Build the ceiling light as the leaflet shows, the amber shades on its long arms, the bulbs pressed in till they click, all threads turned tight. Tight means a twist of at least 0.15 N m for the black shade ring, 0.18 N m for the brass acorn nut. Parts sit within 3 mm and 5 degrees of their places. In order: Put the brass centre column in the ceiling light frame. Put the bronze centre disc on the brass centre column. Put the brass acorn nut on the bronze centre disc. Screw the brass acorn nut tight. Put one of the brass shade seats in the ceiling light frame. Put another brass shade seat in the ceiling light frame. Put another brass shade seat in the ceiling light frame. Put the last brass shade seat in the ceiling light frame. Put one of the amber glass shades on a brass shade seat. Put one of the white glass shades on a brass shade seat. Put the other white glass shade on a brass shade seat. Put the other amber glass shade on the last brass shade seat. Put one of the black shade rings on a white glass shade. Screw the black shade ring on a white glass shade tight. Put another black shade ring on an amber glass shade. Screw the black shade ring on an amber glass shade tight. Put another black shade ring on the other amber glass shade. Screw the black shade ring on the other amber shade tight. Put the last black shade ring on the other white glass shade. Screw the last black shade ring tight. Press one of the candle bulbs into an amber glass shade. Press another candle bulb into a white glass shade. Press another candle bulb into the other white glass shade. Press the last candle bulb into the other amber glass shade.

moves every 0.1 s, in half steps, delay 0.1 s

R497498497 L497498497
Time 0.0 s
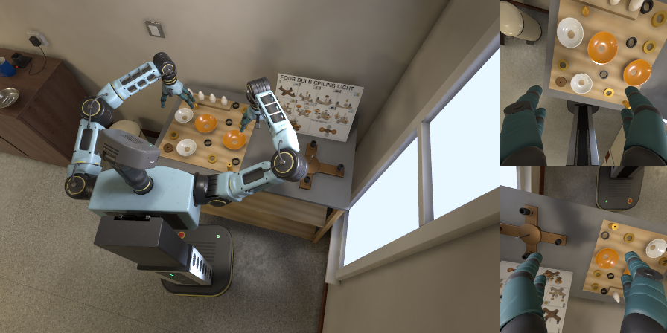C563 R500738419500600500400500503112t519434631i519566631m481566631r481434631e523687346 L410747459500600500600500497112t519566631i519434631m481434631r481566631e352703410

R496496495 L483506490500494500500
R492494490 L462516474500486500500t500499500i500501500m500501500r500499500
R484486482 L431530456500478500500t500488500i500512500m500512500r500488500
R476478473 L402540438500474500500
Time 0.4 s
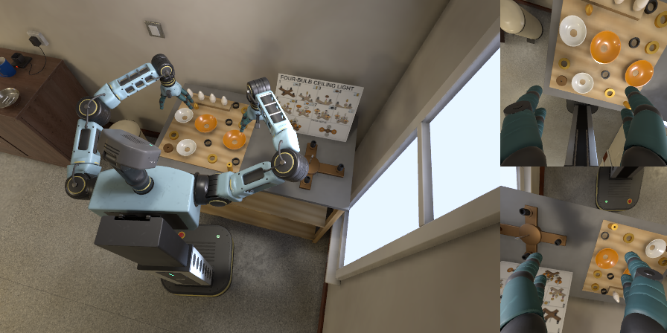C563 R500738418500600500400500503112t519434631i519566631m481566631r481434631e523687345 L406749456500600500600500503110t519563631i519436631m481436631r481564631e344704410

R468470463 L380548425500472500500t500489500i500511500m500511500r500489500
R462462453 L371554418500472500500t500489500i500511500m500511500r500489500
R456456444 L369556414497472499500t500489500i500511500m500511500r500489500
R449450436 L369558414497472499500t500489500i500511500m500511500r500489500
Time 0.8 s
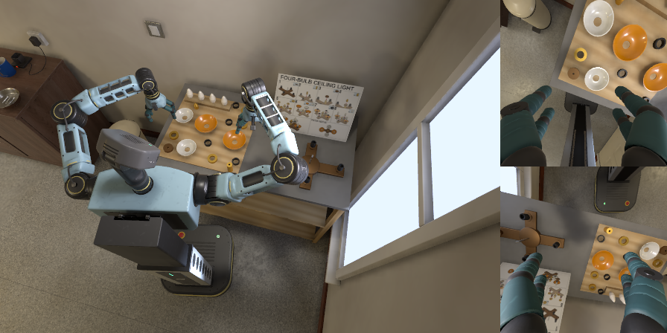C563 R495733413500600500400500503112t519434631i519566631m481566631r481434631e523687342 L389756446500600501599500516084t519550631i519449632m481449632r481551631e326705407

R444446430 L369558414498472501500t500489500i500511500m500511500r500489500
R440440425 L369558414498472501500t500489500i500511500m500511500r500489500e377530417
R436436420 L367558415496472501500t500489500i500511500m500511500r500489500e385532406
R433434417 L369558414496472501500t500494500i500511500m500511500r500489500
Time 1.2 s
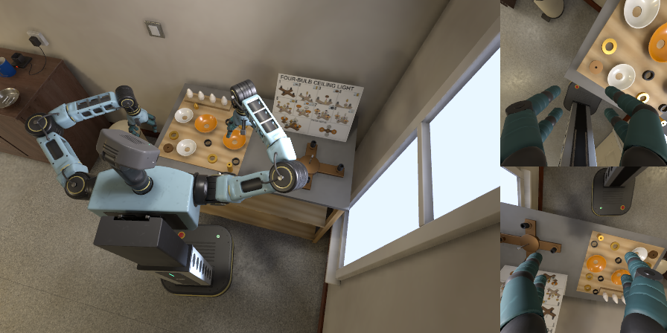C563 R487725402500600501400500503112t519434631i519566631m481566631r481434631e521686336 L369765432500600501595499531058t519536631i519462632m481462632r481538632e304710396

R432434415 L369558414498472501500t500495500i500505500m500505500r500495500
R430432416 L370558416498472501500t500496500i500505500m500505500r500495500
R432432415 L370558416498472501500t500493498i500508498m500508498r500492498
R433434417 L370558416498472501500t500483495i500525492m500525492r500475492
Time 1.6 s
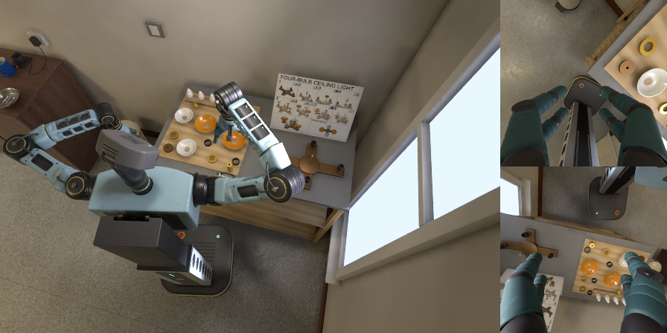C563 R476714389500600501400500503112t519434631i519566631m481566631r481434631e518682329 L348775419501600501589499546044t519529631i519469632m481469632r481531632e287717377

R436438420e468476468 L370558416498472501500t500500499i500501500m500501500r500499500
R439440423e467478470 L372558415499472503500t500505501
R444444430e467478472 L372558415499470503500i500489503m500489503r500511503
R449448436e466480475 L372558415499470503500
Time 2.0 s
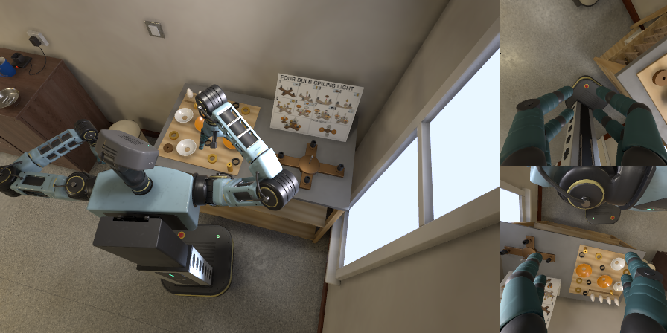C563 R466704377500600501400500503112t519434631i519566631m481566631r481434631e512679323 L328784406501600501581499559034t519526630i519475631m481475631r481525631e279726351

R456456442 L370556416499472503500
R461462451e477486485 L370556416499472503500e544526345
R472470462e488490498 L381552422499472503500e548516371
R481478473e498494507 L398546433499472503500e545510401
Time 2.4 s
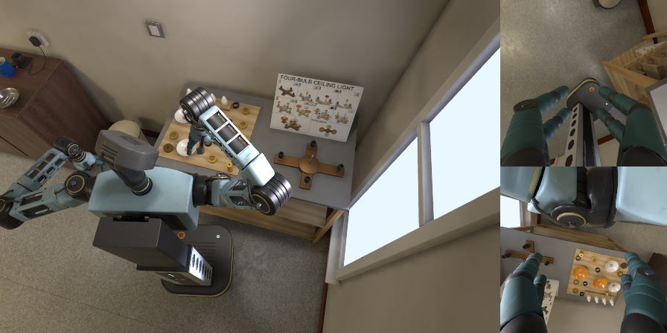C563 R458696367500600501400500503112t519434631i519566631m481566631r481434631e507675319 L305794391501600501569499572040t519528631i519472631m481472631r481528631e285733318

R490488485e504498509 L427532451499478503500e533504436
R495494493 L459518471499486503500
hold
hold
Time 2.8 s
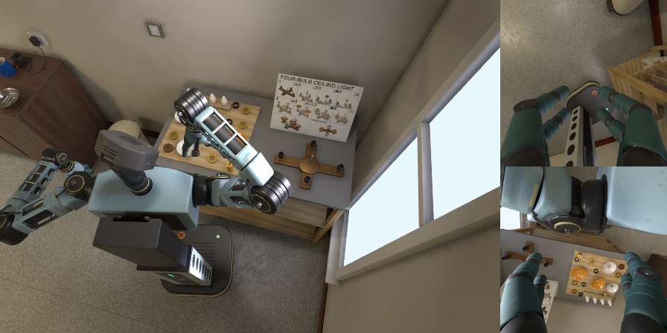C563 R457695365500600500400500503112t519434631i519566631m481566631r481434631e507675320 L297798385500600501562499578040t519528631i519472631m481472631r481528631e289733310

hold
hold
L500500500
hold
R504500499
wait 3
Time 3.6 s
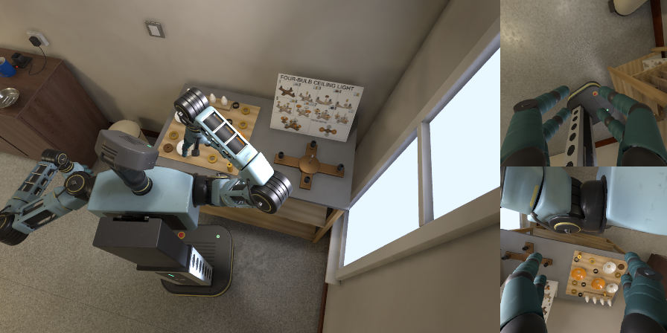C563 R457695365500600500400500503112t519434631i519566631m481566631r481434631e508675320 L296798385500600500562500579040t519528631i519472631m481472631r481528631e289733310

hold
B500498497
B500494490
R504500500 B499489481
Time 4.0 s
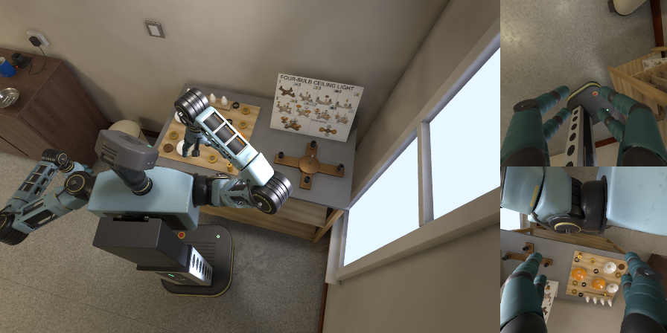C563 R457694364500600500400500504112t519434631i519566631m481566631r481434631e508675320 L297799386500600500562500578040t519528631i519472631m481472631r481528631e289733310

B499483471
B498477462
B498472453
B497468445
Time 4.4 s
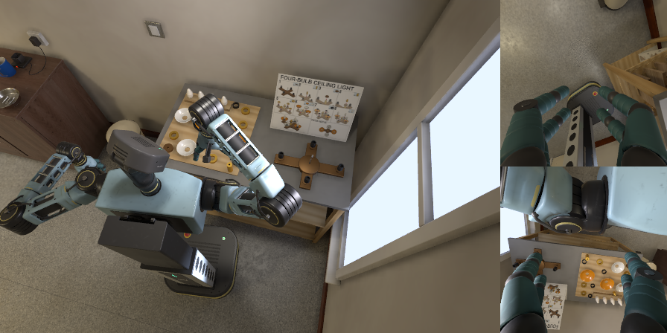C563 R469694358500600500401500513112t519434631i519566631m481566631r481434631e514675311 L311799395500600500569500572040t519528631i519472631m481472631r481528631e295733319

B497464438
B496460432
B496457427
B495455423
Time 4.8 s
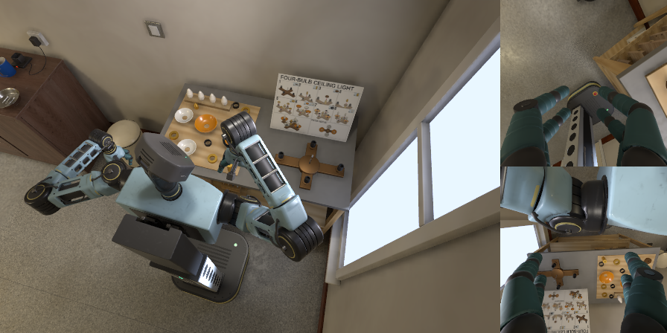C563 R490694344500600500405500532112t519434631i519566631m481566631r481434631e525675289 L342799409500600500582500558040t519528631i519472631m481472631r481528631e310733336

B495453420
B495452418
B495452418
B494453419
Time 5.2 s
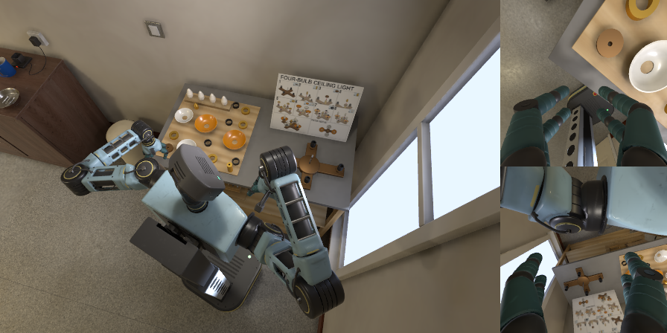C563 R515695316500600500417500556112t519434631i519566631m481566631r481434631e533675250 L389798419500600500594500534040t519528631i519472631m481472631r481528631e343733359

B495454421
B495456424
B496458429
B496461434
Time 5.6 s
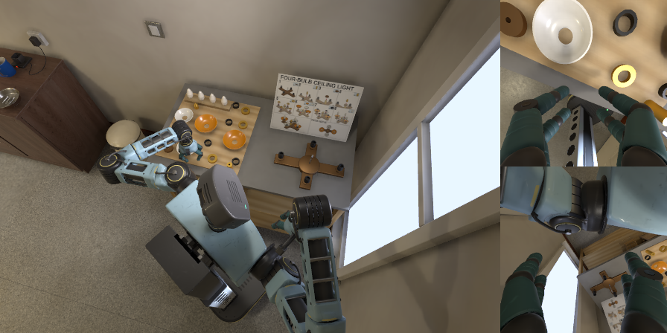C563 R527695291500600500430500571112t519434631i519566631m481566631r481434631e533675227 L425798417500600500599500514040t519528631i519472631m481472631r481528631e364733367

B497465440
B497470448
B498475456
B499479465
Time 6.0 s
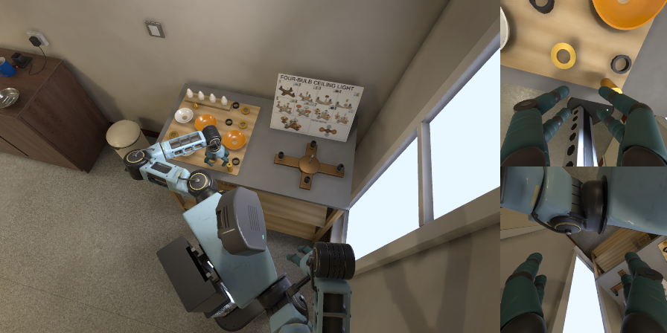C563 R534695268500600500443499582112t519434631i519566631m481566631r481434631e528675203 L455798410500600500600500497040t519528631i519472631m481472631r481528631e387733372

B499485474
B499491484
B500496493
hold
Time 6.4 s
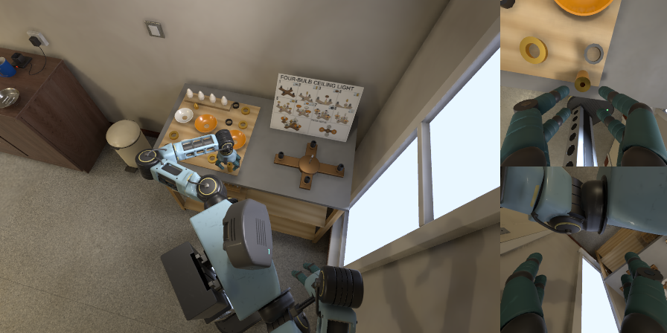C563 R535695259500600500449499586112t519434631i519566631m481566631r481434631e524675193 L466798406500600501599500490040t519528631i519472631m481472631r481528631e398733372

hold
hold
hold
hold
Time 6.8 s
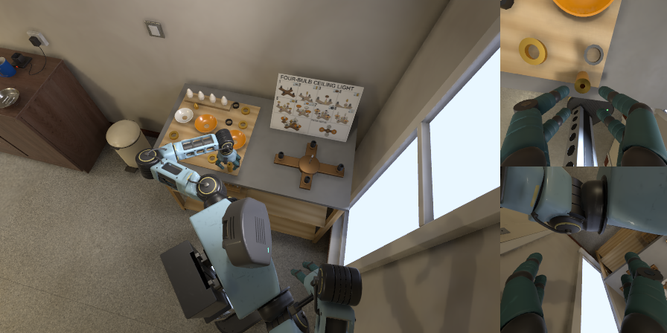C563 R535694260500600500449500586112t519434631i519566631m481566631r481434631e524675193 L466799406500600500599500490040t519528631i519472631m481472631r481528631e398733372

L499524496
L496550495t500495500i500506500m500506500r500494500
L495564498t500489500i500512500m500512500r500488500
L497560497t500489500i500512500m500512500r500488500e506504509
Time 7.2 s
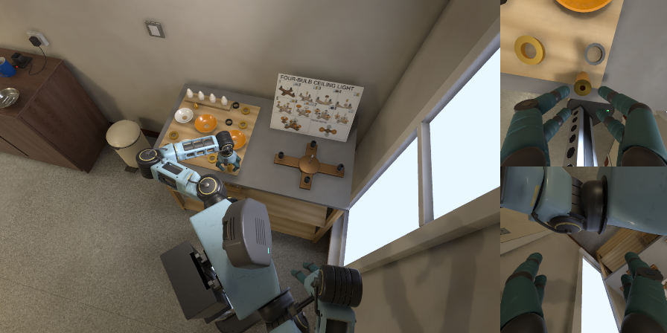C563 R535695259500600500449500586112t519434631i519566631m481566631r481434631e524675193 L466803406500600500600500490035t519526631i519475631m481475631r481526631e399733373

L497540499t500499500i500503499m500503499r500497499
L499522498t500497499i500508498m500507498r500493498
Lt500492497i500514495m500511495r500489495
Lt500489496i500517493m500515494r500485494
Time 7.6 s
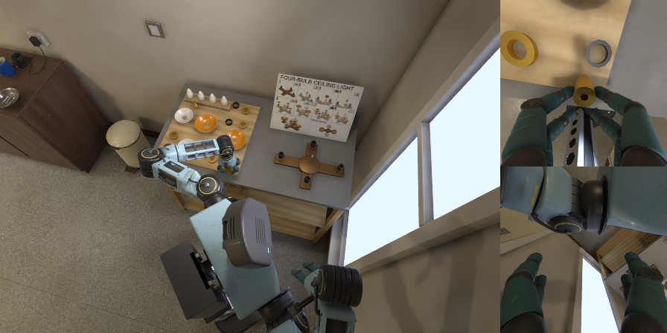C563 R535695259500600500449500586112t519434631i519566631m481566631r481434631e524675193 L465809406500600500599500490023t519520631i519481631m481484630r481516630e399733374

Li500515494
Lt500489497i500516494
Lm500504499r500496499
Lt500489497
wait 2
L514472499
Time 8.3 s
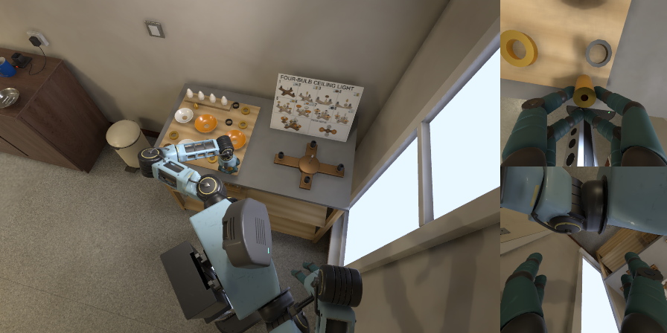C563 R535695259500600500449500586112t519434631i519566631m481566631r481434631e524675193 L465810406500600500599500490020t519519630i519482630m481494627r481506627e399733374

L535446501500502500500
L577430504
L616432506500504500500e571494599
L647438507e605486624
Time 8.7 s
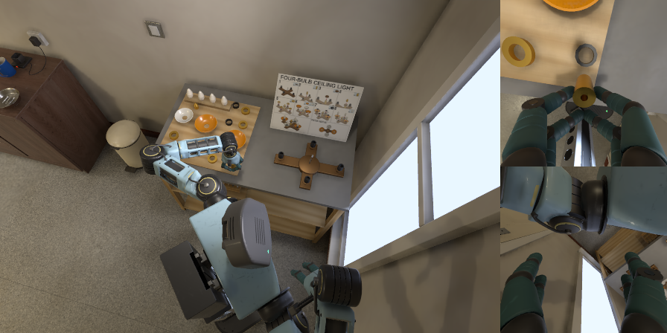C563 R535694259500600500449500586112t519434631i519566631m481566631r481434631e524675193 L475801407500600500599500489021t519519630i519482631m481494627r481506627e404733381

L662444507498504501500e632476628
L668446507500504500500
L670446506
L669448504502504499500
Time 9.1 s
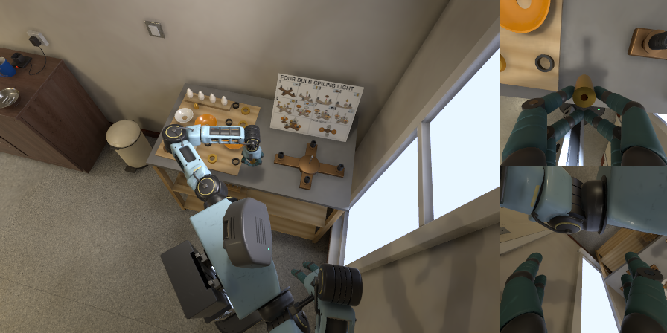C563 R535694260500600500449500586112t519434631i519566631m481566631r481434631e524675193 L498793408499600500599501487021t519519630i519482631m481494627r481506627e420730397

L669448504
L669448504501504497500e667446537
L672448505
L670448506501504497500
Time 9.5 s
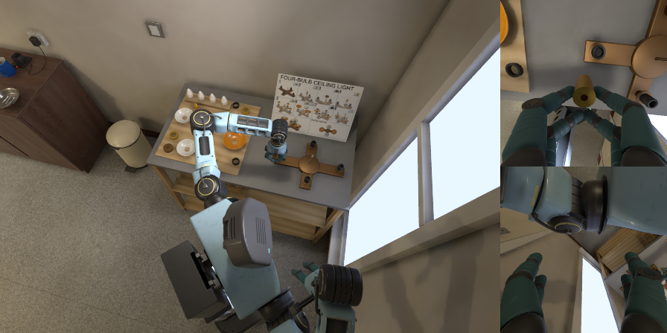C563 R535695260500600500449500586112t519434631i519566631m481566631r481434631e524675193 L524785410499600500599501485020t519519630i519482631m481494627r481506627e446721409

L670448506
L667450505501504497500
L663458504
L630488502
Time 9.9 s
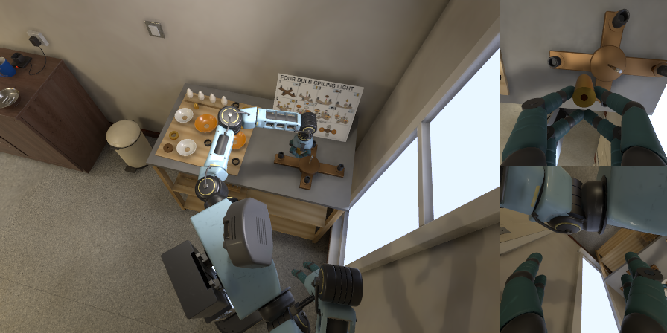C563 R535695259500600500449500586112t519434631i519566631m481566631r481434631e524675193 L552778412498600500599502483020t519519630i519482631m481494627r481506627e473715408

L591518503501502497500
L548528502
L521522505
hold
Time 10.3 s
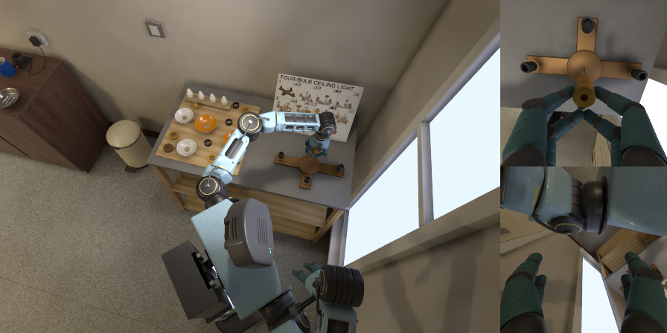C563 R535695259500600500449500586112t519434631i519566631m481566631r481434631e524675193 L567779412499600500598501482020t519519630i519482631m481494627r481506627e491716402

L499504503
L498500501501500497500
hold
hold
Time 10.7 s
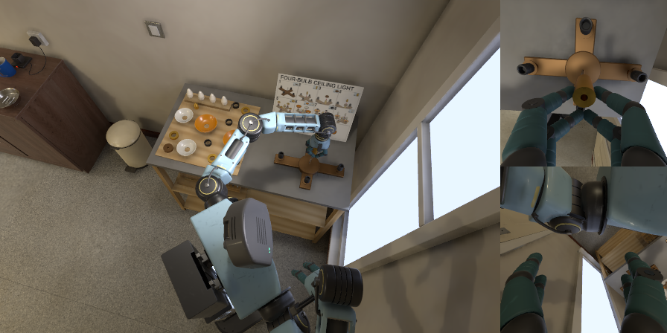C563 R535695259500600500449500586112t519434631i519566631m481566631r481434631e524675193 L567780412500600500598500482020t519519630i519482631m481494627r481506627e492717402

hold
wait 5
L495498498
hold
hold
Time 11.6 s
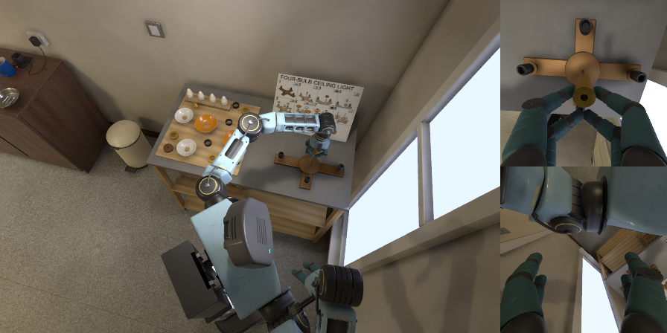C563 R535695259500600500449500586112t519434631i519566631m481566631r481434631e524675193 L567780412500600500598500482020t519519630i519482631m481494627r481506627e491717402

hold
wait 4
L497500499
L496504501
L494508502
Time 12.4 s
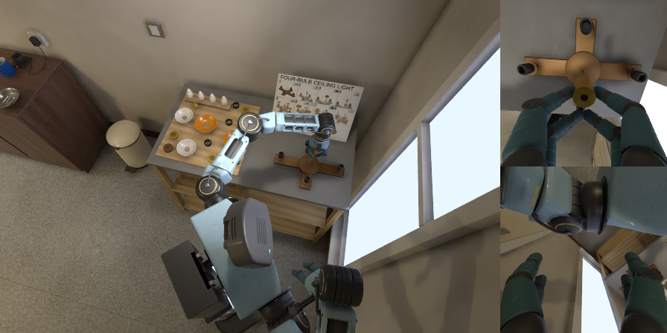C563 R535695259500600500449500586112t519434631i519566631m481566631r481434631e524675193 L567780412500600500598500482020t519519630i519482631m481494627r481506627e491717402

L496512501
L496514501
L497514499
L497514499
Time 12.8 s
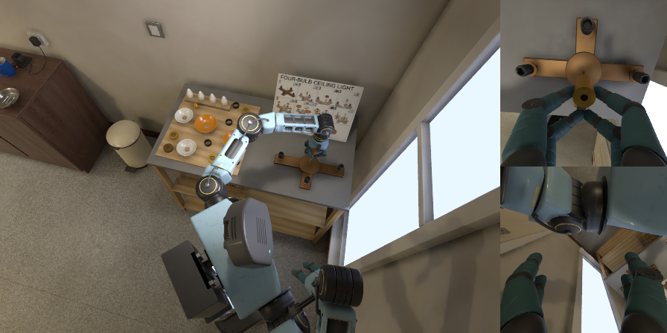C563 R535695259500600500449500586112t519434631i519566631m481566631r481434631e524675193 L566782413500600500598500482020t519519630i519482631m481494627r481506627e491718402

L499510498
hold
hold
hold
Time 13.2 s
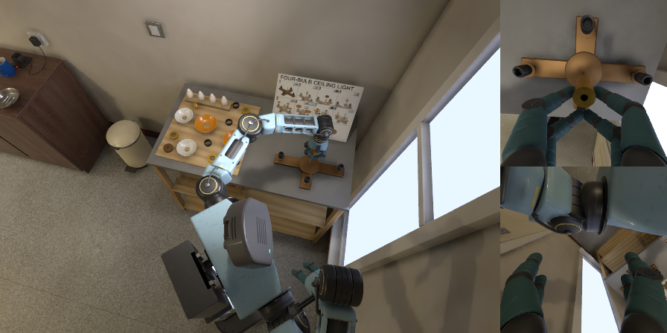C563 R535695259500600500449500586112t519434631i519566631m481566631r481434631e524675193 L566784413500600500598500482020t519519630i519482631m481494627r481506627e491719402

L497520499
L497540499
L497560499
L497570499
L497572499500500500500e515528494
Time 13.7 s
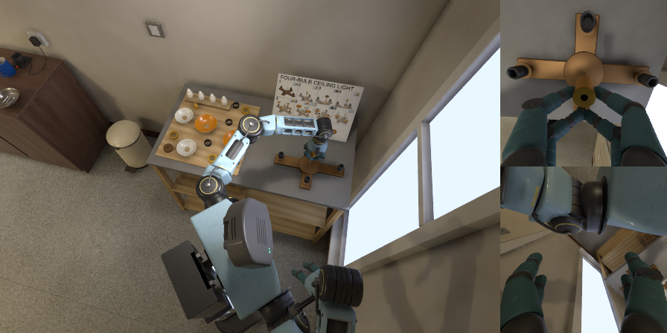C563 R535695259500600500449500586112t519434631i519566631m481566631r481434631e524675193 L566789413500600500598500482020t519519630i519482631m481494627r481506627e492721402

L497570499e512526493
L497558499
L499542498
L497526499
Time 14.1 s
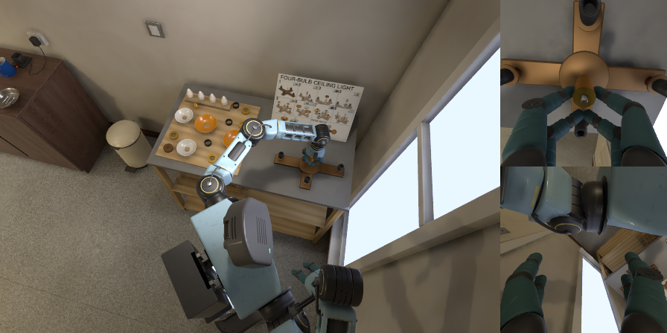C563 R535695259500600500449500586112t519434631i519566631m481566631r481434631e524675192 L566801413500600500598500482021t519519630i519482631m481494627r481506627e493725401

hold
hold
hold
hold
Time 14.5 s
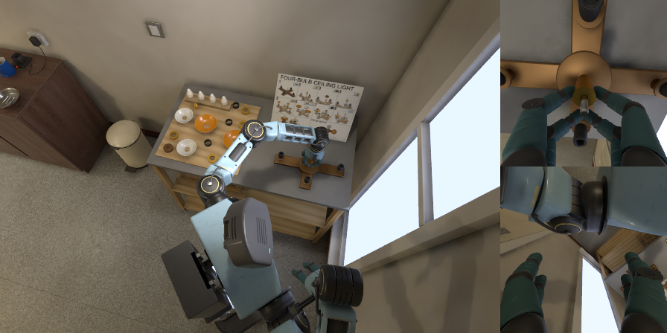C563 R535695259500600500449500586112t519434631i519566631m481566631r481434631e524675192 L566804413500600500598500482020t519519630i519482631m481494627r481506627e494727401

Lt500492498i500513496m500503499r500497499
Lt500497500i500504499m500501500r500499500
Lt500501500i500499500m500499500r500501500
Lt500503500i500497500m500497500r500503500
Lt500505499i500495499m500495500r500505500
Lt500507500i500494500m500488502r500512502
Lt500503500i500496500m500487503r500513503
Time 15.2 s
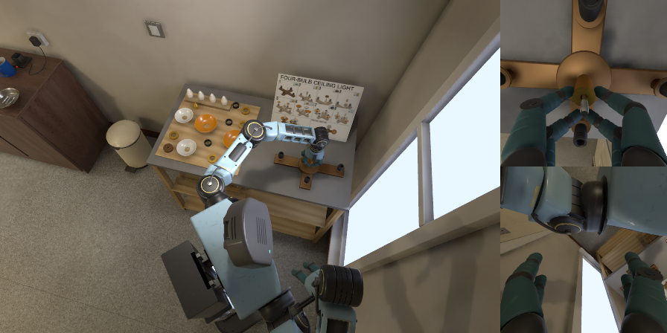C563 R535695259500600500449500586112t519434631i519566631m481566631r481434631e524675192 L566804413500600500598500482027t519522631i519479631m481491627r481509627e494727401

Lm500488503r500512503
L499494498m500492502r500508502
L499468498
L496438500t500506500i500494500m500491501r500509501
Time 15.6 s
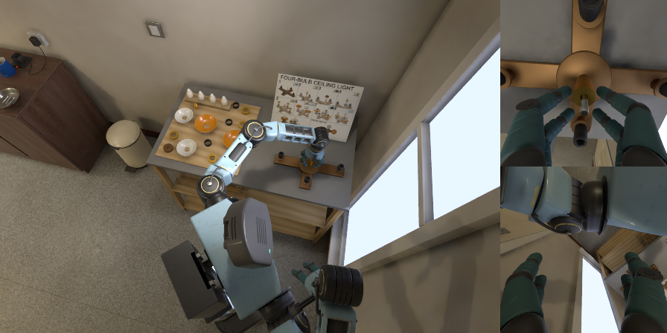C563 R535695259500600500449500586112t519434631i519566631m481566631r481434631e524675193 L566804413500600500598500482034t519525631i519475631m481478630r481522630e494727401

L484408502500494500500t500510500i500489500m500488500r500512500
L465396505500484500500i500490500
L425418512500474500500m500493500r500507500
L383452520498468501500
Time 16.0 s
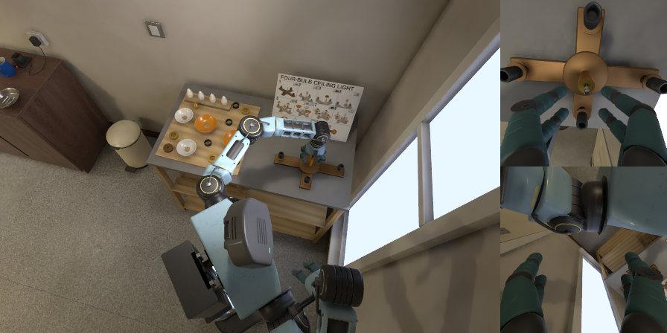C563 R535695259500600500449500586112t519434631i519566631m481566631r481434631e524675192 L565792413500600500599500485049t519533631i519468631m481468631r481532631e490721403

L351486526498462501500
L335506529498460501500
L331516528498460501500
L330520526499460503500
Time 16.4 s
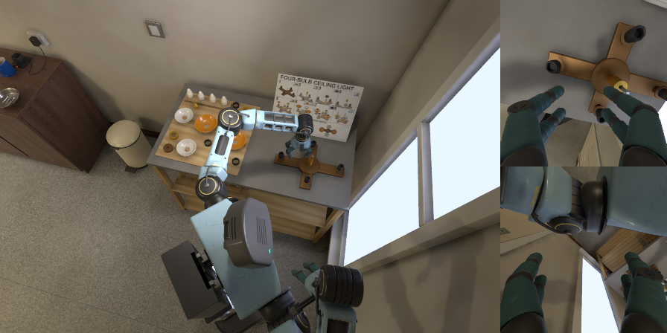C563 R535695259500600500449500586112t519434631i519566631m481566631r481434631e524675192 L545787417501600500600499504054t519535631i519465631m481465631r481535631e469719409

L329520525499458503500
L329520525499458503500
L329522525499458503500
L330522526499460503500
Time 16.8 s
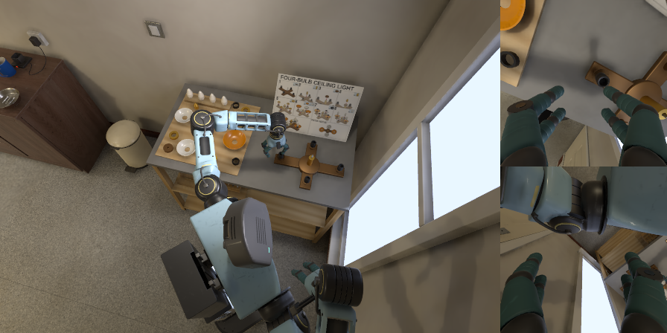C563 R535695259500600500449500586112t519434631i519566631m481566631r481434631e524675193 L518790421501600500597499526054t519535631i519465631m481465631r481535631e443723408

L330522526499460503500e362544428
L330522526499460503500e373548417
L330522526499458503500
L331522524501458502500
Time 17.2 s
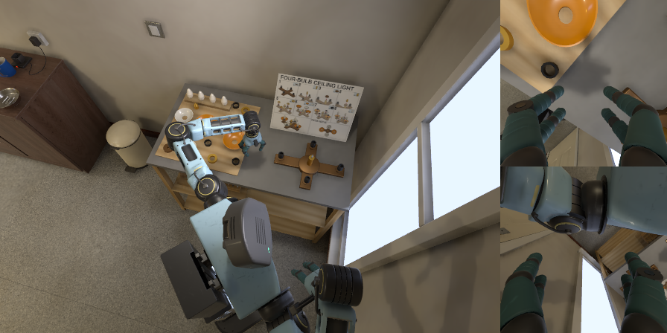C563 R535695260500600500449500586112t519434631i519566631m481566631r481434631e524675193 L491793426501600500588499547054t519535631i519465631m481465631r481535631e420729398

L329522525501458502500
L328520527501460502500e426522405
L328520527501460502500e438518408
L328520527499460503500e449514415
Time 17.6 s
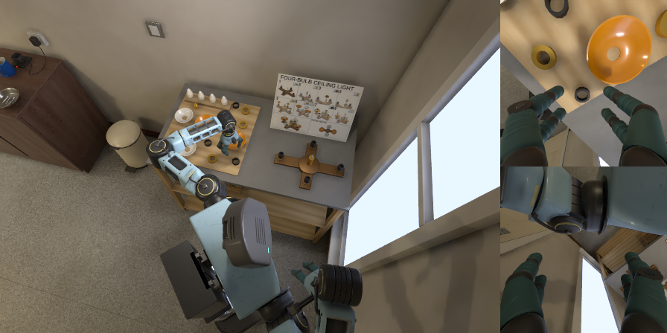C563 R535695259500600500449500586112t519434631i519566631m481566631r481434631e524675193 L461797430501600500574499567054t519535631i519465631m481465631r481535631e402736378

L328522527499458503500e459508424
L328522527499458503500e471508438
L329522529501458502500e478504449
L331520528501458502500e485504461
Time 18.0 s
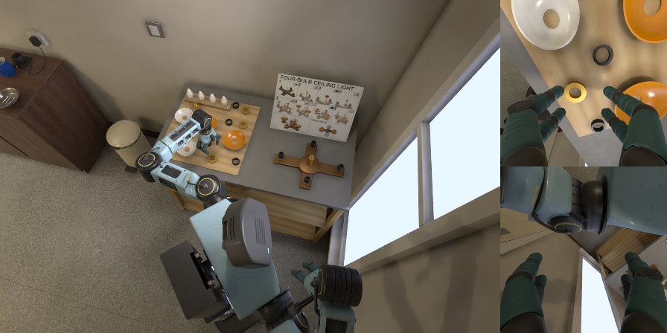C563 R535694259500600500449500586112t519434631i519566631m481566631r481434631e524675193 L434800435501600499557500582054t519535631i519465631m481465631r481535631e397737367

L330520526501460504500e490502476
L330520526501460504500e497508486
L328520527501460504500
L332522528501458502500
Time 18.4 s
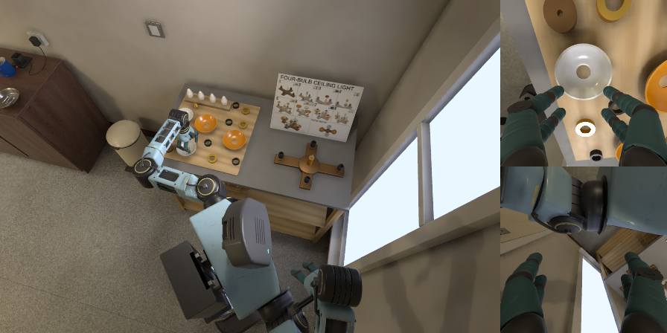C563 R535694259500600500449500586112t519434631i519566631m481566631r481434631e524675193 L411803438501600499540500592054t519535631i519465631m481465631r481535631e396738364

L352522524501458502500
L380522517501460504500
L423516511501472504500
L459510505501484504500
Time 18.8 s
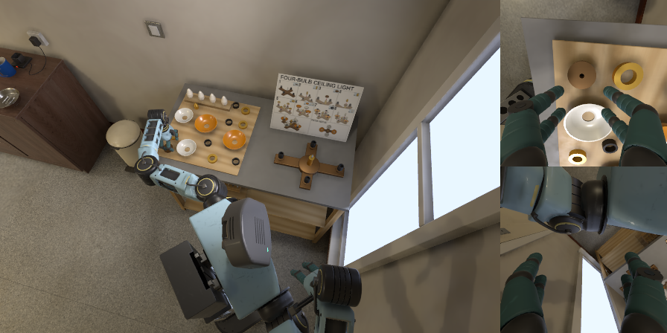C563 R535694259500600500449500586112t519434631i519566631m481566631r481434631e524675193 L387807442502600499518500598054t519535631i519465631m481465631r481535631e398739368

hold
L494500500
hold
hold
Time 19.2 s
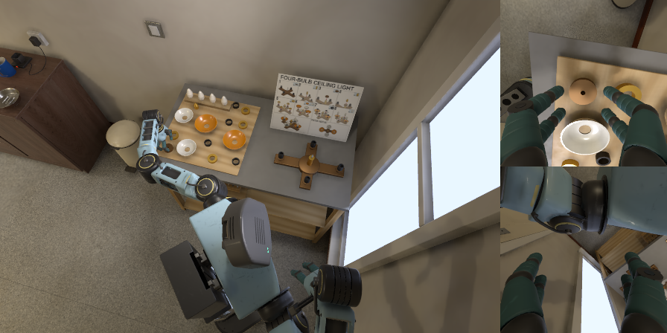C563 R535694259500600500449500586112t519434631i519566631m481566631r481434631e524675192 L381809443501600500511500599054t519535631i519465631m481465631r481535631e399739370

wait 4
L506498498
hold
hold
hold
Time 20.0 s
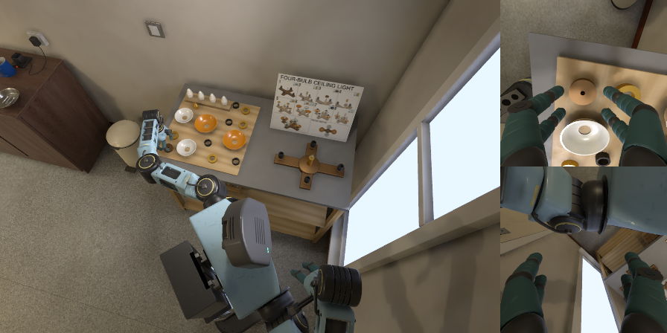C563 R535694259500600500449500586112t519434631i519566631m481566631r481434631e524675193 L382809443500600500511500599054t519535631i519465631m481465631r481535631e398739370

L502498499
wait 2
L501518497
L500538496t500495500i500505500m500505500r500495500e507522502
L503550497
L503548497t500495500i500505500m500505500r500495500
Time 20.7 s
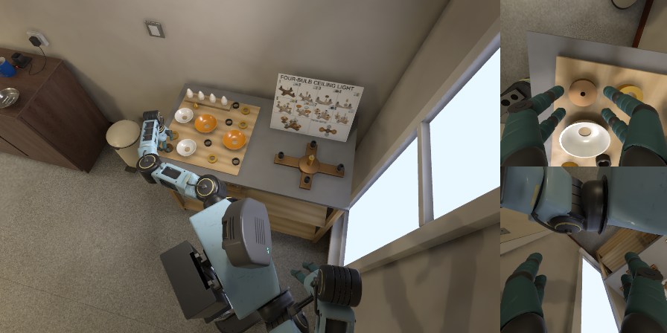C563 R535694259500600500449500586112t519434631i519566631m481566631r481434631e524675193 L382811443500600500511500599053t519534631i519465631m481465631r481535631e399740370

L502532499t500495500i500505500m500505500r500495500
Lt500496500i500505500m500505500r500495500
Lt500496500i500505500m500505500r500495500
L501500497t500496500i500505500m500505500r500495500
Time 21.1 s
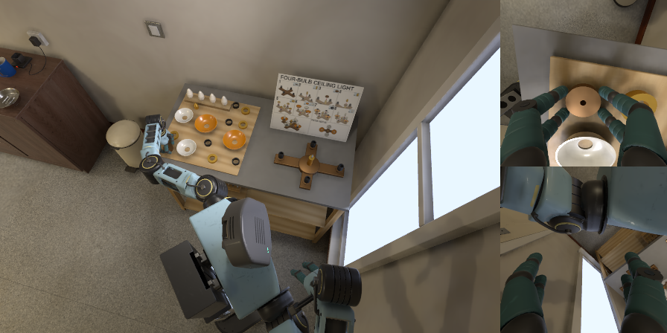C563 R535694259500600500449500586112t519434631i519566631m481566631r481434631e524675193 L382817443500600500511500599039t519527631i519472631m481472631r481528631e400743371

Lt500496500i500505500m500505500r500495500
Lt500501500i500505500m500501500r500495500
Lt500498500i500504499m500504499r500496499
Lt500492498i500513496m500514496r500487496
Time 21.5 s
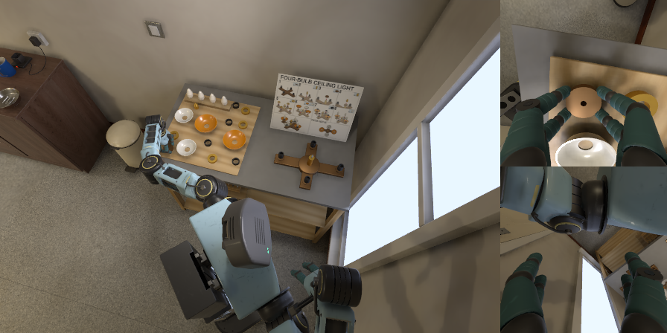C563 R535694259500600500449500586112t519434631i519566631m481566631r481434631e524675193 L382818443500600500511500599034t519526631i519475631m481474631r481525631e400743371

Lt500485495i500521492m500522492r500479492
Lt500484495i500524491m500524491r500476491
L506482498500504500500
L512454497500512500500
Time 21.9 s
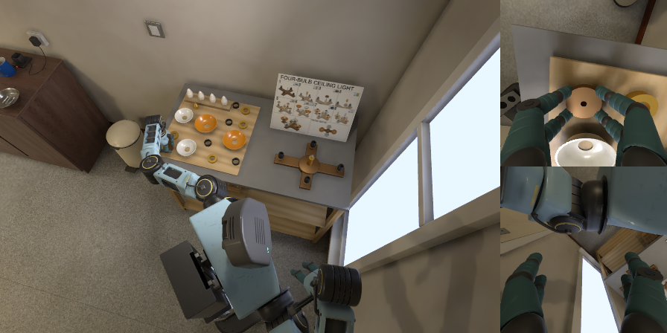C563 R535694259500600500449500586112t519434631i519566631m481566631r481434631e524675193 L382818443500600500511500599029t519523630i519477630m481477630r481523630e400743371

L536434494500520500500r500477491
L573426488500528500500e479474469
L609434481500532500500e480480465
L638450478500534500500e485484474
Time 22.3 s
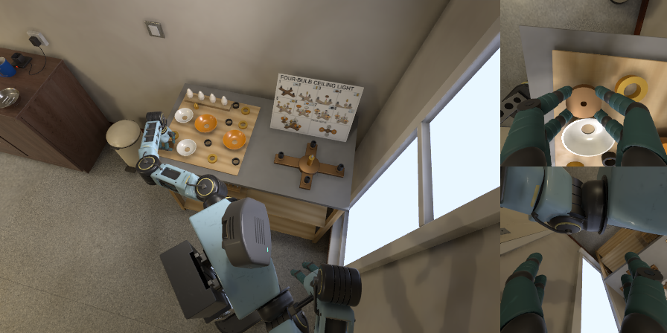C563 R535694259500600500449500586112t519434631i519566631m481566631r481434631e524675193 L386810442500600500520500598028t519522630i519477630m481477630r481523630e398739368

L654464476500536500500e492490484
L664472474500536500500e499496496
L666476473499536498500e504498511
L667476471499536498500e510498524
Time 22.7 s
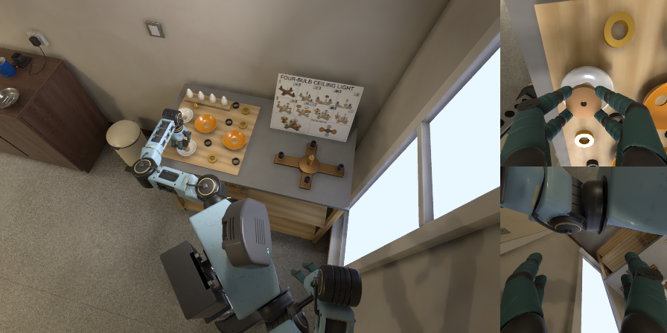C563 R535694259500600500449500586112t519434631i519566631m481566631r481434631e524675193 L409803439499600501539500592028t519522630i519477630m481477630r481523630e396737364

L668476472499538498500e515494539
L668476472497538499500e523494553
L668476472497538499500e529492562
L668476472499536498500e539492571
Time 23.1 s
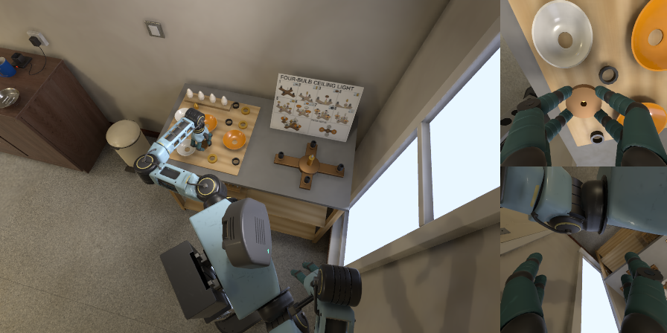C563 R535694259500600500449500586112t519434631i519566631m481566631r481434631e524675193 L435799436499600501557500582028t519522630i519478630m481477630r481523630e398736369

L668476472499536498500e549490580
L668476472499536498500e560488586
L668476472499536498500
L666476473499536498500
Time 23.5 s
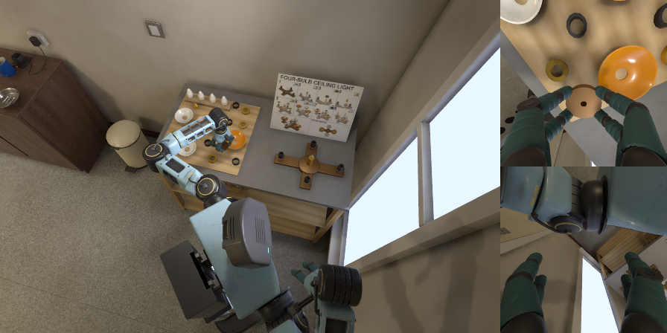C563 R535695259500600500449500586112t519434631i519566631m481566631r481434631e524675193 L461796432499600500572500570028t519522630i519478630m481477630r481523630e405735382

L668476472499538498500
L667476471499538498500
L667476471499536498500
L668474472499536498500
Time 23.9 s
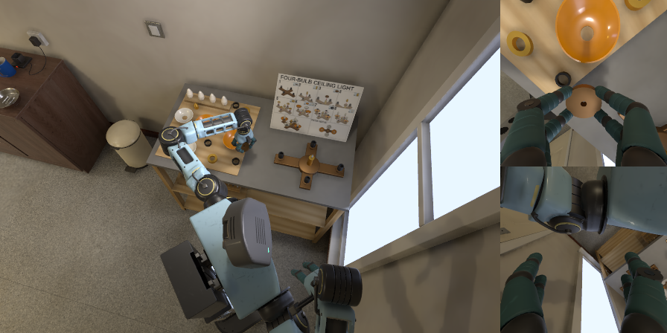C563 R535694260500600500449500586112t519434631i519566631m481566631r481434631e524675193 L488792428499600500585501553028t519522630i519478630m481477630r481523630e419730397

L668474472501536497500
L668474472501536497500e649456544
L668476472501536497500
L666474473501536497500
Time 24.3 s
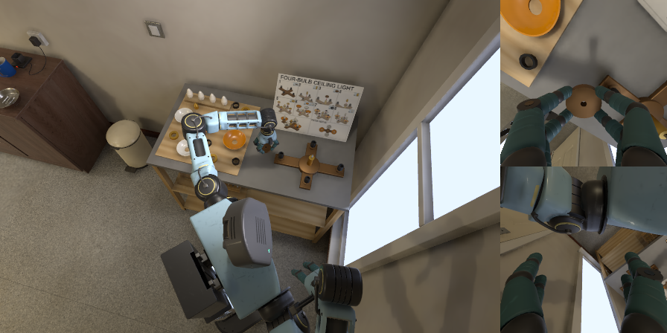C563 R535695260500600500449500586112t519434631i519566631m481566631r481434631e524675193 L517788424499600500594501533028t519522630i519478630m481477630r481523630e447721409

L666472473501536497500
L665472471501538497500
L665476471501538497500
L665480471501538497500
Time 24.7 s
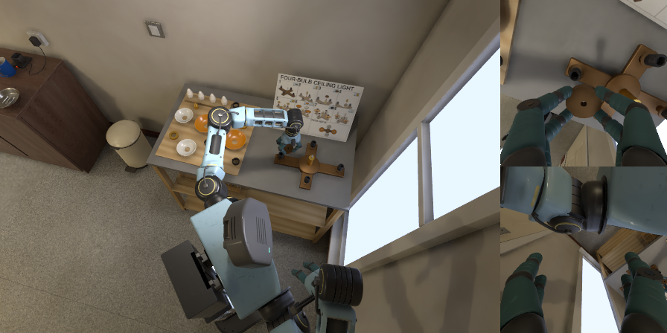C563 R535695260500600500449500586112t519434631i519566631m481566631r481434631e524675193 L540785421499600500599501516028t519522630i519478630m481477630r481523630e466718410

L642496474501532497500
L606522480501526497500
L566534487501516497500
L532528494501510497500
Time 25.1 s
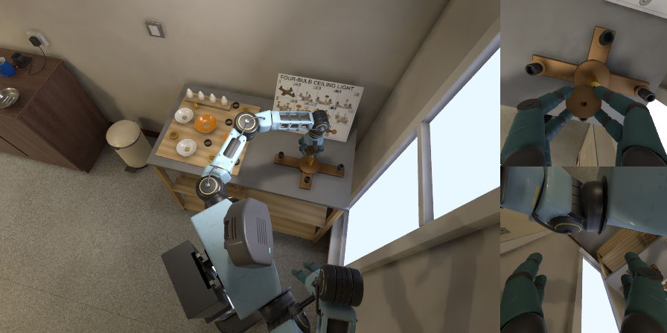C563 R535695259500600500449500586112t519434631i519566631m481566631r481434631e524675193 L563784418499600499600501498028t519522630i519478630m481477630r481523630e489719403

L513514499
hold
L500500500501500497500
hold
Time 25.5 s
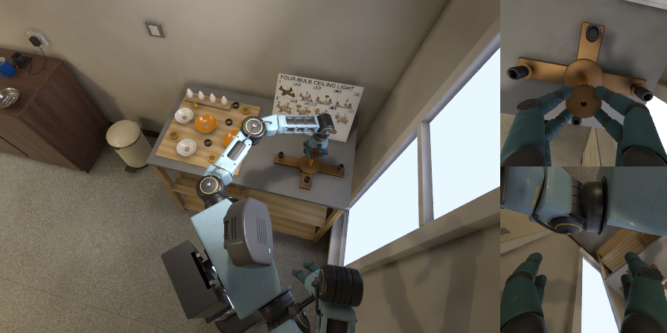C563 R535695259500600500449500586112t519434631i519566631m481566631r481434631e524675193 L568788417499600500600501493028t519522630i519478630m481477630r481523630e494721401

Lt499487496i501523491m501523491r501477491
Li501523491m501523491r501477491
Li501523491m501523491r501477491
Li501523491m501523491r501477491
L496498500i501523491m501523491r501477491
Li501523491m501523491r501477491
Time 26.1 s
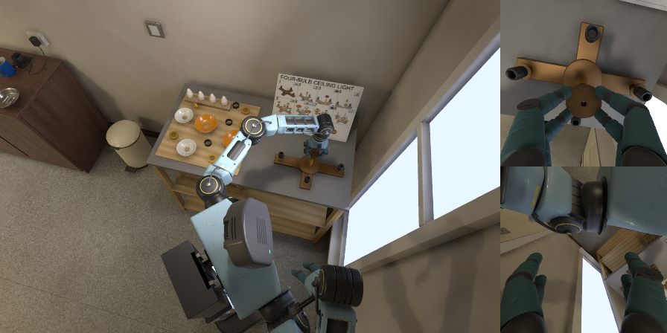C563 R535695259500600500449500586112t519434631i519566631m481566631r481434631e524675193 L568788417500600500600500493028t519522630i519478630m481477630r481523630e494721401

L496498500i501523491m501523491r501477491
Li501523491m501523491r501477491
Li502523491m502523491r502477491
Li502523491m502523491r502477491
Li502523491m502523491r502477491
Li502523491m502523491r502477491
Li502523491m502523491r502477491
Li502523491m502523491r502477491
Li502523491m502523491r502477491
Li502523491m502523492r502477491
Li502523491m502523492r502477491
Li502523491m502522491r502477491
Li502523491m502522491r502477491
Li502523491m502522491r502477491
L497502499i502523491m502522491r502477491
L497506497i502523491m502522491r502477491
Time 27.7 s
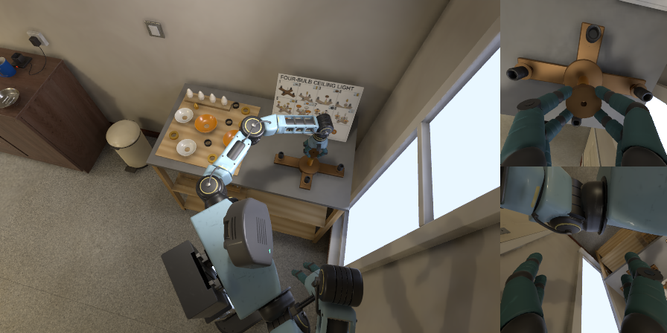C563 R535695259500600500449500586112t519434631i519566631m481566631r481434631e524675193 L567788417500600500600500493028t519522630i519478630m481477630r481523630e493721401

L497510497i502523491m502522492r502477491
L497512497i502523491m502522492r502477491
L497512497i502523491m502522492r502477491
L497514499i502523491m502522491r502477491
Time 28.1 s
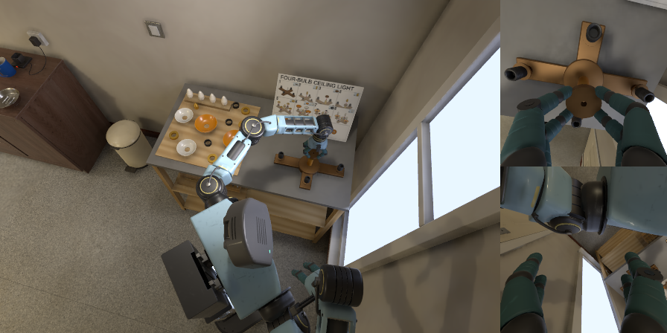C563 R535695259500600500449500586112t519434631i519566631m481566631r481434631e524675193 L567790417500600500600500493028t519522630i519478630m481477630r481523630e493722401

L497514499i502523491m502522491r502477491
L497514499i502523491m502522491r502477491
L497514499i502523491m502522492r502477491
L497514499i502523491m502522492r502477491
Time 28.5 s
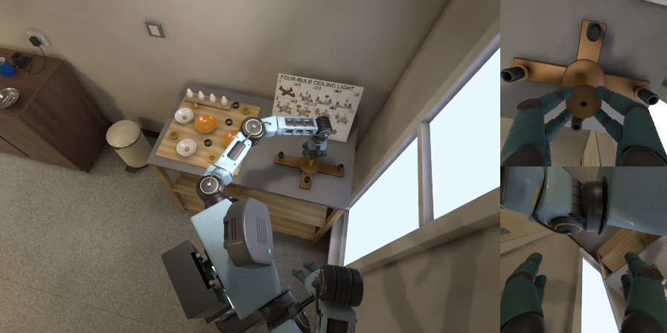C563 R535695259500600500449500586112t519434631i519566631m481566631r481434631e524675193 L567793417500600500600500493028t519522630i519478630m481477630r481523630e493723401

L497514499i502523491m502522492r502477491
L497514499i502523491m502522491r502477491
L497512499i502523491m502522491r502477491
L499512498i502523491m502522492r502477491
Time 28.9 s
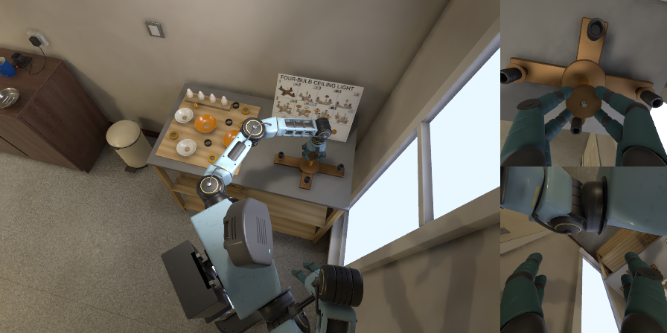C563 R535695259500600500449500586112t519434631i519566631m481566631r481434631e524675193 L567795417500600500600500493028t519522630i519478630m481477630r481523630e493724401

L499514498i502523491m502522492r502476491
L497512499i502523491m502522492r502477491
Li502523491m502522491r502477490
L497502499i502523491m502522491r502477490
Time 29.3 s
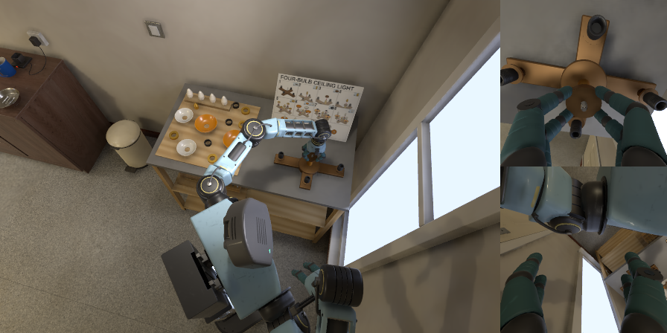C563 R535695259500600500449500586112t519434631i519566631m481566631r481434631e524675193 L567797417500600500600500493028t519522630i519478630m481477630r481523630e494725401

Li502523491m502522491r502477491
Li502523491m502522491r502477491
Li502523491m502522491r502477491
Lt499490497i502517494m502517494r502482494
Lt500497499i501506498m501506498r501494498
Lt500501500i500499500m500499500r500501500
Lt500503500i500497500m500497500r500503500
Lt500505500i500495500m500495500r500505500
Lt499509500i500491500m500491500r500509500
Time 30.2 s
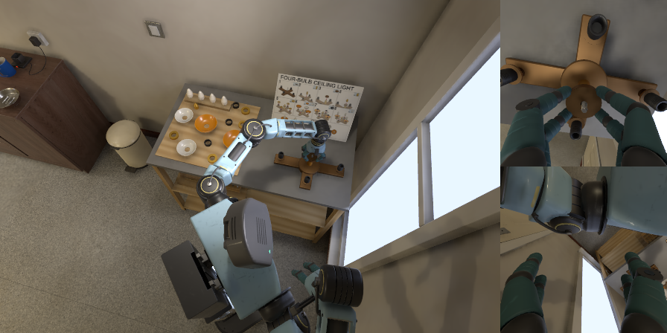C563 R535695259500600500449500586112t519434631i519566631m481566631r481434631e524675193 L567798417500600500600500493033t519524630i519475630m481475631r481525630e494725401

Lt499509500i500491500m500491500r500509500
Lt499505501i500495501m500495501r500505501
L497494499t500501501
L494470500
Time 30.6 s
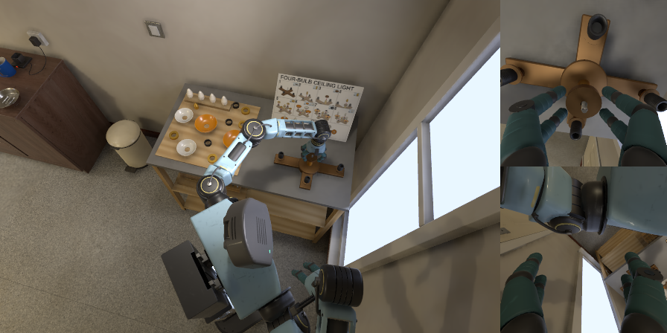C563 R535695259500600500449500586112t519434631i519566631m481566631r481434631e524675193 L567798417500600500600500493050t518533630i519467631m481467631r481533631e494725401

L484444502500502500500t500495500i500505500m500505500r500495500
L452432510500506500500t500495500e448462525
L417436518500508500500t500495500i500505500m500505500r500495500e413458536
L379458526500508500500t500495500i500505500m500505500r500495500
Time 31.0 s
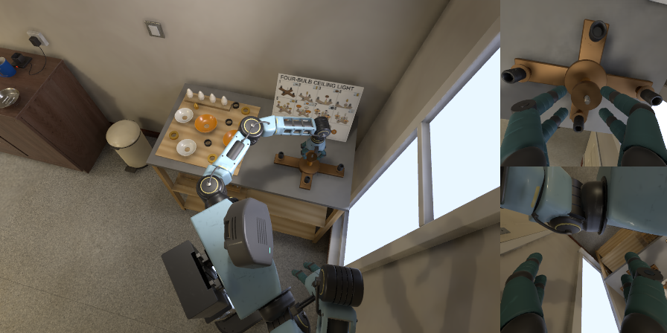C563 R535695259500600500449500586112t519434631i519566631m481566631r481434631e524675193 L563790418500600500600500492043t519529631i519470631m481470631r481530631e487720404

L355480531498508501500i500507499m500507499r500493499
L342496535499508503500i500503500m500503500r500497500
L337504534499508503500t500494499i500510498m500510498r500490498
L337508534499508503500t500499500i500499500m500499500r500501500
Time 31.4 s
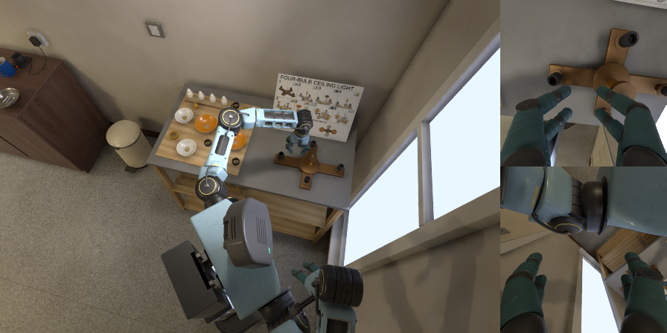C563 R535695259500600500449500586112t519434631i519566631m481566631r481434631e524675193 L544786422501600500599499488034t519525631i519476631m481475631r481525631e470718409

L337508534499510503500t500501500
L337508534498510501500i500496501m500496501r500504501
L335508533498510501500
L335508533499508503500
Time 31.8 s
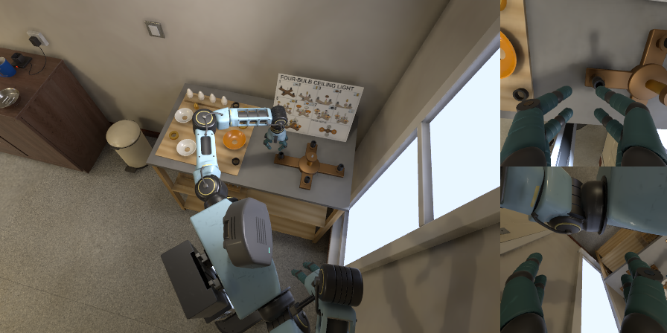C563 R535695259500600500449500586112t519434631i519566631m481566631r481434631e524675193 L519787428501600500599499483032t519525631i519476631m481476631r481524631e445722409

L335508533501508502500
L337508534501508502500
L335508535501510502500e395540430
L335508535499510503500e407536427
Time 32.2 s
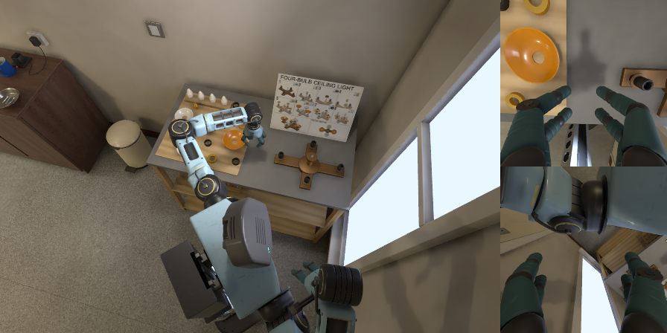C563 R535695260500600500449500586112t519434631i519566631m481566631r481434631e524675193 L493789433501600500598499478034t519525631i519475631m481475631r481525631e424728400

L335508535499508503500e419536426
L335508535499508503500e431528428
L335508535501508502500e441522431
L335508535501508502500e448516434
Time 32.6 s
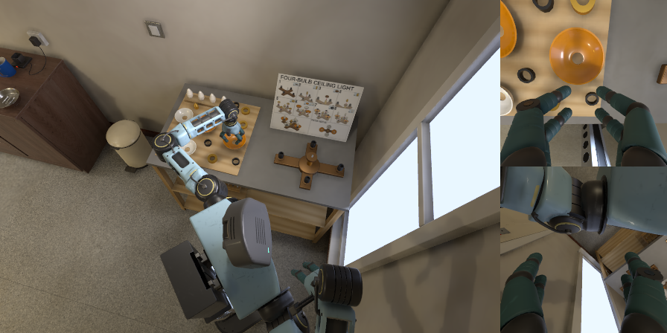C563 R535694259500600500449500586112t519434631i519566631m481566631r481434631e524675193 L464790440501600500596499473034t519525631i519475631m481475631r481525631e407734385

L335508533501508502500e458510442
L335508533501510502500e469508454
L335506535501510502500e476504462
L335508535501510502500e483500472
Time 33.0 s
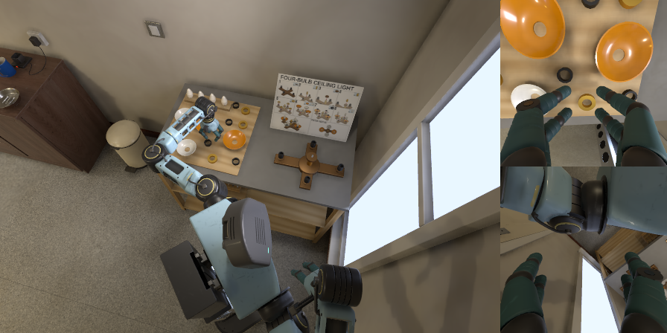C563 R535694259500600500449500586112t519434631i519566631m481566631r481434631e524675193 L441791445501600500595499469034t519525631i519475631m481475631r481525631e403736379

L335508535501508502500e490496485
L335508535501508504500e497494497
L339506533501508504500e504492511
L359504530501508504500e510490520
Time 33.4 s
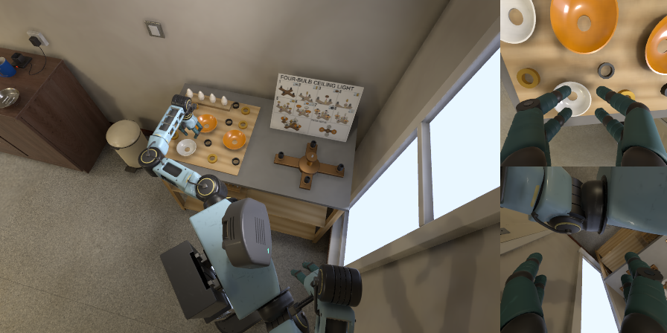C563 R535694259500600500449500586112t519434631i519566631m481566631r481434631e524675193 L415793450501600499593499464034t519525631i519475631m481475631r481525631e401736375

L385502524501508504500e513494523
L424500515
L460500507
L484498502501502502500
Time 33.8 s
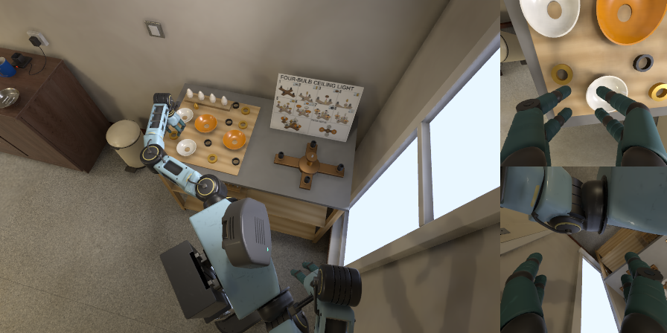C563 R535694259500600500449500586112t519434631i519566631m481566631r481434631e524675193 L395794454501600499592499461034t519525631i519475631m481475631r481525631e402735378

L496498500
hold
hold
B499503498
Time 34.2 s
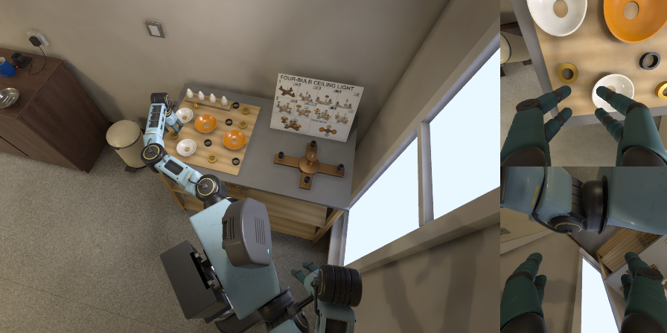C563 R535694259500600500449500586112t519434631i519566631m481566631r481434631e524675193 L393794455500600500592500460034t519525631i519475631m481475631r481525631e403735379

B497511491
B494524481
L497504503 B492536472
B489545465
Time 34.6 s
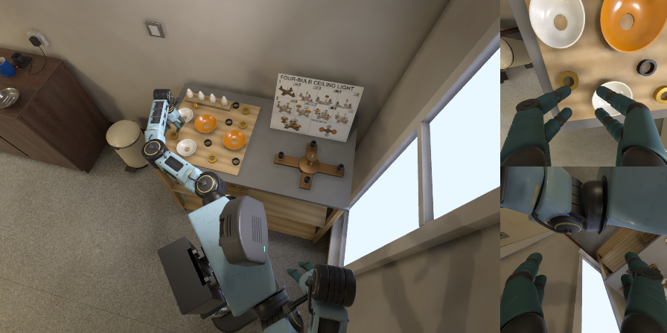C563 R530695260499600501452499588112t519434631i519566631m481566631r481434631e518675195 L396793461499600500590501456034t519525631i519475631m481475631r481525631e402735384

B488551460
B487555457
B488555457
B488552459
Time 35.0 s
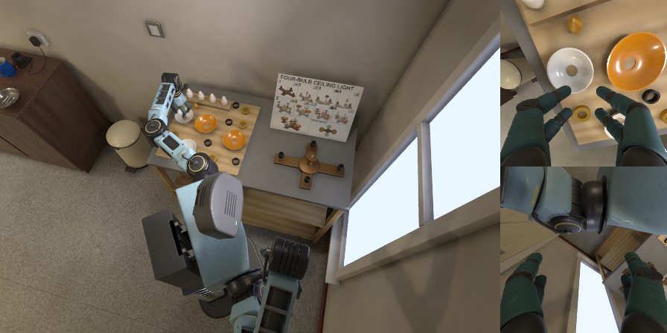C563 R508694274500600500465500594112t519434631i519566631m481566631r481434631e486675210 L403794491500600500583500444034t519525631i519475631m481475631r481525631e399735415

B490546464
B491537471
B494525480
B497513489
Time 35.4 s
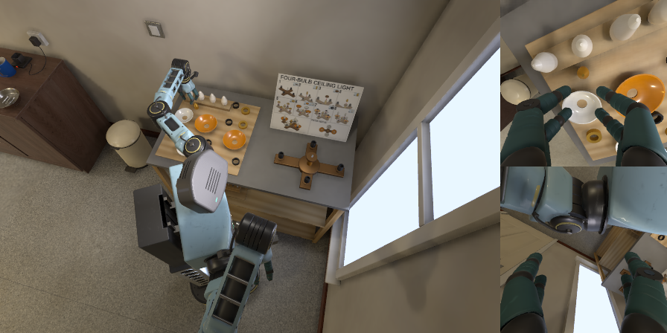C563 R496694284500600500473500596112t519434631i519566631m481566631r481434631e471676220 L410795508500600499578500438034t519525631i519475631m481475631r481525631e400735430

hold
hold
hold
hold
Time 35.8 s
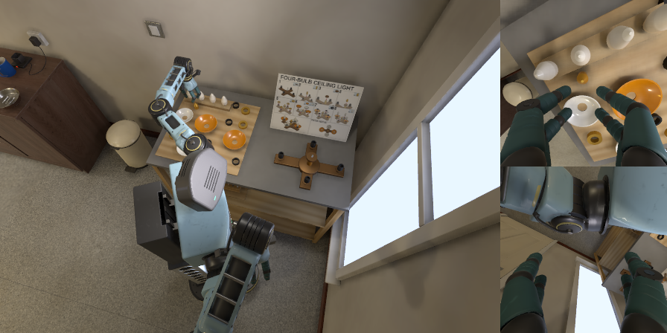C563 R496695283500600500474500597112t519434631i519566631m481566631r481434631e468676222 L412793509500600500578500437034t519525631i519475631m481475631r481525631e400734434

hold
hold
hold
hold
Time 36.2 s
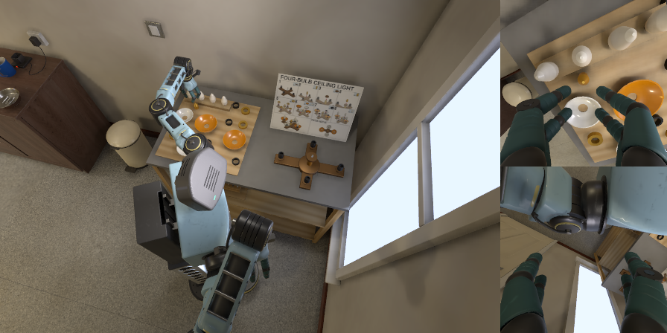C563 R496694284500600500474500597112t519434631i519566631m481566631r481434631e468675222 L411794510500600499577500437034t519525631i519475631m481475631r481525631e400735434

hold
hold
hold
L496528495500498500500t500503500i500497500m500497500r500503500
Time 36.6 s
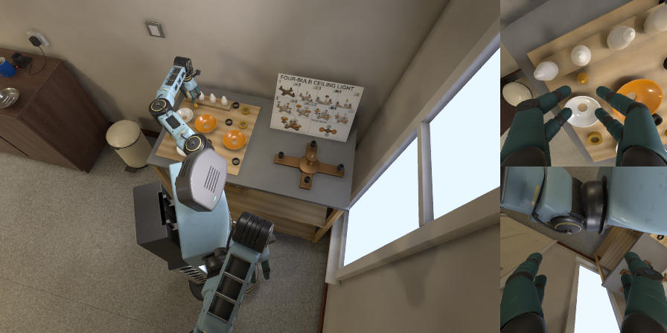C563 R496694284500600500474500597112t519434631i519566631m481566631r481434631e468675222 L411794510500600500577500437034t519525631i519475631m481475631r481525631e400735434

L494558490500496500500
L491590488502494499500
L491606488t500494500i500507500m500507500r500493500e507540495
L494600491t500488500i500512500m500512500r500488500
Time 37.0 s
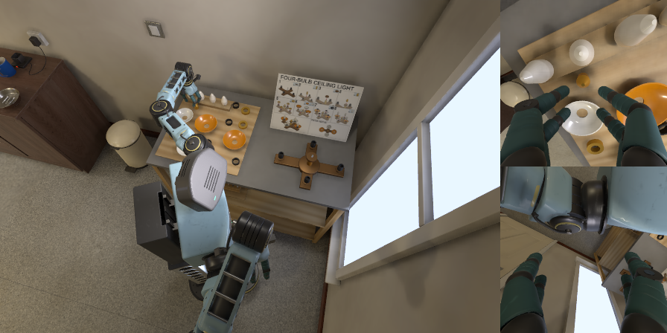C563 R496694284500600500474500597112t519434631i519566631m481566631r481434631e468675222 L410804509500600500579500439039t519528631i519472631m481472631r481528631e400736434

L498580494r500488500
L501548497t500497499i500506498m500506498r500494498
Lt500495498i500510497m500509497r500491497
Lt500494498i500512496m500508497r500492497
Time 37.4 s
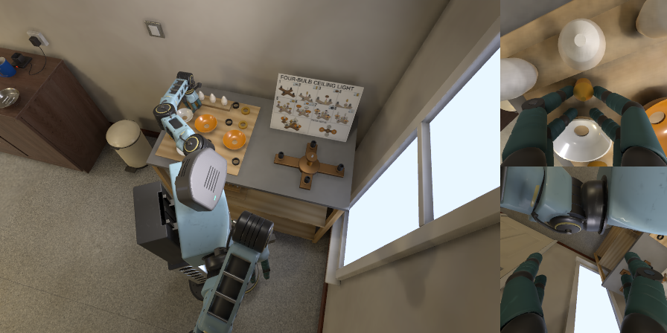C563 R496695284500600500474500597112t519434631i519566631m481566631r481434631e468675222 L410816508500600500579500439023t519519631i519481631m481484631r481516631e402742434

L499502498t500493499m500508498r500493498
Lt500496499i500506498m500501500r500499500
Li500504499m500498501r500503501
Lt500498500i500504499m500498501r500502501
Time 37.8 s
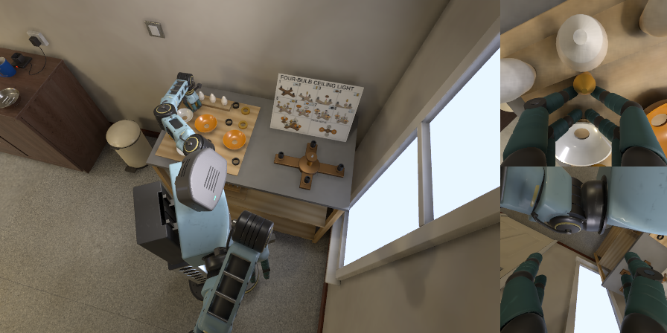C563 R496694284500600500474500597112t519434631i519566631m481566631r481434631e468675222 L410817508500600500579500439012t519515630i519487630m481490629r481510629e403742434

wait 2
Lt500498500m500501500r500499500
L502498499i500502500r500498500
L504498499
hold
L503498497t500498500
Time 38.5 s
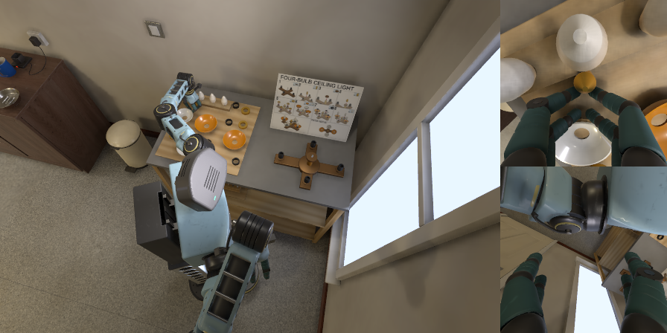C563 R496694284500600500474500597112t519434631i519566631m481566631r481434631e468675222 L410817508500600500579500439008t518514630i519489629m481489629r481510629e403742434

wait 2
Li500500501r500501500
Lt500501500m500499501r500502501
Lt500502500i500498501m500497501r500503501
Lt500507500i500492500m500492501r500509501
Lt500513500i500486500m500486501r500514501
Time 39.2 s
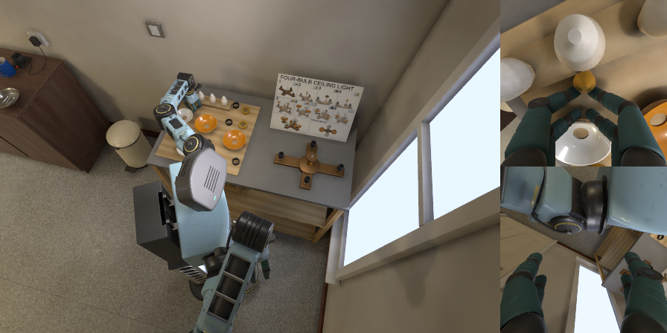C563 R496694284500600500474500597112t519434631i519566631m481566631r481434631e468675222 L410816508500600500579500439008t518513631i519489630m481489630r481511630e402742434

Lt500513501i500485501m500485501r500515501
hold
Li500494500
Lt500502500
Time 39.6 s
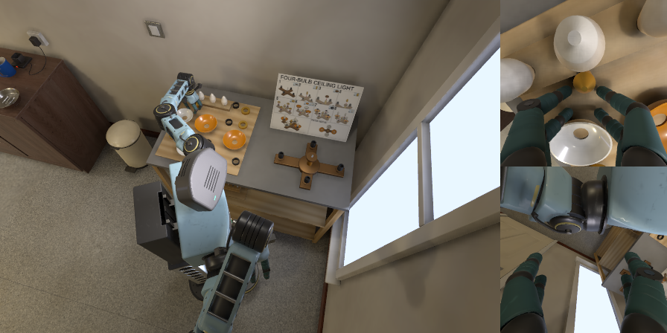C563 R496694284500600500474500597112t519434631i519566631m481566631r481434631e468675222 L410816508500600500579500439035t518526631i519475631m481475631r481525631e402742434

hold
L502482499
L502456499
L502428499t500497499i500503499m500503499r500497499
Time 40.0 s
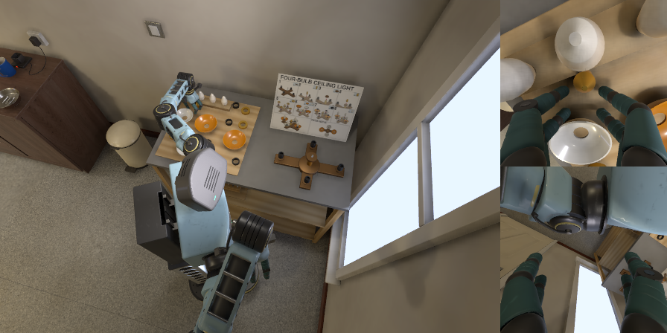C563 R496694284500600500474500597112t519434631i519566631m481566631r481434631e468675222 L410815508500600500579500439040t518528631i519472631m481472631r481528631e402742434

L499412498500502500500t500494498i500508498m500509498r500491498
L501422497t500498500i500502500m500503500r500497500
Lt500496499i500506499m500507499r500494499
Lt500501501i500498501m500498501r500503501
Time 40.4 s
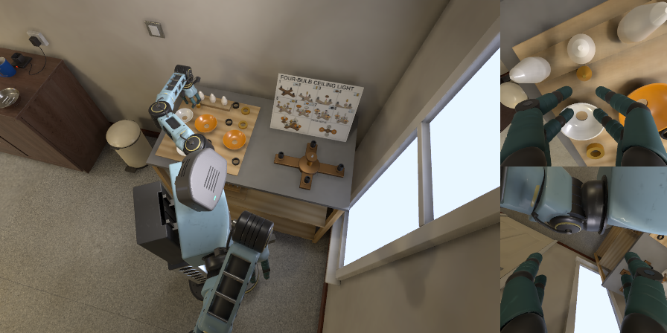C563 R496694284500600500474500597112t519434631i519566631m481566631r481434631e468675222 L410803508500600500579500438032t518524630i519476630m481477630r481523630e399737433

hold
Lm500496501r500503501
hold
hold
L510514505500468500500e512514508
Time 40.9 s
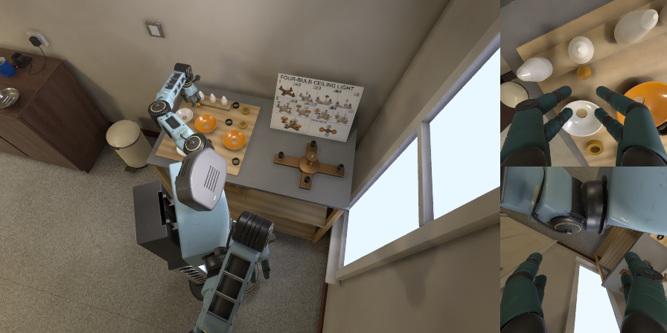C563 R496694284500600500474500597112t519434631i519566631m481566631r481434631e468675222 L410802508500600500579500438033t518525631i519475631m481476631r481525631e399736433

L521534509500438500500e521518515
L524554512500432500500e529524519
L521566509500446500500t500494500i500505500m500505500r500495500e529522519
L515562505500470500500t500490500i500510500e525522514
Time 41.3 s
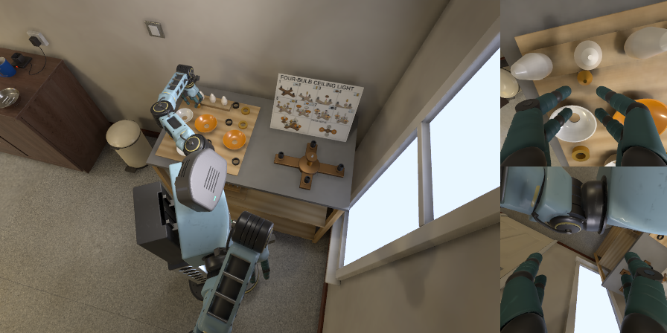C563 R496694284500600500474500597112t519434631i519566631m481566631r481434631e468675222 L413808509500600500593500462034t518525631i519475631m481475631r481525631e403739435

L507552502t500495500m500505500r500495500
L504532499t500495500i500504500m500505500r500495500
L499518498501498502500t500499500i500499500m500505500r500495500
Lt500497499i500503499m500502499r500498499
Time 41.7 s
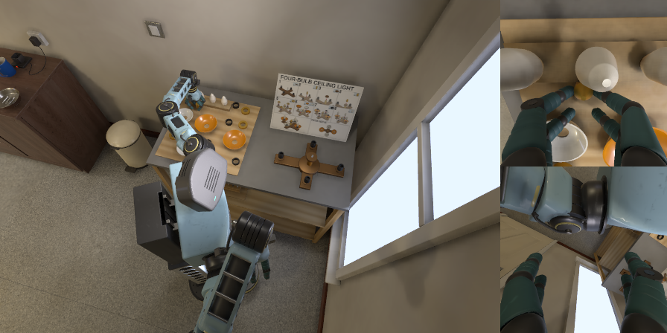C563 R496695284500600500474500597112t519434631i519566631m481566631r481434631e468676222 L414815510500600500596500471023t518520631i519480631m481480631r481520631e405741437

Lt500495498i500509497m500506498r500494498
Lt500493497i500514495m500509496r500491496
L501498497
Lt500492498i500513496m500507498r500493498
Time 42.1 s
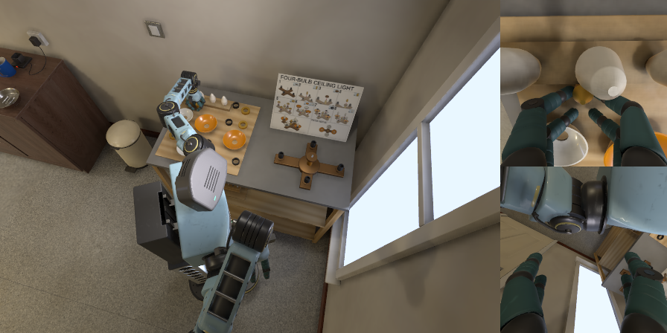C563 R496694284500600500474500597112t519434631i519566631m481566631r481434631e468675222 L414816510500600500596500471020t518517631i519481631m481486630r481514629e405742437

hold
Lm500502500r500498500
hold
hold
L501468497
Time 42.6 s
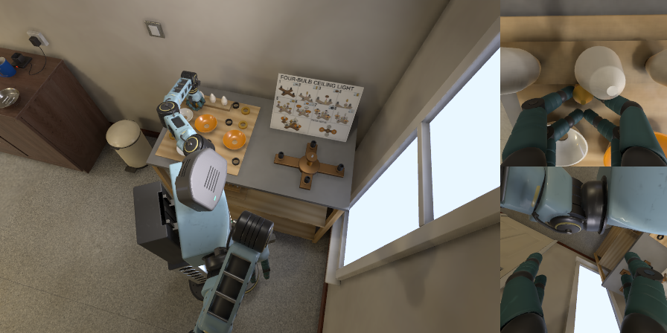C563 R496694284500600500474500597112t519434631i519566631m481566631r481434631e468675222 L414816510500600500596500471019t518517631i519482631m481492628r481508628e405742437

L501436497500498500500
L510402492500490500500e476474488
L524388484500478500500
L559402464500460500500
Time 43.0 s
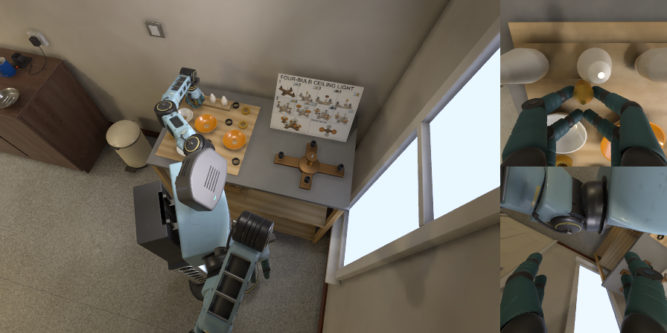C563 R496694284500600500474500597112t519434631i519566631m481566631r481434631e468675222 L415807510500600500597500474019t518517631i519482631m481492628r481508628e402738435

L594430444500444500500
L623456426500434500500e477500479
L639472415500430500500e489508489
L643480411497428499500e502512499
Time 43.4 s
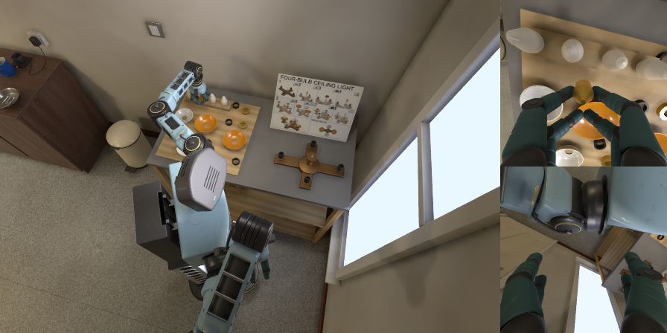C563 R496694284500600500474500597112t519434631i519566631m481566631r481434631e468675222 L427796503500600501600500498019t518517631i519482631m481492628r481507628e398736432

L647482410497428499500e513506510
L647482410497428499500e523504519
L647482410499428498500e533500528
L647482410499428498500e542496535
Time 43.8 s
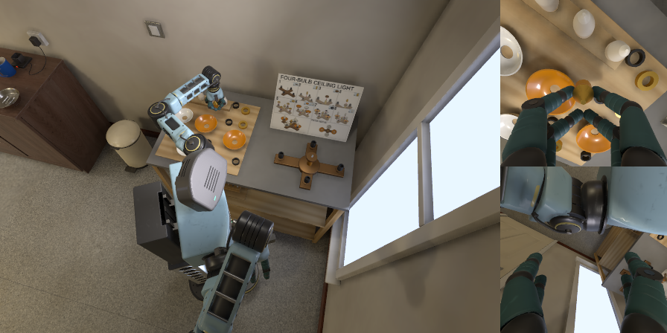C563 R496694284500600500474500597112t519434631i519566631m481566631r481434631e468675222 L449793490499600500593501537019t518517631i519482631m481492628r481507628e399738433

L649482409499428498500e553494541
L649482409499428498500
L647482410499428498500
L646482408497428499500
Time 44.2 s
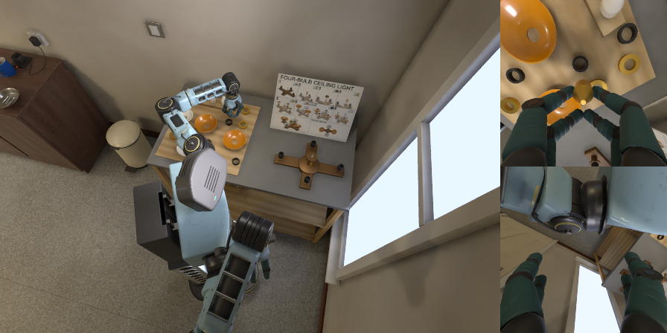C563 R496694284500600500474500597112t519434631i519566631m481566631r481434631e468675222 L473791477499600501572500570019t518517631i519482631m481492628r481507628e407737439

L646484408497428499500
L646482408499428498500
L646484408499428498500
L647482410499428498500
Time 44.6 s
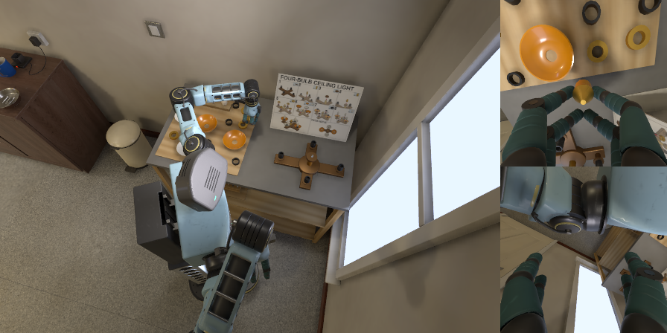C563 R496695284500600500474500597112t519434631i519566631m481566631r481434631e468675222 L496788463499600500540500592019t518517631i519482631m481492628r481507628e422730448

L647482410499426498500
L647482410499426498500e652444503
L646482408499428498500
L644482409499428498500
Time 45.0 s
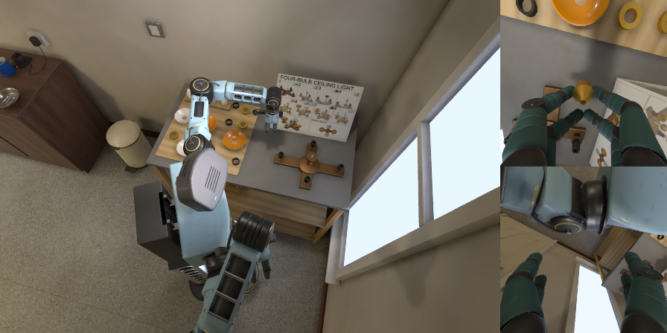C563 R496695284500600500474500597112t519434631i519566631m481566631r481434631e468675222 L520786450499600500501500600019t518517631i519482631m481492628r481507628e445722452

L644482409499428498500
L644482409501428497500
L644482409501428497500
L644486409501428497500
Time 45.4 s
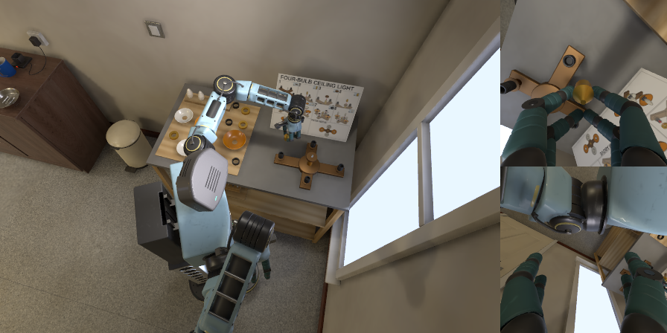C563 R496695284500600500474500597112t519434631i519566631m481566631r481434631e468675222 L543783436499600500462499593019t518517631i519482631m481492628r481507628e469715447

L638492413499430496500
L609514429500440496500
L575534451500454496500
L538536472501472497500
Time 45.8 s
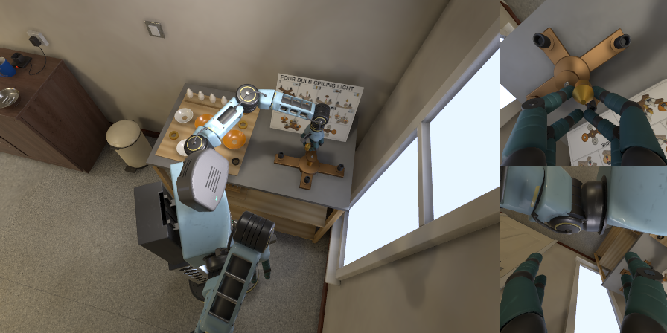C563 R496695284500600500474500597112t519434631i519566631m481566631r481434631e467675222 L565782424499600500431499572019t518517631i519482631m481492628r481507628e491715434

L516524487
hold
hold
L500500500499500498500
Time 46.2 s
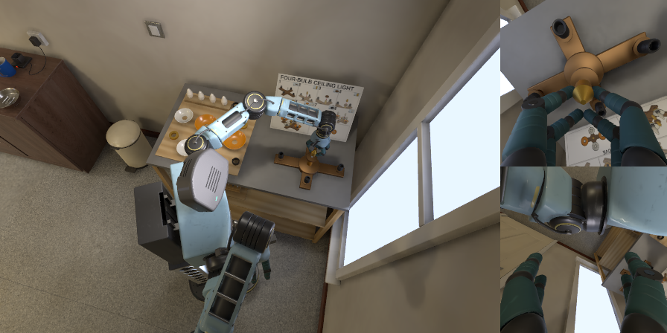C563 R496695284500600500474500597112t519434631i519566631m481566631r481434631e467675222 L570787420499600500423499563019t518517631i519482631m481492628r481507628e496718429

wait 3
L497498499
hold
L496498500
hold
L496498500
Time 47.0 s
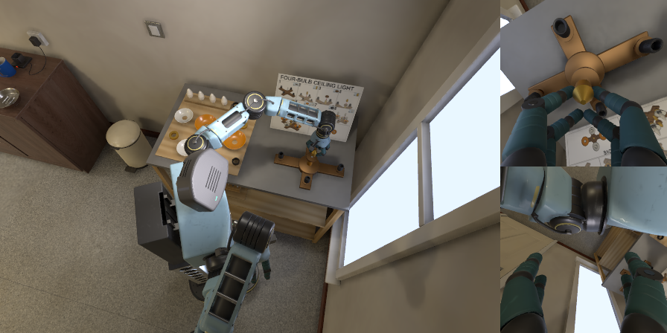C563 R496695284500600500474500597112t519434631i519566631m481566631r481434631e467675222 L571787420500600500423500563019t518517631i519482631m481492628r481507628e495718429

L496498500
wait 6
L498500501
L496506501
L497510503
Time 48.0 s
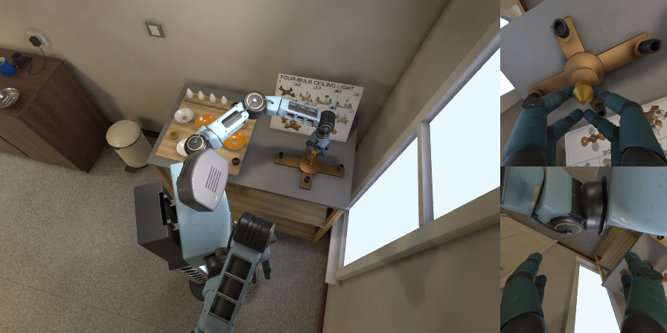C563 R496695284500600500474500597112t519434631i519566631m481566631r481434631e467675222 L570787420500600500423500563019t518517631i519482631m481492628r481507628e495718430

L497512503
L496512501
L497514499
L497514499
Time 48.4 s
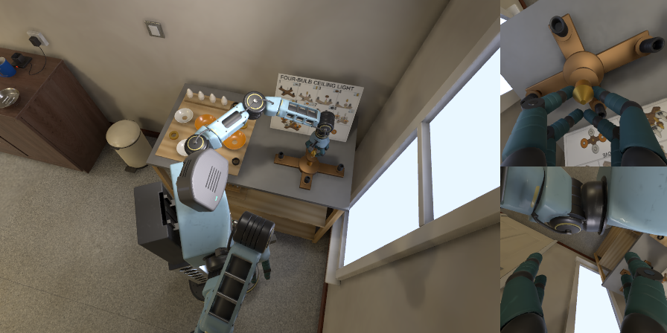C563 R496695284500600500474500597112t519434631i519566631m481566631r481434631e467675222 L570789421500600500423500563019t518517631i519482631m481492628r481507628e495719430

L497514499
L498512501
L497510499
hold
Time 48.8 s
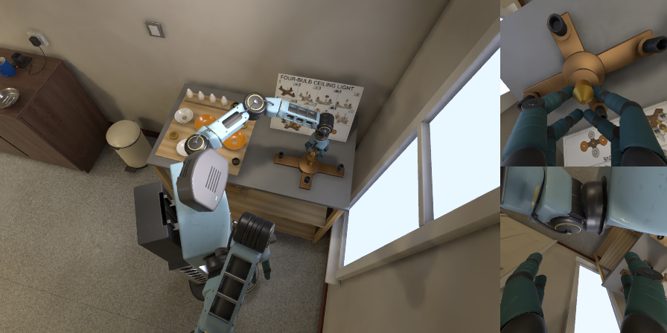C563 R496695284500600500474500597112t519434631i519566631m481566631r481434631e467675222 L570792421500600500423500563019t518517631i519482631m481492628r481507628e495720430

hold
L502500495500546500500e510502492
L508500488500594500500t500489496i500519493m500506497r500494497
L510500481500632500500t500485494i500525490m500512494r500488494
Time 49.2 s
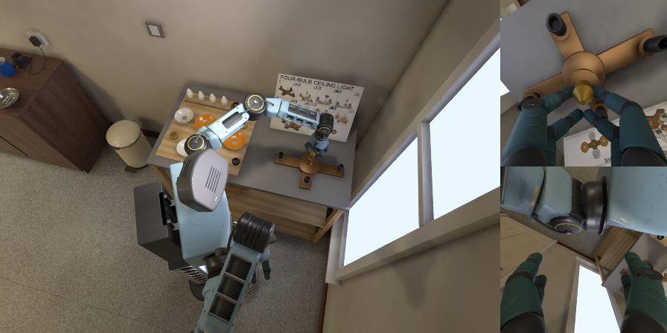C563 R496695284500600500474500597112t519434631i519566631m481566631r481434631e468675222 L570792421500600500430500571019t518517631i519482631m481492628r481507628e496720429

L506500478500648500500t500485493i500525489m500512494r500488494
L501500476500652500500t500483493i500526489m500512494r500488494
L497500475500654500500
L490500476500654500500
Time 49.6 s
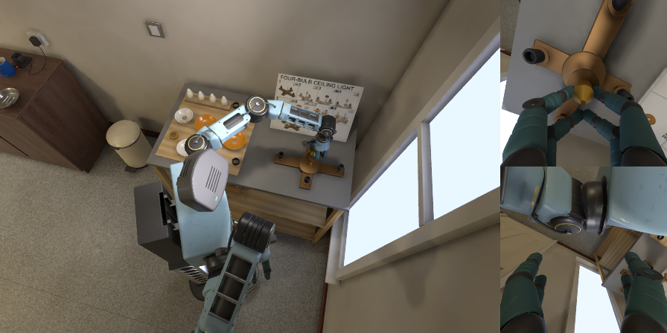C563 R496695284500600500474500597112t519434631i519566631m481566631r481434631e468675222 L572792418500600500491500600018t518516631i519482631m481494627r481506627e497721428

L487500477500654500500e493500505
L481500479499654498500e493496509
L478500483499654498500
L474500489499654498500
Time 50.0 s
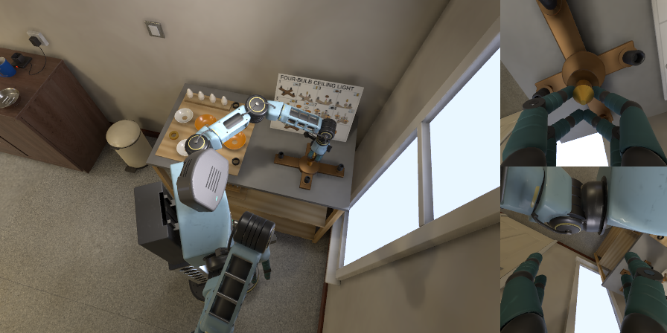C563 R496695284500600500474500597112t519434631i519566631m481566631r481434631e467675222 L571792414500600500569500572018t518517631i519483631m481494627r481505627e497721428

L474500493500654500500
L471500498500652500500
L472500505500652500500
L473500508500654500500
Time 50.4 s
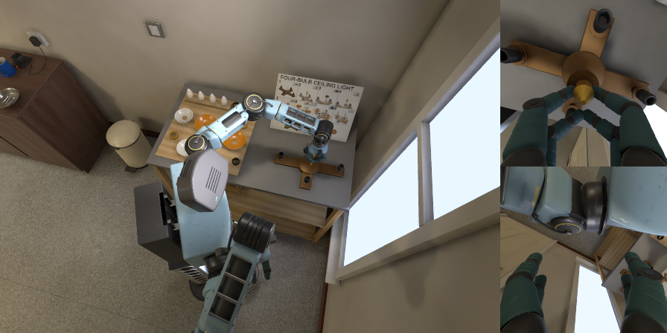C563 R496695284500600500474500597112t519434631i519566631m481566631r481434631e467675222 L567792413500600500600500496018t518517631i519483631m481494627r481505627e494721431

L475500514500654500500
L479500517500654500500e482498516
L483500522500654500500
L488500524500654500500
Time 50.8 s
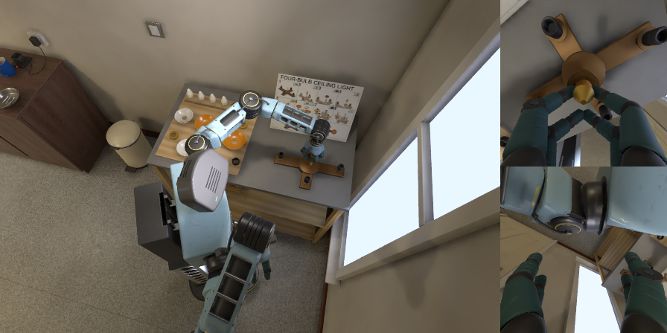C563 R496695284500600500474500597112t519434631i519566631m481566631r481434631e467675222 L563792415500600500554500416018t519517631i519483631m481494627r481505627e490722435

L492500524500654500500
L499500524500652500500
L503500525500652500500
L509498522500654500500
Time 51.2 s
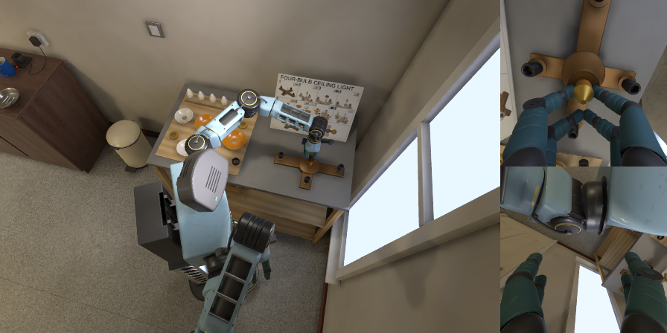C563 R496695284500600500474500597112t519434631i519566631m481566631r481434631e467675222 L563792418500600500483500401018t519516631i519482631m481494627r481505627e489723436

L512500519500654500500
L517498515500654500500
L517500510500646500500t500487495i500520492m500509496r500491496e519500482
L513500506500608500500t500496499i500507498m500503499r500497499e516502487
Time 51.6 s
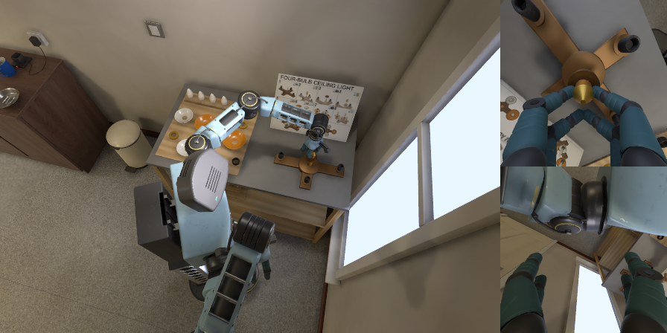C563 R496695284500600500474500597112t519434631i519566631m481566631r481434631e467675222 L565792421500600500415500447018t519516631i519482631m481494627r481505627e490724435

L508498503500564500500t500501500i500499500m500499500r500501500e511500489
Lt500503500i500497500m500497500r500503500
Lt500505500i500496500m500495500r500505500
Lt500509500i500493499m500487502r500513502
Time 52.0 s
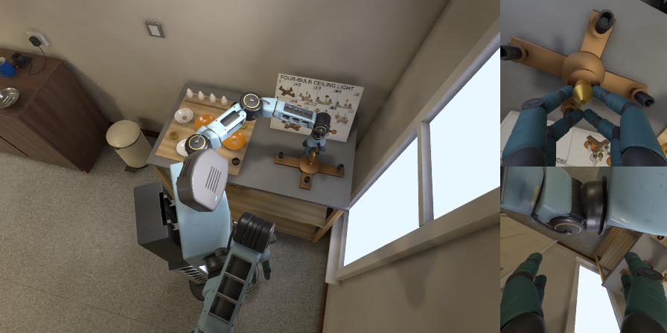C563 R496695284500600500474500597112t519434631i519566631m481566631r481434631e467675222 L567792422500600500400500491022t519518631i519480632m481492628r481507628e492724433

Lt500506500m500486503r500514503
Lt500503500i500497500m500488503r500512503
Lm500492502r500508502
L493500498500474500500i500501500
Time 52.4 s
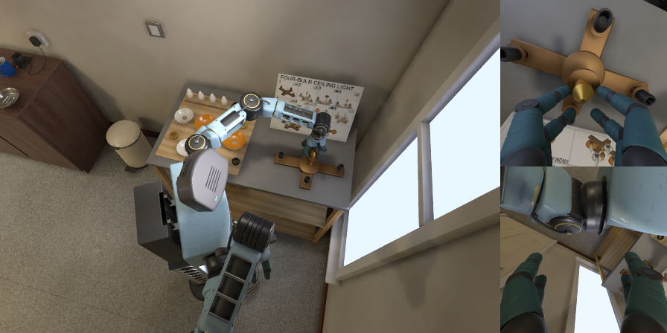C563 R496695284500600500474500597112t519434631i519566631m481566631r481434631e468675222 L567792422500600500400500492035t519525631i519474631m481480630r481520630e492724433

L488500496500428500500
L482500492500386500500r500502500
L479498489500360500500m500499500
L479498485500350500500
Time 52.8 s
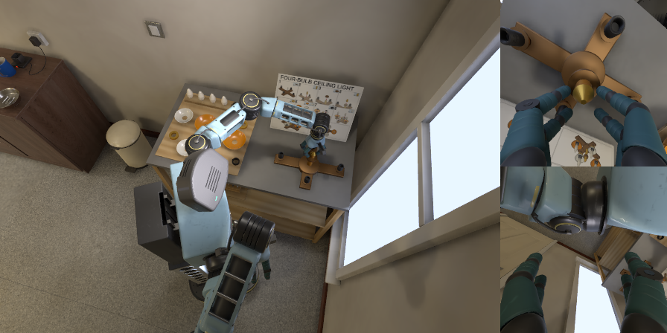C563 R496695284500600500474500597112t519434631i519566631m481566631r481434631e468675222 L565792421500600500407500464034t519525631i519475631m481476631r481524631e491724434

Re501500502 L482498481500346500500e493490505
L487498477500346500500e498486501
L492498475500344500500
L496500474500344500500
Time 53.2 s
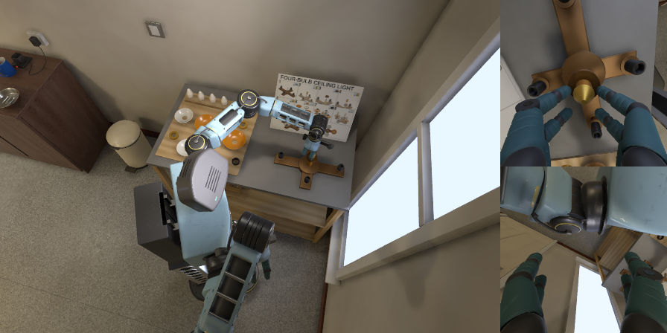C563 R496695284500600500474500597112t519434631i519566631m481566631r481434631e467675222 L563792419500600500464500407034t519525631i519475631m481475631r481525631e489723436

L500498474500344500500
L506498476500344500500
L511498479500344500500
L517500483500344500500
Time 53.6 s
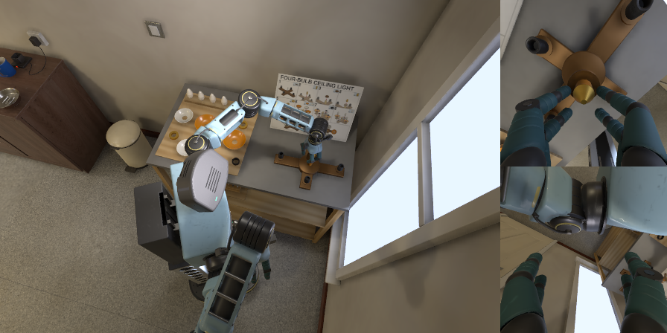C563 R496695284500600500474500597112t519434631i519566631m481566631r481434631e467676223 L563792415500600500547500412034t519525631i519475631m481475631r481525631e490722435

L520500486500346500500
L522500491500346500500
L522498496500346500500e523492476
L522498502500344500500e523492476
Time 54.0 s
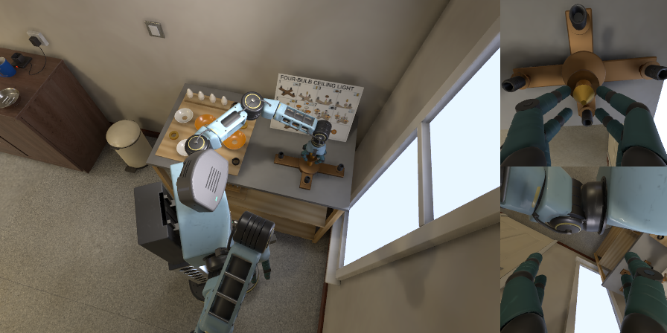C563 R496695284500600500474500597112t519434631i519566631m481566631r481434631e467676223 L566792413500600500598500478034t519525631i519475631m481475631r481525631e494722432

L522498506500344500500
L520498512500344500500
L515500516502344499500
L513498521502344499500
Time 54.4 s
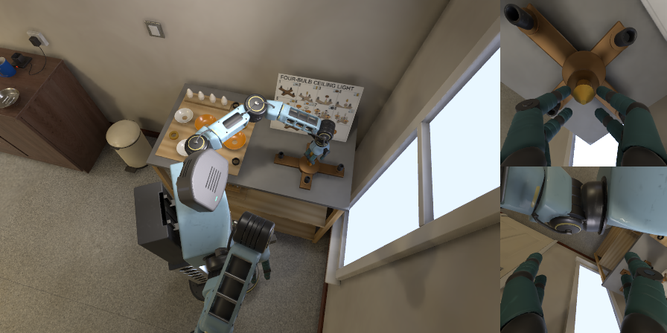C563 R496695284500600500474500597112t519434631i519566631m481566631r481434631e467675222 L570792413500600500580501559034t519525631i519475631m481475631r481525631e497721428

L507498523502346499500
L503498525500346500500
L497498525500346500500
L492498524500344500500t500489500i500511500m500510500r500490500
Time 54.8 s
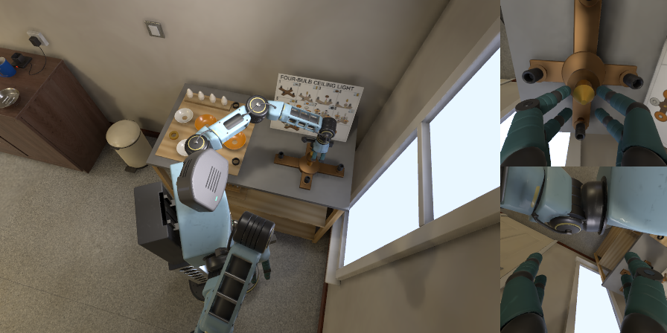C563 R496695284500600500474500597112t519434631i519566631m481566631r481434631e467675222 L572792417500600500508500600034t519525631i519475631m481475631r481525631e498721427

L487498522500344500500t500496499i500506499m500506499r500494499
L487500516500370500500t500497500i500503500m500504500r500497500
L489498511500416500500t500499500m500505500r500496500
L493498505t500501500
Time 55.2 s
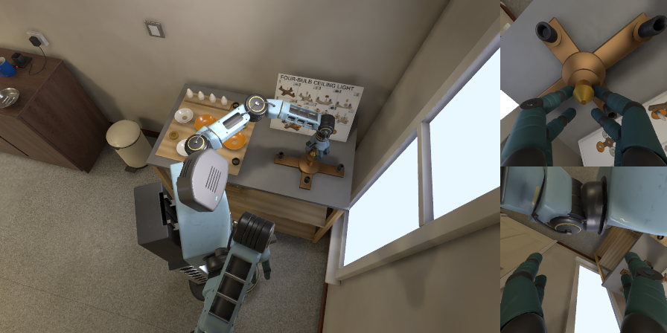C563 R496695284500600500474500597112t519434631i519566631m481566631r481434631e467675222 L570792421500600500427500568024t519520631i519480631m481481631r481519631e496720429

Lt500501500
Lt500497499i500505499m500504499r500497499
Lt500490497i500514495m500512495r500489495
Lt500496500i500505500m500500501r500498500
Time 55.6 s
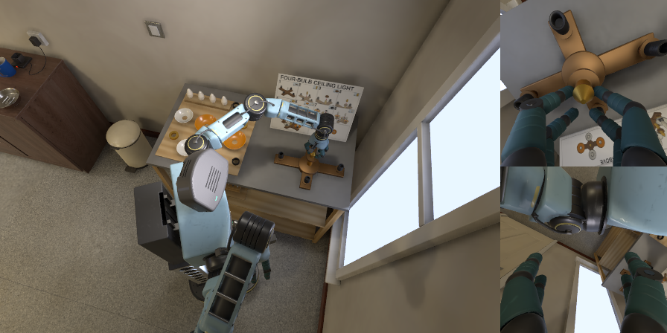C563 R496695284500600500474500597112t519434631i519566631m481566631r481434631e467675222 L570792421500600500420500560022t519519631i519481631m481486630r481516630e496720429

Lt500499500i500504499m500503500r500498500
L499498498500508500500t500493498i500513496m500508497r500492498
L504500494500546500500t500486494i500522490m500518490r500483491
L507500486500592500500t500486494i500524489m500518490r500482491e509498486
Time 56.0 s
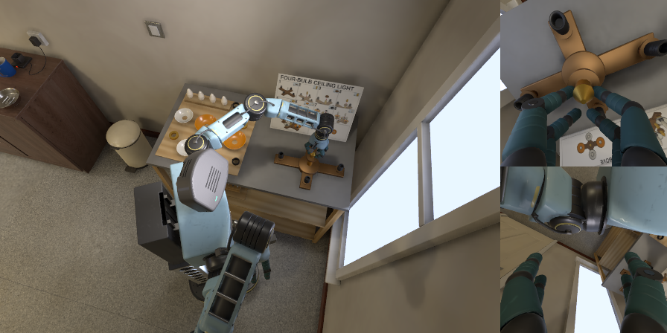C563 R496695284500600500474500597112t519434631i519566631m481566631r481434631e467675222 L570792421499600500420500560020t519518631i519482631m481491630r481511629e496720429

L510498481499630498500t500484494i500524489m500515492r500485492e512502487
L506498476499648498500
L503498475499654498500
L496498474500656500500
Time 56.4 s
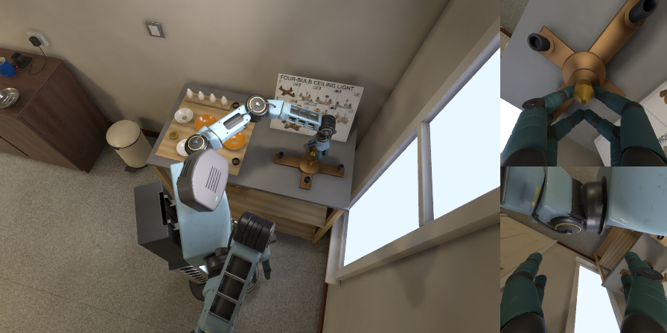C563 R496695284500600500474500597112t519434631i519566631m481566631r481434631e467675222 L572793419500600500467500594018t519517630i519483630m481496627r481506627e497721427

L492498475500656500500
L486498475500656500500
L481498479500656500500
L478498483500656500500
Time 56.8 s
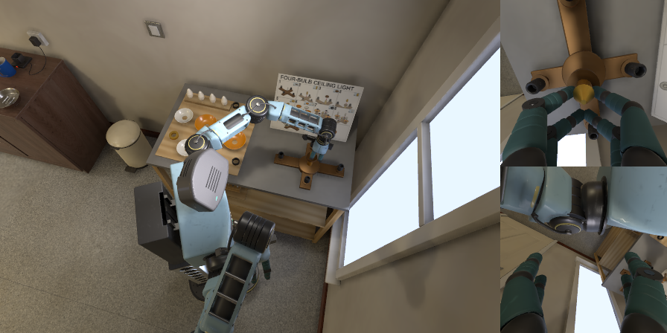C563 R496695284500600500474500597112t519434631i519566631m481566631r481434631e467675222 L571793415500600500550500587018t519517630i519483630m481496627r481506627e497722427

L474498489500656500500
L474498493499656498500e485494517
L471498498499656498500e482494520
L474498504500654500500
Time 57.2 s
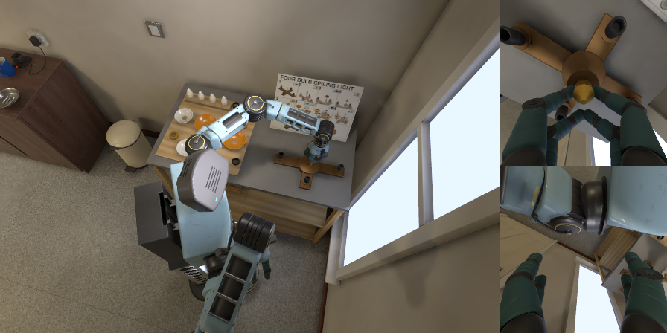C563 R496695284500600500474500597112t519434631i519566631m481566631r481434631e467676222 L568793412500600500600500508018t519517630i519483630m481496627r481506627e494721431

L474498510500654500500
L477498513500656500500
L479498519500656500500
L485498521500656500500
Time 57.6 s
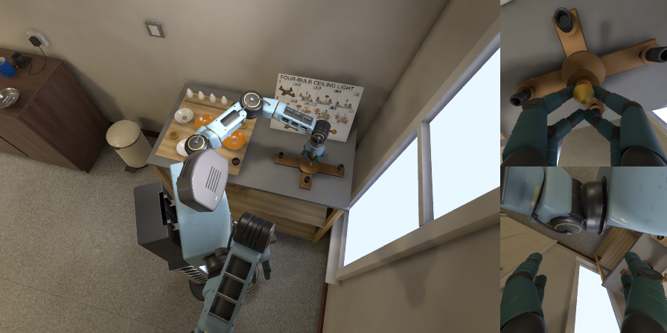C563 R496695284500600500474500597112t519434631i519566631m481566631r481434631e467675222 L564793413500600500579500438018t519517630i519483630m481496627r481506627e492722433

L490498523500656500500
L495498526500656500500
L501498525500656500500
L505498524500656500500e501500497
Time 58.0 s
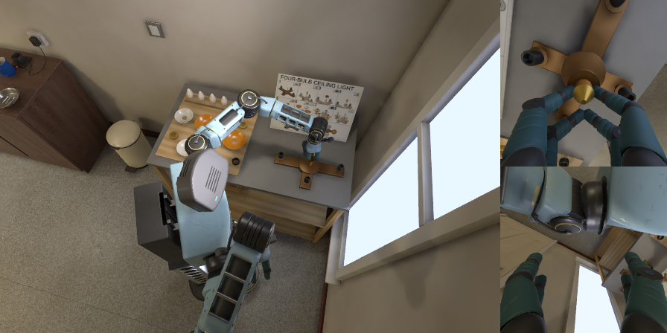C563 R496695284500600500474500597112t519434631i519566631m481566631r481434631e467675222 L562793417500600500504500400018t519517630i519483630m481496627r481506627e489723435

L511498522500656500500
L516498518500656500500
L519498514500656500500
L521498509499648498500t500488496i500518493m500511495r500489495
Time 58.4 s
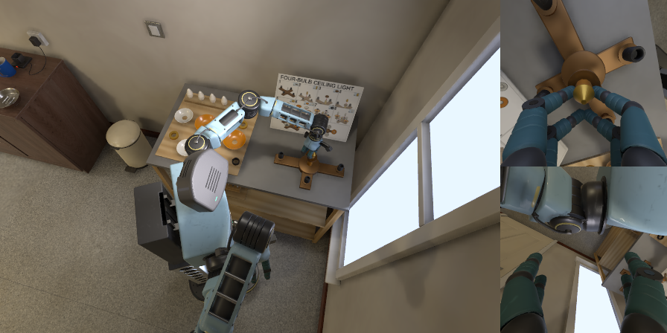C563 R496695284500600500474500597112t519434631i519566631m481566631r481434631e467676223 L564793421500600500427500431018t519517630i519483630m481496627r481506627e490723435

L515498505499610498500t500496499i500506498m500504498r500496498
L509498501499564498500t500501500i500499500m500499500r500501500
L502498499502528499500t500503500i500497500m500497500r500503500
Lt500505500i500495500m500495500r500505500
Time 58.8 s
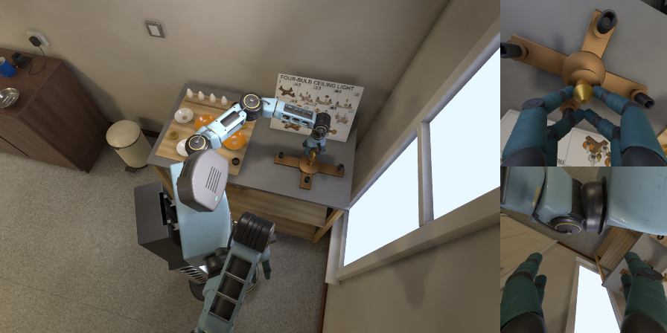C563 R496695284500600500474500597112t519434631i519566631m481566631r481434631e467676223 L567793422500600500400500491020t519518631i519482631m481495628r481508628e492725433

Lt500508500i500492500m500486502r500512502
Lt500506500i500494500m500485502r500513502
Lt500502500i500497500m500487502r500512502
Lm500491501
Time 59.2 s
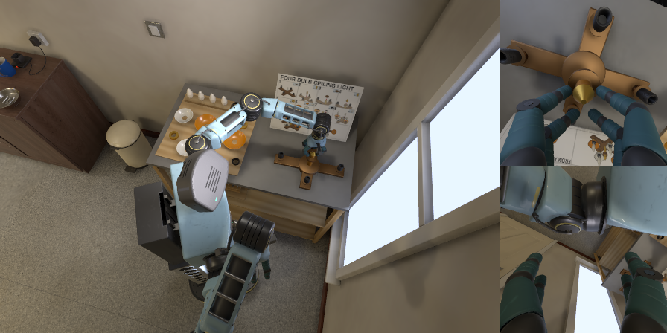C563 R496695284500600500474500597112t519434631i519566631m481566631r481434631e467676223 L567793422500600500400500495035t519526631i519474631m481482630r481519630e492725433

L493498498500474500500i500501500m500495501r500504501
L486500497500428500500
L481500495500386500500r500502501
L479500489500360500500e487488510
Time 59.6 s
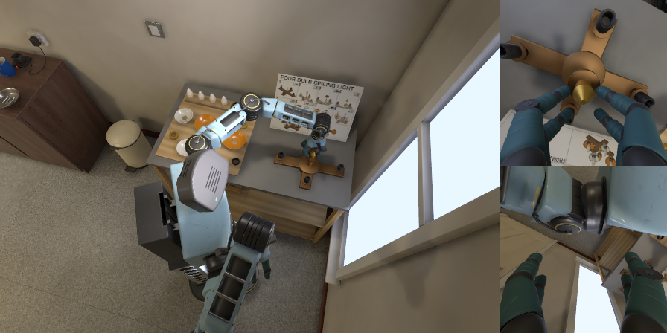C563 R496695284500600500474500597112t519434631i519566631m481566631r481434631e467676223 L566793422500600500402500482034t519525631i519475631m481476630r481524630e492725434

L479498485499350498500
L482498481499346498500
L485498478500346500500
L490498476500344500500
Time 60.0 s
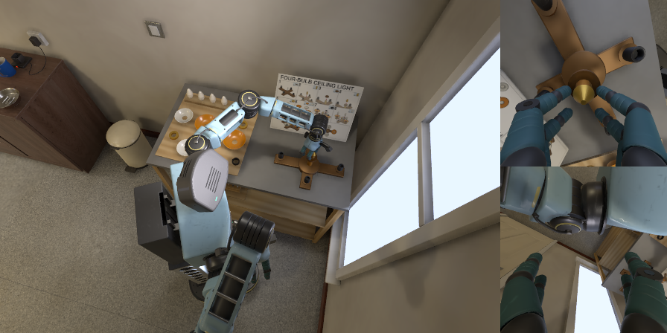C563 R496695284500600500474500597112t519434631i519566631m481566631r481434631e467676223 L563793420500600500443500418034t519525631i519475631m481476631r481525631e490723435

L497498475500344500500
L501498476500344500500
L506500476500346500500
L511500479500346500500e517490483
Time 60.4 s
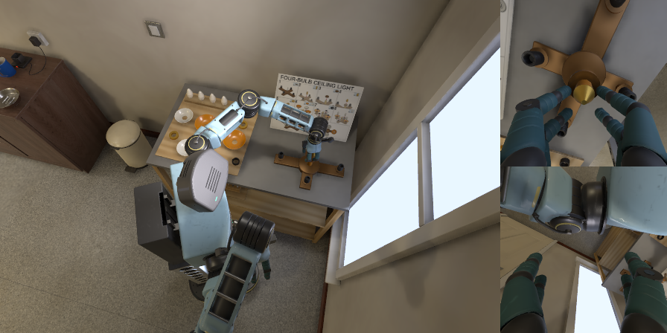C563 R496695284500600500474500597112t519434631i519566631m481566631r481434631e467676223 L563793416500600500525500403034t519525631i519475631m481476631r481525631e490723435

L516500481500344500500e518490480
L520498486500344500500
L520498490500344500500
L522498496500344500500
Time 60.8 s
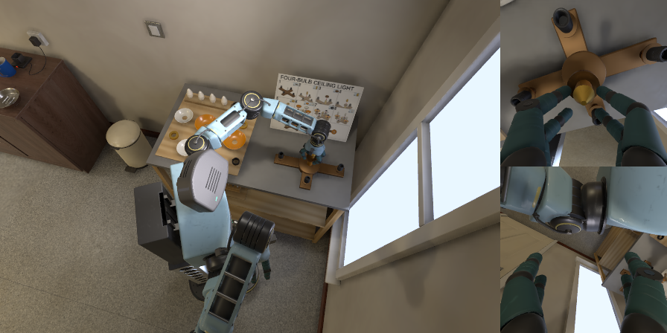C563 R496695284500600500474500597112t519434631i519566631m481566631r481434631e467676223 L566793413500600500594500465034t519525631i519475631m481476631r481525631e494721431

L522498502502344499500
L522498506502346499500
L519498510500346500500
L516498513500346500500
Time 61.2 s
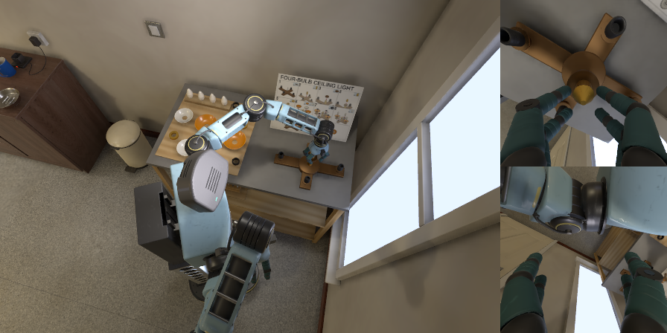C563 R496695284500600500474500597112t519434631i519566631m481566631r481434631e467676223 L569793413500600500592500538034t519525631i519475631m481476631r481525631e496722429

L512500519500344500500
L509500522502344499500
L503500525502344499500
L499498524500346500500e500492500
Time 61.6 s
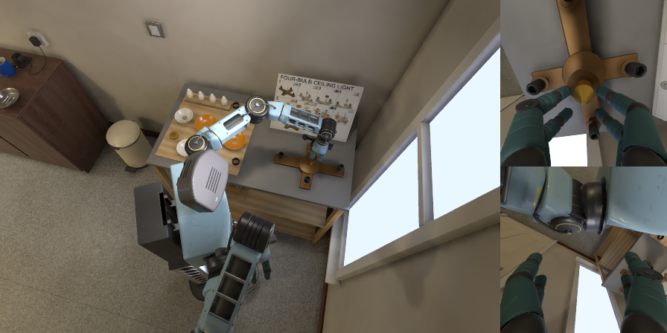C563 R496695284500600500474500597112t519434631i519566631m481566631r481434631e467676223 L572793416500600500531500595034t519525631i519475631m481476631r481525631e498722427

L492498524500346500500t500489500i500510500m500510500r500489500e495488504
L487498522500346500500t500497500i500506499m500505499r500494499
L488500518500370500500t500497500i500503500m500503500r500496500
L491498510500414500500m500504500r500495500
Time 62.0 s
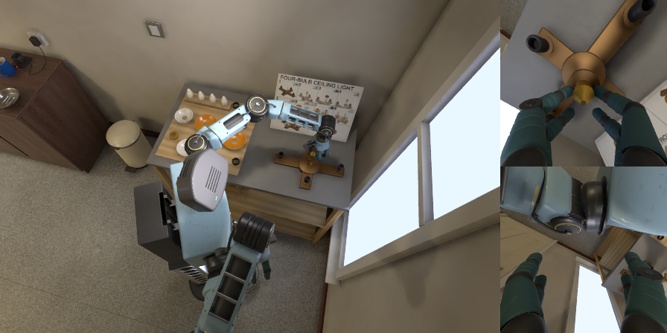C563 R496695284500600500474500597112t519434631i519566631m481566631r481434631e467675222 L571793420500600500449500586023t519519631i519480631m481481631r481519631e497720428

L493498505m500503501
hold
Lt500496499i500505499m500504499r500495498
Lt500490497i500515495m500513495r500487494
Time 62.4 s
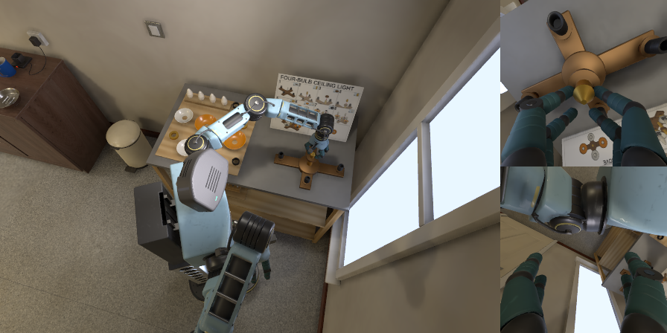C563 R496695284500600500474500597112t519434631i519566631m481566631r481434631e467675222 L570793421500600500421500562024t519520631i519480631m481483631r481515631e496720429

Lt500496500i500504500m500501500r500500501
Lt500497499i500506498m500504498r500496499
L499498498502508499500t500491497i500514495m500509496r500491497
L504500494500548500500t500485494i500523490m500519491r500481490
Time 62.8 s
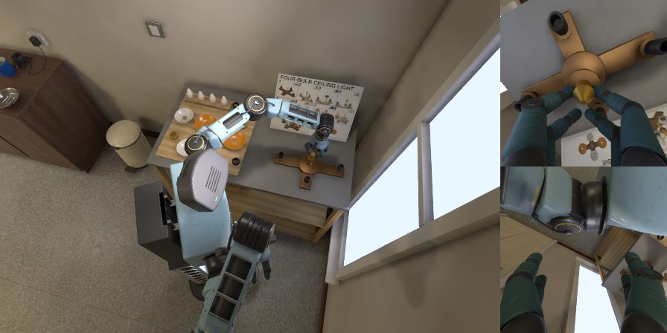C563 R496695284500600500474500597112t519434631i519566631m481566631r481434631e467675222 L570793421500600500421500562020t519518631i519482631m481489629r481510630e496720429

L507498486500594500500i500523490
L508498482500630500500t500485494i500524490m500515493r500485492
L506498478499646498500
L501498476499652498500
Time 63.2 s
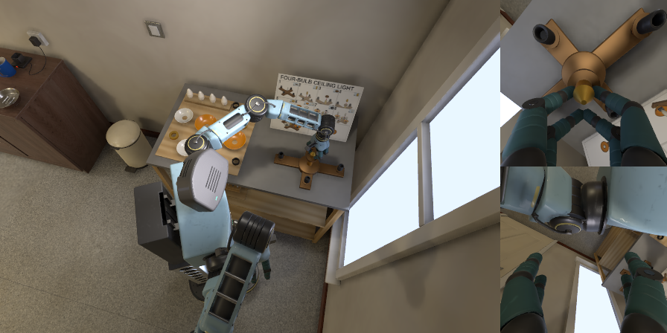C563 R496695284500600500474500597112t519434631i519566631m481566631r481434631e467675222 L572793419499600500460500592018t519517630i519483631m481494628r481505628e497721427

L497498475499654498500
L490498476500656500500
L487498477500656500500
L481498479500656500500e496494506
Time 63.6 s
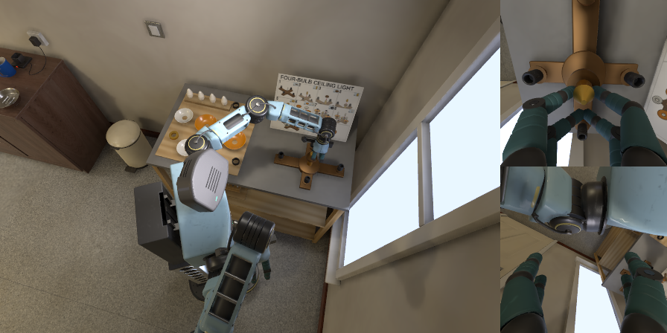C563 R496695284500600500474500597112t519434631i519566631m481566631r481434631e467675222 L572793416500600500532500595018t519517630i519483631m481495628r481505628e497722428

L478498483500656500500e489494511
L476498488500656500500
L474498493500654500500
L474498500500654500500
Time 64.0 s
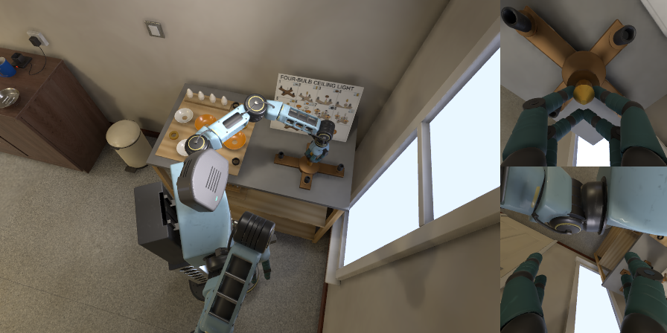C563 R496695284500600500474500597112t519434631i519566631m481566631r481434631e467676222 L569793413500600500593500537018t519517630i519483631m481495628r481505628e496721429

L474498504500654500500
L474498510500656500500
L477498513500656500500
L481498518500656500500
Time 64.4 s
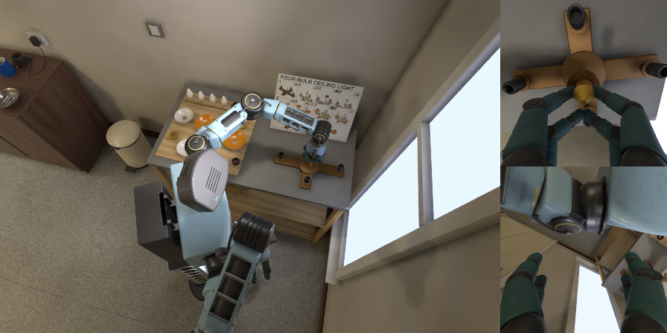C563 R496695284500600500474500597112t519434631i519566631m481566631r481434631e467676222 L565793413500600500589500455018t519517630i519483631m481495628r481505628e493722432

L485498521500656500500e485498512
L490498523500656500500
L495498526500656500500
L501498523498654501500
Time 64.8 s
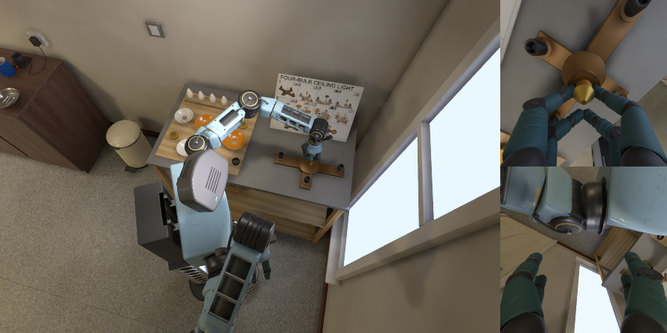C563 R496695284500600500474500597112t519434631i519566631m481566631r481434631e467676223 L563793417500600500513501401018t519517630i519483631m481495628r481505628e490722435

L507498523498656501500
L511498522500656500500
L516498518499656498500
L519498514500656500500e515506488
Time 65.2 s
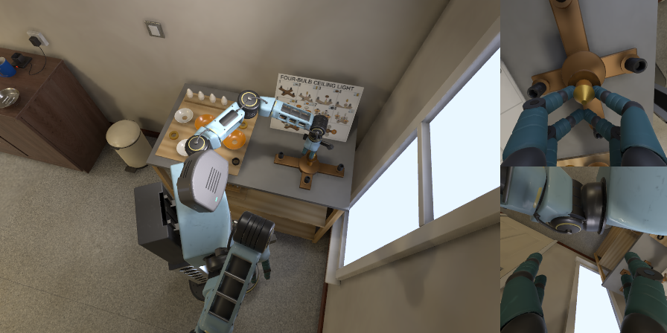C563 R496695284500600500474500597112t519434631i519566631m481566631r481434631e467676223 L563793420500600500442500418018t519517630i519483631m481495628r481505628e490724435

L519498510500648500500t500489496i500518492m500511494r500488494e518504484
L515498505500608500500t500496499i500506498m500504498r500496498e514502486
L507498502500564500500t500501500i500499500m500499500r500501500e510502492
L502498499t500503500i500497500m500497500r500503500
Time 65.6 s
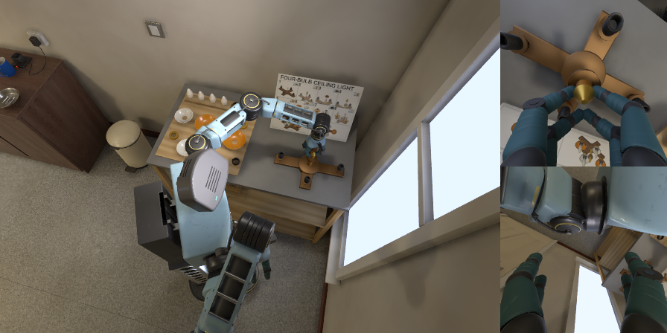C563 R496695284500600500474500597112t519434631i519566631m481566631r481434631e467675222 L567793422500600500401500484019t519518630i519483631m481494628r481506628e492725433

Lt500505500i500495500m500495500r500505500
Lt500509500i500492500m500486502r500514502
Lt499506500i500494500m500485502r500515502
Lt499502500i500497500m500487502r500513502
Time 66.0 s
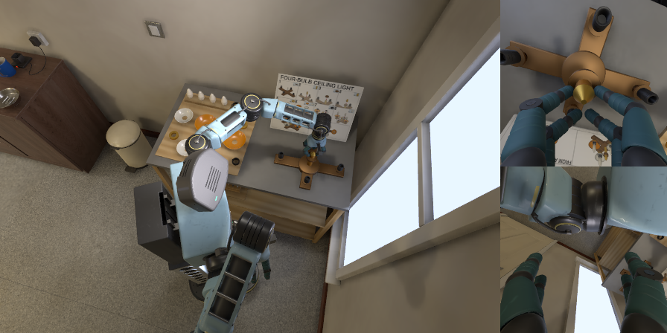C563 R496695284500600500474500597112t519434631i519566631m481566631r481434631e467675222 L567793422499600500400499496029t519523631i519478631m481489628r481511629e493725433

hold
L493498498499474498500m500496501
L486500497499428498500
L481498495500386500500
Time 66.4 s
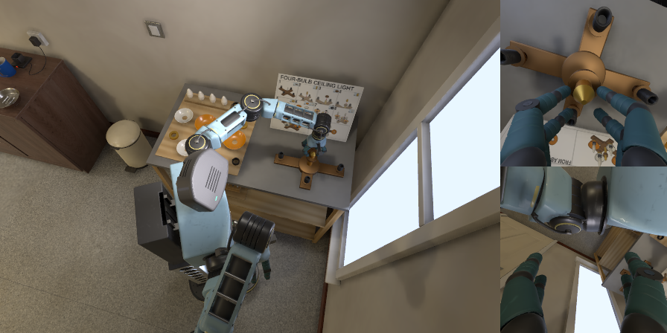C563 R496695284500600500474500597112t519434631i519566631m481566631r481434631e467675222 L567793422500600500400500493035t518526631i519475631m481476630r481524631e492725433

L477498490500360500500r500501500
L477498485500350500500e488488509
L480500482500346500500
L485500478500344500500
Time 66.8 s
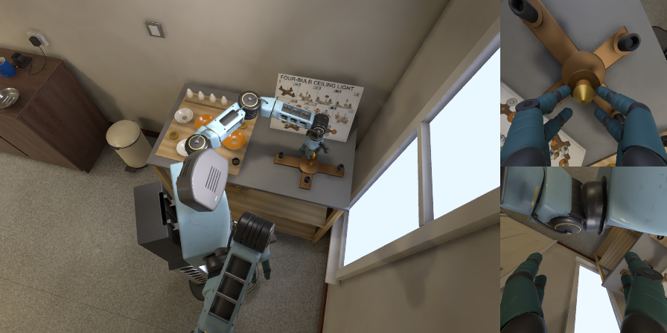C563 R496695284500600500474500597112t519434631i519566631m481566631r481434631e467675222 L564793421500600500426500432035t518525631i519475631m481476631r481524631e490724435

L490498476500344500500
L497498475500344500500
L500498474500344500500
L506498476500344500500
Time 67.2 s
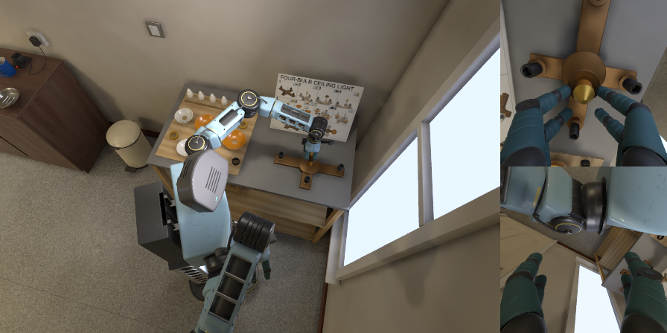C563 R496695284500600500474500597112t519434631i519566631m481566631r481434631e467676223 L562793417500600500503500400035t518525631i519475631m481476631r481525631e490723435

L510498477500346500500e516496485
L516500481500346500500e520490479
L518500484500346500500e520490479
L522498489500344500500
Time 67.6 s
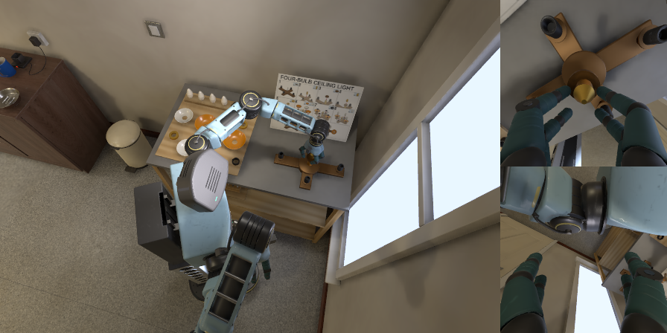C563 R496695284500600500474500597112t519434631i519566631m481566631r481434631e467676223 L565793413500600500584500445035t518525631i519475631m481476631r481525631e493722432

L522498496500344500500
L524500501500344500500
L522500506502344499500
L520498512502344499500
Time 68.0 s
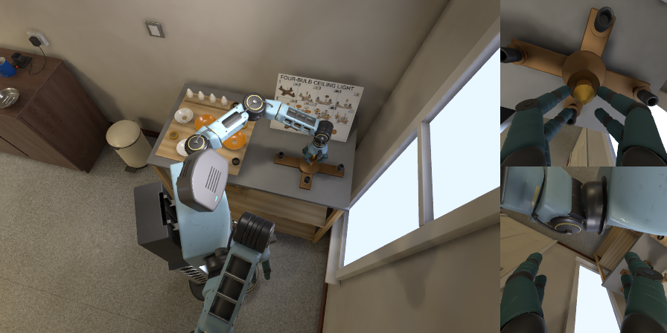C563 R496695284500600500474500597112t519434631i519566631m481566631r481434631e467675222 L568793412500600500599500517035t518525631i519475631m481476631r481525631e495722430

L517498515502344499500
L514498518500346500500
L509498522500346500500
L503498525500346500500
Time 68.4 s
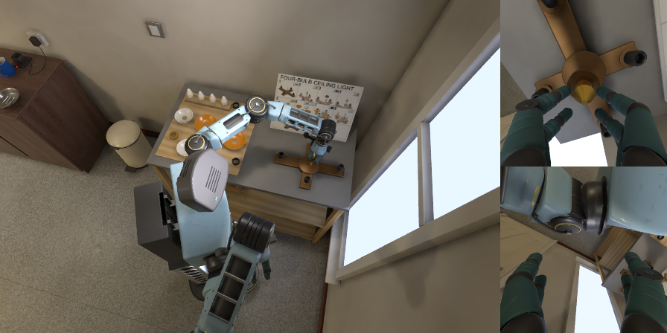C563 R496695284500600500474500597112t519434631i519566631m481566631r481434631e467675222 L571793415500600500551500586035t518525631i519475631m481476631r481525631e497722427

L499498524502344499500
L492498524502344499500t500489500i500511500m500510500r500490500e495488504
L487498522500344500500t500497500i500506499m500505499r500495499
L488498518499370498500t500497500i500504500m500503500r500497500
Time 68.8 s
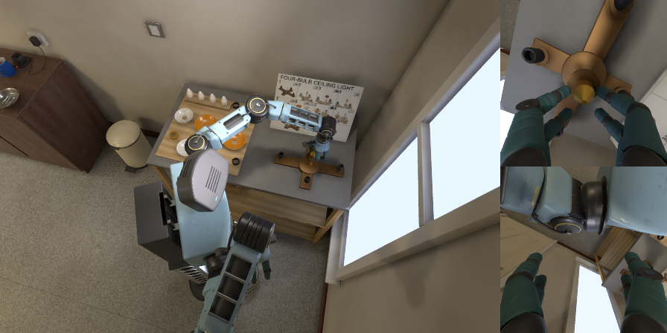C563 R496695284500600500474500597112t519434631i519566631m481566631r481434631e467675222 L572793419500600500469500595031t518524631i519476631m481477631r481523631e497722427

L491498510499416498500m500504500r500496500
hold
Lt500501500
Lt500497500i500505499m500503499r500497499
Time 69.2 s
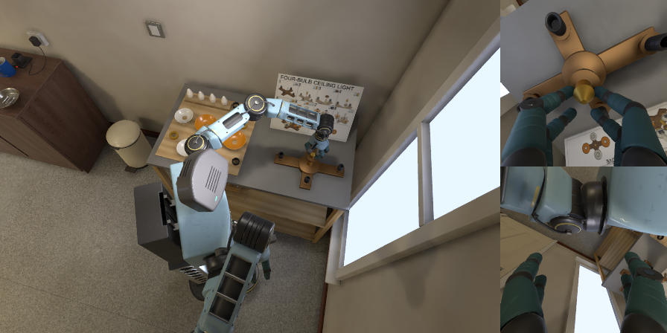C563 R496695284500600500474500597112t519434631i519566631m481566631r481434631e467675222 L570793421500600500423500564025t518521631i519480631m481483631r481517631e496720429

Lt500491497i500515495m500512495r500488495
Lt500496500i500505500m500501500r500499500
Lt500497499i500505498m500503499r500497499
L497498499500508500500t500492497i500514495m500508497r500492497
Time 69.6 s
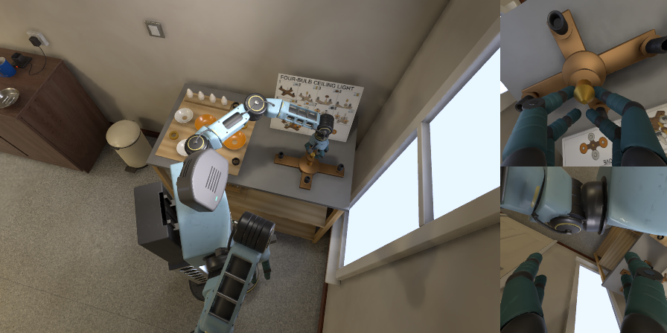C563 R496695284500600500474500597112t519434631i519566631m481566631r481434631e467675222 L570793421500600500422500562020t518519630i519483631m481490628r481510628e496720429

L502500495500546500500t500485494i500523489m500518491r500482491
L506500487500592500500i500523489
L507498480500630500500t500485494i500524489m500514493r500486493
L506498476500646500500t500485495
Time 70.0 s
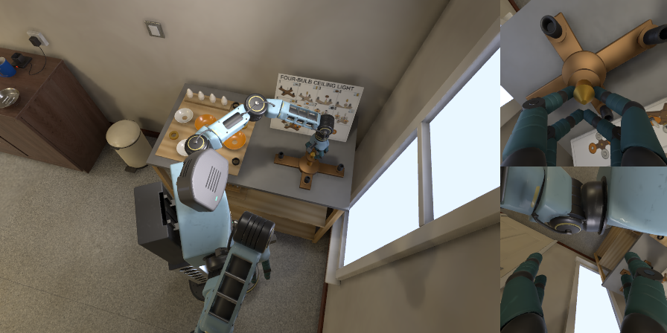C563 R496695284500600500474500597112t519434631i519566631m481566631r481434631e467675222 L571793420500600500436500576018t518518630i519483630m481495627r481506627e496721428

L501498476500652500500
L496498474500654500500
L490498476500656500500
L487498477500656500500
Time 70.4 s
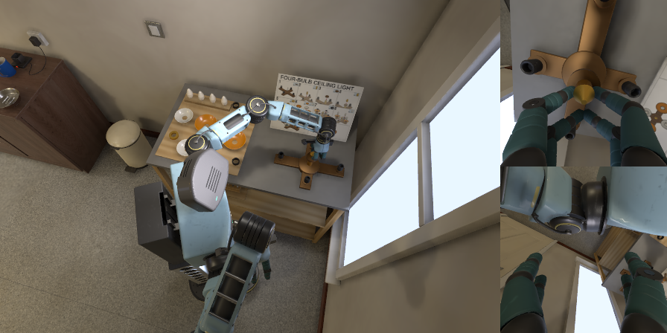C563 R496695284500600500474500597112t519434631i519566631m481566631r481434631e467675222 L572793417500600500512500599018t518518630i519483630m481495627r481506627e498722427

L481498479500656500500e492494507
L478498483500654500500
L474498489500654500500
L474498493500654500500
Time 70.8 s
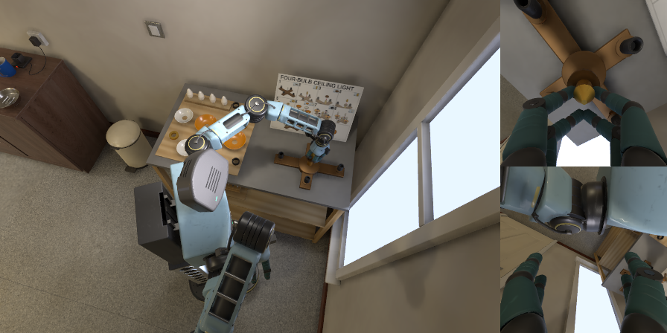C563 R496695284500600500474500597112t519434631i519566631m481566631r481434631e467676222 L570793413500600500583500556018t518518630i519483630m481495627r481506627e496722429

L471498498500654500500
L474498504500654500500
L474498510500656500500
L477498513500656500500
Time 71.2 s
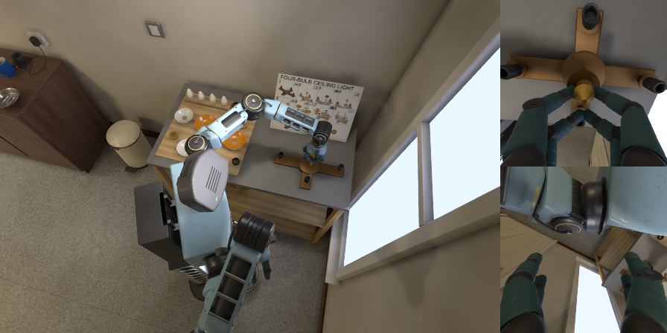C563 R496695284500600500474500597112t519434631i519566631m481566631r481434631e467676223 L566793413500600500597500475018t518518630i519483630m481495627r481506627e493722432

L481498518500656500500
L485498521500654500500e489498511
L490498523500654500500
L494498524500654500500
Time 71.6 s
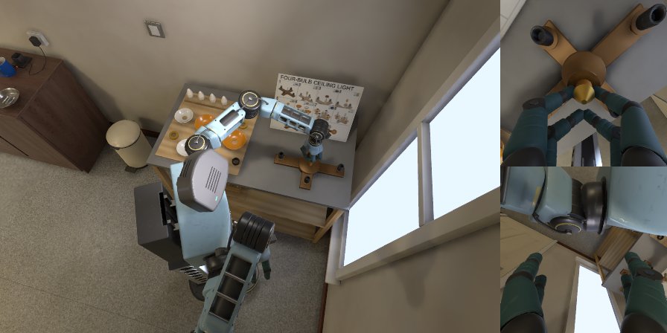C563 R496695284500600500474500597112t519434631i519566631m481566631r481434631e467676223 L563793416500600500535500406018t518518630i519483630m481495627r481506627e490722435

L501498523500656500500
L507498523500656500500
L511498522500656500500
L516498518500656500500
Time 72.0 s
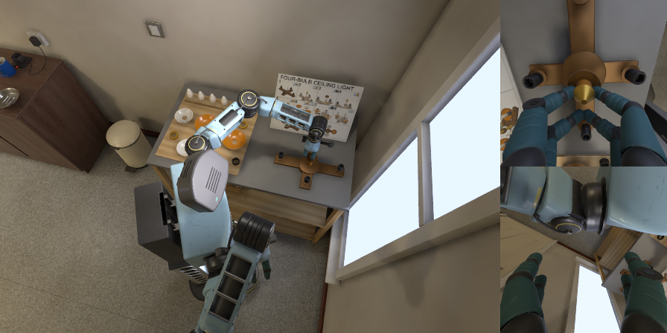C563 R496695284500600500474500597112t519434631i519566631m481566631r481434631e467676223 L563793419500600500462500408018t518518630i519483630m481495627r481506627e489723436

L518498512500656500500e516506487
L520498507500648500500t500489496i500518493m500510495r500490495e517504483
L514498503500608500500t500496499i500506498m500503499r500497499e514502486
L507498502499564498500t500501500i500499500m500499500r500501500e508502493
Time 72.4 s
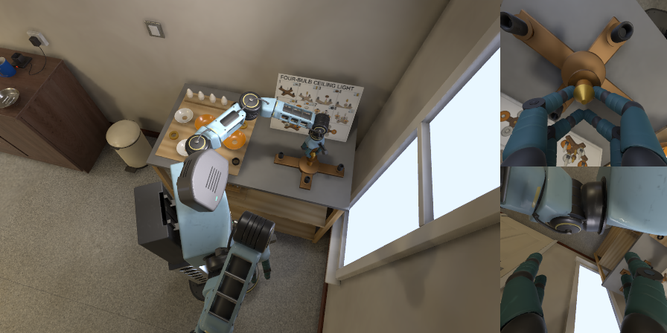C563 R496694284500600500474500597112t519434631i519566631m481566631r481434631e467675222 L566793422499600500405499468018t518518630i519483631m481495627r481506627e491725434

Lt500503500i500497500m500497500r500503500
Lt500505500i500496500m500495500r500505500
L497498499502502499500t500508500i500493500m500487502r500513502
Lt500505500m500486503r500514503
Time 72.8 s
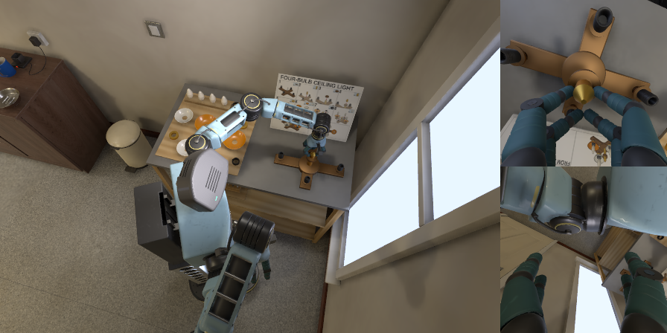C563 R496695284500600500474500597112t519434631i519566631m481566631r481434631e467675222 L567793422500600499400500495025t518521631i519480631m481492628r481509628e492725433

Lt500502500i500497500m500487502r500512502
Lm500492502r500508502
L494500500500474500500m500495501
L486500497500428500500
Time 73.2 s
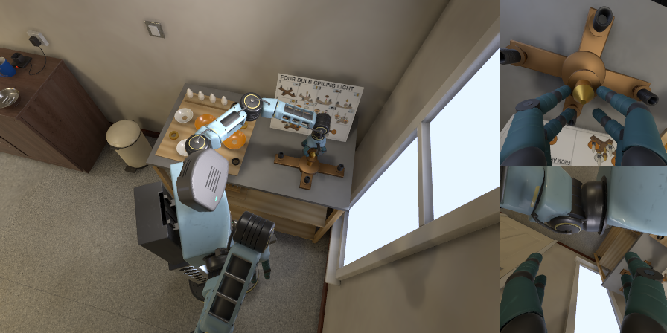C563 R496695284500600500474500597112t519434631i519566631m481566631r481434631e467675222 L567793422500600500400500495034t518525631i519475631m481478630r481522630e492725433

L481500495500386500500
L479498489500360500500r500501500
L479498485500350500500
L482498481500346500500e491490506
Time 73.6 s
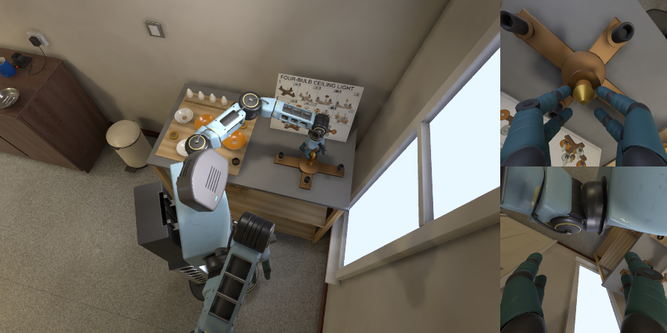C563 R496695284500600500474500597112t519434631i519566631m481566631r481434631e467675222 L565793421500600500414500448034t518525631i519475631m481476631r481524631e491724435

L485500478500346500500e497492503
Re502498499 L490498476500344500500e502490499
L496498474500344500500e504490494
L502498473500344500500
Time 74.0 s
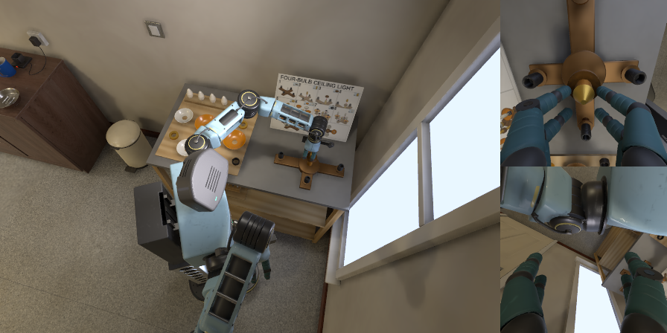C563 R496695284500600500474500597112t519434631i519566631m481566631r481434631e468675222 L562793418500600500493500400034t518525631i519475631m481475631r481525631e490723435

L508500476500344500500
L511498479500344500500
L514500481500344500500
L518498486500346500500
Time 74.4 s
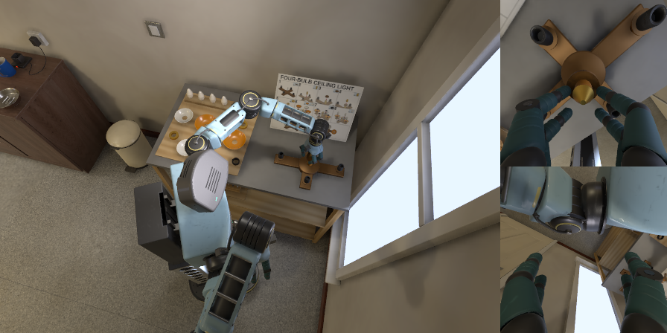C563 R496695284500600500474500597112t519434631i519566631m481566631r481434631e468676223 L564793414500600500563500422034t518525631i519475631m481475631r481525631e491722434

L520498490500346500500
L522498496500346500500
L522500500502344499500
L522500506502344499500e520498479
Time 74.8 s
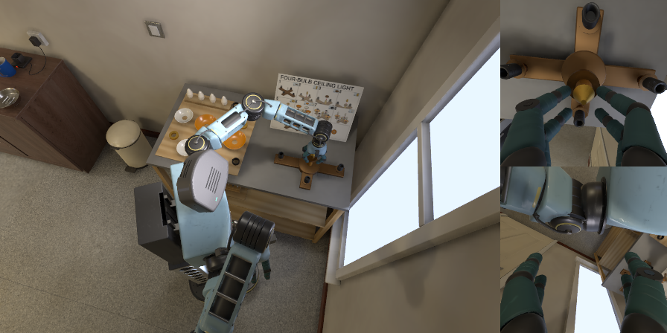C563 R496695284500600500474500597112t519434631i519566631m481566631r481434631e468676223 L567793412500600500600500496034t518525631i519475631m481475631r481525631e494722431

L520500512502344499500e520496479
L517498517500344500500e515496483
L514498518500346500500e511496485
L509498522500346500500
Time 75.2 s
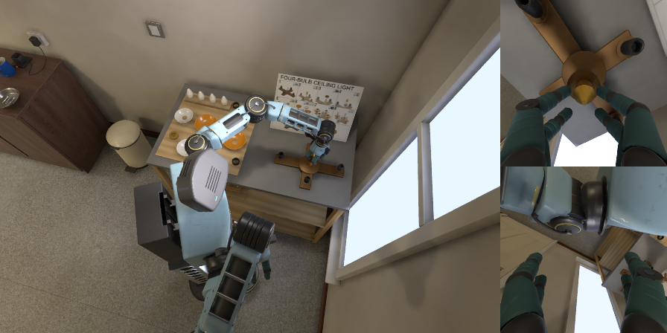C563 R496695284500600500474500597112t519434631i519566631m481566631r481434631e468675222 L571793414500600500560500580034t518525631i519475631m481475631r481525631e497722427

L505498524502346499500
L499498524502344499500
L492498524500344500500t500489500i500511500m500510500r500490500
L487498522499344498500t500496499i500507498m500507498r500493498
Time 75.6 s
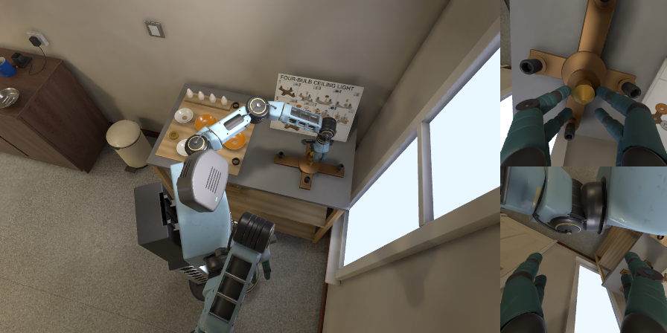C563 R496695284500600500474500597112t519434631i519566631m481566631r481434631e468676223 L572793418500600500489500599034t518525631i519475631m481475631r481525631e498721427

L486498519500370500500t500497500i500504500m500504500r500496500
L489498511500416500500m500504500r500495500
Lt500501501i500499501r500497501
Lr500496500
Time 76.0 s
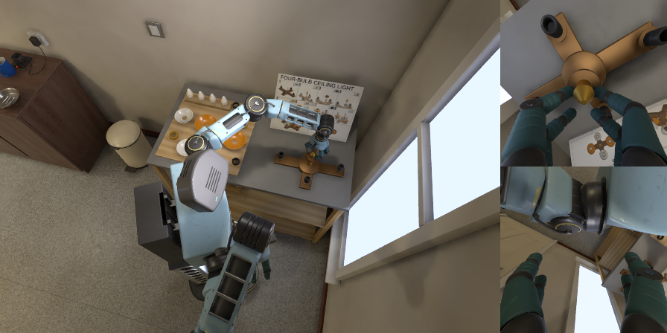C563 R496695284500600500474500597112t519434631i519566631m481566631r481434631e468676223 L570793421500600500425500566024t518521631i519480631m481482630r481518631e496721429

Lt500493498i500511497m500508497r500492497
Lt500485495i500522492m500518492r500481492
Lt500495500i500501500m500500501r500500501
Lt500496499i500508498m500502500r500498500
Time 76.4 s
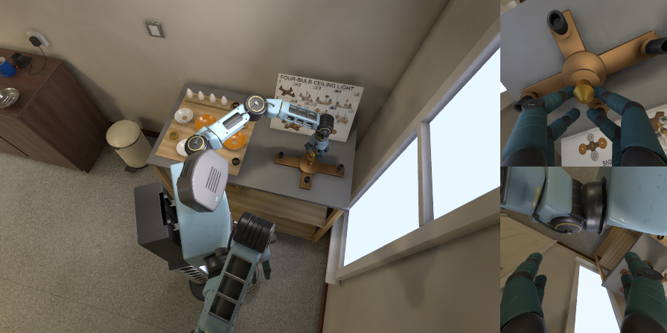C563 R496695284500600500474500597112t519434631i519566631m481566631r481434631e468676223 L570793421500600500421500562019t518518630i519483631m481493627r481506627e496720429

L499498498500508500500t500489496i500518492m500510496r500491496
L504500494500544500500t500482492i500529485m500522488r500479487
L508500488500586500500t500483492r500481488
L508498482500620500500t500482492i500529485m500519489r500481489
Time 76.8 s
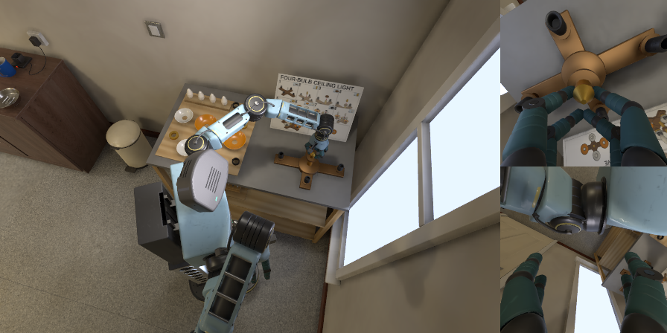C563 R496695284500600500474500597112t519434631i519566631m481566631r481434631e468676223 L570793421500600500425500566018t518517630i519483631m481494628r481506628e496721429

L506498478500636500500
L503498475499642498500
L499498475499642498500
L493498477500644500500e501496497
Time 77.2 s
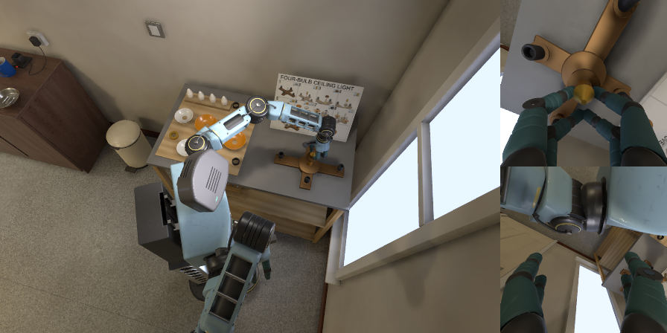C563 R496695284500600500474500597112t519434631i519566631m481566631r481434631e468676223 L572793418500600500484500599018t518517630i519483631m481495628r481505628e498722427

L489498477500644500500
L486498480500644500500
L480498482500644500500
L477498485500644500500
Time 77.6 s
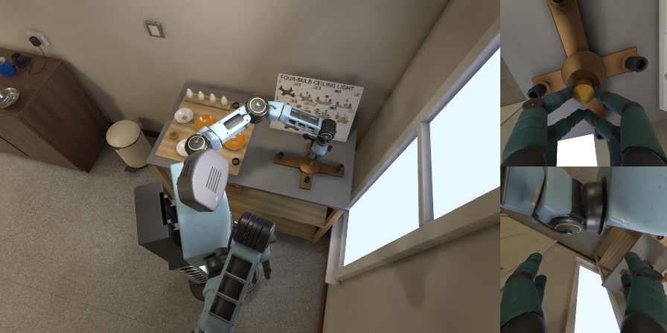C563 R496695284500600500474500597112t519434631i519566631m481566631r481434631e468675222 L571793414500600500559500580018t518517630i519483631m481495628r481505628e497722428

L477498490500644500500
L474498495500644500500
L474498500500644500500
L474498504500642500500
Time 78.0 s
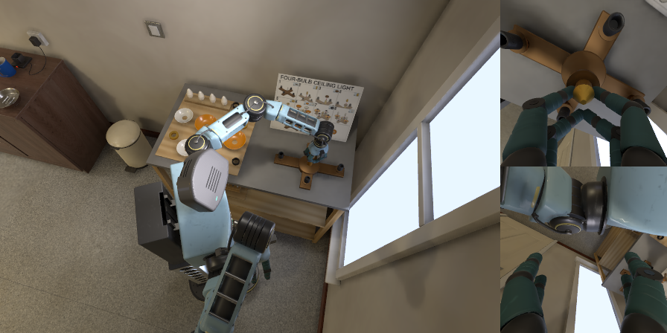C563 R496695284500600500474500597112t519434631i519566631m481566631r481434631e468675222 L567793412500600500600500504018t518517630i519483631m481495628r481505628e494722431

L476498510500642500500
L477498513500644500500
L481498516500640500500e486500514
L487498516500622500500e487500511
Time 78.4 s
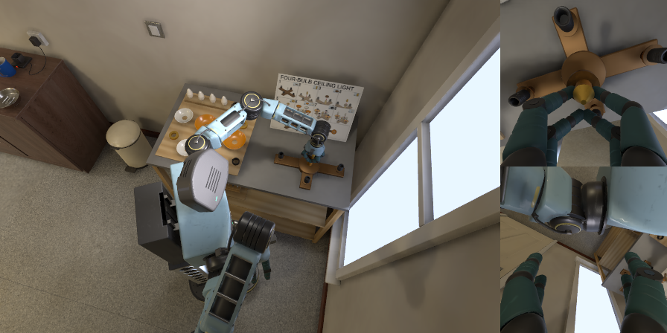C563 R496695284500600500474500597112t519434631i519566631m481566631r481434631e468675222 L564793413500600500580500439018t518517630i519483631m481495628r481505628e492723433

L491498514500602500500e491498506
Re501500502 L493498514500586500500e495500504
L494498513500578500500e495502504
L496498512500576500500e497502503
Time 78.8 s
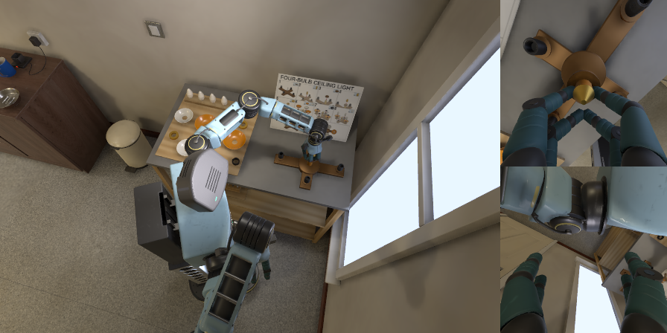C563 R496695284500600500474500597112t519434631i519566631m481566631r481434631e468676222 L563794416500600500530500404018t519517630i519483631m481495628r481505628e490723435

L498498512500574500500e498500501
L498498512500574500500
L501498513500574500500
L503498512500576500500
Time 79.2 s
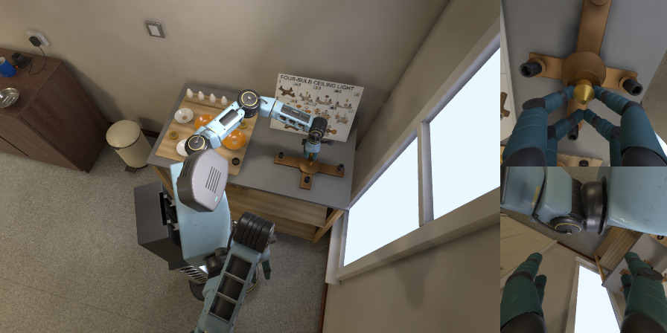C563 R496695284500600500474500597112t519434631i519566631m481566631r481434631e467676223 L562794418500600500489500401018t519517630i519483631m481495628r481505628e490723435

L503498512500574500500
L497498499500490500500
hold
hold
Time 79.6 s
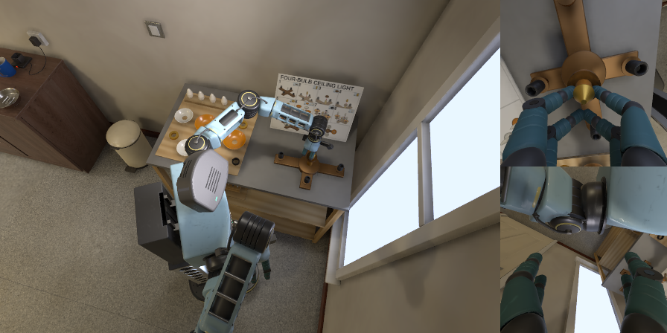C563 R496695284500600500474500597112t519434631i519566631m481566631r481434631e467676223 L563794419500600500458500409018t519517630i519483631m481495628r481505628e490723435

hold
hold
L498498501500510500500
L499498503500520500500
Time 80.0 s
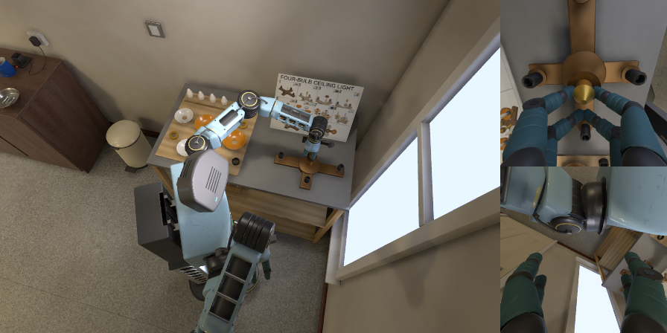C563 R496695284500600500474500597112t519434631i519566631m481566631r481434631e467676223 L563794418500600500473500404018t518517630i519483631m481495628r481505628e490723435

L500498504500528500500
L500498504500530500500
L500498504500530500500
L500500504499530498500
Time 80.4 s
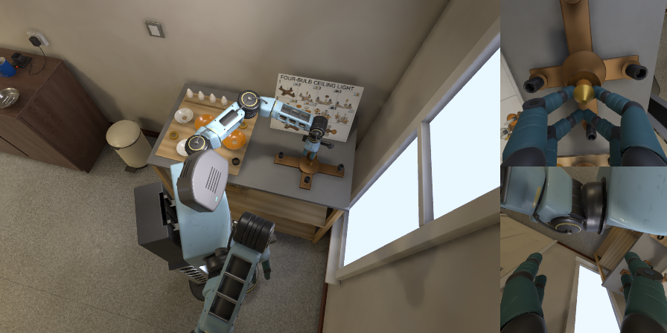C563 R496695284500600500474500597112t519434631i519566631m481566631r481434631e467676223 L563794419499600500461500408018t519517630i519483631m481495628r481505628e490724435

L499500503499526498500
L499498503500520500500
L497498499500496500500
hold
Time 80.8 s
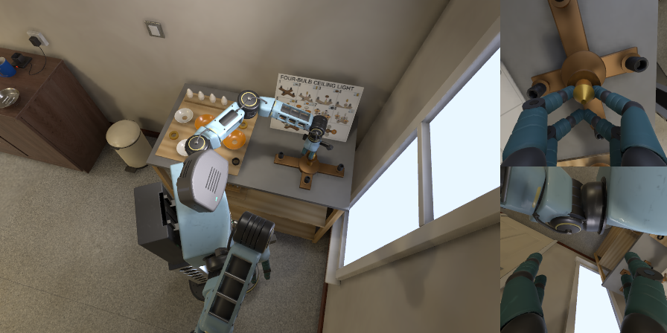C563 R496695284500600500474500597112t519434631i519566631m481566631r481434631e468676223 L563794420500600500449500414018t520517630i519483631m481495628r481505628e489724435

hold
Lt499482493i501529485
Li501529485
Lt499487495i501521491m500513493r500487493
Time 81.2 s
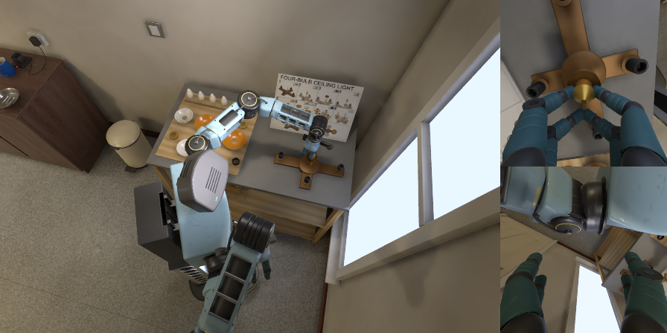C563 R496695284500600500474500597112t519434631i519566631m481566631r481434631e467676223 L563794419500600500453500412018t519517630i519483631m481495628r481505628e489724435

Lt500496499i500506498m500504498r500496498
Lt500501500i500499500m500499500r500501500
Lt500503500i500497500m500497500r500503500
Lt500505500i500495500m500494501r500506501
Lt499508500i500492500m500486502r500514502
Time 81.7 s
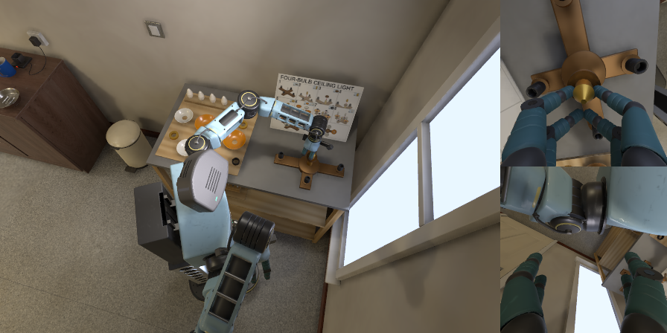C563 R496695284500600500474500597112t519434631i519566631m481566631r481434631e467676223 L563793419500600500453500412024t519520630i519480631m481492628r481508628e489724435

Li500494500m500485502r500514502
Lt499502500i500497500m500488502r500512502
L498494501t500504500i500495500m500487501r500513501
L496470501500496500500t500509500i500491500m500486501r500515501
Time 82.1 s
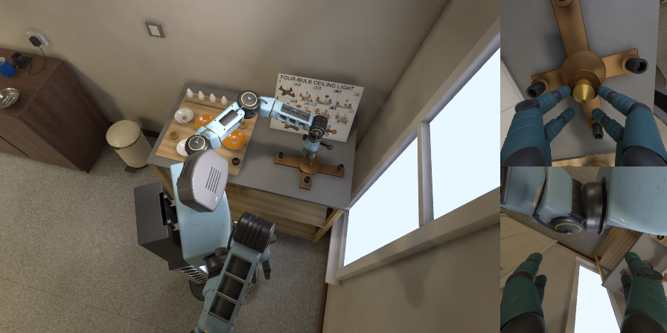C563 R496695284500600500474500597112t519434631i519566631m481566631r481434631e467676223 L563793419500600500453500412036t519526631i519474631m481478630r481522630e489724435

L488444509500490500500i500491500
L471434529500478500500
L449442555500464500500m500496500
L425472581500454500500
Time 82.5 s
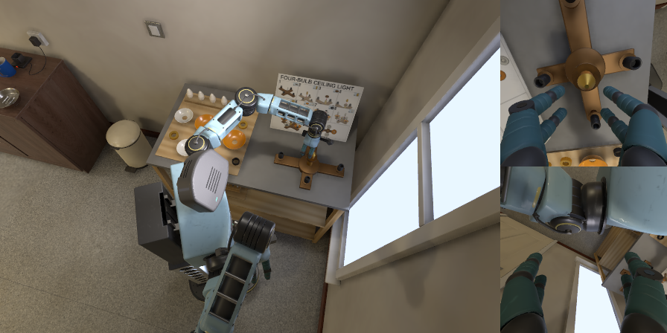C563 R496695283500600500474500597112t519434631i519566631m481566631r481434631e467676223 L560785423500600500462500408053t519535631i519466631m481466631r481535631e485721439

L409500601500448500500
L398522613500446500500
L395532615501446502500
L393538615501446502500
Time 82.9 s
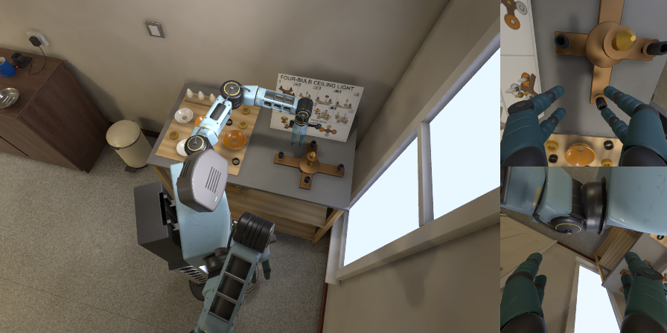C563 R496695284500600500474500597112t519434631i519566631m481566631r481434631e468676223 L547786438501600500486500401054t519535631i519465631m481465631r481535631e473721446

L395538615501448502500
L394538613500448500500
L395538615500448500500
L392538614501446502500
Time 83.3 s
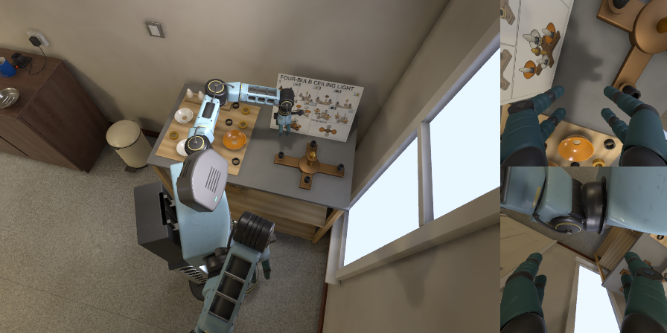C563 R496695284500600500474500597112t519434631i519566631m481566631r481434631e468676223 L530792456500600500515500401054t519535631i519465631m481465631r481535631e456724451

L393538615501446502500
L393536615501446502500
L395536615503448501500
L393536615502448499500
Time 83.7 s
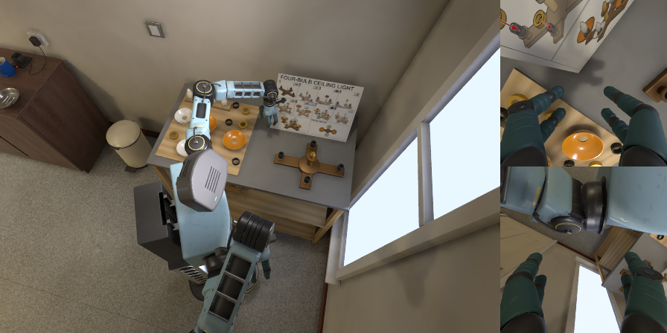C563 R496695284500600500474500597112t519434631i519566631m481566631r481434631e468676223 L513798475500600499544499410054t519535631i519465631m481465631r481535631e443727452

L392536614502448499500
L392536614502446499500
L397536609503446501500
L412530597503446501500
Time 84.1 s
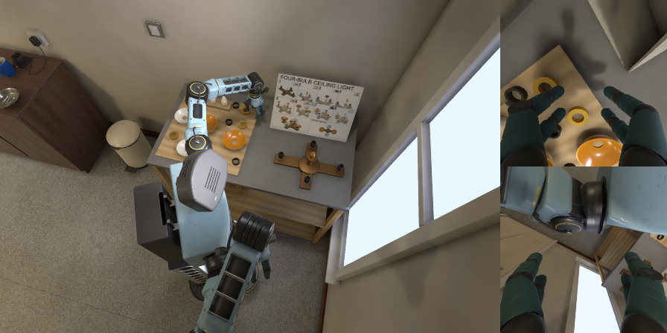C563 R496695284500600500474500597112t519434631i519566631m481566631r481434631e468676223 L496804493500600499568499427054t519535631i519465631m481465631r481535631e436728451

L429524577503452501500
L454514548503466501500
L478508521
hold
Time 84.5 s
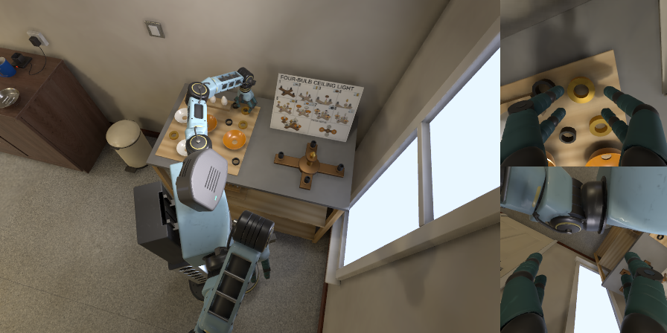C563 R496694284500600500474500597112t519434631i519566631m481566631r481434631e468676223 L485808505500600500584500446054t519535631i519465631m481465631r481535631e436729451

L498500501500498500500
hold
L499498498
hold
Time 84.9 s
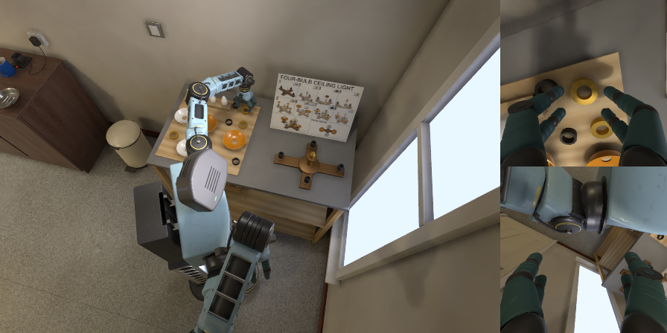C563 R496695284500600500474500597112t519434631i519566631m481566631r481434631e468676223 L484809506500600500585500447054t519535631i519465631m481465631r481535631e436729451

hold
hold
hold
L501498497
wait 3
L499518496
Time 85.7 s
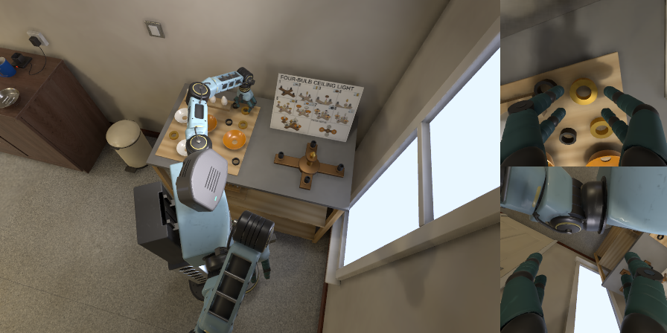C563 R496695284500600500474500597112t519434631i519566631m481566631r481434631e468676223 L484809506500600500585500447054t519535631i519465631m481465631r481535631e437729451

L500536496t500495500i500505500m500505500r500495500
L501548497
L500546500i500505500m500505500r500495500
L499532498t500495500i500505500m500505500r500495500
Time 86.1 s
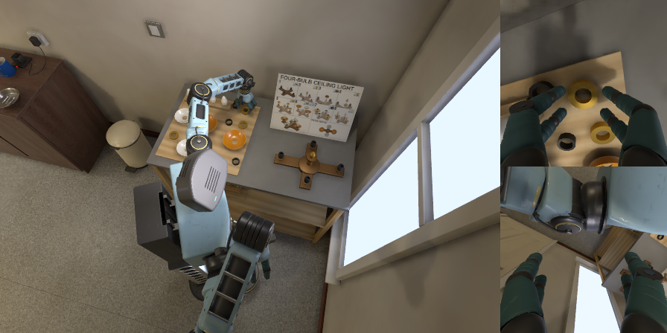C563 R496695284500600500474500597112t519434631i519566631m481566631r481434631e468676223 L485813505500600500585500447048t519532631i519468631m481468631r481532631e439730451

L499516498i500505500m500505500r500495500
Lt500496500i500505500m500505500r500495500
Lt500496500i500505500m500505500r500495500
Lt500501500i500505500m500501500r500495500
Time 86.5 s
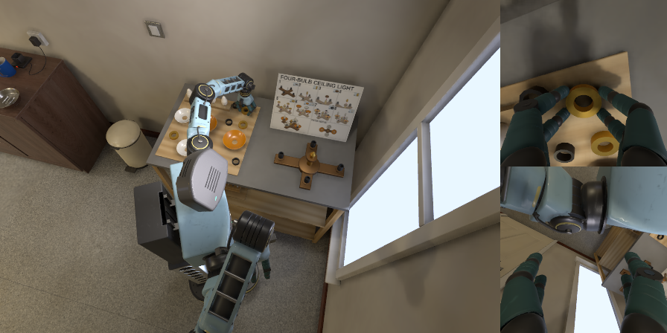C563 R496695284500600500474500597112t519434631i519566631m481566631r481434631e468676223 L485818505500600500585500447038t519528631i519473631m481472631r481527631e441731451

Li500505500m500499500r500495500
Lt500497500i500504499m500505499r500496499
Lt500490498i500513496m500515496r500486496
Lt500484496i500522492m500524492r500478492
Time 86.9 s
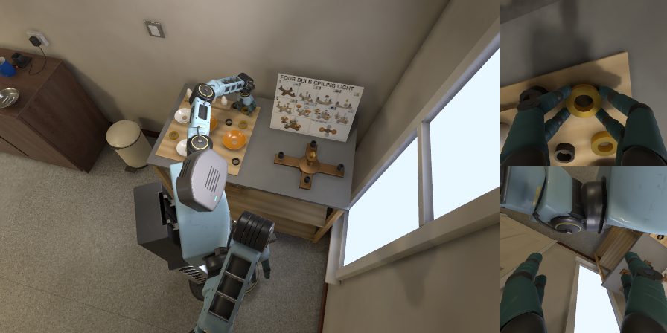C563 R496695284500600500474500597112t519434631i519566631m481566631r481434631e468676223 L485818505500600500585500447036t519528631i519476631m481473631r481525631e441731451

Lt500484495i500525490m500525491r500475490
L503486490500504500500m500523492
L509464479500510500500t499487496
L527448453500518500500i500522491r500477491
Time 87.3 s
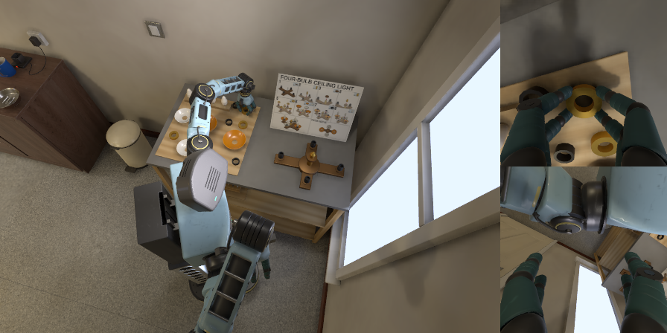C563 R496695284500600500474500597112t519434631i519566631m481566631r481434631e468676223 L485817505500600500585500447029t519523630i519478631m481477630r481523631e440731451

L547446417500524500500
L567452387500528500500
L577458368500530500500
L583464362500532500500
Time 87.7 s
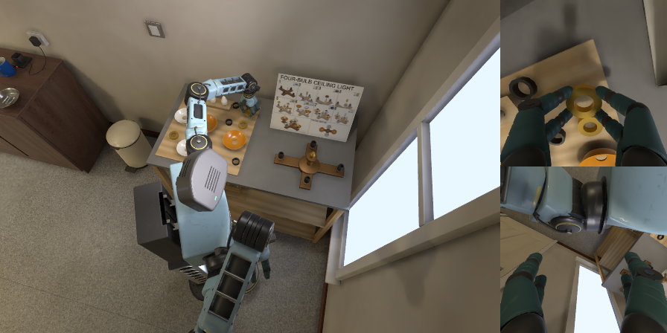C563 R496695284500600500474500597112t519434631i519566631m481566631r481434631e468676223 L491810495500600500578500437029t519523630i519478630m481477630r481523631e434729451

L585466357500532500500
L585468357500532500500
L586466354497532499500
L585466355497532499500
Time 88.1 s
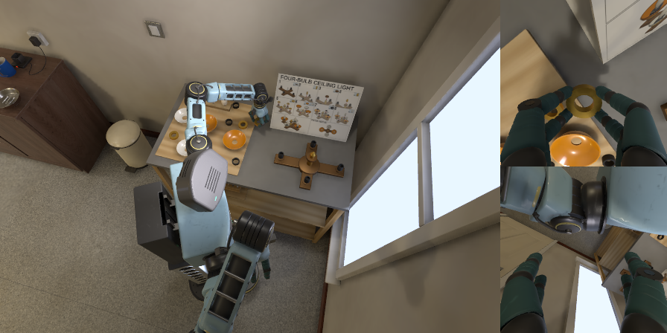C563 R496695284500600500474500597112t519434631i519566631m481566631r481434631e468676223 L505805474500600501566501425029t519523630i519478630m481477630r481523631e435728451

L586468354498532501500e569498505
L586470354498532501500e581494503
L585472357498532501500
L585476357500532500500
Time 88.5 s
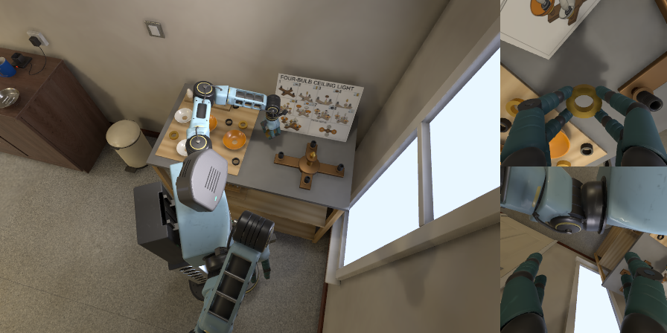C563 R496694284500600500474500597112t519434631i519566631m481566631r481434631e468676223 L519800451500600501552501414029t519523630i519478630m481477630r481523631e445728452

L585484355499532498500
L585490355499532498500
L585494355497532499500e621496463
L585496355497532499500
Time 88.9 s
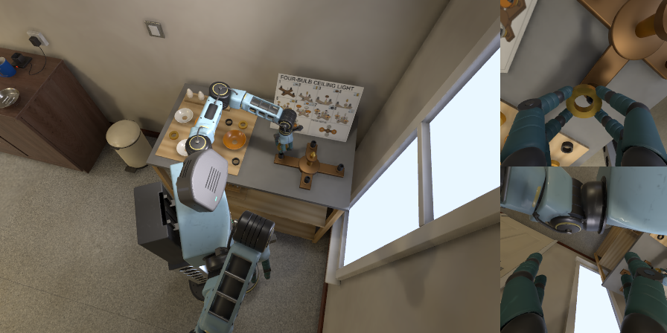C563 R496695284500600500474500597112t519434631i519566631m481566631r481434631e468676223 L534797429500600501536501407029t519523630i519478630m481477630r481523631e462728450

L585498357499532498500
L585498357499530498500
L585500357499530498500
L578498366499532498500
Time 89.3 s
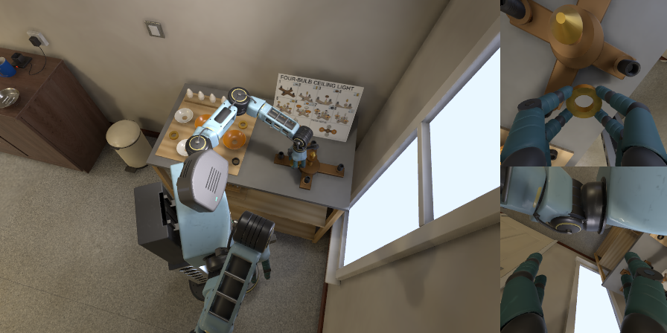C563 R496695284500600500474500597112t519434631i519566631m481566631r481434631e467676223 L550797403500600501517501401029t519523630i519478630m481477630r481523631e487728438

L568498383499532498500
L548498414499526498500
L528500450499518498500
L511500479
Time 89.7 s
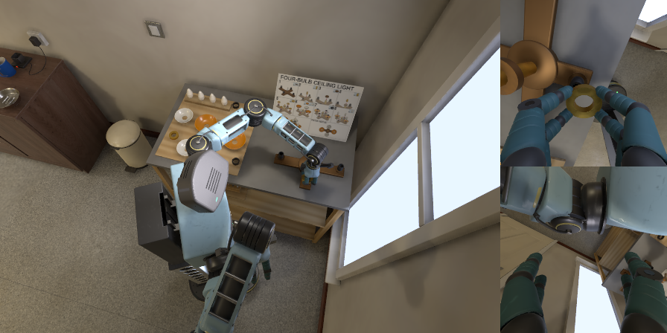C563 R496695283500600500474500597112t519434631i519566631m481566631r481434631e467676223 L560797387500600501502501400029t519523630i519478630m481477630r481523631e497729428

hold
hold
hold
hold
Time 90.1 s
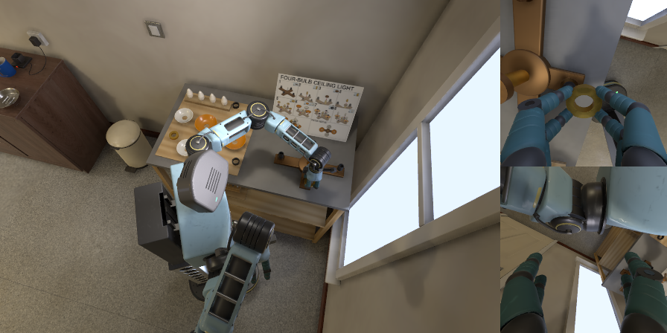C563 R496695284500600500474500597112t519434631i519566631m481566631r481434631e467676223 L561797384500600500498500400029t519523630i519478630m481477630r481523631e499729426

hold
L497500503
hold
hold
hold
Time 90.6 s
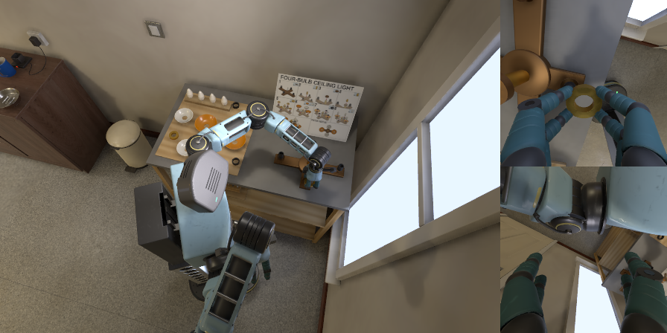C563 R496695284500600500474500597112t519434631i519566631m481566631r481434631e467676223 L561797384500600500498500400029t519523630i519478630m481477630r481523631e498729426

hold
B501497505
L498498501 B505487518
B510474536
B515463551
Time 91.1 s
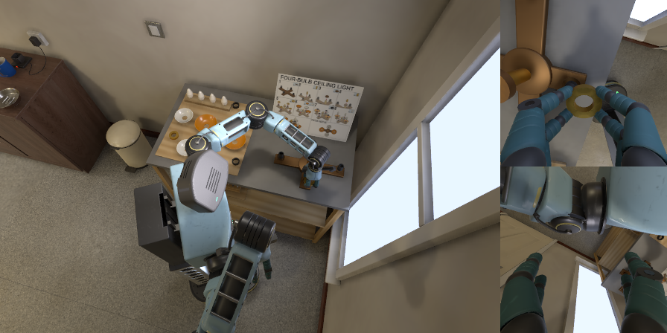C563 R497694284500600500472500596112t519434631i519566631m481566631r481434631e471676222 L561797386501600500500500400029t519523630i519478630m481477630r481523631e498729426

B519457559
Li501522492m501522492r501476491 B519456560
Li501522492m501522492r501476491 B517460555
Li501522492m501522492r501476491 B513469543
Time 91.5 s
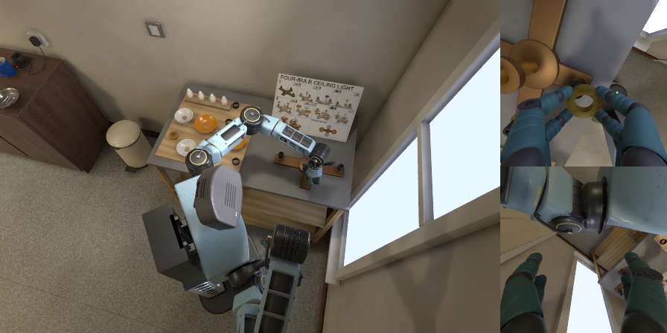C563 R516695277500600500456499590112t519434631i519566631m481566631r481434631e499676213 L562797389500600501516501401029t519523630i519478630m481477630r481523631e492729419

Li501522492m501522492r501476491 B507482526
Li501522492m501522492r501476491
Li501522492m501522492r501476491
Li501522492m501522492r501476491
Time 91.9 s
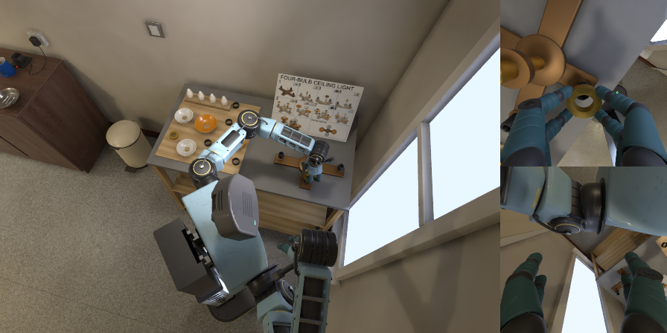C563 R526695277499600500449500586112t519434631i519566631m481566631r481434631e514676211 L561797391500600501525500403029t519523630i519478630m481477630r481523631e488729415

Li501522492m501522492r501476491
Li501522492m501522492r501476491
Li501522492m501522492r501476491
Li501522492m501522492r501476491
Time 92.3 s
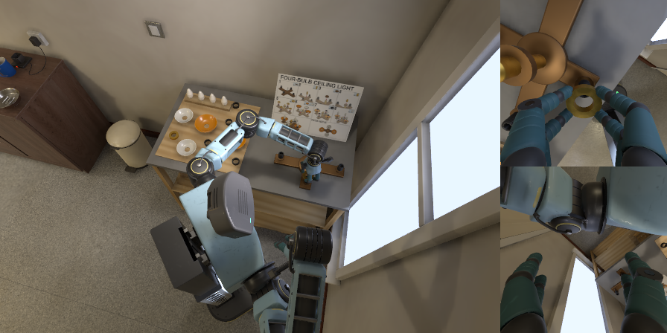C563 R525695277500600500449500586112t519434631i519566631m481566631r481434631e513676211 L561797392500600500525500403029t519523630i519478630m481477630r481523631e489729415

Li501522492m501522492r501476491
Li501522492m501522492r501476491
Li502522492m502522492r502476491
Li502522492m502522492r502476491
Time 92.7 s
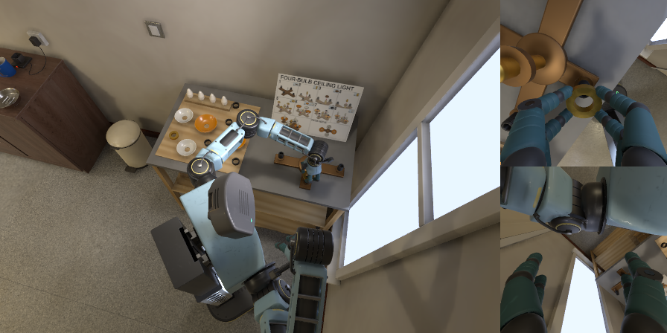C563 R525695277500600500449500586112t519434631i519566631m481566631r481434631e513676211 L561797391500600500525500403029t519523630i519478630m481477630r481523631e489729415

Li502522492m502522492r502476491
Li502522492m502522492r502476491
Li502522492m502522492r502476491
L498508501i502522492m502522492r502476491
L497518503i502522492m502522492r502476491
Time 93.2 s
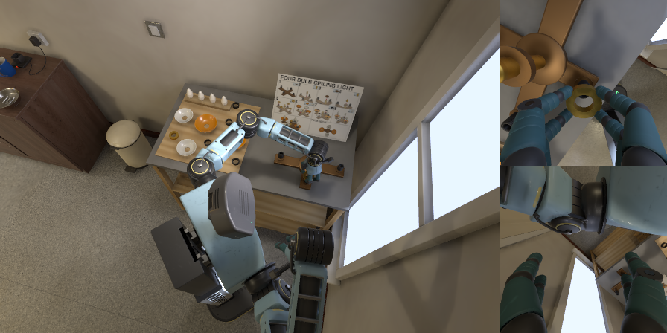C563 R525695277500600500449500586112t519434631i519566631m481566631r481434631e513676211 L561797392500600500525500403029t519523630i519478630m481477630r481523631e489729415

L497518503i502522492m502522492r502476491
L498512501i502522492m502522492r502476491
Li502522492m502522492r502476491
L497502499i502522492m502522492r502476491
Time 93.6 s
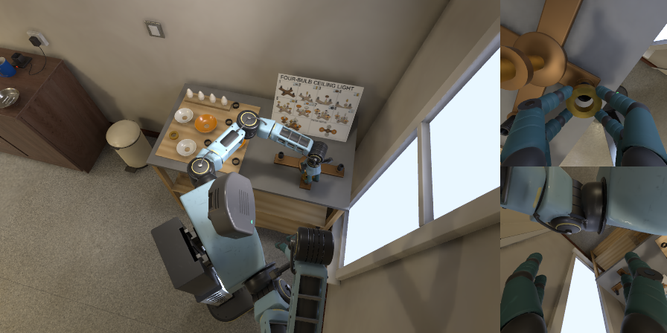C563 R525695277500600500449500586112t519434631i519566631m481566631r481434631e513676211 L561799392500600500525500403029t519523630i519478630m481477630r481523631e489730415

Li502522492m502522492r502476491
Li502522492m502522492r502476491
Li502522492m502522492r502476491
Li502522492m502522492r502476491
Li502522492m502522492r502476490
Li502522492m502522492r502476490
Li502522492m502522492r502476491
Li502522492m502522492r502476491
Li502522492m502522492r502476491
Li502522492m502522492r502476491
Li502522492m502522492r502476491
Li502522492m502522492r502476491
Li502522492m502522492r502476491
L499502498i502522492m502522492r502476491
L499508498i502522492m502522492r502476491
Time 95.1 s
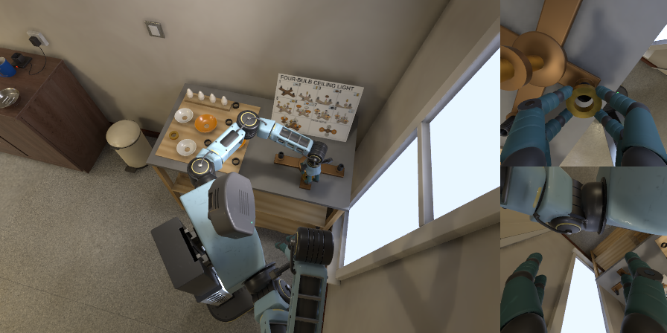C563 R525695277500600500449500586112t519434631i519566631m481566631r481434631e513676211 L561800392500600500525500403029t519523630i519478631m481477630r481523631e489730415

L501512497i502522492m502522492r502476491
L500514500i502522492m502522492r502476491
L500514500i502522492m502522492r502476491
L498514501i502522492m502522492r502476491
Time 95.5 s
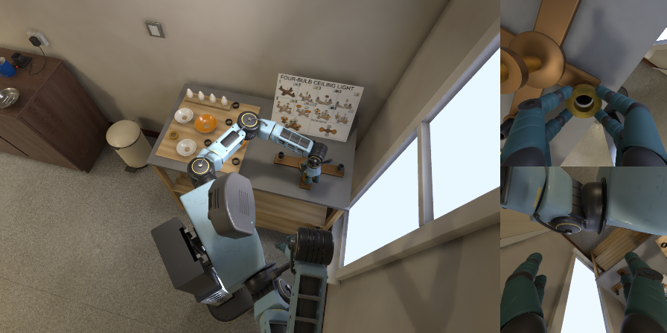C563 R525695277500600500449500586112t519434631i519566631m481566631r481434631e513676211 L561802392500600500525500403029t519523630i519478631m481477630r481523631e489731414

L497514499i502522492m502522492r502476491
L497514499i502522492m502522492r502476491
L499514498i502522492m502522492r502476491
L500514500i502522492m502522492r502476491
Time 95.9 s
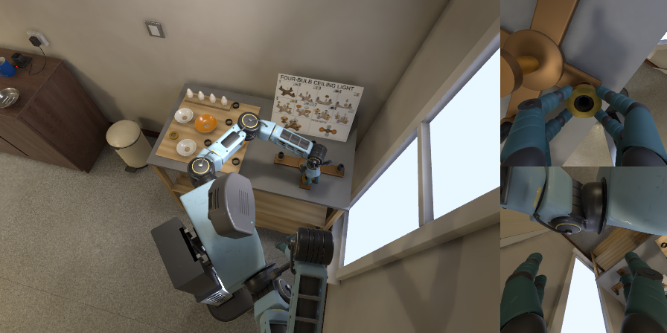C563 R525695277500600500449500586112t519434631i519566631m481566631r481434631e513676211 L561804392500600500525500403029t519523630i519478631m481477630r481523631e490732414

L498514501i502522492m502522492r502476491
L497514499i502522492m502522492r502476491
L497514499i502522492m502522492r502476491
L497514499i502522492m503522492r502476491
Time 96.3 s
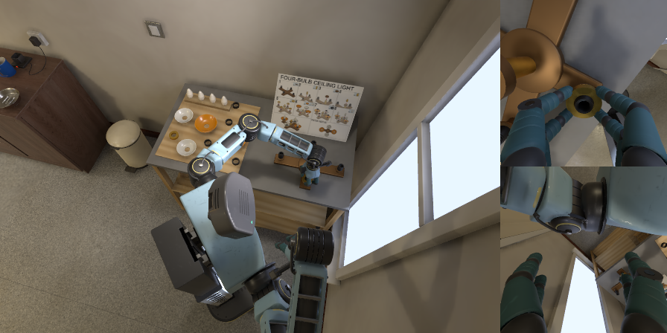C563 R525695277500600500449500586112t519434631i519566631m481566631r481434631e513676211 L561807392500600500525500403029t519523630i519478631m481477630r481523631e490733414

L498514501i503522492m503522492r502476491
L498514501i503522492m503522492r503476491
L498512501i503522492m503522492r503476490
L497508499i503522492m503522492r503476490
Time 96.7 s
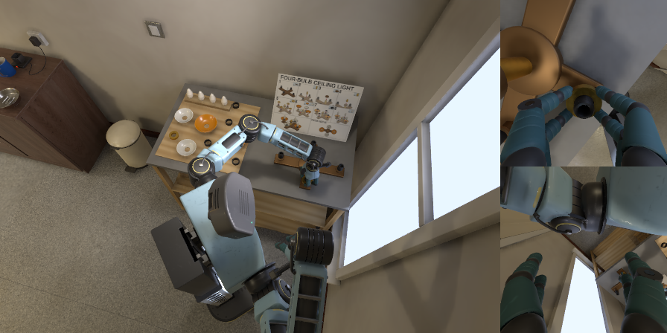C563 R525695277500600500449500586112t519434631i519566631m481566631r481434631e513676211 L561809392500600500525500403029t519523630i519478631m481477630r481523631e490735413

Li503522492m503522492r503476491
Li503522492m503522492r503476491
Li503522492m503522492r503476491
Li503522492m503522492r503476491
Lt499489497i502520493m502520493r502479492
Lt499495498i501509497m501509497r501490497
Lt500501500i500499500m500499500r500501500
Lt500503500i500497500m500497500r500503500
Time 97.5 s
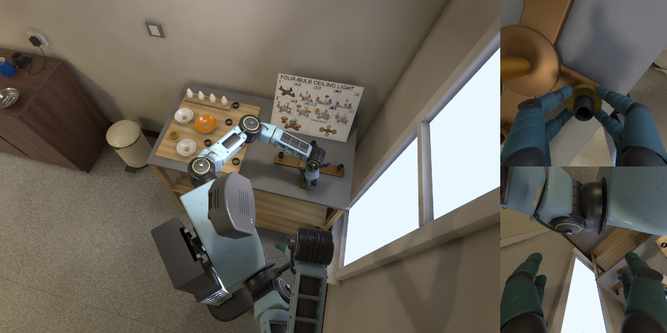C563 R525695277500600500449500586112t519434631i519566631m481566631r481434631e513676211 L561810392500600500525500403030t519524630i519478631m481476630r481523631e490735413

Lt500504500i500496500m500496500r500504500
Lt500508500i500491500m500492500r500509500
Lt499509501i500490500m500492500r500509500
Lt499505501i500493500m500495500r500506500
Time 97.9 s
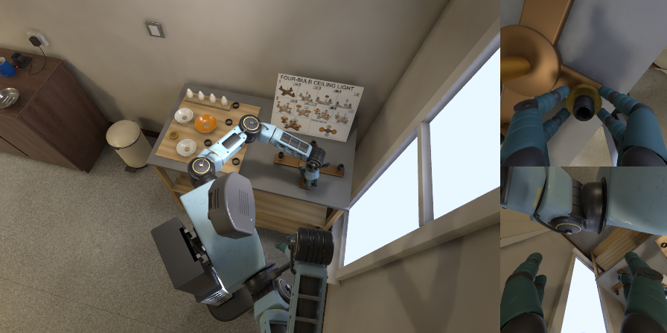C563 R525695277500600500449500586112t519434631i519566631m481566631r481434631e513676211 L561810392500600500525500403042t519530630i519471631m481471631r481529631e490735413

Lm500497500r500503500
L496478501498496501500t500501500i500497500m500497500r500502500
L490450502498490501500
L465430510500480500500
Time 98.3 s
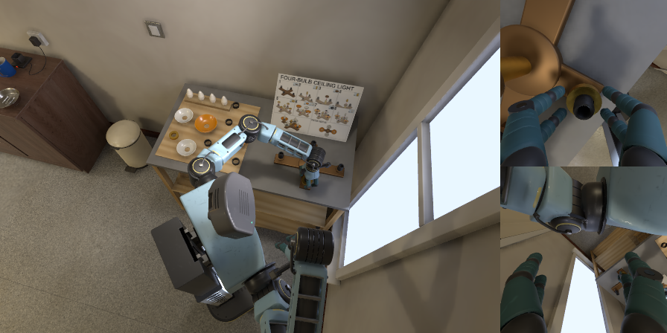C563 R525695277500600500449500586112t519434631i519566631m481566631r481434631e513676211 L561809392500600500526500403052t518534631i519466631m481466631r481534631e490735413

L435426519500470500500
L396446530500464500500
L367470540500460500500
L348494545499460503500
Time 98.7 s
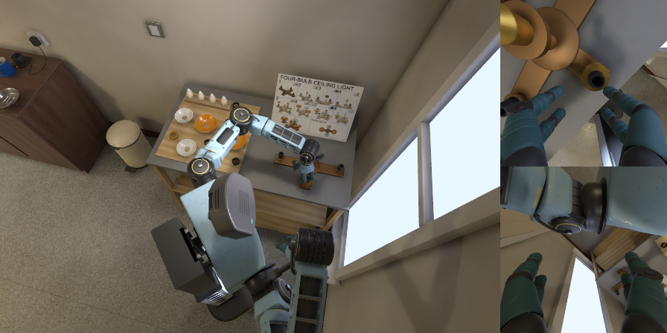C563 R525695277500600500449500586112t519434631i519566631m481566631r481434631e514676211 L548798396501600500543500410054t519535631i519465631m481465630r481535631e476729422

L340506548499458503500
L338514547499458503500
L338516547499458503500
L337518545499458503500
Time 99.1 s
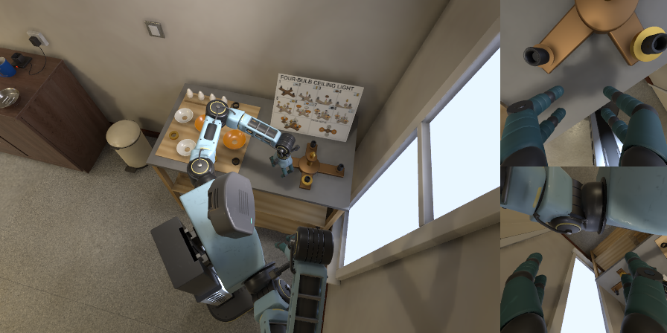C563 R525695277500600500449500586112t519434631i519566631m481566631r481434631e514676211 L526799402501600500560499420054t519535631i519465631m481465630r481535631e458729427

L337518545499458503500
L335518546499458503500
L337518545501458502500
L337516545501458502500
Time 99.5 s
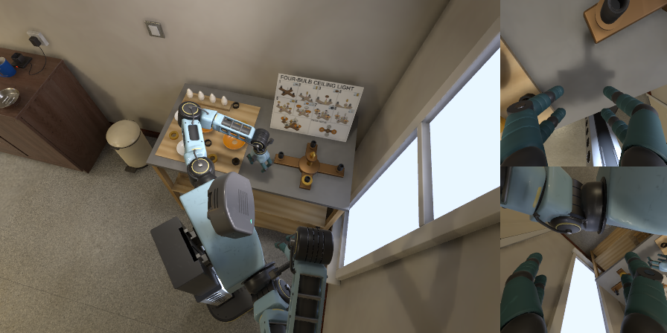C563 R525695277500600500449500586112t519434631i519566631m481566631r481434631e514676211 L500802410501600500577499436054t519535631i519465631m481465630r481535631e430729425

L337516545501458502500e343488407
L338516547499458503500e355486394
L338518547499460503500e370486384
L338516547501460502500e394480378
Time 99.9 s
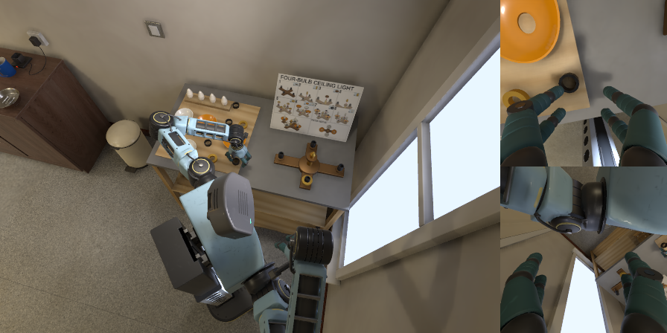C563 R525694277500600500449500586112t519434631i519566631m481566631r481434631e514676211 L471805418501600499591499458054t519535631i519465631m481465630r481535631e399726407

L339518544501458502500e411480378
L352516539501458502500
L376514534501458502500
L413510524501468502500
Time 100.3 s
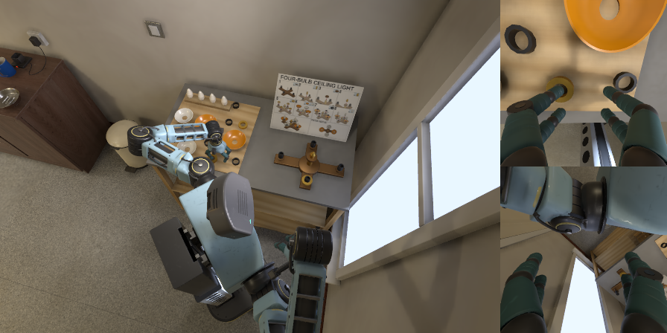C563 R524695277500600500449500586112t519434631i519566631m481566631r481434631e514676211 L450808424501600499597499477054t519535631i519465631m481465630r481535631e389724392

hold
L479504506
hold
L498500501501498502500
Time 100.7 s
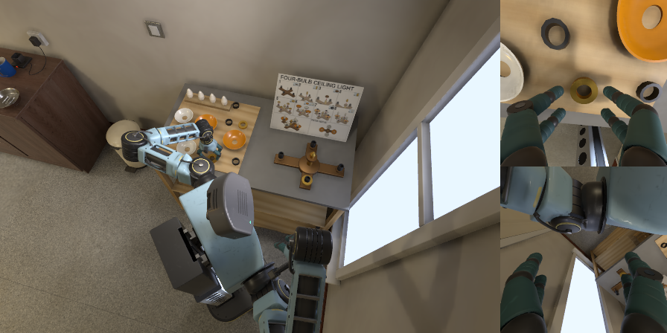C563 R524694277500600500449500586112t519434631i519566631m481566631r481434631e514676211 L441809426501600500599499487054t519535631i519465631m481465630r481535631e385722385

hold
hold
hold
L502520499
L504538499t500495500i500505500m500505500r500495500e507512517
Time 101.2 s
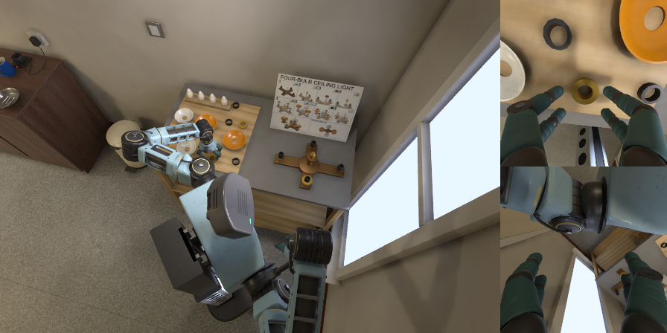C563 R524694277500600500449500586112t519434631i519566631m481566631r481434631e514676211 L441809427500600500599500488054t519535631i519465631m481465630r481535631e386722385

L502550499
L502548499t500495500r500495500
L500534500t500495500i500505500m500505500r500495500
Lt500495500i500505500r500495500
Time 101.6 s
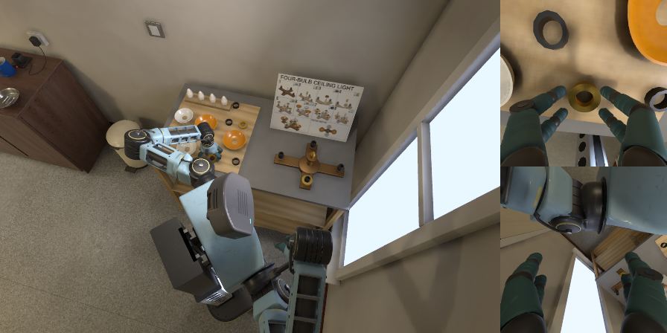C563 R524694277500600500449500586112t519434631i519566631m481566631r481434631e514676211 L442815427500600500599500488046t519530631i519469631m481469631r481531631e387724388

Lt500495500m500504500r500495500
Lt500496500i500505500m500504500r500495500
Lt500495500i500505500m500504500r500495500
Lt500501500i500499500m500504500r500501500
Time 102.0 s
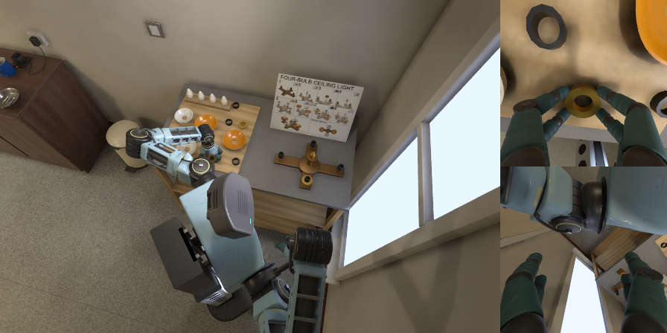C563 R524694277500600500449500586112t519434631i519566631m481566631r481434631e514676211 L442818427500600500599500488036t519525631i519473631m481473631r481526631e387724389

Lt500497499i500505499m500504499r500495499
Lt500491498i500515496m500514497r500485496
Lt500484495i500524492m500522493r500476491
Lt500484495i500525492m500523492r500475491
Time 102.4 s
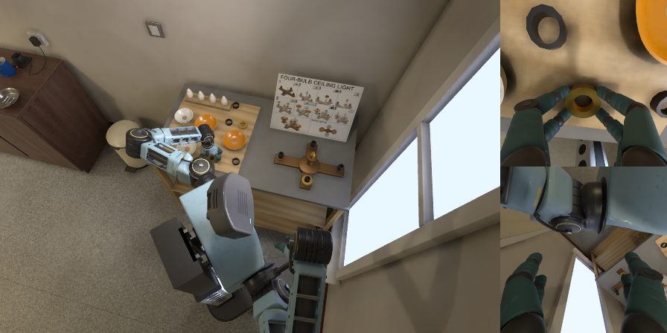C563 R524695277500600500449500586112t519434631i519566631m481566631r481434631e514676211 L442818427500600500599500488034t519524631i519474631m481475631r481525631e387724389

Lm500523492
L501498497i500524491
L503498497
hold
hold
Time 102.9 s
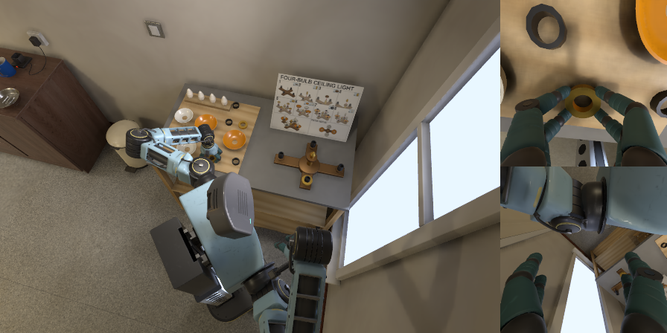C563 R524694277500600500449500586112t519434631i519566631m481566631r481434631e514676211 L442818426500600500599500488031t519522630i519475631m481475631r481523631e387724389

hold
L516474498500506500500
L538452498500510500500
L581442498500516500500e519506538
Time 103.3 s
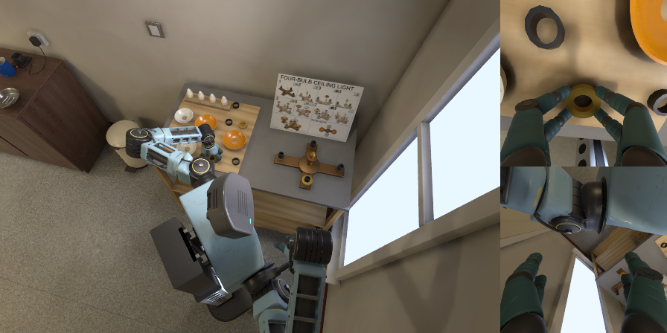C563 R524694277500600500449500586112t519434631i519566631m481566631r481434631e514676211 L443816426500600500599500487031t519522630i519475631m481475631r481523631e387724389

L621446497500518500500e545520575
L651454496500520500500e571524603
L665458497500522500500e593520616
L668460496500522500500e615516616
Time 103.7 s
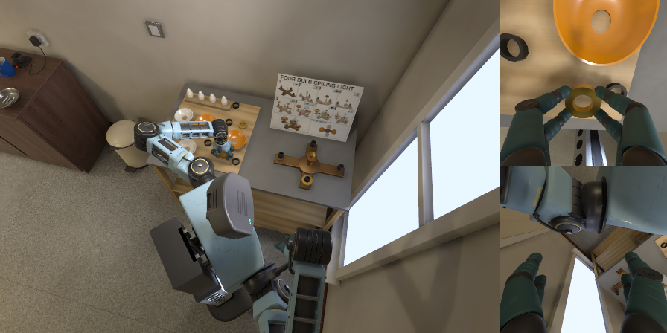C563 R524694277500600500449500586112t519434631i519566631m481566631r481434631e514676211 L461808426500600500597500477031t519522630i519475631m481475631r481523631e393726399

L670462495500522500500
L671462493499522498500
L671462493499522498500
L671462493501522497500
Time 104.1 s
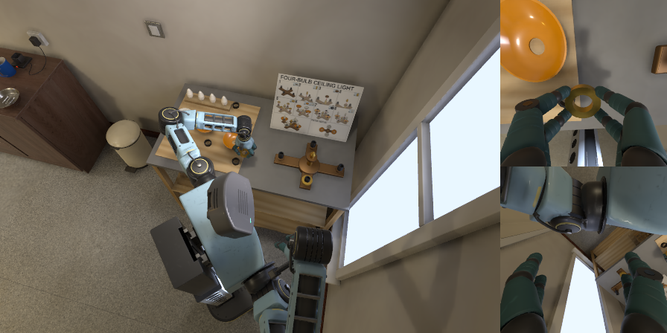C563 R525695277500600500449500586112t519434631i519566631m481566631r481434631e514676211 L492801427499600499593501464031t519522630i519475631m481475631r481523631e418728421

L671462493501522497500
L669466491501522497500e664490534
L662472492499520498500e657488517
L629498494501518497500
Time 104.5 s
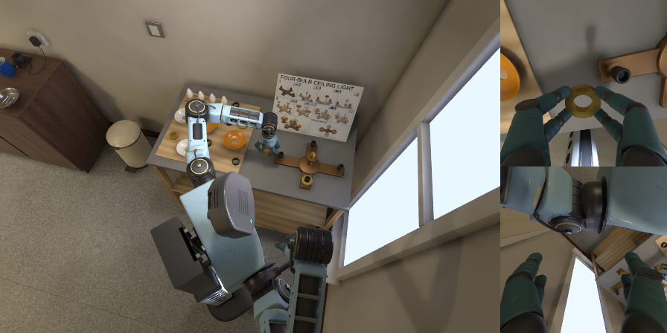C563 R525695277500600500449500586112t519434631i519566631m481566631r481434631e514676211 L519796426499600499588500453031t519522630i519475631m481475631r481523631e444727428

L589524497501514497500
L547530499
L519522499
L504512500
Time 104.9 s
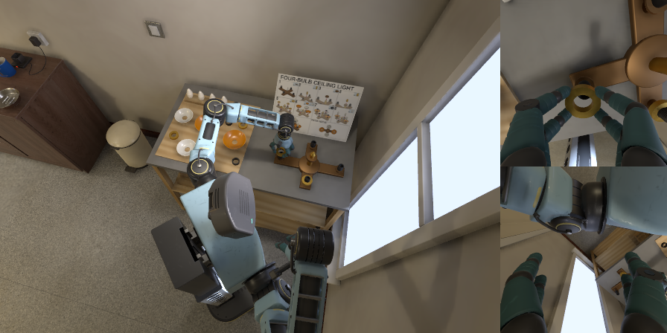C563 R525695277500600500449500586112t519434631i519566631m481566631r481434631e513676211 L530799426499600499585500448031t519522630i519475631m481475631r481523631e455727427

L500504500
hold
hold
hold
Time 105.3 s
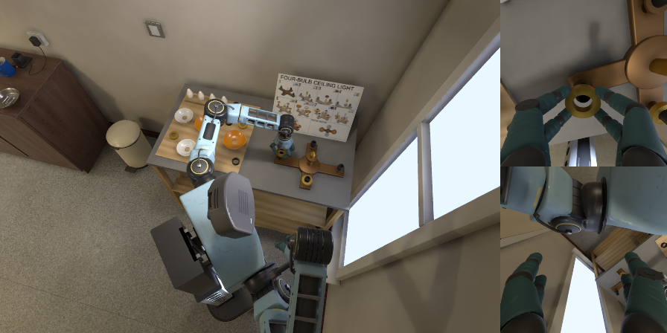C563 R525695277500600500449500586112t519434631i519566631m481566631r481434631e514676211 L531800426500600500585500448031t519522630i519475631m481475631r481523631e456728427

hold
L496498500
hold
hold
hold
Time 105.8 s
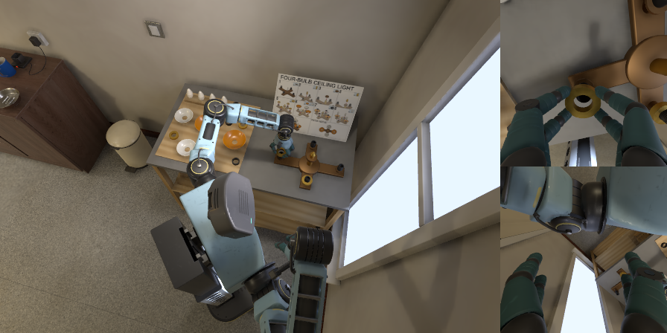C563 R525695277500600500449500586112t519434631i519566631m481566631r481434631e514676211 L531800426500600500585500448031t519522630i519475631m481475631r481523631e456728427

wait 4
L499502498
L499506498
L501510497
L501512497
L500514496
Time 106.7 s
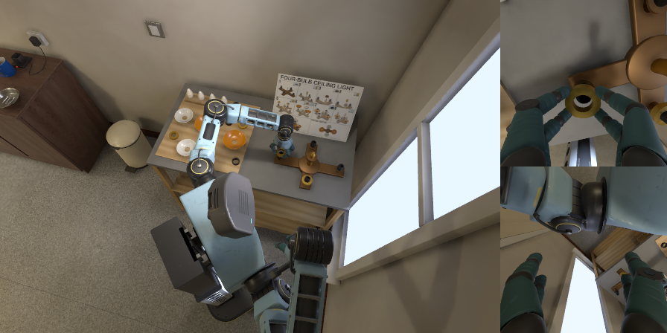C563 R525695277500600500449500586112t519434631i519566631m481566631r481434631e514676211 L531801426500600500585500448031t519522630i519475631m481475631r481523631e456729427

L499514496
L497514499
L497514499
L497514499
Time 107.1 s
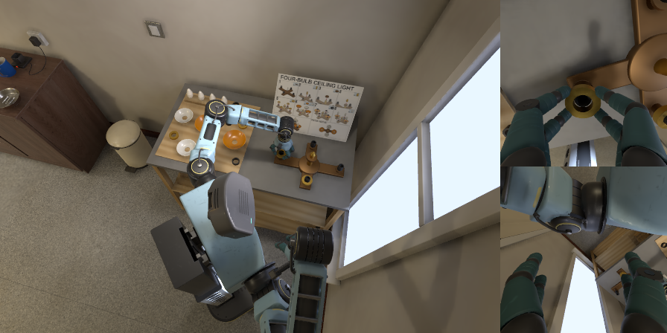C563 R525695277500600500449500586112t519434631i519566631m481566631r481434631e514676211 L531803426500600500585500448031t519522630i519475631m481475631r481523631e457729427

L499514498
L499514498
L499514498t500486495i501524491m501523491r501477491
L497514499
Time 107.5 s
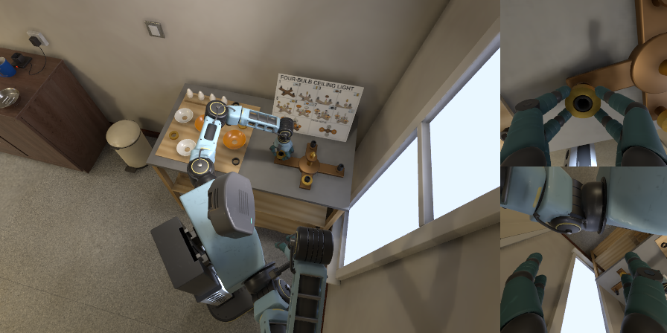C563 R525695277500600500449500586112t519434631i519566631m481566631r481434631e514676211 L531806426500600500585500448031t519522630i519475631m481475631r481523631e457730427

L497514499
L499514498
L499514498
L499512498
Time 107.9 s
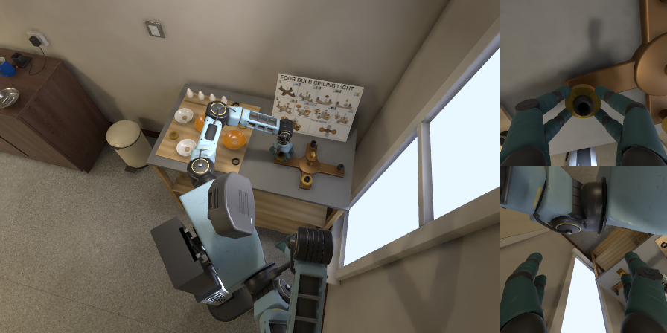C563 R525695277500600500449500586112t519434631i519566631m481566631r481434631e514676211 L531808426500600500585500448031t519522630i519475631m481476630r481523631e457731427

L499508498
hold
hold
hold
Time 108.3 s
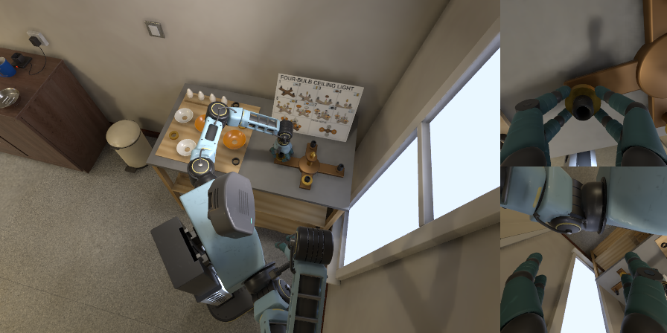C563 R525695277500600500449500586112t519434631i519566631m481566631r481434631e514676211 L531810426500600500585500448031t519522630i519475631m481476630r481523631e458732427

Lt499490497i501519494m501518494r501482494
Lt500497499i500506498m500506498r500494498
Lt500501500i500499500m500499500r500501500
Lt500503500i500497500m500497500r500503500
Lt500505500i500495500m500495500r500505500
Lt500509500i500492500m500492500r500508500
Li500494500
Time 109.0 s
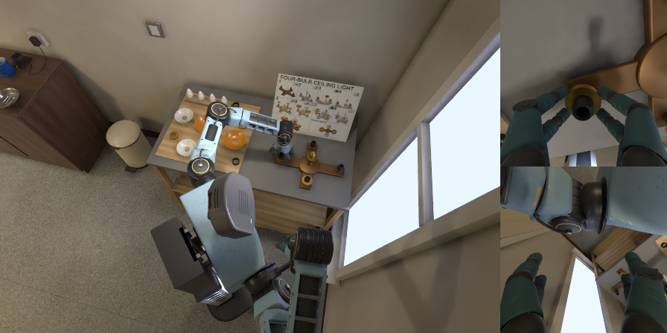C563 R525695277500600500449500586112t519434631i519566631m481566631r481434631e514676211 L531810426500600500585500448040t519527630i519471631m481472631r481528631e458732427

Li500497500m500497500
L497494499t500504500i500497500m500497500r500504500
L494470500500494500500i500498500
L486444503500484500500
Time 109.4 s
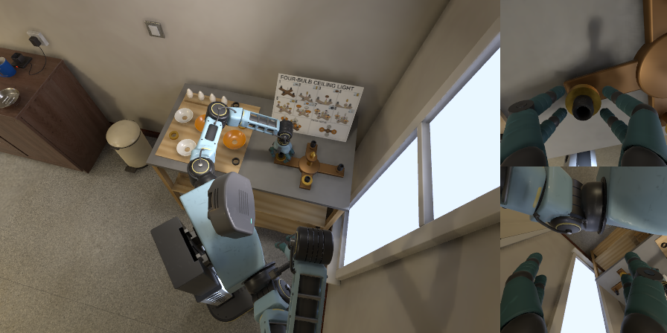C563 R525695277500600500449500586112t519434631i519566631m481566631r481434631e514676211 L531810426500600500585500448052t519534630i519466631m481466631r481534631e458732427

L459428510500472500500
L424430519501462502500
L387452530501454502500
L361476535501452502500
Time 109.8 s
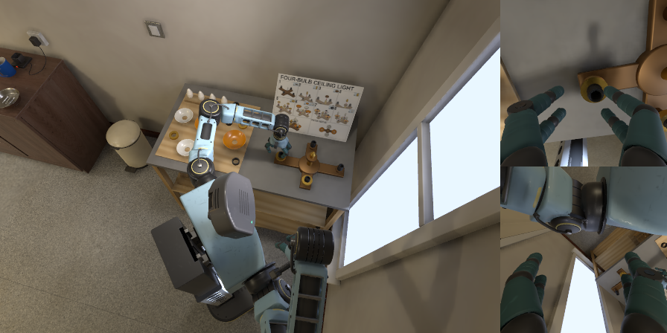C563 R525695277500600500449500586112t519434631i519566631m481566631r481434631e514676211 L521799428500600500593500464054t519535630i519465631m481465631r481535631e446728428

L348496539500450500500
L339506540498450501500
L338510541499450503500
L338510541499450503500
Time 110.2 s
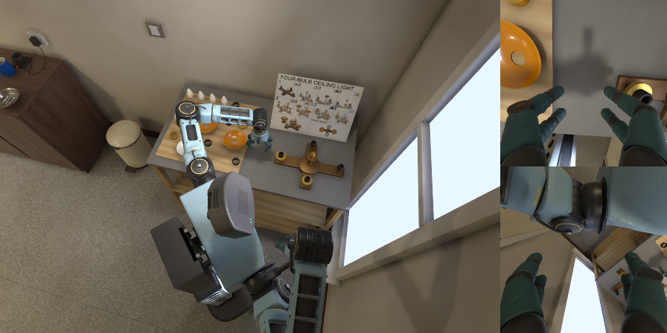C563 R525695277500600500449500586112t519434631i519566631m481566631r481434631e514676211 L500798434501600500599499488054t519535630i519465631m481465631r481535631e428728425

L338512541501450502500e374502427
L338512541501450502500e385502421
L338512541501448502500e396504416
L339512540499450503500e409500416
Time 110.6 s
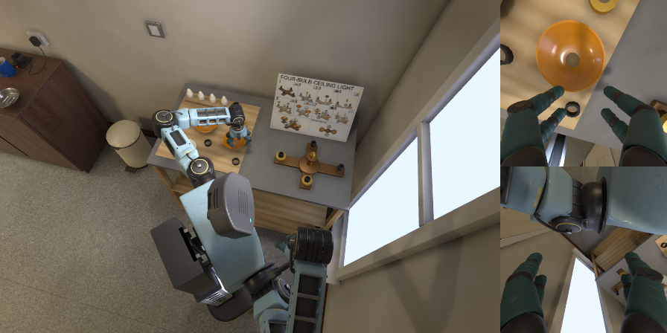C563 R525694277500600500449500586112t519434631i519566631m481566631r481434631e514676211 L474800441501600500599499515054t519535630i519465631m481465631r481535631e407728414

L339512540499450503500e422498417
L339512540501450502500e433500419
L339512540501450502500
L339512540501450502500
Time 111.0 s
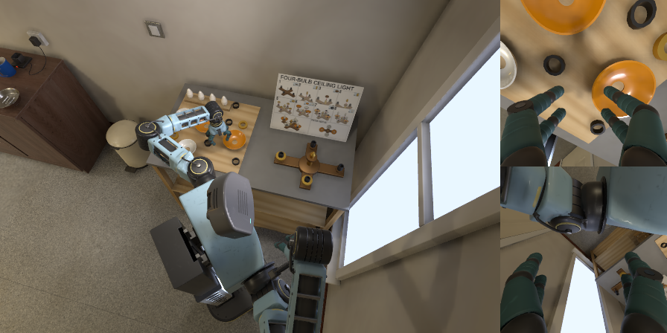C563 R524695277500600500449500586112t519434631i519566631m481566631r481434631e514676211 L446803448501600500589500545054t519535630i519465631m481465631r481535631e392728397

L340510542501450502500
L340510542501450502500e476504456
L340510542501450502500
L340510542501450502500
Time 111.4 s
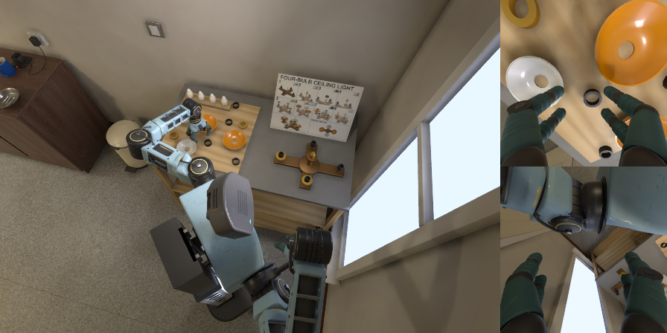C563 R524694277500600500449500586112t519434631i519566631m481566631r481434631e514676211 L423804453501600500576500565054t519535630i519465631m481465631r481535631e388727390

L340512542501450502500
L346514539501450502500e501516504
L363516535501450502500
L391516528501452502500
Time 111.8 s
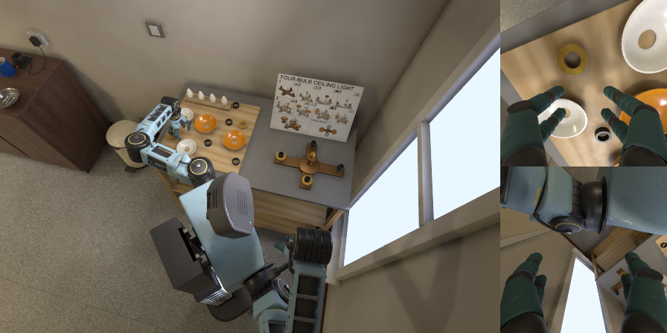C563 R524694277500600500449500586112t519434631i519566631m481566631r481434631e514676211 L398806460501600499555500584054t519535630i519465631m481465631r481535631e387729388

L430512519501466504500
L465508510
hold
L498500501
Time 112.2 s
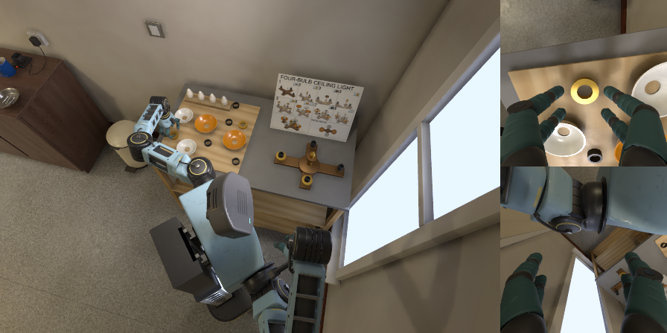C563 R524694277500600500449500586112t519434631i519566631m481566631r481434631e514676211 L386809463500600499539500592054t519535630i519465631m481465631r481535631e388731390

hold
hold
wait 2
L504498499
L506498498
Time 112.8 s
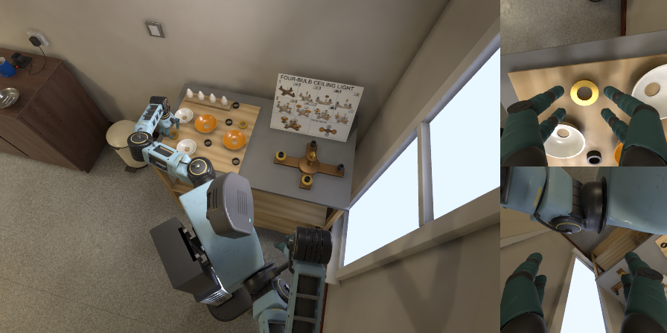C563 R524694277500600500449500586112t519434631i519566631m481566631r481434631e514676211 L386809463500600500539500592054t519535630i519465631m481465631r481535631e388731390

hold
hold
hold
L504518500
L504538500t500495500i500505500m500505500r500495500
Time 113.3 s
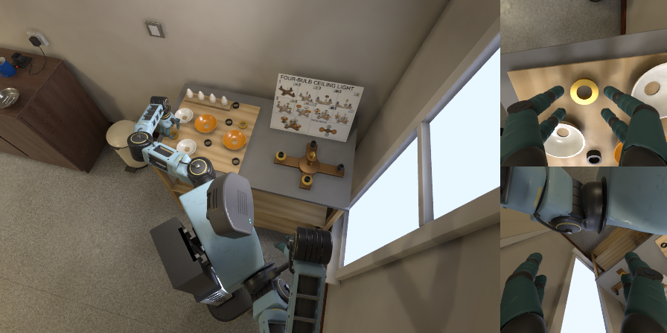C563 R524694277500600500449500586112t519434631i519566631m481566631r481434631e514676211 L386809463500600500539500592054t519535630i519465631m481465631r481535631e388731390

L504550500
L503548501
L502532499t500496500i500505500m500505500r500495500
L502516499t500496500i500505500r500495500
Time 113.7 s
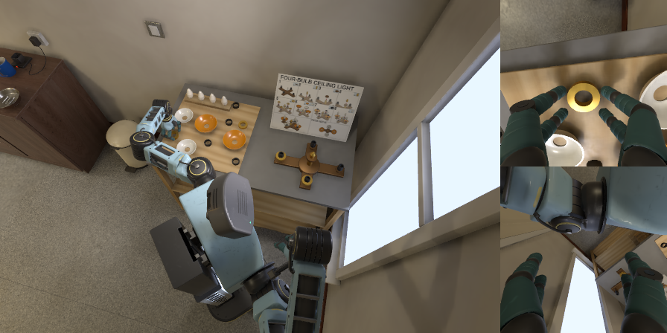C563 R524694277500600500449500586112t519434631i519566631m481566631r481434631e514676211 L387816463500600499539501592046t519531630i519469631m481469631r481531631e389733392

Lt500496500m500504500
Lt500496500i500505500m500504500r500495500
Lt500496500i500505500m500504500r500495500
Lt500501500i500501500m500501500
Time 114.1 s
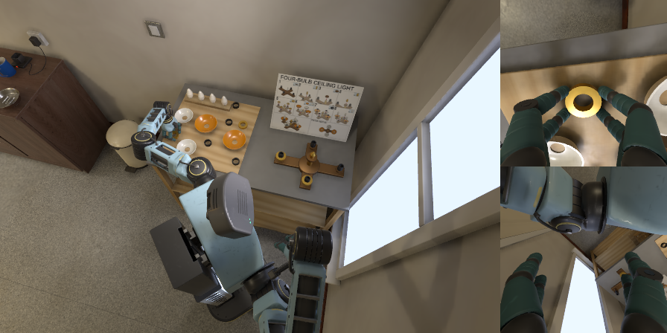C563 R524694277500600500449500586112t519434631i519566631m481566631r481434631e514676211 L387818463500600500539500592037t519527631i519473631m481473631r481526631e389734393

Li500499500m500499500r500495500
Lt500495499i500509498m500508498r500492498
Lt500488497i500518495m500518495r500483495
Lt500488497i500519494r500483494
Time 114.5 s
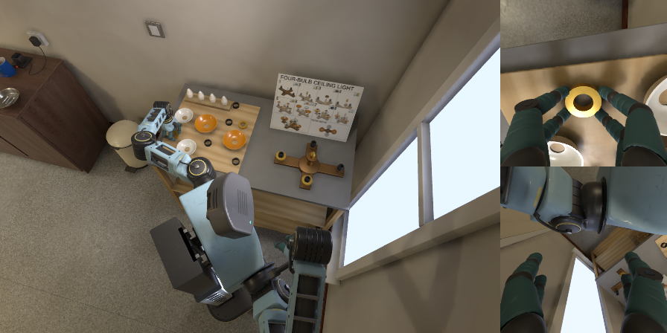C563 R524694277500600500449500586112t519434631i519566631m481566631r481434631e514676211 L387818463500600500539500592035t519526630i519475631m481474631r481523631e389734393

hold
L503494497i500517495
L511470496500506500500e493496488
L527444492500514500500
L564428481500524500500
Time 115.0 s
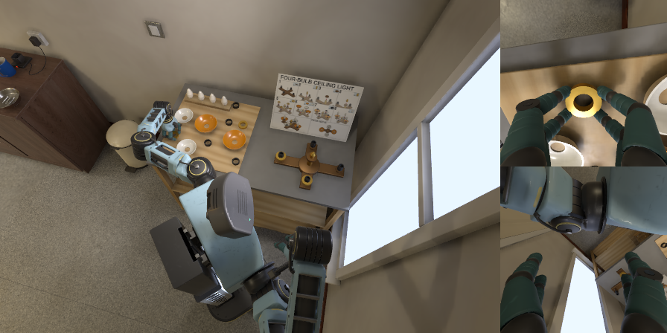C563 R524694277500600500449500586112t519434631i519566631m481566631r481434631e514676211 L388816463500600500540500592033t519525630i519476631m481476630r481523631e388733391

L600428471500530500500t499489497i500518494m500517495r500483494
L633440462500534500500t499487497i500521493m500519494r500480493e489472483
L653454457499534498500t499485496i500523492m500522493r500478492e495482493
L663466455499534498500i500524491m500523492r500477491e506490509
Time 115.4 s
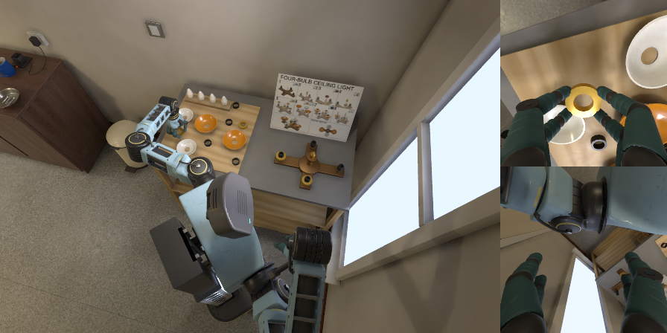C563 R524694277500600500449500586112t519434631i519566631m481566631r481434631e514676211 L400806460499600500552500585033t519525630i519476631m481476630r481522631e387729388

L665470454499534498500e511494522
L667472454499536498500e518496534
L667472454499536498500e525496546
L668472451497536499500e534498558
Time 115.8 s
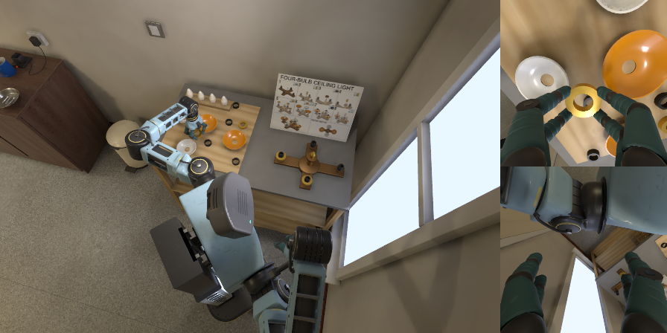C563 R524694277500600500449500586112t519434631i519566631m481566631r481434631e514676211 L426801454499600501567500574033t519525630i519476631m481476630r481522630e388727390

L668472451497536499500e544502567
L666470452497534499500e559506578
L667470454499534498500e569506582
L667470454499534498500
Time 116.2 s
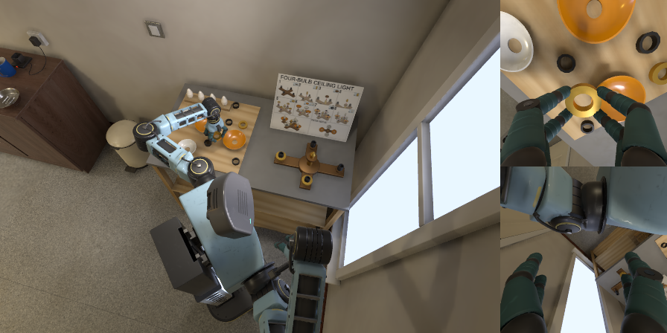C563 R524694277500600500449500586112t519434631i519566631m481566631r481434631e514676211 L456796446499600500582501558033t519525630i519476631m481477630r481521630e397727404

L666472452499536498500
L664472452499536498500
L664472452499536498500
L664470452499534498500
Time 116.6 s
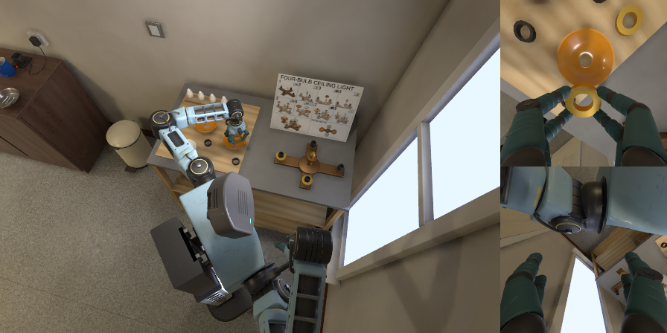C563 R525695277500600500449500586112t519434631i519566631m481566631r481434631e514676211 L479792440499600500590501543033t519525630i519476631m481477630r481521630e408727414

L664470452499534498500
L664470452501534497500
Re499500498 L664470452501534497500e653488534
L664470452501534497500e658482519
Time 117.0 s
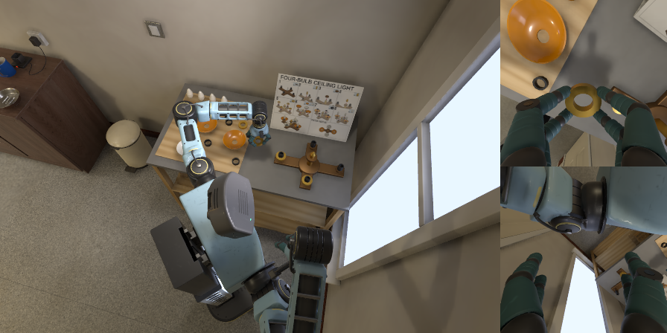C563 R525695277500600500449500586112t519434631i519566631m481566631r481434631e514676211 L505788433499600500597501525033t519525630i519476631m481477630r481521630e430727425

L664470452501536497500
L664470452501536497500
L662470453501536497500
L662472453501534497500
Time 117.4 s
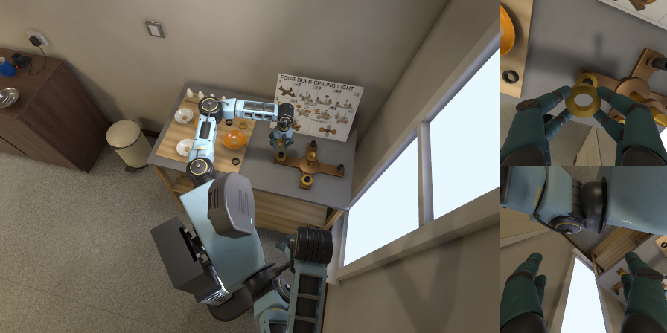C563 R525695277500600500449500586112t519434631i519566631m481566631r481434631e513676211 L532783426499600500600501506033t519525630i519476631m481477630r481521630e456724427

L658476455501534497500
L643482459501534497500
L618490466501534497500
L575496477501524497500
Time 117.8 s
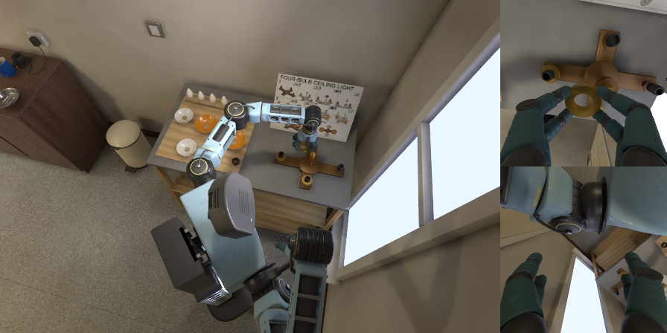C563 R525695277500600500449500586112t519434631i519566631m481566631r481434631e513676211 L557780420499600499599501487033t519525630i519476631m481477630r481521630e481723420

hold
Lt500485495r499479492
Lt500490498i499517495m499514496r499486496
Li499517495m499514496r499486496
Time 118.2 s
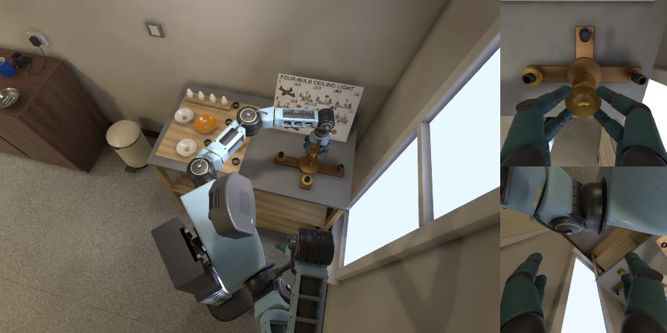C563 R525695277500600500449500586112t519434631i519566631m481566631r481434631e513676211 L567779417499600500597500476033t519525630i519476631m481477630r481521630e490724414

hold
Lt500489497r499485495
hold
L496500501
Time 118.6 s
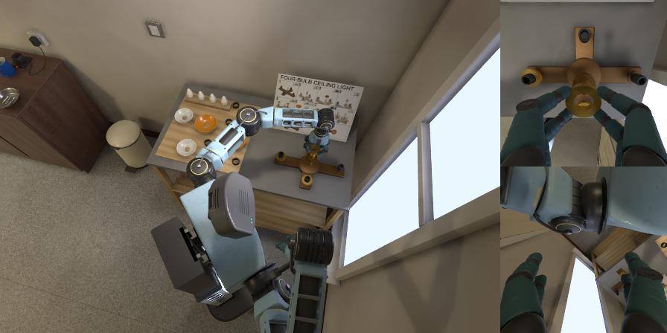C563 R525695277500600500449500586112t519434631i519566631m481566631r481434631e513676211 L567779417500600500597500476034t519526631i519476631m481476630r481522631e490724414

hold
hold
hold
hold
B503497500
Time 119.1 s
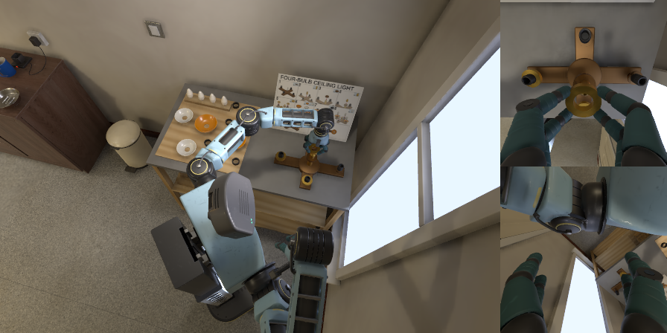C563 R525695277500600500449500586112t519434631i519566631m481566631r481434631e513676211 L567780417500600500597500476034t519525630i519476631m481476631r481522631e490724414

B511490500
B521479500
B531469500
B538462500
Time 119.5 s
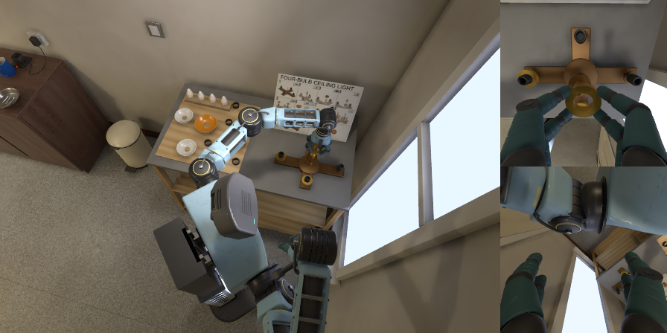C563 R531694276501600500449500586112t519434631i519566631m481566631r481434631e524676208 L573779416501600500597499477034t519525630i519476631m481476631r481522631e501724411

B540460500
L500498500 B538462501
B532468501
B523477500
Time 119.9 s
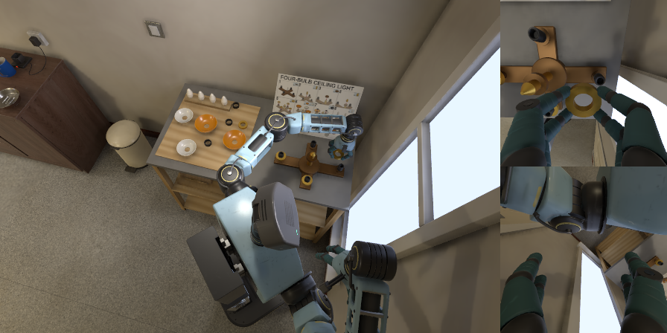C563 R555695269499600500449499586112t519434631i519566631m481566631r481434631e542676204 L596780410499600500597501477034t519525630i519476631m481476631r481522631e518724407

L488496503 B512489500
hold
hold
hold
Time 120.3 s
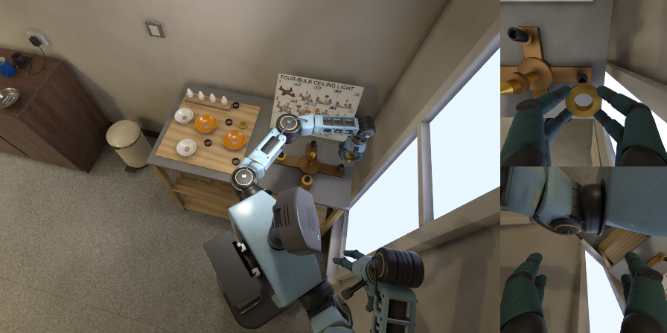C563 R563695267500600500449500586112t519434631i519566631m481566631r481434631e550676202 L604779408500600500597500477034t519525630i519476631m481476631r481522631e526723406

hold
hold
hold
hold
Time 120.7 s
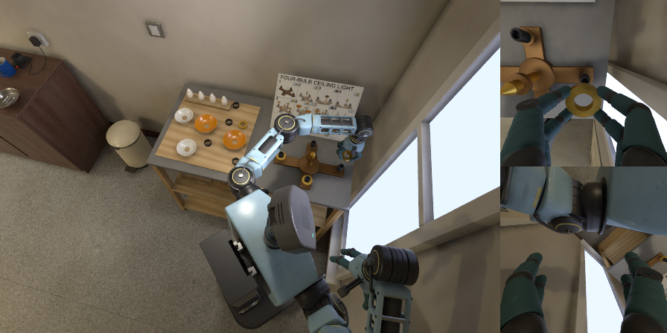C563 R562695268500600500449500586112t519434631i519566631m481566631r481434631e550676202 L603780408500600500597500477034t519525630i519476631m481476631r481522631e527724405

hold
L496518500
L497542499
L497574499
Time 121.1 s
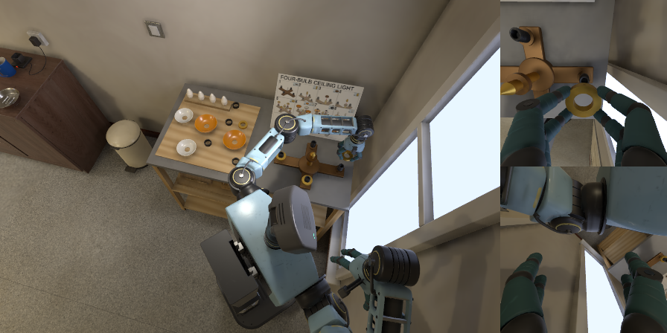C563 R562695268500600500449500586112t519434631i519566631m481566631r481434631e550676202 L603780408500600500597500477034t519525630i519476631m481476631r481522631e527724405

L496592501
L496592500
L496578500t500487496i499520493m499517494r499483494
L497552499t500486496i499522492m499520493r499481493
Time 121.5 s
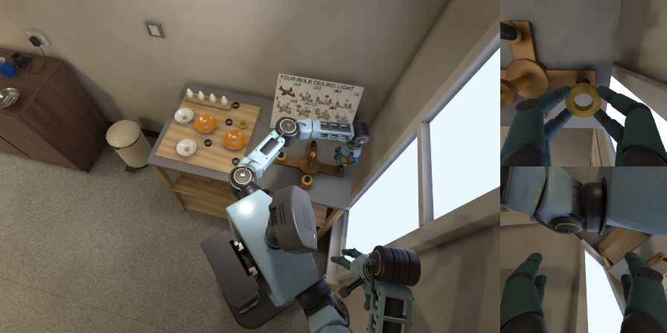C563 R562695268500600500449500586112t519434631i519566631m481566631r481434631e550676202 L603793409500600500597500477034t519525630i519476631m481476631r481522631e527729405

L497528499t500484495i499525491m499522492r499478492
Lt500489497i499517494m499514495r499486495
Lm499514496r499486496
Lm499514496r499486496
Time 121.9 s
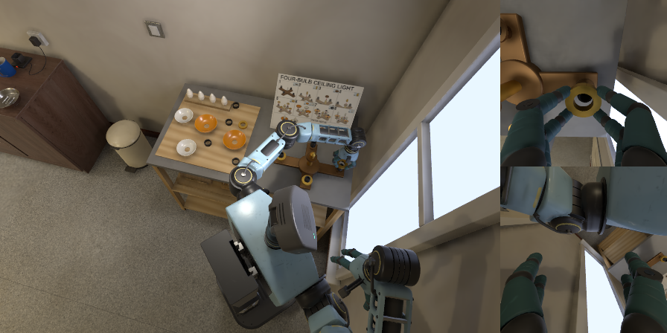C563 R562695268500600500449500586112t519434631i519566631m481566631r481434631e550676202 L603800409500600500597500477033t519525630i519476631m481477630r481522631e527732404

Li499518494
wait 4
L497498499
hold
hold
L497498499
hold
hold
L497500499
L500504496
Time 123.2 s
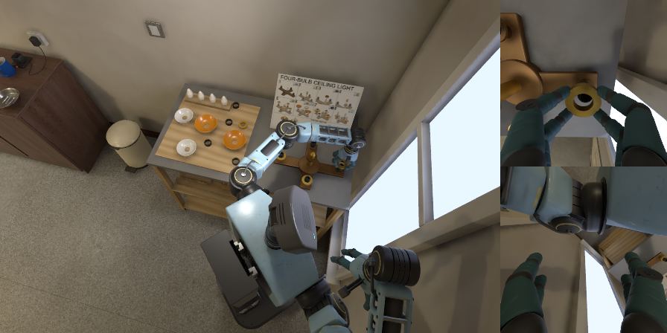C563 R562695268500600500449500586112t519434631i519566631m481566631r481434631e550676202 L603800408500600500597500477033t519525630i519475631m481476630r481522631e527732404

L502508495
L502512495
L500514496
L499514496
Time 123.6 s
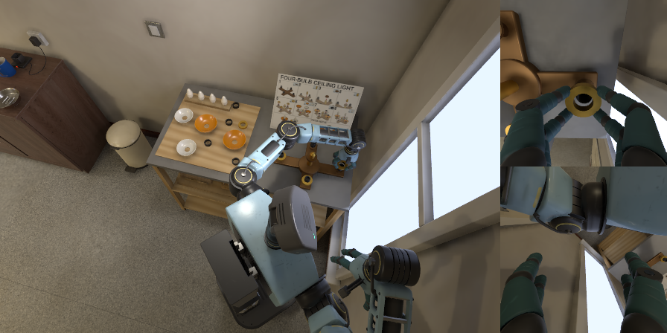C563 R562695268500600500449500586112t519434631i519566631m481566631r481434631e550676202 L603801408500600500597500477033t519525630i519475631m481476630r481522631e528733404

L499514498
L497514499
L497514499
L497514499
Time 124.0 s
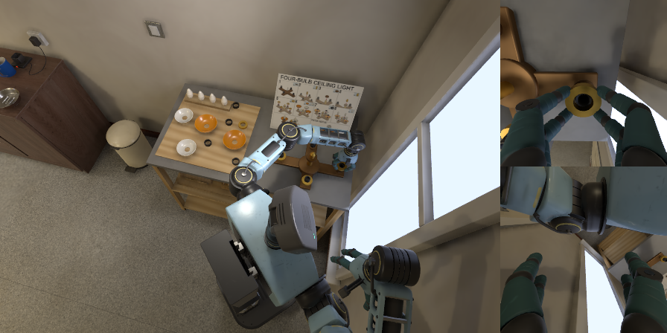C563 R562695268500600500449500586112t519434631i519566631m481566631r481434631e550676202 L603804408500600500597500477033t519525630i519475631m481476630r481522631e528734403

L498514501
L498514501
L498514501
L497512499
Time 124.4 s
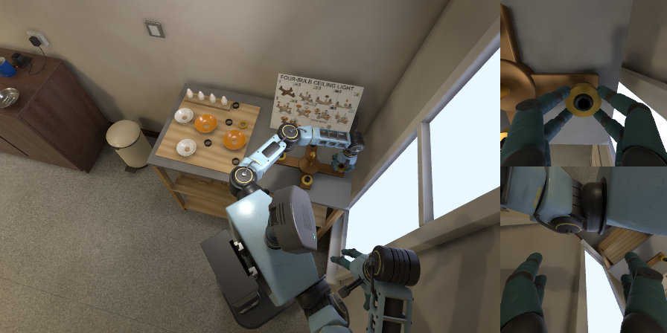C563 R562695268500600500449500586112t519434631i519566631m481566631r481434631e550676202 L603806408500600500597500477033t519525630i519475631m481476630r481522631e529735403

L497512499
L497514499
L497514499
L497512499
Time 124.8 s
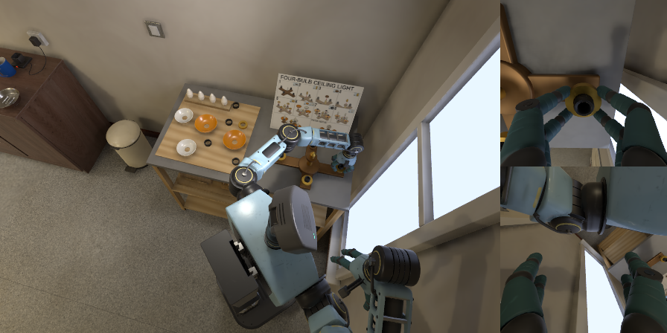C563 R562695268500600500449500586112t519434631i519566631m481566631r481434631e550676202 L603809408500600500597500477033t519525630i519475631m481477630r481522631e529736403

hold
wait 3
Lt500495499i500509498m500507498r500493498
Lt499500500i500499500m500499500r500499500
Lt500502500i500498500m500498500r500502500
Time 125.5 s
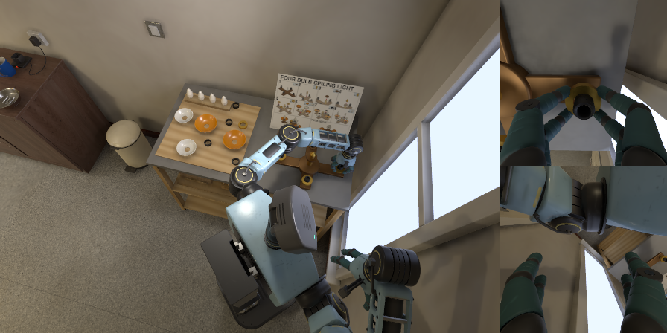C563 R562695268500600500449500586112t519434631i519566631m481566631r481434631e550676202 L603810408500600500597500477034t519526630i519475631m481476631r481522631e529737402

Lt500504500i500496500m500496500r500504500
Lt500507500i500494500m500493500r500510500
Lt500507500i500493500m500492500r500510500
Lt499503500i500496500m500494500r500507500
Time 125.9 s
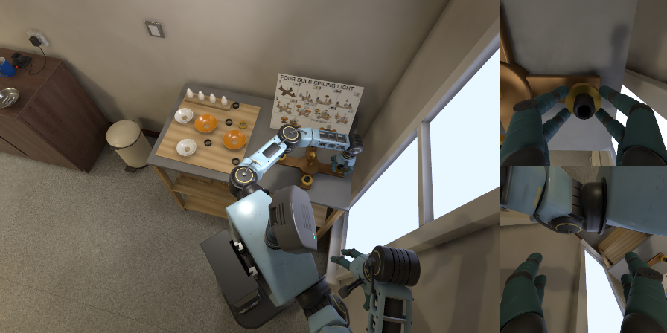C563 R562695268500600500449500586112t519434631i519566631m481566631r481434631e550676202 L603810408500600500597500477042t519530630i519471631m481472631r481526631e529737402

Lm500497500r500503500
L497484499500498500500t500502500i500497500m500497500r500503500
L494456502500496500500
L477424513500494500500
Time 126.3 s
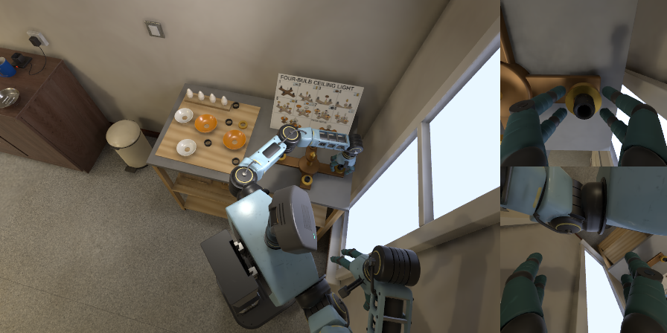C563 R562695268500600500449500586112t519434631i519566631m481566631r481434631e550676202 L603810408500600500597500477050t519533630i519467631m481467631r481533631e529737402

L451398528500492500500
L425384545500490500500
L404384557500488500500
L390396565500486500500
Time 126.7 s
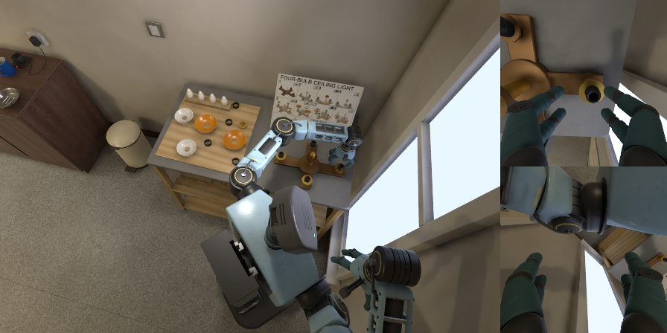C563 R562695268500600500449500586112t519434631i519566631m481566631r481434631e550676202 L596794412501600500598499482054t519535630i519465631m481465631r481535631e517729411

L378414572498486501500
L369444576499486503500
L364478580499488503500
L361506583499488503500
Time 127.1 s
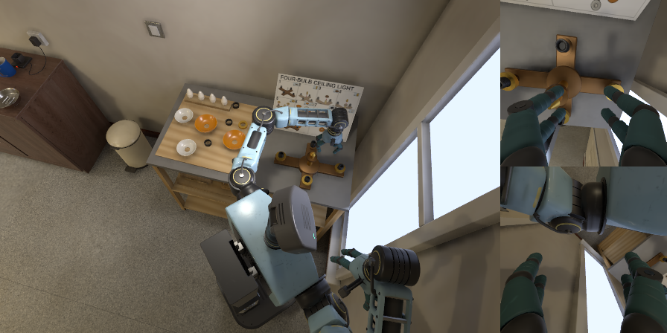C563 R562695268500600500449500586112t519434631i519566631m481566631r481434631e551676202 L580781422501600500599499488054t519535630i519465631m481465631r481535631e503725417

L359526584499488503500
L357536584501486502500
L358540582501486502500
L358542582501486502500
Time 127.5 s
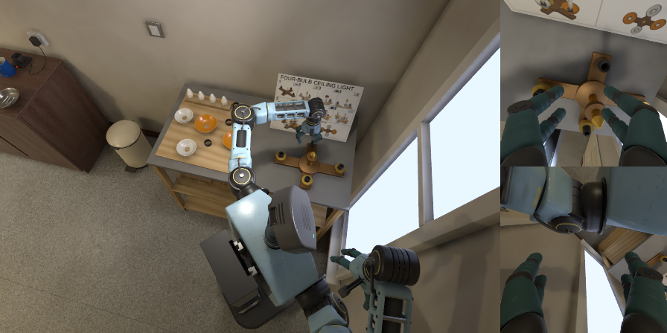C563 R562695268500600500449500586112t519434631i519566631m481566631r481434631e551676202 L558784435501600500600499495054t519535630i519465631m481465631r481535631e483726419

L360540581500486500500
L360540581501488502500
L361540583501488502500
L360540581501488502500
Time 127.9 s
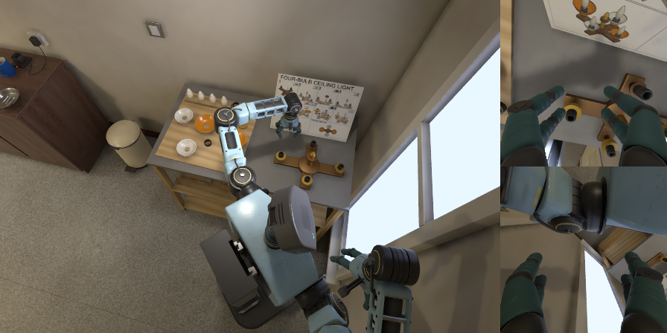C563 R562695268500600500449500586112t519434631i519566631m481566631r481434631e551676202 L535791448501600500600499503054t519535630i519465631m481465631r481535631e466728416

L360540581500486500500
L360540581500486500500
L360540581503486501500
L361540583503488501500
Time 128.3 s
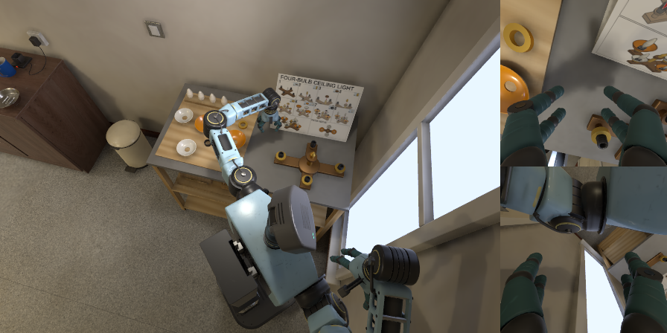C563 R562695268500600500449500586112t519434631i519566631m481566631r481434631e551676202 L510798463501600499599499511054t519535630i519465631m481465631r481535631e455728411

L362540580503488501500
L372540574503488501500
L392536564503486501500
L421530546503488501500
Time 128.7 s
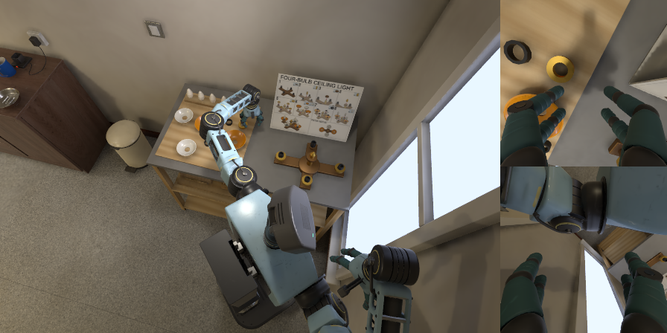C563 R562694268500600500449500586112t519434631i519566631m481566631r481434631e551676202 L488805476501600499598499517054t519535630i519465631m481465631r481535631e455728411

L456520526
hold
hold
hold
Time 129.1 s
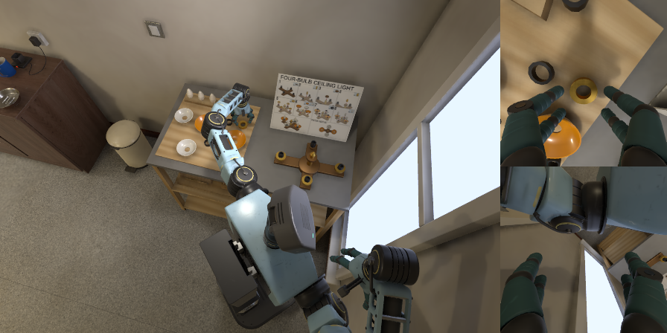C563 R562694268500600500449500586112t519434631i519566631m481566631r481434631e551676202 L481809481500600500598500522054t519535630i519465631m481465631r481535631e457729412

L499498498
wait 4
L502498495
hold
hold
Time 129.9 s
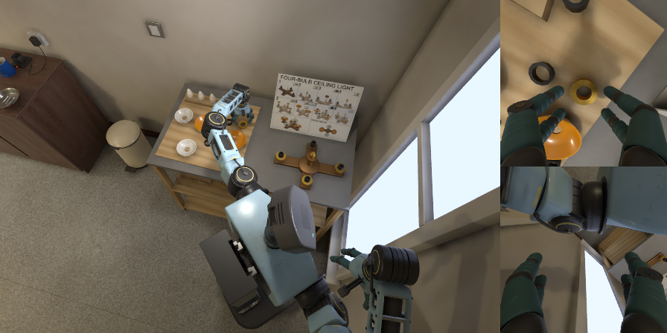C563 R562695268500600500449500586112t519434631i519566631m481566631r481434631e551676202 L481809481500600500598500522054t519535630i519465631m481465631r481535631e457729412

hold
hold
L501518497
L501538497t500495500i500505500m500505500r500495500
L500550496
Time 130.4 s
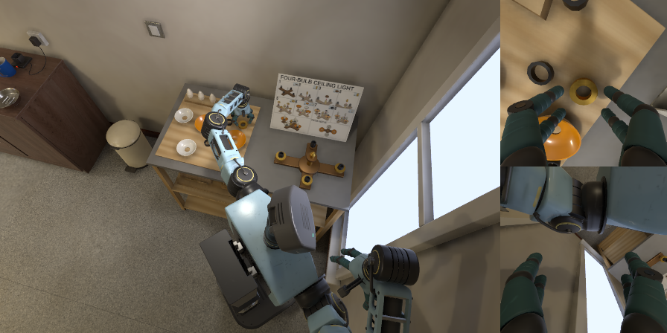C563 R562695268500600500449500586112t519434631i519566631m481566631r481434631e551676202 L481810480500600500598500522054t519535630i519465631m481465631r481535631e457729412

L499546496i500505500r500495500
L499532498t500495500i500505500m500505500r500495500
Li500505500m500504500r500495500
Lt500496500i500505500m500504500r500495500
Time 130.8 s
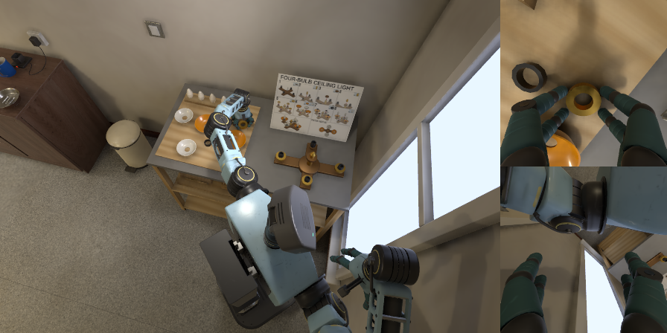C563 R562695268500600500449500586112t519434631i519566631m481566631r481434631e551676202 L481817480500600500598500522042t519529631i519471631m481471631r481529631e459731413

Lt500496500i500505500m500504500r500495500
Lt500496500i500505500m500504500r500495500
Lt500496500i500505500m500504500r500495500
Lt500499500i500504499r500496499
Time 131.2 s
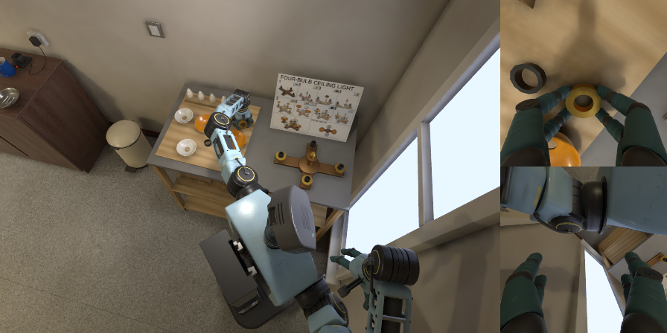C563 R562695268500600500449500586112t519434631i519566631m481566631r481434631e551676202 L481818480500600500598500522034t519525631i519475631m481474631r481525631e460731413

Lt500493498i500513496m500513497r500487496
Lt499487496i500522492m500521493r500478492
Lt499485495i500525490m500523491r500475490
L509484494500504500500i500523491
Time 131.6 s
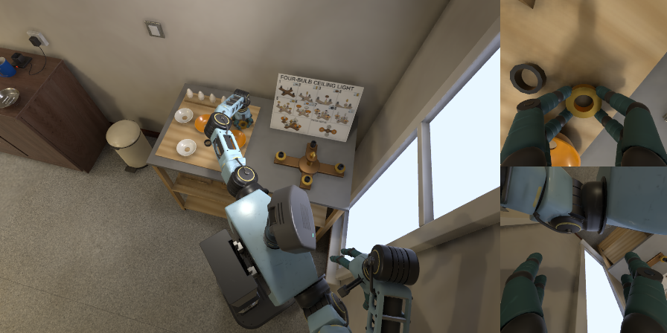C563 R562695268500600500449500586112t519434631i519566631m481566631r481434631e551676202 L481818480500600500598500522030t519523630i519477631m481477631r481523631e460731413

L519462488500508500500
L549448476500516500500m500521492
L587446459500520500500
L621452446500524500500
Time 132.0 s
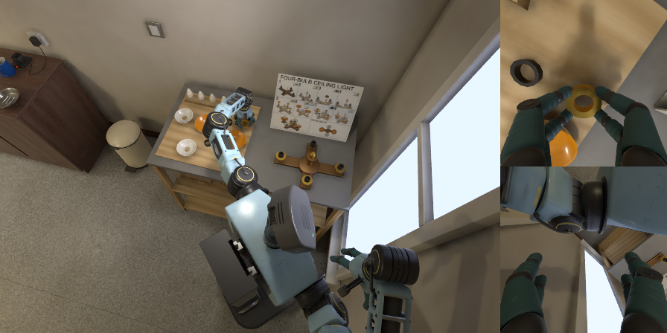C563 R561694268500600500449500586112t519434631i519566631m481566631r481434631e551676202 L487812478500600500599500515029t519523630i519477630m481477630r481522631e457729412

L642458440500526500500
L651462436500528500500
L652464433500528500500
L651466432500528500500
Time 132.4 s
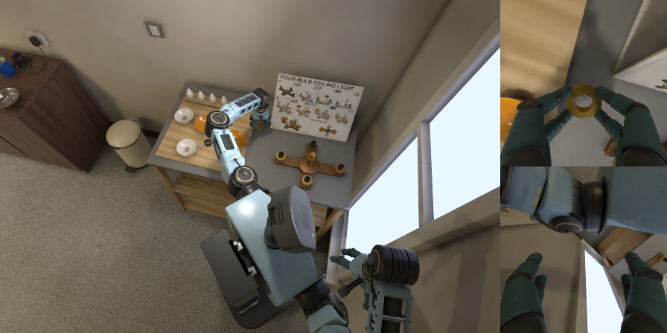C563 R562695268500600500449500586112t519434631i519566631m481566631r481434631e551676202 L511806468500600500600500500029t519523630i519477630m481477630r481522631e461729414

L651466432499528498500
L654466433499526498500
L654466433499526498500e592502520
L654466433500526500500
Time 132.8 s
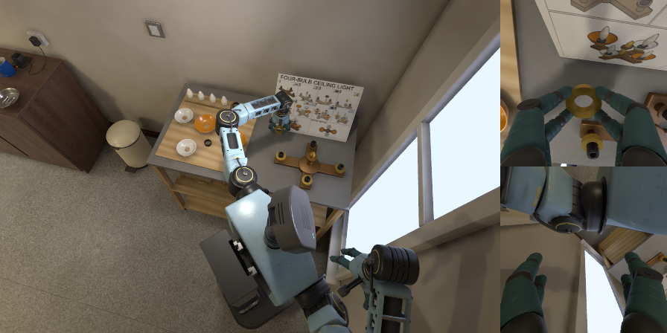C563 R562695268500600500449500586112t519434631i519566631m481566631r481434631e551676202 L532801460500600500599500487029t519523630i519477630m481477630r481522631e469731416

L651466432500528500500
L650468432500528500500
R499500496 L648470433499528498500
L629488440499524498500
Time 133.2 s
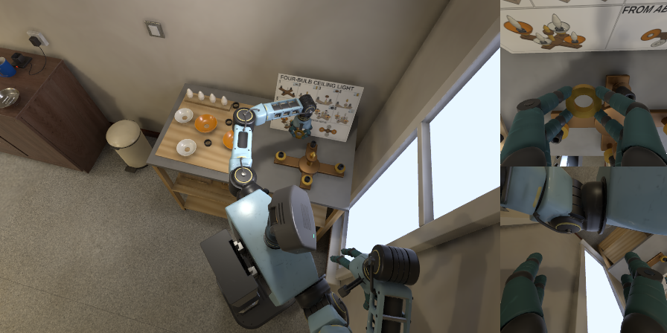C563 R562695268500600500449500586112t519434631i519566631m481566631r481434631e551676202 L557796450499600500596501472029t519523630i519477630m481477630r481522631e486731418

L596516455499520498500
L559532470
L528528485
hold
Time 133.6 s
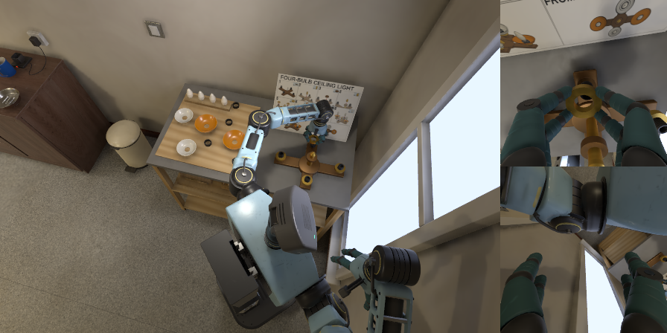C563 R562695268500600500449500586112t519434631i519566631m481566631r481434631e550676202 L573799443500600499593500462029t519523630i519477630m481477630r481522631e502733416

L501504497502502499500
hold
hold
hold
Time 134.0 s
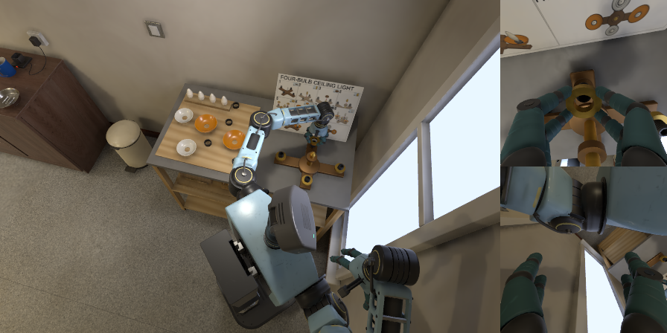C563 R562695268500600500449500586112t519434631i519566631m481566631r481434631e550676202 L573800443500600500592500461029t519523630i519477630m481477630r481522631e502733416

hold
L497498499
L496498500
hold
hold
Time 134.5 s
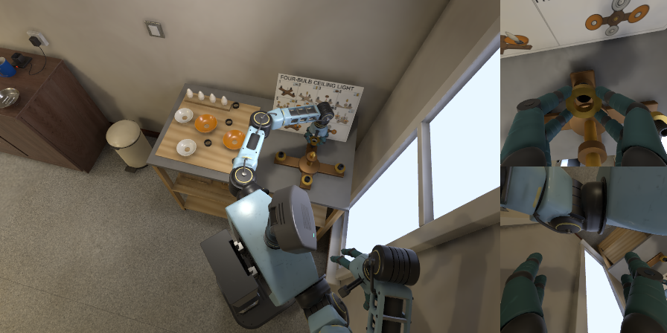C563 R562695268500600500449500586112t519434631i519566631m481566631r481434631e550676202 L573800443500600500592500461029t519523630i519477630m481477630r481522631e502733416

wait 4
L499502498
L499506498
L499510498
L499512498
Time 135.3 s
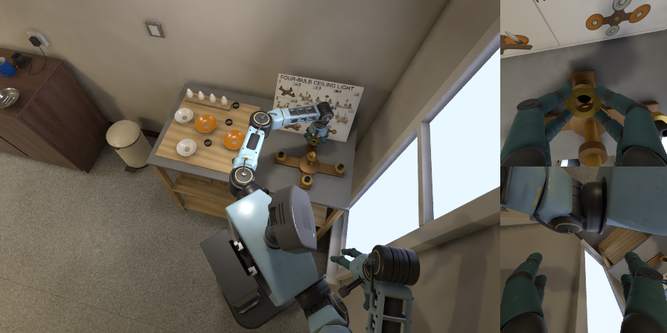C563 R562695268500600500449500586112t519434631i519566631m481566631r481434631e550676202 L573800443500600500592500461029t519523630i519477630m481477630r481522631e502734416

L499514496
L499514496
L499514498
L499512498
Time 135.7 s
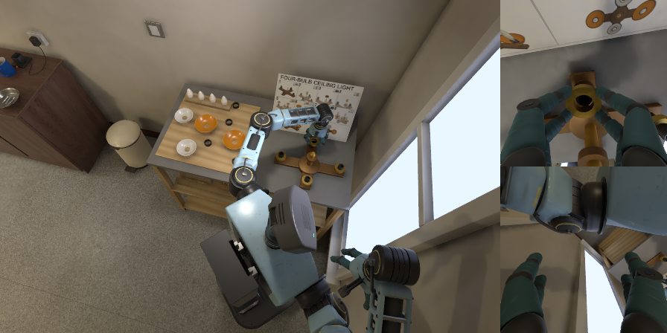C563 R562695268500600500449500586112t519434631i519566631m481566631r481434631e550676202 L573803443500600500592500461029t519523630i519477630m481477630r481522631e503735416

L499514498
L499514498
L499514498
L499514498
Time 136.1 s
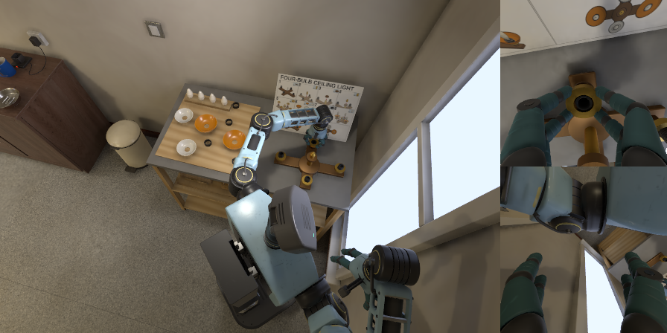C563 R562695268500600500449500586112t519434631i519566631m481566631r481434631e550676202 L573805443500600500592500461029t519523630i519477630m481477630r481522631e503735416

L497512499
L497512499
L497512499
L499514498
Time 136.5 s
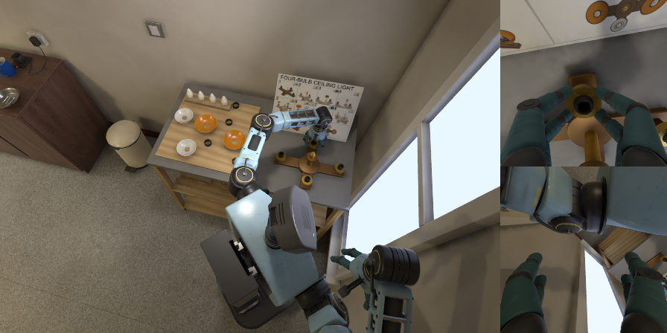C563 R562695268500600500449500586112t519434631i519566631m481566631r481434631e550676202 L573808443500600500592500461029t519523630i519477630m481477630r481522631e503736416

L499514498
L499512498
hold
hold
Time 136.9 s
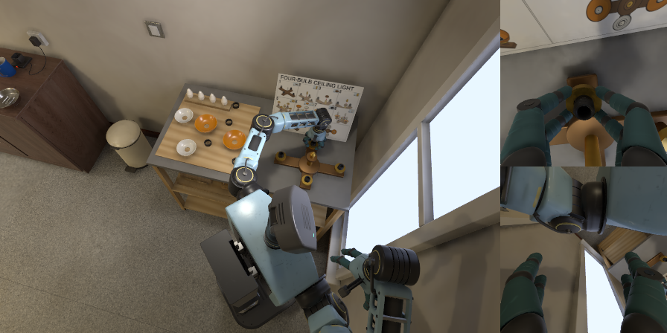C563 R562695268500600500449500586112t519434631i519566631m481566631r481434631e550676202 L573810443500600500592500461029t519523630i519477630m481477630r481522631e504737415

Lt500488496i500522492r500478491
Lt500494499i500511497m500510497r500489497
Lt500501500i500499500m500499500r500501500
Lt500502500i500498500m500497500r500502500
Lt500504500i500496500m500496500r500504500
Lt499508500i500492500m500492500r500509500
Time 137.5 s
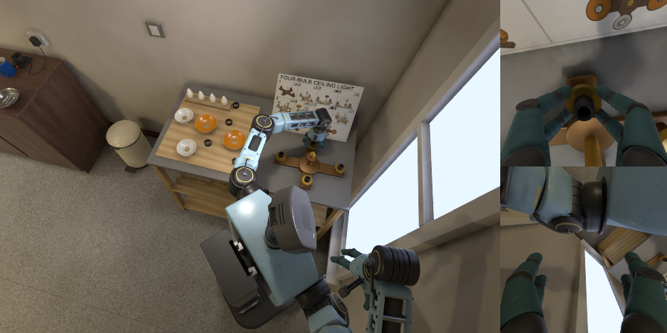C563 R562695268500600500449500586112t519434631i519566631m481566631r481434631e551676202 L573810443500600500592500461033t519524630i519475631m481476630r481524631e504737415

Lt499510501i500491500m500491500r500510500
Lt499506501i500494500m500494500r500507500
Lt500502500r500502500
L495478498500496500500t500511500i500488500m500488500r500512500
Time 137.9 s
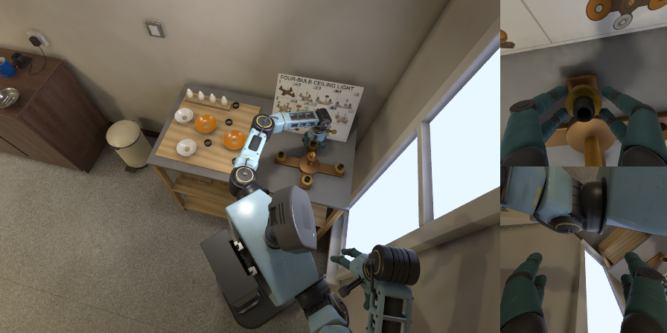C563 R562695268500600500449500586112t519434631i519566631m481566631r481434631e550676202 L573810443500600500592500461050t518534631i519467631m481467631r481533631e504737415

L491448499500492500500t500523500i500476500m500476500r500523500
L465428503500484500500t500530500i500468500m500468500r500531500
L428424507500476500500t500523500
L386442511500470500500
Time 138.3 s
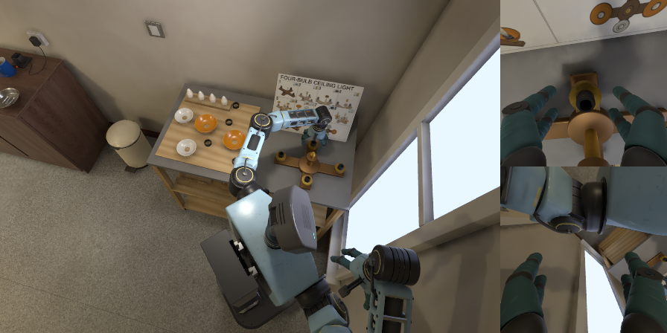C563 R562695268500600500449500586112t519434631i519566631m481566631r481434631e550676202 L572805443500600500594500465089t518554632i519448632m481448632r481552632e501735416

L355466514498468501500
L334488516498466501500m500499500r500502500
L326504517498466501500
L324512516498464501500
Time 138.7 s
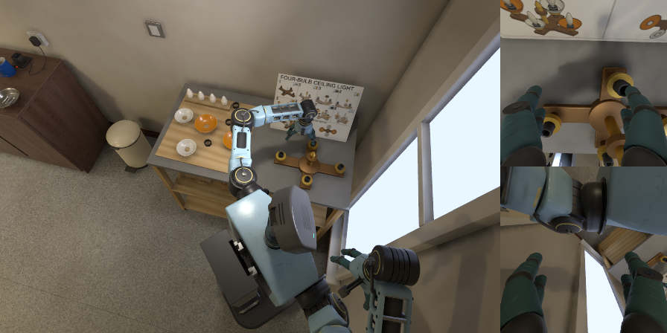C563 R562695268500600500449500586112t519434631i519566631m481566631r481434631e551676202 L552798445501600500598500481112t518566631i519434631m481434631r481566631e481731418

L324516516499464503500
L324516516499464503500
L324518516499464503500
L324516516498466501500e390478438
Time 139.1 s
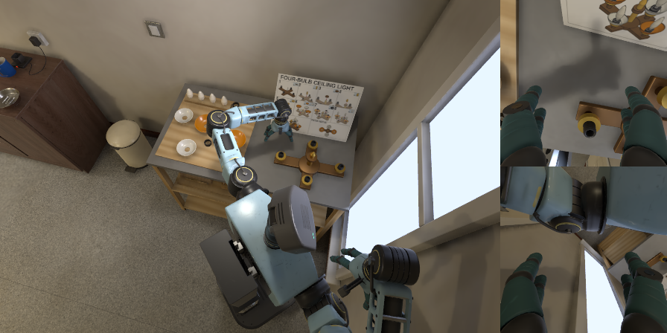C563 R562695268500600500449500586112t519434631i519566631m481566631r481434631e551676202 L524800448501600500600499500112t518566631i519433631m481434631r481566631e458728413

L325516515500466500500e398480433
L325516515500466500500e410484430
L327518514501464502500e424486433
L340518514499464503500
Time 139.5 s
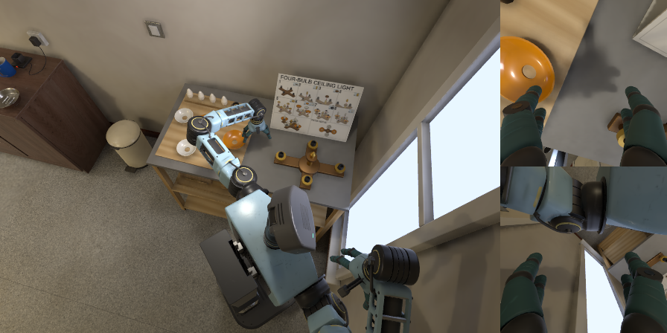C563 R562694268500600500449500586112t519434631i519566631m481566631r481434631e551676202 L496803450501600500598499519112t518566631i519433631m481434631r481566631e441724402

L363516511499466503500
L402512508501472502500
L444508505
L477504501
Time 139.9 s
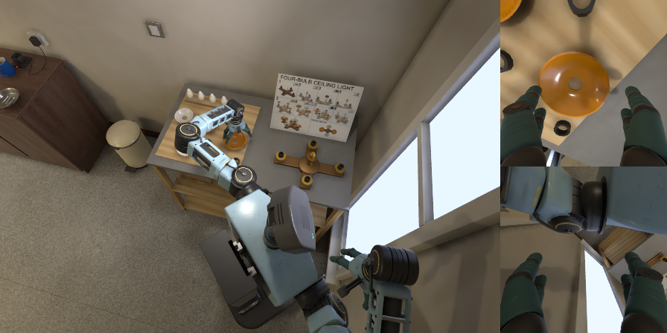C563 R561695268500600500449500586112t519434631i519566631m481566631r481434631e551676202 L473806452501600500593500538112t518566631i519433631m481434631r481566631e433723394

hold
hold
L501498497500500500500
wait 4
L502498499
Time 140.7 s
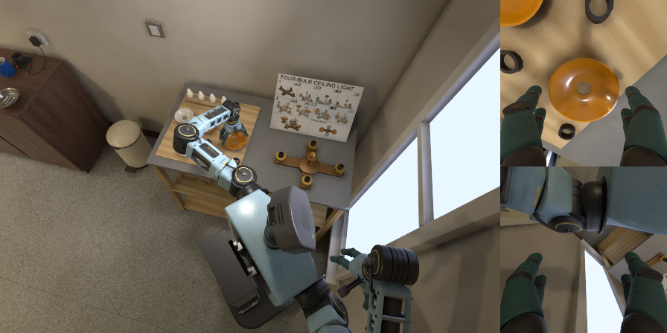C563 R561695268500600500449500586112t519434631i519566631m481566631r481434631e551676202 L470806453500600500591500541112t518566631i519433631m481434631r481566631e432722393

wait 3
Lm500499500
Lt500505498i500495498m500494498r500506498
Lt500515492i500485492m500485492r500515492
L501500497t500523486i500477486m500477486r500523486
Lt500523484i500477484m500477484r500523484
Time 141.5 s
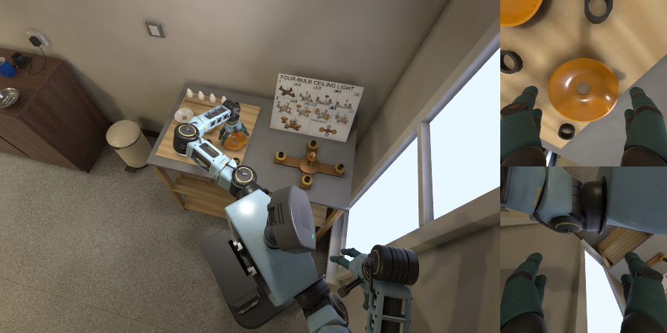C563 R561695268500600500449500586112t519434631i519566631m481566631r481434631e551676202 L470806453500600500591500541112t518575627i519426627m481426627r481574628e432722393

hold
Li500491493
hold
Lr500502498
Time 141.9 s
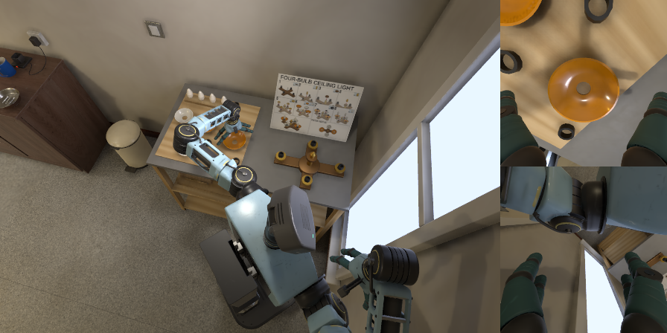C563 R561695268500600500449500586112t519434631i519566631m481566631r481434631e551676202 L470806453500600500591500541112t518594613i519406614m481407614r481593614e432722393

L502500499t500492505i500508505m500508505r500493504
L502506499t500487509i500514509m500513509r500487508
L502516499t500488507m500513509
L501522497t500488507i500512507m500513508r500487508
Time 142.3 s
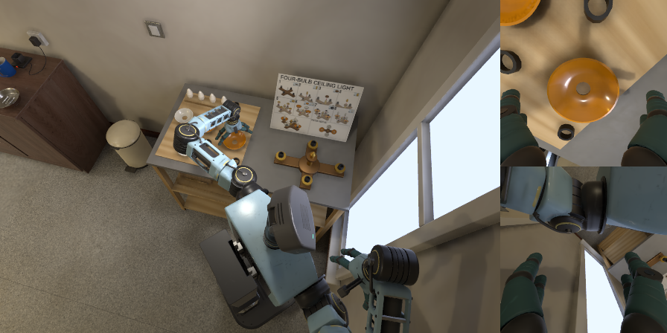C563 R561695268500600500449500586112t519434631i519566631m481566631r481434631e551676202 L470807453500600500591500541112t518585620i519414619m481415619r481586619e432722393

L501524497t500496502i500503502m500503502r500496503
L502526499t500496502i500507504m500506503r500492505
L501526497t500496503i500506504m500507504
L500526500r500494504
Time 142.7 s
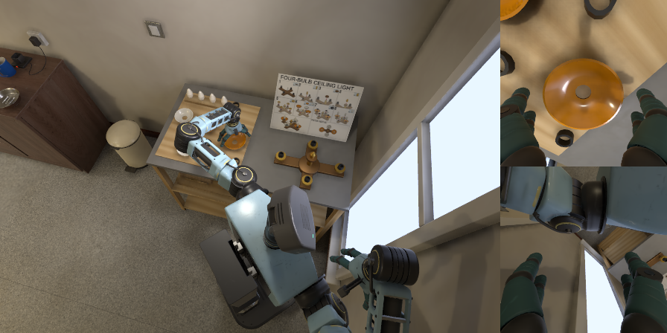C563 R561695268500600500449500586112t519434631i519566631m481566631r481434631e551676202 L471812453500600500591500541112t518577624i519423625m481424625r481576625e434723395

L499524498t500497503i500505503r500496503
Lt500495503i500505503m500504503r500496503
L501508497t500494504i500505503m500504503r500495503
Lt500493503m500504502r500494503
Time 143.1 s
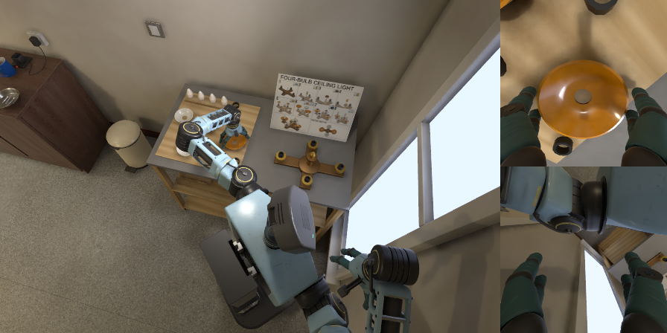C563 R561695268500600500449500586112t519434631i519566631m481566631r481434631e551676202 L470815453500600500591500541112t518572628i519428628m481429628r481572628e435723396

Lt500494503i500504503m500506503r500494503
Lt500494502i500504503m500506502r500494502
Lt500499500i500503501m500503501r500497501
Lt500496501i500508502m500508503r500493502
hold
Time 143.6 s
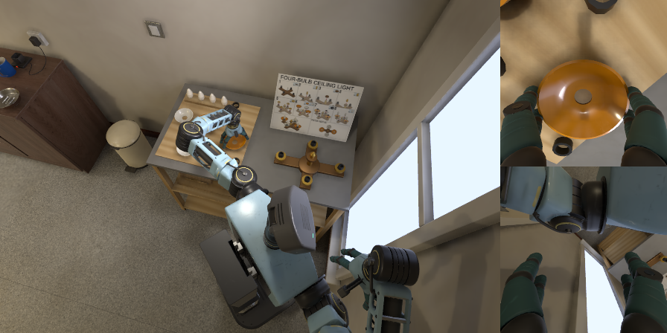C563 R562695268500600500449500586112t519434631i519566631m481566631r481434631e551676202 L470815453500600500591500541112t518567630i519431630m481432630r481568630e435723396

Li500506502
Lr500493503
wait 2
L502496499
L511476496500504500500
L528452489500510500500
L564434477500516500500e496496495
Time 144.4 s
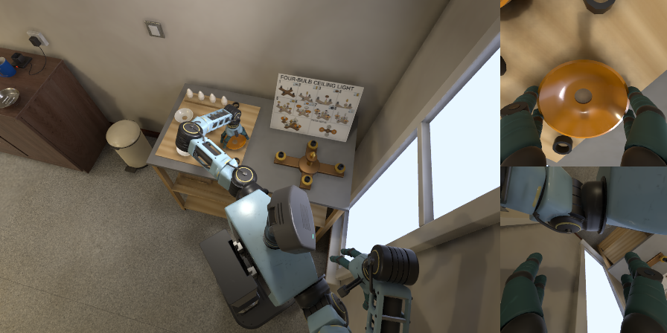C563 R561695268500600500449500586112t519434631i519566631m481566631r481434631e551676202 L471814452500600500592500540112t519567630i519432630m481433630r481567630e435723396

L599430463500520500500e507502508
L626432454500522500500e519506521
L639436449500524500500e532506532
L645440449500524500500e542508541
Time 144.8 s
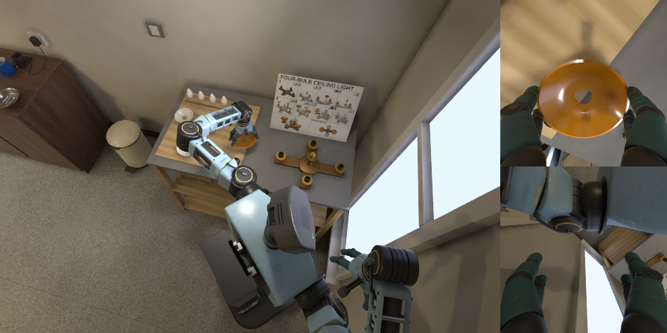C563 R561694268500600500449500586112t519434631i519566631m481566631r481434631e551676202 L487803447500600500595500530112t519567630i519432630m481433630r481567631e435723396

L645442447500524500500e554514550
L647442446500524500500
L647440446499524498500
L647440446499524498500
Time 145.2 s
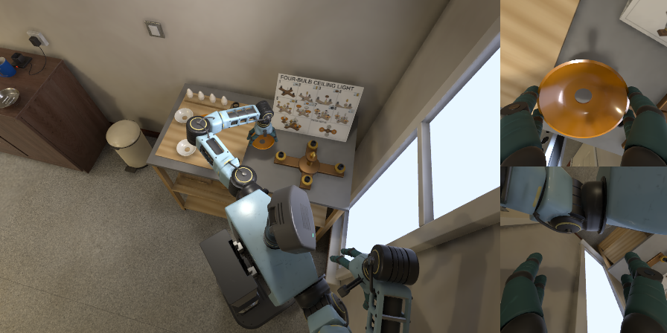C563 R562695268500600500449500586112t519434631i519566631m481566631r481434631e551676202 L513793439500600500599500515112t519567630i519432630m481433630r481567631e446725406

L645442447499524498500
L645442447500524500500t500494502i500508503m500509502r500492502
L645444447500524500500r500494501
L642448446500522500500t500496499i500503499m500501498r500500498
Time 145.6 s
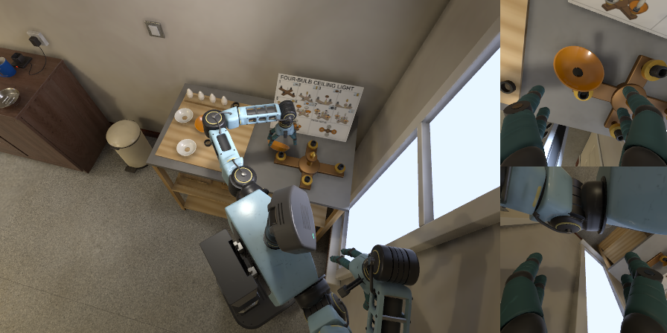C563 R562695268500600500449500586112t519434631i519566631m481566631r481434631e551676202 L536784431499600500600501502105t519561632i519439633m481442633r481558633e462727414

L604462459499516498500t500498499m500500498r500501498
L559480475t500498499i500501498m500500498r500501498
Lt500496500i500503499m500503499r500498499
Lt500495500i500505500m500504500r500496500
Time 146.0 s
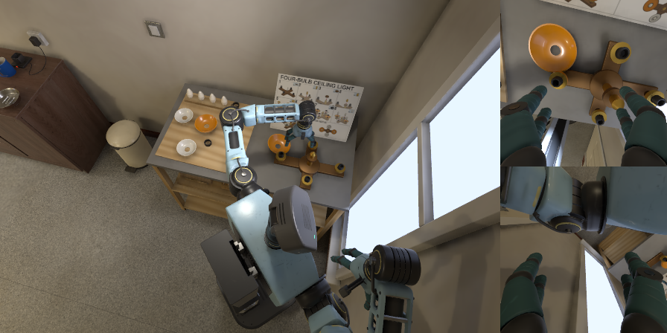C563 R562695268500600500449500586112t519434631i519566631m481566631r481434631e551676202 L550779426499600500600501495100t519558631i519441631m481443631r481559631e474728418

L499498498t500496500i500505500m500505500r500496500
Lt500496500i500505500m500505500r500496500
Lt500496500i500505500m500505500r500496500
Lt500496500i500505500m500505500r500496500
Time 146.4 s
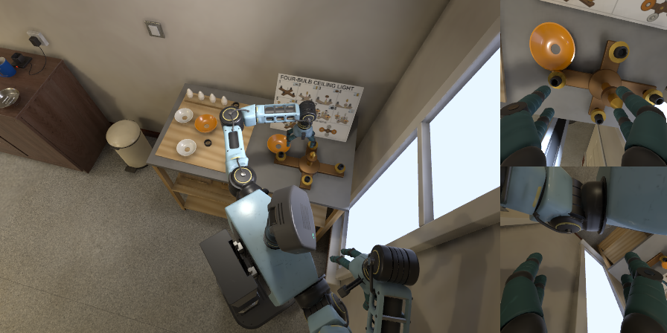C563 R562695268500600500449500586112t519434631i519566631m481566631r481434631e551676202 L550779426500600500600500495090t519552631i519447631m481448631r481554631e474728418

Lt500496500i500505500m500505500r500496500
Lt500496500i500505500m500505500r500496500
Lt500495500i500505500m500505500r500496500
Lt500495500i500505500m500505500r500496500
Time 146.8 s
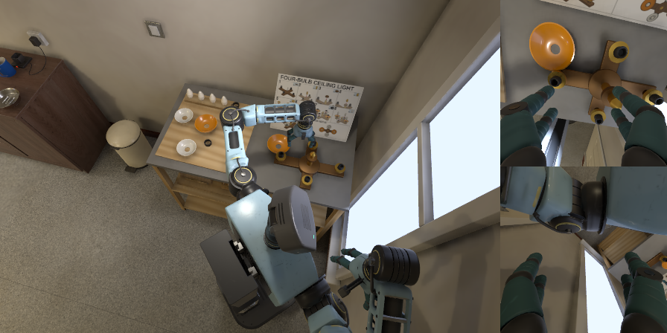C563 R562695268500600500449500586112t519434631i519566631m481566631r481434631e551676202 L550779426500600500600500495079t519548631i519452631m481453631r481550631e474728418

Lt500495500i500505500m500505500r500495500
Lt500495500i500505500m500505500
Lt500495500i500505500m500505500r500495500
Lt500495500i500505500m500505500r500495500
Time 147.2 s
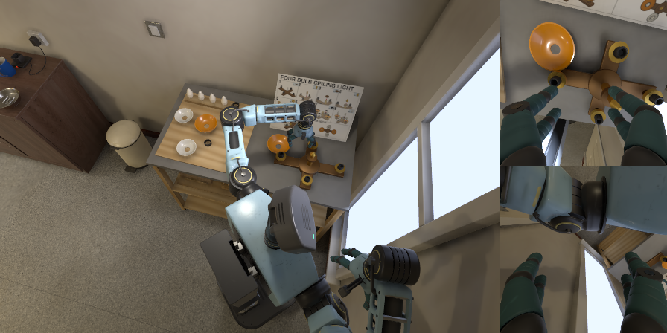C563 R562695268500600500449500586112t519434631i519566631m481566631r481434631e551676202 L550779426500600500600500495068t519541631i519457631m481458631r481545631e474728418

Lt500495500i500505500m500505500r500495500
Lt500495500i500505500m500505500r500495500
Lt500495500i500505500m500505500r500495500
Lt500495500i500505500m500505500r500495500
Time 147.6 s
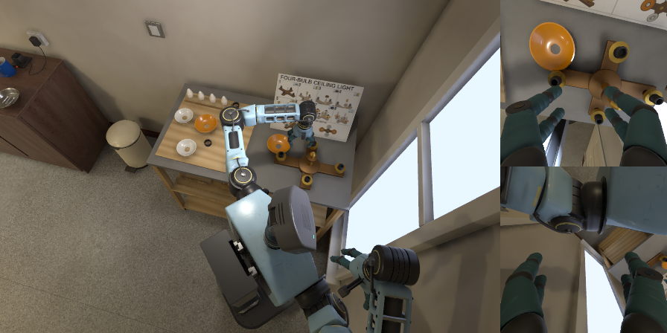C563 R562695268500600500449500586112t519434631i519566631m481566631r481434631e551676202 L550779426500600500600500495056t519535631i519463631m481464631r481540631e474728418

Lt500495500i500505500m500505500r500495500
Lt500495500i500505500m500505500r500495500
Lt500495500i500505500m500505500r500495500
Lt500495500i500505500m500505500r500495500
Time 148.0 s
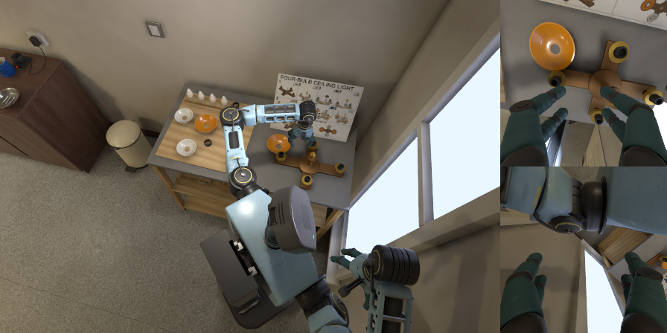C563 R562695268500600500449500586112t519434631i519566631m481566631r481434631e551676202 L550779426500600500600500495045t519530631i519468631m481469631r481535631e474728418

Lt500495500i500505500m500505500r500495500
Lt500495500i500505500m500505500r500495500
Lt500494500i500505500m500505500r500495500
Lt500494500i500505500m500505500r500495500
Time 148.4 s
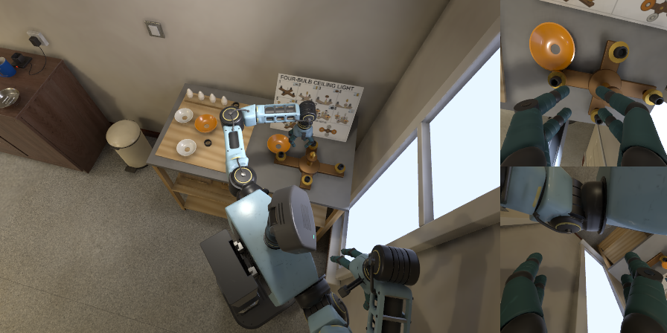C563 R562695268500600500449500586112t519434631i519566631m481566631r481434631e551676202 L550779426500600500600500495034t519524631i519473631m481474631r481529631e474728418

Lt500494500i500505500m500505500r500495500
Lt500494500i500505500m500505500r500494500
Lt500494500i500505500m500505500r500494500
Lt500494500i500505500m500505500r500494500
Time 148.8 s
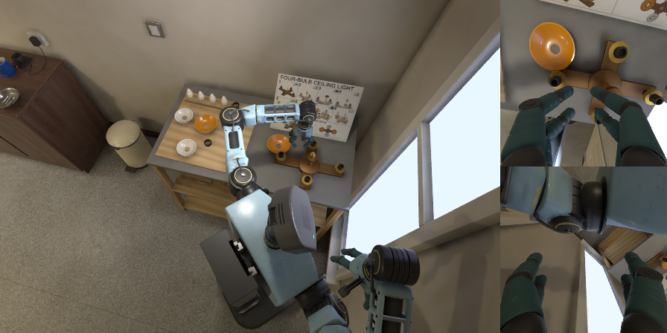C563 R562695268500600500449500586112t519434631i519566631m481566631r481434631e551676202 L550779426500600500600500495021t519516631i519479631m481480631r481523631e474728418

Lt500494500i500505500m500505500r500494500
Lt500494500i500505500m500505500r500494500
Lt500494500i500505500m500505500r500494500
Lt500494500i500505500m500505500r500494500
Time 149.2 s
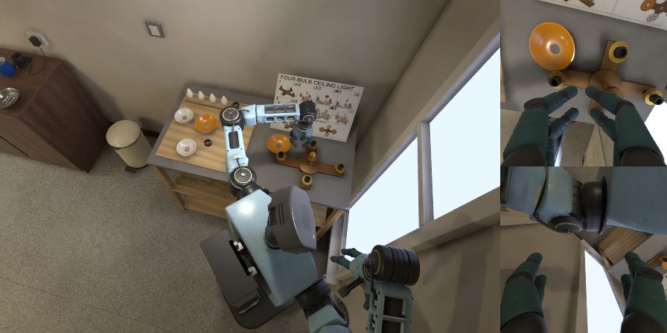C563 R562695268500600500449500586112t519434631i519566631m481566631r481434631e551676202 L550779426500600500600500495007t519508631i519485631m481486631r481516631e474728418

Li500505500m500505500r500494500
L491508506500496500500t500515500i500492500m500491500r500507500
L479526519500486500500t500528500i500479500m500478500r500521500
L461554537500478500500t500538500i500467500m500466500r500532500
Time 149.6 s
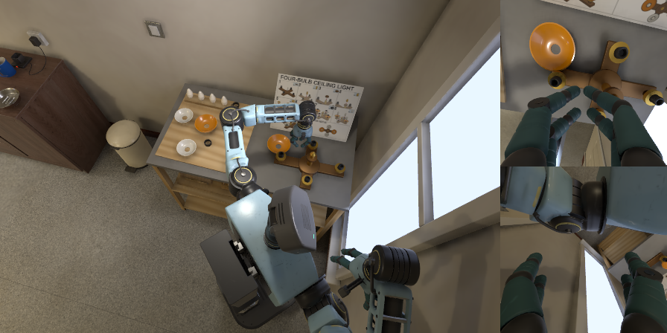C563 R562695268500600500449500586112t519434631i519566631m481566631r481434631e551676202 L550780427500600500600500496011t519512632i519485631m481486631r481515632e474728418

L443580557500472500500t500539499i500462499m500461499r500538499
L429598571500468500500t500538498i500459498m500459498r500540498
L421608578502468499500t500532495i500466495m500466495r500534495
L422606576502468499500t500519495
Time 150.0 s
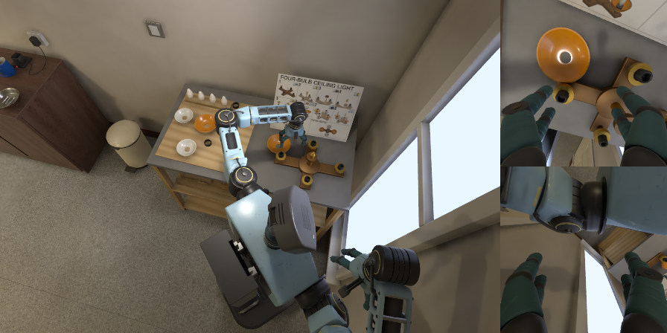C563 R562695268500600500449500586112t519434631i519566631m481566631r481434631e551676202 L541792436500600499599500511102t519560632i519442632m481442632r481557632e468729416

L431592566502468499500
L448570548502472499500
L468542528t500501499m500498499r500502499
Lm500499499r500501499
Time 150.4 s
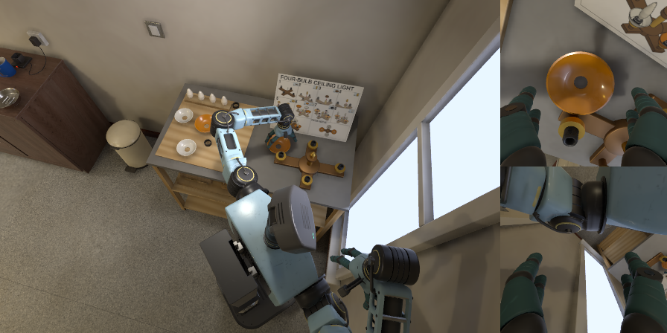C563 R562695268500600500449500586112t519434631i519566631m481566631r481434631e551676202 L531807446500600499596500528112t519573627i519427627m481427627r481573628e464731415

L494506502
hold
hold
L499520498
L497540499t500496503i500506503m500505503r500495503
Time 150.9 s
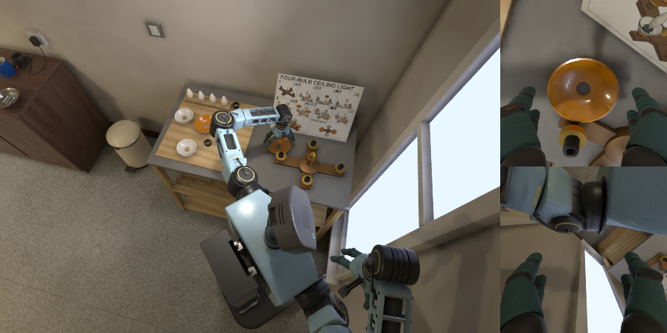C563 R562695268500600500449500586112t519434631i519566631m481566631r481434631e551676202 L529809447500600500595500530112t519574627i519427627m481426627r481573627e464731415

L497552499
L497548499t500495503i500506503m500505503r500495503
L497534499t500493502i500505502m500505502r500495502
Lt500493502i500504502m500505502r500495502
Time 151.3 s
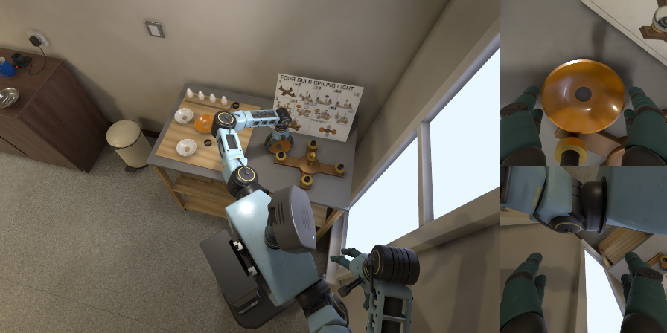C563 R562695268500600500449500586112t519434631i519566631m481566631r481434631e551676202 L529816447500600500596500530112t519570629i519432630m481431629r481569629e465733415

Lt500499500i500504501m500501500r500499500
Lt500499501m500505502r500496502
Lt500497502i500506503m500508503r500493503
Li500505502m500507503
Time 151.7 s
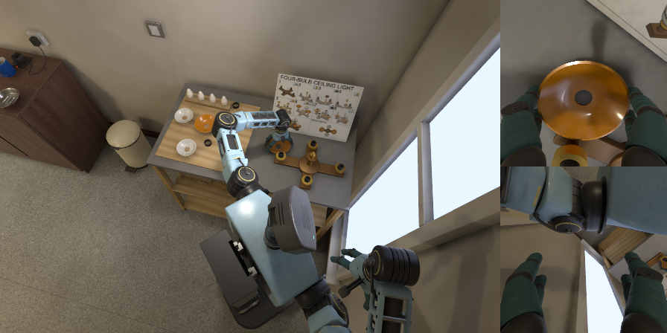C563 R562695268500600500449500586112t519434631i519566631m481566631r481434631e551676202 L529818447500600500596500529112t519568630i519434631m481433630r481568630e466733415

hold
hold
L499502498
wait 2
L499470498
L503436497
L519396488501504502500
L540374476501508502500
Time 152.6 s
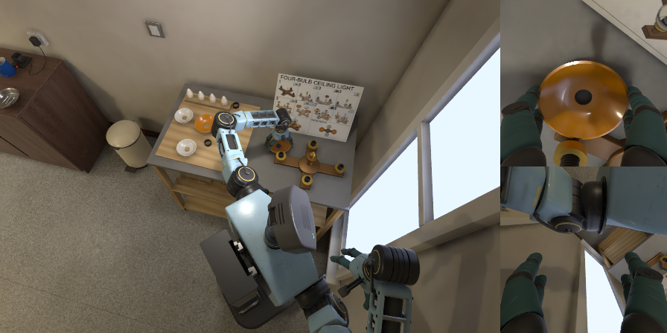C563 R562695268500600500449500586112t519434631i519566631m481566631r481434631e551676202 L529814447500600500596500529112t519567631i519434631m481433630r481567630e465732415

L571374457500514500500i500505502r500496501
L600386443500516500500t500495501i500506502m500506502r500494502
L620396433500518500500i500505502e585492520
L611414439500516500500t500497499i500502499m500501499r500499499
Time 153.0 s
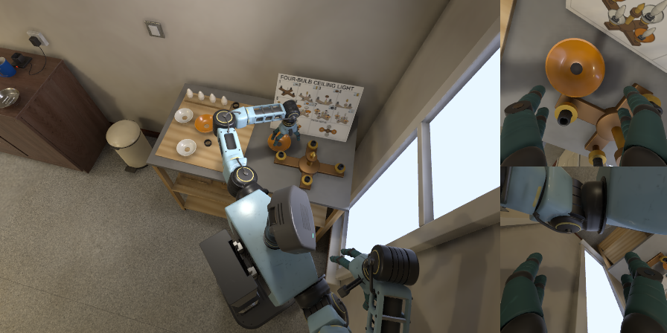C563 R562695268500600500449500586112t519434631i519566631m481566631r481434631e551676202 L541793441500600500597500523106t519562632i519440633m481440633r481560633e471730417

L572444459t500498499r500501498
L534472478t500498499m500499498r500501498
Lt500496500i500502499m500501499r500499499
Lt500496499i500503499m500503499r500497499
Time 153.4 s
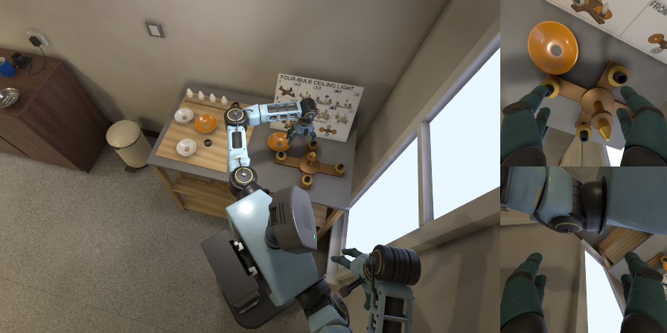C563 R562695268500600500449500586112t519434631i519566631m481566631r481434631e551676202 L553785435500600500598500517102t519559631i519441632m481440632r481559632e478729418

Lt500496500i500504500m500504500r500497500
L499498498t500496500i500504500m500504500r500496500
Lt500495500i500505500m500504500r500496500
Lt500495500m500504500r500496500
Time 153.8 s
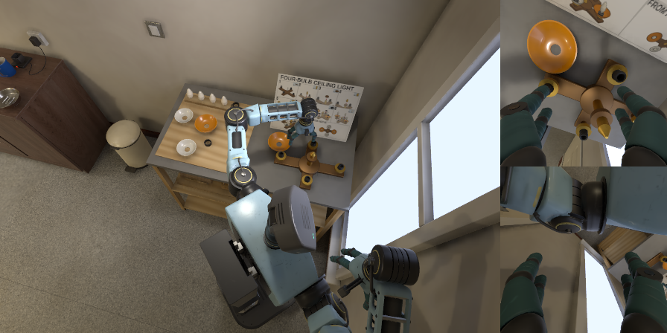C563 R562695268500600500449500586112t519434631i519566631m481566631r481434631e551676202 L553785435500600500599500517093t519554631i519445631m481444631r481556631e478729418

Lt500495500i500504500m500504500r500496500
Lt500495500i500504500m500504500r500496500
Lt500495500i500504500m500504500r500496500
Lt500495500i500504500m500504500r500496500
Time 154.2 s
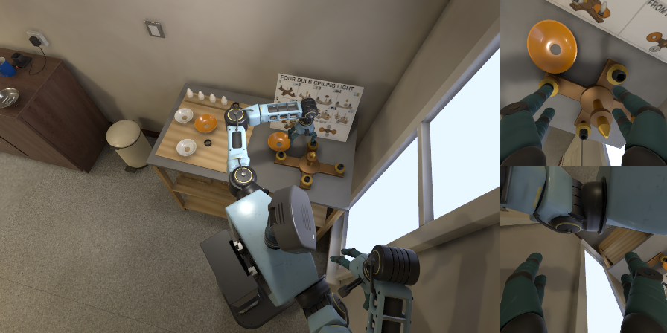C563 R562695268500600500449500586112t519434631i519566631m481566631r481434631e551676202 L553785435500600500599500517081t519547631i519450631m481449631r481551631e478729418

Lt500495500i500504500m500504500r500496500
Lt500495500i500505500m500504500r500496500
Lt500495500i500505500m500504500r500496500
Lt500495500i500505500m500504500r500496500
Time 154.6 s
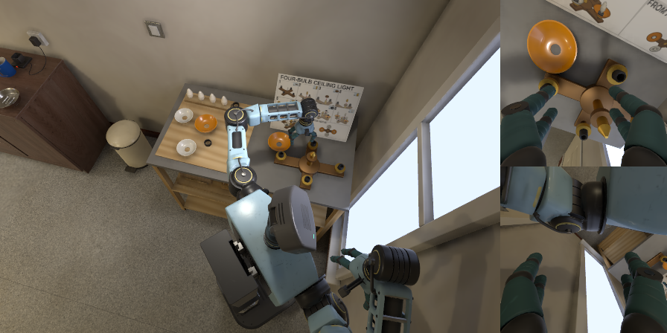C563 R562695268500600500449500586112t519434631i519566631m481566631r481434631e551676202 L553785435500600500599500517072t519542631i519454631m481452631r481548631e478729418

Lt500495500i500505500m500504500r500496500
Lt500495500i500505500m500504500r500496500
Lt500495500i500505500m500504500r500496500
Lt500495500i500505500m500505500r500496500
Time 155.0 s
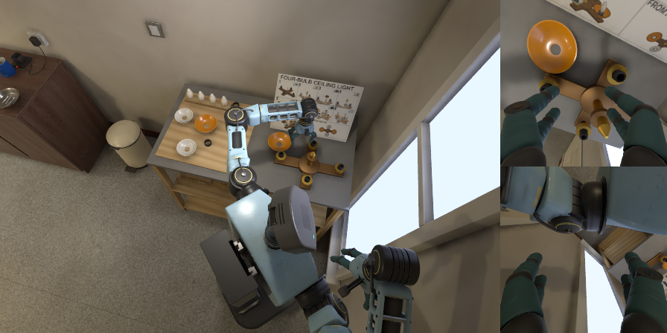C563 R562695268500600500449500586112t519434631i519566631m481566631r481434631e551676202 L553785435500600500599500517059t519535631i519460631m481457631r481543631e478729418

Lt500495500i500505500r500496500
Lt500495500i500505500m500505500r500495500
Lt500495500i500505500m500505500r500495500
Lt500495500i500505500m500505500r500495500
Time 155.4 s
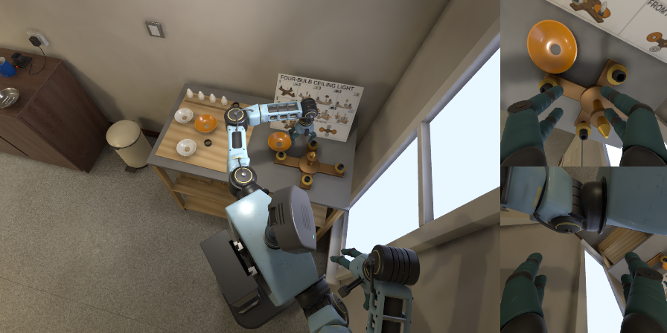C563 R562695268500600500449500586112t519434631i519566631m481566631r481434631e551676202 L553785435500600500599500517049t519530631i519465631m481461631r481539631e478729418

Lt500495500i500505500m500505500r500495500
Lt500495500i500505500m500505500r500495500
Lt500495500i500505500m500505500r500495500
Lt500495500i500505500m500505500r500495500
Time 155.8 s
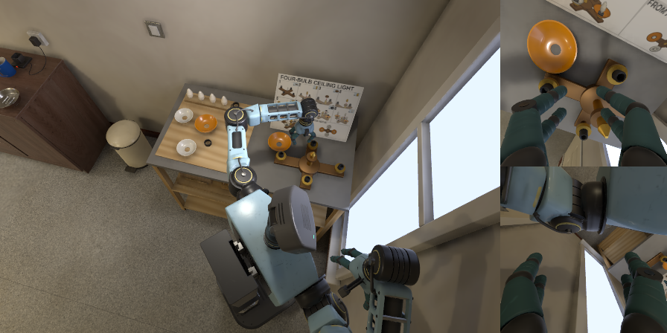C563 R562695268500600500449500586112t519434631i519566631m481566631r481434631e551676202 L553785435500600500599500517038t519524631i519470631m481467631r481534631e478729418

Lt500495500i500505500m500505500r500495500
Lt500495500i500506500m500505500r500495500
Lt500495500i500506500m500506500r500494500
Lt500495500i500506500m500506500r500494500
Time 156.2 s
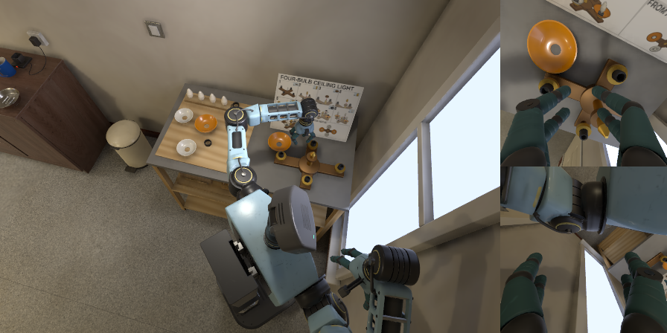C563 R562695268500600500449500586112t519434631i519566631m481566631r481434631e551676202 L553785435500600500599500517026t519518631i519475631m481472631r481528631e478729418

Lt500495500i500506500m500506500r500494500
Lt500495500i500506500m500506500r500494500
Lt500495500i500506500m500506500r500494500
Lt500495500i500506500m500506500r500494500
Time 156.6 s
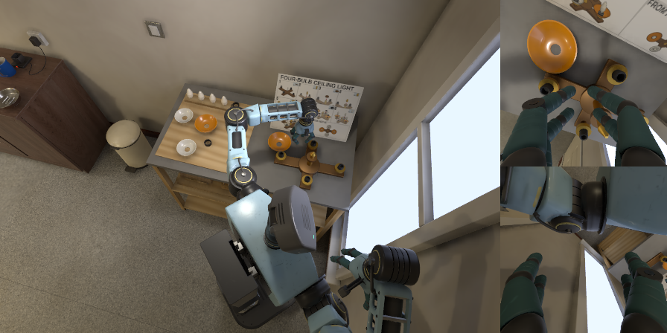C563 R562695268500600500449500586112t519434631i519566631m481566631r481434631e551676202 L553785435500600500599500517014t519512631i519482631m481479631r481522631e478729418

Lt500495500i500506500m500506500r500494500
Lt500495500i500506500m500506500r500494500
Li500506500m500506500r500494500
L493506503500496500500t500515500i500490500m500493500r500506500
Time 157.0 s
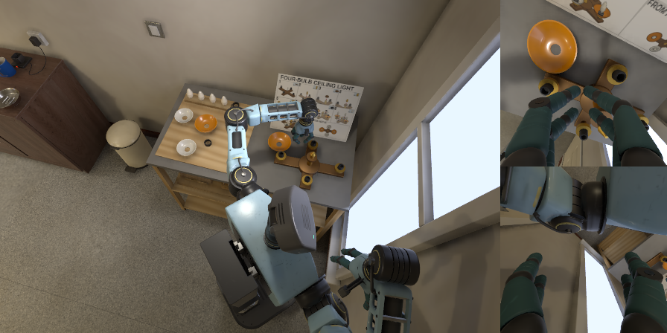C563 R562695268500600500449500586112t519434631i519566631m481566631r481434631e551676202 L553785435500600500599500517001t519506631i519489631m481485631r481515631e478729418

L477522513500490500500t500528500i500477500m500480500r500520500
L457542528500484500500t500537500i500465500m500468500r500532500
L437564542500480500500t500539499i500461499m500462499r500538499
L420580553500478500500t500538498i500459498m500460498r500540498
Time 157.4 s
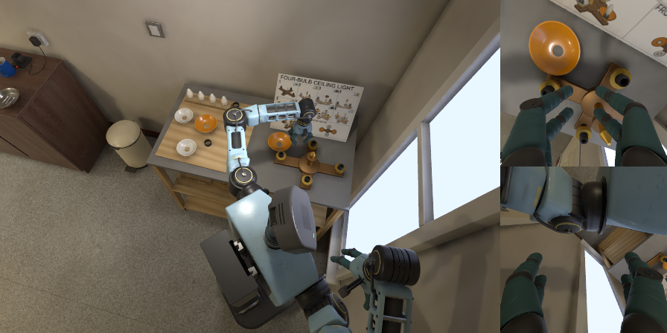C563 R562695268500600500449500586112t519434631i519566631m481566631r481434631e551676202 L550788437500600500598500521041t519530632i519472632m481472632r481529632e476730418

L412588561500476500500t500532494i500466494m500466494r500534494
L415586557500476500500
L427574548502476499500t500509496
L446554537502480499500
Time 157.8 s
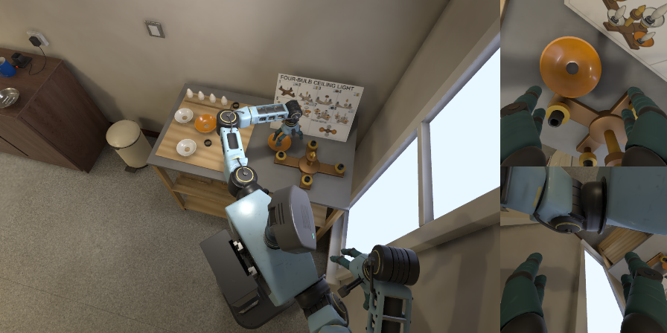C563 R562695268500600500449500586112t519434631i519566631m481566631r481434631e551676202 L538801446500600499594500533112t519571628i519431629m481431629r481569629e469731416

L466532522
L484516508m500499500r500501500
Li500499500
hold
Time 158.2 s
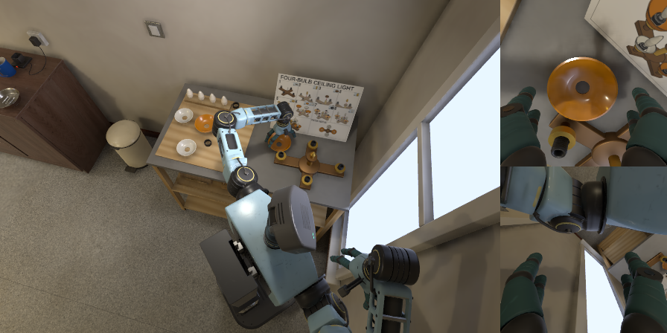C563 R562695268500600500449500586112t519434631i519566631m481566631r481434631e551676202 L531808450500600500591500541112t519574626i519427627m481427627r481573627e466732416

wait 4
L497498497
hold
hold
hold
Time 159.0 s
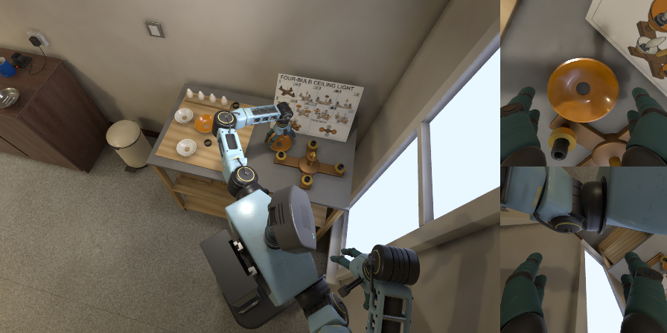C563 R562695268500600500449500586112t519434631i519566631m481566631r481434631e551676202 L530809450500600500591500542112t519574626i519426627m481426627r481574627e466732415

L499518496
L497536497t500496502i500506503m500505503r500494503
L497548497
L499546498t500496502m500505503
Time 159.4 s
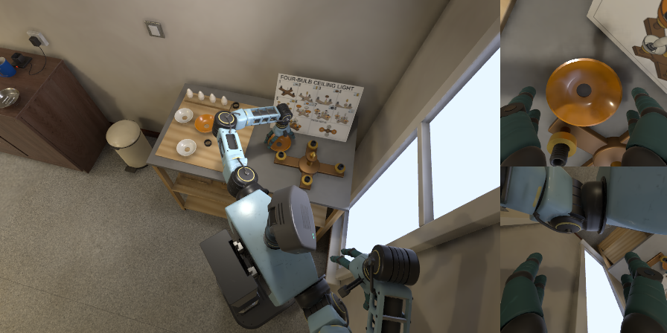C563 R562695268500600500449500586112t519434631i519566631m481566631r481434631e551676202 L530812450500600500591500542112t519572627i519428628m481428628r481572628e466732416

L499532498t500497502i500504503m500505503r500496503
Li500504502m500506502r500496502
L499506496t500498502i500504501m500506501r500501500
Lt500501500i500502501m500503501r500497501
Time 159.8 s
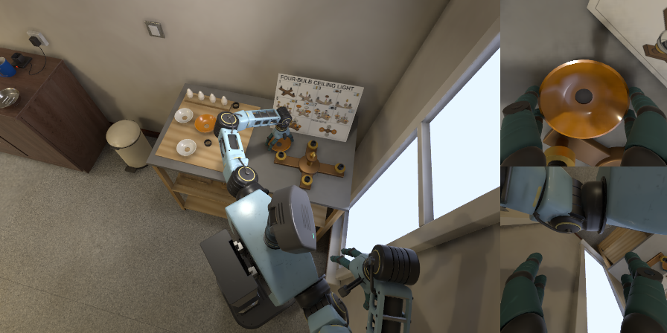C563 R562695268500600500449500586112t519434631i519566631m481566631r481434631e551676202 L530817450500600500591500542112t519569629i519433630m481432630r481569630e468734416

Lt500497501i500507503m500507503r500490504
Lt500496501r500489504
Lm500507503
Lr500491503
Lm500508503
hold
Li500507502
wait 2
L499474498
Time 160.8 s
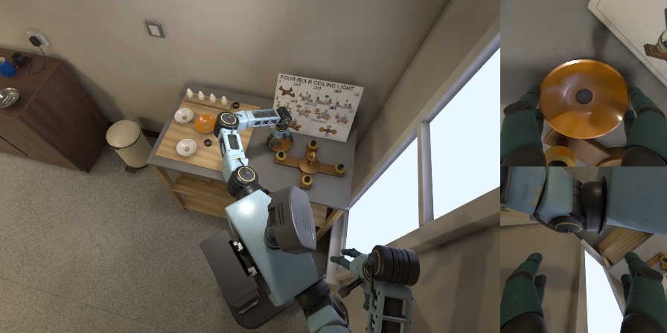C563 R562695268500600500449500586112t519434631i519566631m481566631r481434631e551676202 L530817450500600500591500542112t519568629i519434631m481434631r481568630e468734416

L503444497501502502500
L519408488500506500500
L537386475500512500500
L565382457500516500500
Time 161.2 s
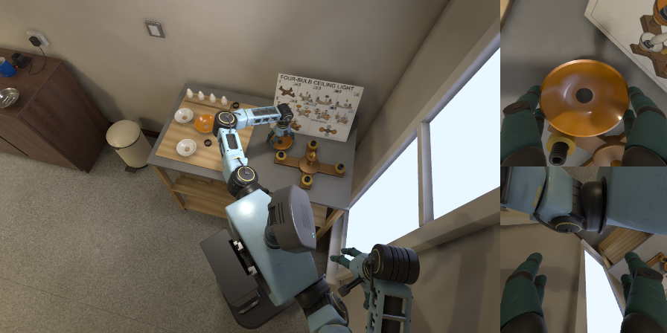C563 R562695269500600500449500586112t519434631i519566631m481566631r481434631e551676202 L532808450500600500592500540112t519568629i519435631m481434631r481567630e466732416

L588388444500518500500
L604394435500520500500e566492515
L611400433500520500500e579488514
L614404429500520500500e591484512
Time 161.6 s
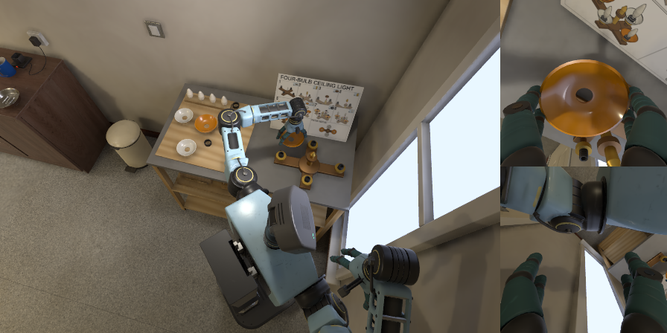C563 R562695268500600500449500586112t519434631i519566631m481566631r481434631e551676202 L545791441500600500595500531112t519568629i519435631m481434631r481567630e471731417

L616410428500518500500
L621426424500518500500t500497501i500505502m500506502
L628450421500518500500
L633476417500518500500
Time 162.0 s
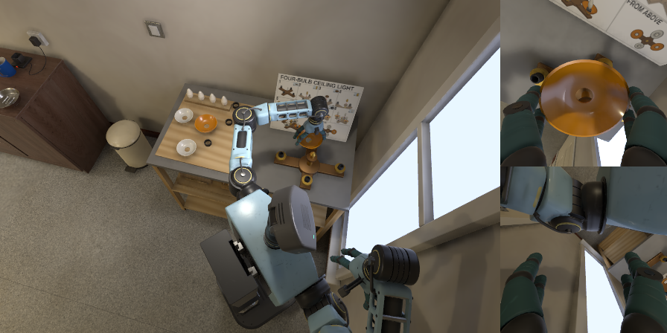C563 R562695268500600500449500586112t519434631i519566631m481566631r481434631e550676202 L564778431500600500598500521112t519568629i519434631m481434631r481567630e487728419

L635496417500518500500
L633520417499520498500
L629540419499520498500
L617566426501520497500
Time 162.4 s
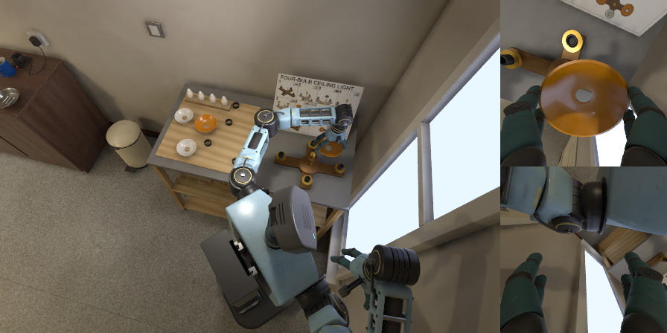C563 R562695268500600500449500586112t519434631i519566631m481566631r481434631e550676202 L586777418499600500599501510112t519568629i519434631m481434631r481567630e508728415

L600584437501518497500
L570592455501516497500
L539590474
L517566489501506497500
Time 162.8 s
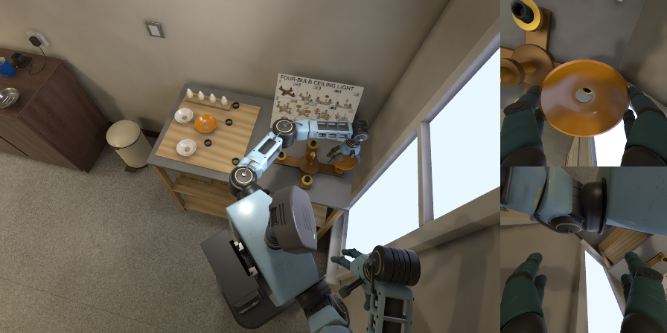C563 R562695268500600500449500586112t519434631i519566631m481566631r481434631e550676202 L602790409499600500600501501112t519568629i519434631m481434631r481567630e525733406

L503540497
hold
hold
hold
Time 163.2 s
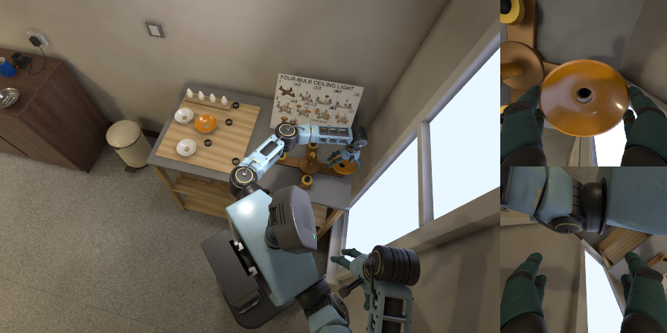C563 R562695268500600500449500586112t519434631i519566631m481566631r481434631e550676202 L604797408500600500600500499112t519568629i519434631m481434631r481567630e527736404

hold
hold
hold
L496498501
hold
L496498501
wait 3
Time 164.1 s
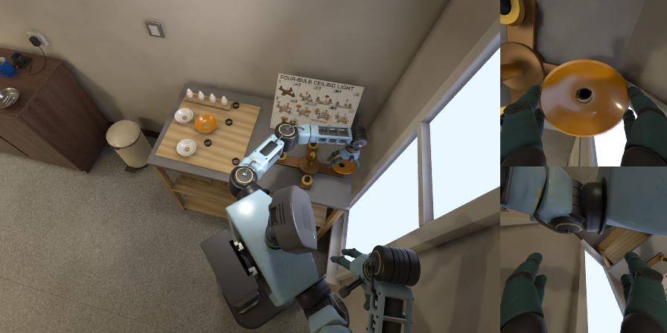C563 R562695268500600500449500586112t519434631i519566631m481566631r481434631e550676202 L603797408500600500600500499112t519568629i519434631m481434631r481567630e527736404

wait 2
L497500499
L497504499
L497508499
L497512499t499496502m500506502r500491503
L497512499
L497514499
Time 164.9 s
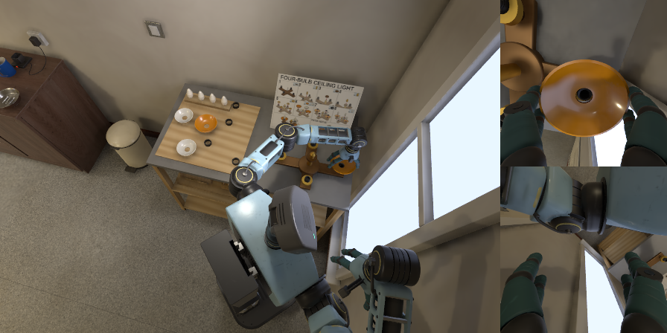C563 R562695268500600500449500586112t519434631i519566631m481566631r481434631e550676202 L603798408500600500600500499112t519568630i519434631m481434631r481567630e527737404

L497514499
L497514499
L497514499
L497514499
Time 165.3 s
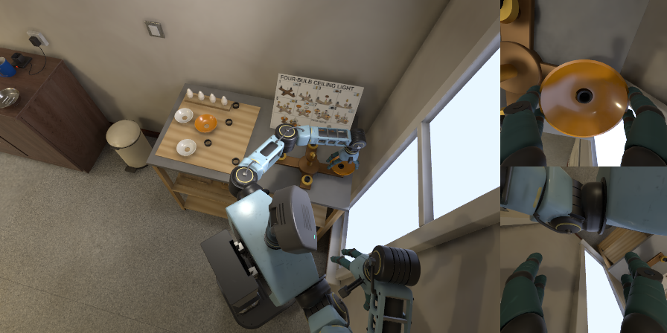C563 R562695268500600500449500586112t519434631i519566631m481566631r481434631e550676202 L603801408500600500600500499112t518568630i519434631m481434631r481567631e527738404

L497514499
L497510499
L497506499
hold
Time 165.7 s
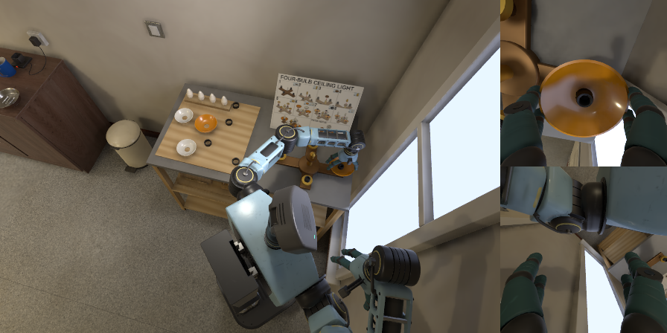C563 R562695268500600500449500586112t519434631i519566631m481566631r481434631e550676202 L603803408500600500600500499112t518568630i519434631m481434631r481567631e527739403

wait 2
Lt500498500i500503501m500504501r500495502
Lt500499500i500501500m500501500r500499500
Lt500502499i500498499m500498499r500502499
Lt500504498i500496498m500496498r500504498
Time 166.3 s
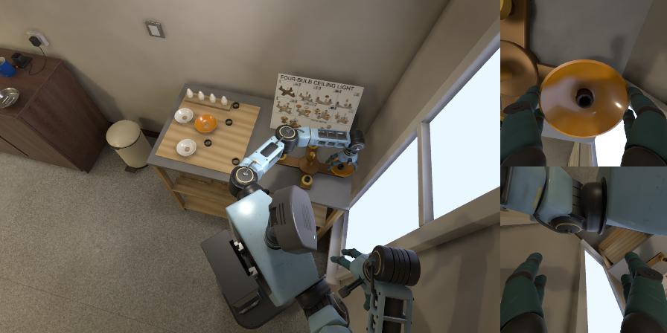C563 R562695268500600500449500586112t519434631i519566631m481566631r481434631e550676202 L603804408500600500600500499112t518568629i519433631m481433630r481567630e527739403

Lt500505498i500496498m500496498r500504498
Lt500503498r500503498
L499500498i500496498m500497498
Li500497498r500502499
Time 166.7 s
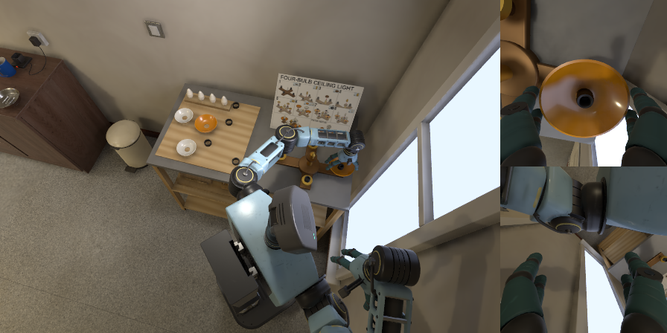C563 R562695268500600500449500586112t519434631i519566631m481566631r481434631e550676202 L603804408500600500600500499112t518572628i519430629m481430629r481571628e527739403

L497488499m500498499
L492462501500494500500
L478428504500486500500t500493504i500505503m500504503r500495503
L452400508500478500500t500491504i500505503m500505503r500494503
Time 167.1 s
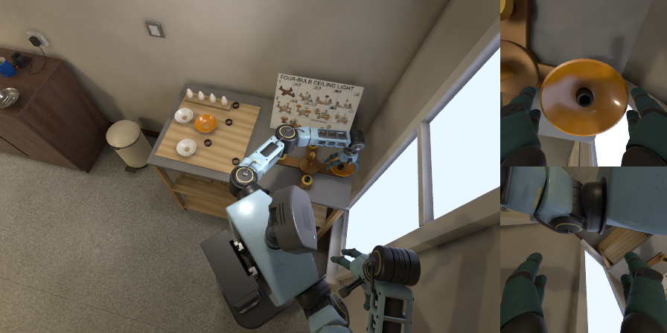C563 R562695268500600500449500586112t519434631i519566631m481566631r481434631e550676202 L603802408500600500600500500112t518572627i519427627m481427627r481573627e527738404

L422388514500470500500m500506503r500494503
L391394519500466500500i500505502m500507502r500494502
L369414522498464501500i500505501r500495501
L351446526499464503500t500497501i500504501m500504501r500497501
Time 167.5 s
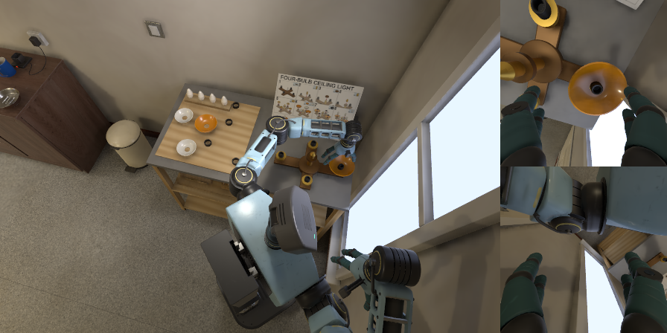C563 R562695268500600500449500586112t519434631i519566631m481566631r481434631e550676202 L591784410501600501599499516112t518564631i519433630m481434631r481566631e511731414

L341472528499464503500t500499500i500503500r500498500
L333488529499462503500i500501500r500499500
L332496528499462503500t500501500
L330502526499462503500
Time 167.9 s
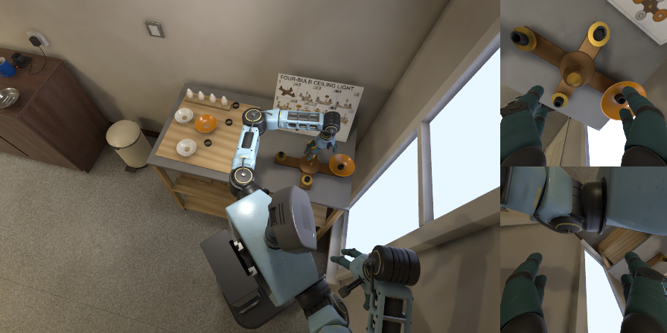C563 R562695268500600500449500586112t519434631i519566631m481566631r481434631e551676202 L566779415501600501593499536110t518562631i519437631m481437631r481563631e486730419

L332508528499464503500
L332516528499464503500
L334522527499464503500
L334528527499462503500
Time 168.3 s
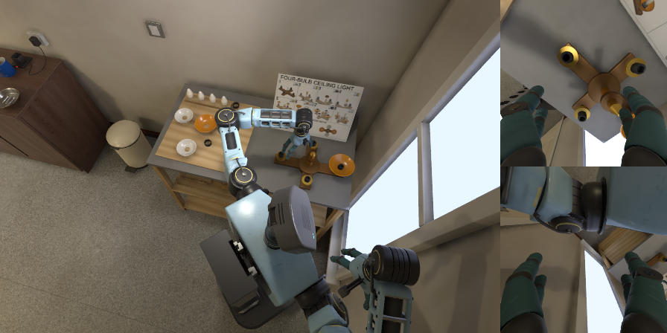C563 R562695268500600500449500586112t519434631i519566631m481566631r481434631e551676202 L543780419501600501586498552110t518563631i519437631m481437631r481563631e466728416

L334530527499462503500e361476421
L336530526499462503500
L335530524499464503500
L337530523498464501500
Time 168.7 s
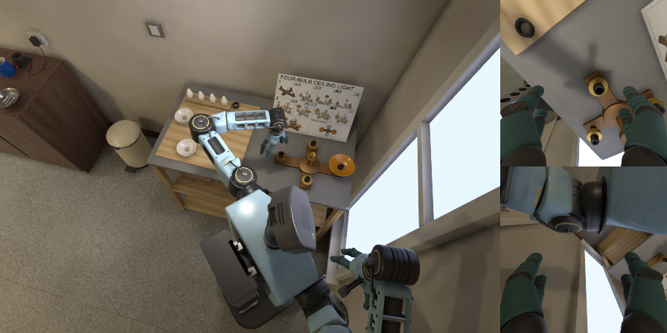C563 R562695268500600500449500586112t519434631i519566631m481566631r481434631e551676202 L517785423501600501573499568110t518563631i519437631m481437631r481563631e443724404

L338530525499464503500
L339530527501464502500e429478397
L339530527501464502500e442488402
L339530527501464502500
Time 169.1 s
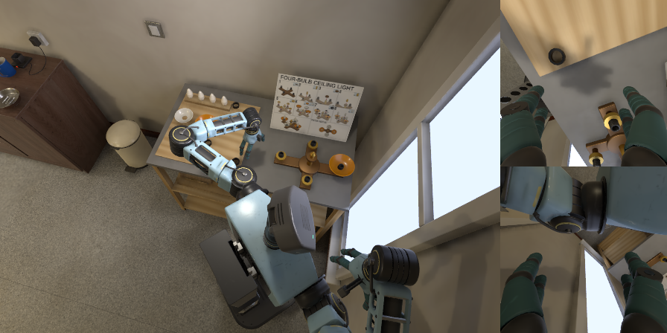C563 R561695268500600500449500586112t519434631i519566631m481566631r481434631e551676202 L491790427501600500558500581110t518563631i519437631m481437631r481563631e428719387

L338530525501462502500
L339530527501462502500
L339530527501464502500e479500442
L339530527501464502500e484508455
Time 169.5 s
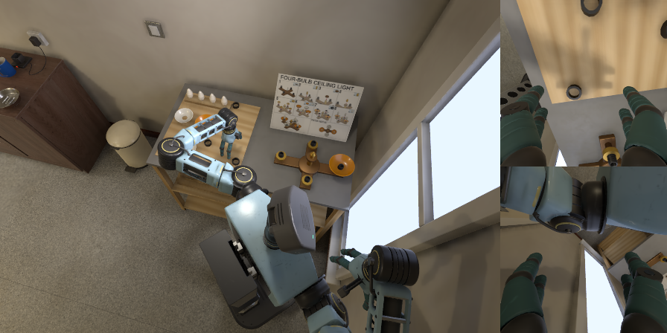C563 R561695268500600500449500586112t519434631i519566631m481566631r481434631e551676202 L465795431501600500540500592110t518563631i519437631m481437631r481563631e422718373

L339530527501464502500e489512466
L339532527501464502500e493518483
L339532529501464502500e496520491
L339530529501464502500e500526504
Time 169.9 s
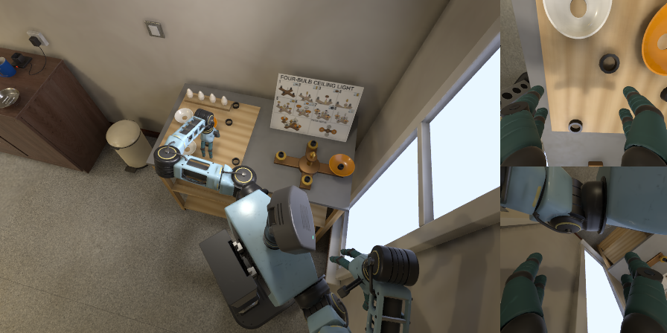C563 R561695268500600500449500586112t519434631i519566631m481566631r481434631e551676202 L439800436501600500521500598110t518563631i519437631m481437631r481563631e419720367

L349528527501462502500e503530518
L370524524501462502500e505530524
L400520518501468504500
L440512511501478504500
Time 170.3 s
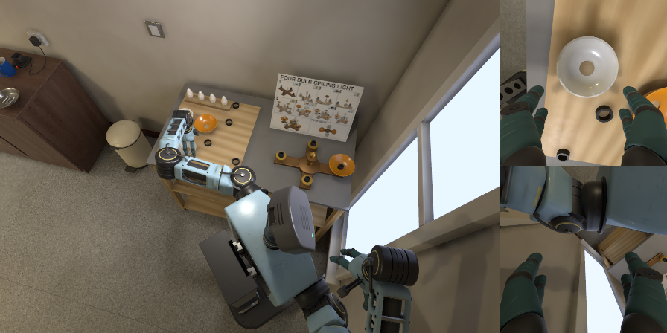C563 R561694268500600500449500586112t519434631i519566631m481566631r481434631e551676202 L414805440501600499501501600110t518563631i519437631m481437631r481563631e420724368

L472506507
hold
hold
hold
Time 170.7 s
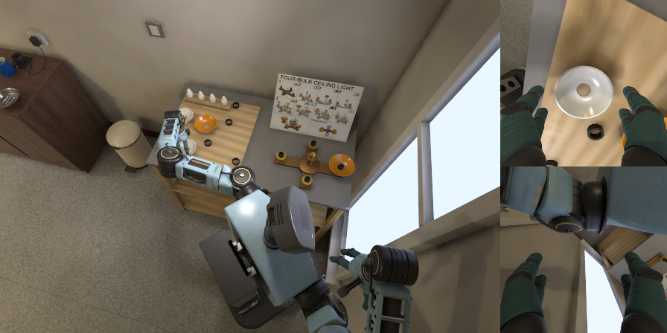C563 R561694268500600500449500586112t519434631i519566631m481566631r481434631e551676202 L407807441500600500491500600110t518563631i519437631m481437631r481563631e420726370

hold
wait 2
L506498498
L507498497
hold
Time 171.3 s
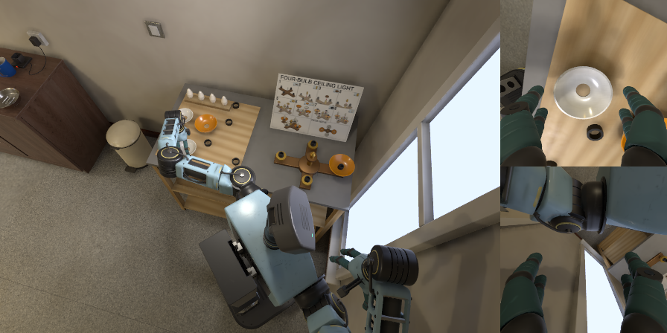C563 R561694268500600500449500586112t519434631i519566631m481566631r481434631e551676202 L407807441500600500491500600110t518563631i519437631m481437631r481563631e420726370

hold
hold
L502502499
L502518499
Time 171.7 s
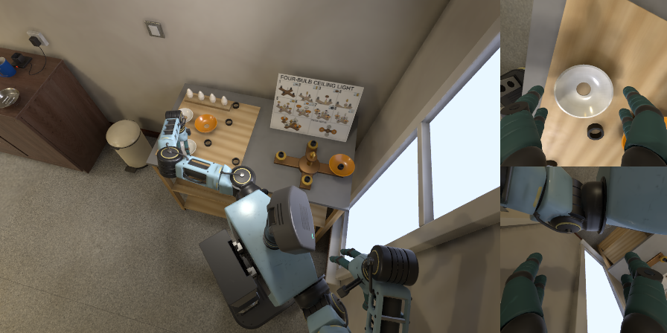C563 R561694268500600500449500586112t519434631i519566631m481566631r481434631e551676202 L407807441500600500491500600110t518563631i519437631m481437631r481563631e420726370

L504536499t500495500i500506500m500505500r500495500
L504546499
L504546499r500495500
L503532501t500496500i500505500m500504500r500495500
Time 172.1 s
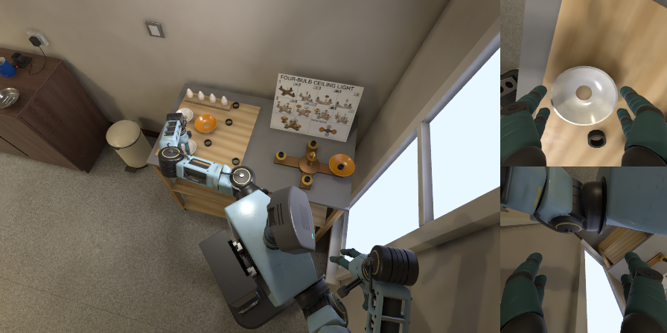C563 R561694268500600500449500586112t519434631i519566631m481566631r481434631e551676202 L407814441500600500491500600100t518558631i519442631m481441631r481558631e421729372

Lt500496500i500505500m500504500r500495500
Lt500496500i500505500m500504500r500495500
Lt500496500i500505500m500504500r500495500
Lt500498500i500501500m500504500r500499500
Lt500501500m500500499r500501500
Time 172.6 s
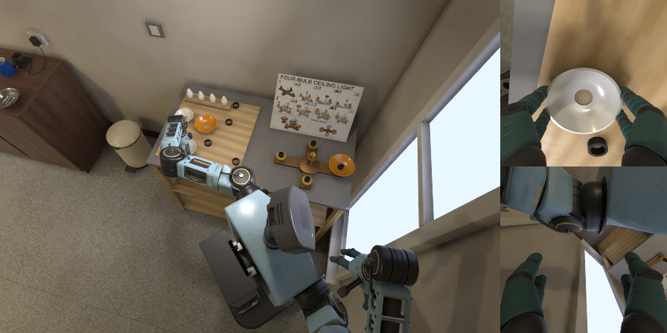C563 R561694268500600500449500586112t519434631i519566631m481566631r481434631e551676202 L407816441500600500491500600092t518554631i519446631m481446631r481554631e421730372

Lt500497501i500507502m500504501r500494501
Lt500495500i500511501m500507501r500490501
Li500510501
Lt500495500
Lr500492501
Lt500496501
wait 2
L516476498500508500500
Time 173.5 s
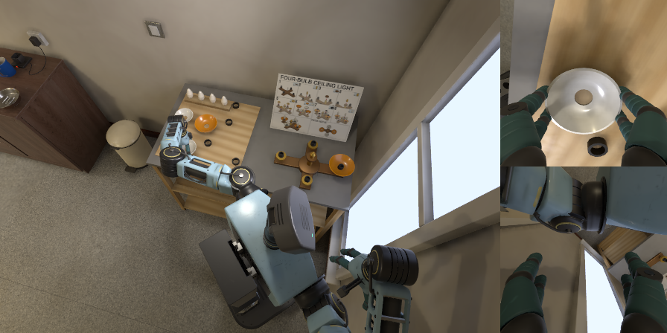C563 R561694268500600500449500586112t519434631i519566631m481566631r481434631e551676202 L407816441500600500491500600090t518553631i519447631m481447631r481552631e421730373

L536456499500518500500
L577448498500528500500e494470485
L615454498500534500500e497472486
L647464498500536500500e501478502
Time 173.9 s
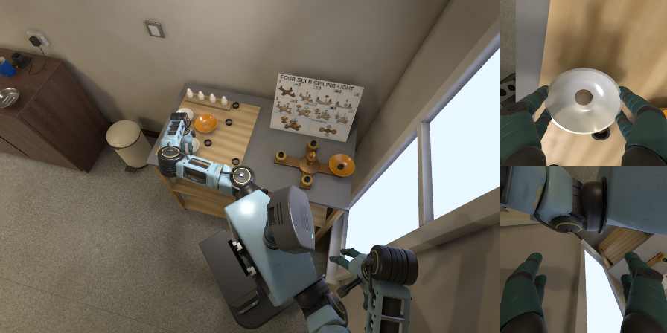C563 R561694268500600500449500586112t519434631i519566631m481566631r481434631e551676202 L414810441500600500501500600090t518553631i519447631m481447631r481552631e420726371

L663474498500538500500e505482513
L667478498499538498500e511484528
L669480498499540498500e516488541
L671480497499540498500e519498548
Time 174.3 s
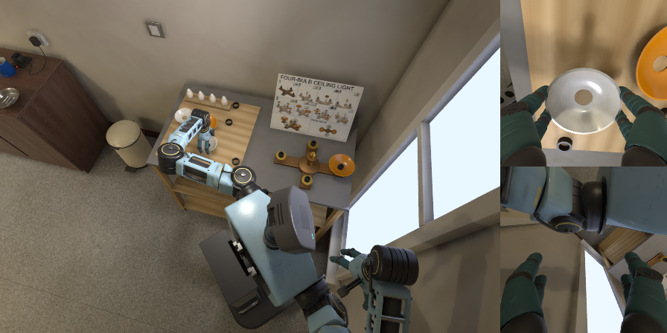C563 R561695268500600500449500586112t519434631i519566631m481566631r481434631e551676202 L439806442499600500522500598089t518553631i519447631m481447631r481552631e421723372

L671480497499540498500
L671480497499538498500
L669480498499538498500e543508576
L668480496499538498500e551516579
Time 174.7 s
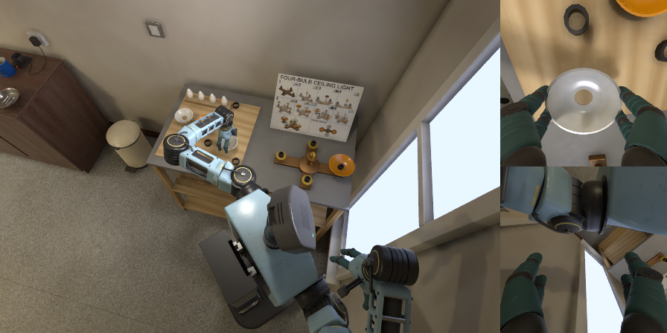C563 R561695268500600500449500586112t519434631i519566631m481566631r481434631e551675201 L469803442499600500545500590089t518553631i519447631m481447631r481552631e426722384

L668480496499538498500
L668480496500538500500
L669480498500540500500
L669480498501540497500
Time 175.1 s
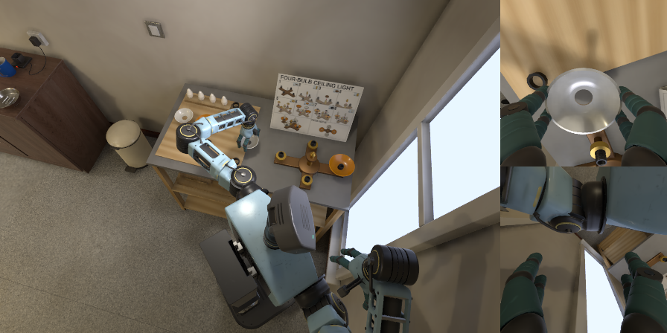C563 R561695268500600500449500586112t519434631i519566631m481566631r481434631e551676202 L493800442499600500560501580089t518553631i519447631m481447631r481552631e434724395

L666480497501538497500
L666480497501538497500
L666480495499538498500
L666480495499538498500
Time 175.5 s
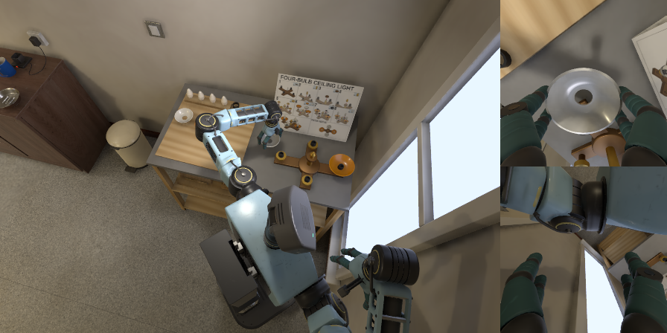C563 R562695268500600500449500586112t519434631i519566631m481566631r481434631e551676202 L520797443500600500576501565089t518553631i519447631m481447631r481552631e450727409

L666478497502538499500e641508547
L666478497502538499500
L666478497502538499500
L664482496501538497500
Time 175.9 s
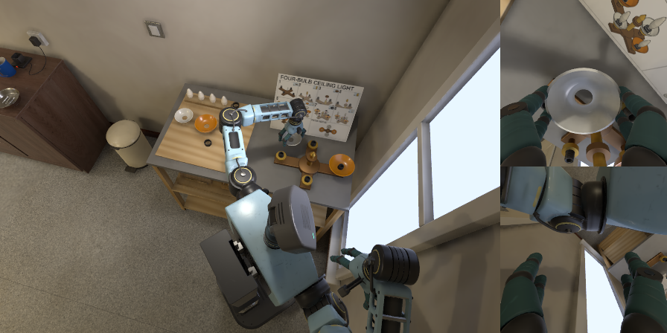C563 R562695268500600500449500586112t519434631i519566631m481566631r481434631e551676202 L546794443499600499588501547089t518553631i519447631m481447631r481552631e472729417

L656488497501538497500
L623512496501532497500
L583532497503524497500
L542536498
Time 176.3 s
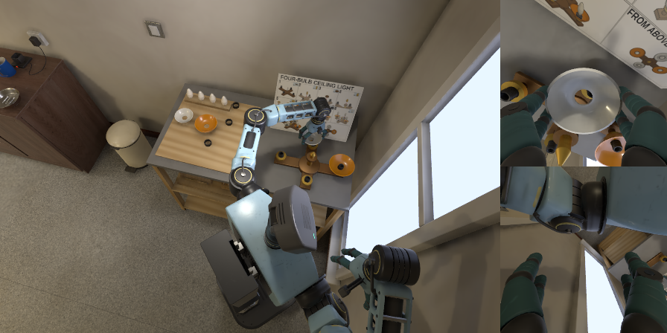C563 R562695268500600500449500586112t519434631i519566631m481566631r481434631e550676202 L570794443499600499596501529089t518553631i519447631m481447631r481552631e497730418

hold
L503510501502502499500
hold
hold
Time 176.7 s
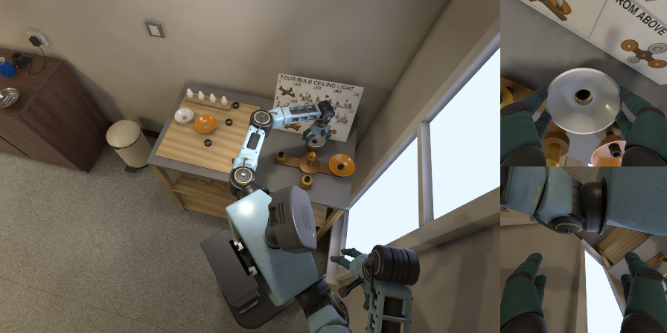C563 R562695268500600500449500586112t519434631i519566631m481566631r481434631e550676202 L574798443500600500597500525089t518553631i519447631m481447631r481552631e502732416

hold
hold
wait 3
L495498498
hold
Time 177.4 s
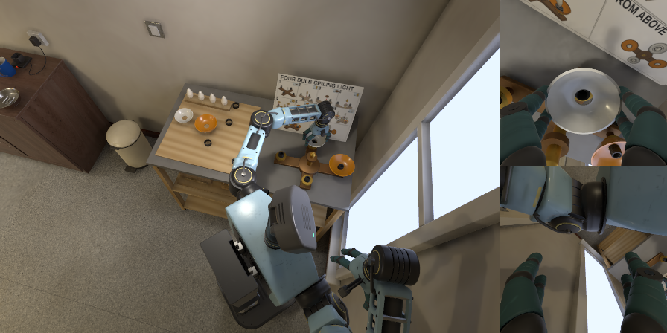C563 R562695268500600500449500586112t519434631i519566631m481566631r481434631e550676202 L574798443500600500597500525089t518553631i519447631m481447631r481552631e503732416

hold
hold
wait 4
L499500498
L499504498
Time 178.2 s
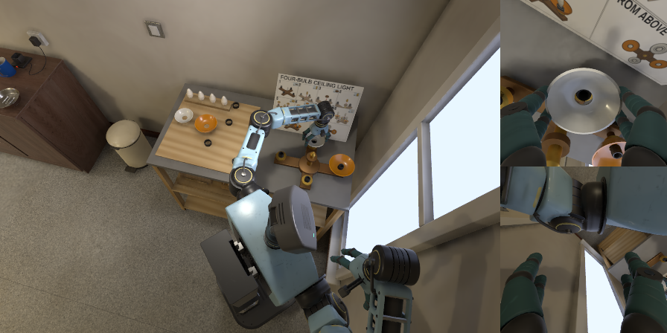C563 R562695268500600500449500586112t519434631i519566631m481566631r481434631e550676202 L573798443500600500597500525089t518553631i519447631m481447631r481552631e502732416

L499510496
L499512496
L499514496
L497514499
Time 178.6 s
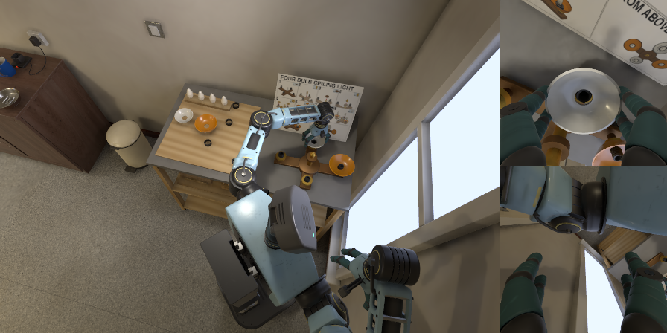C563 R562695268500600500449500586112t519434631i519566631m481566631r481434631e550676202 L573800442500600500597500525089t518553631i519447631m481447631r481552631e502733416

L497514499
L499512498
L499512498
L499512498
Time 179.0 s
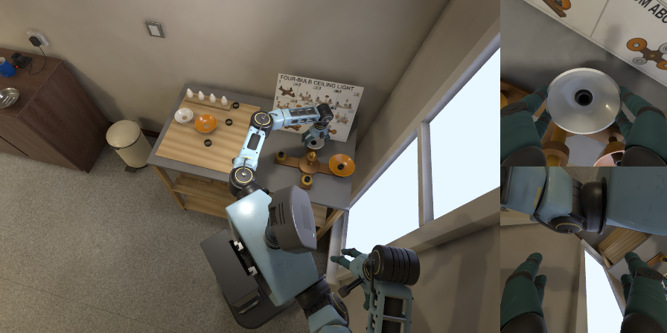C563 R562695268500600500449500586112t519434631i519566631m481566631r481434631e550676202 L573803442500600500597500525089t518553631i519447631m481447631r481552631e503734416

L499514498
L499512498
L497508499
hold
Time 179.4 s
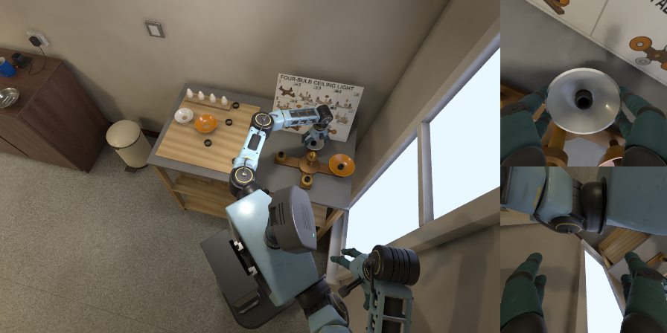C563 R562695268500600500449500586112t519434631i519566631m481566631r481434631e550676202 L573805442500600500597500525089t518553631i519447631m481447631r481552631e503734416

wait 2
Li500507501r500493501
Lt500498500i500503500m500503500r500497500
Lt500501500i500499500m500499500r500501500
Lt500503500i500497500m500497500r500503500
Lt500505500i500496500m500495500r500504500
Lt500509500i500491500m500491500r500509500
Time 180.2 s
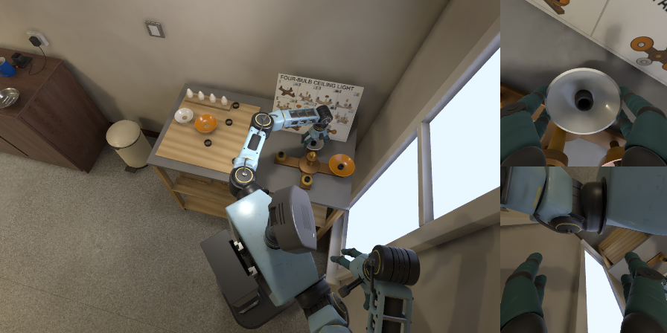C563 R562695268500600500449500586112t519434631i519566631m481566631r481434631e550676202 L573805443500600500597500525094t518555631i519445631m481445631r481555631e503735416

Lt500506500i500493500m500494500r500507500
Li500496500
Lt500501500i500498500m500498500r500503500
L495478498500498500500t500501500
L489450500500494500500r500501500
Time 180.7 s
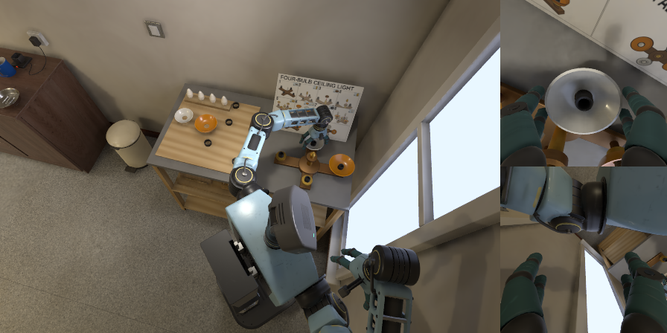C563 R562695268500600500449500586112t519434631i519566631m481566631r481434631e550676202 L573805443500600500597500525109t518562631i519437631m481438631r481562631e503735416

L455438507500486500500
L414448517500478500500
L373466527500470500500
L347484532500466500500
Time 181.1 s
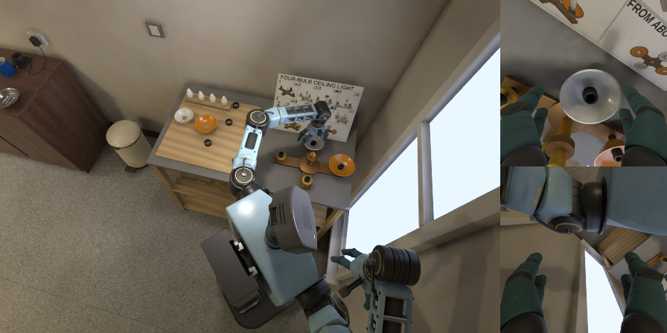C563 R562695268500600500449500586112t519434631i519566631m481566631r481434631e550676202 L568798444500600500595500531110t518563631i519437631m481437631r481563631e496732418

L333496534500464500500
L326506534498464501500
L325512535498464501500
L325514535498464501500
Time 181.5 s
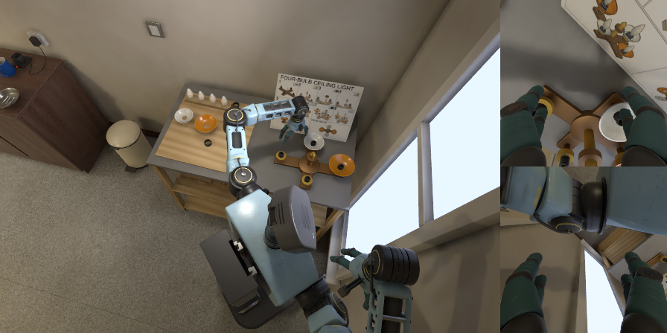C563 R562695268500600500449500586112t519434631i519566631m481566631r481434631e551676202 L543796449501600501588499548110t518563631i519437631m481437631r481563631e474730417

L326518534499464503500
L326518534501464502500
L326518534501464502500e405488449
Re499504503 L326518534500464500500e415490448
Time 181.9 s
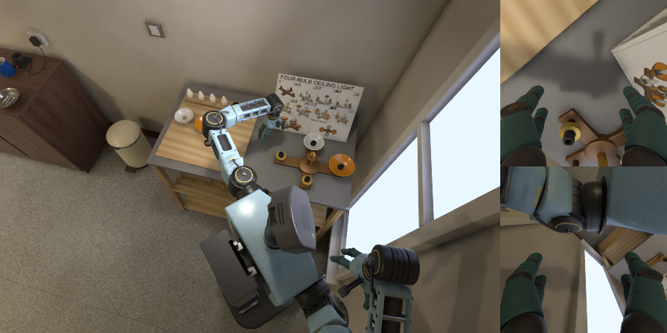C563 R562695268500600500449500586112t519434631i519566631m481566631r481434631e551676202 L512800455501600500575500567110t518563631i519437631m481437631r481563631e450727409

L328518533500464500500e426492450
L328518533500464500500e436492452
L328518533501464502500e450496460
L329518535501464502500
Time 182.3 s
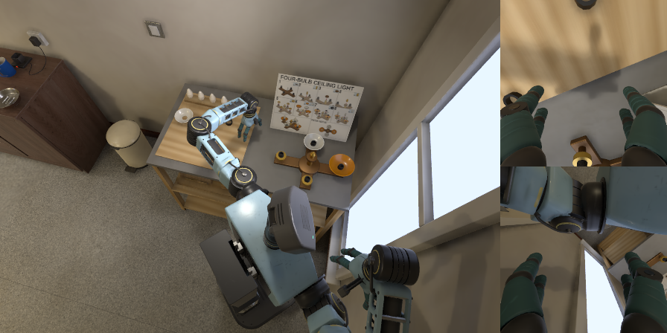C563 R562694268500600500449500586112t519434631i519566631m481566631r481434631e550676202 L488802460501600500562499579110t518563631i519437631m481437631r481563631e442726403

L345516531501464502500
L366514525501466502500
L408510517501474502500
L447504508501484502500
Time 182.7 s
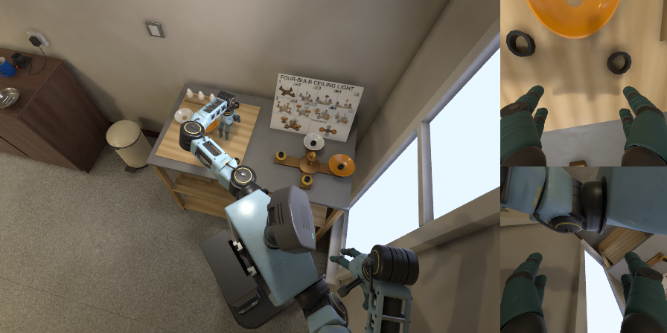C563 R561695268500600500449500586112t519434631i519566631m481566631r481434631e551676202 L462805465501600500545500589110t518563631i519437631m481437631r481563631e436725398

hold
hold
hold
hold
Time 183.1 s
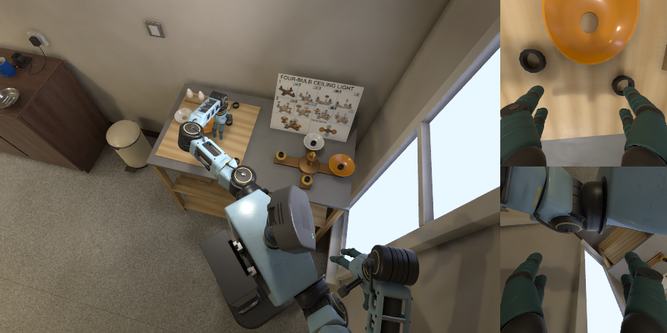C563 R562695268500600500449500586112t519434631i519566631m481566631r481434631e551676202 L455806466500600500539500592110t518563631i519437631m481437631r481563631e436725397

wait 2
L504500499
hold
L504498499
hold
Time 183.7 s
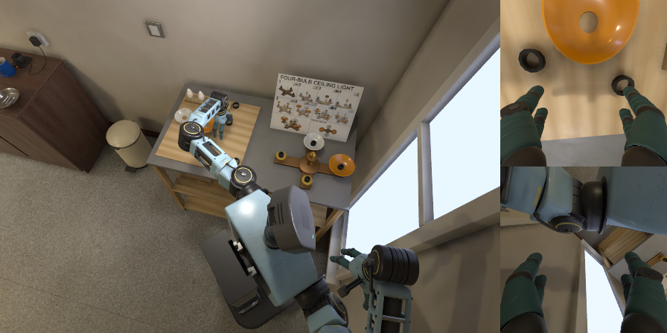C563 R562695268500600500449500586112t519434631i519566631m481566631r481434631e551676202 L456806466500600500539500592110t518563631i519437631m481437631r481563631e436725397

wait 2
B499501500
B495507500
B489517500
B481528500
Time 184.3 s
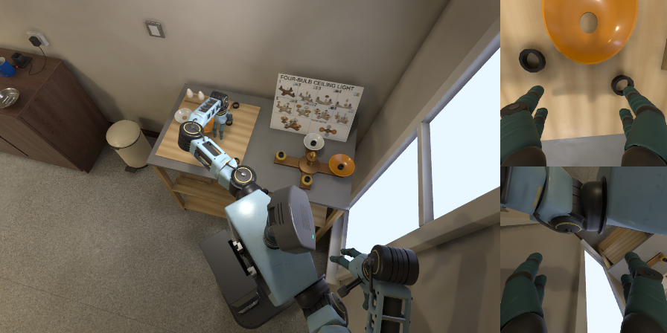C563 R561695268500600500449500586112t519434631i519566631m481566631r481434631e549676202 L455806467500600500539500592110t518563631i519437631m481437631r481563631e435725398

B475538500
L491506504 B470545501
B466550501
B464552500
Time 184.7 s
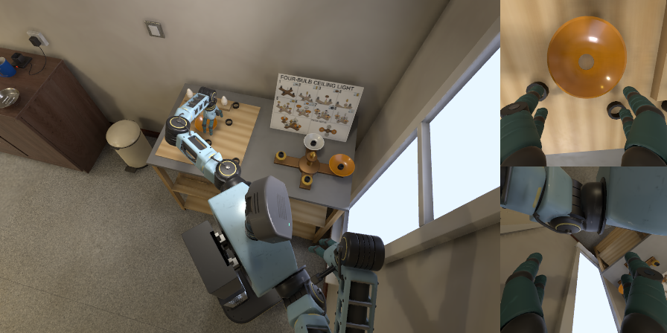C563 R544695276500600500449500586112t519434631i519566631m481566631r481434631e533676210 L438806474500600500539500592110t518563631i519437631m481437631r481563631e418725405

B465553500
B466551501
B469546501
B474539500
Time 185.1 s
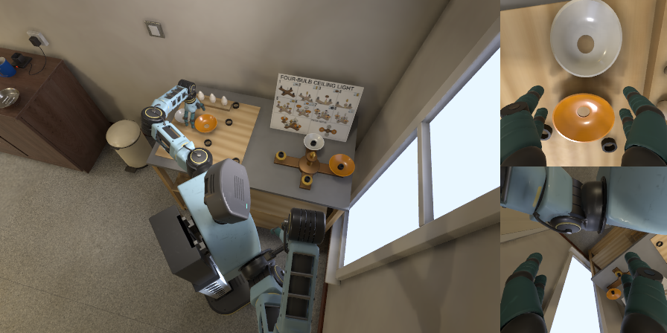C563 R519694288500600500449500586112t519434631i519566631m481566631r481434631e509676222 L413806486500600500539500592110t518563631i519437631m481437631r481563631e394725417

B479531500
B486521500
B493510500
hold
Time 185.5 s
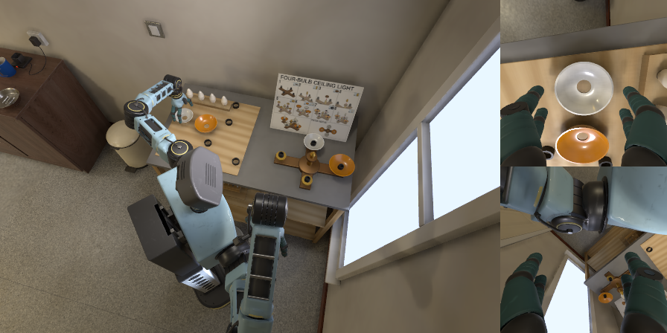C563 R503694295500600500449500586112t519434631i519566631m481566631r481434631e494676228 L398806493501600500539500592110t518563631i519437631m481437631r481563631e378725424

hold
hold
hold
hold
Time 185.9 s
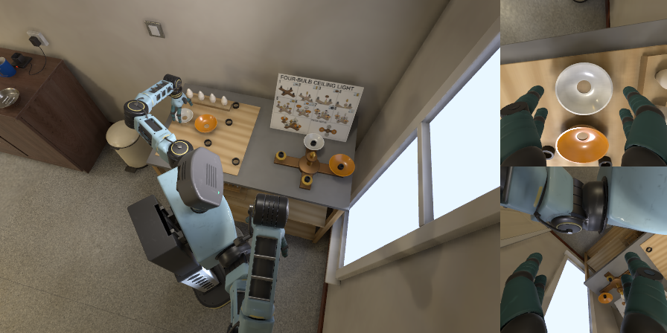C563 R505695295500600500449500586112t519434631i519566631m481566631r481434631e493676229 L398806493500600500539500592110t518563631i519437631m481437631r481563631e378725424

hold
hold
hold
L501520497
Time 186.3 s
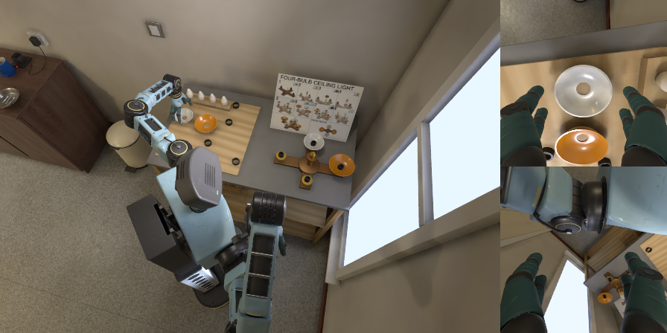C563 R504694296500600500449500586112t519434631i519566631m481566631r481434631e493676229 L398806494500600500539500592110t518563631i519437631m481437631r481563631e378725424

L498542501t500495500i500506500m500505500r500494500
L498556501
R500500500 L498552501t500495500i500506500m500505500
L502536499t500495500i500506500m500504500r500495500
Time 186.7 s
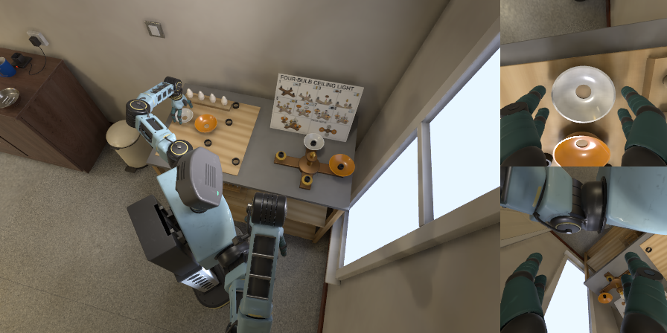C563 R504695295500600500449500586112t519434631i519566631m481566631r481434631e493676229 L397811494500600500539500592103t518559631i519441631m481440631r481559631e380726426

Lt500495500i500506500m500505500r500495500
Lt500495500i500506500r500495500
L499500498t500495500i500501500m500504500r500495500
Lt501500500m500504500r500501500
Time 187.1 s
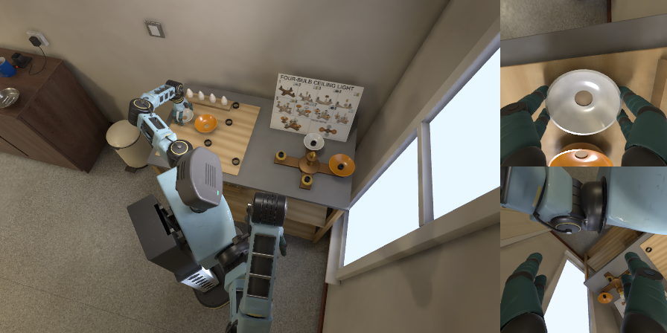C563 R504695296500600500449500586112t519434631i519566631m481566631r481434631e493676229 L398816494500600500539500592091t518554631i519446631m481445631r481555631e381726427

Lt500497501i500507501m500505501r500495501
Lt500495501i500513502m500508502r500491502
Li500511502
hold
Li500509501m500506501r500491501
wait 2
L510472492500508500500
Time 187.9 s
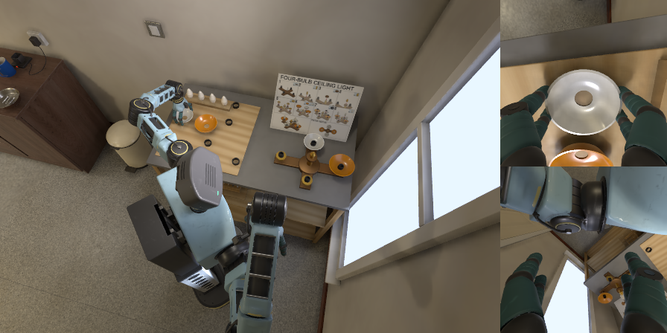C563 R504695296500600500449500586112t519434631i519566631m481566631r481434631e493676229 L397816494500600500539500592089t519552631i519447631m481447632r481554631e381726427

L525446482500516500500
L556426463500526500500
L589424441500532500500e470484469
L616438424500534500500e477490475
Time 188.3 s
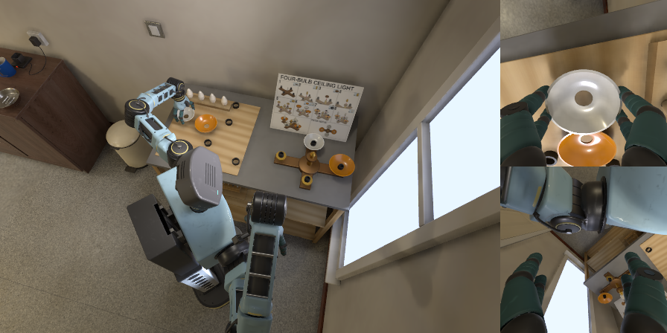C563 R504695296500600500449500586112t519434631i519566631m481566631r481434631e493676229 L403808491500600500547500588089t519552631i519447631m481447632r481554631e378725425

L631458414500536500500e489498487
L638474409500538500500
L642484407500538500500
L644486407497538499500
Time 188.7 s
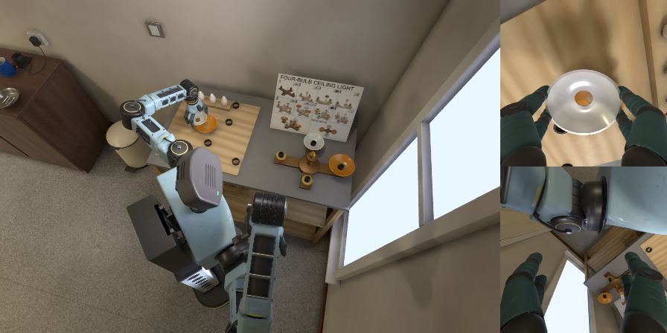C563 R504695296500600500449500586112t519434631i519566631m481566631r481434631e493676229 L426801476500600501565499576089t519552631i519447631m481447632r481554631e376723422

L643488405497538499500
L645488404497536499500
L643488405499536498500
L643488405499536498500
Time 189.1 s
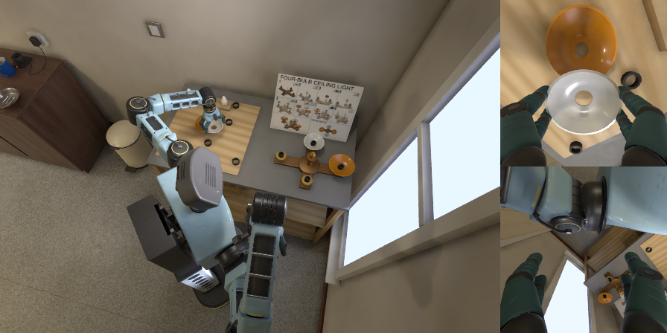C563 R504695296500600500449500586112t519434631i519566631m481566631r481434631e493676229 L446800464499600501578500563089t519552631i519447631m481447632r481554631e381723427

L643488405499538498500
L642488403497538499500
L643486405497538499500
L641486406499536498500
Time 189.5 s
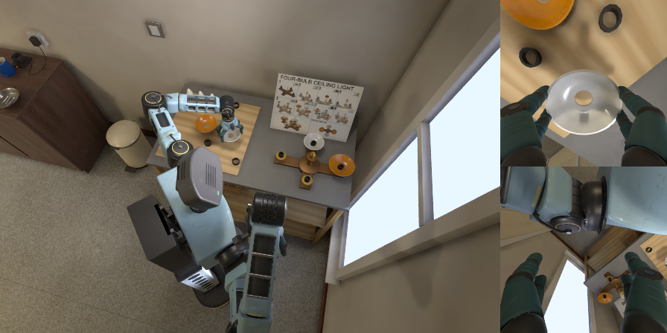C563 R504695296500600500449500586112t519434631i519566631m481566631r481434631e493676229 L472798448500600500590500543089t519552631i519447631m481447632r481554631e398727439

L641486406499536498500e635520543
L641486406499536498500e646514533
L641486406499538498500
L639486406500538500500
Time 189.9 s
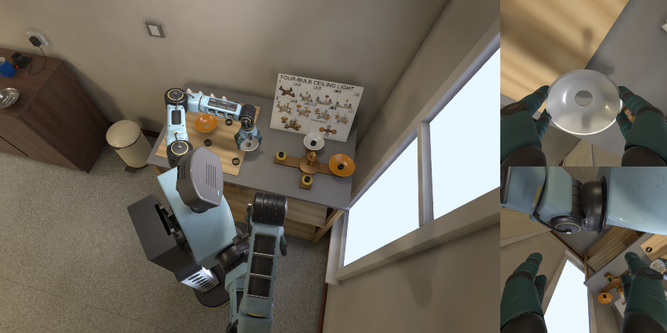C563 R504695296500600500449500586112t519434631i519566631m481566631r481434631e493676229 L492796435500600500596500527089t519552631i519447631m481447632r481554631e414730444

L639486406500538500500
L639486406501536497500
L639486406501536497500
L641486406499536498500
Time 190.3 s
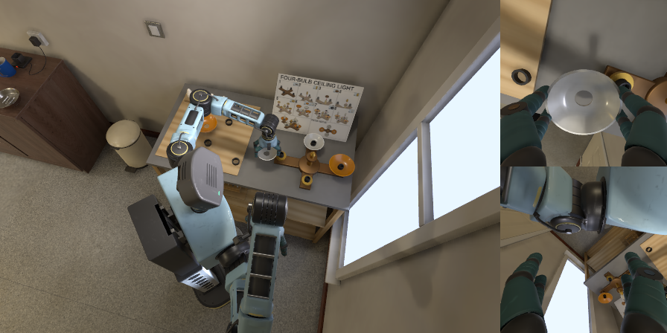C563 R504695296500600500449500586112t519434631i519566631m481566631r481434631e493676229 L515794421499600500600501506089t519552631i519447631m481447632r481554631e440732444

L641486406499538498500
L641488406499538498500
L639488406499538496500
L638490409500536496500
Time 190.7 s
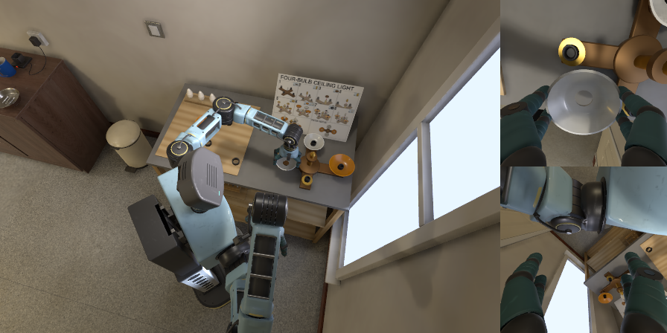C563 R504695295500600500449500586112t519434631i519566631m481566631r481434631e493676229 L538793406498600500599501485089t519552631i519447631m481447632r481554631e464733435

L631496414500536496500
L602518432500530496500
L570538453501522497500
L536538477501514497500
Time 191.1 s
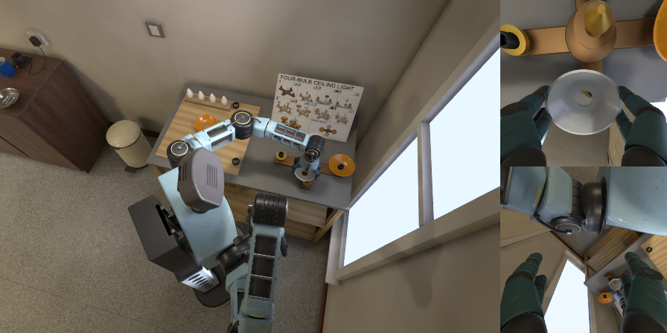C563 R505695295500600500449500586112t519434631i519566631m481566631r481434631e493676229 L558793393499600500594501467089t519552631i519447631m481447632r481554631e484733417

hold
L503512501
hold
L499502503499500498500
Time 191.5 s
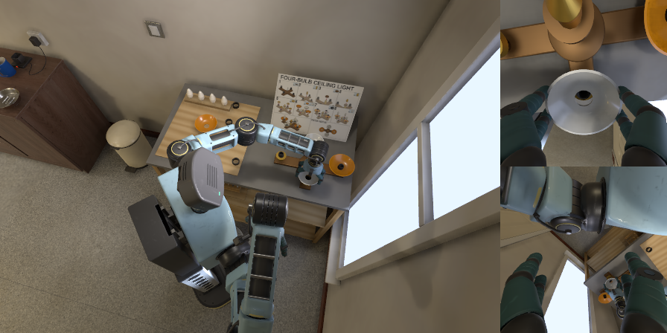C563 R504695295500600500449500586112t519434631i519566631m481566631r481434631e493676229 L561798391500600500593501463089t519552631i519447631m481447632r481554631e487735410

hold
hold
L496498501
hold
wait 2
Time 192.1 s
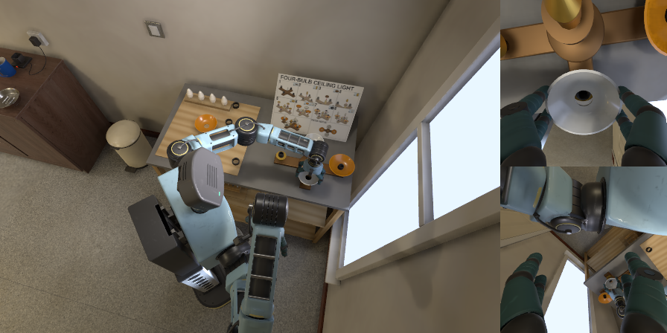C563 R504695295500600500449500586112t519434631i519566631m481566631r481434631e493676229 L561798391500600500593500463089t519552631i519447631m481447632r481554631e487735411

hold
hold
L494498502
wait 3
L496498500
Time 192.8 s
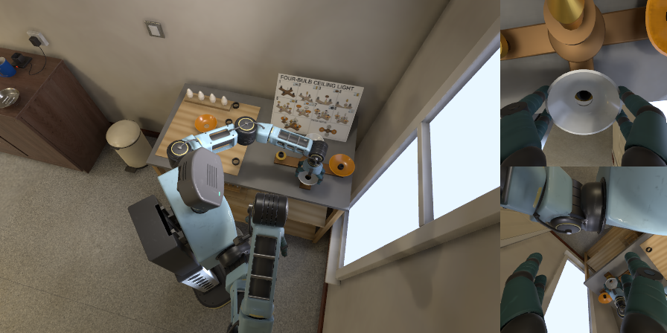C563 R504695295500600500449500586112t519434631i519566631m481566631r481434631e493676229 L561798392500600500593500463089t519552631i519447631m481447632r481554631e487735411

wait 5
L498502501
L498506501
L501510502
L501512502
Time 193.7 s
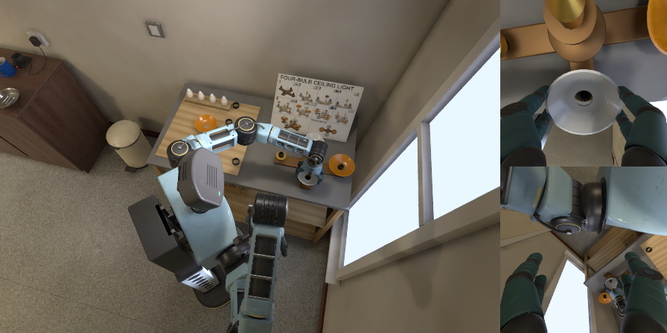C563 R504695295500600500449500586112t519434631i519566631m481566631r481434631e493676229 L561799392500600500593500463089t519552631i519447631m481447632r481554631e487735411

L498512501
L498514501
L498514501
L498514501
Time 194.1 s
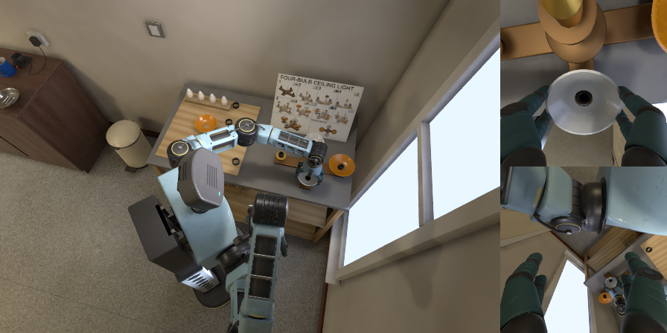C563 R504695295500600500449500586112t519434631i519566631m481566631r481434631e493676229 L561801392500600500593500463089t519552631i519447631m481447632r481554631e487736410

L497514499
L496514500
L496514500
L496512501
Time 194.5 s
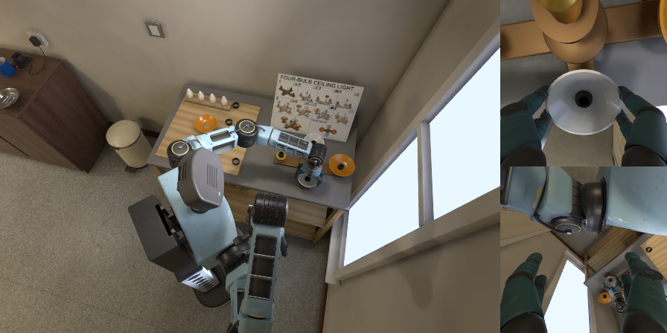C563 R504695295500600500449500586112t519434631i519566631m481566631r481434631e493676229 L561803392500600500593500463089t519552631i519447631m481447632r481554631e487738410

L498510501
L498506501t499495501i501509501m501506500r501491501
hold
hold
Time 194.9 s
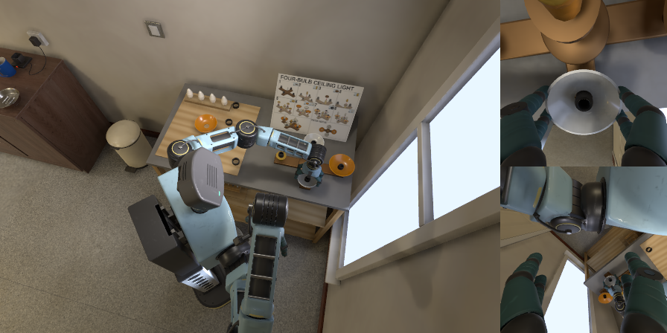C563 R504695295500600500449500586112t519434631i519566631m481566631r481434631e493676229 L561805392500600500593500463089t518552631i519447631m481447631r481553631e487739410

hold
Lt500498501i501505501m501503501r501496501
Lt501500500i500501500m500500501r500501500
Lt500502500i500498500m500498500r500502500
Lt500504500i500496500m500496500r500504500
Lt500509500i500491500m500492500r500508500
Lm500492500
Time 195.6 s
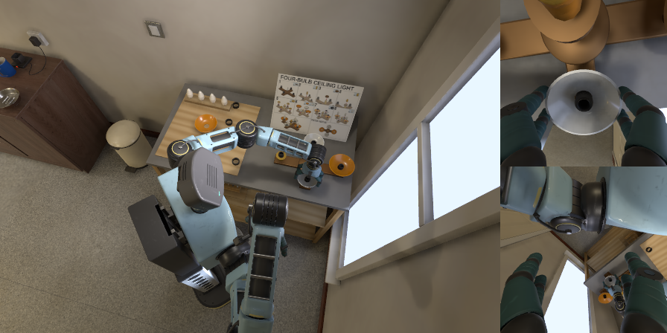C563 R504695295500600500449500586112t519434631i519566631m481566631r481434631e493676229 L561805392500600500593500463099t518557632i519442631m481442631r481558631e487739410

Li500495500m500496500r500504500
Li500499500
L494484502500498500500t500511496i500489496m500489496r500511496
L491458504500496500500t500511495
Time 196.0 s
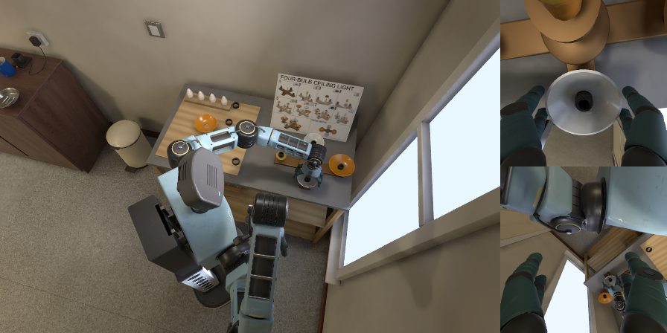C563 R504695295500600500449500586112t519434631i519566631m481566631r481434631e493676229 L561805392500600500593500463109t518563631i519437631m481438631r481562631e487739410

L469442519500490500500m500490496r500510496
L437444542500482500500
L404460566500474500500
L377478585500470500500
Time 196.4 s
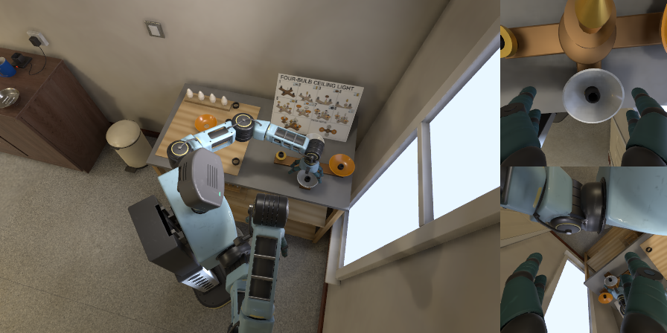C563 R505695295500600500449499586112t519434631i519566631m481566631r481434631e493676229 L556797395500600500595500469112t518573627i519427627m481427627r481573627e484736416

L361492594498468501500
L355500596499468503500
L353502597499468503500e360490586
L353504597499468503500
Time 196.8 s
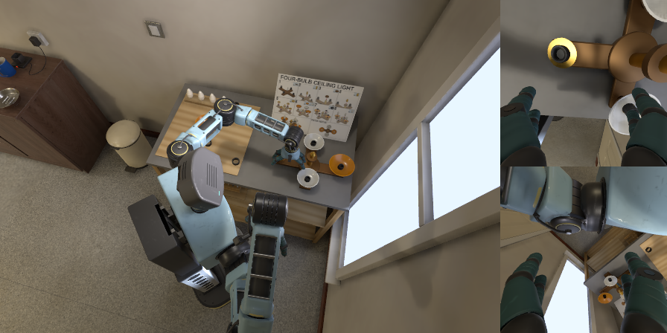C563 R504695295500600500449500586112t519434631i519566631m481566631r481434631e493676229 L535796410501600500599499486112t518573626i519427627m481427627r481573627e465734434

L353506597499468503500
L353510597499468503500
L353512597499468503500
L353514597499468503500
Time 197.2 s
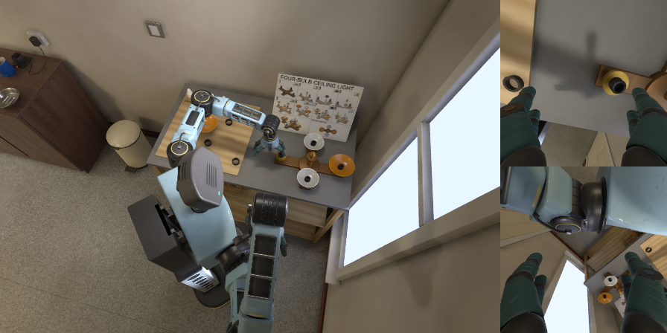C563 R504695295500600500449500586112t519434631i519566631m481566631r481434631e493676229 L512797425501600500600499503112t518573626i519427627m481427627r481573627e441733444

L353514597499468503500
L355514596501468502500
L355514596501470502500
L355516596501470502500
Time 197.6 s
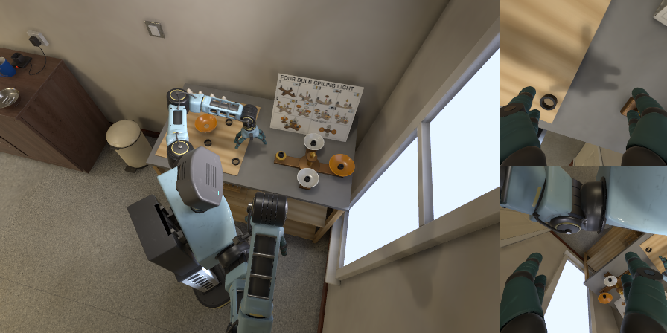C563 R504695296500600500449500586112t519434631i519566631m481566631r481434631e493676229 L489799440501600500598499521112t518573626i519427627m481427627r481573627e416731445

L354516594501468502500
L356516593501468502500
L356514593501468502500
L357514595501468502500e421484452
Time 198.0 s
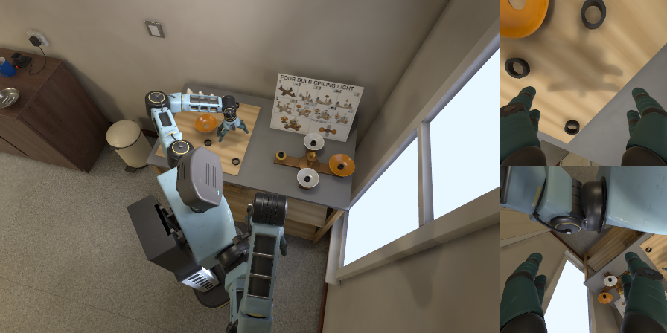C563 R504695296500600500449500586112t519434631i519566631m481566631r481434631e493676229 L466802455501600500593499537112t518573626i519427627m481427627r481573627e396727438

L357514595501468502500e433488456
L357514595501468502500e444490457
L367512587501468502500e459492467
L386512575501470502500
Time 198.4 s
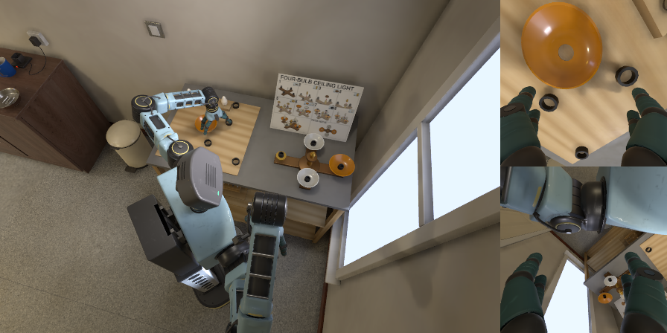C563 R504695296500600500449500586112t519434631i519566631m481566631r481434631e493676229 L443804471501600499585500553112t518573626i519427627m481427627r481573627e384725430

L416508555503474501500
L452506530
hold
L495500504
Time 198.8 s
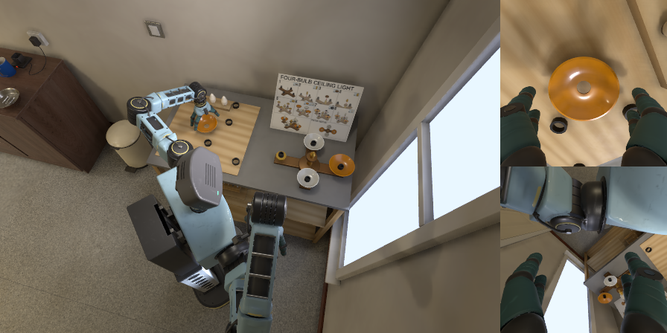C563 R504695296500600500449500586112t519434631i519566631m481566631r481434631e493676229 L430806479501600500577500563112t518573626i519427627m481427627r481573627e381724427

hold
hold
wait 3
L502498495
hold
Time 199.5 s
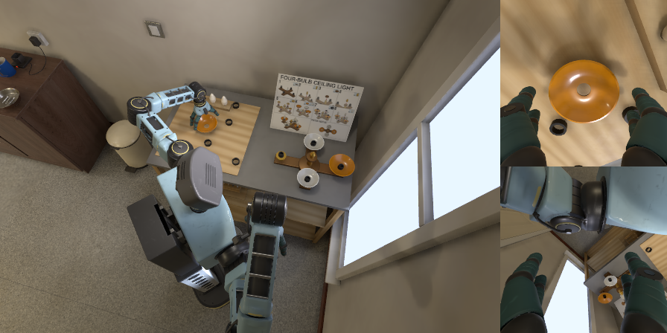C563 R504695296500600500449500586112t519434631i519566631m481566631r481434631e493676229 L430806480500600500577500564112t518573626i519427627m481427627r481573627e381724427

L502498495
hold
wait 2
L501518497
L503538497t500497502i500505503m500506503r500495503
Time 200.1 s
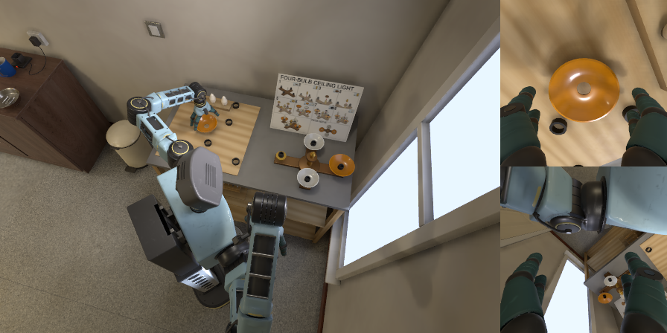C563 R504695296500600500449500586112t519434631i519566631m481566631r481434631e493676229 L430806479500600500577500564112t518573626i519427627m481427627r481573627e381724427

L503550497
L501548497t500497502i500505503m500506503r500495503
L502532499t500496502i500505502m500505502r500495502
Lt500496503i500505502m500504502r500495502
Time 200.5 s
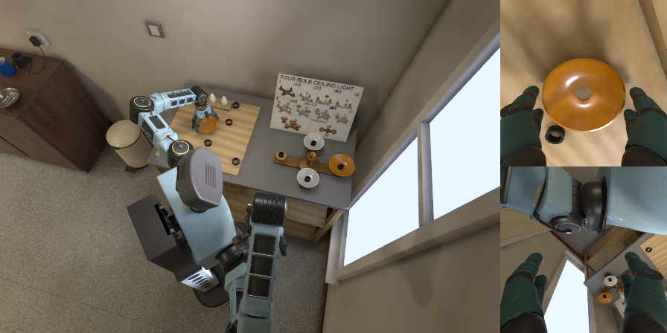C563 R504695296500600500449500586112t519434631i519566631m481566631r481434631e493676229 L430814479500600500577500564112t518570628i519432630m481432630r481569630e383725429

Lt500496502i500505501
Lt500496502i500499500m500502501
Lt500498501i500504502m500504502r500496502
Lt500495502i500510503m500510503r500490503
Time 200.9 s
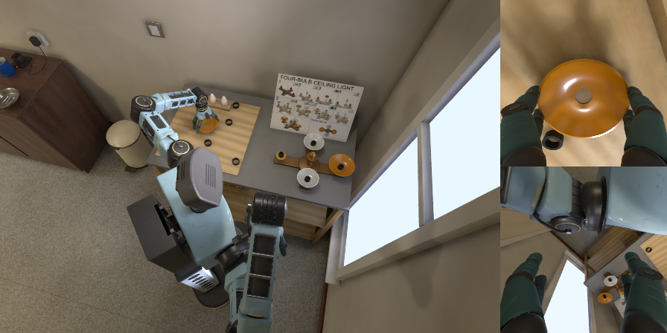C563 R504695296500600500449500586112t519434631i519566631m481566631r481434631e493676229 L430815479500600500577500564112t518566631i519434631m481435631r481565631e384725430

hold
hold
Li500508503m500508503
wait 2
L513478490500508500500
L531458481500518500500
L566446461500528500500
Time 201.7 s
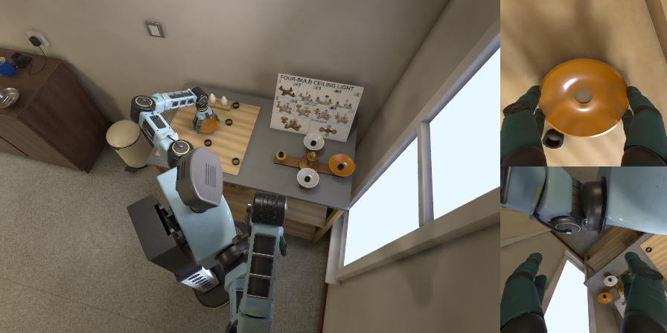C563 R504695296500600500449500586112t519434631i519566631m481566631r481434631e493676229 L431814479500600500578500562112t519566631i519435631m481435631r481565631e384725429

L602450442500534500500
L630458427500536500500
L641464421500538500500
L646468419500538500500
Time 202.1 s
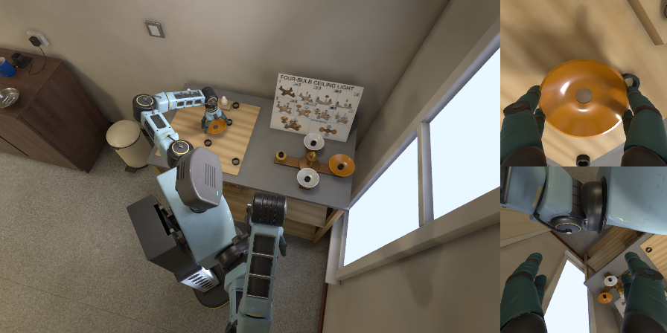C563 R504695296500600500449500586112t519434631i519566631m481566631r481434631e493676229 L450805469500600500589500545112t519566631i519435631m481435631r481565631e388725433

L646470417500540500500
L646470417500540500500
L646470417500540500500
L647470416499538498500e616514542
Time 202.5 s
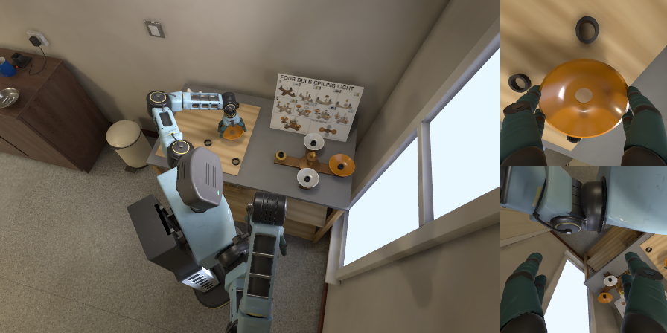C563 R504695296500600500449500586112t519434631i519566631m481566631r481434631e493676229 L471802458499600500596501527112t519566631i519435631m481435631r481565631e397728438

L647470416499538498500e627512534
L646468417499538498500e632506525
L646468417499540498500e637506515
L646468417499540498500e645504503
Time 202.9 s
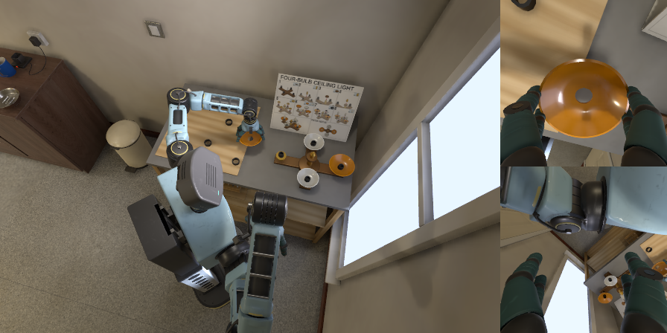C563 R504695296500600500449500586112t519434631i519566631m481566631r481434631e493676229 L495797445499600500600501506112t519566631i519435631m481435631r481565631e417730445

L646470417499538498500
L644472417499538498500
L636480420501538497500
L608504436501532497500
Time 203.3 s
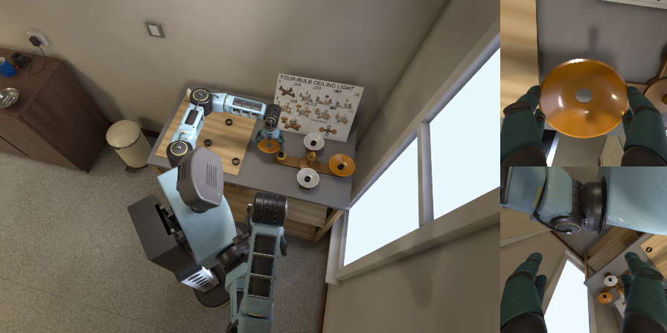C563 R504695296500600500449500586112t519434631i519566631m481566631r481434631e493676229 L518793433499600500599501484112t519566631i519435631m481435631r481565631e440731444

L574528454501524497500
L538532476
L515524490m500507502r500491503
L504510499499502498500
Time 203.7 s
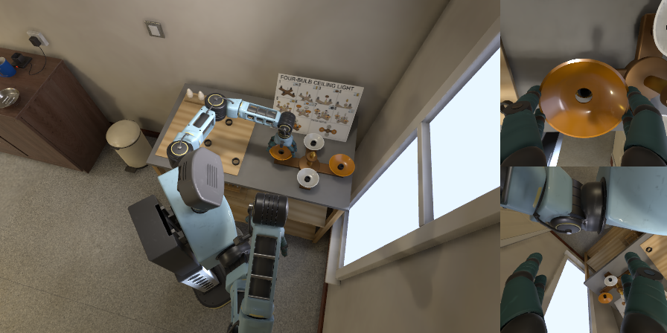C563 R504695295500600500449500586112t519434631i519566631m481566631r481434631e493676229 L531796426500600500596500471112t519566631i519435631m481435631r481565631e455733440

hold
hold
hold
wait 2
L496498500
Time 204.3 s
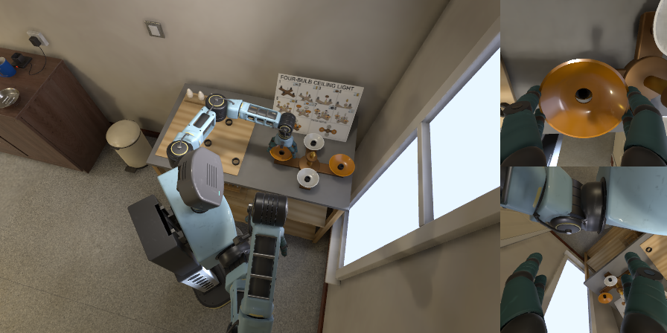C563 R504695295500600500449500586112t519434631i519566631m481566631r481434631e493676229 L531797426500600500596500471112t519566631i519435631m481435631r481565631e456733439

L494500500
hold
hold
hold
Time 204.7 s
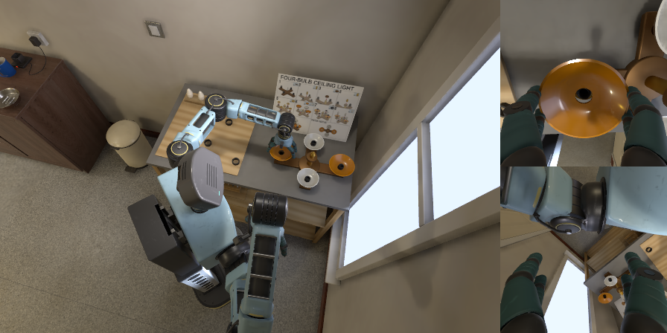C563 R504695295500600500449500586112t519434631i519566631m481566631r481434631e493676229 L530797426500600500596500471112t519566631i519435631m481435631r481565631e456733440

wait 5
L500502500
L500508500
L499512498
L499512498
L499512498
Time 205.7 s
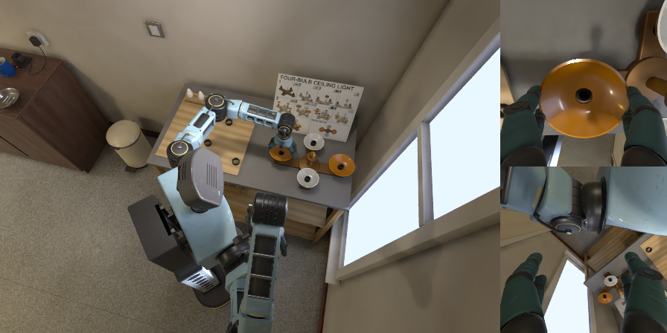C563 R504695295500600500449500586112t519434631i519566631m481566631r481434631e493676229 L531798426500600500596500471112t519566631i519435631m481435631r481565631e456734439

L497514499
L497514499
L497514499
L497514499
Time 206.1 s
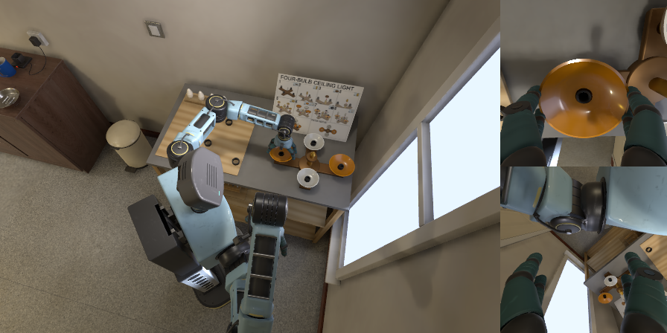C563 R504695295500600500449500586112t519434631i519566631m481566631r481434631e493676229 L531801426500600500596500471112t519566631i519435631m481435631r481565631e456735439

L497514499
L500512500
hold
hold
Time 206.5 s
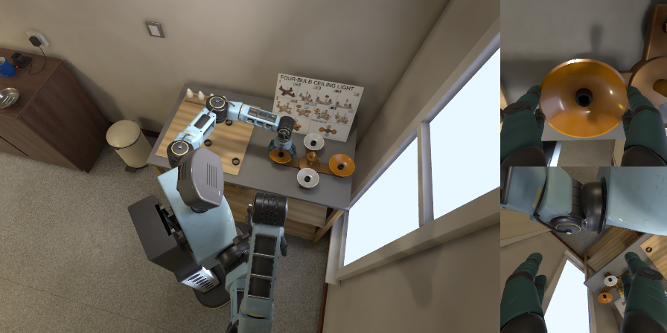C563 R504695295500600500449500586112t519434631i519566631m481566631r481434631e493676229 L531803426500600500596500471112t519566631i519435631m481435631r481565631e456736439

L497500499
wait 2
Lt500496501i500507502m500505502r500492503
Lt500499501i500503501m500502501r500497502
Lt500501500i500499500m500499500r500501500
Lt500503499i500497499m500498499r500503499
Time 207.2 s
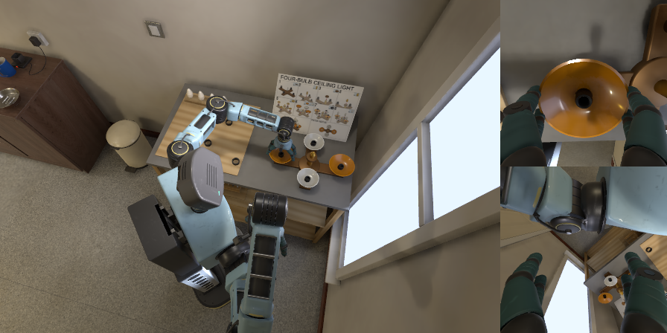C563 R504695295500600500449500586112t519434631i519566631m481566631r481434631e493676229 L531804426500600500596500471112t519567631i519434631m481434631r481566631e456736439

Lt500504497i500495498m500496498r500504498
Lt500507496i500493496m500493496r500507496
Lt500504497i500495497
Lm500496498r500504498
Lm500499499r500501499
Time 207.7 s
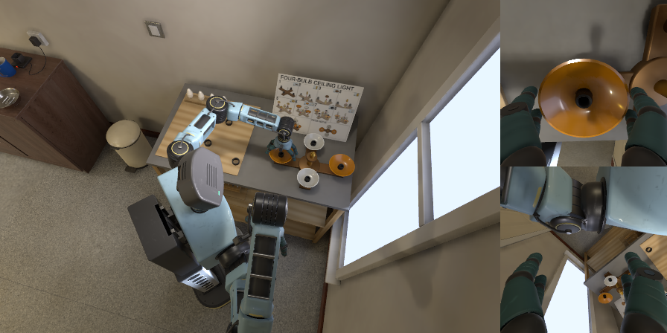C563 R504695295500600500449500586112t519434631i519566631m481566631r481434631e493676229 L531804426500600500596500471112t519573627i519428628m481428628r481572628e456736439

hold
L497498499
L493478498500492500500
L482452498500480500500t500497502i500504503m500503502r500497502
L449444496502458499500t500489504i500513504m500511504r500489504
L408450496501438502500t500489504i500513504m500511504r500489504
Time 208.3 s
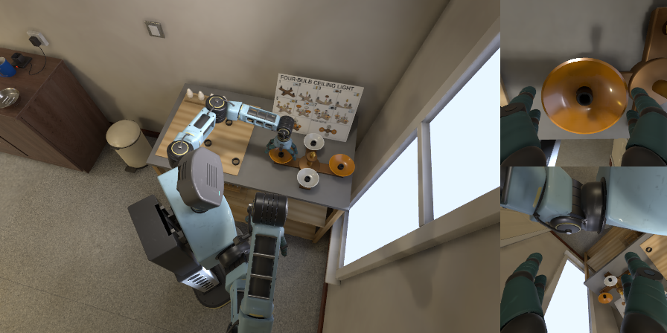C563 R504695295500600500449500586112t519434631i519566631m481566631r481434631e493676229 L530801426500600500597500475112t519572627i519427628m481428627r481573627e455735439

L370468493501424502500t500490503i500513502m500511503r500489503
L346484492500418500500t500486501i500513500m500514501r500487501
L336504492498416501500t500488500i500512500m500512500r500487500
L333520491499414503500t500490500i500511500m500511500r500489500
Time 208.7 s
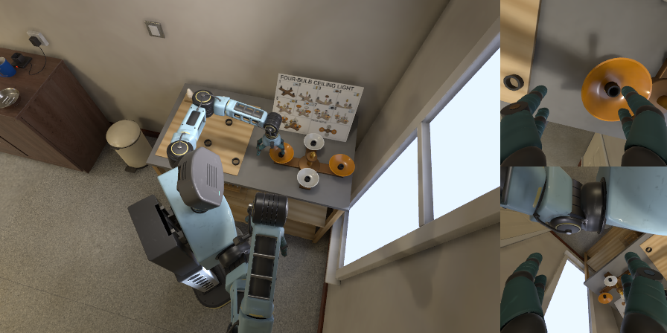C563 R504695295500600500449500586112t519434631i519566631m481566631r481434631e493676229 L510795425501600501599499517094t519555632i519445631m481443632r481557631e433732445

L337542489499414503500t500490500i500511500m500511500r500489500
L345560488499414503500t500489500i500511500m500511500r500488500
L363566490499414503500t500489500i500511500m500511500r500488500
L387560491499416503500t500489500i500511500m500511500r500489500
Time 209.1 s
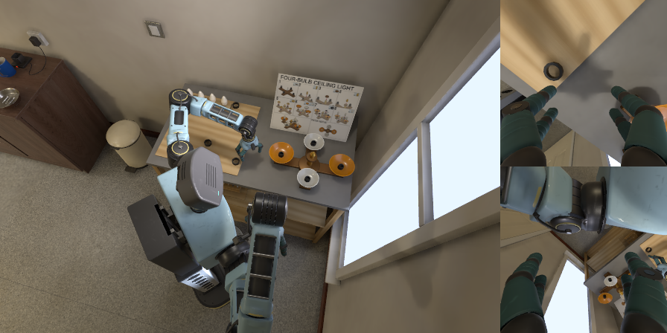C563 R504695296500600500449500586112t519434631i519566631m481566631r481434631e493676229 L488800424501600501583499555072t519544632i519456631m481454631r481546631e415732444

L422542492499436503500t500489500i500512500m500511500r500488500
L457524495499462503500t500496500i500506500m500511500r500489500
Lt500495500i500505500m500505500r500495500
Lt500499500i500501500r500499500
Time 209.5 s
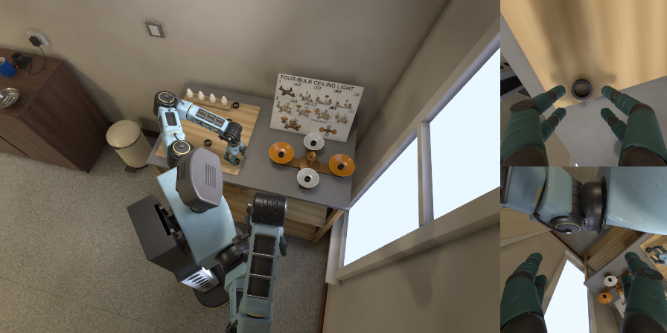C563 R504695296500600500449500586112t519434631i519566631m481566631r481434631e493676229 L473808422500600500557500582048t519532632i519468631m481467632r481533631e403731441

L499502498500498500500t500494499i500507499m500505499r500495499
L499500498t500498500i500503500m500503500r500498500
Lt500496499i500505499m500505499r500495499
Lt500501500i500499500m500501500r500501500
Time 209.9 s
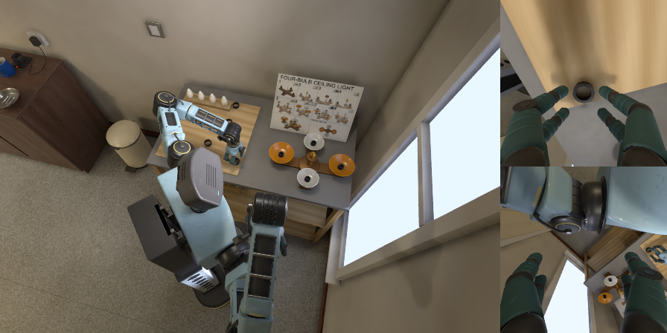C563 R504695296500600500449500586112t519434631i519566631m481566631r481434631e493676229 L472809422500600500555500584040t519528631i519472631m481471631r481529631e402731441

Li500499500m500499500r500501500
Lt500501500m500499500r500501500
L501500497m500499500
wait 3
L501518497
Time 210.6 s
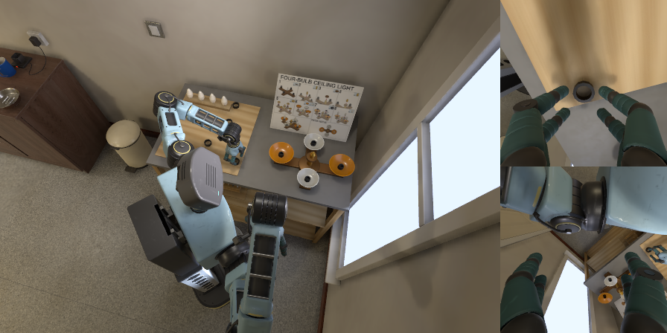C563 R504695296500600500449500586112t519434631i519566631m481566631r481434631e493676229 L473809422500600500555500584040t519528631i519472631m481472631r481528631e402731441

L501538497t500495500i500505500m500505500r500495500
L501550497
L499548498t500495500i500505500m500505500
L499534498t500495500i500505500m500505500r500496500
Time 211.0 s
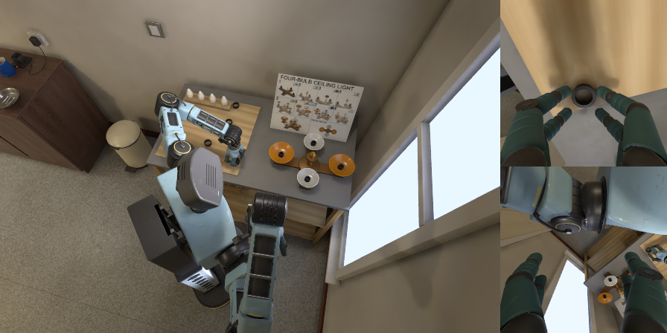C563 R504695296500600500449500586112t519434631i519566631m481566631r481434631e493676229 L473815422499600500555500584032t519524631i519476631m481476631r481524631e405733441

Lt500495500i500505500m500505500r500496500
Lt500495500i500505500m500505500r500496500
Lt500495500i500505500m500505500r500496500
Lt500501500i500505500m500500501r500496500
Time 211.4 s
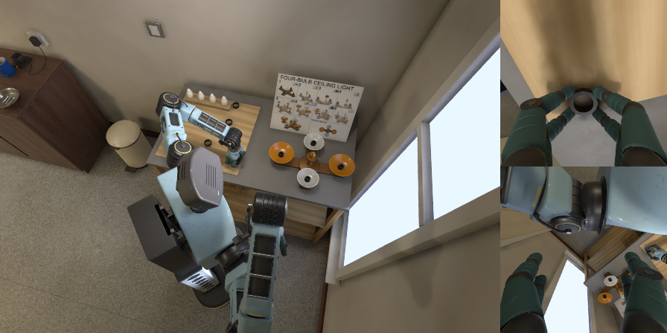C563 R504695296500600500449500586112t519434631i519566631m481566631r481434631e493676229 L473818422500600500555500584023t519519631i519480631m481480631r481521631e405733442

Lt500501500i500500499m500499500r500496500
Lt500497499i500504499m500504499r500497499
L500500500t500491497i500511496m500512496r500490496
Lt500489497i500515495m500516495r500486495
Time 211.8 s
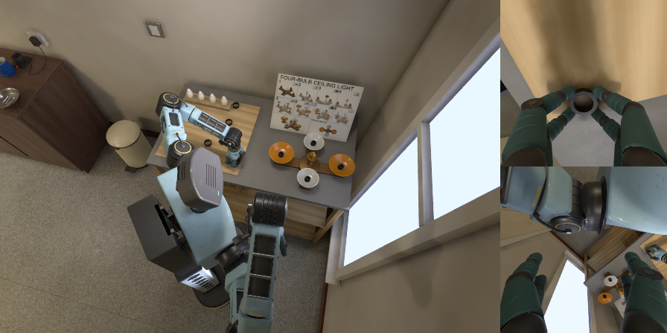C563 R504695296500600500449500586112t519434631i519566631m481566631r481434631e493676229 L473818422500600500555500584022t519519631i519481631m481480631r481519631e405733442

hold
L505486496500492500500m500513495
L516462492500480500500
L543440483500464500500e532492511
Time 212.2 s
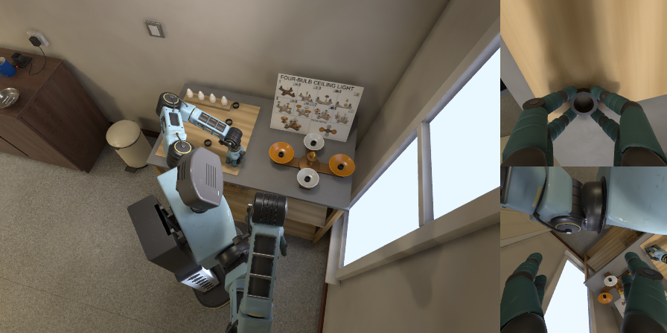C563 R504695296500600500449500586112t519434631i519566631m481566631r481434631e493676229 L473817422500600500553500585017t519516631i519483631m481483631r481518630e405733442

L579428471500452500500
L609426461500444500500i500514495m500513495r500486495
L628428454500440500500t499491496i500516493m500515494r500485494
L637432448500438500500t499489496i500518493m500517493r500483493
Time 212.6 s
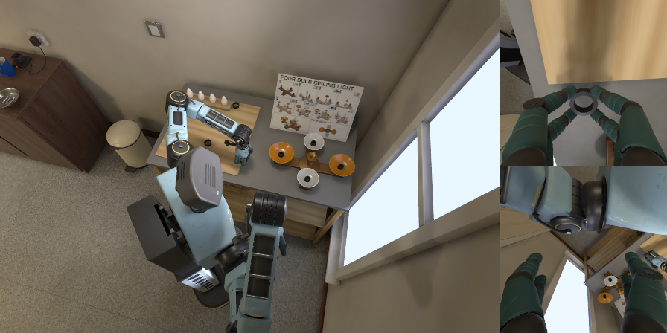C563 R504695296500600500449500586112t519434631i519566631m481566631r481434631e493676229 L486806418500600500529500596017t519517631i519483631m481483631r481518630e414733444

L640434447500436500500i500519492m500518492r500482492e649498497
L643444443499436498500r500482493
L648458444501436497500
L649474441501436497500
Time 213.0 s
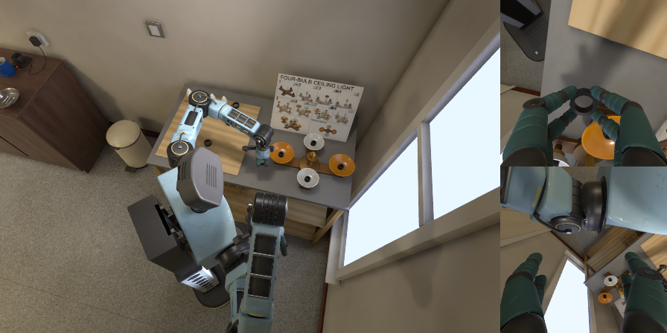C563 R504695296500600500449500586112t519434631i519566631m481566631r481434631e493676229 L509796410499600500495500600016t519516630i519484630m481483630r481517630e438734445

L651486442501436497500
L651492442499436498500
L651492442499436498500
L650496443501436497500
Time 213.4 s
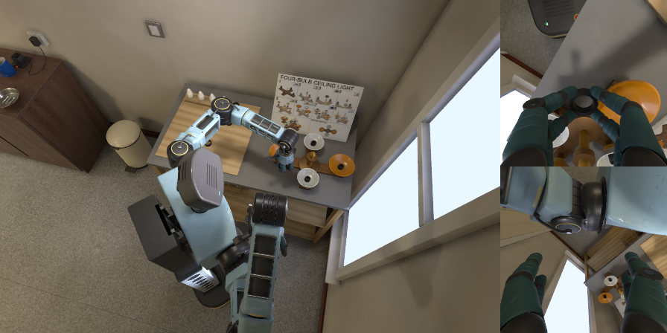C563 R504695295500600500449500586112t519434631i519566631m481566631r481434631e493676229 L533794401499600500460500592016t519516630i519484630m481483630r481517630e462735436

L648500446501436497500
L628514454500442496500
L592536466500454496500
L553544481502470495500
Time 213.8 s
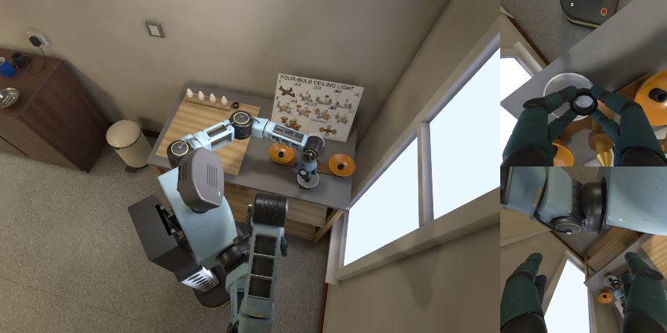C563 R505695295500600500449500586112t519434631i519566631m481566631r481434631e493676229 L558795392498600499430500571016t519516630i519484630m481484630r481517630e485736414

L523534493503484497500
L509520501
Lt499491497i501515494m501514495r501486495
Lt499493497i501512495m501511496r501489496
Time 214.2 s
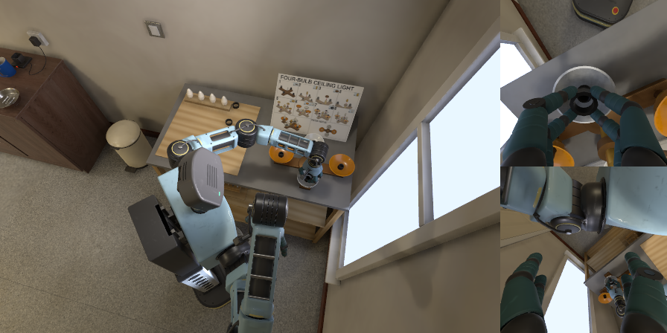C563 R504695295500600500449500586112t519434631i519566631m481566631r481434631e493676229 L561800391499600500425499566016t519516630i519484630m481484630r481517630e487737410

Li501513495r501488496
Lm501512496r501488496
Lt499492498i501513495m501512496r501488496
hold
hold
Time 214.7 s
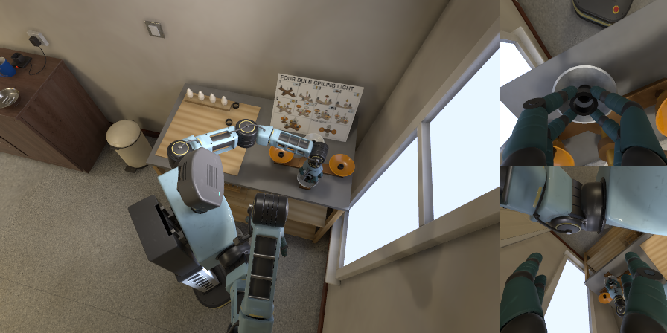C563 R504695295500600500449500586112t519434631i519566631m481566631r481434631e493676229 L562800391500600500425500566017t519517630i519483630m481483631r481518630e487737409

L494498502
hold
L494498502
hold
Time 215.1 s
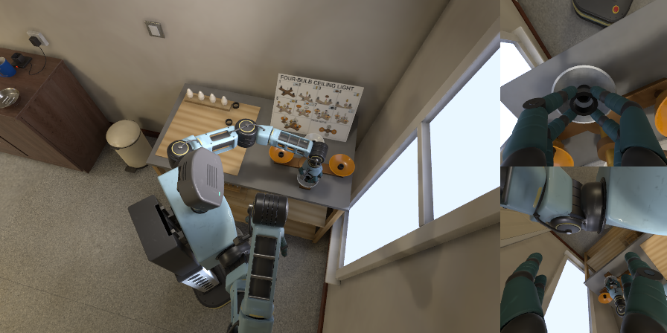C563 R504695295500600500449500586112t519434631i519566631m481566631r481434631e493676229 L561800392500600500425500566017t519517631i519483630m481483631r481518630e487737410

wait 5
L498502501
L497506499
L497510499
L497512499499500498500
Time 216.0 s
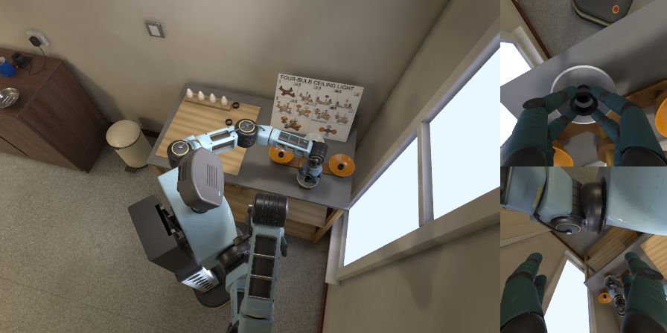C563 R504695295500600500449500586112t519434631i519566631m481566631r481434631e493676229 L561800392500600500425500566017t519517631i519483630m481483631r481518630e487738410

L496514500
L496514500
L496516500
L498514501
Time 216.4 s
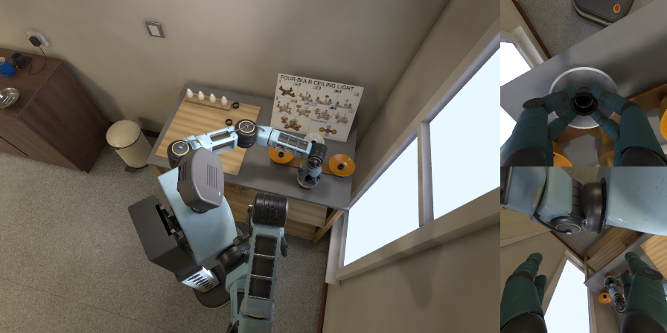C563 R504695295500600500449500586112t519434631i519566631m481566631r481434631e493676229 L561803392500600500425500566017t519517631i519483630m481483631r481518630e487739410

L498508501
hold
Lt499491497i501514495m501513495r501487495
Li501514495m501513495r501487496
Li501515494m501514495r501486495
L498500501500502500500t499489496i501517493m501516494r501484494
L498500501500538500500t499485493i501523489m501522490r501478490
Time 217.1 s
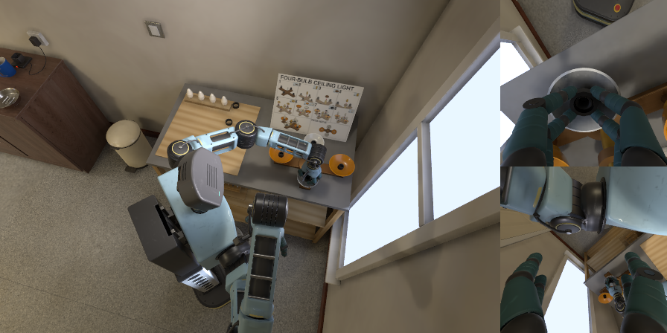C563 R504695295500600500449500586112t519434631i519566631m481566631r481434631e493676229 L561804392500600500425500566017t519517631i519483631m481483631r481518630e487739410

L496500501500584500500i501523489m501522490r501478490
L496500501500624500500t499486494i501523489m501522490r501478490
L496500501500646500500i501523489m501522490r501478491
L496500500500654500500
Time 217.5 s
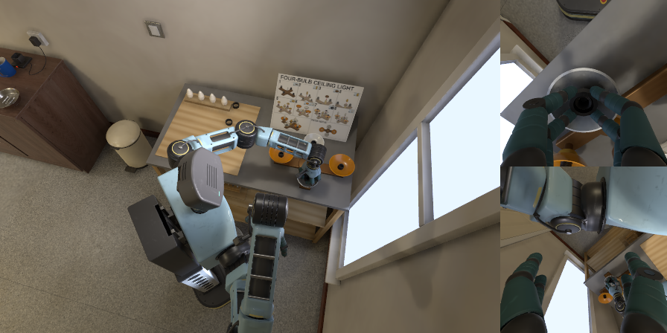C563 R504695295500600500449500586112t519434631i519566631m481566631r481434631e493676229 L561804392500600500452500588016t519516630i519484630m481483631r481517630e487739410

L496500500500656500500i501523489m501522490r501479491
L496500501500656500500
L496500501500656500500
L496500501500656500500
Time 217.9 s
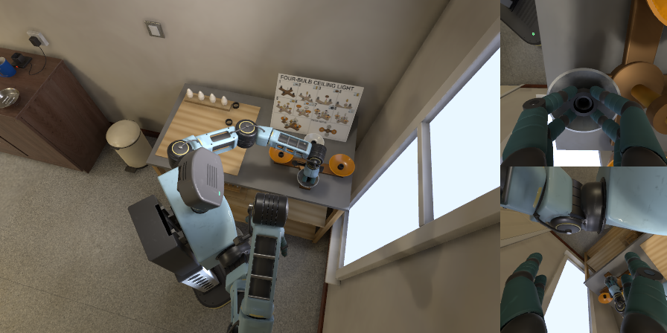C563 R504695295500600500449500586112t519434631i519566631m481566631r481434631e493676229 L561804392500600500534500594016t519516630i519484630m481483631r481517630e487739410

L496500501500656500500
L496500501500656500500
L496500501502656499500
L496500501502656499500
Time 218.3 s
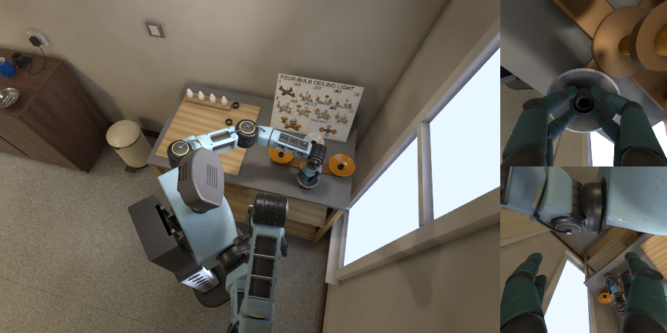C563 R504695295500600500449500586112t519434631i519566631m481566631r481434631e493676229 L561804392499600499594501535016t519516630i519484630m481483631r481517630e487738410

L496500501500656500500
L496500501500656500500
L497500503500656500500
L499500503499658498500
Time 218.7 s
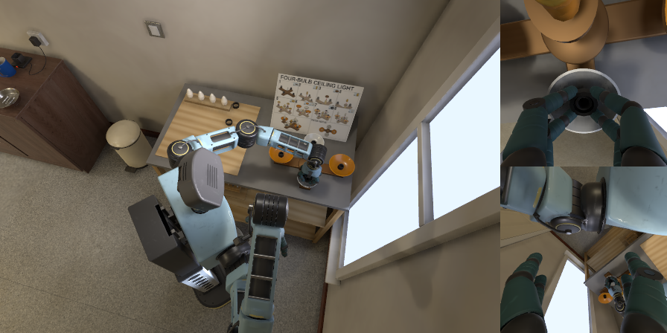C563 R504695295500600500449500586112t519434631i519566631m481566631r481434631e493676229 L561805392499600500588501452016t519516630i519484630m481483630r481517630e488738409

L498500501499658498500
L498500501499656498500
L498500501500656500500
L498498501500656500500
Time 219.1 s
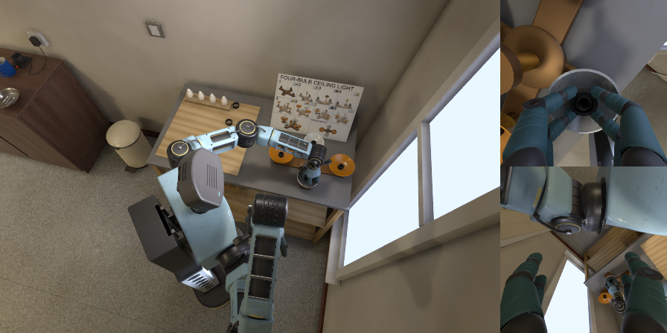C563 R504695295500600500449500586112t519434631i519566631m481566631r481434631e493676229 L561805392500600500521500402016t519516630i519484630m481483630r481517630e487737409

L498498501500656500500
L498498501499656498500
L498498501499656498500
L498498501500656500500
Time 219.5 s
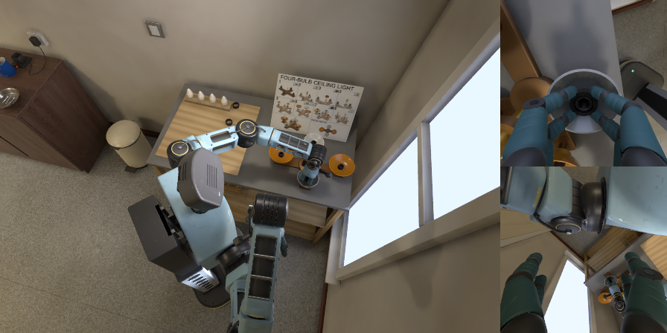C563 R504695295500600500449500586112t519434631i519566631m481566631r481434631e493676229 L561805392500600500431500427016t519516630i519484630m481483630r481517630e487737410

L498498501500654500500t499488496i501520491m501519492r501482493
L498498501500618500500t500495498i500509497m500508497r500492497
L498498501500572500500t500501500i500499500m500499500r500501500
L498496501t500503500i500497500m500497500r500503500
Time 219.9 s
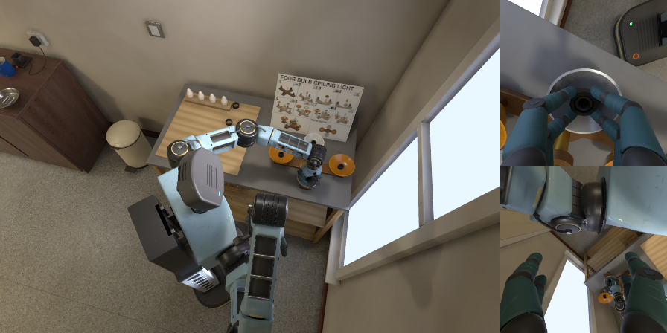C563 R504695295500600500449500586112t519434631i519566631m481566631r481434631e493676229 L561805392500600500401500490017t519517630i519484630m481483631r481517631e488737409

L498494501500512500500t500504500i500495500m500495500r500504500
Lt499508500i500492500m500491500r500507500
Lt499509500i500491500m500492500r500508500
Lt499506500i500494500m500495500r500505500
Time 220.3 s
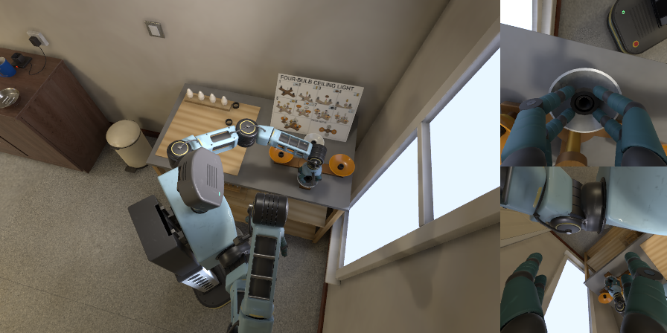C563 R504695295500600500449500586112t519434631i519566631m481566631r481434631e493676229 L561804392500600500400500504027t519522630i519479631m481478631r481522631e488736409

Lt500502500i500498500r500502500
hold
hold
L496498501500452500500
L496498501500402500500
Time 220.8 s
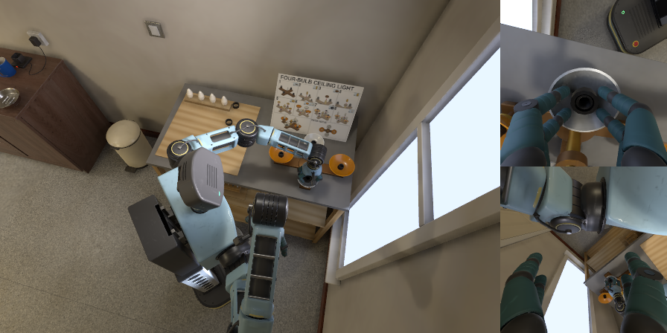C563 R504695295500600500449500586112t519434631i519566631m481566631r481434631e493676229 L561804392500600500400500504038t518527630i519473631m481474631r481527631e488736409

L496498501500362500500
L496498501499346498500
L498498501499342498500
L496500501500340500500
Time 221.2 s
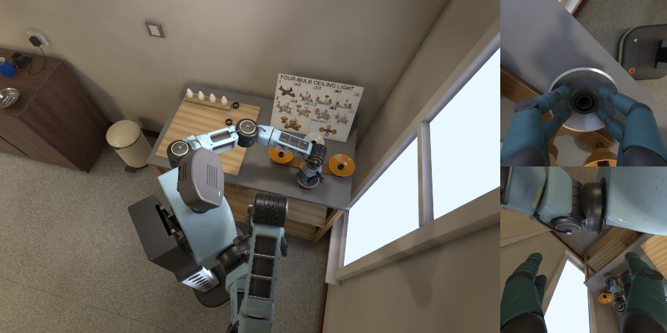C563 R504695295500600500449500586112t519434631i519566631m481566631r481434631e493676229 L561804392500600500416500446037t519527630i519474631m481474631r481527631e488737410

L496500501500340500500
L496500501500338500500
L496498500500338500500
L496498500500338500500
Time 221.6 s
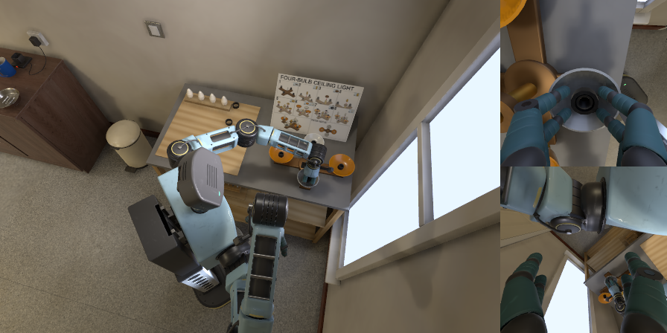C563 R504695295500600500449500586112t519434631i519566631m481566631r481434631e493676229 L561804392500600500500500400037t519527630i519474631m481474631r481527631e487737410

L496498500500340500500
L496500501502340499500
L498500501502340499500
L497500499500338500500
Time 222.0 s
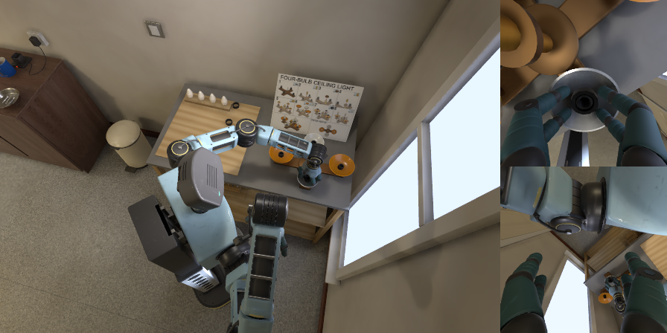C563 R504695295500600500449500586112t519434631i519566631m481566631r481434631e493676229 L561804392500600500577500437037t519527630i519474631m481474631r481527631e487737410

L497498499500338500500
L496498500500338500500
L496498500500340500500
L497498499500340500500
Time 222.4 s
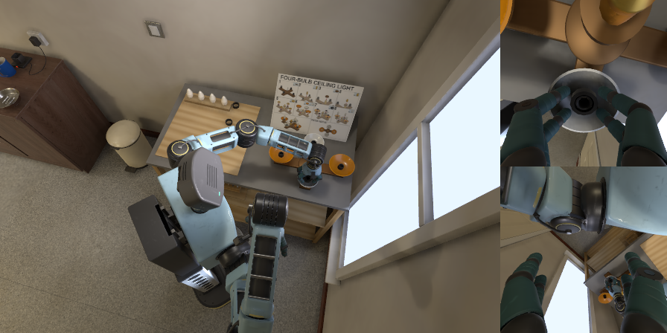C563 R504695295500600500449500586112t519434631i519566631m481566631r481434631e493676229 L561804392500600500600500509037t519527630i519474631m481474631r481527631e487738410

L497498499500340500500
L497498499500340500500t500496500i500504500m500504500r500496500
L497500499500340500500
L498502501500346500500i500504500m500504500r500496500
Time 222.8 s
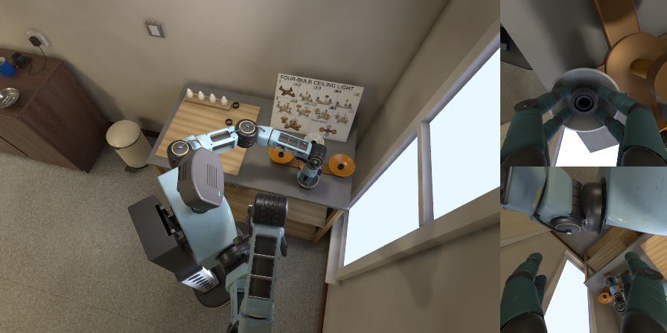C563 R504695295500600500449500586112t519434631i519566631m481566631r481434631e493676229 L561804392500600500556500583036t519527630i519474631m481474631r481526631e487738410

L498502501500388500500t500496500i500504500m500504500r500496500
L498502501500434500500i500504500m500504500r500496500
Lt500496500i500504500m500504500r500496500
Lt500496500i500504500m500504500r500496500
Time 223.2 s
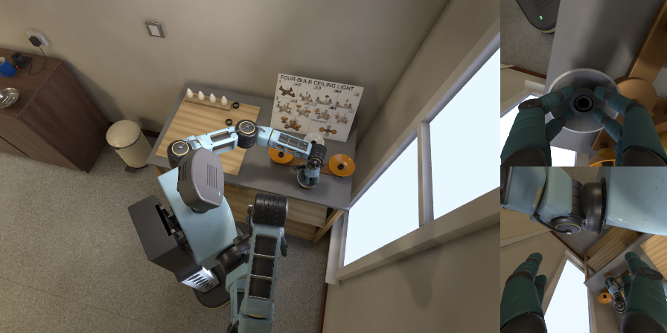C563 R504695295500600500449500586112t519434631i519566631m481566631r481434631e493676229 L561805392500600500491500600026t519521630i519479631m481479631r481522631e487739410

Li500499500m500504500r500501500
Lt500499500i500503499m500503499r500497499
Lt500493498i500512496m500512496r500487496
Lt500488495i500522491m500521491r500478491
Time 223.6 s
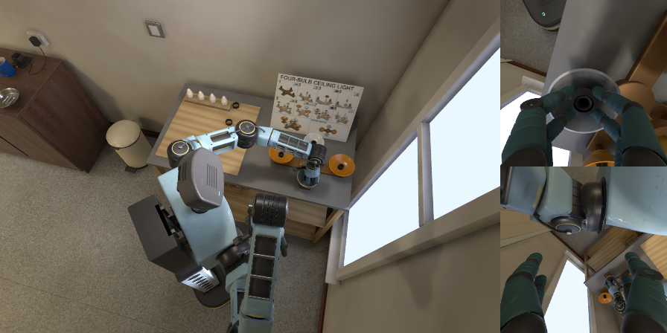C563 R504695295500600500449500586112t519434631i519566631m481566631r481434631e493676229 L561805392500600500487500599023t519519631i519480631m481481631r481521631e487739409

L496500500500528500500t500486494i500523490m500523490r500476490
L496500500500574500500r500478490
L496500501500618500500
L496500501500644500500
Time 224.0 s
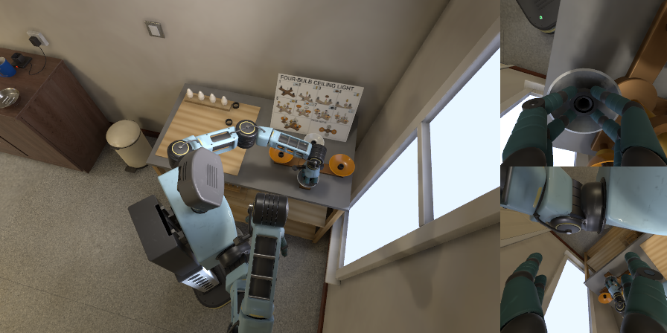C563 R504695295500600500449500586112t519434631i519566631m481566631r481434631e493676229 L561805392500600500509500600017t519517630i519484630m481483630r481517630e487739409

L496500501500656500500
L496500501500660500500
L496500501500660500500
L496500501500660500500
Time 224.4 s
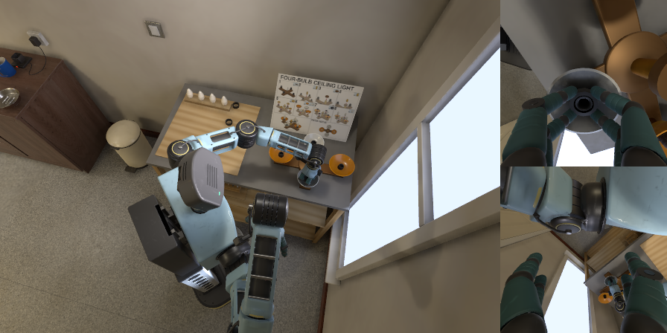C563 R504695295500600500449500586112t519434631i519566631m481566631r481434631e493676229 L561805392499600500573500568017t519517630i519484630m481483630r481517630e487738409

L496500501500662500500
L496500501500662500500
L497500503499662498500
L497500503499660498500
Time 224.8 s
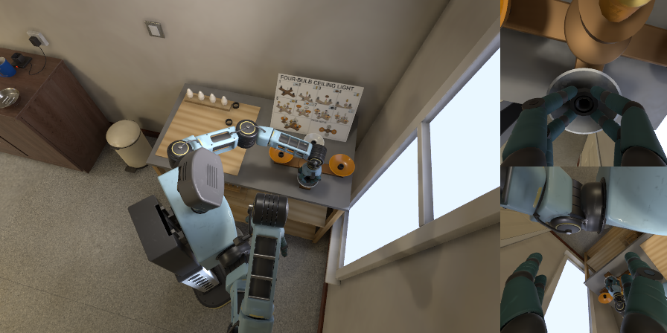C563 R504695295500600500449500586112t519434631i519566631m481566631r481434631e493676229 L561805392499600500597501475017t519517630i519484630m481483630r481517630e488738409

L499500503500660500500
L499500503500660500500
L498500501500662500500
L498500501499662498500
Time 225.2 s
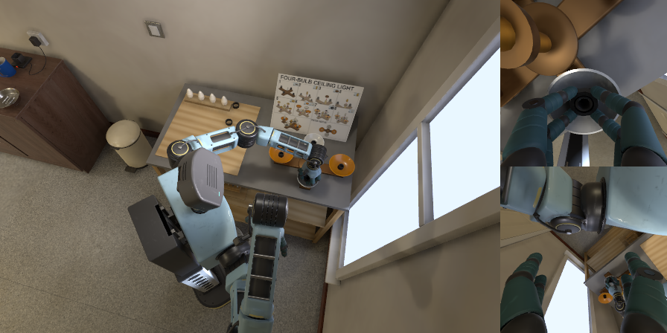C563 R504695295500600500449500586112t519434631i519566631m481566631r481434631e493676229 L561805392499600500552501415017t519517630i519484630m481483630r481517630e488737409

L498500501499662498500
L498500501500660500500
L498500501500660500500
L498500501500660500500
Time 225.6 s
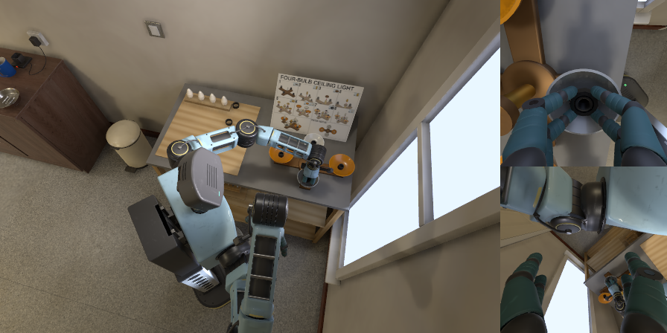C563 R504695295500600500449500586112t519434631i519566631m481566631r481434631e493676229 L561805392500600500467500406017t519517630i519484630m481484630r481517630e488737409

L498500501500662500500
L498500501500662500500
L497500499500636500500t500494498i500511496m500511496r500489496
L498498501500588500500t499500500i500501500m500499500r500501500
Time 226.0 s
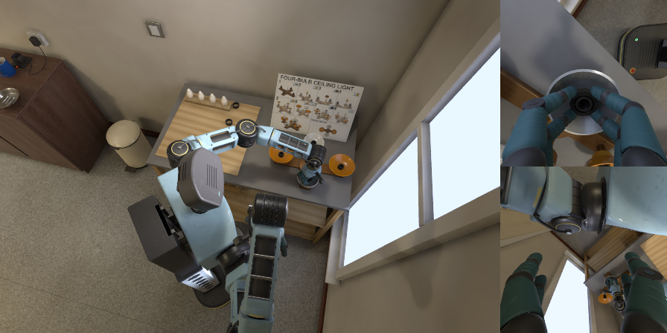C563 R504695295500600500449500586112t519434631i519566631m481566631r481434631e493676229 L561805392500600500406500466017t519517630i519484630m481484630r481517630e488737409

L498496501500544500500t500502500i500498500m500498500r500502500
L498492501t500504500i500496500m500496500r500504500
L498490501t500506500i500493500m500493500r500506500
Lt500508500i500492500m500491500r500507500
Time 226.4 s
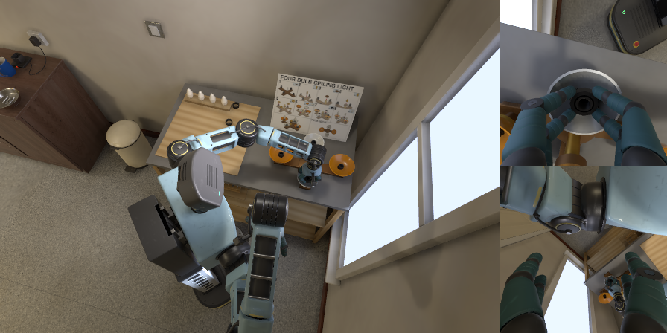C563 R504695295500600500449500586112t519434631i519566631m481566631r481434631e493676229 L561805392500600500400500504022t519520630i519481630m481481630r481521630e488737409

Lt499505501i500494501m500494501
Lr500502501
hold
hold
L496498501500450500500
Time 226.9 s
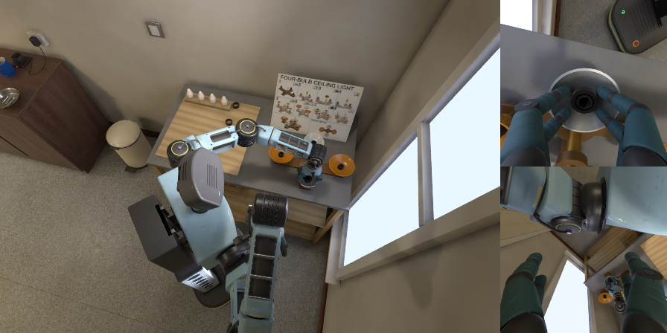C563 R504695295500600500449500586112t519434631i519566631m481566631r481434631e493676229 L561804392500600500400500505037t518527631i519474631m481473631r481527631e488736410

L496498501500402500500
L496498501500362500500
L496500501500348500500
L498500501499342498500
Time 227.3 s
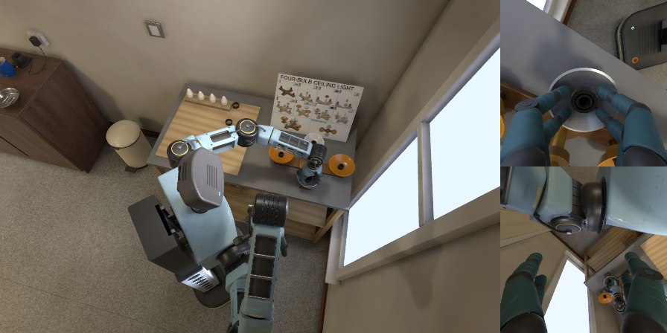C563 R504695295500600500449500586112t519434631i519566631m481566631r481434631e493676229 L561804392500600500406500465037t518527631i519473631m481473631r481526631e488736410

L498500501499340498500
L496498501499338498500
L496498500500338500500
L496498500500338500500
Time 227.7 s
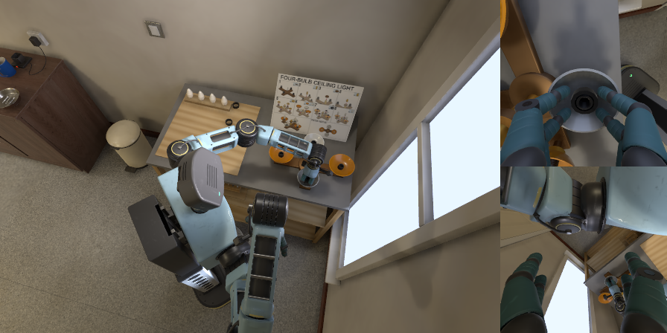C563 R504695295500600500449500586112t519434631i519566631m481566631r481434631e493676229 L561804392500600500467500406037t518527631i519474631m481473631r481526631e488737410

L496498500500340500500
L496498501500340500500
L496500501500340500500
L496500501500338500500
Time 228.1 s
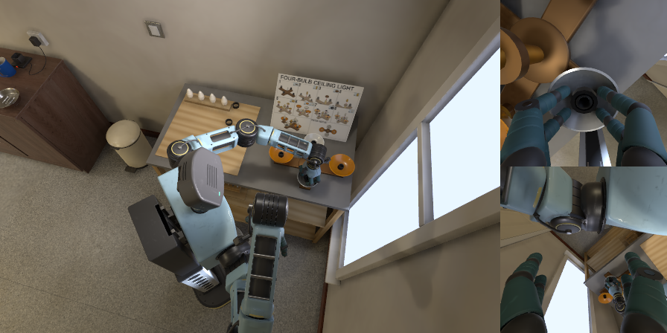C563 R504695295500600500449500586112t519434631i519566631m481566631r481434631e493676229 L561804392500600500552500415037t518527631i519474631m481473631r481526631e487737410

L496500500500338500500
L496498500500338500500
L497498499500340500500
L497498499500340500500
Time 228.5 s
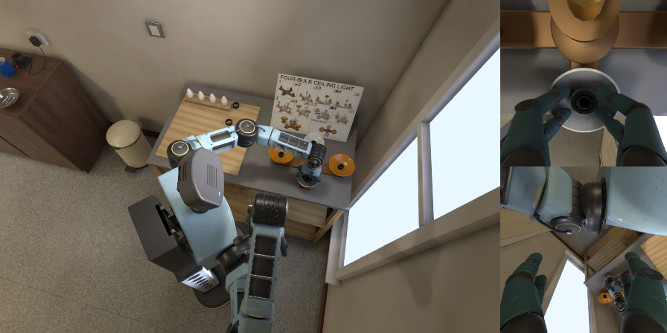C563 R504695295500600500449500586112t519434631i519566631m481566631r481434631e493676229 L561804392500600500599500487037t518527631i519474631m481473631r481526631e487737410

L497500499500340500500
L497500499500340500500
L497500499500338500500t500496500i500505500m500506500r500494500
L497500499500338500500
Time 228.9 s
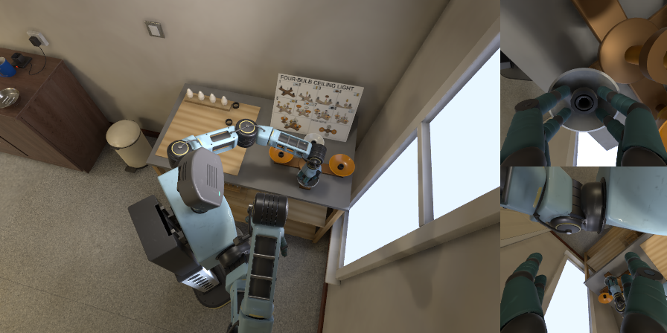C563 R504695295500600500449500586112t519434631i519566631m481566631r481434631e493676229 L561804392500600500573500568037t518527631i519474631m481473631r481526631e487738410

L497502499500346500500t500496500i500505500m500506500r500494500
L498504501500388500500t500496500i500505500m500506500r500494500
L498506501500436500500t500496500i500505500m500506500r500497500
Lt500496501i500505500m500506500r500500499
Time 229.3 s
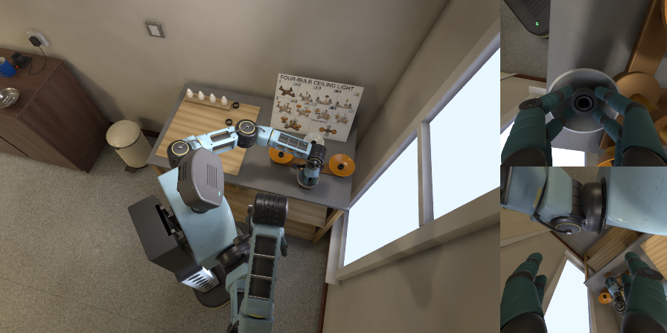C563 R504695295500600500449500586112t519434631i519566631m481566631r481434631e493676229 L561805392500600500499500600027t518522631i519479631m481480631r481520632e487738410

Lt500498501i500501500m500500499
Lt500495498i500509497m500510496r500488496
Lt500489495i500518493m500518492r500479492
Lt500485493i500524489m500525489r500473489
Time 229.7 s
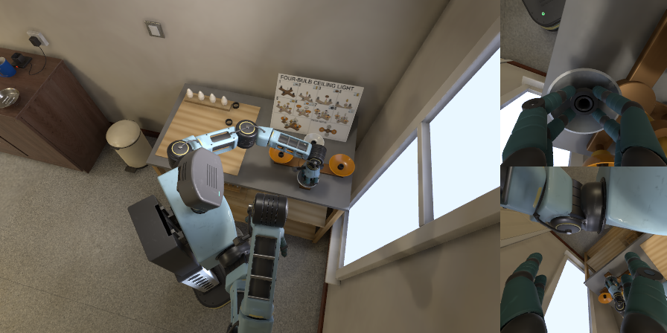C563 R504695295500600500449500586112t519434631i519566631m481566631r481434631e493676229 L561805391500600500487500599022t518519632i519481631m481482631r481519631e487739409

Lt500488495i500520491m500521491r500479491
L496500500500526500500t500492497i500515494m500517494r500483494
L496500500500574500500
L496500500500618500500t500490496i500518492m500519492r500481492
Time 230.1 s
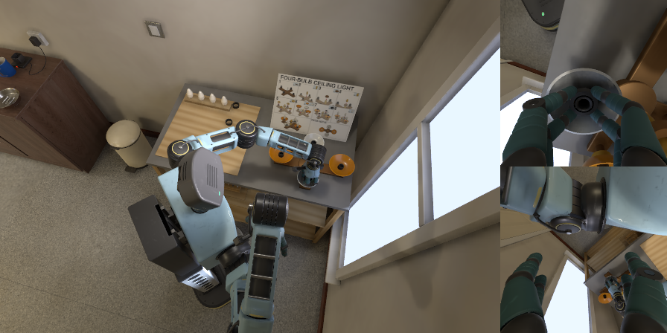C563 R504695295500600500449500586112t519434631i519566631m481566631r481434631e493676229 L561805392500600500494500600018t519518630i519483630m481483631r481517631e487739410

L496500501500646500500t500488496i500520492m500521491r500478491
L496500501500656500500t499487495i500522490m500523489r500476489
L496500501500660500500
L496500501500662500500r500476489
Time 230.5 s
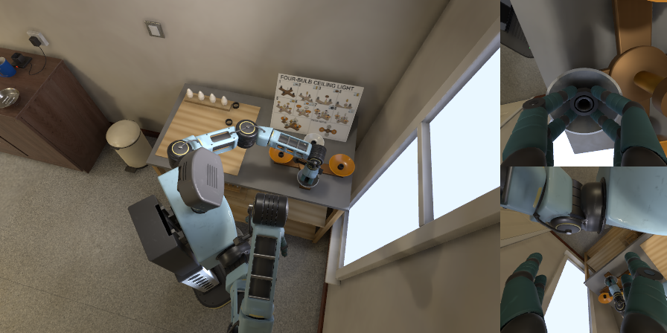C563 R504695295500600500449500586112t519434631i519566631m481566631r481434631e493676229 L561805391500600500556500583018t519518630i519483630m481484630r481517631e487738410

L497500503500662500500m500522490
L497500503500662500500
L497500503500660500500
L497500503502660499500
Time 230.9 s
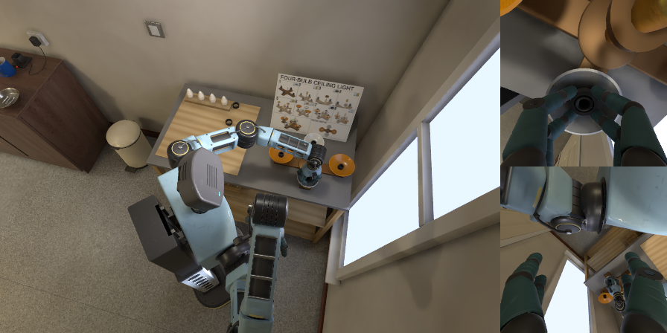C563 R504695295500600500449500586112t519434631i519566631m481566631r481434631e493676229 L561806392499600500600501497018t519518630i519484630m481484630r481517631e488738409

L499500503502660499500
L499500503499662498500
L499500503500662500500
L499500503500662500500
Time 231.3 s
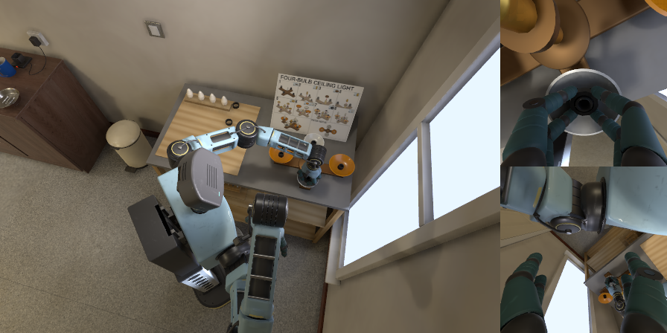C563 R504695295500600500449500586112t519434631i519566631m481566631r481434631e493676229 L561806392500600500570501428018t519518630i519484630m481484630r481517631e488738409

L498500501500660500500
L498498501499660498500
L498498501499660498500
L498498501500662500500
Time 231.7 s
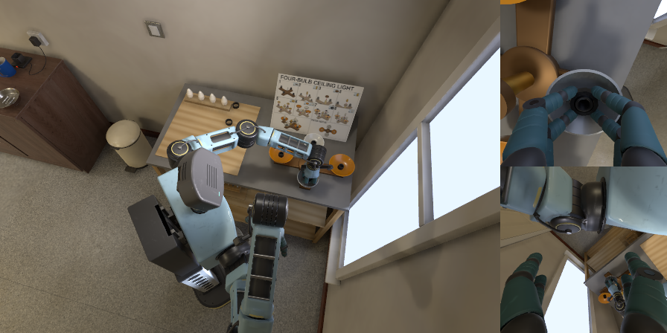C563 R504695295500600500449500586112t519434631i519566631m481566631r481434631e493676229 L561806392500600501488501401018t519518630i519484630m481484630r481517631e488737409

L499498498500662500500
L497498499500660500500
L497498499498660501500
L497498499498634501500t500493498i500511496m500512496r500487496
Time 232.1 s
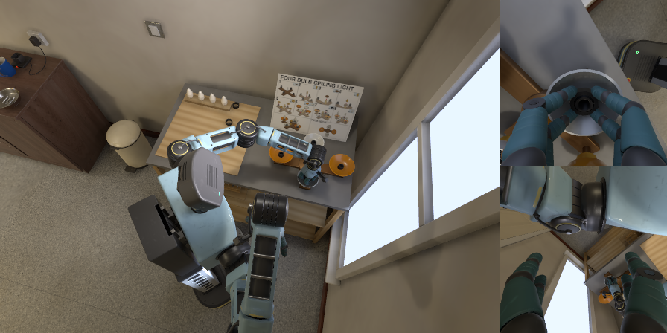C563 R504695295500600500449500586112t519434631i519566631m481566631r481434631e493676229 L561806392500600501416500446018t519518630i519484630m481484630r481517631e488737409

L497498499500590500500t500501500i500501500m500501500r500501500
L497494499t500502500i500498500m500498500r500502500
L497490499t500504500i500496500m500496500r500504500
L497488499t500507500i500492500m500491500r500507500
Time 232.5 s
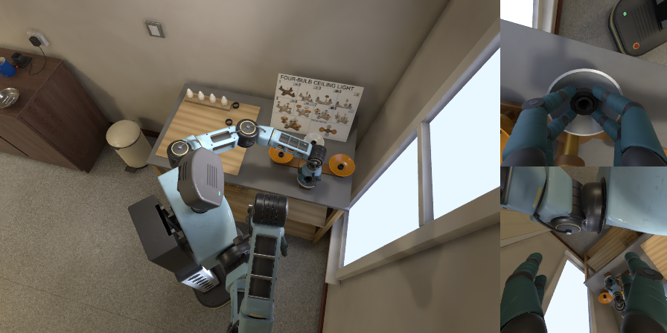C563 R504695295500600500449500586112t519434631i519566631m481566631r481434631e493676229 L561806392500600500400500503021t519519630i519482631m481482631r481519631e488737409

Lt499508501i500492500m500491500r500508500
L496494501t499504501i500494500
Lm500497500r500502500
Li500499500
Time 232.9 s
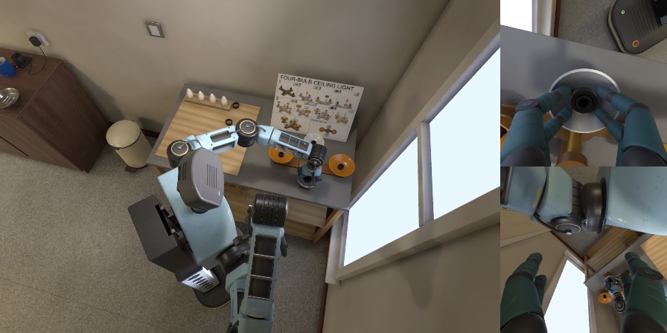C563 R504695295500600500449500586112t519434631i519566631m481566631r481434631e493676229 L561804391500600500400500505037t519527631i519474631m481474631r481527631e488736409

L498498501
L498498501500492500500
L498498501500452500500
L498498501500404500500
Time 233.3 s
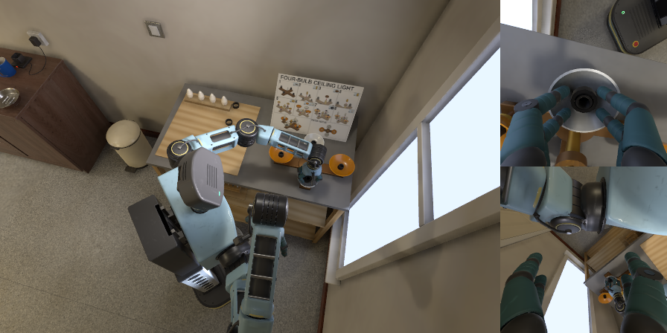C563 R504695295500600500449500586112t519434631i519566631m481566631r481434631e493676229 L561804392500600500400500502037t518526631i519473631m481473631r481527631e488736409

L496498501500366500500
L496498501499348498500
L496498501499342498500
L496498501500340500500
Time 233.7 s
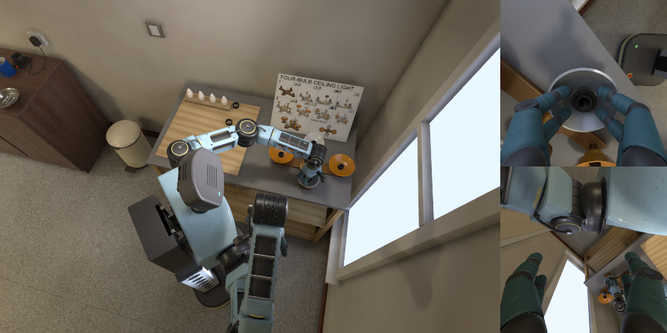C563 R504695295500600500449500586112t519434631i519566631m481566631r481434631e493676229 L561804392500600500422500437037t518526631i519473631m481473631r481527631e488736409

L496500501500340500500
L496500501500338500500
L496500500500338500500
L496498500500338500500
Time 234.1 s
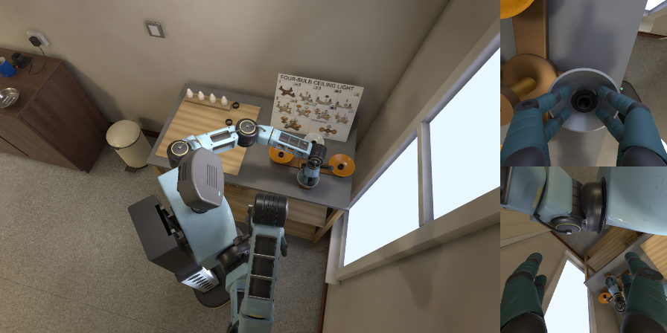C563 R504695295500600500449500586112t519434631i519566631m481566631r481434631e493676229 L561804392500600500511500401037t518526631i519473631m481473631r481527631e488737410

L496498500500340500500
L498498501500340500500
L498498501502340499500
L497500499502340499500
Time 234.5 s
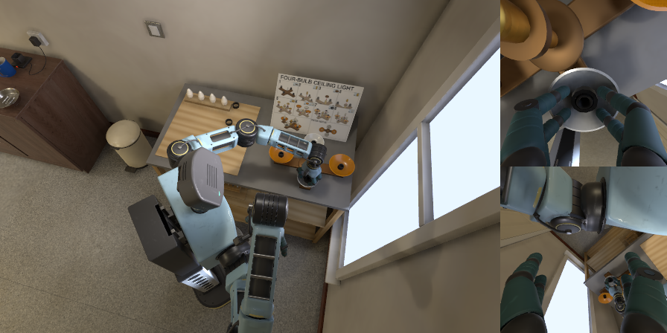C563 R504695295500600500449500586112t519434631i519566631m481566631r481434631e493676229 L561804392500600500577500436037t518526631i519473631m481473631r481527631e487737410

L496500500500340500500
L496500500500338500500
L496498500500338500500
L497498499500338500500
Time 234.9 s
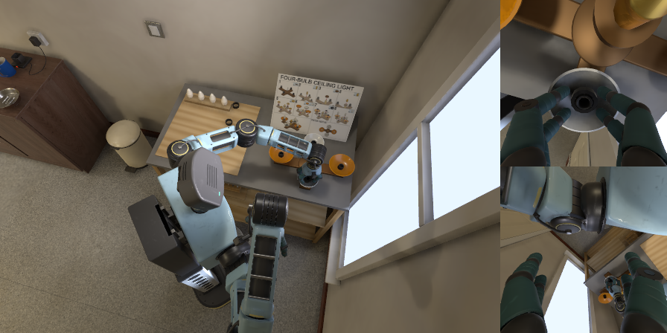C563 R504695295500600500449500586112t519434631i519566631m481566631r481434631e493676229 L561804392500600500598500519037t518526631i519473631m481473631r481527631e487737410

L497498499500340500500
L497500499500340500500t500495500i500505500m500505500r500495500
L497502499500340500500
L497504499500346500500t500495500i500505500m500505500r500495500
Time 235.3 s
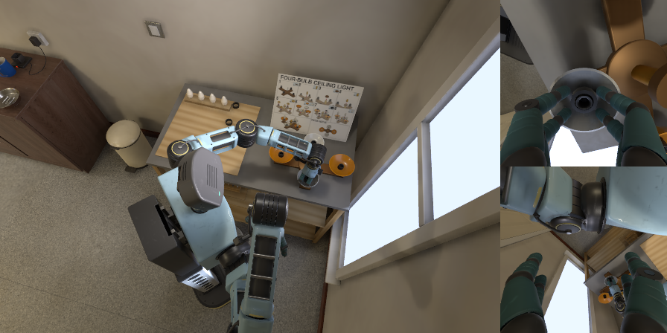C563 R504695295500600500449500586112t519434631i519566631m481566631r481434631e493676229 L561804392500600500537500593031t518523631i519476631m481476631r481524631e487738410

L498506501500388500500t500495500i500505500m500505500r500495500
L498508501500436500500t500495500i500505500m500505500r500495500
Lt500495500i500505500m500505500r500500499
Lt500499500i500501500m500501500r500499500
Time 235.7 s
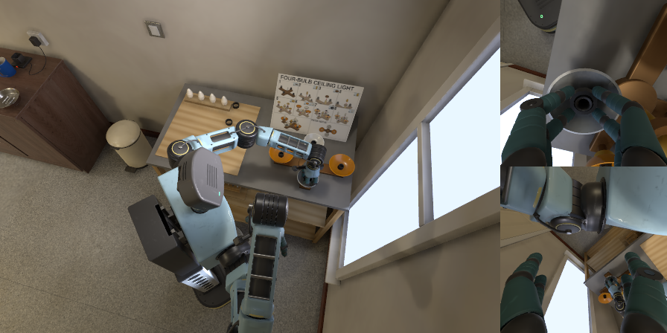C563 R504695295500600500449500586112t519434631i519566631m481566631r481434631e493676229 L561805392500600500489500599022t518519632i519480631m481480631r481520631e487739409

Lt500491496i500513495m500513495r500486495
Lt500483492i500525488m500525488r500473488
Lt500477488i500533482m500534481r500465481
Lt500478490i500530484r500468483
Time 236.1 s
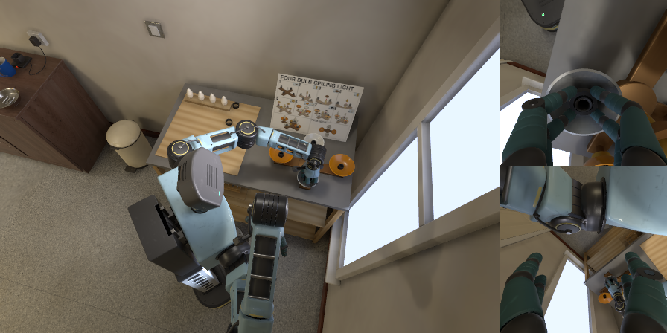C563 R504695295500600500449500586112t519434631i519566631m481566631r481434631e493676229 L561806392500600500488500599016t519516630i519484630m481482630r481517630e487739409

L497500499500524500500t499480490m500532483
L497500499500568500500t499480491
L496500500500608500500m500531483
L496500500500634500500
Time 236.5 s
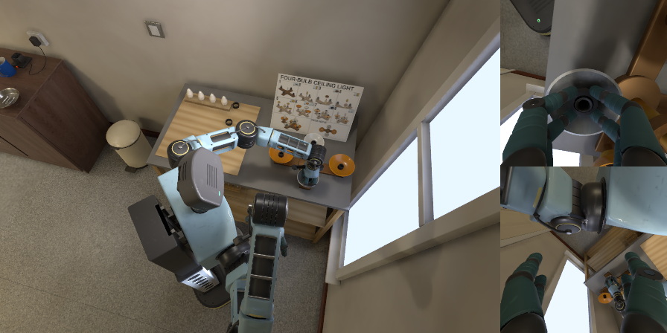C563 R504695295500600500449500586112t519434631i519566631m481566631r481434631e493676229 L561806392500600500508500600015t520515630i519484630m481483630r481517630e487739409

L496498501500644500500
L496498501500648500500
L496498501500650500500
L496498501500650500500
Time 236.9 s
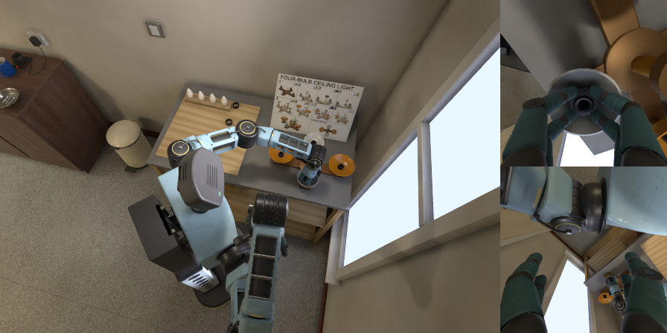C563 R504695295500600500449500586112t519434631i519566631m481566631r481434631e493676229 L561806392500600500575500566015t520515630i519484630m481483630r481517630e487738409

L496498501500650500500
L496498501500650500500
L496498501500650500500
L496498501500650500500
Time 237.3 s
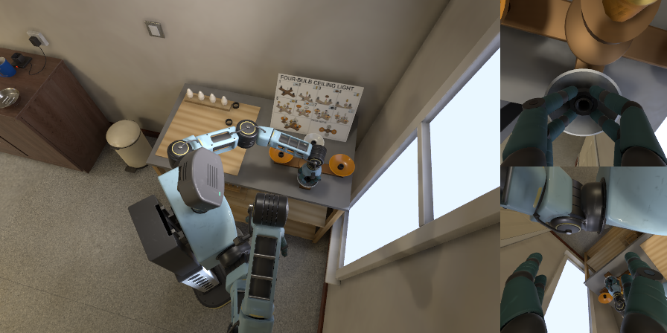C563 R504695295500600500449500586112t519434631i519566631m481566631r481434631e493676229 L561806392499600500599501489015t520515630i519484630m481483630r481517630e488738409

L496498501500650500500
L496498501499648498500
L496498501499648498500
L496496501500648500500
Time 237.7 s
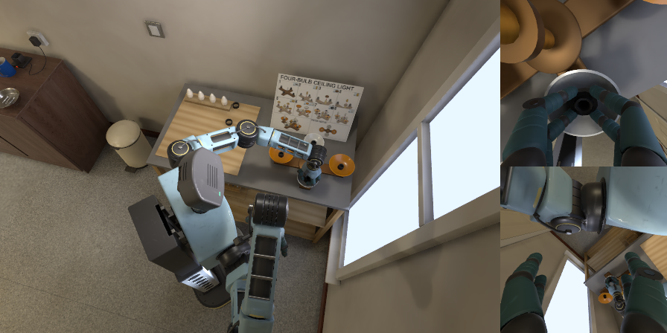C563 R504695295500600500449500586112t519434631i519566631m481566631r481434631e493676229 L561806392500600500560500420015t520515630i519484630m481483630r481517630e488738409

L498496501500632500500i501529484m501531483r501469483
L498496501500598500500
L498496501500568500500t498481491i501529484m501531483r501469483
L496496501500548500500i501529484m501531483r501469483
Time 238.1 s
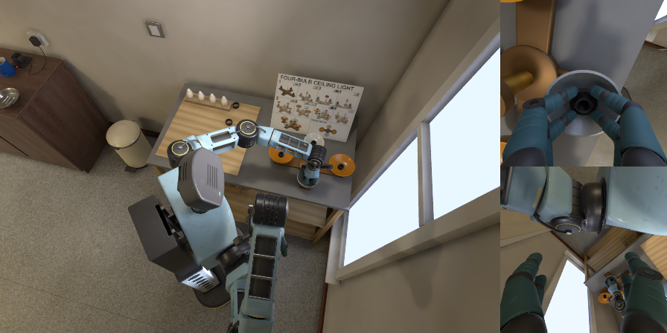C563 R504695295500600500449500586112t519434631i519566631m481566631r481434631e493676229 L561806392500600501496500400015t520515630i519484630m481483630r481517630e488737409

L496496501500540500500i501529484m501531483r501469483
L496496501499538498500i501529484m501531483r501469483
L496496501499538498500i501529484m501531483r501469483
L498496501500538500500i501530484m501531483r501469483
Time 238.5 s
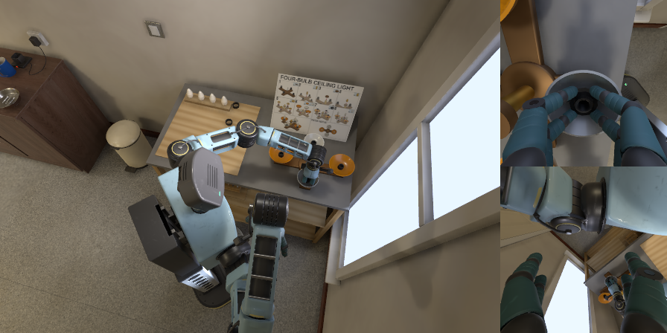C563 R505695295500600500449500586112t519434631i519566631m481566631r481434631e493676229 L561806392500600501473501404015t520516630i519484630m481483630r481517630e488737409

L498496501500538500500i502530484m502531483r502469483
L498496501500536500500i502529484m502531483r502469483
L498496501500536500500i502529484m502531483r502469483
L498496501500536500500i502529483m502531482r502469483
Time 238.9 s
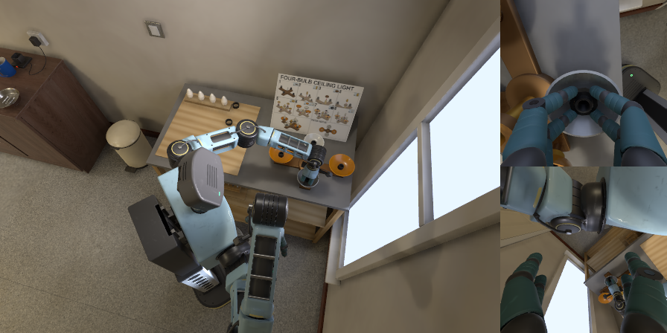C563 R504695295500600500449500586112t519434631i519566631m481566631r481434631e493676229 L561806392500600501454500411015t519516630i519484630m481483630r481517630e488737409

L498496501500538500500i502529483m502531482r502469483
L498496501500538500500i502529483m502531482r502469483
L498496501499538498500i502529484m502531483r502469483
L498496501499536498500i502529484m502531483r502469483
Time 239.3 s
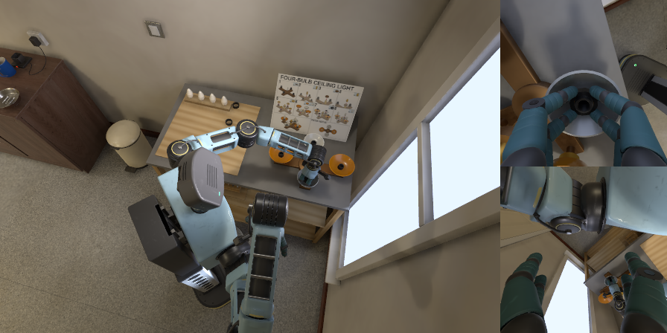C563 R504695295500600500449500586112t519434631i519566631m481566631r481434631e493676229 L561806392500600501435500424015t519516630i519484630m481483630r481517630e488737409

L498496501500538500500i502529484m502531483r502469483
L498496501500538500500i502529484m502531483r502469483
L498496501500538500500i502529484m502531483r502469483
L498496501500538500500i502529484m502531483r502469483
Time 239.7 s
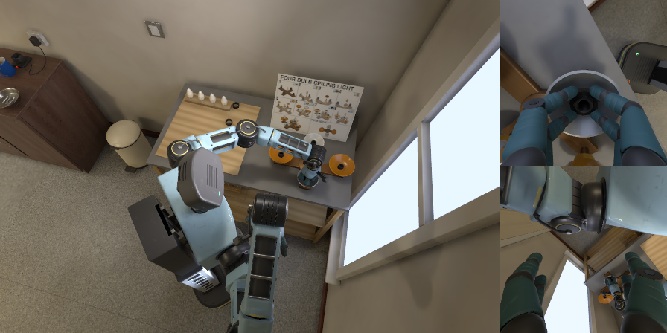C563 R504695295500600500449500586112t519434631i519566631m481566631r481434631e493676229 L561806392500600500422500437015t519516630i519484630m481484630r481517630e488737409

L498496501500536500500i502529484m502531483r502469483
L498496501500538500500i502530484m502531483r502469483
L498498501500498500500i502530484m502530483r502469483
Li502530484m502530483r502469483
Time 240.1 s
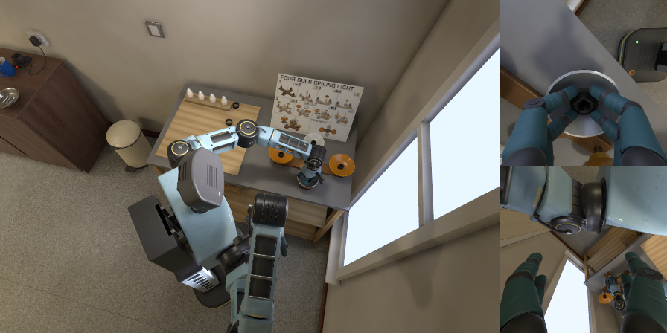C563 R504695295500600500449500586112t519434631i519566631m481566631r481434631e493676229 L561806392500600500411500454015t520515630i519484630m481484630r481517630e488737409

Li502529484m502530483r502469483
Li502529484m502530483r502469483
Li502529484m502530483r502469483
Li503529484m503530483r503469483
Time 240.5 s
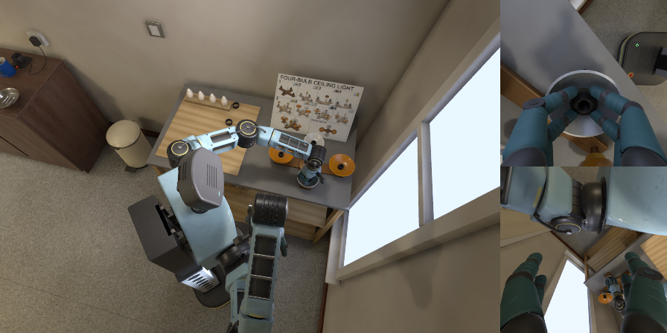C563 R504695295500600500449500586112t519434631i519566631m481566631r481434631e493676229 L561806392500600500415500447015t520516630i519485630m481484630r481517630e488737409

L497498499500506500500i503529484m503530483r503469483
L497498499500514500500i503529484m503530483r503469483
L497498499500516500500t498481492i503529484m503530483r503469483
Li503529484m503530483r503469483
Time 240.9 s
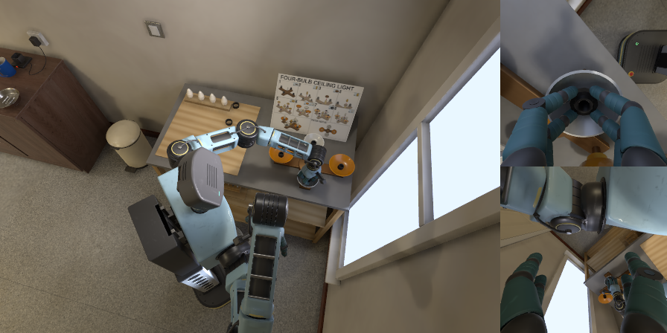C563 R504695295500600500449500586112t519434631i519566631m481566631r481434631e493676229 L561806392500600500413500451015t520516630i519485630m481484630r481517630e488737409

Li503529484m503530483r503469483
Li503529484m503530483r503469483
Li503529484m503530483r503469483
Li503529484m503530483r503469483
Lt499488495i502519491m502519491r502480491
Lt500498499i500503499m500503499r500496499
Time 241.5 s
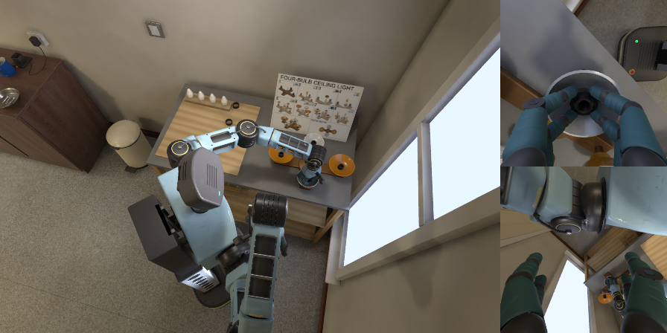C563 R504695295500600500449500586112t519434631i519566631m481566631r481434631e493676229 L561806392500600500412500453015t520516630i519484630m481484630r481517630e488737409

Lt500502500i500498500m500498500r500502500
Lt500504500i500497500m500497500r500504500
Lt500504500i500497500m500497500
Li500497500m500498500
Lm500498500r500502500
Lt499503501i500497501
L496490501500498500500t499509501i500490501m500492500r500508500
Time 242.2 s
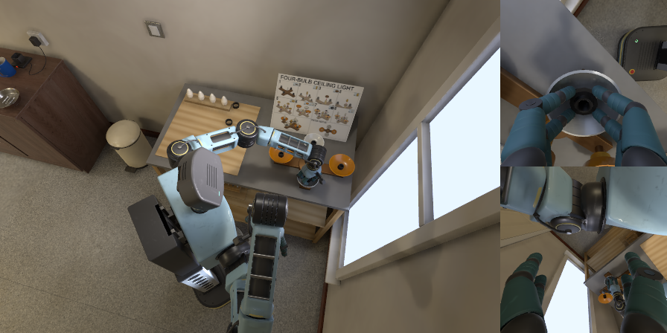C563 R504695295500600500449500586112t519434631i519566631m481566631r481434631e493676229 L561806392500600500411500454022t520519629i519481629m481480630r481521630e488737409

L495464504500494500500t499512502i500488502m500490501r500510501
L482438516500478500500t499512502i500487502r500507501
L459424538500448500500t499506501i500495501m500496501r500502501
L431432564499418498500t500499500i500499500
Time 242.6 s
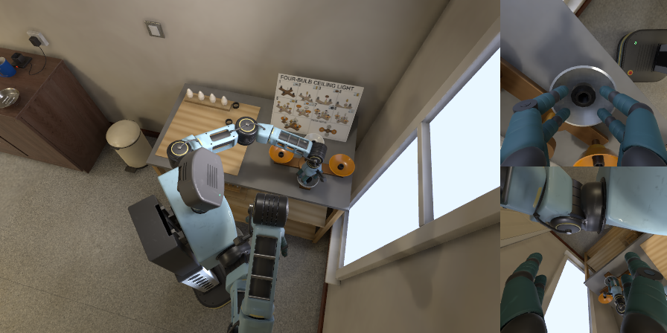C563 R505695295500600500449500586112t519434631i519566631m481566631r481434631e493676229 L560800393500600500414500448045t519531631i519470631m481471631r481529631e487735411

L406454589500400500500i500502500m500501500
L389476604500392500500m500501500
L379492612500388500500
L374500616500388500500
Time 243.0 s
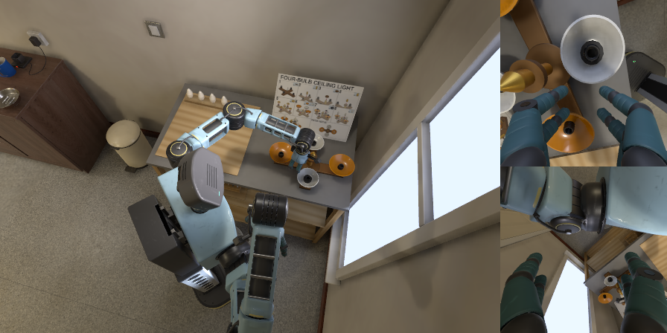C563 R504695295500600500449500586112t519434631i519566631m481566631r481434631e493676229 L546793406501600501452501412042t519529631i519471631m481471631r481528631e475730427

L374504616499388503500
L374506616499388503500
L374506616499388503500
L374508616499388503500
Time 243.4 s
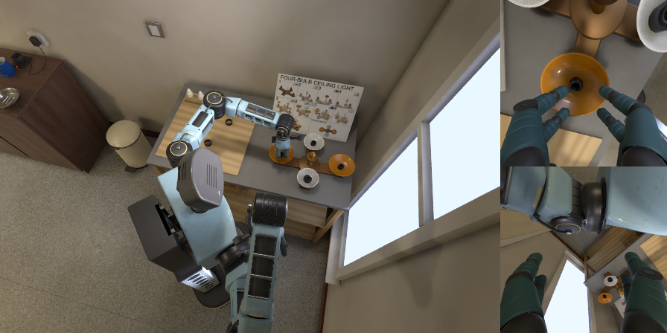C563 R504695295500600500449500586112t519434631i519566631m481566631r481434631e493676229 L527794424501600501511500401041t519529631i519471631m481471631r481528631e455730440

L374510616501388502500
L376514616501388502500
L377522613501388502500
L377528613501388502500
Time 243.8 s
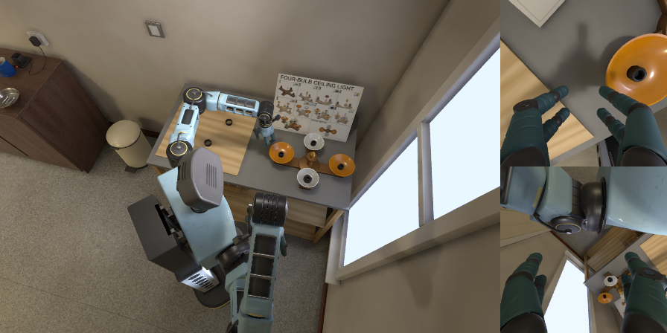C563 R504695296500600500449500586112t519434631i519566631m481566631r481434631e493676229 L507795443500600500567500426041t519529631i519471631m481471631r481528631e433730445

L379532612500388500500
L379532612500388500500
L379534612501388502500
L379534612501390502500
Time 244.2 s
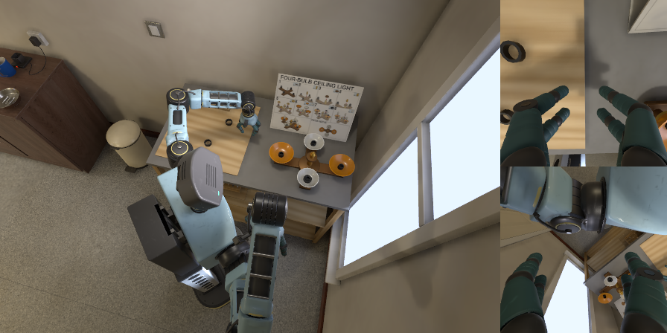C563 R504695296500600500449500586112t519434631i519566631m481566631r481434631e493676229 L488801461501600500598499479041t519529631i519471631m481471631r481528631e416731445

L380534610501390502500
L386532603501390502500
L400526591503390501500
L422520569503402501500
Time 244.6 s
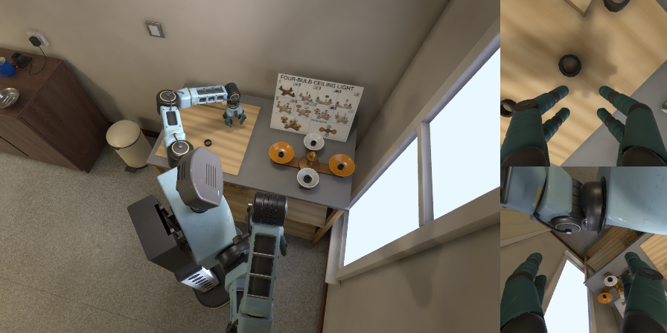C563 R504695296500600500449500586112t519434631i519566631m481566631r481434631e493676229 L467807480500600499589500546041t519529631i519471631m481471631r481528631e405730442

L452512543503434501500
L478506520
hold
hold
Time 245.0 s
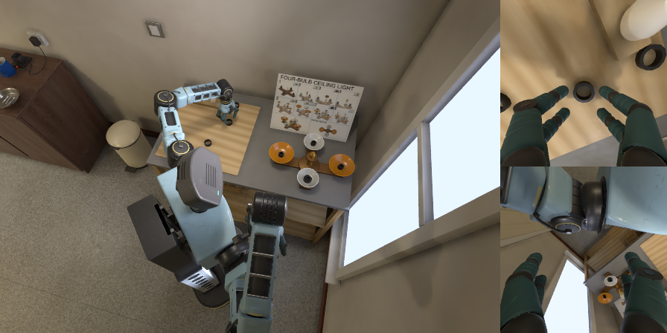C563 R504695296500600500449500586112t519434631i519566631m481566631r481434631e493676229 L461809485500600500572500569041t519529631i519471631m481471631r481528631e403730441

hold
L499498496500500500500
hold
L500506496
L502524495
L502542495t500495500i500506500m500505500r500495500
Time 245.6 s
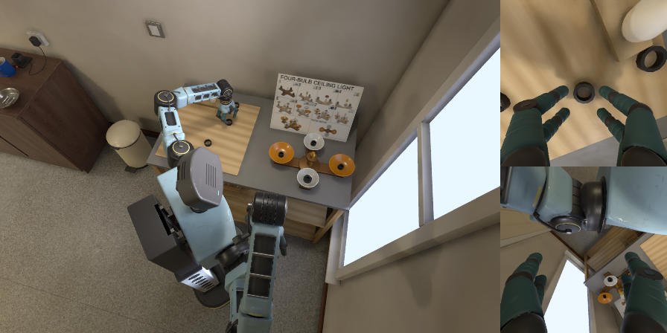C563 R504695296500600500449500586112t519434631i519566631m481566631r481434631e493676229 L461809485500600500572500570041t519529631i519471631m481471631r481528631e403730441

L503550497
L501544497t500495500i500506500m500505500r500495500
Lt500495500i500506500m500505500r500495500
Lt500495500i500506500m500505500r500495500
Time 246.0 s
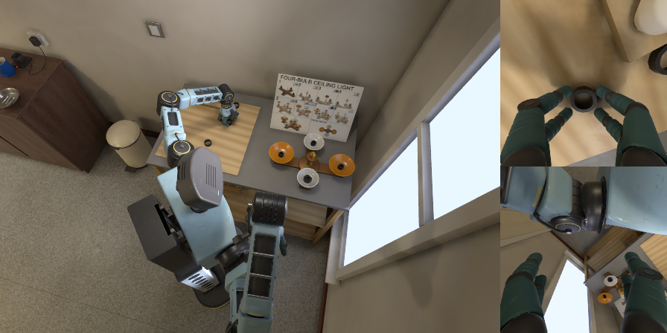C563 R504695296500600500449500586112t519434631i519566631m481566631r481434631e493676229 L461817485499600500572501570031t519524631i519477631m481476631r481524631e406732442

Lt500495500i500506500m500505500r500495500
Lt500494500i500506500m500505500r500495500
L499500498t500494500i500501500m500505500r500499500
L499500498t500498499i500504499m500503499r500496499
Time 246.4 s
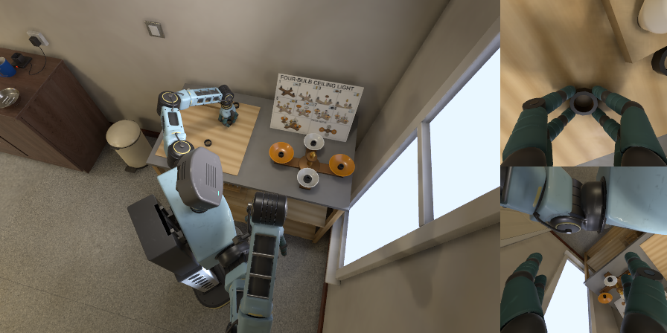C563 R504695296500600500449500586112t519434631i519566631m481566631r481434631e493676229 L461818485500600500572500570021t519519632i519481632m481481631r481520632e406732442

Lt500494497i500512495m500510496r500489496
Lt500490495i500520492m500517493r500482493
Lt500487495i500522491m500520492r500480492
Li500520491
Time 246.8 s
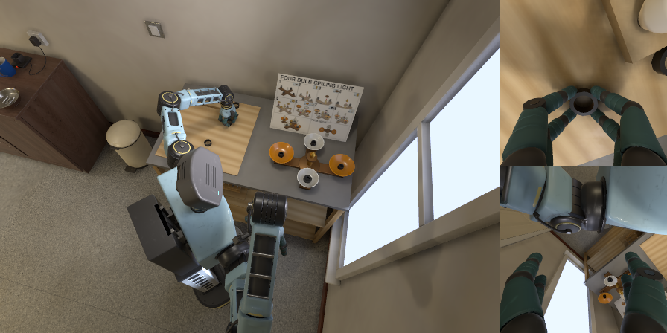C563 R504695296500600500449500586112t519434631i519566631m481566631r481434631e493676229 L461818485500600500572500570017t519517630i519483631m481483631r481518631e406732442

Li500519492
L500498496
Lm500517493
L500498496
L500498496
hold
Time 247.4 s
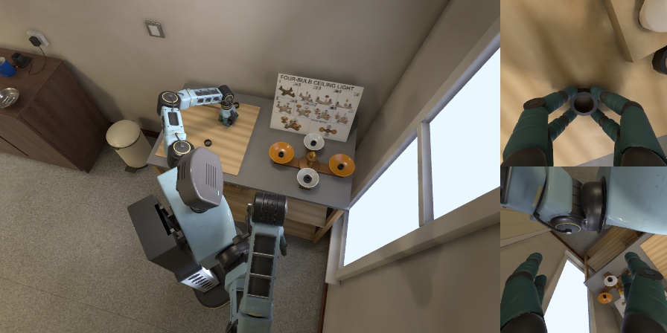C563 R504695296500600500449500586112t519434631i519566631m481566631r481434631e493676229 L461818485500600500572500570017t519517630i519484631m481483630r481518631e406732442

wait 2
L509476490499484498500
L522454479499466498500
L549440455500448500500
L576442431500436500500
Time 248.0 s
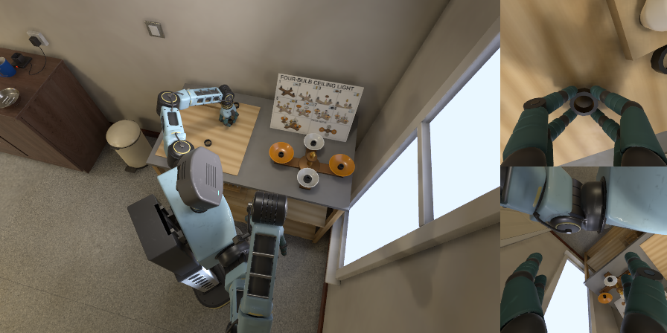C563 R504695296500600500449500586112t519434631i519566631m481566631r481434631e493676229 L463815484500600500567500574017t519517630i519484631m481483630r481518631e405732442

L599448414500428500500
L610452403500426500500
L616456401500424500500
L617456398500424500500
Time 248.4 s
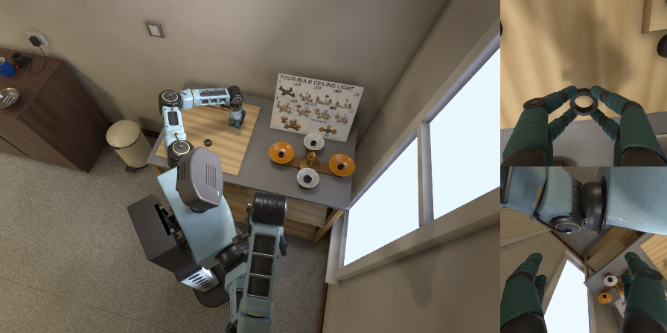C563 R504695296500600500449500586112t519434631i519566631m481566631r481434631e493676229 L476807472500600500536500593017t519517630i519484631m481483630r481518631e409731443

L615458399500424500500
L616458396500424500500e590502510
L616458396500424500500
L614460397500422500500
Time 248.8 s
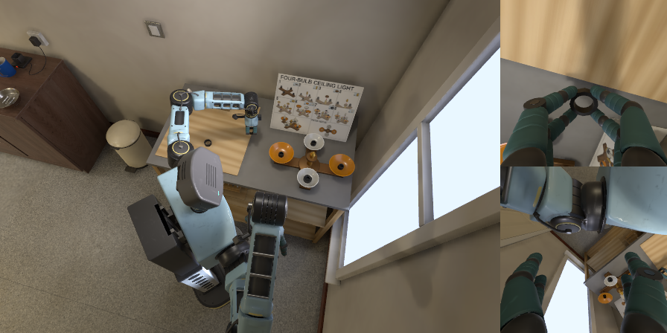C563 R504695296500600500449500586112t519434631i519566631m481566631r481434631e493676229 L495800456500600501495499600017t519517630i519484631m481483630r481518631e421733445

L617466398499422498500
L617476398499422498500
L615486399499424498500
L607498402499426498500
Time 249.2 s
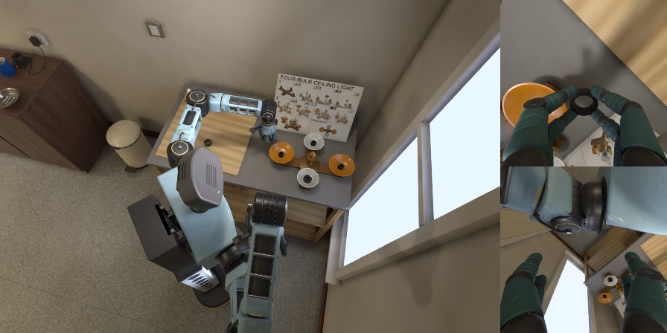C563 R504695296500600500449500586112t519434631i519566631m481566631r481434631e493676229 L515795441499600501454499589017t519517630i519484631m481483630r481518631e439733444

L585518421501438497500
L556538446501454497500
L528536472499472498500
L511526489499486498500
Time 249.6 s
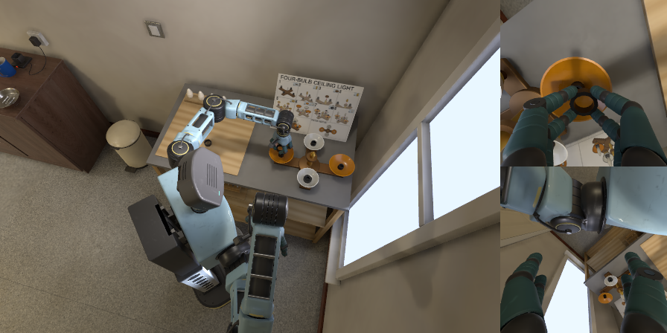C563 R504695295500600500449500586112t519434631i519566631m481566631r481434631e493676229 L530798427499600501424499565017t519517630i519484631m481483630r481518631e456737439

hold
hold
Lt499489496i501519492m501518492r501481492
hold
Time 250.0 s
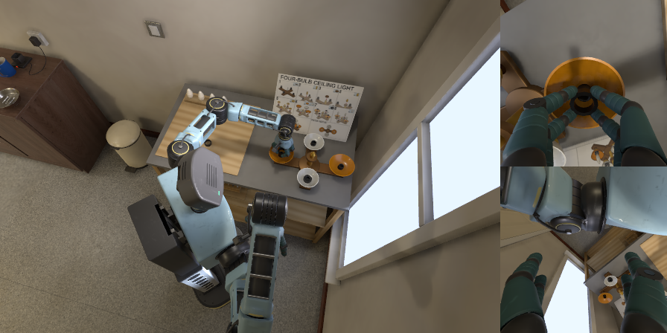C563 R504695295500600500449500586112t519434631i519566631m481566631r481434631e493676229 L531800426500600500422500562017t519517630i519484631m481483630r481518631e456738439

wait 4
L496498501
hold
hold
hold
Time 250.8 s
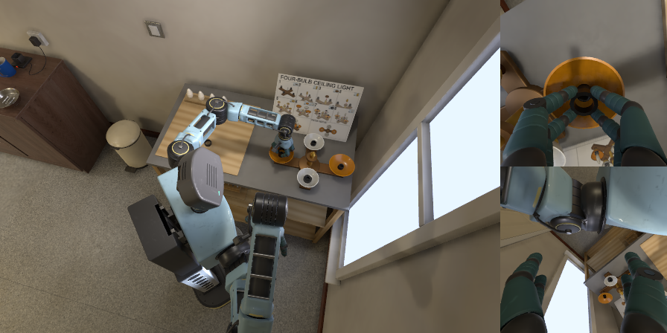C563 R504695295500600500449500586112t519434631i519566631m481566631r481434631e493676229 L531800426500600500422500562017t519517630i519484631m481483630r481518631e456738439

hold
L499500498
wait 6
L497500499
L497506497
L494510496i501519492m501518492r501481492
L494512496i501519492m501518492r501481492
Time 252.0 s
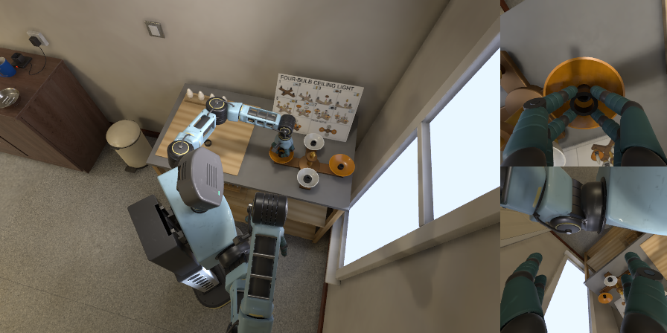C563 R504695295500600500449500586112t519434631i519566631m481566631r481434631e493676229 L531800426500600500422500562017t519517630i519484631m481483630r481518631e456738439

L497514497i501519492m501518492r501481492
L497514499i501519492m501518492r501481492
L497514499i501519492m501518492r501481492
L498512501i501519492m501518492r501481492
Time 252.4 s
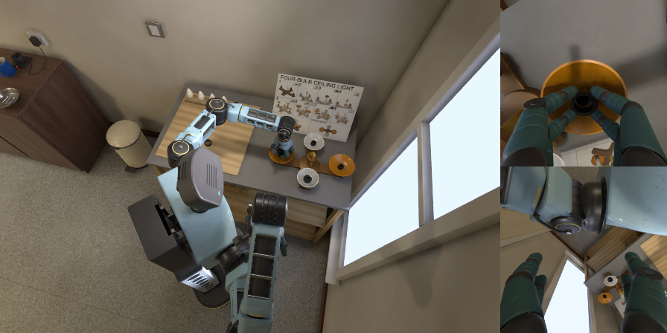C563 R504695295500600500449500586112t519434631i519566631m481566631r481434631e493676229 L531803426500600500422500562017t519517630i519484631m481483630r481518631e456739439

Li501519492m501518492r501481492
Li501519492m501518492r501481492
Li501519492m501518492r501481492
Li501519492m501518492r501481492
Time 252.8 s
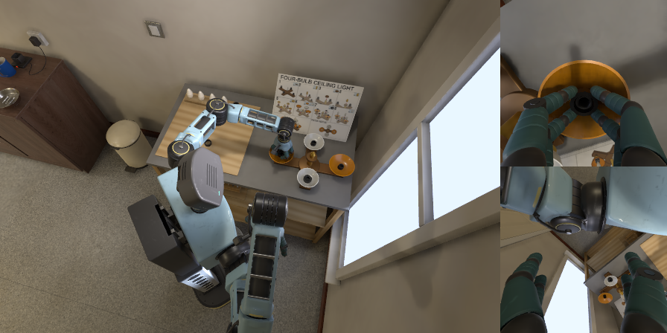C563 R504695295500600500449500586112t519434631i519566631m481566631r481434631e493676229 L531804426500600500422500562017t519517630i519484631m481483630r481518631e456739438

Li501519492m501518492r501481492
L497500499500502500500t499488496i501520491m501519492r501479491
L497500499500538500500t499486495i501523490m501522490r501477490e503492501
L497500499500584500500i501523489m501522489r501476489
L497500499500624500500i501523489m501522489r501476489
L497500499500644500500i501523489m501522490r501477489
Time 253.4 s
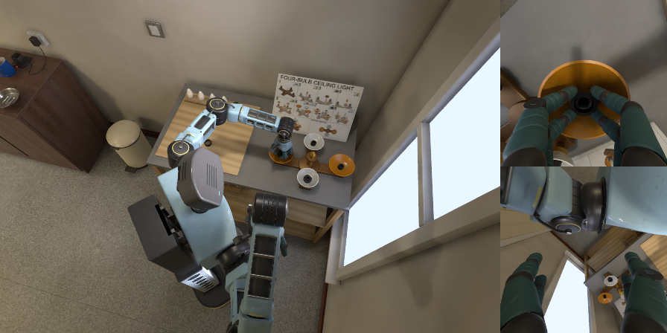C563 R504695295500600500449500586112t519434631i519566631m481566631r481434631e493676229 L531804426500600500440500580016t519517630i519484631m481484630r481517631e456738439

L497500499500652500500i501523489m501522490r501476489
L497500499500656500500i501523490m501522490r501476489
L497500499500656500500i501523490m501522490r501476489
L498500501500656500500i501523490m501522490r501476489
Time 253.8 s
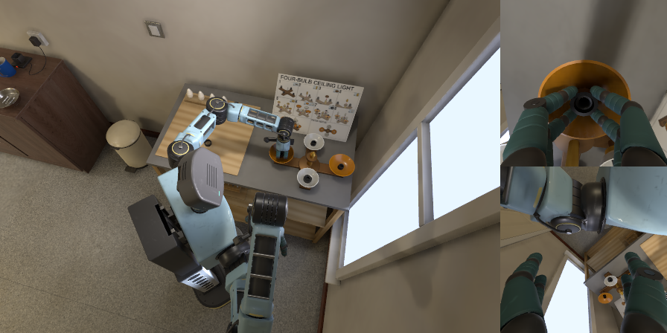C563 R504695295500600500449500586112t519434631i519566631m481566631r481434631e493676229 L531804426500600500518500598016t519517630i519484631m481484630r481517631e456738439

L498500501500656500500i501523490m501522490r501476489
L498500501502656499500i502523489m501522490r501476489e504488500
L498500501502656499500i502523489m502522490r502477489
L498500501500656500500i502523489m502522490r502477489
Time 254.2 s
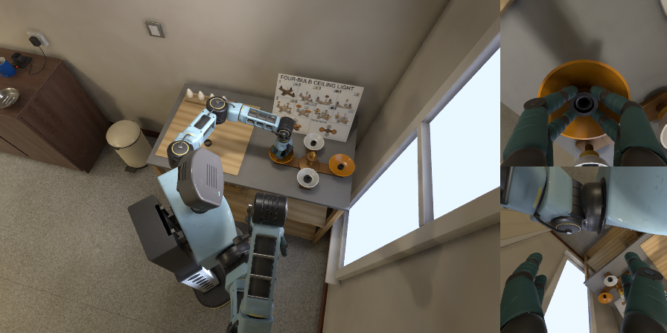C563 R504695295500600500449500586112t519434631i519566631m481566631r481434631e493676229 L531804426500600500586500550016t519517630i519484631m481484630r481517631e456737439

L498500501500656500500i502523489m502522490r502476489
L498500501500656500500i502523489m502522490r502476489
L498500501499656498500i502523489m502522490r502477489
L498500501500656500500i502523489m502522490r502477489
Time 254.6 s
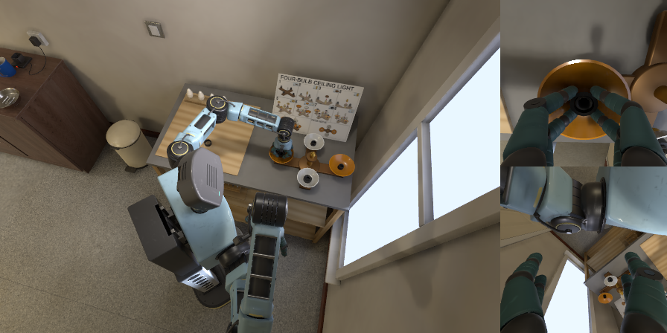C563 R504695295500600500449500586112t519434631i519566631m481566631r481434631e493676229 L531805426500600500594500467016t519517630i519484631m481484630r481517631e456736439

L500500500500656500500i502523489m502522490r502476489
L500500500500656500500i502523489m502522490r502476489
L500500500500654500500i502523489m502522490r502476489
L500500500500654500500i502523489m502522490r502476489
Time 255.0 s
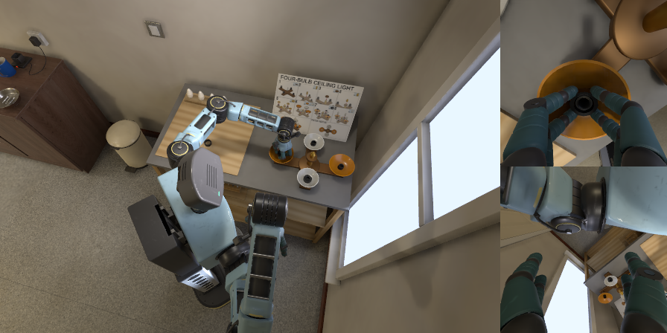C563 R504695295500600500449500586112t519434631i519566631m481566631r481434631e493676229 L531805426500600500537500407016t519517630i519484631m481484630r481517631e457736439

L500500500500656500500i502523489m502522490r502477489
L500500500500656500500i502523489m502522490r502477489e502494499
L499500498500656500500i502523489m502522490r502476489
L499500498500656500500i502523490m502522490r502476489
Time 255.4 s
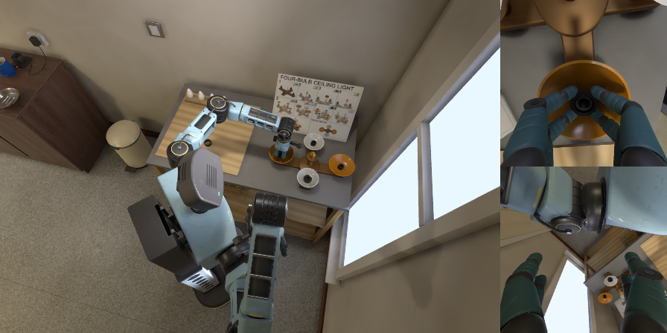C563 R504695295500600500449500586112t519434631i519566631m481566631r481434631e493676229 L531805426500600500445500417016t519517630i519484631m481484630r481517631e457735439

L499500498498656501500i502523489m502522490r502476489
L499500498498654501500t499488495i501520491m501519491r501480491
L499500498500618500500t500495498i501508497m501508497r501491497
L499498498500572500500t500501500i500499500m500499500r500501500
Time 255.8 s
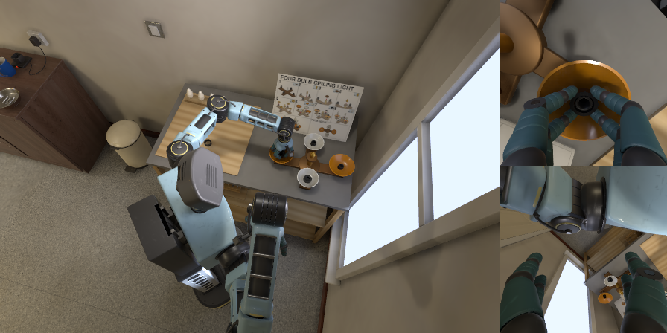C563 R504695295500600500449500586112t519434631i519566631m481566631r481434631e493676229 L531805426500600500403500476016t519517630i519484631m481484630r481518631e457735439

Lt500503500i500497500m500497500r500503500
L497494499t500504500i500496500m500495500r500504500
Lt500508500i500491500m500491500r500507500
Lt499509500i500490500m500491500r500508500
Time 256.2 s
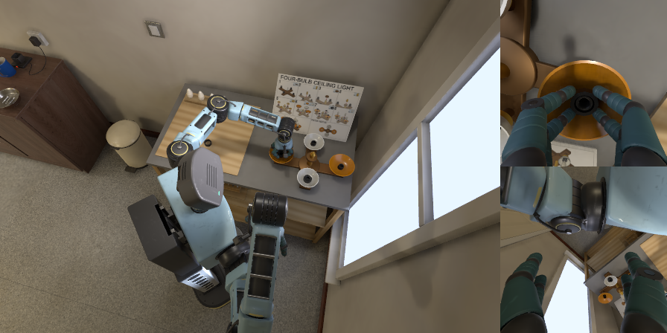C563 R504695295500600500449500586112t519434631i519566631m481566631r481434631e493676229 L531805426500600500400500497024t519521631i519480631m481480630r481522631e457735439

Lt499505500i500494500m500495500r500505500
Lr500502500
hold
Lr500499500
L500500500500482500500
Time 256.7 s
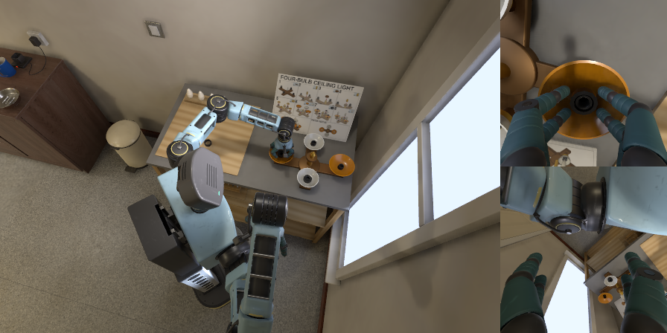C563 R504695295500600500449500586112t519434631i519566631m481566631r481434631e493676229 L531804426500600500400500497038t518527631i519473631m481473630r481527631e457734439

L500500500500438500500
L500500500500392500500e502496499
L498498501500360500500
L498498501500346500500
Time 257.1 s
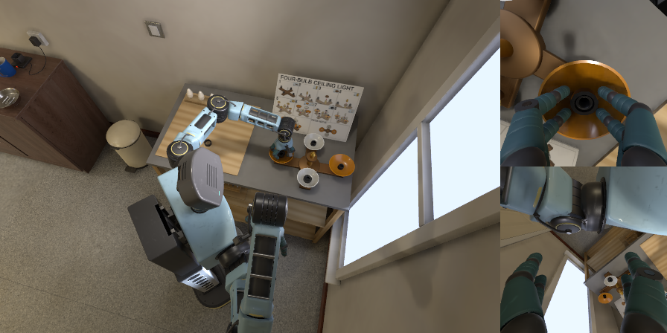C563 R504695295500600500449500586112t519434631i519566631m481566631r481434631e493676229 L531804426500600500407499462038t518527631i519473631m481473630r481527631e457734439

L498498501500340500500
L497498499500340500500
L496500500502340499500
L496500500502340499500
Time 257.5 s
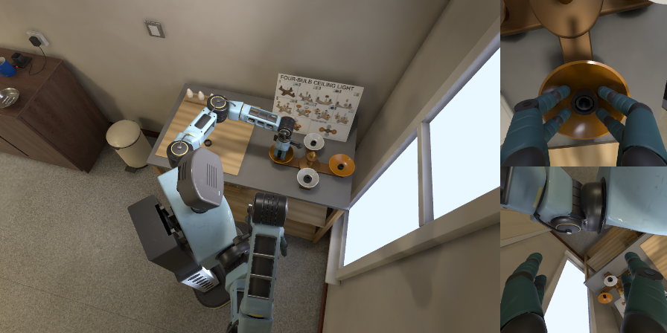C563 R504695295500600500449500586112t519434631i519566631m481566631r481434631e493676229 L531804426500600499470499405038t518527631i519473631m481473630r481527631e457735439

L497498499500340500500
L497498499500340500500
L497498499500338500500
L497500499500338500500e500500500
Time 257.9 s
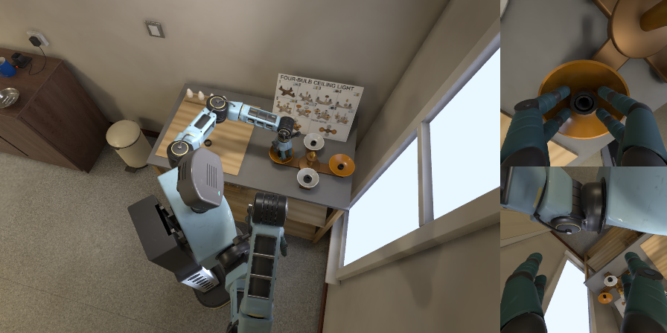C563 R504695295500600500449500586112t519434631i519566631m481566631r481434631e493676229 L531804426500600500554500416038t518527631i519473631m481473630r481527631e456736439

L497500499500340500500
L497498499500340500500
L497498499500340500500
L497498499500338500500
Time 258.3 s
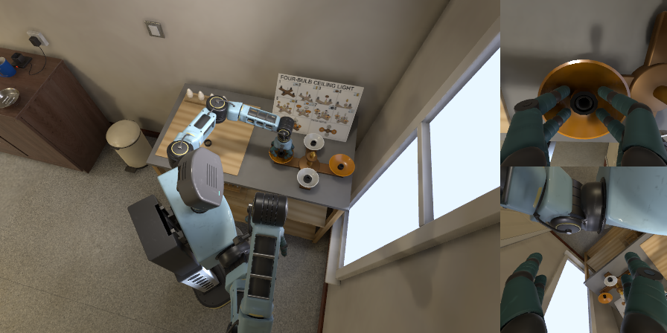C563 R504695295500600500449500586112t519434631i519566631m481566631r481434631e493676229 L531804426500600500599500489038t518527631i519473631m481473630r481527631e456736439

L497498499500338500500
L497500499500340500500
L499500496500340500500
L499500498500340500500e504500499
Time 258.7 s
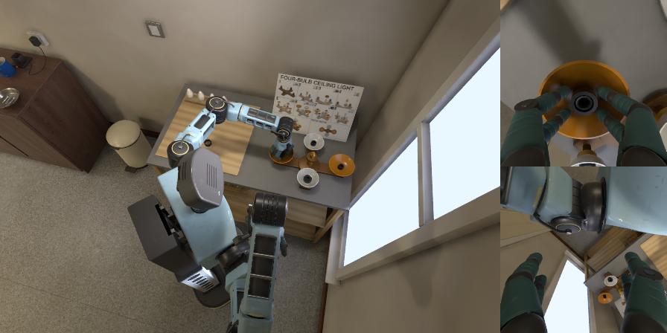C563 R504695295500600500449500586112t519434631i519566631m481566631r481434631e493676229 L530804426501600500571500570038t518527631i519473631m481473630r481527631e456737439

L499498498500340500500
L499498498500340500500t500496500i500505500m500504500r500495500
L499500498500340500500
L499502498500358500500t500496500i500505500r500495500
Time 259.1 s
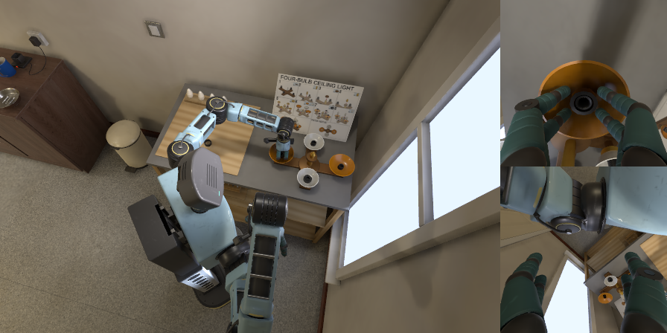C563 R504695295500600500449500586112t519434631i519566631m481566631r481434631e493676229 L531804426500600501491499600034t518525631i519475631m481475630r481525631e456737439

L499502498500402500500t500496500i500505500m500504500r500495500
L499502498t500496500i500505500r500495500
Lt500496500i500505500m500504500r500495500
Lt500496501i500505500r500501500
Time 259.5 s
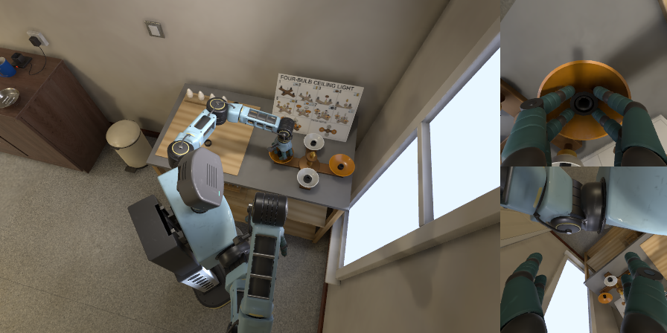C563 R504695295500600500449500586112t519434631i519566631m481566631r481434631e493676229 L531805426500600501442499582024t518521631i519481631m481479630r481520631e456738439

Lt500501501i500499500m500504501
Lt500502500i500499500
Lt500497499i500503499m500501500r500497499
L498500501500502500500t500490497i500513496m500508497r500487496
L497500499500538500500t500486496i500519493m500515494r500481494
L497500499500586500500m500516493r500482494
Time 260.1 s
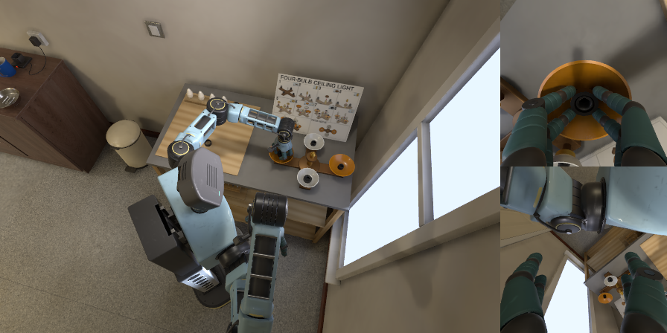C563 R504695295500600500449500586112t519434631i519566631m481566631r481434631e493676229 L531805426500600501442499581021t518519631i519482631m481482631r481520631e456738438

L497500499500628500500i500518493m500516493
L497500499500650500500t500488495i500520491m500518492r500482492
L497500499500658500500t500487495i500522490m500520491r500479491
L497500499500660500500t500485494i500524489m500522490r500477490
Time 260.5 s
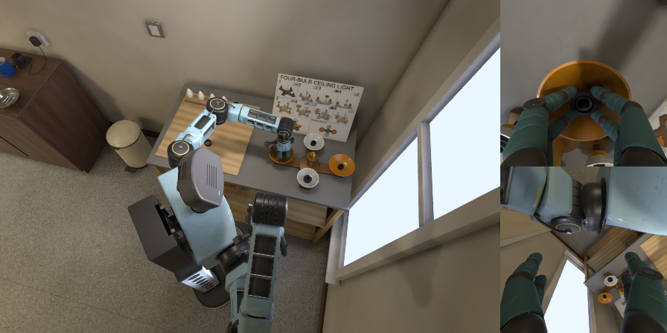C563 R504695295500600500449500586112t519434631i519566631m481566631r481434631e493676229 L531805426500600500505500600017t519517630i519484631m481483630r481518630e456738439

L497498499500660500500e503486501
L498498501500660500500
L498498501500662500500
L498500501500662500500
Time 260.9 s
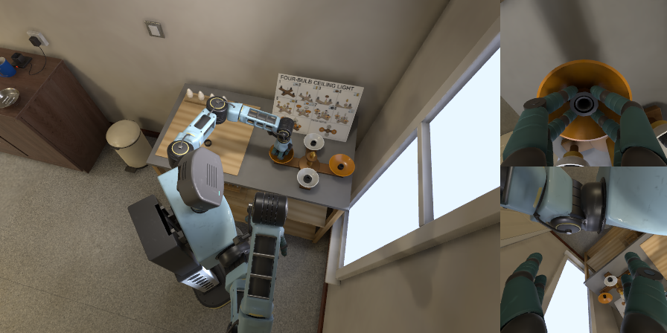C563 R504695296500600500449500586112t519434631i519566631m481566631r481434631e493676229 L531805426500600500573500568016t519517630i519484631m481484630r481517630e456737439

L498500501500662500500
L498500501500660500500
L498500501500660500500
L498498501500660500500
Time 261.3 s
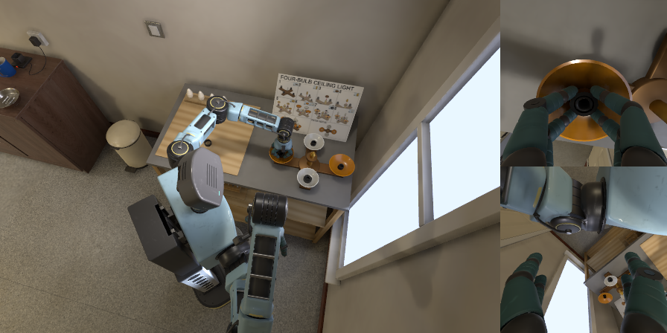C563 R504695295500600500449500586112t519434631i519566631m481566631r481434631e493676229 L531805426500600500599500486016t519517630i519484631m481484630r481517630e456736439

L500498500500662500500
L500500500500662500500
L500500500499662498500
L500500500499660498500
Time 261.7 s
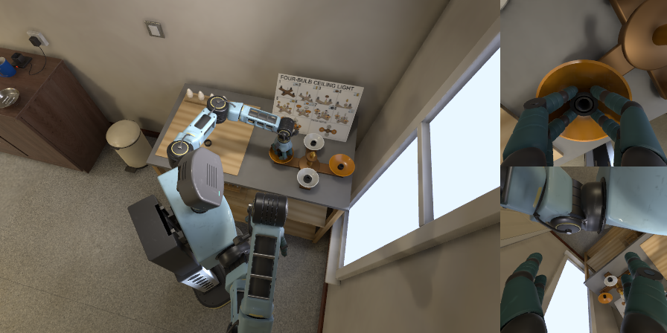C563 R504695295500600500449500586112t519434631i519566631m481566631r481434631e493676229 L531805426500600500552500414016t519517630i519484631m481484630r481517630e457736439

L500498500500660500500
L500498500500660500500e504492499
L499500498500662500500
L499500498500662500500
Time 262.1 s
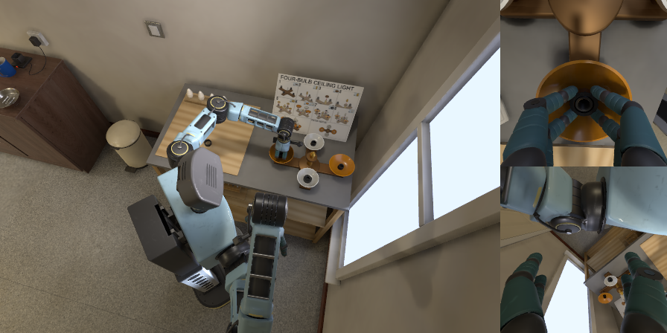C563 R504695295500600500449500586112t519434631i519566631m481566631r481434631e493676229 L531805426500600500456500410016t519517630i519484631m481484630r481517630e457735439

L499500498500662500500i501524489m501520491r501477490
L499498498500658500500t499488496i501520491m501518493r501480492
L499498498500622500500t500495498i500509497m500508497r500492497
L499498498500574500500t500501500i500499500m500499500r500501500
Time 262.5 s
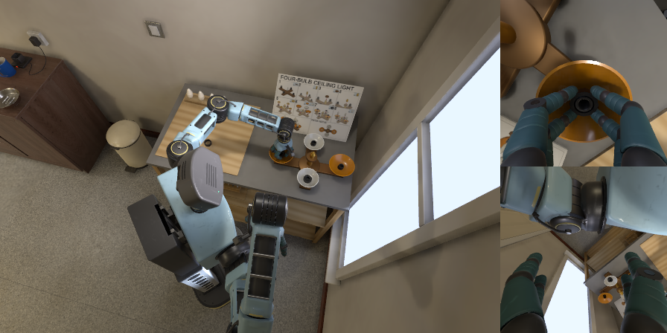C563 R504695295500600500449500586112t519434631i519566631m481566631r481434631e493676229 L531806426500600500406500466016t519517630i519484631m481484630r481517630e457735439

L499494498t500503500i500497500m500497500r500503500
L497490499t500504500i500496500m500495500r500504500
L497490499t499508500i500491500m500492500r500507500
L497492499t499508500i500491500m500492500r500508500
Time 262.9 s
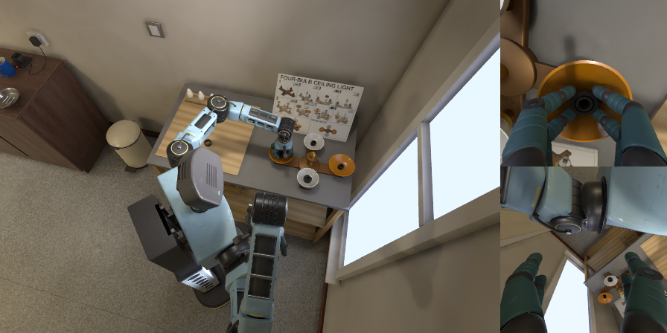C563 R504695296500600500449500586112t519434631i519566631m481566631r481434631e493676229 L531805426500600500400500498023t520520631i519481631m481481630r481521631e457734439

Lt499505500i500494500m500495500r500504500
Lt500501500
hold
hold
L500500500500452500500
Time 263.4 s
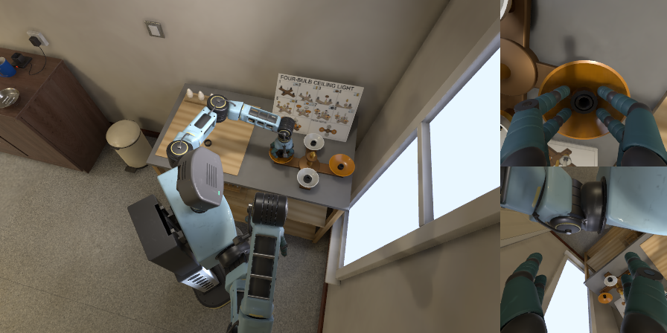C563 R504695295500600500449500586112t519434631i519566631m481566631r481434631e493676229 L531804426500600500400500498037t519527631i519473631m481474630r481527631e457734439

L498498501500402500500
L498498501500362500500e500500500
L498498501500346500500
L498498501500342500500
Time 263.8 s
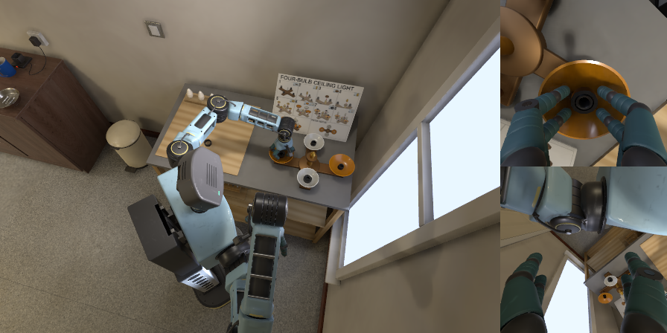C563 R504695295500600500449500586112t519434631i519566631m481566631r481434631e493676229 L531804426499600500409499459037t519526631i519473631m481474630r481527631e457734439

L498500501500340500500
L498500501500340500500
L497500499500338500500
L497498499500338500500e496500501
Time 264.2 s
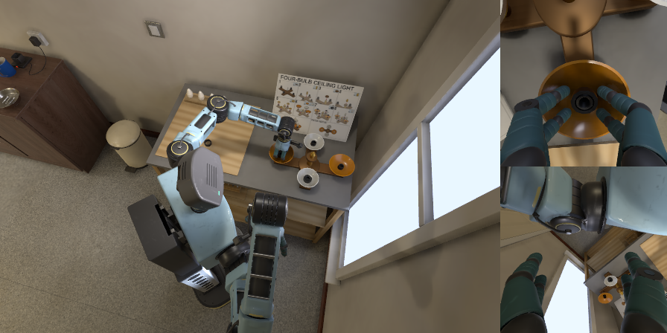C563 R504695295500600500449500586112t519434631i519566631m481566631r481434631e493676229 L531804426500600499473499404037t519526631i519473631m481474630r481527631e457735439

L496498500502338499500
L497498499502340499500
L497500499500340500500
L497500499500340500500
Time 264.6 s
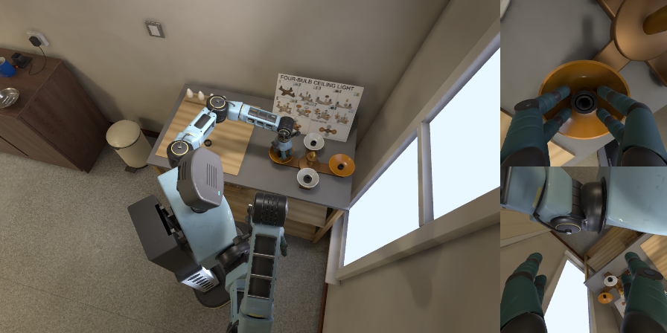C563 R504695295500600500449500586112t519434631i519566631m481566631r481434631e493676229 L531804426500600500566500425037t519526631i519473631m481474630r481527631e456735439

L497500499500340500500
L497498499500338500500e500502500
L497498497500338500500
L497498497500338500500
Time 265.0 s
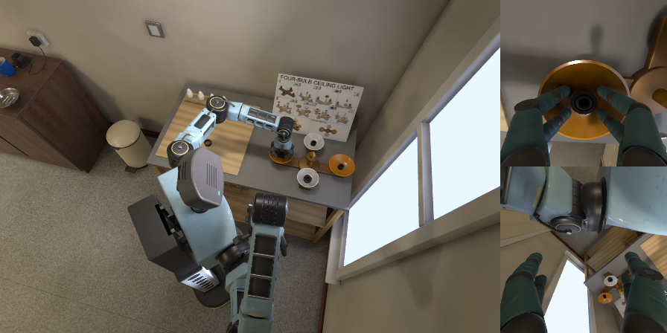C563 R504695295500600500449500586112t519434631i519566631m481566631r481434631e493676229 L531804426500600500600500493037t519526631i519473631m481474630r481527631e456736439

L497498497500340500500
L499498498500340500500
L499500498500340500500t500496500i500505500m500504500r500496500
L499502498500338500500e506500498
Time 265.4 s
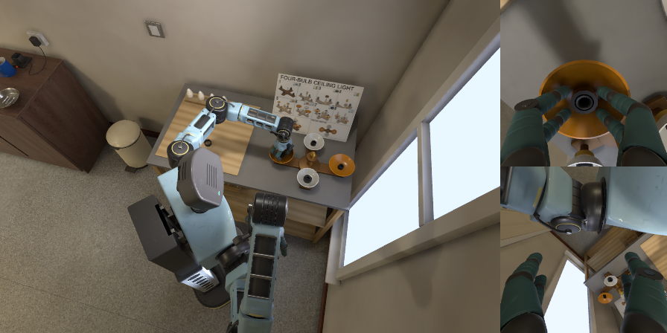C563 R504695295500600500449500586112t519434631i519566631m481566631r481434631e493676229 L530804426501600500568499573037t519526631i519473631m481474630r481527631e456737439

L499504498500346500500t500496500i500505500r500496500
L499506498500388500500t500496500i500505500m500504500r500496500
L499506498500436500500t500496500i500505500r500496500
Lt500496500i500505500m500503500r500496500
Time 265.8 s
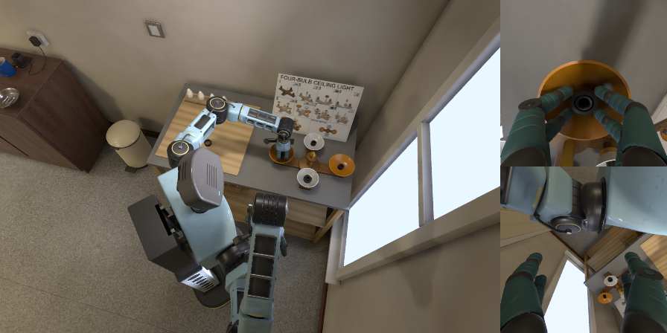C563 R504695295500600500449500586112t519434631i519566631m481566631r481434631e493676229 L531805426500600501493499600027t519522631i519478631m481478630r481523631e456737439

Lt500496500i500505500m500504500r500501500
Lt500501500i500499500m500503501
Lt499500500i500501500m500499501r500499500
Lt500494498i500510497m500507498r500489497
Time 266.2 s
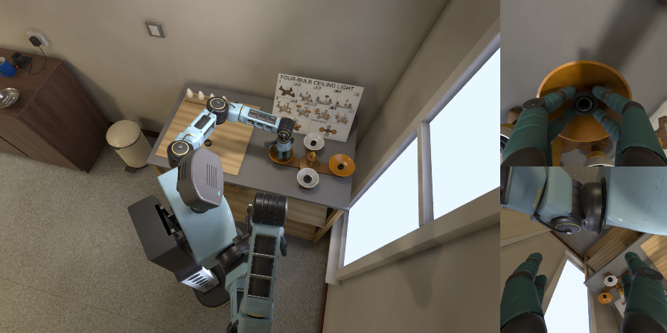C563 R504695295500600500449500586112t519434631i519566631m481566631r481434631e493676229 L531805426500600501481499598022t519519631i519481631m481481631r481522631e456737439

Lt500487496i500519493m500516494r500480494
L498500501500526500500r500482494
L497500499500574500500i500516493m500515494
L497500499500618500500i500516493
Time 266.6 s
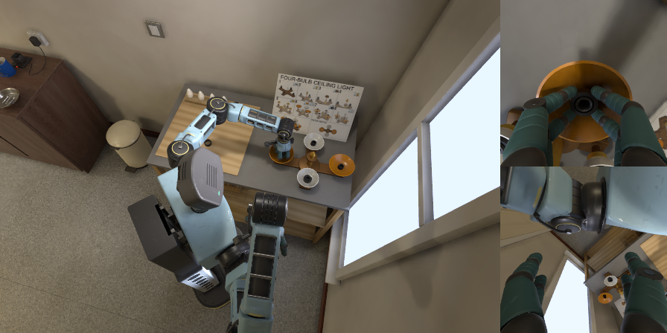C563 R504695296500600500449500586112t519434631i519566631m481566631r481434631e493676229 L531805426500600501484499599017t519517630i519484631m481482631r481518631e456737439

L497500499500644500500i500517492m500516493r500484493
L498500501500656500500t499488495i500519491m500518492r500481492
L498500501500660500500t499487494i500521490m500520491r500479491
L498500501500660500500t499486495i500522490m500521491r500478491
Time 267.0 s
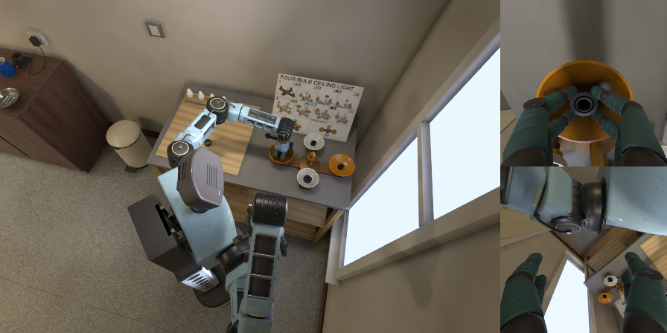C563 R504695295500600500449500586112t519434631i519566631m481566631r481434631e493676229 L531806426500600500551500586017t519517630i519484630m481483630r481518630e456737439

L498498501500660500500
L498498501500660500500
L498498501500662500500
L498498501500662500500e506488500
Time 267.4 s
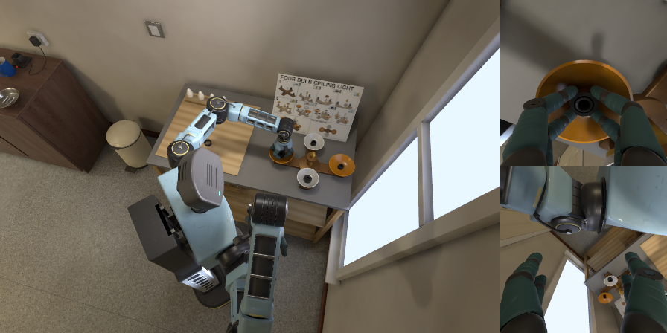C563 R504695295500600500449500586112t519434631i519566631m481566631r481434631e493676229 L531806426500600500600500504016t519517630i519484630m481483630r481518630e456737439

L500498500500662500500
L500498500500660500500
L500498500500660500500
L500498500500660500500
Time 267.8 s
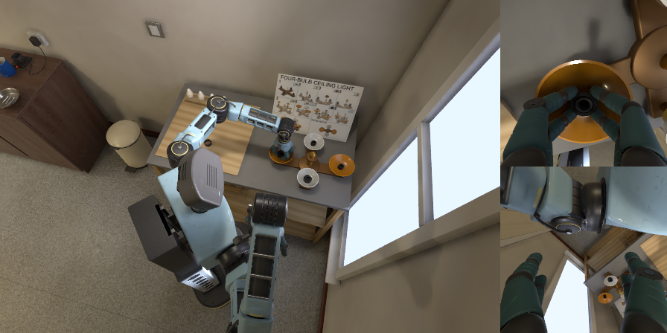C563 R504695295500600500449500586112t519434631i519566631m481566631r481434631e493676229 L531806426500600500574500433016t519517630i519484630m481483630r481518630e457735439

L500498500500660500500
L500498500500662500500
L499498498500662500500
L499498498500662500500
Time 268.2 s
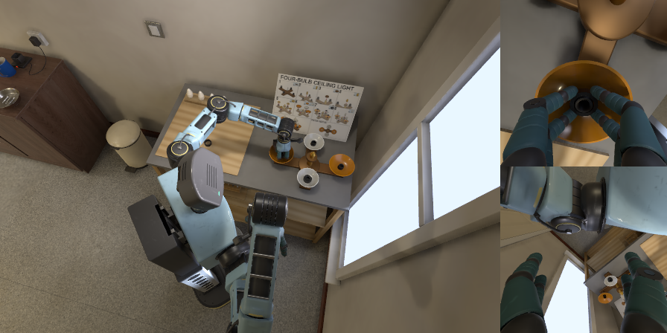C563 R504695295500600500449500586112t519434631i519566631m481566631r481434631e493676229 L531806426500600500495500400016t519517630i519484630m481483630r481518630e457735439

L499498498500660500500
L499498498500660500500
L499498498500660500500
L499498498500636500500t500493498i500512496m500511496r500489496
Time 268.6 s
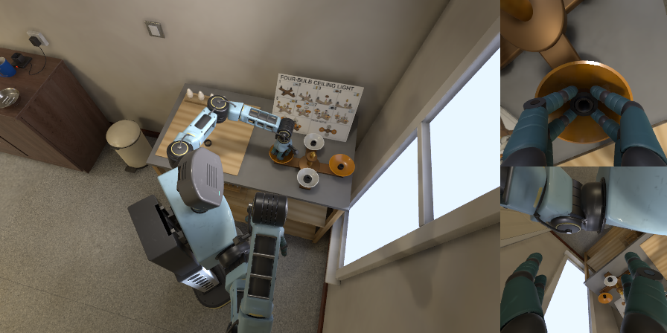C563 R504695295500600500449500586112t519434631i519566631m481566631r481434631e493676229 L531806426500600500419500441016t519517630i519484630m481483630r481518630e457735439

L499498498500590500500t500499500i500499500m500499500r500499500
L499494498t500502500i500498500m500498500r500502500e502492499
L499488498t500504500i500496500m500496500r500504500e500490500
L499486498t499508500i500492500m500493500r500507500e500490500
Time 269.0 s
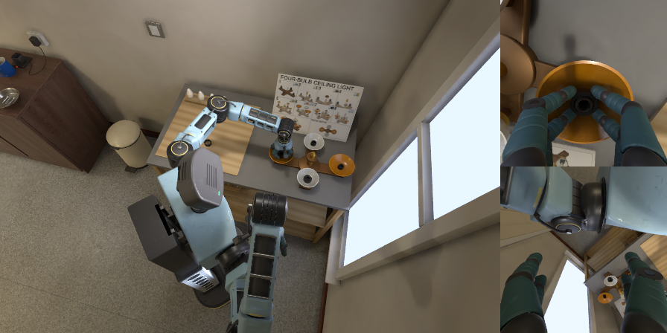C563 R504695295500600500449500586112t519434631i519566631m481566631r481434631e493676229 L531806426500600500400500496020t520518631i519482631m481481631r481520631e457735439

L497490499t499508500i500491500m500492500r500507500e504494500
Li500494500m500495500r500506500
Lt500502500r500502500
hold
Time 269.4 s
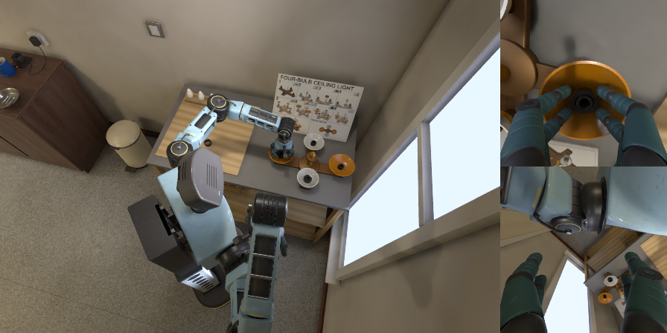C563 R504695295500600500449500586112t519434631i519566631m481566631r481434631e493676229 L531804426500600500400500498036t519526631i519474631m481474631r481527631e457733439

Lr500499500
L497498499500492500500
L498498501500452500500
L498498501500404500500
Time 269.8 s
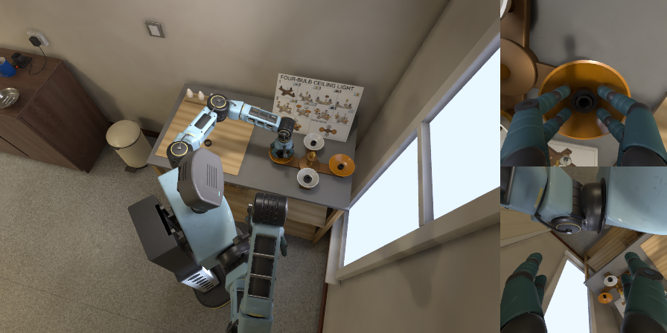C563 R504695295500600500449500586112t519434631i519566631m481566631r481434631e493677229 L531804426500600500400500496037t519527631i519474631m481474631r481527631e457733439

L498500501500366500500
L498500501500348500500
L498500501500342500500
L498498501500340500500
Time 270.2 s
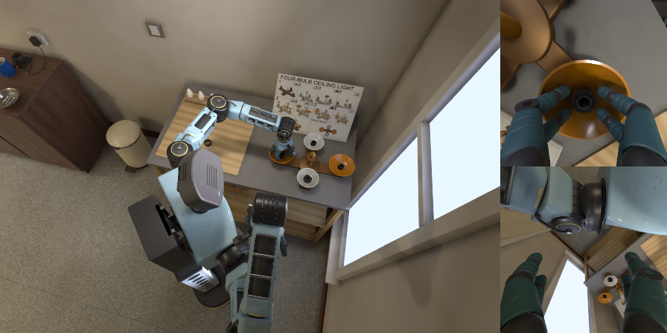C563 R504695295500600500449500586112t519434631i519566631m481566631r481434631e493677229 L531804426499600500419500441037t519527631i519473631m481474631r481527631e457734439

L498498501500340500500
L497498499500338500500
L497500499502338499500e500498500
L497500499502338499500
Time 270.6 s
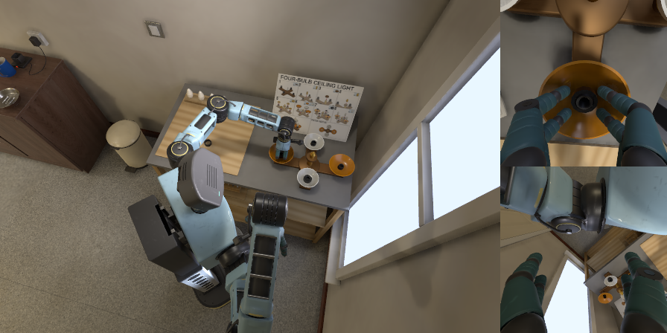C563 R504695295500600500449500586112t519434631i519566631m481566631r481434631e493677229 L531804426499600499506499400037t519527631i519473631m481474631r481527631e457735439

L497498499502340499500
L496498500500340500500
L497498499500340500500
L497498499500340500500
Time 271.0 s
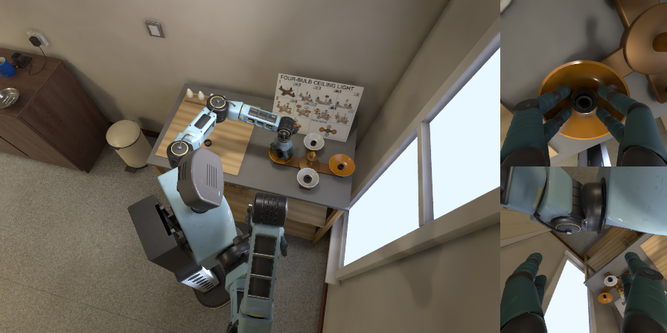C563 R504695295500600500449500586112t519434631i519566631m481566631r481434631e493676229 L531804426500600500581500441037t519527631i519473631m481474631r481527631e456735439

L497500499500340500500
L497500497500338500500
L497500497500338500500
L499498496500338500500e502498499
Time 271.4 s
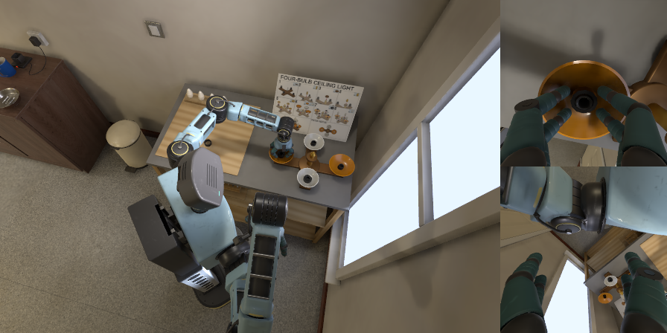C563 R504695295500600500449500586112t519434631i519566631m481566631r481434631e493676229 L531804426500600500599500515037t519527631i519473631m481474631r481527631e456736439

L499498498500340500500
L499498498500340500500t500496500i500505500m500504500r500495500
L499502498500340500500
L499504498500346500500t500496500i500505500
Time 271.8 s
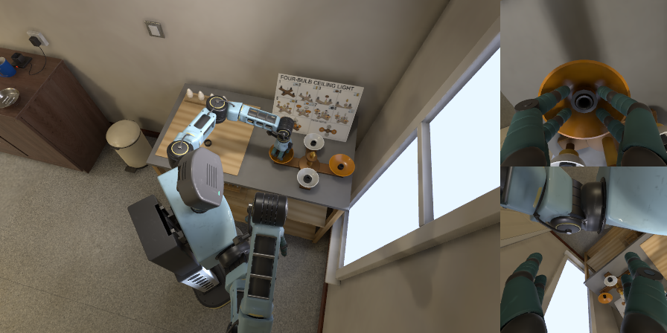C563 R504695295500600500449500586112t519434631i519566631m481566631r481434631e493676229 L531804426500600500551500586036t519526631i519474631m481474631r481526631e456736439

L499508498500388500500t500496500i500505500m500504500r500495500
L497508499500436500500t500496500i500505500m500504500r500495500
L497506499t500496500i500505500r500499500
L497504499t500501500i500502500m500504500r500501500
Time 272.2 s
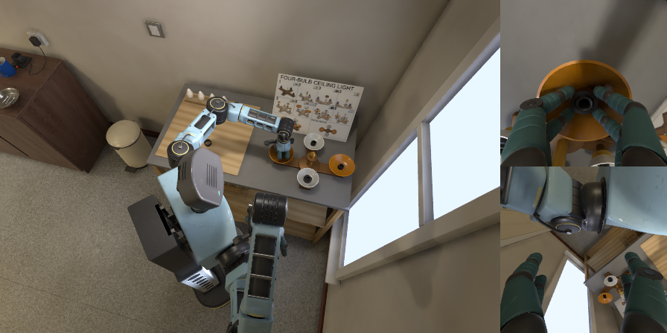C563 R504695295500600500449500586112t519434631i519566631m481566631r481434631e493676229 L531805426500600500485500599024t519521631i519480631m481479631r481521631e456737439

Lt499500500m500500501r500499500
Lt500491497i500513495m500512496r500484495
Lt500482493i500525488m500524489r500472488
L500500500500500500500t500477490i500533482m500533482r500464481
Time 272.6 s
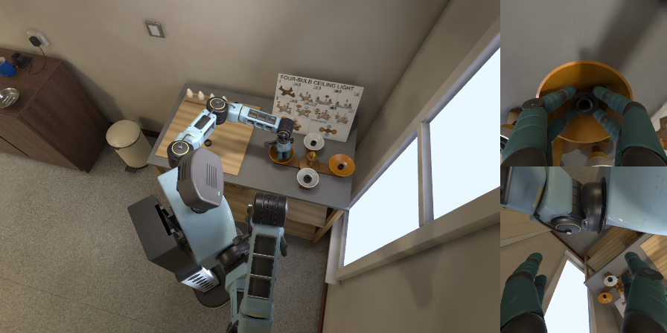C563 R504695295500600500449500586112t519434631i519566631m481566631r481434631e493676229 L531806426500600500482500598021t518520631i519482631m481481631r481521631e456738439

Lt500480491
Lm500531483r500468482
L497498499500526500500
L497498499500572500500
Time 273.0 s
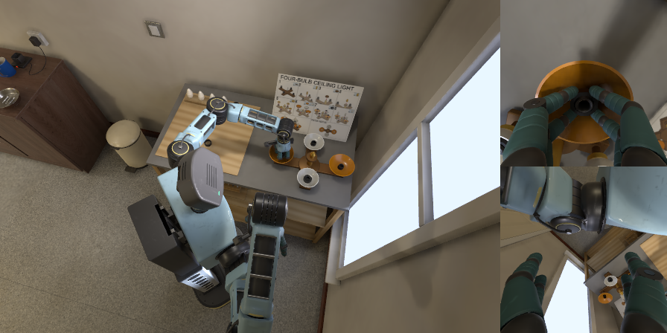C563 R504695295500600500449500586112t519434631i519566631m481566631r481434631e493676229 L531806426500600500482500598013t520515629i519485630m481483630r481518630e456738439

L498498501500616500500
L498498501500642500500
L498498501500654500500
L498498501500658500500
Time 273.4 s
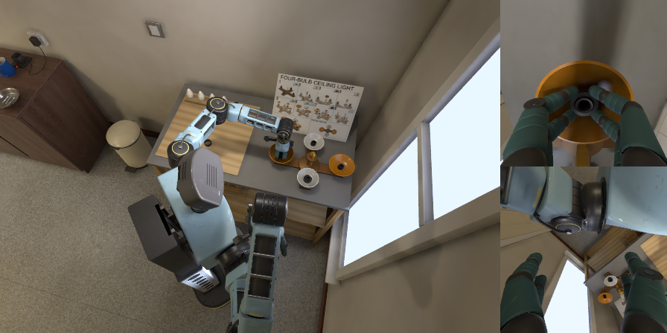C563 R504695295500600500449500586112t519434631i519566631m481566631r481434631e493676229 L531806426500600500531500595013t520515629i519485630m481483630r481518630e456738439

L498498501502658499500e504488500
L498498501502658499500
L498496501500660500500
L500496500500660500500
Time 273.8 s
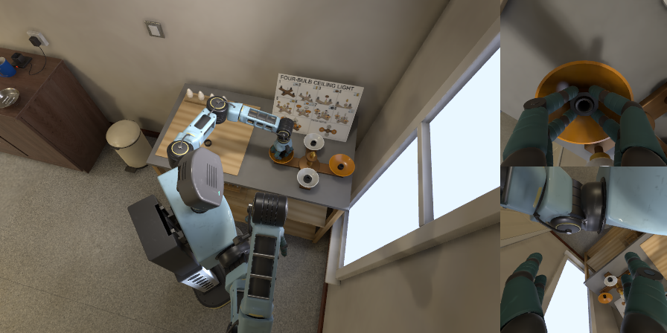C563 R504695295500600500449500586112t519434631i519566631m481566631r481434631e493676229 L531806426500600500593500538013t520514629i519485630m481483630r481518630e456736439

L500496500500660500500
L500496500499658498500
L500496500499658498500
L499496498499658498500
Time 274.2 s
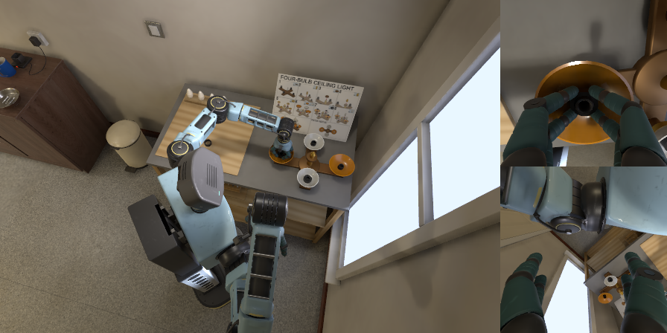C563 R504695296500600500449500586112t519434631i519566631m481566631r481434631e493676229 L531806426500600499582500443013t520514629i519485630m481483630r481518630e457736439

L499496498502640499500
L499496498502604499500
L499496498500572500500
L499496498500550500500
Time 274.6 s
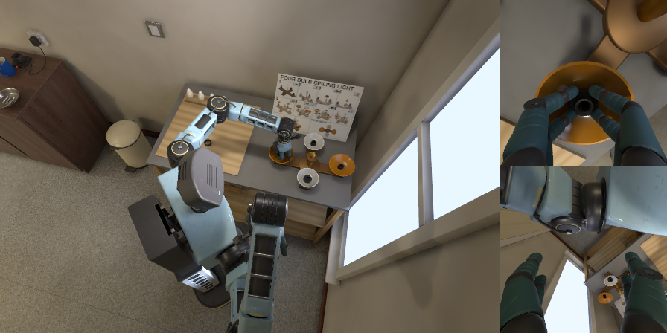C563 R504695296500600500449500586112t519434631i519566631m481566631r481434631e493676229 L531806426500600500529500404013t520514629i519485630m481484630r481518630e457736439

L499496498500542500500
L499496498499538498500
L497496499499538498500
L497496499500536500500
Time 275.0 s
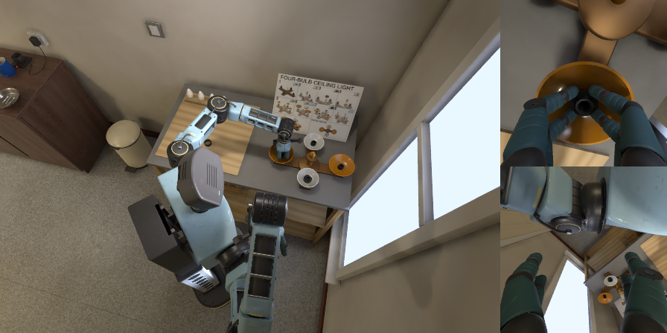C563 R504695296500600500449500586112t519434631i519566631m481566631r481434631e493676229 L531806426500600500503500400013t520514629i519485630m481483630r481518630e457736439

L499496498500538500500
L499496498500538500500
L499496498500538500500
L499494498500538500500
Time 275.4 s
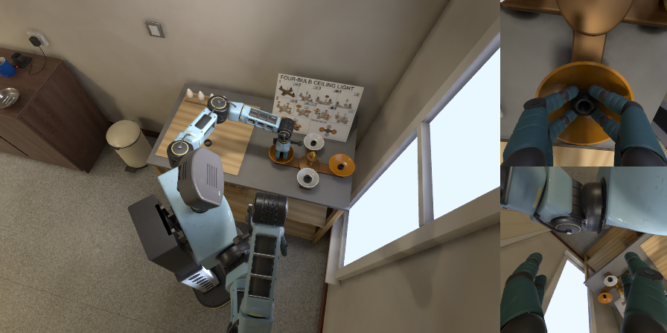C563 R504695296500600500449500586112t519434631i519566631m481566631r481434631e493676229 L531806426500600500483500402013t520514629i519485630m481484630r481518630e457736439

L497494499500532500500
L497494499500526500500
L499498498500496500500
hold
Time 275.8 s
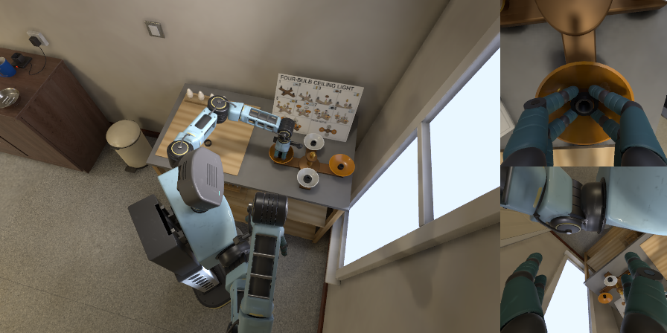C563 R504695296500600500449500586112t519434631i519566631m481566631r481434631e493676229 L531806426499600500465500406012t521514629i519485630m481484630r481518630e457735438

hold
hold
hold
L499498498500510500500
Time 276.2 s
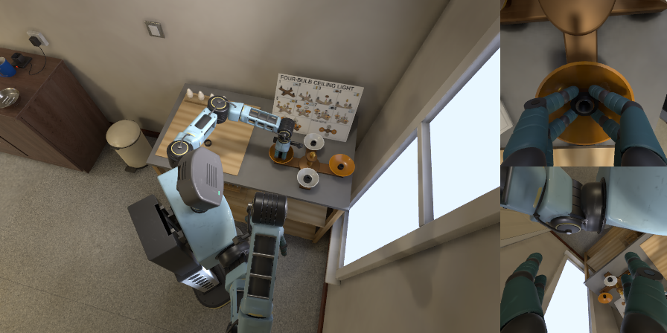C563 R504695296500600500449500586112t519434631i519566631m481566631r481434631e493676229 L531806426499600500469500405012t521514629i519486630m481484630r481518630e457736438

L499498498500518500500
hold
L499498498500510500500
hold
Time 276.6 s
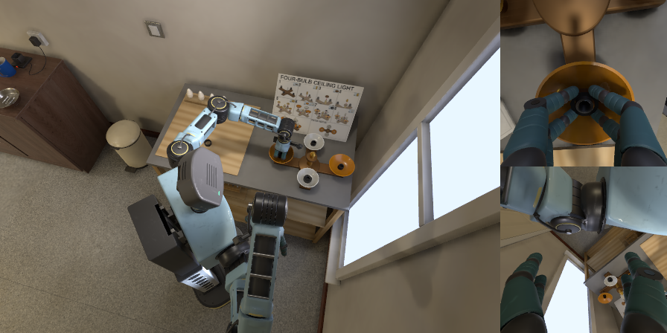C563 R504695296500600500449500586112t519434631i519566631m481566631r481434631e493676229 L531806426499600500463500407012t521514629i519486630m481484630r481518630e457736438

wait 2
Li500529483m500528484r500468483
Lt498490495i500521489m500521490r500476489
Lt498501500i500504498m500505498r500492497
Lt498509502i500492501m500493501r500504500
Lt498510502i500490501m500491501r500506500
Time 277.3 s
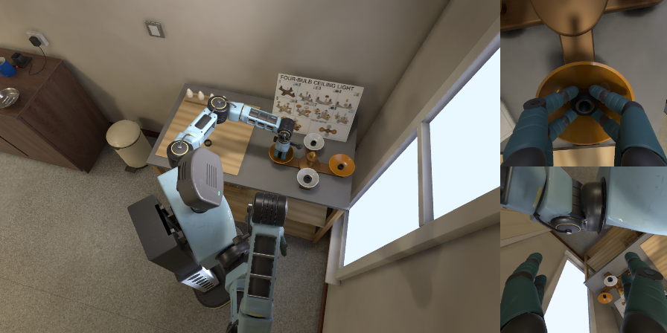C563 R504695296500600500449500586112t519434631i519566631m481566631r481434631e493676229 L531806426499600500462500407016t520517629i519484630m481483630r481520631e458736438

Lt499510502i500489502m500491501r500505501
Lt498509502i500490502m500493501r500504501
L497502499i500492502
L497498499t499511501i500487501m500492501r500507500
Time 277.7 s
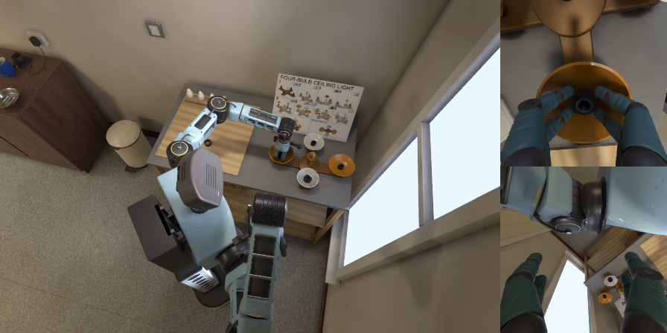C563 R504695295500600500449500586112t519434631i519566631m481566631r481434631e493676229 L531806426500600500462500408029t518523631i519478631m481476631r481524631e458735438

L496474500500498500500t500511501i500486501m500492501r500507500
L488448503500488500500t500511501i500486500m500492500r500507500
L459434510500456500500t500506500i500492500m500497500r500502500
L422438520502418499500t501497500i500502500m500502500r500499500
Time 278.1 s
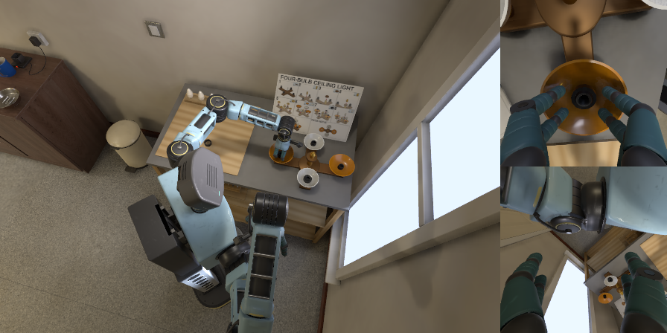C563 R505695296500600500449500586112t519434631i519566631m481566631r481434631e493676229 L530801426500600500465500406053t518534632i519465631m481468631r481531631e457734439

L381458530502390499500t501494500i500506500m500503500
L354480538501376502500t501494500r500498500
L338500542499372503500i500504500
L332512543499370503500
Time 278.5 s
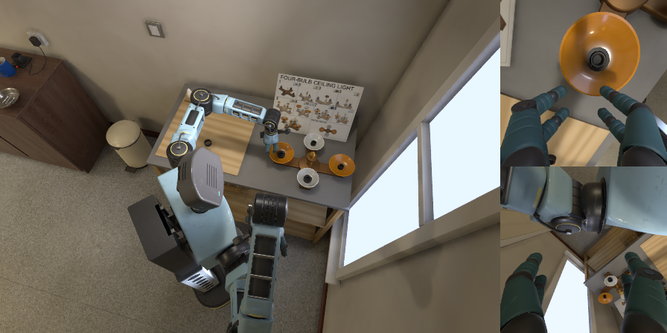C563 R504695295500600500449500586112t519434631i519566631m481566631r481434631e493676229 L509795432500600500530500405043t519529632i519470631m481470631r481529631e434731445

L332522543501370502500
L331526541501370502500i500501500
L331530541501368502500
L331532541498368501500
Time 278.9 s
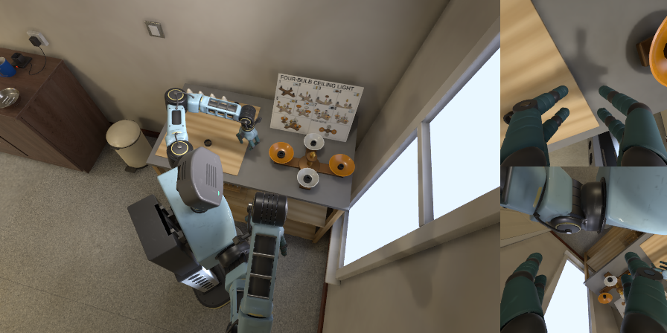C563 R504695296500600500449500586112t519434631i519566631m481566631r481434631e493676229 L486798438500600501580500440042t519529632i519471631m481470631r481529631e414730444

L332532543500368500500
Re500500500 L333532540501370502500e363476421
L333532540501370502500e377478411
L339530538499372503500e393478409
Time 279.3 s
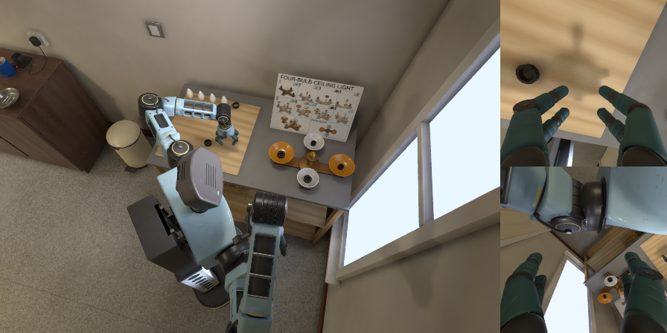C563 R504695296500600500449500586112t519434631i519566631m481566631r481434631e493676229 L459803444500600500600500508041t519529632i519471631m481471631r481529631e390726434

L357528535498370501500e416480417
L382522527498378501500e438486430
L423516517501410502500
hold
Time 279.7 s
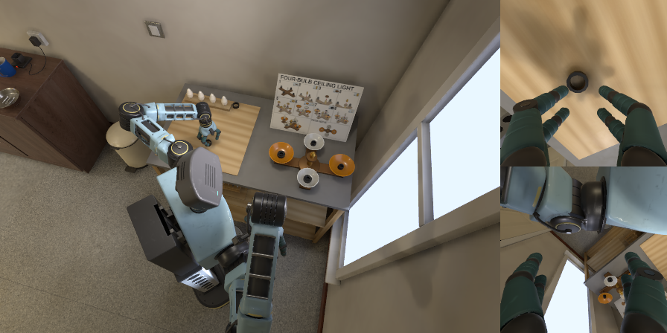C563 R504695295500600500449500586112t519434631i519566631m481566631r481434631e493676229 L437808450501600500571500570041t519529632i519471631m481471631r481529631e375723420

L486504503
hold
hold
L499498498500500500500
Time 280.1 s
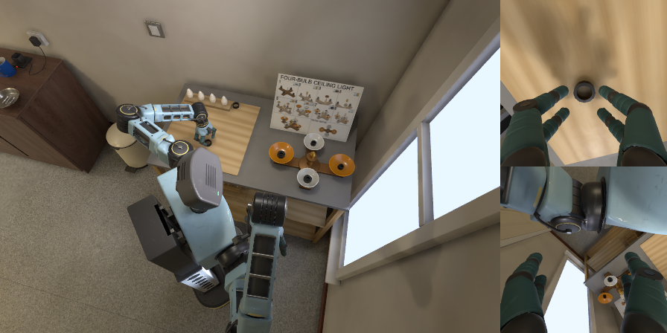C563 R504695296500600500449500586112t519434631i519566631m481566631r481434631e493676229 L434809451500600500560500580041t519529632i519471631m481471631r481529631e372723417

L499498498
hold
L502510499
L502530499
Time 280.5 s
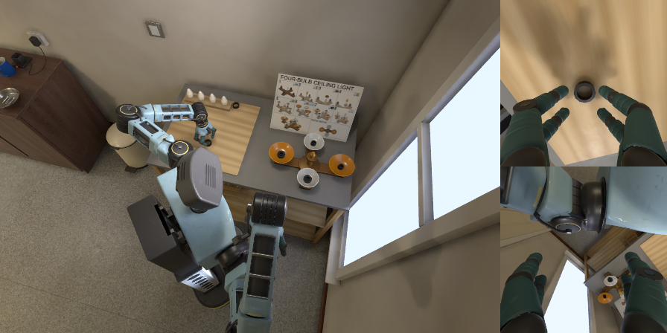C563 R504695295500600500449500586112t519434631i519566631m481566631r481434631e493676229 L434809451500600500560500580041t519529632i519471631m481471631r481529631e372723417

L502544499t500494500i500505500m500506500r500495500
L500550500
L500540500t500494500i500506500m500506500r500495500
L500524500t500494500i500506500m500506500r500495500
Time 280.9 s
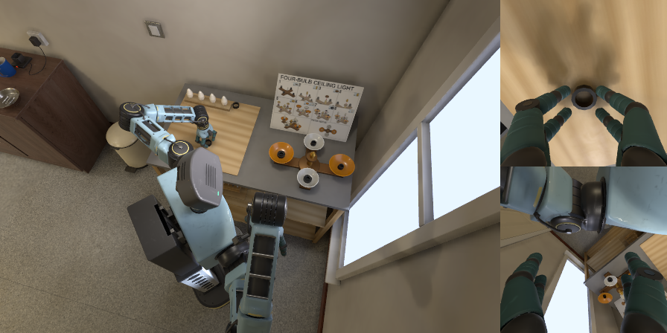C563 R504695296500600500449500586112t519434631i519566631m481566631r481434631e493676229 L434816451500600500560500580031t519523632i519475631m481476631r481525631e375723421

Lt500494500i500506500m500506500r500495500
Lt500494500i500506500m500506500r500495500
L501500497t500494500i500506500m500506500r500495500
Lt500499500i500506500m500501500r500495500
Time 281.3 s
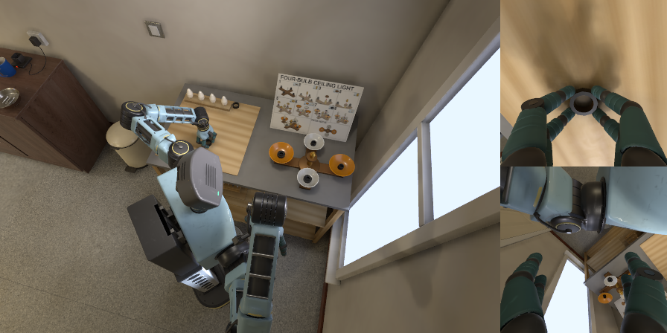C563 R504695296500600500449500586112t519434631i519566631m481566631r481434631e493676229 L434817451500600500560500580021t519518632i519481631m481480632r481520631e375724421

Lt500496498i500505498m500506498r500495498
Lt500491496i500512495m500514495r500488496
Lt500486494i500518492m500521491r500481492
Lt499486495i500519492m500521491r500481492
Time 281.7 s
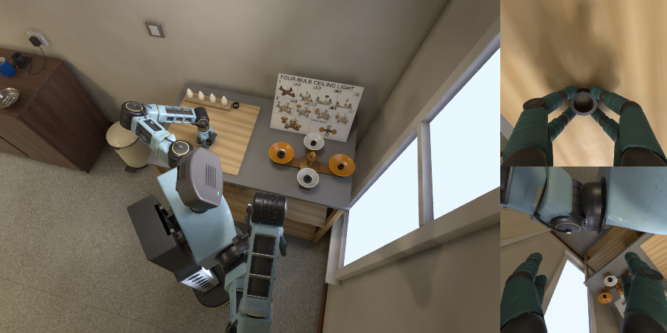C563 R504695296500600500449500586112t519434631i519566631m481566631r481434631e493676229 L434818451500600500560500580017t519516631i519483631m481481631r481519631e375724421

Lr500481492
Lt499488495
hold
L501498497
hold
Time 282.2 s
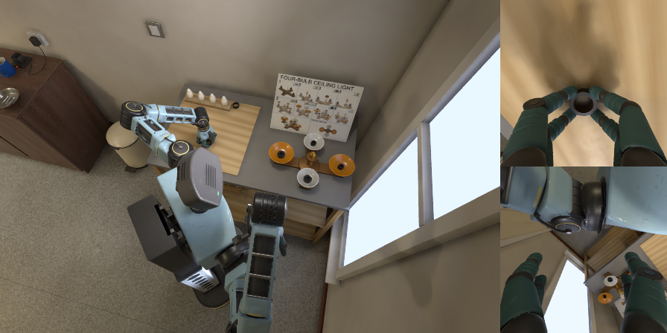C563 R504695296500600500449500586112t519434631i519566631m481566631r481434631e493676229 L434818451500600500560500580015t519515631i519483631m481482631r481518631e376724421

hold
hold
L513476501500482500500
L531456503500460500500
L572444508500438500500
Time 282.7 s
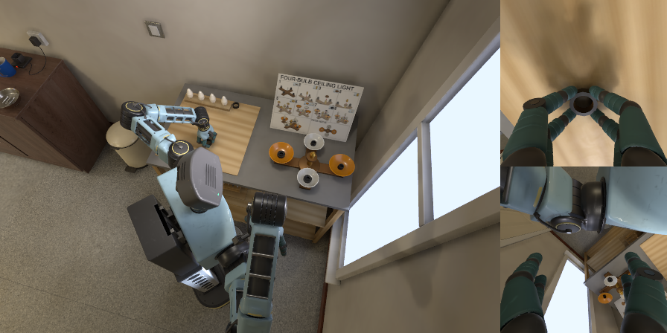C563 R504695296500600500449500586112t519434631i519566631m481566631r481434631e493676229 L435816451500600500557500582015t519515630i519483631m481482631r481518631e375724421

L610448512500424500500
L640454516500418500500
L653460517500414500500
L658462519500412500500
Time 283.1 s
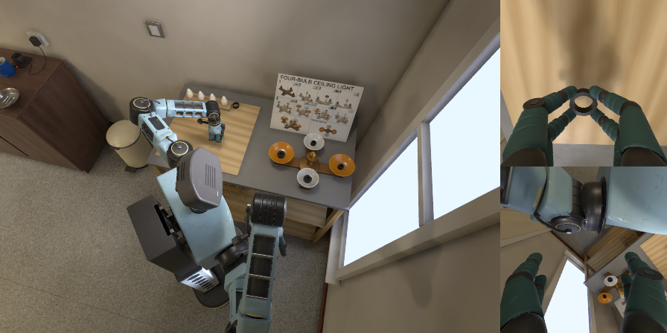C563 R504695295500600500449500586112t519434631i519566631m481566631r481434631e493676229 L452808453500600500520500598015t519515630i519483631m481482631r481518631e382726428

L660464519500412500500
L659464517502412499500e636510562
L659464517502412499500
L659462517502410499500
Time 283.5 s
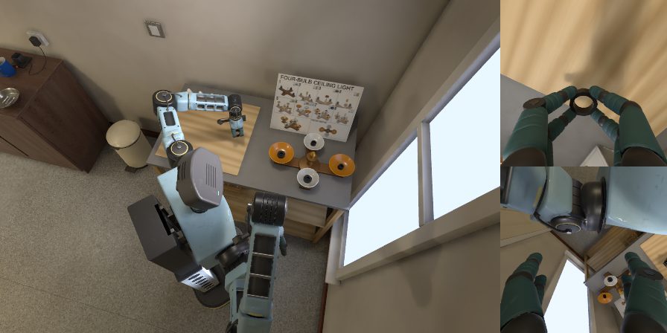C563 R504695296500600500449500586112t519434631i519566631m481566631r481434631e493676229 L477803457499600499471500596015t519515630i519483631m481482631r481518631e402729441

L658462519502410499500
L659462517501412497500
L659464517503412497500
L657464517502412499500e659492478
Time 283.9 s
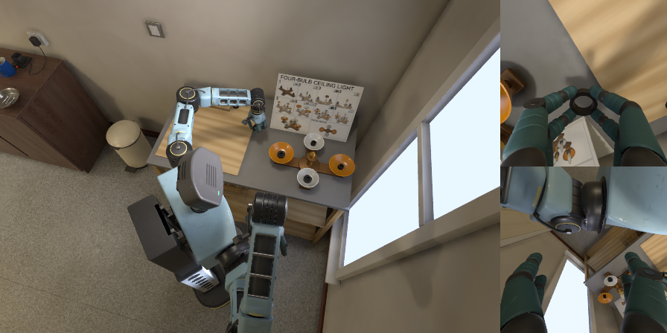C563 R504695296500600500449500586112t519434631i519566631m481566631r481434631e493676229 L503797460499600499430500571015t519515630i519483631m481482631r481518631e426729446

L653466517502412499500
L635468515502412499500
L610472512504416499500
L569482507504438499500
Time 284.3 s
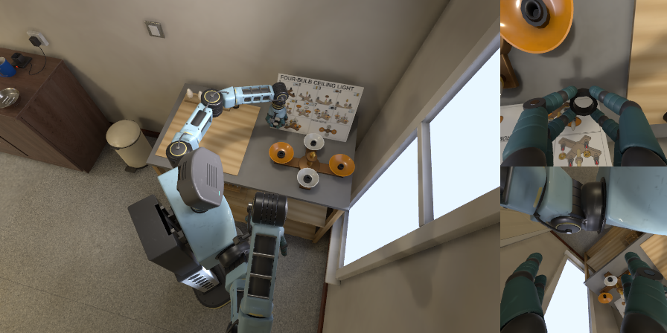C563 R504695296500600500449500586112t519434631i519566631m481566631r481434631e493676229 L529791464499600498403499525015t519515630i519483631m481482631r481518631e457728439

L534490504503464497500
hold
hold
hold
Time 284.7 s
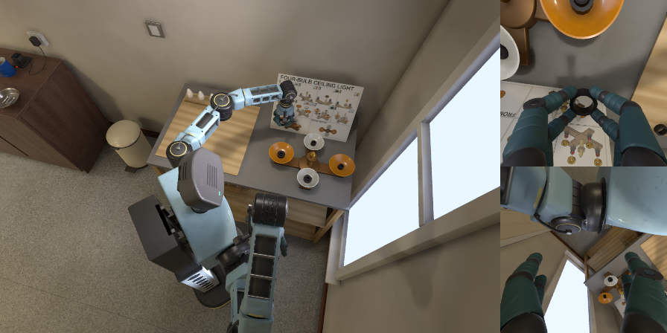C563 R504695295500600500449500586112t519434631i519566631m481566631r481434631e493676229 L533790464500600499400500509015t519515630i519483631m481482631r481518631e462728436

Lt499489496i500519492
hold
hold
L496500500
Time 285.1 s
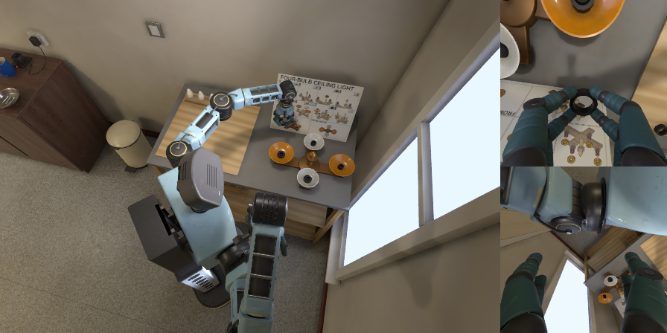C563 R504695295500600500449500586112t519434631i519566631m481566631r481434631e493676229 L533790464500600500400500509015t519515631i519483631m481482631r481518631e462728437

hold
hold
hold
hold
B501500495
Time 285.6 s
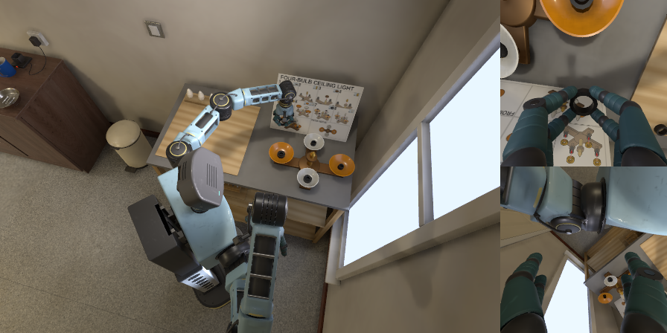C563 R504695296500600500449500586112t519434631i519566631m481566631r481434631e493676229 L533790465500600500400500509015t519515631i519483631m481482631r481518631e462728437

B502501482
B505501464
B507501449
B508501440
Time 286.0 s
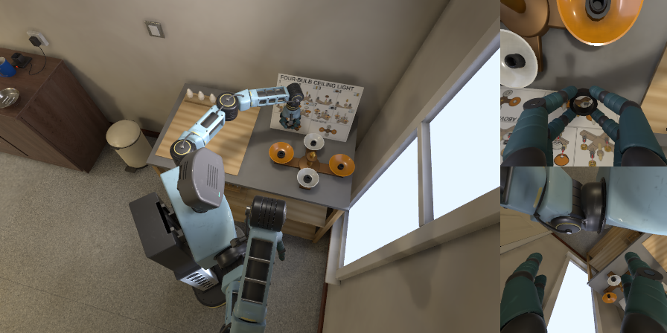C563 R503694292500600500455500589112t519434631i519566631m481566631r481434631e489676227 L544790459500600500401501516015t519515631i519483631m481482631r481518631e469728436

B508502439
B507502445
B505501459
B503500477
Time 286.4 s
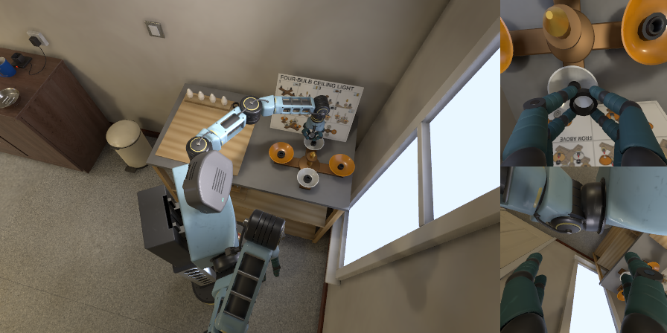C563 R501695284500600500472500596112t519434631i519566631m481566631r481434631e473676222 L571790440500600500406500534015t519515631i519483631m481482631r481518631e495728431

B502501488
B503502482
B505504465
L500500500 B508506449
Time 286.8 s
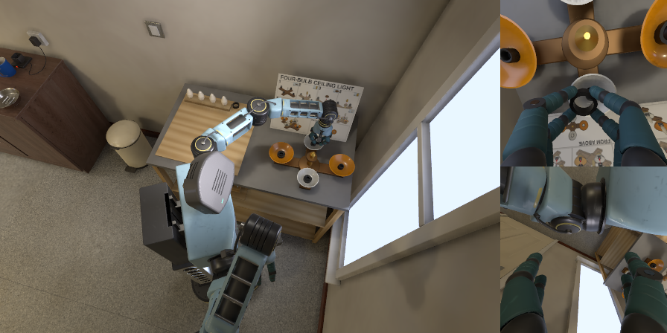C563 R499695282500600500476500597112t519434631i519566631m481566631r481434631e470676222 L577790435500600500408500538015t519515631i519483631m481482631r481518631e500728430

B509507441
B509507440
B508506447
B506505460
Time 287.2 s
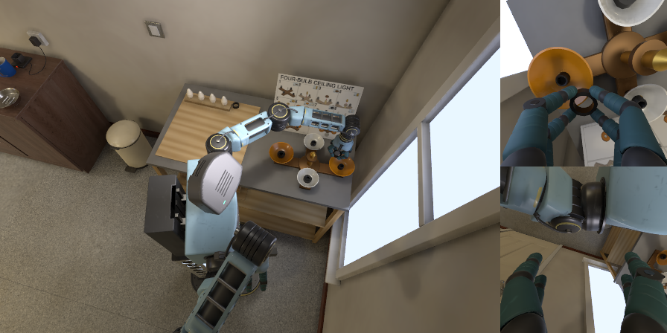C563 R496695278500600500493500600112t519434631i519566631m481566631r481434631e457676223 L598791415500600500416500554015t519515631i519483631m481482631r481518631e520728423

B503503478
hold
hold
hold
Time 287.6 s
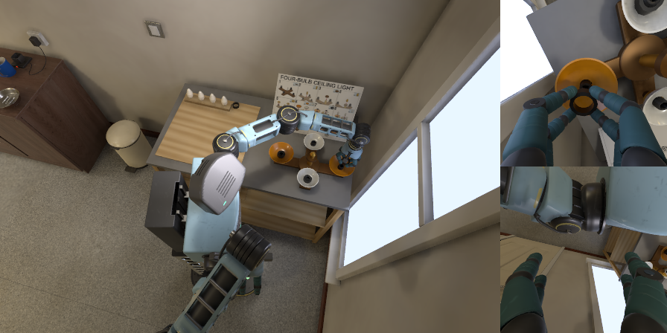C563 R493695276500600500499500600112t519434631i519566631m481566631r481434631e450676225 L604790408500600500419500558015t519515631i519483631m481482631r481518631e529728420

hold
hold
hold
hold
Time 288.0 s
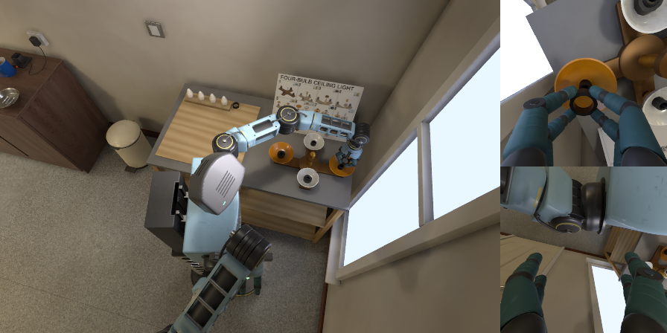C563 R494695276500600500499500600112t519434631i519566631m481566631r481434631e450676225 L604790408500600500419500558015t519515631i519483631m481482631r481518631e529728419

L497500499
L497516499
L497534499
L497548499
L498550501
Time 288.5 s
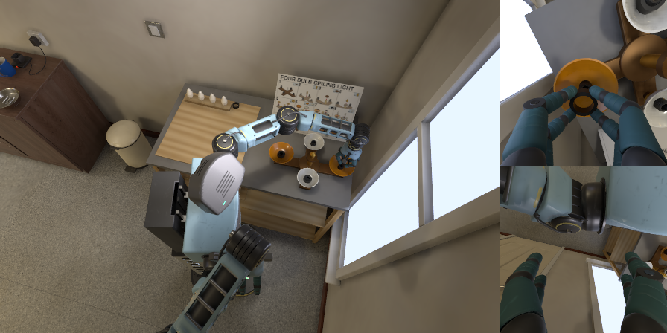C563 R494695276500600500499500600112t519434631i519566631m481566631r481434631e450676225 L604794407500600500419500558015t519515631i519483631m481482631r481518631e529730419

L497536499
L497522499
hold
hold
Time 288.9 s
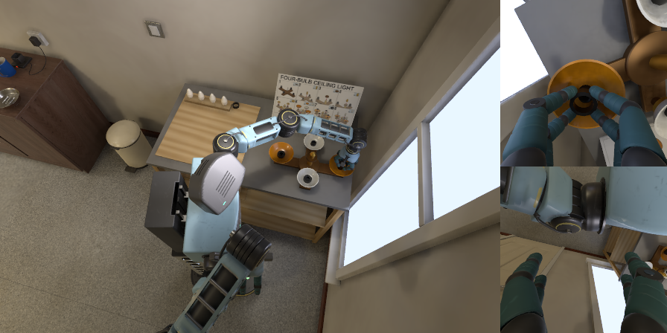C563 R494695276500600500499500600112t519434631i519566631m481566631r481434631e450676225 L604799407500600500419500558015t519515631i519483631m481482631r481518631e529732418

hold
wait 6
L496502501
L495506504
L494510507502500499500
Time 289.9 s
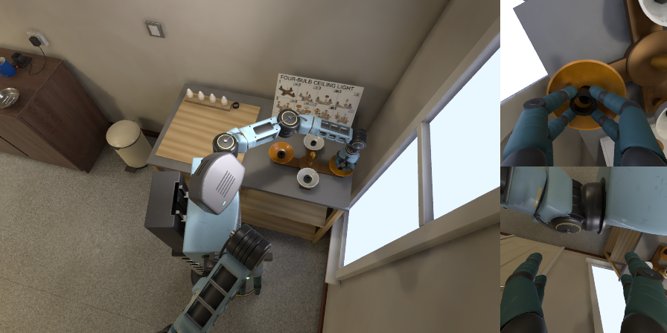C563 R494695276500600500499500600112t519434631i519566631m481566631r481434631e450676225 L604800407500600500419500558015t519515631i519483631m481482631r481518631e529733418

L495512504
L496514501
L498514501t499490496i501520491m501520491
L497514499
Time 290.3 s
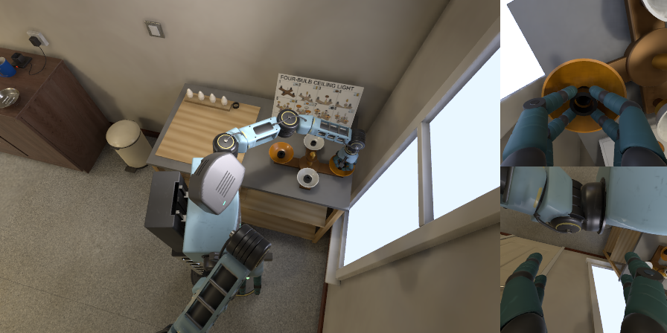C563 R494695276500600500499500600112t519434631i519566631m481566631r481434631e450676225 L604802408500600500419500558015t519515631i519483631m481482631r481518631e529734418

L497512499
hold
hold
hold
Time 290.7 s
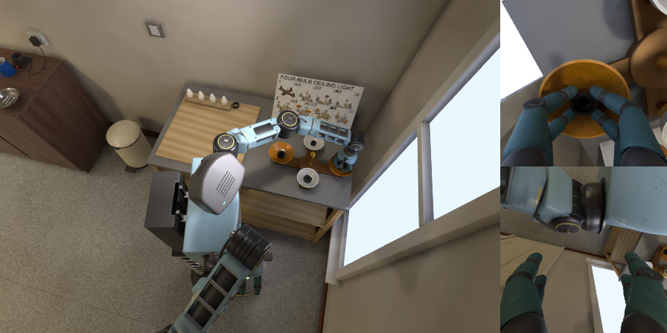C563 R494695276500600500499500600112t519434631i519566631m481566631r481434631e450676225 L604804408500600500419500558016t519516631i519484630m481483631r481518631e529734418

L498500501500548500500t499487496i501521490m501522490r501479491
L496500501500596500500t499486495i501523489m501524489r501477490
L496500501500634500500
L496500501500650500500
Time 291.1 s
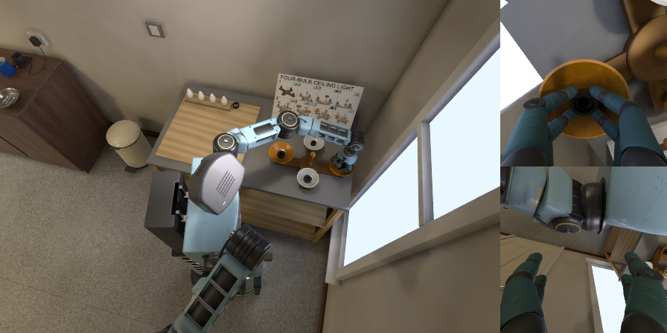C563 R494695276500600500499500600112t519434631i519566631m481566631r481434631e450676225 L604804408500600500439500579015t519515631i519484630m481483631r481518631e529735418

L496500501500654500500r501477489
L496500501500656500500
L497500503500656500500
L499500503500656500500
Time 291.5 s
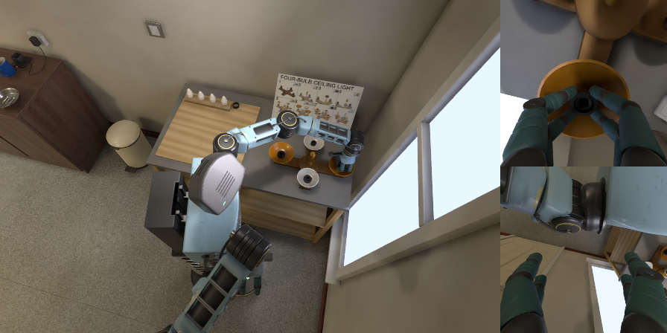C563 R494695276500600500499500600112t519434631i519566631m481566631r481434631e450676225 L603804408500600500508500600015t519515631i519484630m481483631r481518630e528735419

L499500503500656500500
L499500503500656500500
L499500503500656500500
L499500503500656500500
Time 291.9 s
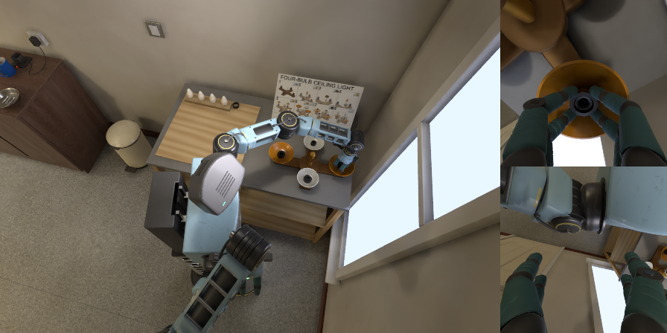C563 R494695276500600500499500600112t519434631i519566631m481566631r481434631e450676225 L604804409500600500581500559015t519515631i519484630m481483631r481518630e529735418

L498500501500656500500
L498500501499656498500
L498500501499656498500
L498498501499658498500
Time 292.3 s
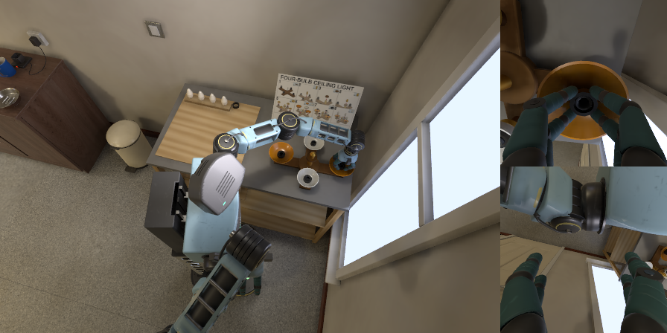C563 R494695276500600500499500600112t519434631i519566631m481566631r481434631e450676225 L604804409499600500597501477015t519515631i519484630m481483631r481518630e529736417

L500498500500658500500
L500500500500656500500
L500500500500656500500
L498498501500656500500
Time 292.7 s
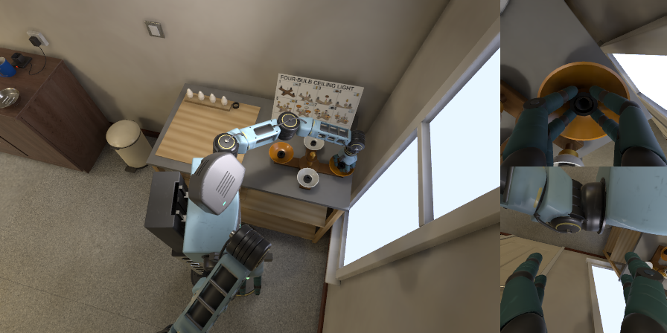C563 R494695276500600500499500600112t519434631i519566631m481566631r481434631e450676225 L604804409499600500546500411015t519515631i519484630m481483631r481518630e529736417

L498498501500656500500
L497498499500656500500
L497498499500656500500
L497498499500656500500
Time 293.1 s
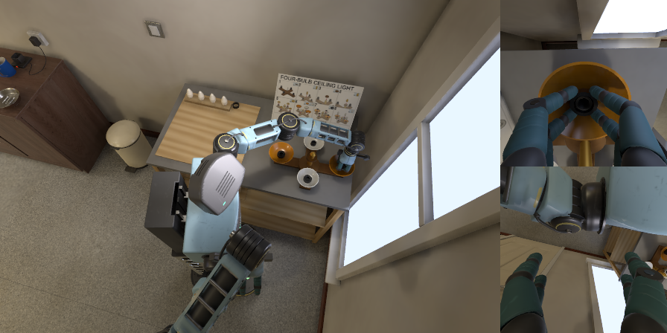C563 R494695276500600500499500600112t519434631i519566631m481566631r481434631e450676225 L604805408499600501463500407015t519515631i519484630m481483631r481518630e529736417

L497498499500656500500
L497498499500650500500t500490496i500518492m500518492r500482492
L497498499500610500500t500496499i500506498m500506498r500494498
L498498501500564500500t500501500i500499500m500499500r500501500
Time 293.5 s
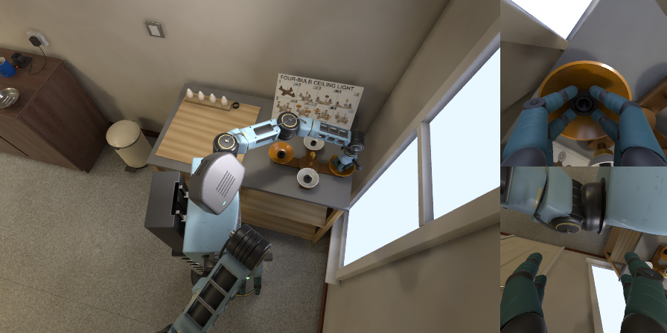C563 R494695276500600500499500600112t519434631i519566631m481566631r481434631e450676225 L604805408500600501406500467015t519516631i519484630m481483631r481518630e529736418

L498496501t500503500i500497500m500497500r500503500
Lt500505500i500495500m500495500r500504500
L498496501t499510500i500491500m500491500r500509500
Lt499511500i500491500m500491500r500509500
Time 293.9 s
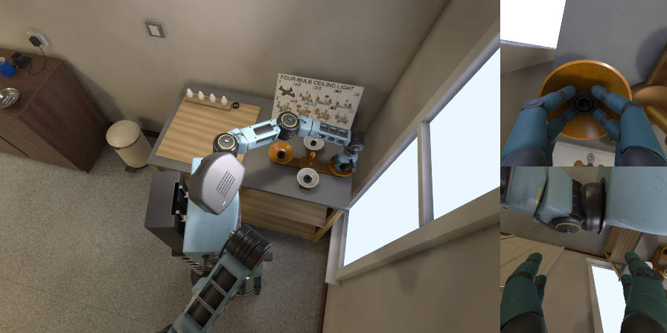C563 R494695276500600500499500600112t519434631i519566631m481566631r481434631e450676225 L604804408500600501400500494022t519519631i519481631m481480631r481521631e529736418

Lt499506500i500495500m500496500r500504500
Lt500501500
L497498499r500498500
hold
hold
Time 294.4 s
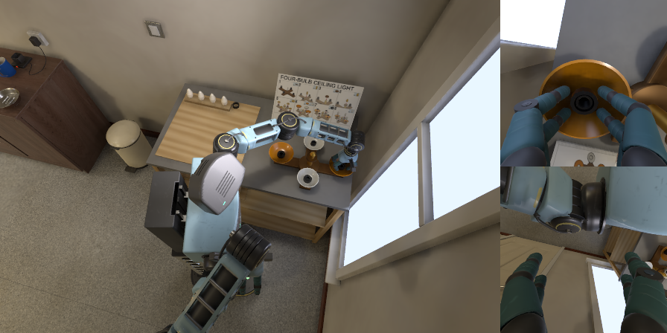C563 R494695276500600500499500600112t519434631i519566631m481566631r481434631e450676225 L604804408500600501400500494037t519527631i519473631m481473631r481527631e529736418

hold
L497498499
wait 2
L497498499500452500500
L497498499500402500500
L497498499500362500500e504494494
L498498501500346500500
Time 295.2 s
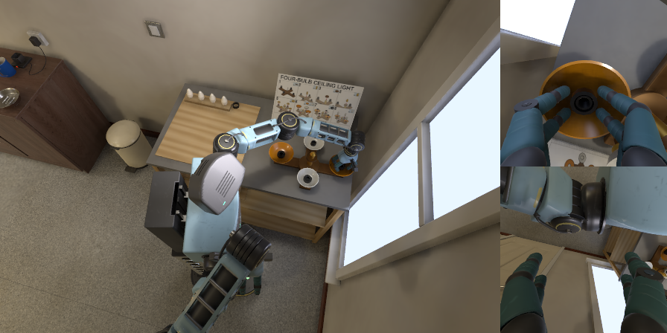C563 R494695276500600500499500600112t519434631i519566631m481566631r481434631e450676225 L604804408500600501403500474037t519527631i519473631m481473631r481527631e529736417

L498498501499342498500
L498498501499340498500
L499498503500340500500
L499498503500338500500
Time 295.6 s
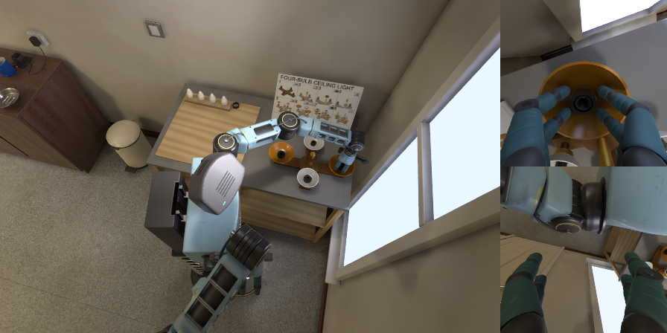C563 R494695276500600500499500600112t519434631i519566631m481566631r481434631e450676225 L604804408500600500456500410037t519527631i519473631m481473631r481527631e529735417

L496498501500338500500
L496498500500338500500
L496498501500338500500
L496498501500338500500
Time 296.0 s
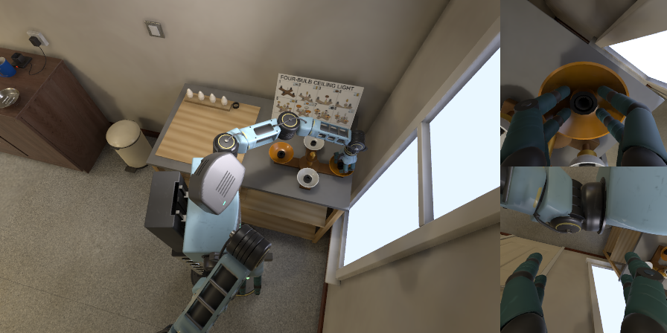C563 R494695276500600500499500600112t519434631i519566631m481566631r481434631e450676225 L604804408500600500542500409037t519527631i519473631m481473631r481527631e529735417

L496498501500340500500
L496498500500340500500
L496498500500340500500
L497498497501338502500
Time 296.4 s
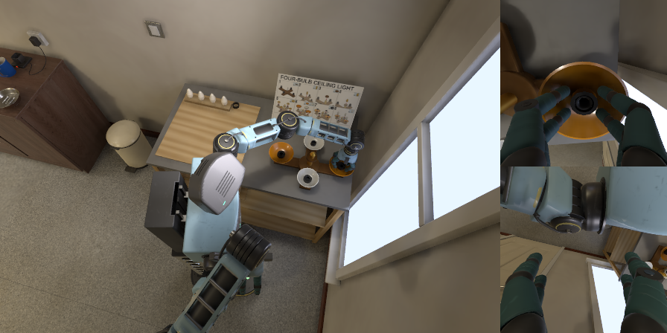C563 R494695276500600500499500600112t519434631i519566631m481566631r481434631e450676225 L604804409500600499597500475037t519527631i519473631m481473631r481527631e529735418

L497498497501338502500
L497498497500338500500
L497498497500340500500e502494499
L497500499500340500500t500495500i500504500m500505500r500495500
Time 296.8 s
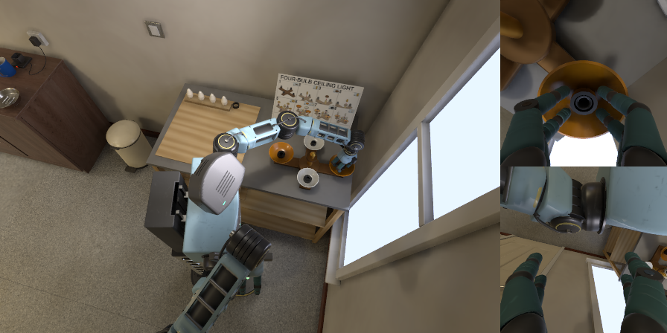C563 R494695276500600500499500600112t519434631i519566631m481566631r481434631e450676225 L603804409500600500580500560037t519527631i519473631m481473631r481527631e528735418

L497500499500338500500
L497500499500346500500t500495500i500504500m500505500
L497500499500388500500t500495500i500504500m500505500r500495500
L497502499500436500500t500495500i500504500m500505500r500495500
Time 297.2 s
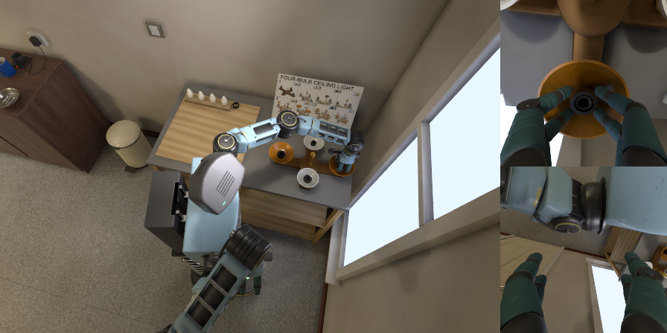C563 R494695276500600500499500600112t519434631i519566631m481566631r481434631e450676225 L603804408500600500505500600029t519522631i519477631m481477631r481522631e528735419

Lt500495500i500504500m500505500
Lt500495500i500504500m500501500r500501500
Lt500500499i500504500m500499500
Lt500501500i500504500
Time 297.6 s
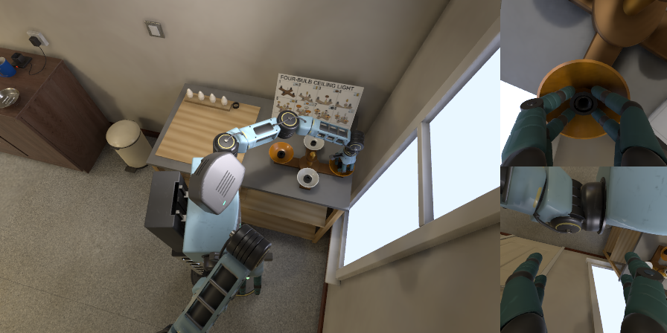C563 R494695276500600500499500600112t519434631i519566631m481566631r481434631e450676225 L603804408500600500477500597021t519518631i519481631m481480631r481520631e529735418

Lt500495498i500504499m500507498r500493498
Lt500488497i500512496m500517495r500484495
L498498501500526500500t500483493i500520491m500524490r500475490
L498498501500572500500t500483493i500522490m500525489r500475489
L497498499500618500500
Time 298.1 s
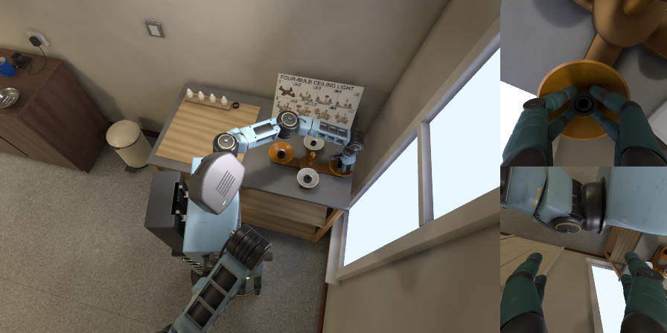C563 R494695276500600500499500600112t519434631i519566631m481566631r481434631e450676225 L603805408500600500484500599015t519515630i519484630m481482631r481518631e529735418

L497498499500644500500t499486494r500477490
L498498501500656500500
L498498501500660500500
L498498501500662500500
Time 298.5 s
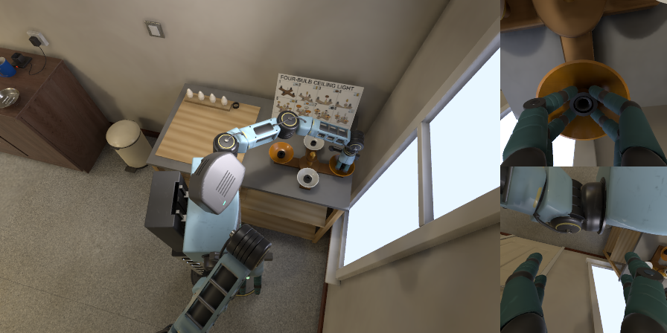C563 R494695276500600500499500600112t519434631i519566631m481566631r481434631e450676225 L603805409500600500547500588014t519515630i519484630m481482631r481518630e529735418

L498498501500660500500
L497498499500660500500
L497498499499660498500
L497498499499662498500
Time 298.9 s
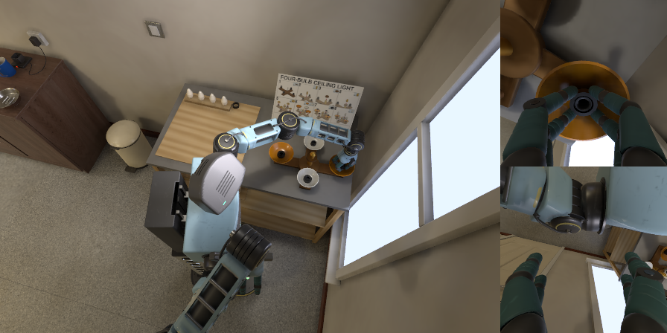C563 R494695276500600500499500600112t519434631i519566631m481566631r481434631e450676225 L604805409499600500598501519014t519515630i519484630m481482631r481518630e529736418

L497498499499662498500
L497498499500662500500
L497498499500660500500
L497498499500660500500
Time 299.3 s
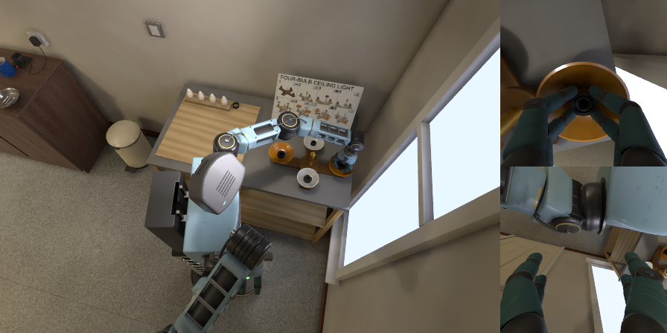C563 R494695276500600500499500600112t519434631i519566631m481566631r481434631e450676225 L604805409499600500577500436014t519515630i519484630m481482631r481518630e529736417

L497498499499660498500
L497498499499662498500
L497498499499662498500
L497498499500662500500
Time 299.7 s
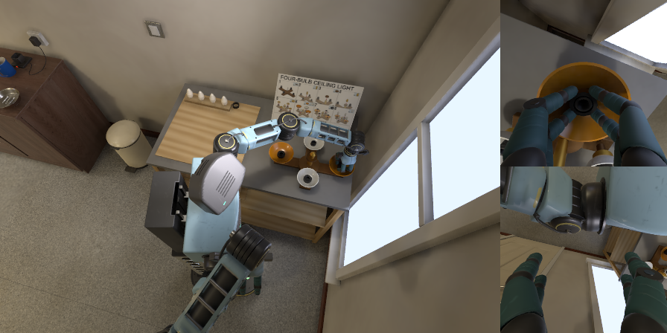C563 R494695276500600500499500600112t519434631i519566631m481566631r481434631e450676225 L604805408500600500499500400014t519515630i519484630m481482631r481518630e529736417

L497498499500660500500
L497498499500660500500
L497498499500660500500
L497498499500636500500t499493498i500511496m500513496r500488496
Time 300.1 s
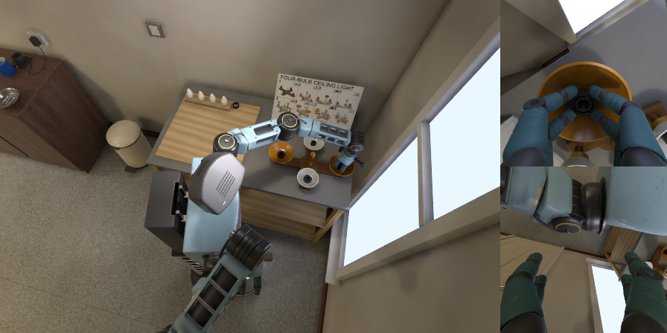C563 R494695276500600500499500600112t519434631i519566631m481566631r481434631e450676225 L604805408500600500422500438014t519515630i519484630m481482631r481518630e529736417

L497498499500588500500t500499500i500499500m500499500r500499500
L497496499500544500500t500502500i500498500m500498500r500502500
L497492499t500504500i500496500m500496500r500504500
L498490501t500510500i500492500m500492500r500508500
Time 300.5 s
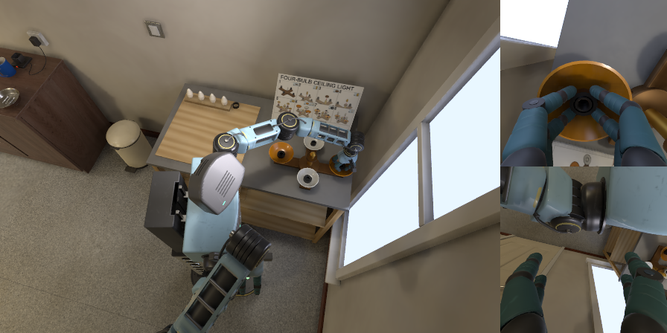C563 R493695276500600500499500600112t519434631i519566631m481566631r481434631e450676225 L604805408500600501400500491018t520516631i519482631m481480631r481520631e529736417

Lt499511500i500491500m500492500r500509500
Lt499507500i500494500m500495500r500506500
Lm500499500r500501500
hold
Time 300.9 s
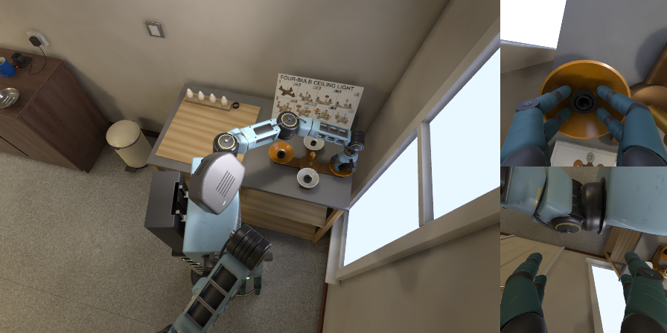C563 R494695276500600500499500600112t519434631i519566631m481566631r481434631e450676225 L604804408500600501400500494037t519527631i519474631m481473631r481528631e529736418

hold
L497500499500452500500
L497500499500402500500
L498498501500362500500
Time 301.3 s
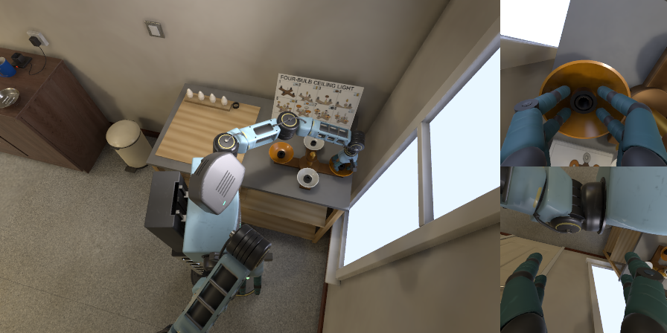C563 R494695276500600500499500600112t519434631i519566631m481566631r481434631e450676225 L604804408500600501402500482037t519527631i519474631m481473631r481527631e529736418

L498498501500346500500e504494494
L498498501500342500500
L498498501500340500500
L498498501500340500500
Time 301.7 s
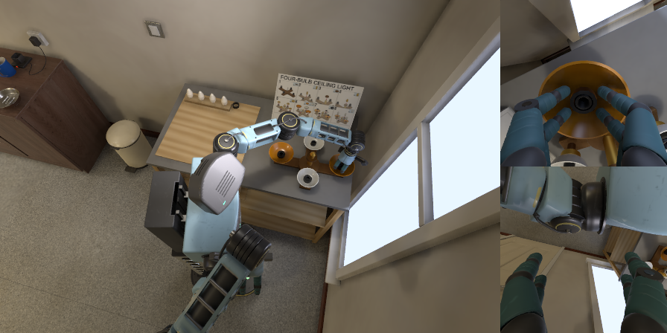C563 R494695276500600500499500600112t519434631i519566631m481566631r481434631e450676225 L604804408499600500447500415037t519527631i519474631m481473631r481527631e529735417

L498498501502340499500
L498498501502340499500
L498498501502338499500
L496498501500338500500
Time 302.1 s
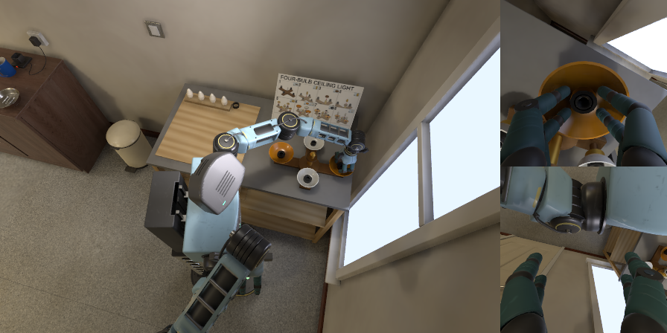C563 R494695276500600500499500600112t519434631i519566631m481566631r481434631e450676225 L604804408499600500542500409037t519527631i519474631m481473631r481527631e529735417

L496498501500338500500
L496498501500340500500
L496498500500340500500
L496500500500340500500
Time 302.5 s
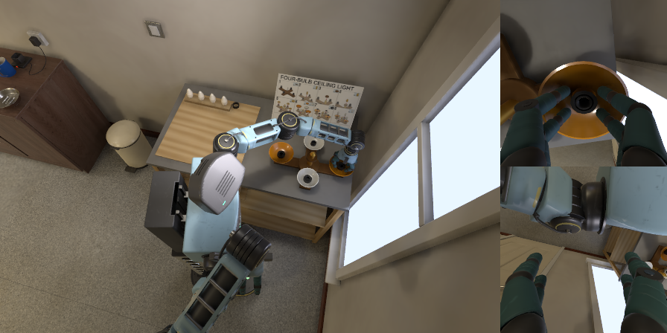C563 R494695276500600500499500600112t519434631i519566631m481566631r481434631e450676225 L604804409499600500594500465037t519527631i519474631m481473631r481527631e529735417

L496500500500338500500
L497498499500338500500
L497498497500338500500
L497498497500340500500
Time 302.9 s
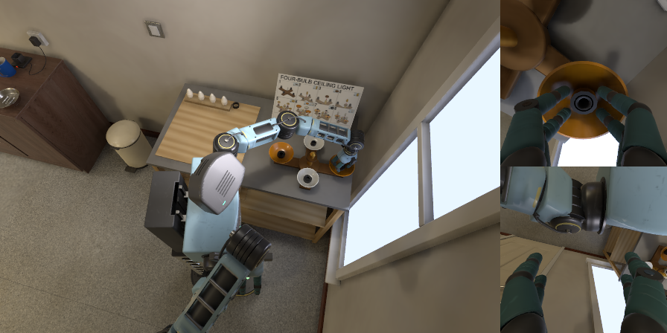C563 R494695276500600500499500600112t519434631i519566631m481566631r481434631e450676225 L603804409500600499586500551037t519527631i519474631m481473631r481527631e528735418

L497500497500340500500t500496500i500504500m500506500r500495500e502494499
L497500499500340500500
L497502499500346500500t500496500i500504500m500506500r500495500
L497502499500388500500t500496500i500504500m500506500r500495500
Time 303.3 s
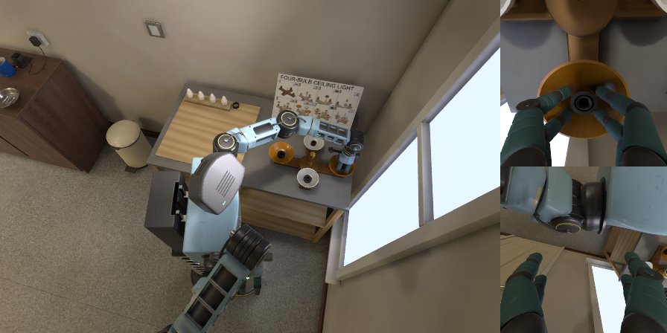C563 R494695276500600500499500600112t519434631i519566631m481566631r481434631e450676225 L603804408501600500516500599031t519524631i519476631m481478631r481523631e528735419

L497504499500436500500t500496500i500504500m500506500r500495500
L497504499t500496500i500504500m500503500r500498500
Lt500496500i500504500m500500499r500501500
Lt500501500i500504500
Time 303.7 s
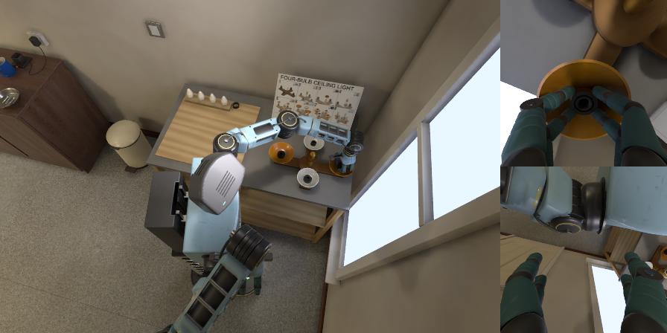C563 R494695276500600500499500600112t519434631i519566631m481566631r481434631e450676225 L604805408501600500478500598023t519520631i519481631m481481632r481520631e529735419

Lt500501500i500504500
Lt500495498i500507498m500511497r500490497
Lt500488496i500516493m500520493r500481493
L496498501500526500500t500483494i500523489m500526489r500474489
L496498501500572500500t500485494
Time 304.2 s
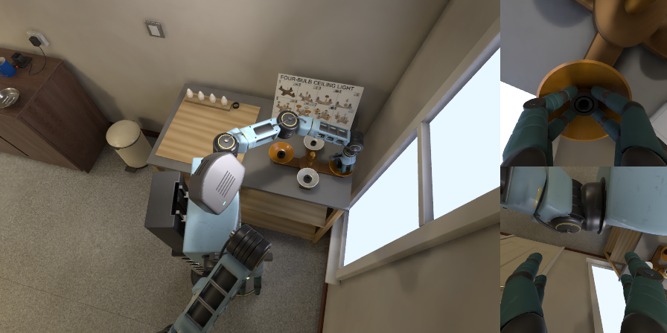C563 R494695276500600500499500600112t519434631i519566631m481566631r481434631e450676225 L603805408501600500478500598017t519517630i519484630m481483631r481519631e529735418

L496498501500618500500t500489496i500517492m500521491r500480492
L496498501500644500500t499491497i500515494m500518493r500483494
L496498501500656500500t499490496i500518492m500521491r500480492
L498498501500660500500t499488496i500520491m500523490r500478491
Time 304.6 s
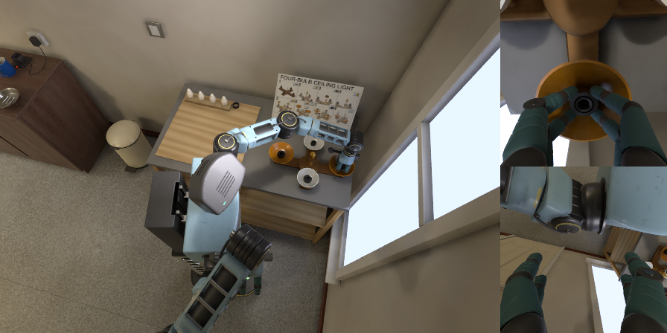C563 R494695276500600500499500600112t519434631i519566631m481566631r481434631e450676225 L603805408500600500538500593016t519516630i519485630m481483631r481519631e528735419

L498498501500660500500t499487495i500521490m500524489r500476490
L498498501500660500500
L498498501500660500500r500477490
L498498501500662500500
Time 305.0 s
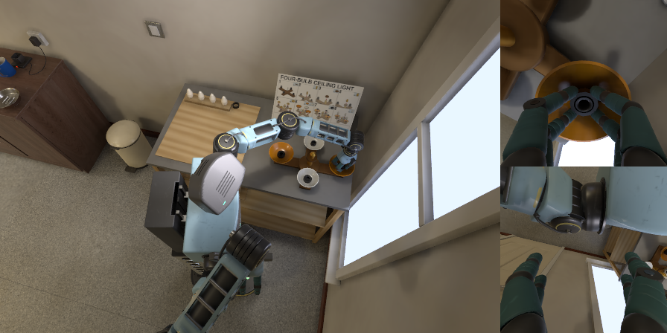C563 R494695276500600500499500600112t519434631i519566631m481566631r481434631e450676225 L603805409500600499595500530015t519516630i519485630m481483630r481518631e529736418

L500498500500662500500
L500498500499662498500
L500498500499660498500
L499498498499660498500
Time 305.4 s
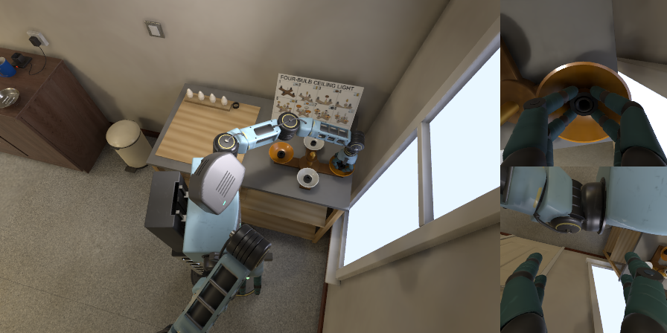C563 R494695276500600500499500600112t519434631i519566631m481566631r481434631e450676225 L604806409499600499577500436015t519516630i519485630m481483631r481518631e529736417

L499498498501660497500
L499498498500662500500
L499498498500662500500
L497498497500662500500
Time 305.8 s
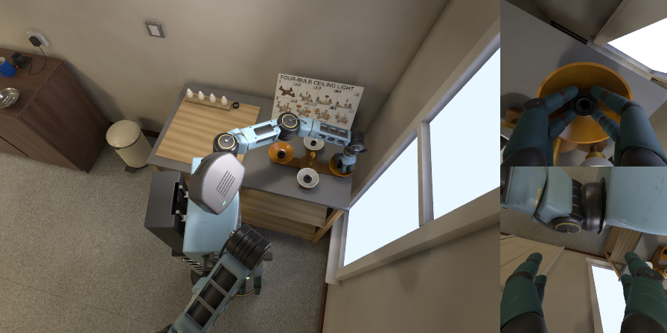C563 R494695276500600500499500600112t519434631i519566631m481566631r481434631e450676225 L604806409499600500510500400015t519516630i519485630m481483630r481518631e529736417

L497498497499660498500
L497498497499660498500
L497498497500660500500
L497498497500662500500
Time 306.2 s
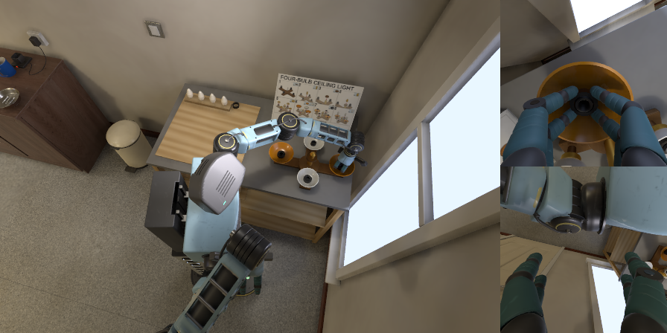C563 R494695276500600500499500600112t519434631i519566631m481566631r481434631e450676225 L604806408500600500429500429015t519516630i519485630m481483631r481518631e529736417

L497498497500636500500t500493498i500511496m500513496r500488496
L496498500500588500500t500499500i500499500m500499500r500499500
L496494500500544500500t500502500i500498500m500498500r500502500
L497488499t500504500i500496500m500496500r500504500
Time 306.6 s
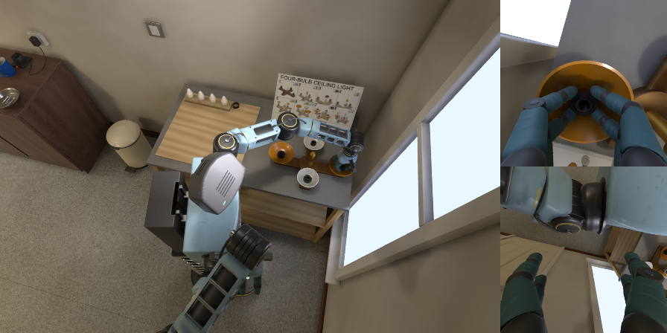C563 R494695276500600500499500600112t519434631i519566631m481566631r481434631e450676225 L604806408500600501401500490018t519517630i519483631m481481631r481519631e529736417

L497486499t500508500i500493500m500493500r500507500
Lt499509501i500491500m500492500r500508500
Lt499506501i500493501m500494500r500505500
Li500497500m500498500r500502500
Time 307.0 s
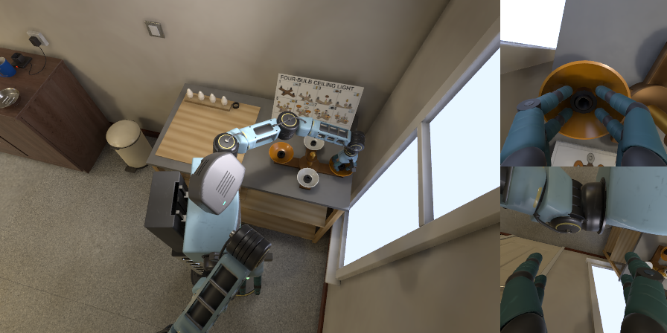C563 R494695276500600500499500600112t519434631i519566631m481566631r481434631e450676225 L604804408500600501400500494036t519526631i519474631m481474631r481527631e529736418

hold
Lr500499500
L498498501500492500500
L498498501500452500500
L498498501500404500500
L500500500500366500500
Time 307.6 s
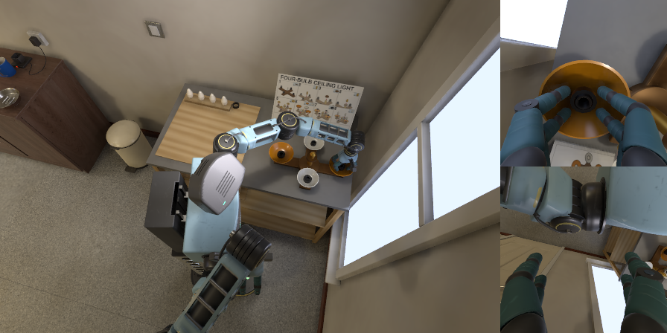C563 R494695276500600500499500600112t519434631i519566631m481566631r481434631e450676225 L604804408500600500401500488036t518527631i519474631m481473631r481527631e529736418

L500500500500348500500
L498500501500342500500e501494497
L498498501500340500500
L496498501500338500500
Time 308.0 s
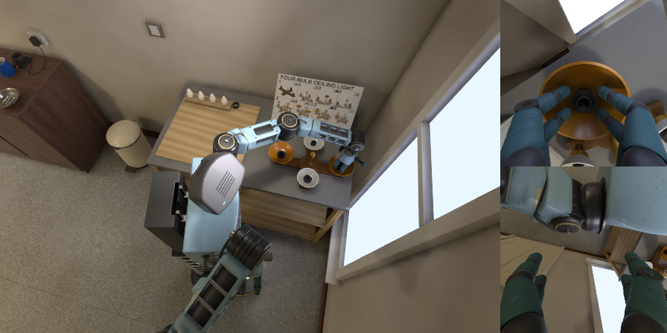C563 R494695276500600500499500600112t519434631i519566631m481566631r481434631e450676225 L604804408499600500437500422037t518527631i519474631m481473631r481527631e529736417

L498496501502338499500
L496498501502338499500
L496498501500340500500
L496498501500340500500
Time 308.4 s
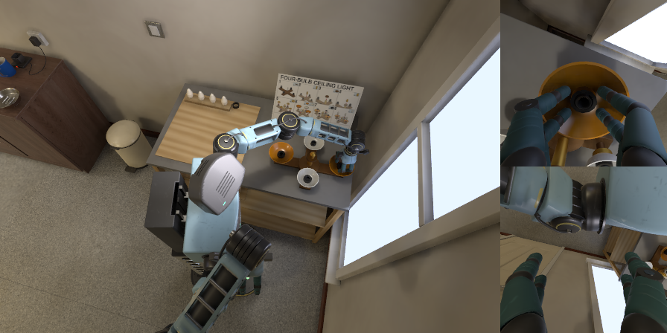C563 R494695276500600500499500600112t519434631i519566631m481566631r481434631e450677225 L604804408499600500521500402037t518527631i519474631m481473631r481527631e529735417

L496498501500340500500
L496498501500338500500
L496500500500338500500
L496500500500338500500
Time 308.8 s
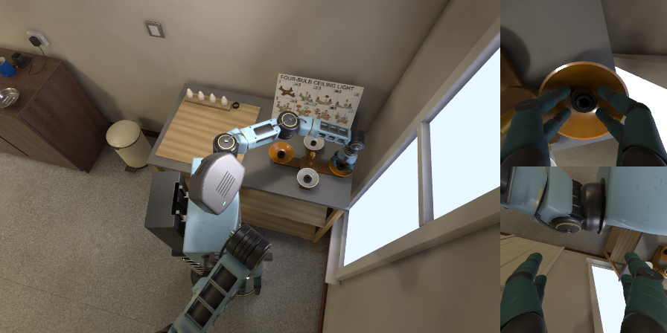C563 R494695276500600500499500600112t519434631i519566631m481566631r481434631e450677225 L604804409500600500589500454037t518527631i519474631m481473631r481527631e529735418

L497498497500340500500
L497498497500340500500
L497498497500340500500
L497498499500338500500
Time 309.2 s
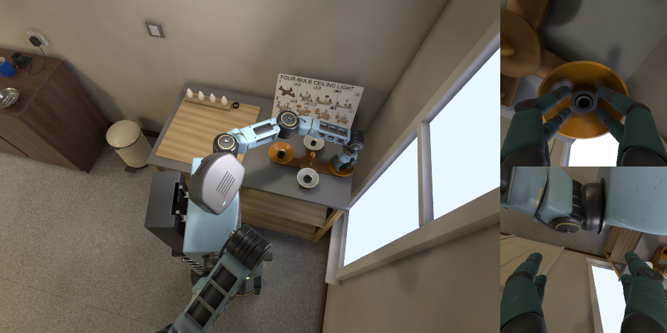C563 R494695276500600500499500600112t519434631i519566631m481566631r481434631e450677225 L603804409500600500592500540037t518527631i519474631m481473631r481527631e528735419

L497498499500338500500t500495500i500504500m500505500r500495500
L497500499500338500500
L497504499500348500500t500494500i500504500m500505500r500495500
L497508499500388500500t500494500i500504500m500505500r500495500
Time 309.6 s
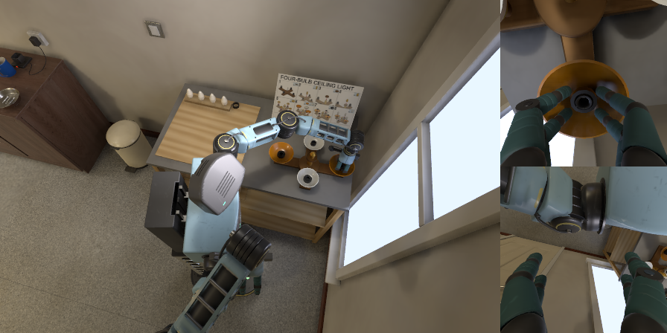C563 R494695276500600500499500600112t519434631i519566631m481566631r481434631e450677225 L603804408501600500526500597031t518523631i519476631m481476631r481524631e528735419

L497508499t500494500i500504500m500505500r500495500
L497506499t500494500i500504500m500505500r500499500
Lt500500499i500504501m500500499r500501500
L497502499498498501500i500504501
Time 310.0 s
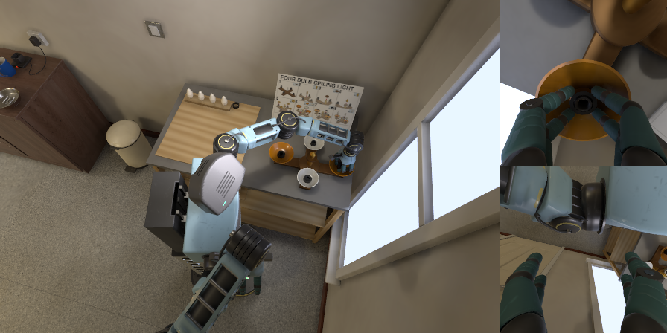C563 R494695276500600500499500600112t519434631i519566631m481566631r481434631e450677225 L603805408501600500478500598021t518518632i519480631m481480631r481520631e528736419

Lt500493498i500506498m500509497r500491497
Lt500484495i500518492m500522492r500477491
L497500499500500500500t500476490i500529484m500533484r500466483
Lt500477489i500530483m500534482r500466482
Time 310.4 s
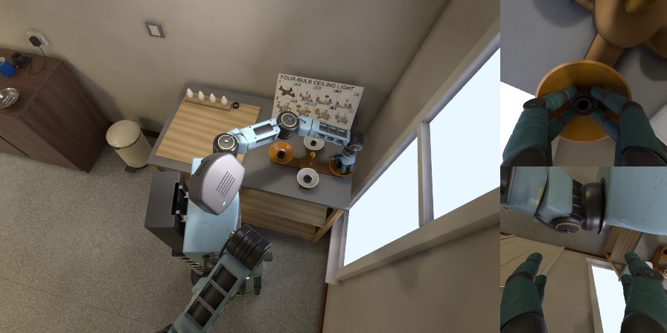C563 R494695276500600500499500600112t519434631i519566631m481566631r481434631e450677225 L603806408500600500477500597016t519516631i519484631m481482630r481518630e529736418

Li500530483m500534482
Lm500533482
L497498499500524500500m500533482
L497498499500568500500
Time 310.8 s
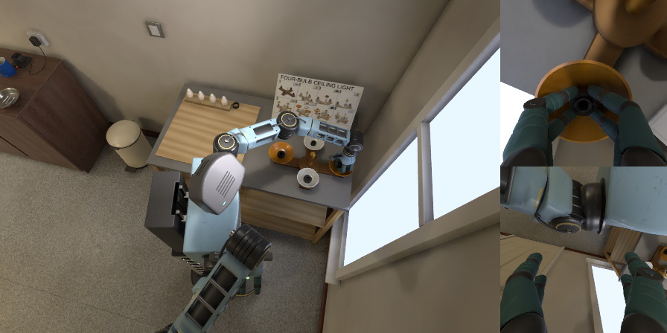C563 R494695276500600500499500600112t519434631i519566631m481566631r481434631e450677225 L603806408500600500477500597011t520512629i519485630m481482630r481517630e528736418

L498498501500608500500
L498498501500634500500
L498498501500644500500
L498498501500648500500e505494491
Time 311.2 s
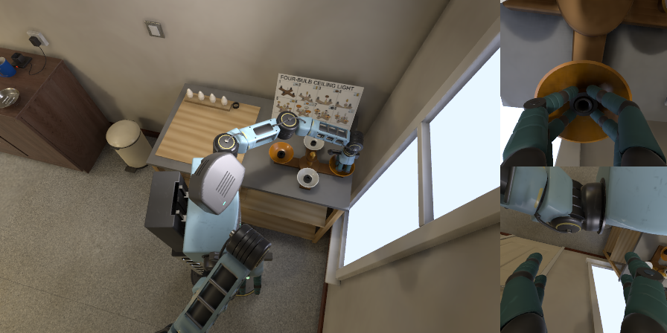C563 R494695276500600500499500600112t519434631i519566631m481566631r481434631e450677225 L603806408500600499524500597010t521511629i519485630m481483630r481517630e528736418

L498498501502648499500
L498498501502648499500
L497498499502648499500
L497496499500648500500
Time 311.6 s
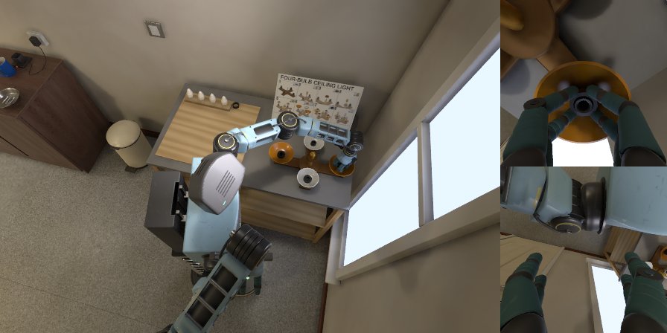C563 R494695276500600500499500600112t519434631i519566631m481566631r481434631e450676225 L604806409500600499591500540010t521511629i519485630m481483630r481517630e529736418

L497496499500648500500
L497496499500648500500
L497496499502648499500
L497496499502650499500
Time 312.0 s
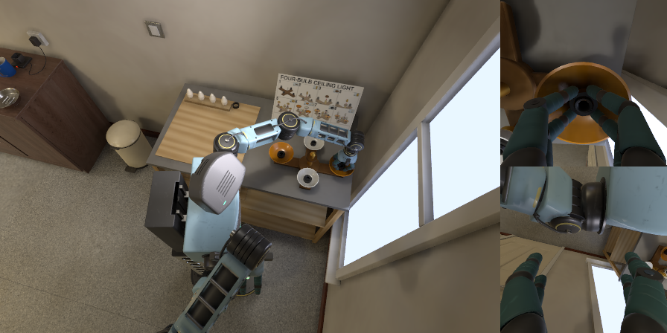C563 R494695276500600500499500600112t519434631i519566631m481566631r481434631e450676225 L604806409499600499592500461010t521511629i519485630m481483630r481517630e529736417

L497496499499650498500
L497496499499648498500
L497496499499630498500
L497496499502598499500
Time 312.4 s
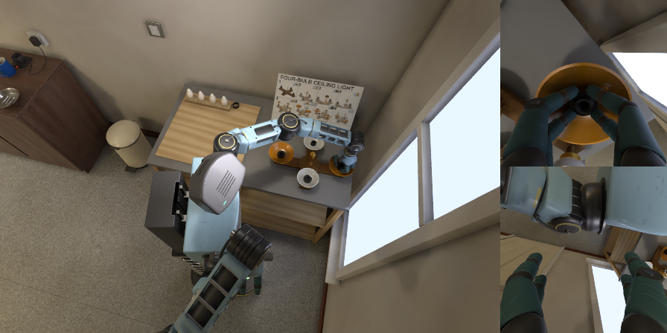C563 R494695276500600500499500600112t519434631i519566631m481566631r481434631e450676225 L604806409499600500544500410010t521511629i519485630m481483630r481517630e529736417

L497496499502568499500
L497496499500548500500
L497496499499540498500
L497496499499538498500
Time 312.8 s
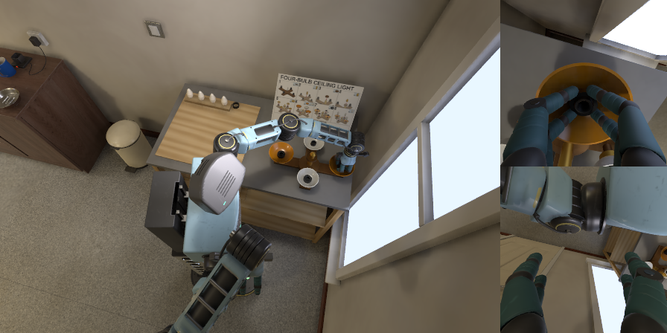C563 R494695276500600500499500600112t519434631i519566631m481566631r481434631e450676225 L604806408499600501498501400010t521511629i519485630m481483630r481517630e529736416

L497496499499538498500
L497496499500538500500
L497496499500538500500
L497494499500538500500
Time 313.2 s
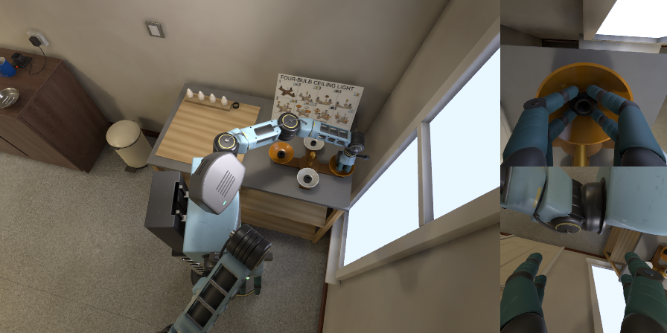C563 R494695276500600500499500600112t519434631i519566631m481566631r481434631e450676225 L604806408499600500477500403010t521511629i519485630m481483630r481517630e529736417

L497494499499538498500
L497494499499538498500
L497494499499538498500
L497494499500536500500
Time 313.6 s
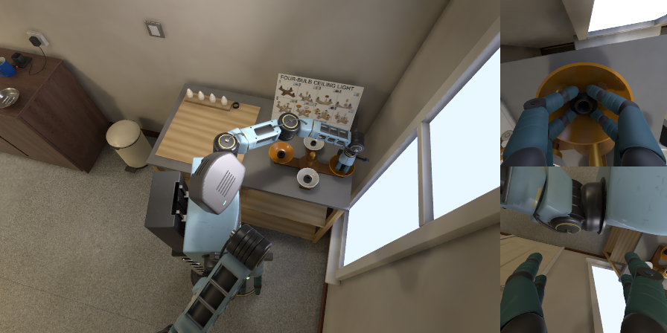C563 R494695276500600500499500600112t519434631i519566631m481566631r481434631e450676225 L604806408499600501457500410010t521511629i519485630m481483630r481517630e529736417

L497494499500536500500
L497494499500538500500
L497494499499538498500
L497494499499538498500
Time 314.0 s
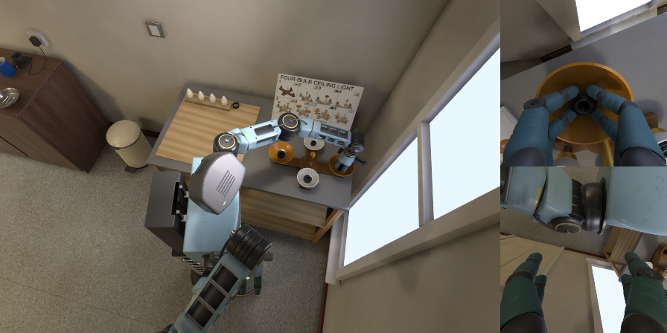C563 R494695276500600500499500600112t519434631i519566631m481566631r481434631e450676225 L604806408499600501440500420010t521511629i519485630m481483630r481518630e529736417

L497494499499538498500
L498494501500538500500
L498494501498534501500
L497494499498526501500
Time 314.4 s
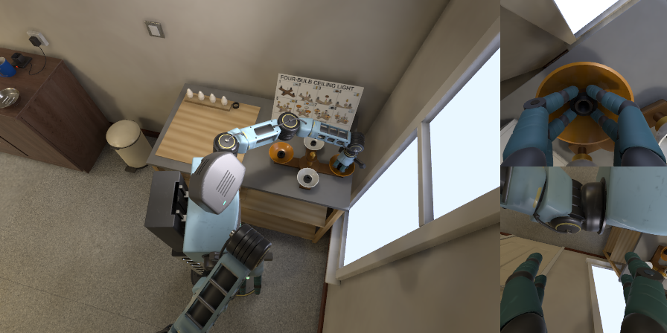C563 R494695276500600500499500600112t519434631i519566631m481566631r481434631e450676225 L604806408500600501424500435009t521511629i519485630m481483630r481518630e529736417

L497498499500490500500
hold
hold
hold
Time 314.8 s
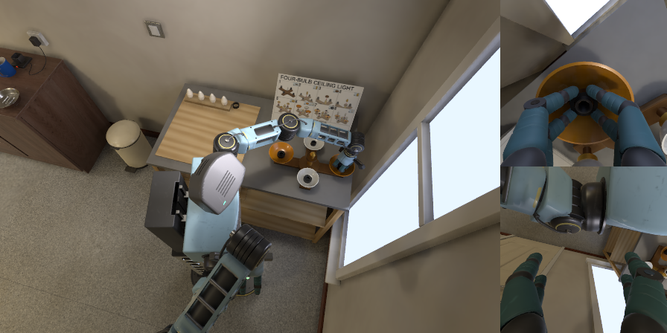C563 R494695276500600500499500600112t519434631i519566631m481566631r481434631e450676225 L604806408499600501423500437009t521511629i519486630m481483630r481518631e529736416

hold
L497498499499510498500
L497498499499518498500
L497498499499518498500
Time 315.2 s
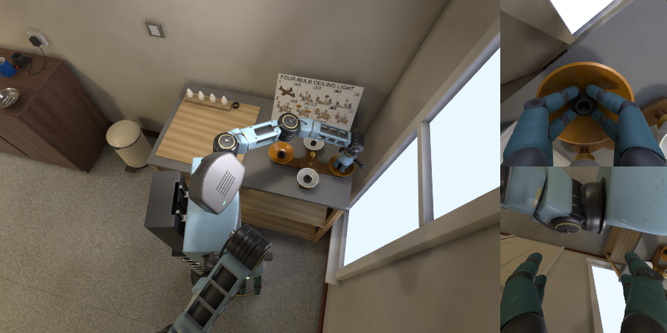C563 R494695276500600500499500600112t519434631i519566631m481566631r481434631e450676225 L604806408499600501423500436009t521511629i519486630m481483630r481518631e529736416

hold
L497498499500506500500
hold
hold
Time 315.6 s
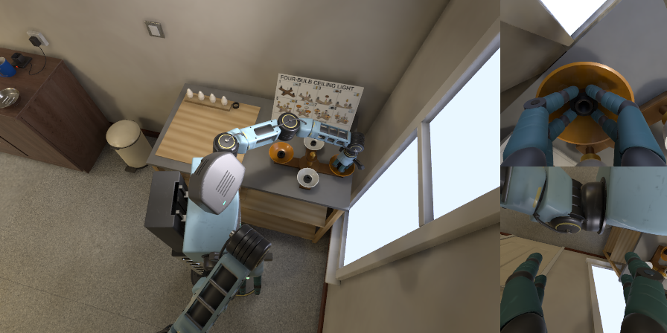C563 R494695276500600500499500600112t519434631i519566631m481566631r481434631e450676225 L604806408500600501419501442008t521510629i519486630m481483630r481518631e529736417

hold
Lt498486493i500525486m500529485r500470485
Lt499497498i500513494m500516493r500483493
Lt499509501i500497500m500499499r500500499
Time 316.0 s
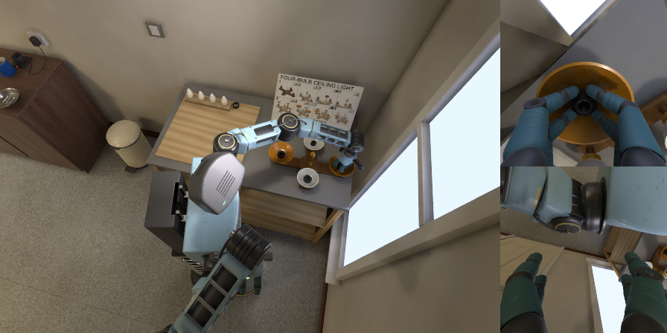C563 R494695276500600500499500600112t519434631i519566631m481566631r481434631e450676225 L604806408500600501419500442009t521510629i519485630m481483630r481518631e529736416

Lt499513502i500491501m500493501r500506500
Lt498514502i500490501m500492501r500506500
Lt498512502i500490502m500493501r500506501
L497500499t498510502i500492502m500494501r500503501
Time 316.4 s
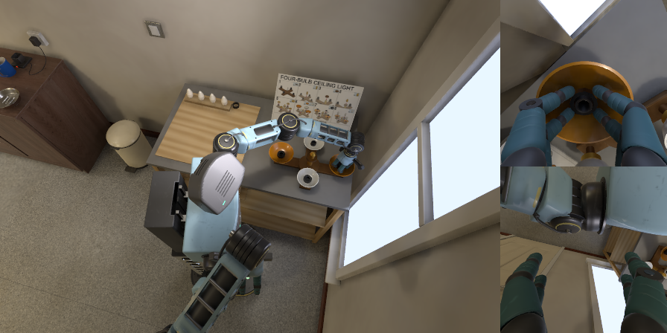C563 R493695276500600500499500600112t519434631i519566631m481566631r481434631e450676225 L604806408500600501418500442026t520521630i519479630m481477631r481523631e529736417

Lt498508501i500493501m500497500r500501500
L497488499500498500500t498512501i500488500m500493500r500505500
L497458499500496500500t499511501i500487500m500493500
L487428510500476500500t499510500i500488500m500496500r500503500
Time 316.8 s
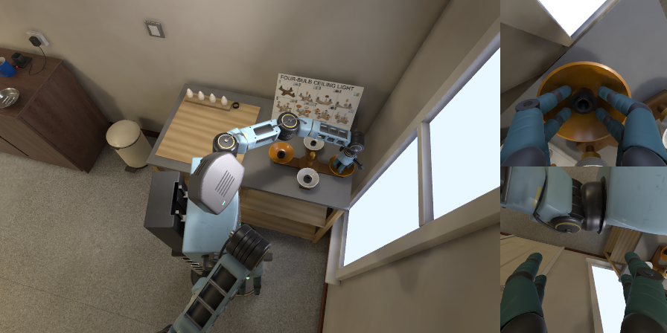C563 R494695276500600500499500600112t519434631i519566631m481566631r481434631e450676225 L604804408500600501419500442047t517533631i519470631m481471631r481528631e529735417

L469402525502444499500t501500500i500499500m500501500
L441398547502416499500t501495500i500504500m500502500
L411410569500398500500t501493500i500506500
L391426588500390500500
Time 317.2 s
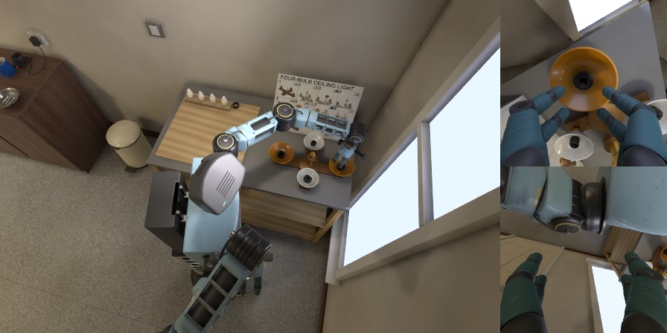C563 R494695276500600500499500600112t519434631i519566631m481566631r481434631e450676225 L599791412501600501439501421048t518532631i519468631m481471631r481528631e525730425

L377438598500386500500
L373454602500386500500
L369472603498386501500
L368496606498386501500
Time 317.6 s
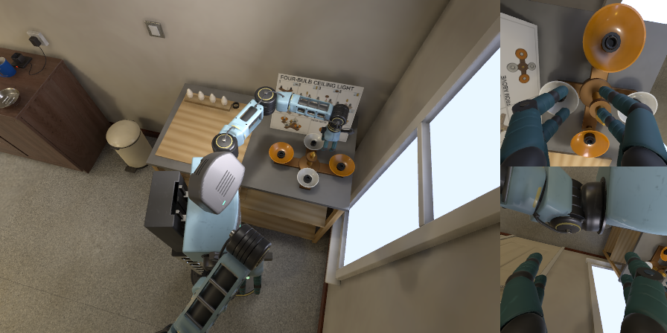C563 R494695276500600500499500600112t519434631i519566631m481566631r481434631e450676225 L580781427501600501496502400042t518529631i519471631m481471631r481528631e508726442

L366514607498384501500
L366524607501384502500
L366530607501386502500
L367532604501386502500
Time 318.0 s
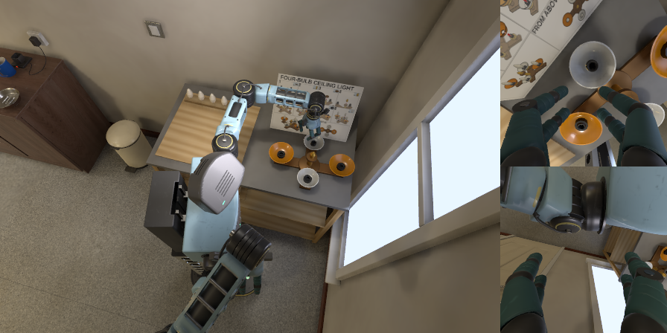C563 R494695276500600500499500600112t519434631i519566631m481566631r481434631e450676225 L559783444501600501556500417042t518529631i519471631m481471631r481528631e486727452

L367532604498386501500
Re498500501 L367530604500386500500e379502498
L367530604500386500500
L369530603501386502500
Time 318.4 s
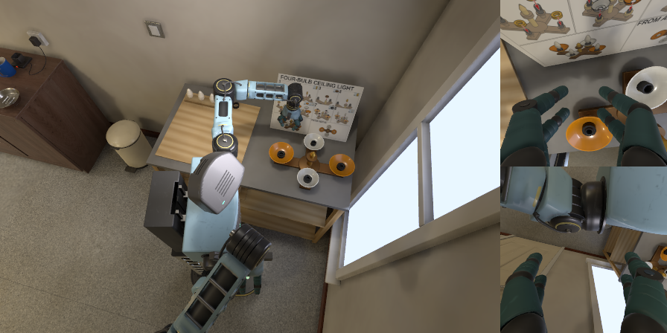C563 R494695276500600500499500600112t519434631i519566631m481566631r481434631e450676225 L538788461500600501594500466042t518529631i519471631m481471631r481528631e465726454

L369532603501388502500
L371530603501388502500e417498479
L371530603500388500500e427500477
L371530603500388500500e438502479
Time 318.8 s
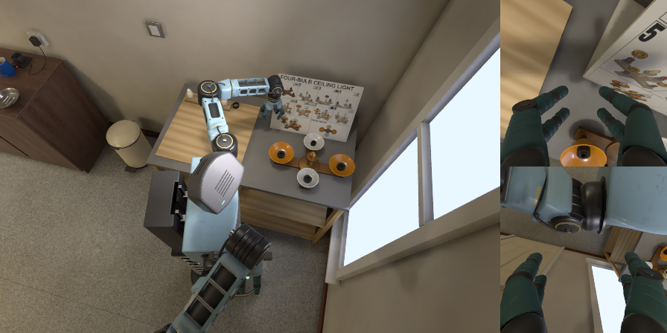C563 R493695277500600500499500600112t519434631i519566631m481566631r481434631e450676225 L517794477500600500596500528042t518529631i519471631m481471631r481528631e449726451

L369530603500388500500e450502481
L371530603501388502500e462504485
Re501500502 L371532603501388502500e473508487
L371530603501388502500e486512493
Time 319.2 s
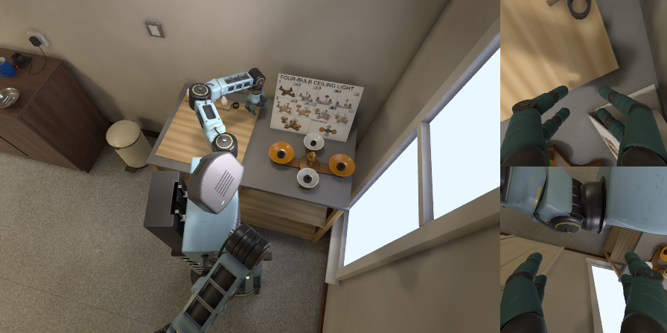C563 R493695277500600500499500600112t519434631i519566631m481566631r481434631e450676225 L496799494500600499561501579042t518529631i519471631m481471631r481528631e440727447

L371532603503388501500e497516499
L382534594503388501500
L403540577503388501500
L431536555501406502500
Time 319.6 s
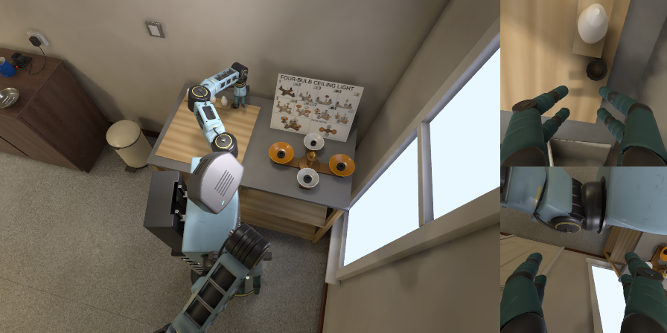C563 R493695277500600500499500600112t519434631i519566631m481566631r481434631e450676225 L476804510500600499503501600042t518529631i519471631m481471631r481528631e438729447

L463524532503440501500
L484512515503470501500
hold
hold
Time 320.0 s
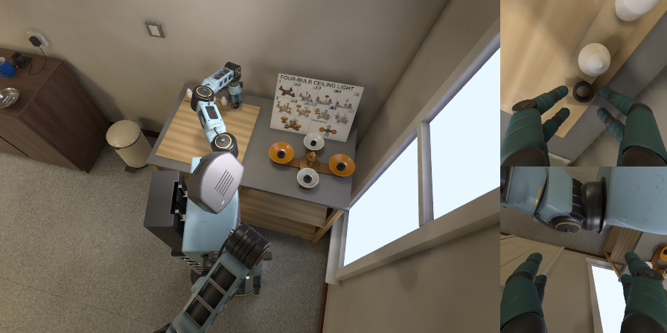C563 R493694277500600500499500600112t519434631i519566631m481566631r481434631e450676225 L470809515500600499469501595042t518529631i519471631m481471631r481528631e442731448

L501498497
hold
hold
L501518497
L501538497t500495500i500505500m500505500r500495500
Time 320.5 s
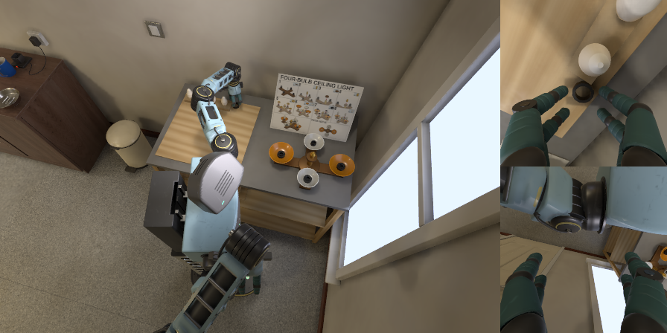C563 R493695277500600500499500600112t519434631i519566631m481566631r481434631e450676225 L470809515500600500469500595042t518529631i519471631m481471631r481528631e442731448

L501550497
L502546499t500495500i500505500m500505500r500495500
L502532499t500495500i500505500m500505500r500495500
Lt500495500i500505500m500505500r500495500
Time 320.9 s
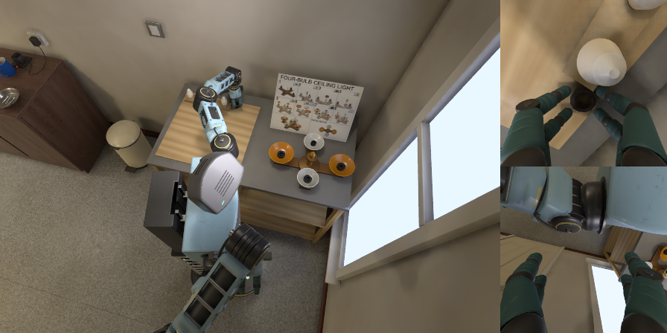C563 R493694277500600500499500600112t519434631i519566631m481566631r481434631e450676225 L470816515500600500469500595032t518524631i519475631m481476631r481524631e444733449

Lt500495500i500505500m500505500r500495500
Li500505500m500505500r500495500
Lt501500500i500505500m500501500r500495500
Lt500497499i500503499m500503499r500497499
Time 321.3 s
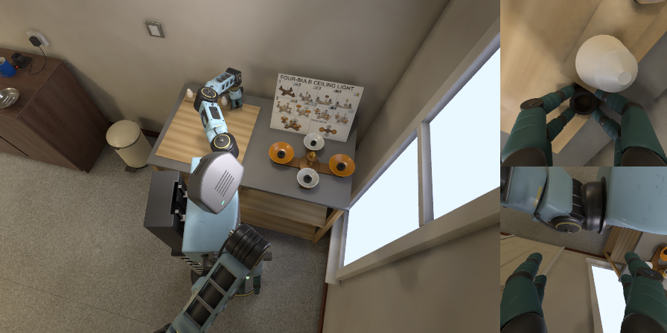C563 R493695276500600500499500600112t519434631i519566631m481566631r481434631e450676225 L470818515500600500469500595024t518521632i519480631m481480631r481519631e445734449

Lt500491497i500509496m500511496r500490496
Lt500486495i500516493m500518493r500483493
Lt500485495i500518493m500519493r500481492
Lm500516494
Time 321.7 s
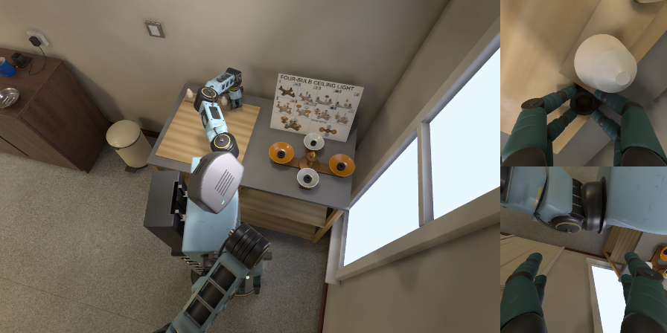C563 R493694277500600500499500600112t519434631i519566631m481566631r481434631e450676225 L470818516500600500469500595019t519519631i519483630m481484630r481518631e445734449

L500480496t500487495r500481492e492500497
L500450496500496500500e483488496
L510422487500490500500e470476490
L526408474500484500500
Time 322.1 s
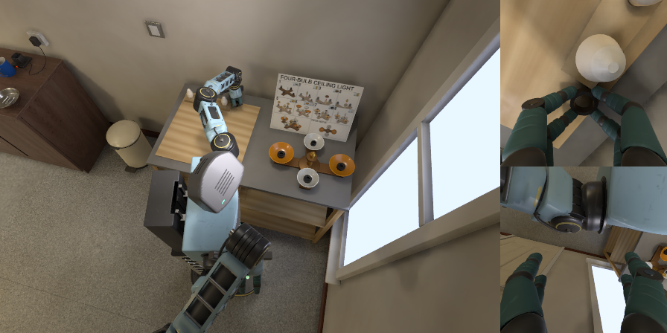C563 R493695277500600500499500600112t519434631i519566631m481566631r481434631e450676225 L470812515500600500468500595018t519517630i519483630m481484630r481517630e442732448

L557416454500480500500
L593436431500478500500
L619456414498476501500e496478500
L635470401498476501500e510488505
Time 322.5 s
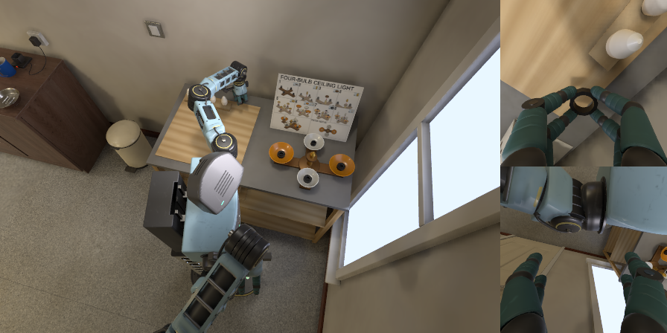C563 R493694276500600500499500600112t519434631i519566631m481566631r481434631e450676225 L480802508500600500459500591018t519517630i519483630m481484630r481517630e439728447

L640474397498476501500e521496511
L641476395500476500500
L641476395499476498500
L640478393499476498500
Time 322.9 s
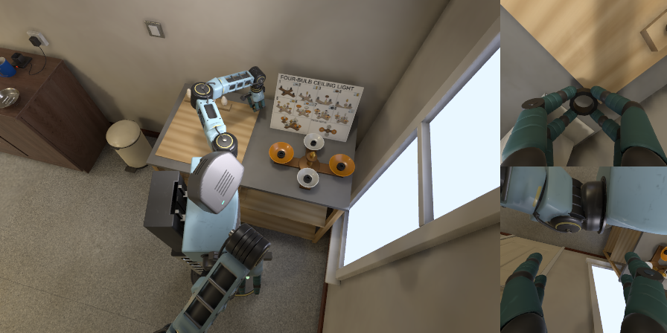C563 R493695276500600500499500600112t519434631i519566631m481566631r481434631e450676225 L502798493499600500447499585018t519517630i519483630m481484630r481517630e442726448

L640478393497476499500
L641478395499476498500
L641478395500476500500
L641476395500476500500
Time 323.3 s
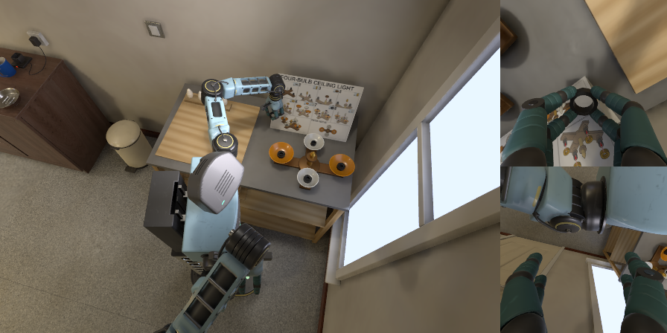C563 R493695277500600500499500600112t519434631i519566631m481566631r481434631e450676225 L527794475499600500435499576018t519517630i519483630m481484630r481517630e456726453

L641476395499476498500
L639476394499476498500
L637478394499476498500
L637478394499476498500t499489496i501517493m501516493r501482492
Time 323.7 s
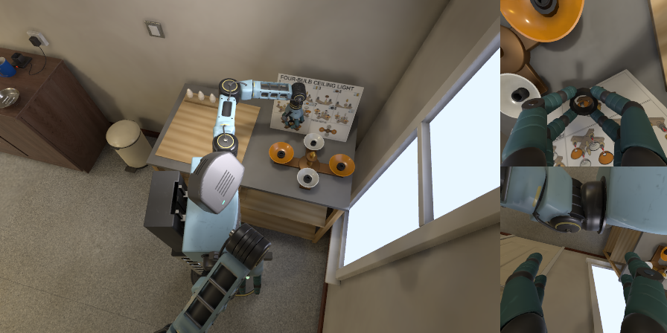C563 R494695277500600500499500600112t519434631i519566631m481566631r481434631e450676225 L548791461499600500426499568018t519517630i519483630m481484630r481517630e470727454

L629488402499478498500e625504474
L614504412499478498500e616502467
L586530434499480498500
L551558460501482497500
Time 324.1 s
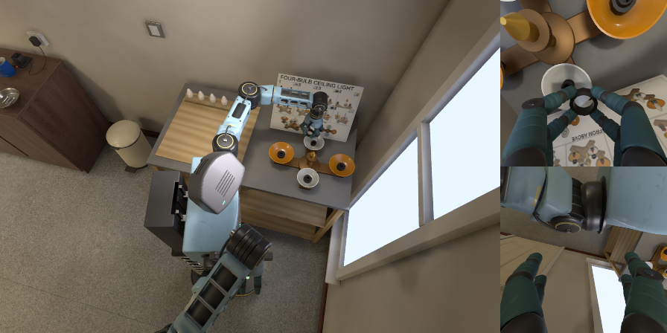C563 R494695276500600500499500600112t519434631i519566631m481566631r481434631e450676225 L568790446499600499418500558018t519517630i519483630m481483630r481517630e490728450

L521564481501488497500
L504550494
hold
Lt499492498i501514495m501513495r501485495
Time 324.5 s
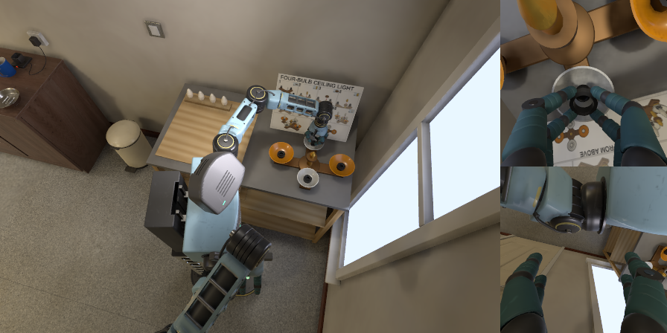C563 R494695276500600500499500600112t519434631i519566631m481566631r481434631e450676225 L573799443499600500415500552018t519517630i519483630m481483630r481517630e498730447

Lt499494499i501512496m501511496r501488496
Li501512496m501511496r501488495
Lt500492498i501511496m501510496r501487495
Li501511496m501510496r501487495
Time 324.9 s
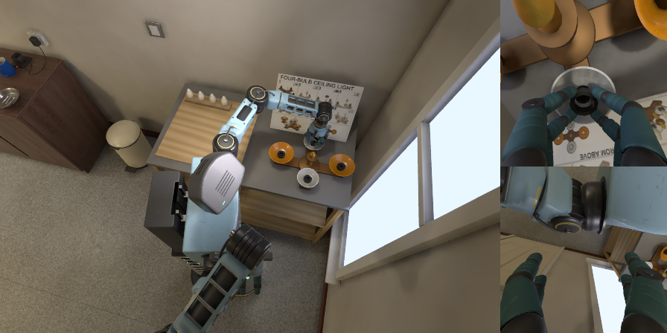C563 R494695276500600500499500600112t519434631i519566631m481566631r481434631e450676225 L573800443500600500415500552019t518518631i519483630m481483630r481517630e498730447

hold
Li501512495m501511496r501487495
Li501512495m501511496r501487495
Li501512495m501511496r501487495
Li501512496m501511496r501487495
Li501512496m501511496r501487495
Li501512496m501511496r501487495
Li501512496m501511496r501487495
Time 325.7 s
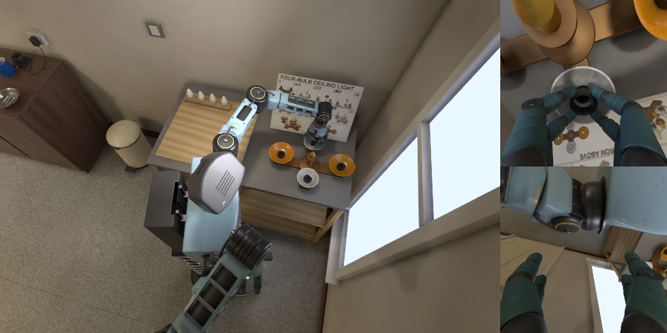C563 R494695276500600500499500600112t519434631i519566631m481566631r481434631e450676225 L573800443500600500415500552019t519517631i519482630m481483630r481517630e498730447

Li501512495m501511496r501487495
Li501512495m501511496r501487495
Li501512495m501511496r501487495
Li502512496m502511496r502487495
Li502512496m502511496r502487495
Li502512496m502511496r502487495
Li502512496m502511496r502487495
Li502512496m502511496r502487495
Li502512496m502511496r502487495
Li502512496m502511496r502487495
L500504500i502512496m502511496r502487495
L502508499t499493497i502512496m502511496r502487495
L502512499i502512496m502511496r502487495
L501512497i502512496m502511496r502487495
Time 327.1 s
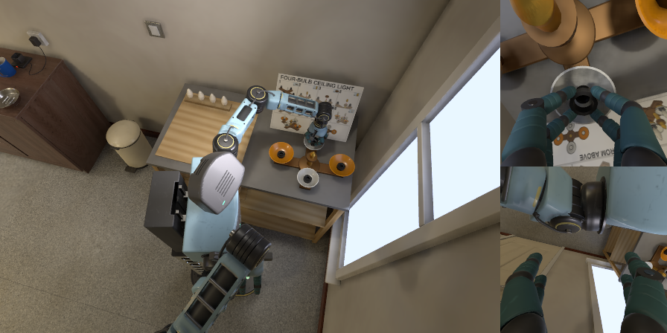C563 R494695276500600500499500600112t519434631i519566631m481566631r481434631e450676225 L573800443500600500415500552019t519517631i519482630m481483630r481517630e498730447

L499514498t499493498i502512496m502511496r502487495
L497514499i502512496m502511496r502487495
L497514499i502512496m502511496r502487495
L497510499i502512496m502511496r502487495
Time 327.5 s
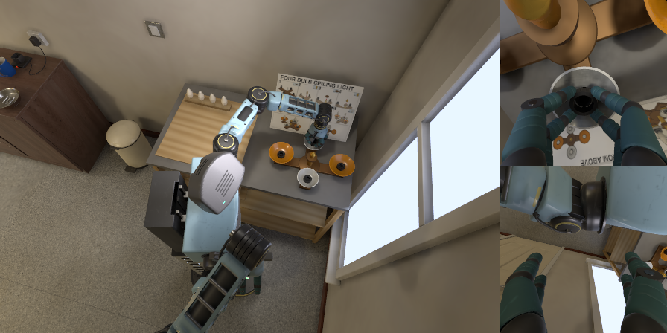C563 R494695276500600500499500600112t519434631i519566631m481566631r481434631e450676225 L573803443500600500415500552019t518518631i519482630m481483630r481517630e499731447

Li502512496m502511496r502487495
Li502512496m502511496r502487495
Li502512496m502511496r502487495
Li502513496m502512496r502487495
Lt500491497i502515495m502514495r502485494
L497500499500514500500t500487495i502520492m502519492r502480491
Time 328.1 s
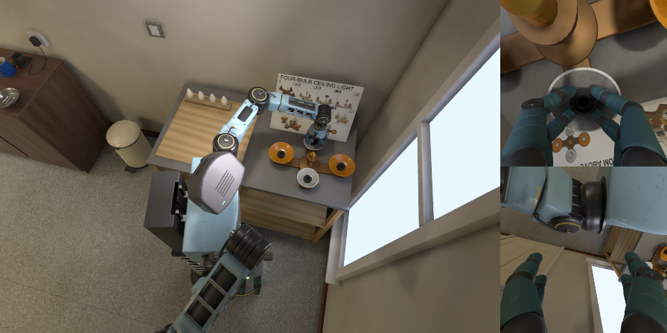C563 R494695276500600500499500600112t519434631i519566631m481566631r481434631e450676225 L573804443500600500415500552019t518518631i519482630m481483630r481517630e499731447

L497500499500556500500t500486495i502522491m502521491r502477490
L497500499500602500500i502522490m502521491r502477490
L497500499500634500500t499487495i502522490m502521491r502477490
L497500499500648500500i502522490m502521491r502478490
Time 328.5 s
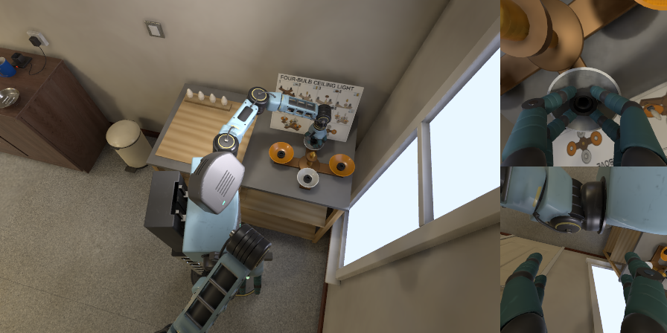C563 R494695276500600500499500600112t519434631i519566631m481566631r481434631e450676225 L573804443500600500436500577017t519516630i519483630m481483630r481516630e499731447

L497500499500654500500i502522490m502521491r502478490
L497500499500656500500i502522490m502521491r502478490e502494499
L497500499502656499500i502522490m502521491r502478490
L497500499502656499500i502522490m502521491r502478490
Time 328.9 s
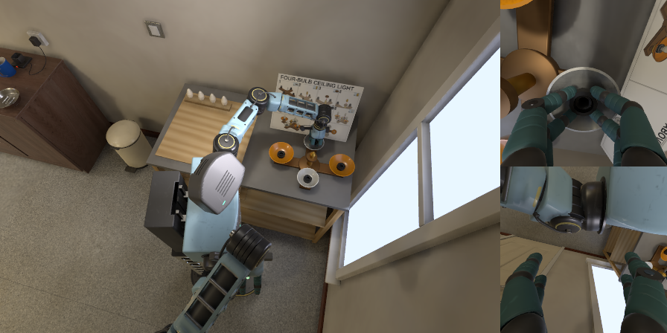C563 R494695276500600500499500600112t519434631i519566631m481566631r481434631e450676225 L573804443500600500525500597017t519516630i519483630m481483630r481516630e499731447

L497500499502656499500i502522490m502521491r502478490
L497500499500656500500i502522490m502521491r502478490
L497500499500656500500i502522490m502521491r502478490
L498500501500656500500i502522490m502521491r502478490
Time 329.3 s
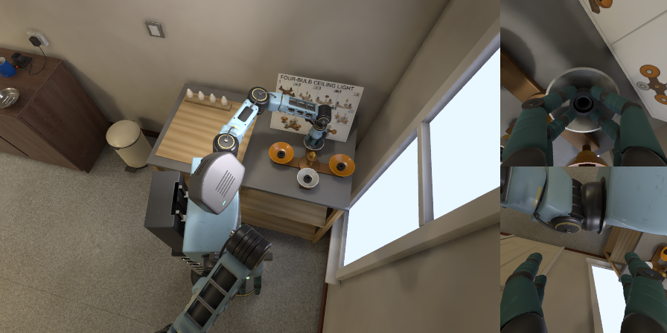C563 R494695276500600500499500600112t519434631i519566631m481566631r481434631e450676225 L573804443500600500585500553017t519516630i519483630m481483630r481516630e499731447

L496500501500656500500i502522490m502521491r502478490
L496500501500656500500i502522490m502521491r502478490
L496500501500656500500i502522490m502521491r502478490
L496500501499656498500i502522490m502521491r502478490e503494501
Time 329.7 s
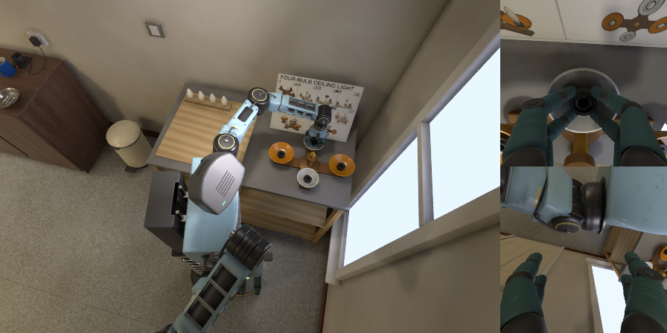C563 R494695276500600500499500600112t519434631i519566631m481566631r481434631e450676225 L573805443500600500596500471017t519517630i519483630m481484630r481516630e499732447

L496500501499656498500i502522490m502521491r502478490
L498500501499656498500i502522490m502521491r502478490
L498498501500656500500i502522490m502520491r502478490
L498498501500656500500i502522490m502520491r502478490
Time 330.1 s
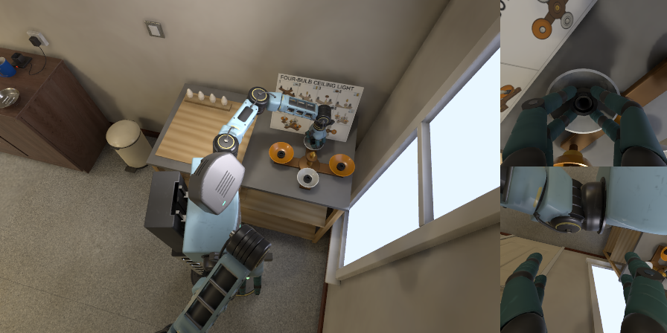C563 R494695276500600500499500600112t519434631i519566631m481566631r481434631e450676225 L573805443500600500540500408017t519517630i519483630m481484630r481517630e499731447

L498498501500656500500i502522490m502520491r502478490
L498498501499656498500i502522490m502520491r502478490
L498498501499656498500i502522490m502520491r502478490
L498498501499656498500i502522490m502520491r502478490
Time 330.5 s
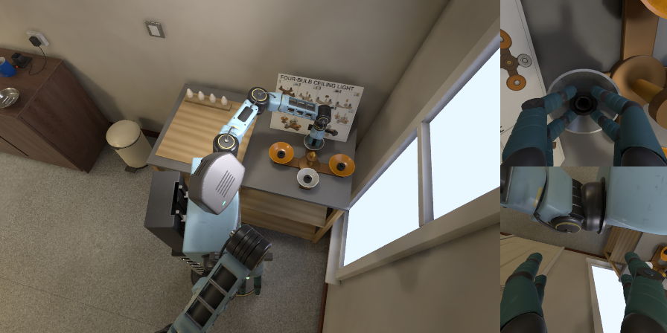C563 R494695276500600500499500600112t519434631i519566631m481566631r481434631e450676225 L573805443500600500457500410017t519517630i519483630m481484630r481516630e499732447

L498498501500656500500i502522490m503520491r502478490e504496499
L498498501500642500500t499491497i502515494m502514495r502485494
L498498501500600500500t500498499i500504499m500503499r500496499
L498498501500556500500t500501500i500498500m500498500r500502500
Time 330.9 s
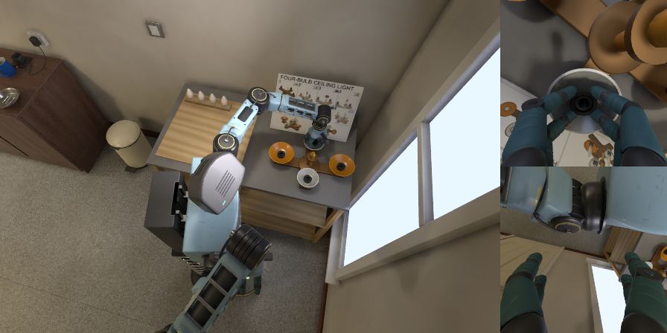C563 R494695276500600500499500600112t519434631i519566631m481566631r481434631e450676225 L573805443500600500404500470018t519517630i519483630m481483630r481517630e499732447

L498496501t500503500i500497500m500497500r500503500
L498494501t500507500i500494500m500494500r500506500
Lt500509500i500492500m500492500r500508500
Lt499508500i500492500m500493500
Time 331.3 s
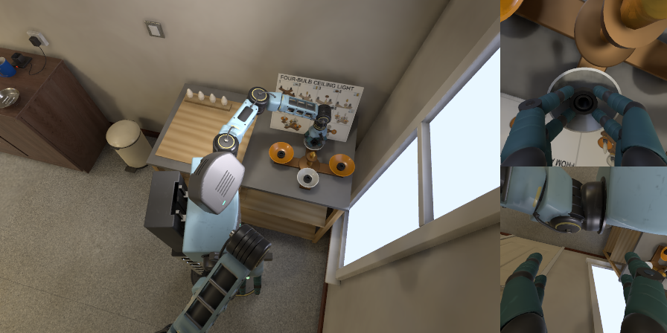C563 R494695276500600500499500600112t519434631i519566631m481566631r481434631e450676225 L573804443500600500401500486028t519522631i519478631m481479630r481521631e499731447

Lt500503500i500497500
hold
hold
hold
L499498498500450500500
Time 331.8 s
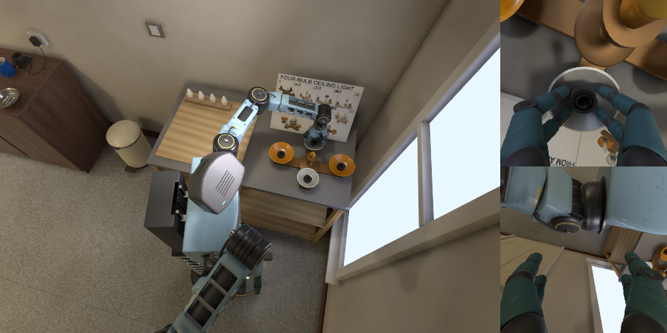C563 R494695276500600500499500600112t519434631i519566631m481566631r481434631e450676225 L573804443500600500401500486038t519527631i519473631m481473631r481527631e499731447

L499498498500400500500
L497498499500362500500
L497498499500346500500
L497498499500342500500
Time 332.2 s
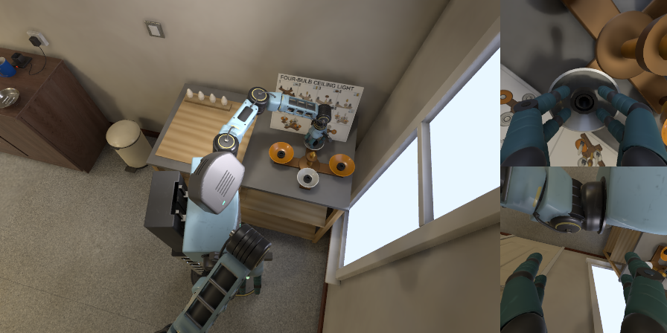C563 R494695276500600500499500600112t519434631i519566631m481566631r481434631e450676225 L573804443500600500420500439038t519527631i519473631m481473631r481527631e499732447

L497498499500340500500e498498501
L497498499502340499500
L497498499502338499500
L497498499500338500500
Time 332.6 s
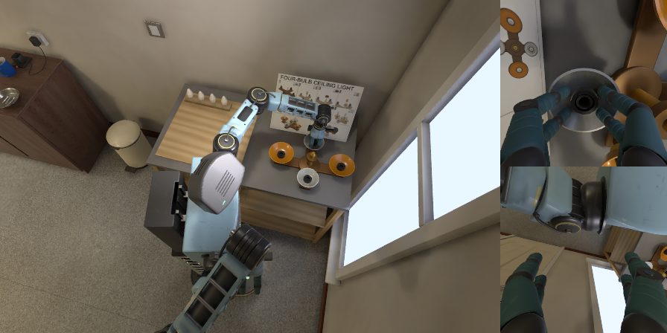C563 R494695276500600500499500600112t519434631i519566631m481566631r481434631e450676225 L573804443500600500496500400038t519527631i519473631m481473631r481527631e499732447

L497498499500338500500
L497498499500340500500e500498500
L499498498500340500500
L499498498500338500500
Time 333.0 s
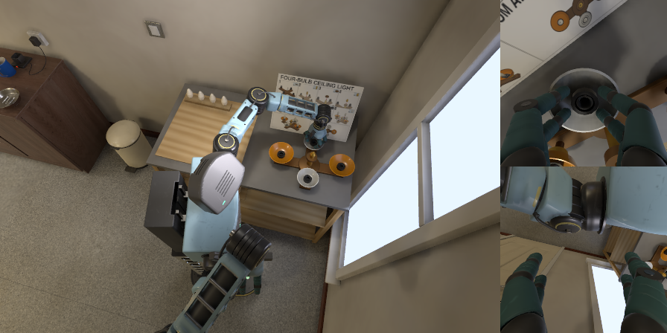C563 R494695276500600500499500600112t519434631i519566631m481566631r481434631e450676225 L573804443500600500575500434038t519527631i519473631m481473631r481527631e499732447

L499498496500338500500
L497498497501338502500
L497498499501340502500e504496499
L499498498500340500500
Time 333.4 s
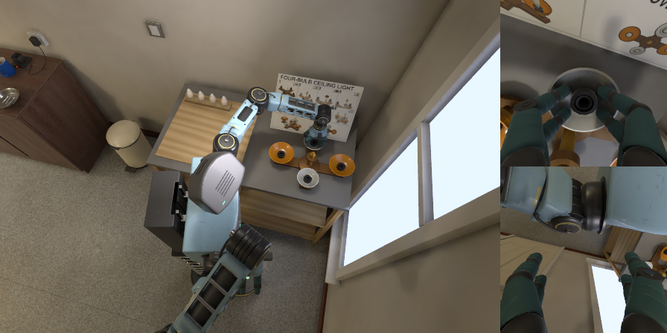C563 R494695276500600500499500600112t519434631i519566631m481566631r481434631e450676225 L573804443500600500599500517038t519527631i519473631m481473631r481527631e499732447

L499498498500340500500
L499498498500338500500
L499498498500338500500
L499498498500338500500
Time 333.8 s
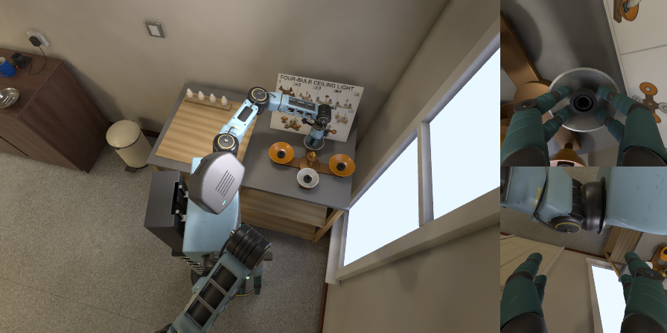C563 R494695276500600500499500600112t519434631i519566631m481566631r481434631e450676225 L573804443500600500549500587038t519527631i519473631m481473631r481527631e499732447

L497500499500338500500t500496500i500504500m500504500r500496500e502498499
L497500499500340500500
L497500499500348500500t500496500
L499502498500388500500t500496501i500504501m500504501r500496501
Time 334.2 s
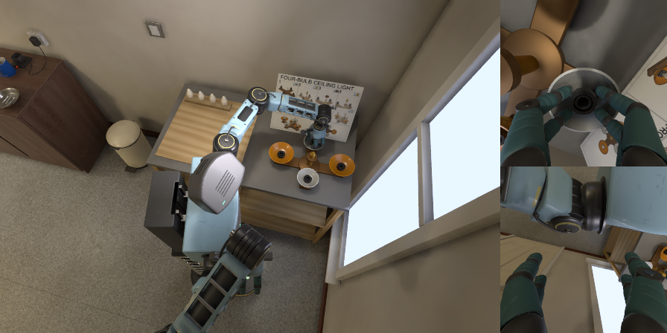C563 R494695276500600500499500600112t519434631i519566631m481566631r481434631e450676225 L573804443500600500463500593031t519524631i519476631m481476630r481524631e499731447

Lt500496501i500504501m500504501r500496501
L497502499500472500500t500496500i500504500r500496500
L497500499t500494500i500505500m500505500r500495500
Lt500494500i500501500m500506500r500494500
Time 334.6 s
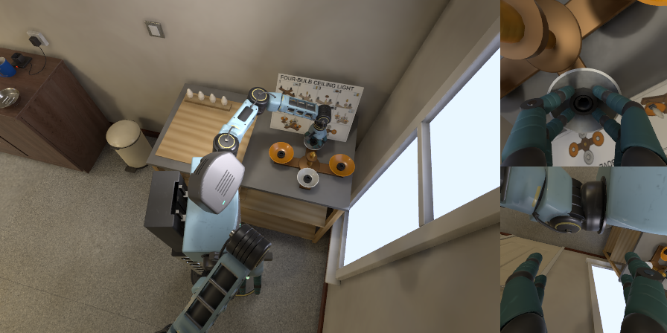C563 R494695276500600500499500600112t519434631i519566631m481566631r481434631e450676225 L573805443500600500431500573024t519520631i519480631m481480631r481520631e499732447

Lt499500500m500501500
Lt500494498i500510497m500509497r500492497
Lt500489495i500519493m500518493r500484493
Lt500488495m500519492r500484493
L499498498500508500500
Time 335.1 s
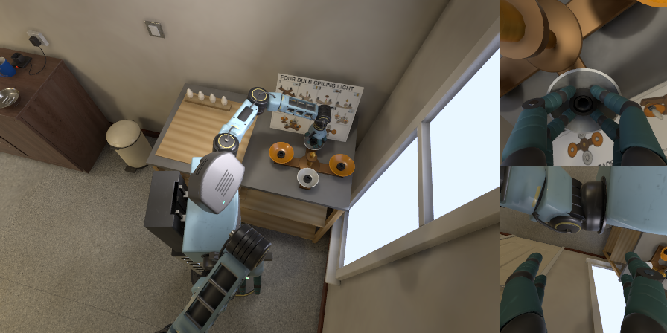C563 R494695276500600500499500600112t519434631i519566631m481566631r481434631e450676225 L573805443500600500431500572018t519516631i519482631m481482631r481517631e499732447

L499498498500550500500
L499498498500598500500i500517493
L497498499500634500500
L497498499500652500500t499489495i500519492m500519492r500482492
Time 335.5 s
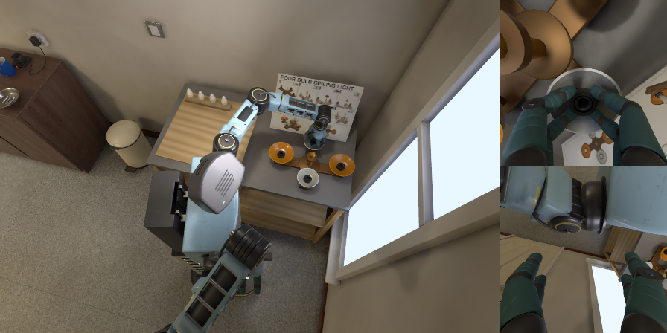C563 R494695276500600500499500600112t519434631i519566631m481566631r481434631e450676225 L573805443500600500456500590017t519516631i519482631m481483631r481517631e499732447

L497498499500658500500t499487495i500521491m500521491r500480491e500496500
L497498499500660500500t499486494i500524489m500523489r500478489
L497498499500660500500
L497498499500660500500
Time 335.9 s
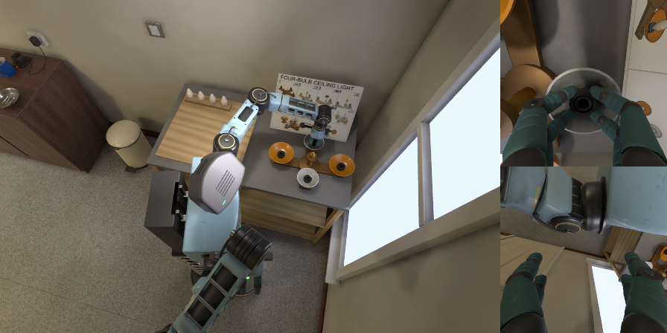C563 R494695276500600500499500600112t519434631i519566631m481566631r481434631e450676225 L573805443499600500539500592017t519516630i519483631m481483631r481516631e499732447

L497498499500662500500
L497498499499662498500
L496498500499662498500e501494502
L496498500499660498500
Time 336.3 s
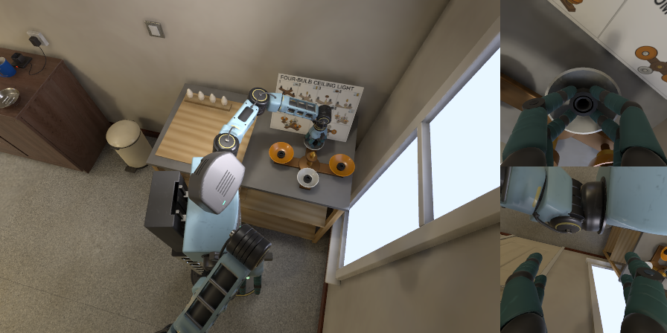C563 R494695276500600500499500600112t519434631i519566631m481566631r481434631e450676225 L573805443500600500599500516017t519516630i519483631m481483631r481516630e499732447

L496498501502660499500
L496498501502660499500
L496498501500660500500
L496498501500660500500
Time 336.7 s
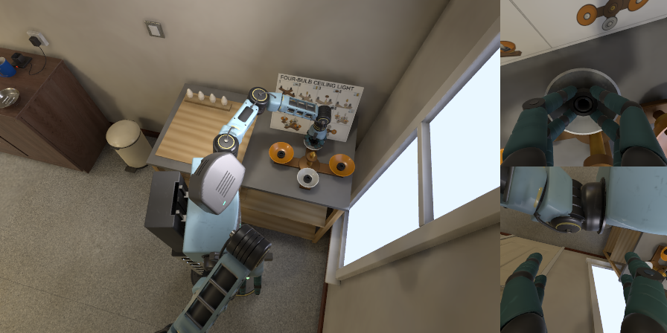C563 R494695276500600500499500600112t519434631i519566631m481566631r481434631e450676225 L573805443500600501582500443017t519516630i519483631m481483630r481516631e499732447

L498498501500662500500
L498498501499662498500
L498498501499662498500
L498498501500660500500e502494499
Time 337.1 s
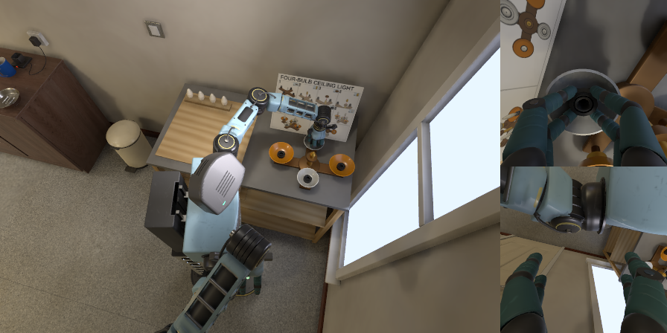C563 R494695276500600500499500600112t519434631i519566631m481566631r481434631e450676225 L573805443500600500507500400017t519516630i519483631m481483630r481516631e499732447

L498498501500660500500
L498498501500660500500
L498498501500660500500
L498498501500654500500t500489496i500517493m500517493r500483493
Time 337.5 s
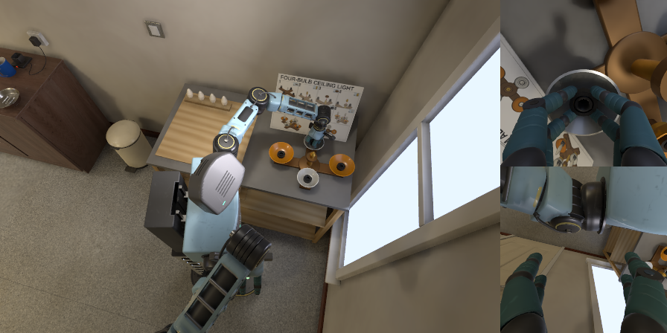C563 R494695276500600500499500600112t519434631i519566631m481566631r481434631e450676225 L573806443500600500428500431017t519516630i519483631m481483630r481516630e499732447

L498498501500612500500t500496499i500506498m500506498r500494498
L498496501500566500500t500501500i500499500m500499500r500501500
L498492501t500503500i500497500m500497500r500503500
L498488501t499505500i500496500m500495500r500505500
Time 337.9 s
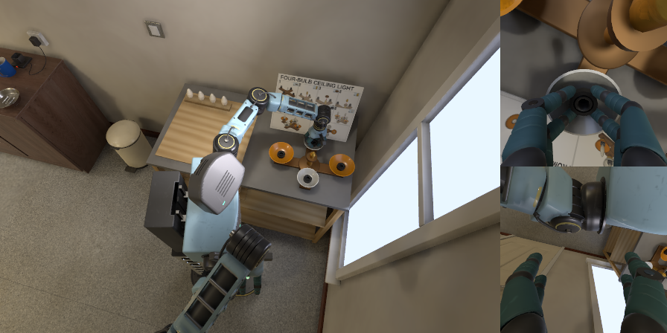C563 R494695276500600500499500600112t519434631i519566631m481566631r481434631e450676225 L573805443500600500401500483020t520518631i519481631m481482631r481518631e499732447

Lt499509500i500492500m500491500r500508500
Lt499509500i500492500
Lt499506500i500495500m500495500
Lt500501500
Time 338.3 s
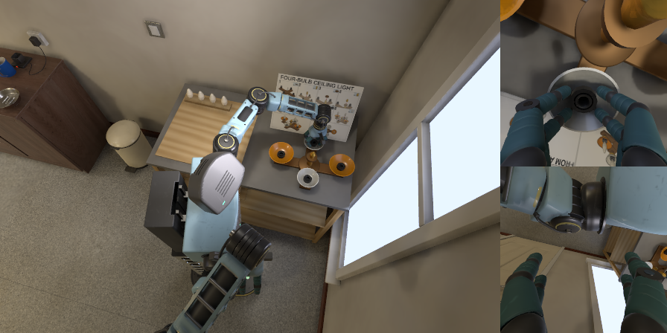C563 R494695276500600500499500600112t519434631i519566631m481566631r481434631e450676225 L573804443500600500401500485037t519527631i519474631m481474631r481525631e499732447

hold
Li500501500
L499498498500474500500
L499498498500426500500
L497498499500382500500
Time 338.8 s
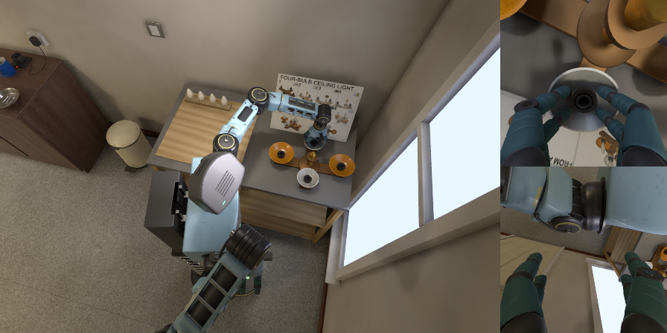C563 R494695276500600500499500600112t519434631i519566631m481566631r481434631e450676225 L573804443500600500404500473037t519527631i519473631m481473631r481527631e499732447

L497498499500356500500
L497498499500344500500e498492501
L497498499500340500500
L497498499500340500500
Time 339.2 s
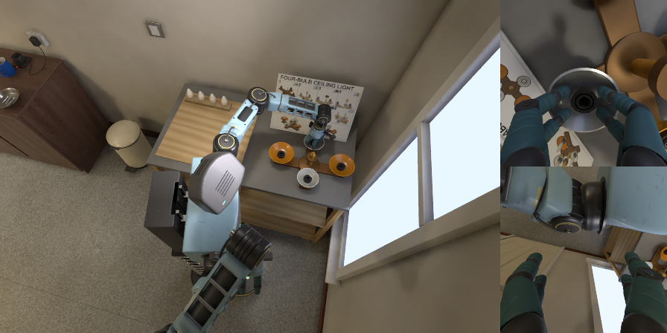C563 R494695276500600500499500600112t519434631i519566631m481566631r481434631e450676225 L573804443500600500454500411037t519527631i519474631m481473631r481527631e499731447

L497498499500340500500
L497498499500340500500
L497498499500338500500
L497498497500338500500
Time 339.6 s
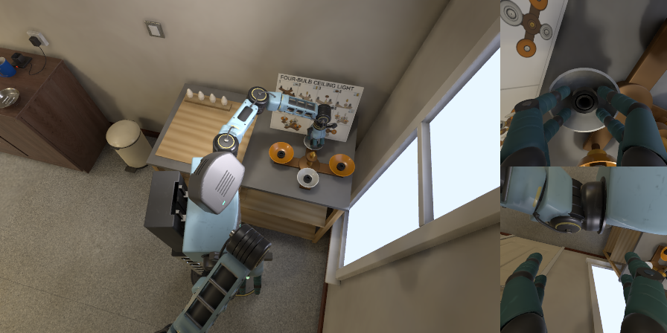C563 R494695276500600500499500600112t519434631i519566631m481566631r481434631e450676225 L573804443500600500529500404037t519527631i519474631m481473631r481527631e499731447

L497498497500340500500
L499498498501340502500
L499498498501340502500
L499498498501338502500e506494498
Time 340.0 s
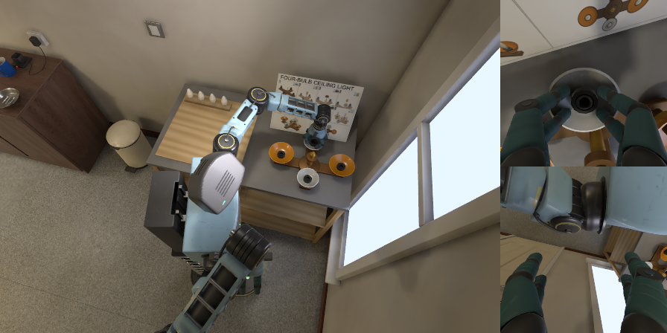C563 R494695276500600500499500600112t519434631i519566631m481566631r481434631e450676225 L573804443500600500593500462037t519527631i519474631m481473631r481527631e498732447

L499498498502338499500
L499498498502340499500
L497498499500340500500
L497498499500340500500
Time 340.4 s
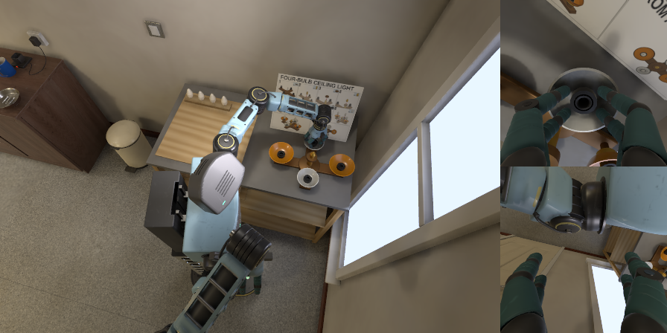C563 R494695276500600500499500600112t519434631i519566631m481566631r481434631e450676225 L573804443500600500588500548037t519527631i519474631m481473631r481527631e499731447

L497498499500338500500
L499500498500338500500t500496500i500505500m500504500r500495500
L499502498500338500500
L499504498500366500500t500496500i500505500m500504500
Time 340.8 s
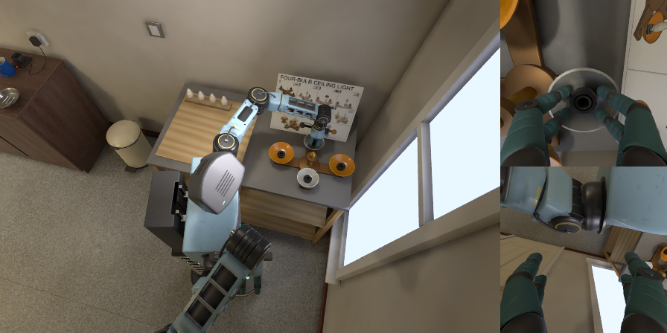C563 R494695276500600500499500600112t519434631i519566631m481566631r481434631e450676225 L573804443500600500518500598033t519525631i519475631m481475631r481525631e499732447

L497506499500414500500t500496500i500505500m500504500r500495500
L497504499500458500500t500496500i500505500m500504500r500495500
Lt500496500i500505500m500504500
Lt500496500i500499500m500504500r500495500
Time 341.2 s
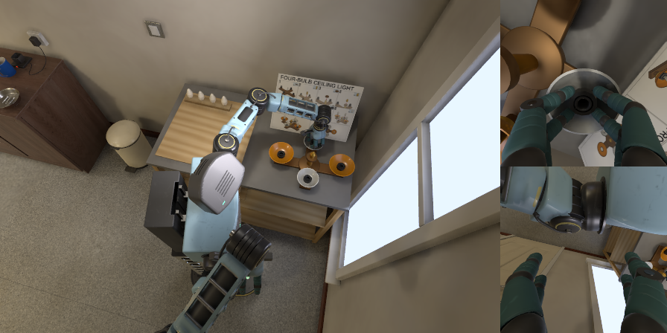C563 R494695276500600500499500600112t519434631i519566631m481566631r481434631e450676225 L573805443500600500470500595023t519520631i519481631m481479631r481520631e499732447

Lt500496500m500499500r500501500
Lt500498499i500506498m500505499r500495498
L499500498t500492497i500517494m500514495r500485494
L499500498500508500500t500488495i500524490m500522491r500478491
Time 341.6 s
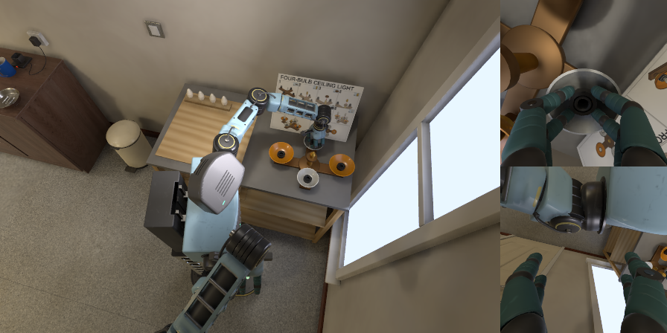C563 R494695276500600500499500600112t519434631i519566631m481566631r481434631e450676225 L573805443500600500469500595021t519518631i519481631m481480631r481519631e499732447

L499500498500548500500t500491497i500518494m500517494r500483494e504496499
L497498499500596500500t500491497i500517494
L497498499500634500500i500517493
L497498499500652500500t499489496i500520492m500518493r500481492
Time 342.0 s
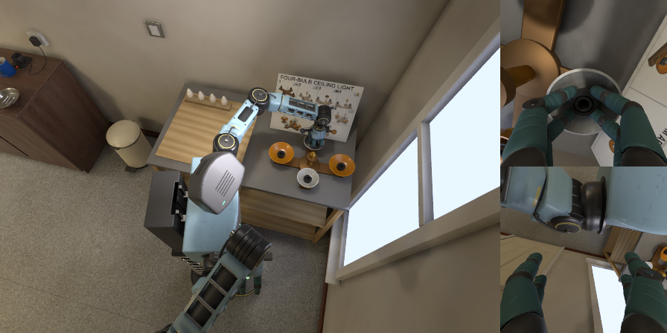C563 R494695276500600500499500600112t519434631i519566631m481566631r481434631e450676225 L573805443500600500499500600017t519517630i519483631m481482630r481517630e499732447

L497498499500658500500t499488495i500522490m500520491r500478490
L497500499500660500500t499487495i500523490m500521491r500477490
L497498499500660500500e500494500
L497498499500660500500
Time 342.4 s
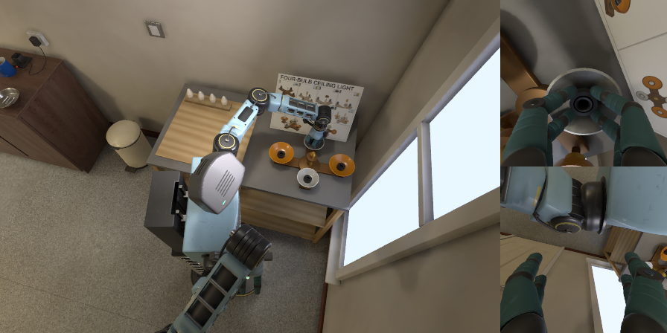C563 R494695276500600500499500600112t519434631i519566631m481566631r481434631e450676225 L573806443499600500575500566017t519516630i519483631m481483630r481517630e499732447

L497498499499662498500
L497498499499662498500
L498498501499662498500
L498498501500660500500
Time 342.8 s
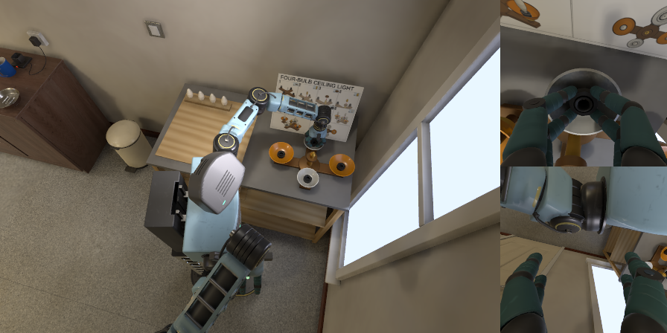C563 R494695276500600500499500600112t519434631i519566631m481566631r481434631e450676225 L573806443500600500596500472017t519517630i519484630m481483630r481517630e499732447

L498498501500660500500
L498498501500660500500
L498498501499662498500e498498501
L498498501499662498500
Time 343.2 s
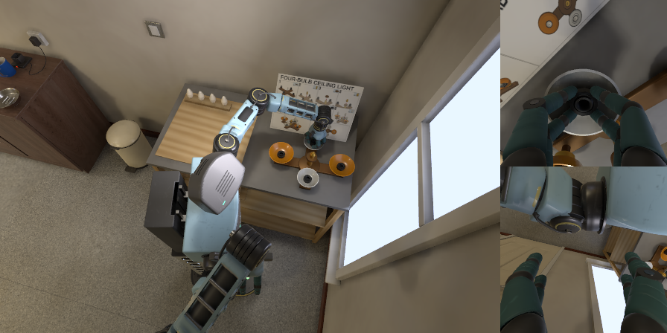C563 R494695276500600500499500600112t519434631i519566631m481566631r481434631e450676225 L573806443500600500549500413017t519517630i519484630m481483630r481517630e499732447

L498498501499662498500
L498498501500660500500
L498498501500660500500
L498498501500660500500e502496499
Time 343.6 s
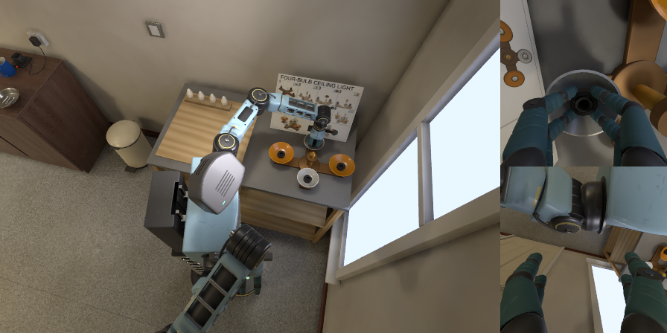C563 R494695276500600500499500600112t519434631i519566631m481566631r481434631e450676225 L573806443500600500464500407017t519517630i519484630m481483630r481517630e499732447

L498498501500660500500
L498498501500654500500t500490496i500517493m500516494r500483493
L498498501500612500500t500497499i500506498m500505498r500494498
L498496501500566500500t500501500i500499500m500499500r500501500
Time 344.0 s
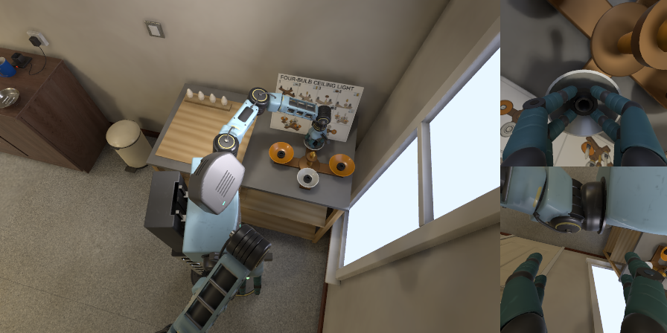C563 R494695276500600500499500600112t519434631i519566631m481566631r481434631e450676225 L573806443500600500406500467017t519517630i519483631m481483630r481517630e499732447

L498490501t500503500i500497500m500497500r500503500
L498486501t500505500i500496500m500495500r500505500
L498486501t499508500i500492500m500492500r500508500
Lt499508500i500492499
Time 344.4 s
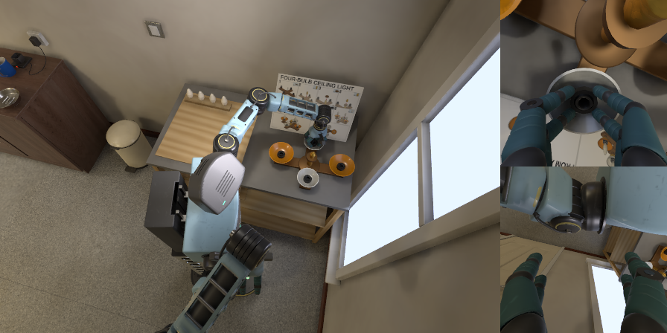C563 R494695276500600500499500600112t519434631i519566631m481566631r481434631e450676225 L573805443500600500401500486026t519521630i519479631m481479630r481521631e499732447

Lt499505501i500494500r500504500
Lt500501500i500498500
Lt500499500
Lt500499500
L497498497500474500500
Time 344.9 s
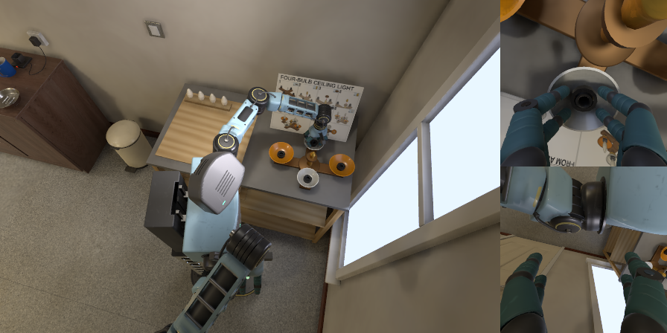C563 R494695276500600500499500600112t519434631i519566631m481566631r481434631e450676225 L573804443500600500401500486037t519527631i519473631m481473631r481526631e499732447

L497498497500426500500
L497498499500382500500
L497498499500356500500
L497498499500344500500e498496501
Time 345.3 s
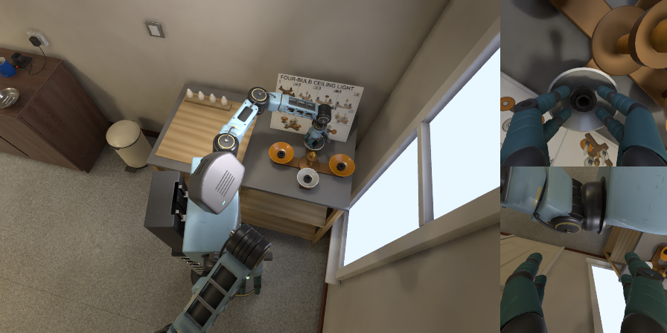C563 R494695276500600500499500600112t519434631i519566631m481566631r481434631e450676225 L573804443500600500415499448037t519526631i519473631m481473631r481526631e499732447

L497498499502340499500
L497498499502340499500
L497498499502340499500
L497498499500340500500
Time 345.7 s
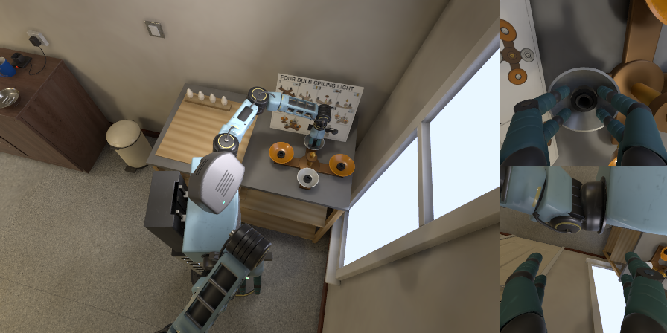C563 R494695276500600500499500600112t519434631i519566631m481566631r481434631e450676225 L573804443500600500485500401037t519526631i519473631m481473631r481526631e499731447

L499498498500338500500
L499498498500338500500e502496499
L499498498500338500500
L497498499502340499500
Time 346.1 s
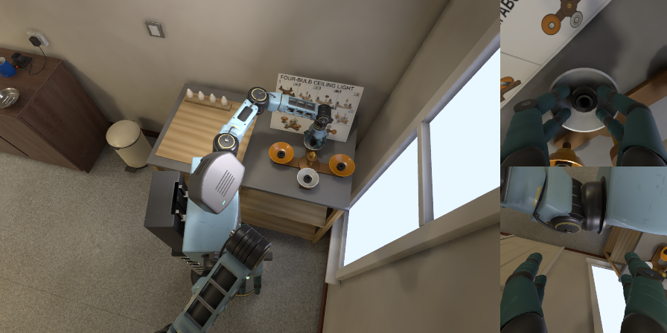C563 R494695276500600500499500600112t519434631i519566631m481566631r481434631e450676225 L573804443500600500568500426037t519526631i519473631m481473631r481526631e499732447

L497498499500340500500
L497498499500340500500
L499498498500338500500
L499498498500338500500
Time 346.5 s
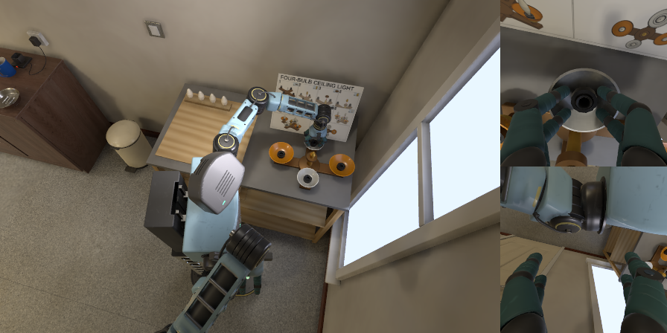C563 R494695276500600500499500600112t519434631i519566631m481566631r481434631e450676225 L573804443500600500600500505037t519526631i519473631m481473631r481526631e499732447

L499498498501338502500e506494498
L499498498500340500500
L499498498500340500500
L497500499500340500500t500496500i500504500m500504500r500496500
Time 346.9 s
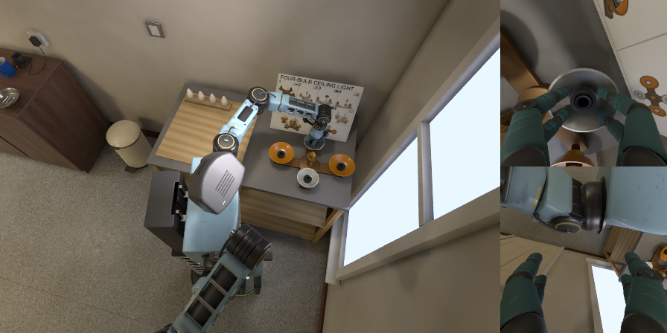C563 R494695276500600500499500600112t519434631i519566631m481566631r481434631e450676225 L573804443500600500559500581037t519526631i519473631m481473631r481526631e499731447

L497502499500338500500
L497506499500364500500t500496500i500504500r500496500
L499508498500412500500t500496500i500504500m500504500r500496500
L499508498t500496500i500504500r500496500
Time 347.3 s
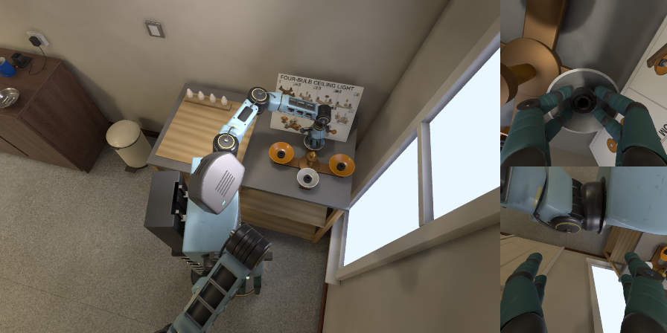C563 R494695276500600500499500600112t519434631i519566631m481566631r481434631e450676225 L573805443500600500480500598029t519522631i519477631m481477630r481523631e499732447

Lt500496500i500504500m500504500r500496500
Lt500496500i500499500r500496500
Lt500501500m500500501r500501500
Lt500492497i500512496m500511496r500488496
L499500498500500500500t500484493i500526489m500524489r500476489
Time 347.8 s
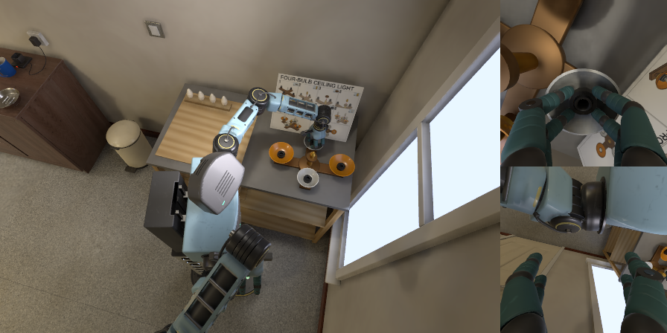C563 R493695276500600500499500600112t519434631i519566631m481566631r481434631e450676225 L573805443500600500469500595024t519519631i519479631m481479631r481519631e499732447

L497500499500508500500t500483493i500526489m500525489r500475489
L497498499500548500500t500486495i500523491m500521491r500479491
L497498499500594500500i500522491
L497498499500630500500
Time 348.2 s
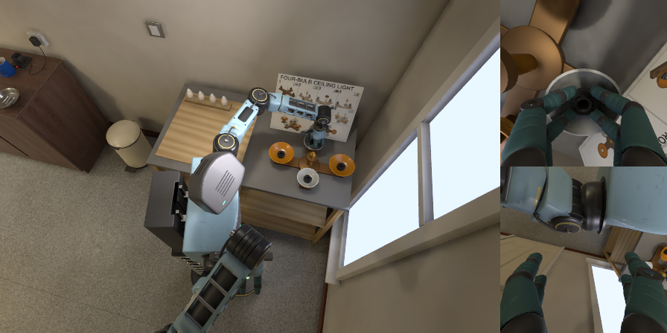C563 R494695276500600500499500600112t519434631i519566631m481566631r481434631e450676225 L573806443500600500475500597018t519517630i519482630m481483630r481516630e499732447

L497498499500648500500t499485493i500525488m500524489r500476488
L497498499500654500500t499483492i500528486m500527487r500473486e502494499
L497498499500656500500t499481491i500531484m500530485r500470484
L497498499500656500500
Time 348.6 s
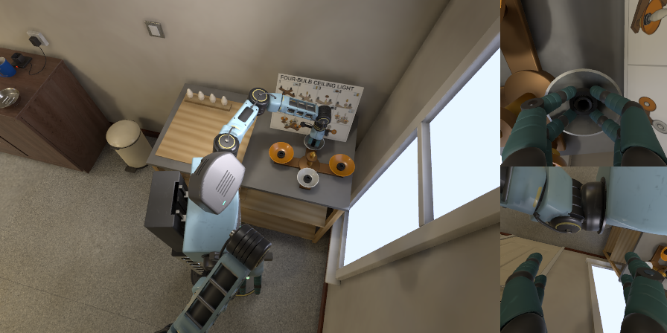C563 R494695276500600500499500600112t519434631i519566631m481566631r481434631e450676225 L573806443499600500548500588017t519516629i519483630m481483630r481516630e499732446

L497496499499656498500
L496496500499658498500
L496496500499658498500
L496496501502658499500
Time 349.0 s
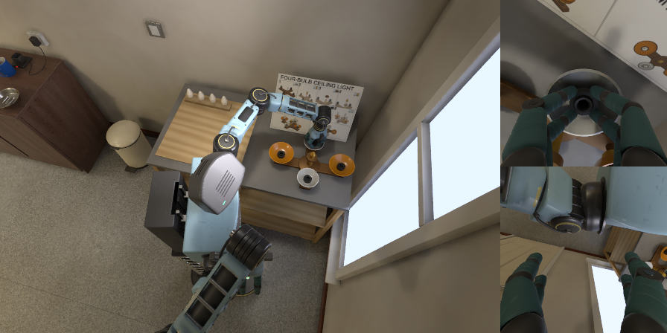C563 R494695276500600500499500600112t519434631i519566631m481566631r481434631e450676225 L573806443500600500600500510016t520516629i519483630m481483630r481516630e499732447

L498496501502656499500
L498496501500656500500
L498496501499650498500e498496501
L498496501499620498500
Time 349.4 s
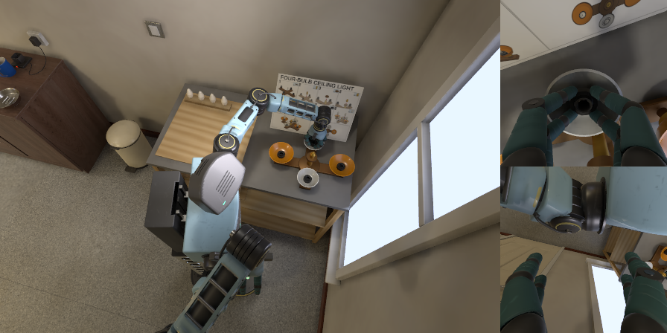C563 R494695276500600500499500600112t519434631i519566631m481566631r481434631e450676225 L573806443500600500579501439016t520516629i519484630m481484630r481516630e499732447

L498496501499586498500
L498496501500558500500
L498496501500542500500
L498496501500538500500
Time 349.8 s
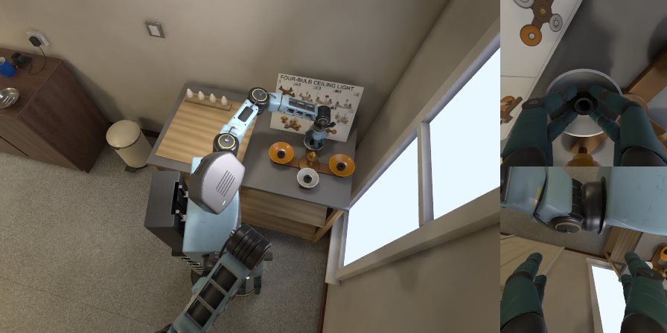C563 R494695276500600500499500600112t519434631i519566631m481566631r481434631e450676225 L573806443500600500534500406016t520516629i519484630m481484630r481516630e499732447

L498496501500536500500
L498496501500536500500
L498496501499536498500
L498494501499536498500
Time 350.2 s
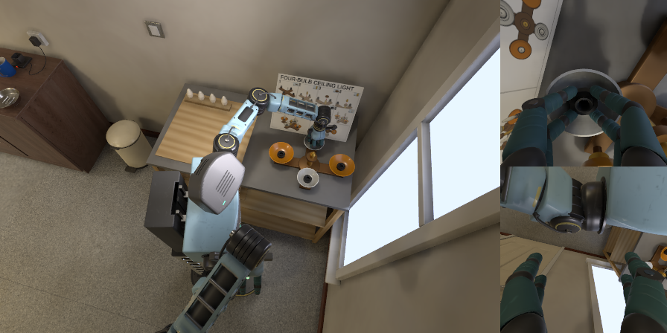C563 R494695276500600500499500600112t519434631i519566631m481566631r481434631e450676225 L573806443500600500513500401016t520516629i519484630m481484630r481516630e499732447

L498494501501536497500
L498496501502536499500
L498496501500536500500i501529484m501528485r501470484
L498494501500534500500i501529484m501528485r501470484
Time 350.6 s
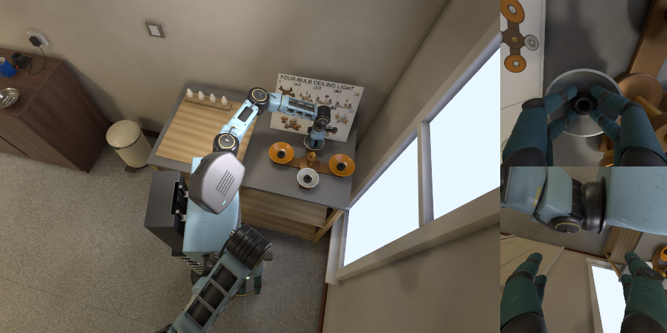C563 R494695276500600500499500600112t519434631i519566631m481566631r481434631e450676225 L573806443500600500493500400016t520516629i519484630m481484630r481516630e499732447

L498494501500536500500i501529484m501528485r501470484
L498494501500536500500i501529484m501528485r501470484
L498494501500536500500i501529484m501527485r501470484
L497498499500498500500i501529484m501527485r501470483
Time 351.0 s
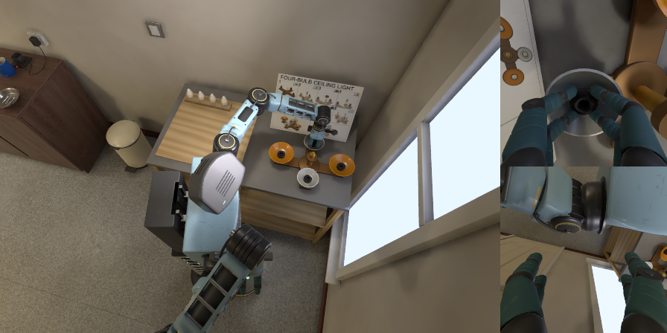C563 R494695276500600500499500600112t519434631i519566631m481566631r481434631e450676225 L573806443500600500474500404016t520516629i519484630m481485630r481516630e499732447

Lt498482492i502530484m502527485r502470483
Li502529484m502527485r502470483
Li502529484m502527485r502471484
Li502529484m502527485r502471484
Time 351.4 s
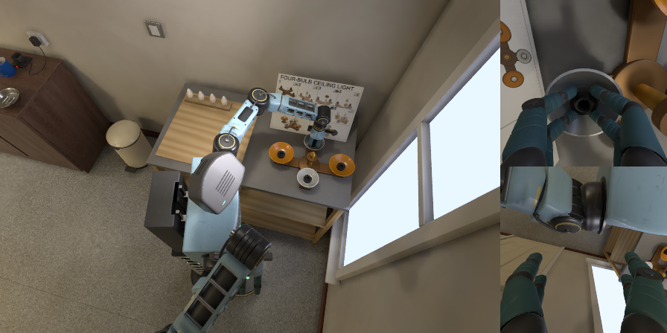C563 R494695276500600500499500600112t519434631i519566631m481566631r481434631e450676225 L573806443500600500474500404016t520516629i519484630m481485630r481516630e499732447

Lt498481492i502529484m502527485r502471484
L497498499500506500500i502529484m502528485r502471484
L497498499500516500500i502529484m502528485r502471484
L497498499500518500500i502529484m502527485r502471484
Li502529484m502527485r502471484
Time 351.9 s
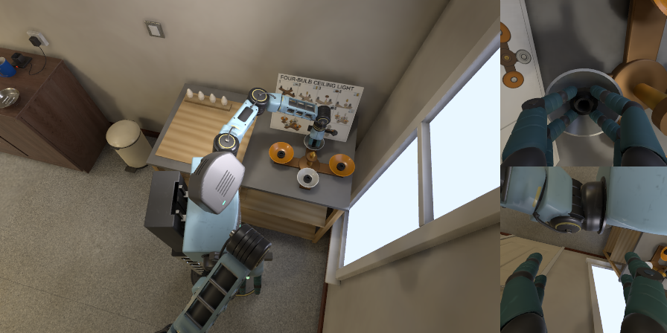C563 R494695276500600500499500600112t519434631i519566631m481566631r481434631e450676225 L573806443500600500471500404016t520516630i519484630m481485630r481516630e499733447

Li502530484m502527485r502471484
Li502530484m502527485r502471484
Li502530484m502527485r502470484
Li502530484m502527485r502470484
Lt499489496i502519492m502517492r502481492
Lt500498499i500503499m500503499r500497499
Lt500502500i500498500m500498500r500502500
Lt500504500i500497500m500496500r500503500
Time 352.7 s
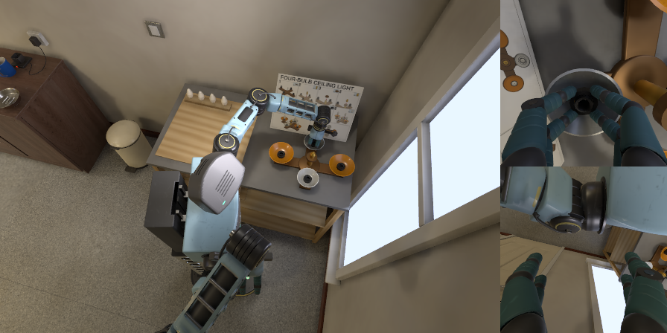C563 R494695276500600500499500600112t519434631i519566631m481566631r481434631e450676225 L573806443500600500466500406021t521518630i519481630m481483630r481518630e499733447

Li500497500r500503500
hold
Lt499502500m500498500
Lt499503500i500498500m500497500r500503500
L497488499t499504501i500496500m500496501r500504500
L494462502500496500500r500505500
L480440510500488500500
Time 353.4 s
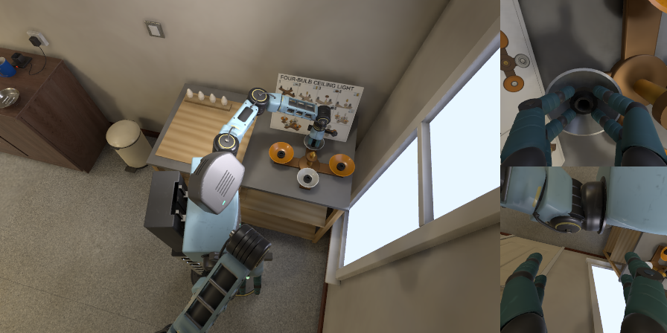C563 R494695276500600500499500600112t519434631i519566631m481566631r481434631e450676225 L573806443500600500466500406026t520521629i519479630m481480629r481520630e499732447

L449434529500474500500
L416446548500460500500t500501501i500499501m500498501r500501501
L385464567500452500500t499502501m500498501r500501501
L366478579500448500500i500499501m500498501r500501501
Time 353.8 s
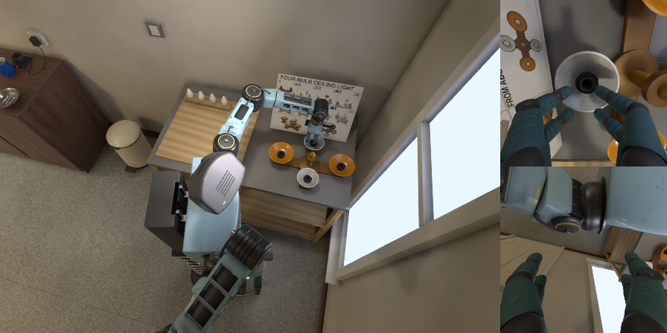C563 R494695276500600500499500600112t519434631i519566631m481566631r481434631e450676225 L567797446500600500477500403031t519523630i519476630m481478630r481524630e491730450

L357486584501446502500m500498500
L353490586501446502500
L351492587501446502500e367484501
L351492587501446502500e371486489
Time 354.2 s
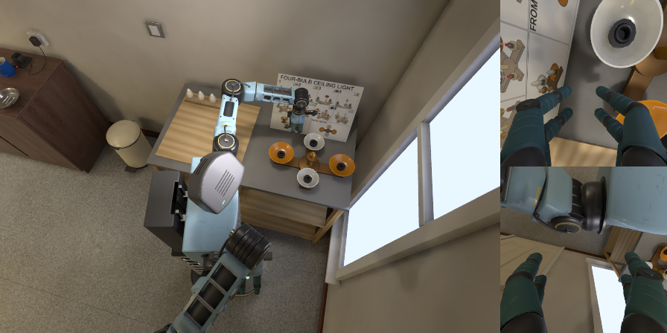C563 R493695277500600500499500600112t519434631i519566631m481566631r481434631e450676225 L546794459501600500505500400033t518525631i519475631m481476631r481525631e470727454

L351492587498446501500e380490481
L351492587498446501500e388486473
L351490587498446501500e397486468
L353490586501446502500e409488465
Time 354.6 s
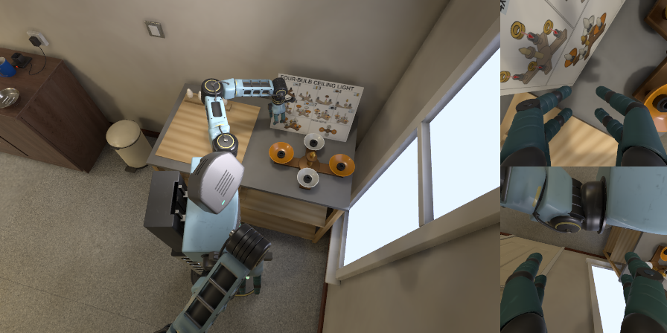C563 R493695276500600500499500600112t519434631i519566631m481566631r481434631e450676225 L522793473501600500535499406033t518525631i519475631m481475631r481525631e450724451

L353490586501448502500e422492466
L355492585501448502500e430494465
L353492586501448502500e443498469
L353492586501446502500e452500472
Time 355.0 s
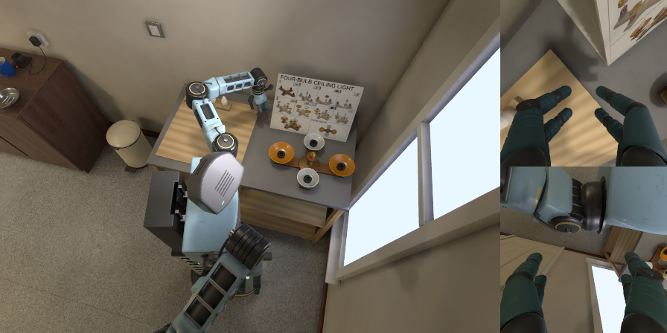C563 R493694277500600500499500600112t519434631i519566631m481566631r481434631e450676225 L499792487501600500560499420033t518525631i519475631m481475631r481525631e436723445

L353490586501446502500
L355492585501448502500
L355496585503448501500
L367506578503448501500
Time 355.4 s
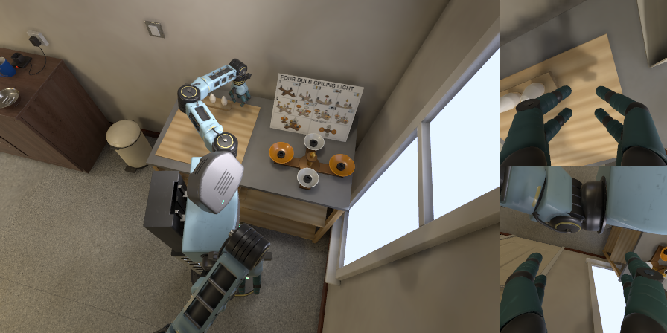C563 R493695277500600500499500600112t519434631i519566631m481566631r481434631e450676225 L475791501501600499581499441033t518525631i519475631m481475631r481525631e430723441

L392526564503452501500e507520506
L425536545501460502500
L458532525501474504500
hold
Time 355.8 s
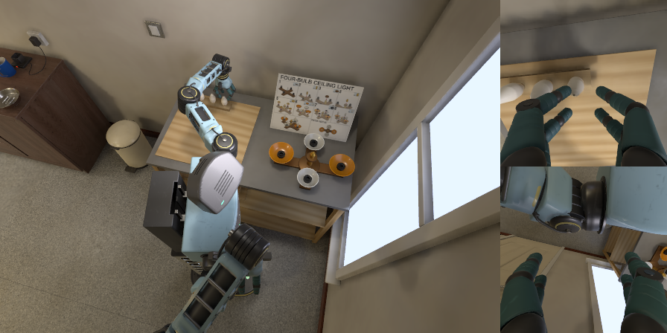C563 R493695277500600500499500600112t519434631i519566631m481566631r481434631e450676225 L456794512501600499594499465033t518525631i519475631m481475631r481525631e430725442

hold
hold
L502500499
L502500499
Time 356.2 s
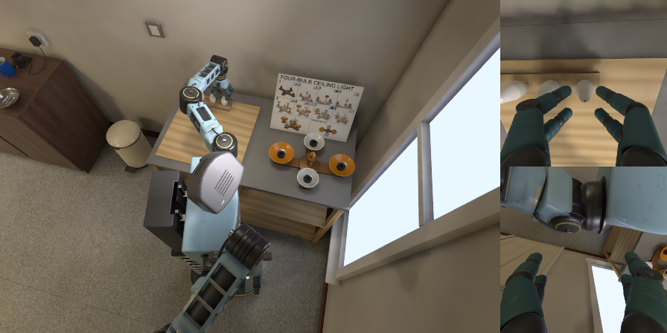C563 R493695276500600500499500600112t519434631i519566631m481566631r481434631e450676225 L454796513500600500596500471033t518525631i519475631m481475631r481525631e431726442

hold
hold
hold
L503498497
hold
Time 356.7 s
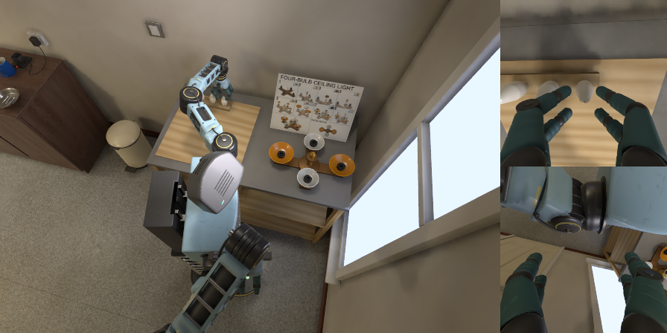C563 R493695277500600500499500600112t519434631i519566631m481566631r481434631e450676225 L454796514499600500596500471033t518525631i519475631m481475631r481525631e431726442

L503498497
hold
hold
L503524497500498500500
L503548497t500495500i500505500m500504500r500495500
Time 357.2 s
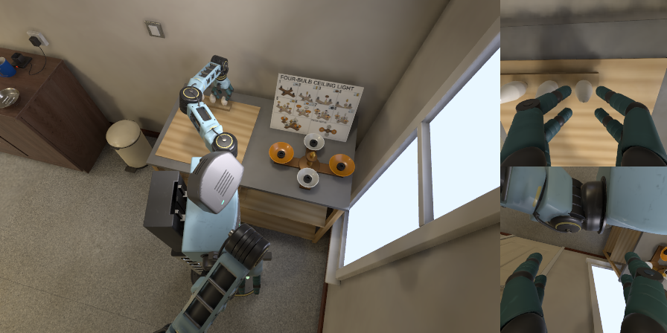C563 R493695277500600500499500600112t519434631i519566631m481566631r481434631e450676225 L454796513499600500596501471033t518525631i519475631m481475631r481525631e431726442

L503562497
L502558499t500495500i500505500m500504500
L501540497502500499500t500495500i500505500m500504500r500495500
Lt500495500i500505500m500504500r500496500
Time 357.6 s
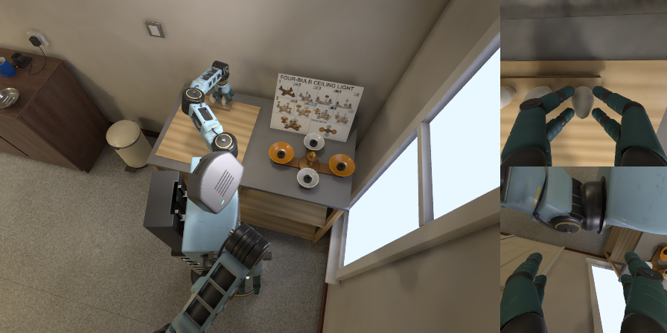C563 R493694277500600500499500600112t519434631i519566631m481566631r481434631e450676225 L455806513500600500596500471023t518520631i519480631m481479631r481520631e432729443

Lt500495500i500505500m500504500r500496500
Lt500495500i500505500m500504500r500496500
Lt500495500i500505500m500504500r500496500
Lt500499500i500500499m500501500r500495500
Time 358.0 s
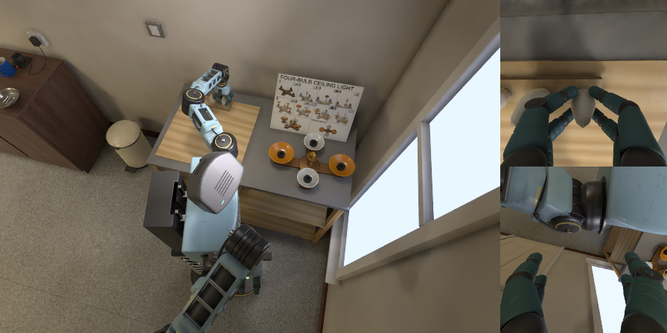C563 R493695276500600500499500600112t519434631i519566631m481566631r481434631e450676225 L455807513500600500596500472013t518514631i519485631m481483631r481516631e432730443

Lt500495497i500508496m500508497r500492497
Lt500489495i500517492m500517493r500484493
Lt500489495i500518493m500518493
Li500515494m500516493r500485493
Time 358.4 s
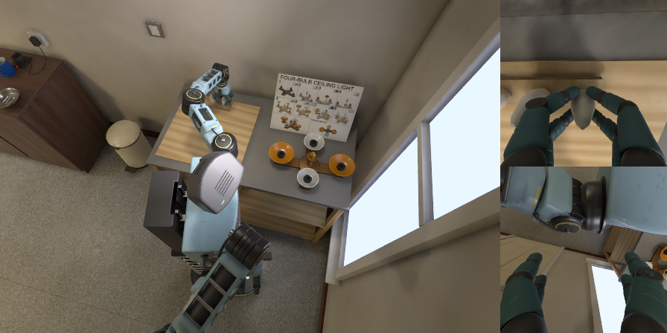C563 R493695277500600500499500600112t519434631i519566631m481566631r481434631e450676225 L454807513500600500596500472005t519510630i519489629m481485630r481514631e432730443

L503482497m500515494
L507454495500502500500
L526436479500508500500e481476490
L558434456500516500500e476474484
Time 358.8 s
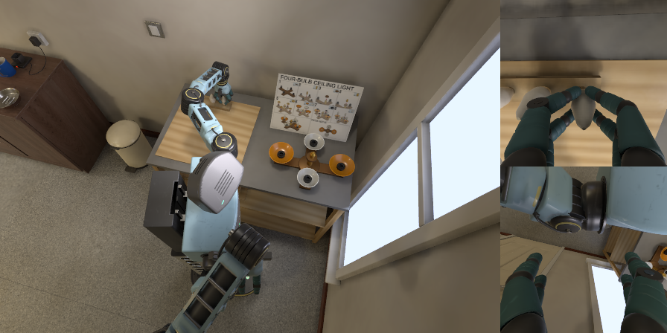C563 R493694277500600500499500600112t519434631i519566631m481566631r481434631e450676225 L455804513500600500596500471004t519509629i519489629m481485630r481514631e432728443

L591448432500520500500t499491496i500515493m500517493r500482492
L618462412500524500500t499490495i500517491m500519491r500480490
L633472402498524501500t499488495i500519490m500522490r500478489
L640478397497526499500e512490508
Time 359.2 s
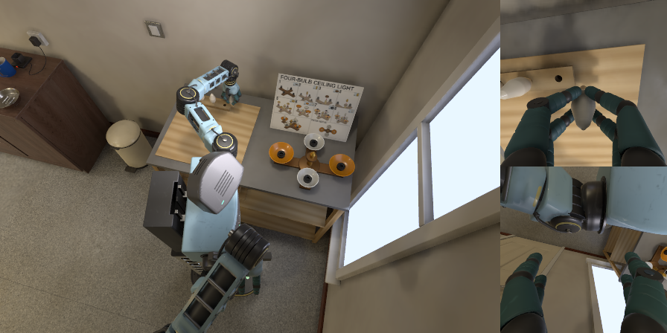C563 R493695276500600500499500600112t519434631i519566631m481566631r481434631e450676225 L469795503500600501592501461003t519509629i519490629m481485630r481514631e428724440

L641482395497526499500e520494513
L643482394499526498500e535500523
L642482392497526499500e543500526
L642482392497526499500e558502533
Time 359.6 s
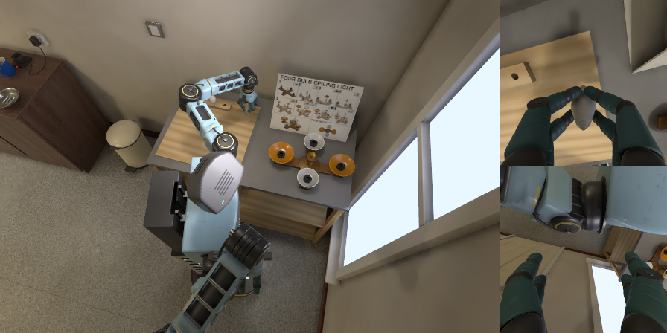C563 R493694277500600500499500600112t519434631i519566631m481566631r481434631e450676225 L492792487500600501586501448002t519508629i519490629m481485630r481514630e431722442

L642482392497526499500e570508537
L643482394499526498500e584508538
L643482394499526498500e592512537
L641482395500526500500
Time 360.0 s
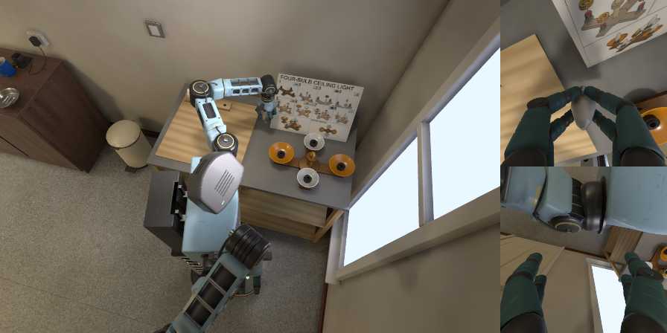C563 R493695277500600500499500600112t519434631i519566631m481566631r481434631e450676225 L518790469500600500576501435002t519508629i519490629m481485630r481514630e445723449

L641480395499526498500
L639480395499524498500
L639480395499524498500
L639482394499524498500
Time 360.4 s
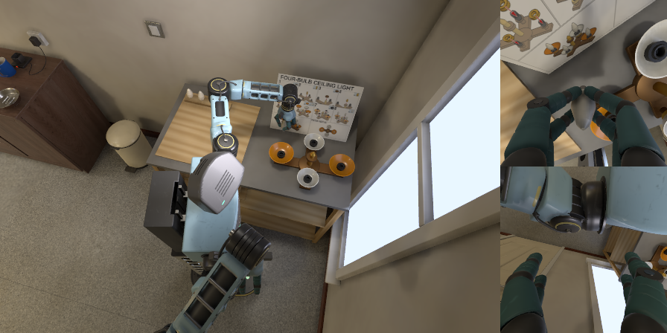C563 R493695277500600500499500600112t519434631i519566631m481566631r481434631e450676225 L538787455500600500568501426002t519508629i519490629m481485630r481514630e459725453

L639482394499526498500
L639482394499526498500
L639482395499526498500e651508462
L639484395499526498500
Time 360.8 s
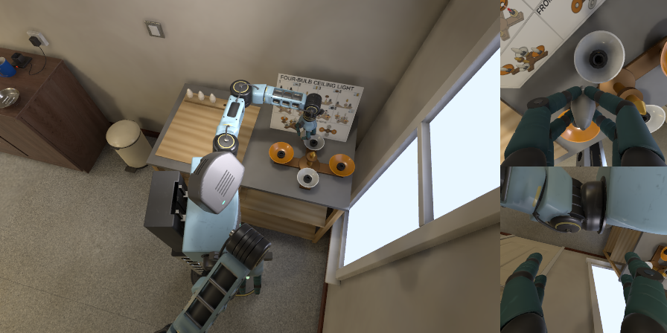C563 R494695276500600500499500600112t519434631i519566631m481566631r481434631e450676225 L560784439499600500557500418002t519508629i519490629m481485630r481514630e482727453

L639486395501526497500
L637490396501526497500
L637496396501524497500
L637500396501524497500
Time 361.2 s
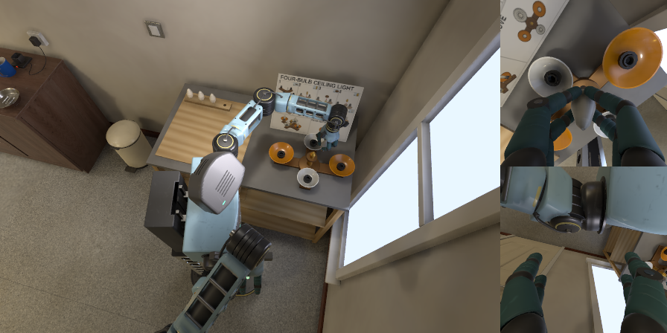C563 R494695276500600500499500600112t519434631i519566631m481566631r481434631e450676225 L583783423499600500544500410002t519508629i519490629m481485630r481514630e506728443

L619514410501522497500
L588536433501520497500
L551544460
L523534482
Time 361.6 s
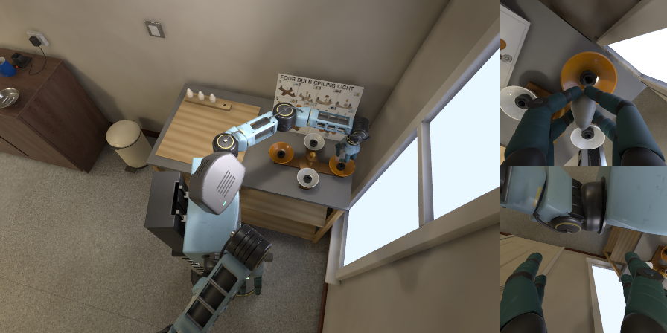C563 R494695276500600500499500600112t519434631i519566631m481566631r481434631e450676225 L602786409499600500533500406002t519508629i519490629m481485630r481514630e526729424

L507518497
Lt499492496i500516493m500518492r500482491
Lt499494497i500512495m500515494r500485493
hold
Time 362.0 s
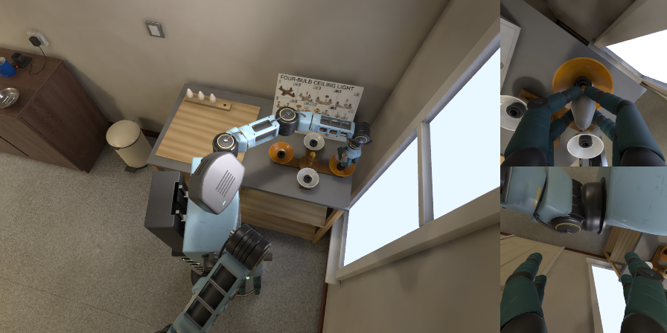C563 R493695276500600500499500600112t519434631i519566631m481566631r481434631e450676225 L604789408500600500532500405002t519508629i519490629m481485630r481514630e528731420

hold
hold
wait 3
L494500502
hold
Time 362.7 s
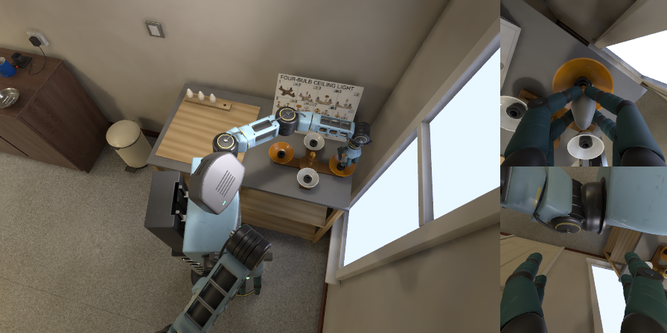C563 R494695276500600500499500600112t519434631i519566631m481566631r481434631e450676225 L604789408500600500532500405003t519509629i519490629m481485630r481514630e528731420

hold
hold
L497498499
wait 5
L498500501498502501500t499491496i500516492m500519492r500481491
L500504500497502503500t499490495i500517491m500520491r500480490
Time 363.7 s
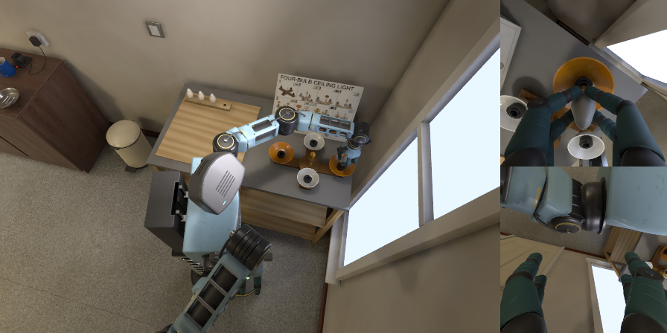C563 R494695276500600500499500600112t519434631i519566631m481566631r481434631e450676225 L603790408500600500532500405003t519509629i519490629m481485630r481514630e528731420

L503508501497500508500r500479490
L502510499
L502512499
L500514500
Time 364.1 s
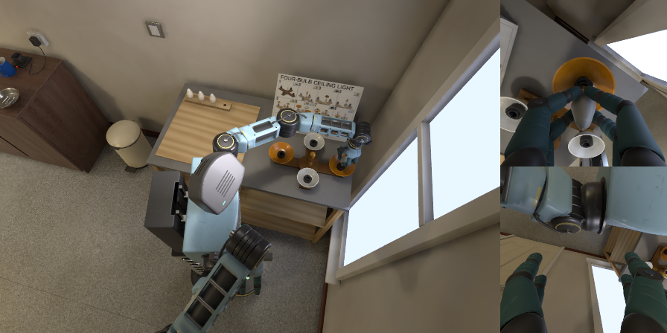C563 R494695276500600500499500600112t519434631i519566631m481566631r481434631e450676225 L604791408496600498532500405002t519508629i519490629m481485630r481514630e530732417

L498514501
L498514501
L497514499
L497514499
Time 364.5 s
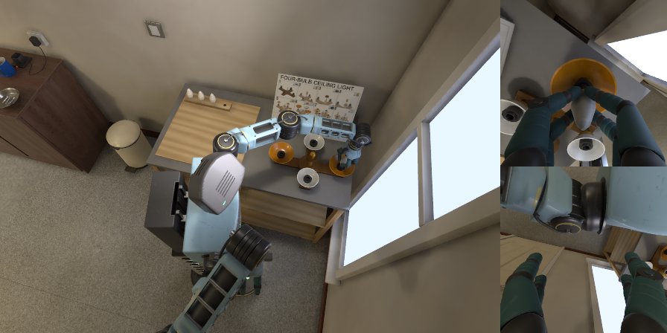C563 R494695276500600500499500600112t519434631i519566631m481566631r481434631e450676225 L604793408496600498532500405002t519508629i519490629m481485630r481514630e530733416

L497514499
L497514499
L497514499
L498514501
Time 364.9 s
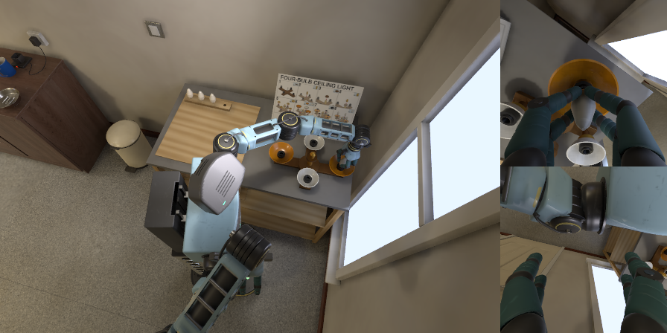C563 R494695276500600500499500600112t519434631i519566631m481566631r481434631e450676225 L604796408496600498532500405002t519508629i519490629m481485630r481514630e530734416

L498520501t499489495i500520490m500523489r500477489
L498524501t499487493i500522488m500525487r500474486
L498526501t499485492i500525486m500528485r500471484
hold
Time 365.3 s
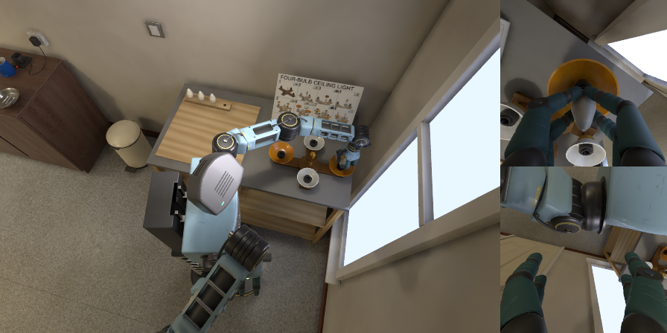C563 R493695276500600500499500600112t519434631i519566631m481566631r481434631e450676225 L604796408497600499532500405001t519508629i519491629m481486630r481514630e530734415

hold
Lt499486493
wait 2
L499508503
L501494502
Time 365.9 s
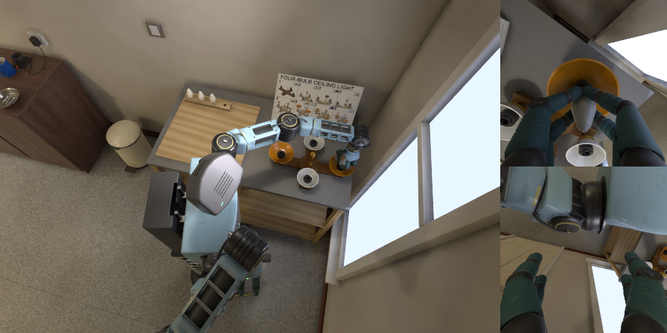C563 R493695276500600500499500600112t519434631i519566631m481566631r481434631e450676225 L604796408497600499532500405000t520506628i519491628m481486630r481514630e530734415

L500492500
hold
hold
hold
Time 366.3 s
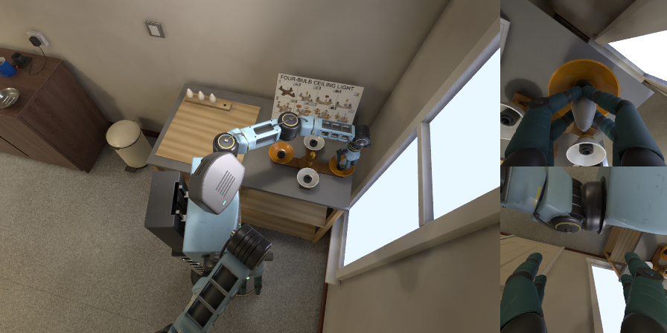C563 R494695276500600500499500600112t519434631i519566631m481566631r481434631e450676225 L604796409496600498532500405000t520505627i519491629m481486630r481514630e530734416

L497494499
hold
L497498499
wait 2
L497498497500500500500
L497498499
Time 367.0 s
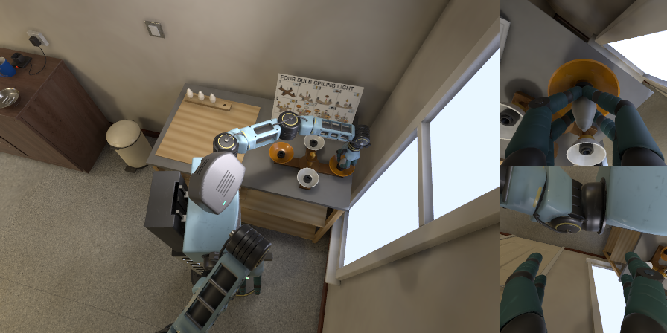C563 R494695276500600500499500600112t519434631i519566631m481566631r481434631e450676225 L604796409496600498532500405000t520505627i519492629m481486630r481514630e530734416

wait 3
Lt499490494i500523486m500526485r500472484
Lt499497498i500514493m500518492r500480491
Lt499509502i500498500m500502499r500497498
Lt499517503i500487502m500492501r500507500
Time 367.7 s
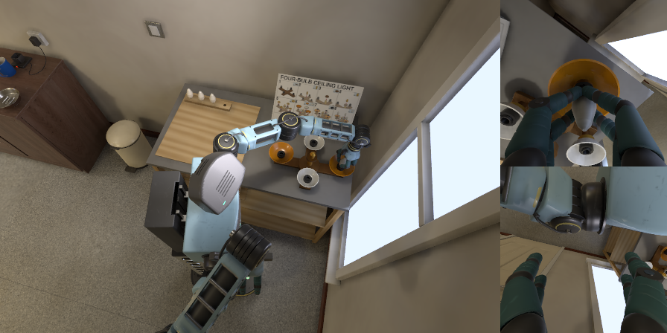C563 R494695276500600500499500600112t519434631i519566631m481566631r481434631e450676225 L604796409496600498532500405000t520505627i519492629m481486630r481515630e530734416

Lt499518503i500485502m500490501r500508500
Lt499516503i500484503m500490502r500508501
Lt499505501i500491501m500495501r500505501
Lt499500500i500498500m500499500r500501500
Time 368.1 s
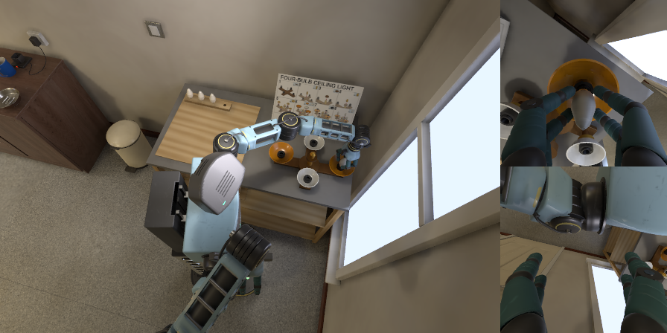C563 R494695276500600500499500600112t519434631i519566631m481566631r481434631e450676225 L604796408496600498532500405028t519523631i519479631m481478631r481522631e530734416

L498492501
L498464501t500498500i500502500r500499500
L494432502t500502500i500499500m500498500r500502500
L478406511502490499500t500502500
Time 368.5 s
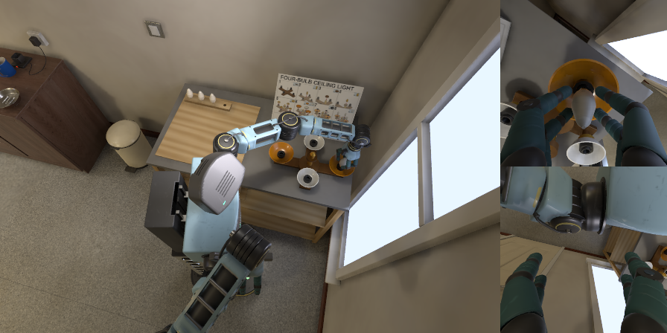C563 R494695276500600500499500600112t519434631i519566631m481566631r481434631e450676225 L604795409496600498532500405031t518523631i519476631m481477631r481523631e530733416

L458400525502480499500
L423426550502468499500
L391458573500460500500
L369486586501458502500
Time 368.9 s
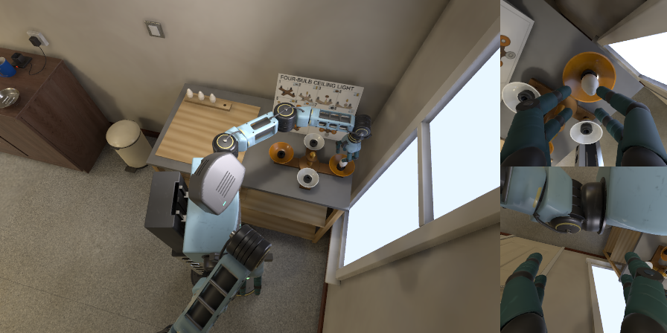C563 R494695276500600500499500600112t519434631i519566631m481566631r481434631e450676225 L597780413497600499542500409034t518525631i519475631m481475631r481525631e521727430

L358500593501456502500
L356506593501456502500
L354510594501456502500
L354510594501456502500
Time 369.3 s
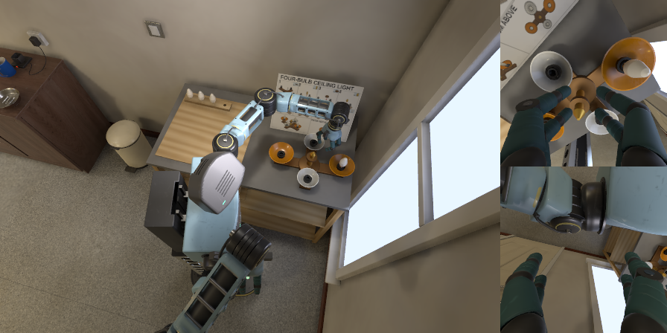C563 R493695277500600500499500600112t519434631i519566631m481566631r481434631e450676225 L578779426498600499560500420034t518525631i519475631m481475631r481525631e505728444

L354510594501456502500
L354510594501456502500
L356510591501456502500
L356512591501456502500
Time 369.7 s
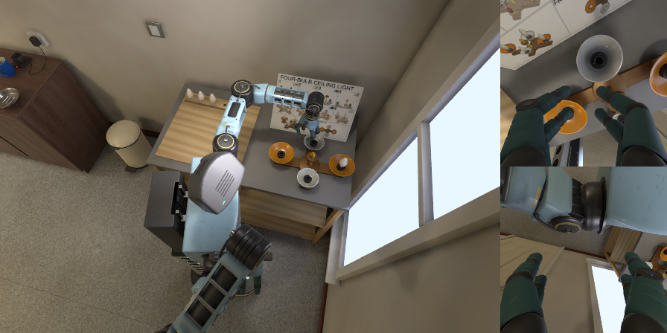C563 R494695276500600500499500600112t519434631i519566631m481566631r481434631e450676225 L553781443499600499579500439034t518525631i519475631m481475631r481525631e475726454

L356510593501456502500e357488496
L354510594501456502500
L356510593501456502500
L356512591501456502500
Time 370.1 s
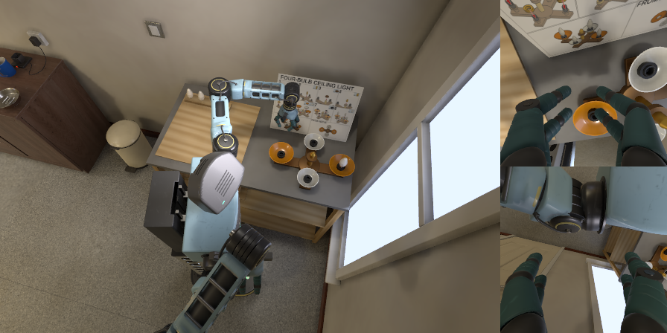C563 R493695276500600500499500600112t519434631i519566631m481566631r481434631e450676225 L533782456499600499590500457034t518525631i519475631m481475631r481525631e457724453

L356510591501456502500e389490460
L357510591503456501500e401496457
L358510593503456501500
L358512593503456501500
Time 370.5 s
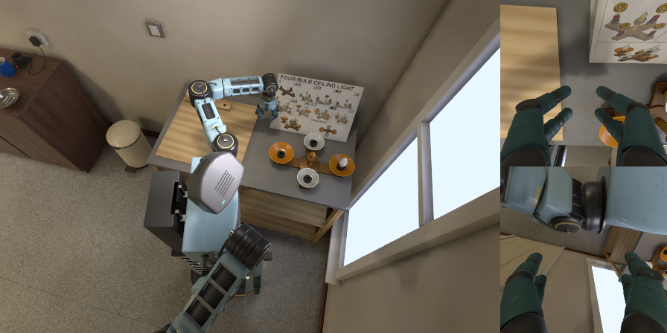C563 R493695276500600500499500600112t519434631i519566631m481566631r481434631e450676225 L510784470499600499598501480034t518525631i519475631m481475631r481525631e438723447

L358512593501456502500
L358510593501456502500e449502464
L360508592503456501500
L360508592503456501500
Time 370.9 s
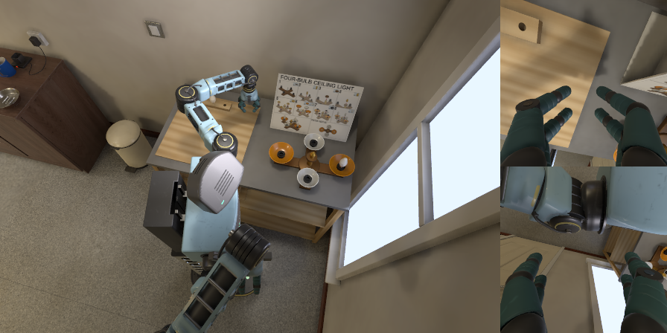C563 R493695276500600500499500600112t519434631i519566631m481566631r481434631e450675224 L487786485499600499600501505034t518525631i519475631m481475631r481525631e428722440

L360508592503456501500
L360510592503458501500e494508496
L359510594503456501500e503518503
L361514594503456501500
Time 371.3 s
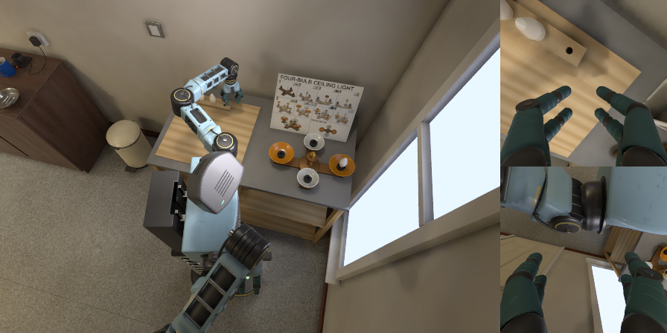C563 R493695276500600500499500600112t519434631i519566631m481566631r481434631e450676225 L465788500500600499596501529034t518525631i519475631m481475631r481525631e424723437

L367520589503456501500
L389534574503458501500
L418542554503460501500
L452534532503472501500
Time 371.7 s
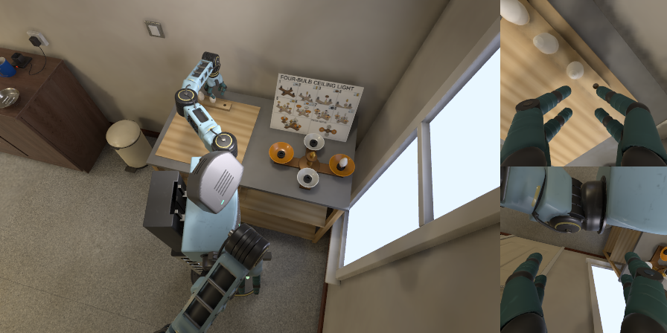C563 R493694277500600500499500600112t519434631i519566631m481566631r481434631e450676224 L441792515501600499585500553034t518525631i519475631m481475631r481525631e430728442

L478520515
hold
hold
hold
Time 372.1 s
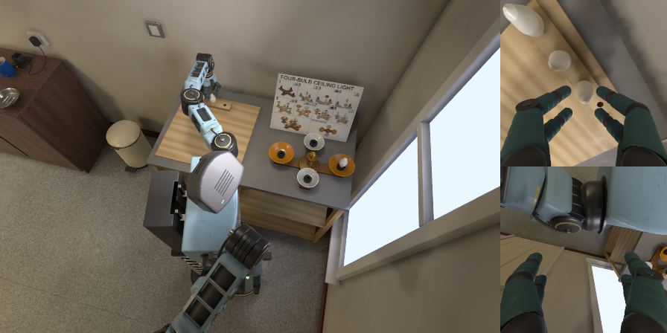C563 R493694277500600500499500600112t519434631i519566631m481566631r481434631e450676224 L437796518501600499579500561034t518525631i519475631m481475631r481525631e432729443

hold
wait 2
L506498498
hold
L505498496
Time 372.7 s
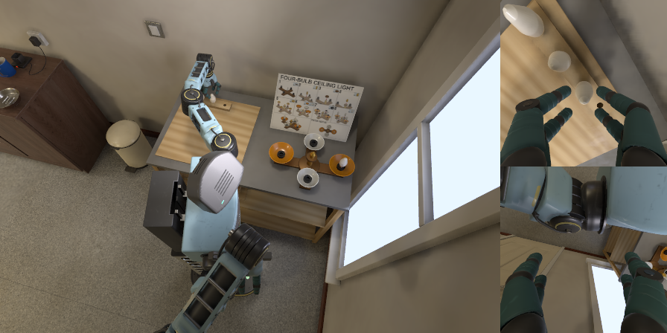C563 R493694277500600500499500600112t519434631i519566631m481566631r481434631e450676224 L437796518500600500579500561034t518525631i519475631m481475631r481525631e432729443

hold
hold
hold
L501524497
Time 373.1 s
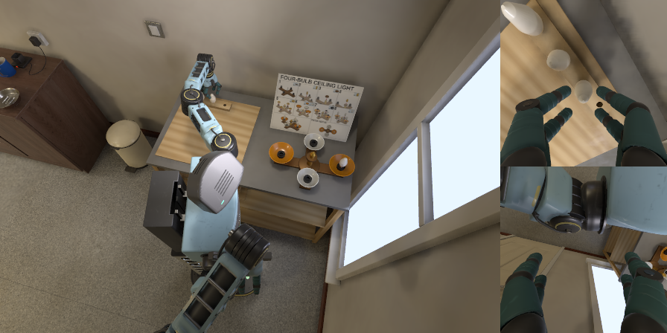C563 R493694276500600500499500600112t519434631i519566631m481566631r481434631e450676224 L437796518500600500579500561034t518525631i519475631m481475631r481525631e432729443

L501548497t500495500i500505500m500505500r500495500
L503562497
L502558499i500505500m500505500
L502540499t500495500i500505500m500505500r500495500
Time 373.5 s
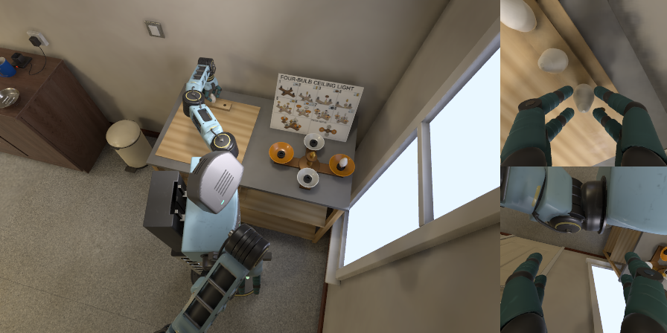C563 R493694277500600500499500600112t519434631i519566631m481566631r481434631e450676224 L438805518500600500579500561025t518521631i519479631m481479631r481521631e433733443

Lt500495500i500505500m500505500r500495500
Lt500495500i500505500m500505500
Lt500495500i500505500m500505500r500495500
Lt500495500i500505500m500505500r500495500
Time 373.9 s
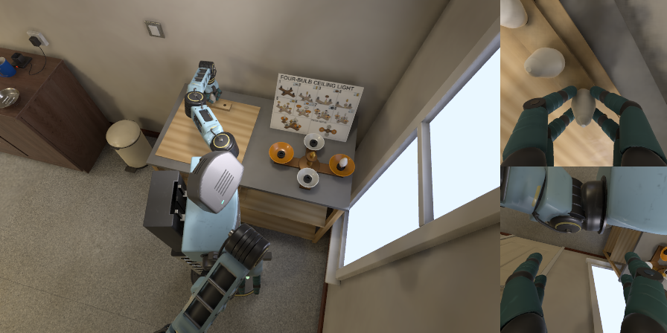C563 R493695276500600500499500600112t519434631i519566631m481566631r481434631e450676224 L438807518500600500579500561016t518516631i519484631m481484631r481517631e434734444

Lt500501500i500500499m500499500r500498500
Lt500495498i500509497m500509497r500492497
Lt500489495i500518492m500518492r500483492
Lt500486494i500521491m500522490r500480491
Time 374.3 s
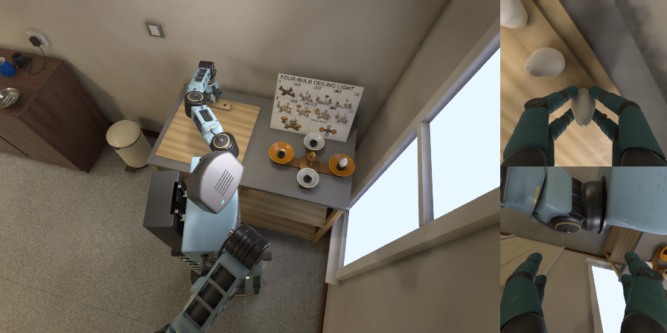C563 R493695277500600500499500600112t519434631i519566631m481566631r481434631e450676224 L438807518500600500579500561013t519514631i519485631m481485631r481514631e434734444

Lt500490496i500515493m500516493r500485493
L503482497m500514494r500486494
L506454493501504502500
L529436480501512502500e468468485
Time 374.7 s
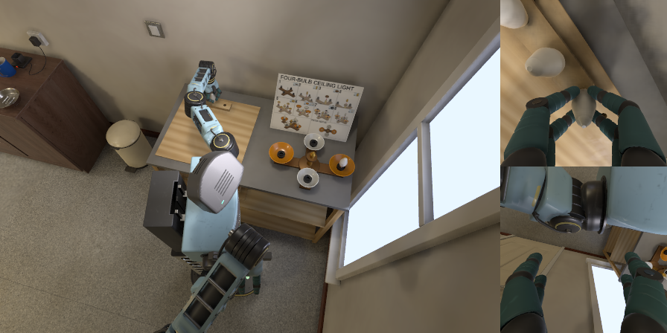C563 R493694277500600500499500600112t519434631i519566631m481566631r481434631e450676224 L438806518500600500579500561009t519513630i519487630m481488630r481513630e434734444

L564434462500524500500e457468474
L601446441500534500500t499490496i500516493m500516493r500484493
L628462426500540500500t499489495i500518491m500518491r500482491
L643472416500542500500t499487494i500520490m500520490r500480490
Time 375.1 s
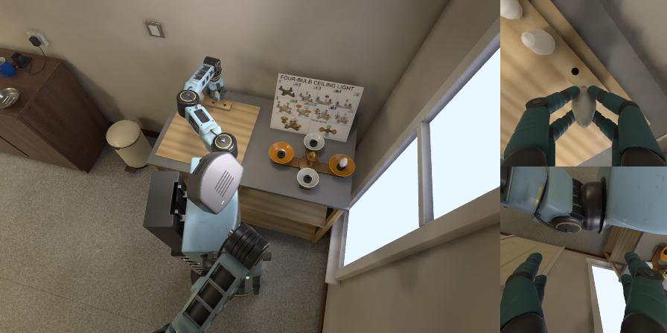C563 R493694276500600500499500600112t519434631i519566631m481566631r481434631e450677225 L451796511499600501588500548009t519513630i519487630m481488630r481513630e427727439

L650480411499542498500i500521490r500479490e494482496
L653482409497542499500e506492504
L655482409497542499500e521494515
L655482409497542499500e533496524
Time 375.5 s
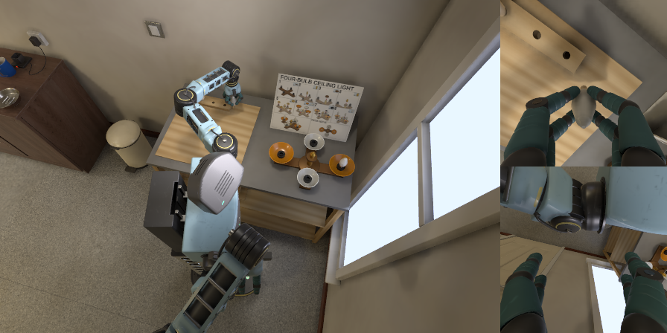C563 R493694277500600500499500600112t519434631i519566631m481566631r481434631e450676225 L472794499499600501596501529008t519512630i519487630m481488630r481512630e426725439

L655482409497542499500e544498530
L655482409499542498500e554502534
L653482409499544498500e567502538
L653484409499544498500m501521489e578506540
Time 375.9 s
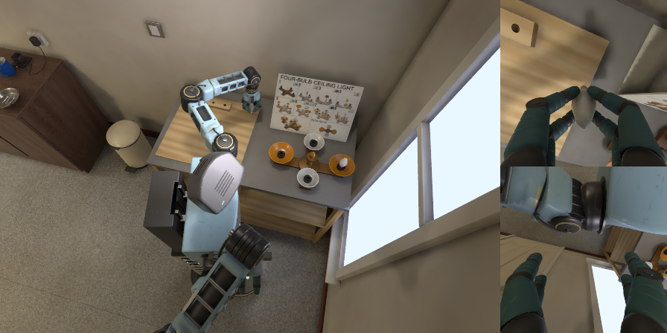C563 R493695277500600500499500600112t519434631i519566631m481566631r481434631e450676225 L496791486499600501600501506008t519512630i519487630m481488630r481512630e432724443

L653482409499542498500e589508540
L652482410497542499500
L652482410499542498500
L652482410499542498500
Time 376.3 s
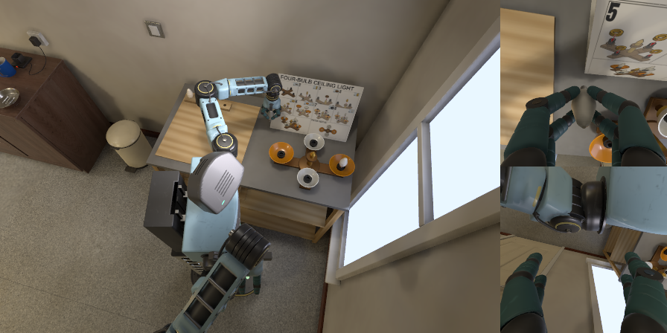C563 R493695277500600500499500600112t519434631i519566631m481566631r481434631e450676225 L521788472499600501598501483008t519512630i519487630m481488630r481512630e446725450

L651482408499542498500
L652482410499542498500
L649482409499542498500
L650484411499542498500
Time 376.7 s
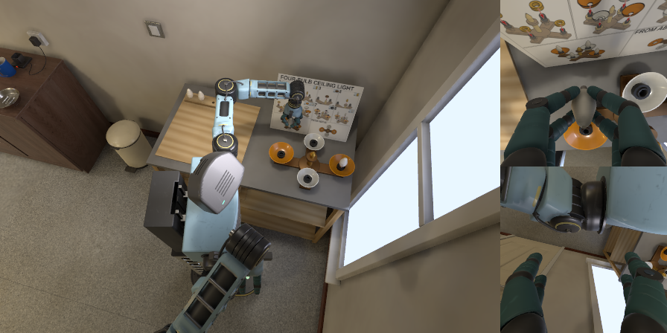C563 R493695277500600500499500600112t519434631i519566631m481566631r481434631e450676225 L545786459499600500592501460008t519512630i519488630m481488630r481512630e467726454

L648486411499542498500
L628502421499538498500
L595526441501530497500e597506468
L558536462501520497500
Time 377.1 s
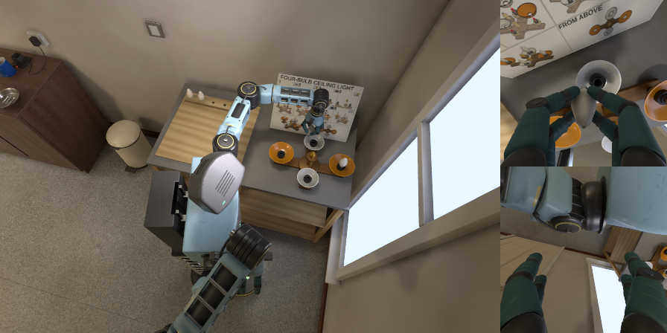C563 R494695276500600500499500600112t519434631i519566631m481566631r481434631e450676225 L568785446499600500581500441008t519512630i519488630m481488630r481512630e490728450

L528530483
hold
hold
hold
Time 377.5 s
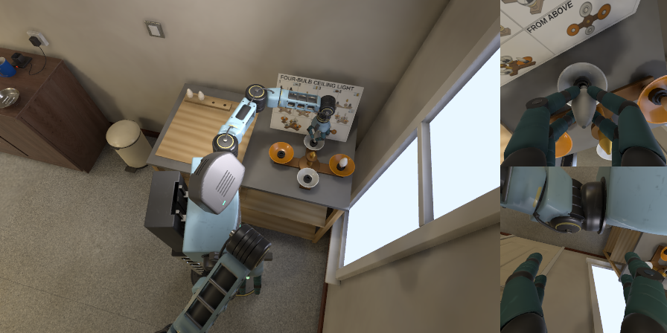C563 R493695276500600500499500600112t519434631i519566631m481566631r481434631e450676225 L574789442500600500577500436008t519512630i519488630m481488630r481512630e498728448

Li501521490m501521489r501480490
Li501521490m501521489r501480490
Li501521490m501521489r501480490
Li501520490m501521489r501480490
Li501520490m501521489r501480490
L496498500i501521490m501521489r501480490
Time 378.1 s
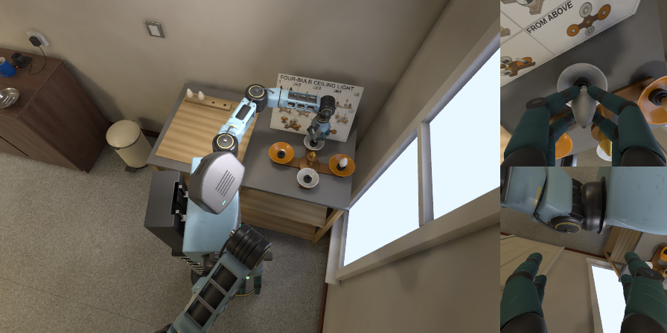C563 R494695276500600500499500600112t519434631i519566631m481566631r481434631e450676225 L574790442500600500577500436008t519512630i519488630m481488630r481512630e498728448

Li501521490m501521489r501480490
L496498500i501520490m501521489r501480490
L496498500i502520490m501521489r501480490
Li502520490m502521489r502480490
Li502521490m502521489r502480490
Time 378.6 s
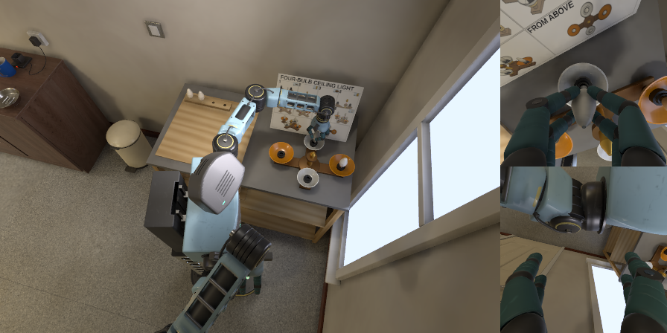C563 R494695276500600500499500600112t519434631i519566631m481566631r481434631e450676225 L574790443500600500577500436008t519512630i519488630m481488630r481512630e497728448

Li502521490m502521489r502480490
Li502520490m502521489r502480490
Li502520490m502521489r502480490
Li502520490m502521489r502480490
Li502520490m502521489r502480490
Li502520490m502521489r502480490
Li502520490m502521489r502480490
Li502520490m502521489r502480490
Li502520490m502521489r502480490
Lt498488495i502520490m502521489r502480490
L497500497t498484493i502526486m502526485r502475486
L497504497t498483492i502527485m502527484r502473485
L497510497t499483492i502527485m502527484r502473485
L497512497i502527485m502527484r502473484
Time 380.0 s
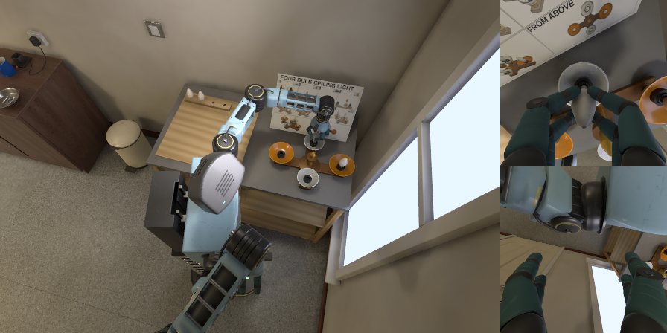C563 R494695276500600500499500600112t519434631i519566631m481566631r481434631e450676225 L573790442500600500577500436008t519512630i519488630m481488630r481512630e497729448

L497514499i502527485m502527484r502473485
L497514499i502527485m502527484r502473484
L497514499i502527485m502527484r502473484
L497514499i502526485m502527484r502473484
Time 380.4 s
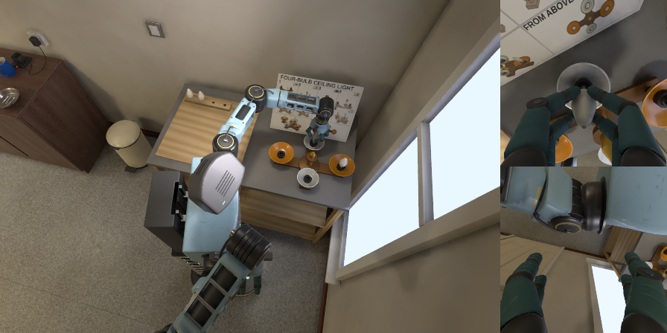C563 R494695276500600500499500600112t519434631i519566631m481566631r481434631e450676225 L573793442500600500577500436008t519512630i519488630m481488630r481512630e497729448

L497512499i502526485m502527484r502473484
L497512499i502527485m502527484r502473484
L499512498i502527485m502527484r502473484
L499514498i502527485m502527484r502473484
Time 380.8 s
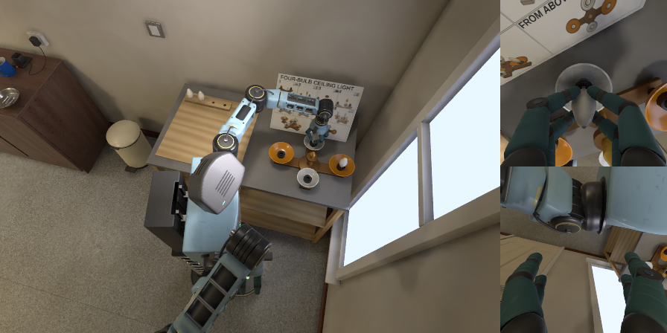C563 R494695276500600500499500600112t519434631i519566631m481566631r481434631e450676225 L573795443500600500577500436008t519512630i519488630m481488630r481512630e497730448

L499514498i502526485m502527484r502473484
L497516499i502526485m502527484r502473484
L497520499i502527485m502527484r502474485
L497524499i502526485m502527484r502474485
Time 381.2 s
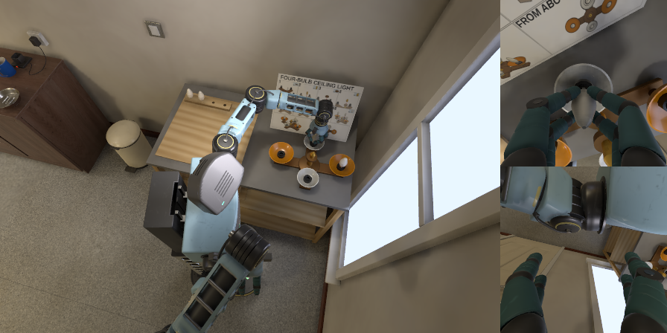C563 R493695276500600500499500600112t519434631i519566631m481566631r481434631e450676225 L573796442501600500577500436007t519512630i519488630m481489630r481512630e498730448

L497528499t499483492i500527485
hold
hold
hold
L499508498
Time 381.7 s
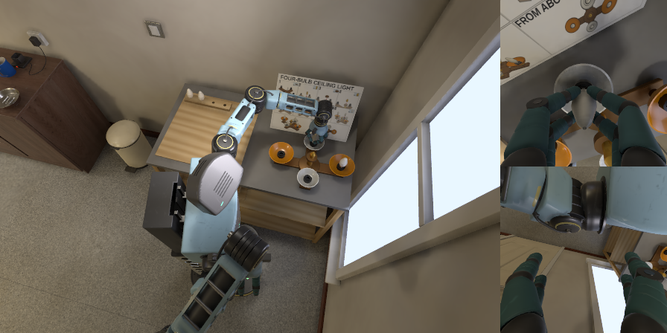C563 R493695276500600500499500600112t519434631i519566631m481566631r481434631e450676225 L573796442502600501577499436007t520512629i519488630m481489629r481511629e497730448

L499494498
L499492498
hold
hold
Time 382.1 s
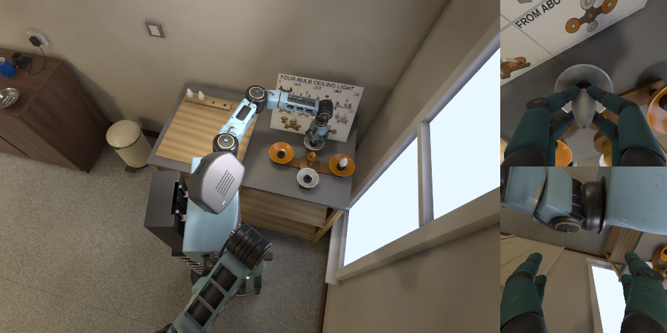C563 R494695277500600500499500600112t519434631i519566631m481566631r481434631e450676225 L573796443500600500577500436007t520512629i519488630m481489629r481511629e497730448

hold
L497494497500500500500t499487494i500521489m500520489r500480489
Lt500495498i500508497m500507497r500493497
Lt500501500i500499500m500499500r500501500
Lt500503500i500497500m500497500r500503500
Lt500505500i500496500m500496500r500505500
Lt499508500i500492500m500491500r500508500
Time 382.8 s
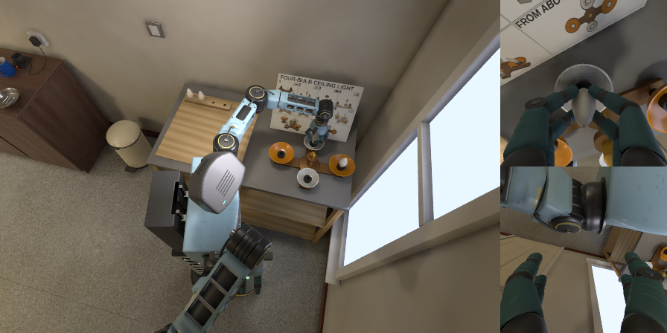C563 R494695277500600500499500600112t519434631i519566631m481566631r481434631e450676225 L573796443500600500576500435013t520514630i519485630m481486630r481514630e497730448

Lt499509501i500491500m500490501r500509501
Lt499506501m500493501r500506501
L499494498t499502501i500497501m500497501r500503501
L499470498i500500501
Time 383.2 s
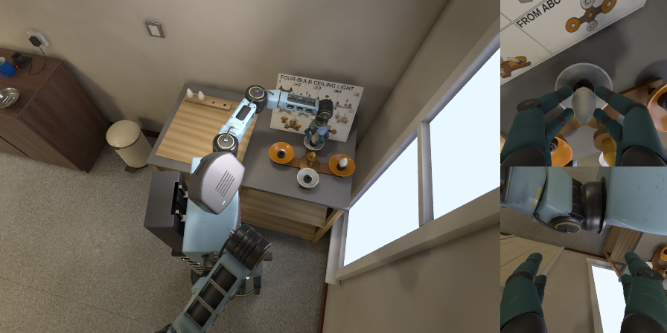C563 R494695276500600500499500600112t519434631i519566631m481566631r481434631e450676225 L573795442500600500576500436031t519523631i519476631m481477631r481523631e497730448

L496440500t500502500i500499500m500498500r500503500
L481412507500490500500t500502500r500502500
L461402515500480500500
L424426532500468500500i500499500
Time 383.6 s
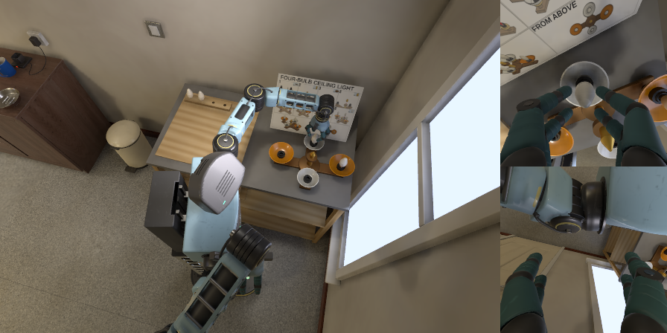C563 R494695276500600500499500600112t519434631i519566631m481566631r481434631e450676225 L572786443500600500578500437033t519525631i519476631m481476631r481525631e496728448

L391458550500460500500
L367488566501454502500
L356506576501452502500
L354514581499450503500
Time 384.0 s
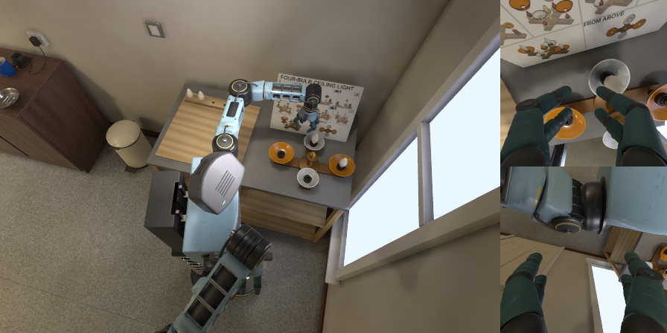C563 R494695276500600500499500600112t519434631i519566631m481566631r481434631e450676225 L556779451501600500590499456033t519525631i519475631m481475631r481525631e482726453

L355518585499450503500e363498501
L357518591498450501500e369498489
L361518596500452500500e381502482
L365518600501452502500e396502477
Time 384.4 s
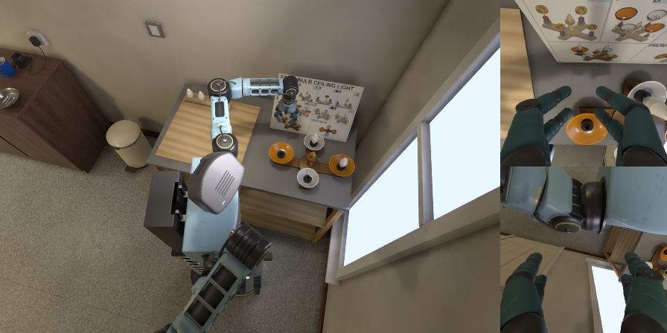C563 R493695276500600500499500600112t519434631i519566631m481566631r481434631e450676225 L533782465501600500598499481033t519525631i519475631m481475631r481525631e460726453

L369518603501452502500
L373518608501452502500
L378518611501452502500
L382518615501452502500e459502484
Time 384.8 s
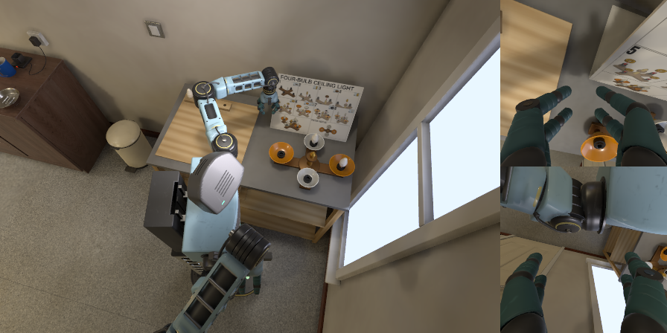C563 R493695276500600500499500600112t519434631i519566631m481566631r481434631e450676225 L510786484501600500599499511033t519525631i519475631m481475631r481525631e442726448

L386518620501452502500e479506491
L390518625501452502500e496506500
L397516625503452501500e514506503
L411514613503452501500
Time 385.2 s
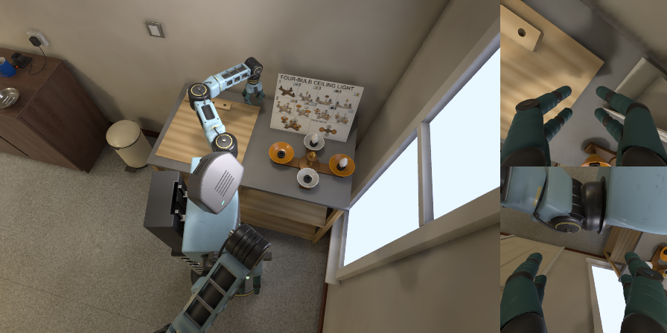C563 R493694277500600500499500600112t519434631i519566631m481566631r481434631e450676225 L494788501500600499594500534033t519525631i519475631m481475631r481525631e440726447

L431510592503454501500
L456506558503468501500
L478502530
hold
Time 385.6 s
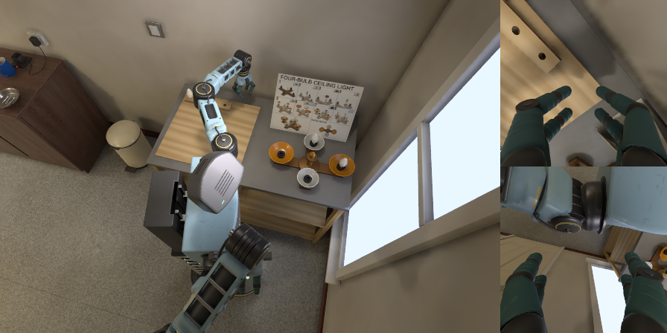C563 R493695277500600500499500600112t519434631i519566631m481566631r481434631e450676225 L482790515501600499584500554033t519525631i519475631m481475631r481525631e444727449

L499498503503498501500
hold
hold
B496501502
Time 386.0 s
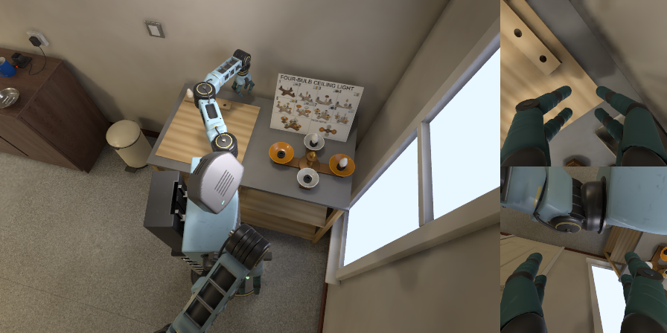C563 R493695276500600500499500600112t519434631i519566631m481566631r481434631e450676225 L482790516500600500583500556033t519525631i519475631m481475631r481525631e445727449

B486503507
B471506515
B458508522
B449509527
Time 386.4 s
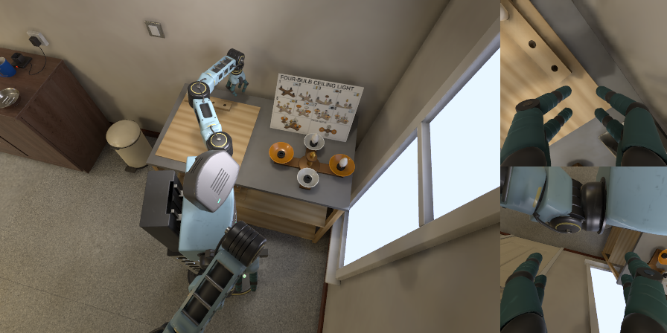C563 R489695279499600500496500600112t519434631i519566631m481566631r481434631e446676226 L470790518499600500581501558033t519525631i519475631m481475631r481525631e436727450

B446509529
B448509527
B456508523
B469506517
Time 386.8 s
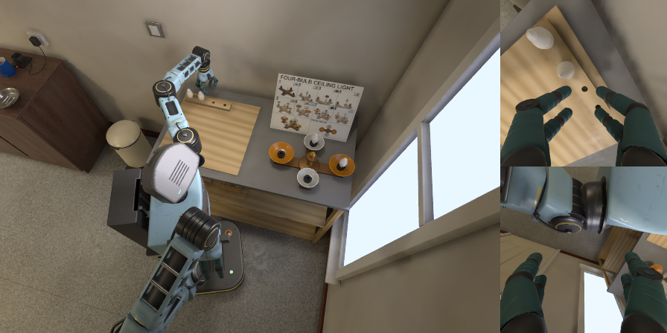C563 R464694286500600500487500599112t519434631i519566631m481566631r481434631e429676229 L425790522501600500576500565033t519525631i519475631m481475631r481525631e397727452

B484503509
hold
hold
hold
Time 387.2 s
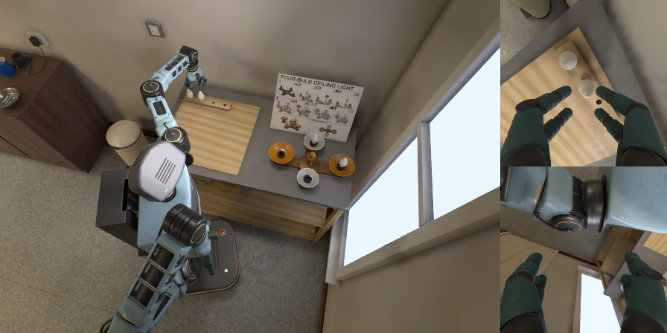C563 R462695287500600500485500599112t519434631i519566631m481566631r481434631e427676230 L419790523500600500575500566033t519525631i519475631m481475631r481525631e391727452

hold
hold
hold
hold
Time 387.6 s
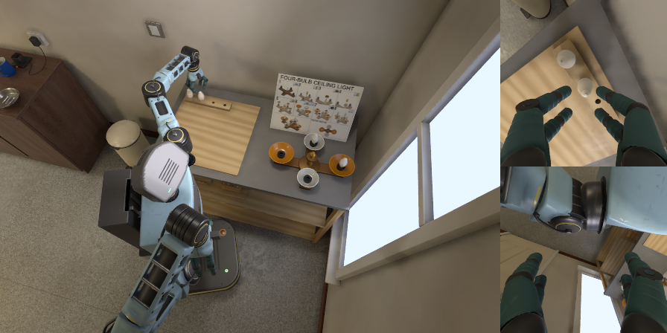C563 R462694287500600500486500599112t519434631i519566631m481566631r481434631e427676230 L419790523500600500575500566033t519525631i519475631m481475631r481525631e391727452

hold
hold
hold
hold
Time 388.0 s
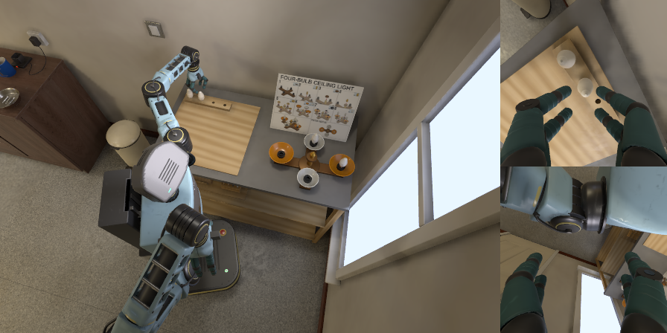C563 R463695287500600500486500599112t519434631i519566631m481566631r481434631e427676230 L420790523500600500575500566033t519525631i519475631m481475631r481525631e391727452

L504520499
L508544499
L508568499
L506580500t500496500i500504500m500505500r500495500
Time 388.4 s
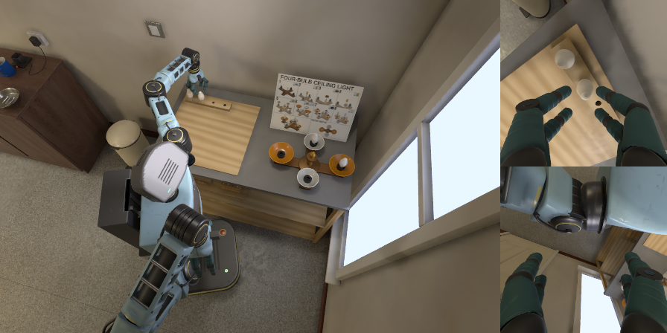C563 R462695287500600500486500599112t519434631i519566631m481566631r481434631e427676230 L420794523500600500575500566033t519525631i519475631m481475631r481525631e392727452

L502574499
L500560500t500495500i500505500
L499536498t500496500i500504500m500505500r500495500
Lt500496500i500504500m500504500r500495500
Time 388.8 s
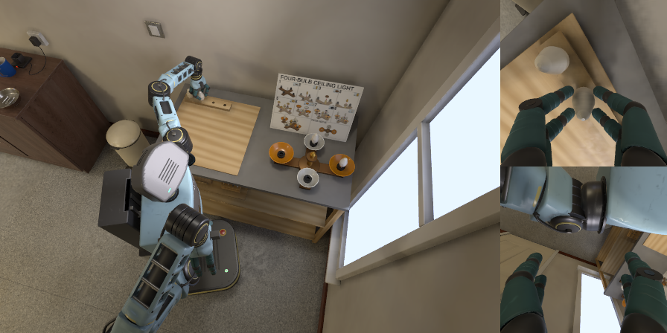C563 R463695287500600500486500599112t519434631i519566631m481566631r481434631e427676230 L421807523500600500575500566023t519520631i519480631m481480631r481520631e395730454

Lt500496500i500504500m500505500
Lt500496500i500504500m500504500r500495500
Lt500496500i500504500m500504500r500495500
Lt500501500i500504500m500499500r500495500
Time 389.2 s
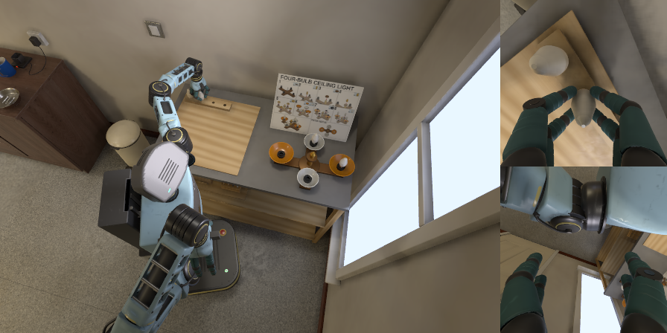C563 R463695287500600500486500599112t519434631i519566631m481566631r481434631e427676230 L420807523500600500575500566016t519516631i519483631m481484631r481515631e395730454

Lt500497499i500504498m500505498r500496498
Lt500491496i500513494m500514494r500487494
Lt500485494i500521490m500523490r500480490
Lt500485493i500522489m500523489r500478489
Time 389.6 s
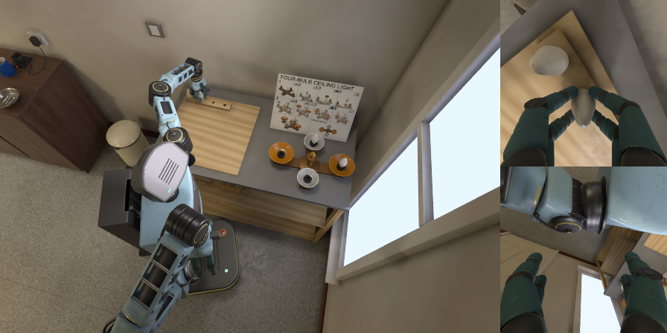C563 R463695287500600500486500599112t519434631i519566631m481566631r481434631e427676230 L420808523500600500575500566011t519514630i519486630m481487630r481513630e395730454

Lt500487494i500521490m500521490
L501498497
L503498497t499489495
hold
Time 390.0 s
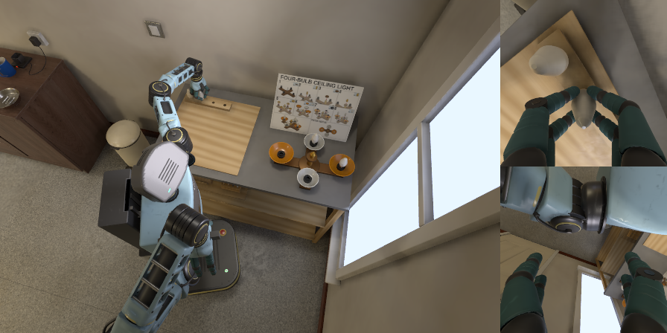C563 R463695287500600500486500599112t519434631i519566631m481566631r481434631e427676230 L421808523500600500575500566008t520512629i519487630m481488630r481512630e395730454

hold
hold
L505468496500502500500
L511442489500506500500e479494489
L535430464500516500500
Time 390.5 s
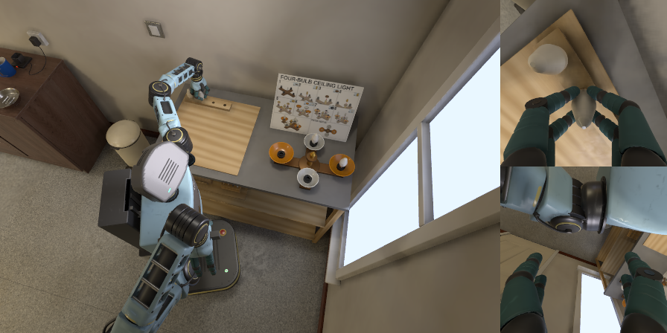C563 R463695287500600500486500599112t519434631i519566631m481566631r481434631e427676230 L421807523500600500575500566008t520512629i519487630m481488630r481512630e395730454

L565438436500524500500
L591454410500530500500
L610466392500532500500
L620474384497534499500e490492497
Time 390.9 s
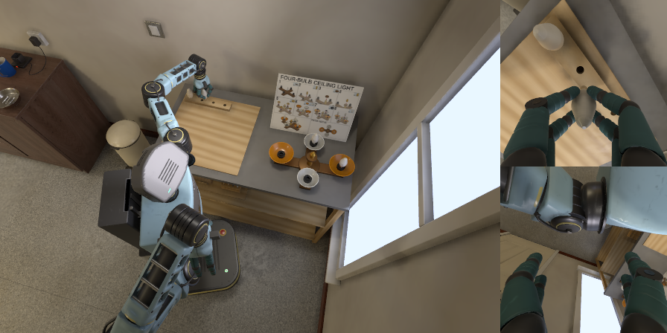C563 R462694287500600500486500599112t519434631i519566631m481566631r481434631e427676230 L429797515500600501582500558008t520512629i519487630m481488630r481512630e390727451

L622478379497534499500e503498501
L624480378497534499500e516502509
L624482378499534498500i501520491r501478489e527502515
L624482378499534498500e540502521
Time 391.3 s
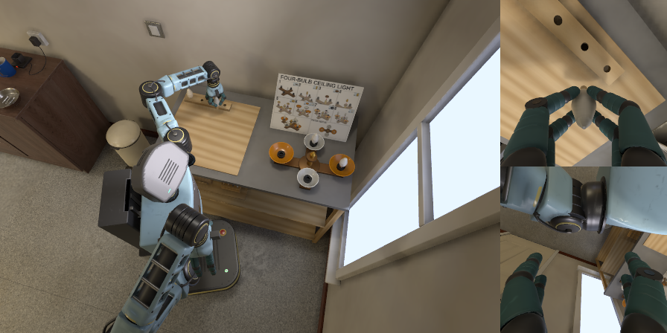C563 R463695287500600500486500599112t519434631i519566631m481566631r481434631e427676230 L448793497500600501591500542008t520512629i519487630m481488630r481512630e389726451

L624480378499536498500e554502528
L624480378498536501500e567502529
L623480376498536501500
L623480376497534499500
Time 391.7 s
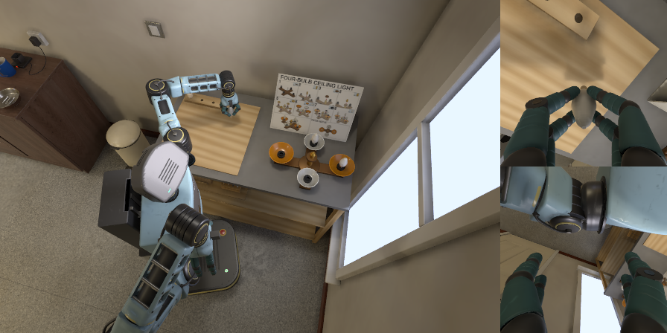C563 R463695287500600500486500599112t519434631i519566631m481566631r481434631e427676230 L468791479500600501597500524008t519512629i519487630m481488630r481512630e397726455

L624480378497534499500
L622482379499534498500
L624482378499534498500
L622480379499534498500
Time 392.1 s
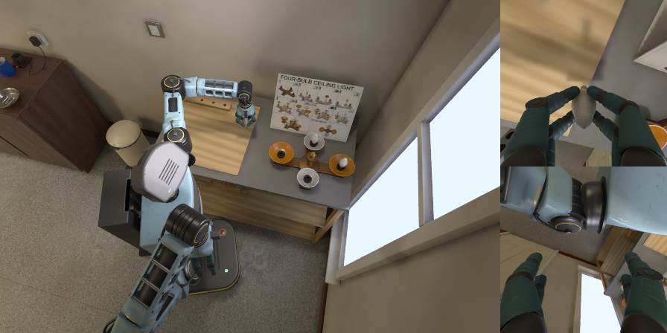C563 R463695287500600500486500599112t519434631i519566631m481566631r481434631e427676230 L489788460499600500600501505008t519512629i519487630m481488630r481512630e413727459

L622480379499534498500
L622482379499534498500t499489496i501520490m501519490r501478488e643498482
L621486377499534498500e647496470
L622490379499534498500i501520490m501519490r501478488e645494453
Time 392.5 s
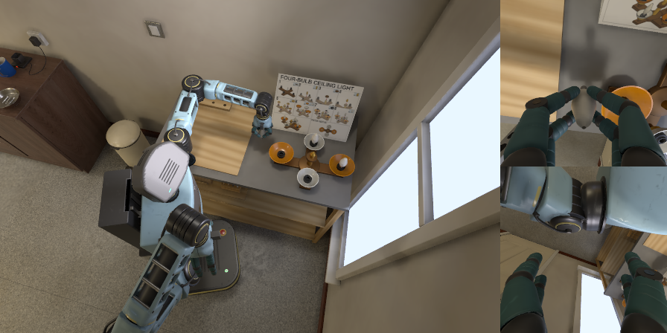C563 R463695287500600500486500599112t519434631i519566631m481566631r481434631e427676230 L509785442500600500599500486008t519512629i519487630m481488630r481512630e435727459

L622492379499534498500i501520490m501519490r501478488e642498440
L622492379499534498500i501520490m501519490r501478488e639498428
L622494379499534498500i501520490m501519490r501478488e633498411
L622494379499534498500i501520490m501519490r501478488
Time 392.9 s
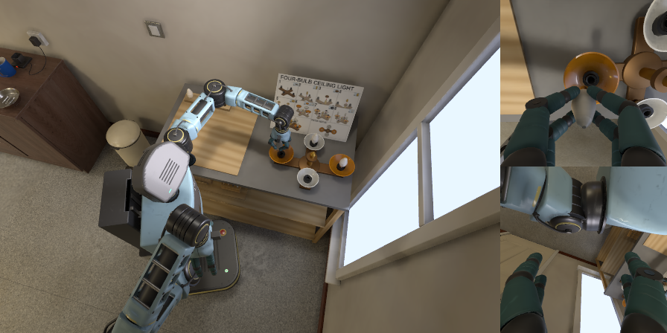C563 R463695287500600500486500599112t519434631i519566631m481566631r481434631e427676230 L529784423499600500595501468008t520512630i519487630m481488630r481512630e458726451

L621494381499534498500i501520490m501519490r501478488
L621498381501534497500i501520490m501519490r501478488
L615504388500534496500t498489495i502520490m502519490r502478488
L590524411500528496500i502520490m502519490r502478488
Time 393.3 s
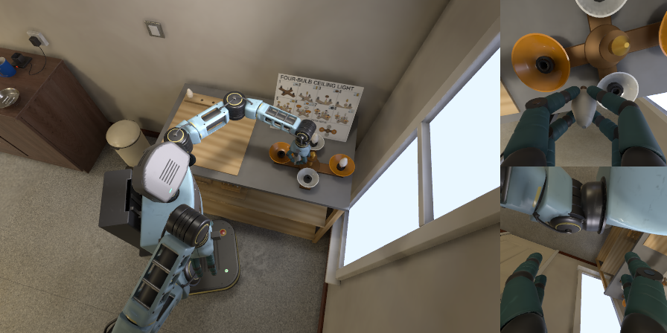C563 R463695287500600500486500599112t519434631i519566631m481566631r481434631e427676230 L549783404498600500587501451008t520512630i519487630m481488630r481512630e479726433

L560540440500522496500i502520490m502519490r502478488
L531540469i502520490m502519490r502478488
L513526489i502520490m502520490r502478488
Li502520490m502520490r502478488
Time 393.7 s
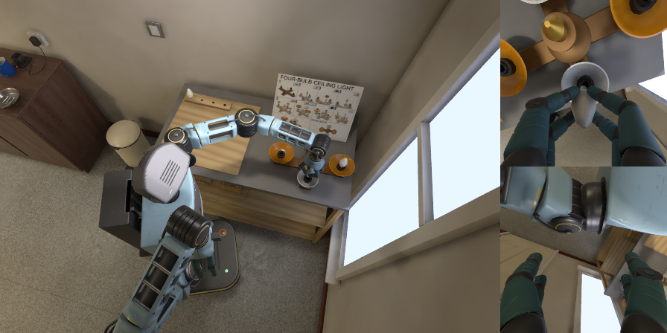C563 R463695286500600500486500599112t519434631i519566631m481566631r481434631e427676230 L561788392499600500579501439008t519512630i519487630m481488630r481512630e488729416

L501504502499502498500i502520490m502520490r502478488
Li502520490m502520490r502478488
Li502520490m502520490r502478488
Li502520490m502520490r502478488
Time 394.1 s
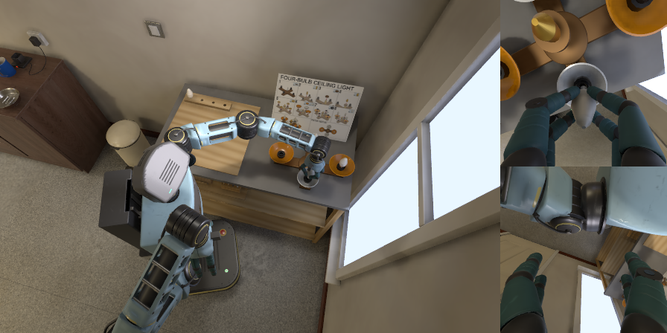C563 R463695287500600500486500599112t519434631i519566631m481566631r481434631e427676230 L562790391500600500579500438008t519512630i519487630m481488630r481512630e489730414

Li502520490m502520490r502478488
Li502520490m502520490r502478488
Li502520490m502520490r502478488
L495498504i502520490m502520490r502478488
Li502520490m502520490r502478488
L495498504i502520490m502520490r502478488
Li502520490m502520490r502478488
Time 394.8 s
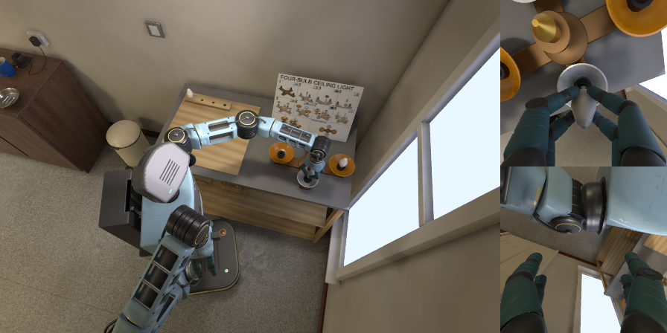C563 R463695287500600500486500599112t519434631i519566631m481566631r481434631e427676230 L562790392500600500579500438008t519512630i519487630m481488630r481512630e488730415

Li502520490m502520490r502478488
Li502520490m502520490r502478488
Li502520490m502520490r502478488
Li502520490m502520490r502478488
Li502520490m502520490r502478488
Li502520490m502520490r502478488
Li502520490m502520490r502478488
Li502520490m502519490r502478488
Li502520490m502519490r502478488
Li502520490m502520490r502478488
Li502520490m502520490r502478488
Lt499488495i502522489m502521489r502476487
L496504500t499485493i502526485m502526485r502472483
L496508500i502527485m502526485r502472483
L495512498i502527485m502526485r502472482
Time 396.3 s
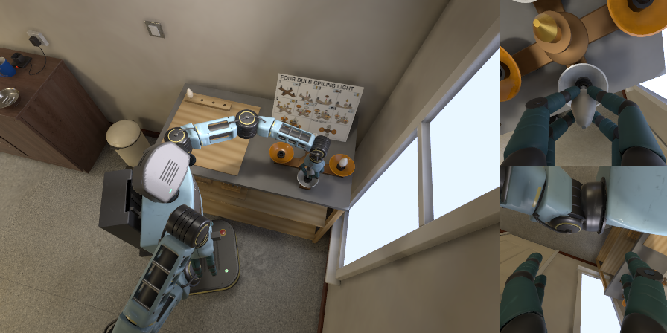C563 R463695287500600500486500599112t519434631i519566631m481566631r481434631e427676230 L561790392500600500579500438008t519512629i519488630m481489630r481512630e488730415

L495512498i502526485m502526486r502472483
L496514500i502526485m502526486r502472483
L498514501i502526485m502526486r502472483
L498514501i502526485m502525486r502472483
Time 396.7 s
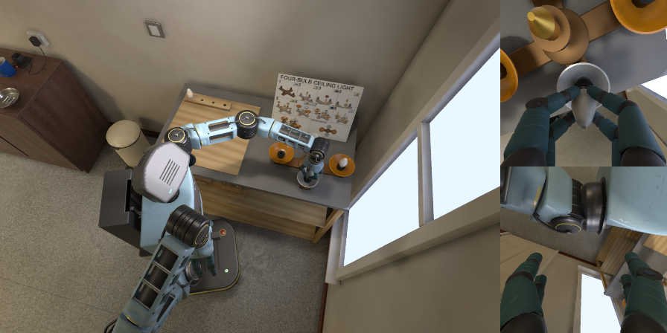C563 R463695287500600500486500599112t519434631i519566631m481566631r481434631e427676230 L561792392500600500579500438008t519512629i519488630m481489630r481512630e488731416

L498514501i502526485m502525485r502472483
L498514501t498485493i502526485m502525485r502472483
L498514501i502526485m502525485r502472483
L496514500i502526485m502525486r502472483
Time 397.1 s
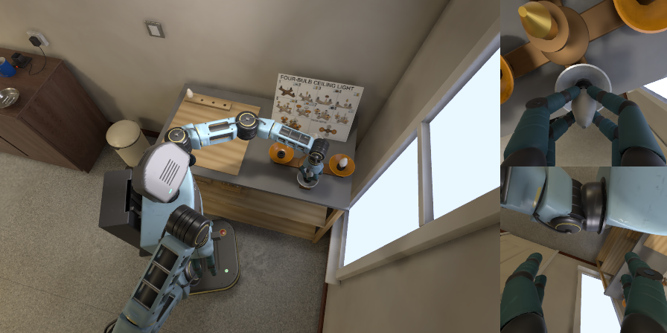C563 R463695287500600500486500599112t519434631i519566631m481566631r481434631e427676230 L561795392500600500579500438008t519512629i519488630m481489630r481512630e488732415

L496514500i502526485m502525486r502472483
L496514501i502526485m502525486r502472483
L498518501i502526485m502525485r502472483
L498522501i502526485m502525485r502472483
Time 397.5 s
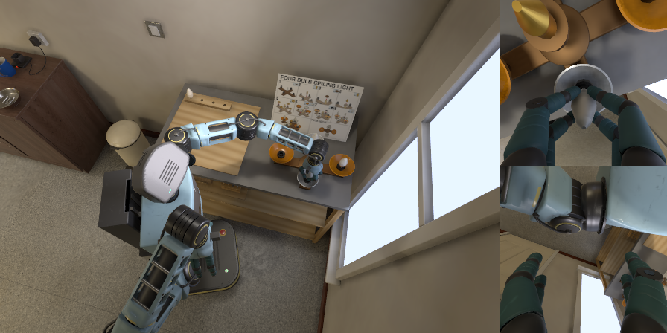C563 R463695287500600500486500599112t519434631i519566631m481566631r481434631e427676230 L561796392500600500579500438008t519512629i519488629m481489630r481512630e488732415

L498526501i502526485m502525486r502472483
L498528501t500484492m500526485r500473484
L499528503501500502500
hold
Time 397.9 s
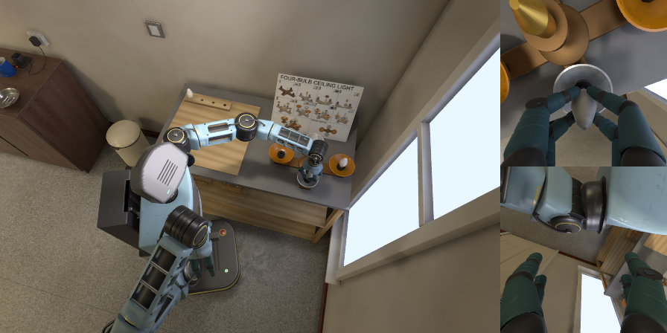C563 R462695286500600500486500599112t519434631i519566631m481566631r481434631e427676230 L561796391501600500579499438007t520511629i519488629m481489629r481511629e488733414

hold
hold
L498510501
L498496501
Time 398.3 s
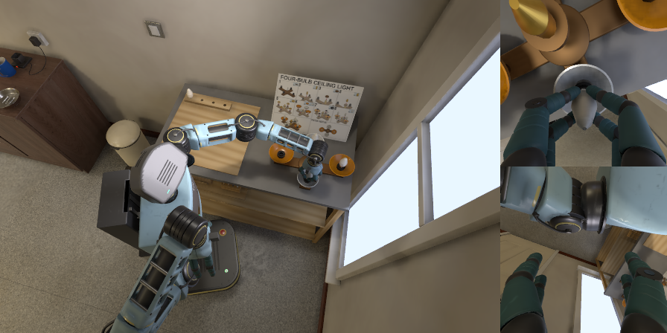C563 R462695286500600500486500599112t519434631i519566631m481566631r481434631e427676230 L561797392501600500578500438006t521511629i519488629m481490629r481511629e488733414

L498494501
L498494501
hold
hold
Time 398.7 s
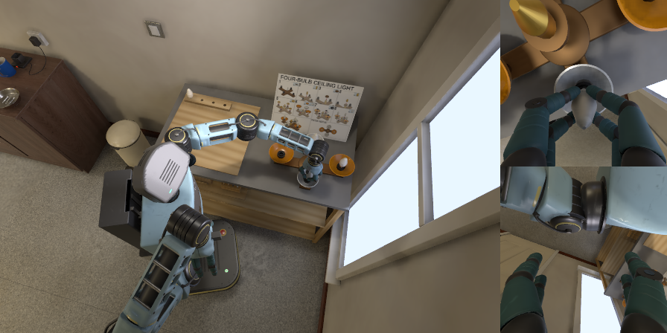C563 R463695287500600500486500599112t519434631i519566631m481566631r481434631e427676230 L561796392500600500578500438007t521511629i519488629m481490629r481511629e488733415

hold
Lt499488495i500520490m500519490r500480490
Lt499496498i500507497m500507497r500493497
Lt500501500i500499500m500499500r500501500
Lt500503500i500497500m500497500r500503500
Lt500505500i500495500m500495500r500504500
Lt499508501i500492501m500491501r500508500
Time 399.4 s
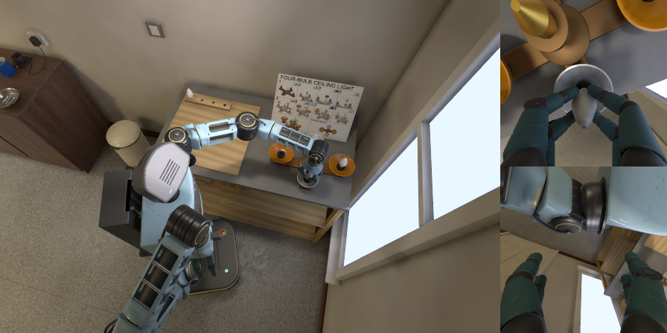C563 R463695287500600500486500599112t519434631i519566631m481566631r481434631e427676230 L561796392500600500578500438011t521513629i519485630m481488629r481514630e488732415

Lt499510502i500492501m500489501r500509501
Lt498506502i500495501
L498494501i500498501m500496501r500503501
L498468501
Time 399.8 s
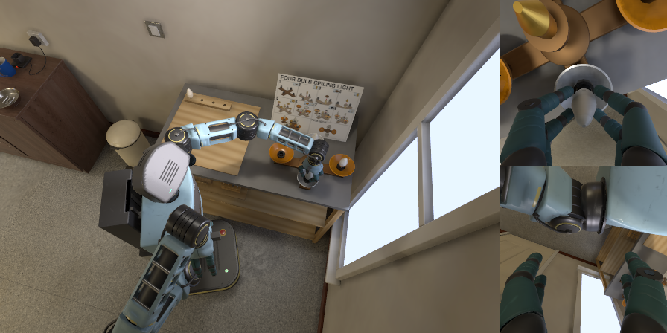C563 R463695287500600500486500599112t519434631i519566631m481566631r481434631e427676230 L561796392500600500579500438028t520522631i519478630m481478630r481522631e488732415

L494436502500498500500t500502500i500498500m500498500r500502500
L480410514500490500500t500502500m500498500
L459402533500480500500i500498500r500502500
L428424563500470500500
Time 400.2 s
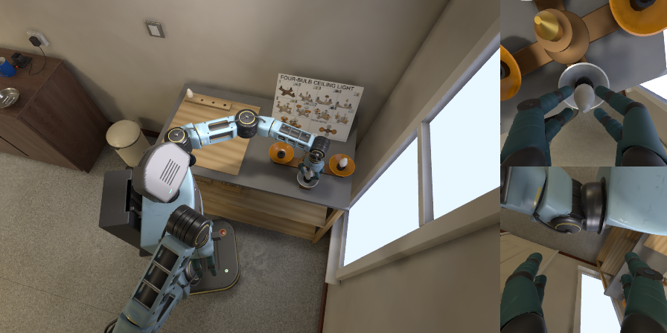C563 R463695287500600500486500599112t519434631i519566631m481566631r481434631e427676230 L560786393500600500580500440032t519524631i519476631m481475631r481524631e487727420

L398456590500462500500
L377486609499458503500
L368502617499458503500
L364508618499458503500
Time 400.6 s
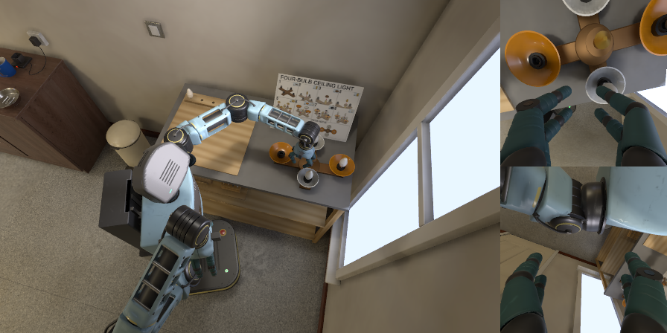C563 R463695287500600500486500599112t519434631i519566631m481566631r481434631e427676230 L547779404501600500589499455033t519525631i519475631m481475631r481525631e477725435

L363510616499458503500
L362510615499456503500
L362510615499456503500
L365510616501456502500
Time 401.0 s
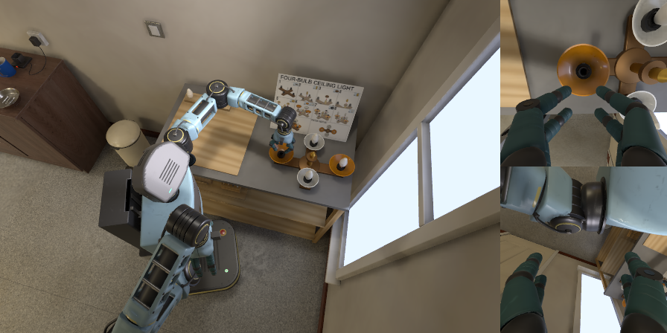C563 R463695287500600500486500599112t519434631i519566631m481566631r481434631e427676230 L526780422501600500597499476033t519525631i519475631m481475631r481525631e455726453

L365510616501458502500
L365510616501458504500
L365512616500458504500
L365512616499458503500
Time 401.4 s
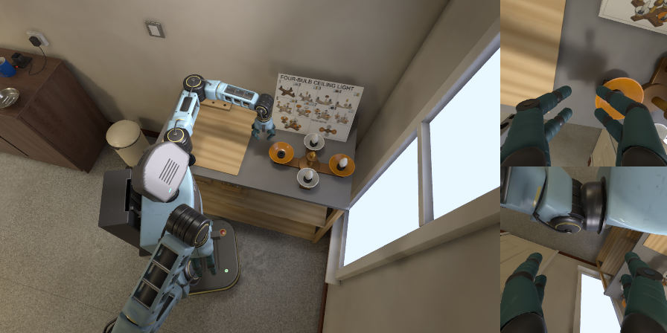C563 R463695287500600500486500599112t519434631i519566631m481566631r481434631e427676230 L502782443501600500600499503033t519525631i519475631m481475631r481525631e424726460

Re501500502 L365510616501458502500e356504484
L363510616501458502500
L364510614501456502500
L364510614501456502500
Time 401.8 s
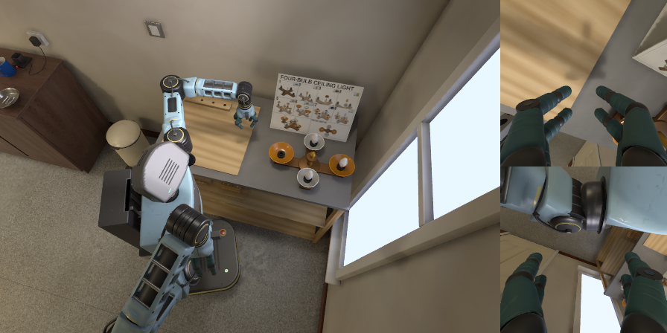C563 R463695287500600500486500599112t519434631i519566631m481566631r481434631e427676230 L484784459501600500597499523033t519525631i519475631m481475631r481525631e407726458

L365510616501456502500e404500458
L365510616501458502500e418504455
L365510616501458502500e431502461
L365510616501458502500e446502466
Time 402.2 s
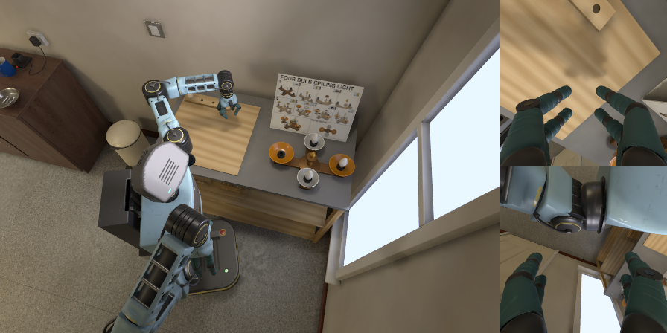C563 R463695287500600500486500599112t519434631i519566631m481566631r481434631e427676230 L460786479501600499588500548033t519525631i519475631m481475631r481525631e388727450

L366510618501458502500e462502474
L366510618503458501500e470500479
L365510616503456501500e486500491
L365510616503456501500e497502499
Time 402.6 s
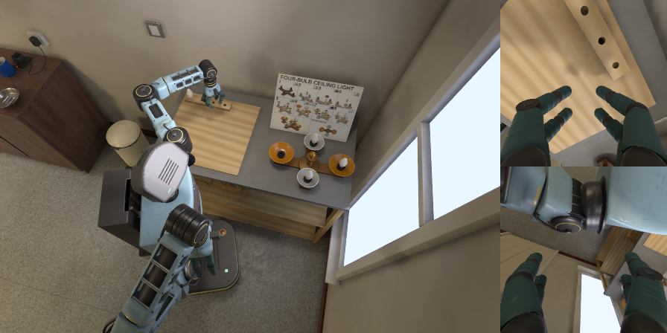C563 R463695287500600500486500599112t519434631i519566631m481566631r481434631e427676230 L439787498501600499575500567033t519525631i519475631m481475631r481525631e382727446

L365510616503456501500e509506505
L367512615503458503500e527506519
L372518611503458503500e544508530
L390532593501458504500e556512534
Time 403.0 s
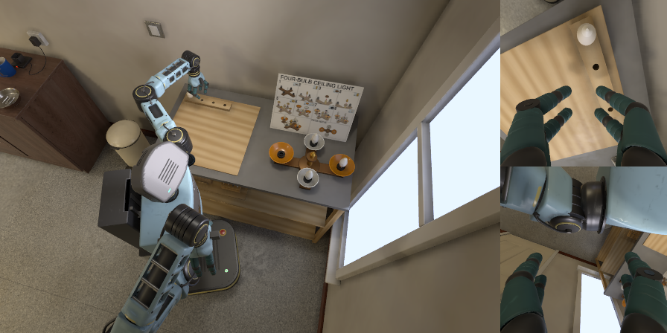C563 R462694287500600500486500599112t519434631i519566631m481566631r481434631e427676230 L420789514501600499559500581033t519525631i519475631m481475631r481525631e384728447

L417544572503460503500
L447538545503470503500
hold
L488508509
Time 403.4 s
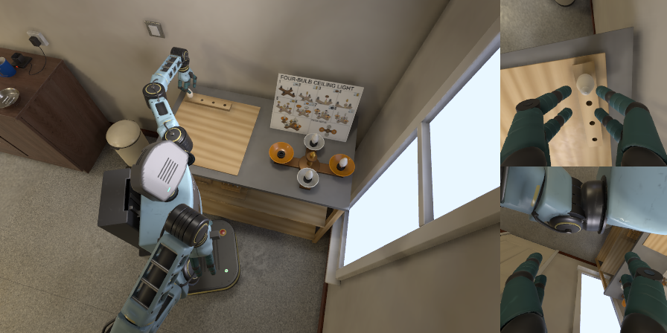C563 R463694287500600500486500599112t519434631i519566631m481566631r481434631e427675230 L405795526501600498541501591033t519525631i519475631m481475631r481525631e392730452

hold
hold
hold
hold
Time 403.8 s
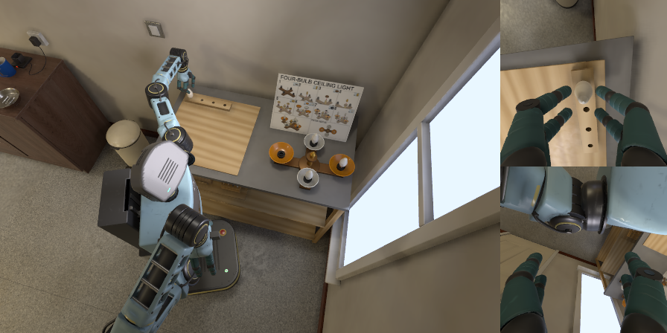C563 R463695287500600500486500599112t519434631i519566631m481566631r481434631e427675230 L403796528500600500538500593033t519525631i519475631m481475631r481525631e393731453

hold
L501498497
L502498495
L504498494
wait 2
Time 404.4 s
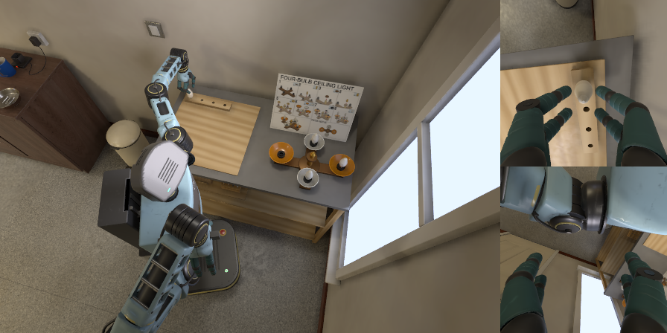C563 R463695287500600500486500599112t519434631i519566631m481566631r481434631e427675230 L404796527500600500538500593033t519525631i519475631m481475631r481525631e393731453

hold
L501522497
L501548497t500495500i500505500m500504500r500495500
L501562497
L499558498t500495500m500504500r500495500
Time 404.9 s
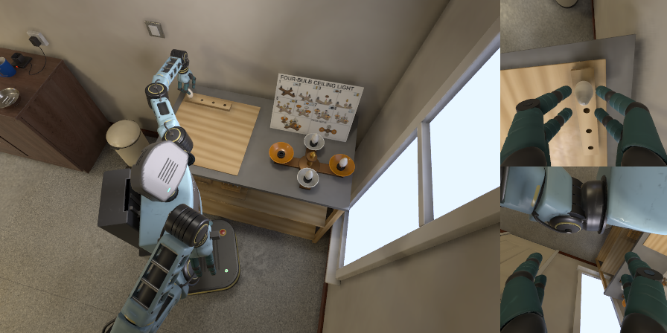C563 R463695287500600500486500599112t519434631i519566631m481566631r481434631e427675230 L404801527500600500538500593029t519523631i519477631m481476631r481523631e394732453

L500538500t500494500i500505500m500504500r500495500
Lt500495500i500505500m500504500r500495500
L501506497t500494500m500504500r500495500
Lt500494500i500505500m500504500r500495500
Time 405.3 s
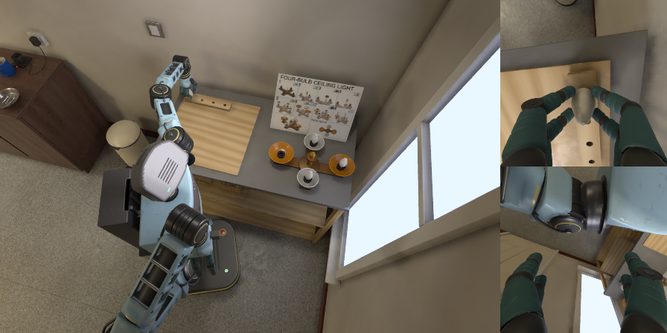C563 R463695287500600500486500599112t519434631i519566631m481566631r481434631e427675230 L404807528500600500538500593017t519516631i519483631m481481631r481517631e396734454

Lt500494500i500505500m500504500r500495500
Lt500500499i500499500m500502500r500501500
Lt500494497i500509496m500509497r500491496
Lt500489495i500518492m500518493r500482492
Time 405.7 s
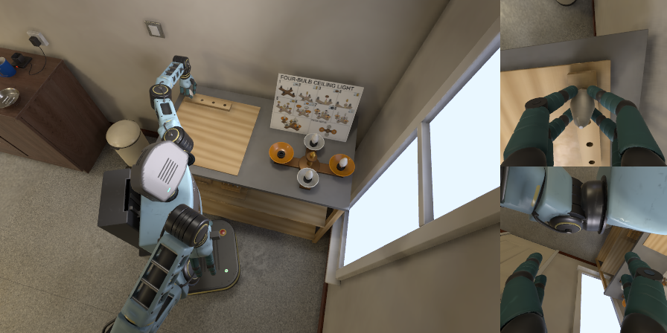C563 R463695287500600500486500599112t519434631i519566631m481566631r481434631e427675230 L404807527500600500538500593012t519512632i519484632m481483631r481515631e396734454

hold
L499498498m500515493r500485493
L500482496500502500500
L504456494500504500500t499491496i500515494m500514494
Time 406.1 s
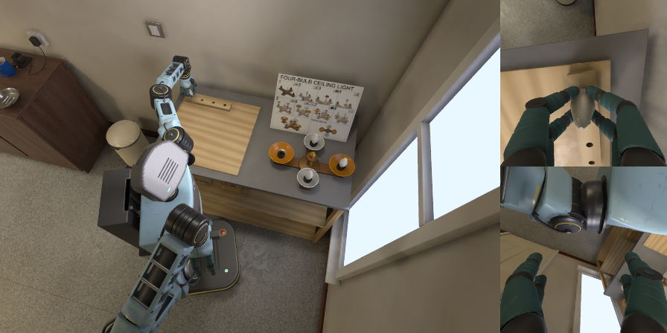C563 R463695287500600500486500599112t519434631i519566631m481566631r481434631e427675230 L404808527500600500538500593007t520510630i519487630m481485630r481512630e396734454

L524438480500514500500
L553436455500528500500t499491496i500515493m500515494r500484493e447480474
L584446430500540500500t499490495i500518492m500518492r500482492
L607460411500546500500t499488494i500520490m500520491r500479490
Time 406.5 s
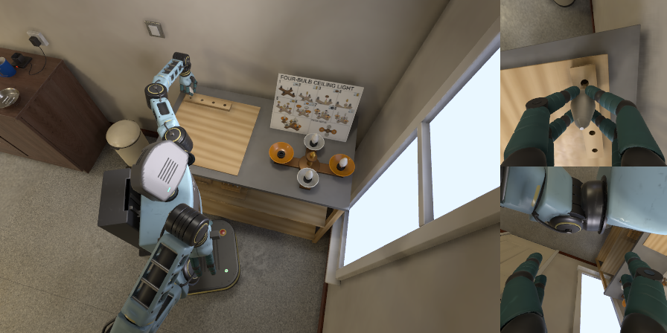C563 R463695287500600500486500599112t519434631i519566631m481566631r481434631e427676230 L407800525500600500543500590006t520509630i519487630m481486630r481513630e391731452

L621470398500548500500i500521490m500521490r500478489
L627478392499550498500t499488494e476490484
L630482388499550498500e491494495
L632482388497550499500e506498504
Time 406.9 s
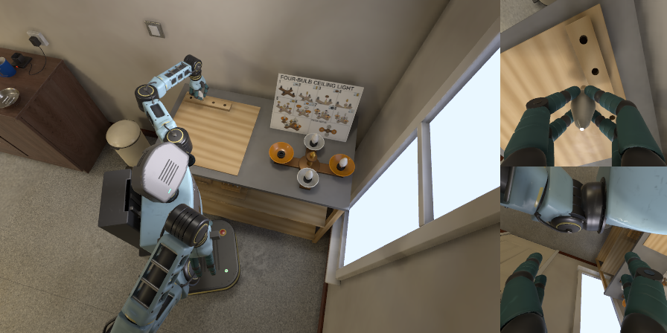C563 R463694287500600500486500599112t519434631i519566631m481566631r481434631e427676230 L428795509499600501567500574004t520508629i519488630m481486630r481512630e383728447

L632484388497550499500e518498512
L632484388497550499500e526500518
L632484388497550499500e540500525
L632482388497550499500e553502531
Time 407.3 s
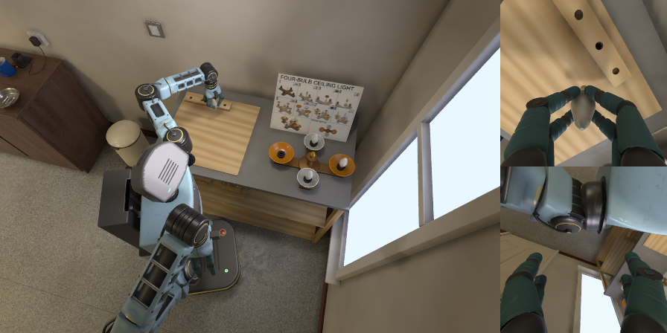C563 R463695287500600500486500599112t519434631i519566631m481566631r481434631e427676230 L448792492499600501585500553004t520508629i519488630m481486630r481512630e387728449

L632482388499550498500
L632482388499550498500
L632484388499550498500
L632484388497550499500
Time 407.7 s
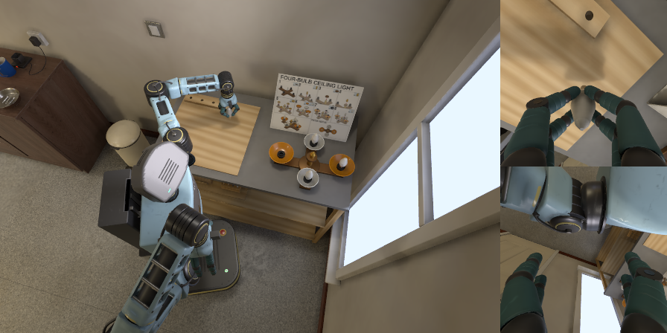C563 R463695287500600500486500599112t519434631i519566631m481566631r481434631e427676230 L467790477499600501595500531004t520508629i519488630m481486630r481512630e395727454

L632484388497550499500
L630482388497550499500
L630482388499550498500
L630482388499550498500
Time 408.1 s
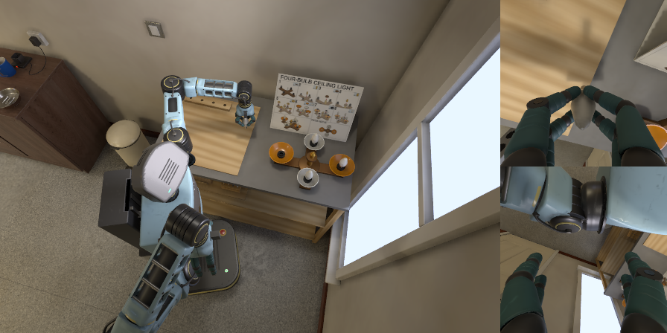C563 R463695287500600500486500599112t519434631i519566631m481566631r481434631e427676230 L488787460499600500600501504000t520506628i519489630m481487630r481513630e412727459

L630484388499550498500
Re498500501 L628482389499550498500e645492479
L628486389499550498500e644490467
L625488392499550498500
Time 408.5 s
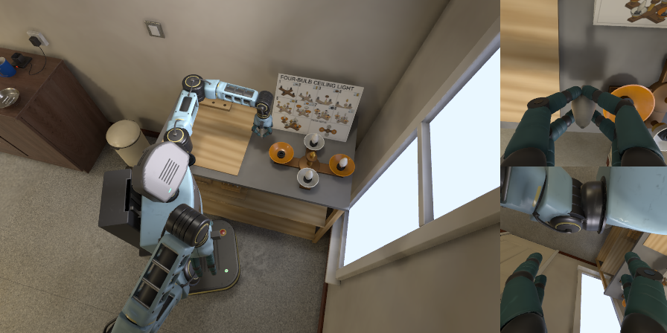C563 R463695287500600500486500599112t519434631i519566631m481566631r481434631e427676230 L509785443499600500597501477000t521505628i519489630m481487630r481513630e435727459

L609504405499544498500
L580528430501536497500
L550538457501526497500
L524532480
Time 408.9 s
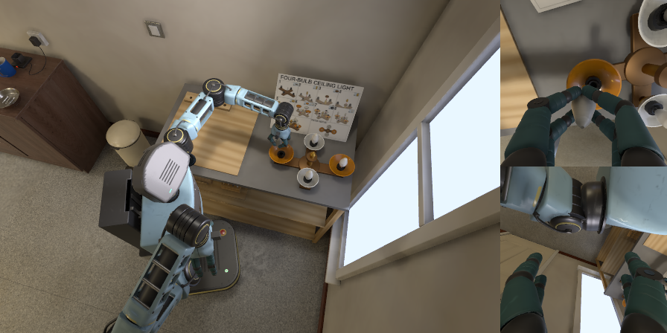C563 R463695287500600500486500599112t519434631i519566631m481566631r481434631e427676230 L528785428499600500588501453000t521505628i519489630m481487630r481513630e456726452

hold
Lt498495497i500515492m500516492r500482491
Lt498497499i500512494m500512494r500485493
L497500499
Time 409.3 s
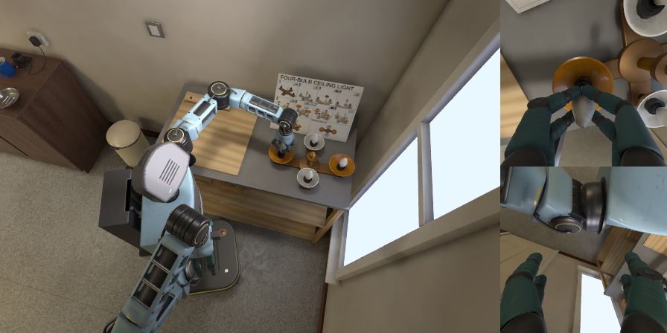C563 R463695287500600500486500599112t519434631i519566631m481566631r481434631e427676230 L531790426500600500585500448000t521505628i519489630m481487630r481513630e459727450

hold
hold
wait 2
L496498500
hold
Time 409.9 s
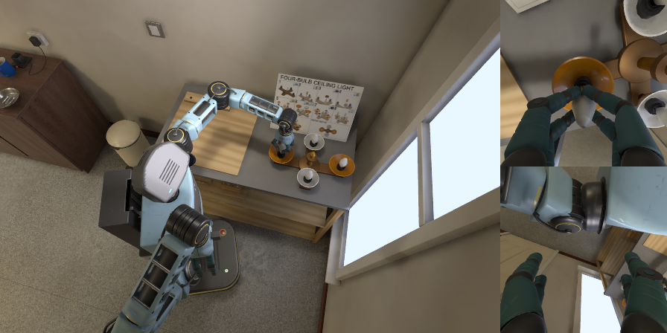C563 R463695287500600500486500599112t519434631i519566631m481566631r481434631e427676230 L531790426500600500585500448000t521506628i519489629m481487629r481513630e459727451

hold
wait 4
L498500501t498493497i500516492m500516493r500480491
L496504501i500517492m500517492r500479490
L496508501m500518492
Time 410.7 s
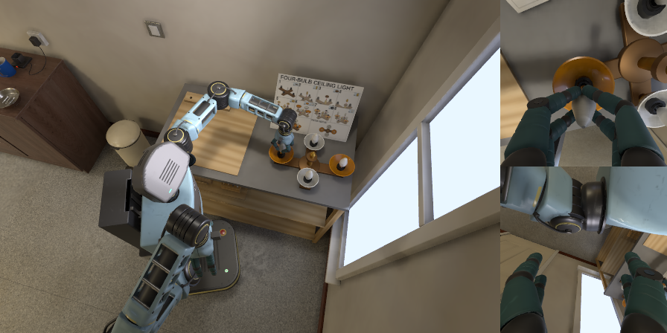C563 R463695287500600500486500599112t519434631i519566631m481566631r481434631e427676230 L531790426500600500585500448000t521505628i519489629m481487629r481513630e459727451

L496512501
L498514501
L498514501
L499514498
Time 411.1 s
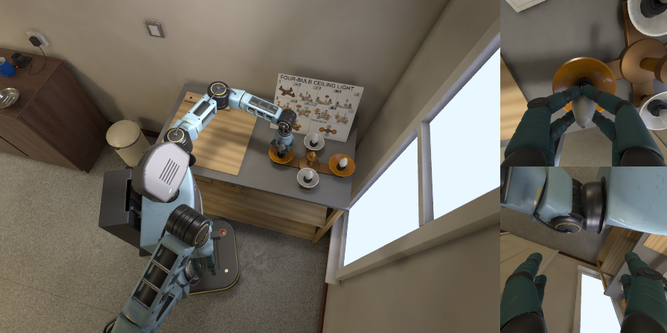C563 R463695287500600500486500599112t519434631i519566631m481566631r481434631e427676230 L530792426500600500585500448000t521505628i519490629m481487630r481513630e459728451

L497514499
L497516499
L497514499
L497514499
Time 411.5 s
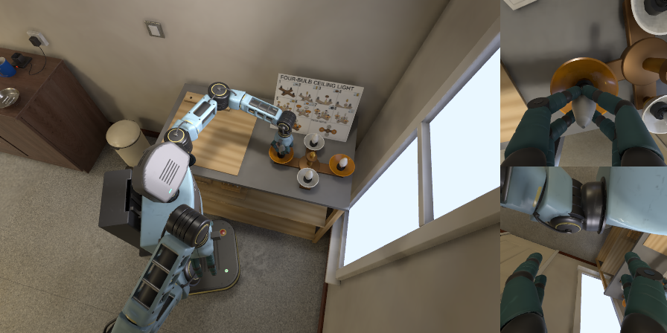C563 R463695287500600500486500599112t519434631i519566631m481566631r481434631e427676230 L530794426500600500585500448000t521505628i519490629m481487630r481513630e459729451

L497514499
L497516499t498492496i500518491m500519491r500478489
L498520501t498490495i500521489m500522489r500475487
L498524501t498489494i500524487m500524487r500472485
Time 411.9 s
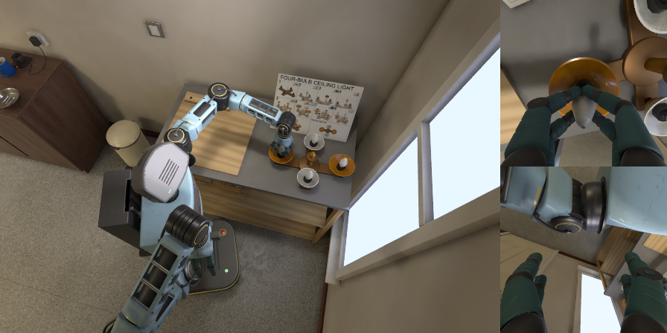C563 R463695287500600500486500599112t519434631i519566631m481566631r481434631e427676230 L530796426500600500585500448000t521505628i519490629m481488630r481513630e459729451

L498526501t498488493i500525485m500525485r500471483
L498526501m500525486
hold
hold
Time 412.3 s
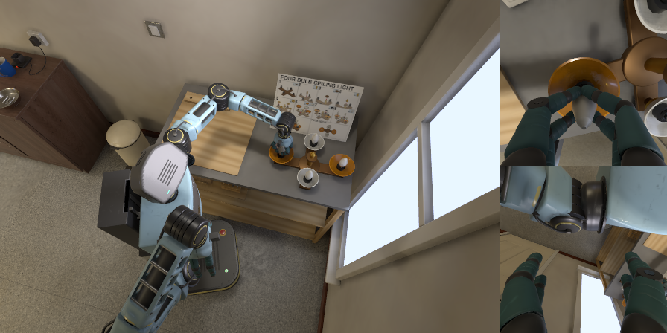C563 R462695286500600500486500599112t519434631i519566631m481566631r481434631e427676230 L530796426501600500585500448000t521504627i519490629m481489629r481513630e459729450

L498522501
L498508501
L498496501
L498492501
L498494501500500500500
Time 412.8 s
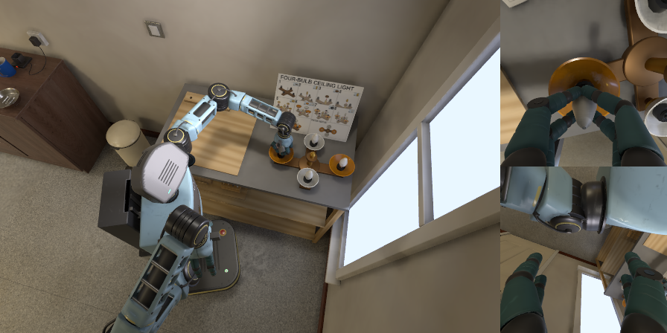C563 R463695287500600500486500599112t519434631i519566631m481566631r481434631e427676230 L530796426500600500585500448000t521504627i519490629m481489629r481513630e459729451

L497494499
L497494499t497491495i500521488m500522488r500474486
Lt497489494i500524486m500524486r500471484
hold
L497498499500500500500
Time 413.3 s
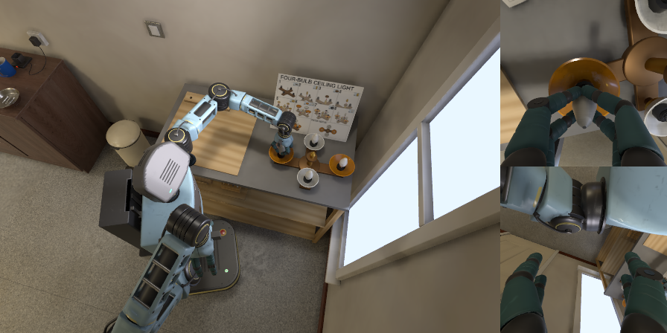C563 R463695287500600500486500599112t519434631i519566631m481566631r481434631e427676230 L530796426500600499585500448000t521504627i519490629m481489629r481513630e459729451

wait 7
Lt499490494i500523486m500524487r500472484
Lt499497498i500514493m500515493r500481491
Lt499510502i500498499m500500499r500497498
Lt498518504i500488502m500490502r500508501
Lt498519504i500486502m500488502r500509501
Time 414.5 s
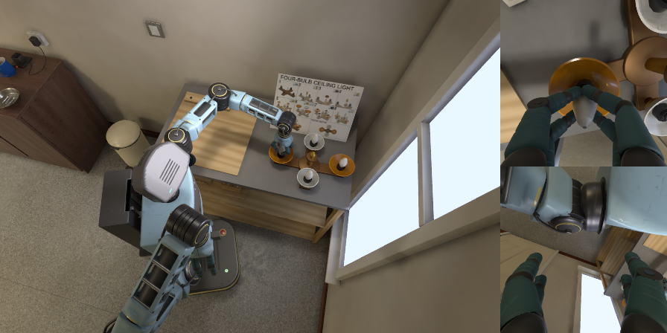C563 R463695287500600500486500599112t519434631i519566631m481566631r481434631e427676230 L530796426499600499585500448000t522506627i519490629m481488629r481514630e459729451

L499500498500500500500t498516503i500486502m500488502r500509501
Lt498507501i500493501m500494501
Lt499500500i500498500m500498500r500502500
L497490499i500501500m500501500
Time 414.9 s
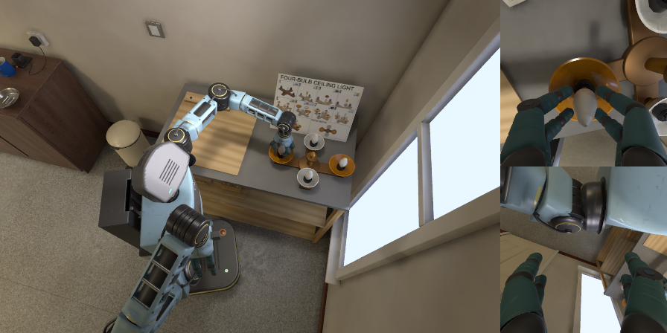C563 R463695287500600500486500599112t519434631i519566631m481566631r481434631e427676230 L530796426499600499585500448034t519526631i519476631m481477631r481524631e459729451

L497460499502500499500r500499500
L492426497t500507500i500493500m500492500r500508500
L473398491t500510500i500490500m500490500r500509500
L446386483i500491500r500509500
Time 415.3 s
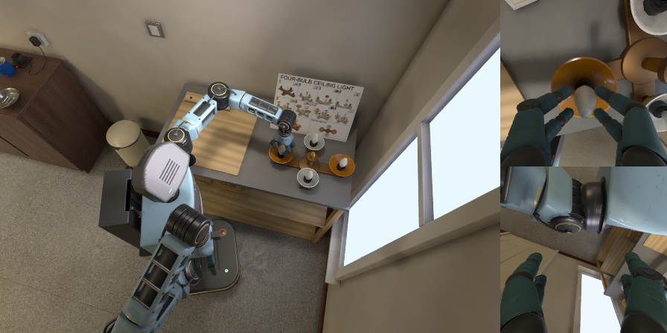C563 R463695287500600500486500599112t519434631i519566631m481566631r481434631e427676230 L530791426500600500585500448033t519525631i519476631m481476631r481524631e458728451

L405394471500500500500t500504500
L373408462
L353422455
L349430454
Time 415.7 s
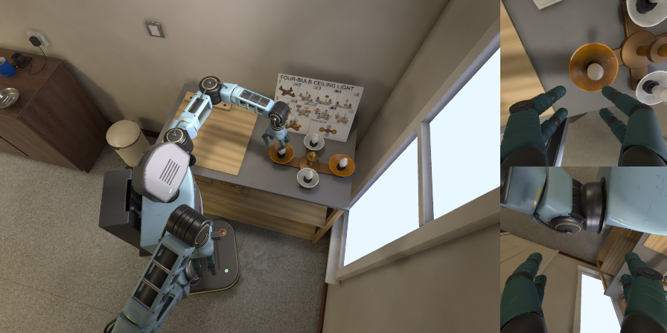C563 R463695287500600500486500599112t519434631i519566631m481566631r481434631e427676230 L519774422501600500585499448049t519533631i519467631m481468631r481533631e449724455

L363440457
L387452465
L427470477
hold
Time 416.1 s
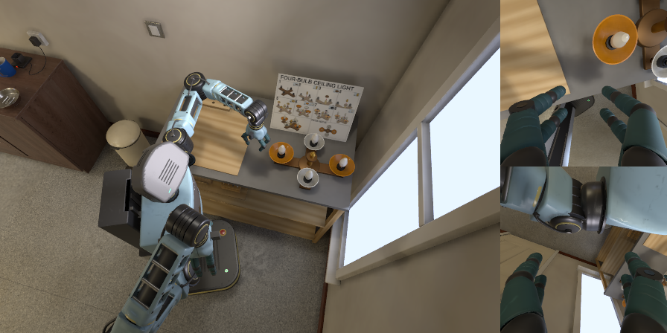C563 R463695287500600500486500599112t519434631i519566631m481566631r481434631e427676230 L495763415501600500585499448050t519533631i519467631m481468631r481533631e434723459

hold
hold
hold
hold
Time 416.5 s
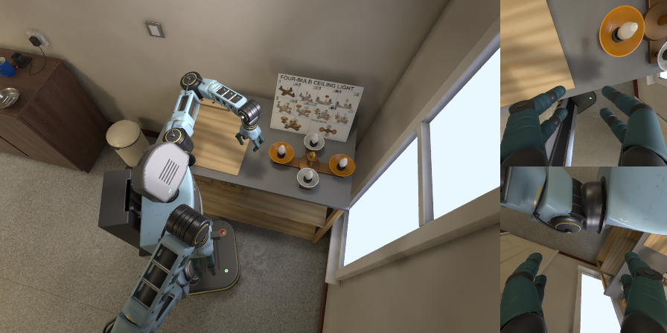C563 R463695287500600500486500599112t519434631i519566631m481566631r481434631e427676230 L492762414500600500585500448050t519533631i519467631m481468631r481533631e433723460

hold
hold
hold
hold
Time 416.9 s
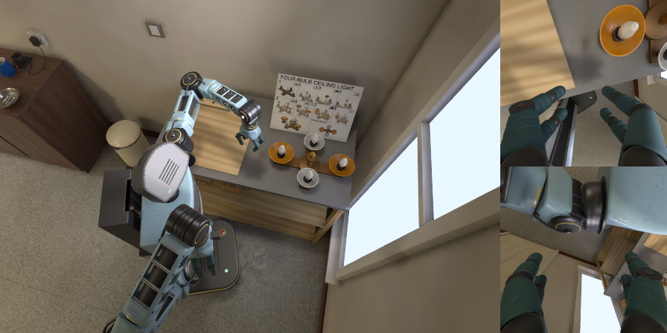C563 R463695287500600500486500599112t519434631i519566631m481566631r481434631e427676230 L492762414500600500585500448050t519533631i519467631m481468631r481533631e433723459

hold
hold
hold
hold
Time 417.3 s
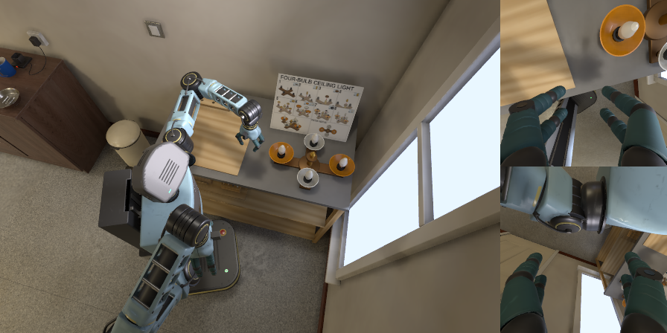C563 R463695287500600500486500599112t519434631i519566631m481566631r481434631e427676230 L492762414500600500585500448050t519533631i519467631m481468631r481533631e433723459

done
